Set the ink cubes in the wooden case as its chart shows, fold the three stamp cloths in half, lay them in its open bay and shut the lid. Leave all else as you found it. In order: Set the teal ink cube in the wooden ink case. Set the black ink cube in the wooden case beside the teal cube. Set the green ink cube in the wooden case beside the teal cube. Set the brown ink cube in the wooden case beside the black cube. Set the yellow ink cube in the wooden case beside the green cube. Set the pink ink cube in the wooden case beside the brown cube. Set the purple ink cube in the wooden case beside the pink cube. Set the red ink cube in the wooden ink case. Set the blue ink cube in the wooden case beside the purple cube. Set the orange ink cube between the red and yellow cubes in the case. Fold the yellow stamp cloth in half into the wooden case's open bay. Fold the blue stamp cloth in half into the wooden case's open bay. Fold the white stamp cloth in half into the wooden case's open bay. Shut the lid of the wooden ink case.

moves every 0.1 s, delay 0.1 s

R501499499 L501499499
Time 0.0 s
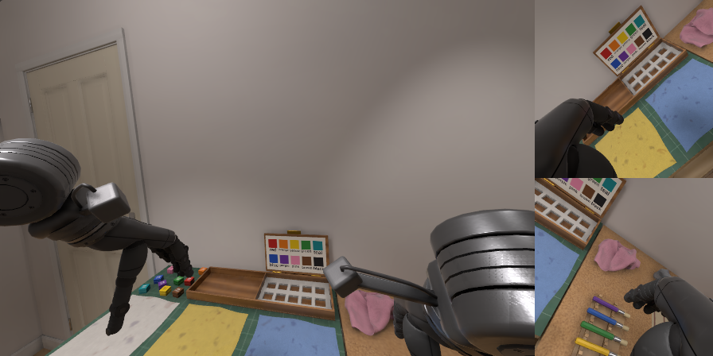C505 R543569297500600500539500592096t515488623i521606624m504606625r487607622l472604602e604527238 L452548314500600500462500408096t515512623i521394624m504394625r487393622l472396602e376531263 E523495

E497510
E490535
E480568
E472599
E467616
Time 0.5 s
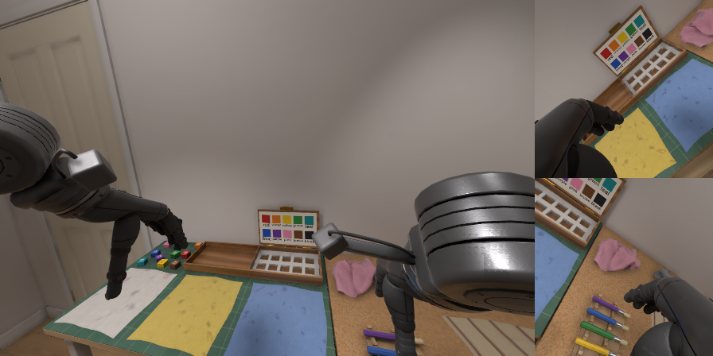C515 R540565299500600500534500594096t515488623i521606624m504606625r487607622l472604602e604522243 L448543311500600500466500406096t515512623i521394624m504394625r487393622l472396602e375527256 E520505

E467614
E473593
E483558
hold
hold
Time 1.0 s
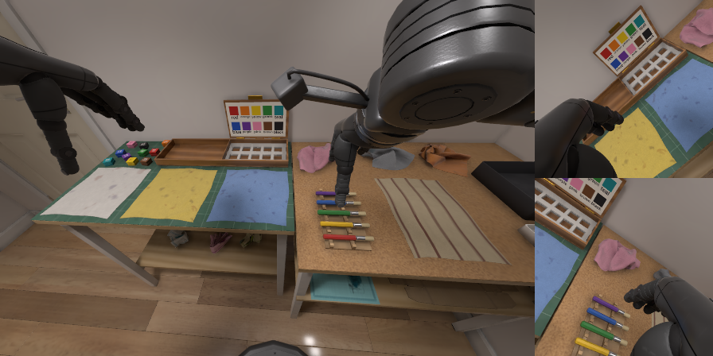C544 R529552308500600500521500598096t515488623i521606624m504606625r487607622l472604602e600509261 L436530307501600500480500402096t515512623i521394624m504394625r487393622l472396602e372514242 E512533

hold
hold
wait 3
B501505497
B503513490
B505524483
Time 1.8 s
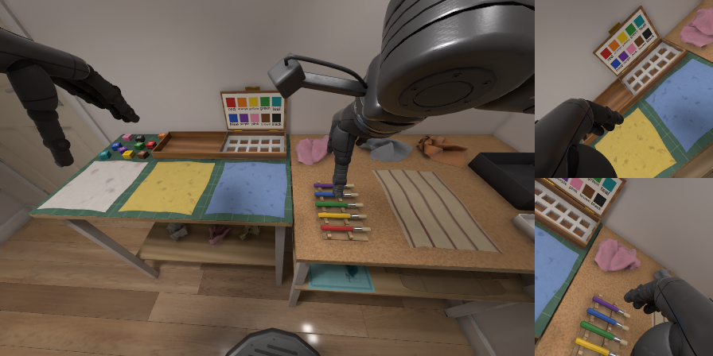C545 R528551309500600500520500598096t515488623i521606624m504606625r487607622l472604602e599509262 L436530307500600500480500402096t515512623i521394624m504394625r487393622l472396602e371513242 E512534

B508533477
B510542471
L497500501 B512548465
B513553462
B515557459
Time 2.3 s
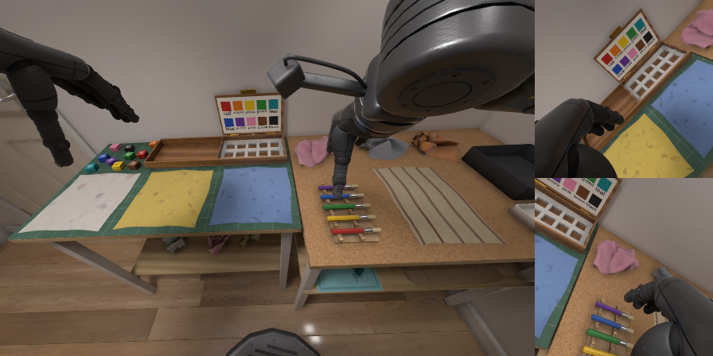C545 R528551309500600500520500598096t515488623i521606624m504606625r487607622l472604602e600509262 L436530307500600500480500402096t515512623i521394624m504394625r487393622l472396602e371513242 E512534

B516562456
B516563454
B516561455
B515560457
B514557459
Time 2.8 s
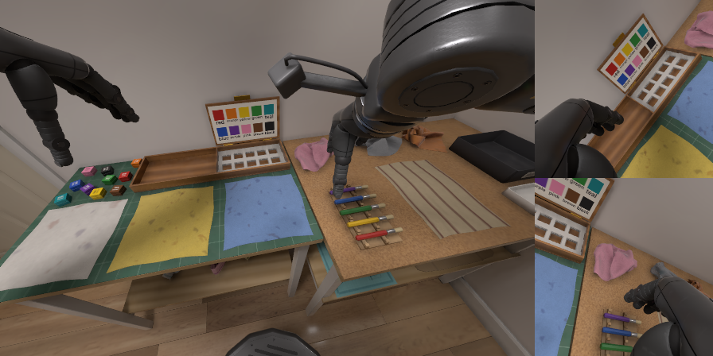C545 R529551308500600500520500598096t515488623i521606624m504606625r487607622l472604602e601509262 L436530307501600500480500402096t515512623i521394624m504394625r487393622l472396602e372513242 E512534

B513553462
B512546466
B510539472
B507530478
B505522484
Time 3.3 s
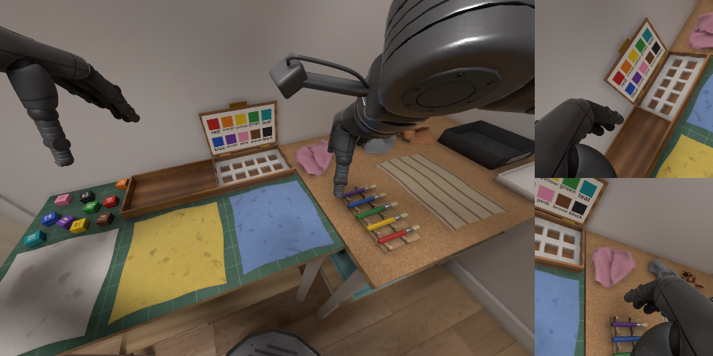C545 R529551308500600500520500598096t515488623i521606624m504606625r487607622l472604602e602509261 L436530307501600500480500402096t515512623i521394624m504394625r487393622l472396602e373513241 E512534

B502512491
hold
hold
hold
hold
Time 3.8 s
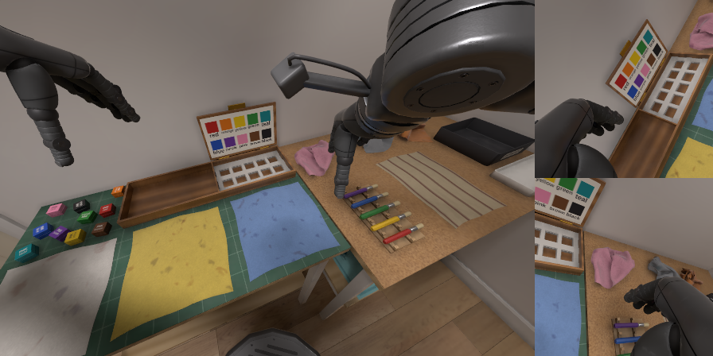C545 R529551308500600500520500598096t515488623i521606624m504606625r487607622l472604602e601509262 L437530306500600500480500402096t515512623i521394624m504394625r487393622l472396602e372513242 E512534

hold
hold
hold
hold
E501500
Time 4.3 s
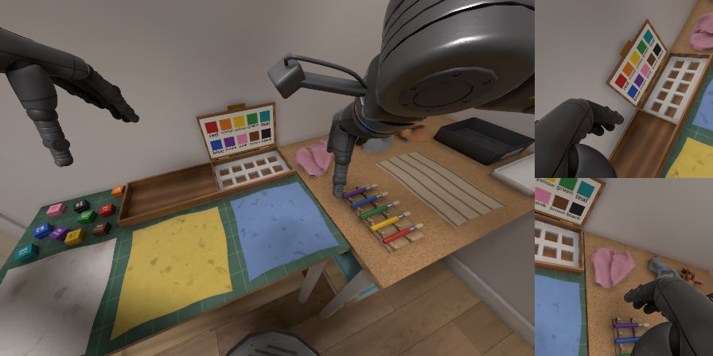C545 R528551308500600500520500598096t515488623i521606624m504606625r487607622l472604602e600509262 L436530307501600500480500402096t515512623i521394624m504394625r487393622l472396602e372513242 E512534

E516500
E545500
E579500
E605500
E615500
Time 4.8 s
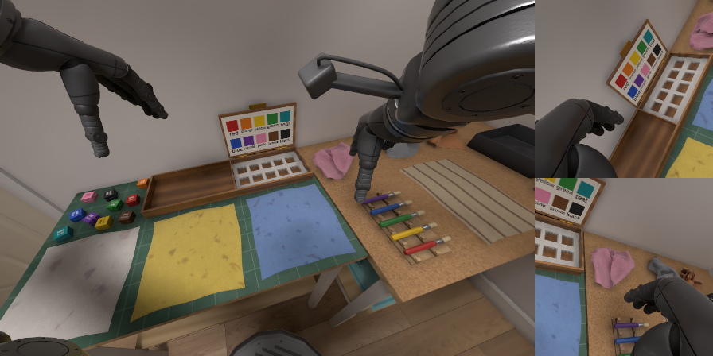C545 R540551303500600500534500594096t515488623i521606624m504606625r487607622l472604602e604509247 L448530315500600500467500406096t515512623i521394624m504394625r487393622l472396602e375513260 E520534

E603500
E573500
L500499499
hold
hold
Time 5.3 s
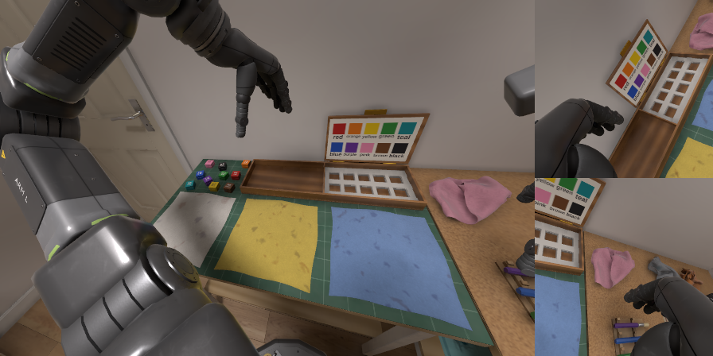C541 R572553276500600500573500568096t515488623i521606624m504606625r487607622l472604602e603510196 L496531328500600500427500432096t515512623i521394624m504394625r487393622l472396602e406514313 E548534

hold
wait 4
Li501500500r500511501l500502501
Li502500500m501500500r500542494l502524507
Lm502500500r502564467l506554496
Li502500500r503552448l507561468
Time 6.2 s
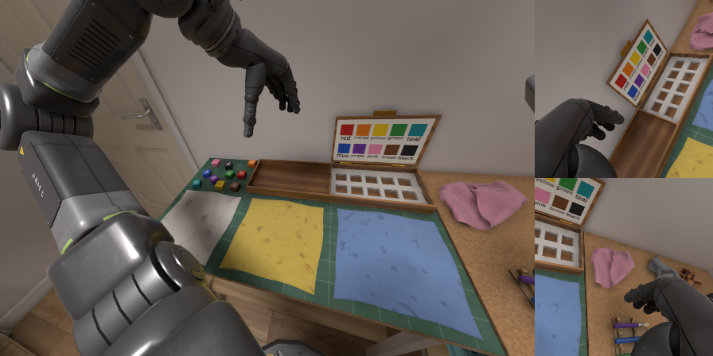C541 R573553274500600500575500567096t515488623i521606624m504606625r487607622l472604602e602510194 L498531328500600500426500433096t515512623i522395624m504394625r487409622l472402605e407515315 E549534

Ll504538454
Ll502512463
Ll500500483
Lr500499495
Ll500500498
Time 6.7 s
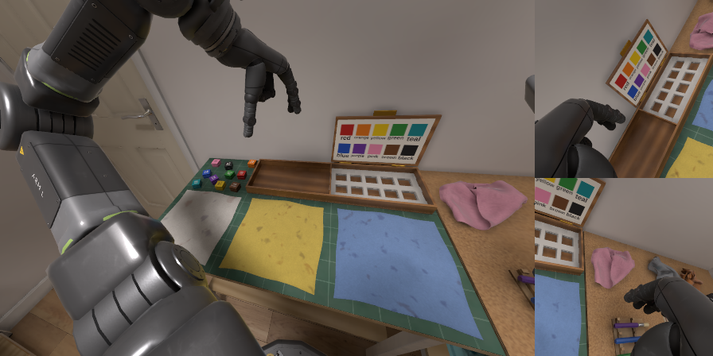C541 R573553274500600500575500567096t515488623i521606624m504606625r487607622l472604602e602510194 L498531328500600500426500433096t515512623i524395624m506394625r490461571l479461562e407515315 E549534

L499499501500499500500
L498499504501498500500
L496499508501497500500e497499496
L495499511501496500500e495498493
L492499515502495499500e493498491
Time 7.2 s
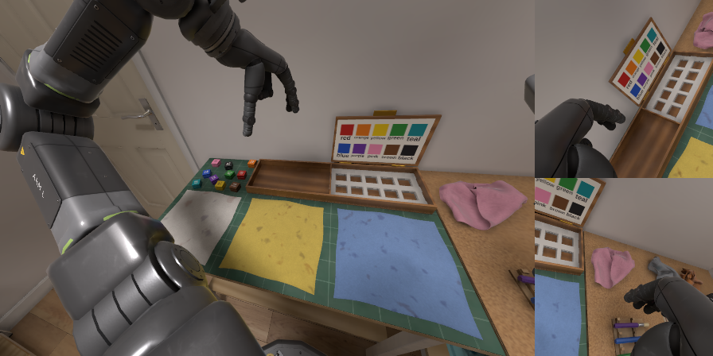C541 R573553274500600500575500567096t515488623i521606624m504606625r487607622l472604602e602510194 L497531330500600500427500432096t515512623i524395624m506394625r490460567l478461560e407515315 E549534

L490500518502493499500e492500492
L486500523503492499500e491500491
L483501526503491500500e491501490
L479501529503490500500e489501487
L475502531503489500500e488502486
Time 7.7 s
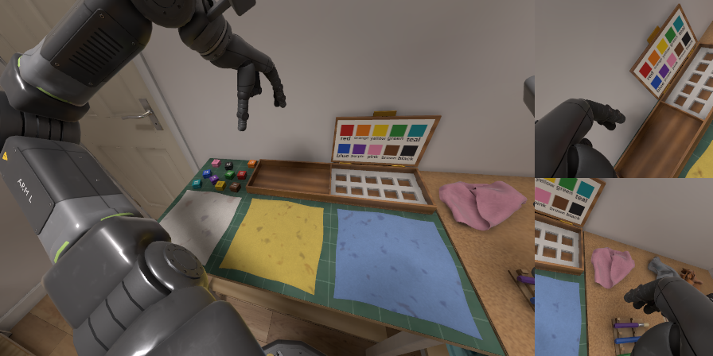C541 R573553274500600500575500567096t515488623i521606624m504606625r487607622l472604602e602510194 L491532341501600503435503424096t515512623i524395624m506394625r490460567l478461560e403515310 E549534

L470503532503487499500e486503485
L465505533503487499500e485505484
L460508534503486499500e485507483
L456510534503486500500e485509483
L452513533503486500500e484511482
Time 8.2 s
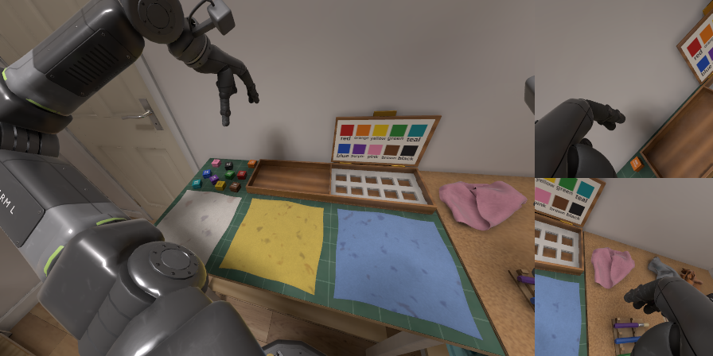C541 R573553274500600500575500567096t515488623i521606624m504606625r487607622l472604602e602510194 L476535357502600508452507412096t515512623i524395624m506394625r490460567l478461560e396517303 E549534

L449516530502486500500
R500499499 L447519527501486500500
L446523524500486500500e485516484
L446527521499487500500e486518484
L448530517499488500500e487520485
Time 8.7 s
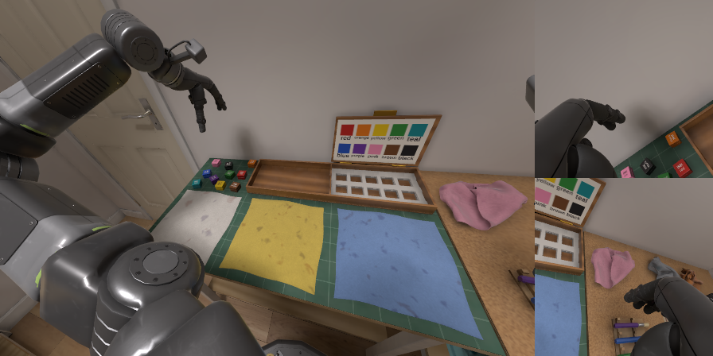C541 R573553274500600500575500567096t515488623i521606624m504606625r487607622l472604602e603510194 L452543372501600510474510404096t515512623i524395624m506394625r490460567l478461560e389523295 E549534

L450533513498489500500e488520486
L453534510498490500500e489520487
L457535507497491500500e491519488
L462534505497492501500e493518491
L467533502497493500500e493520491
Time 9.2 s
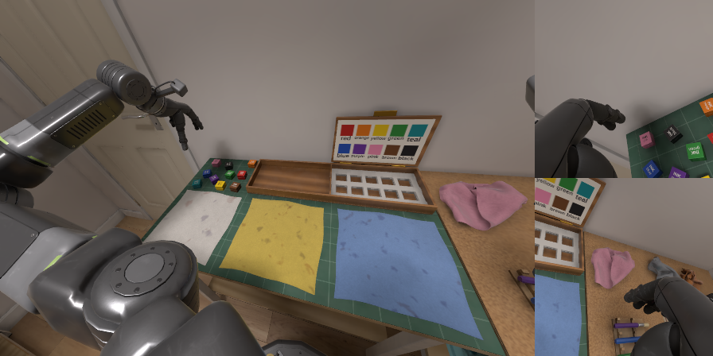C541 R573553274500600500575500567096t515488623i521606624m504606625r487607622l472604602e603510194 L428560379500600506492506401096t515512623i524395624m506394625r490460567l478461560e383533288 E549534

L472531501497494500500e494517492
L477528499498495500500e496515494
L483524499498496501500e497512495
L487519498498497501500e498510497
L491514498498498500500e498508497
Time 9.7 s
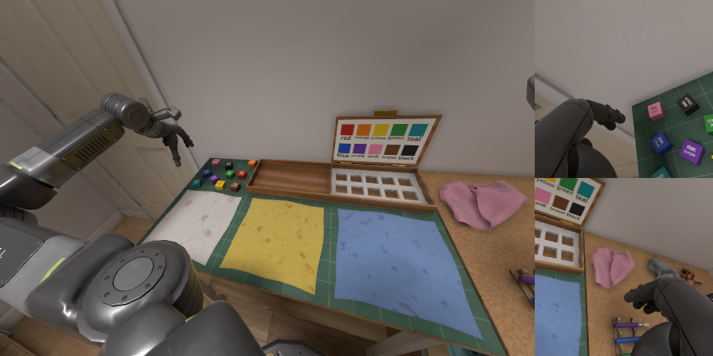C541 R573552274500600500575500567096t515488623i521606624m504606625r487607622l472604602e603510194 L414575379500600502501502400096t515512623i524395624m506394625r490460567l478461560e380541284 E549534

L494508499
hold
hold
hold
hold
hold
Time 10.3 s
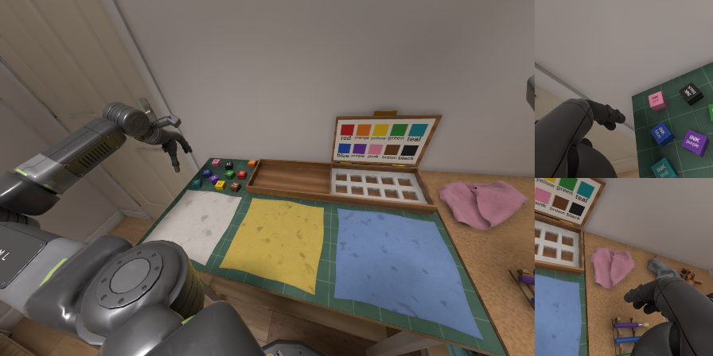C541 R573553274500600500575500567096t515488623i521606624m504606625r487607622l472604602e603510194 L411579379500600500503500400096t515512623i524395624m506394625r490460567l478461560e380543284 E549534

L501498499
L502498498
hold
L501498499
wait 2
L501501500t500496501i500507501m500504500
L500503500t500490501i500513501m500510500
L500506500500499500500t500489501i500514501m500512500
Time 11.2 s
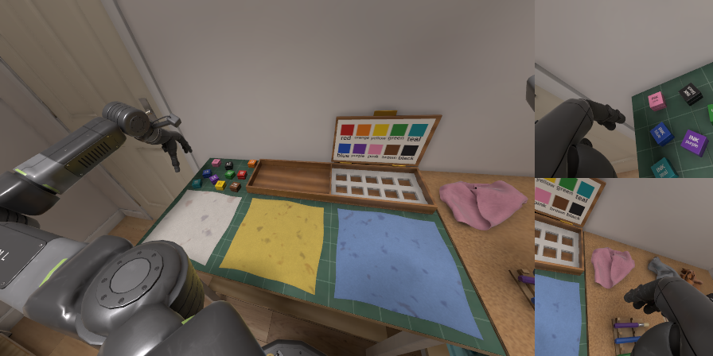C541 R573552274500600500575500567096t515488623i521606624m504606625r487607622l472604602e603510194 L412579379500600500503500400096t515511623i524396625m506395625r490460567l478461560e380543283 E549534

L500509500t500487500i500511500m500512500
L500511501500499500500t500488500i500511500m500512500
L500512501500499500500t500487500i500510500m500512500
L500512501t500494500i500504500m500506500
L500513501500498500500t500495500i500503500m501505500
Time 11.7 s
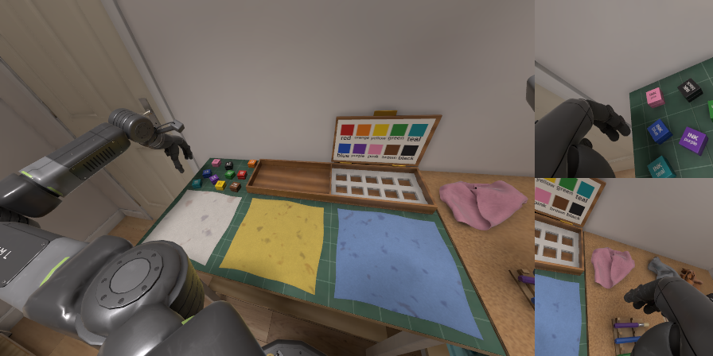C541 R573552274500600500575500567096t515488623i521606624m504606625r487607622l472604602e603510194 L411584379500600500505500400062t515492624i524417626m506414625r490460567l478461560e380543283 E549534

L500513501m500501500
L500513501t500490499i499506499m500505499r500500498l501499498
L500512501500499501500t500499500i500501500m500501500r500500499l501500500
L500512501t500492499i500504499m500506499r500500498l500500499
L500512501500499500500t500503500i500497500m500500501r500500501l500500501
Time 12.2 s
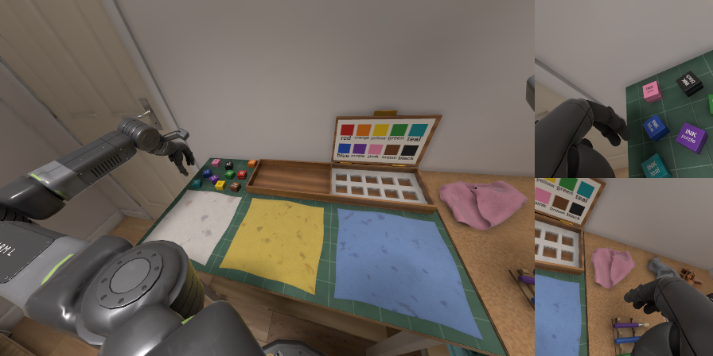C541 R573552274500600500575500567096t515488623i521606624m504606625r487607622l472604602e603510194 L411591380500600500507500400047t515483624i523422625m506420625r490460565l479461559e380544284 E549534

L500512501501499500500i500498500
L500512501501498500500e500505502
L500511501m500499500e500505502
L500508501e500504502
L500505500
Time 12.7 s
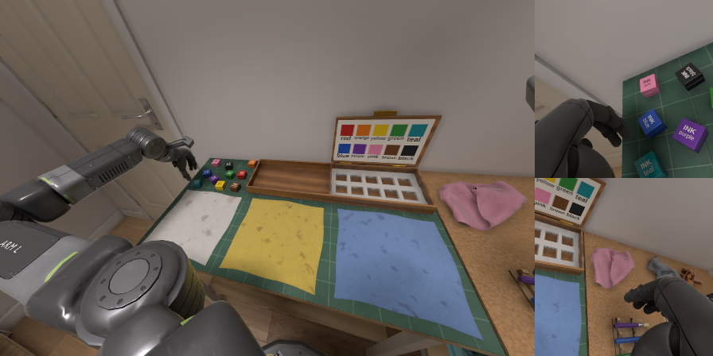C541 R573553274500600500575500567096t515488623i521606624m504606625r487607622l472604602e603510194 L411597381500600500509500400051t515486624i524420625m506420626r490460566l479461560e380545285 E549534

L501502500
hold
hold
hold
L500501499t500498500i500501500m500502499
L500503499t500493500i500503500m500504499r500500498l500500499
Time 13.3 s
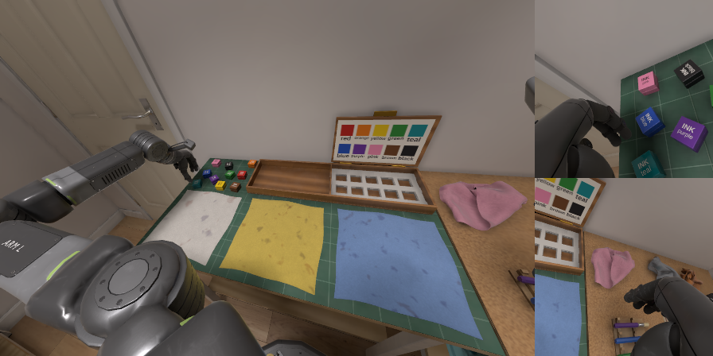C541 R573553274500600500575500567096t515488623i521606624m504606625r487607622l472604602e603510194 L411599381500600500509500400051t515486624i524420625m506420626r490460566l479461560e380546285 E549534

L501507499t500498500i500501500m500501500r500500499l500501500
L501510499t500501500i500501500r499500500l500501500
L501514499r500500501l500500501
L501515499
L501514499500499500500
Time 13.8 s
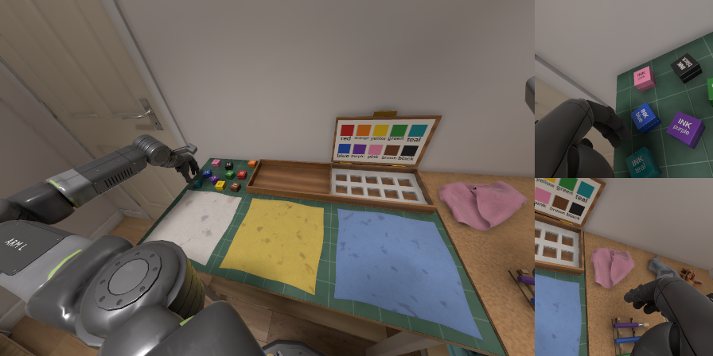C541 R573553274500600500575500567096t515488623i521606624m504606625r487607622l472604602e603510194 L411603381500600500509500400047t515484624i524422625m506421625r490460566l479461560e380546285 E549534

L501512499
L500509499
L500506500
L500503500
hold
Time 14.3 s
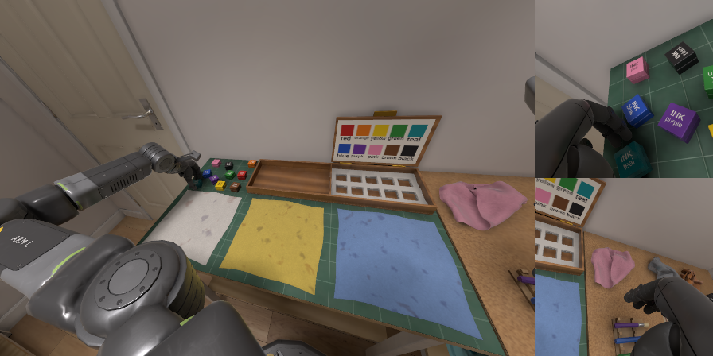C541 R573553274500600500575500567096t515488623i521606624m504606625r487607622l472604602e603510194 L411609381500600500510500400048t515485624i524422625m506421625r490460566l478461560e380547286 E549534

L501499499
hold
hold
Lt500495500i500505500m500505500
hold
Li500505500m500505500
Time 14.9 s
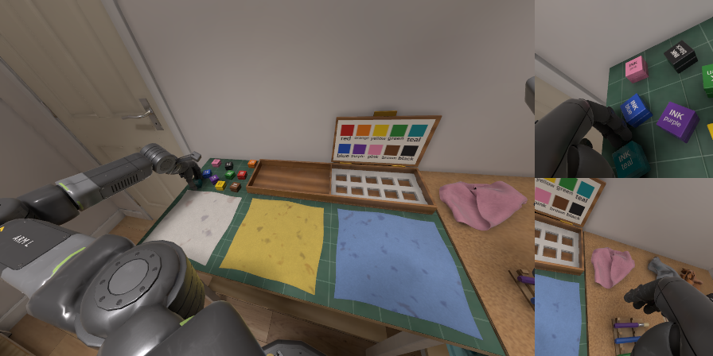C541 R573553274500600500575500567096t515488623i521606624m504606625r487607622l472604602e603510194 L411610381500600500510500400047t515484624i524423625m506422625r490460566l478461560e380547286 E549534

Lt500496500i500505500m500505500
Li500504500m500505500
Lt500497500i500505500m500505500
Lt500497500i500505500m500505500
Lt500497500i500505500m500505500
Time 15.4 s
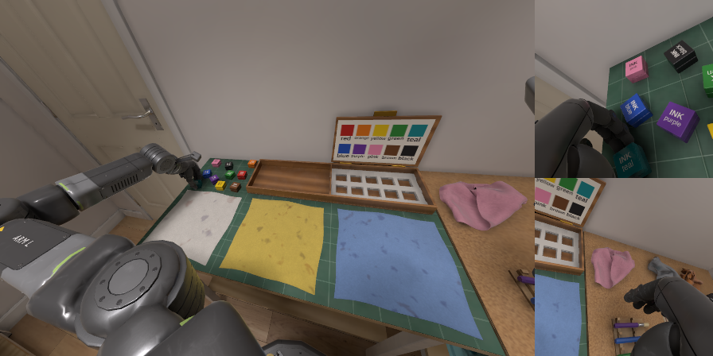C541 R573553274500600500575500567096t515488623i521606624m504606625r487607622l472604602e603510194 L411610381500600500510500400032t515478624i524431625m506431625r490460566l478461560e380547286 E549534

Lt500501500i500505500m500505500
Lt500496499i500501499m500502499l500500499
Lt501489498i499503499m500503498r500500497l501500497
Lt501481496i499505498m500505497
Li499507498m500507497r500500497
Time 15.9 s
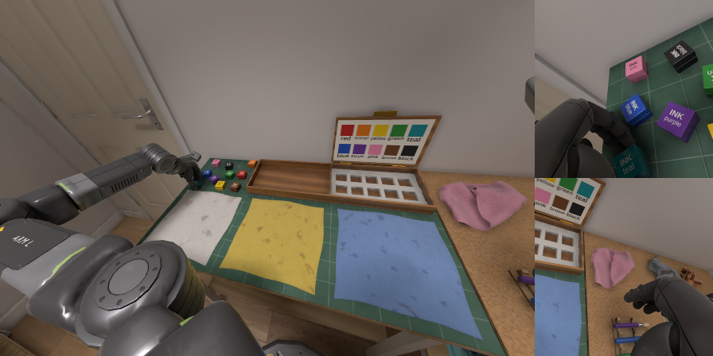C541 R573553274500600500575500567096t515488623i521606624m504606625r487607622l472604602e603510194 L411610381500600500510500400029t515478624i524434625m506434625r490460566l478461559e380547286 E549534

Lt501483496i499509498m500509497r500500497l501500497
Lr500500497
Lr500500497
Lr500500497l500500498
L500498499
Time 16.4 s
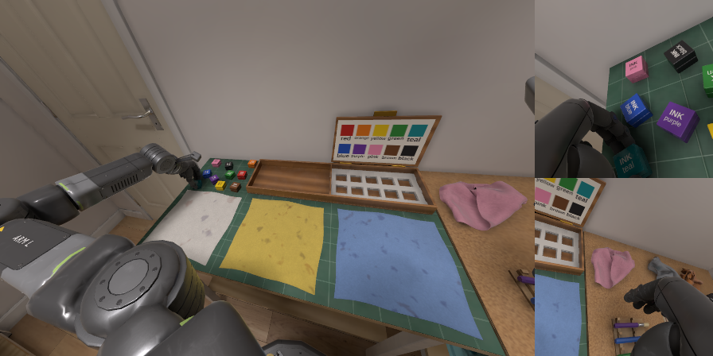C541 R573553274500600500575500567096t515488623i521606624m504606625r487607622l472604602e603510194 L411610381500600500510500400027t515476624i523434625m507434625r491460560l479461555e380547286 E549534

L500494499r500499497l500499498
L501488499
L501479500e500500499
L504471499499501500500m499508497r499499499l500499499e500499499
L513464498e501497502
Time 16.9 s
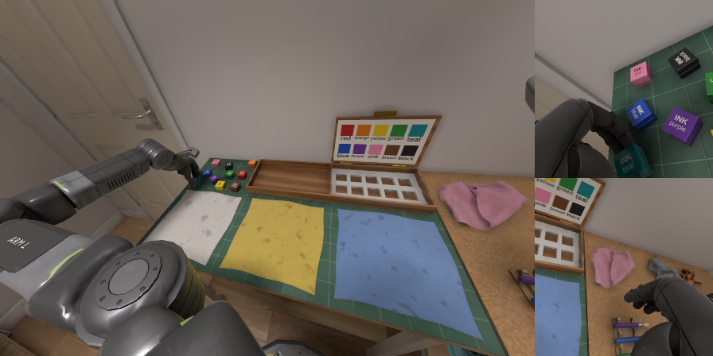C541 R573553274500600500575500567096t515488623i521606624m504606625r487607622l472604602e603510194 L411605381500600500510500400027t515476624i523434625m507434625r491459557l479460552e380546285 E549534

L526462496500502500500e502495506
L541472494500503500500r500499499l500499499e504497512
L552485492500504500500
L558495491500505500500
L559497491500505500500
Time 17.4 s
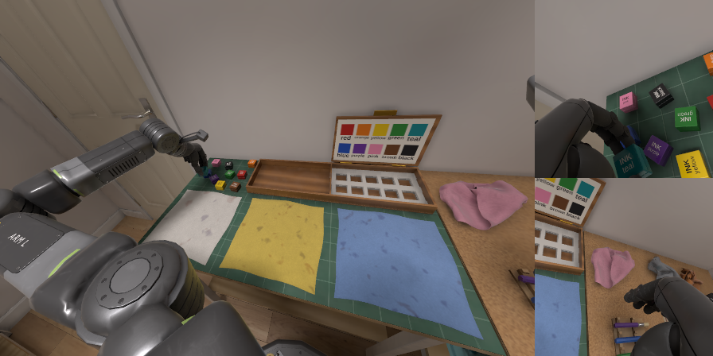C541 R573552274500600500575500567096t515488623i521606624m504606625r487607622l472604602e603510194 L427592379500600500505500400027t515476624i523434625m506434625r490458556l478458551e382544289 E549534

L559497491500505500500
L559497491500504500500
L559498490500504500500
L558498490500504500500
L559497490500505500500
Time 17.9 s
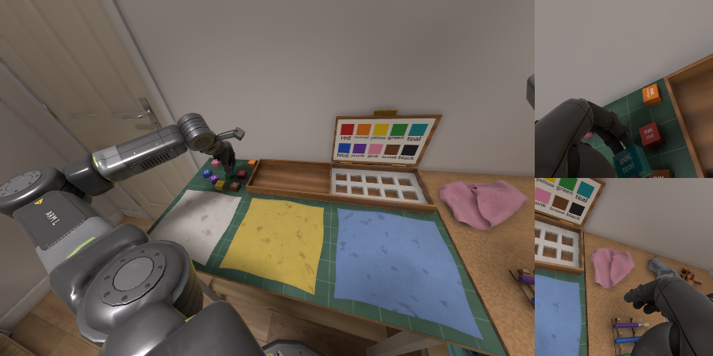C541 R573552274500600500575500567096t515488623i521606624m504606625r487607622l472604602e602510194 L455591374500600500498500400027t515476624i523434625m506434625r490458556l478458551e388545304 E549534

L558497490499505500500
L558497491500504499500
L558498491500504499500
L559498490500504500500
L559498490500504500500
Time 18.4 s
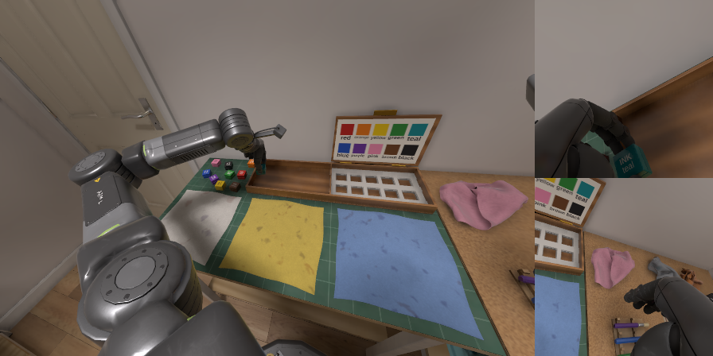C541 R573552274500600500575500567096t515488623i521606624m504606625r487607622l472604602e602510194 L484591370500600499491499400027t515476624i523434625m506434625r490458556l478458551e403549323 E549534

L558498490500504500500e550509533
L558498491501504500500e551506529
L559497491501504500500
L559499490500503500500
L558499490500503499500
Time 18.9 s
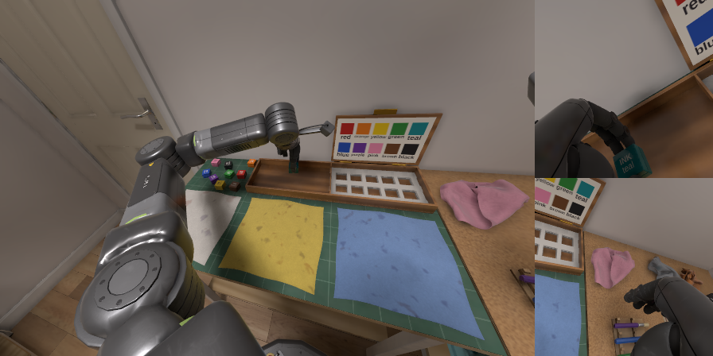C541 R572552274500600500575500567096t515488623i521606624m504606625r487607622l472604602e602510194 L512590366499600500484500401027t515476624i523434625m506434625r490458556l478458551e427553338 E549534

L558499490
L557499491501502500500
L558500491500503500500
L559500491
L558500491500503499500e556499497
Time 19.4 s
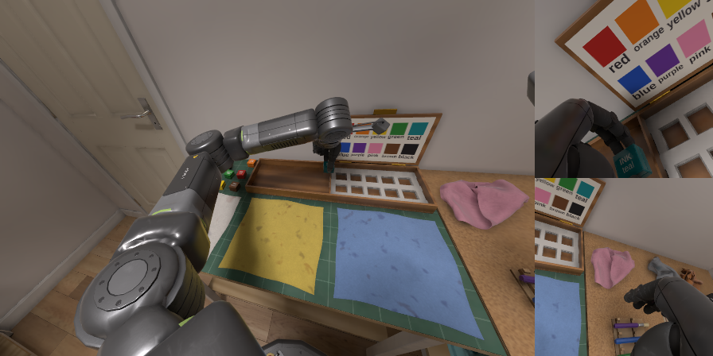C541 R572552274500600500575500567096t515488623i521606624m504606625r487607622l472604602e602510194 L540591362500600499480499402027t515476624i523434625m506434625r490458556l478458551e454556344 E549534

L557499490e555497494
L558499490501503499500e555497490
L558500490501503500500e556499487
L558500491501503500500e555497483
L557500491
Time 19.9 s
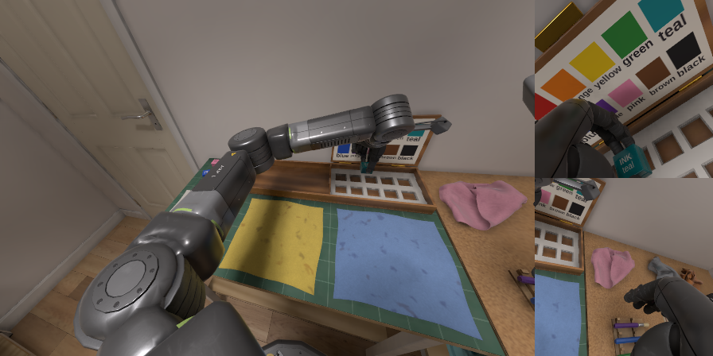C541 R572553274500600500575500567096t515488623i521606624m504606625r487607622l472604602e602510194 L568592358499600499476499403027t515476624i523434625m506434625r490458556l478458551e481556341 E549534

L557500491501502499500
L555502492501503499500
L549507493
L535516496500502499500
L519523499
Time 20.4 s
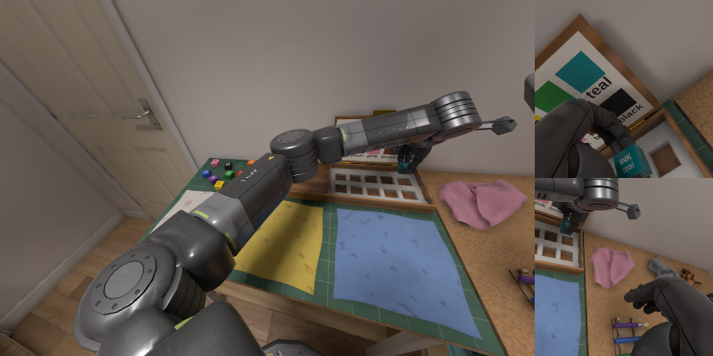C541 R572552274500600500575500566096t515488623i521606624m504606625r487607622l472604602e601510194 L594594354499600499472499404027t515476624i523434625m506434625r490458556l478458551e506554329 E549534

L506522501
L501515501
L499508500
hold
hold
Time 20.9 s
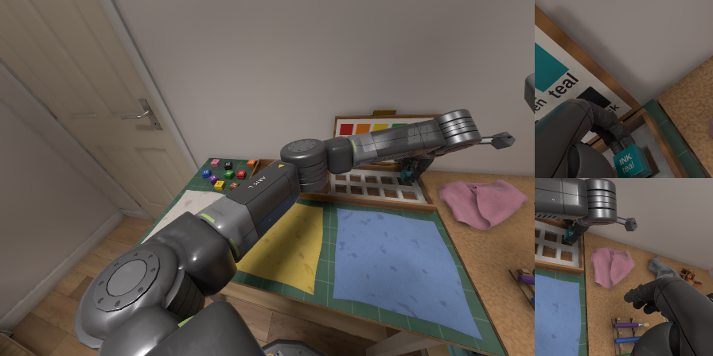C541 R572552274500600500575500567096t515488623i521606624m504606625r487607622l472604602e601510194 L598602354500600499471499404027t515476624i523434625m506434625r490458556l478458551e511558325 E549534

L499498500
hold
L499499501
L499501501500499500500
L499504502
L500506502501499500500
L500507502
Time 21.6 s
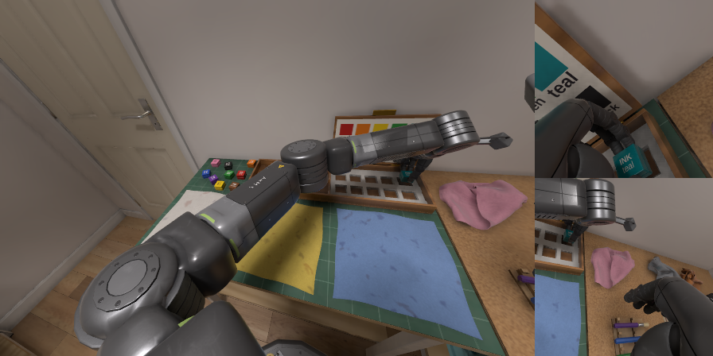C541 R572552274500600500575500567096t515488623i521606624m504606625r487607622l472604602e601510194 L598603355500600499472499404027t515476624i523434625m506434625r490458556l478458551e511559324 E549534

L500508501
L499508501
L499507500
L499504500
hold
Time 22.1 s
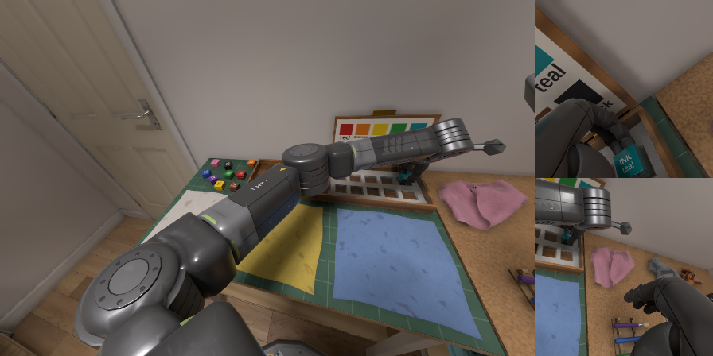C541 R572552274500600500575500567096t515488623i521606624m504606625r487607622l472604602e601510194 L598607356500600500473500404027t515476624i523434625m506434625r490458556l478458551e511561324 E549534

hold
hold
Lm500507498r500499500
hold
L497498499e499496501
hold
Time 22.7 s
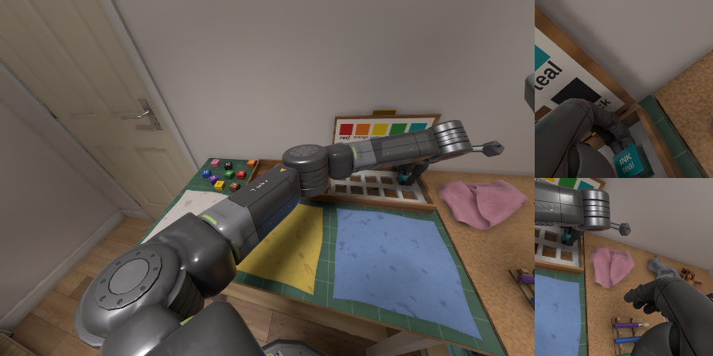C541 R572552274500600500575500567096t515488623i521606624m504606625r487607622l472604602e601510194 L598608356500600500473500404027t515476624i523434625m506434625r490457556l478458551e511561324 E549534

hold
hold
hold
L498500499t501487497i499507498m500506498
L498500498500501500500t500496499i500502499m500502499
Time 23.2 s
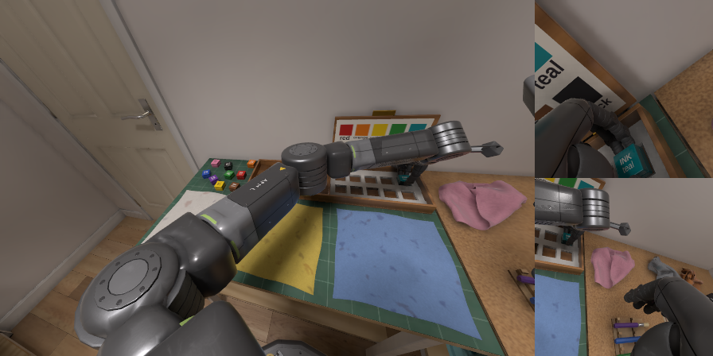C541 R572553274500600500575500567096t515488623i521606624m504606625r487607622l472604602e601510194 L598608356500600500473500404027t515476624i523434625m506434625r490457556l478458551e511561324 E549534

Lt500501500i500499500m500499500
Lt500501500i500499500m500499500
Lt500502500i500498500m500498500
Lt500502500i500498500m500498500
Lt500505500i500493500m500494500r500501501l500501501
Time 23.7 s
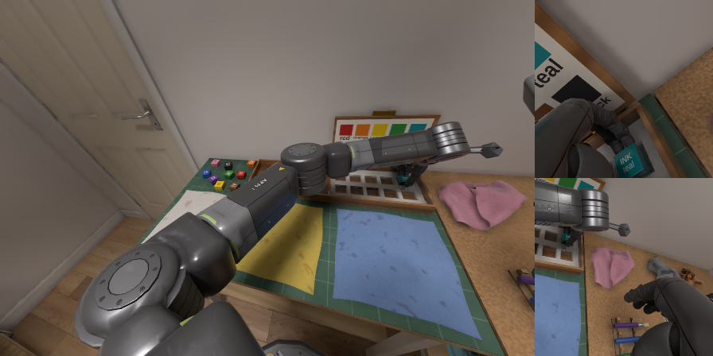C541 R572553274500600500575500567096t515488623i521606624m504606625r487607622l472604602e601510194 L597608356500600500472500404031t516478624i524432625m506432626r490457556l478458551e511561325 E549534

Lt500503500i500494500m500494500r500502504
Lt500501500i500496500r500501504l500502505
L499496499t500501500i500497500m500497500r500501507l500501504
L499491499m500497500
L499483499m500497499r500501505l501501503
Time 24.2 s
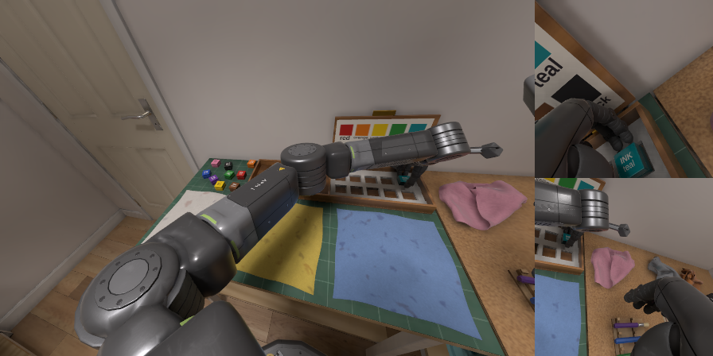C541 R572553274500600500575500567096t515488623i521606624m504606625r487607622l472604602e601510194 L597608356500600500472500404041t515481624i524425625m506426626r490459561l478460555e510561325 E549534

L498474499r500500502l501501503
L489469501m500498500r500500502
L476467504500499500500l500500502
L461475508499498500500m500501500
L450485510499498500500m500501500
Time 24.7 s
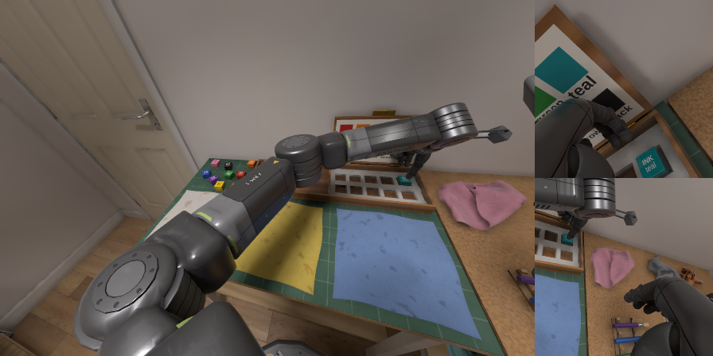C541 R572553274500600500575500567096t515488623i521606624m504606625r487607622l472604602e601510194 L594597356500600501472500404044t515482624i524424625m506422625r490460566l479461559e507556328 E549534

L443493512499498501500e449500528
L441497512500497501500e448500524
L441497513
L441497512500497500500
L442497512
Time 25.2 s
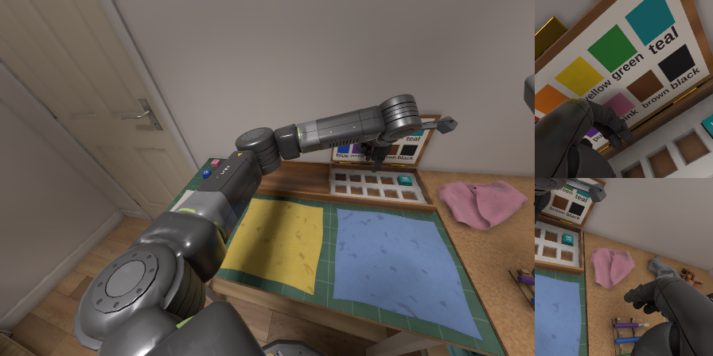C541 R572553274500600500575500567096t515488623i521606624m504606625r487607622l472604602e602510194 L568593362500600500476500403043t515482624i524424625m506423625r490460566l478461559e483556340 E549534

L442497512499497500500
L442496512499497501500
L443497512e447496502
L443497513500498501500
L442496513500497500500
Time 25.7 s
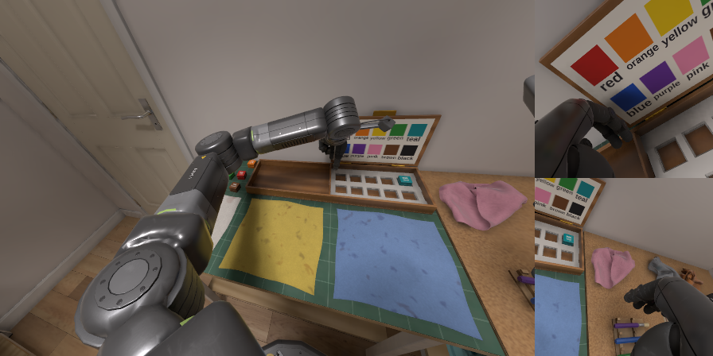C541 R573553274500600500575500567096t515488623i521606624m504606625r487607622l472604602e602510194 L541592368500600500480500402043t515482624i524424625m506423625r490460566l478461559e457557344 E549534

L443496514500497500500
L443497515500497500500
L444497516500497501500
L444498516500497501500
L444498517500497500500
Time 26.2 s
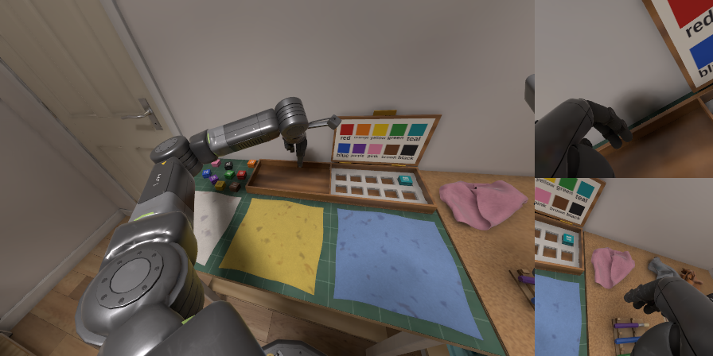C541 R573552274500600500575500567096t515488623i521606624m504606625r487607622l472604602e602510194 L513591376500600500485500401043t515482624i524424625m506423625r490460566l478461559e431555340 E549534

L444498518500497500500
L445498519500497500500
L446498520500497500500
L445499521500496500500
L445499522500496500500
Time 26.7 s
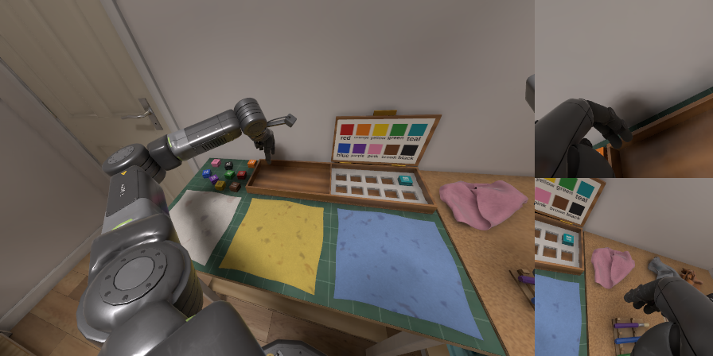C541 R573553274500600500575500567096t515488623i521606624m504606625r487607622l472604602e602510194 L486591385500600500490500401043t515482624i524424625m506423625r490460566l478461559e411552329 E549534

L445499522500496500500
L446499522501496500500
L447499522501496501500e483498484
L447499522500496501500
L448501522500497500500
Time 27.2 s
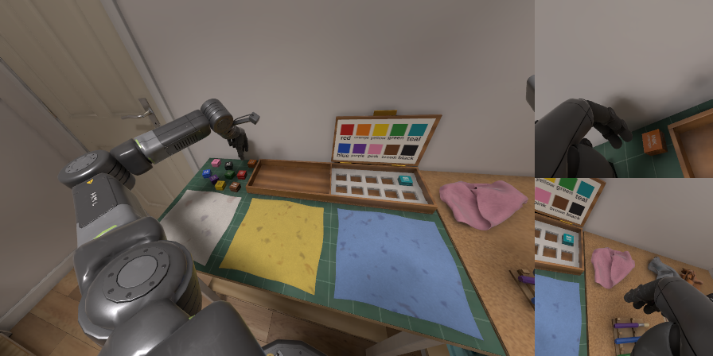C541 R573553274500600500575500567096t515488623i521606624m504606625r487607622l472604602e602510194 L460591396500600500496500400043t515482624i524424625m506423625r490460566l478461559e400548319 E549534

L451506521500497500500
L462513517501497500500
L477521512
L491524506
L498519502
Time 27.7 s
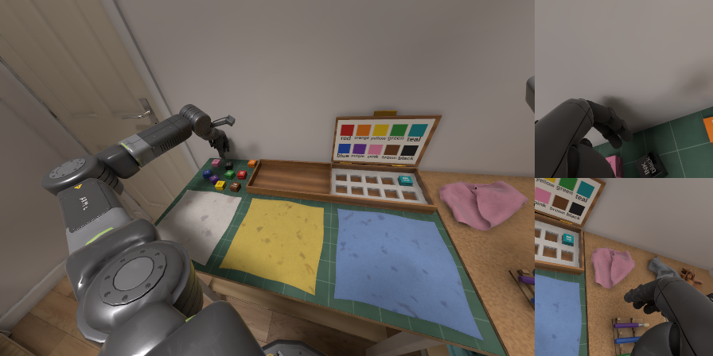C541 R573553274500600500575500567096t515488623i521606624m504606625r487607622l472604602e603510194 L440596406500600500501500400043t515482624i524424625m506423625r490460566l478461559e396548315 E549534

L501511500
hold
hold
hold
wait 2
L501498499
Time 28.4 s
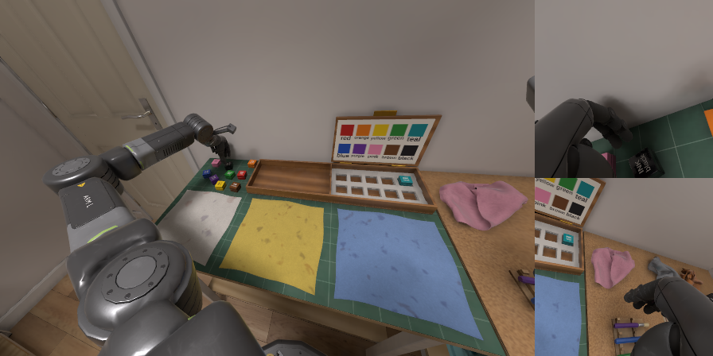C541 R573553274500600500575500567096t515488623i521606624m504606625r487607622l472604602e603510194 L439602407500600500501500400043t515482624i524424625m506423625r490460566l478461559e397548316 E549534

L502498499
hold
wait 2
L500501499
L500504499
L500508499
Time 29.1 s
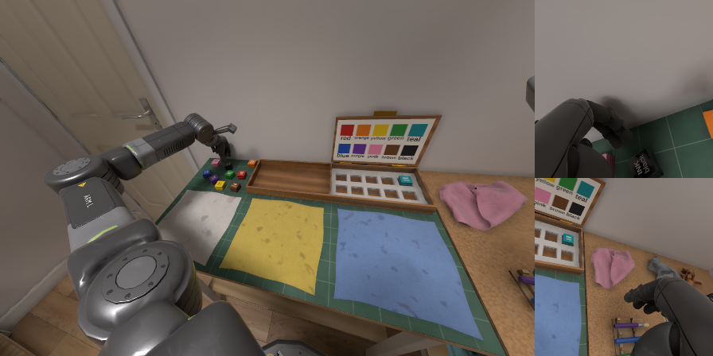C541 R573553274500600500575500567096t515488623i521606624m504606625r487607622l472604602e603510194 L440602407500600500501500400043t515482624i524424625m506423625r490460566l478461559e397548316 E549534

L500510499
L501512499
L501512499
L500509499
L500506500
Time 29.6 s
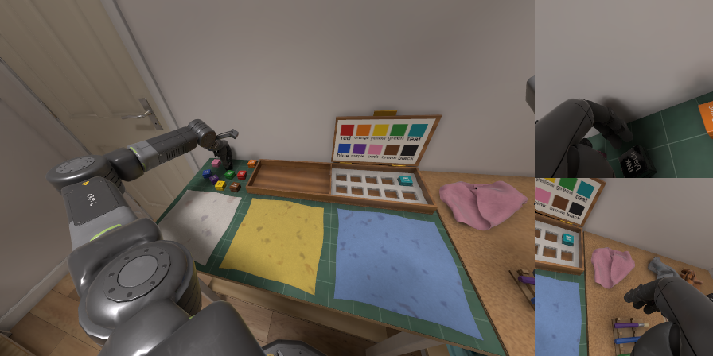C541 R573553274500600500575500567096t515488623i521606624m504606625r487607622l472604602e603510194 L440608407500600500501500400043t515482624i524424625m506423625r490460566l478461559e397548317 E549534

hold
L500500499
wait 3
Lt500498500i500503500m500503500
Lt500496500i500505500m500505500
Li500505500m500505500
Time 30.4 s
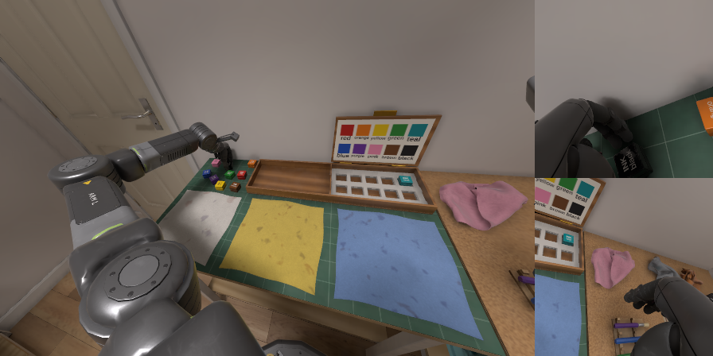C541 R573553274500600500575500567096t515488623i521606624m504606625r487607622l472604602e603510194 L440610407500600500501500400043t515482624i524424625m506424625r490460566l478461559e398548317 E549534

Lt500496500i500505500m500505500
Lt500497500i500505500m500505500
Lt499497500i500505500m500505500
Lt499496500i500505500m500505500
Lt500501500i500501500m500505500
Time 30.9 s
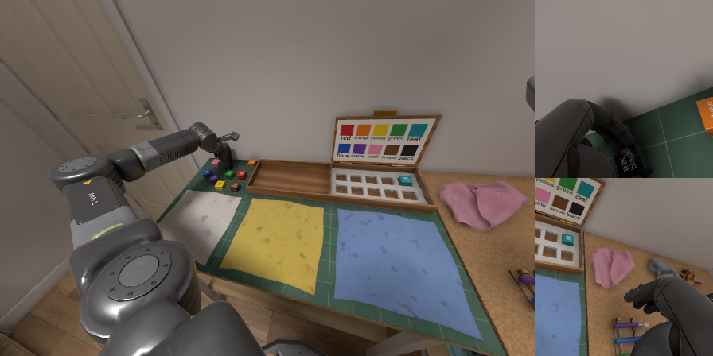C541 R573553274500600500575500567096t515488623i521606624m504606625r487607622l472604602e603510194 L440610407500600500501500400030t515477624i524432626m506432625r490460566l478461559e398548317 E549534

Lt501494499i500503499m500502499r500500499
Lt501487497i499505498m500504498r500500497l501499498
Lt502481495i499508498m499506497
Lr500500497l501499497
Li499509498m499508497r500500497
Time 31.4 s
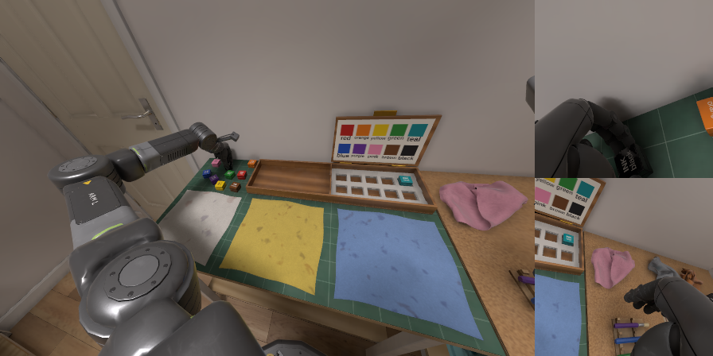C541 R573553274500600500575500567096t515488623i521606624m504606625r487607622l472604602e603510194 L440610407500600500501500400027t515476624i524433625m506433625r490460564l479460558e398548317 E549534

Lt501484496l500500498
Lr500500497l500500498
hold
L500496499r500500497l500500498
L500491498
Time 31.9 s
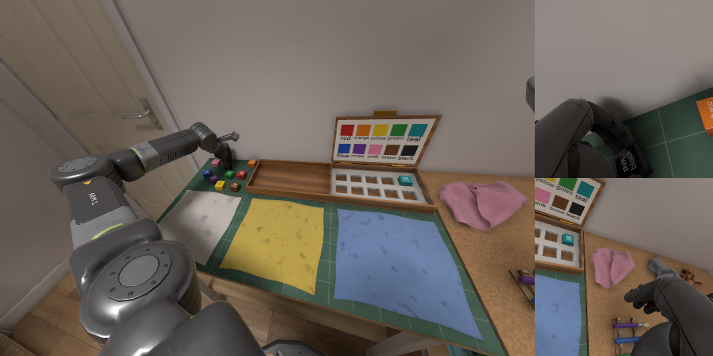C541 R573553274500600500575500567096t515488623i521606624m504606625r487607622l472604602e603510194 L440610407500600500501500400027t515475624i524433625m506433625r491460560l479460554e398548317 E549534

L500483497r500499497l500499498
L500474495
L507466492
L517463488m500508497r499499499l500499499
L530468483500502500500
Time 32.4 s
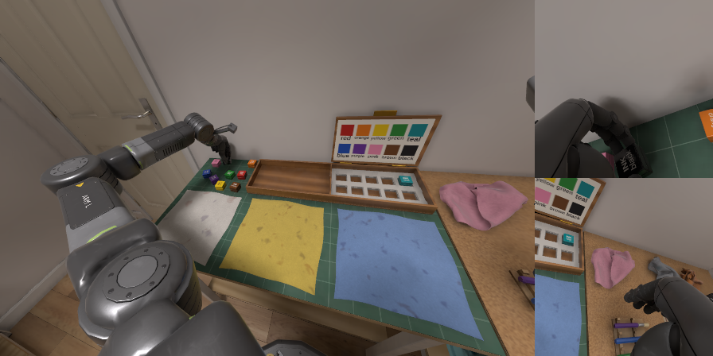C541 R573553274500600500575500567096t515488623i521606624m504606625r487607622l472604602e603510194 L442599405500600500501500400027t515475624i524433625m506433625r491459557l479459552e396547316 E549534

L543480480500503500500
L552490477500503500500r500498499l500500499
L555496477499503500500
L556497476499503500500
L556497477500503500500
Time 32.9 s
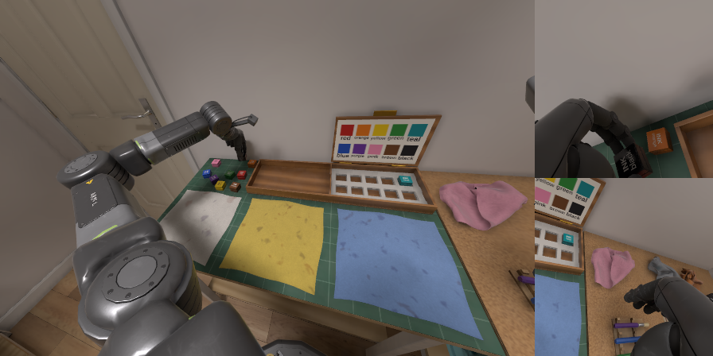C541 R573553274500600500575500567096t515488623i521606624m504606625r487607622l472604602e602510194 L463592396500600500497500400027t515475624i524433625m506433625r490457556l478458551e400548320 E549534

L556497477500503500500
L555498477500503500500
L554498476500503500500
L555498476500504500500e535507523
L555497476500504500500e537504522
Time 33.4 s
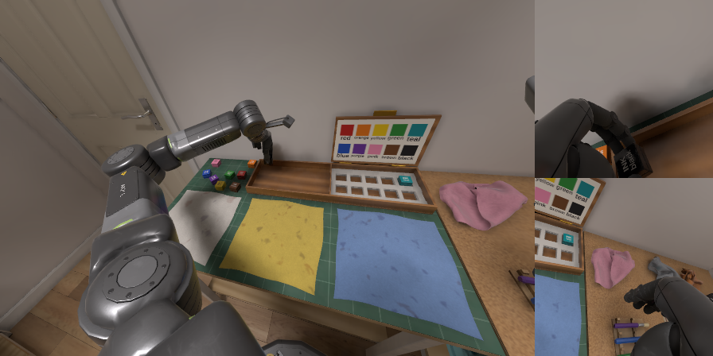C541 R573553274500600500575500567096t515488623i521606624m504606625r487607622l472604602e602510194 L490592385500600500492500400027t515475624i524433625m506433625r490457556l478458551e412553330 E549534

L555497477500503500500
L554498476500503500500
L554498476500503500500
L554498476500503500500
L555499476500503499500
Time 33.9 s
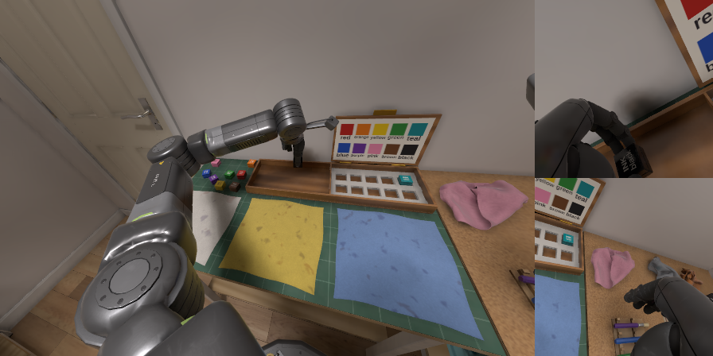C541 R573552274500600500575500567096t515488623i521606624m504606625r487607622l472604602e602510194 L516591374499600500486500401027t515475624i524433625m506433625r490457556l478458551e432555340 E549534

L555499476500503499500
L554499475500503500500e552501506
L555499475500503500500e554499503
L554499476501503500500e553499500
L554501475500503500500e554501496
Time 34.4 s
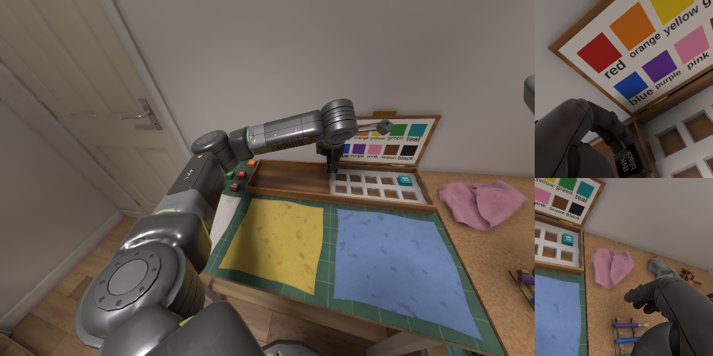C541 R573553274500600500575500567096t515488623i521606624m504606625r487607622l472604602e602510194 L543592363500600500482499402027t515475624i524433625m506433625r490457556l478458551e457556344 E549534

L554500475500503500500e554501493
L554499475500503499500e553500489
L554500475501503499500e553500486
L554500475501503499500e551498483
L554501475500503500500
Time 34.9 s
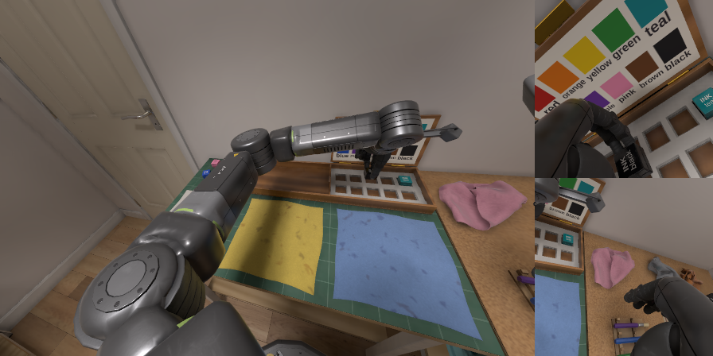C541 R572553274500600500575500566096t515488623i521606624m504606625r487607622l472604602e602510194 L569592351500600500477500403027t515475624i524433625m506433625r490457556l478458551e483556340 E549534

L553502476500503500500
L550504478500503499500
L540511483501503499500
L525520490
L512523497
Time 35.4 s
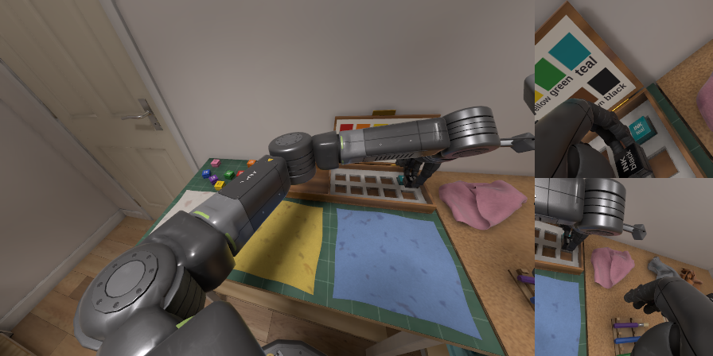C541 R572553274500600500575500566096t515488623i521606624m504606625r487607622l472604602e601510194 L592596341500600500472500404027t515475624i524433625m506433625r490457556l478458551e505556329 E549534

L503519500
L500511501
L499505500
hold
hold
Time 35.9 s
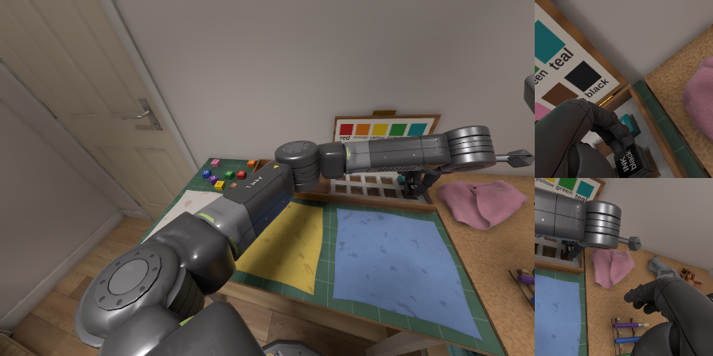C541 R572552274500600500575500567096t515488623i521606624m504606625r487607622l472604602e601510194 L594603341500600500472500404027t515475624i524433625m506433625r490457556l478458551e508560327 E549534

hold
hold
hold
L498499500
L497499500
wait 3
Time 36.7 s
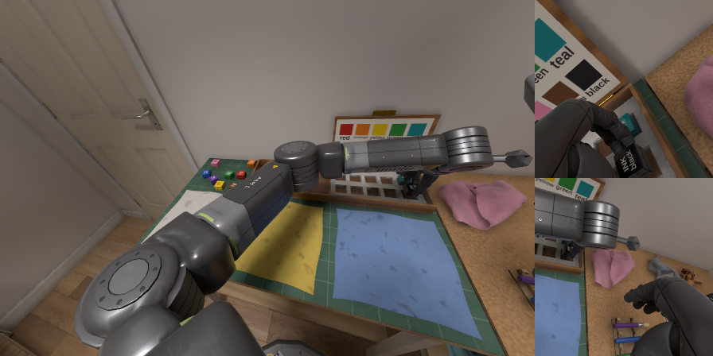C541 R572553274500600500575500567096t515488623i521606624m504606625r487607622l472604602e601510194 L593603341500600500472500404027t515475624i524433625m506433625r490457556l478458551e507561327 E549534

L500500500
L500502500
L500504500e501499499
L499506500
L499506500
L499507500
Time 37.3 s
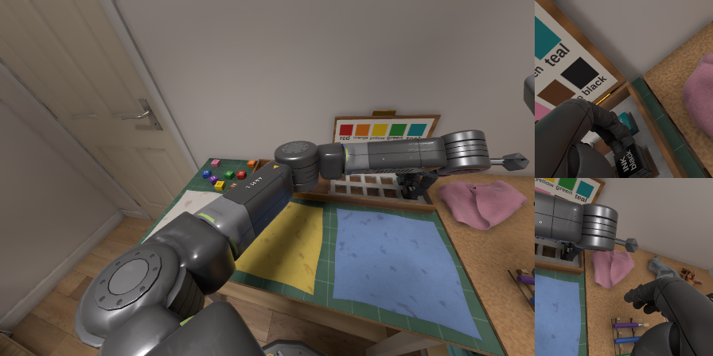C541 R572553274500600500575500567096t515488623i521606624m504606625r487607622l472604602e601510194 L594606342500600500472500404027t515475624i524433625m506433625r490457556l478458551e507561327 E549534

L499506500
L499504500
L499502499
hold
hold
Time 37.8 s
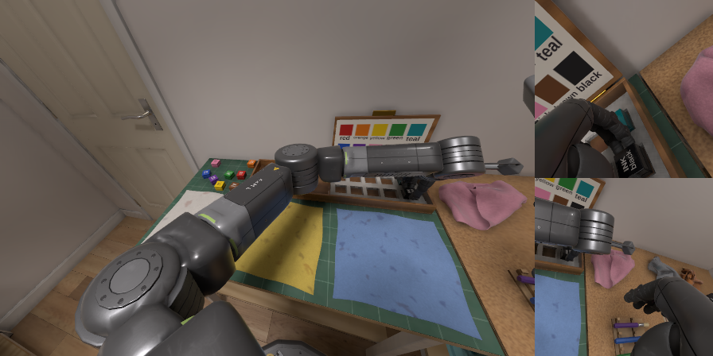C541 R572553274500600500575500567096t515488623i521606624m504606625r487607622l472604602e601510194 L594608342500600500472500404027t515475624i524433625m506433625r490457556l478458551e507562327 E549534

hold
Lt500488497i499507498m500506498
L499499499t500496499i500503499m500502499
Lt500501500i500499500m500499500
Lt500501500i500498500
Lt500501500i500498500m500498500
Lt500502500i500497500m500497500
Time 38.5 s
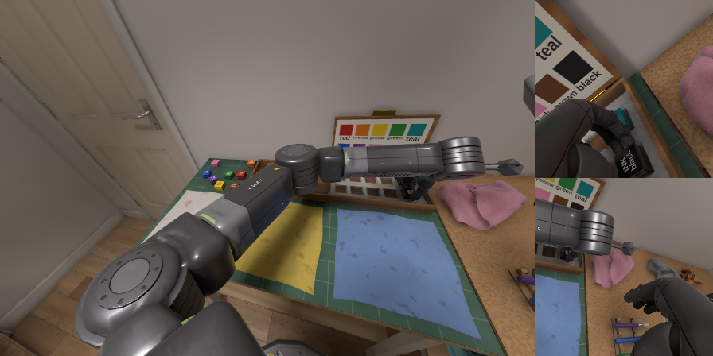C541 R572553274500600500575500567096t515488623i521606624m504606625r487607622l472604602e601510194 L594608342500600500472500404030t515478624i524432625m506432625r490457556l478458551e507562327 E549534

Lt500505500i500494500m500494500r500501501l500501501
Lt500504500i500494500r500501502
Lt500502500m500496500r500502506l501502505
L499497499t500501500i500497500m500494500r500501504l501501504
L499493500r500503504l500500504
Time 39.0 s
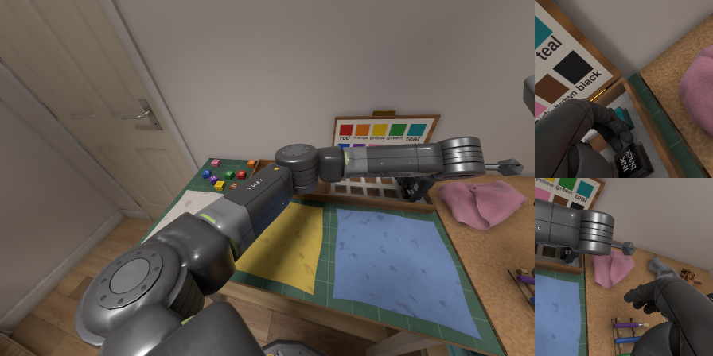C541 R572553274500600500575500567096t515488623i521606624m504606625r487607622l472604602e601510194 L594608341500600500472500404040t515482624i524425625m506428625r490458558l478460552e507562327 E549534

L499487500m500494501r500502504l500501504
L499478500m500496501l501501504
L494471500m500500501
L483467503m500502500r500500502
L470471508499501500500r500499501
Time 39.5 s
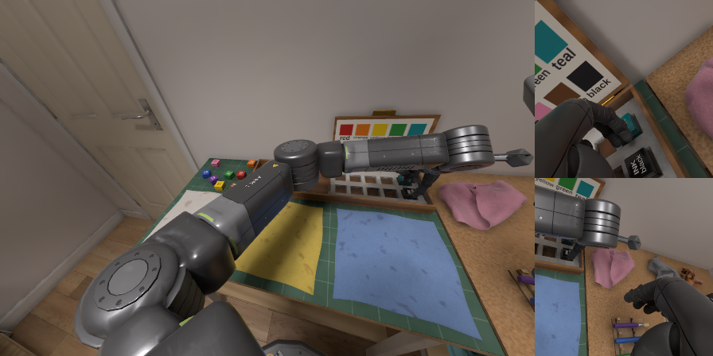C541 R572553274500600500575500567096t515488623i521606624m504606625r487607622l472604602e601510194 L593601341500600500472500404044t515482624i524424625m506421626r490461564l479461559e507559328 E549534

L457480514499502500500r500499501e462492524
L449491517e453497526
L446497518500502501500e449500524
L445498517500502501500e447503520
L447497517500502500500e447502516
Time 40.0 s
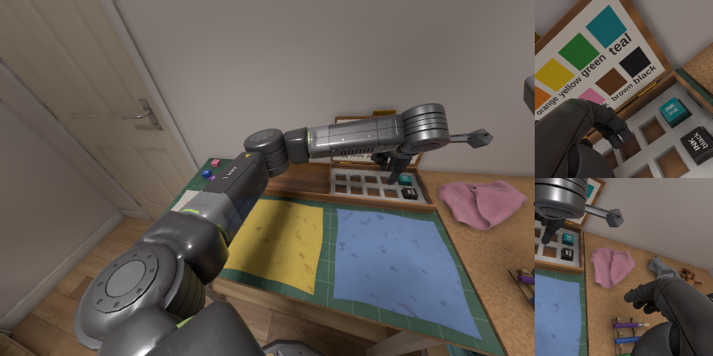C541 R572553274500600500575500567096t515488623i521606624m504606625r487607622l472604602e602510194 L573593348500600500470500405043t515482624i524424625m506423626r490460566l479461559e488556339 E549534

L446497516500502500500e445501512
L446497517500502500500e444500509
L446496517500502500500
L446498517500502501500
L447497517500502501500
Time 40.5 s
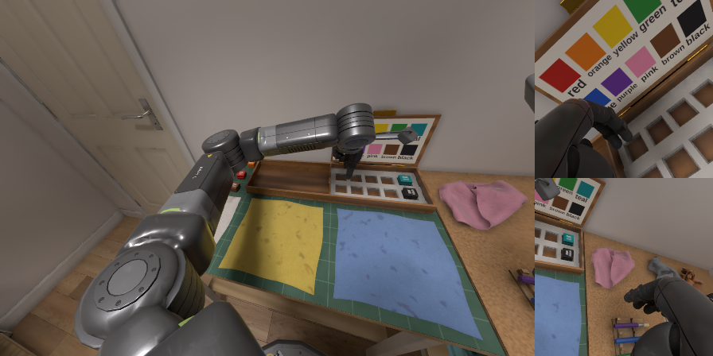C541 R572552274500600500575500567096t515488623i521606624m504606625r487607622l472604602e602510194 L548592356501600500466500406043t515482624i524424625m506423626r490460566l479461559e461557344 E549534

L447497516500502501500
L446497516499502500500
L446498516500502500500
L446498516500502500500
L447498516500503500500
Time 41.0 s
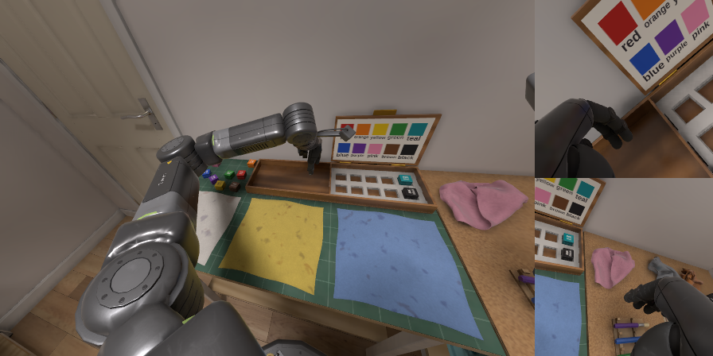C541 R572552274500600500575500567096t515488623i521606624m504606625r487607622l472604602e602510194 L522591365500600500463500407043t515482624i524424625m506423626r490460566l479461559e434556341 E549534

L446498516
L446499516500502500500
L446499515500502500500
L447499515500502500500
L447499515500502501500
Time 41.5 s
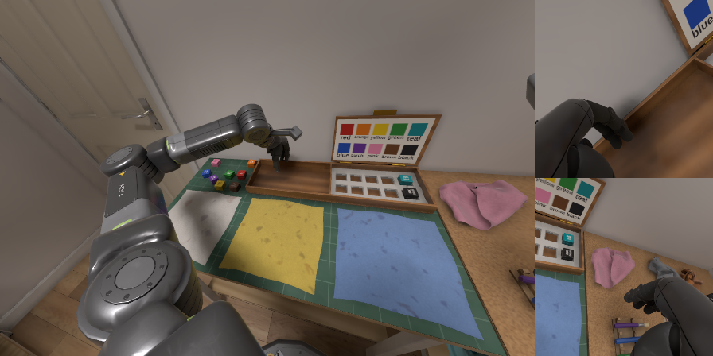C541 R573552274500600500575500567096t515488623i521606624m504606625r487607622l472604602e602510194 L496591373500600500459500409043t515482624i524424625m506423626r490460566l479461559e410552328 E549534

L447499516500502501500
L447500516500502500500e473493471
L446500516500502500500e475495471
L446499515e478495472
L446499515500502500500e482495475
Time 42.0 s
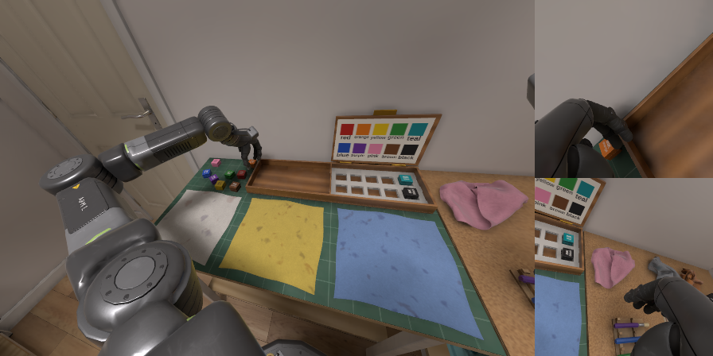C541 R573552274500600500575500567096t515488623i521606624m504606625r487607622l472604602e602510194 L470592381500600499456499410043t515482624i524424625m506423626r490460566l479461559e395547314 E549534

L448502515500502500500e485497478
L452505515500502500500e489499483
L461511513e493500489
L475518509
L489521505501501500500
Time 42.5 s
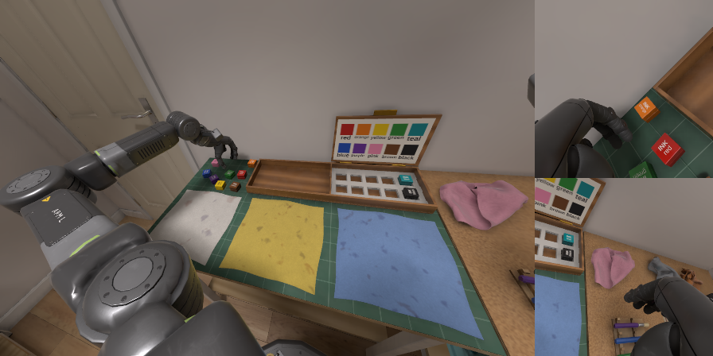C541 R573552274500600500575500567096t515488623i521606624m504606625r487607622l472604602e603510194 L447594389500600499454499411043t515482624i524424625m506423626r490460566l479461559e389546305 E549534

L497519502
L500512501
L501505500
hold
hold
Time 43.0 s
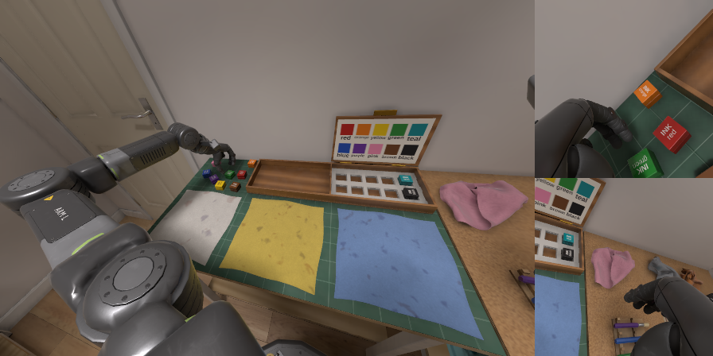C541 R573552274500600500575500567096t515488623i521606624m504606625r487607622l472604602e603510194 L444602391500600500453500412043t515482624i524424625m506423626r490460566l479461559e389546305 E549534

hold
hold
L501499499
L502499499
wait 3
L500500499
L500503498
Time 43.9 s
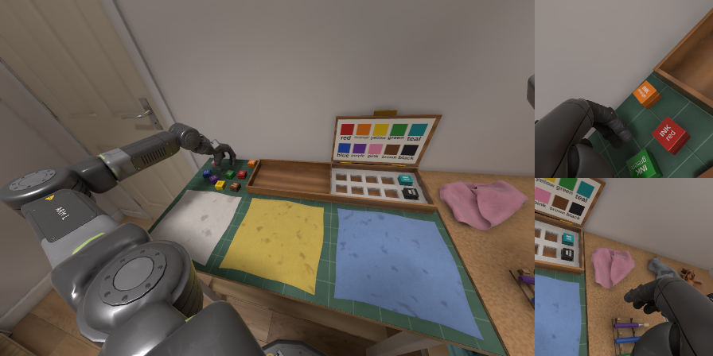C541 R573552274500600500575500567096t515488623i521606624m504606625r487607622l472604602e603510194 L444603391500600500453500412043t515482624i524424625m506423626r490460566l479461559e389546305 E549534

L500507498
L500510498
L500511499500499500500
L501511499
L501508499
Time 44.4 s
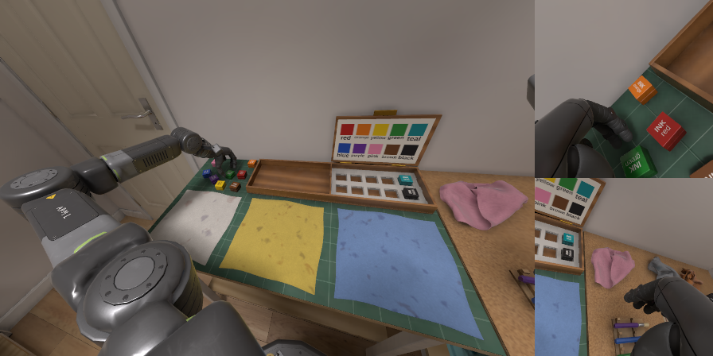C541 R573552274500600500575500567096t515488623i521606624m504606625r487607622l472604602e603510194 L444606390500600500453500412043t515482624i524424625m506423626r490460566l479461559e389546305 E549534

L501506499
L500502499
hold
hold
hold
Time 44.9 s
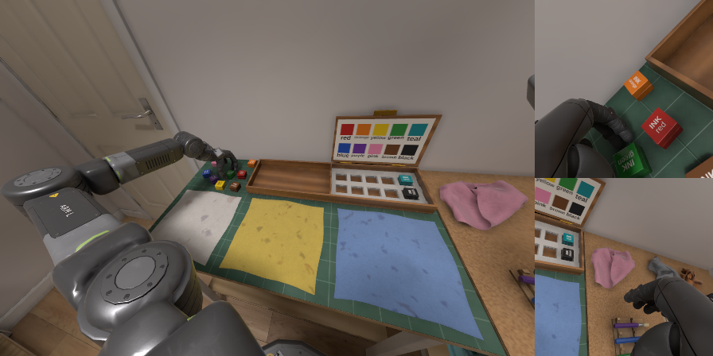C541 R573552274500600500575500567096t515488623i521606624m504606625r487607622l472604602e603510194 L444610390500600500454500411043t515482624i524424625m506423626r490460566l479461559e389546306 E549534

Lt500498501i500503500m500503500
Lt500496501i500505500m500506500
Lt500496500i500505500
Lt500494500i500505500m500506500
Lt500494500i500505500m500506500
Li500505500m500506500
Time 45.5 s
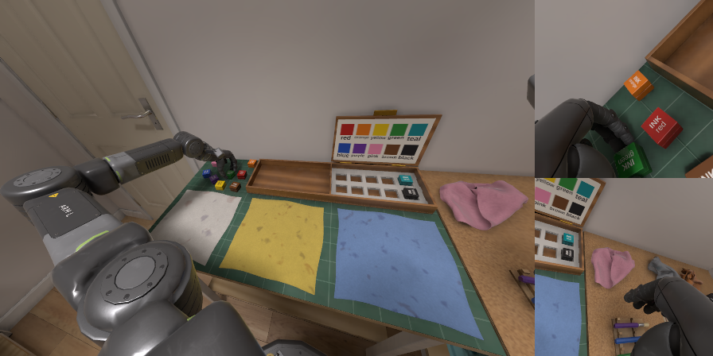C541 R573552274500600500575500567096t515488623i521606624m504606625r487607622l472604602e603510194 L444610390500600500454500411031t515477625i524430625m506431626r490460566l479461559e389546306 E549534

Lt500500499i500505500m500501500
Lt500493498i499502499m500503498
Lt501485496i499504498m500506497r500500497l500500498
Lt502480495i499506498m500508497
Li499508498r500500497l501500497
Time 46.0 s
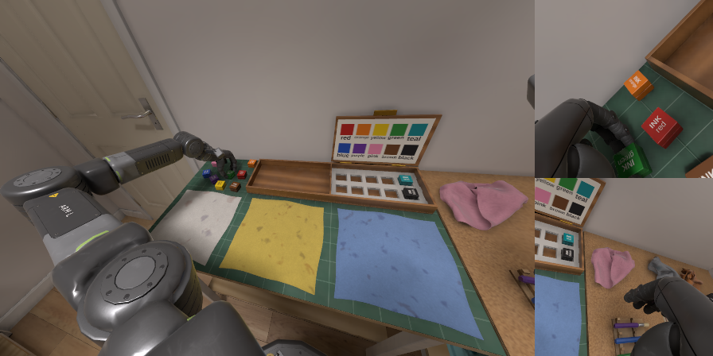C541 R573552274500600500575500567096t515488623i521606624m504606625r487607622l472604602e603510194 L444610390500600500454500411027t515475624i524432625m507432625r490460564l479461558e389546306 E549534

Lm499509497r500500497l501499497
Lt501483496r500500497
Lr500500497l500500498
Lr500500497l500500498
hold
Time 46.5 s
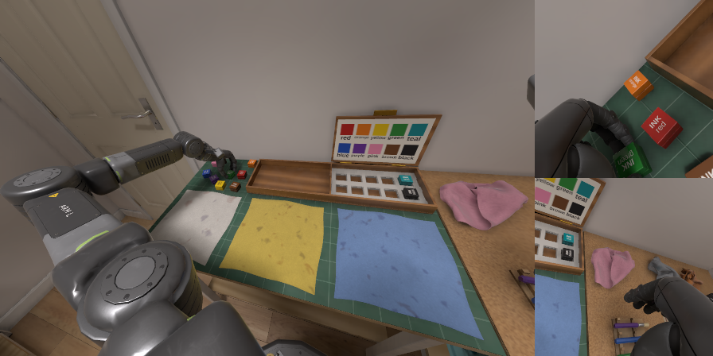C541 R573552274500600500575500567096t515488623i521606624m504606625r487607622l472604602e603510194 L444610390500600500454500411027t515474624i524432625m506432625r490460560l479460555e389546306 E549534

L501496499r500499498l500499498
L501492499
L500484499
L500476498r499499499l500499499
L505469497
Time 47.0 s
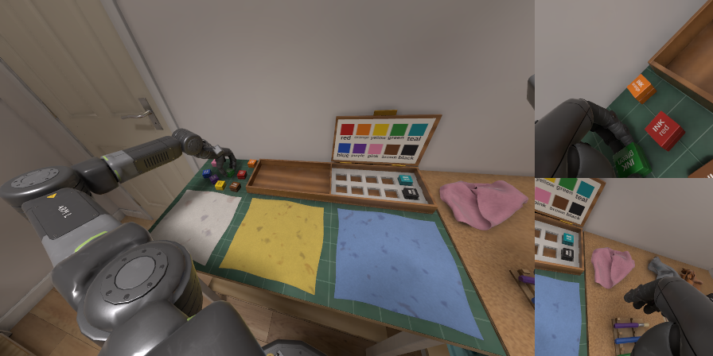C541 R573552274500600500575500567096t515488623i521606624m504606625r487607622l472604602e603510194 L444606390500600500454500411027t515474624i524432625m506432625r491459558l479460552e389546305 E549534

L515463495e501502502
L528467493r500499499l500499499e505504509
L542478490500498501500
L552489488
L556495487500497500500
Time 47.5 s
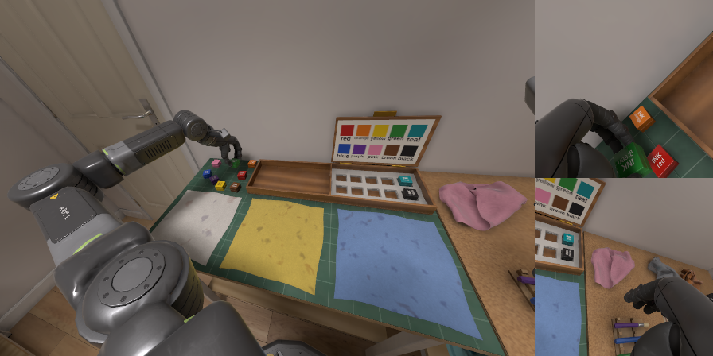C541 R573553274500600500575500567096t515488623i521606624m504606625r487607622l472604602e603510194 L456593388500600500455500411027t515474624i524432625m506432625r490458556l478458551e391547308 E549534

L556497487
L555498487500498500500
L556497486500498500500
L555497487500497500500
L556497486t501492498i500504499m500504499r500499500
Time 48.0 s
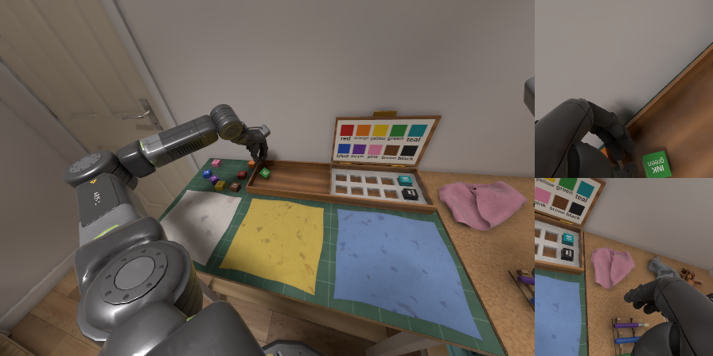C541 R573553274500600500575500567096t515488623i521606624m504606625r487607622l472604602e603510194 L483592382500600500458500409006t516460621i523439623m506440623r490458556l478458551e401549321 E549534

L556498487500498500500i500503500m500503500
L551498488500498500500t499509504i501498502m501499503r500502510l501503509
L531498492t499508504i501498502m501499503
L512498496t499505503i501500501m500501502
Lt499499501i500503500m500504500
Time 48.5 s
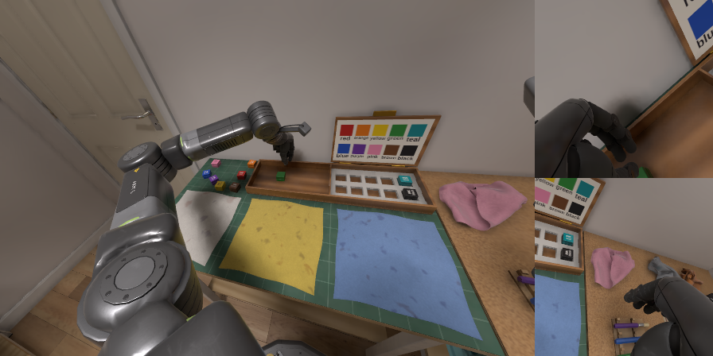C541 R573553274500600500575500566096t515488623i521606624m504606625r487607622l472604602e602510194 L504592377499600499461499408008t516464624i524439625m506441625r490460565l479461559e418554334 E549534

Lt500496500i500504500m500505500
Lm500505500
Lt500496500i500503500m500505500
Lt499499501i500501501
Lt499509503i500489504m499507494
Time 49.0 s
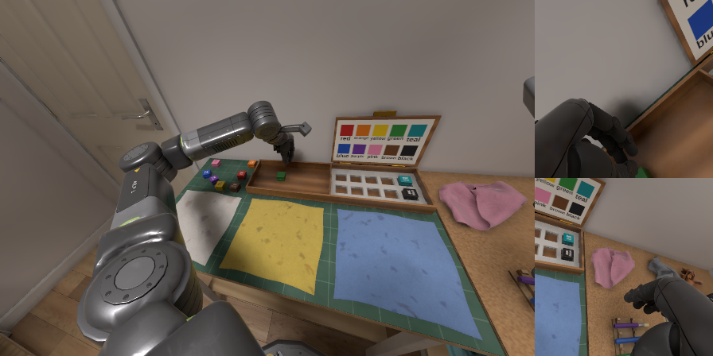C541 R573553274500600500575500567096t515488623i521606624m504606625r487607622l472604602e602510194 L504592377500600499461499408000t515460624i524444625m506448625r490460566l479461560e419554334 E549534

Lt500526503i498471503m498513477
Lt500543500i495462500m499511460
Lt501536499i493465496m500501458
Lt500529496i493477495
Lt500515496m501496490
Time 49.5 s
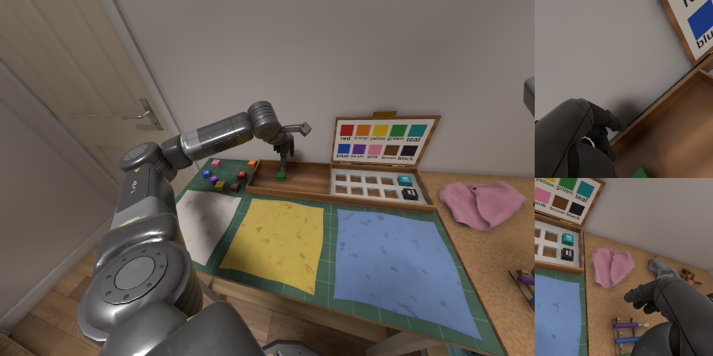C541 R573553274500600500575500567096t515488623i521606624m504606625r487607622l472604602e602510194 L504592377500600499461499408055t515501626i518402626m505460580r490460566l479461560e419554334 E549534

Lm501498497
hold
Lt500492501i500505501
L499499499500500498500t500486501i500511501
L498500499499499496500t500484501i500512501
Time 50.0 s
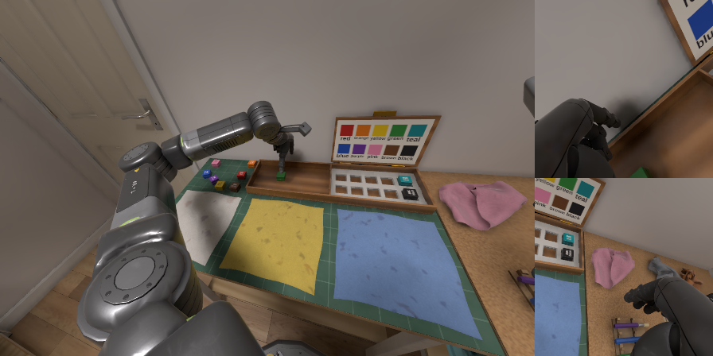C541 R573553274500600500575500567096t515488623i521606624m504606625r487607622l472604602e602510194 L504592377500600499461499408065t515507624i515398625m506456574r490460566l479461560e419554334 E549534

L497501499498499494500t500487500i500512500
L496502499497498492500t500487500i500513500
L494503500496498489500t500493500i500512500
L493504500496497487500t500493500i500505500
L492504501495497485500t500496500i500505500
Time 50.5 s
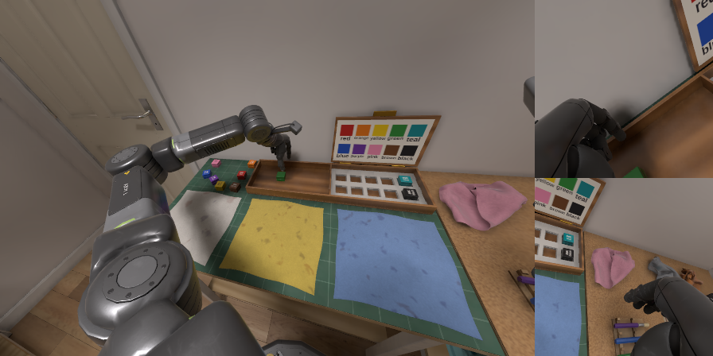C541 R573553274500600500575500567096t515488623i521606624m504606625r487607622l472604602e602510194 L503594377513599495463500407035t515488624i515419625m506456574r490460566l479461560e414553331 E549534

L492505500495497484500
L491505501495497483500t500501500i500502500
L492506500495497484500t500494500i500507500m500500499r500500499l500500499
L491506501495496484500t500501500i500501500m500500501r500501500l500500499
L492506501495496484500t500494499i500507499m500500499r500500499
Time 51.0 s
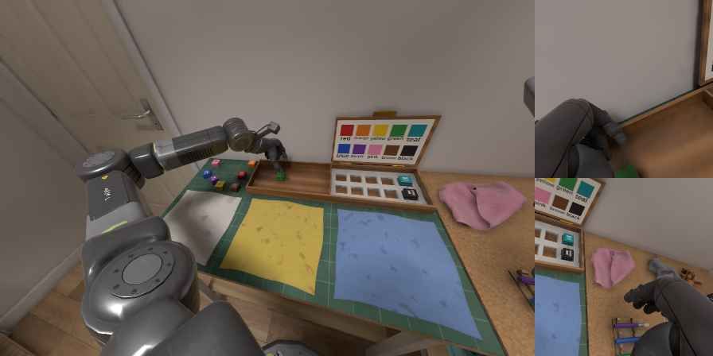C541 R573553274500600500575500567096t515488623i521606624m504606625r487607622l472604602e602510194 L500597378539591488468501405028t515483624i515425625m506456574r490460566l479461559e404550324 E549534

L492506500495496483500t500501500i500498500m500500501r500500501l500500501
L493506500495497484500l500500501
L494505500495497485500
L495506500496498487500
L496509500498499491500
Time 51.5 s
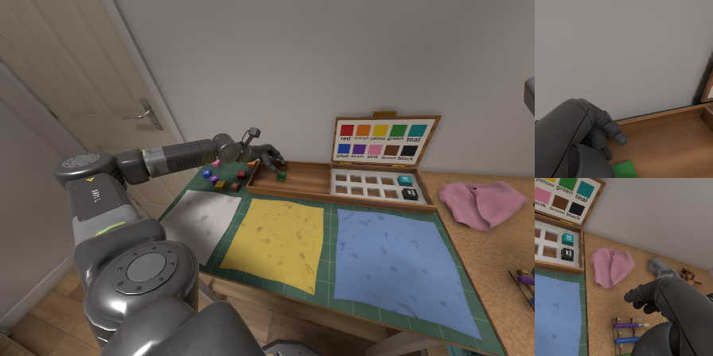C541 R573553274500600500575500567096t515488623i521606624m504606625r487607622l472604602e603510194 L498600378562577484474500403028t515483624i515423625m506456575r490460566l478461560e399547318 E549534

L496512500499499495500
L498512499
L499509498
hold
hold
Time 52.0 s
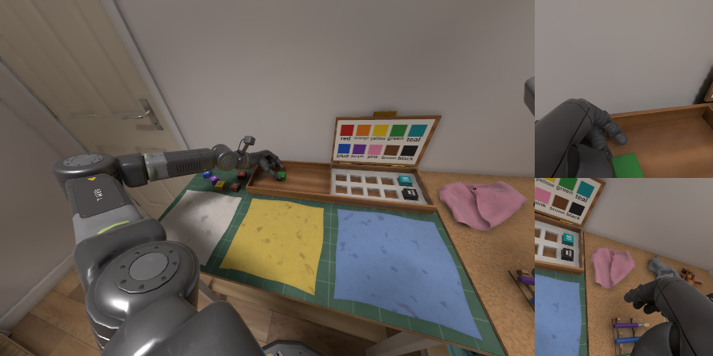C541 R573553274500600500575500567096t515488623i521606624m504606625r487607622l472604602e603510194 L497605379567572483475500403028t515483624i515423625m506456575r490460566l478461560e398547318 E549534

hold
L500501499
L500504499
L500509499500500499500
L500511499
L500510499500500499500
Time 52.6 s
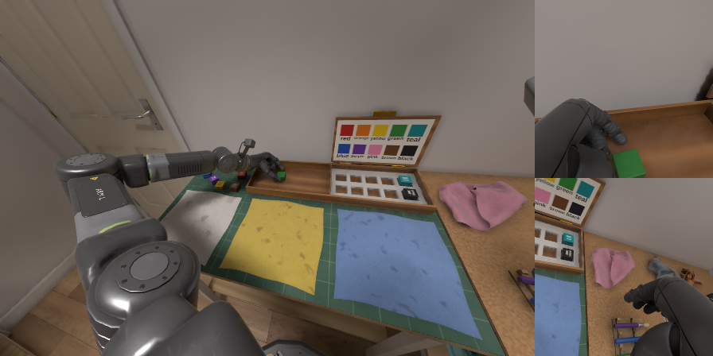C541 R573553274500600500575500566096t515488623i521606624m504606625r487607622l472604602e603510194 L496607379567572483475500403028t515483624i515423625m506456575r490460566l478461560e399547318 E549534

L500506499
L500503499
hold
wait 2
Lt500497500i500503500
Lt500495500i500505500
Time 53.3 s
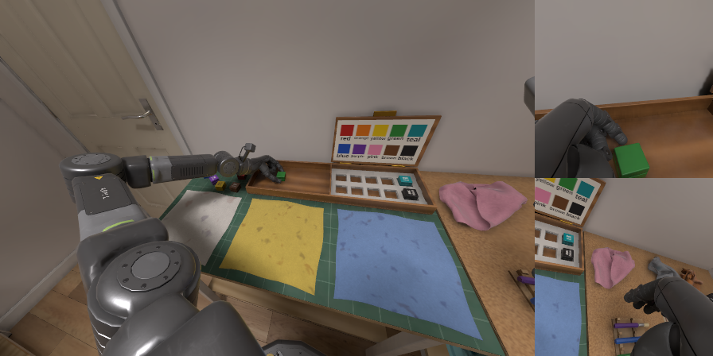C541 R573553274500600500575500567096t515488623i521606624m504606625r487607622l472604602e603510194 L496610379568572483475500403028t515483624i515423625m506456575r490460566l478461560e400548319 E549534

Lt500495500
Lt500496500i500505500
Lt500496500i500505500
Lt500496500i500505500
Lt500496500i500505500
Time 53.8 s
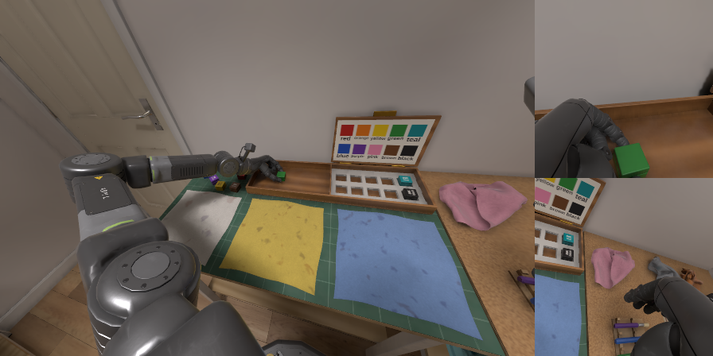C541 R573553274500600500575500567096t515488623i521606624m504606625r487607622l472604602e603510194 L496610379568572483475500403018t515477624i516431625m506456575r490460566l478461560e400548319 E549534

Lt500500499i500501500
Lt500494498i500507498m500500499r500500499l500500499
Lt501487497i501513496m500500497r500500497l501500497
Lt501483496i502516495
Lm500500497r500500497
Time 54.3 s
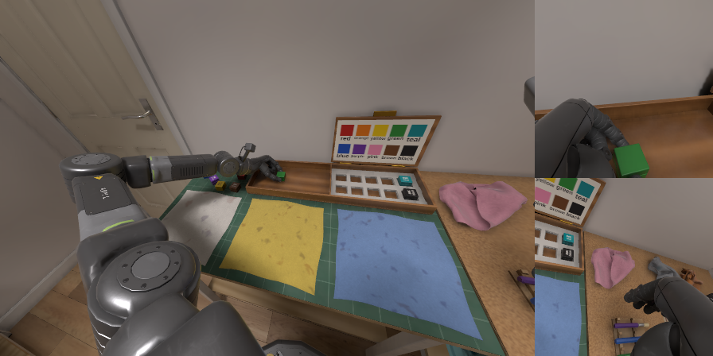C541 R573553274500600500575500567096t515488623i521606624m504606625r487607622l472604602e603510194 L496610379568572483475500403015t515475624i515433625m506456573r490460564l479461558e400548319 E549534

Lt501483496i502516496m500500497r500500497l501500497
Lm500500497
Lm500500497r500500497
Lm500500497r500500497l500500498
L501497498
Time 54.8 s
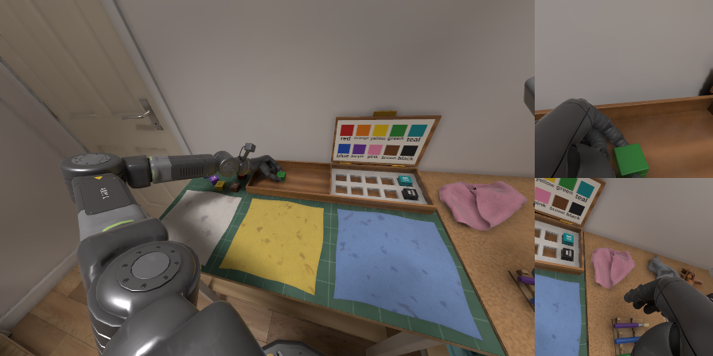C541 R573553274500600500575500567096t515488623i521606624m504606625r487607622l472604602e603510194 L496610379568572483475500403015t515475624i515433625m506456568r490460560l479461555e400548319 E549534

L501495498500500502500i503516495m500500497r500499497l500500498
L501492498501500504500
L501490498501500507500m500500497l500499499
L502490498502500509500
L503492498503500512500m500499498r499499499l500499499
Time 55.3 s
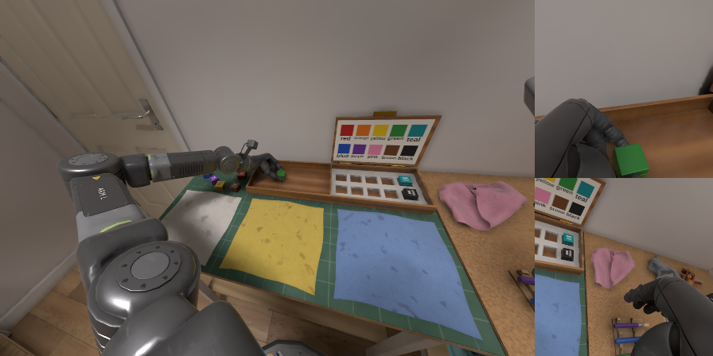C541 R573553274500600500575500567096t515488623i521606624m504606625r487607622l472604602e603510194 L496608379563576484475499403015t515475624i516433625m506456564r490459557l479460552e399547319 E549534

L503495498504500514500
L503496498504500516500
L502497499504500516500r500498499l500499499
L503496498505500516500
L503497498505500517500
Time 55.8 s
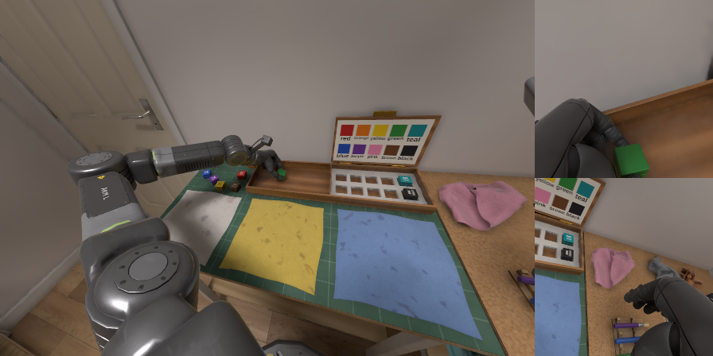C541 R573553274500600500575500567096t515488623i521606624m504606625r487607622l472604602e602510194 L497607378543590489476499403015t515475624i516433625m506455563r490458556l478459551e402549321 E549534

L503497498505500517500
L503497498504500516500
L503498498504500516500
L504498498504500517500
L503498498504500517500
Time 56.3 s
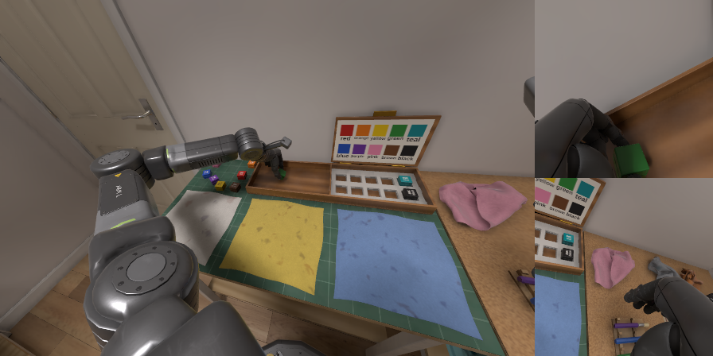C541 R573553274500600500575500567096t515488623i521606624m504606625r487607622l472604602e602510194 L497607378517598496476500403015t515475624i516433625m506455563r490457556l478459551e408552327 E549534

L503497498504500517500
L503498498504500517500
L504499498505500517500
L503499498505500516500e525505513
L503499498504500516500
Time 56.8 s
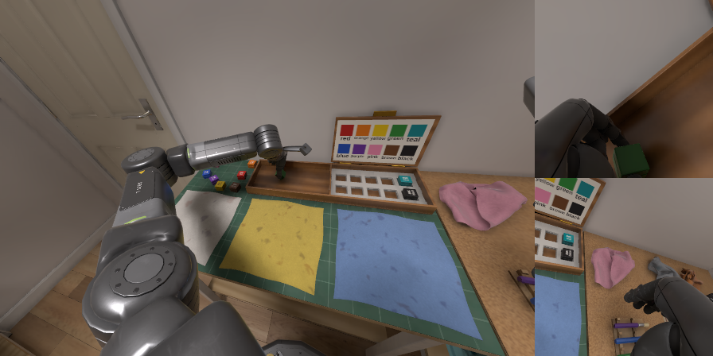C541 R573553274500600500575500567096t515488623i521606624m504606625r487607622l472604602e602510194 L498606378489599503476500403015t515475624i516433625m506455563r490457556l478459551e418557334 E549534

L503498498504500517500
L503499498504500517500
L503499498504500517500
L503500498504500516500
L503500498505500516500
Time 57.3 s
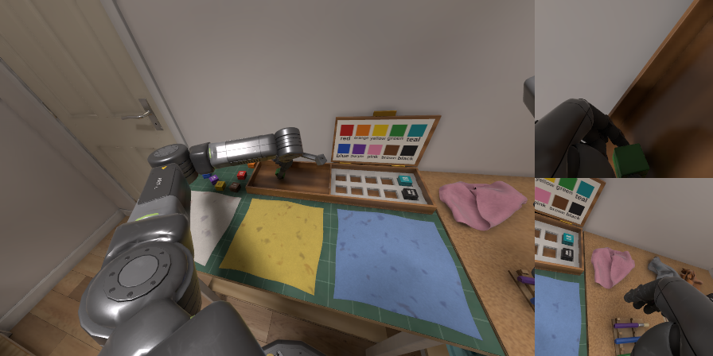C541 R573553274500600500575500567096t515488623i521606624m504606625r487607622l472604602e602510194 L498606378462592509476499403015t515475624i516433625m506455563r490457556l478459551e430559339 E549534

L503500498505500516500
L503500498504500516500
L502501498503500514500
L502502498503500512500
L501503498502500509500
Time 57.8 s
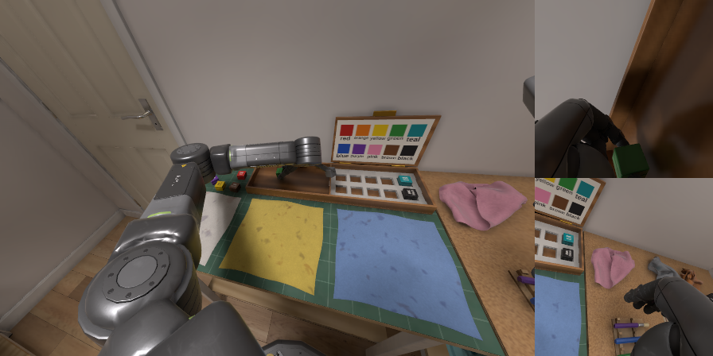C541 R573553274500600500575500567096t515488623i521606624m504606625r487607622l472604602e602510194 L498607378440579515476500403015t515475624i516433625m506455563r490457556l478459551e441562342 E549534

L501503498502500506500t503484496
L501502499501501503500
hold
hold
hold
hold
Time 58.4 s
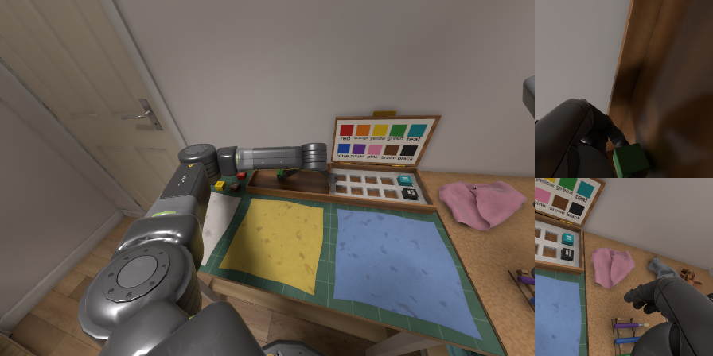C541 R573553274500600500575500567096t515488623i521606624m504606625r487607622l472604602e602510194 L498608378435574517475500403015t516475624i516434625m506455563r490457556l478459551e445563343 E549534

hold
L499499499
hold
hold
Lt500483496
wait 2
L499499498
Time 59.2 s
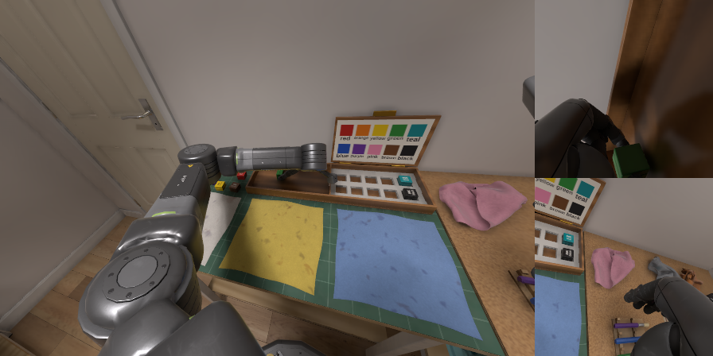C541 R573553274500600500575500567096t515488623i521606624m504606625r487607622l472604602e602510194 L498608378435574517475500403015t515475624i516434625m506455563r490457556l478459551e445563343 E549534

L500500498500499501500
L500501499
L500502499501500501500
hold
hold
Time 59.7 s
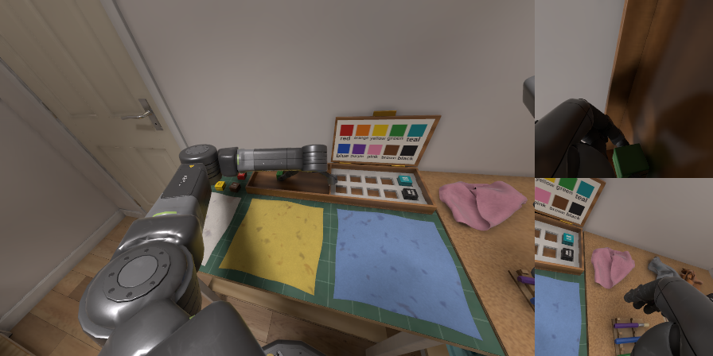C541 R573553274500600500575500567096t515488623i521606624m504606625r487607622l472604602e602510194 L498609378434573517476500403015t515475624i516434625m506455563r490457556l478459551e446563343 E549534

hold
Lt501492498i501508498
L500498498t500501500i500501500
Li500499500
Lt500501500i500498500
Lt500501500i500498500
Lt500502500i500498500
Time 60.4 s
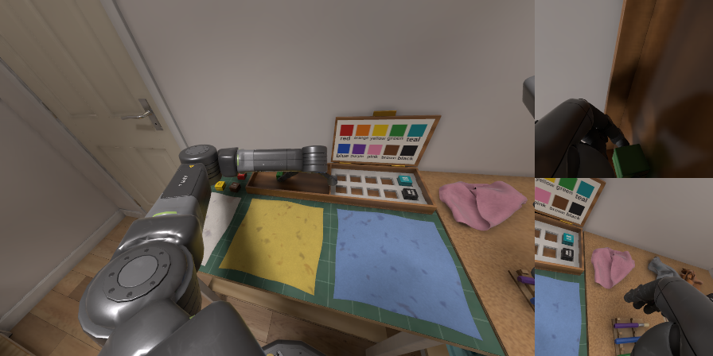C541 R573553274500600500575500567096t515488623i521606624m504606625r487607622l472604602e602510194 L498609378434573517475500403019t515477624i516432625m506455563r490457556l478459551e445563343 E549534

Lt500508500i500492500m500501504r500502504l500500502
Li500492500m500501506r500501503l500501503
Lm500500507r500502507l501502506
Lt500502500m500500506r500500504l500501503
Lm500500505r500500504
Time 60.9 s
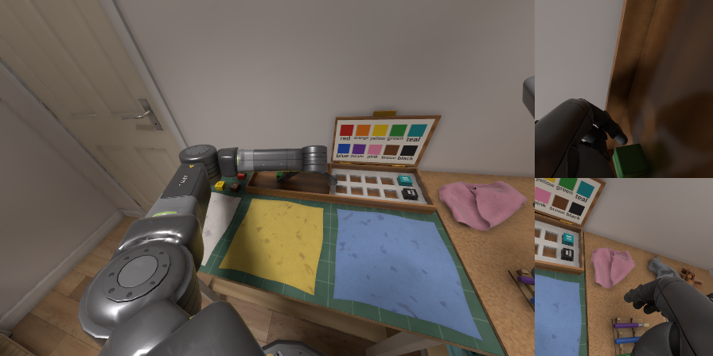C541 R573553274500600500575500567096t515488623i521606624m504606625r487607622l472604602e602510194 L498609378434573517476500403030t515484624i515423625m506456568r490458560l478460554e445563343 E549534

L500499498500500499500m500501504r500500502l500500502
L500498498499500497500i499499500r500500502
L499498499498500494500m500500501r500500502
L498497500497500490500i500499500r500500502l501500502
L497497500497500486500r500501501
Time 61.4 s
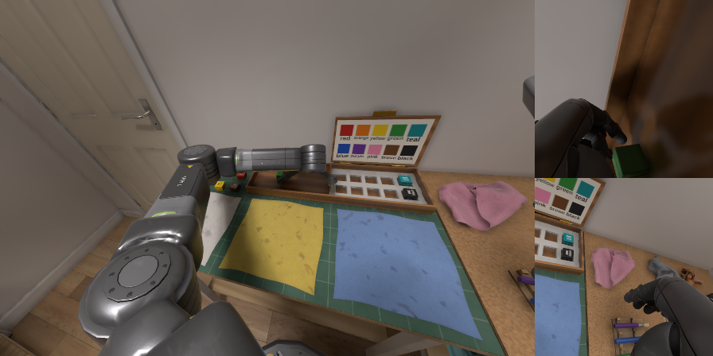C541 R573553274500600500575500567096t515488623i521606624m504606625r487607622l472604602e602510194 L498609378437576516476500403030t515485624i515422625m506457574r490459565l478460558e444563342 E549534

L497496500496500484500r500501501e476492495
L497496499496500482500
L497496499496500482500
L496497499495500481500
L497497500495500482500l500501501
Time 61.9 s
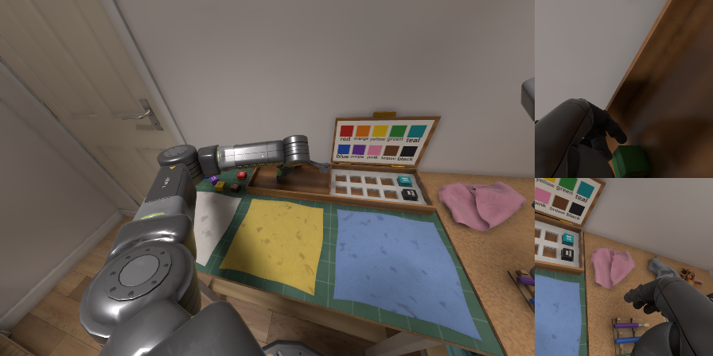C541 R573553274500600500575500567096t515488623i521606624m504606625r487607622l472604602e602510194 L498609378459590511475500403031t515485624i515421625m506456574r490460566l479460559e433561340 E549534

L497497500495500482500
L497497500496500481500
L496497500496500481500
L496497500496500481500
L496498500495500482500
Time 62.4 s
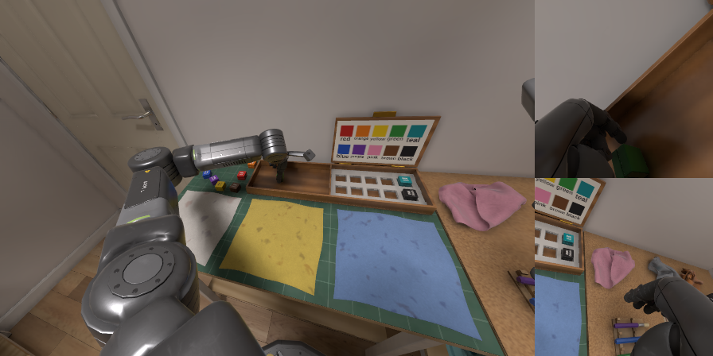C541 R573553274500600500575500567096t515488623i521606624m504606625r487607622l472604602e602510194 L497609378488599503475500403031t515485624i515421625m506456574r490460566l479461560e419557334 E549534

L496499500495500482500
L497499500495500482500
L496500499496500481500
L496500499496500481500
L496500499495500482500
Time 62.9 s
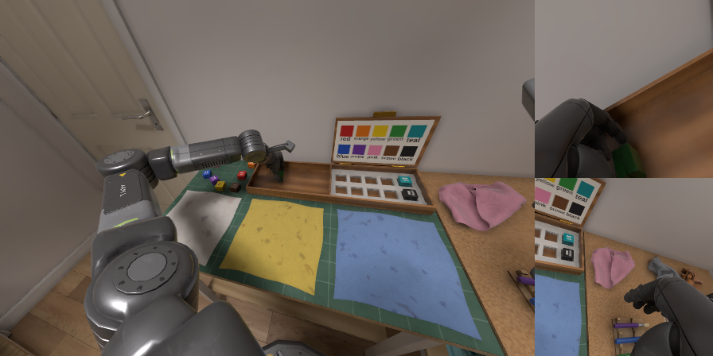C541 R573553274500600500575500567096t515488623i521606624m504606625r487607622l472604602e602510194 L497609378518598495475500403031t515485624i515421625m506456574r490460566l479461560e408553327 E549534

L497499500495500482500
L497500500496500481500
L497501500496500481500
L497501500495500481500
L497501499496500483500
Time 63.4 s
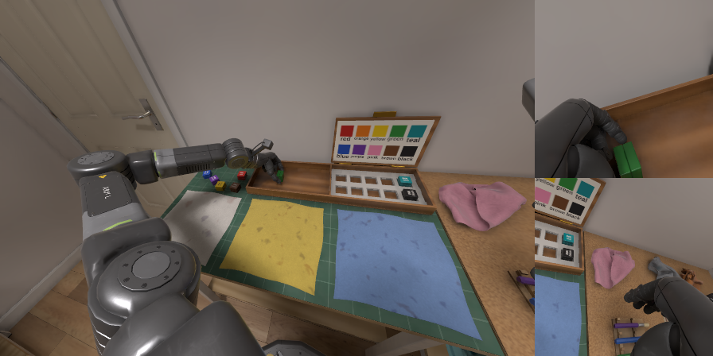C541 R573553274500600500575500567096t515488623i521606624m504606625r487607622l472604602e603511194 L497609378547587488475500403031t515485624i515421625m506456574r490460566l479461560e402548321 E549534

L497500499496500485500
L498500499497500488500
L499499500498499491500
L500499499499499494500
L500499499
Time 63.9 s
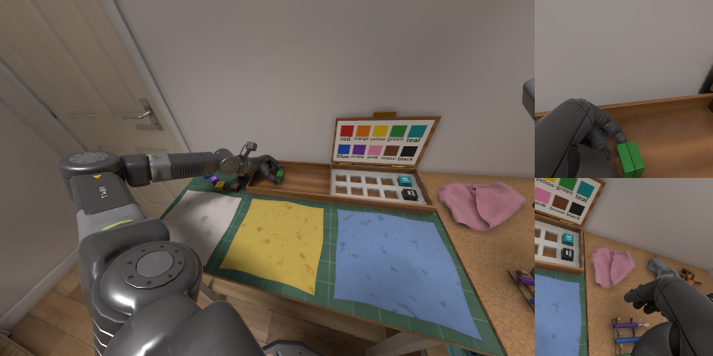C541 R573553274500600500575500567096t515488623i521606624m504606625r487607622l472604602e603511194 L496610379566573483476500403031t515485624i515421625m506456574r490460566l479461560e400547319 E549534

hold
hold
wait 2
L501498498
hold
L501498498
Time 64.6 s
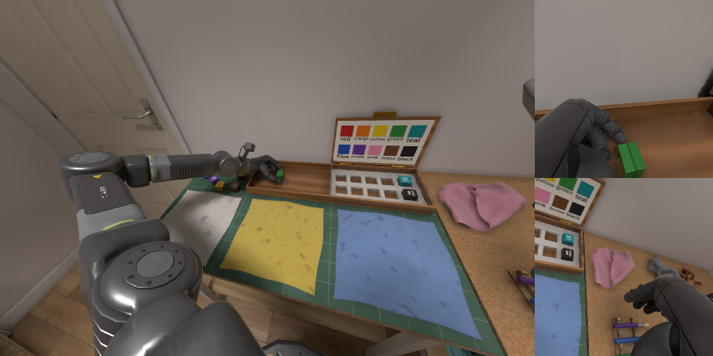C541 R573553274500600500575500566096t515488623i521606624m504606625r487607622l472604602e603511194 L496610379568571483476500403031t515485624i515421625m506456574r490460566l479461560e400547319 E549534

hold
hold
hold
L499499499
hold
hold
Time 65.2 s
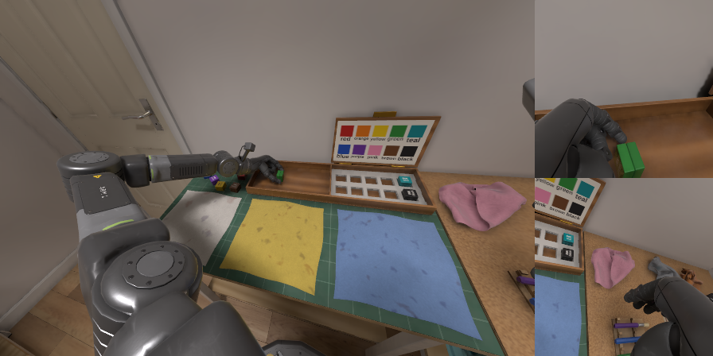C541 R573553274500600500575500567096t515488623i521606624m504606625r487607622l472604602e603511194 L496610379568571483476500403031t515485624i515421625m506456574r490460566l479461560e400547319 E549534

hold
Lt501497500i500503500
Lt501495500i500505500
Lt500495500i500505500
Lt500496500i500505500
Lt500496500i500505500
Lt500496500i500505500
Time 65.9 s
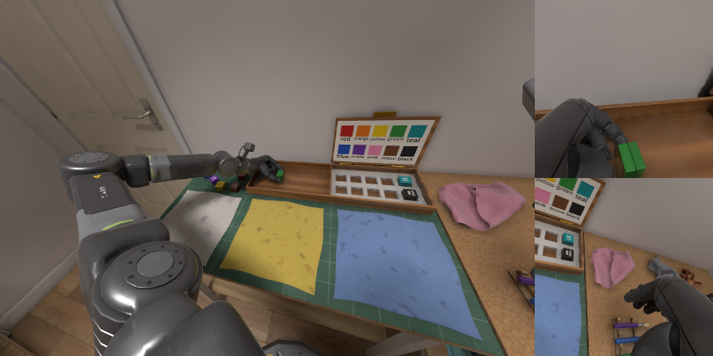C541 R573553274500600500575500567096t515488623i521606624m504606625r487607622l472604602e603511194 L496610379568571483476500403023t515480624i515427625m506456574r490460566l479461560e400547319 E549534

Lt500496500i500505500
Lt500496500i500505500
L500498499500501500500t500496500i500505500
Lt500495499i500506499r500500499l500499499
Lt500488497i501512496m500500497r500500497l501500498
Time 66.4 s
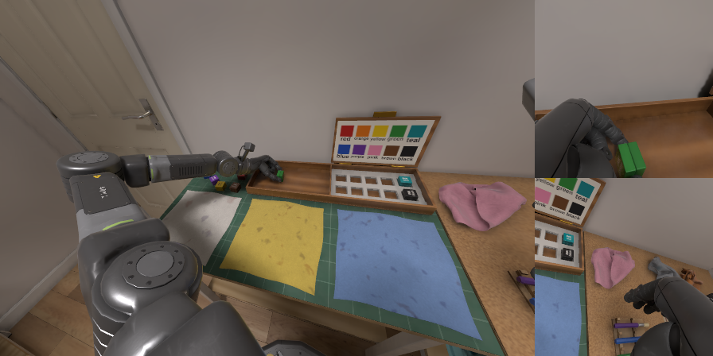C541 R573553274500600500575500567096t515488623i521606624m504606625r487607622l472604602e603511194 L496610379568571483476500403017t515476625i515432626m506456574r490460566l479461560e399547319 E549534

L500499498t501483495i502517494l501500497
Lm500500497r500500497l501500497
Lt502482495i503517495m500500497r500500497
Lm500500497r500500497l501500497
Lm500500497r500500497
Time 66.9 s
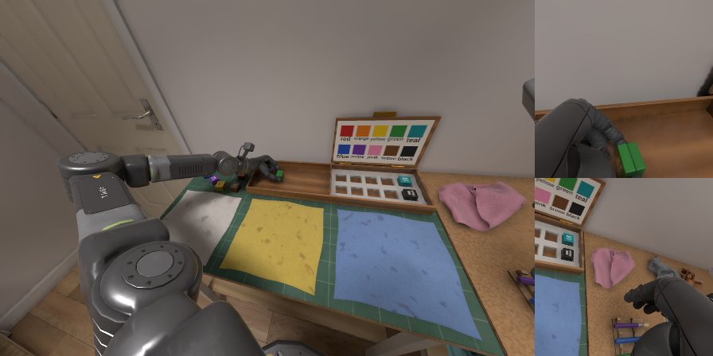C541 R573553274500600500575500567096t515488623i521606624m504606625r487607622l472604602e603511194 L496610378568571482475500403015t515475624i515434625m507456570r490460562l479461556e399547319 E549534

hold
Lm500500497r500499497l500500498
L500498499501500501500
L501496499501500502500
L501495498501500503500m500500497r499499498l500499499
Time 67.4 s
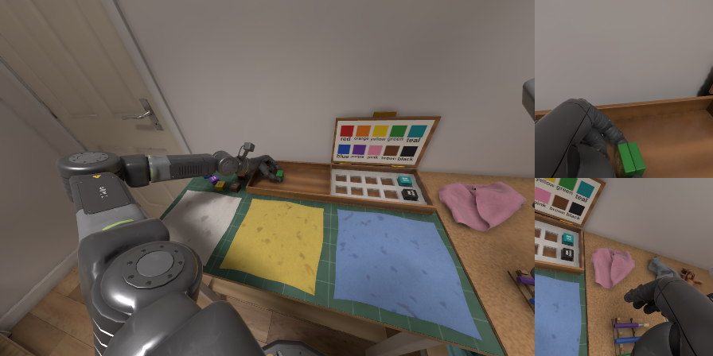C541 R573553274500600500575500567096t515488623i521606624m504606625r487607622l472604602e603511194 L496610379568572483475500403015t515475624i516434625m507456566r491459558l479461553e399547319 E549534

L501493498501500505500
L501492498502500507500
L502492498503500510500m500499499r500499499l500499499
L503494498503500512500
L503496498504500514500
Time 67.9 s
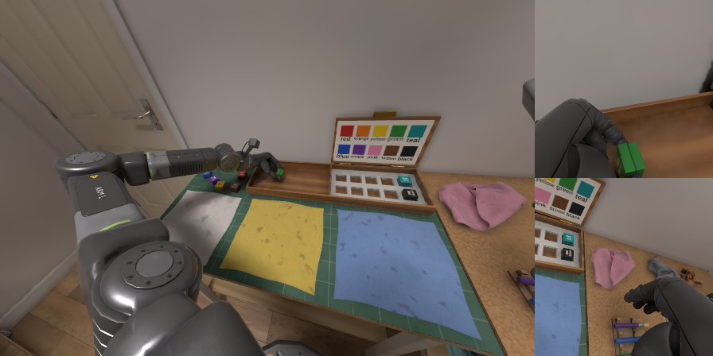C541 R573553274500600500575500566096t515488623i521606624m504606625r487607622l472604602e603511194 L496607378559579485475500403015t515475624i516434625m507456563r490458556l478459551e399546319 E549534

L503497499504500515500
L502497499504500516500
L503497498504500516500
L503497498505500516500
L503497498505500517500
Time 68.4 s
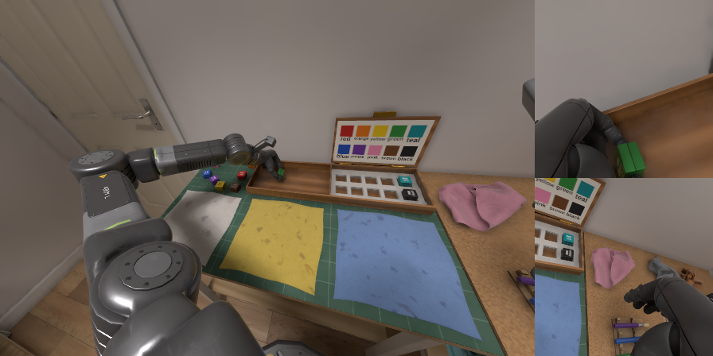C541 R573553274500600500575500566096t515488623i521606624m504606625r487607622l472604602e603511194 L496607378537592490475500403015t515475624i516434625m507455563r490458556l478459551e403549322 E549534

L503498498504500517500
L503498498504500516500
L503498498504500516500
L503498498505500517500
L503498498504500517500
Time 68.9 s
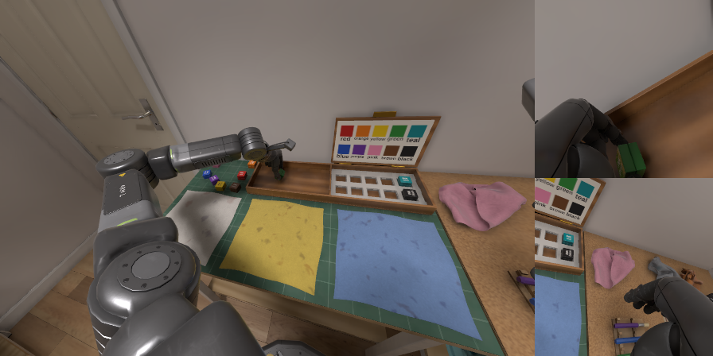C541 R573553274500600500575500566096t515488623i521606624m504606625r487607622l472604602e603511194 L497607378510599497475500403015t515475624i516434625m507455563r490458556l478459551e410553328 E549534

L504498498504500516500
L503498498504500516500
L503499498505500517500e523506513
L503499498505500517500
L504499498505500516500
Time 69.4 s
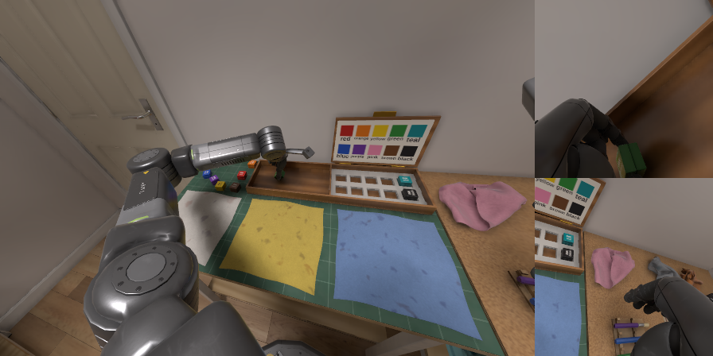C541 R573553274500600500575500567096t515488623i521606624m504606625r487607622l472604602e602510194 L497607378483598505475500403015t515475624i516434625m507455563r490458556l478459551e420558335 E549534

L503500498504500516500
L503500498504500517500
L503500498504500517500
L503500498504500516500
L503500498504500516500
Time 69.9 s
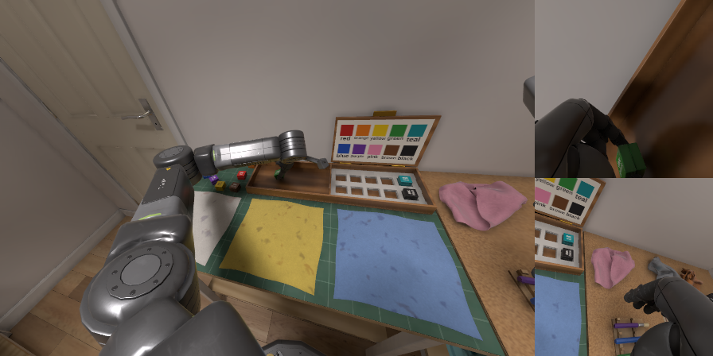C541 R573553274500600500575500567096t515488623i521606624m504606625r487607622l472604602e602510194 L497607378457589511475500403015t515475624i516434625m507455563r490458556l478459551e432561340 E549534

L502500498504500515500
L502500498504500513500
L502502498503500511500
L502506498502500509500
L501508498502500507500
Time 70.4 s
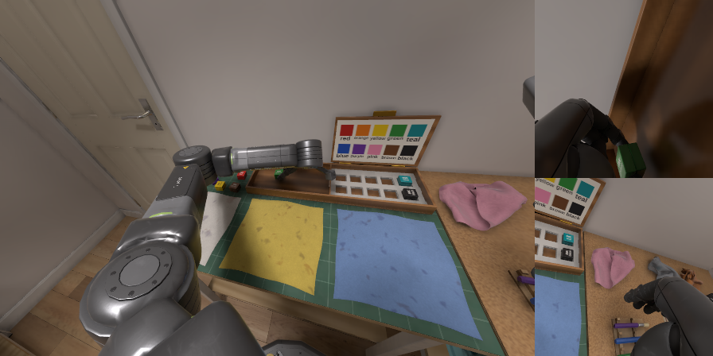C541 R573553274500600500575500567096t515488623i521606624m504606625r487607622l472604602e602510194 L498607378438577516475500403015t515475624i516434625m507455563r490458556l478459551e442563342 E549534

L500507499502500505500
L500503499501500503500
hold
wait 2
L500499498t501491498i501509498
Lt501500500i500501500
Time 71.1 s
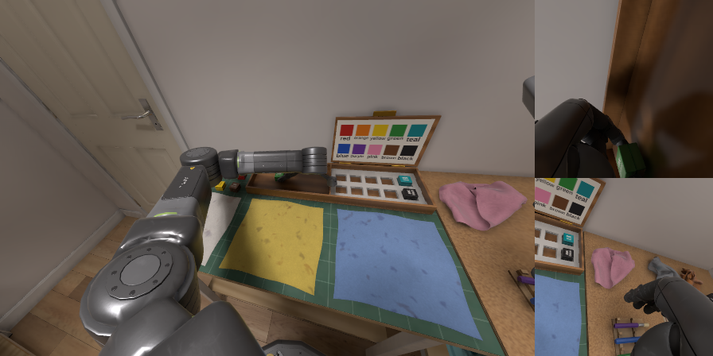C541 R573553274500600500575500567096t515488623i521606624m504606625r487607622l472604602e602510194 L498610378433573517475500403015t515475624i516434625m507455563r490458556l478459551e445565342 E549534

Lt500501500i500499500
Lt500501500i500498500
Lt499502500i500498500
Lt499503500i500498500
Lt499508500i500491500m500501504r500500503l500500502
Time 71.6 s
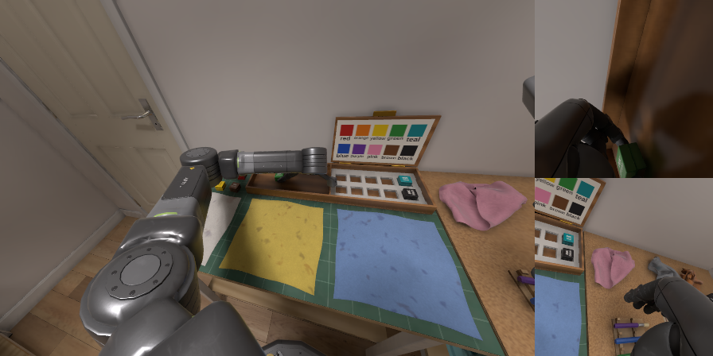C541 R573553274500600500575500567096t515488623i521606624m504606625r487607622l472604602e602510194 L498610378433573517475500403020t515478624i515431625m507455563r490458556l478459551e445565342 E549534

Lt500506500m500501506r500501504l500501503
Lm500500506r500503505l501503504
Lm500500506r500501506l501501505
Lt500501500m500500506
Lr500499503l500500503
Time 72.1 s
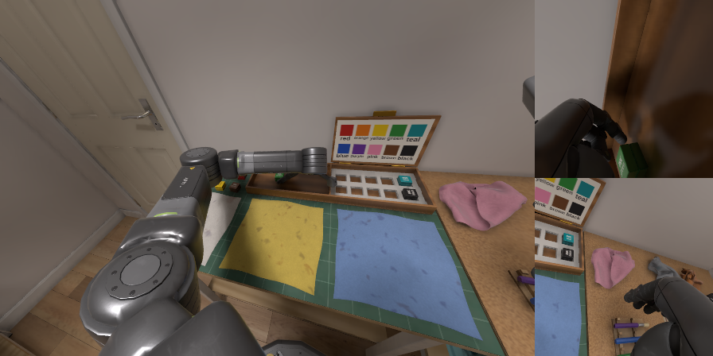C541 R573553274500600500575500567096t515488623i521606624m504606625r487607622l472604602e602510194 L498610378433573517475500403030t515484624i515422625m507456571r490460563l479461557e445565342 E549534

Lr500500502l500500502
L499498499
hold
Lr500500501
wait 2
L500498499500500499500
L499496499499500496500
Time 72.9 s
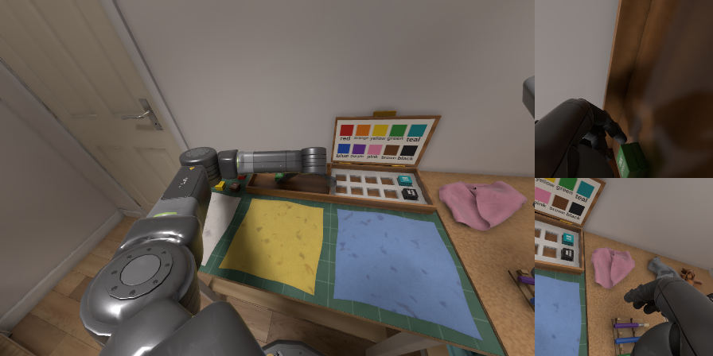C541 R573553274500600500575500567096t515488623i521606624m504606625r487607622l472604602e602510194 L497610378433573517475500403030t515485624i515422625m507456574r490460566l479461559e445565342 E549534

L498494499498500492500
L498492499497500488500
L498491500497500485500
L497490500496500483500
L496490500495500482500
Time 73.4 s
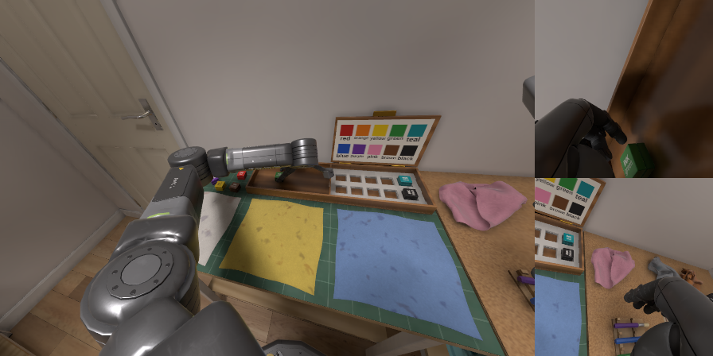C541 R573553274500600500575500567096t515488623i521606624m504606625r487607622l472604602e602510194 L497608378447584514475500403030t515485624i515422625m507456574r490460566l479461559e439563341 E549534

L497491500495500482500
L497491500496500482500
L497492499496500482500
L496492499495500482500
L496493500495500482500
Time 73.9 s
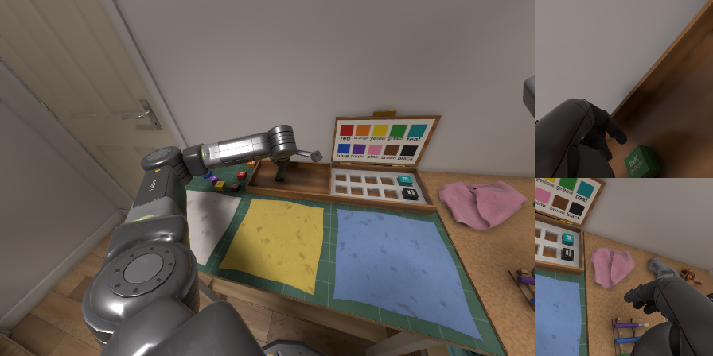C541 R573553274500600500575500567096t515488623i521606624m504606625r487607622l472604602e602510194 L497605378474596507475500403030t515485624i515422625m507456574r490460566l479461559e426560337 E549534

L497493500496500483500
L498493500497500485500
L498495499498500489500
L499496499498500493500
hold
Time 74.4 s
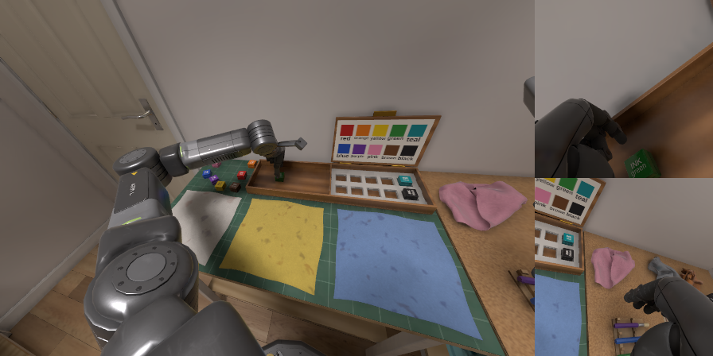C541 R573553274500600500575500567096t515488623i521606624m504606625r487607622l472604602e602510194 L497603378498600501475500403030t515485624i515422625m507456574r490460566l479461559e415556332 E549534

hold
hold
L499498499t500501500i500498500m500500501
Lt500507501i501491501m499499512
Lt500516501i504484501m498486534
Lt500523499i507477499m499456547
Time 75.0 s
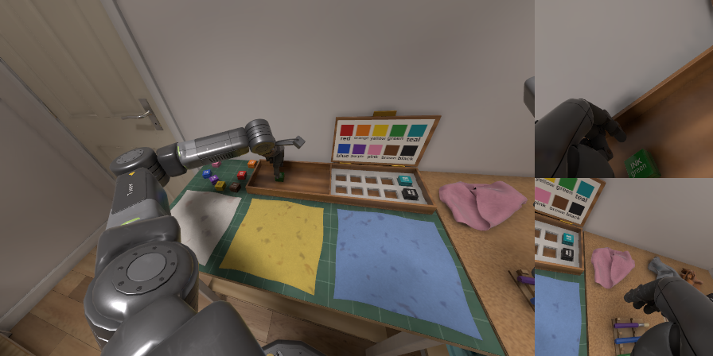C541 R573553274500600500575500566096t515488623i521606624m504606625r487607622l472604602e602510194 L497602378499600500475500403037t515488625i516416626m506456581r490460566l479461559e414555331 E549534

Lt500521498i506484499m501443538
Li505489498m502454517
Lm501475502
Lm500490499
hold
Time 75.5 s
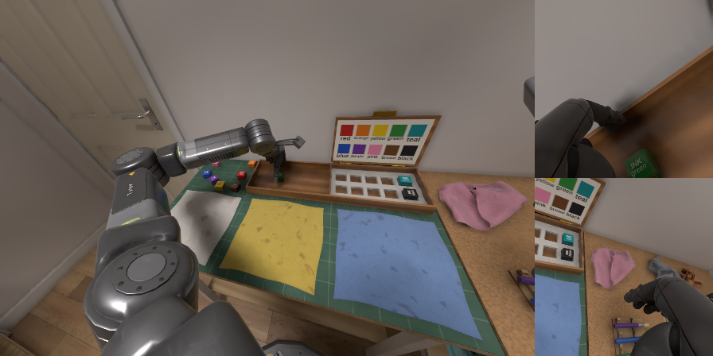C541 R573553274500600500575500567096t515488623i521606624m504606625r487607622l472604602e602510194 L497602378499600500475500403096t515512623i524395625m506396626r490460566l479461559e414555331 E549534

L500499499t500491502i500505501m500506500
L500500499t500485502i500511501m500512500
Lt500485501i500512501m500512500
L499501498500499499500t500489500i500511500m500511500
Lt500491500i500510500m500512500
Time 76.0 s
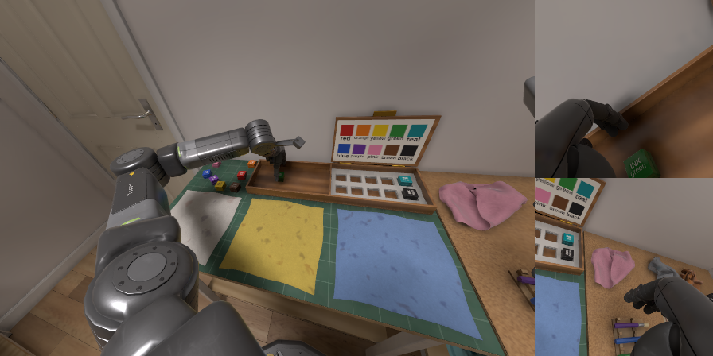C541 R573553274500600500575500567096t515488623i521606624m504606625r487607622l472604602e602510194 L497603378500600500475500403076t515497625i524406626m506406625r490460566l479461559e414555331 E549534

L499501498t500489500i500510500m500512500
L499500499t500490500i500510500m500512500
L499501499t500499500i500499500m500501500
L499500499501499500500t500494499i500503499m500503499r500500498l500500499
Lt500499500i500504500m500502500r499500500l500500501
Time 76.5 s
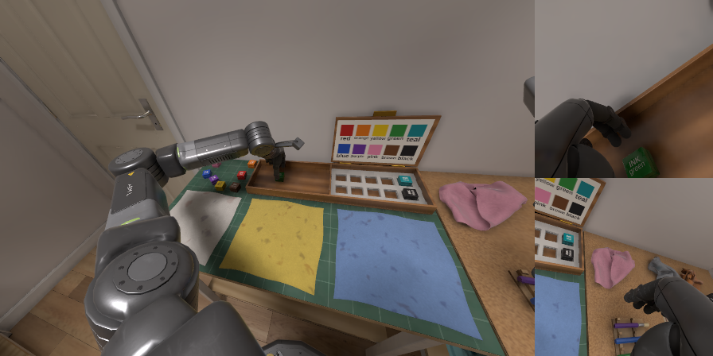C541 R573553274500600500575500567096t515488623i521606624m504606625r487607622l472604602e602510194 L496604378500600500476500403053t515487625i524417626m506419626r490460566l479461559e414555331 E549534

Lt500497500i500505500
Lt500498500i500501500m500501500r500500501l500500501
Lt501490499i500504500m500504499r500500498l501500498
Lt500500499i500501500m500501500r501500500l501500500
Lt500502500
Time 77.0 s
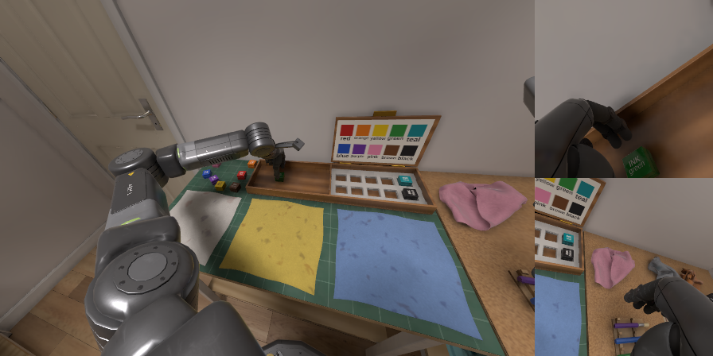C541 R573553274500600500575500567096t515488623i521606624m504606625r487607622l472604602e602510194 L496604378500600501477501403040t515479624i524423625m506424625r490460565l479461559e414555331 E549534

Lr500500501l500500501
Lm500499500
Lt500501500
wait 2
L500501499
L500504498
L500508498
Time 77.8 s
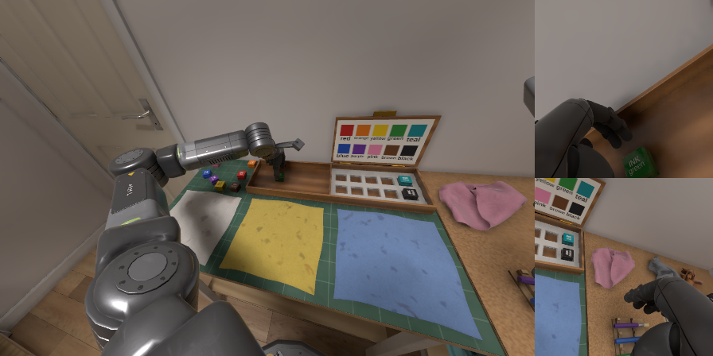C541 R573553274500600500575500567096t515488623i521606624m504606625r487607622l472604602e602510194 L496604378500600501477501403046t515484624i524423626m506423625r490460566l479461560e414555331 E549534

L500510498
L500510499
L500508499
hold
hold
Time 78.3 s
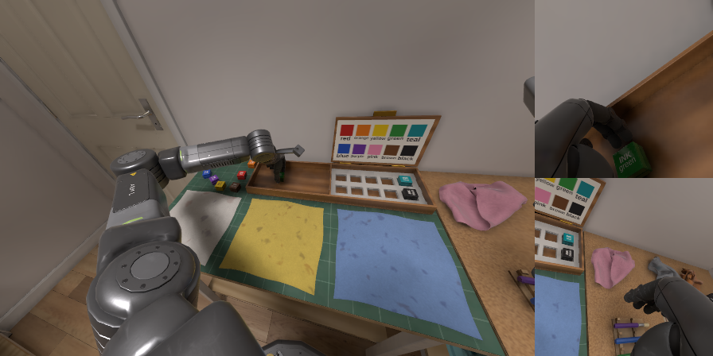C541 R573553274500600500575500567096t515488623i521606624m504606625r487607622l472604602e602510194 L496609378500600500477501403046t515484624i524423626m506423625r490460566l479461560e414556331 E549534

hold
Lt500498500i500503500m500502500
Lt500495500i500505500m500505500
Li500505500
Lt500496500i500506500m500505500
Lt500496500i500505500m500505500
Li500506500m500505500
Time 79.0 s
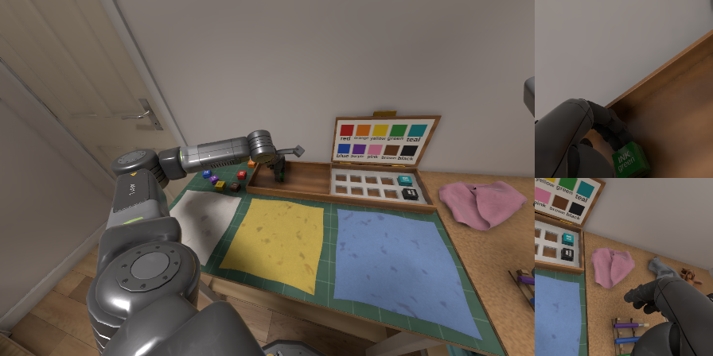C541 R573553274500600500575500567096t515488623i521606624m504606625r487607622l472604602e602510194 L496609378500600500477501403036t515479624i524428626m506428625r490460566l479461560e414556331 E549534

Lt500496500i500506500m500505500
Lt500501500i500503500m500505500
Lt500499500m500501500
Lt501492499i499504499m500502499r500500499l500500499
L500499499t501484497i499506498m500504498r500500497l500500497
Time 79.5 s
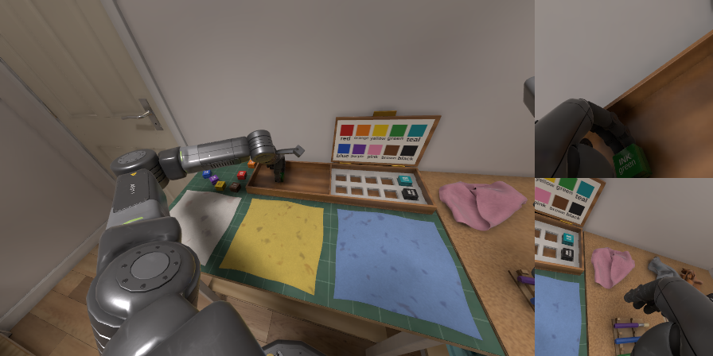C541 R573553274500600500575500567096t515488623i521606624m504606625r487607622l472604602e602510194 L496609378500600501477501403030t515479625i524434626m506434626r490460566l479461560e414556331 E549534

Lt502481495i499509497m500507497l501500497
Lr500500497
Lt501482495i499511497m500509497r500500497l501499497
hold
Lr500500497
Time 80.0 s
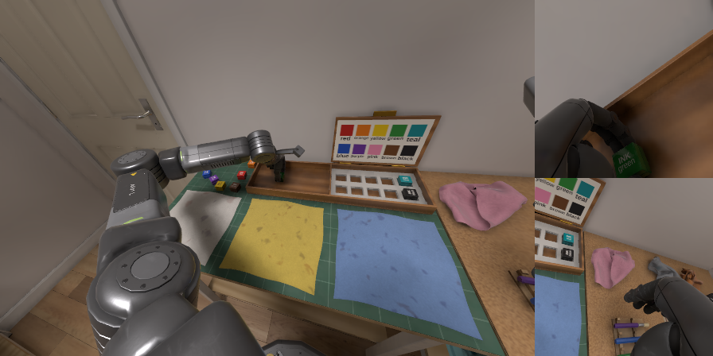C541 R573553274500600500575500567096t515488623i521606624m504606625r487607622l472604602e602510194 L496609378500600501477501403027t515476624i524434625m507433625r490460561l479460555e414556331 E549534

Lr500499497l500500498
hold
L500497499t502482495r500499497l500499498
L500494499
L500488498
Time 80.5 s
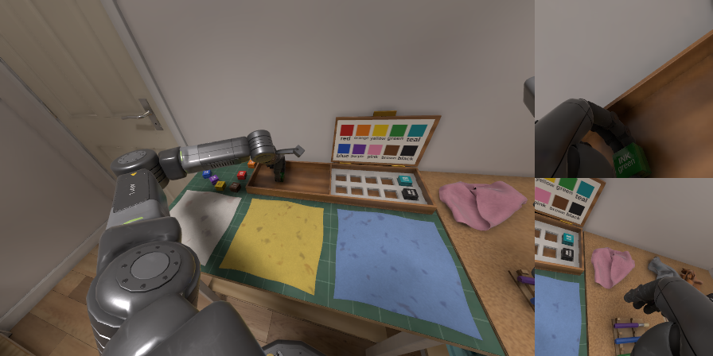C541 R573553274500600500575500567096t515488623i521606624m504606625r487607622l472604602e602510194 L496609378500600500477501403027t515476624i524435625m507434625r490459558l479459552e414556331 E549534

L500482498r499499499l500499499
L502476498
L507471497499500501500
L518471494
L531476491e528504516
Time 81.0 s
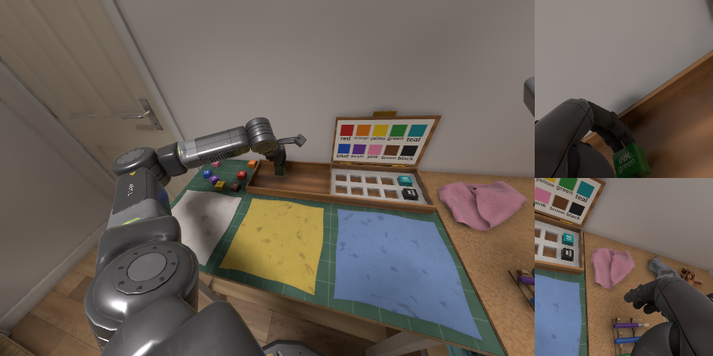C541 R573553274500600500575500567096t515488623i521606624m504606625r487607622l472604602e602510194 L498599377500600500477500403027t515476624i524435625m507434625r490458556l478458551e415555332 E549534

L543485489500501500500
L550491488
L554496487
L555497487501501500500t503482496r500499499
L554497487
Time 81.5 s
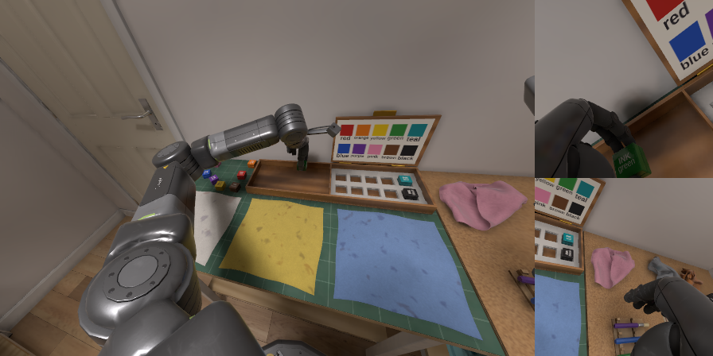C541 R573553274500600500575500566096t515488623i521606624m504606625r487607622l472604602e602510194 L520594372500600499476499403027t515476624i524435625m507434625r490458556l478458551e433559340 E549534

L554497487
L554497487500501499500e553502505
L554498487e553500502
L554499487500501500500e553498499
L554499487501501500500e554500495
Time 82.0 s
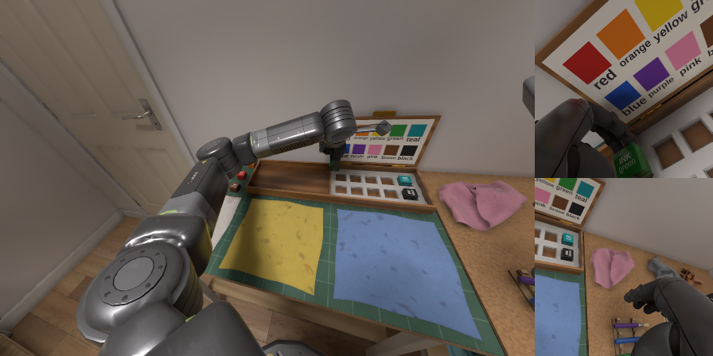C541 R573553274500600500575500566096t515488623i521606624m504606625r487607622l472604602e602510194 L546594367500600499475500403027t516476624i524435625m507434625r490457556l478458551e459561344 E549534

L554499488
L554500488500501499500
L553500488500501500500
L551499488
L546502489501501500500
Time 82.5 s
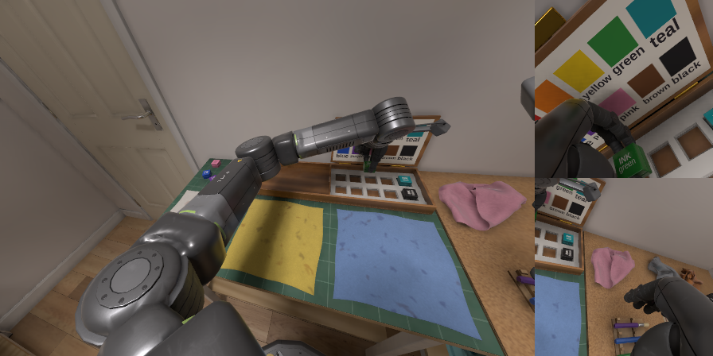C541 R573553274500600500575500566096t515488623i521606624m504606625r487607622l472604602e602510194 L572594361499600499473499404027t516476624i524435625m507434625r490457556l478458551e485561339 E549534

L537509492
L527515495501501499500
L514519498
L506519500e504506497
L501514501
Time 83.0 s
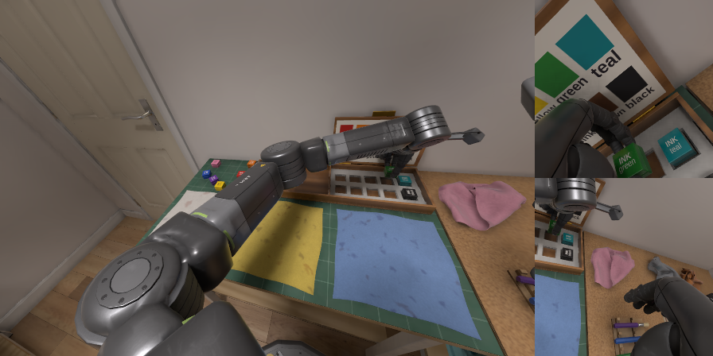C541 R572553274500600500575500566096t515488623i521606624m504606625r487607622l472604602e601510194 L586601359499600500472500404027t516476624i524435625m507434625r490457556l478458551e500562332 E549534

L500507500
hold
L499500499
R499499499
hold
hold
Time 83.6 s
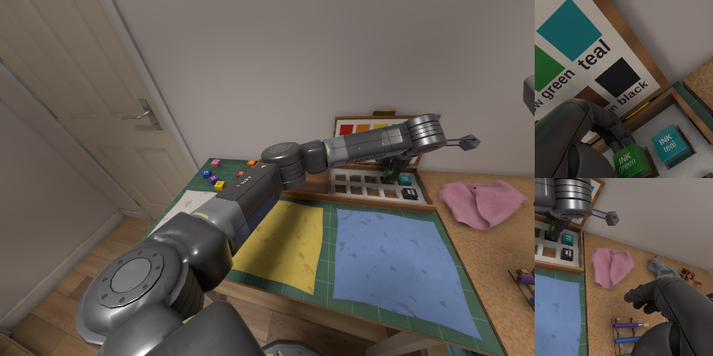C541 R572553274500600500575500567096t515488623i521606624m504606625r487607622l472604602e601510194 L586604359500600500472500404027t516476624i524435625m507434625r490457556l478458551e500563332 E549534

hold
L499499500
L498499500
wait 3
L500501500
L499504500
L499507500
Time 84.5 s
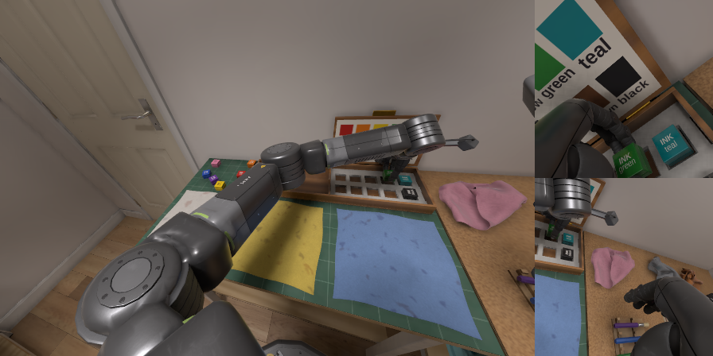C541 R572553274500600500575500567096t515488623i521606624m504606625r487607622l472604602e601510194 L586604359500600500472500404027t516476624i524435625m507434625r490457556l478458551e500563332 E549534

L499509500
L499508500
L500506499
L500503499
hold
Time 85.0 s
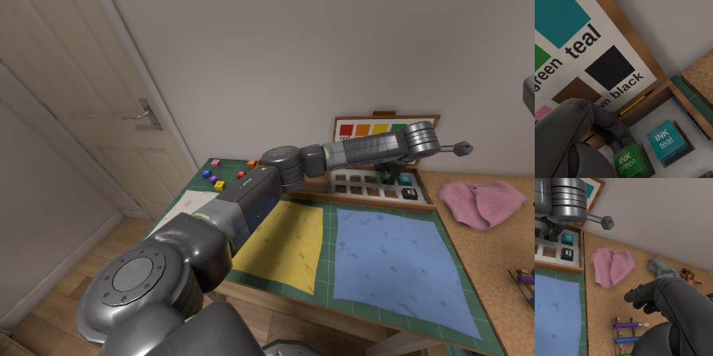C541 R572553274500600500575500567096t515488623i521606624m504606625r487607622l472604602e601510194 L586608360500600500472500404027t516476624i524435625m507434625r490457556l478458551e499565332 E549534

hold
Lt501481495i498509498
hold
hold
hold
hold
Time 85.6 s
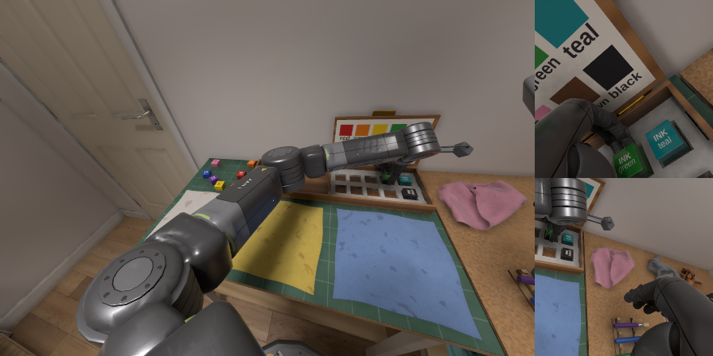C541 R572553274500600500575500567096t515488623i521606624m504606625r487607622l472604602e602510194 L586608360500600500472500404027t515476624i523435626m507434625r490457556l478458551e500566332 E549534

L499500499t501490498i500505499m500504499
L499500498499500500500t501500500i500501500m500501500
Lt500501500i500499500m500499500
Lt500501500i500498500m500498500
Lt500501500i500497500m500497500
L499500499t500502500i500496500m500497500
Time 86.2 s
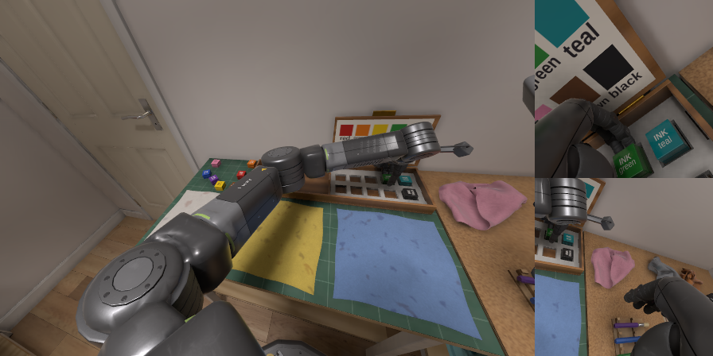C541 R572553274500600500575500567096t515488623i521606624m504606625r487607622l472604602e602510194 L586608359500600500472500404030t515479625i524434626m507433625r490457556l478458551e500566332 E549534

Lt500506500i500490500m500493500r500501504l501502502
Li500489500l501502503
Li500490500m500495500r500502507l501502506
L499498500i500492500m500495500
L499494500t500499500r500500504l500501503
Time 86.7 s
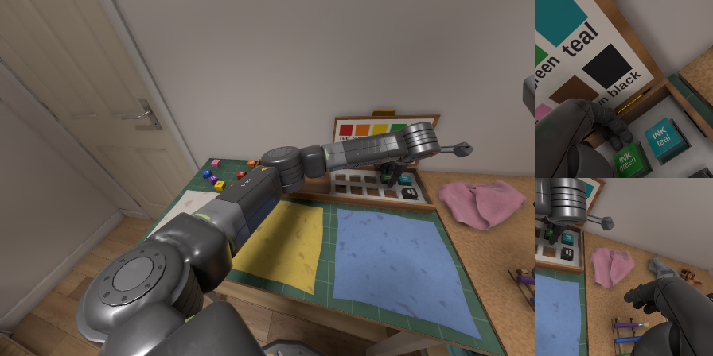C541 R572553274500600500575500567096t515488623i521606624m504606625r487607622l472604602e602510194 L586609359500600500472500404044t515484625i523424625m507426625r490459560l479460554e499566332 E549534

L499487500m499496500r500500502l500500502
L499477499i500502500r500500502l500500502
L494470500i500504500
L484467500i500504500r500500502
L471470502500501500500i500503500m500501500
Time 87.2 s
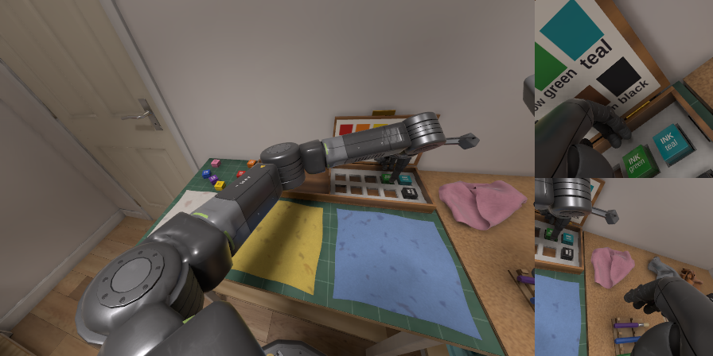C541 R572553274500600500575500567096t515488623i521606624m504606625r487607622l472604602e601510194 L585602359500600500472499404047t515483625i524421625m506422625r490459565l478461559e499563333 E549534

L458480503m501502500e461494519
L448490504500502500500
L444496504
L443497504
L443497504500501500500
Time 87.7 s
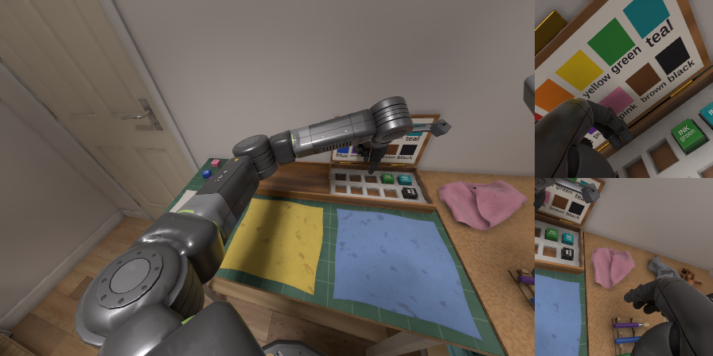C541 R572553274500600500575500567096t515488623i521606624m504606625r487607622l472604602e602510194 L566593361500600500470500405044t515483625i524424625m507423625r490459566l478461559e480561341 E549534

L443497504500502501500
L444497504499502501500
L445497504499502501500e444494500
L445498504
L444498504500501500500
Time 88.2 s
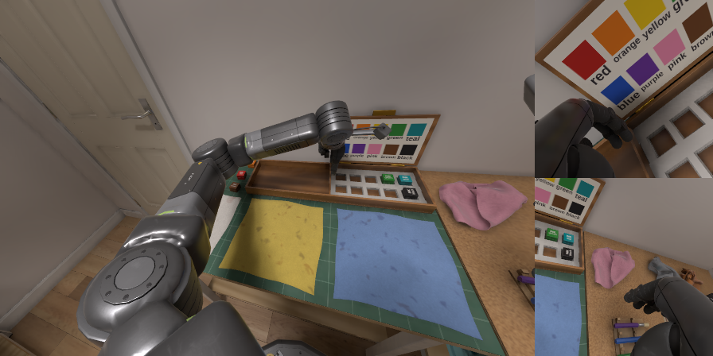C541 R572553274500600500575500567096t515488623i521606624m504606625r487607622l472604602e602510194 L539592363500600500468500405044t515483625i524424625m507423625r490459566l478461559e453561344 E549534

L444498504500502500500
L444498504
L444498503
L444499503499501500500
L444498503500502500500
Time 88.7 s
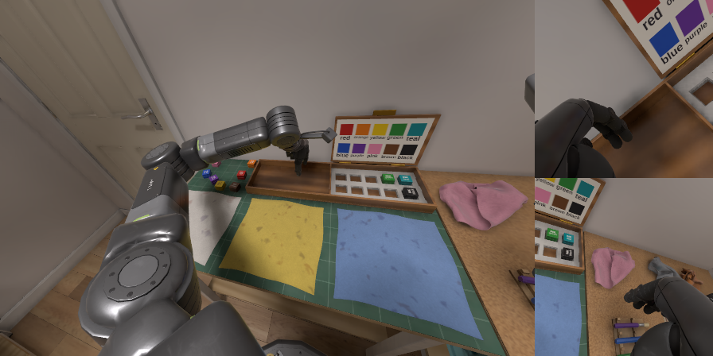C541 R573552274500600500575500567096t515488623i521606624m504606625r487607622l472604602e602510194 L512592366500600500466500406044t515483625i524424625m507423625r490459566l478461559e425557337 E549534

L443499503
L444499502500502501500
L445500503
L445500503500501500500
L444500503500501500500e464481455
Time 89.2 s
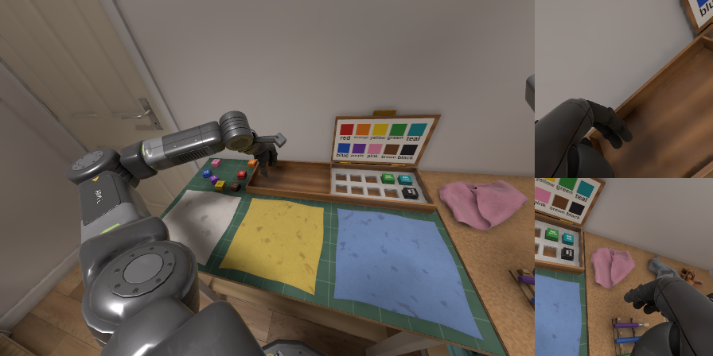C541 R573552274500600500575500567096t515488623i521606624m504606625r487607622l472604602e602510194 L485592368500600500463500407044t515483625i524424625m507423625r490459566l478461559e401547320 E549534

L443499503500502500500e468484454
L445501503e474487457
L449506503500501500500e481488462
L459512503500501500500e487493472
L475519504
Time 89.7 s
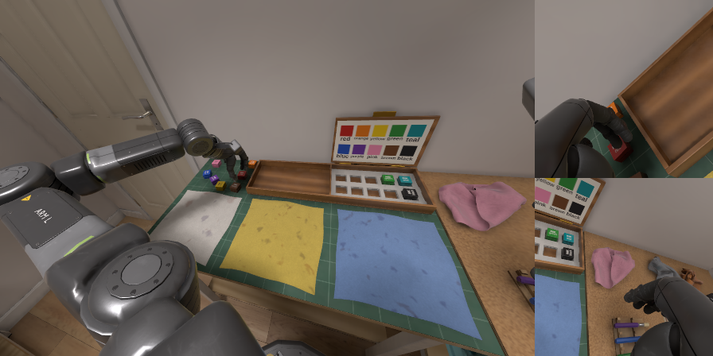C541 R573553274500600500575500567096t515488623i521606624m504606625r487607622l472604602e603511194 L459594370500600500461500408044t515483625i524424625m507423625r490459566l478461559e387540300 E549534

L489522503
L498519502
L501512501
hold
hold
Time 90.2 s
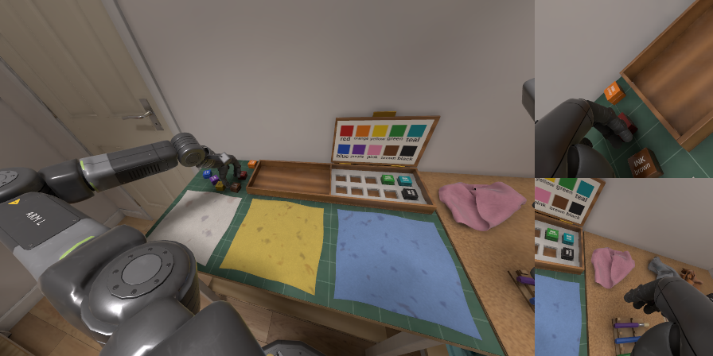C541 R573553274500600500575500567096t515488623i521606624m504606625r487607622l472604602e603511194 L452603371500600500460500408044t515483625i524424625m507423625r490459566l478461559e385539297 E549534

hold
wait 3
L502498499
hold
hold
hold
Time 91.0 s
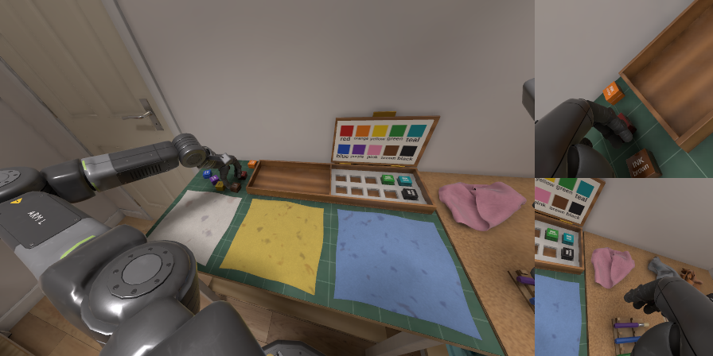C541 R573553274500600500575500566096t515488623i521606624m504606625r487607622l472604602e603511194 L453603371500600500460500408044t515483625i524424625m507423625r490459566l478461559e385539297 E549534

L500501500
L500504499
L500508499
L501511498
L501513499
L501513499
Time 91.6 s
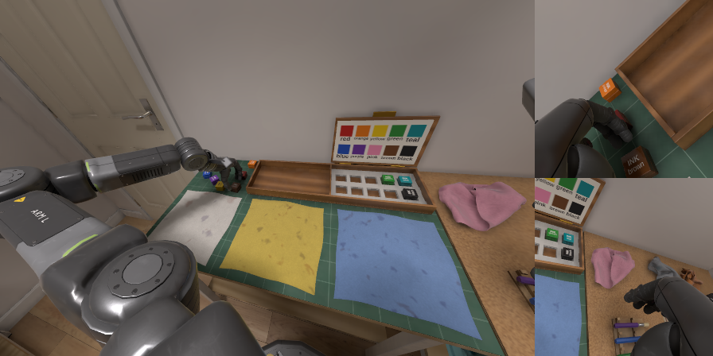C541 R573553274500600500575500567096t515488623i521606624m504606625r487607622l472604602e603511194 L453607371500600500460500408044t515483625i524424625m507423625r490459566l478461559e386540298 E549534

L500510499500499500500
L500507499
hold
hold
hold
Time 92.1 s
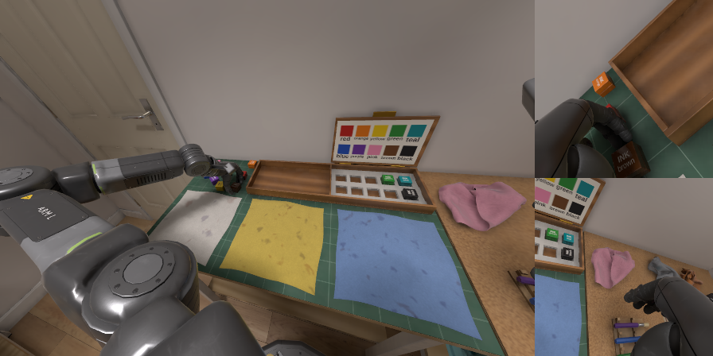C541 R573553274500600500575500567096t515488623i521606624m504606625r487607622l472604602e603511194 L453611371500600500461500408044t515483625i524424625m507423625r490459566l478461559e386540299 E549534

Lt500497500i500503500m500503500
Lt500495500i500505500m500505500
Li500505500
Lt500495500i500505500m500505500
Lt500495500i500505500m500505500
Li500505500m500505500
Lt500495500i500505500m500505500
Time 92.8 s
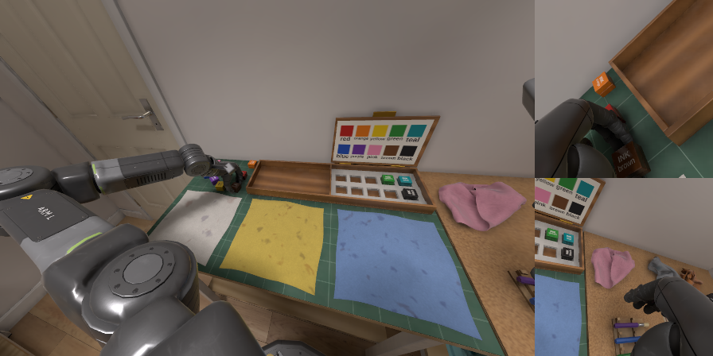C541 R573553274500600500575500566096t515488623i521606624m504606625r487607622l472604602e603511194 L453611371500600500461500408031t515477625i524431625m507430625r490459566l478461559e386540299 E549534

Lt500496499i500502499m500501499
Lt500489497i499504498m499503498r500500498l501500499
Lt501483495i499507498m499506497r500500497l501500497
Lt501482495i499508498m499508497
Li499509498r500500497
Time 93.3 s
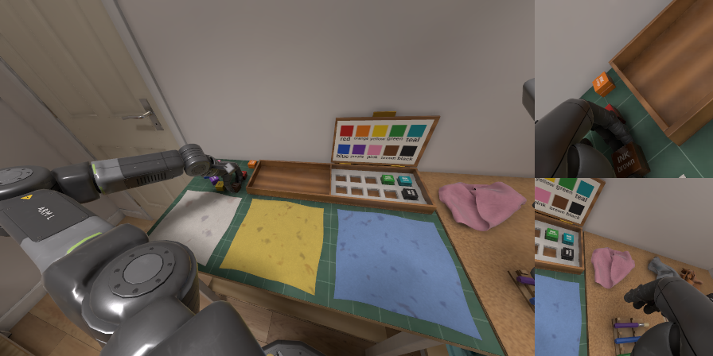C541 R573553274500600500575500566096t515488623i521606624m504606625r487607622l472604602e603511194 L453611371500600500461500408027t515475624i523432625m506432625r490459565l479461558e386540299 E549534

Lr500500497l501500498
Ll501500498
Lr500500497l500500498
Ll500500498
L501497499
L500493499r500499497l500499498
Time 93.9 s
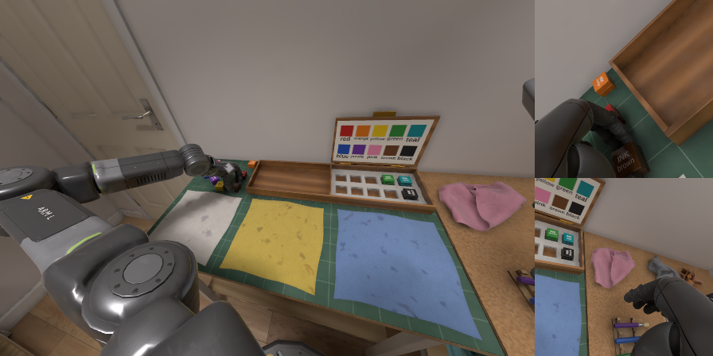C541 R573553274500600500575500567096t515488623i521606624m504606625r487607622l472604602e603511194 L453611371500600500461500408027t515474624i523432625m506432625r490460560l479461554e386540299 E549534

L500487499
L500480499
L504473498e498502496
L508467496r500499499l500499499
L520469494
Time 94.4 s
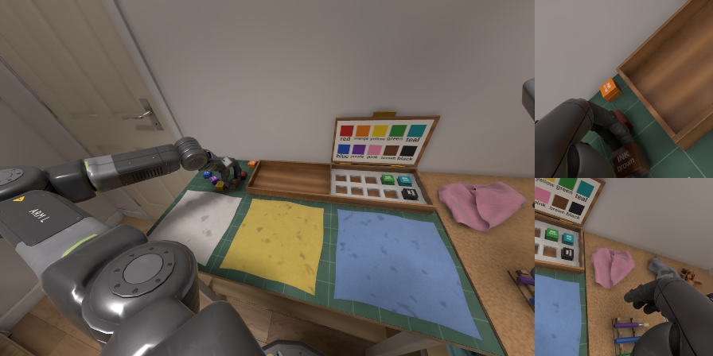C541 R573553274500600500575500567096t515488623i521606624m504606625r487607622l472604602e603511194 L453604371500600500461500408027t515474624i523432625m506432625r490459557l479460552e386539297 E549534

L535476492500499500500
L548486490r499499499l500499500
L555493489500498500500
L557496488
L558497487
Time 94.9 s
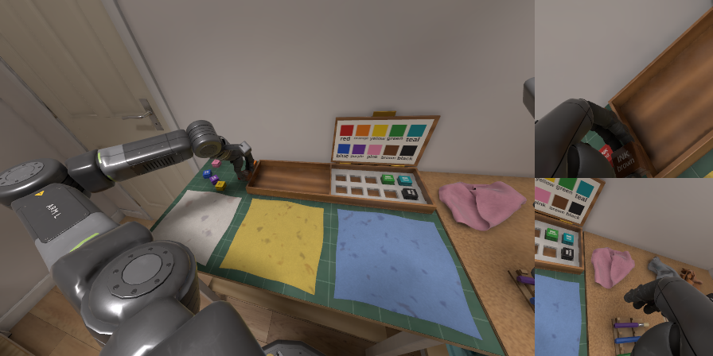C541 R573553274500600500575500566096t515488623i521606624m504606625r487607622l472604602e603510194 L470595367500600500462500407027t515474624i523432625m506432625r490457556l478458551e391542307 E549534

L558497487500499500500
L558498487500498500500
L558498487
L557498487
L557498487501499500500e557519533
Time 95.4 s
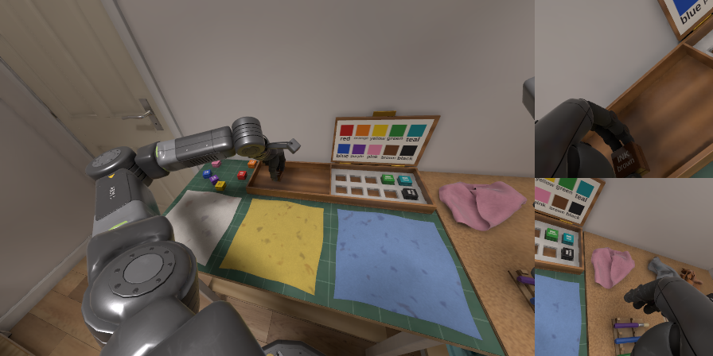C541 R573553274500600500575500566096t515488623i521606624m504606625r487607622l472604602e602510194 L498594362500600500465500406027t515474624i523432625m506432625r490457556l478458551e410552329 E549534

L557498487501498500500e561516529
L557498487e563513524
L557499487500498500500
L557498488
L557499487
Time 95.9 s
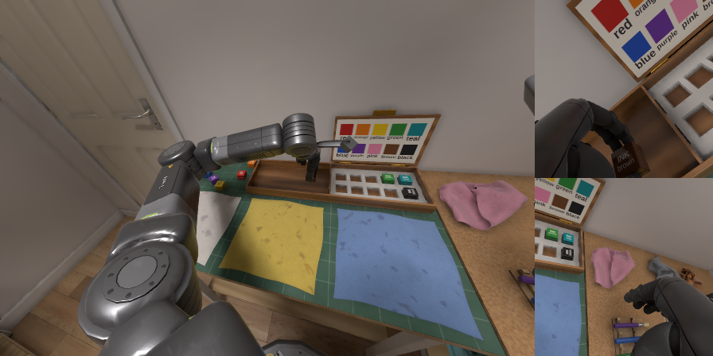C541 R573553274500600500575500566096t515488623i521606624m504606625r487607622l472604602e602510194 L525593356500600500467500406027t515474624i523432625m506432625r490457556l478458551e439560342 E549534

L557499487501499500500
L557499486500498500500
L558499486e561500495
L557499487501499499500e558498491
L555500488501499499500e555497487
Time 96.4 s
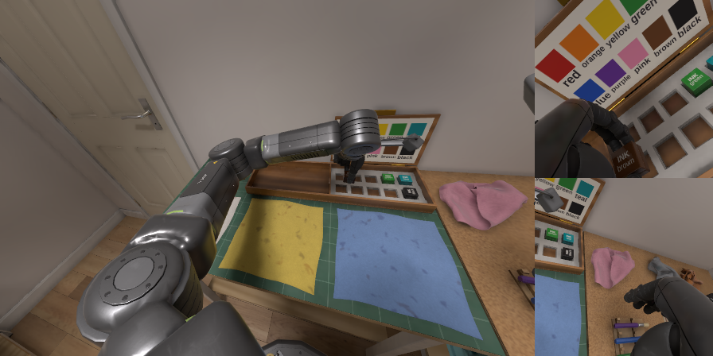C541 R572552274500600500575500567096t515488623i521606624m504606625r487607622l472604602e602510194 L553594350499600499469499405027t515474624i523432625m506432625r490457556l478458551e469562343 E549534

L554500488501498499500e554497484
L550503488
L542508490
L530513494500499500500
L517518498
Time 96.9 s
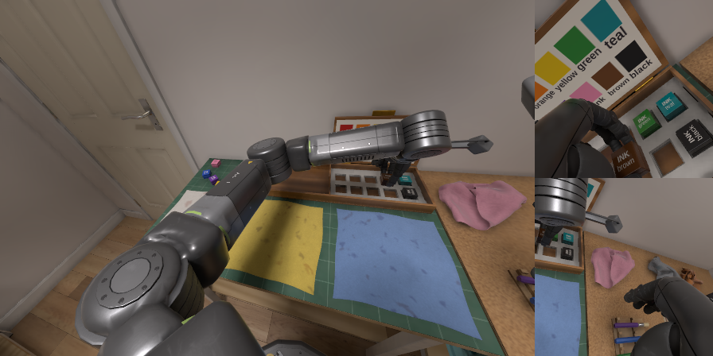C541 R572553274500600500575500566096t515488623i521606624m504606625r487607622l472604602e601510194 L577596345500600500471500404027t515474624i523432625m506432625r490457556l478458551e493562336 E549534

L506519500
L501516501
L500509500
L499503500
hold
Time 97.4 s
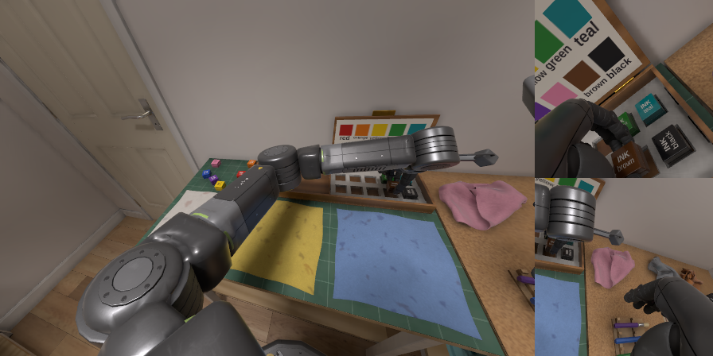C541 R572553274500600500575500567096t515488623i521606624m504606625r487607622l472604602e602510194 L582604345499600500472500404027t515474624i523432625m506432625r490457556l478458551e497565333 E549534

hold
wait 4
L498498500
hold
hold
hold
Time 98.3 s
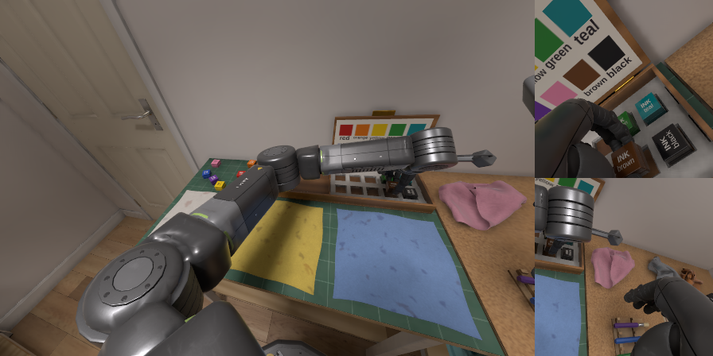C541 R572553274500600500575500567096t515488623i521606624m504606625r487607622l472604602e602510194 L582604345500600500472500404027t515474624i523432625m506432625r490457556l478458551e497566333 E549534

L500502499
L500504499
L500508499
L500509500
L500509500
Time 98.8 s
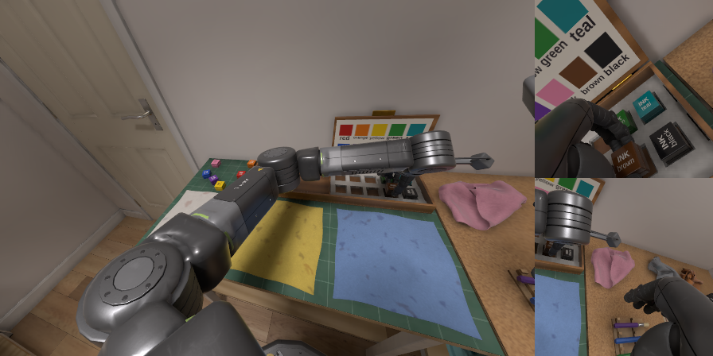C541 R572553274500600500575500567096t515488623i521606624m504606625r487607622l472604602e602510194 L582606345500600500472500404027t515474624i523432625m506432625r490457556l478458551e497566333 E549534

L499506500
hold
L499500499
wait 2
Lt501492498i499505499m500504499
L499499498t501500500i500501500m500501500
Lt500501500i500499500m500499500
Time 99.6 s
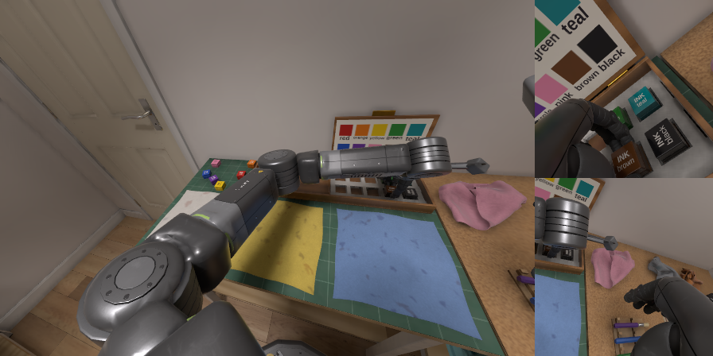C541 R572553274500600500575500567096t515488623i521606624m504606625r487607622l472604602e602510194 L582609345500600500472500404027t515474624i523432625m506432625r490457556l478458551e497568333 E549534

Lt500501500i500498500m500498500
Lt499501500i500497500m500497500
Lt500502500i500497500m500497500
Lt500505500i500494500m500496500r500500503l501502502
Lt500506500r500501504l500501503
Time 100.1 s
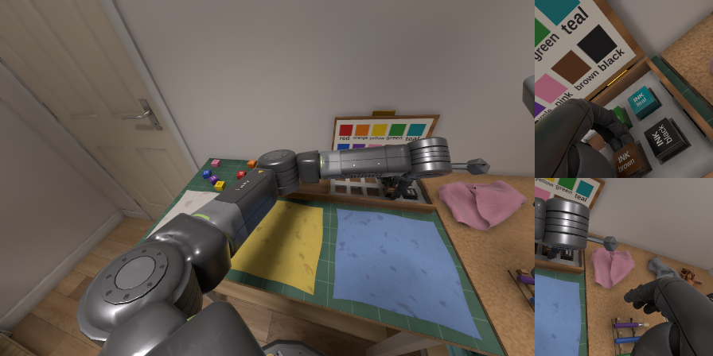C541 R572553274500600500575500567096t515488623i521606624m504606625r487607622l472604602e602510194 L582609345500600500472500404032t515477624i523429625m506429625r490457556l478458551e497568333 E549534

Lt500504500i501495500r500502507l501502505
L499497500t500503500i501495500m500497500l500501504
L499493500m500496500r500501505l500500503
L499485499t500501500i500498500r500500502l500500502
L499476499i500501500r500500502e501487502
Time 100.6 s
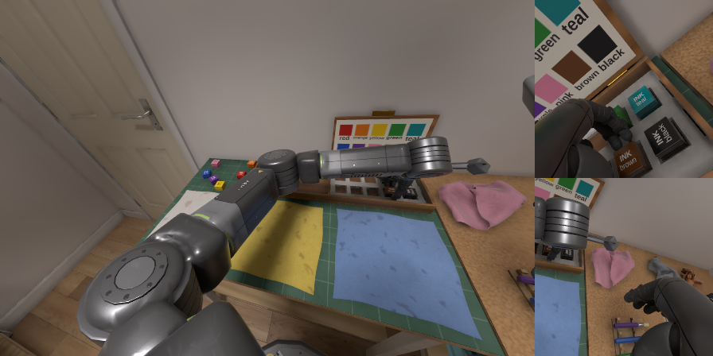C541 R572553274500600500575500567096t515488623i521606624m504606625r487607622l472604602e602510194 L582608345500600500472500404044t515482624i524422625m506425625r490460564l478460557e497568333 E549534

L493469500i500502500m500500501l501500501e497484505
L482467502m500501500l501500501e487485509
L468472505e474490514
L455482509e461495517
L447492511l500501501
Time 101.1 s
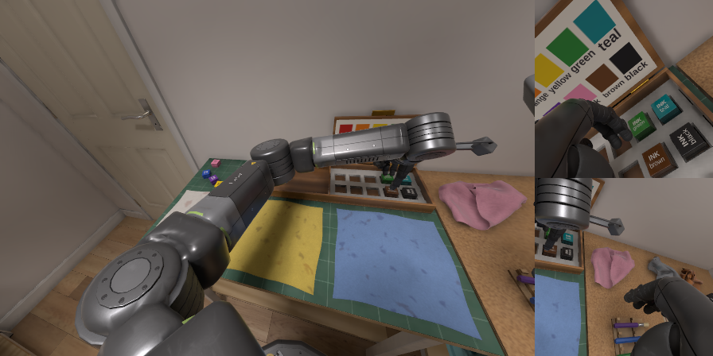C541 R572553274500600500575500567096t515488623i521606624m504606625r487607622l472604602e601510194 L576595345500600500472500404044t515483624i524423625m506423625r490460566l479460558e492562337 E549534

L444496512500499500500
L444497511
L444497511
L444497511
L444497511e442495502
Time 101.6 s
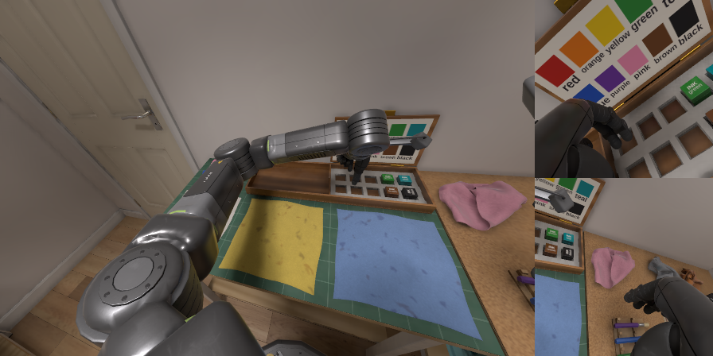C541 R572553274500600500575500567096t515488623i521606624m504606625r487607622l472604602e602510194 L550593351501600500473501404044t515483624i524423625m506424625r490460566l478461559e467563343 E549534

L444497511e441492498
L444497511
L443498511500499500500
L444498510
L445498510
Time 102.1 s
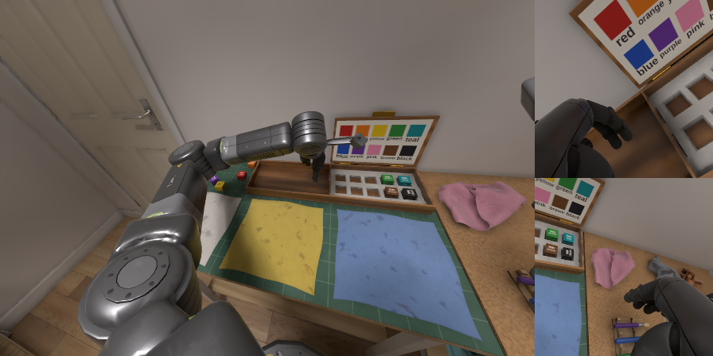C541 R573553274500600500575500567096t515488623i521606624m504606625r487607622l472604602e602510194 L523593357501600500473500404044t515483624i524423625m506424625r490460566l478461559e439560342 E549534

L445498510
L444498510499499501500
L444498510
L445499510
L444499510
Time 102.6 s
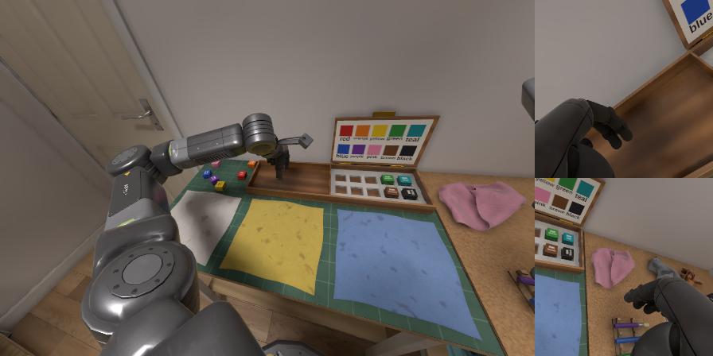C541 R573553274500600500575500567096t515488623i521606624m504606625r487607622l472604602e602510194 L497592363500600500474500403044t515483624i524423625m506424625r490460566l478461559e411553330 E549534

L444500510e458481457
L444499510
L444500510501499500500
L444499510
L444500510500499500500
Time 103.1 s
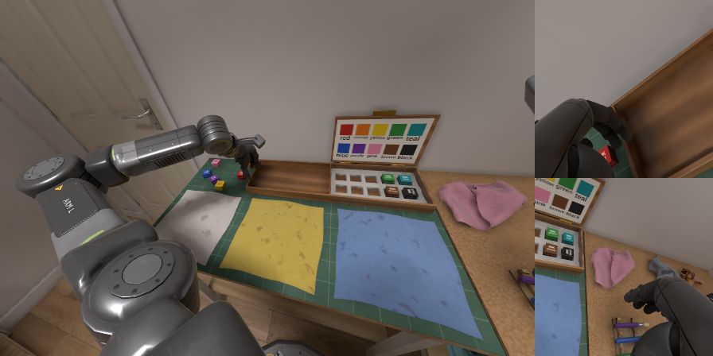C541 R573553274500600500575500567096t515488623i521606624m504606625r487607622l472604602e602510194 L469592368500600500475500403044t515483624i524423625m506424625r490460566l478461559e392543309 E549534

L444500510e482491463
L446502510e485495467
L450505509
L460511508
L475519507
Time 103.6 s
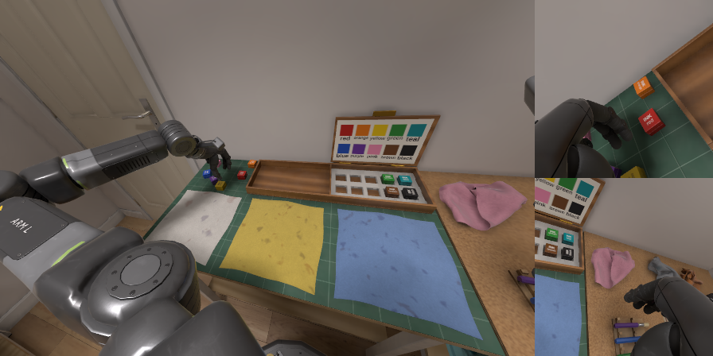C541 R573553274500600500575500567096t515488623i521606624m504606625r487607622l472604602e603510194 L443594373500600500475500403044t515483624i524423625m506424625r490460566l478461559e384538292 E549534

L489523505
L497519503
L500511501
L502504500
hold
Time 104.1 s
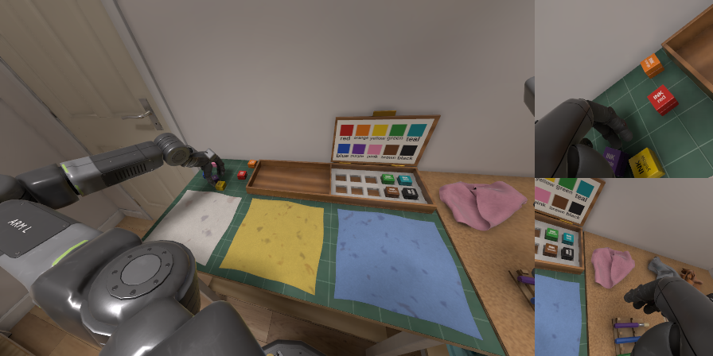C541 R573553274500600500575500567096t515488623i521606624m504606625r487607622l472604602e603510194 L436603376500600500475500403044t515483624i524423625m506424625r490460566l478461559e383538291 E549534

L501499499
hold
hold
hold
L501499499
L502499499
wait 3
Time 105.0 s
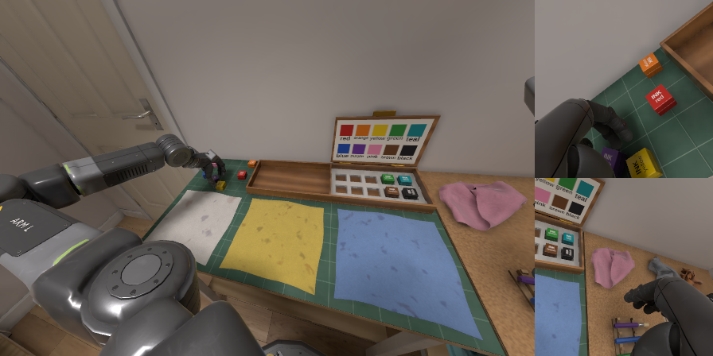C541 R573553274500600500575500567096t515488623i521606624m504606625r487607622l472604602e603510194 L437603376500600500475500403044t515483624i524423625m506424625r490460566l478461559e383538291 E549534

L500501500
L500504499500499500500
L501508499
L501510499
L501512499
L500512499
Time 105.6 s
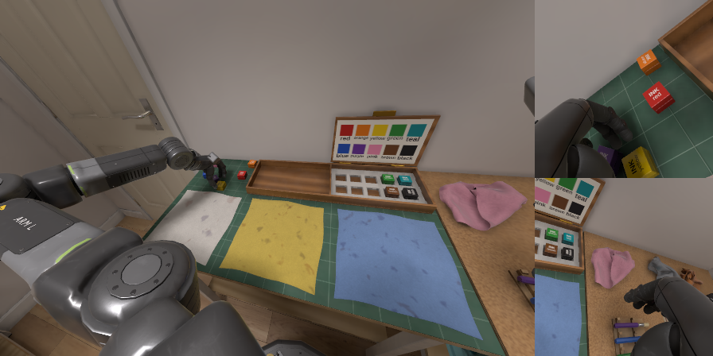C541 R573553274500600500575500567096t515488623i521606624m504606625r487607622l472604602e603510194 L437606376500600500476500403044t515483624i524423625m506424625r490460566l478461559e383538292 E549534

L501510500
L501507500
L501503500
hold
hold
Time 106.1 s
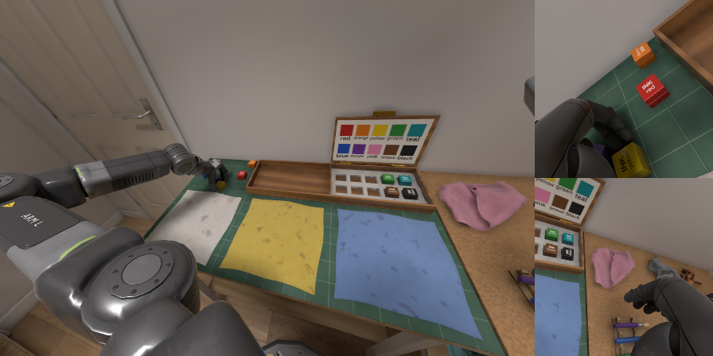C541 R573553274500600500575500567096t515488623i521606624m504606625r487607622l472604602e603510194 L437611376500600500476500403044t515483624i524423625m506424625r490460566l478461559e384539294 E549534

hold
Lt500495500i500505500m500504500
hold
Li500505500m500504500
Lt500496500i500505500m500504500
Li500505500m500504500
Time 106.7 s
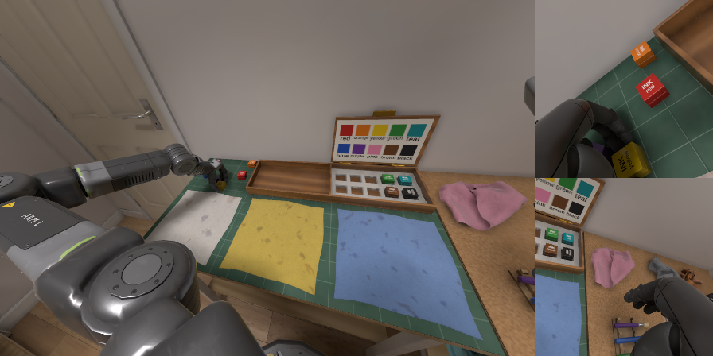C541 R573553274500600500575500567096t515488623i521606624m504606625r487607622l472604602e603510194 L437611376500600500476500403035t515478624i524428625m506428625r490460566l478461559e384539294 E549534

Lt500497500i500505500m500504500
Lt500496500i500505500m500504500
Lt500501500i499500500m500504500
Lt500497500i499502500m500501500
Lt501490498i499505499m500503499r500500499l501499499
Lt501483496i499508498m500505498r500500497l501499497
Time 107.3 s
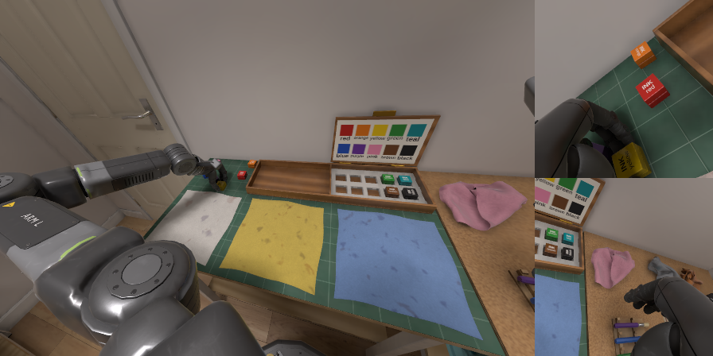C541 R573553274500600500575500567096t515488623i521606624m504606625r487607622l472604602e603510194 L437611376500600500476500403030t515478625i524432626m506433625r490460566l478461559e384539294 E549534

Lt501482495i499509497m500507497
Lt501482495i499510497m500508497r500500497l501500497
Lr500500497l501500498
Ll500500498
Lt502482496r500500497l500500498
hold
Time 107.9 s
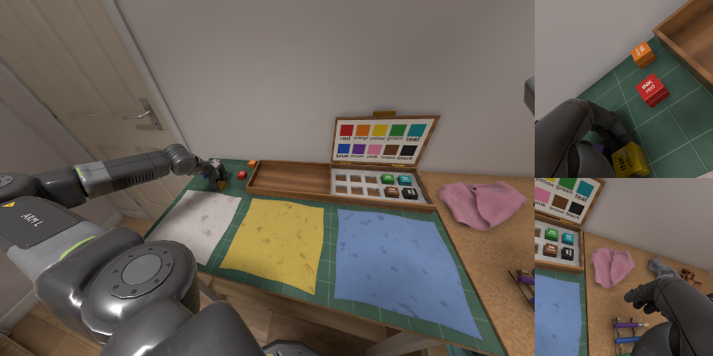C541 R573553274500600500575500567096t515488623i521606624m504606625r487607622l472604602e603510194 L437611376500600500476500403027t515475624i524433625m506433625r490460561l479460555e384539294 E549534

Lr500499497l500499498
L500495499
L500491498e498501496
L500484498r500499498l500499498e498501495
L502477498e498500495
L505471498
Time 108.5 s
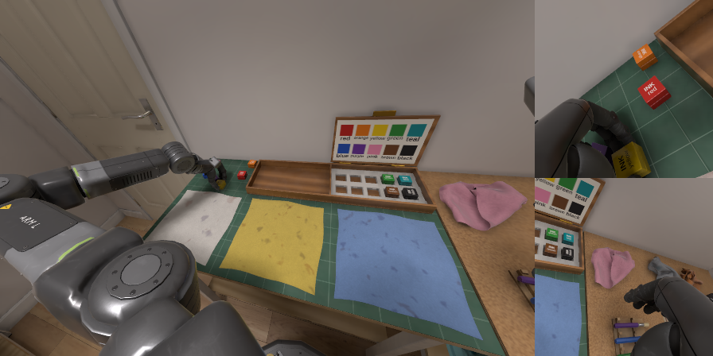C541 R573553274500600500575500567096t515488623i521606624m504606625r487607622l472604602e603510194 L437608376500600500476500403027t515475624i524433625m506433625r490459557l478459552e383539292 E549534

L511467498t503482495r500498499
L525472497
L540479495
L551488494
L555494494
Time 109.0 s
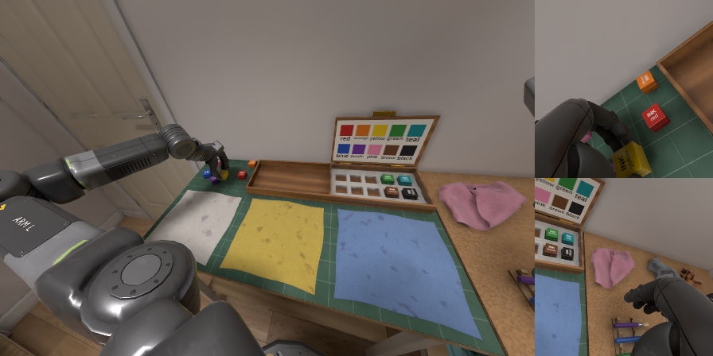C541 R573553274500600500575500566096t515488623i521606624m504606625r487607622l472604602e603510194 L446596375500600500476500403027t515475624i524433625m506433625r490457556l478458551e385538295 E549534

L557497495
L558498495501501500500
L558498494
L557498494
L557497494
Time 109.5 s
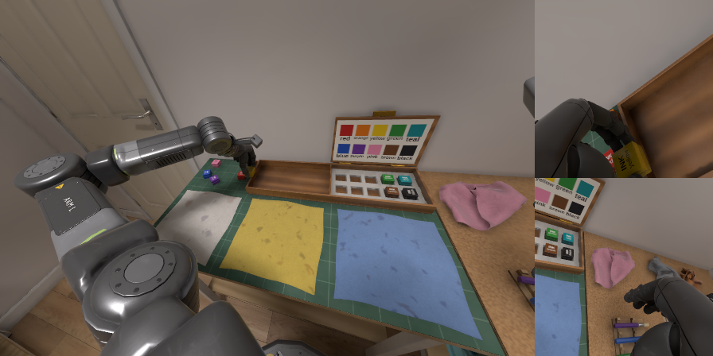C541 R573553274500600500575500566096t515488623i521606624m504606625r487607622l472604602e603510194 L472594372500600500475500403027t516475624i524433625m506433625r490457556l478458551e395544313 E549534

L557498494500501500500
L557498493
L557498493
L556498493e552516530
L557498494
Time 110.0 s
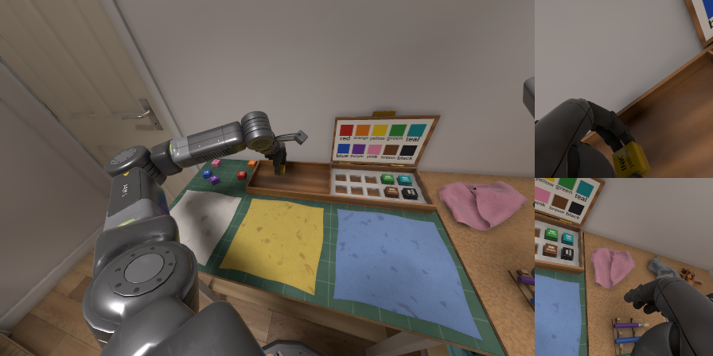C541 R573553274500600500575500567096t515488623i521606624m504606625r487607622l472604602e602510194 L500594369500600500475500403027t516475624i524433625m506433625r490457556l478458551e416555332 E549534

L557498494501501500500
L557499493
L556499493
L556499493
L556499493500501499500e556503506
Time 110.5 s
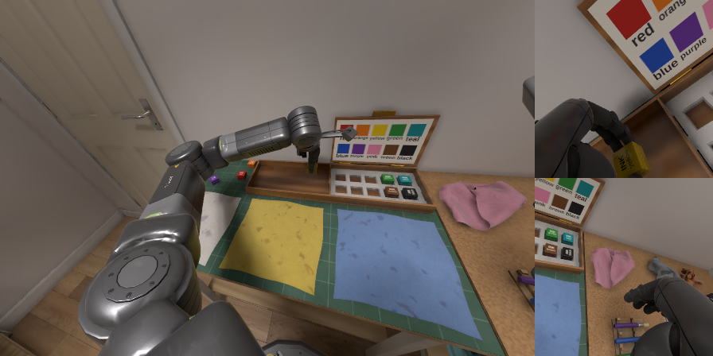C541 R573553274500600500575500566096t515488623i521606624m504606625r487607622l472604602e602510194 L527594367500600500474500403027t516475624i524433625m506433625r490457556l478458551e443561342 E549534

L556499493
L556499494
L556499494
L555499493
L552500493501501500500
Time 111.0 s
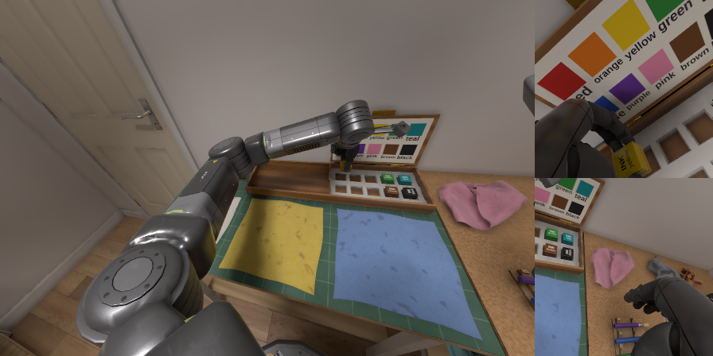C541 R572553274500600500575500567096t515488623i521606624m504606625r487607622l472604602e602510194 L554594364500600500473500404027t516475624i524433625m506433625r490457556l478458551e469562343 E549534

L544505495
L534511497
L521517499e519504492
L510520500
L503517501
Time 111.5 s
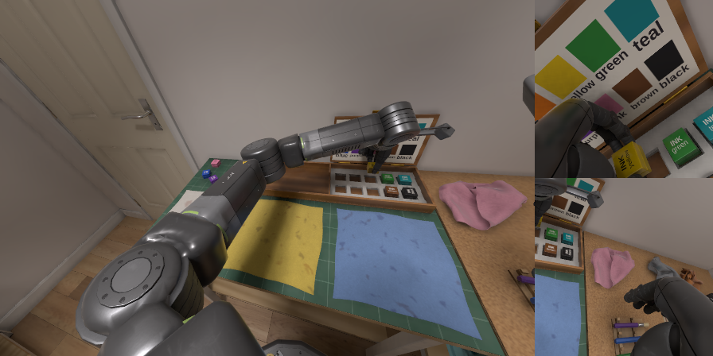C541 R572553274500600500575500567096t515488623i521606624m504606625r487607622l472604602e601510194 L574598362499600500472500404027t516475624i524433625m506433625r490457556l478458551e488563338 E549534

L500513500
hold
hold
hold
hold
hold
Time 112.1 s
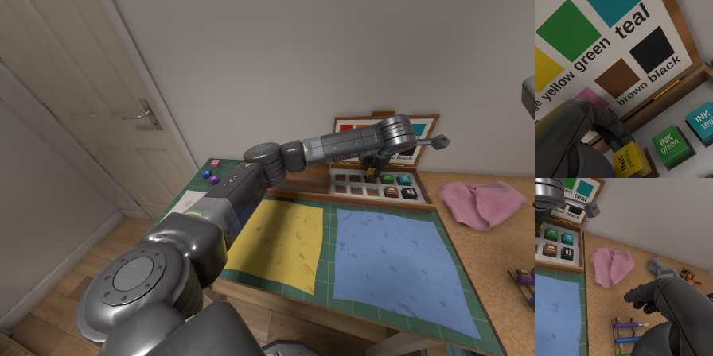C541 R572553274500600500575500567096t515488623i521606624m504606625r487607622l472604602e602510194 L575604363500600500472500404027t516475624i524433625m506433625r490457556l478458551e489565337 E549534

hold
L499499499
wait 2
L499501499
L498503500
L498507500
L498509500
L499509499
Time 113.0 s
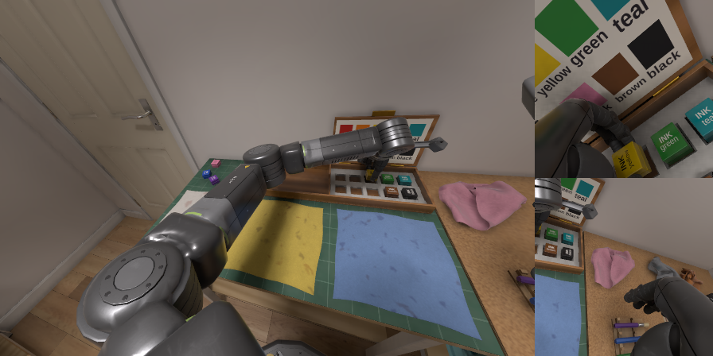C541 R572553274500600500575500567096t515488623i521606624m504606625r487607622l472604602e602510194 L574606363500600500472500404027t516475624i524433625m506433625r490457556l478458551e488566338 E549534

L500506500
hold
hold
L499499499
Lt500482495i499509498
hold
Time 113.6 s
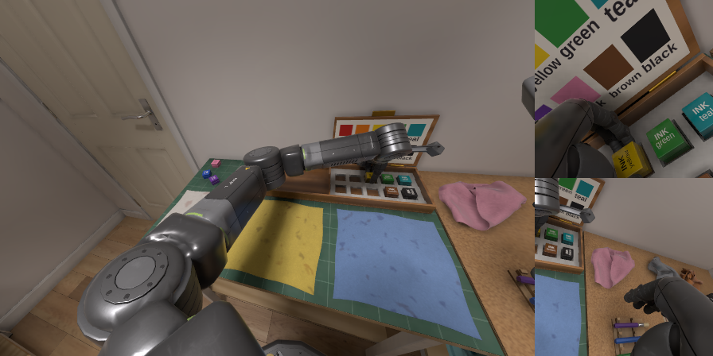C541 R572553274500600500575500567096t515488623i521606624m504606625r487607622l472604602e602510194 L574609363500600500472500404027t516475624i524433625m506433625r490457556l478458551e488567337 E549534

Lt500491498i499505499m500504499
L499499498t501500500i499500500m500501500
Lt501501500i500499500m500499500
Lt501501500i500498500m500498500
Lt500502500i500498500m500498500
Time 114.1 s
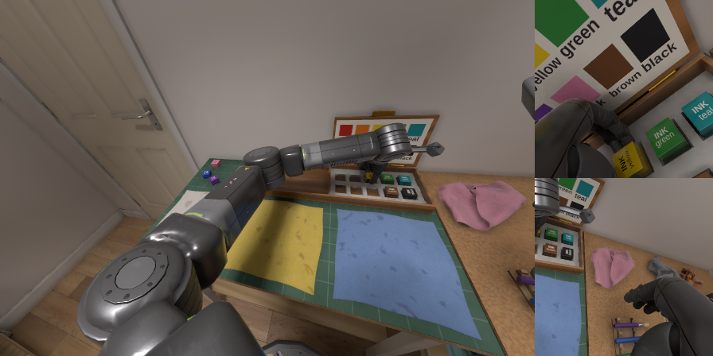C541 R572553274500600500575500567096t515488623i521606624m504606625r487607622l472604602e602510194 L574609363500600500472500404030t516477625i524432626m507432625r490457556l478458551e488567337 E549534

Lt500503500i500497500m500497500
Lt500506500i500494500m500495500r500502504l500501503
Lt499506500r500501503
Lt499505500m500497500r500502507l501502506
Lm500497500r500501504l501501503
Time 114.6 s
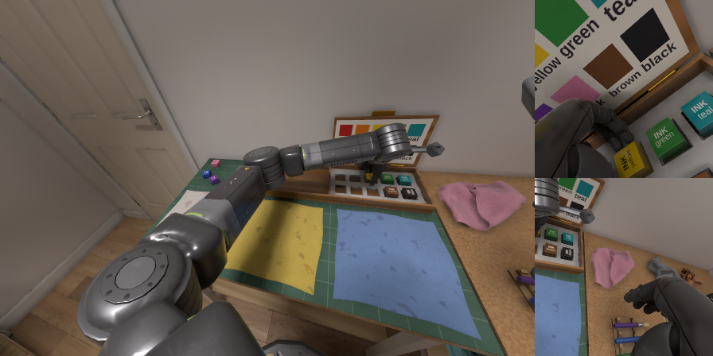C541 R572553274500600500575500567096t515488623i521606624m504606625r487607622l472604602e602510194 L574609363500600500472500404041t515482624i524426626m507427625r490458559l478459553e488567337 E549534

L500495499r500500504
L499490499m500497500r500500502l500500502
L499481499t500499500r500500502
L497474499t500498500m499498500r500500502
L488469501m499500500r500500502l500500502
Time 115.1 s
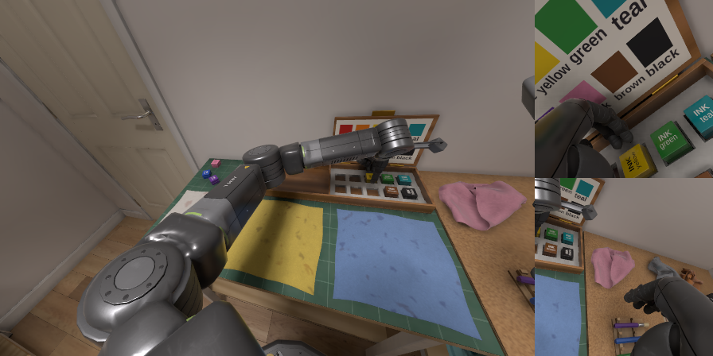C541 R572553274500600500575500567096t515488623i521606624m504606625r487607622l472604602e602510194 L574605363500600500472500404044t515484624i524425626m507424625r490459564l478461558e488566337 E549534

L475470503t500498500m500501500r500501501e479486510
L460477507499500500500r500501501e464490513
L450488509l501500501e454496512
L445495511m500501500e447500510
L444498511
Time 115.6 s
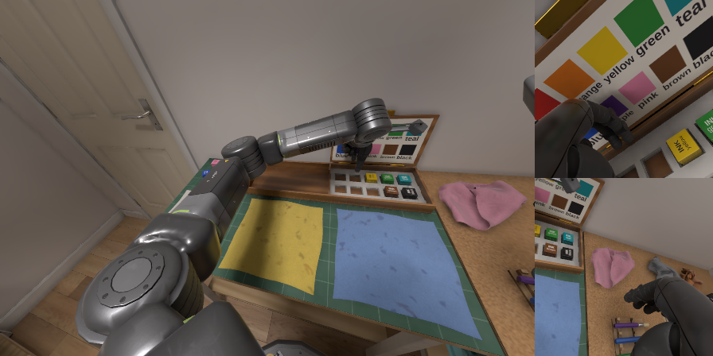C541 R572553274500600500575500567096t515488623i521606624m504606625r487607622l472604602e602510194 L558594366500600500472500404042t515481624i524425626m506425625r490460566l479461560e475562342 E549534

L445498511
L445497511
L445498510
L444497511
L444498511500501500500
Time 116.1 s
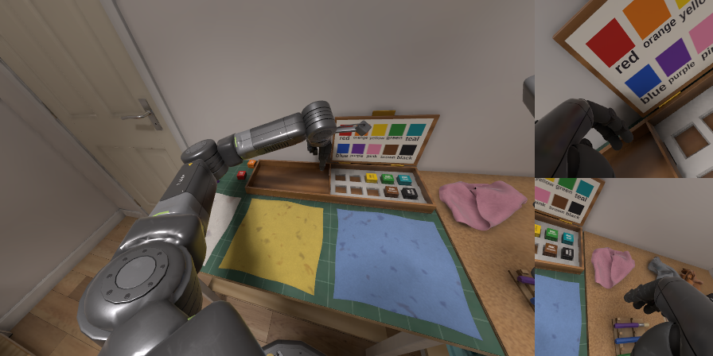C541 R573553274500600500575500567096t515488623i521606624m504606625r487607622l472604602e602510194 L531594371500600500472500404041t515481624i524425626m506425625r490460566l479461560e449561343 E549534

L445497512
L445498512
L446497513
L446498514
L445498516
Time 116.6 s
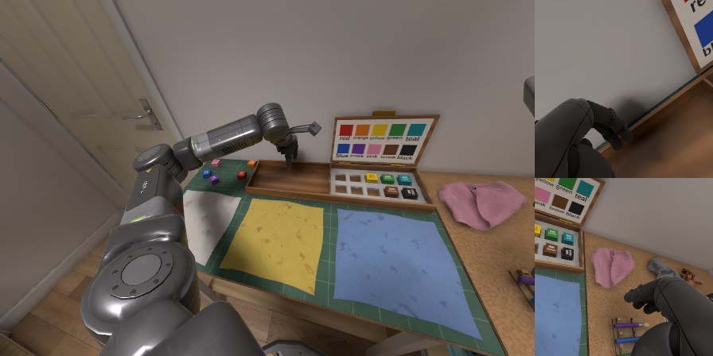C541 R573553274500600500575500567096t515488623i521606624m504606625r487607622l472604602e602510194 L505593378501600500471500404041t515481624i524425626m506425625r490460566l479461560e424557336 E549534

L446498516
L446499517
L446499518
L447499518
L447499519e477488477
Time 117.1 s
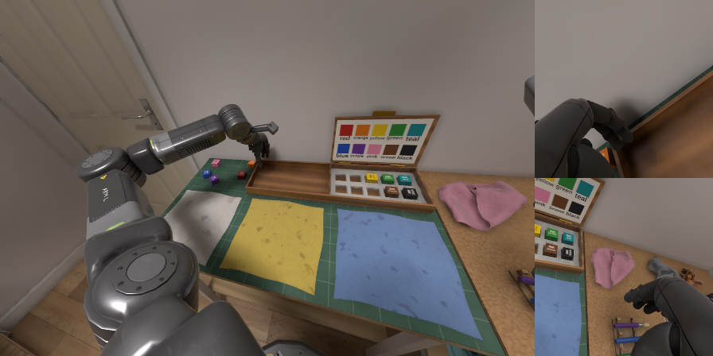C541 R573553274500600500575500567096t515488623i521606624m504606625r487607622l472604602e602510194 L479594387500600500471500404041t515481624i524425626m506425625r490460566l479461560e405549324 E549534

L448499520e480494479
L447500521e484495482
L448499521
L448500520
L448500521
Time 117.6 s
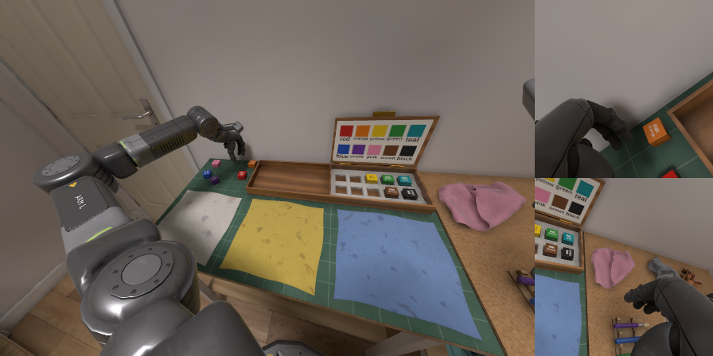C541 R573553274500600500575500567096t515488623i521606624m504606625r487607622l472604602e603511194 L454594397501600500471500404041t515481624i524425626m506425625r490460566l479461560e396546315 E549534

L448499521
L448499521
L451502521
L456506520
L469513518501501501500
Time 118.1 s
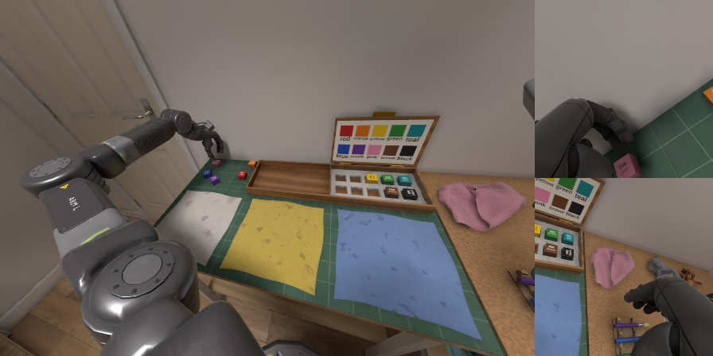C541 R573553274500600500575500567096t515488623i521606624m504606625r487607622l472604602e603511194 L430595408501600500471500404041t515481624i524425626m506425625r490460566l479461560e394544312 E549534

L484519515
L496519511
L500515506
L502507502
L501502500
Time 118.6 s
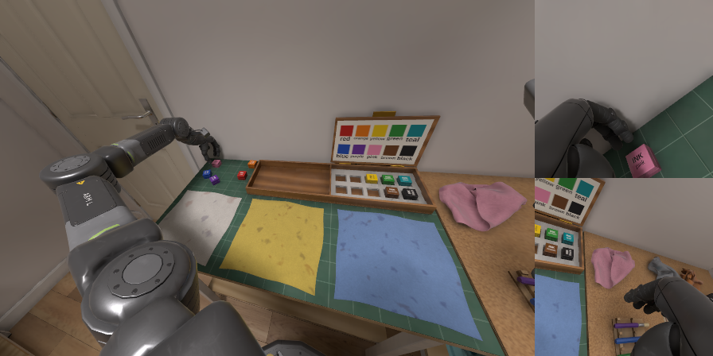C541 R573553274500600500575500567096t515488623i521606624m504606625r487607622l472604602e603511194 L423604414500600500470500404041t515481624i524425626m506425625r490460566l479461560e397546316 E549534

hold
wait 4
L501498498
hold
L501498499
hold
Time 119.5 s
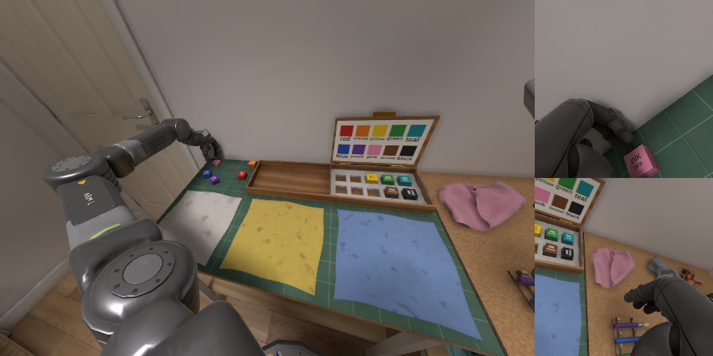C541 R573553274500600500575500567096t515488623i521606624m504606625r487607622l472604602e603511194 L424604414500600500471500404041t515481624i524425626m506425625r490460566l479461560e397547316 E549534

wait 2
L501500499
L501503499
L501507499
L500510500
L500511500
L501511500m500499500
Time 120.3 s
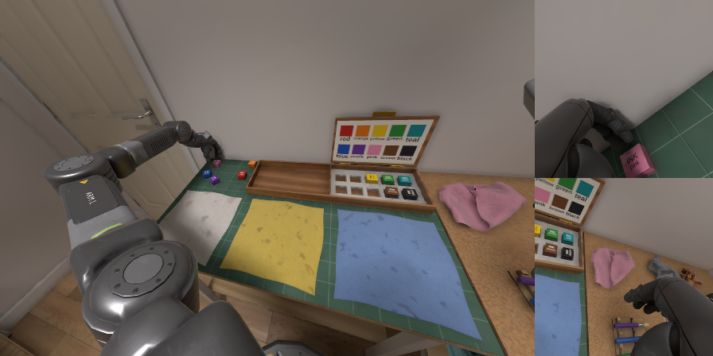C541 R573553274500600500575500567096t515488623i521606624m504606625r487607622l472604602e603511194 L424607414500600500471500404041t515481624i524425626m506426625r490460566l479461560e397547316 E549534

L501509500
L501507500m500498500
hold
L501500500499500500500
L501499500
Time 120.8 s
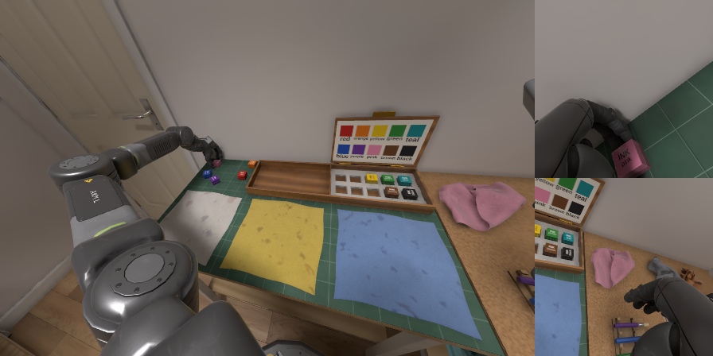C541 R573553274500600500575500566096t515488623i521606624m504606625r487607622l472604602e603511194 L424611415500600501471501404041t515481624i524425626m506426625r490460566l479461560e398547317 E549534

hold
Lm500497501
Lt500495500i500506500m500504500
Lm500505500
Lt500495500i500506500m500506500
Lt500495500i500506500m500505500
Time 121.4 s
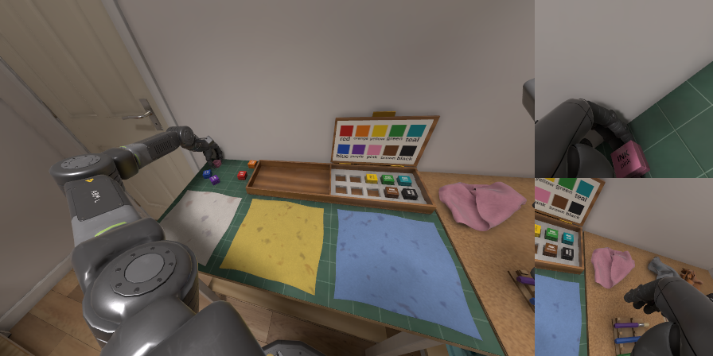C541 R573553274500600500575500567096t515488623i521606624m504606625r487607622l472604602e603511194 L424611415500600500471500404032t515477624i524430626m506430625r490460566l479461560e398547317 E549534

Li500506500m500505500
Lt500499499i500502499m500501499
Lt500492498i499503498m500503498r500500499l500500499
Lt501484496i499506498m500505498r500500497l500500497
Lt502481495i499508498m500508497
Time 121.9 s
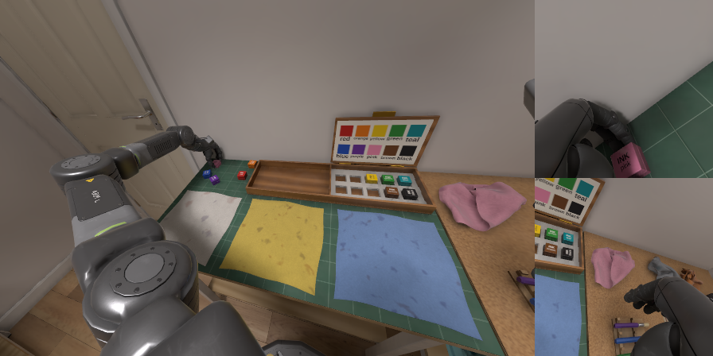C541 R573553274500600500575500567096t515488623i521606624m504606625r487607622l472604602e603511194 L424611415500600500471500404028t515476624i524433625m506433625r490460566l479461559e398547318 E549534

Lt502483496r500500497l501500497
Li499509498r500500497l501499498
Ll501499498
Lr500500497l500500498
hold
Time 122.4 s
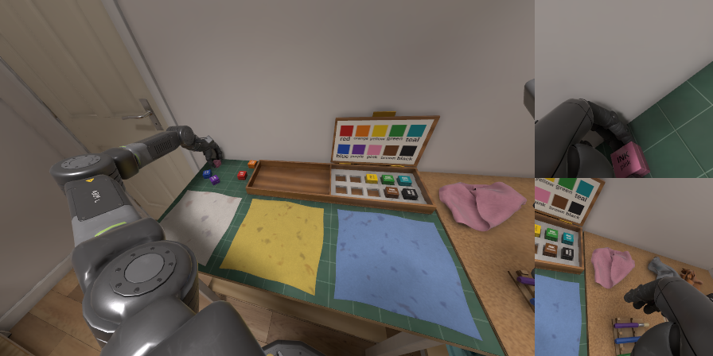C541 R573553274500600500575500567096t515488623i521606624m504606625r487607622l472604602e603511194 L424611415500600500471500404027t515475624i524433625m507433625r491460561l479460555e398547318 E549534

Lr500500497l500500498
L500498499
L500495499
L500490498t502483496r499499498l500499498
L500483497
L500477496
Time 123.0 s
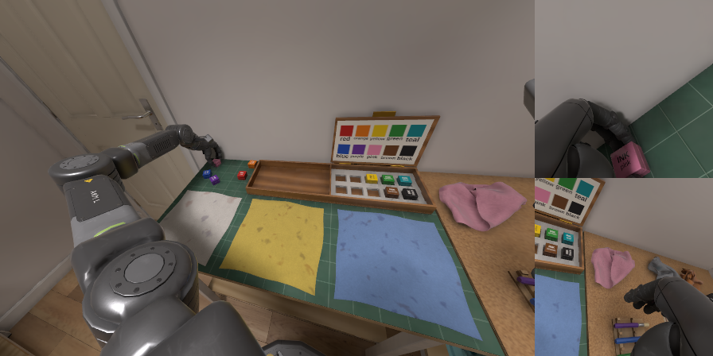C541 R573553274500600500575500567096t515488623i521606624m504606625r487607622l472604602e603511194 L424609414500600500471500404027t515475624i524433625m507433625r490459557l479459552e398547317 E549534

L503471494r500498499l500499499
L510468492
L523472487e496499495
L536479482e496499494
L546488478e498500497
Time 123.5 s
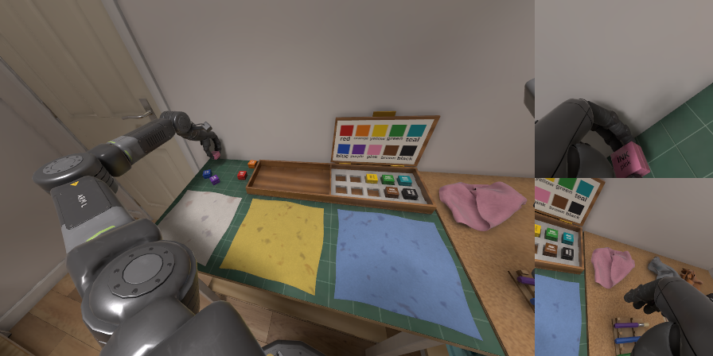C541 R573553274500600500575500567096t515488623i521606624m504606625r487607622l472604602e603510194 L429597411500600500471500404027t515475624i524433625m507433625r490458556l478458551e396545315 E549534

L551493477
L552497476
L553497477
L552498477
L553498477
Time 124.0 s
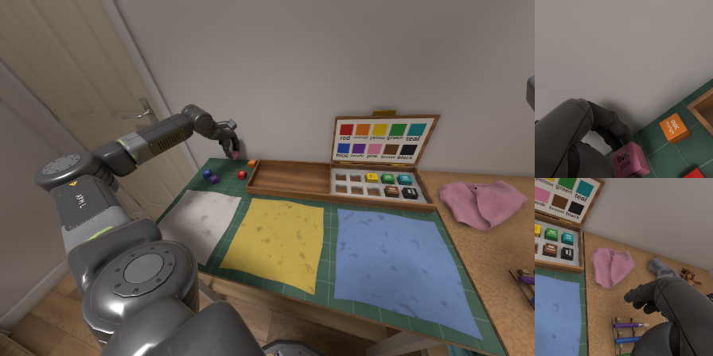C541 R573553274500600500575500567096t515488623i521606624m504606625r487607622l472604602e603510194 L453594400500600500471500404027t515475624i524433625m507433625r490457556l478458551e396545315 E549534

L553498476
L553498476
L553498476
L553498476500499500500
L553497476
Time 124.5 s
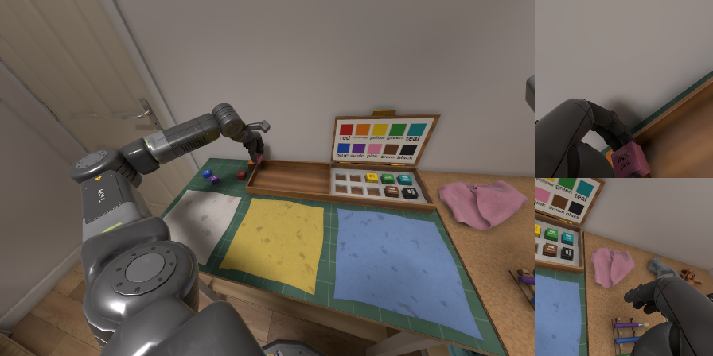C541 R573553274500600500575500567096t515488623i521606624m504606625r487607622l472604602e602510194 L479594389500600500471500404027t515475624i524433625m507433625r490457556l478458551e403549323 E549534

L553498476
L552498476e534511523
L552499475
L553497475
L552499475
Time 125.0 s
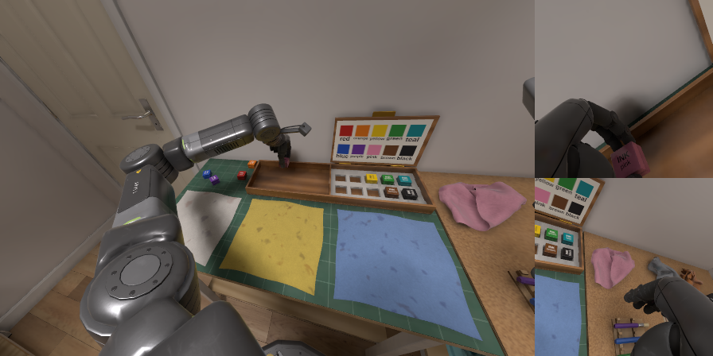C541 R573553274500600500575500566096t515488623i521606624m504606625r487607622l472604602e602510194 L504594378500600500472500404027t515475624i524433625m507433625r490457556l478458551e419555334 E549534

L552499476
L552499476
L552499476e551507513
L552499475e553505510
L552499475e553505506
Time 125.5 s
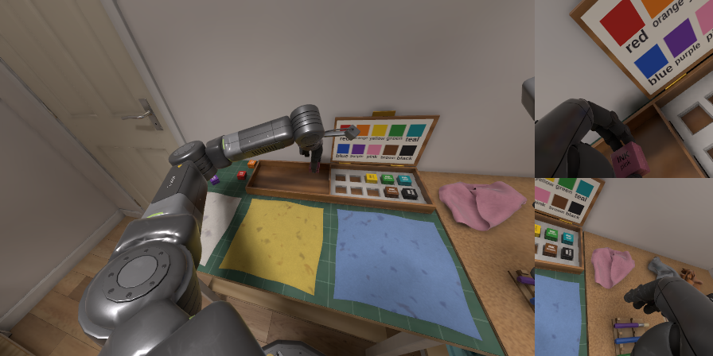C541 R573553274500600500575500566096t515488623i521606624m504606625r487607622l472604602e602510194 L529594367500600500472499404027t515475624i524433625m507433625r490457556l478458551e442560342 E549534

L551498475e554504503
L551499475e555503499
L552499475e555502496
L551499476e554501493
L547500477e550501490
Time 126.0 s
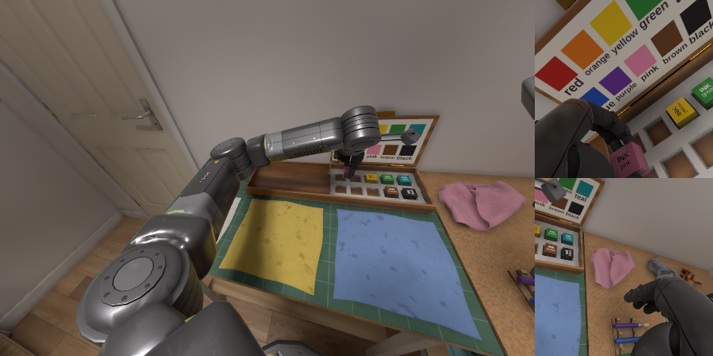C541 R573553274500600500575500566096t515488623i521606624m504606625r487607622l472604602e602510194 L554594355500600499472499404027t515475624i524433625m507433625r490457556l478458551e468562343 E549534

L541505481e542503489
L532511485e532504490
L520518491
L509519497
L502516500
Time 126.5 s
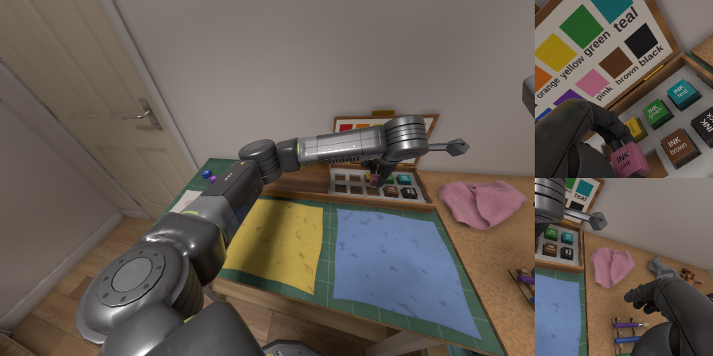C541 R572553274500600500575500567096t515488623i521606624m504606625r487607622l472604602e601510194 L570599348499600500472499404027t515475624i524433625m507433625r490457556l478458551e486563339 E549534

L500511500
L500506500500499499500
Lt503483495i498509497m499508498
hold
hold
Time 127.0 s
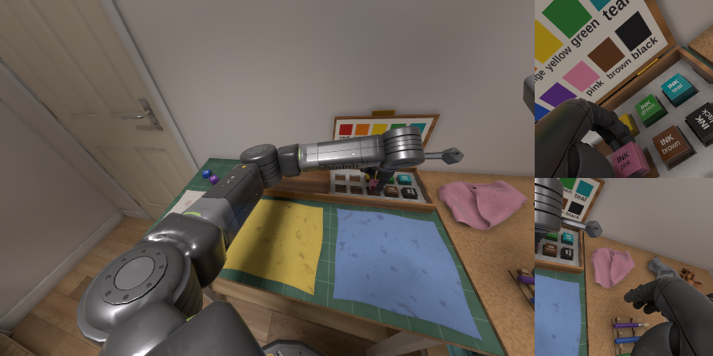C541 R572553274500600500575500567096t515488623i521606624m504606625r487607622l472604602e602510194 L571604349500600499472500404027t516475624i524433625m506433625r490457556l478458551e486566338 E549534

hold
hold
L498498499
hold
hold
Lt500483496i499510498m500507498
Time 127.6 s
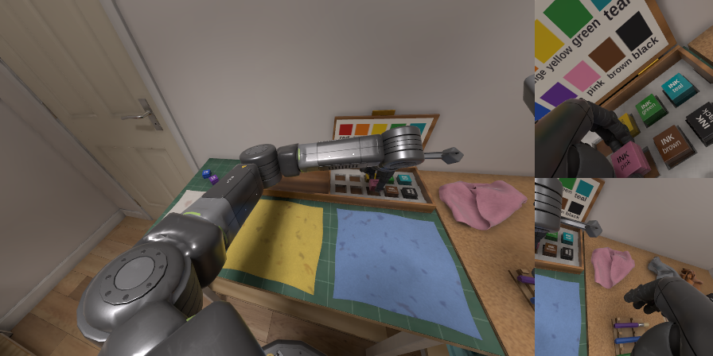C541 R572553274500600500575500567096t515488623i521606624m504606625r487607622l472604602e602510194 L570603348500600500472500404027t517475624i523433625m506433625r490457556l478458551e486566338 E549534

hold
hold
L500500500
L500502500
L499505499
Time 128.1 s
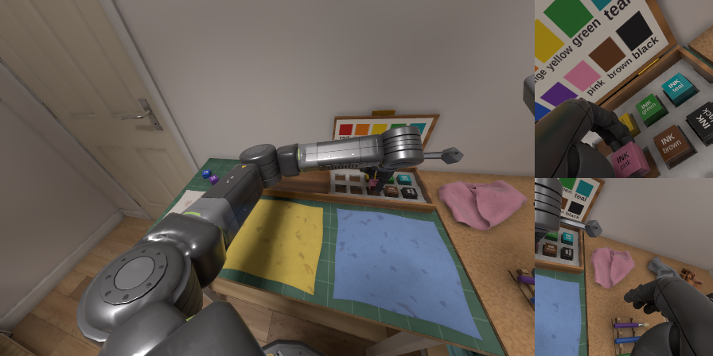C541 R572553274500600500575500567096t515488623i521606624m504606625r487607622l472604602e602510194 L570603349500600499472500404027t516475624i524433626m506433626r490457556l478458551e486566338 E549534

L499507499
L499507499
L499507500
L500506499
L500504499
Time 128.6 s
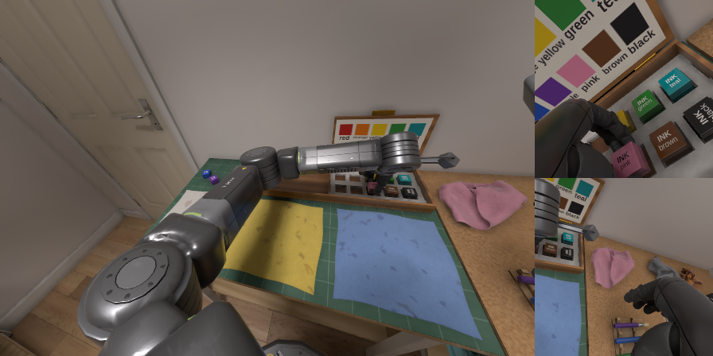C541 R572553274500600500575500567096t515488623i521606624m504606625r487607622l472604602e602510194 L570607349500600499472500404027t516475624i524433626m506433626r490457556l478458551e485568338 E549534

L500501499501501500500
hold
hold
L499499498t501487497i499507498m500506498
Lt500496499i500502499m500502499
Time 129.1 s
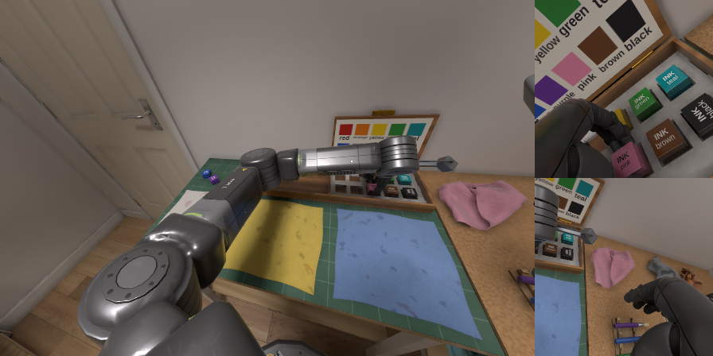C541 R572553274500600500575500567096t515488623i521606624m504606625r487607622l472604602e602510194 L570608349500600500472500404027t516475624i524433626m506433626r490457556l478458551e485569338 E549534

L499499498t500501500i500499500m500499500
Lt500501500i500499500m500499500
Lt500501500i500498500m500498500
Lt500502500i500497500m500497500
Lt500505500i500494500m500493500r500501502l500501501
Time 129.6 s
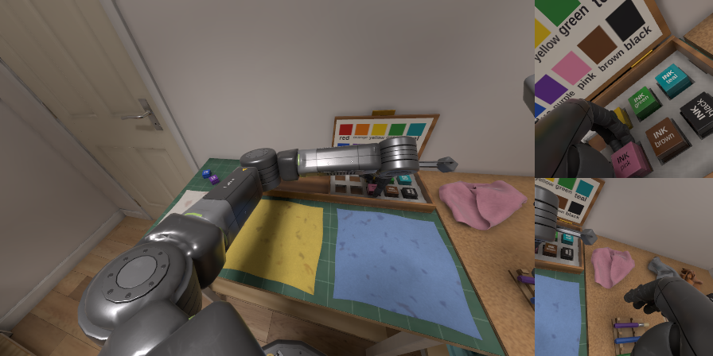C541 R572553274500600500575500567096t515488623i521606624m504606625r487607622l472604602e602510194 L570608348500600500472500404031t515477624i524431626m506431626r490457556l478458551e485569338 E549534

Lm500495500r500503503
Lt500503500r500502506l501502505
L499497499t500502500i500497500m500496500l500501503
L499492499i500498500m500496500r500500503l500500504
L499485499m500496500r500500502l500501504
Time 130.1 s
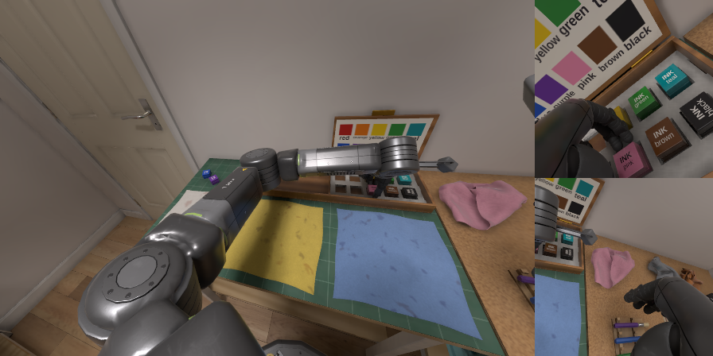C541 R572553274500600500575500567096t515488623i521606624m504606625r487607622l472604602e602510194 L570608348500600500472500404041t515482624i524425626m506426625r490460561l478460554e485569338 E549534

L498475499r500500502l501501504
L490470501500501500500m499500500r500500502e494485504
L477468505500503500500m500501500r500500502e479484509
L462475509500505500500r500500502l500500501e462488512
L450486512499507500500
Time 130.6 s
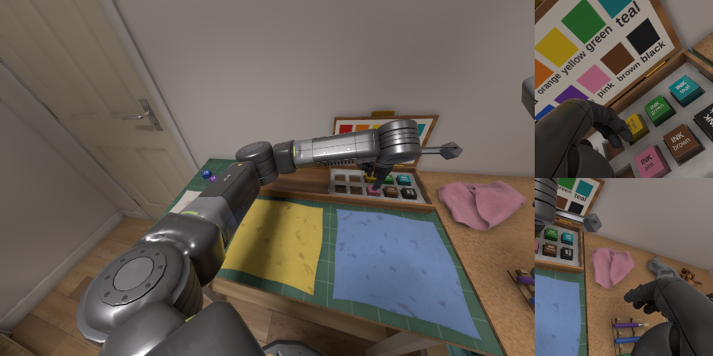C541 R572553274500600500575500567096t515488623i521606624m504606625r487607622l472604602e601510194 L567598349500600500470500405044t515483624i524424626m506423625r490460564l479461559e482564340 E549534

L444493514499508500500
L442497515500508501500
L443498514500508501500
L443498514500508500500
L442498514500508500500
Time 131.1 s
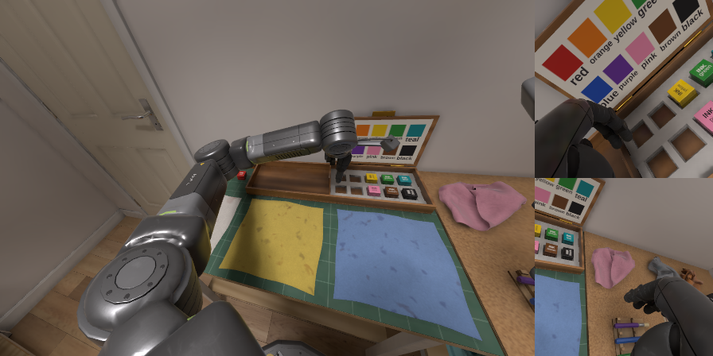C541 R573553274500600500575500567096t515488623i521606624m504606625r487607622l472604602e602510194 L541594356500600500458500409044t515483624i524424626m506424625r490460566l479461560e454562344 E549534

L442497514500508500500
L442497514500509500500
L442497514500509500500
L442498514500508500500
L442498514500508500500
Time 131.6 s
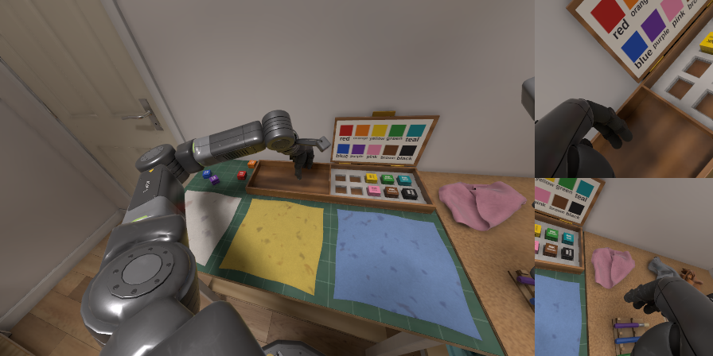C541 R573553274500600500575500567096t515488623i521606624m504606625r487607622l472604602e602510194 L514594363500600500446500416044t515483624i524424626m506424625r490460566l479461560e422557336 E549534

L442498513499508500500
L443498513500508500500e456480462
L442499514500508500500
L443499514500508500500
L442499513500508501500
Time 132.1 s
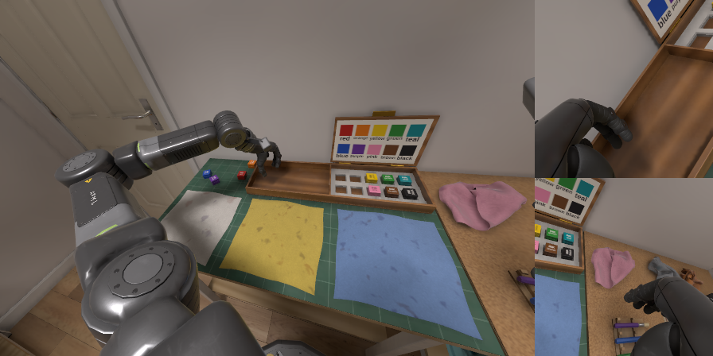C541 R573553274500600500575500567096t515488623i521606624m504606625r487607622l472604602e603510194 L486593370501600500435500424044t515483624i524424626m506424625r490460566l479461560e398547318 E549534

L442499513500508501500
L442500513500509500500
L443500513500509500500
L442500513500509500500e489505482
L443500513500508501500
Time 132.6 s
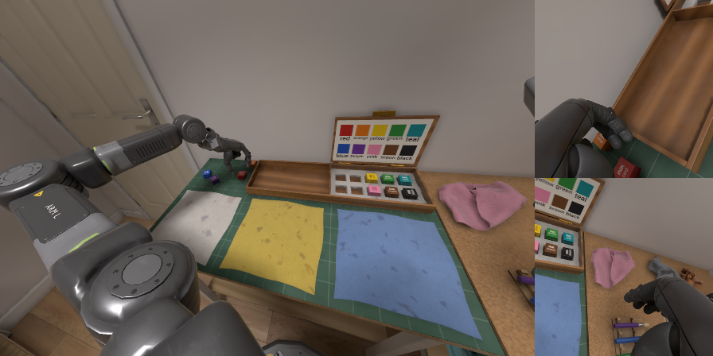C541 R573553274500600500575500567096t515488623i521606624m504606625r487607622l472604602e603510194 L458594377500600500425500434044t515483624i524424626m506424625r490460566l479461560e388541304 E549534

L444501513501509500500
L447502512501509500500
L456508511500508500500
L472517509
L486522506500502501500
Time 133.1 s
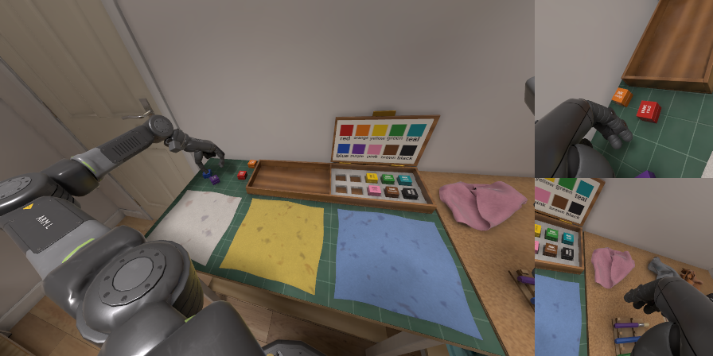C541 R573553274500600500575500567096t515488623i521606624m504606625r487607622l472604602e603510194 L432595384501600500417501444044t515483624i524424626m506424625r490460566l479461560e386545299 E549534

L495519503
L499512501
hold
hold
hold
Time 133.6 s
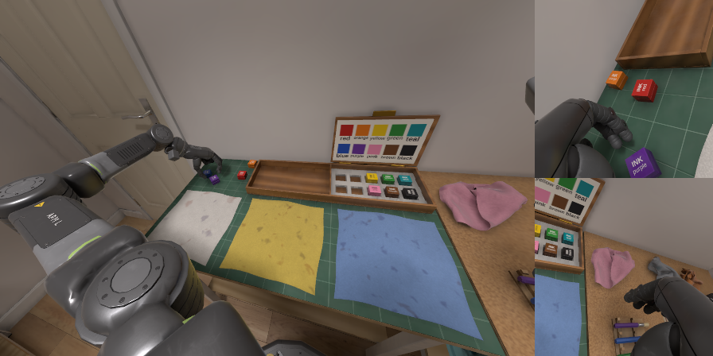C541 R573553274500600500575500567096t515488623i521606624m504606625r487607622l472604602e603510194 L428603386500600500416500446044t515483624i524424626m506424625r490460566l479461560e387547301 E549534

hold
hold
L501499499
L502499499
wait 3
L500501499
L500503499
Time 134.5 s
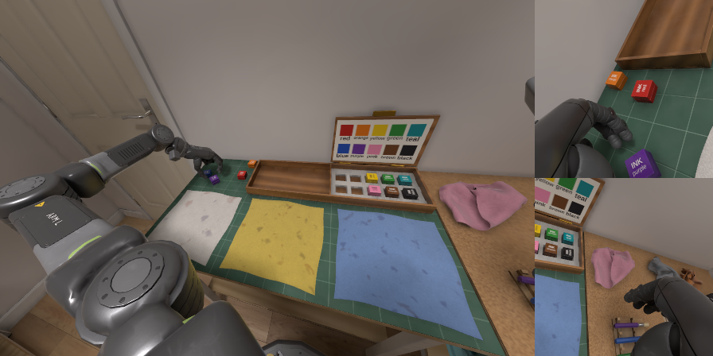C541 R573553274500600500575500567096t515488623i521606624m504606625r487607622l472604602e603510194 L429603386500600500416500446044t515483624i524424626m506424625r490460566l479461560e387547301 E549534

L500507499
L500510499
L500512499
L500511499
L500509499
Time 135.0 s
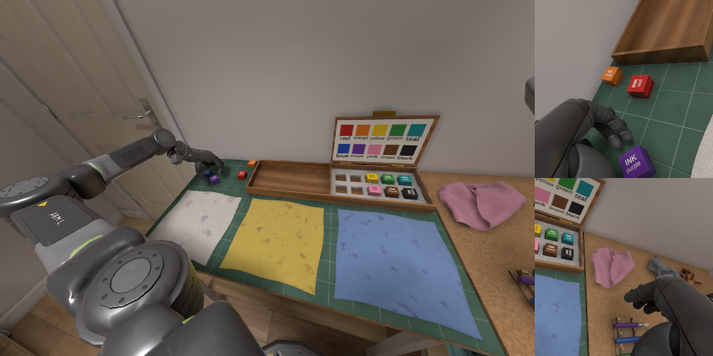C541 R573553274500600500575500567096t515488623i521606624m504606625r487607622l472604602e603510194 L428608385500600500416500446044t515483624i524424626m506424625r490460566l479461560e387547301 E549534

L500506500
hold
L501500499
hold
hold
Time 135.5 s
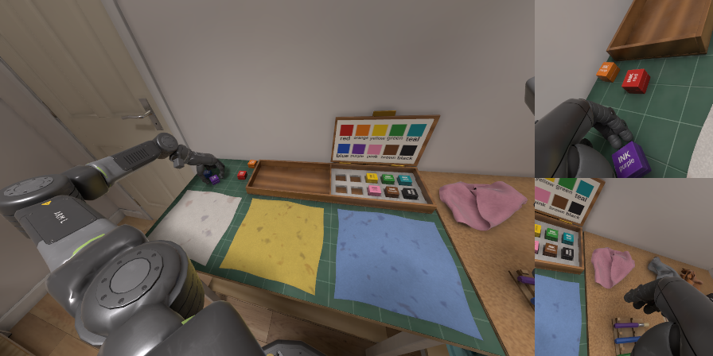C541 R573553274500600500575500567096t515488623i521606624m504606625r487607622l472604602e603510194 L428611386500600500416500446044t515483624i524424626m506424625r490460566l479461560e387548302 E549534

hold
Lt500495500i500506500m500505500
hold
Li500506500m500505500
Lt500496500i500506500m500505500
Lt500496500i500506500m500505500
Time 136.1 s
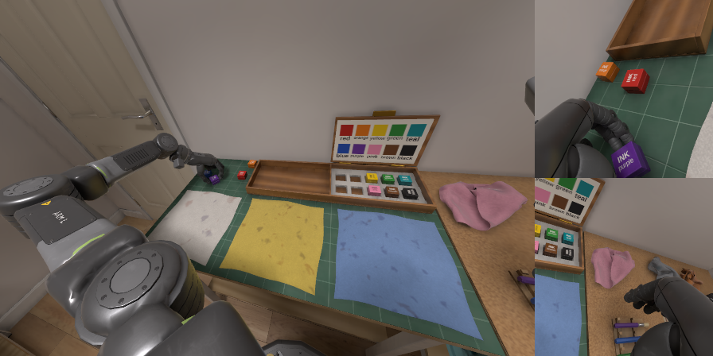C541 R573553274500600500575500567096t515488623i521606624m504606625r487607622l472604602e603510194 L428611385500600500416500446033t515478624i524430626m506429625r490460566l479461560e387548302 E549534

Lt500496500i500506500m500505500
Lt500501500i500501500m500505500
Lt500494499i499504499m500502499
Lt501486497i499506498m500504498r500500498l501500498
Lt501480495i499509497m499506497r500500497
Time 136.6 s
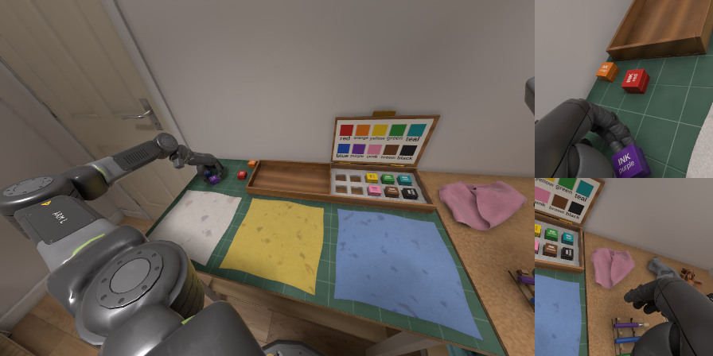C541 R573553274500600500575500567096t515488623i521606624m504606625r487607622l472604602e603510194 L428611386500600500416500446029t515477625i524434626m506433626r490460566l479461560e387548302 E549534

Ll501500497
Li499510497m499508497r500500497l501500497
Lr500500497
Lt502482495r500500497l500500498
Lm500508497r500500497l500500498
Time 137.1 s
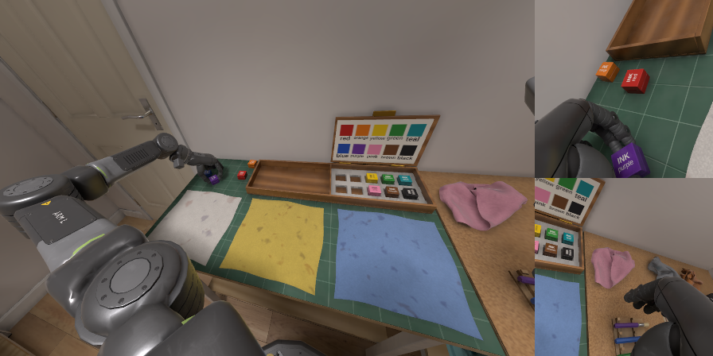C541 R573553274500600500575500567096t515488623i521606624m504606625r487607622l472604602e603510194 L428611385500600500416500446027t515475624i524434625m506433625r490460561l479461555e387548302 E549534

L500498499
L500495499r500499497l500499498
L500491499
L500484499
L501478499r499499499l500499499
L504471498500499500500
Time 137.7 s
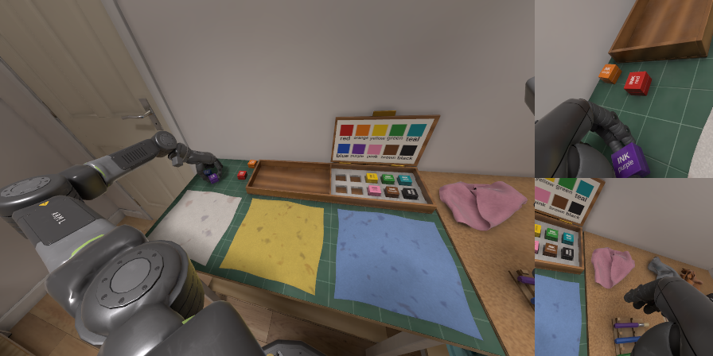C541 R573553274500600500575500567096t515488623i521606624m504606625r487607622l472604602e603510194 L428608385500600500416500446027t515475624i524434625m506433625r491459557l479460552e387547301 E549534

L510468496
L522471493500496501500r500498499l500499499
L536478490500494501500
L547488487500492500500
L553494486500492499500e503495505
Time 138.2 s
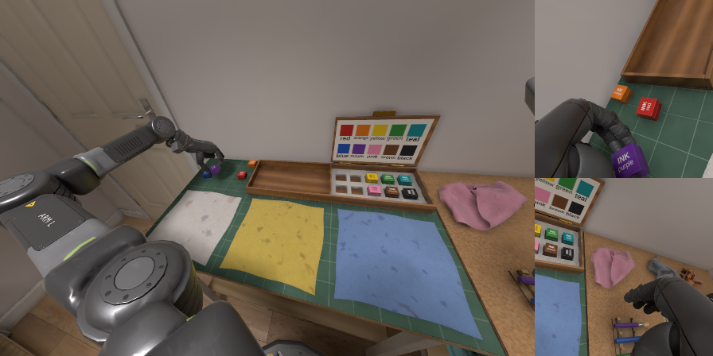C541 R573553274500600500575500567096t515488623i521606624m504606625r487607622l472604602e603510194 L436596383499600500419499442027t515475624i524434625m506433625r490457556l478458551e386544300 E549534

L555497485500491499500e506496510
L555497485500491500500e508497514
L555498485500491500500e511498518
L556498485500492499500e514501522
L555498485500492499500t503482495e517507526
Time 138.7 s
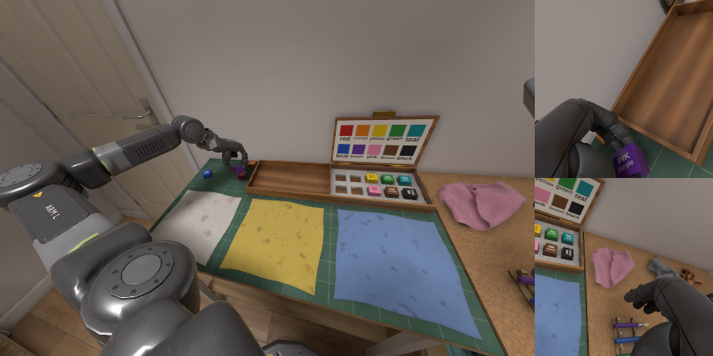C541 R573553274500600500575500566096t515488623i521606624m504606625r487607622l472604602e603510194 L461594377499600500428499431027t515475624i524434625m506433625r490457556l478458551e390542305 E549534

L555498485500491500500
L554497485500491500500
L555498485500491500500
L555498485500491499500
L554499485500491499500
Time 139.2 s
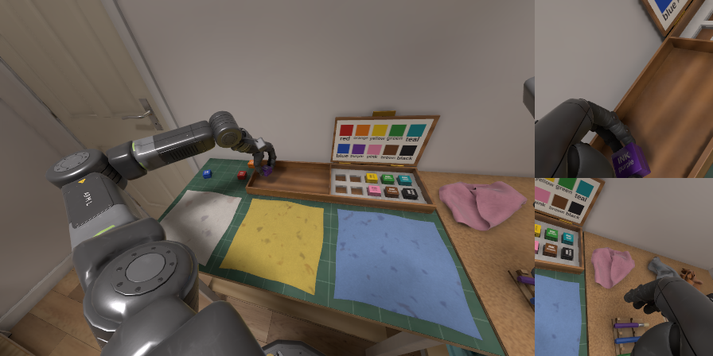C541 R573553274500600500575500566096t515488623i521606624m504606625r487607622l472604602e603510194 L488594370499600500438499422027t516475624i524434625m506433625r490457556l478458551e400547320 E549534

L553499485500492500500
L555499485501492500500
L554499485501492500500
L554499484500491500500e560517526
L554499484500491500500e563513521
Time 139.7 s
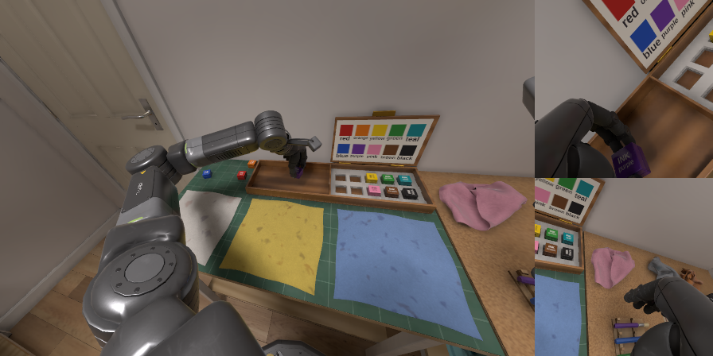C541 R573553274500600500575500566096t515488623i521606624m504606625r487607622l472604602e602510194 L514594363500600500450500414027t516475624i524434625m506433625r490457556l478458551e423558336 E549534

L554499485500492500500e564511516
L554499485501492500500e565510511
L554500484500492500500e565508507
L552499485500492500500
L549500486500492500500
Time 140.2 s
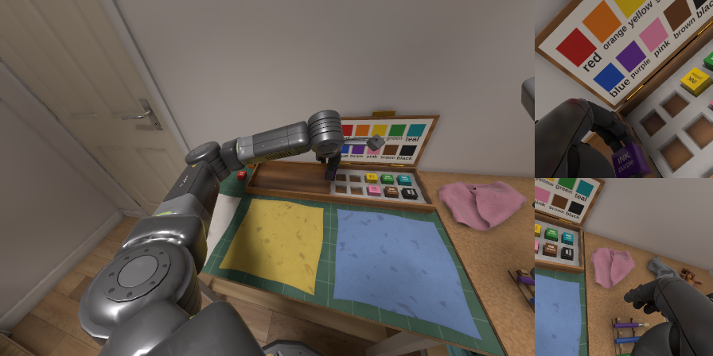C541 R573553274500600500575500566096t515488623i521606624m504606625r487607622l472604602e602510194 L540594356500600500462500407027t516475624i524434625m506433625r490457556l478458551e454563344 E549534

L541505489501493500500
L531513491501495500500
L518518495
L509520498
L503516500
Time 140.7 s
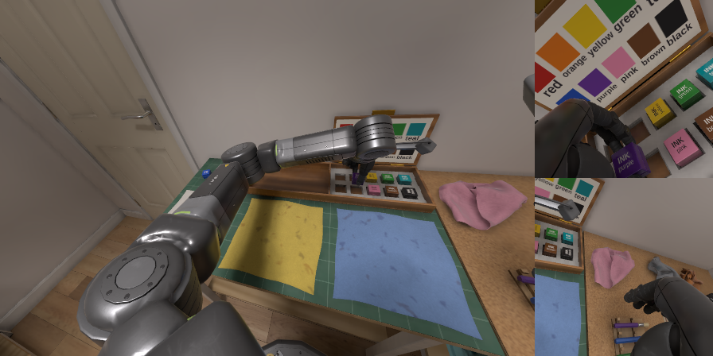C541 R572553274500600500575500567096t515488623i521606624m504606625r487607622l472604602e601510194 L558598352499600500472500404027t516475624i524434625m506433625r490457556l478458551e474566342 E549534

L501511501
hold
hold
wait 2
L499499499
L499500499
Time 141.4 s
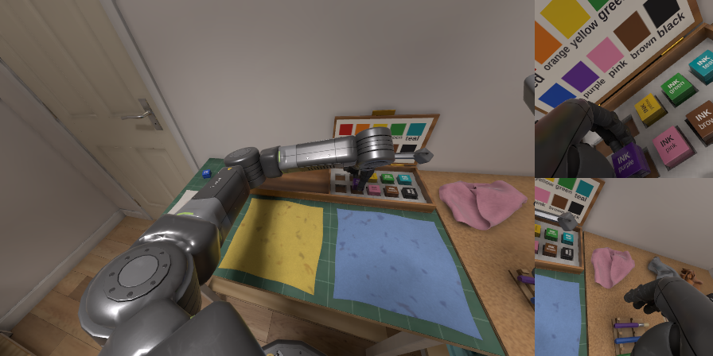C541 R572553274500600500575500567096t515488623i521606624m504606625r487607622l472604602e602510194 L559604352500600500472500404027t516475624i524434625m506433625r490457556l478458551e475569341 E549534

L499502499
L499505500
L500508500
L500509500
L500508499
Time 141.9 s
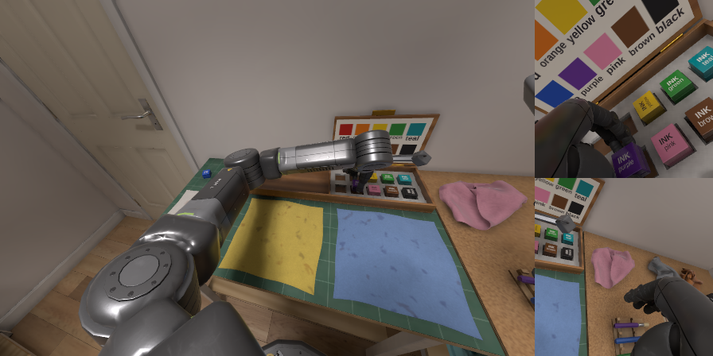C541 R572553274500600500575500567096t515488623i521606624m504606625r487607622l472604602e602510194 L559606352500600500472500404027t516475624i524434625m506433625r490457556l478458551e474570341 E549534

L499505499
hold
L499500500500499500500
hold
L500499499
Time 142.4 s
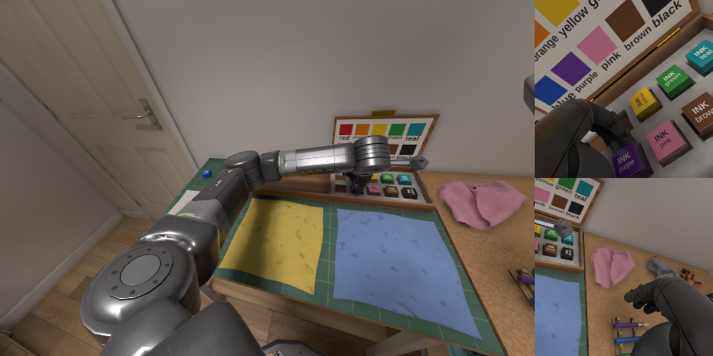C541 R572553274500600500575500567096t515488623i521606624m504606625r487607622l472604602e602510194 L559608352500600500472500404027t516476624i524434625m506434625r490457556l478458551e474571341 E549534

Lt500486497i498508498m500505498
Lt500495499i499503499m500502499
L499499498t500501500i500499500m500499500
Lt500501500i501499500m500499500
Lt500502500i501498500m500498500
Lt500502500i500498500m500498500
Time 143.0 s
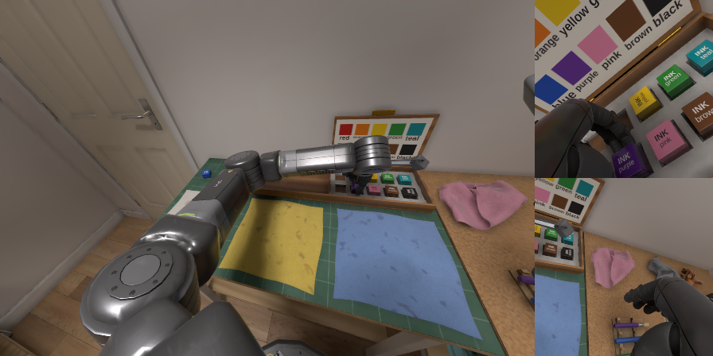C541 R572553274500600500575500567096t515488623i521606624m504606625r487607622l472604602e602510194 L559608352500600500473500404030t516478624i524432625m506432625r490457556l478458551e474571341 E549534

Lt500505500i500493500m500494500r500501501l500501501
Lt500506500i499492500r500501502l500500503
Li499492500r500502506l500501504
Li499495500m500498500r500501504l501503504
Lt499500500r500503504l501502505
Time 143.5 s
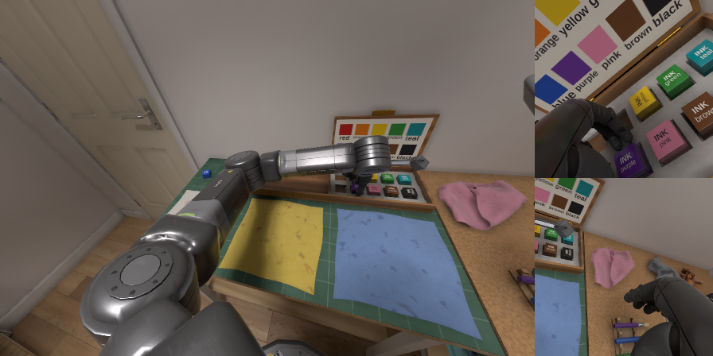C541 R572553274500600500575500567096t515488623i521606624m504606625r487607622l472604602e602510194 L559608352500600500472500404043t516483624i524424625m506426625r490459560l478459554e474571341 E549534

Lr500502503
L499499499t500497500r500500505l500500503
Lt500493500i500503500m500503500r500499502l500500501
Lt501488498i500506499m500505499r500499499l500499498
Lt501487498i500507499m500506499r500500497l501499497
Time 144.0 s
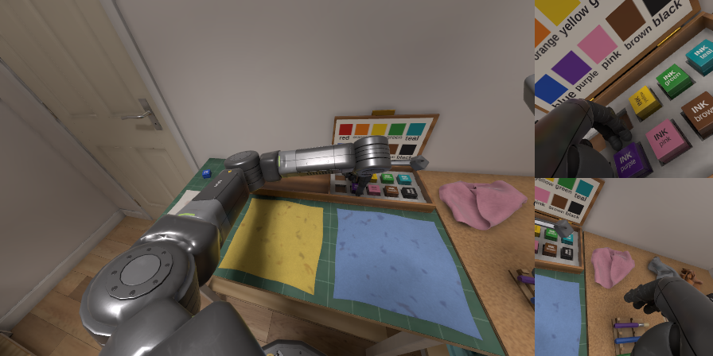C541 R572553274500600500575500567096t515488623i521606624m504606625r487607622l472604602e602510194 L559608352500600500472500404040t515480624i523424625m506427625r490460565l478461559e474571341 E549534

Lt500504500i501500500m500497500r500500502l501500501
Lt499508501r500500502l500500502
L500497499t499511501i500495501m500494501
L499493499t499506501r500500501l500500501e499494501
L499484499
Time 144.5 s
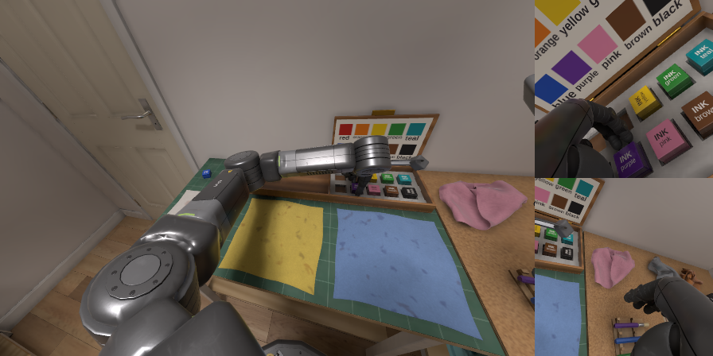C541 R572553274500600500575500567096t515488623i521606624m504606625r487607622l472604602e602510194 L558608352500600500473500404043t515483624i524424625m506424625r490460565l478460559e474571341 E549534

L498475499t500499500
L491470501
L479469506
L465475511
L454485516500499500500
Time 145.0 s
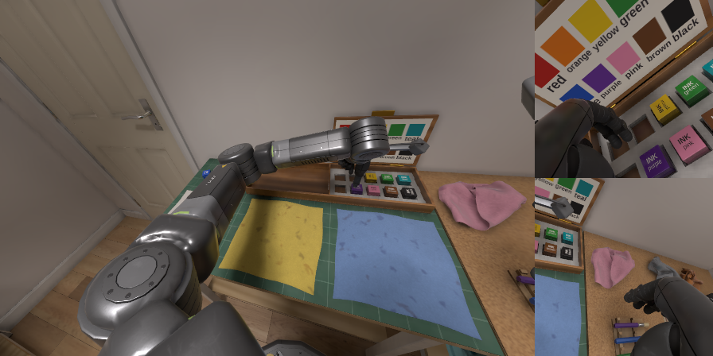C541 R572553274500600500575500567096t515488623i521606624m504606625r487607622l472604602e602510194 L553597354500600500473500404045t515483624i523423625m506423625r490460566l479461559e471566342 E549534

L448493518e447493503
L446497519
L445497518500499500500
L446497518
L447497518500499500500
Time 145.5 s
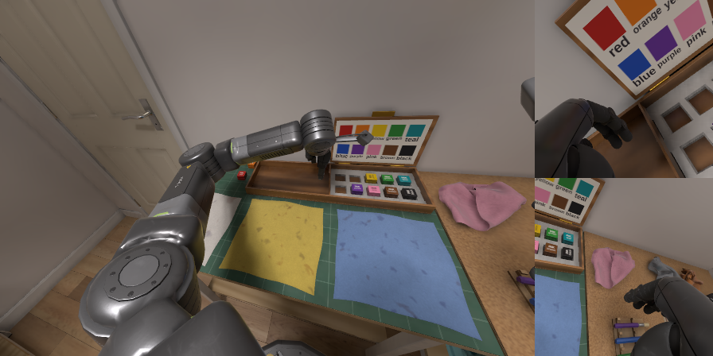C541 R573553274500600500575500567096t515488623i521606624m504606625r487607622l472604602e602510194 L529594363500600500474500403045t515483624i523423625m506423625r490460566l479461559e447563343 E549534

L447497518500499500500
L446498518500499500500
L445498518
L446499517500499500500
L445499517500498500500
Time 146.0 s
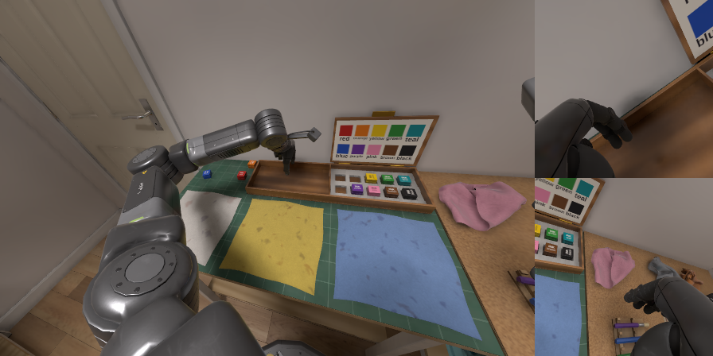C541 R573553274500600500575500567096t515488623i521606624m504606625r487607622l472604602e602510194 L503594372500600500475500403045t515483624i523423625m506423625r490460566l479461559e421557335 E549534

L445499517
L445499517
L446500517500499500500e469483471
L445501517
L447501517500499500500
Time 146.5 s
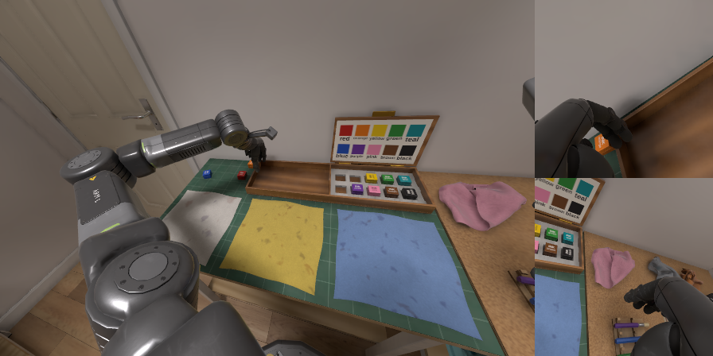C541 R573553274500600500575500567096t515488623i521606624m504606625r487607622l472604602e603510194 L477594381500600500477500403045t515483624i523423625m506423625r490460566l479461559e402547321 E549534

L450503516
L460509514500499500500
L474518510
L488521506
L496518503
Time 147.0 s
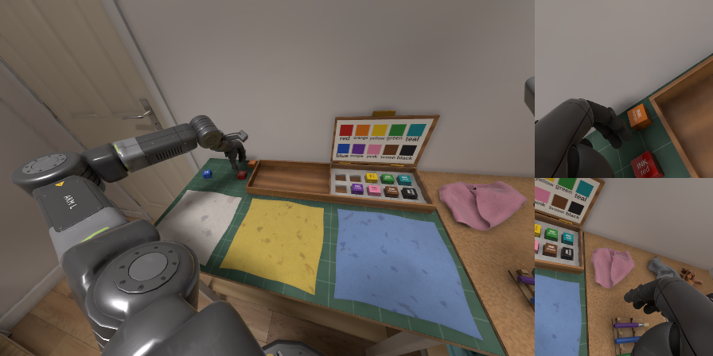C541 R573553274500600500575500567096t515488623i521606624m504606625r487607622l472604602e603510194 L457600388501600499478499402045t515483624i523423625m506423625r490460566l479461559e394542311 E549534

L500510501
L501504500
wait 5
L501498499
hold
hold
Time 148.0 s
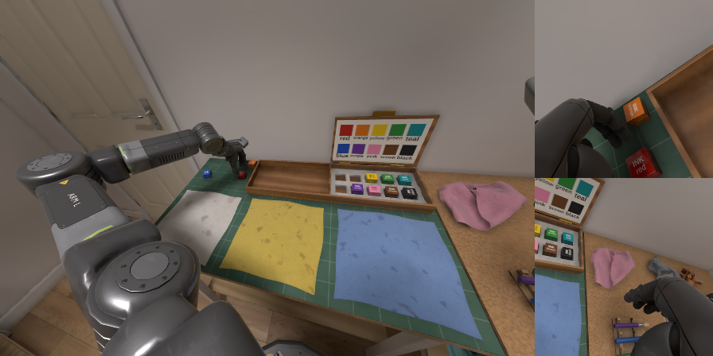C541 R573553274500600500575500567096t515488623i521606624m504606625r487607622l472604602e603510194 L457604389500600500478500402045t515483624i523423625m506423625r490460566l479461559e394542312 E549534

hold
L500500498
L500503498
L500507498
L501510499
L501511499501499501500
L500511499
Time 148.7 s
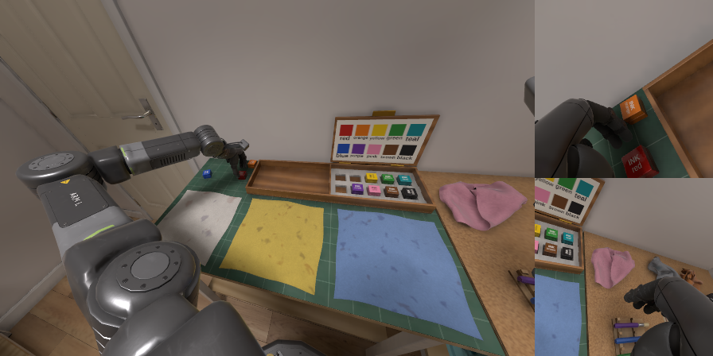C541 R573553274500600500575500567096t515488623i521606624m504606625r487607622l472604602e603510194 L457606388500600500478500402045t515483624i523423625m506423625r490460566l479461559e394542312 E549534

L500509499
L500506499
L500502499
L500500499
hold
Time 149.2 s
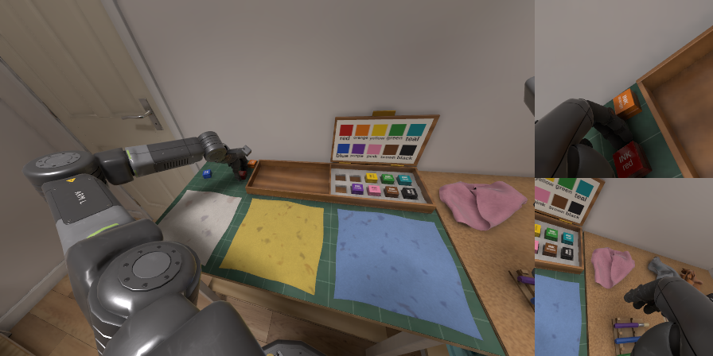C541 R573553274500600500575500567096t515488623i521606624m504606625r487607622l472604602e603510194 L457611388500600500479500402045t515483624i523423625m506423625r490460566l479461559e395542313 E549534

hold
Lt500495500i500505500m500505500
hold
Lt500495500i500505500m500505500
Lt500496500i500505500m500505500
Lt500496500i500505500m500505500
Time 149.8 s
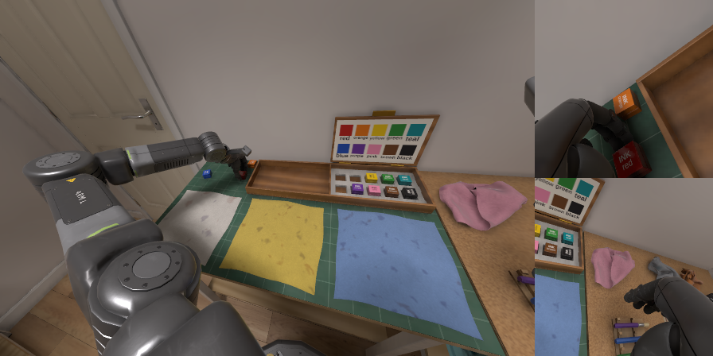C541 R573553274500600500575500567096t515488623i521606624m504606625r487607622l472604602e603510194 L457611388500600500479500402034t515478624i523429625m506429625r490460566l479461559e395542313 E549534

Lt500496500i500505500m500505500
Lt500501500i500506500m500505500
Lt500495499i500502499m500502499
Lt501488497i499504498m500504498r500499498l500500498
Lt502480495i499506498m500505497r500500497
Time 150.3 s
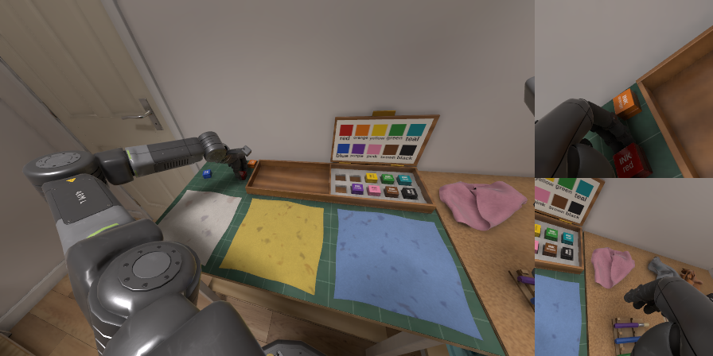C541 R573553274500600500575500567096t515488623i521606624m504606625r487607622l472604602e603510194 L457611389500600500479500402029t515477625i524434625m506433625r490460566l479461559e395542313 E549534

Lm499507497l501500497
Li499509498m499508497r500500497
Lr500500497l501499498
Lr500500497l500500498
Lr500500497l500500498
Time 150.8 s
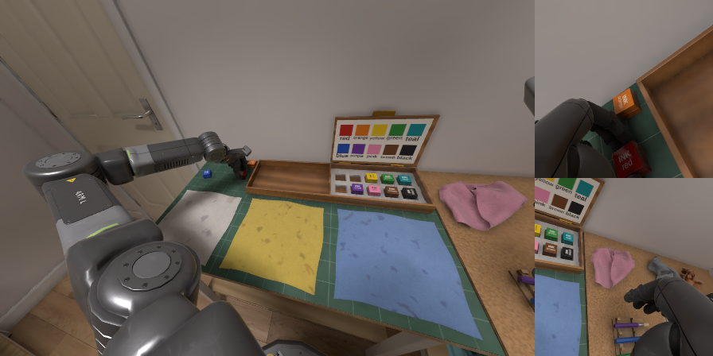C541 R573553274500600500575500567096t515488623i521606624m504606625r487607622l472604602e603510194 L457611388500600500479500402027t515475624i523433625m506433625r491460561l479460555e395542313 E549534

hold
L500495499r500499497l500499498
L500490499
L500483498
L501477498r499499499l500499498
L505471497
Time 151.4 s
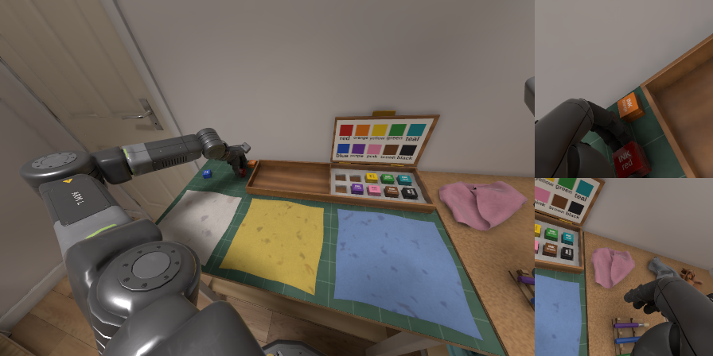C541 R573553274500600500575500567096t515488623i521606624m504606625r487607622l472604602e603510194 L457607388500600500479500402027t515475624i523433625m506433625r491459557l479459553e394542312 E549534

L512467496
L526471493499501500500t501484496r500499499
L540479491
L551488489500501500500
L555494488500501500500
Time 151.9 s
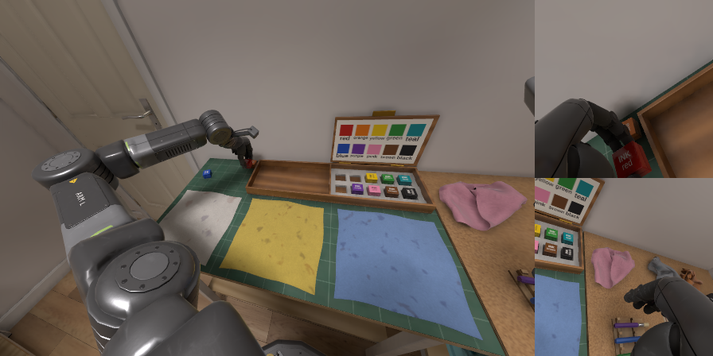C541 R573553274500600500575500566096t515488623i521606624m504606625r487607622l472604602e603510194 L468595386500600500478500402027t515475624i523433625m506433625r490458556l478458551e397544316 E549534

L557497488
L556497488500501500500
L557497488501502500500
L557497487e543518528
L556498487
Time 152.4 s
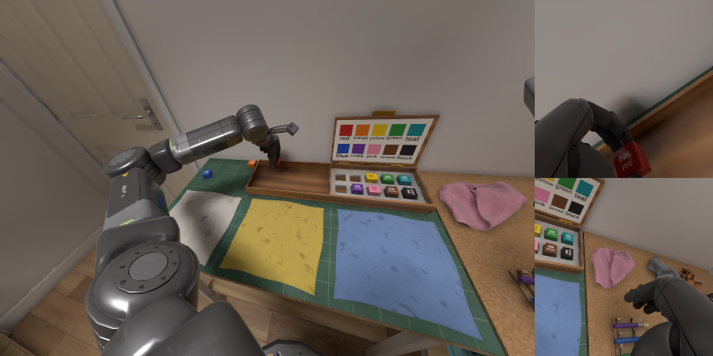C541 R573553274500600500575500567096t515488623i521606624m504606625r487607622l472604602e602510194 L496594380500600500476500403027t515475624i523433625m506433625r490458556l478458551e413554330 E549534

L556498487500501500500
L556499487500502499500
L556499487
L556499488
L556499487500501500500
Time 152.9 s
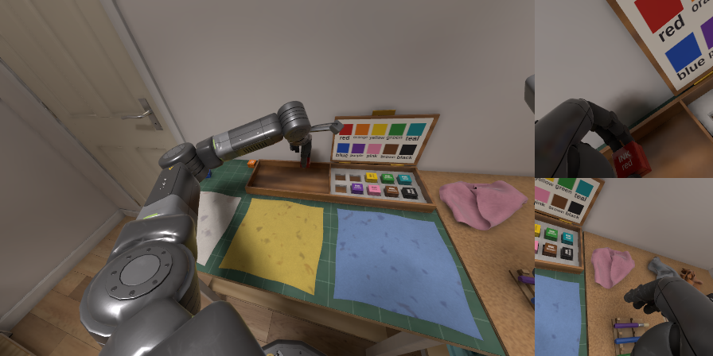C541 R573553274500600500575500567096t515488623i521606624m504606625r487607622l472604602e602510194 L522594375500600500474500403027t515475624i523433625m506433625r490458556l478458551e436561341 E549534

L555500487
L552501488501502500500e551502503
L544505490
L535510492
L522517496
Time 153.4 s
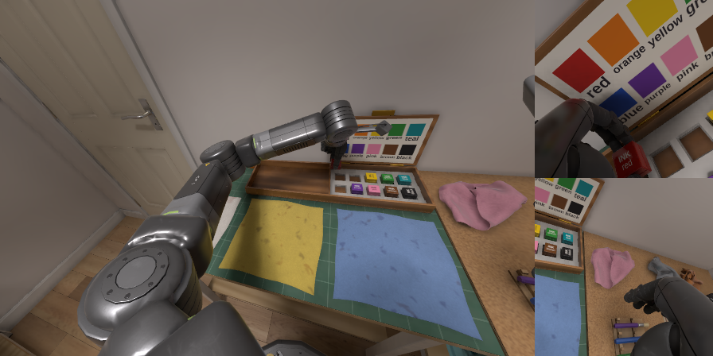C541 R572553274500600500575500566096t515488623i521606624m504606625r487607622l472604602e602510194 L547595370500600500472500404027t515475624i523433625m506433625r490458556l478458551e460564344 E549534

L511520499
L503517500
L501512500
L500505499
L500501499
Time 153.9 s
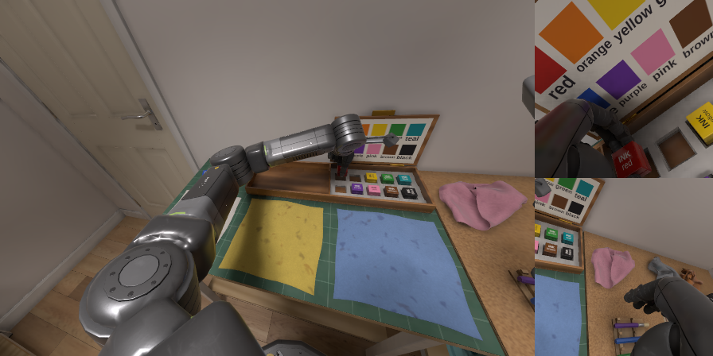C541 R572553274500600500575500567096t515488623i521606624m504606625r487607622l472604602e602510194 L551603370500600500472500404027t515475624i523433625m506433625r490458556l478458551e466567343 E549534

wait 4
L499499499
hold
hold
hold
L499500499
L499501499
L498504499
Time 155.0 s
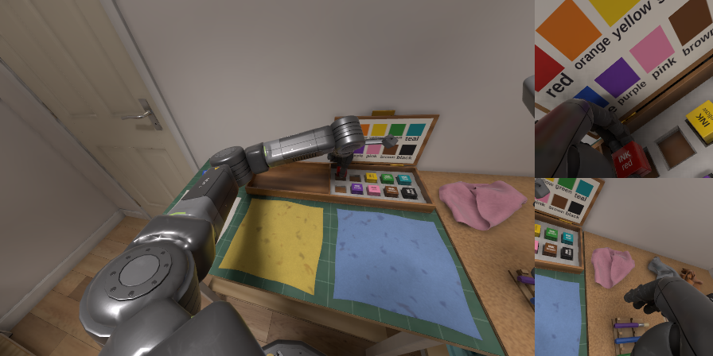C541 R572553274500600500575500567096t515488623i521606624m504606625r487607622l472604602e602510194 L551604370500600500472500404027t515475624i523433625m506433625r490458556l478458551e465568343 E549534

L498506499499500500500
L498507499
L499506499
L500505499
L500503499
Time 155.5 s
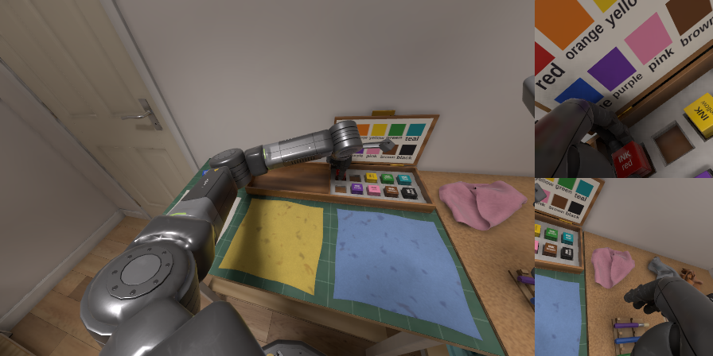C541 R572553274500600500575500567096t515488623i521606624m504606625r487607622l472604602e602510194 L550608370500600499472499404027t515475624i523433625m506433625r490458556l478458551e464569342 E549534

L500501499
hold
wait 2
L500499498t500492498i500505499m500504499
L499499497501501500500t500501500i500501500m500501500
Li500499500m500499500
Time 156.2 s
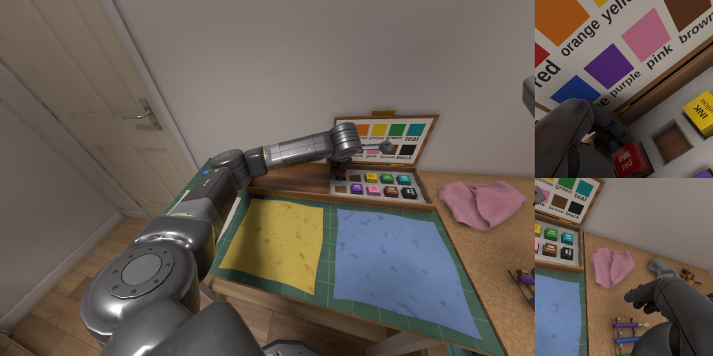C541 R572553274500600500575500567096t515488623i521606624m504606625r487607622l472604602e602510194 L551609370500600499472500404027t515475624i523433625m506433625r490458556l478458551e464570342 E549534

Lt500501500i500498500m500498500
Lt500501500i500497500m500497500
Lt500503500i500497500m500497500
Lt500506500i500493500m500495500r500500503l500500502
Lt500506500i500493500r500501504l500501503
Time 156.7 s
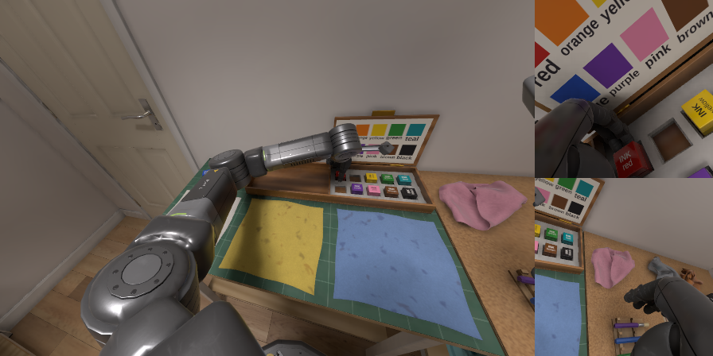C541 R572553274500600500575500567096t515488623i521606624m504606625r487607622l472604602e602510194 L550609369500600500471500404032t515477624i524430625m506429625r490458556l478458551e464570342 E549534

Li500494500r500503505l501502506
L500496499i500495500m500497500r500501506
L500492499m500497500l500500503
L500484499i500499500m500497500r500499503l500500502
L499476499i500502500m500497500r500500502l500500502
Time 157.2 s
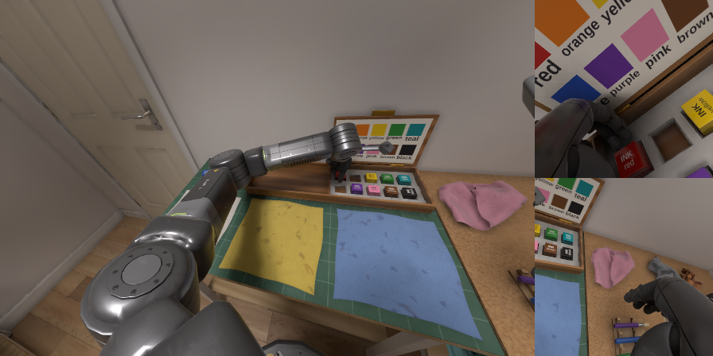C541 R572553274500600500575500567096t515488623i521606624m504606625r487607622l472604602e602510194 L550608369500600500471500404045t515483624i524421625m506425625r490460564l479460557e464570342 E549534

L492470500500499500500e497485503
L481468502500498500500i500502500
L467474505500497501500m500501500r500500501l500501501
L454484507500497501500
L447493509500496500500t500499500
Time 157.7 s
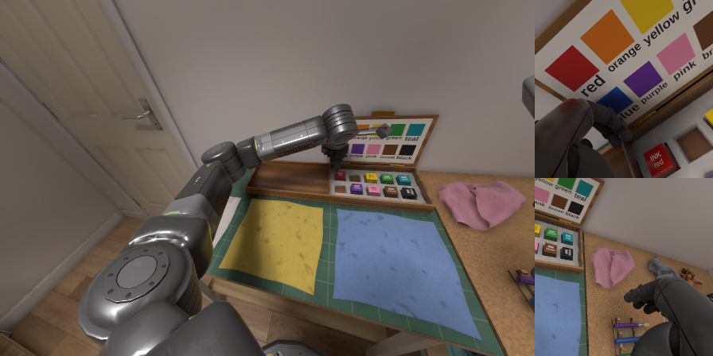C541 R572553274500600500575500567096t515488623i521606624m504606625r487607622l472604602e602510194 L544596370500600500474500404045t515483624i524423625m506422625r490460566l479461559e459564344 E549534

L444497510500496500500
L445497510499496500500
L445497510500496500500
L446497510500495500500
L446497510500495501500
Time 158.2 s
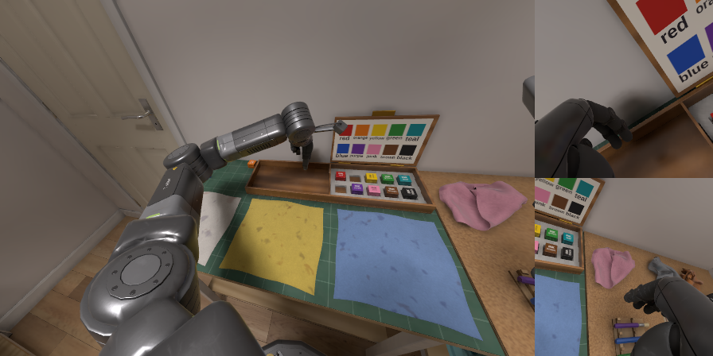C541 R573553274500600500575500567096t515488623i521606624m504606625r487607622l472604602e602510194 L518594375500600500480500402044t515483624i524423625m506423625r490460566l478461560e436561341 E549534

L446497510500496500500
L445498510500496500500
L445498509500496500500
L445497509500495501500
L446498509500495500500
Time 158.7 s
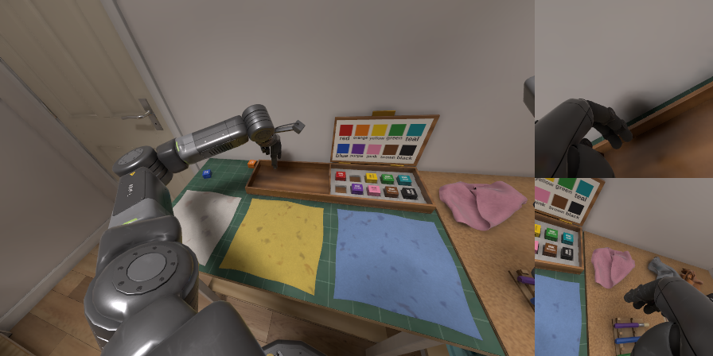C541 R573553274500600500575500567096t515488623i521606624m504606625r487607622l472604602e602510194 L492593381500600500487500401044t515483624i524423625m506423625r490460566l478461560e413554331 E549534

L445498510500496500500
L445499510500496500500e469483470
L445498510500496500500
L445499509500495500500
L445499509500495500500
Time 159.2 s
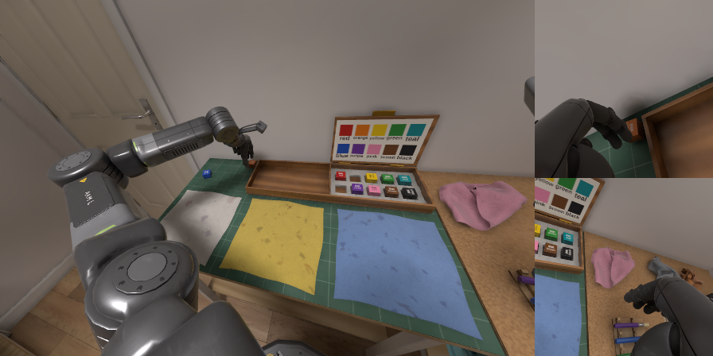C541 R573553274500600500575500567096t515488623i521606624m504606625r487607622l472604602e602510194 L465593386500600500495500400044t515483624i524423625m506423625r490460566l478461560e398545317 E549534

L446500509500496500500
L446499510500496500500
L445500509500496501500
L445500509500495501500e489495481
L447501509500495500500
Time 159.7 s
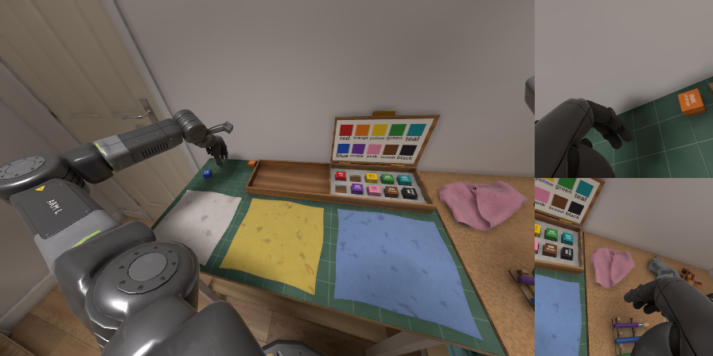C541 R573553274500600500575500567096t515488623i521606624m504606625r487607622l472604602e603510194 L439594391500600500502500400044t515483624i524423625m506423625r490460566l478461560e390539305 E549534

L451504509501496500500
L461510508501497500500
L476518507
L489520505
L497517503
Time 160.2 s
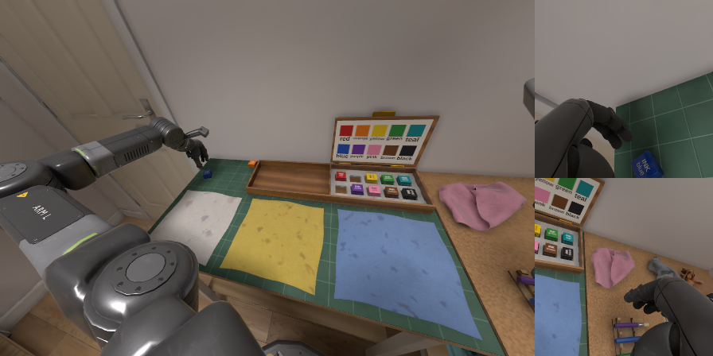C541 R573553274500600500575500567096t515488623i521606624m504606625r487607622l472604602e603511194 L418598396500600500508500400044t515483624i524423625m506423625r490460566l478461560e387538300 E549534

L500509501
L501503499
L501500499
hold
hold
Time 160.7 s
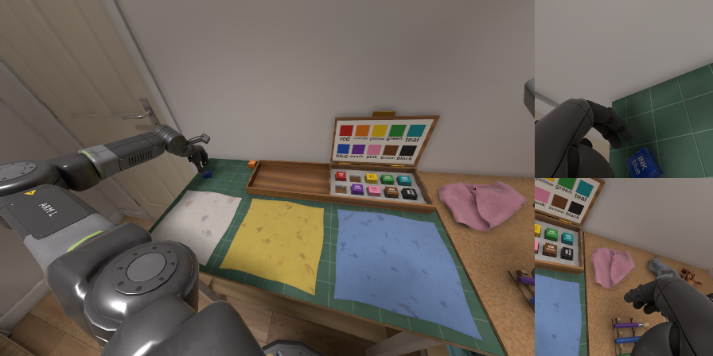C541 R573553274500600500575500567096t515488623i521606624m504606625r487607622l472604602e603511194 L417603397500600500508500400044t515483624i524423625m506423625r490460566l478461560e388539301 E549534

hold
hold
L501498499
hold
hold
L501498500
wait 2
L501501499
L501504499
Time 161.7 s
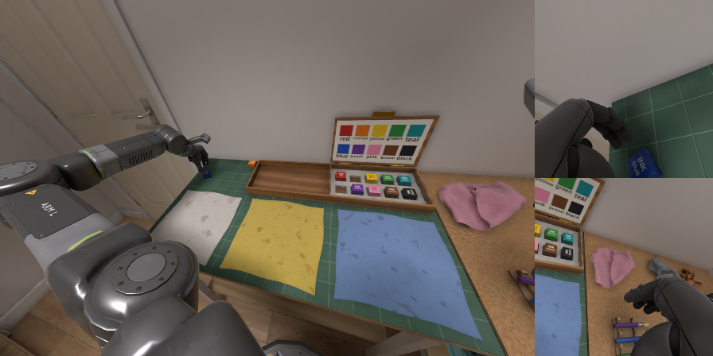C541 R573553274500600500575500567096t515488623i521606624m504606625r487607622l472604602e603510194 L418603397500600500508500400044t515483624i524423625m506423625r490460566l478461560e388539301 E549534

L501508499500499500500
L500510499
L500512499
L500511499
L501509499
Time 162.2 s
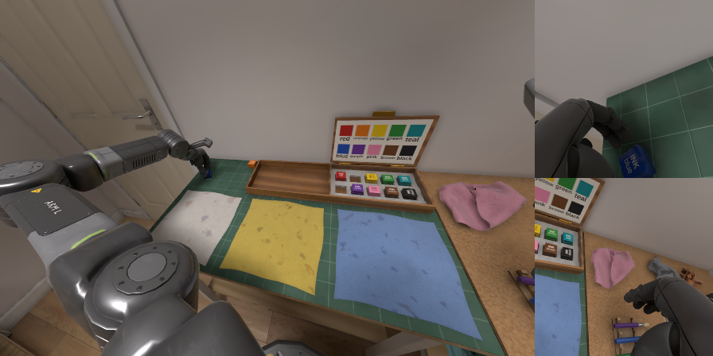C541 R573553274500600500575500567096t515488623i521606624m504606625r487607622l472604602e603511194 L418608397500600500509500400044t515483624i524423625m506423625r490460566l478461560e388539302 E549534

L501507499
hold
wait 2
Lt500498500i500503500m500503500
Lt500495500i500505500m500505500
Li500505500m500505500
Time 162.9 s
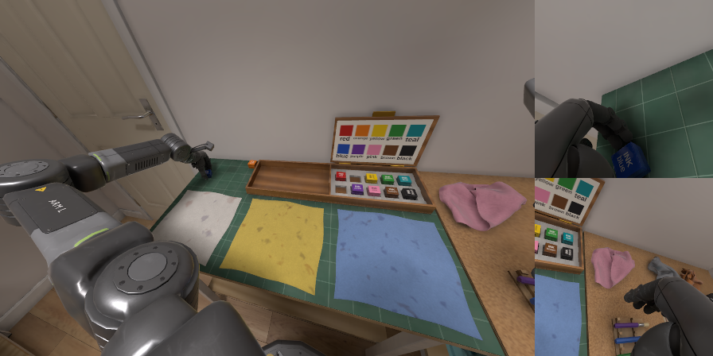C541 R573553274500600500575500567096t515488623i521606624m504606625r487607622l472604602e603510194 L418611397500600500509500400043t515482624i524424625m506424625r490460566l478461560e389539303 E549534

Lt500496500i500505500m500505500
Lt500497500i500505500m500505500
Lt500497500i500505500m500505500
Lt500496500i500505500m500505500
Lt500501500i500501500m500502500
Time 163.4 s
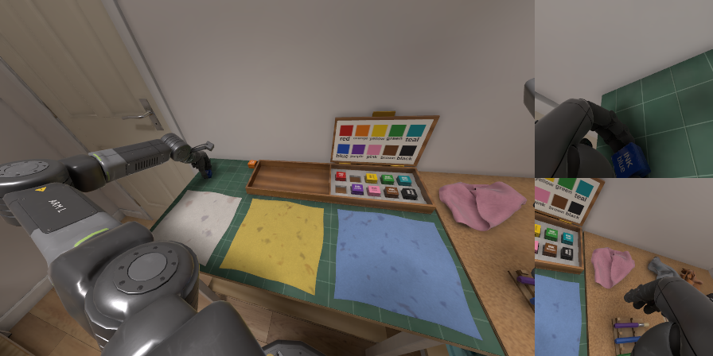C541 R573553274500600500575500567096t515488623i521606624m504606625r487607622l472604602e603511194 L418611397500600500509500400030t515477624i524432626m506432625r490460566l478461560e389539303 E549534

Lt501494499i500503499m500502499r500500499l501500499
L500499499t501487497i499506498m500505498r500500497l501500497
Lt502481496i499508498m500507497
Lr500500497l501500497
Li499509498m500508497r500500497l501499497
Lr500500497
Lm499509497r500500497l500500498
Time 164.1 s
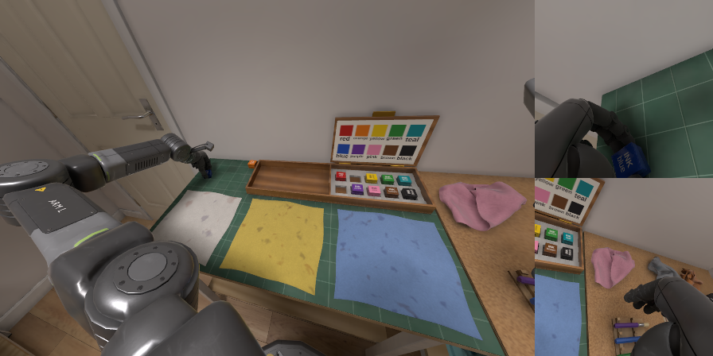C541 R573553274500600500575500567096t515488623i521606624m504606625r487607622l472604602e603510194 L418611397500600500509500400027t515475624i524433625m506433625r490460562l479461556e389539303 E549534

Lr500500497l500500498
L500497499
L500493499
L500487499t501483495m500508497r500499498l500499498
L501481498
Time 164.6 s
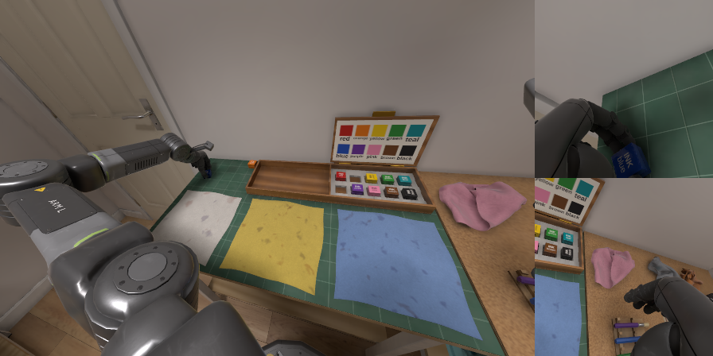C541 R573553274500600500575500567096t515488623i521606624m504606625r487607622l472604602e603510194 L418610397500600500509500400027t515476624i524433626m506434625r491460559l479460553e389539303 E549534

L503475498e498501496
L506469496499500501500r499499499l500499499
L516469494
L531474489500502500500
L543483485500504500500r500498499l500499500
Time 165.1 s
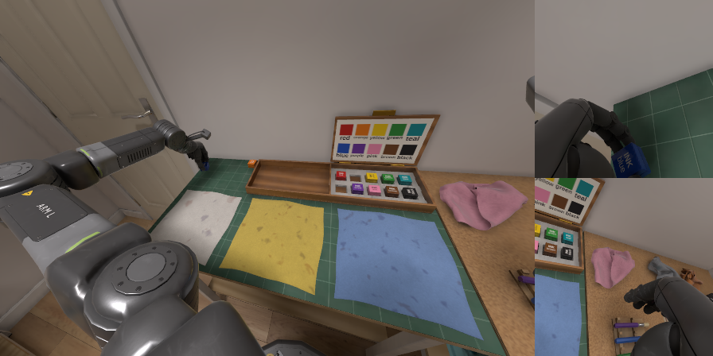C541 R573553274500600500575500567096t515488623i521606624m504606625r487607622l472604602e603510194 L420598396500600500509500400027t515476624i524433626m506434625r490459557l478459551e388538301 E549534

L551491483500505500500
L554496483500505500500
L554498482500505500500
L553498482500504500500
L554497482500504500500
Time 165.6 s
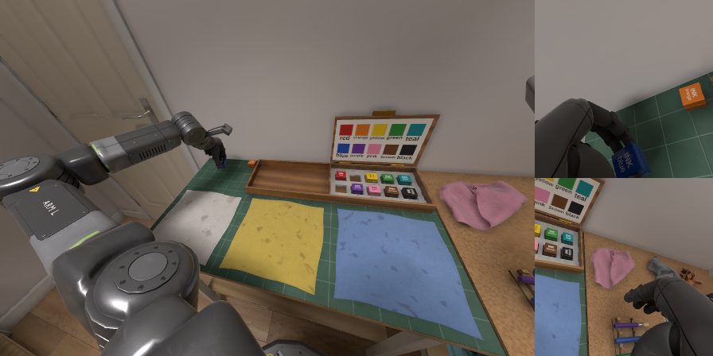C541 R573553274500600500575500567096t515488623i521606624m504606625r487607622l472604602e603510194 L443594388499600500502500400027t515476624i524433626m506434625r490457556l478458551e390539305 E549534

L555498482500504500500
L554498482500505500500
L554498482499505499500
L553498482499505499500
L553499482500504500500
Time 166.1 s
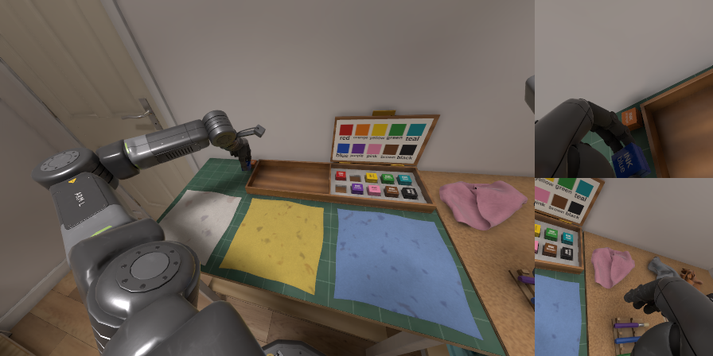C541 R573553274500600500575500567096t515488623i521606624m504606625r487607622l472604602e602510194 L469594380499600500494500400027t515475624i524433626m506434625r490457556l478458551e398544317 E549534

L554499482500504500500
L554499482500505500500
L554498482500505500500e539520528
L554498481500505500500e543517526
L554498481500504500500e546515524
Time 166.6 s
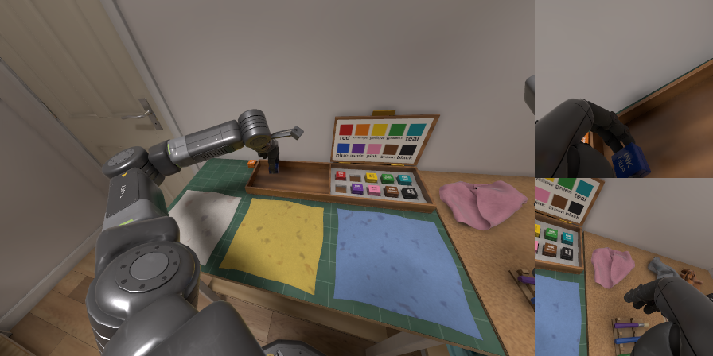C541 R573553274500600500575500567096t515488623i521606624m504606625r487607622l472604602e602510194 L495594372499600499487499401027t515475624i524433626m506434625r490457556l478458551e414555331 E549534

L554500481500504500500
L553500482500504500500
L553500481500505500500
L554499481501505499500
L553499481501504499500
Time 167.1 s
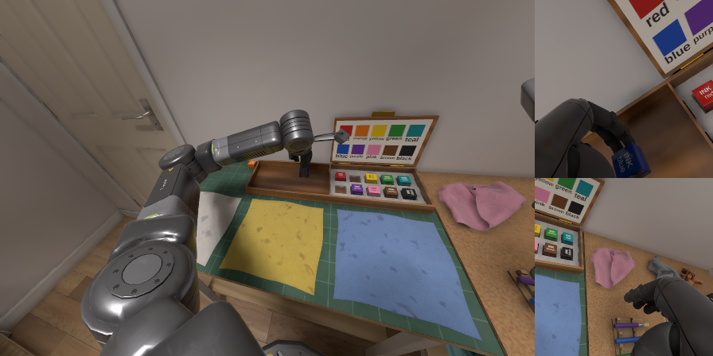C541 R573553274500600500575500566096t515488623i521606624m504606625r487607622l472604602e602510194 L521594363499600499479499402027t515475624i524433626m506434625r490457556l478458551e438562341 E549534

L551500482501504500500e551505506
L544503485500504500500
L537509488500503500500
L526514492500502499500
L514519496
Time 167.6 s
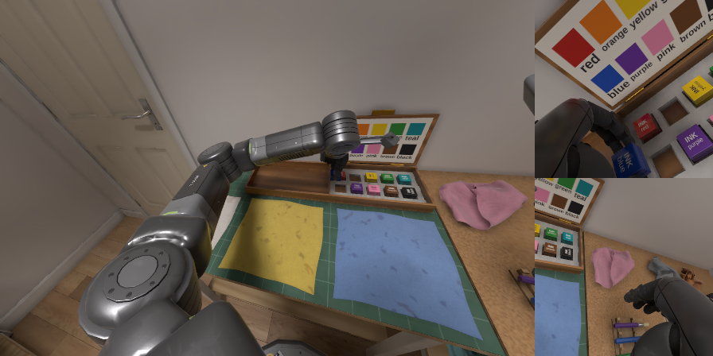C541 R572553274500600500575500566096t515488623i521606624m504606625r487607622l472604602e602510194 L543596356499600500473499404027t515475624i524433626m506434625r490457556l478458551e460565343 E549534

L505518499
L501514500
L500509499
L500503499
hold
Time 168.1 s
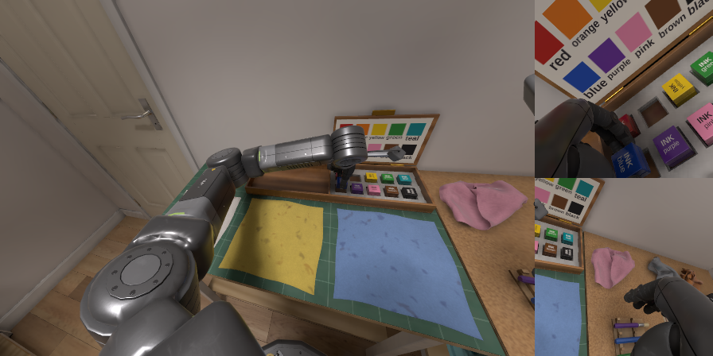C541 R572552274500600500575500567096t515488623i521606624m504606625r487607622l472604602e602510194 L547604355500600500472500404027t515475624i524433626m506434625r490457556l478458551e463569342 E549534

hold
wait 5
L499501499
L499504499
L499507499
L499509499
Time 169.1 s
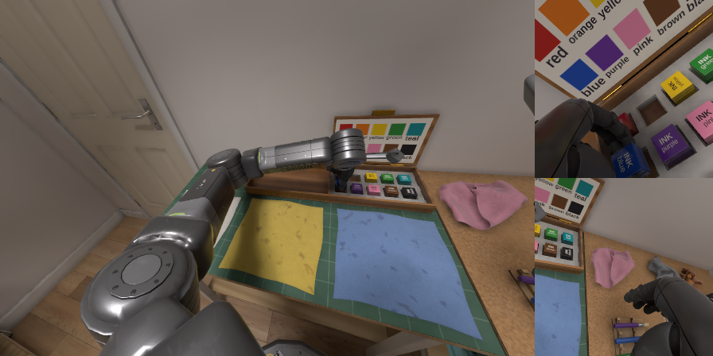C541 R572553274500600500575500567096t515488623i521606624m504606625r487607622l472604602e602510194 L547605355500600500472500404027t515475624i524433626m506434625r490457556l478458551e462569342 E549534

L499508499
L499506499
hold
hold
L500499499
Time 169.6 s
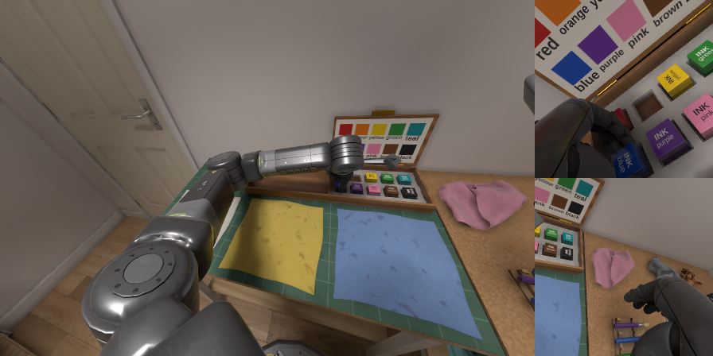C541 R572553274500600500575500567096t515488623i521606624m504606625r487607622l472604602e602510194 L547608355500600500472500404027t515476624i524434625m506434625r490457556l478458551e462571342 E549534

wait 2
Lt501491498i499505499m500504499
L500499498t500499500i500500501m500501500
Lt500501500i500499500m500499500
Lt500501500i500498500m500498500
Lt500501500i500497500m500497500
Lt500502500i500496500m500497500
Lt500505500i500491500m500494500r500502504l501502502
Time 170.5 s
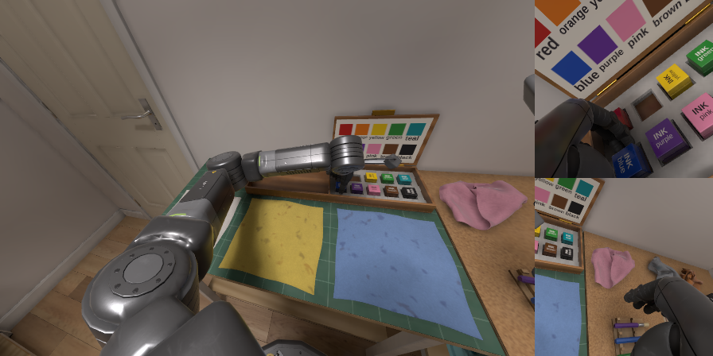C541 R572553274500600500575500567096t515488623i521606624m504606625r487607622l472604602e602510194 L547608355500600500472500404031t515478624i524432626m506431625r490457556l478458551e462571342 E549534

Lt500504500i500491500r500501504l500501503
Lt500502500i500492499m500496500r500502507l501502505
Lm500496500l500501503
Li500500499m500496500r500500504l501502503
L499497500i500503500r500500502l500501503
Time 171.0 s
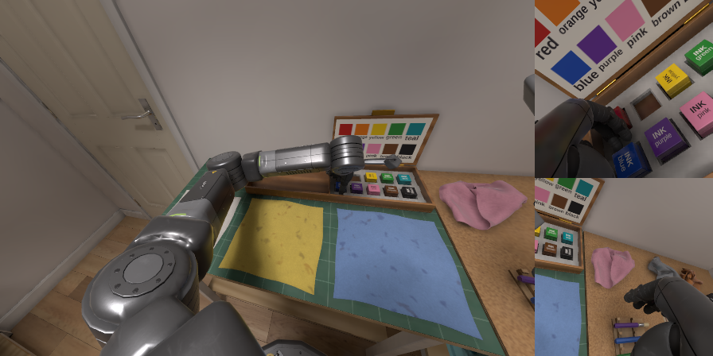C541 R572553274500600500575500567096t515488623i521606624m504606625r487607622l472604602e602510194 L547608355500600500472500404042t514482624i524422625m506428625r490459562l479460555e462571342 E549534

L499493500i500503501m500495501r500500502
L499487500
L499481499m500496501r500500502l500500502
L496477499m500501500e500488502
L492476500
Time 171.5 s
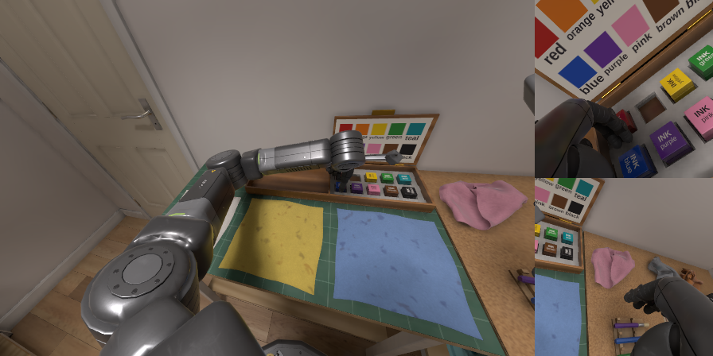C541 R572553274500600500575500567096t515488623i521606624m504606625r487607622l472604602e602510194 L546605355500600500472500404043t514482624i524425626m506423626r490459565l478461559e462570342 E549534

L490480501
L492485500m500501500
L495491499m500501500
hold
hold
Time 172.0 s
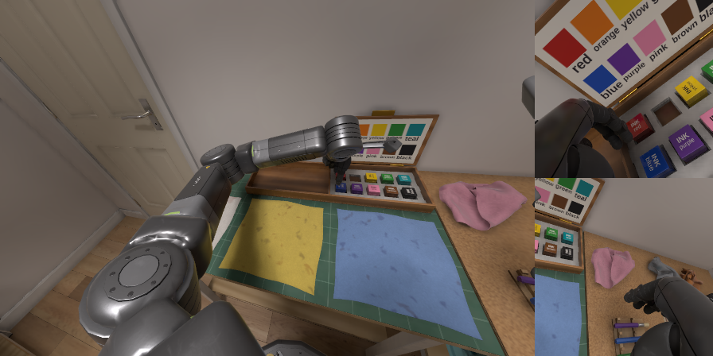C541 R573553274500600500575500567096t515488623i521606624m504606625r487607622l472604602e602510194 L543597356500600500472500404042t514482624i524425626m506425626r490459566l478461560e460566343 E549534

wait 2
Lt500503501i499495501m499505497
Lt500513502i497485502m499521485
Lt500523500i495476500m499527469
Lt501525498i495478498m500524456
Lt501518497i495485496m501512468
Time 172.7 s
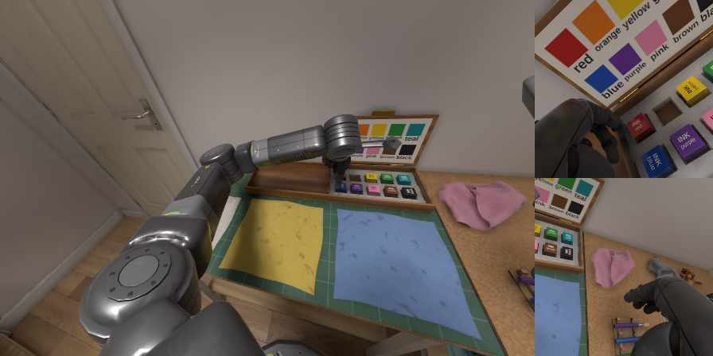C541 R573553274500600500575500567096t515488623i521606624m504606625r487607622l472604602e602510194 L543597356500600500472500404056t514498626i520405627m505450602r490459566l478461560e459566343 E549534

Lm501501484
Li498496498m501500493
Lm500500496
L499499500t500493501i499503500
L497499501t499487501i499508500
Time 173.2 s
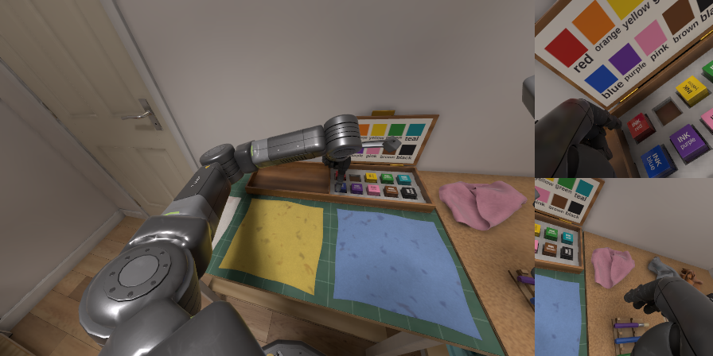C541 R573553274500600500575500567096t515488623i521606624m504606625r487607622l472604602e602510194 L543597356500600500472500404069t515512623i516399625m506456575r490459566l478461560e459566343 E549534

L493498502t500485501i500510500
L487498504501501500500t500488500i500507499
L481498507t500488500i500508499
L475498510t500487500i500511500
L470498513501500500500t500487500i500512500
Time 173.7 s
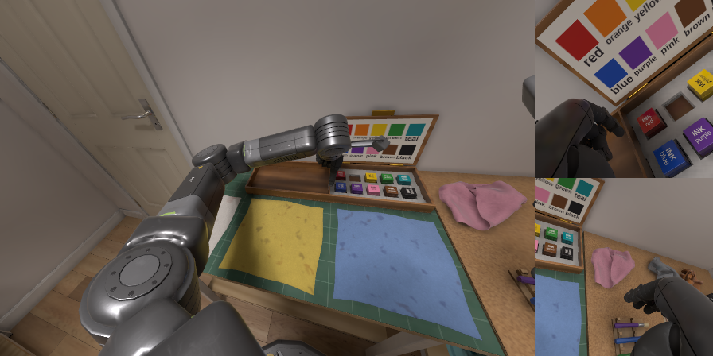C541 R573553274500600500575500567096t515488623i521606624m504606625r487607622l472604602e602510194 L538597358500600501471501404042t515491624i515413625m506456574r490459566l478461560e454565343 E549534

L465497515t500501500i500504500
L461497517501500500500t500496500i500505500m500500499r500500499l501500499
L458497517501500500500t500501500m500500499r500501500l501500500
L457497518502500500500t500497500i500505500m501500500
L458497518t500500499i500501500m500500501
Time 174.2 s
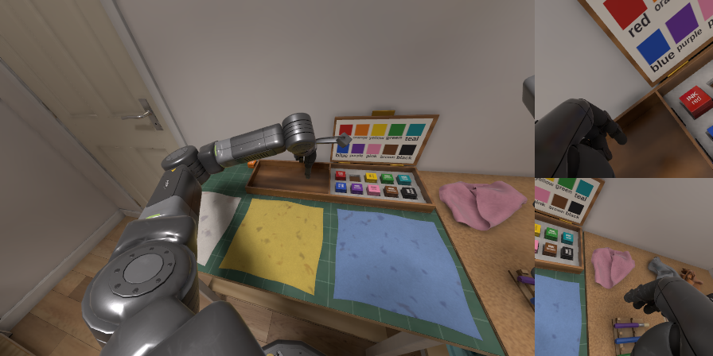C541 R573553274500600500575500567096t515488623i521606624m504606625r487607622l472604602e602510194 L520596367500600502471502404029t515484625i515423625m506456574r490460566l479461559e436563341 E549534

L459496518502500499500t500493499i500507499m500500499r500500499l500499499
L459497518t500498500i500502500m499500500r500500499l500499500
L458497518501501500500t500496500i500504500
L458497519501501500500t501491499i501509499m500500498r500499498l500500498
L458497519502501500500t500500501i500499500m500500501r500500501l500501500
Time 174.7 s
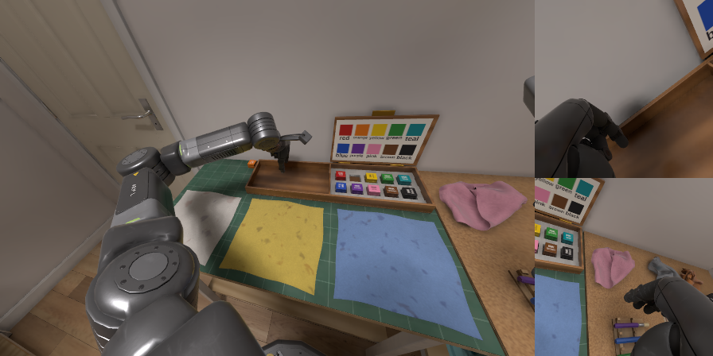C541 R573553274500600500575500567096t515488623i521606624m504606625r487607622l472604602e602510194 L500595376501600504471504404022t515480624i515428625m506457574r490460566l479460559e417556333 E549534

L459499520502501499500t500502500r500500501
L460500521502501499500
L460501523502502499500t500502500
L461501523503502499500e480490481
L461502524503502499500e484491483
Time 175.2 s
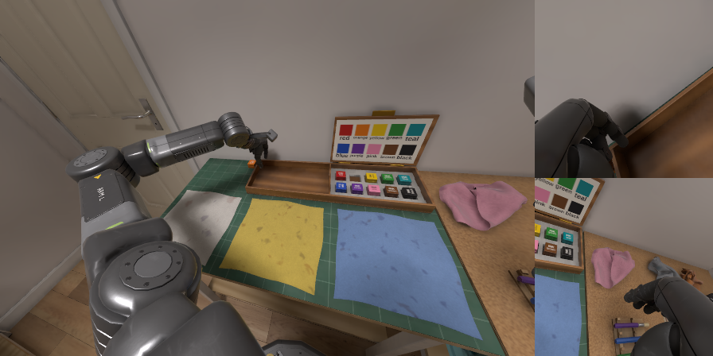C541 R573553274500600500575500567096t515488623i521606624m504606625r487607622l472604602e602510194 L480596387502600507468508405023t515480624i515427625m506456575r490460566l479461559e403548323 E549534

L464502524503502499500
L469506523502502500500
L479509521502502500500
L489513519
L498514515
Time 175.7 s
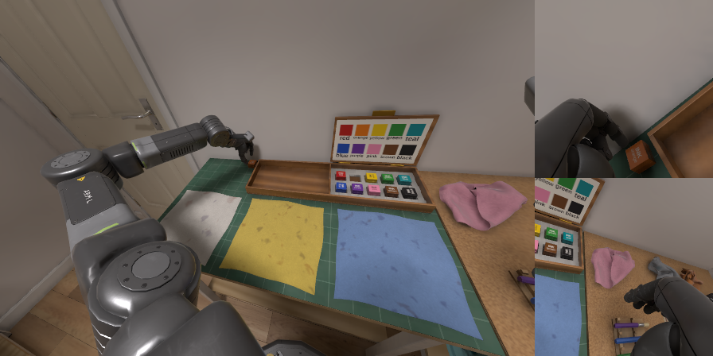C541 R573553274500600500575500567096t515488623i521606624m504606625r487607622l472604602e603510194 L466599399503599511465511407023t515480624i515427625m506456575r490460566l479461559e398545317 E549534

L502511510
L502507506
hold
hold
hold
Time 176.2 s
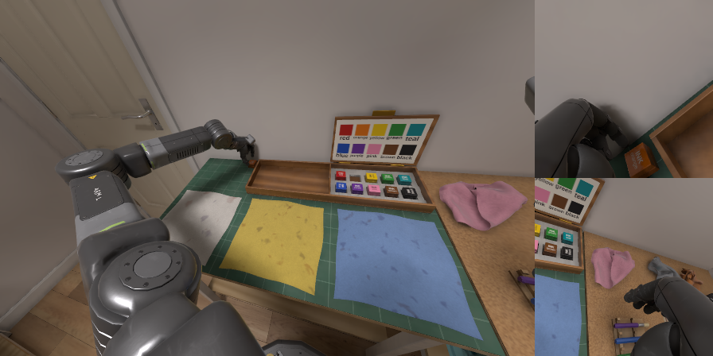C541 R573553274500600500575500567096t515488623i521606624m504606625r487607622l472604602e603510194 L466604403504599511465512407023t515480624i515427625m506456575r490460566l479461559e400546320 E549534

L500500500
L501501501
L502502503
L502502504
L502502503
L502502502
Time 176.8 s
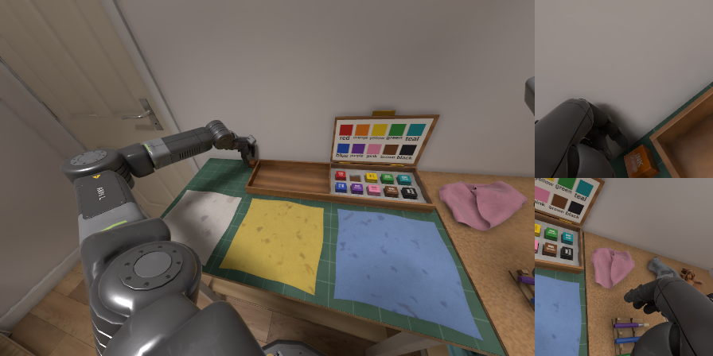C541 R573553274500600500575500567096t515488623i521606624m504606625r487607622l472604602e603510194 L467605405503599511465512407023t515480624i515427625m506456575r490460566l479461559e401547321 E549534

hold
L500499500
hold
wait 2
L500501499
L500503499
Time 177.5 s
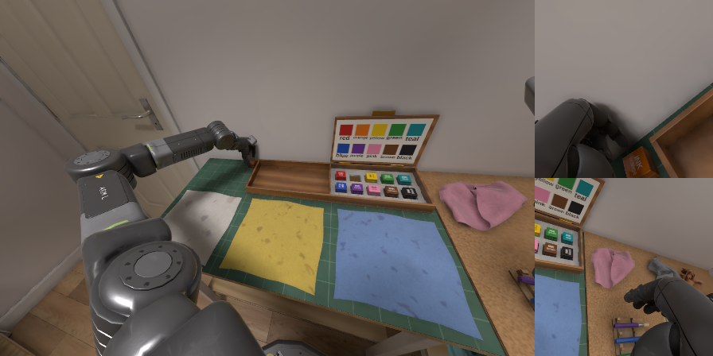C541 R573553274500600500575500567096t515488623i521606624m504606625r487607622l472604602e602510194 L467606405503599511465512407023t515480624i515427625m506456575r490460566l479461559e402548322 E549534

L500507498500500499500
L500509498
L500509498
L500506499
L500503499
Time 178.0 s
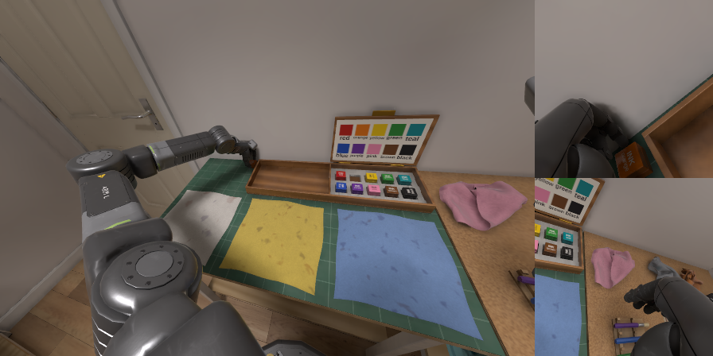C541 R573553274500600500575500567096t515488623i521606624m504606625r487607622l472604602e603510194 L467610405504599511465512407023t515480624i515427625m506456575r490460566l479461559e402548322 E549534

hold
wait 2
Lt500495500i500504500
hold
Lt500495500i500504500
Lt500496500i500504500
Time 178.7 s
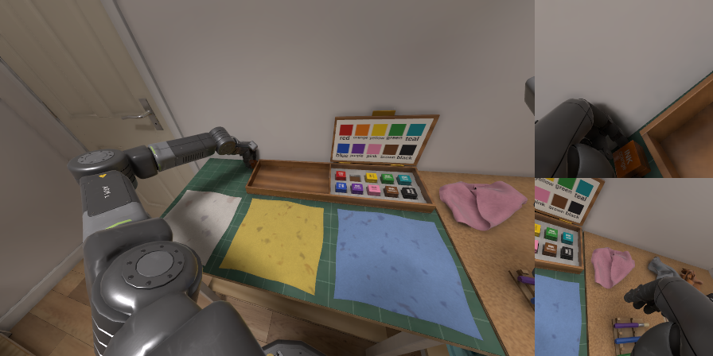C541 R573553274500600500575500567096t515488623i521606624m504606625r487607622l472604602e603510194 L467611405504599511465512407019t515477624i516429625m506457575r490460566l479461559e402548322 E549534

Lt500496500i500505500
Lt500497499i500504499m500500499
Lt501490497i501510497m500500497r500500498l500499498
Lt501484495i502516495r500500497l501500497
Lt501483496m500500497l501499497
Lt501483496i502515496m500500497r500500497l501499497
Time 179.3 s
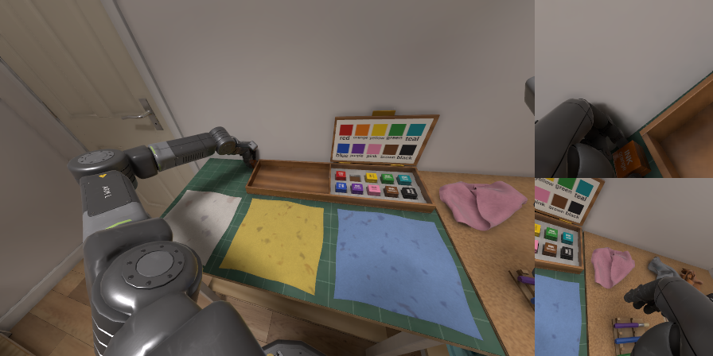C541 R573553274500600500575500567096t515488623i521606624m504606625r487607622l472604602e603510194 L467611405504599511465512407015t515474624i516432625m506456572r490460564l479461558e402548322 E549534

Lm500500497r500500497
Lm500500497l500500498
Lm500500497r500500497l500500498
hold
L500495498m500500497r500499497l500499498
L500490498
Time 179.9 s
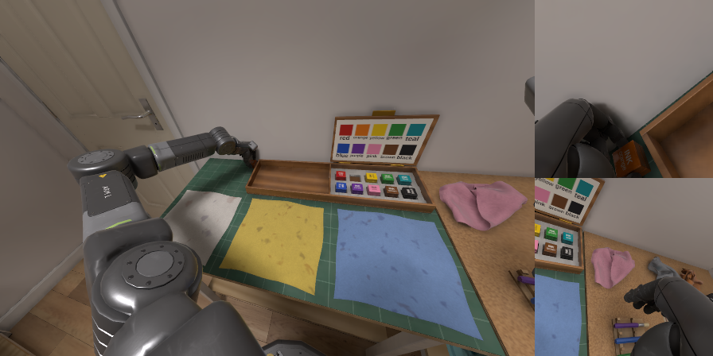C541 R573553274500600500575500567096t515488623i521606624m504606625r487607622l472604602e603510194 L467611405504599511465512407014t515473624i516432625m506456567r491460559l479460553e402548322 E549534

L499483497m500500497l500499498
L499477496m500499498r499499498
L502471493501500500500
L508468490
L521471483499500501500r500498499l500499500
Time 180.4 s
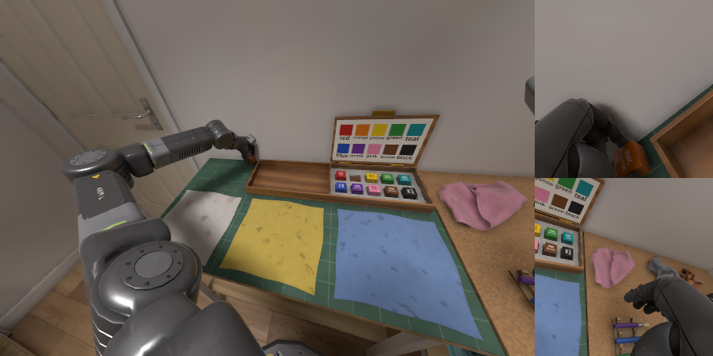C541 R573553274500600500575500567096t515488623i521606624m504606625r487607622l472604602e603510194 L467603404504599511465512407015t515473624i516432625m506456563r490459556l479459551e401547320 E549534

L532478478497499501500
L543487474496499501500
L548493472496499501500
L549497471497499501500
L549498471497499501500
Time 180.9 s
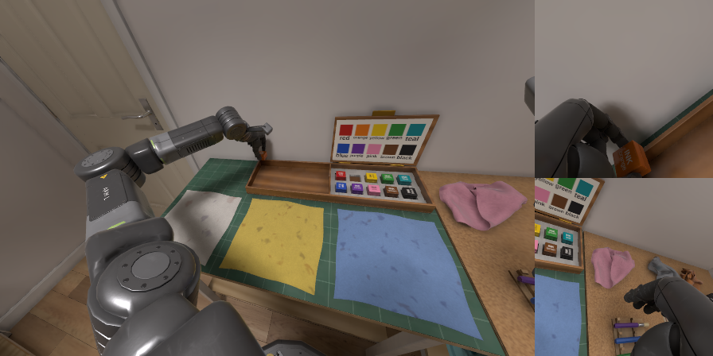C541 R573553274500600500575500567096t515488623i521606624m504606625r487607622l472604602e602510194 L483594394503600507466508406015t515473624i516432625m506455563r490457556l478458551e406550325 E549534

L550497472497499501500
L551497473496499502500e540515524
L552498475
L552498476498499501500
L552499478500499500500
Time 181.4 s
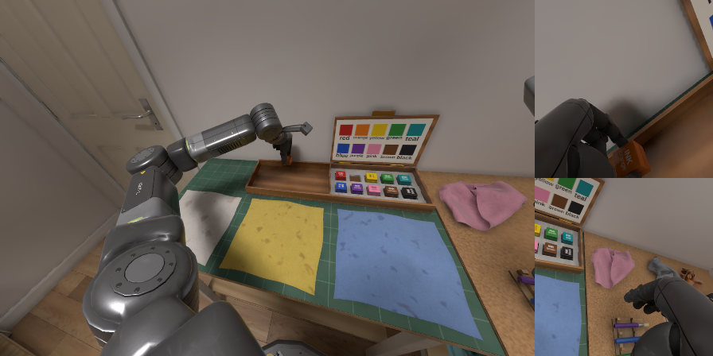C541 R573553274500600500575500567096t515488623i521606624m504606625r487607622l472604602e602510194 L507594381500600502468502405015t515473624i516432625m506455563r490457556l478458551e423557336 E549534

L553498479502499499500
L554499481503499499500
L555499483504499499500e553508509
L555500484504499499500e554506506
L554499485504499498500e554504503
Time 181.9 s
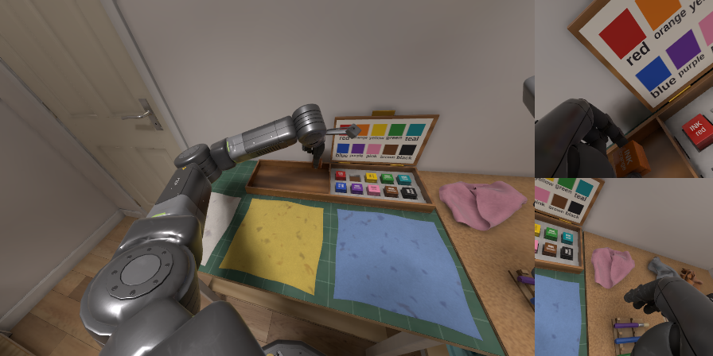C541 R573553274500600500575500566096t515488623i521606624m504606625r487607622l472604602e602510194 L532594372501600505469505405015t515473624i516432625m506455563r490457556l478458551e447564343 E549534

L553500486504499498500
L550500488504499499500
L543505489503499499500t502484495
L534512491503499499500
L521518495
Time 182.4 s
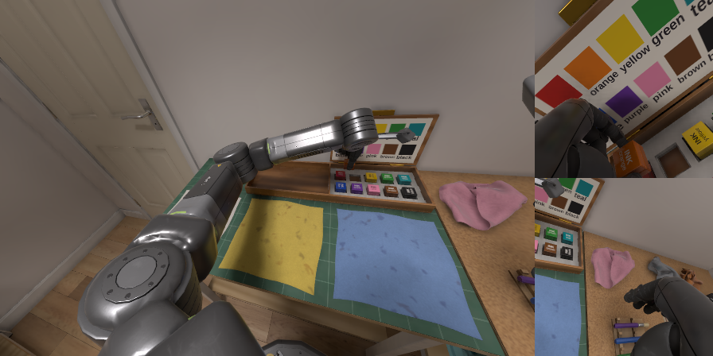C541 R572553274500600500575500567096t515488623i521606624m504606625r487607622l472604602e602510194 L557595366503599510471511405015t515473624i516432625m506455563r490457556l478458551e470566342 E549534

L511520499
L503517501
L500511500
L500505499
hold
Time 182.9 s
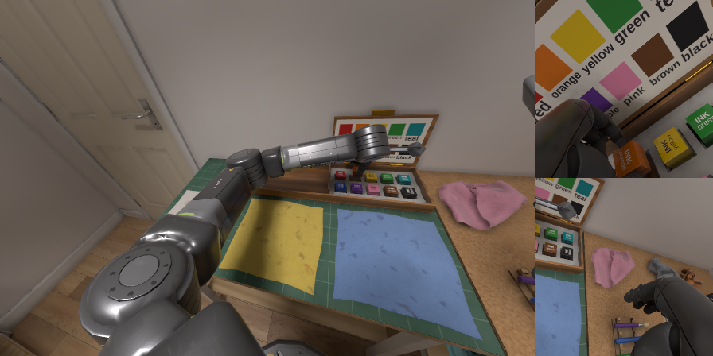C541 R572553274500600500575500567096t515488623i521606624m504606625r487607622l472604602e602510194 L563603366503599512472512405015t515473624i516432625m506455563r490457556l478458551e475570340 E549534

hold
hold
L498500500
L498501500
L498503500
L498505500
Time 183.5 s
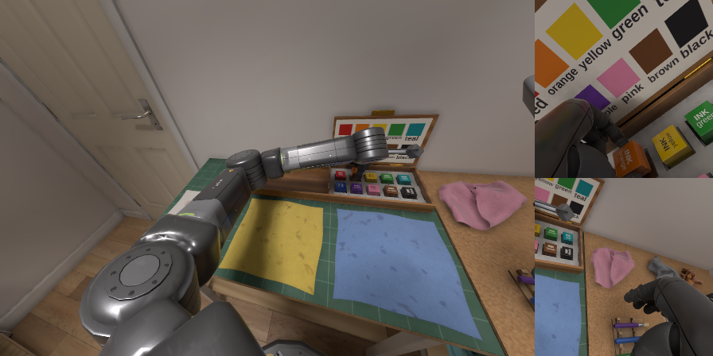C541 R572553274500600500575500567096t515488623i521606624m504606625r487607622l472604602e602510194 L563604366503599512472512405015t515473624i516432625m506455563r490457556l478458551e475570340 E549534

L498506500
L499506499e499500500
L500504499
L500503499
hold
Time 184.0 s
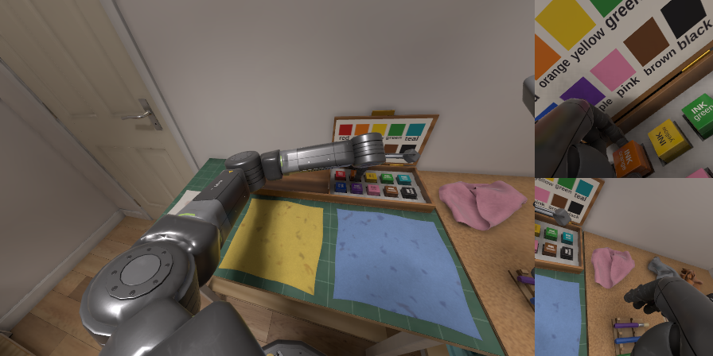C541 R572553274500600500575500567096t515488623i521606624m504606625r487607622l472604602e602510194 L562608366503599512472512405015t515473624i516432625m506455563r490457556l478458551e474571340 E549534

hold
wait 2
Lt502488497i501512497
Lt500496499i500504499
L499500499499500500500t500501500i500499500
Lt500502500
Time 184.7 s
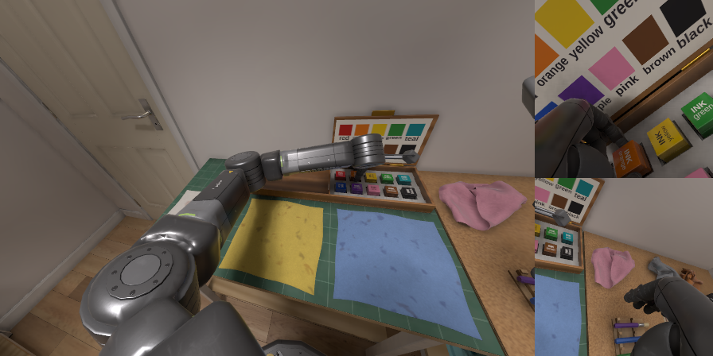C541 R573553274500600500575500567096t515488623i521606624m504606625r487607622l472604602e602510194 L562608366503599512472512405015t515473624i515431625m506455563r490457556l478458551e474571340 E549534

Lt500502500i501499500
Lt500503500i501499500
L500499499t500507500i500496500m500500502r500501501l500501501
Lt499509501i499495500m500501506r500501502l500500503
L500499499t499510501i499497500m500502507r500502506l500501504
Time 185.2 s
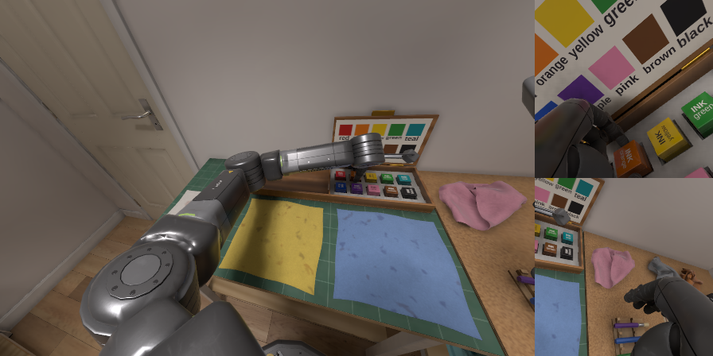C541 R572553274500600500575500567096t515488623i521606624m504606625r487607622l472604602e602510194 L562608366503599511472511405020t516476623i516427625m506456564r490457556l478458551e474571340 E549534

Lt499509501m500501507r500501504l501502506
L499498499t500512501i500496500m500500505r500501507
L499494499t500518500i500491500r500501505l500501502
L499486498t500517499m500499502r500501503l500500502
L499476497t500513499r500500502
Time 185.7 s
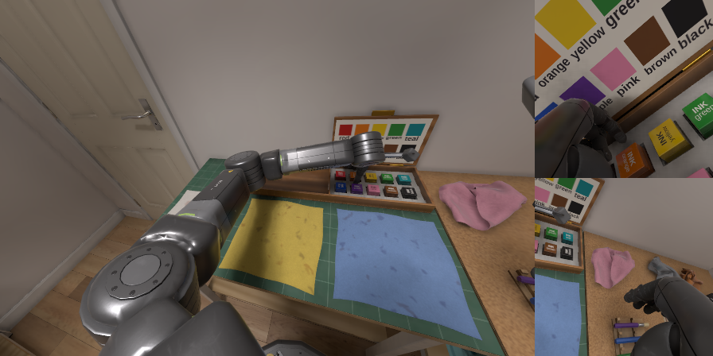C541 R572553274500600500575500567096t515488623i521606624m504606625r487607622l472604602e602510194 L562607366503599511472511405037t515490625i515419625m506457573r490460565l478460558e474571340 E549534

L496468493m500500501
L491464489500502500500t500498500l501501501
L487466483500507501500t500492501
L482473478499512501500t500492501e480488505
L479479473497516502500e474489505
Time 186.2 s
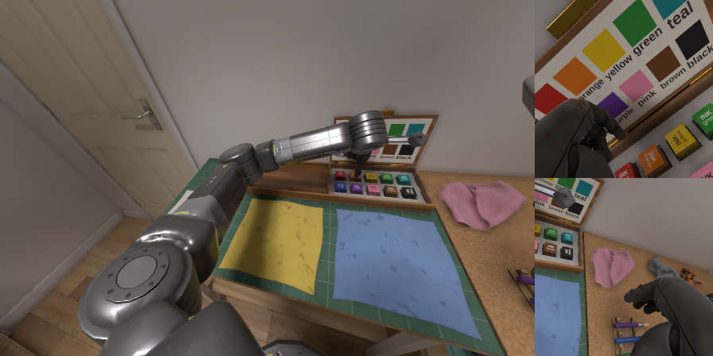C541 R572553274500600500575500567096t515488623i521606624m504606625r487607622l472604602e602510194 L559593361503599511466511406043t515495624i515416625m506456574r490460566l479461560e472566342 E549534

L475480468496518502500t500497500
L473481464496519502500
L472480463497519502500
L472481464497518502500
L473482466497517502500
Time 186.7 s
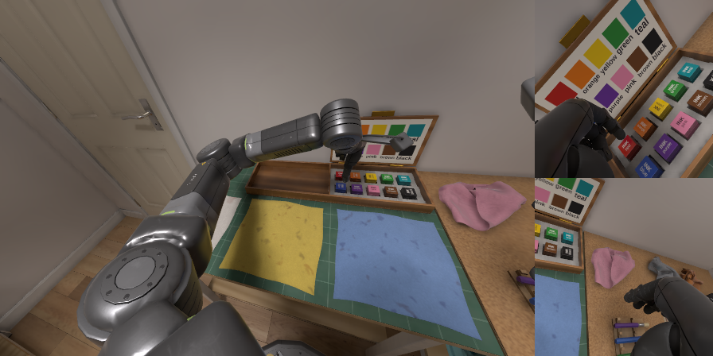C541 R573553274500600500575500567096t515488623i521606624m504606625r487607622l472604602e602510194 L546584346503600505440506420039t515490624i515416625m506456574r490460566l479461560e459562344 E549534

L476484469497516502500
L480486473497514502500
L485489479498510502500e487492500
L489492485498507501500
L493494491499504501500
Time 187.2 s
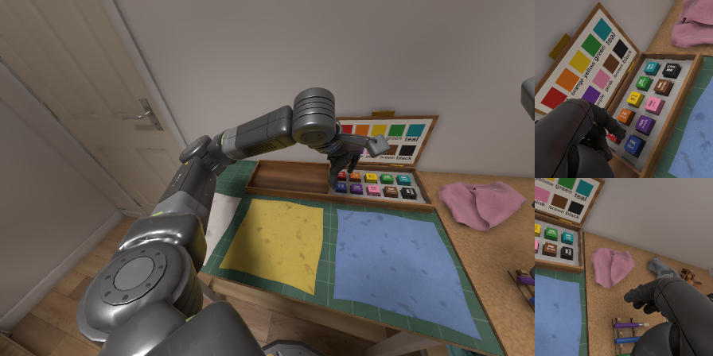C541 R573553274500600500575500567096t515488623i521606624m504606625r487607622l472604602e602510194 L536578333501600501424501435039t515490624i515416625m506456574r490460566l479461560e449559344 E549534

hold
hold
hold
hold
B499502506
B498506519
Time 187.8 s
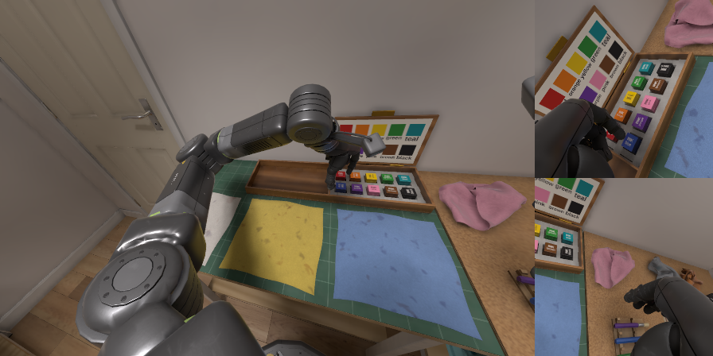C541 R573553274500600500575500567096t515488623i521606624m504606625r487607622l472604602e602510194 L535577332500600500422500437039t515490624i515416625m506456574r490460566l479461560e448558344 E549534

B497511533
B496515546
B494518557
B493520566
B492523572
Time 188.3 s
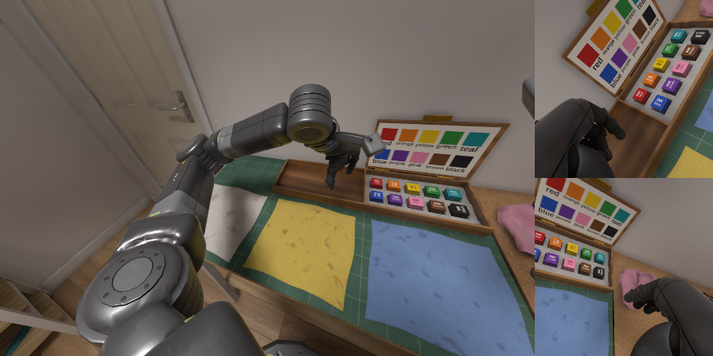C541 R572553274500600500575500567096t515488623i521606624m504606625r487607622l472604602e602510190 L535577332500600500422500437039t515490624i515416625m506456574r490460566l479461560e452558344 E549534

B491523574
B491523574
B492522572
B493521566
L501499498 B494518556
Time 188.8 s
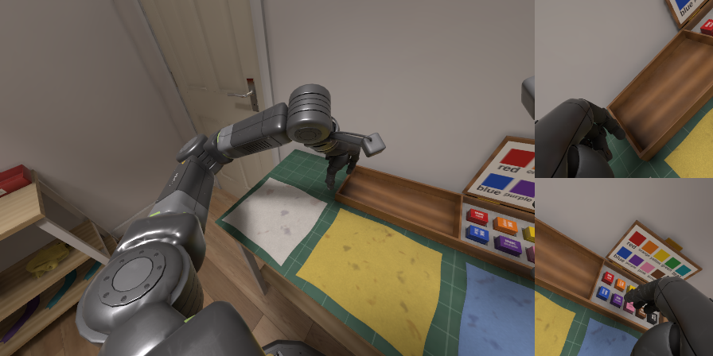C541 R573553274500600500575500567096t515488623i521606624m504606625r487607622l472604602e603510190 L535577332500600500422500437039t515490624i515416625m506456574r490460566l479461560e452558344 E549534

B495515546
B497510532
B498505518
hold
hold
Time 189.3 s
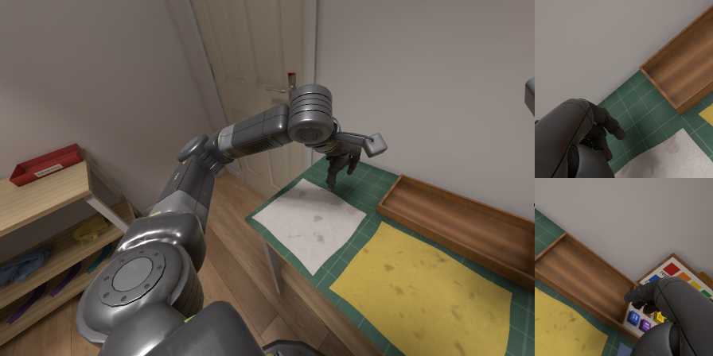C541 R573553274500600500575500567096t515488623i521606624m504606625r487607622l472604602e603510193 L536577331500600500422500437039t515490624i515416625m506456574r490460566l479461560e449558343 E549534

hold
hold
hold
hold
hold
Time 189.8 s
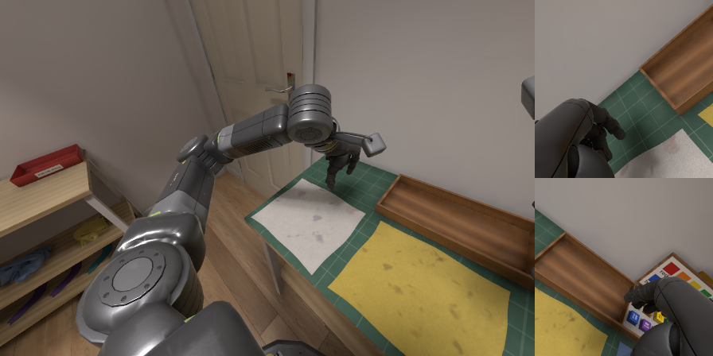C541 R573553274500600500575500566096t515488623i521606624m504606625r487607622l472604602e602510194 L535577332500600500422500437039t515490624i515416625m506456574r490460566l479461560e448558344 E549534

hold
E494500
E473501
E441502
E407502
E381503
E370503
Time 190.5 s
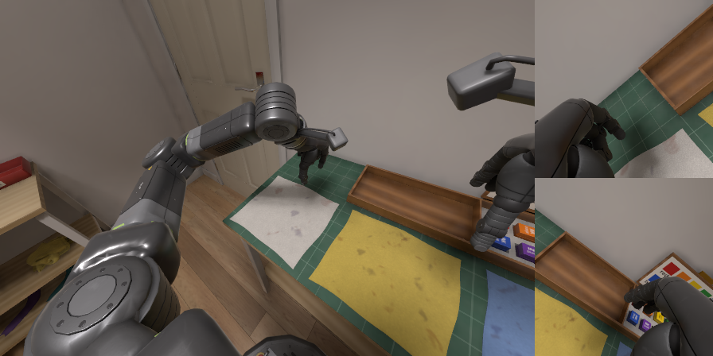C543 R562552288500600500560500580096t515488623i521606624m504606625r487607622l472604602e606509215 L514576337500600500436500423039t515490624i515416625m506456574r490460566l479461560e426557332 E537535

E376503
E397502
E431501
hold
hold
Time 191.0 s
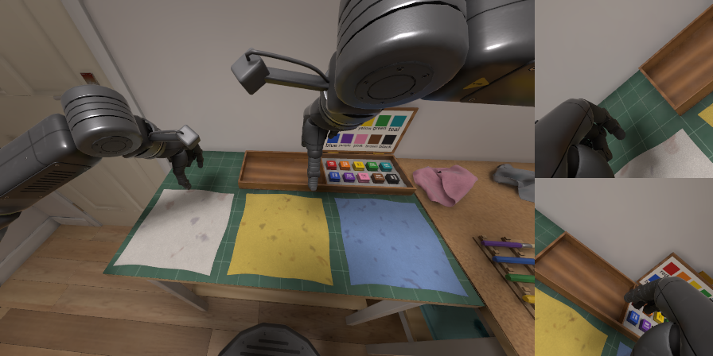C546 R516551312500600500505500600096t515488623i521606624m504606625r487607622l472604602e593508276 L449575326500600500490500401039t515490624i515416625m506456574r490460566l479461560e378556272 E503535

hold
hold
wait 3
Lt500502500i500498500m500500501
Lt500507501i502492501m499498516
Lt500514500i505486500m499485536
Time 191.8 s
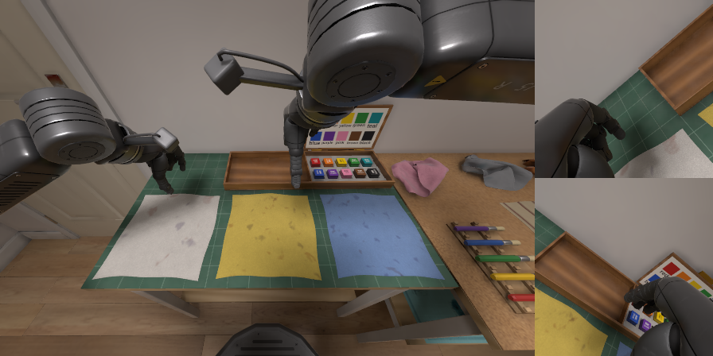C546 R511551313500600500500500600096t515488623i521606624m504606625r487607622l472604602e591508281 L444575323500600500495500400040t515491624i515414625m506457575r490460566l479461560e376556266 E500535

Lt500518499i506486500m500453547
Lt500515498i506487499m501441534
Lm501458514
Li502496499m501477501
hold
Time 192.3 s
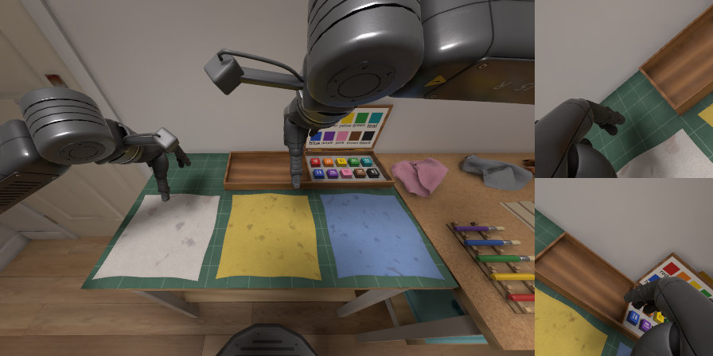C546 R511551313500600500500500600096t515488623i521606624m504606625r487607622l472604602e591508281 L444575323500600500495500400096t515512623i523396625m506400626r490460566l479461560e376556266 E500535

hold
hold
Ri501500500r500487501l500497502
Ri502500500m501500500r500460494l502476507
Rm502500500r502439468l506444494
Ri502500500m502500500r503449451l507439465
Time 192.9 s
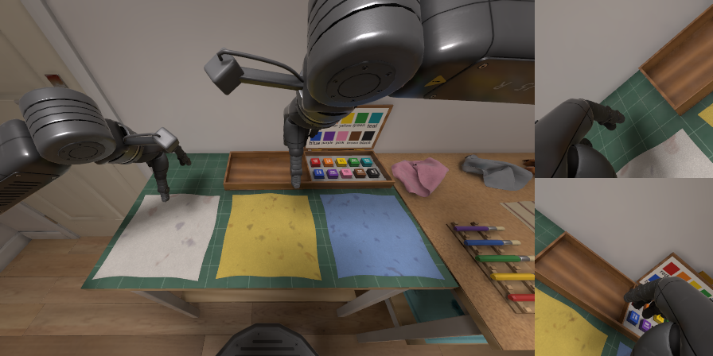C546 R511551313500600500500500600096t515488623i522605624m504606625r487590622l472598606e591508281 L444575323500600500495500400096t515512623i523394624m506394625r490460566l479461560e376556266 E500535

Rr502475453l504462454
Rr501495474l502490464
Rr500500490l500500488
Rt500501500i500497501m500499500l501501495 Lt500499501i500501501m500501500
R501501499t500506501i500490501m500493500 L502499498t500494501i500507501m500506500
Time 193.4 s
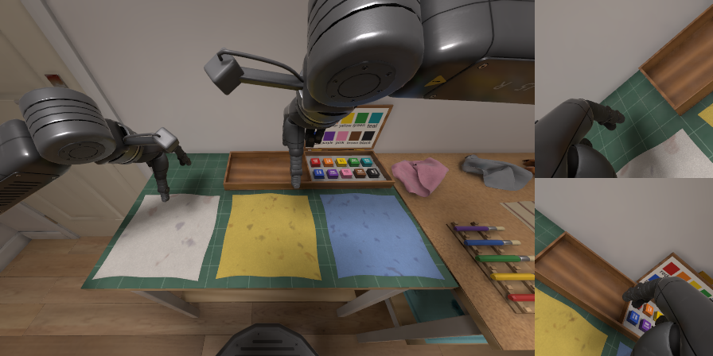C546 R511551313500600500500500600096t515488623i524605624m506606625r490540567l479538562e591508281 L444575323500600500495500400096t515512623i523394624m506394625r490460566l479461560e376556266 E500535

R502503498t500511501i500486501m500488500 L504500498t500488501i500512501m500511500
R504507498t500515501i500488500m500488500l500500499 L507502497t500485502i500514501m500512500
R506511498500499500500t500513500i500490500m500488500 L510504495t500489501i500512500m500512500
R507515498t500512500i500489500m500488500 L514506493i500511500m500512500
R508519497t500513500i500489500m500488500 L517508493500501500500t500498498i500510500m500512500
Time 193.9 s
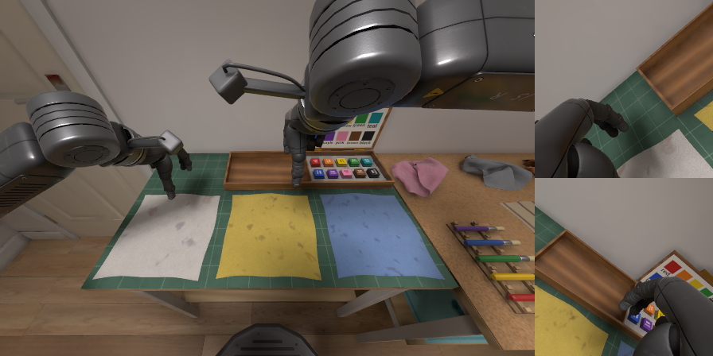C546 R512554313500600500500500600073t515503624i524589626m506592625r490540566l479539560e592510281 L446576322500600500495500400073t515497626i523410626m506408625r490460566l479461560e377556267 E500535

R509524496500499500500t500506500i500496500m500489500 L520510492t500493499i500509500m500511500
R511527496t500504500i500496500m500495500 L522511490500501500500t500490500i500504500m500505500
R512530496500498500500t500503500m500496500 L525512489t500494500i501500500m500501500
R513531496i500497500r500500499 L527513488500501500500t500496500i500504499m500504499r500500499l500500499
R513533496500498501500t500499500m500499500 L528514488t500499500i500502500m500502500r499500500l500499500
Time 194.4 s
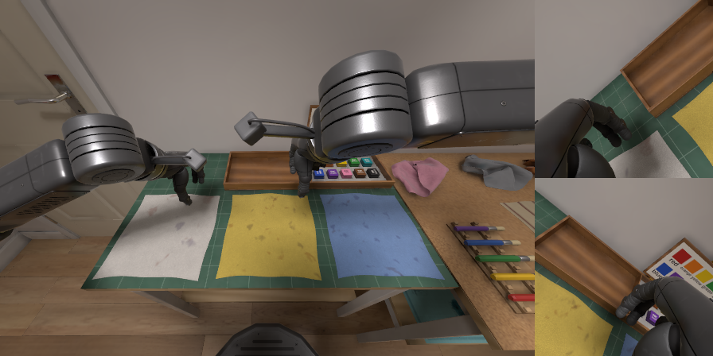C546 R516566311500600500498500600050t515514624i524579626m506579625r490540566l479539560e596516282 L455581319500600500494500400052t515488625i523421626m506421626r490460566l479461560e381559273 E500535

R513533496t500502500i500498500m500499500e512518499 L527514488500501500500t500501500i500501500m500501500l500499500
R512533495500498500500t500501500i500500499e511517499 L527514488500501500500t500493499i500503500m500503499r500500499
R512532495 L527515488t500497500i501500500m501500500r501500500l500501500
R511533496500498500500i500501500r500500501 L526517489500501500500t500495500i500502500m500502500l500501500
R511533497 L523518490500501500500t500501500i500498500m500498501r500500501
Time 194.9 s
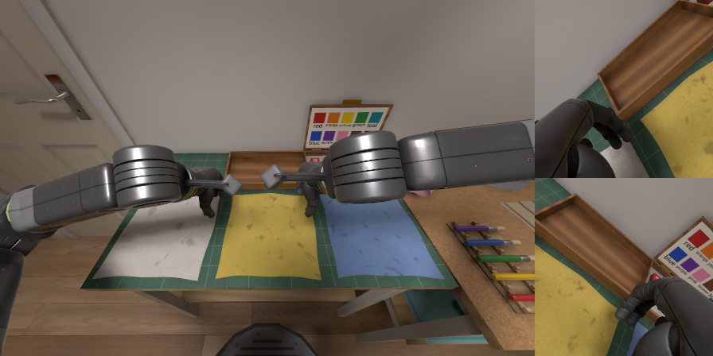C546 R522582309500600500495500600046t515516624i524577625m506577625r490540566l479539560e603525282 L468588313500600500492500400044t515483624i524424625m506424625r490460566l479461559e390563281 E500535

R508533497500499500500 L519521491e514510508
R506532497m500501500 L515523493500501500500t500501500
R504529497 L510523495
R503526498 L506521496
R501521499 L503518498
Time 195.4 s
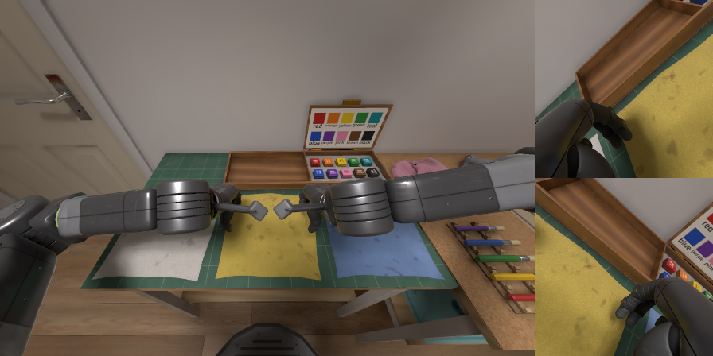C546 R526598309500600499494501600047t515516624i524578625m506577625r490540566l479539560e606535282 L476599310500600500491500400046t515484624i524423625m506423626r490460566l478461559e397569285 E500535

R500518499 L501515498
R500513499 L500511499
R500509499 L499508499
R500504499 L499505500
hold
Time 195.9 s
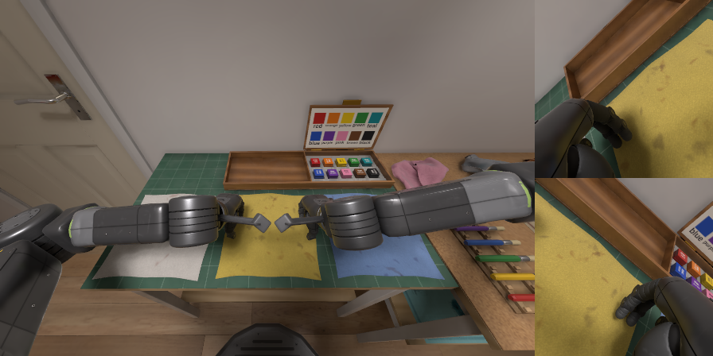C546 R526607308500600499494501600047t515516624i524578625m506578625r490540566l479539560e605540284 L477606309500600500491500400046t515484624i524422625m506422626r490460566l478461559e397574283 E500535

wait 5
R500498499
hold
hold
hold
R500500499 L500500499
R499502499 L500502499
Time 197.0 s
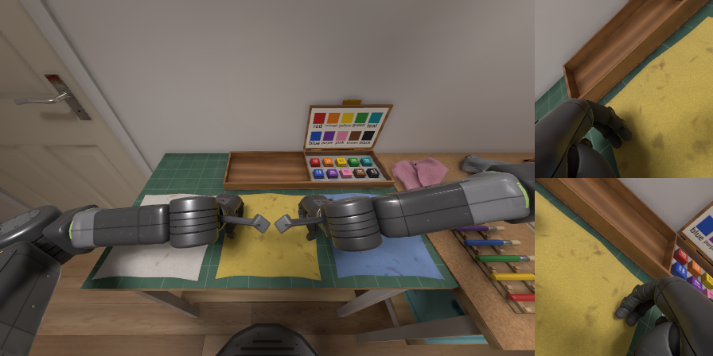C546 R526607308500600500494500600047t515516624i524578625m506578625r490540566l479539560e605541284 L477607309500600500491500400046t515484624i524422625m506422626r490460566l478461559e397574283 E500535

R499504499 L500504499
R500505499 L500505499
R500506499501499500500 L500506499
R500506499e499501501 L500506499
R500505499 L500505499
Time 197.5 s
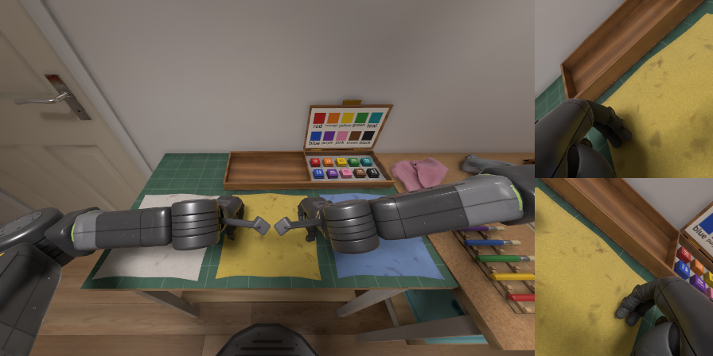C546 R526609308500600500494500600047t515516624i524578625m506578625r490540566l479539560e605542284 L477609309500600500490500400046t515484624i524422625m506422626r490460566l478461559e397575282 E500535

R500503500 L500503499
hold
hold
Rt500501500m501500500
hold
R500501499
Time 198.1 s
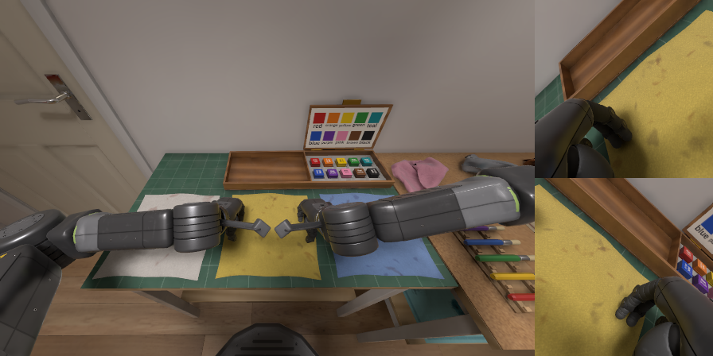C546 R526610309500600500493500600047t515516624i524577625m506577625r490540566l479539560e605542284 L477610310500600500491500400046t515484624i524423625m506423625r490460566l478461559e397576282 E500535

Rt500505500i500495500m500495500 Lt500495500i500505500m500505500
hold
Ri500495500 Li500505500
Rt500506500i500494500m500495500 Lt500495500i500505500m500506500
Rm500495500 Li500505500
Rt500506500i500494500m500495500 Lt500495500i500505500m500506500
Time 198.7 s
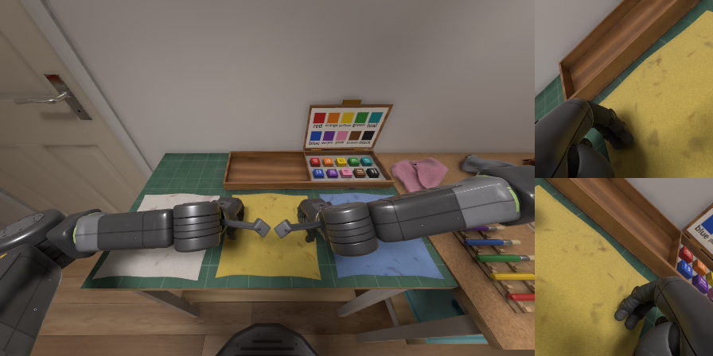C546 R526610309500600500493500600042t515517625i524574626m506572625r490540566l479539560e605542284 L477610310500600500491500400039t515481625i524428625m507425626r490460566l478461559e397576282 E500535

Rt500506499i500493499m500495500 Lt500495500i500505500m500501499
Rt500507499i500492499m500495500 Lt500495500i500505500
Ri500492499m500495500 Lt500494499i500505500
Rt500506500m500495500 Lt500494500i500505500
Ri499495500m500495500 Lt500494500i500505500
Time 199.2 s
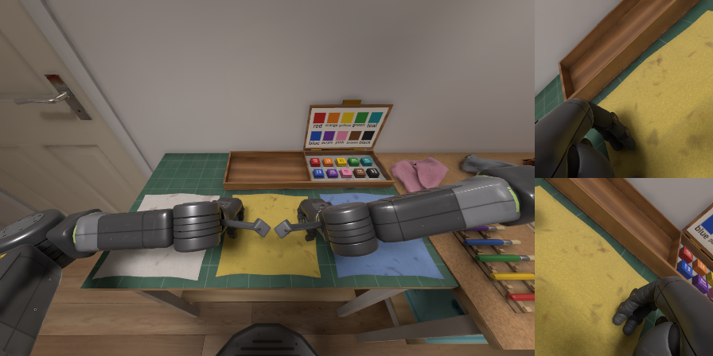C546 R526610309500600501493499600030t515520624i524567625m506564625r490540566l479539560e605542285 L477610309500600500490500400030t515476625i524436625m507426625r490460566l478461559e397576282 E500535

Rt500501500i499495500m500495500 Lt500499500i500506500
Ri500495500m500495500 Li500506499
Ri500494500m500495500 Li500506499
Ri500494500m500495500 Li500506499
Ri500493500m500495500 Li500504500
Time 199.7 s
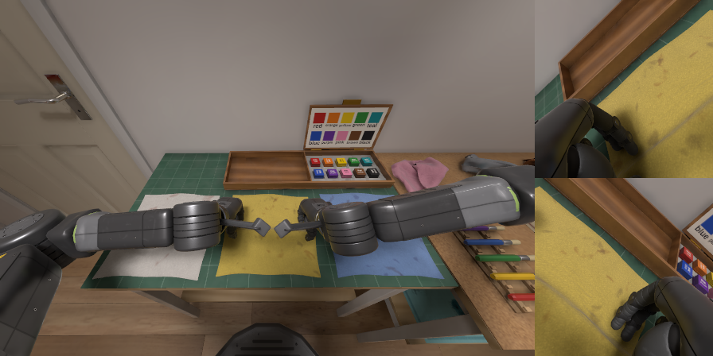C546 R526610309500600501493499600024t514520625i524562626m506557625r490540566l479539560e605542284 L477610309500600500491500400026t515476625i524443625m507426625r490460566l478461559e397576282 E500535

Ri499498499m500495500 Li500504500
R500502498499500500500m500495500 Li500504500
Rm500494500 Li500504500
Rt501515497i499489497m499495497r500501498l500500499 Li500504499
Rt503529492i498483495m498490493r500500497l501500497 Lt500491498i499502499m500502500r500500499
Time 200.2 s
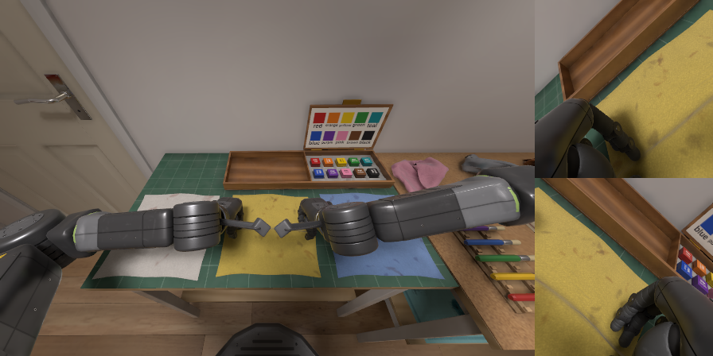C546 R526610309500600501493499600019t514521625i523560626m507550626r490540566l479539560e605542284 L477610309500600500491500400023t515476625i524450625m507426625r490460566l478461559e397576282 E500535

Rt504536486i496480492m498486489 Lt502478494i497507497m499509498r500500497l500499498
R500500499t503527488i497486494m499489493r500500497l501501497 Lt503466487i496511494m499515495l501500497
Rt503524489i498487494r500500497l501500497 Lt504468486i496513493m499515494r500500497l501499497
Rt503525489i499486494m499488493r500500497 Lt504476489i495513494m500511496r500500497l501499497
Rt502526488i494486494m498489494r500500497l500500498 Lt505485493m500505499r500500497
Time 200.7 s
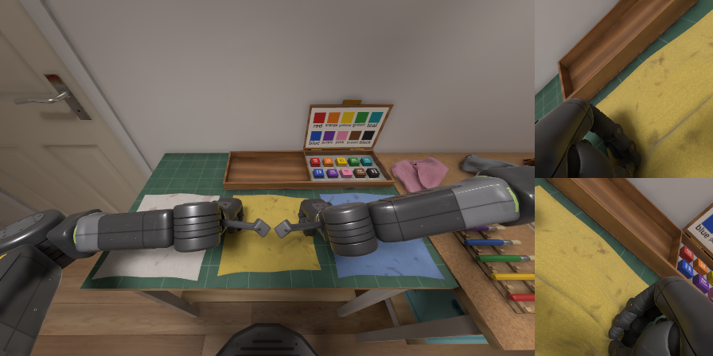C546 R526611308500600500493500600000t518537622i526549623m506542621r490540562l479540556e605542284 L477611309500600500491500400000t514453618i524456623m506440621r490460563l479461557e397576282 E500535

Rt501527488i493486495r500500497l500500498 Li495513494m500505500r500500497l500500498
Ri493485494l500500498 Lt502512507i501497501m501496505r500500505l500501504
Rt502528487i496482492r500501498l500501498 Lt502510507m501497504l500501505
Rt502530486i496482491 Lm501499503
Ri493483492r500501499 Lt503501502m500502501
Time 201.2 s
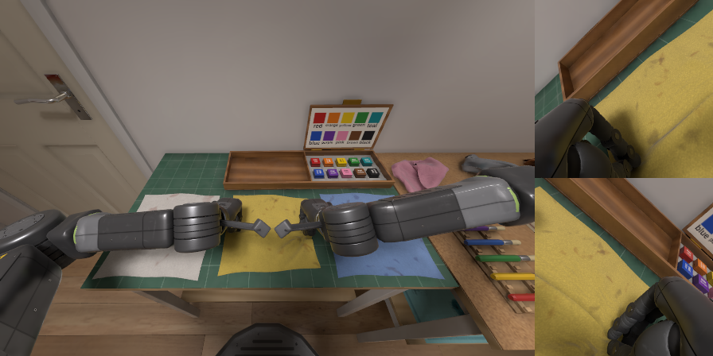C546 R526610309500600500493500600000t518536622i524548625m505541622r490540558l479539553e605542284 L477611309500600500491500400000t512457622i523456623m506440624r490460565l479461558e397576282 E500535

R500499499r499501499l500501499 Lt503498502m500503501
Lm500504500
Rt501531485i493483491r500501499l500501499 Lt504497501m500504500
Rr500501499 Lt504497500m500505500
Lm500505500
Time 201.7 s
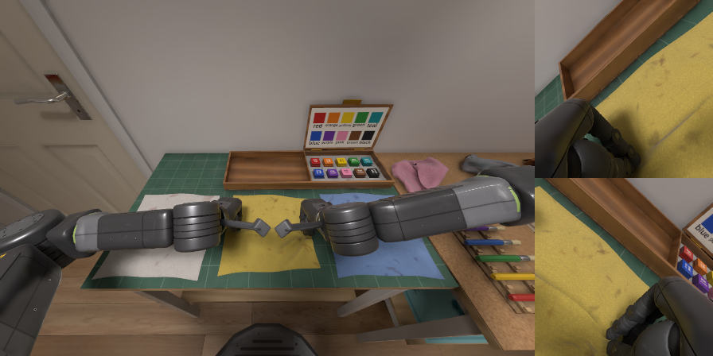C546 R526610308500600500493500600000t518536623i525548625m505540621r490541557l478541551e605542284 L477610309500600500491500400000t511456625i523455624m507444625r490460566l479461560e397576282 E500535

Rt501530486i493482491 Li501498501m500507500
Rt500523491i496488495m499497498r500501501l500500501 Lt503505499i501491501m500501499
Rt498499500i501512502m501521505r500498502 L500501498t503512500i501486502m499494499
Rt497472502i501534502m503542505r500499505l501498505 Lt503512499i501482501m500487498
Rt496464501i500541500m501544504r500498508l501498507 Lt501519500i500484501m499480499
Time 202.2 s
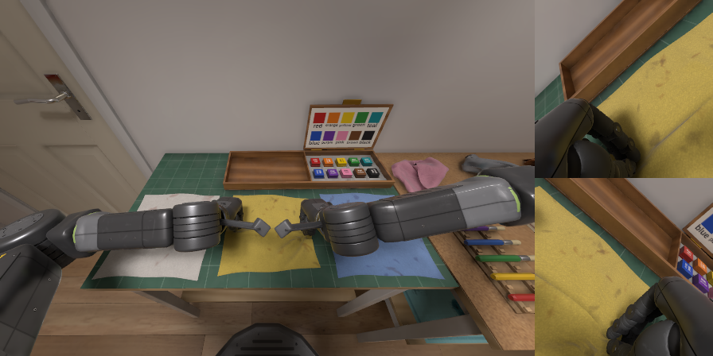C546 R526610308500600500493500600000t519537623i525550626m506542622r490542557l478542552e605542284 L477610309500600500491500400000t514459624i524448625m507445625r490460566l479461560e397576282 E500535

Rt498466500i500540497m498536499 Lt500526500i499479500m500480500
Rt499484499i497532494m497526497r500500504l500499504 Lt500531498i498472498m500483500
Ri497517495m497519497r500500502l500500502 Lt501535497i498467497m500485501
Ri500502500m498514498 Lt501535495i499474497m500486500
Ri501494503m499505499 Lt500514499i501493501m500487501
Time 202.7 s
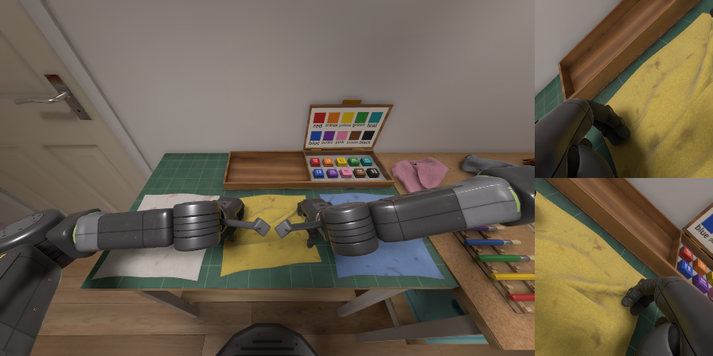C546 R526610308500600500493500600082t515501624i522599622m505597624r490540565l479539559e605542284 L477610309500600500491500400063t515494623i523412624m506419624r490460566l479461560e397576282 E500535

Rt500501500m501494502 Lt499496502i501504502m500488500
Rm502490502 Lt499489503i501507502m500491500
Rt500505500i500495500m502495502 Lt500491502
Rt500509500i500493500m501497501r500500498l500500498 Lt500494502i500503501m500503501r500500499
Rt500510500i500493500m500497500r500500497l501500497 Lt500492502i500506501m500508501r500500497l500500498
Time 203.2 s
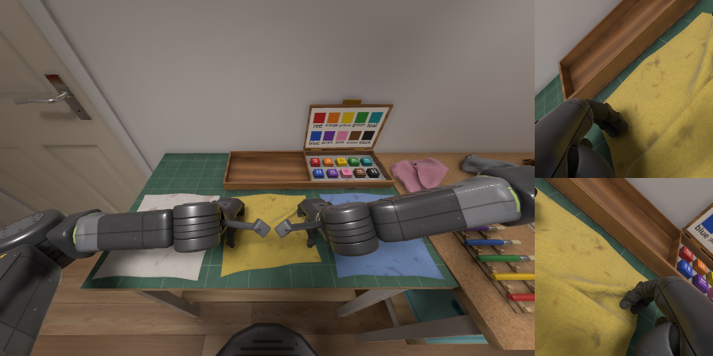C546 R526610309500600500493500600077t515502624i523592625m506596625r490540566l479539560e605542284 L477610309500600500491500400079t515501624i523407625m506406625r490460566l479461560e397576282 E500535

Rt500506500m500496500 Lt500495501i500504501
Rt500503500i500497500m500495500r500500497l501500497 Lt500496500i500503500m500507500r500500497l501500497
Ri500497500 Lt500496500r500500497
Rr500501498l500501499 Lt500498500r500500497l501499498
Rm500497500r500501500 Lt500499500r500500497l500500498
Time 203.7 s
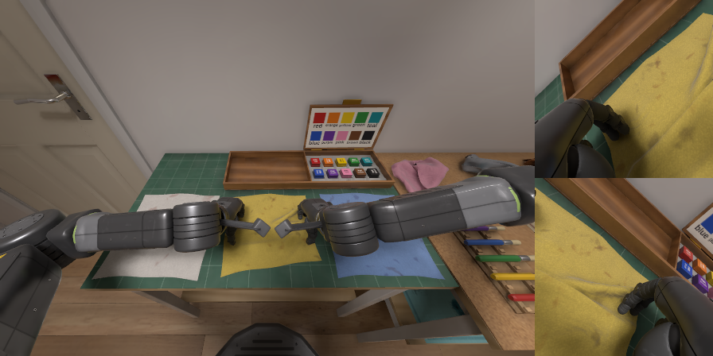C546 R526610308500600500493500600063t515511624i523584625m506593625r490540562l479539556e605542284 L477610309500600500491500400068t515495625i523412626m506411625r490460562l479461557e397576282 E500535

Rr500501501l500500501 Lt500501500r500499498l500499498
Rr500500502l500499502 L499501498t500502500r499499500l500499500
L499502498i500499500m500502500r499499502l500500501
Rr500500502 Ll500501502
Rl500500501 Lt500503499r500500502l500501502
Lr500501502
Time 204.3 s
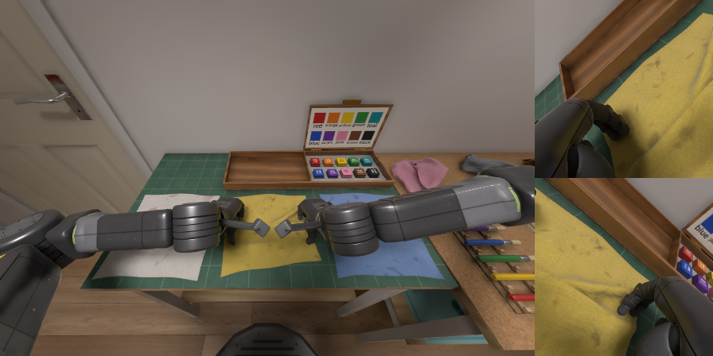C546 R526610308500600500493500600062t515511624i523583625m506592625r490540563l479539557e605542284 L477610309500600500491500400068t515495625i523412626m506412625r490459562l479460556e396576282 E500535

Ll500500501
Rt500499500 Ll501500501
Lt500496501i500502500m500505500
Rr500500501 Lt500492501i500504500m500507500r500499498l501499498
Lr500500497
Lt500492500r500500497
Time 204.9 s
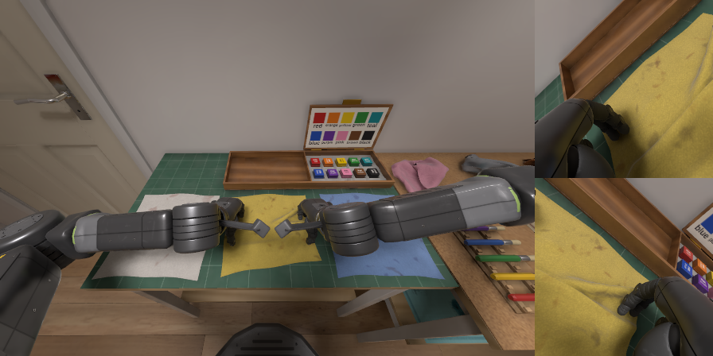C546 R526610308500600500493500600062t515511624i523583625m506592625r490541564l479539558e605542284 L477610309500600501490501400069t515496625i523413626m507412625r490460563l479460557e396576282 E500535

Rl500500501 Li500503500r500500497l500500498
Lt500493500m500505500l500500498
Lt500494500i500504500m500506500r500499497l500500498
Lt500493500i500504500r500499497l500499498
Li500504500m499506500l500499498
Lt500493499i500504499m499506499r500499498l500499498
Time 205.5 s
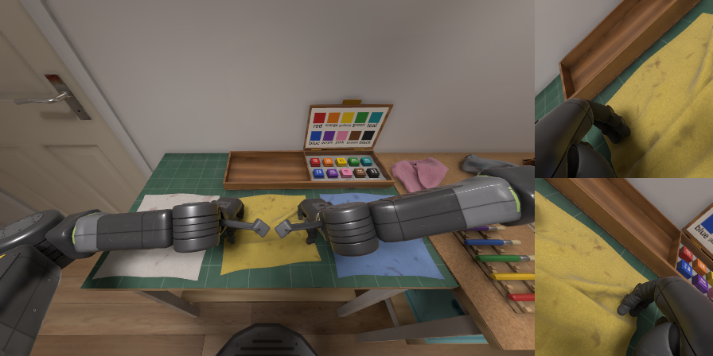C546 R526610309500600500493500600062t515511624i523583625m506592625r490541565l478539559e605542284 L477610309500600500491500400059t515491625i523416626m507416625r490459558l478459553e396576282 E500535

Lt500493499i500504499m500506499r500499499
Lt500493499i500505499m500507499
Lt501492500i500505500m500506500r500499499
Lt501492500i500505500m500505500
Lt501492499i500505500m500504500
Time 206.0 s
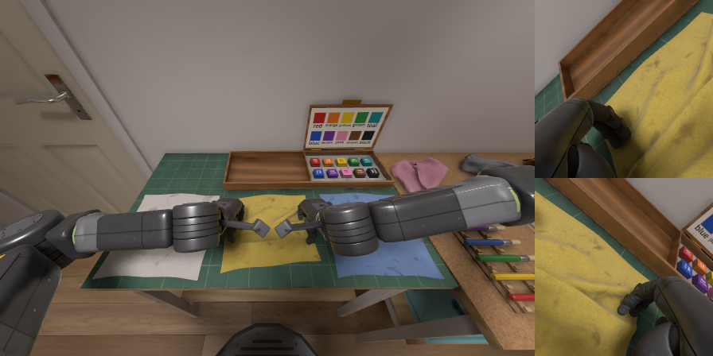C546 R526610309500600500493500600062t515511624i523583625m506592625r490541565l478539559e605542284 L477611309500600500491500400050t515487624i524421625m506424624r490458556l478458551e396576282 E500535

Lt501491499i500506500m500504500
hold
Lt500496500i500505500m500503500
Li500505500r500500502l501500501
Lt499501500r500501503l501501502
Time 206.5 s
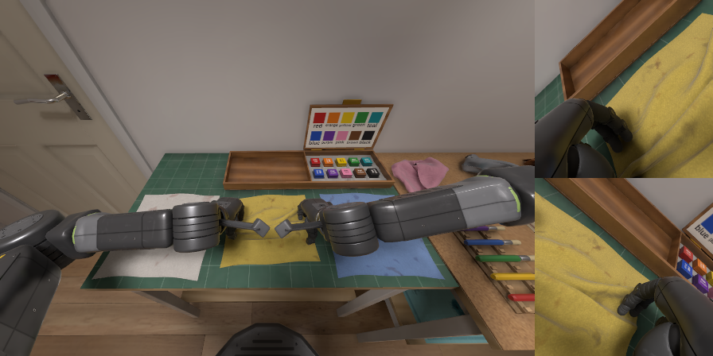C546 R526610308500600500493500600062t515510624i523583625m506592625r490541565l478539559e605542284 L477610310500600500491501400037t516478624i524424625m506429624r490457556l478458551e396576282 E500535

Lt499500500i500506500m500501500r500501504l501501503
Lt500495499i499508499m500503499
Lt501489499i499510499m500505499r499500500
Lt501489498i499511498m500506499r499499498l500499499
Lt500491498i499510498m500505499l500499498
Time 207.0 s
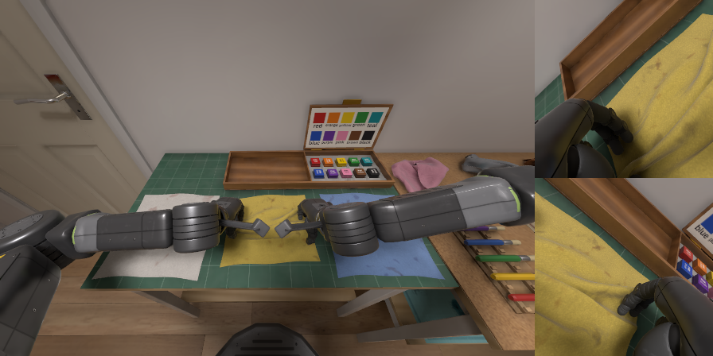C546 R526610308500600500493500600062t515510624i523583625m506592625r490541565l478539559e605542284 L477610310500600501491501400030t516474623i524426625m506433624r490458560l479459554e396576282 E500535

Lt500494499i499510499m500505500r500499498
Lt500496499r500499498l500500498
Lt500496500i500507499m500503500
Lt500498500i500507499m500503500
Lt499501501m500501500
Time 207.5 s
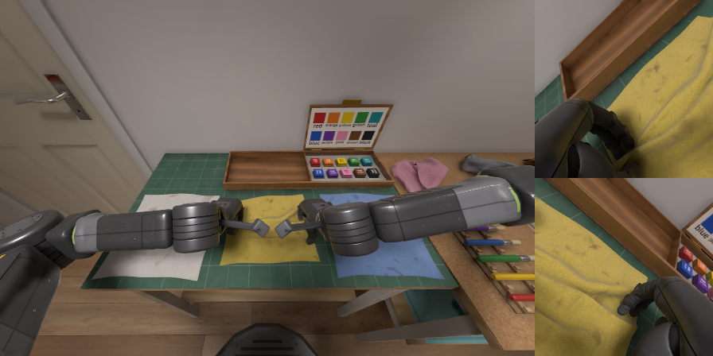C546 R526610308500600500493500600062t515510624i523583625m506592625r490541565l478539559e605542284 L477610309500600501491501400012t516464621i523434625m506440623r490457556l478459551e396576282 E500535

Lt499504502i500504500m500500501
Lt499504502r500501501l501500501
Lt500504501r500501502l501501502
Lr500501503l501501503
Lt500499500i499505499m500502500r500501504l501501503
Lt500494498i499507498m500504499r500501502
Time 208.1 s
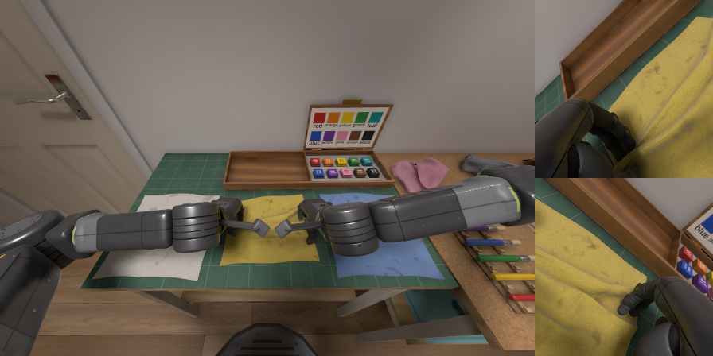C546 R526610308500600500493500600062t515510624i523583625m506592625r490541565l478539559e605542284 L477610310500600501491501400015t515468623i524436625m506441624r490458559l479460553e396576282 E500535

Lt501489497i499509498m500506498r500500499l500499499
Lr500499497l500499498
Li499506499
Lt500495499i499505499m500503499r500499498l500499498
Li499505499r500499498
Li500505499
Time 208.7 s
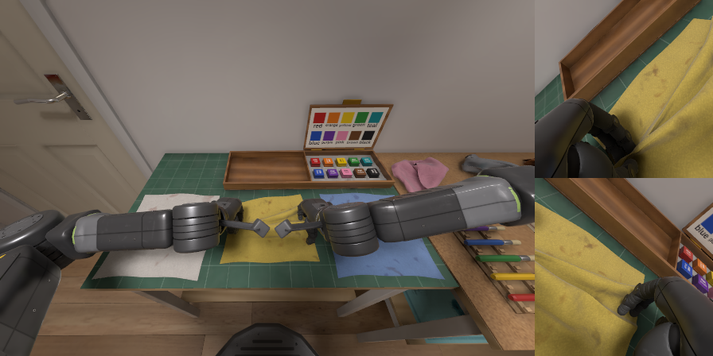C546 R526610308500600500493500600062t515510624i523583625m506592625r490541565l478539559e605542284 L477611309500600500491500400001t517460622i523442624m506445623r490457557l478459552e396576282 E500535

Lt499495498i500506498m499504499
hold
Lm500505499
Lt500495499
hold
Lt499494498i499505499
hold
R500498499 Lt499493498m499505498
R500496499
R500493499 Li499505499
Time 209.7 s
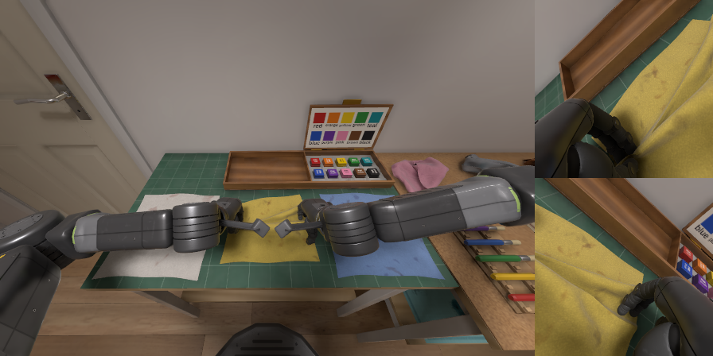C546 R526610308500600500493500600062t515510624i523583625m506592625r490541565l478539559e605542284 L477611309500600500491500400000t517459622i524444625m507447624r490457556l478458551e396576282 E500535

R500489500t500496500i501504500m500496500r500500501l501500501 Li499506499m500505498
R499488500t500491500i501509500m500502500 Lt499493497i499506498
R499490499 Lt499492498i499506498m500505498
R499493499i500505500 Li499506498
R500496499 Lt499491497m499505498
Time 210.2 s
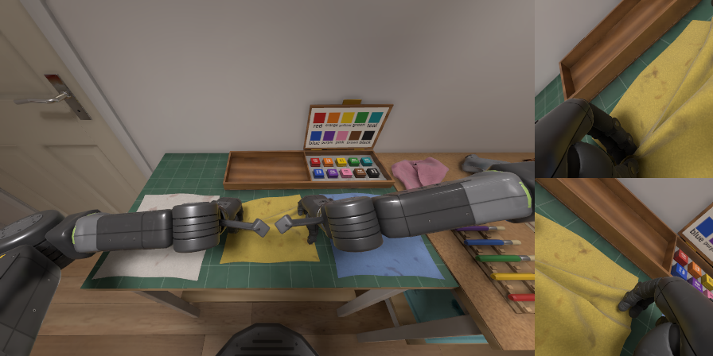C546 R526606308500600500493500600073t515503624i524591625m506591625r490541566l479539560e605540284 L477610309500600500491500400000t517459622i524445625m506447624r490457556l478458551e396576282 E500535

Li499507498m499506497
hold
hold
R499499502500499500500t500506500i500495500m500495500 Lm500506497
R498498504500498500500t500511500i500490500m500489500
R497498507500496500500t500513500i500488500m500488500
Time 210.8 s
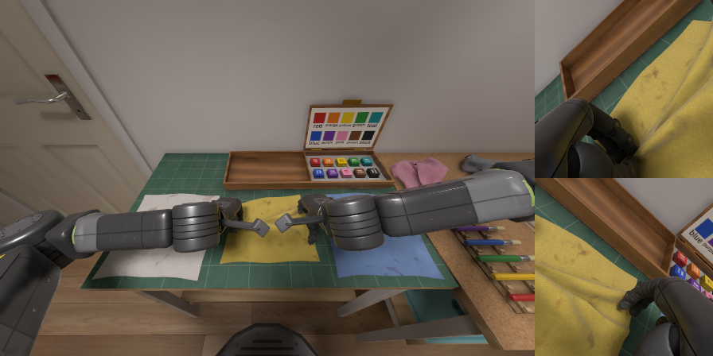C546 R526606309500600500493500600074t515502624i524591625m506591625r490541566l479539560e605539283 L477610310500600500491500400000t517459623i524445625m506448625r490457556l478458551e396576282 E500535

R496498508500495500500t500506500i500493500
R496498510500495500500t500508500i499496500r500500499l500500499
R496499509500495500500t500499500i500498500r500499500l499500500
R496501508500495500500t500503500i500496500m500496500l499500500
R497504506500496500500t501508499i500494499m500495499r500500499l500500499
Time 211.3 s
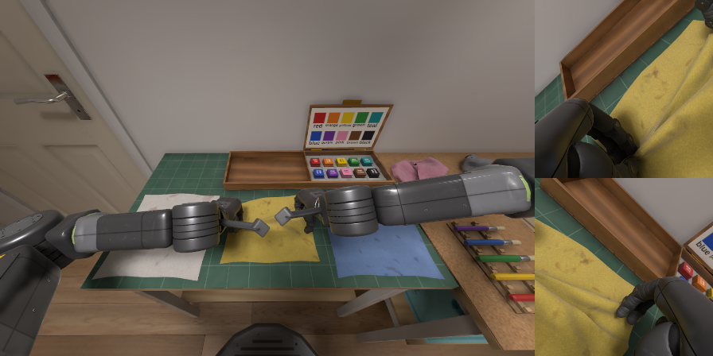C546 R524605313500600500485500599049t515516624i523579625m506580625r490541566l479539559e605539283 L477610310500600500491500400000t517459623i524445625m506448625r490457556l478458551e396576282 E500535

R498506504t501522496i499489498m500489498r500500497l501500497
R499506501t500501500i500499500m500500501r499500500l501500500
Rt499494501i500503501r500500501
Rm500505501
hold
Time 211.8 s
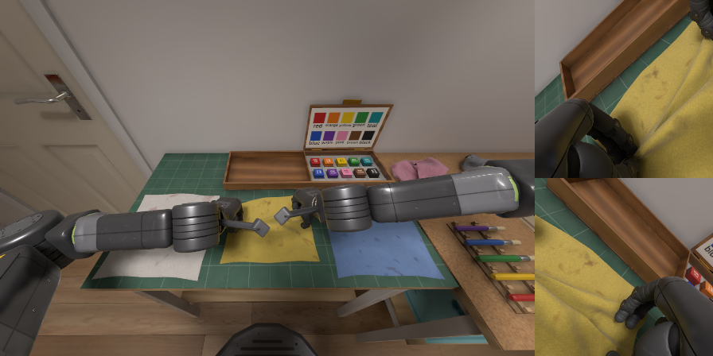C546 R523608315500600500482500598037t515522624i523574625m506575625r490540565l479539559e605540284 L477610309500600500491500400000t517460623i524445625m506448625r490457556l478458551e396576282 E500535

hold
R501501499
R501503499
R500505499
R500505500
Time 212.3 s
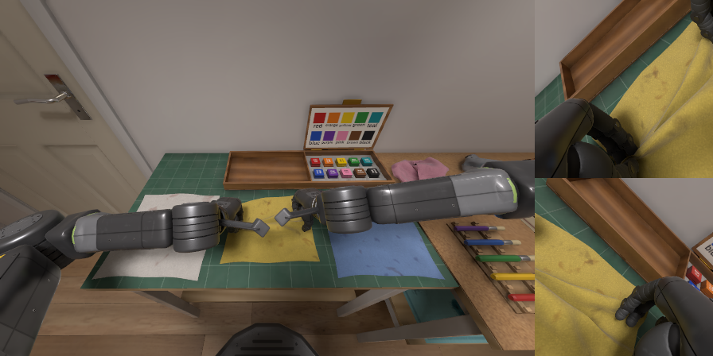C546 R523609315500600500482500598043t515518624i523576626m506577625r490540566l479539559e605541284 L477610310500600500491500400000t517460623i524445625m506448625r490457556l478458551e396576282 E500535

R500504500
R500503499501500500500
R500502499
hold
hold
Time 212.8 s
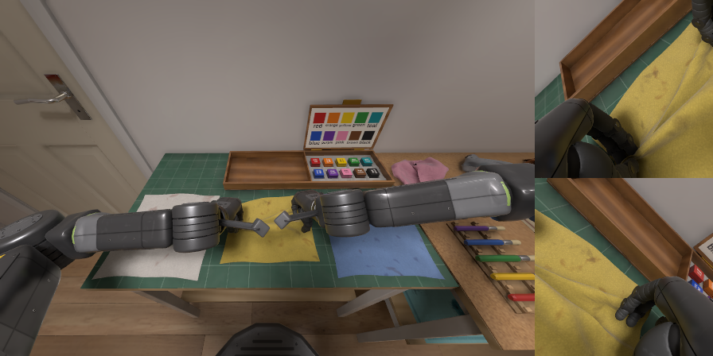C546 R523610315500600501482499598044t514518624i523576625m506577625r490540566l479539559e605542284 L477610310500600500491500400000t517459623i524445625m506448625r490457556l478458551e396576282 E500535

Rt501504500i501497500m500498500
Rt501506500i500495500m500496500
Rm500496500
Ri500494500m500496500
Rt500503500i500494500m500496501
Rt500501500i500494500m500496501
Ri500492499m500495500
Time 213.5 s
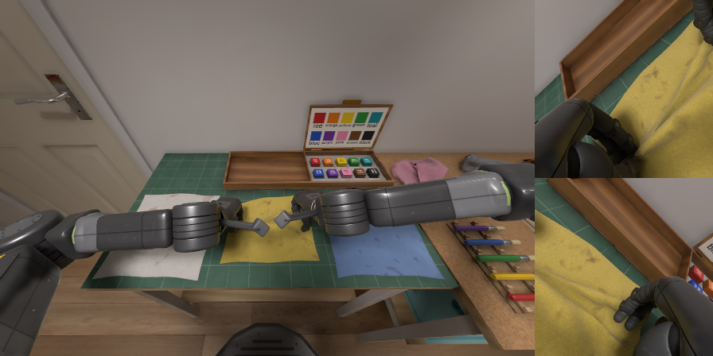C546 R523610315500600501482499598037t515519625i524572626m506571626r490540566l479539559e605542284 L477610310500600500491500400000t517460623i524445625m506448625r490457556l478458551e396576282 E500535

Ri500492499m500494499
Ri500493499m500494499
Ri500495500m500494500
Ri500496500m500495500
Ri500496500m500495500
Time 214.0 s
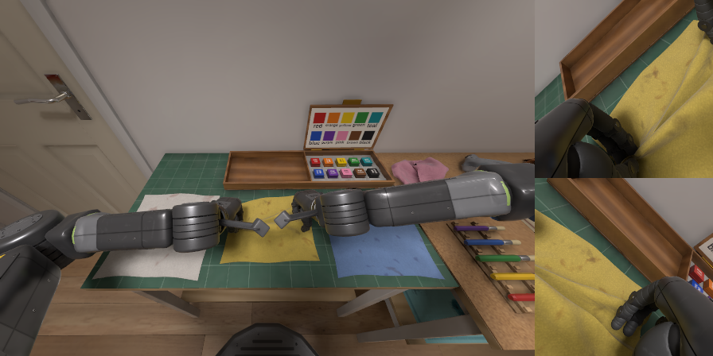C546 R523610315500600500482500598028t514520625i524562625m506563625r490540566l479539559e605542284 L477610310500600500491500400000t517460623i524445625m506448625r490457556l478458551e396576282 E500535

Ri500495500m500495500
Ri500495500m500495500
Ri500494500m500495500
Ri499493500m500495500
Ri499498499m500495500
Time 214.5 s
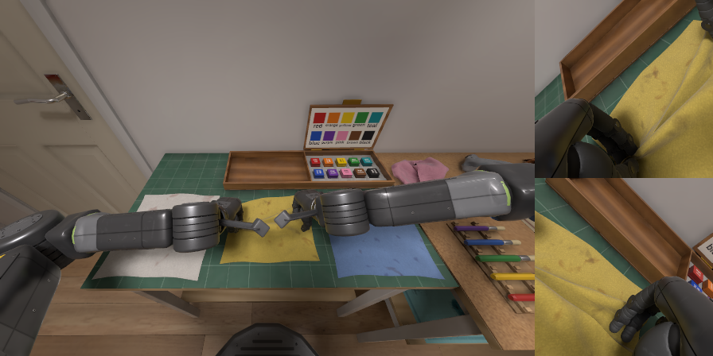C546 R523610315500600501482499598022t515519625i525558627m506556625r490540566l479539559e605542284 L477610310500600500491500400000t517460623i524445625m506448625r490457556l478458551e396576282 E500535

Rm500495500
Rm500495500
Rm500495500
Rt501510499i499494499m500498499
Rt501515498i499491498m500496497r500500497l500500498
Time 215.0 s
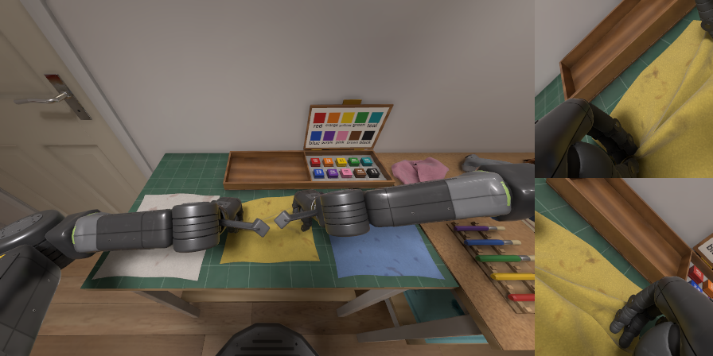C546 R523610315500600501482499598018t514520625i524557626m506549626r490540566l479539559e605542284 L477610310500600500491500400000t517460623i524445625m506448625r490457556l478458551e396576282 E500535

Rt502519496i499491497m499494496
Rt502517496i499492497m499494497l501500497
Ri499495499r500500497
Rl501501498
Rt501509498m500496499r500500497l500500498
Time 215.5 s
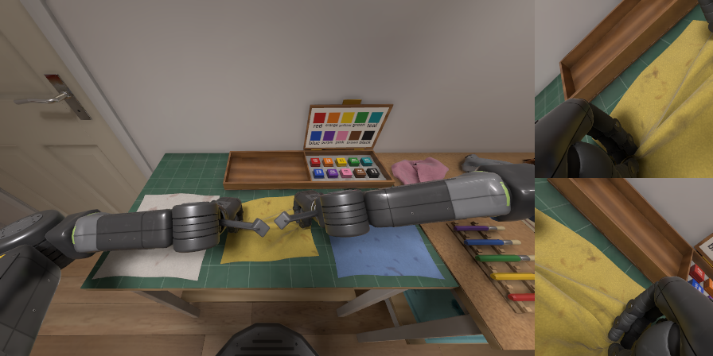C546 R523611315500600500482500598000t516534623i523548624m505545623r491540562l479539556e605542284 L477610310500600500491500400000t517460623i524445625m506448625r490457556l478458551e396576282 E500535

Rt501510498i499496499m500495499r499500497l500500498
R500498499m500495498l500500498 L500500498
R500497499t501511497i499495499r500501497l500501498 L500499498
R500494499t500512496i499494498r500501498l500501498 L500495499
R500490498 L500491499
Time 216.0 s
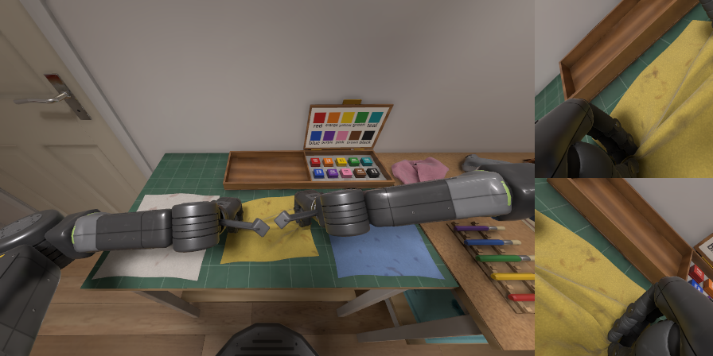C546 R523610315500600500482500598000t516535623i523547624m506544624r490540558l479540553e605542284 L477610309500600500491500400000t517460623i524445625m506448625r490457556l478458551e396576282 E500535

R500487498r500501499l500501499 L500487500
R500484498500501500500l500501499 L500484501
R500482498i498495498r500501499 L500482502
R500480498500501500500r499501499 L500480502
R500480498500501500500e500485497 L499480502
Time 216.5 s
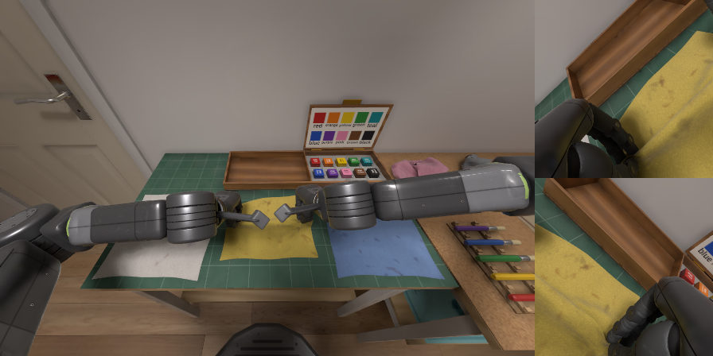C546 R523603314500600500483500599000t516535623i523545624m506544624r490542556l478541551e605539283 L477604310500600500491500400000t517460623i524446625m506448625r490457556l478458551e397573283 E500535

R500480498r499501499 L499479502
R499479498500501500500 L499479502
R500480498500502500500r500501500 L499480502500501500500
R500479498 L499480502
R500479498 L499479502
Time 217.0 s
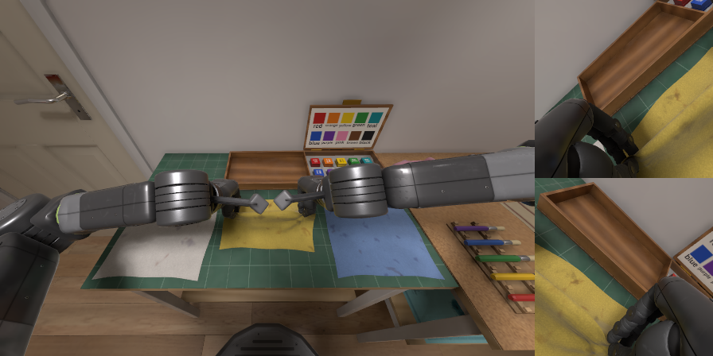C546 R523594314500600500485500599000t516535623i523545624m506544624r490543556l478542551e605533282 L476594311500600500490500401000t517460623i524446625m506448625r490457556l478458551e398568285 E500535

R500480498500501500500 L500479501e501483505
R500481498 L500481501e499476504
R500483498 L499483501500501500500e495477501
R500485498500501500500 L499485502e496484500
R500488499 L499488501
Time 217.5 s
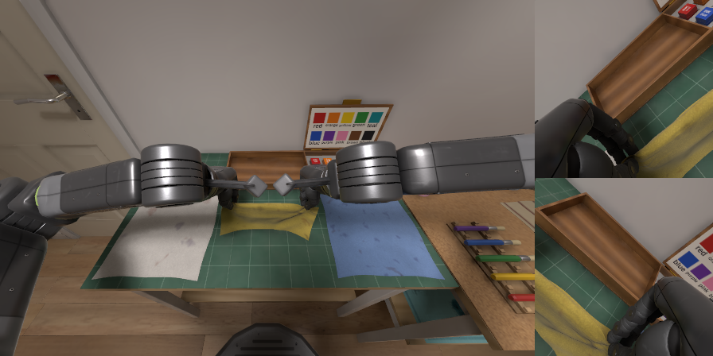C546 R523585313500600500486500599000t516535623i523545624m506544624r490543556l478542551e606528280 L476586312500600500489500401000t517460623i524446625m506448625r490457556l478458551e397560287 E500535

R500491499 L500491500
R500494499 L500494500
hold
hold
hold
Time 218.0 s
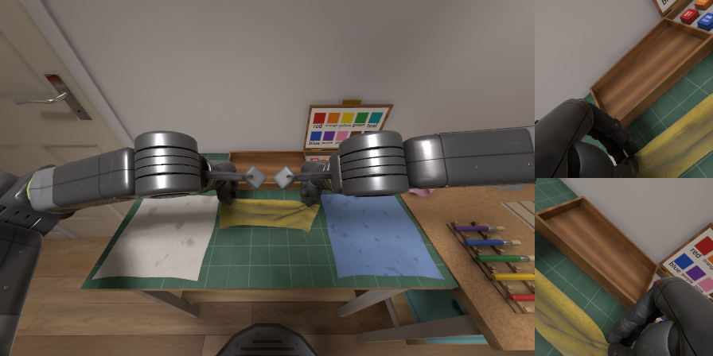C546 R523582313500600500487500599000t516535623i523545624m506544624r490543556l478542551e606526279 L476583313500600500489500401000t517460623i524446625m506448625r490457556l478458551e397557287 E500535

hold
hold
hold
L499500499
hold
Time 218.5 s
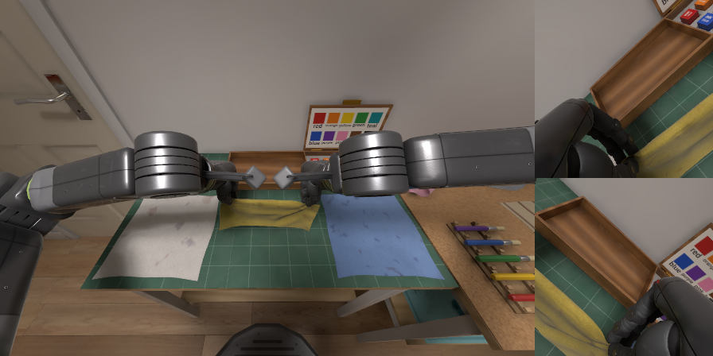C546 R523582313500600500487500599000t516535623i523545624m506544624r490543556l478542551e606526280 L476583313500600500489500401000t517460623i524446625m506448625r490457556l478458551e397557287 E500535

hold
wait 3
R500499502 L500499501
R500498504 L500499503
R500497508 L500498507
R499496511 L500498510
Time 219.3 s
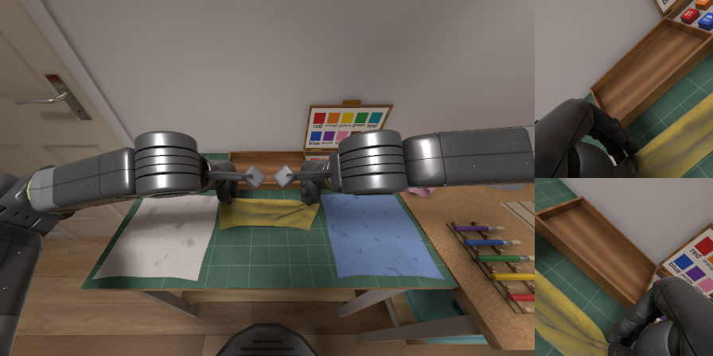C546 R523582314500600500487500599000t516535623i523545624m506544624r490543556l478542551e606526280 L476583314500600500489500401000t517460623i524446625m506448625r490457556l478458551e397557287 E500535

R499496515 L499497514
R499495518 L499497517
R500495520 L499497519
R500494521 L500497520
R500495522 L500497520
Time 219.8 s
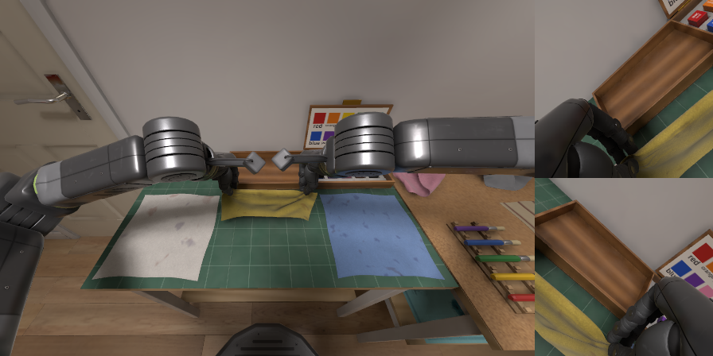C546 R523581322500600500487500599000t516535623i523545624m506544624r490543556l478542551e604526281 L476582321500600500489500401000t517460623i524446625m506448625r490457556l478458551e398557287 E500535

R500495522 L500497520
R500496522 L499498520
R500496522e494498504 L499499520
R500497522 L499500520
R500498522 L500500521
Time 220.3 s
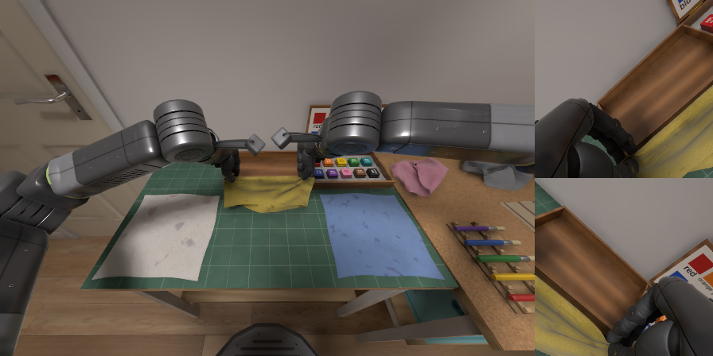C546 R523579332500600500487500599000t516535623i523545624m506544624r490543556l478542551e602527283 L476581331500600499489499401000t517460623i524446625m506448625r490457556l478458551e399557288 E500535

R500499521 L500500521
R500500521 L499501520
R500502522 L499503519e504499502
R500503522 L500504519
R500504521 L500505520
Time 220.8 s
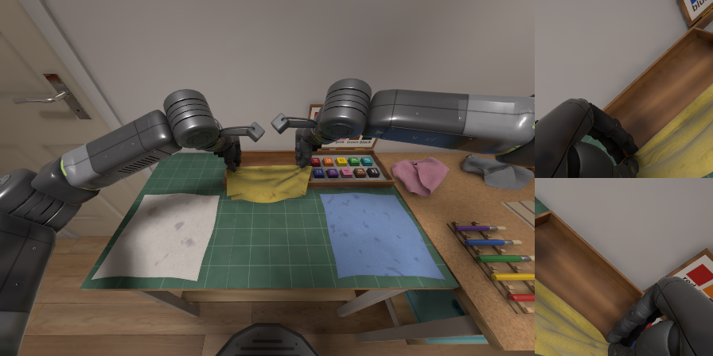C546 R523579343500600500487500599000t516535623i523545624m506544624r490543556l478542551e599527285 L475582341500600499489499401000t517460623i524446625m506448625r490457556l478458551e401557290 E500535

R500506520 L500507519
R500508520 L499508518
R500508520 L500509518
R500510519 L500510517
R500511518 L500511516
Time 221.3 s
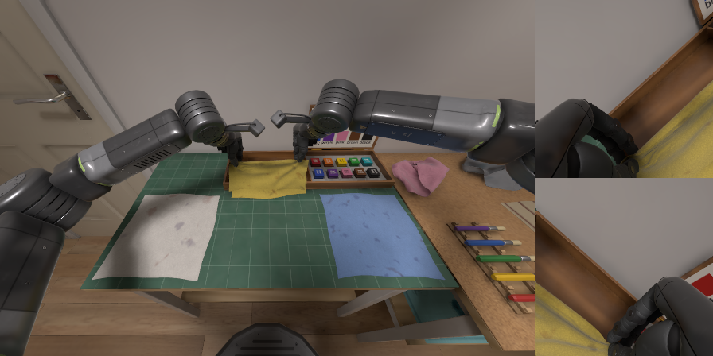C546 R523583354500600500487500599000t516535623i523545624m506544624r490543556l478542551e595531288 L475586351500600500489500401000t517460623i524446625m506448625r490457556l478458551e404559291 E500535

R500513517 L500512516
R500513516 L500512515
R500513515 L500512514
R500512515 L500511513
R500511513 L500510511
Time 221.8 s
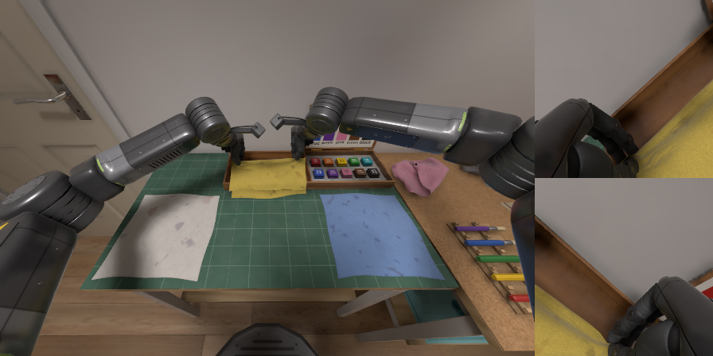C546 R523589363500600500487500599000t516535623i523545624m506544624r490543556l478542551e591535291 L475593359500600500489500401000t517460623i524446625m506448625r490457556l478458551e407561292 E500535

R500508511 L500508509
R500506507 L500505507
R501503505 L500503505
R500501502
hold
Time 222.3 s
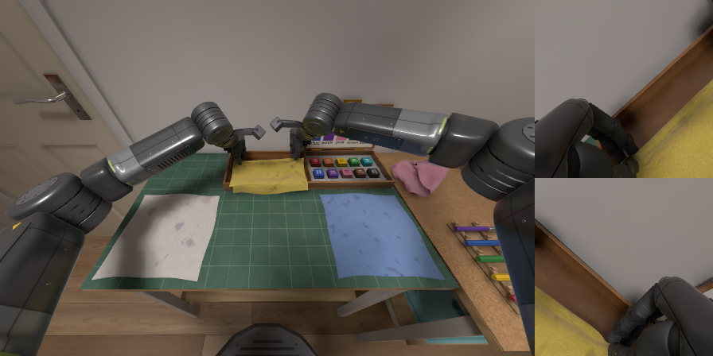C546 R523594368500600500487500599000t516535623i523545624m506544624r490543556l478542551e588538293 L476597363500600500489500401000t517460623i524446625m506448625r490457556l478458551e409563293 E500535

hold
R500499499
hold
hold
hold
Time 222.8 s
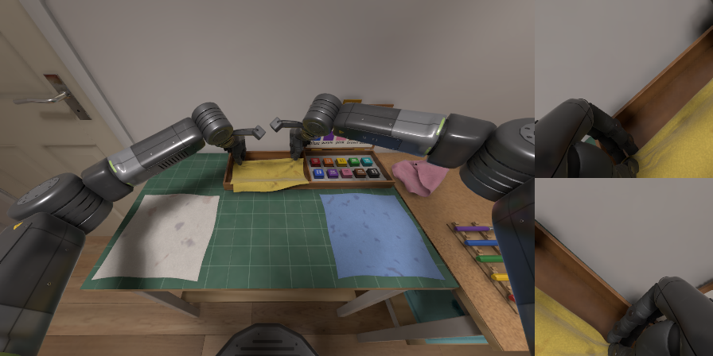C546 R523594368500600500487500599000t516535623i523545624m506544624r490543556l478542551e588538293 L476597364500600500489500401000t517460623i524446625m506448625r490457556l478458551e409563293 E500535

hold
hold
hold
R500500501 L500500501
R500502502 L500502503
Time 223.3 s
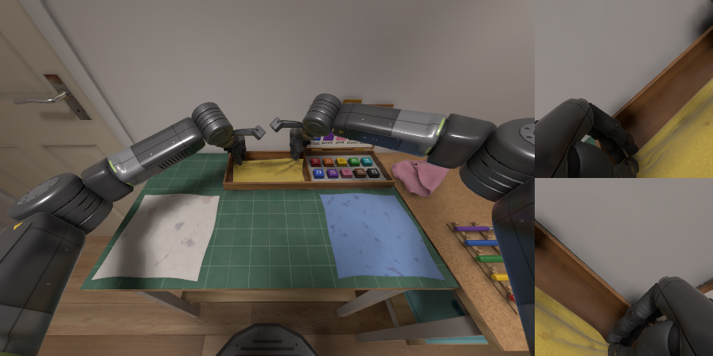C546 R523594368500600500487500599000t516535623i523545624m506544624r490543556l478542551e588538293 L475597364500600500489500401000t517460623i524446625m506448625r490457556l478458551e409563293 E500535

R500504504500499500500 L500504505
R500506506 L500506506
R500507507 L500506508e505499502
R501507508 L500507508
R501507508 L500506509
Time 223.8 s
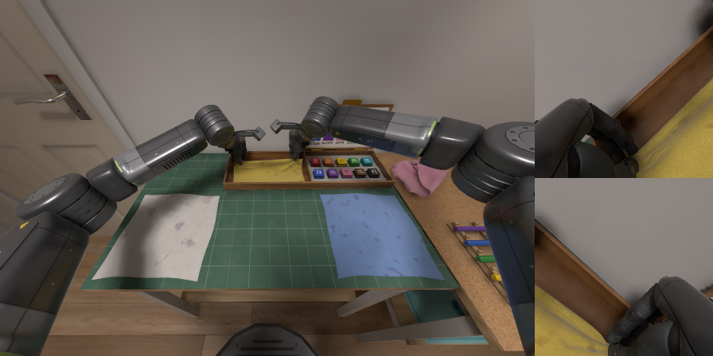C546 R523597371500600500486500599000t516535623i523545624m506544624r490543556l478542551e586540294 L475600367500600500489500401000t517460623i524446625m506448625r490457556l478458551e411564293 E500535

R500508508 L501508508
R500508508 L500507509
R500508508 L500507509
R501508507 L500506509
R500508507 L500506509
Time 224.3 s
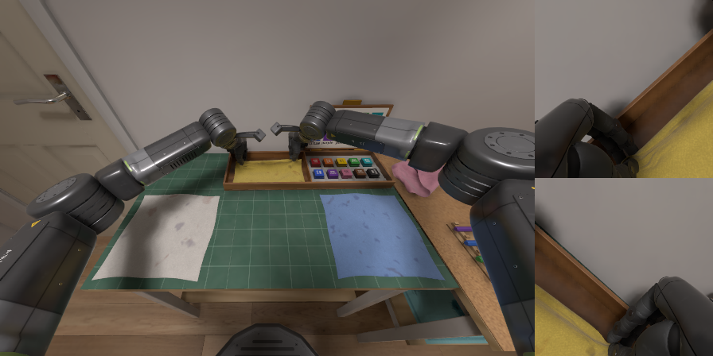C546 R523601376500600500486500599000t516535623i523545624m506544624r490543556l478542551e584543296 L476604372500600500489500401000t517460623i524446625m506448625r490457556l478458551e414565294 E500535

R500507507 L500505509
R500507506 L500505508
R500506505 L500504506
R500504503 L500503504
L500501502
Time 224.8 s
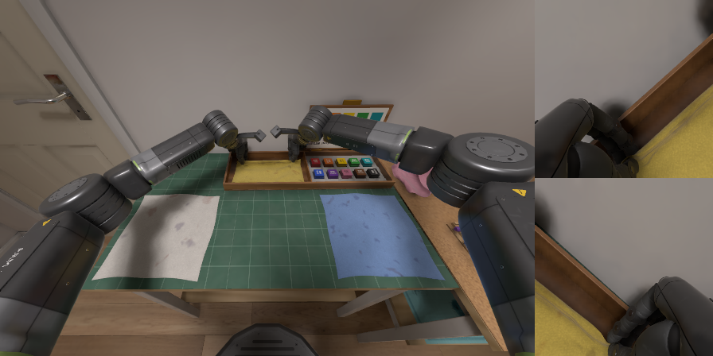C546 R523605379500600500486500599000t516535623i523545624m506544624r490543556l478542551e581545297 L476607376500600500489500401000t517460623i524446625m506448625r490457556l478458551e417566295 E500535

R500499500 L500500500
hold
R500499499
hold
Rt501510497i499497499m500498498 Lt499492497i498505498m499505498
R500498499t500504499i501508502m501507500r500499504l501498502 L500498499t498500499i499499499m500498499r500502503l500501501
R500497499t499496501i502515502m501517501r500497508l500499504 L500497500t498509501i500492500m500490500r500502507l500501504
R500496498t499493501i501517501m500517501r500498506l500498505 L500496500t498512501i500489500m500487500r500502508l501502505
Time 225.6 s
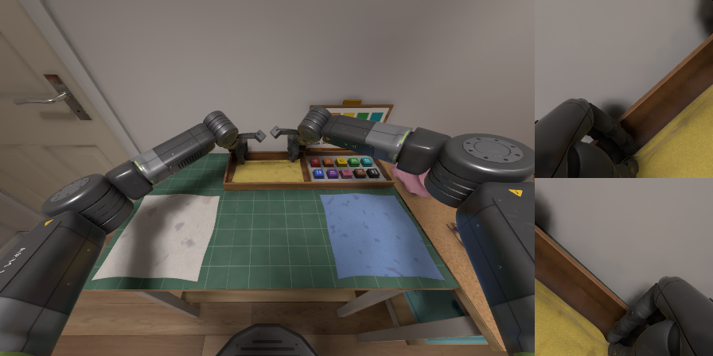C546 R523606380500600500486500599000t516536623i523547625m506546624r490543557l478541552e580546297 L476608376500600500489500401000t517460623i523445625m506447625r490457557l478458551e417566295 E500535

R500496498t499491501i500515499m499516501l500499504 L500496500t498512502m500489501r500501506
R501496499t500495501m500512502r500500502l500500502 L500496500t499506501r500501503l500500502
R501497500t500498500i500504500m500511502r500500502l501500502 L500497501m500494501r500500502l500500502
R501498500m500510502r500500502 L500497501m500495501
R500499500m500507502r500500502l501499502 L500497501m501494502l500500502
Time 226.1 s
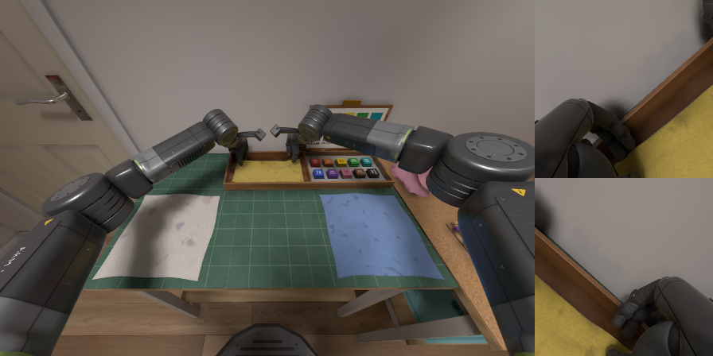C546 R523604380500600500486500599022t515528625i524566625m506564624r490540564l478540557e581545297 L476606377500600500489500401021t515472624i523434625m506437624r490460565l478460557e418566296 E500535

R500498499l500500502 L500497501
L500497501m501493502l500500501
hold
Lm500494502
R500499499m500502501 Ll501501501
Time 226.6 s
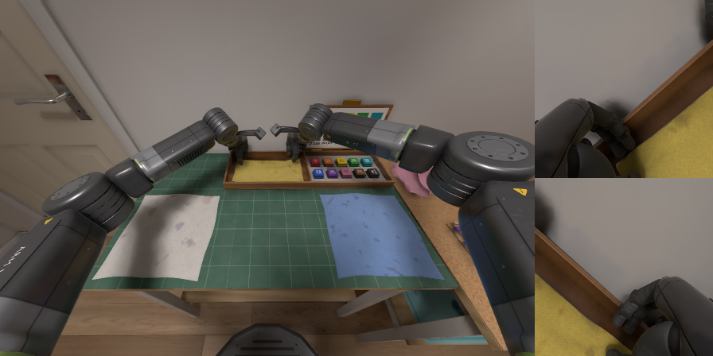C546 R523604379500600500486500599024t515528624i524566625m506568625r490540566l478539560e581545297 L476606377500600500489500401023t515472624i523434625m507434625r490459566l478460559e418565296 E500535

Rm500501501
Rm500500501 Lm500498500
Rm501499500
Rm501498500 Lm499500500
R500497499 L500497499m500501500
R500494499m500498499 L500494499
R500489499m499498499 L500490499m500502499
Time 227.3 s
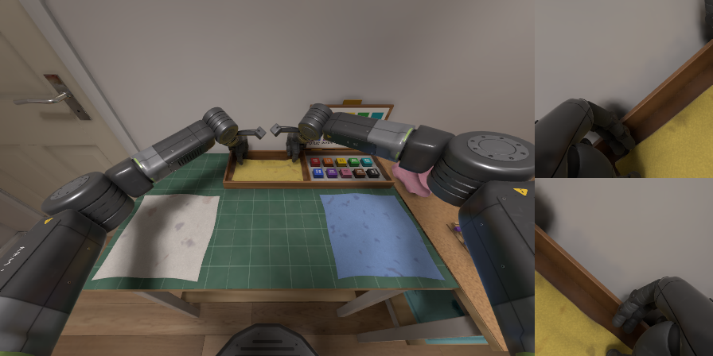C546 R523604379500600500486500599024t515528624i524566625m507567626r490540566l478539560e581545297 L476605377500600500489500401024t515472624i523434625m506432626r490460566l479461560e418565296 E500535

R500486499 L500487498m500502499
R500483498 L500484498m500502499
R501480496 L501482497
R503478492 L502479494
R505477487 L504477490
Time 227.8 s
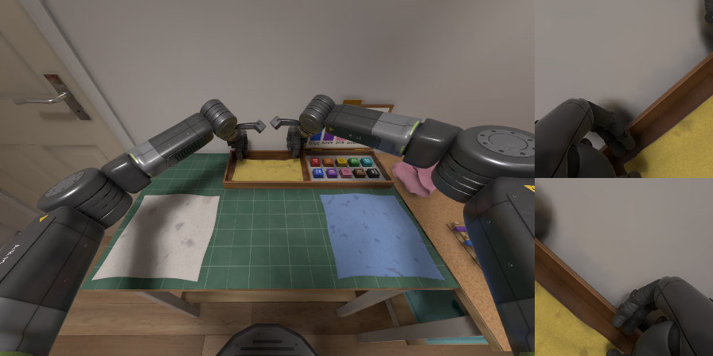C546 R523598379500600500486500599023t515528624i524566625m506566625r490540566l478539560e581542296 L476600377500600500489500401023t515472624i523434625m506434625r490460566l479461560e418563296 E500535

R508480481 L505478484
R509484476 L507481479e494491500
R511487473e521488489 L508484476
R511489472e521489488 L508486474
R510489473 L508487475
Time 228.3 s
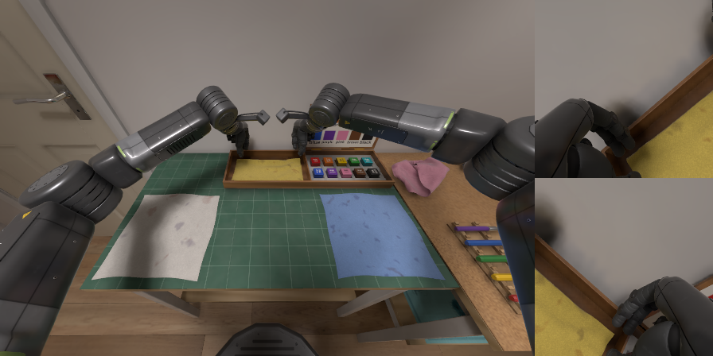C546 R527589370500600500486500599023t515528624i524566625m506566625r490540566l478539560e590536292 L478590369500600500489500401023t515472624i523434625m506434625r490460566l479461560e415558296 E500535

R510491475 L507488476
R509491477 L507490479
R508492480 L506491481
R506493483500500499500 L505493485
R505495487 L504494488
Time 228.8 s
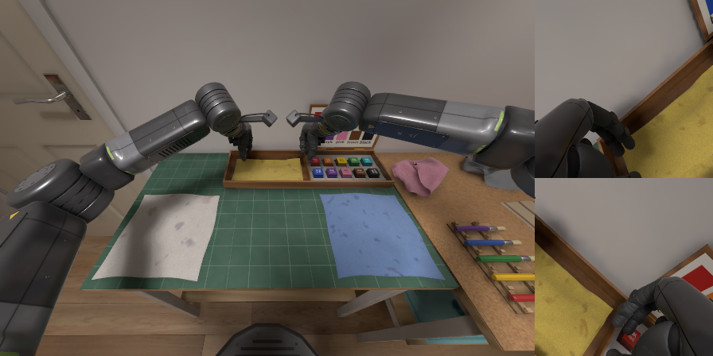C546 R532585359500600500486500599023t515528624i524566625m506566625r490540566l478539560e599532286 L482585359500600500489500401023t515472624i523434625m506434625r490460566l479461560e413557295 E500535

R503496490 L503496491
R502497493 L502496493
R501497495
hold
hold
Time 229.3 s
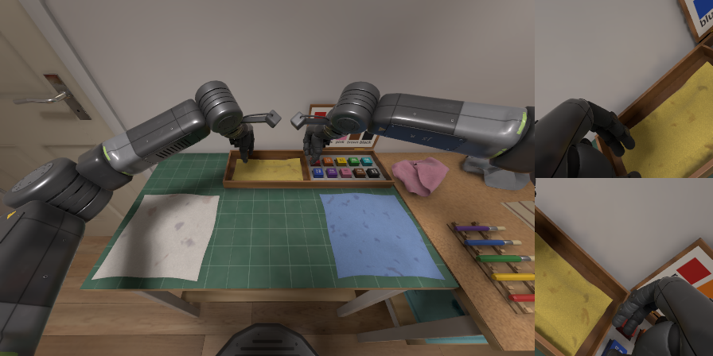C546 R533583354501600500486500599023t515528624i524566625m506566625r490540566l478539560e602532284 L483583355500600500489500401023t515472624i523434625m506434625r490460566l479461560e412556295 E500535

hold
R498501501 L499500500
R497502502 L498502501
R495504504 L496505503
R494506506 L495507505
R492508508500499500500 L494508508
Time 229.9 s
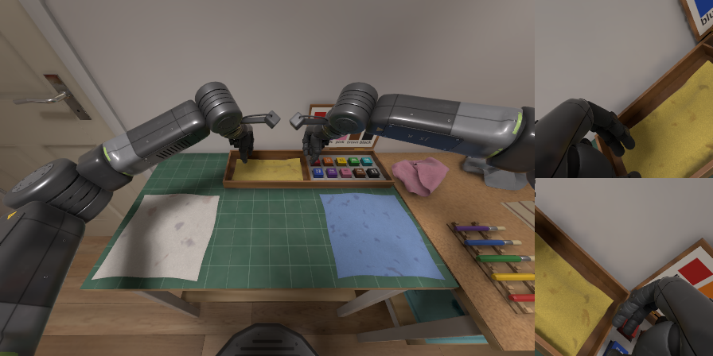C546 R533584355500600500486500599023t515528624i524566625m506566625r490540566l478539560e601532285 L483585356500600500489500401023t515472624i523434625m506434625r490460566l479461560e412557295 E500535

R491510509 L493510510501501501500
R488512511 L492512511
R487514512 L491515512500501500500
R487516513500499500500 L491517512
R488518513 L491519512
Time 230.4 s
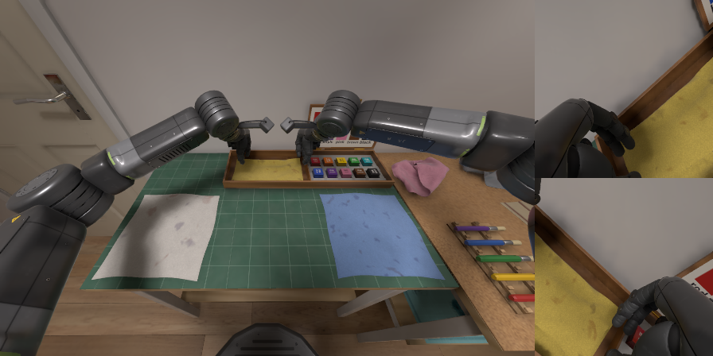C546 R528590360501600500486500599023t515528624i524566625m506566625r490540566l478539560e595535289 L480590361499600500487500401023t515472624i523434625m506434625r490460566l479461560e411560294 E500535

R489519511 L493519510501501500500
R492520508 L495520507e499507498
R495519504 L497519504
R497518502 L498517502
R499516500 L500515500
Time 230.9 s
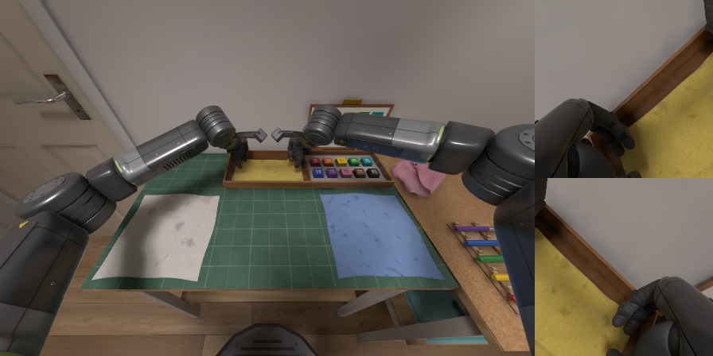C546 R523600366501600500485500599023t515528624i524566625m506566625r490540566l478539560e590540293 L477600366500600500487500401023t515472624i523434625m506434625r490460566l479461560e411564293 E500535

R500513499 L500511499
R501509499 L500508499
R500506499 L500505499
L500503499
hold
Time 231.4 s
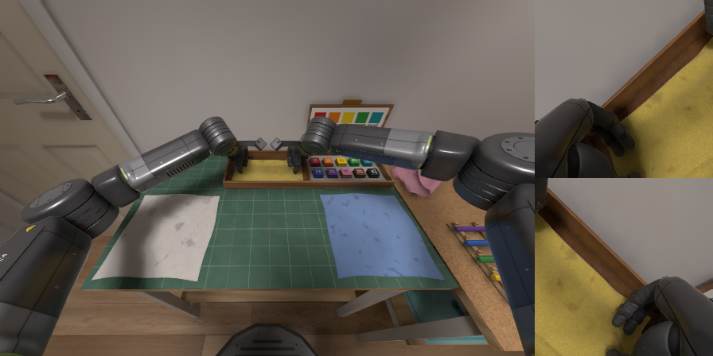C546 R523606366501600500485500599023t515528624i524566625m506566625r490540566l478539560e589543294 L476606366500600500487500401023t515472624i523434625m506434625r490460566l479461560e411567293 E500535

hold
hold
hold
L500498499
hold
L500497499
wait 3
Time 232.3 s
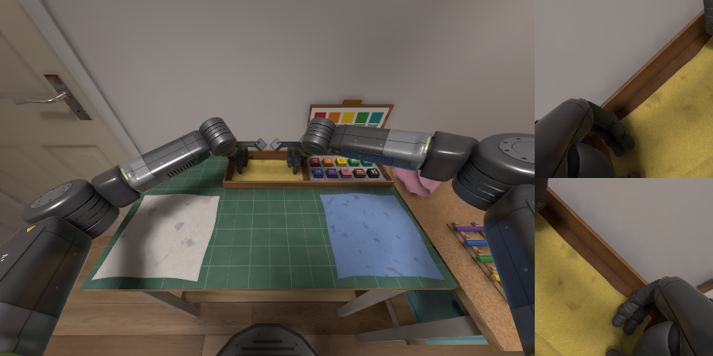C546 R523607366501600500485500599023t515528624i524566625m506566625r490540566l478539560e589544294 L476606366500600500487500401023t515472624i523434625m506434625r490460566l479461560e411567293 E500535

R500500499 L500500499
R500501499 L500502499
R500503499 L500503499
R500503499 L500503499
R500503499 L500503499
R500502499 L500503499
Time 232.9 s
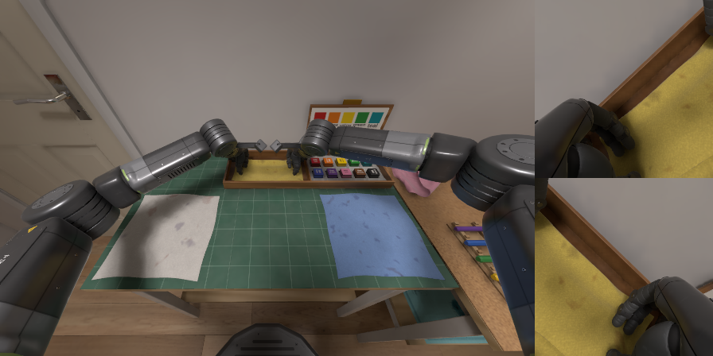C546 R523608366500600500485500599023t515528624i524566625m506566625r490540566l478539560e589544294 L477608366500600500487500401023t515472624i523434625m506434625r490460566l479461560e411568293 E500535

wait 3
Ri500499500
hold
Ri499499500 L500500499
hold
hold
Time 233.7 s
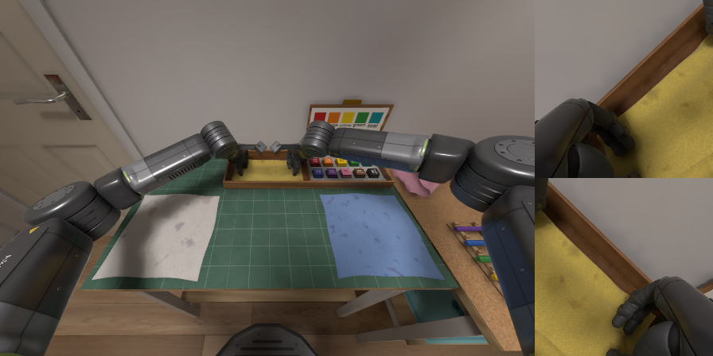C546 R523609366500600500485500599022t515528624i524565625m506566625r490540566l478539560e589545294 L477609366500600500487500401023t514472624i523434625m506434625r490460566l479461560e411568293 E500535

hold
R500500499 Lt501499500
R500500498 L500500498
R500500497i501500500 L500500497
R501500497i501501500 L500500496
R501500497 L500500496
R500500496m501500500 L501500496t501501500
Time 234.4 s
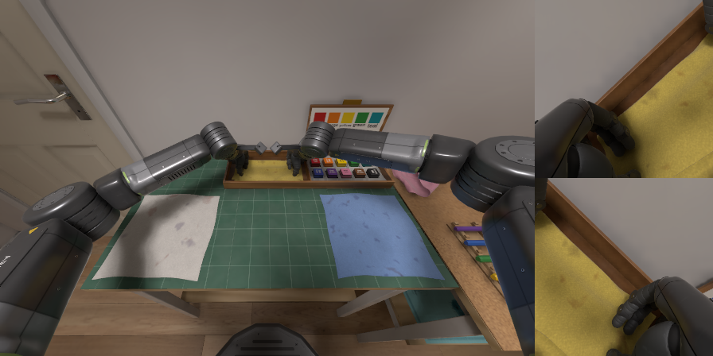C546 R523609366500600500485500599022t515528624i524565625m506566625r490540566l478539560e589545294 L477609366500600500487500401021t515470624i523434625m506434625r490460566l479461560e411568292 E500535

R500500496 L501500496i501501500
R500500496 L500500496t501502500
R500500496t500500501 L500500496
R500500496i500499500 L500500496t500502501
L500500496t500502501
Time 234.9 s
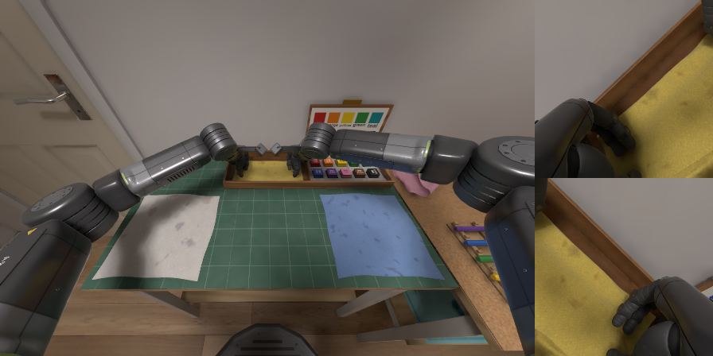C546 R523609364500600500485500599022t515529624i524566625m507566625r490540566l478539560e590545293 L477609364500600501487501401021t516471624i524435625m506434625r490460566l479461560e410569292 E500535

R500500497m499500500 L500500496t500502501
Ri499499500
Rt500498500 Lt500503500
Li499500500
hold
Rt500498500 Lt500503501i499500501
Rt500498500
R500500499t500498500 L499500500
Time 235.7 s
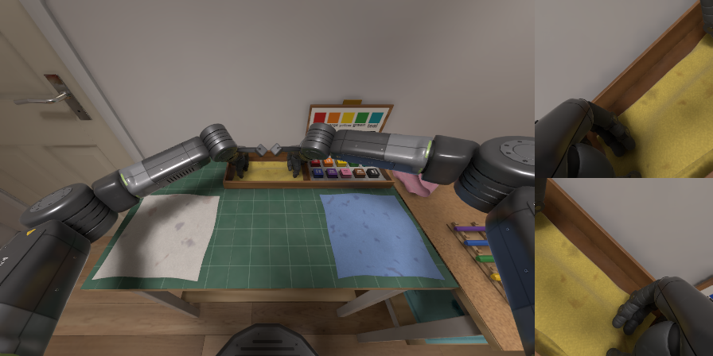C546 R523609364500600500485500599022t515529624i523565625m506566625r490540566l478539560e590544293 L477609363500600500487500401022t515472624i523435625m506434625r490460566l479461560e410569292 E500535

R500500501m501500500 L499500502
L499501503t500501500
R500500502i501501499 L499501504
R500500503 L499501504i501498500
R500500503 L500500505t499499500
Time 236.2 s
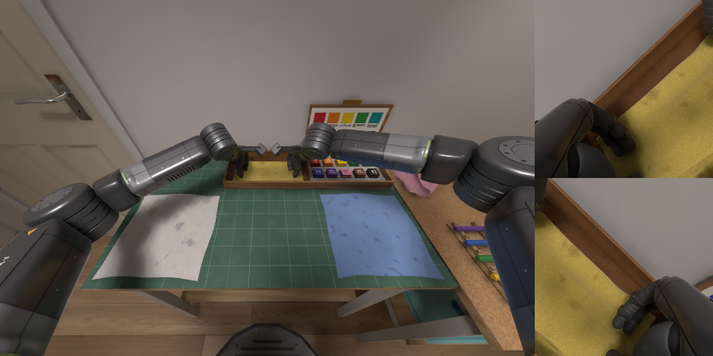C546 R523609364501600500485500599023t515527624i523564625m507565625r490540566l478539560e590545294 L477609365500600500486500401024t515474625i523436626m506434625r490460566l479461560e410569292 E500535

R500500503t500501500i500500501 L500500504t499498500
R500500503t500502500i500502501m499499500 L500500504i500498500
Rt500507498i499500500m499497499r500500499l501500499 L499500504500500500500t500498499
R500500502t501510498i499498499m499496499r500500497l501500497 L499500504t500498499
R500500502t501507499i500499500 L499500504
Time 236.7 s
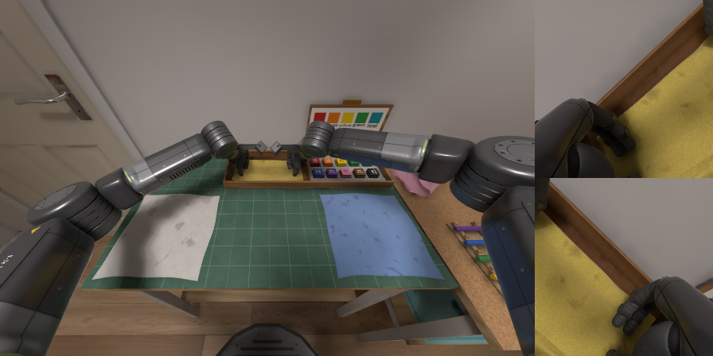C546 R523609366500600500485500599022t515528624i524566625m506564625r490540566l479539560e589545294 L477609367500600500486500401023t515473625i524435625m506434625r490460566l479461560e411568293 E500535

R500500502t500502500m500499500r500500497 L500500503t500498500
R500499501r500500497l500500498 L500500502
Li501498500
Rt500498500r500501499l500501499
Rt500498501 L499500500
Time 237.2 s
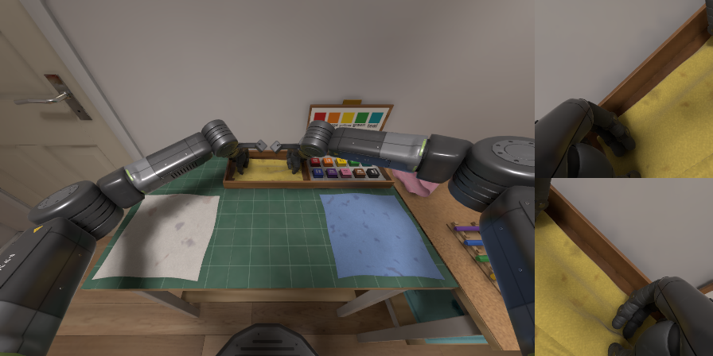C546 R523609367500600500485500599013t516534623i524563625m506562624r490540561l479539555e588545294 L477609368500600500486500401021t515471624i524435625m506435625r490460566l479461560e412568293 E500535

Rr500500501l500500501
Rt500498501m500501501r500500502 L499499500t501500500
Rl500499502 L498497499501500500500i500499500
R500500499r500500502 L497495499503500499500
L496492498504500499500i499500500
Rl501500501 L495492497505500499500i499501500
L494493496506500499500t500501500
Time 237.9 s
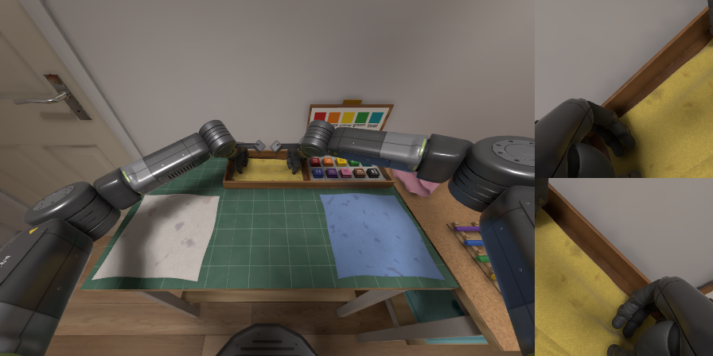C546 R523609367500600500485500599015t515533624i524564625m506562625r490540564l478539557e588545294 L476608368500600503486503401022t515471624i524433625m506435625r490460566l479461560e410568292 E500535

Rr500500501 L492497495507500499500e487501494
L491498495507500499500
L491499495508500499500
L492500495508500499500
L493503496506500499500
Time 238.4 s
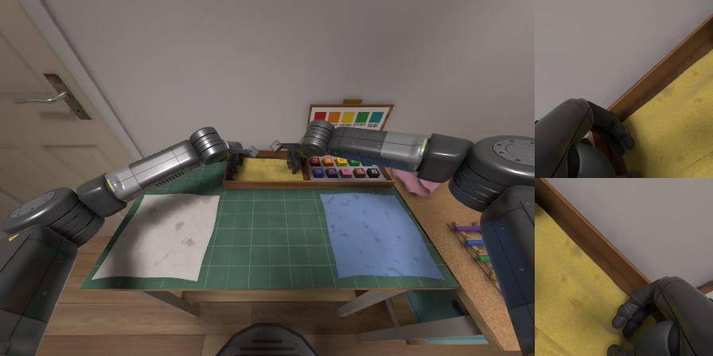C546 R523608367501600500485500599016t515533624i524564625m506562625r490540565l479539558e588545294 L472606366502599514487514402022t515472624i523434625m506435625r490460566l479461560e404569289 E500535

L495505496503500500500
L497505497
L499505498
L500503498
L500503499t499500500
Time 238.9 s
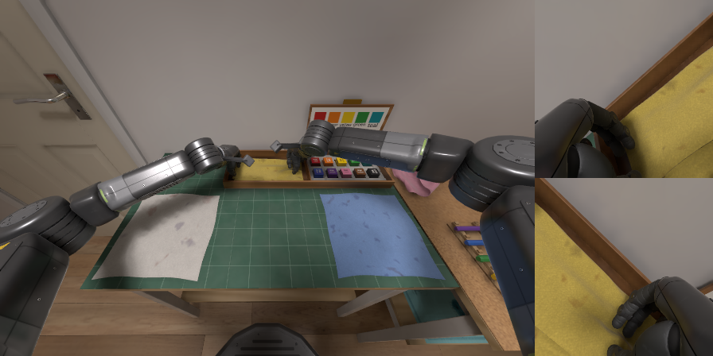C546 R523608367501600500485500599016t515532624i524564625m506562625r490540565l479539558e588545294 L470608365503598520487520403022t516471624i523434625m506435625r490460566l479461560e400571286 E500535

L500503499
hold
Lt500502501
hold
L499503498
L500503497
L500503495t500503501
L500503495t499504501
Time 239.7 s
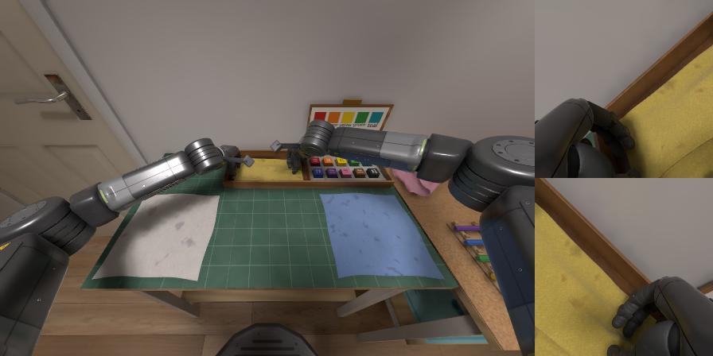C546 R523609367500600500485500599016t515532624i524564625m506562625r490540565l479539558e588545294 L470608365503598519487520403020t515469624i523434625m506435625r490460566l479461560e400572286 E500535

L500502494t500506501
L499502494t500507501
L499502494t500508501
L500502495
L500502495t500508501
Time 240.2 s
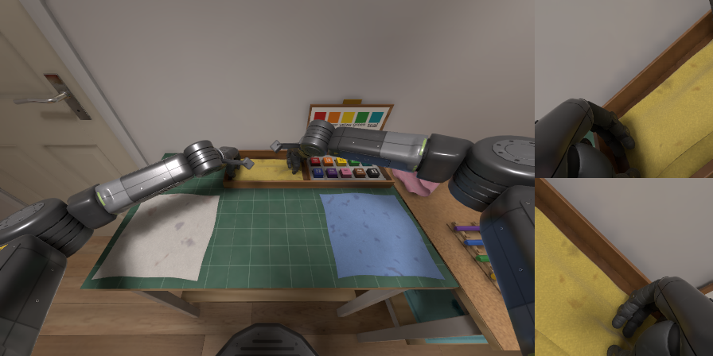C546 R523609367500600500485500599016t515532624i524564625m506562625r490540565l479539558e588545294 L470608363503598520487520403019t515469624i523434625m506435625r490460566l479461560e399572285 E500535

L500502495
L500503494t500508501
L500503495500500500500t500507502
L500503496t500507502
hold
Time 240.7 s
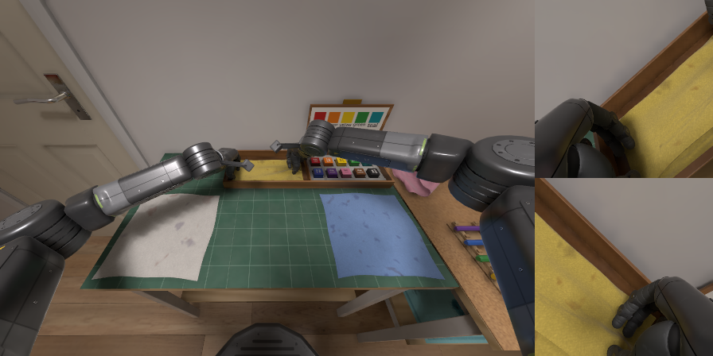C546 R523609367501600500485500599016t515532624i524564625m506562625r490540565l479539558e588545294 L470608361503598520487520403021t515471624i523434625m506435625r490460566l479461560e399572285 E500535

L500503498
Lt500508501
hold
R500499499 L500502499
R500497499 L500499499t500508501
R500493499 L500495499
R500489499 L500490500499500500500t500507501
R500484500m500499500 L501484502t500504501
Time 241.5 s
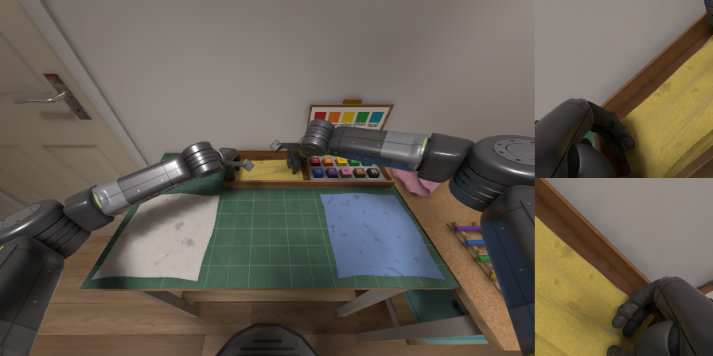C546 R523608367501600500485500599017t515532624i524564625m506562625r490540565l479539558e588544294 L470607361503598519487520403026t515475625i523434625m506435625r490460566l479461560e399572284 E500535

R501482500t500497500i500501500m500503500r500500501l500500501 L502480504499500500500t500497500e504487507
R503480501500500501500 L504479507497499501500t500493499
R504478503l500500501 L505478511495499501500
R505477506e498488499 L507478514493499501500
R506478507500501500500 L508479515493499501500
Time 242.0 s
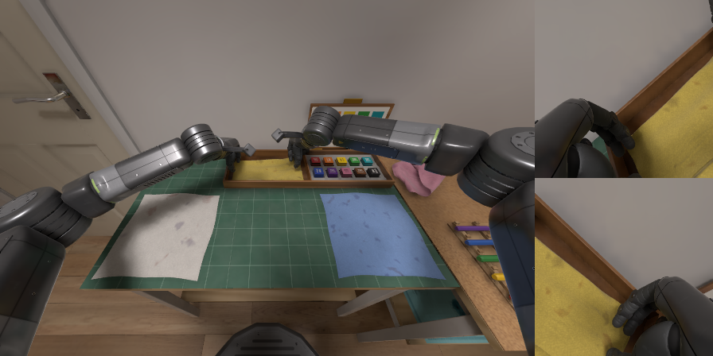C547 R524599367500600500485500599021t515529624i524565625m506565625r490540566l479539559e589541293 L471599363502599515487515402024t515474625i523434625m506435625r490460566l479461560e401566288 E500535

R506479507 L509480514493499501500t500499500
R506481506 L508482513494500501500
R505483505 L507484512495500501500
R504485504 L505486511496499500500
R503489503 L504489508497499500500
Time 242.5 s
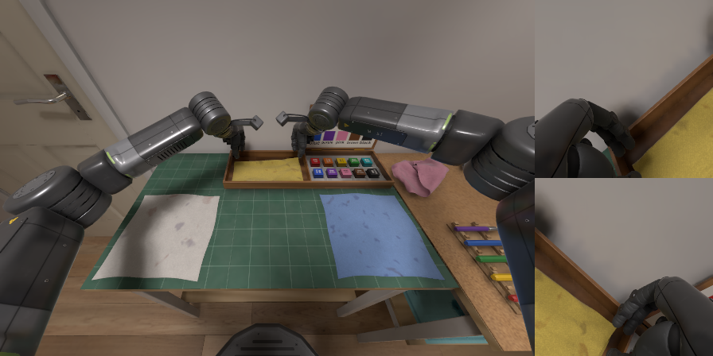C546 R526591371500600500486500599022t515529624i524565625m506565625r490540566l479539559e589537293 L475591370500600504488504401022t515472624i523434625m506435625r490460566l479461560e411559294 E500535

R502492502500501500500 L503492505497500500500
R501495501 L502495502
L501497500
hold
hold
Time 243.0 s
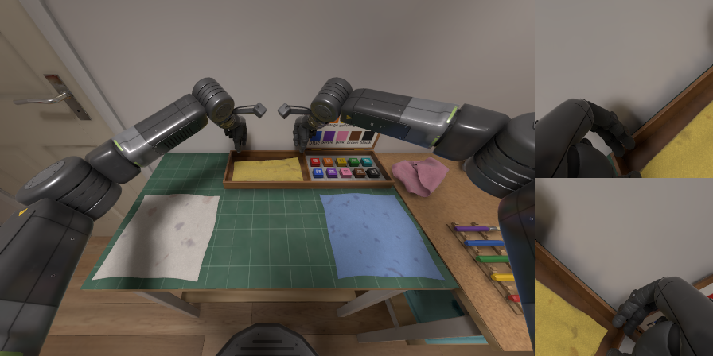C546 R527587372500600500486500599022t515529624i524565625m506565625r490540566l479539559e588535293 L476587373500600500488500401022t515472624i523434625m506435625r490460566l479461560e416557296 E500535

R501499496t500496500i500503500m500503500 L501499497t500504500i500497500m500496500
R502499493t500491500i500509500m500509500 L502499494t500509500i500491500m500491500
R504499488t500486500i500514500m500514500 L505499489t500514500i500486500m500486500
R506499484t500483500i500517500m500517500 L507499484t500517500i500483500m500483500
R508499479500501500500t500486500i500514500m500514500 L509499479t500514500i500487500m500487500
R510499475t500491500 L511499475m500492500
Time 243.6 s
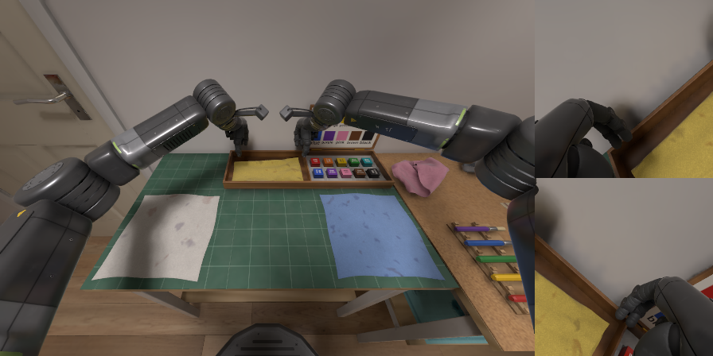C546 R529587369500600500486500599049t515515624i524579625m506579625r490540566l479539559e592535291 L478587370500600500488500401049t515485625i523421625m507421625r490460566l479461560e415557296 E500535

R511499470 L513499470
R513499465 L515499466e497500499
R516499461500501500500 L518499461
R518499458 L521499458500501500500
R521499457500501500500 L524499458
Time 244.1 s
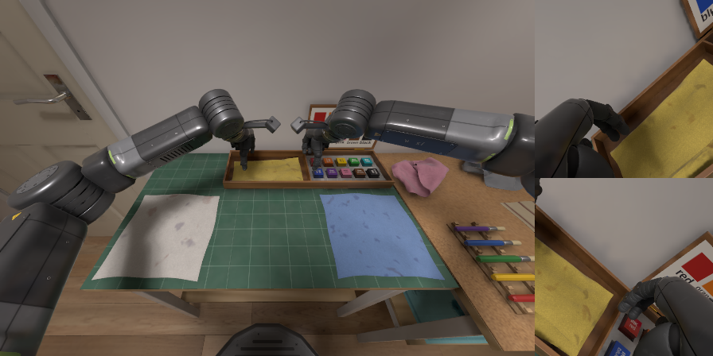C546 R535587354500600500488500599066t515506624i524587625m506587625r490540566l479539559e603534284 L484587355500600500488500401066t515494625i523413625m507413625r490460566l479461560e413558295 E500535

R525500458 L527500459
R528501462e530500469 L530501462
R532502465499501499500e529503467 L533502465499501501500e524499508
R535502468e529507463 L536503468e529498509
R539502471e529510460 L539502471
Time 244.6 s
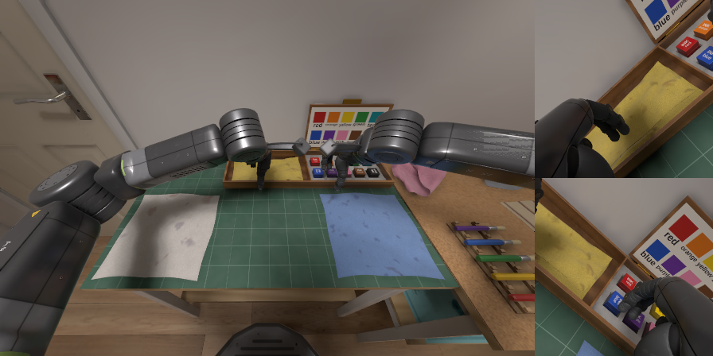C546 R547588335500600501489499599066t515506624i524587625m506587625r490540566l479539559e618534269 L498588336500600500487500401066t515494625i523413625m507413625r490460566l479461560e419559297 E500535

R541504474 L542504474
R542504477 L543503477e540493507
R543504479 L543504479e540487506
R543503480500500500500 L543503480e541489504
R542503480 L543504480500500499500e543496501
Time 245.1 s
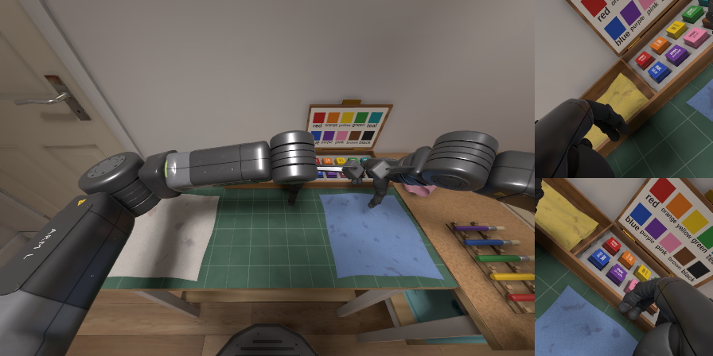C546 R567590324500600500489500599066t515506624i524587625m506587625r490540566l479539559e631541248 L518590325499600500487500401066t515494625i523413625m507413625r490460566l479461560e436557301 E500535

R543503480 L543504480e544493499
R542504480 L543504480e543483497
R541507481 L542506480e542477495
R535512483 L536512482e537486493
R528519485 L528519485
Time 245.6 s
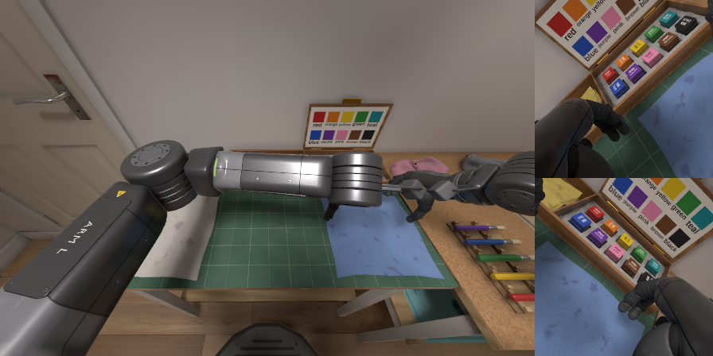C546 R587592314500600501489499599066t515506624i524587625m506587625r490540566l479539559e636549226 L539592315500600500487500401066t515494625i523413625m507413625r490460566l479461560e457550301 E500535

R517523489 L517524489
R510525492 L510525492
R505522495 L504522495e508518497
R503518496 L503518496e506517497
R501512497 L502513496
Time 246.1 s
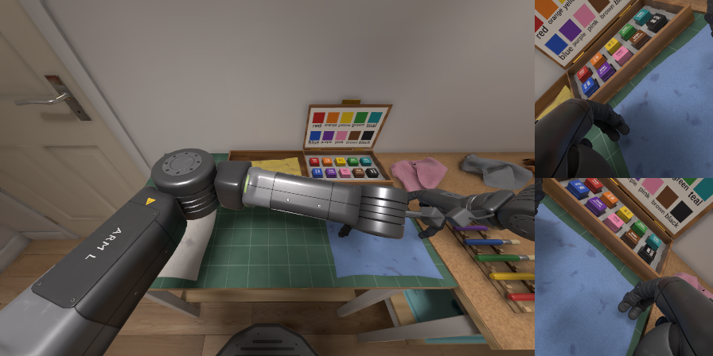C546 R596604310500600500489500599066t515506624i524587625m506587625r490540566l479539559e636552216 L548604311500600500487500401066t515494625i523413625m507413625r490460566l479461560e466555299 E500535

R500508497 L501508497
R500504498 L499504498
L499501499
hold
hold
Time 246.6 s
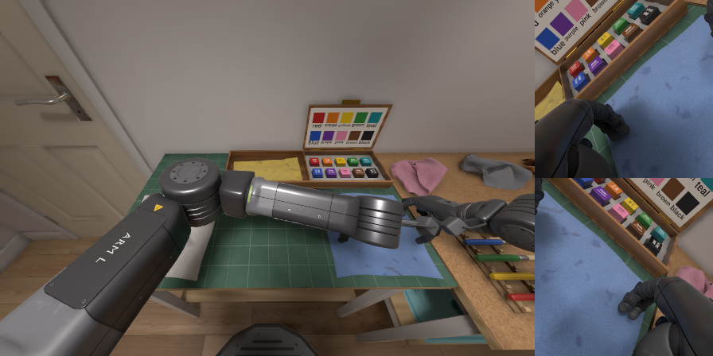C546 R597608309500600500489500599066t515506624i524587625m506587625r490540566l479539559e636553215 L549608310500600500487500401066t515494625i523413625m507413625r490460566l479461560e466558298 E500535

hold
hold
R498498500 L498498499
hold
hold
R499498499
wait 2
R499500499 L499501500
R499502499 L499503499
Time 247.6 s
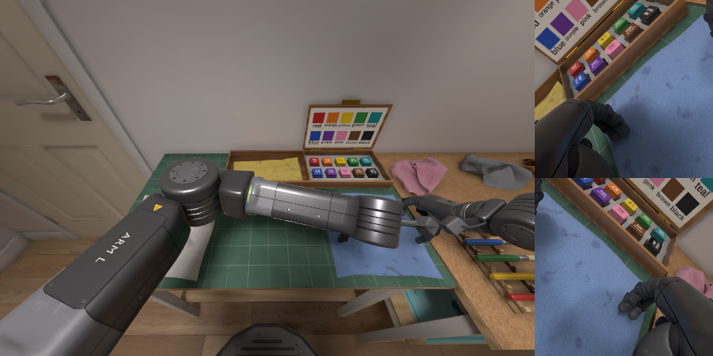C546 R597608309500600500489500599066t515506624i524587625m506587625r490540566l479539559e636553215 L548608310500600500487500401066t515494625i523413625m507413625r490460566l479461560e466558298 E500535

R499504499 L499504499
R499505499 L499504499
R499504499 L499504499
R499503499 L499504499
R499501499
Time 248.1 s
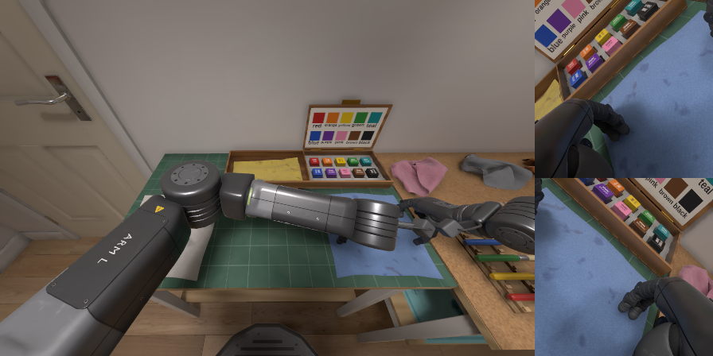C546 R597610309500600500489500599066t515506624i524587625m506587625r490540566l479539559e636553216 L548611310500600500487500401066t515494625i523413625m507413625r490460566l479461560e466559298 E500535

hold
R499500499
hold
Rm501500500
Rt500506500i500494500m500494500 Lt500495500i500506500m500506500
Rt500512500i500488500m500489500 Lt500489500i500512500m500511500
Rt500512500i500487500m500488500 Lt500488500i500512500m500512500
Rt500511500i500488500m500488500 Lt500489500i500512500m500512500
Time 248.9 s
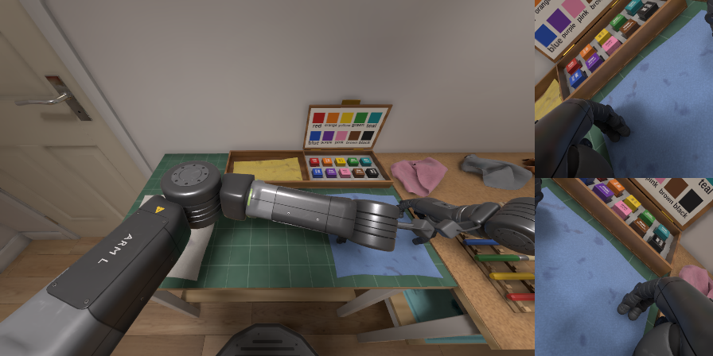C546 R597611309500600501489499599059t515509624i524582625m506584625r490540566l479539559e636553216 L549611310500600500487500401059t515491625i523418625m507416625r490460566l479461560e466560298 E500535

Rt500510500i500489500m500488500 Lt500490500i500512500m500512500
Rt500510500i500495500m500489500 Lt501490500i500505500m500507500
Rt500511500i500496500m500494500 Lt501489500i500506500m500505500
Rt501502499i500499500m500499499 Lt501498499m500501500
Rt501508498i499495499m500497499r500500499l500500499 Lt501492498i499508499m500505499r500500498l500500498
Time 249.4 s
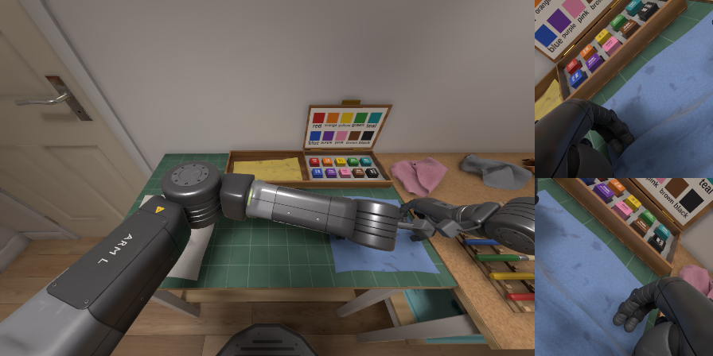C546 R597610309500600500489500599035t514518625i524568625m506568626r490540566l479539559e636553216 L549611310500600500487500401035t515480625i524429626m507431625r490460566l479461560e466560298 E500535

Rt501514497i499492499m500493498r500500497l500500497 Lt501487497i499511498m499508498r500500497
Rt501518497i499491498m500492498l501500497 Lt501486497i499511498m499508498l501500497
Rr500500497 Li499510498m500506499r500500497
Rt501508498i500495499m500496499r500500497l501501498 Lt500495499i499507498m500504499r500500497l501499497
Rt500501500m500498500l500500498 Lt500501500i500504499m500502500r500500497
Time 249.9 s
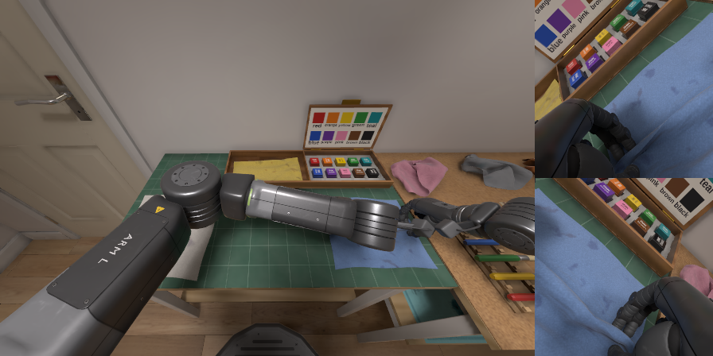C546 R597611309500600500489500599011t516534622i523559624m506561623r490540563l479539556e636552216 L549611310500600500487500401011t516465622i523438625m506440623r490460563l479461557e466560298 E500535

Rt500497501i500499501m500499501r500500497l500500498 Lt499503501i500502500m500500501r500500497l500500498
Rt499495502r500500497l500500498 Lt499505502r500500497l500500498
Rm500500501r500501498 Lt499504502i500500501r500499498l500499499
Rt500497501r499501500l500501500 Lr499499500l500499500
Rt500498501i501500501r499501502l500501501 Li500501501m500500501r499499502l500500502
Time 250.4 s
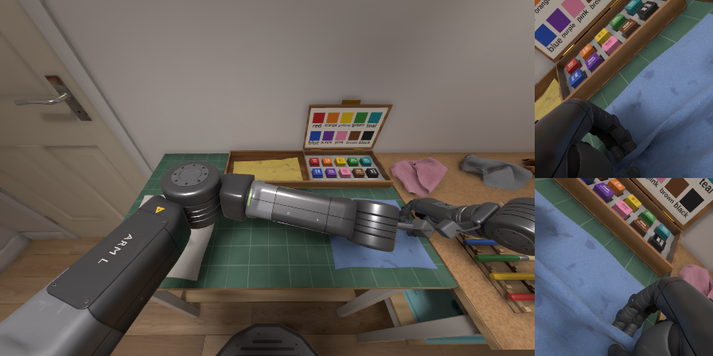C546 R597611309500600500489500599011t515532623i523556624m506559624r490541559l479540553e636553216 L548611310500600500487500401012t515469623i523441625m506441624r490459559l479460553e466560298 E500535

Rt500498501m500500501l500500502 Lt500501500i500501500r500500503
Rr500500503l500499502 Lr500500503l500501502
Rt500499500m500499500l501499503 Li500501500m500501500l500501502
Rt500504499i500498499m500496499l501500502 Lt500495499i500503499m500503499
Rt501509498i499495499m500494498r500500499l501501499 Lt501490498i499506499m500505499r500500499l501499499
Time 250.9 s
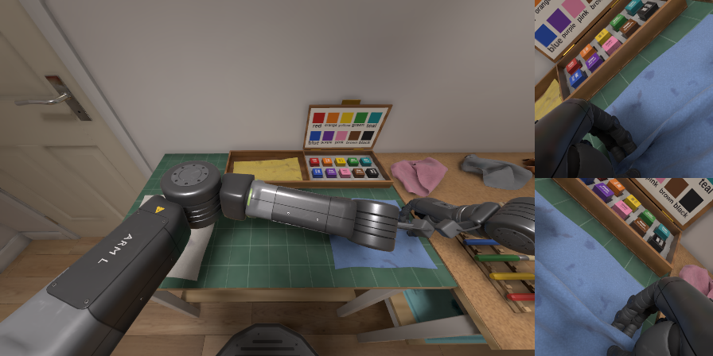C546 R597611309500600500489500599011t515532624i524555625m506559625r490541562l479539556e636553216 L548611310500600500487500401012t515469624i523442625m506442625r490459562l478461556e466560298 E500535

Rt501512497i499494498m500494498r500500497 Lt501488497i499507498m500505498r500500497l501499498
Rm500495498l500500498 Lt501490497i499507498m500504498
Rt500507498i499495499r500501497l500500498 Lt500493498i499506498m500504499r500500497l500499498
Rr500501497l500500498 Lr500499497l500499498
Rm499497499l500501498 Ll500499498
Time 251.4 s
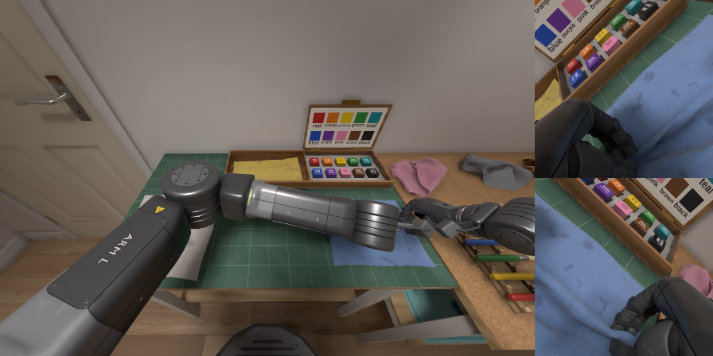C546 R597611309500600500489500599000t516538622i523553625m506553623r490542559l479540554e636553216 L548611310500600500487500401000t516461622i523446625m506447623r490459559l479459554e466560298 E500535

Rt500508497i499494498m499496499r500501498l500501498 Lt500493498i499506498m500504499r500499498l500499498
Rt500509497r500501498 Lr500499498l500499498
Ri499494498l500501499 L499499499
R500497499m500496499l500501499 L499498499t500492497i499507498m499504498
R500494499i499494498 L499495499
R499491499 L499492499m499504498
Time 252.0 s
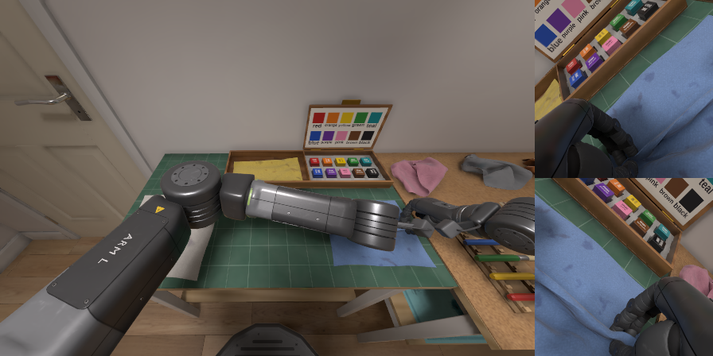C546 R597611309500600500489500599000t516538623i523552625m506552624r490543556l478542551e636553216 L548611310500600500487500401000t516461622i523446625m506447624r490457556l478458551e466560298 E500535

R499488499t501510497i498493498m500496498 L499488499
R499485499 L499486499
R499483499 L498483499
R499481500t501512496m500496498 L498482500
R499481500i499493497 L498480500
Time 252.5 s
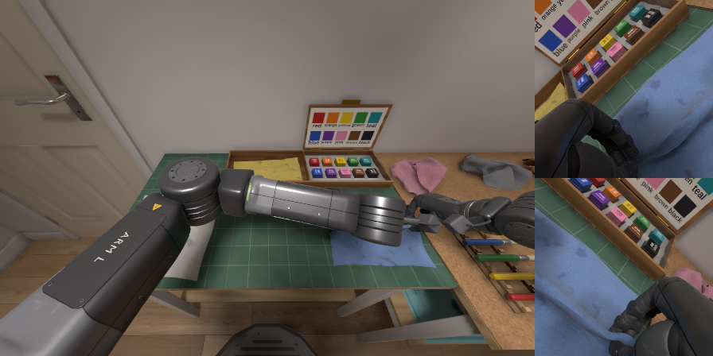C546 R597605309500600500489500599000t516537623i523551626m506551624r490543556l478542551e636552215 L548606310500600500487500401000t516461622i523447625m506448624r490457556l478458551e466557298 E500535

R498480500 L498480500e501484501
R497480500 L498480500e500477501
R497480500 L497480500e500475501
R497480501 L497480500e500480500
R497480501 L497480500e498483500
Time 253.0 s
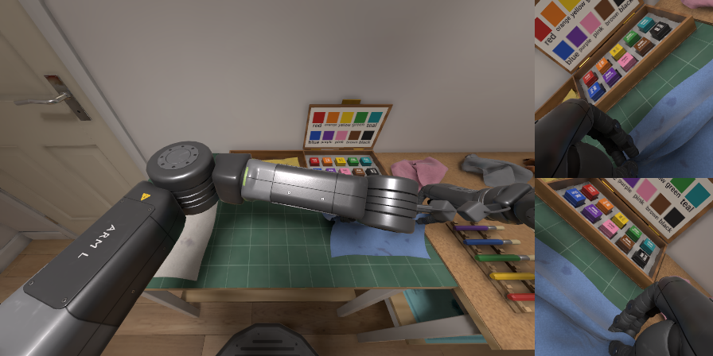C546 R596596309500600500489500599000t516537623i524551625m507551624r490543556l478542551e636552215 L548596310500600500487500401000t516461622i523447625m506448624r490457556l478458551e466549299 E500535

R497479501 L497480500e499480499
R497480500 L497480500e499477498
R497481500 L497480500e499480498
R497481500 L497482500e498483498
R497484500 L497484500e498484498
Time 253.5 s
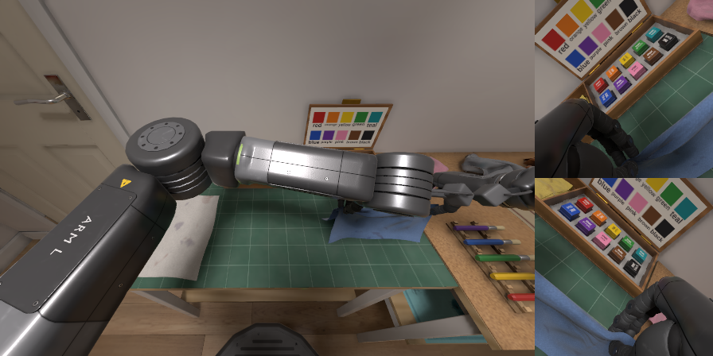C546 R595587310500600500490500599000t516537623i524551625m507551624r490543556l478542551e636551218 L547587310500600500487500401000t516461622i523447625m506448624r490457556l478458551e464539298 E500535

R497486500 L497486500e499483497
R498488500 L497488500e500485497
R499490500 L498491500
R499494499 L498494500
hold
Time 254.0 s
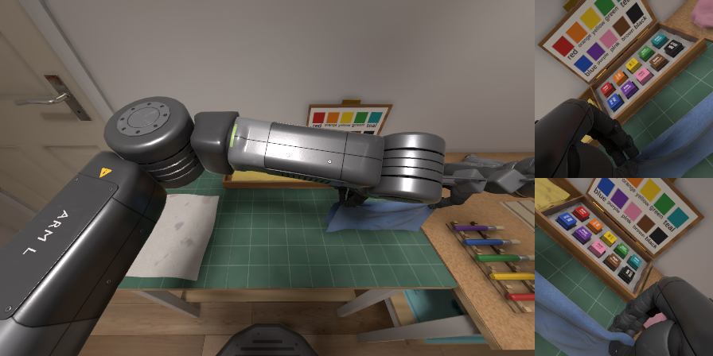C546 R595581310500600500489500599000t516537623i524551625m507551624r490543556l478542551e636550220 L546581311500600500487500401000t516461622i523447625m506448624r490457556l478458551e463532298 E500535

R499498499
hold
hold
hold
hold
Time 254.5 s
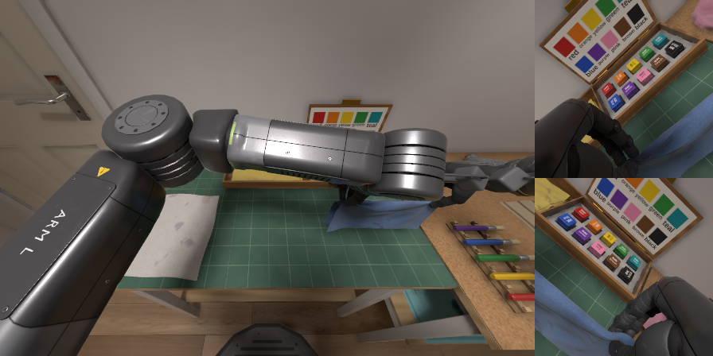C546 R595581310500600500489500599000t516537623i524551625m507551624r490543556l478542551e636550220 L546581311500600500487500401000t516461622i523447625m506448624r490457556l478458551e463532297 E500535

hold
hold
hold
hold
R497498499 L497498499
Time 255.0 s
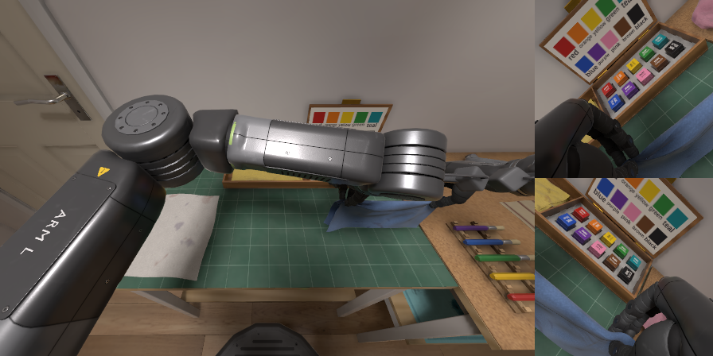C546 R595581310500600500489500599000t516537623i524551625m507551624r490543556l478542551e636550220 L546581311500600500487500401000t516461622i523447625m506448624r490457556l478458551e463532297 E500535

R494498500 L494498499
R491498500 L491498500
R488499500 L488499500
R485499500 L485499501
R482499501 L482499501
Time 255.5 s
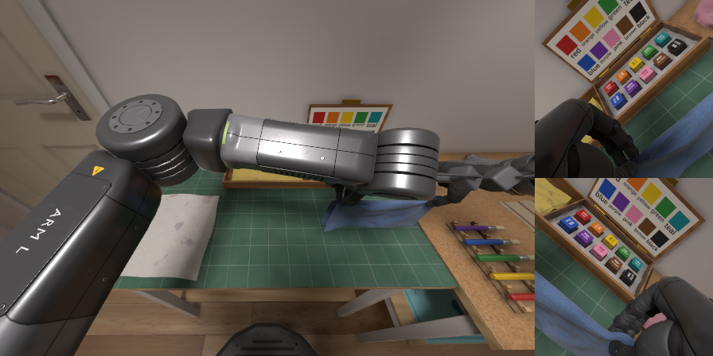C546 R592580310500600500490500599000t516537623i524551625m507551624r490543556l478542551e636549222 L543581311500600500487500401000t516461622i523447625m506448624r490457556l478458551e461532298 E500535

R479498501 L479498501
R476498501 L476498501
R473498501 L473498501
R471498502 L471499501
R470498502 L470499502
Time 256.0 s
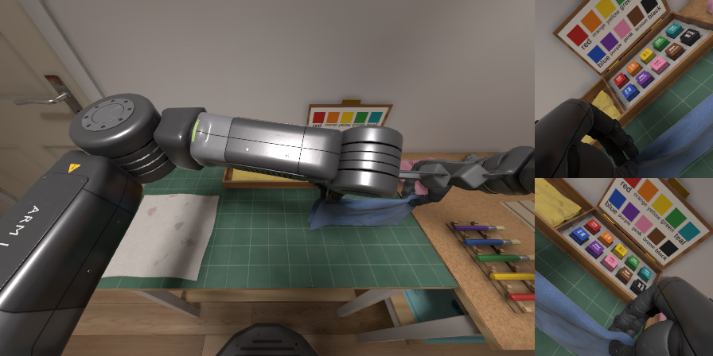C546 R582580311500600500489500599000t516537623i524551625m507551624r490543556l478542551e636547229 L533580312500600500487500401000t516461622i523447625m506448624r490457556l478458551e451532300 E500535

R469499502e495488524 L469499502e473497500
R469499502e494486524 L469498502
R469498501 L469498501
R469498501 L469498502
R469499502 L469499502
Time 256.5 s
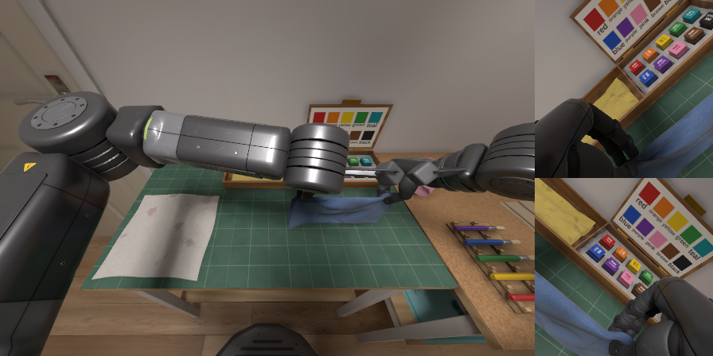C546 R568580313500600500490500599000t516537623i524551625m507551624r490543556l478542551e633541241 L519580313500600500487500401000t516461622i523447625m506448624r490457556l478458551e437532300 E500535

R469499502 L469499502
R469498502 L469498502
R469498502 L469498502
R469498502 L469498502
R469498502e482486527 L469499501
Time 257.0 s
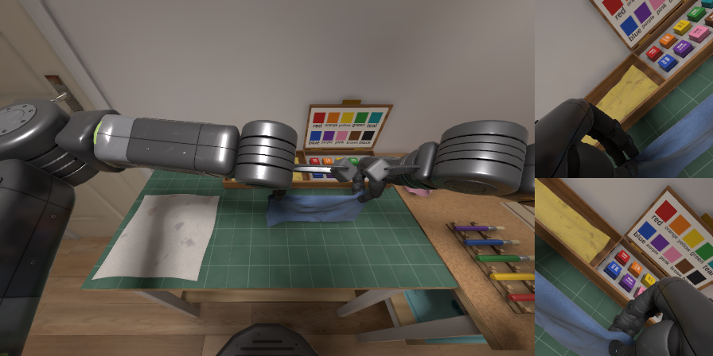C546 R553580314500600500489500599000t516537623i524551625m507551624r490543556l478542551e627536255 L505580315500600500487500401000t516461622i523447625m506448624r490457556l478458551e422534298 E500535

R469498502 L469499501
R469498503 L470499502e470501488
R469499504 L470499504e471502487
R471499508 L471498508e471501486
R472499512 L472499511
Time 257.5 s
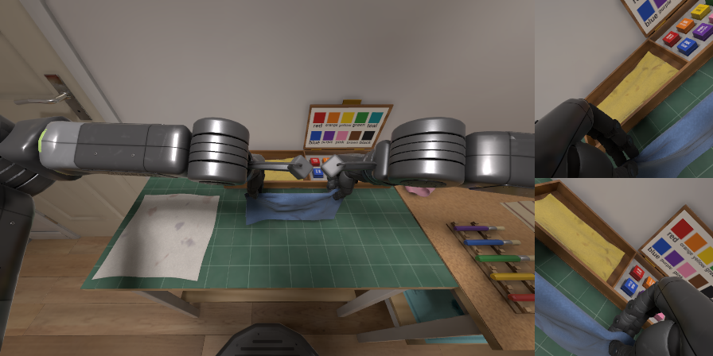C546 R539580316500600500489500599000t516537623i524551625m507551624r490543556l478542551e618530268 L491580316500600500487500401000t516461622i523447625m506448624r490457556l478458551e408535292 E500535

R476499516 L475499516
R479500520 L478500520
R483500523 L481500523
R485500525 L485500525
R488500527 L487501527
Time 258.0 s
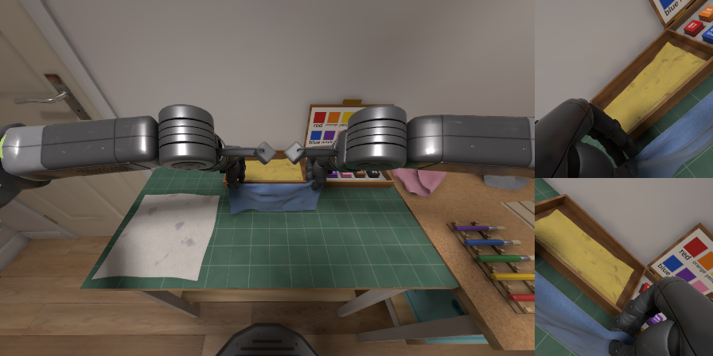C546 R528580324500600500489500599000t516537623i524551625m507551624r490543556l478542551e607528279 L479580324500600500487500401000t516461622i523447625m506448624r490457556l478458551e397537287 E500535

R491501528 L490501527
R494502528 L493502528
R496503529500499500500e489503509 L495502528501499500500
R499504529e489502508 L498503528
R500504529501499500500 L500504528500499500500
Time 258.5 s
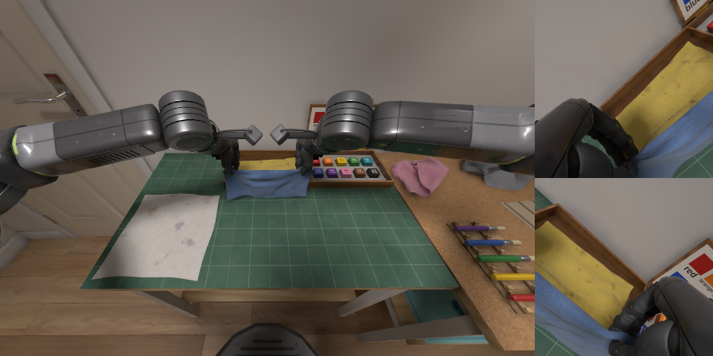C546 R523581338500600500489500599000t516537623i524551625m507551624r490543556l478542551e600529285 L475581338500600500487500401000t516461622i523447625m506448624r490457556l478458551e397540286 E500535

R501506528501499500500 L501507528500499500500
R501508527 L500509528e510504507
R501511526 L500511526501499500500
R500512525 L500512524
R500514522 L500513521
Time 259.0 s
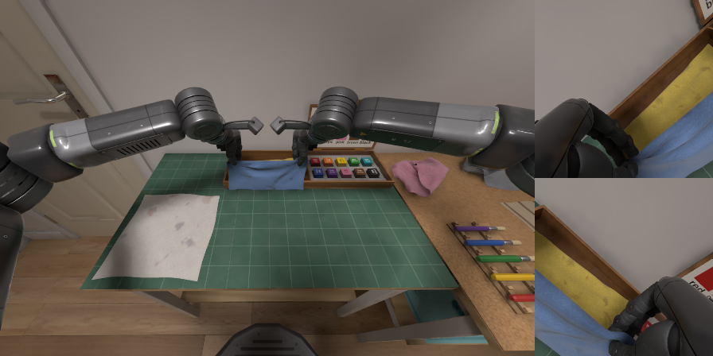C546 R523585352500600500488500599000t516537623i524551625m507551624r490543556l478542551e596532288 L475585352500600500489500401000t516461622i523447625m506448624r490457556l478458551e402542290 E500535

R500514519 L500513519
R501512516 L500512517
R501510514 L500511514
R500508512 L500508511
R500507509 L500506509
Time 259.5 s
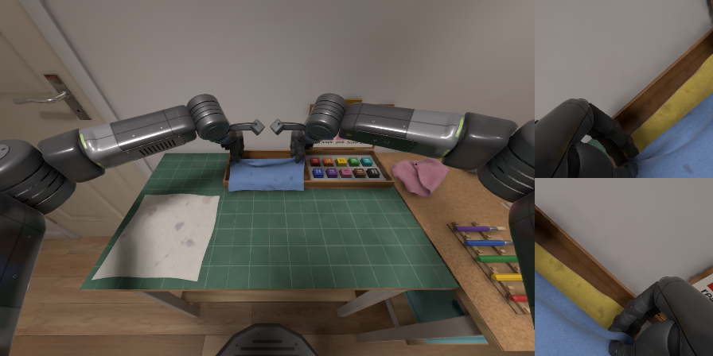C546 R524592362500600500488500599000t516537623i524551625m507551624r490543556l478542551e592536291 L475592361500600500489500401000t516461622i523447625m506448624r490457556l478458551e406546292 E500535

R501505507 L500505506
R501503505 L500503504
R500501502 L500501502
hold
hold
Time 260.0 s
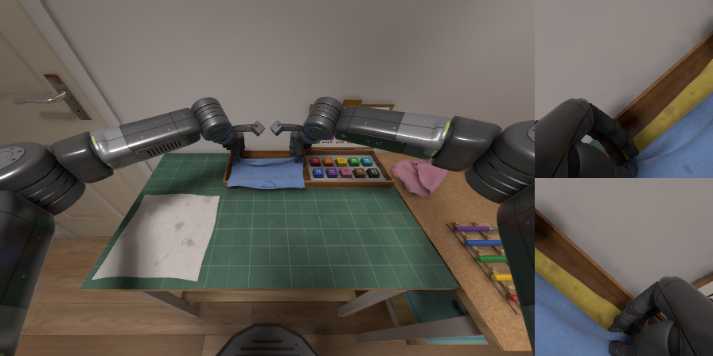C546 R524594365500600500488500599000t516537623i524551625m507551624r490543556l478542551e590538292 L475595365500600500489500401000t516461622i523447625m506448624r490457556l478458551e407547293 E500535

hold
hold
hold
R501499499
hold
R501499498
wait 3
R500500501 L500499500
R501501502 L500501502
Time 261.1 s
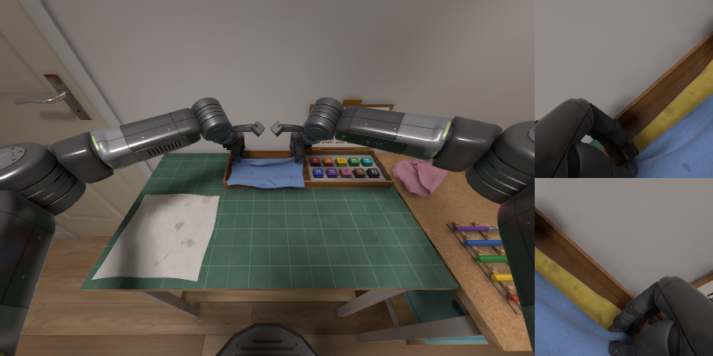C546 R524595365500600500488500599000t516537623i524551625m507551624r490543556l478542551e590538292 L475595365500600500489500401000t516461622i523447625m506448624r490457556l478458551e407547293 E500535

R501502504 L500502504
R501503505 L500503506
R501503507 L501503506
R501504507 L501504507
R501504507 L500504507
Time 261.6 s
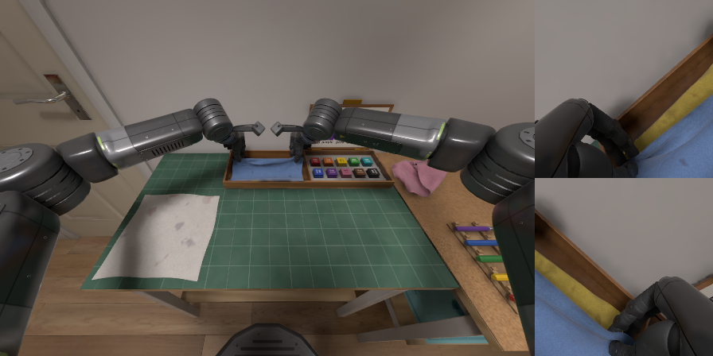C546 R524596367500600500488500599000t516537623i524551625m507551624r490543556l478542551e589539293 L475596367500600500489500401000t516461622i523447625m506448624r490457556l478458551e409548294 E500535

R501504506 L500504506
R501504506 L500504506e506500503
R501504506 L501505506
R500505506 L500505507
R500505506 L500505506
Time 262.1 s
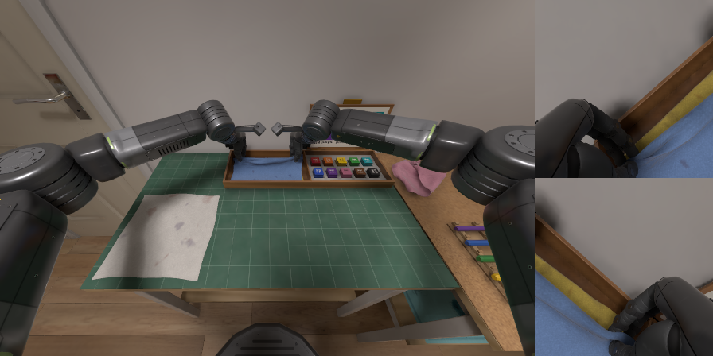C546 R524599371500600500488500599000t516537623i524551625m507551624r490543556l478542551e587541294 L475599371500600500489500401000t516461622i523447625m506448624r490457556l478458551e411549295 E500535

R500506506 L500505506
R501506505 L500505505
R501506505 L500506505
R500506505 L500506504
R500505505 L500506504
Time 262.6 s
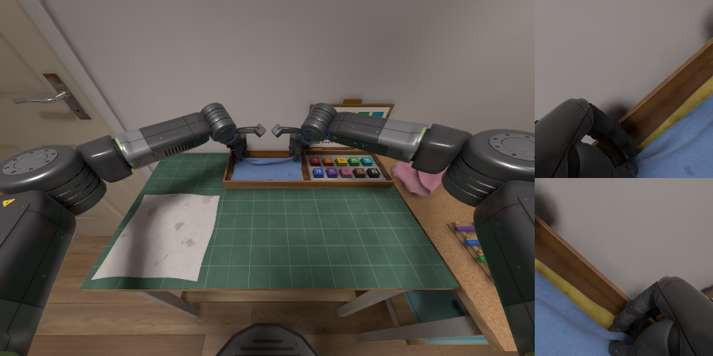C546 R525602374500600500488500599000t516537623i524551625m507551624r490543556l478542551e585543295 L476602374500600500489500401000t516461622i523447625m506448624r490457556l478458551e414550296 E500535

R500505504 L499505504
R500504503 L500504503
R500503502 L500503502
L500501501
hold
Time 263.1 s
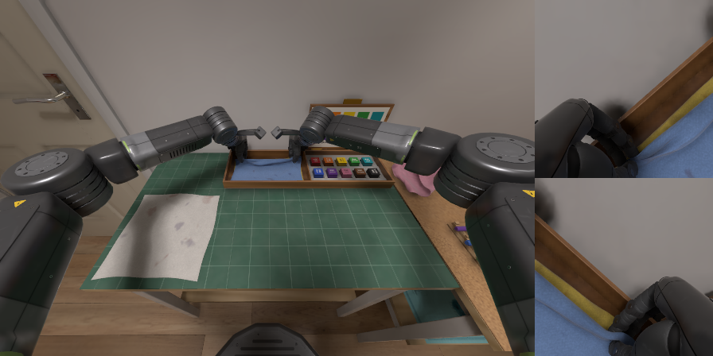C546 R524605376500600500488500599000t516537623i524551625m507551624r490543556l478542551e583545296 L476605376500600500489500401000t516461622i523447625m506448624r490457556l478458551e415552296 E500535

hold
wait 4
L501498499
hold
hold
hold
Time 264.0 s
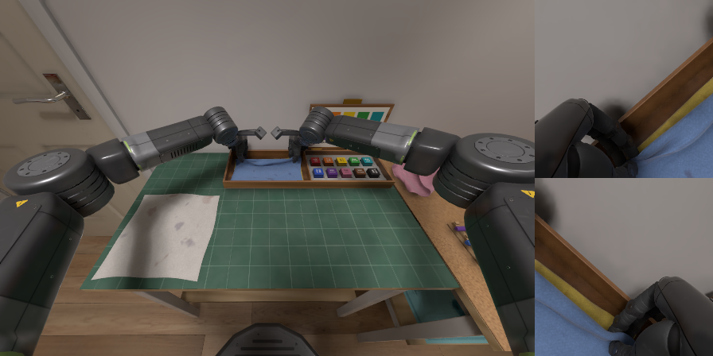C546 R524605377500600500488500599000t516537623i524551625m507551624r490543556l478542551e583545296 L476605376500600500489500401000t516461622i523447625m506448624r490457556l478458551e416552296 E500535

R500498499
R500497499t500507498i499498499m499500500r500499502l500499501 L500497499t500496499i499502499m501500500r500500502l500501501
R500496499500499501500t499498500i500507500m500508501r500499504l501498505 Lt500504501i500494500m501493501r500501504l501502505
R501496499t499492501i500513500m500514501r500497507 L500496499t499510502i500488501m500488502r500502508
R501497499t499490501i500515500m500513501r500498508 L500497499t499511502i501488501m500488502l500501504
R500497499i500509500r500499505l500500502 L500496499m500493501
R499496499r500501503l500500502 Lt500503500r500500502l500500502
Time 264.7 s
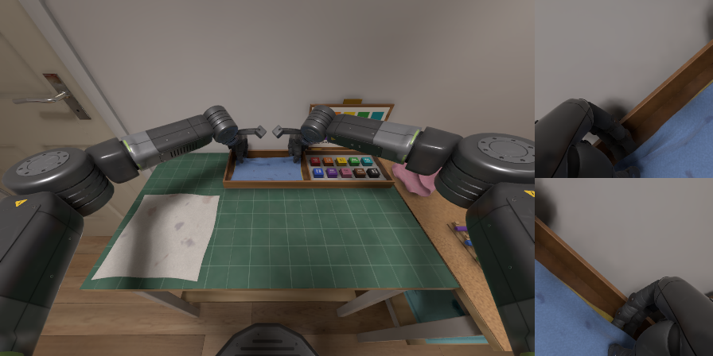C546 R525604377499600500487500599016t515532624i524562625m506563625r490540563l478540556e584545296 L476604376500600500489500401017t515469624i523437626m506437625r490459563l479460556e416552296 E500535

Rm500500501r500500501 L499496499r500500502
R500497499m500499500r500500501l500500502 Ll500500502
hold
hold
Rl501499501 Ll501501501
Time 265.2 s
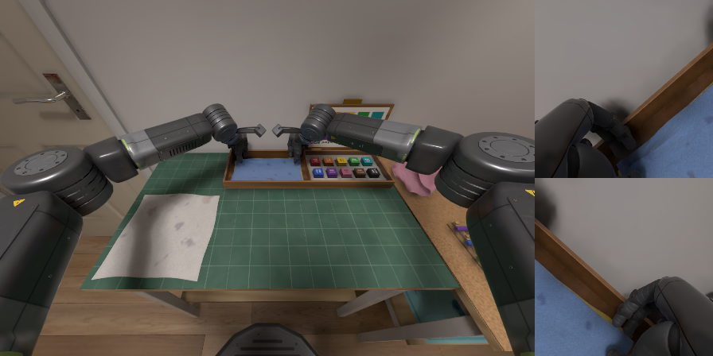C546 R525603377499600500487500599023t515528624i524566625m506565625r490540566l478540559e584545296 L476603377500600500489500401022t515472624i524434626m506435626r490460566l478460559e415552296 E500535

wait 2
R500497499 L501497498
R500495499 L501495498
R500491499 L500491499
R500488499 L500488499
R500485499 L499485499
R499483498 L499483498
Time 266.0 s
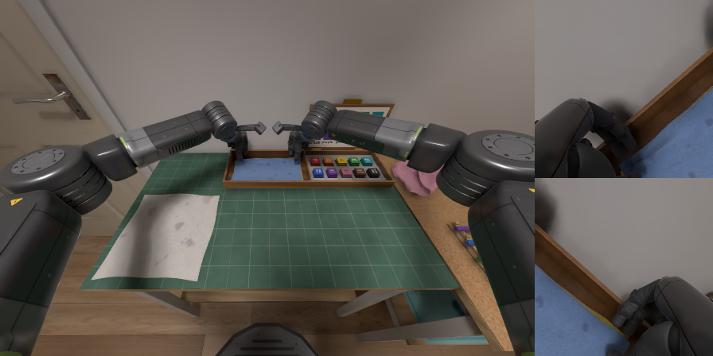C546 R525601377500600500487500599023t515528624i524566625m506565625r490540566l479539559e584543296 L476601376500600500489500401022t515472624i524434626m506435626r490460566l479461559e415550296 E500535

R499480497 L498480497
R497479495 L497479495e498488499
R497479493 L496480493
R496483491 L495482492
R496486492 L496486492
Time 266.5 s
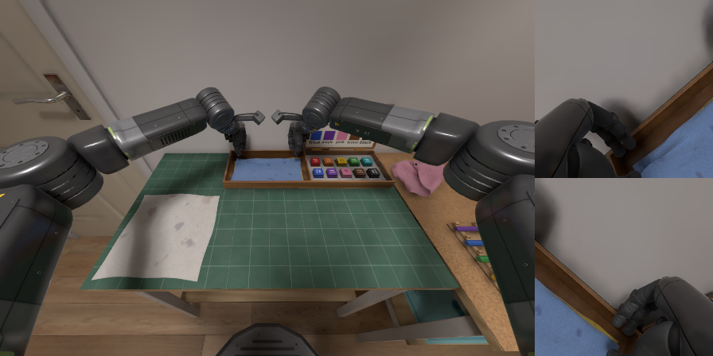C546 R524592376499600500487500599023t515528624i524566625m506565625r490540566l479539559e584539295 L475592375500600500489500401022t515472624i524434626m506435626r490460566l479461559e414546296 E500535

R496488494 L497488494
R497491495 L498491495
R499493496 L498493496
hold
hold
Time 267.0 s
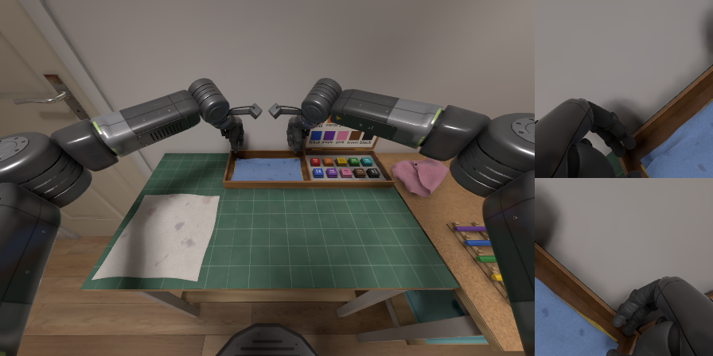C546 R522588373500600500487500599023t515528624i524566625m506565625r490540566l479539559e585537295 L473588373500600500489500401022t515472624i524434626m506435626r490460566l479461559e411544295 E500535

L500499499
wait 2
R498499496t500494500i500506500m500507500 L498499496t500506501i500495500m500494500
R496499493t500489500i500512500m500512500 L496499493500501500500t500511501i500489500m500489500
R493499489500501499500t500484500i500516500m500517500 L493499489t500516500i500485500m500484500
R490498485t500483500i500516500m500516500 L490498486t500517500i500483500m500483500
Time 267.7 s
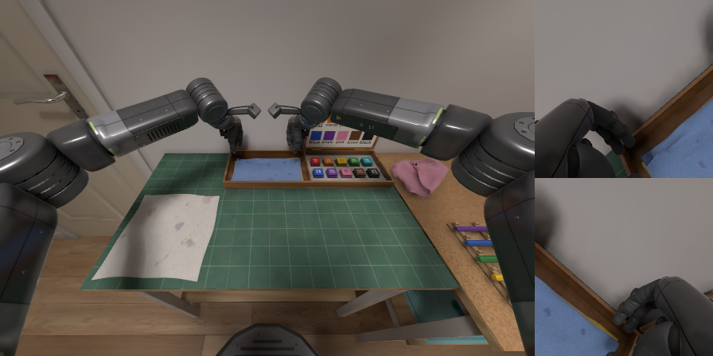C546 R522587372499600500487500599033t515523624i524571625m506571625r490540566l479539559e585536294 L472587372500600500489500401032t515477625i524430626m506429626r490460566l479461559e410544294 E500535

R486499480m500511500 L487499481
R484499476 L484499476
R481499472e498492499 L481499472
R478499467 L477499468
R474499463500501500500 L474498464499501500500e467498476
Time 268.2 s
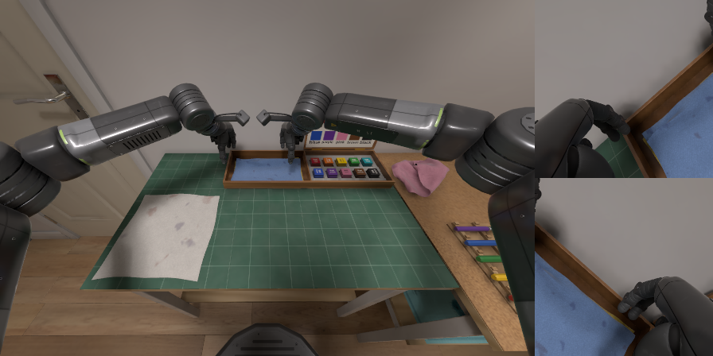C546 R515587363500600500488500599066t515506624i524587625m506587625r490540566l479539559e585534294 L466587362500600500488500401065t515493625i524413626m507413626r490460566l479461559e400544289 E500535

R472499460 L472499461e466498473
R470499459 L471499460e465499469
R469500460 L469500460
R467500462 L467500462500501500500
R466502463500501500500 L466502464
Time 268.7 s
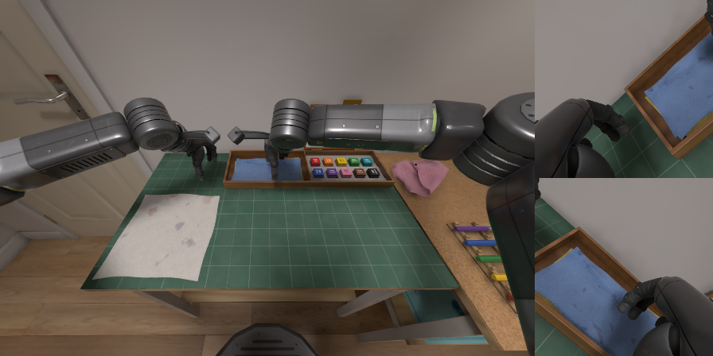C546 R502587345500600500489500599066t515506624i524587625m506587625r490540566l479539559e580530295 L452587345500600500487500401066t515494625i524413626m507413626r490460566l479461559e384544275 E500535

R464502465 L464502466
R463503466 L463502468
R461503468 L462503469
R460504470 L461505471
R459505472 L459505472
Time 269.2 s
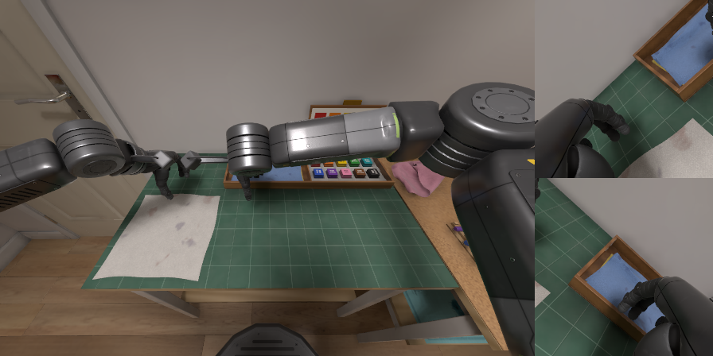C546 R484589329500600501490499599066t515506624i524587625m506587625r490540566l479539559e565529298 L435589329500600500486500401066t515494625i524413626m507413626r490460566l479461559e370547255 E500535

R459506473 L459505473
R459506474e458517502 L460505474
R460507474e459532503 L461507474
R466513477e464533501 L466512477
R472519480e469532499 L472519481
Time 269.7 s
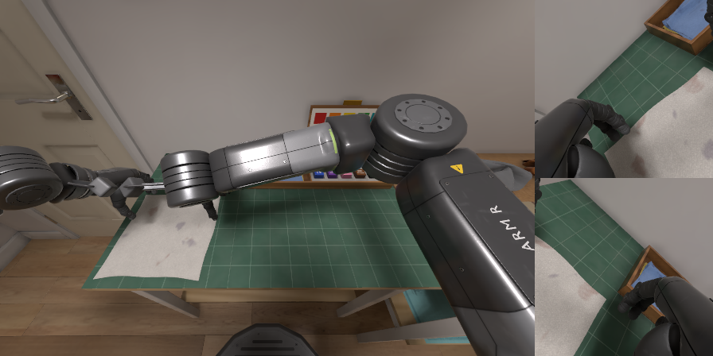C546 R464592316500600500490500599066t515506624i524587625m506587625r490540566l479539559e545534300 L415592317500600500486500401066t515494625i524413626m507413626r490460566l479461559e363549231 E500535

R481523486e477530498 L482523486
R489526490e485529499 L489526490
R495524494e492527499 L495523494
R497519495e495526499 L497518496
R498513496e496519499 L498513497
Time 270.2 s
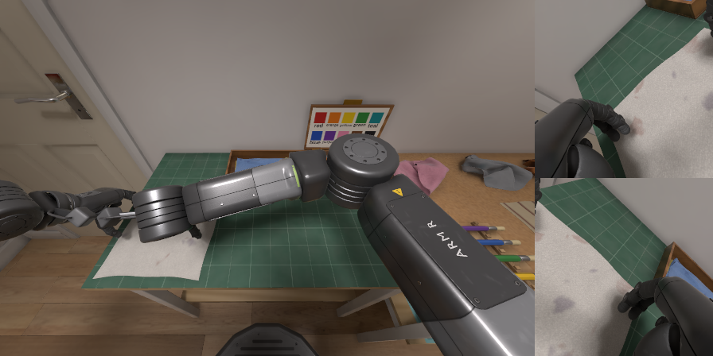C546 R455603310500600500490500599066t515506624i524587625m506587625r490540566l479539559e536548299 L406603310500600500486500401066t515494625i524413626m507413626r490460566l479461559e362550219 E500535

R499509497 L499509497
R500504499500500500500 L500504498
hold
hold
hold
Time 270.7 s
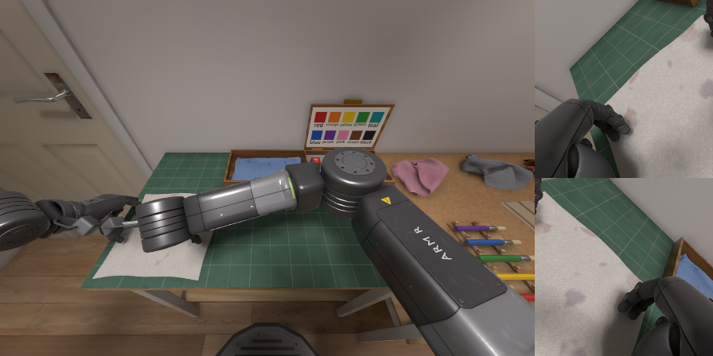C546 R454608309500600500490500599066t515506624i524587625m506587625r490540566l479539559e534553299 L405608309500600500486500401066t515494625i524413626m506413626r490460566l479461559e362550218 E500535

hold
hold
R502499500 L502498500
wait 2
R501498499
L501499499
hold
R501500499 L501500499
R501502499 L501501499
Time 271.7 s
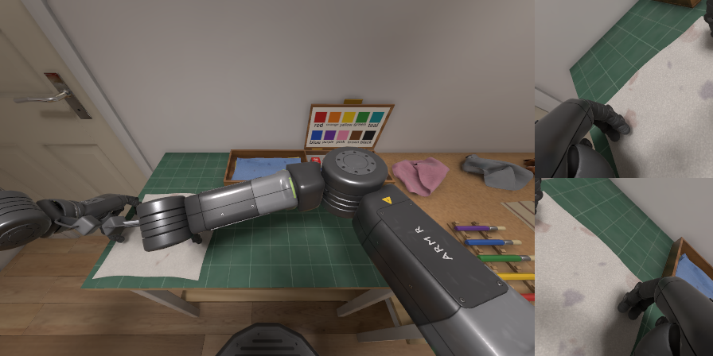C546 R454607309500600500490500599066t515506624i524587625m506587625r490540566l479539559e535553299 L405607309500600500486500401066t515494625i524413626m507413626r490460566l479461559e362550218 E500535

R501503499 L501503499
R501504499 L501504499
R501504499 L501504499
R501504499e500510499 L501504499
R501503499e500511499 L501503499
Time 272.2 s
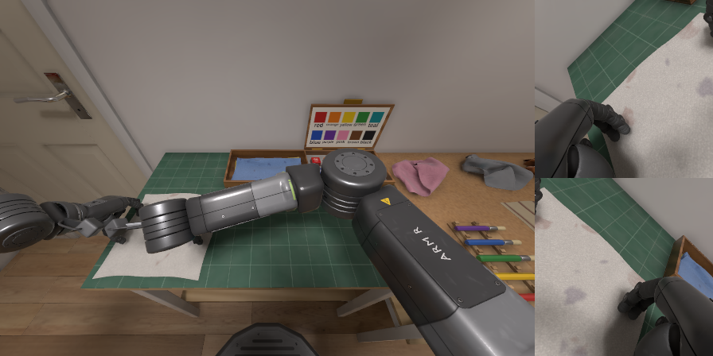C546 R454609309500600500490500599066t515506624i524587625m506587625r490540566l479539559e535554299 L405609309500600500486500401066t515494625i524413626m506413626r490460566l479461559e362550218 E500535

hold
Li500499500m500501500
Lt500496500i500501500m500503500r500500499l500500499
Lt501491500i499503500m500505500r500500497l500500497
Rt500504500i500497500m500497500 Lt501488499i499505499m500507499l501500497
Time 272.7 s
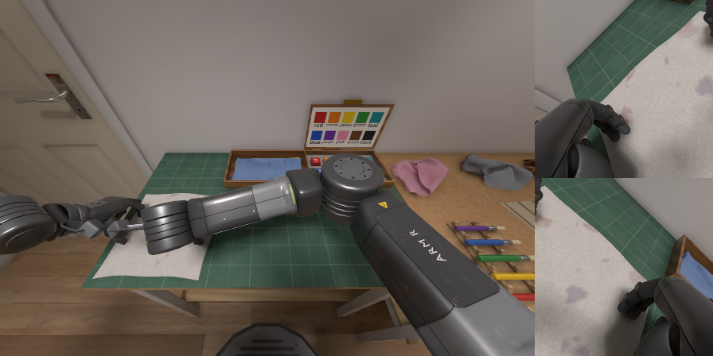C546 R454610309500600500490500599066t515506624i524587625m506587625r490540566l479539559e535557299 L405610310500600500486500401064t515492625i524413626m506413625r490460566l479461559e362550219 E500535

Rt500510500i500491500m500492500 L501500499t501488499i499506500m500508499r500500497
Rt500513500i500488500m500488500 Lt500487499i500508500m500509499r500500497l501499498
Rt500512500i500488500m500488500 Lt500488498i500509499m500509499l500500498
Rt500511500i500488500m500488500 Lt500490498i500510499m500508499r500500497l500500498
Rt500510500i500495500m500488500 Lt500492498i500510499m500508499r500500497l500500498
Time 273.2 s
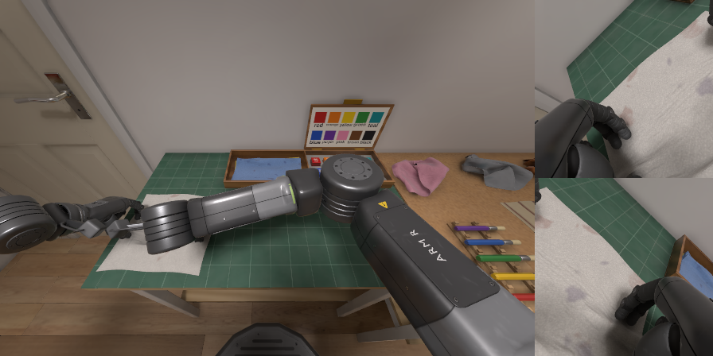C546 R454610309500600500490500599045t515516624i524574625m506577625r490540566l479539559e535557299 L406610310500600500486500401037t516475623i523422625m506426624r490460561l479461555e362550219 E500535

Rt500510500i500495500m500495500 Lt500493499i500508499m500506499l500499498
Rt501504500i500496500m500495500 Lt500494500i500508500m500505500r500499497l500499498
Rt501506498i499496499m500498499 Lt500495500i500506500m500504500
Rt501512497i499493498m500494498r500500497l500500498 Lt500496499i500506499m500505500l500499499
Rt502517496i499491498m500493498 Lt500495499i499507499m500505500r499499499l500499499
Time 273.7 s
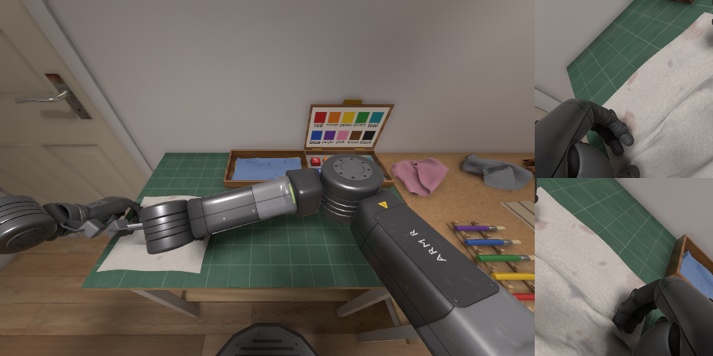C546 R454610309500600500490500599030t515522624i524567625m506567625r490540566l479539559e535557299 L405610310500600500486500401019t516466622i524430625m506434623r491459557l479460552e362550219 E500535

R501500499t501513498i499493499r500500497l501500497 Li499507499m500505500
Ri499495499m500496499r500500497 Lt500496500r499499499l500499499
Ri499495500m500497500r500500497l501501498 Lt500498500i500505499m500503500r500498499
Rt500499500i500497500r500500497l500500498 Lt500501501i500503500m500501500
Rt499497501m500499501r500500497l500500498 Lt500504502m500500501r500499500
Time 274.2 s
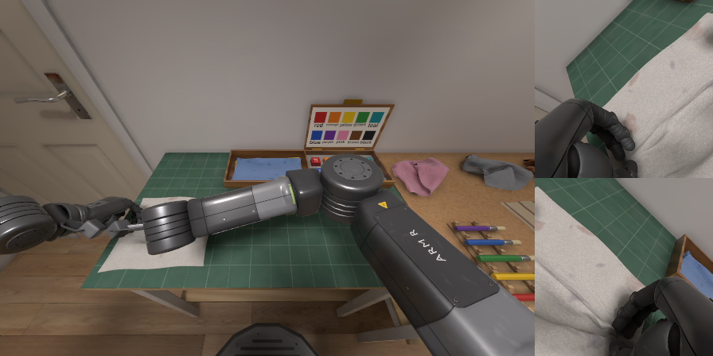C546 R454610309500600500490500599008t516537622i523560624m506560623r490540561l479540555e535557299 L406610309500600500486500401007t516461621i523437624m506440623r490457556l478458551e362550218 E500535

Rl500500498 Lt500505502i500500501r500500501l501501501
Rt499496501i500499500m500501501r499501499l500501499 Lr500501502l501501502
Rr499502500 Lt499502501r500501503l501501503
Rt500497501i500500501r500501501l500500501 L501500499t499502501m500500501r500501504l500501503
Rt500497501m500501501r500500502l500500502 L501501499501500500500r500501504l500501503
Rr500500503l500499503 L501502499502500500500r500501503l500501503
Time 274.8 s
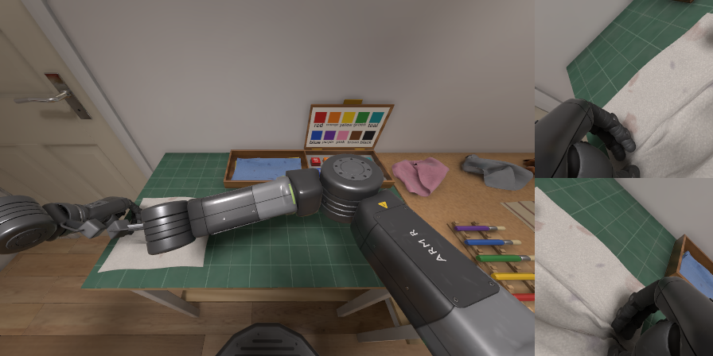C546 R454610309500600500490500599013t515532623i523560625m506559624r490541559l479540554e535557299 L405610309500600500486500401012t515466624i523438625m506440625r490458559l479459553e362550219 E500535

R500501499r500500503 Lr500501503
Rl501499502 Ll501501502
Rr500500502
Rl500500501 Lr500500501l500500501
Ri501499500l500500501 Li501501500r500500501l500500501
Rt500505499i500497499m500498499 Lt500496499i500503500m500502499
Rt501510498i500495498m500495498r500500498l500501498 Lt501491497i500505499m500505498r500500498l500499498
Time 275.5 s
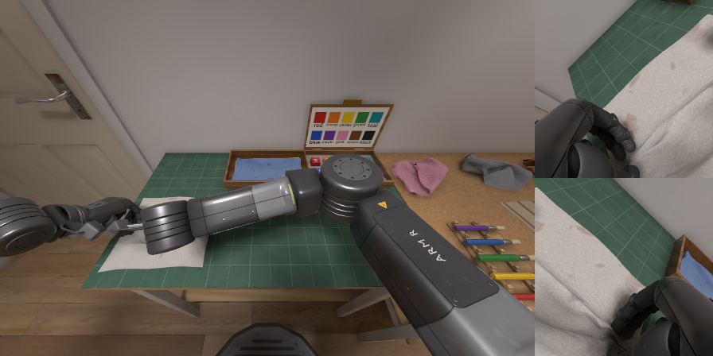C546 R454610309500600500490500599015t515530624i523559625m506560625r490541564l479539558e534557299 L405610310500600502486502401012t515466624i523438625m506440625r490459564l479461558e362550218 E500535

Rt501513497i499493498m500494498r500500497l501501497 Lt501488496i499506498m500506497r500500497l501499497
Lt501489497i499506498m499505498
Rt500507498i499494499m500497499r500500497l501501498 Lr500500497l501499498
Rm500497499l500500498 Li499505499l500500498
Rt500506498i499493498r500500497l500500498 Lr500500497l500500498
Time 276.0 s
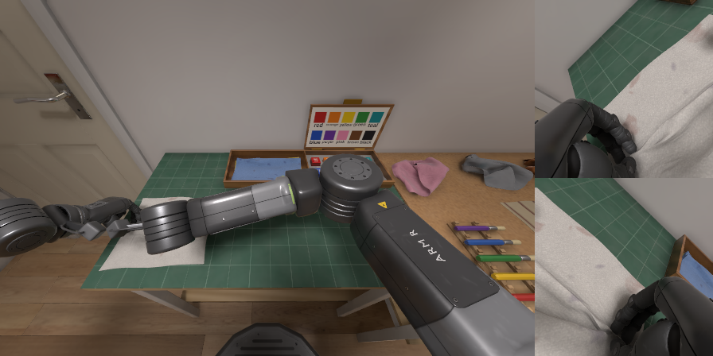C546 R454610309500600500490500599001t516540622i523557625m506554623r490541561l479540555e535557299 L406610310500600502486502401000t516457621i523441624m506445623r490459561l479460555e362550218 E500535

Rm499496499l500500498 L500501498i499506498m500503499r500499497l500500498
Rt501506498i499493498r500501497l500501498 Lt501495498m500504499l500499498
Rt501507498
Rl500501499 Lr499499498l500499499
Ri499493498m500496499r499501499l500501499 Li500505499
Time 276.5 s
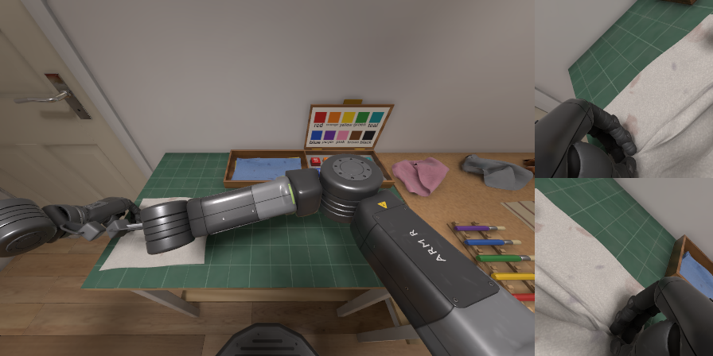C546 R454610309500600500490500599000t516540622i523555625m506553623r490541557l478541552e535557299 L405610310500600502486502401000t516457622i523442624m506445623r490458557l479459552e362550218 E500535

R501500498 L501500499r499499499
Rt501508498r499502499
R501500499i499493497m500496498 L501499499
Rm500495498 Lm500504499
R501499499t501509497i499493498
L501499499t500494498
hold
Ri498493498m499495498 Li499505499
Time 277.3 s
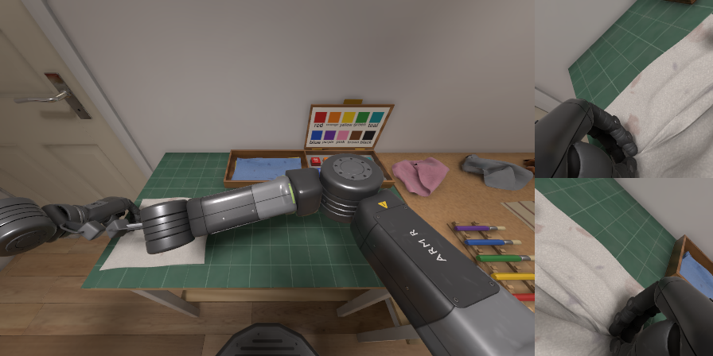C546 R454610309500600500490500599000t516540623i524553625m506553624r489543556l478542551e535557299 L405610310500600502486502401000t516457622i524443624m506446624r490458556l478458551e362550218 E500535

L501499499
Rm500494498 Lt500493498
Rt501510497i499493497 Lm500504498
Rt501511496 Li499505498
Ri499493497 Lt500492497m500505498
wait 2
R501498499 L501498499
R501496499 L501496499
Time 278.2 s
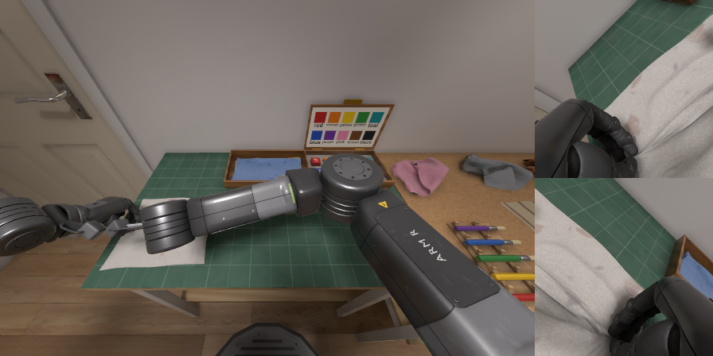C546 R454610309500600500490500599000t516539623i524552625m507552625r489543556l478542551e535557299 L405610310500600502486502401000t517457622i524444625m506446624r490458556l478458551e362550218 E500535

R501494499 L501494499
R501492499 L501491500500500500500
R501490500 L501489500
R501489500 L501488500
R501488500 L501488499499500500500
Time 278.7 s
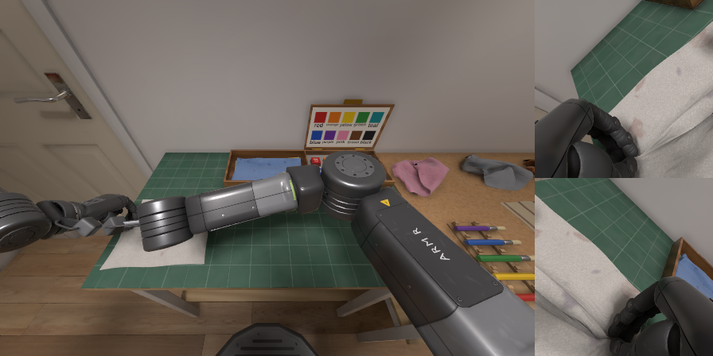C546 R454607309500600500490500599000t516540623i524552625m507551625r489543556l478542551e535555299 L406607310500600501486501401000t516457622i524444624m506447624r490458556l478458551e362550218 E500535

R501488499 L501488499
R501488499 L501488499i499503499
R501489499 L501489500
R501489500 L501489499
R501491500 L501490500
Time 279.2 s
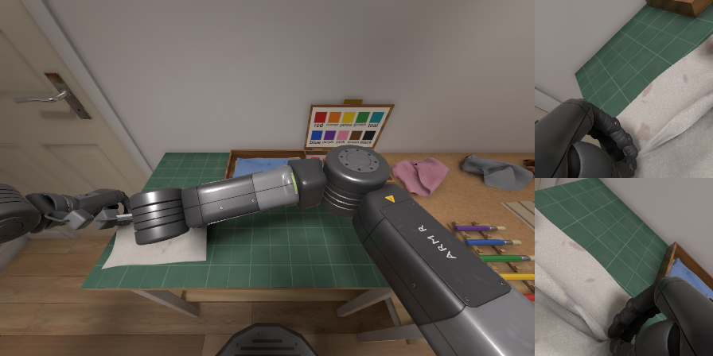C546 R454602309500600500490500599000t516540623i524552625m507551625r489543556l478542551e535552299 L406602310500600500486500401000t517456622i523446624m506447624r490458556l478458551e362549217 E500535

R501493499 L501492499499500500500
R501495499 L501494499
R501496499
hold
hold
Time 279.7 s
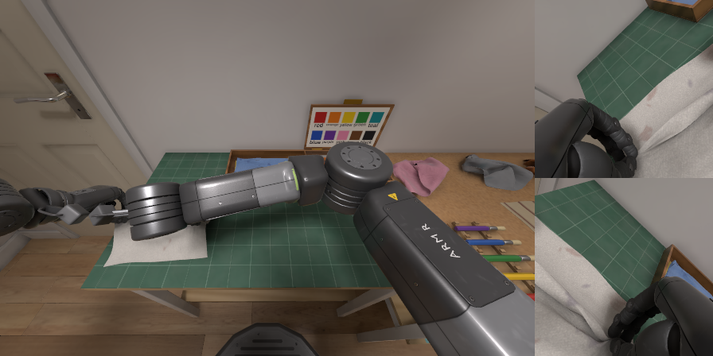C546 R454599309500600500490500599000t516540623i524552625m507551625r489543556l478542551e535551299 L406599310500600500486500401000t517456622i523446624m506447624r490458556l478458551e362549218 E500535

hold
R501497499 L501497500
R501495499 L501495500
R501492499 L501492499
R501490499 L501490499
R501488499 L501487499
R501486499e499488499 L502485500
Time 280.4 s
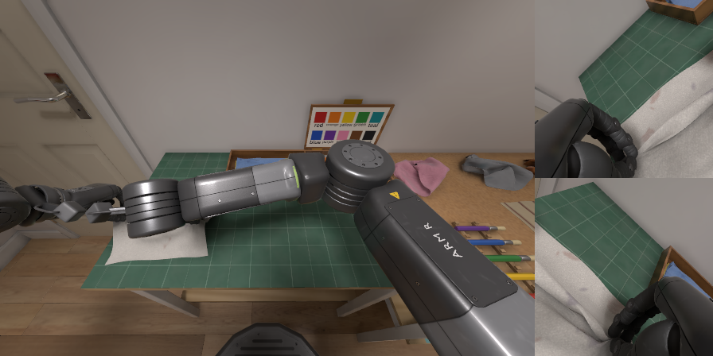C546 R454597309500600500490500599000t516540623i524552625m507551625r489543556l478542551e535550299 L406597310500600499487500401000t517456622i523446624m506447624r490458556l478458551e362549218 E500535

R502484500e500481499 L502484500
R502482500e501480499 L501483500
R502482500e500477498 L501482499
R501482499e499475497 L501481499
R501481500 L502481499
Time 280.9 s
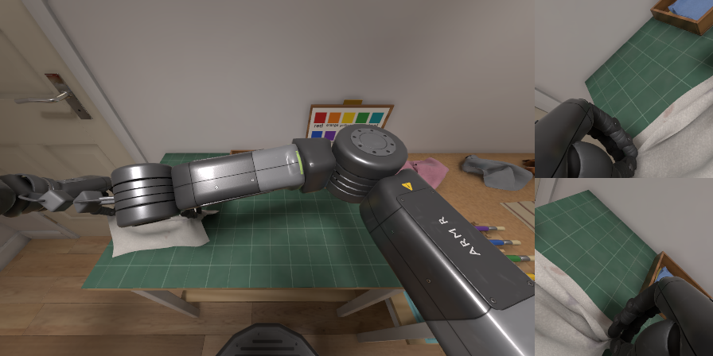C546 R454590309500600500490500599000t516540623i524552625m507551625r489543556l478542551e536542299 L406590310500600500486500401000t517456622i523446624m506447624r490458556l478458551e362549219 E500535

R502482500 L502482500
R503482500e503485498 L504482500
R505483500e505480497 L505482500
R508484500e507480497 L509484500
R512486501 L512486501
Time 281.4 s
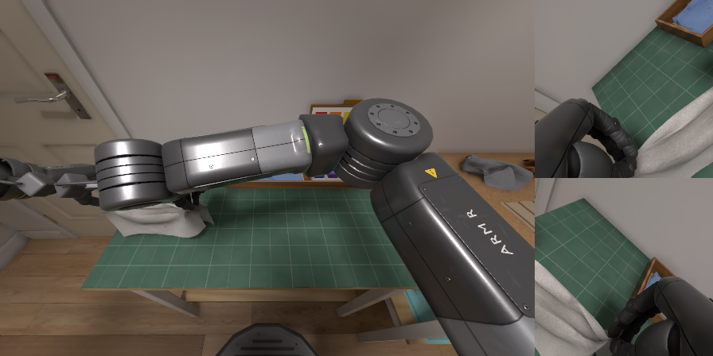C546 R455582309500600500490500599000t516540623i524552625m507551625r489543556l478542551e537532298 L407582310500600499486500401000t517456622i523446624m506447624r490458556l478458551e362549221 E500535

R515491502 L515490502
R516494502 L516494503
R516496502 L516497502
R515497501 L515498501
R513498501 L514498501
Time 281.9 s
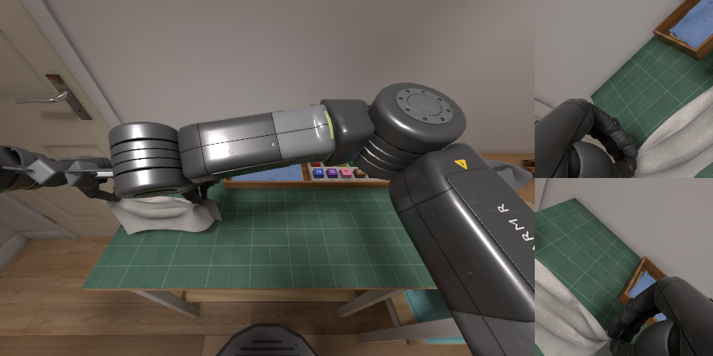C546 R461578311500600500490500599000t516540623i524552625m507551625r489543556l478542551e543529298 L413578312500600499486500401000t517456622i523446624m506447624r490458556l478458551e362548227 E500535

R511499501 L512498501
R509499501 L509498501
R507499500 L506498500
hold
L502499499
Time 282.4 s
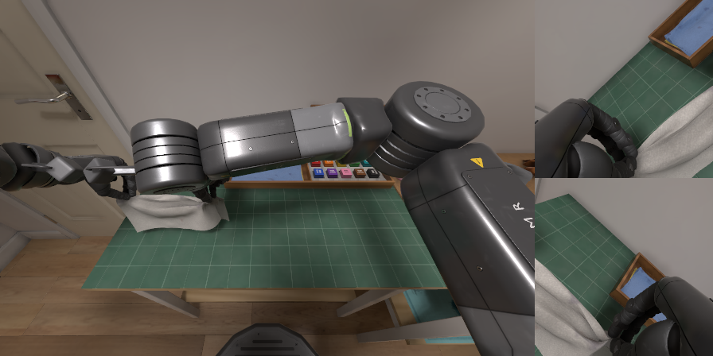C546 R466578312500600500490500599000t516540623i524552625m507551625r489543556l478542551e548529299 L418578312500600499486500401000t517456622i523446624m506447624r490458556l478458551e363548231 E500535

hold
hold
R503499500 L503499499
R505499500 L505498499
R508499500 L508498500
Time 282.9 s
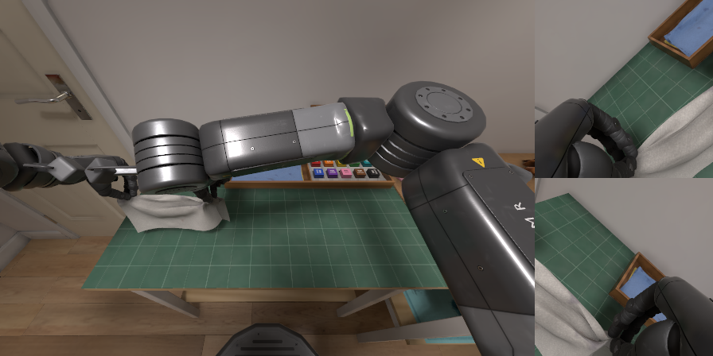C546 R466578312500600500490500599000t516540623i524552625m507551625r489543556l478542551e548529299 L418578312501600500487500401000t517456622i523446624m506447624r490458556l478458551e363548232 E500535

R510499500 L510498501501500501500
R513499500 L512499501
R515499500 L514499500e501496510
R517499501 L517499500e503494513
R519498502 L519498501
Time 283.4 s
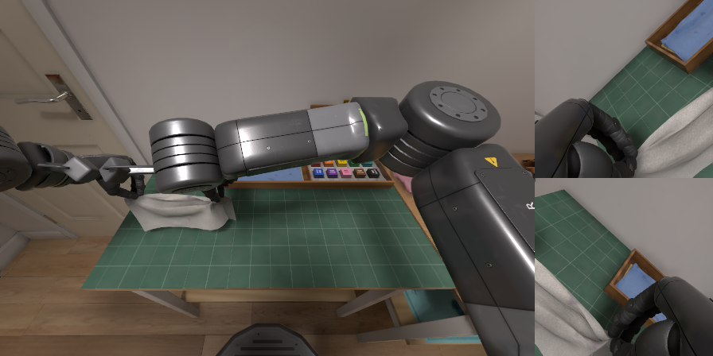C546 R471578312500600500490500599000t516540623i524552625m507551625r489543556l478542551e553529299 L423578313500600500487500401000t517456622i523446624m506447624r490458556l478458551e364547236 E500535

R521498502 L521499502
R523499501 L523499502
R525499502 L525499502
R526499502 L525498501
R525499502 L525498502
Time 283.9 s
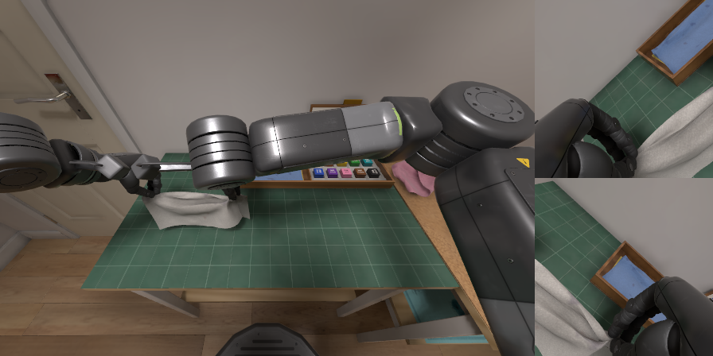C546 R481578313500600500490500599000t516540623i524552625m507551625r489543556l478542551e563529299 L433578314500600500487500401000t517456622i523446624m506447624r490458556l478458551e366545245 E500535

R525499502 L525499502
R525499502 L525499502
R525499502 L525499502
R526499502 L526498502
R526499502 L525499502
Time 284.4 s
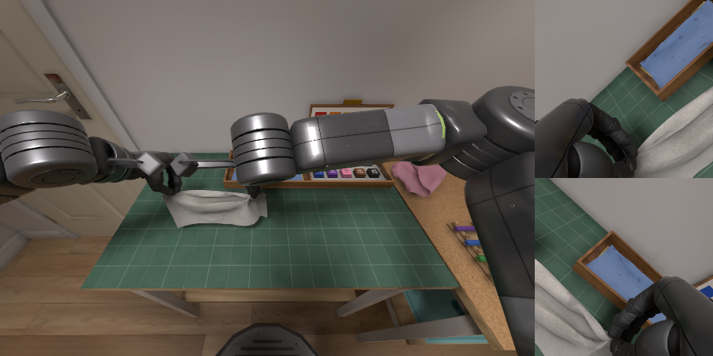C546 R493578315500600500490500599000t516540623i524552625m507551625r489543556l478542551e575530297 L444578315500600500486500401000t517456622i523446624m506447624r490458556l478458551e371543256 E500535

R526499502 L525499502
R525499502 L525499502e514494522
R525499502 L526499501e516492522
R525499502 L526498502
R525499503 L525499503m500503499
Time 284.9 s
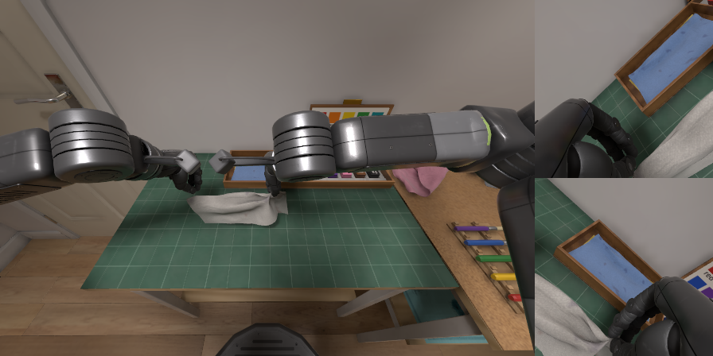C546 R505578316500600500490500599000t516540623i524552625m507551625r489543556l478542551e587531293 L456578317500600500487500401000t516455622i523446624m506449623r490458556l478458551e378540268 E500535

R525499504 L524499505t499506503i501498501m500498502r501502510l501503508
R523499508 L523499507t499503503i501501501m500501502
R522499511 L522499510
R519499515 L519499514t499498500i500504500
R516500517 L516500516t500498499i499500500
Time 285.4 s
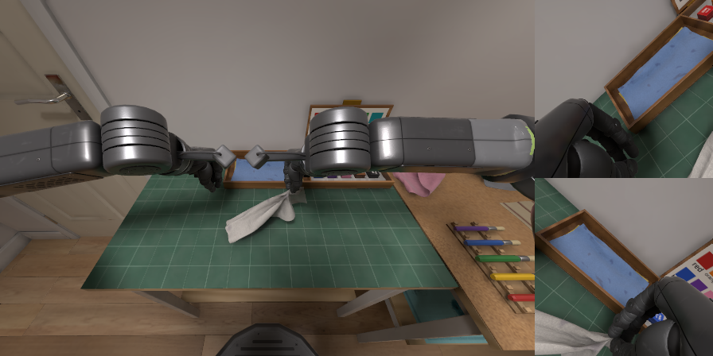C546 R516578320500600500490500599000t516540623i524551625m507551625r489543556l478542551e598533288 L467578320500600500487500401000t515459625i524446625m506449625r491460565l479461559e387539278 E500535

R511500516 L511500515t500492497i499503499m500504498r499500499l500499499
Lt500495499i500501500m500502499r500500497l501500497
Lt500496499m500502499r500500497
R499498499 Li500501499r500500497l500500498
L500498499t500496499r500500497l500499499
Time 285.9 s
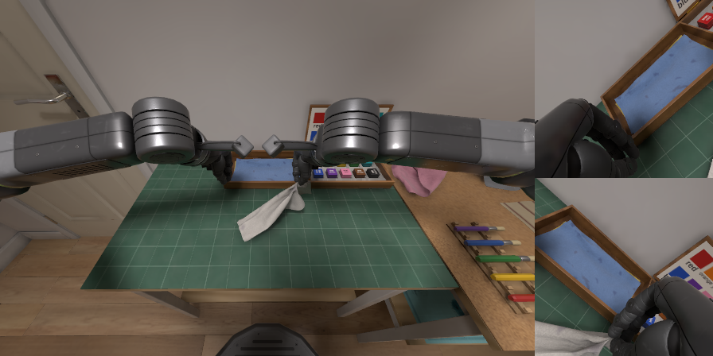C546 R520579325500600500490500599000t516540623i524551625m507551625r489543556l478542551e601535285 L472579325500600500487500401000t516457624i524447626m506449625r490460563l479461557e391539282 E500535

Lr500499498l500499499
R500499499500500501500 Ll500499499
hold
hold
hold
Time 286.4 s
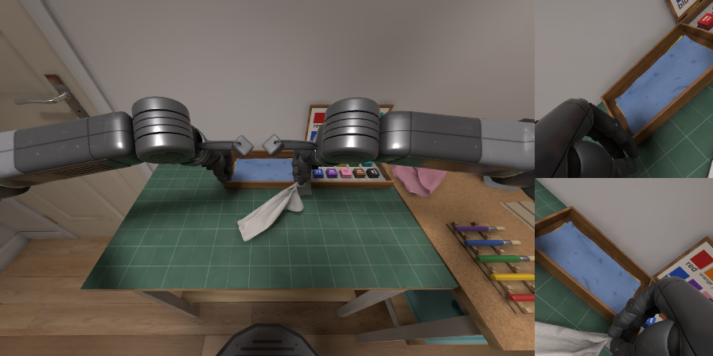C546 R520579325500600500490500599000t516540623i524551625m507551625r489543556l478542551e601535286 L472578326500600500487500401000t516457624i524447625m506449626r490459561l479460555e392539282 E500535

hold
hold
hold
hold
hold
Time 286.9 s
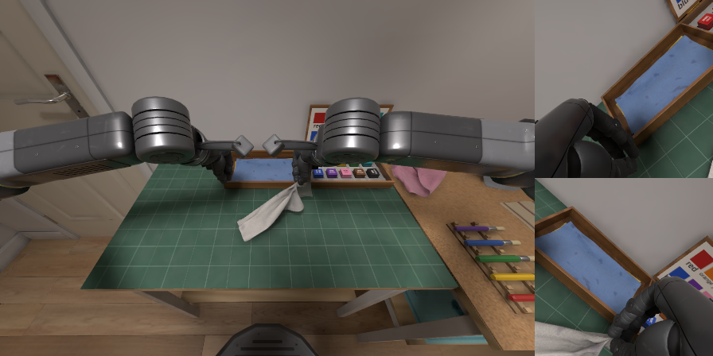C546 R520579325499600500490500599000t516540623i524551625m507551625r489543556l478542551e601535286 L472578326500600500487500401000t516457624i524447625m506449626r490459561l479460555e392539282 E500535

hold
hold
hold
hold
hold
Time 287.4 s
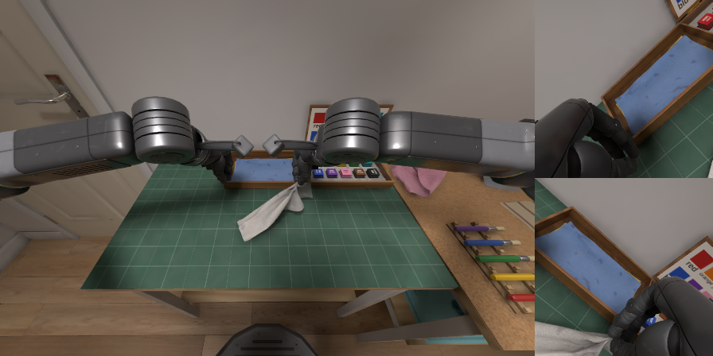C546 R520579325499600500490500599000t516540623i524551625m507551625r489543556l478542551e601535286 L472578326500600500487500401000t516457624i524447625m506449626r490459561l479460555e392539282 E500535

hold
hold
R500497499 L499499499500500499500t500497499i499501500
R499496499 L498500498500499497500t499508501i501492502m501491501r499500501l500500501
R499493499 L496500498500499495500t499529502i503475503m501471502r499500502l500500502
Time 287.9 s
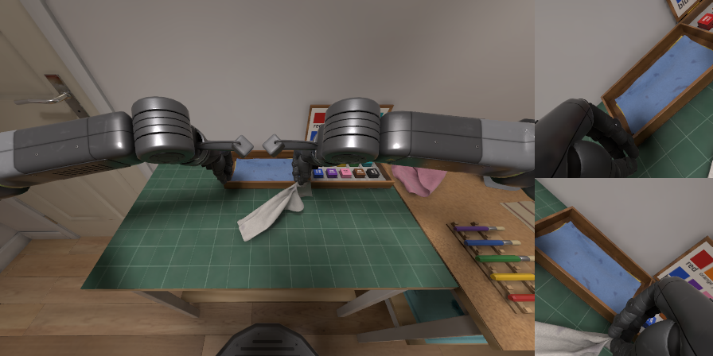C546 R520578325499600500490500599000t516540623i524551625m507551625r489543556l478542551e601535286 L472578326500600500487500401000t516457624i524446625m506449626r490459561l479460555e391539282 E500535

R498492498 L494500497500499493500t499540501i502462501m501461501r500499503
R498489498 L492501497499498491500t500536499i500470499m499470499r500500502l500500502
R498488497 L492502497499498489500i497482498m499482498r500500502l500500502
R498487498500501500500 L491502497499498488500i498494498
R497486498 L489502496499498487500m500496499r500500502
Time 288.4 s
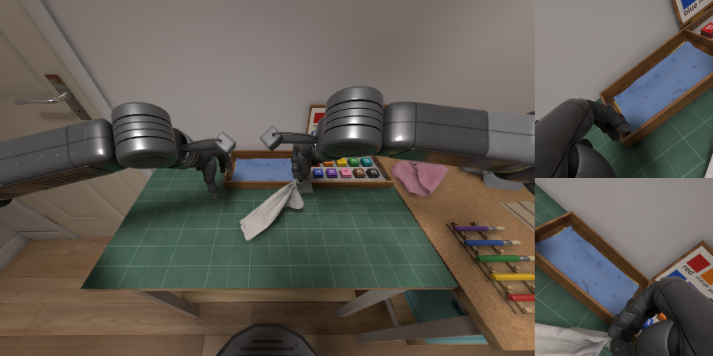C546 R519575325499600500490500599000t516540623i524551625m507551625r489543556l478542551e601533286 L469579325512599499489501401074t515498625i525408626m506410626r490459564l478460558e385543277 E500535

R497485498 L489503496499497486500r500501501l501501501
R497484497 L489503496499497486500i500499500r500501501
R497484497 L490503496499497486500
R496484497500501499500 L490503496499497486500
R496485497 L491503496499497486500
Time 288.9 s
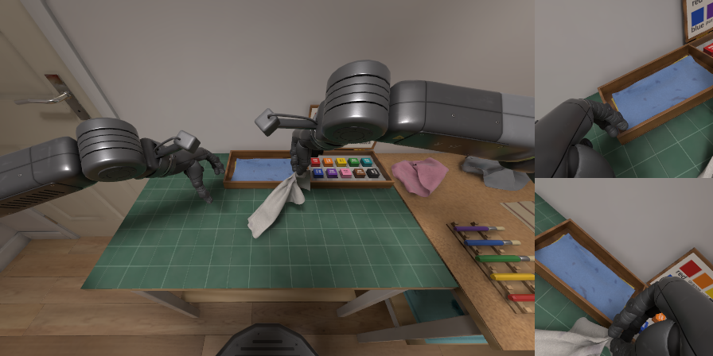C546 R518568324499600500490500600000t516540623i524551625m507551625r489543556l478542551e599529286 L465581323534594499494501400080t515501625i524406625m506406625r490460566l479461559e376549266 E500535

R496485497 L492504496499497486500
R496484497 L493504497499498486500
R496484498 L495504497499498486500
R496485498500501500500 L495504497500499486500
R496485498 L496504496500499486500
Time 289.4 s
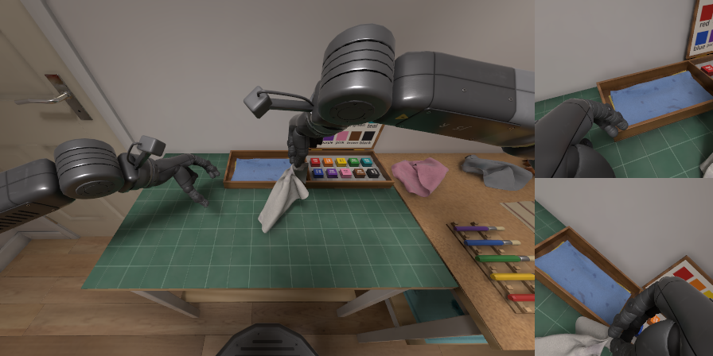C546 R516561323500600500491500600000t516540623i524551625m507551625r489543556l478542551e596525287 L462583322555583499498500400080t515501625i524405625m506406625r490460566l479461559e369553254 E500535

R495485497500501500500 L496504497500500486500
R495485497500501501500 L497505497500500486500
R496485497 L497506497500500486500
R496485497500501500500 L498505497500500486500
R495485497500501500500 L498505497500500486500
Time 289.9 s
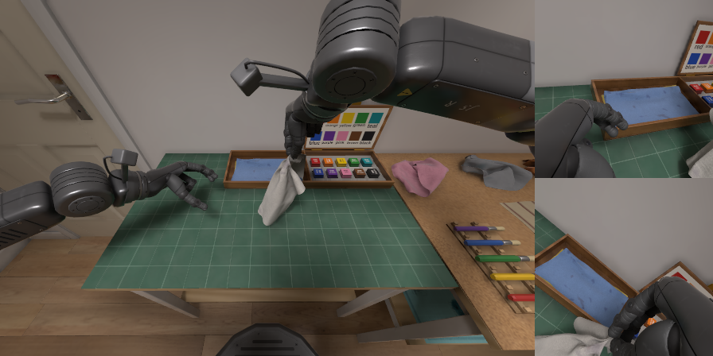C546 R513554323500600500493500600000t516540623i524551625m507551625r489543556l478542551e593522287 L461585321573568499499500400080t515501625i524405625m506406625r490460566l479461559e366555245 E500535

R494485497500501500500 L498505497500500486500
R495485498500501500500 L499506497499500486500
R495486498500501500500 L500505497499500486500
R496487498 L500505497500500487500
R497488498501501500500 L499505498500500488500
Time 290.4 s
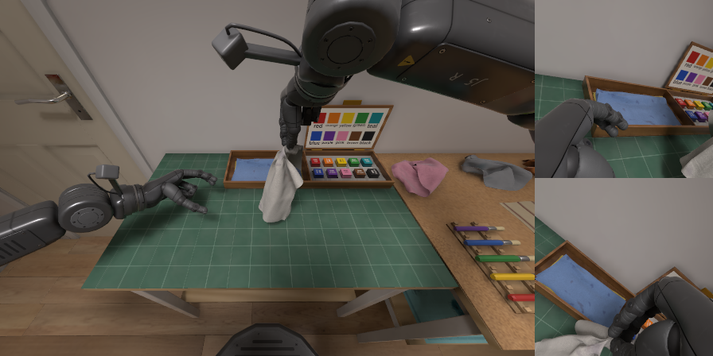C546 R510547322500600500495500600000t516540623i524551625m507551625r489543556l478542551e589517287 L460587320587549498498500400080t515501625i524405625m506406625r490460566l479461559e364557240 E500535

R497489497 L500504498500500489500
R497491498500501500500 L501503498500500491500
R498493498 L501502498500500494500
R499494499 L501501499500500496500
L501499499
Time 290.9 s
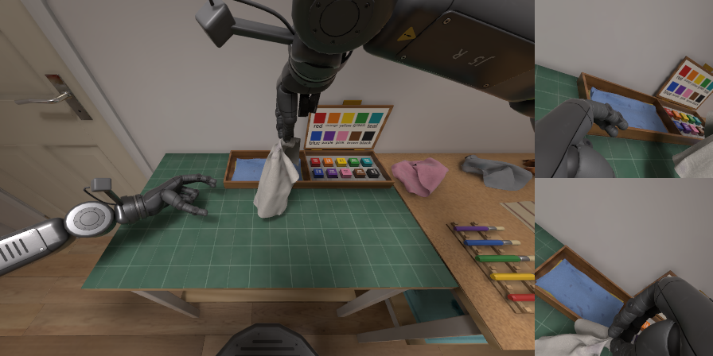C546 R508543322500600500496500600000t516540623i524551625m507551625r489543556l478542551e586515287 L460589320594534499499500400080t515501625i524405625m506406625r490460566l479461559e364561237 E500535

hold
hold
hold
hold
hold
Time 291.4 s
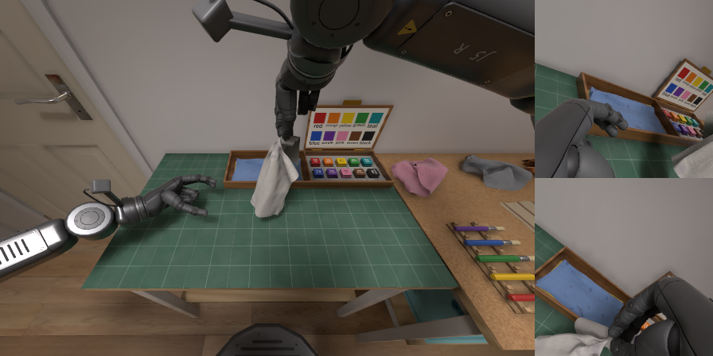C546 R508542322500600500496500600000t516540623i524551625m507551625r489543556l478542551e586514287 L460589320595532499499500400080t515501625i524405625m506406625r490460566l479461559e364562237 E500535

hold
hold
hold
hold
hold
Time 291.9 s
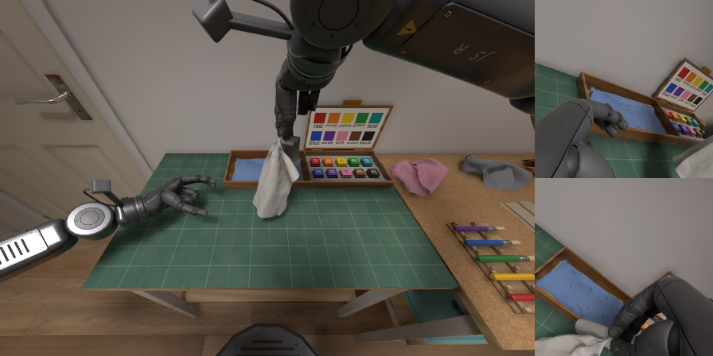C546 R508542322500600500496500600000t516540623i524551625m507551625r489543556l478542551e586514287 L460589320595532499499500400080t515501625i524405625m506406625r490460566l479461559e365562237 E500535

hold
hold
hold
L501499499500500499500
hold
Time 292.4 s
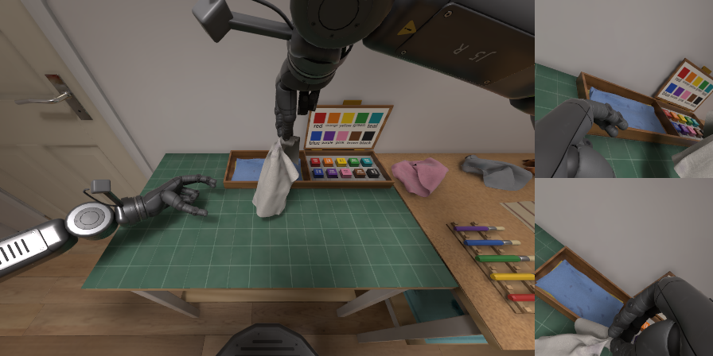C546 R508542322500600500496500600000t516540623i524551625m507551625r489543556l478542551e586514287 L460589320595532499499500400080t515501625i524405625m506406625r490460566l479461559e365562237 E500535

hold
hold
hold
hold
hold
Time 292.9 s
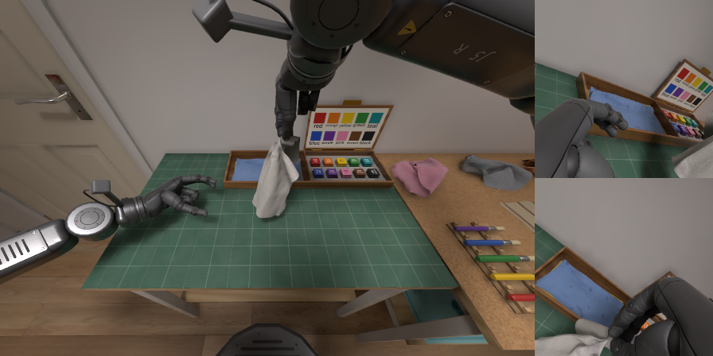C546 R508542322500600500496500600000t516540623i524551625m507551625r489543556l478542551e586514287 L460589320595531499499500400080t515501625i524405625m506406625r490460566l479461559e365563237 E500535

L503498500501501500500t500496500i500505500m500505500
L505498500501502500500t500490500i500511500m500511500
L508498501500504500500t500489500i500512500m500512500
L510497502500505500500t500490500i500505500m500505500e503503511
L513496504500507500500t500497500i500504500m500504500
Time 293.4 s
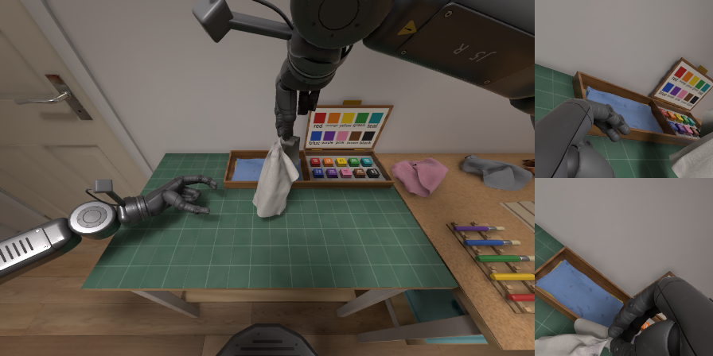C546 R508542322500600500496500600000t516540623i524551625m507551625r489543556l478542551e586514287 L461589320595531496496500400063t515493625i524415625m506415625r490460566l479461559e365564238 E500535

L516496504500508500500t500497500i500502500m500502500
L517496504500509500500
L518496504500510500500t500500499
L518496504500510500500t500498500i500502500m500502500
L519496504500510500500t500499500i499500500m500501500
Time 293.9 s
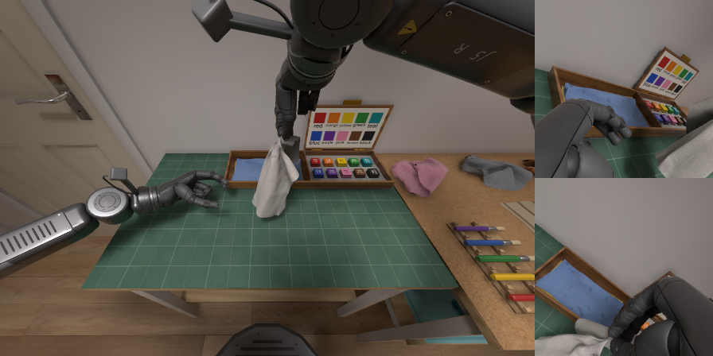C546 R508542322500600500496500600000t516540623i524551625m507551625r489543556l478542551e586514287 L468588321594531483482500402054t515488625i524419625m506419625r490460566l479461559e368568246 E500535

L519496504500509500500t500499500i500499500m500499500
L519496504500509500500t500501500i500499500m500499500
L518496505500510500500t500501500
L518496505500510499500
L518496504500509499500
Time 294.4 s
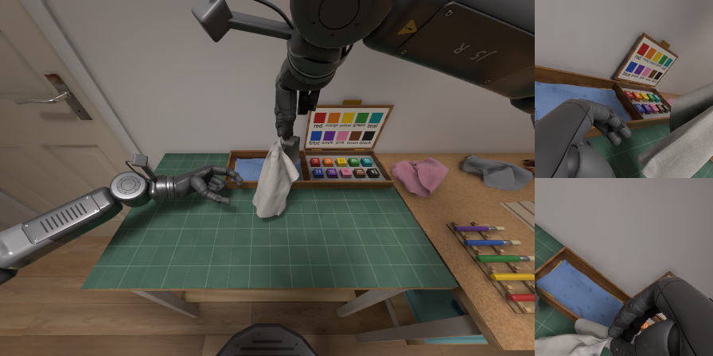C546 R508542321500600500496500600000t516540623i524551625m507551625r489543556l478542551e586514287 L477586323590530468466500406054t515488624i524419625m506419625r490460566l479461559e374573257 E500535

L518496504500509500500
L515496503501508500500
L513497502500506500500
L510497501500504500500e508500511
L507498501500503500500e506498509
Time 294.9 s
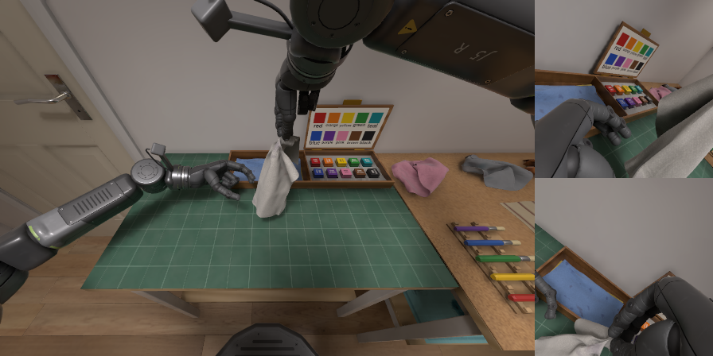C546 R508542321500600500496500600000t516540623i524551625m507551625r489543556l478542551e585514287 L484585325585530456453500412054t515488624i524419625m506419625r490460566l479461559e381577265 E500535

L504498500
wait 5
L500499499
hold
hold
hold
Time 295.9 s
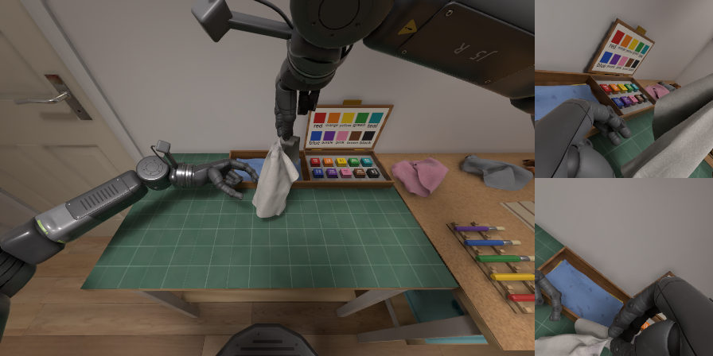C546 R508542321500600500496500600000t516540623i524551625m507551625r489543556l478542551e585514287 L485585325583529453451500413054t515488624i524419625m506419625r490460566l479461559e382576267 E500535

L504500498
L507501496
L510502494
L510502494
L511503493
L511503493
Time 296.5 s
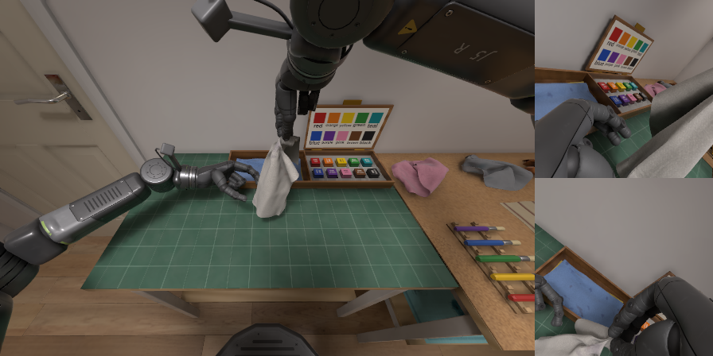C546 R508542321500600500496500600000t516540623i524551625m507551625r489543556l478542551e585514287 L488586324583529453451500413054t515488624i524419625m506419625r490460566l479461559e383576268 E500535

L511503493
L510502493
L510502494
L508502495
L506501497
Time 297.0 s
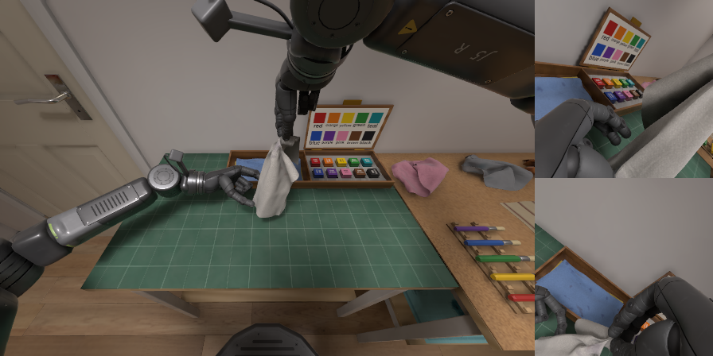C546 R508542321500600500496500600000t516540623i524551625m507551625r489543556l478542551e585514287 L493588321583529453451500413054t515488624i524419625m506419625r490460566l479461559e384578269 E500535

hold
hold
hold
Lt500497500i500503500m500503500
Lt500495500i500505500m500505500
Lt500495500i500505500m500505500
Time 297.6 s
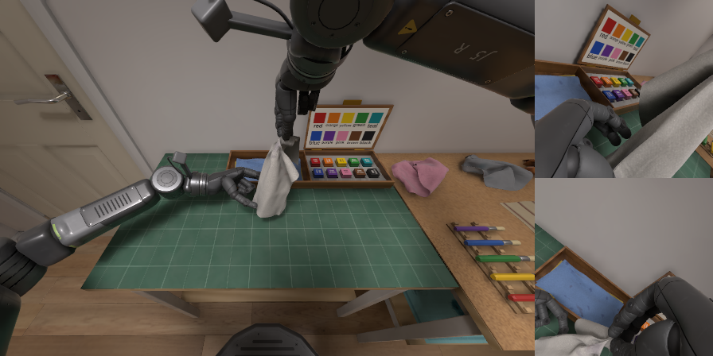C546 R508542321500600500496500600000t516540623i524551625m507551625r489543556l478542551e585514287 L494588320583529453451500413051t515487624i524420625m506420625r490460566l479461559e384578269 E500535

Lt500495500i500505500m500505500
Lt500496500i500505500m500505500
Lt500496500i500505500m500505500
Lt500496500i500505500m500505500
Lt500496500i500505500m500505500
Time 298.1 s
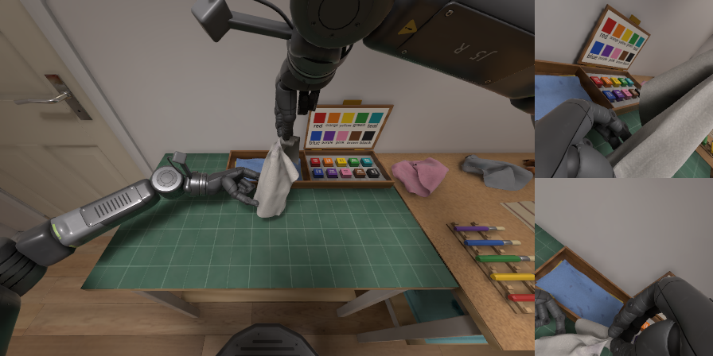C546 R508542321500600500496500600000t516540623i524551625m507551625r489543556l478542551e585514287 L494588320583529453451500413036t515480624i524428625m506428625r490460566l479461559e384578269 E500535

Lt500496500i500505500m500505500
Lt500495500i500505500m500505500
Lt500495500i500505500m500505500
Lt500495500i500505500m500505500
Lt499495500i500506500m500505500
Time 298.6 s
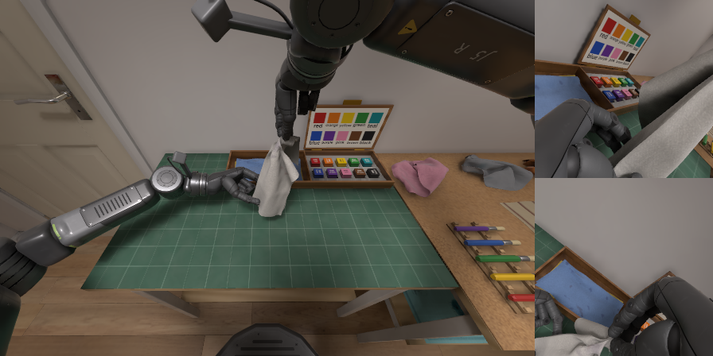C546 R508542321500600500496500600000t516540623i524551625m507551625r489543556l478542551e585514287 L494588320583529453451500413022t516473625i524436626m506436625r490460566l479461559e384578269 E500535

Lt499495500i500506500m500505500
Lt500495500i500506500m500505500
Lt500495500i500506500m500505500
Lt500495500i500506500m500505500
Lt500495500i500506500m500505500
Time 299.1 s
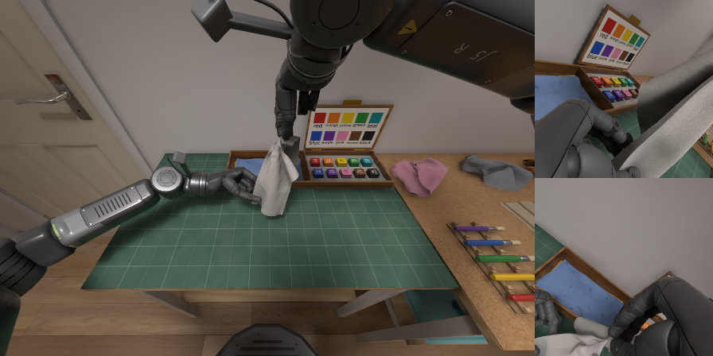C546 R508542321500600500496500600000t516540623i524551625m507551625r489543556l478542551e585514287 L494588320583529453451500413007t515466625i524445626m506444626r490460566l479461559e384578269 E500535

Lt500495500i500506499m500505500
Lt500494500i500506499m500505500
Lt500494500m500506500
Lt500492499i499504499
Lt500493498m500503498
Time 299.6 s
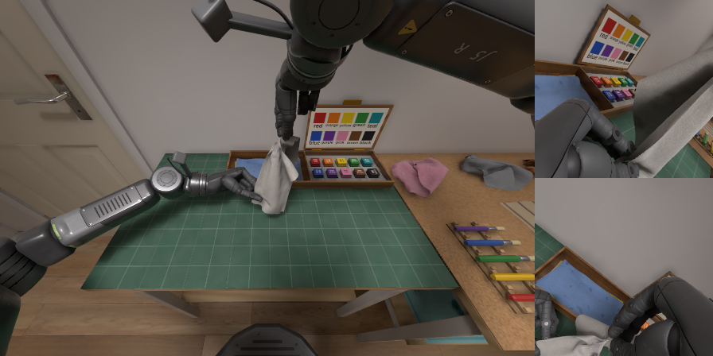C546 R508542321500600500496500600000t516540623i524551625m507551625r489543556l478542551e585514287 L494588320583529453451500413000t515463626i524451625m507449627r490460566l479461559e384578269 E500535

Lt501487496i498506498m499506496r500500499l500500499
Lt502482494i497509497m499509495r500500497l500500497
Lt502480493i497510496m499510495l501500497
Lr500500497
Lr500500497l501499498
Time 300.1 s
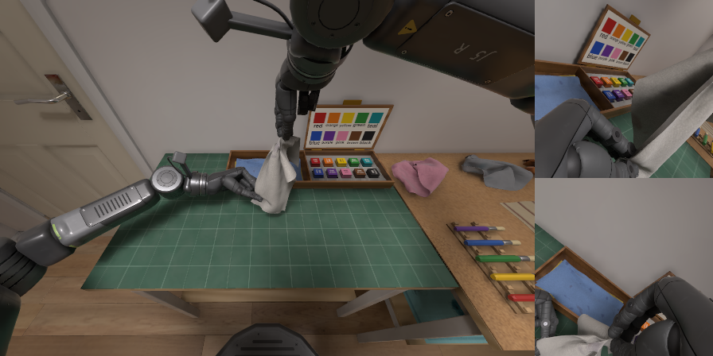C546 R508542321500600500496500600000t516540623i524551625m507551625r489543556l478542551e585514287 L494588320583529453451500413000t515462626i525452625m507450626r490460563l479461557e384578269 E500535

Li496507497l501500498
Lr500500497l500500498
Lr500500497l500500498
Ll500500498
Li497508497r500499497l500499498
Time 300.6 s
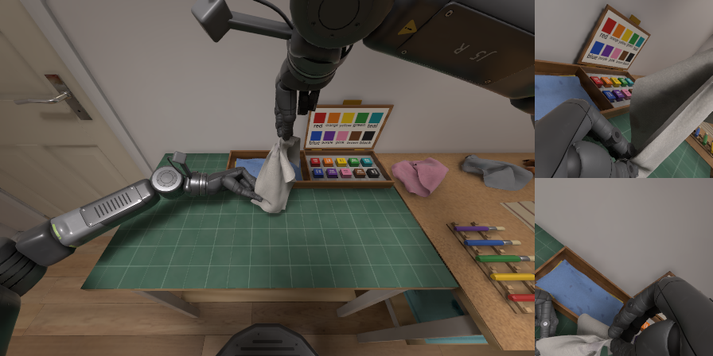C546 R508542321500600500496500600000t516540623i524551625m507551625r489543556l478542551e585514287 L494588320583529453451500413000t514462626i524452625m507450626r490460559l479460554e384578269 E500535

hold
Ll500499499
Lr500499499l500499499
hold
Lr499498499l500499499
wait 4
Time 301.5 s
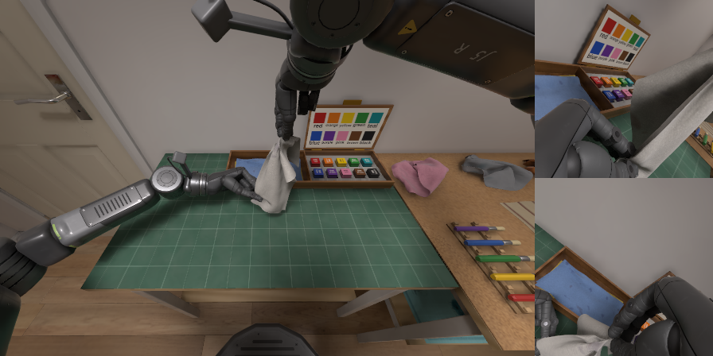C546 R508542321500600500496500600000t516540623i524551625m507551625r489543556l478542551e585514287 L494588320583529453451500413000t514461626i524452625m507450626r490457556l478458551e384578269 E500535

hold
R505500498 L497495499502499504500
R510501498 L493491499504498508500
R515502498500499500500 L490487499507496513500
R517503499 L489486498508495515500
R517506499500499500500 L489485498508495516500
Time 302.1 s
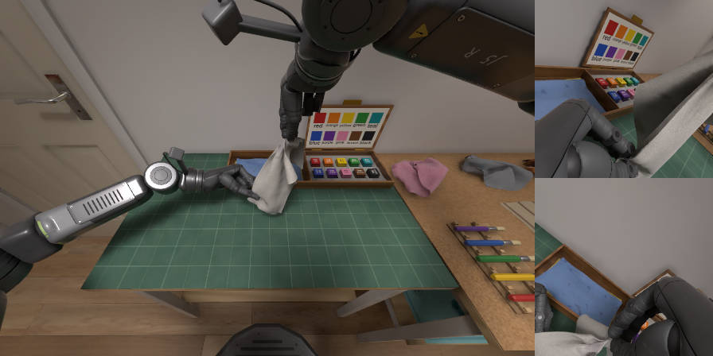C546 R511543321500600500496500600000t516540623i524551625m507551625r489543556l478542551e588515286 L492586320581539457453500412000t514461626i524452625m507450626r490457556l478458551e382571269 E500535

R515509499500499500500 L488485498508495516500e491462498
R514512499500498500500 L489485499507495517500
R512513499 L489485499507495517500
R511514499 L490486499507495517500
R509514499500499500500 L491486499507495518500
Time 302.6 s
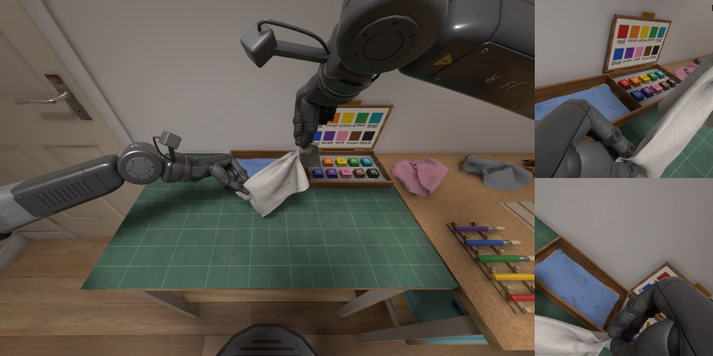C546 R518548321500600500493500600000t515540623i524551625m507551625r489543556l478542551e596520284 L486581321570564470461500408000t514461626i524452625m507450626r490457556l478458551e377554268 E500535

R507515499 L492487499506494518500
R506516498500499500500e509507497 L493487499506494518500
R505516498500499500500 L494489498506495518500
R505516499 L494490499506495518500
R504516499500499500500 L495491499505495518500
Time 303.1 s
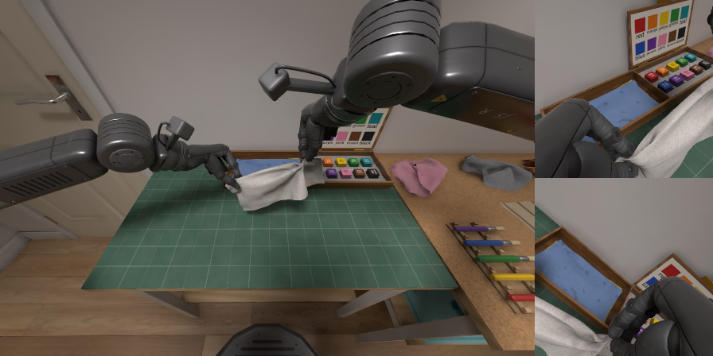C546 R521556321500600500492500600000t515540623i524551625m507551625r489543556l478542551e600524283 L481576321550585484470500405000t514461626i524452625m507450626r490457556l478458551e379544270 E500535

R504517499 L496491499505494518500
R503517499 L497492499504495518500e516476513
R502517499500499500500 L498493498504495518500
R502516499 L498494499504495518500
R502516499 L499494499504495518500
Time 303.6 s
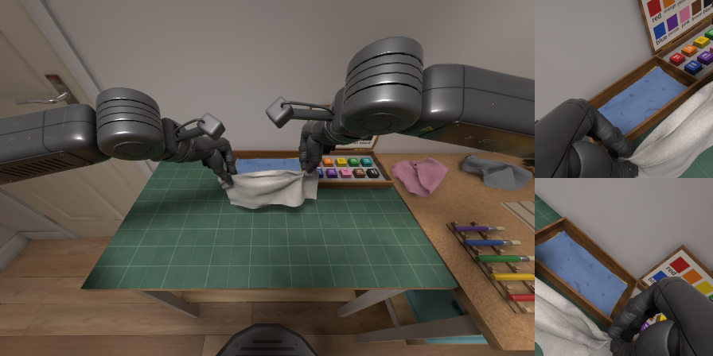C546 R522564321500600500491500600000t515540623i524551625m507551625r489543556l478542551e602528283 L477573322524597494479499402000t514461626i524452625m507450626r490457556l478458551e385533275 E500535

R502515499 L499494500503495516500
R501512499 L499495499502496514500
R501506499501499501500 L499497499501497508500
L499498499501499504500
hold
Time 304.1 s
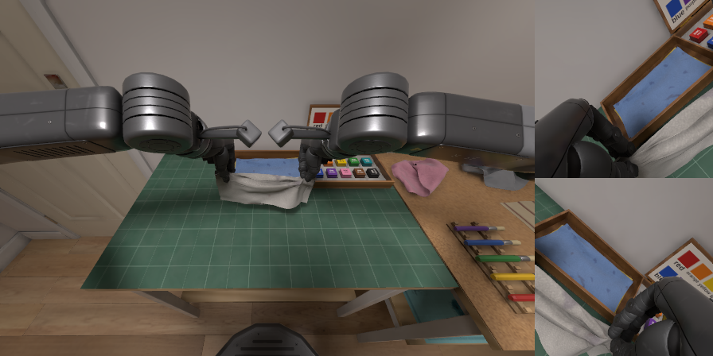C546 R523571321500600500490500599000t516540623i524551625m507551625r489543556l478542551e603532283 L476571322500600500486500401000t514461626i524452625m507450626r490457556l478458551e394525280 E500535

hold
R500499499
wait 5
L500499499
hold
R500500500 L500500500
R501502504 L501502504
R502505509 L502505508
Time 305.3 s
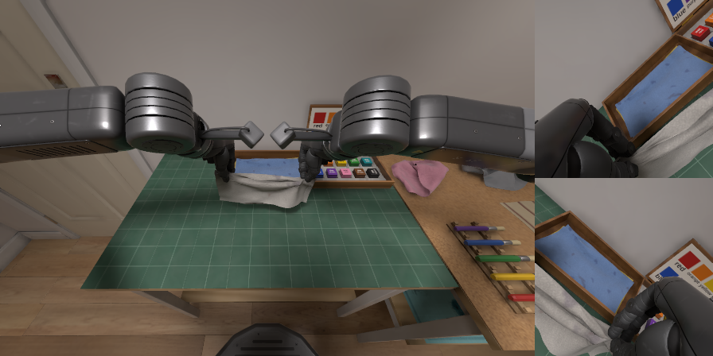C546 R523571321499600500489500599000t516540623i524551625m507551625r489543556l478542551e604532283 L476571322500600500486500401000t514461626i524452625m507450626r490457556l478458551e394525281 E500535

R503508514 L503508513
R504510517500500499500 L503510516
R504510519 L503510519e505505506
R504510520 L503510520e505505506
R503509521 L503509520e507506507
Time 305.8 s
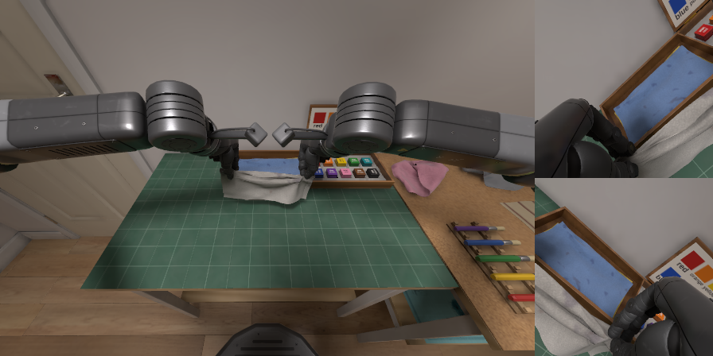C546 R524575328500600500489500599000t516540623i524551625m507551625r489543556l478542551e604535284 L477575328500600500486500401000t514461626i524452625m507450626r490457556l478458551e397527283 E500535

R503509521 L503508520e506507507
R502507521 L502507521500499499500e506505506
R502506521 L501506521
R502505522500499500500 L501506521501499500500
R502505522 L501506521501499500500
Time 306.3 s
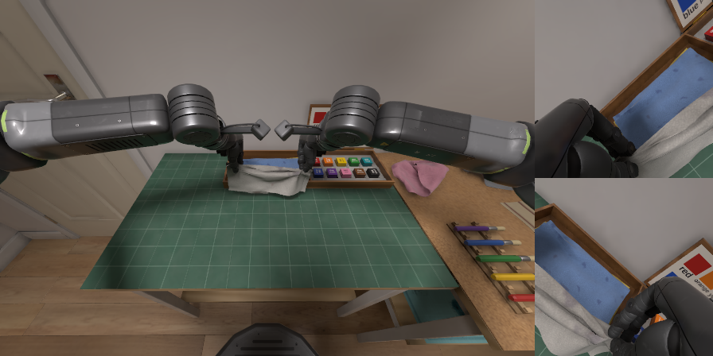C546 R525580339500600500489500599000t516540623i524551625m507551625r489543556l478542551e602538285 L478579339500600499487499401000t514461626i524452625m507450626r490457556l478458551e400529286 E500535

R502506521 L502507521
R502507521501499500500 L501507521500499500500
R501509521 L501509520
R501510521 L501510520
R501511520 L500511519
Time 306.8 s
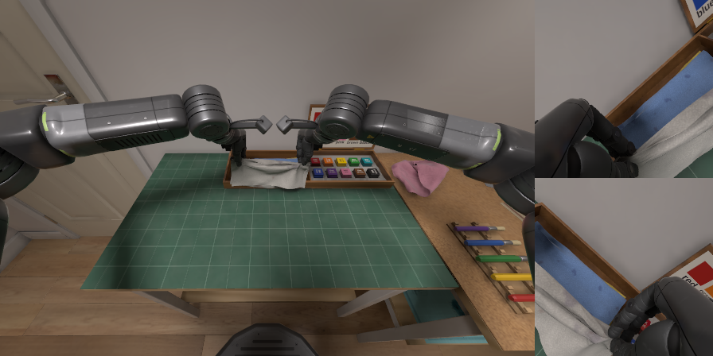C546 R526583349500600500488500599000t516540623i524551625m507551625r489543556l478542551e600541288 L479584349500600500488500401000t514461626i524452625m507450626r490457556l478458551e404533290 E500535

R501511519 L500511519
R501512518 L500512518
R500513518 L500513518e510506506
R500513518 L500513517
R500512517 L500511516
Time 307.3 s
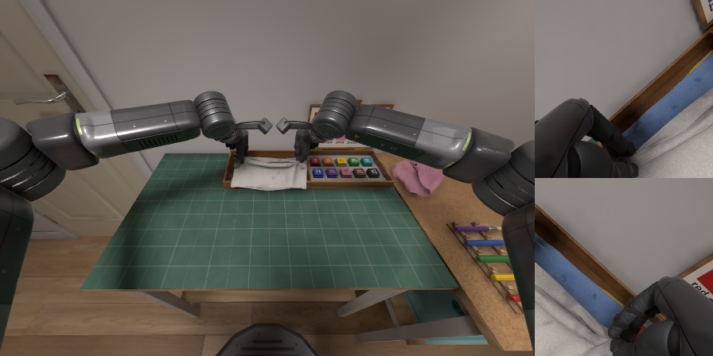C546 R527590359500600500488500599000t516540623i524551625m507551625r489543556l478542551e596544290 L479590359500600499488499401000t514461626i524452625m507450626r490457556l478458551e408537293 E500535

R501510513 L500509512
R500506508 L500506508
L500502503
R500500500
hold
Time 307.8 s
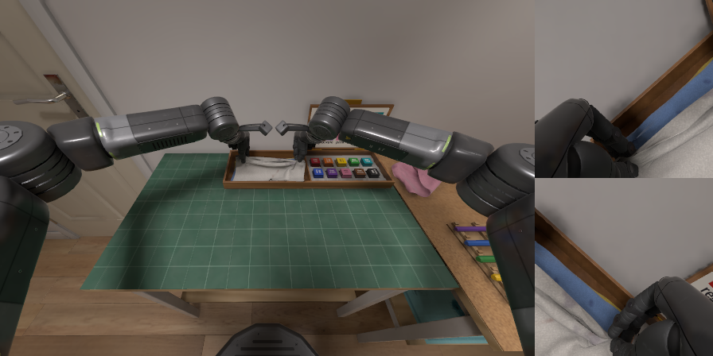C546 R527594365500600500488500599000t516540623i524551625m507551625r489543556l478542551e593547292 L479594365500600500488500401000t514461626i524452625m507450626r490457556l478458551e411539294 E500535

L499499499
hold
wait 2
R499498499 L499498499
hold
hold
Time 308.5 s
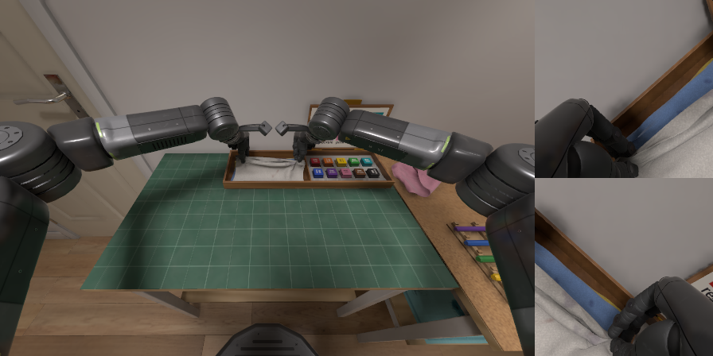C546 R526594365500600500488500599000t516540623i524551625m507551625r489543556l478542551e593547292 L479594365500600500488500401000t514461626i524452625m507450626r490457556l478458551e411539294 E500535

hold
R500501501 L499501502
R500503504 L499503505
R500505507 L499504507
R500505508 L500504508
R500505508 L500505508
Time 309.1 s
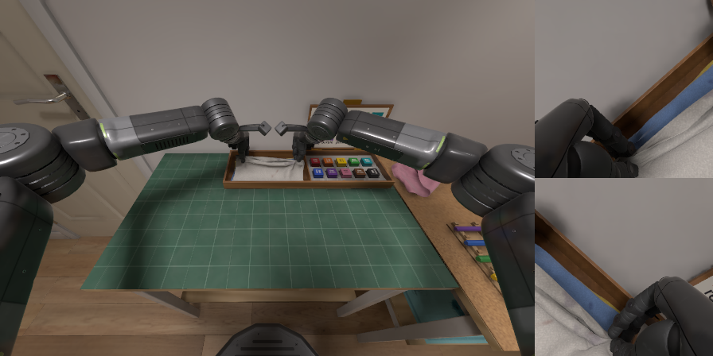C546 R526596367500600500488500599000t516540623i524551625m507551625r489543556l478542551e592548292 L479596367500600500488500401000t514461626i524452625m507450626r490457556l478458551e412540295 E500535

R501505507 L500505507
R500505507 L499505507
R500505507 L499505507
R500506507 L499506507
R500506507 L499506507
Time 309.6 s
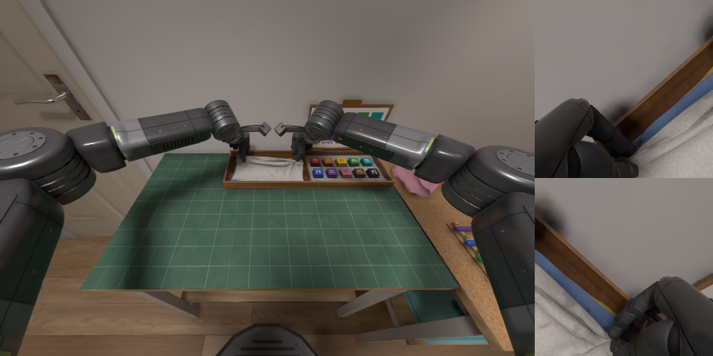C546 R526599371500600500488500599000t516540623i524551625m507551625r489543556l478542551e589549294 L479599371500600500488500401000t514461626i524452625m507450626r490457556l478458551e414542296 E500535

R500506507 L499506507
R500505507 L499506507
R500506507 L500506506
R500506506 L500506506
R500506506 L499506506
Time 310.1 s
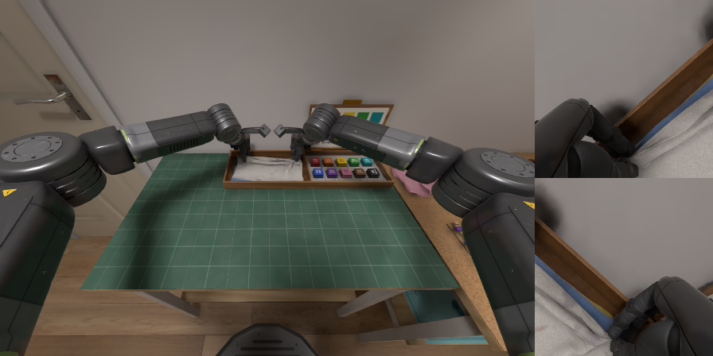C546 R526602375500600500488500599000t516540623i524551625m507551625r489543556l478542551e587551295 L479602375500600500488500401000t514461626i524452625m507450626r490457556l478458551e417545297 E500535

R500505505 L499505505
R500503503 L500503503
R500501500
hold
hold
hold
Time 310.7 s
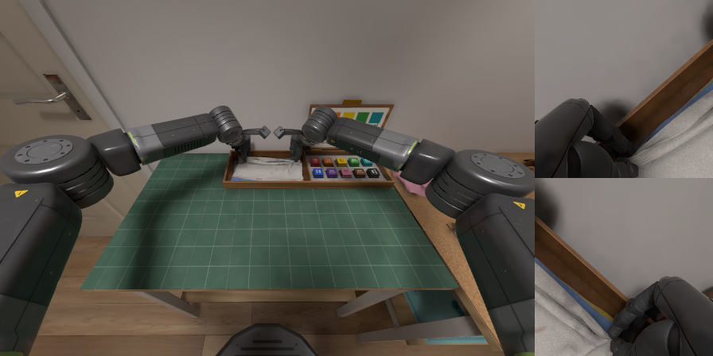C546 R526605377500600500488500599000t516540623i524551625m507551625r489543556l478542551e585552295 L479605377500600500488500401000t514461626i524452625m507450626r490457556l478458551e419547298 E500535

R500497500t501508497i498496498m499497498r500500501l500499501 L499497499t502483494i498506498m498507496r500500501l500500501
R500496500t500500499i499503500m499504500r501498503l501498502 L499496500t501494497i500494501m499498498r501502503l500500503
R500495500500500501500t500491501i500512500m500512500r501497508l501499505 L499495500t501507499i500487501m499487499r500502505l500501505
R500495500t500487502i500514501m500514501r500498505l501498505 L500496500t501511499i499483500m500485499r500502508l501502504
Rt500488502i500512501m500511501 Lt500513500i500485499m500486500l501501503
Rr500500502l500500502 L501497499t500508500i500491499m500494500l500500502
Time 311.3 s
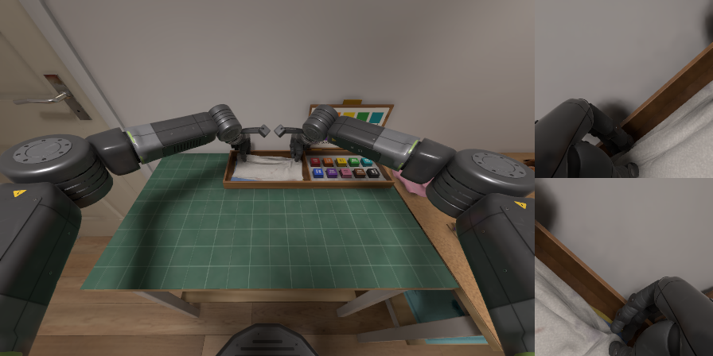C546 R526604377500600500488500599012t515534624i524561625m506561625r490540562l479540555e585552295 L478604377500600500488500401009t515466624i524442626m506440625r490460561l478459555e419546297 E500535

Ri500502500r500500502l500500502 L500498499t500503500r500500502l500500502
Rr500500502
Rr500500502l500500502
Rr500500502 Ll501500501
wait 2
R500495499l501499501 L500495499l500501501
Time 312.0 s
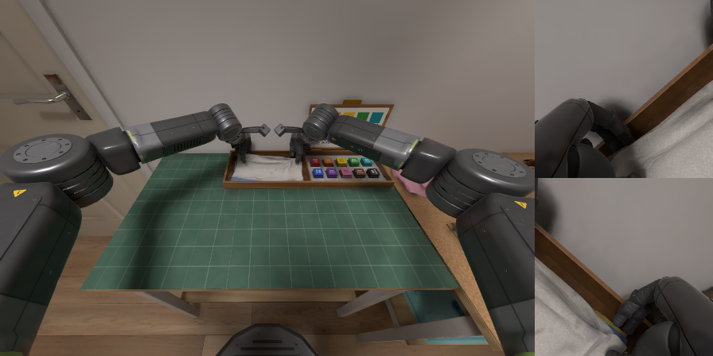C546 R526603377499600500488500599025t515527624i523567626m506566625r490540566l478540559e585552295 L479603377500600500488500401025t515473624i524433625m506433625r490460566l479460558e419546298 E500535

R500490499 L500490499e502494500
R500486498 L500486498e501491500
R500485497 L500485497
R500485497 L500486496
R500484497 L500484496
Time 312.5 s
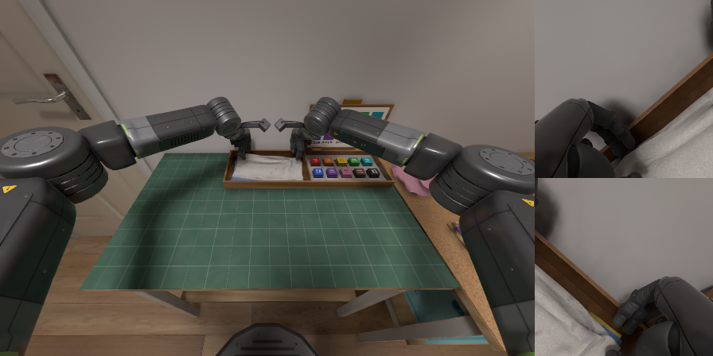C546 R526599377499600500488500599025t515527624i523567626m506566625r490540566l479539560e585550295 L479599377500600500488500401025t515473624i524433625m506433625r490460566l478461559e418543297 E500535

R500485494 L500485494
R500486493 L499486493
R500487493 L500487493
R500489494 L500489494
R500493495 L500493496
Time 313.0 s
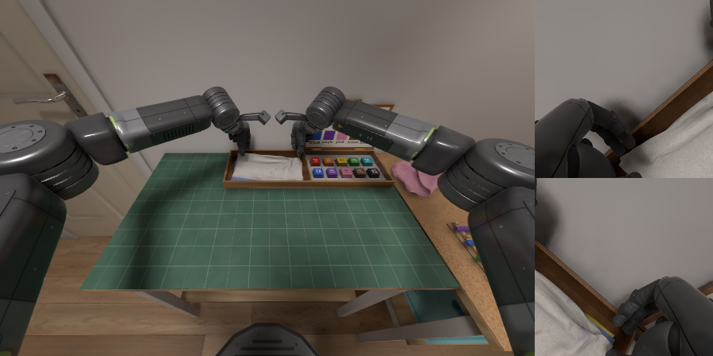C546 R526592375499600500488500599025t515527624i523567626m506566625r490540566l479539560e587547295 L479592374500600500488500401025t515473624i524433625m506433625r490460566l478461559e417540296 E500535

hold
hold
hold
R501495497502500500500t500497500i500502500m500503500 L499496496501501500500
R502491493503500500500e507494496 L499493492502502499500
R505484488506500500500i500502500 L498488486504504499500
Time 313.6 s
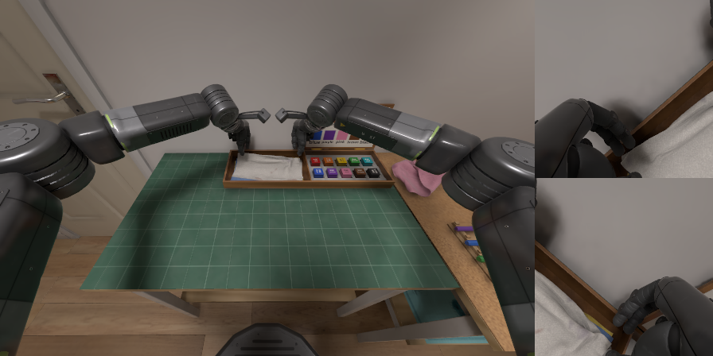C547 R527591374499600501488499599027t515526624i523568626m506568625r490540566l479539560e588546294 L478591373500600500488500401025t515473624i524433625m506433625r490460566l478461559e416539296 E500535

R508478485508500501500 L498485481506506499500
R513473484509500501500 L496482477507508499500
R516471484510500501500 L496481475507509499500
R519470486512499501500 L495482474507510498500e474494485
R521472488514499502500 L496484473507511497500
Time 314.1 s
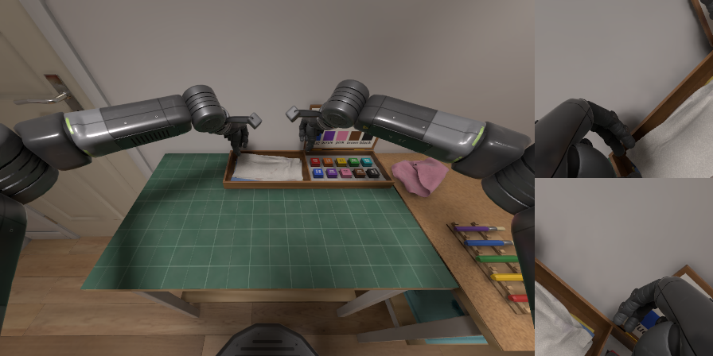C546 R532580368498599516488484598030t515524624i523569626m506569625r490540566l479539560e598542289 L477584364502599511476511403025t515473624i524433625m506433625r490460566l478461559e405537291 E500535

R524472491514499502500 L496486473508512496500
R525473493513500502500 L496487473509513496500
R525474494513500502500 L495488473509513496500
R525474495513500502500 L495488472509513496500
R527476498513500502500 L496490471508513496500
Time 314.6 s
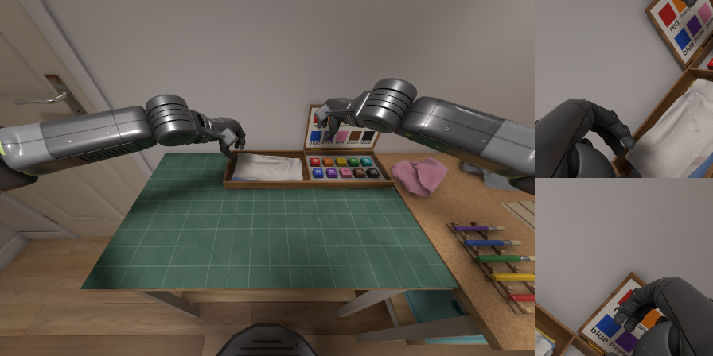C546 R543567365495592538488462592030t515524624i523569626m506569625r490540566l479539560e611541278 L475577352512596524459526413025t515473624i524433625m506433625r490460566l478461559e391537282 E500535

R528478502512499501500 L497490471508513495500e477504477
R529481507511500501500 L497491473508513495500
R529482510510500501500 L497492474508514494500
R529485514509500502500 L497494474507514494500
R529487516509500502500 L497494475506513494500
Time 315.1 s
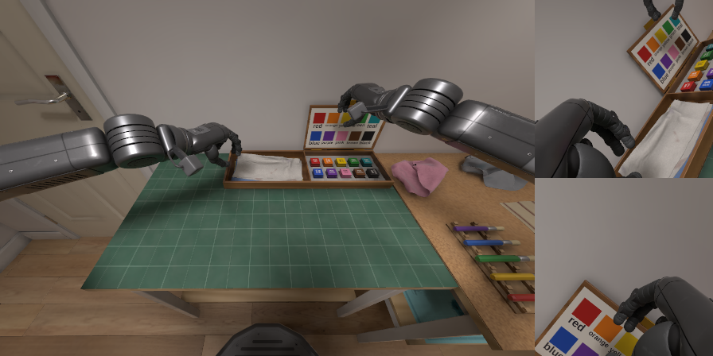C546 R557557369493584554488445583030t515524624i523569626m506569625r490540566l479539560e620543269 L474573340526591532444542429025t515473624i524433625m506433625r490460566l478461559e379541271 E500535

R527488515509500501500 L498495478505512495500
R524489513508500501500 L499496481505511495500
R519491510506500501500 L499497485504508496500
R512494507505500501500 L499498489503505497500
R506497503 L499499494501503499500
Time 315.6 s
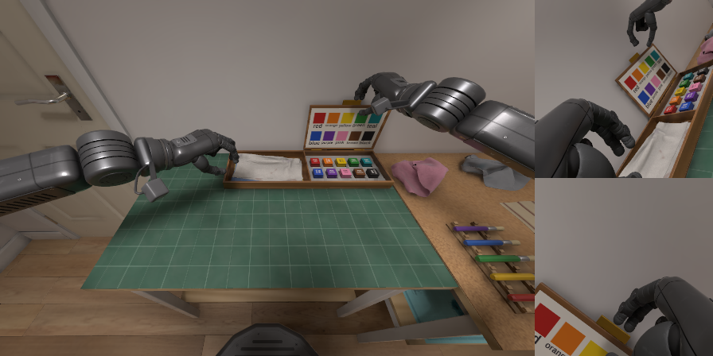C546 R568552376491576564490435576030t515524624i523569626m506569625r490540566l479539560e623545265 L474571331539586535436552443025t515473624i524433625m506433625r490460566l478461559e373543261 E500535

hold
hold
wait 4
L501499499
hold
hold
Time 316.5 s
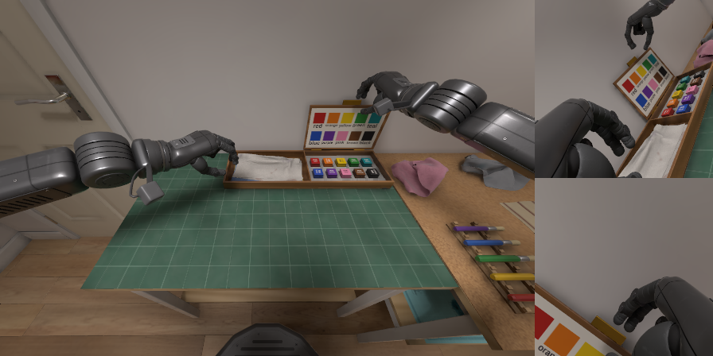C546 R569552377491575565490434574030t515524624i523569626m506569625r490540566l479539560e623546265 L474571330540585534435552444025t515473624i524433625m506433625r490460566l478461559e372544260 E500535

hold
R499499504t500504500i500497500m500497500
R499501508500501500500i500498500m500498500l500500499
R499503513500502500500t500508498i500496499m500496499r500500498l500501498
R499503515500503500500t500501500i500499500m500499500r500499500l500501500
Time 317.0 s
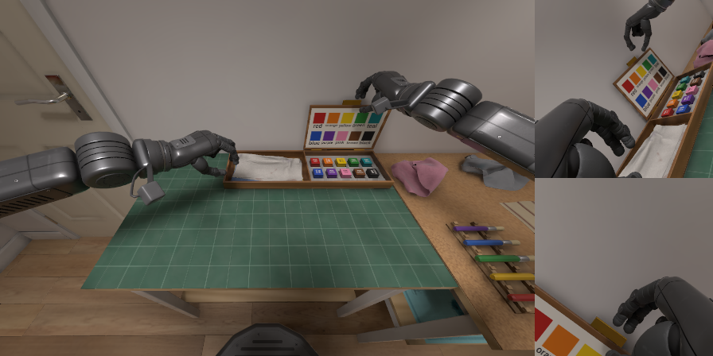C546 R569553379491575565490434575025t515527624i523567626m506567625r490540566l479539560e622546266 L474571330540585534435552444025t515473624i524433625m506433625r490460566l478461559e372544260 E500535

R500502516t500505499i500497499m500497499r500500499l500500499
R500503516500502500500t500499501i500499500m500499500r500500501l500500501
R500503516500503500500t500502500m500498500e490498512
R500504515t500506498i500497499m500496499r500500498l500500499
R499502513501502500500t500501500i500501500m501500500r500500501l500499500
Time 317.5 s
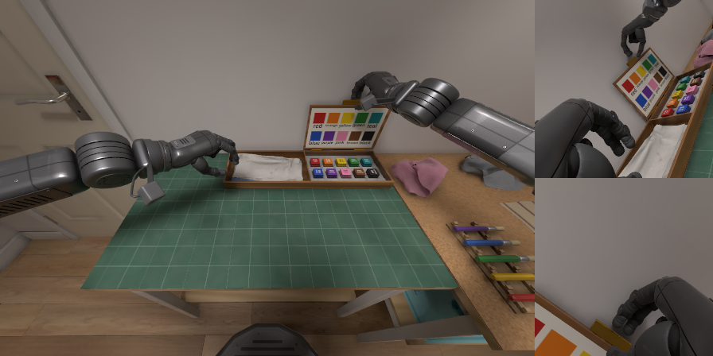C546 R569555387494576565494434575019t515531624i523565625m506564625r490540566l479539559e618547272 L474571330540585534435552444025t515473624i524433625m506433625r490460566l478461559e372544260 E500535

R500502511501502499500t500497501i500500501m500501501r500500501
R499500506m500502501l500500501
R500499502500501500500
hold
L500499499
Rm500503501
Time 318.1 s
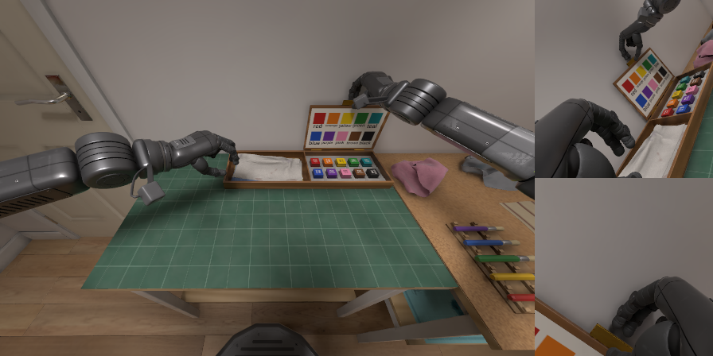C546 R569556391496575566495434575019t515529625i523564626m506562625r490540566l478539560e615547275 L474572330540585534435552444025t515473624i524433625m506433625r490460566l478461559e372544260 E500535

R501500500500498500500
R501502501500495500500m500504501
R502504501500493500500
R502505502499493500500
R501506502499494500500m500505502
R501506501m500506502
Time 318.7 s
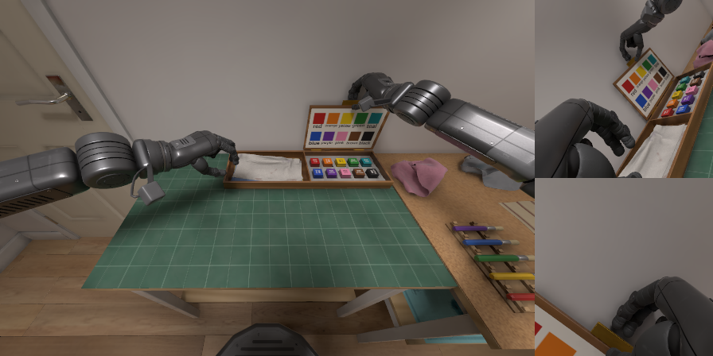C546 R569557392491575566489434574019t515529625i523564626m506562624r490540566l478539560e616547275 L474571331540585534435552445025t515473624i524433625m506433625r490460566l478461559e372544261 E500535

R500506500
R500504498m500507502
R500503497
R500502496m500506502
R499501495
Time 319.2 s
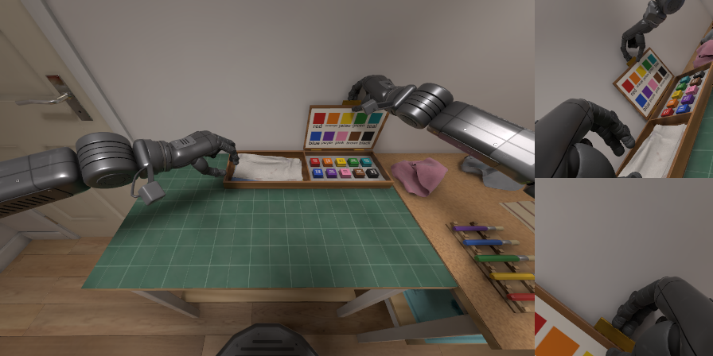C546 R570558391489575566487433574021t515529625i523565626m506565625r490540566l478539560e617547274 L474572331540585534435552444025t515473624i524433625m506433625r490460566l478461559e372544261 E500535

R499501494i500499499
R499500493i500498499
R500500493i500497499m500497499
R500500493m500496499
R499500494m500496499
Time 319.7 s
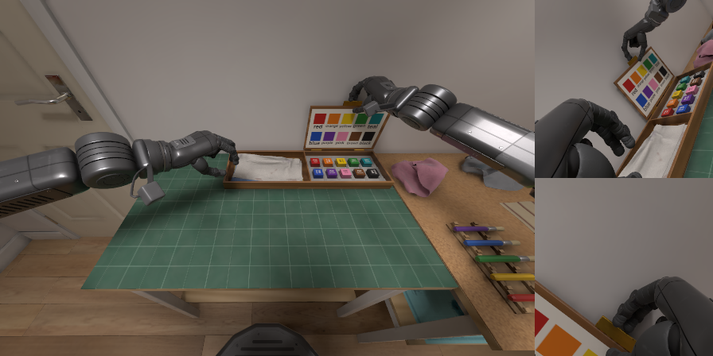C546 R570558389489575565488434574024t515529625i524566626m506569627r490540566l478539560e618547272 L474572330540585534435552444025t515473624i524433625m506433625r490460566l478461559e372544260 E500535

R499501494i500497499m500496499
R500501494
R500501494m500497499
R500502494m500497499
R500502495i500499500
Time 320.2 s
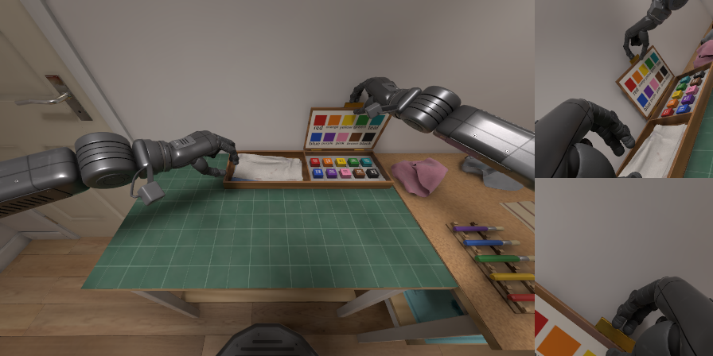C546 R570558386489575565487434574021t515529625i524564625m506565626r490540566l478539560e620547270 L474572330540585534435552444025t515473624i524433625m506433625r490460566l478461559e372544260 E500535

hold
Ri500499501
Rm500497499
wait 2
R500502497i499500500
R499502494
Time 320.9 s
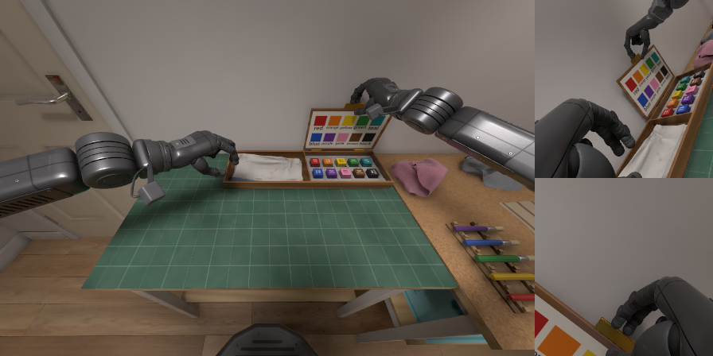C546 R570558385489575565487434574020t515529625i524563626m506564625r490540566l478539560e620548269 L474572330540585534435552444025t515473624i524433625m506433625r490460566l478461559e372544260 E500535

R499503491
R500503490i500500499
R500503491
R500502492i501500500
R500500494
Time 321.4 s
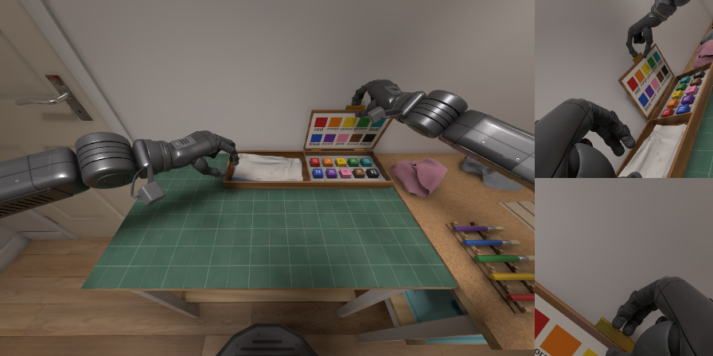C546 R569558382489575565487434574020t515529625i523564625m506564625r490540566l478539560e622548267 L474572330540585534435552445025t515473624i524433625m506433625r490460566l478461559e372544261 E500535

R500498497
R500498502
R500499505
R500502505i500501500
R500505502m500500501
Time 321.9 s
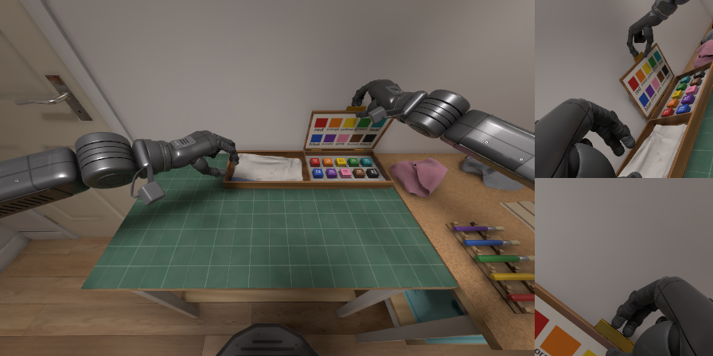C546 R569558381489575565487434574019t515529625i524564625m506563625r490540566l478539560e622548267 L474572330540585534435552444025t515473624i524433625m506433625r490460566l478461559e372544260 E500535

R500508499
R500510497m500500501
R499511495m500499500
R499511493i500498500
R499511492
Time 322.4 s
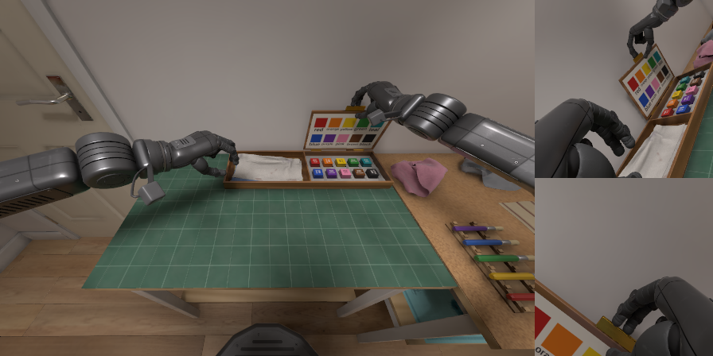C546 R569559381489574566487433573023t515529625i524567626m506566626r490540566l478539560e622549267 L474572331540585534435552445025t515473624i524433625m506433625r490460566l478461559e372544261 E500535

R499511492i499496500m500496499
R499512493i499496499m500495499
R499513493i499495499
R499513493m500494499
R500504493i500499500m500499500
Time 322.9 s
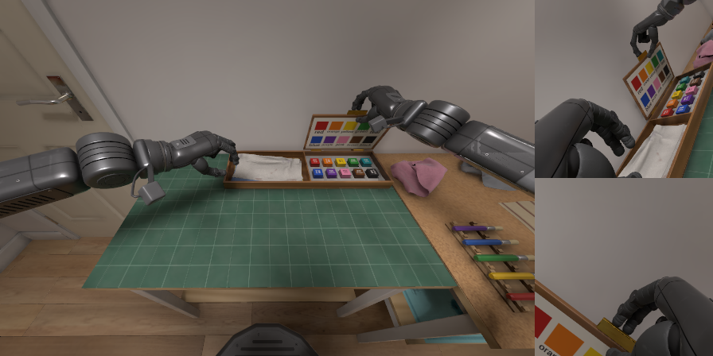C546 R569562377489575565487434574020t515529625i523564625m507564625r490540566l478539560e624551265 L474572331540585534435552445025t515473624i524433625m506433625r490460566l478461559e372544261 E500535

R499499490i500501500m500502500
R499500489i501502500
R499501490
R500502491
R500502492
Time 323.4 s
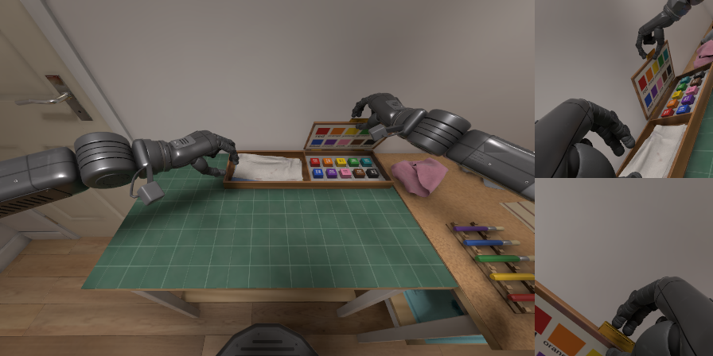C546 R569564373489575565487434574020t515529625i524564625m507564625r490540566l478539560e625551262 L474571330540585534435552445025t515473624i524433625m506433625r490460566l478461559e372544260 E500535

R500503491
R500503491
R500503491
R500503492
R499503492
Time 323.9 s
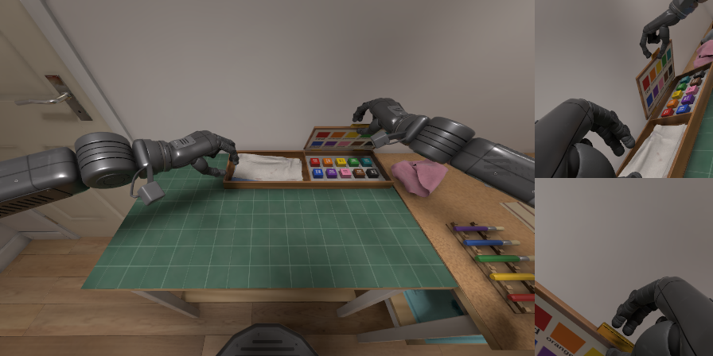C546 R569565370489575565487434574021t515529625i524564625m507564625r490540566l478539560e627552259 L474571330540585534435552444025t515473624i524433625m506433625r490460566l478461559e372544260 E500535

R499503492
R500502493
R500501495
hold
hold
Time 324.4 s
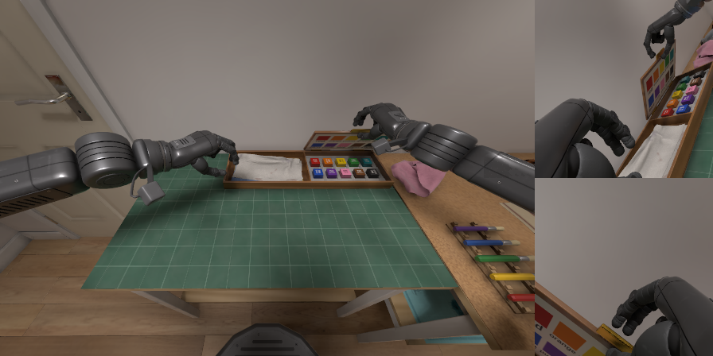C546 R569567366489575565487434574021t515529625i524564625m507564625r490540566l478539560e628553256 L474571330540585534435552444025t515473624i524433625m506433625r490460566l478461559e372544260 E500535

hold
R499502496
R499505492
R500508488499499500500
R500509487
R500511487499498500500
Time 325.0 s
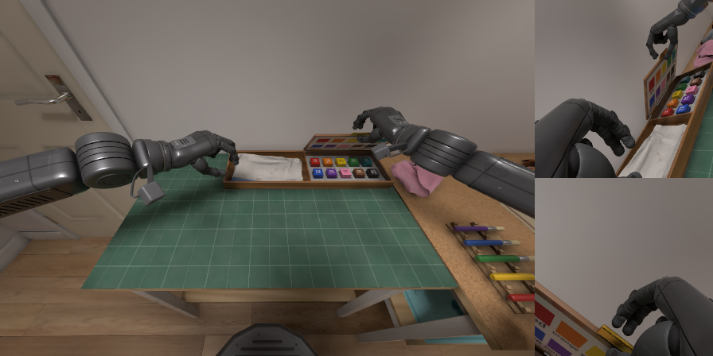C546 R569569364489576565487434574021t515529625i524564625m507564625r490540566l478539560e629554255 L474572330540585534435552444025t515473624i524433625m506433625r490460566l478461559e372544260 E500535

R499512487499498500500
R500512488499498499500
R499512488499498499500
R499513489498498500500t499501499
R500513489498498500500
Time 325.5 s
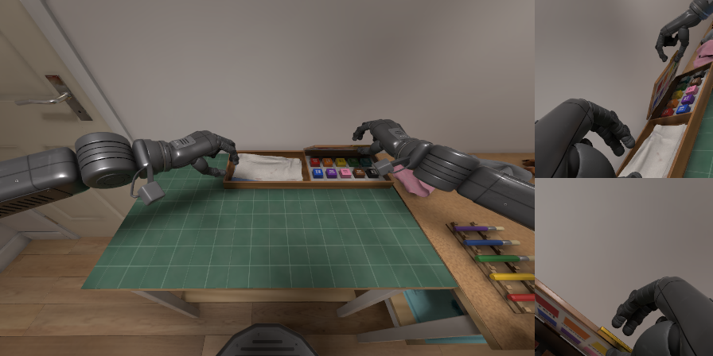C546 R569575358487577563484436575021t515529625i524564625m507564625r490540566l478539560e631555250 L474572330540585534435552444025t515473624i524433625m506433625r490460566l478461559e372544260 E500535

R499514490498498500500
R499513491499498499500
R499514492498498499500t500501500
R500514492498498499500
R500515492498498500500
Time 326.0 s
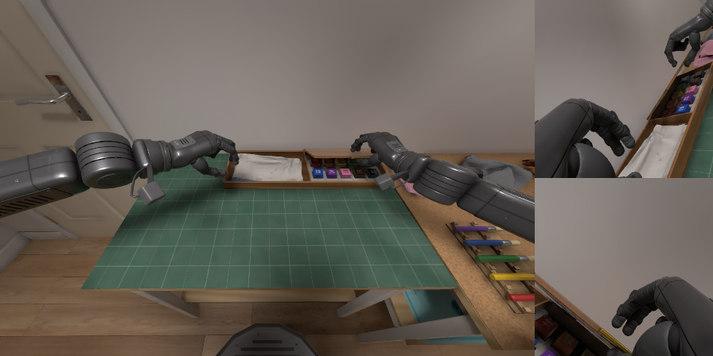C546 R568583354486579560481438576020t515529624i524564625m507564625r490540566l478539560e632556247 L474572330540585534435552444025t515473624i524433625m506433625r490460566l478461559e372544260 E500535

R500515493
R499515494499498500500e500511496
R499515494e499515496
R500516494498498499500e499516496
R500515495e499514496
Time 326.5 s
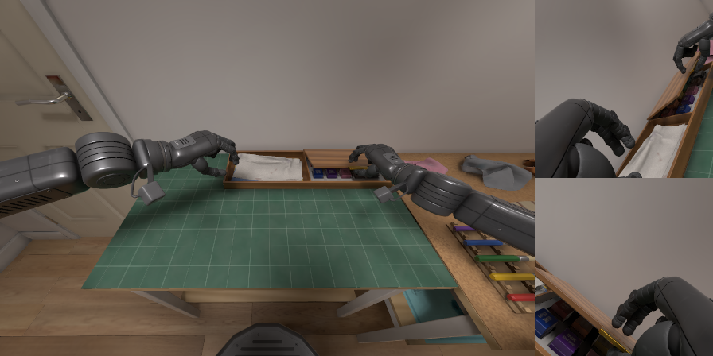C546 R568591351484580558479440577020t515529624i524564625m507564625r490540566l478539560e632560245 L474572330540585534435552444025t515473624i524433625m506433625r490460566l478461559e372544260 E500535

R500513496499499500500e499511497
R499511497499499500500e499509498
R499507498
Rt501501500
hold
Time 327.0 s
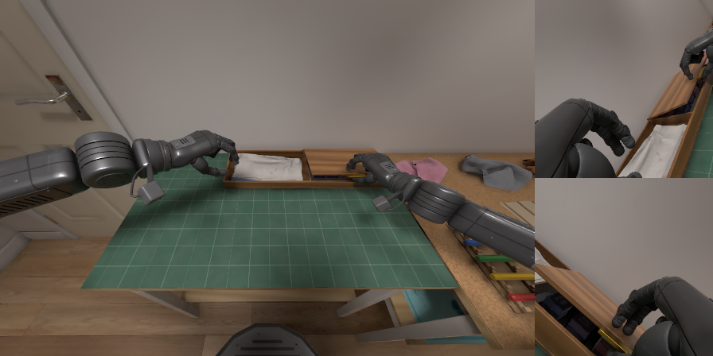C546 R568597349484581556477442578021t515528624i524564625m506565625r490540566l478539560e632565243 L474571330540585534435552444025t515473624i524433625m506433625r490460566l478461559e372544260 E500535

Rt501503500i499500500
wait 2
R500500498
R500502497t500504500e500505497
R499504497e499509497
R499505497i501499500m499498500e499510497
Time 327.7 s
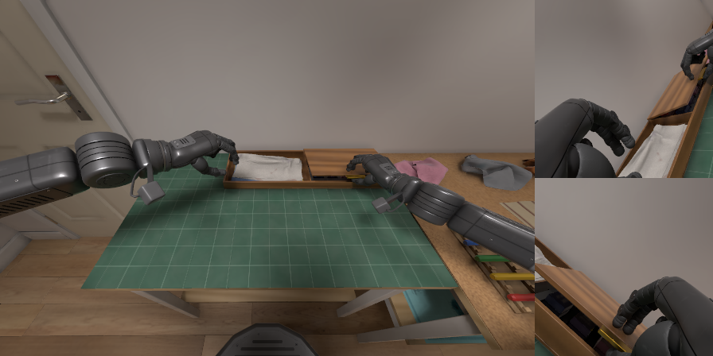C546 R568598349484581556477442578022t515529625i523565625m507566626r490540566l478539560e632566243 L474571330540585534435552444025t515473624i524433625m506433625r490460566l478461559e372544260 E500535

R499504497t500504499e499509497
R499504497e499508497
R500505498m500496499e499508497
R500505498t500505498e498508498
R500505498e498508499
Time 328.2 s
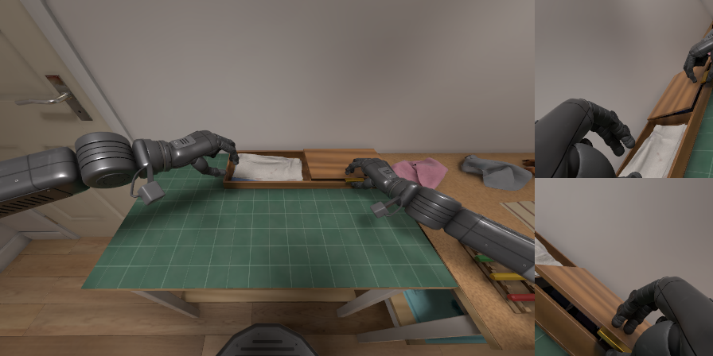C546 R568600348484581556477442578023t515527625i524565625m506567626r490540566l478539560e631570241 L474571330540585534435552445025t515473624i524433625m506433625r490460566l478461559e372544260 E500535

R499505499t500506498i499499500m500495498e498508499
R499506499t500507498m501494498e498508500
R499505499e498506500
Rt500507499m500496499r500500499e499504500
Rt500510498i500496499m500495499r500500497l501500498
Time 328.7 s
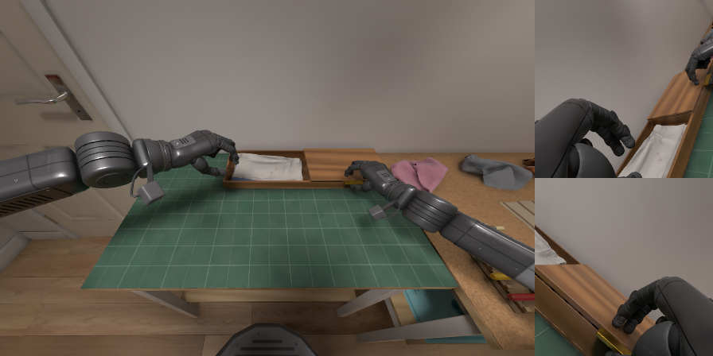C546 R568603348484581556477441578025t516526625i524564625m507567625r490540566l478539560e630574240 L474571330540585534435552444025t515473624i524433625m506433625r490460566l478461559e372544260 E500535

Rt500513497i500495499m499494498
R500500499m500494498r500500497l501501497
Ri499496499r500500497
R500500497t500506499i500498499m500497499r500500499l500500499 L499499498t500506500i500494500m500494500
R500499493t500499500i500500499m500500501r500500501l500499501 L499498497t500511500i500489500m500488500
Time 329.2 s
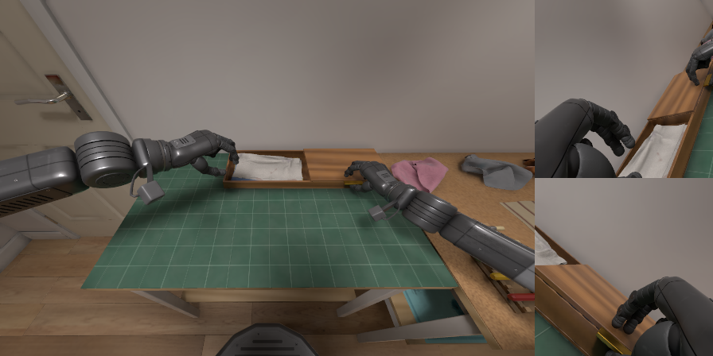C546 R568603348483581557477441578024t515526625i524564625m506567625r490540562l479540556e630575240 L474571330540585534435552444025t515473624i524433625m506433625r490460566l478461559e372544260 E500535

R501498488i500501500m500501500r500500502e503497491 L498497496500499500500t500516500i500484500m500484500
R502496484t500497500i500502500m500501500e504496488 L498496496t500518500i500483500m500483500
R502493484499500499500t500496500i500503500m500502499l500500501e504495488 L498497496500499501500t500518500i500482500m500482500
R502488485498500499500t500495500i500506500m500505500r500500501e504493490 L498497496500499501500t500518500i500482500m500482500
R502486487t500491500i500511501m500509500l500500501e504491491 L498497496t500518498i499486500m500482500
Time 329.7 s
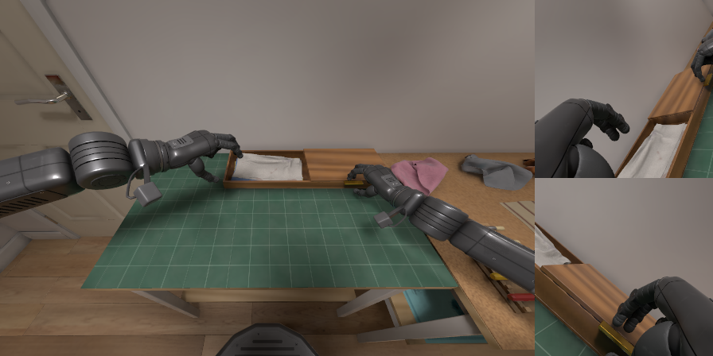C546 R569602342484582555477442578030t515523625i524567625m506569625r490540564l479539558e632573236 L474571329539586534436552444074t515497625i524408625m506409625r490460566l478461559e371544259 E500535

R501485488498500500500t500488500i500515501m500514500r500500502l500500501 L497497496499498500500i499491500
R501485489t500484500i500517500m500516500 L497496495i500495499
R501484489498501499500t500483499i500517499m500517499 L497495494499498501500i500497499
R501485488t500482500i500517500m500517500 L497495494
R501484489498500499500t500483499i500516500m500518500 L497496495500498501500
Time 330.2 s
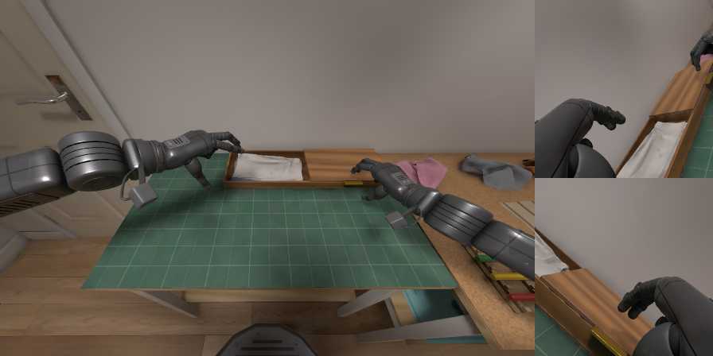C546 R570595337485584553477445580073t515503625i524590625m507591625r490540566l478539559e634567232 L472569327537586534437550441096t515512623i524395625m507394625r490460566l478461559e371543258 E500535

R500483490498500500500t500488498i500511499 L497496495
R500482492i500507498l500500501 L497496495500498500500
R500483492499500500500i500503499 L497496495499498501500
R500483492498500499500 L497496495
R500483492 L497496495499499501500
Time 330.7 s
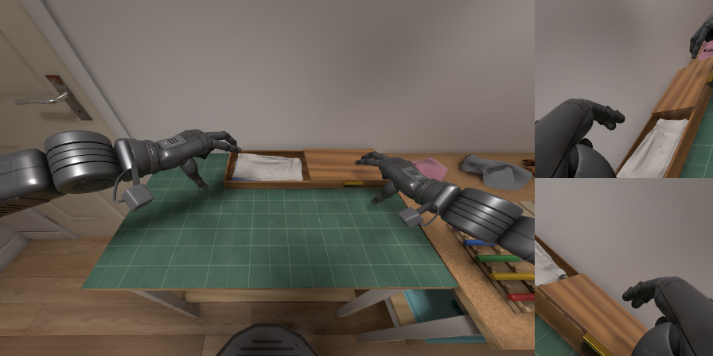C546 R570588333486585551477447582096t515488623i524606624m507606626r490540566l478539560e636560230 L471568325535587535438549439096t515512623i524394624m507394625r490460566l478461559e370543256 E500535

R499483492498501499500 L497496495
R500483492 L497496494499498500500
R499482491498500500500 L497496494
R500483492498500500500 L497496495500498501500
R500483492 L497496495500498501500
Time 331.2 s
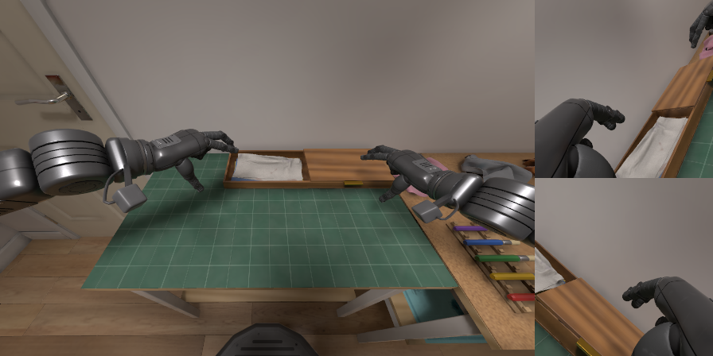C546 R570580329487587548477450584096t515488623i524606624m507606626r490540566l478539560e636555228 L469566323534588534439548437096t515512623i524394624m507394625r490460566l478461559e369542255 E500535

R500483492498500499500 L498496496
R500482492 L498496496499499500500
R500483492498501499500 L498497496499499501500
R500483492 L498497496
R499484492499500500500 L498497497500499500500
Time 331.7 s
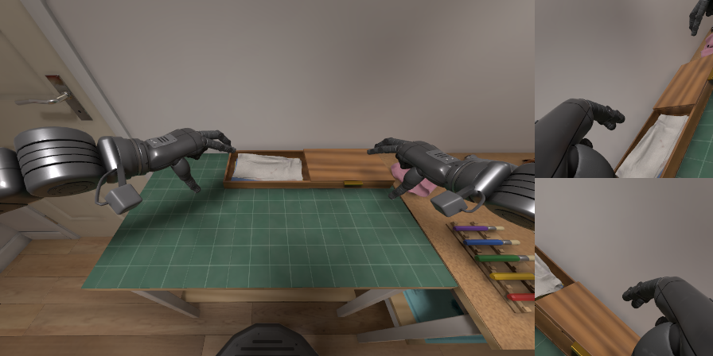C546 R571572325488588546477453585096t515488623i524606624m507606626r490540566l478539560e637551226 L469565321532588534440547435096t515512623i524394624m507394625r490460566l478461559e369542254 E500535

R499486493499500500500 L497497497500499500500
R499490495 L498497497
R500495497499500500500 L499498498
hold
hold
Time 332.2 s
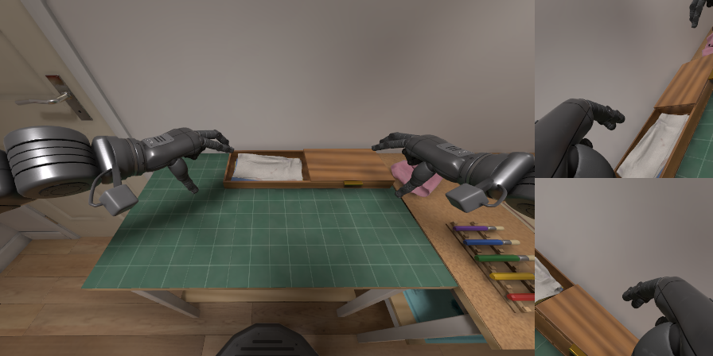C546 R570568323488589544477454586096t515488623i524606624m507606626r490540566l478539560e637550226 L468564321531588535441547434096t515512623i524394624m507394625r490460566l478461559e368541253 E500535

hold
hold
hold
hold
hold
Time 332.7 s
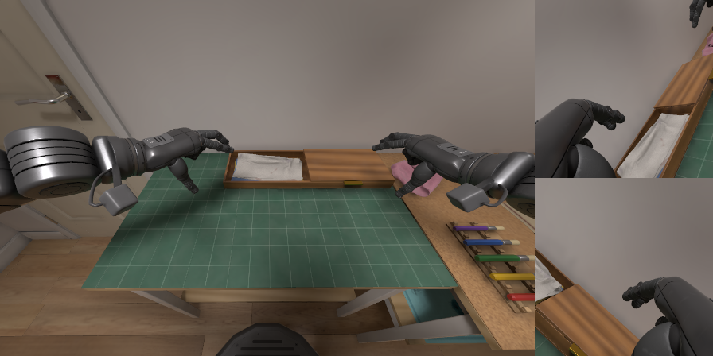C546 R570568323488589544477454586096t515488623i524606624m507606626r490540566l478539560e637550226 L468564321531588535441547434096t515512623i524394624m507394625r490460566l478461559e368541253 E500535

hold
hold
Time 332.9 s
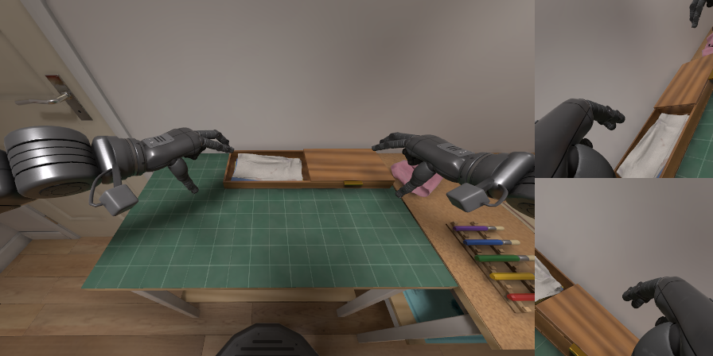C546 R570568323488589544477454586096t515488623i524606624m507606626r490540566l478539560e637550226 L468564321531588535441547434096t515512623i524394624m507394625r490460566l478461559e368541253 E500535

hold
hold
hold
hold
hold
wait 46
done
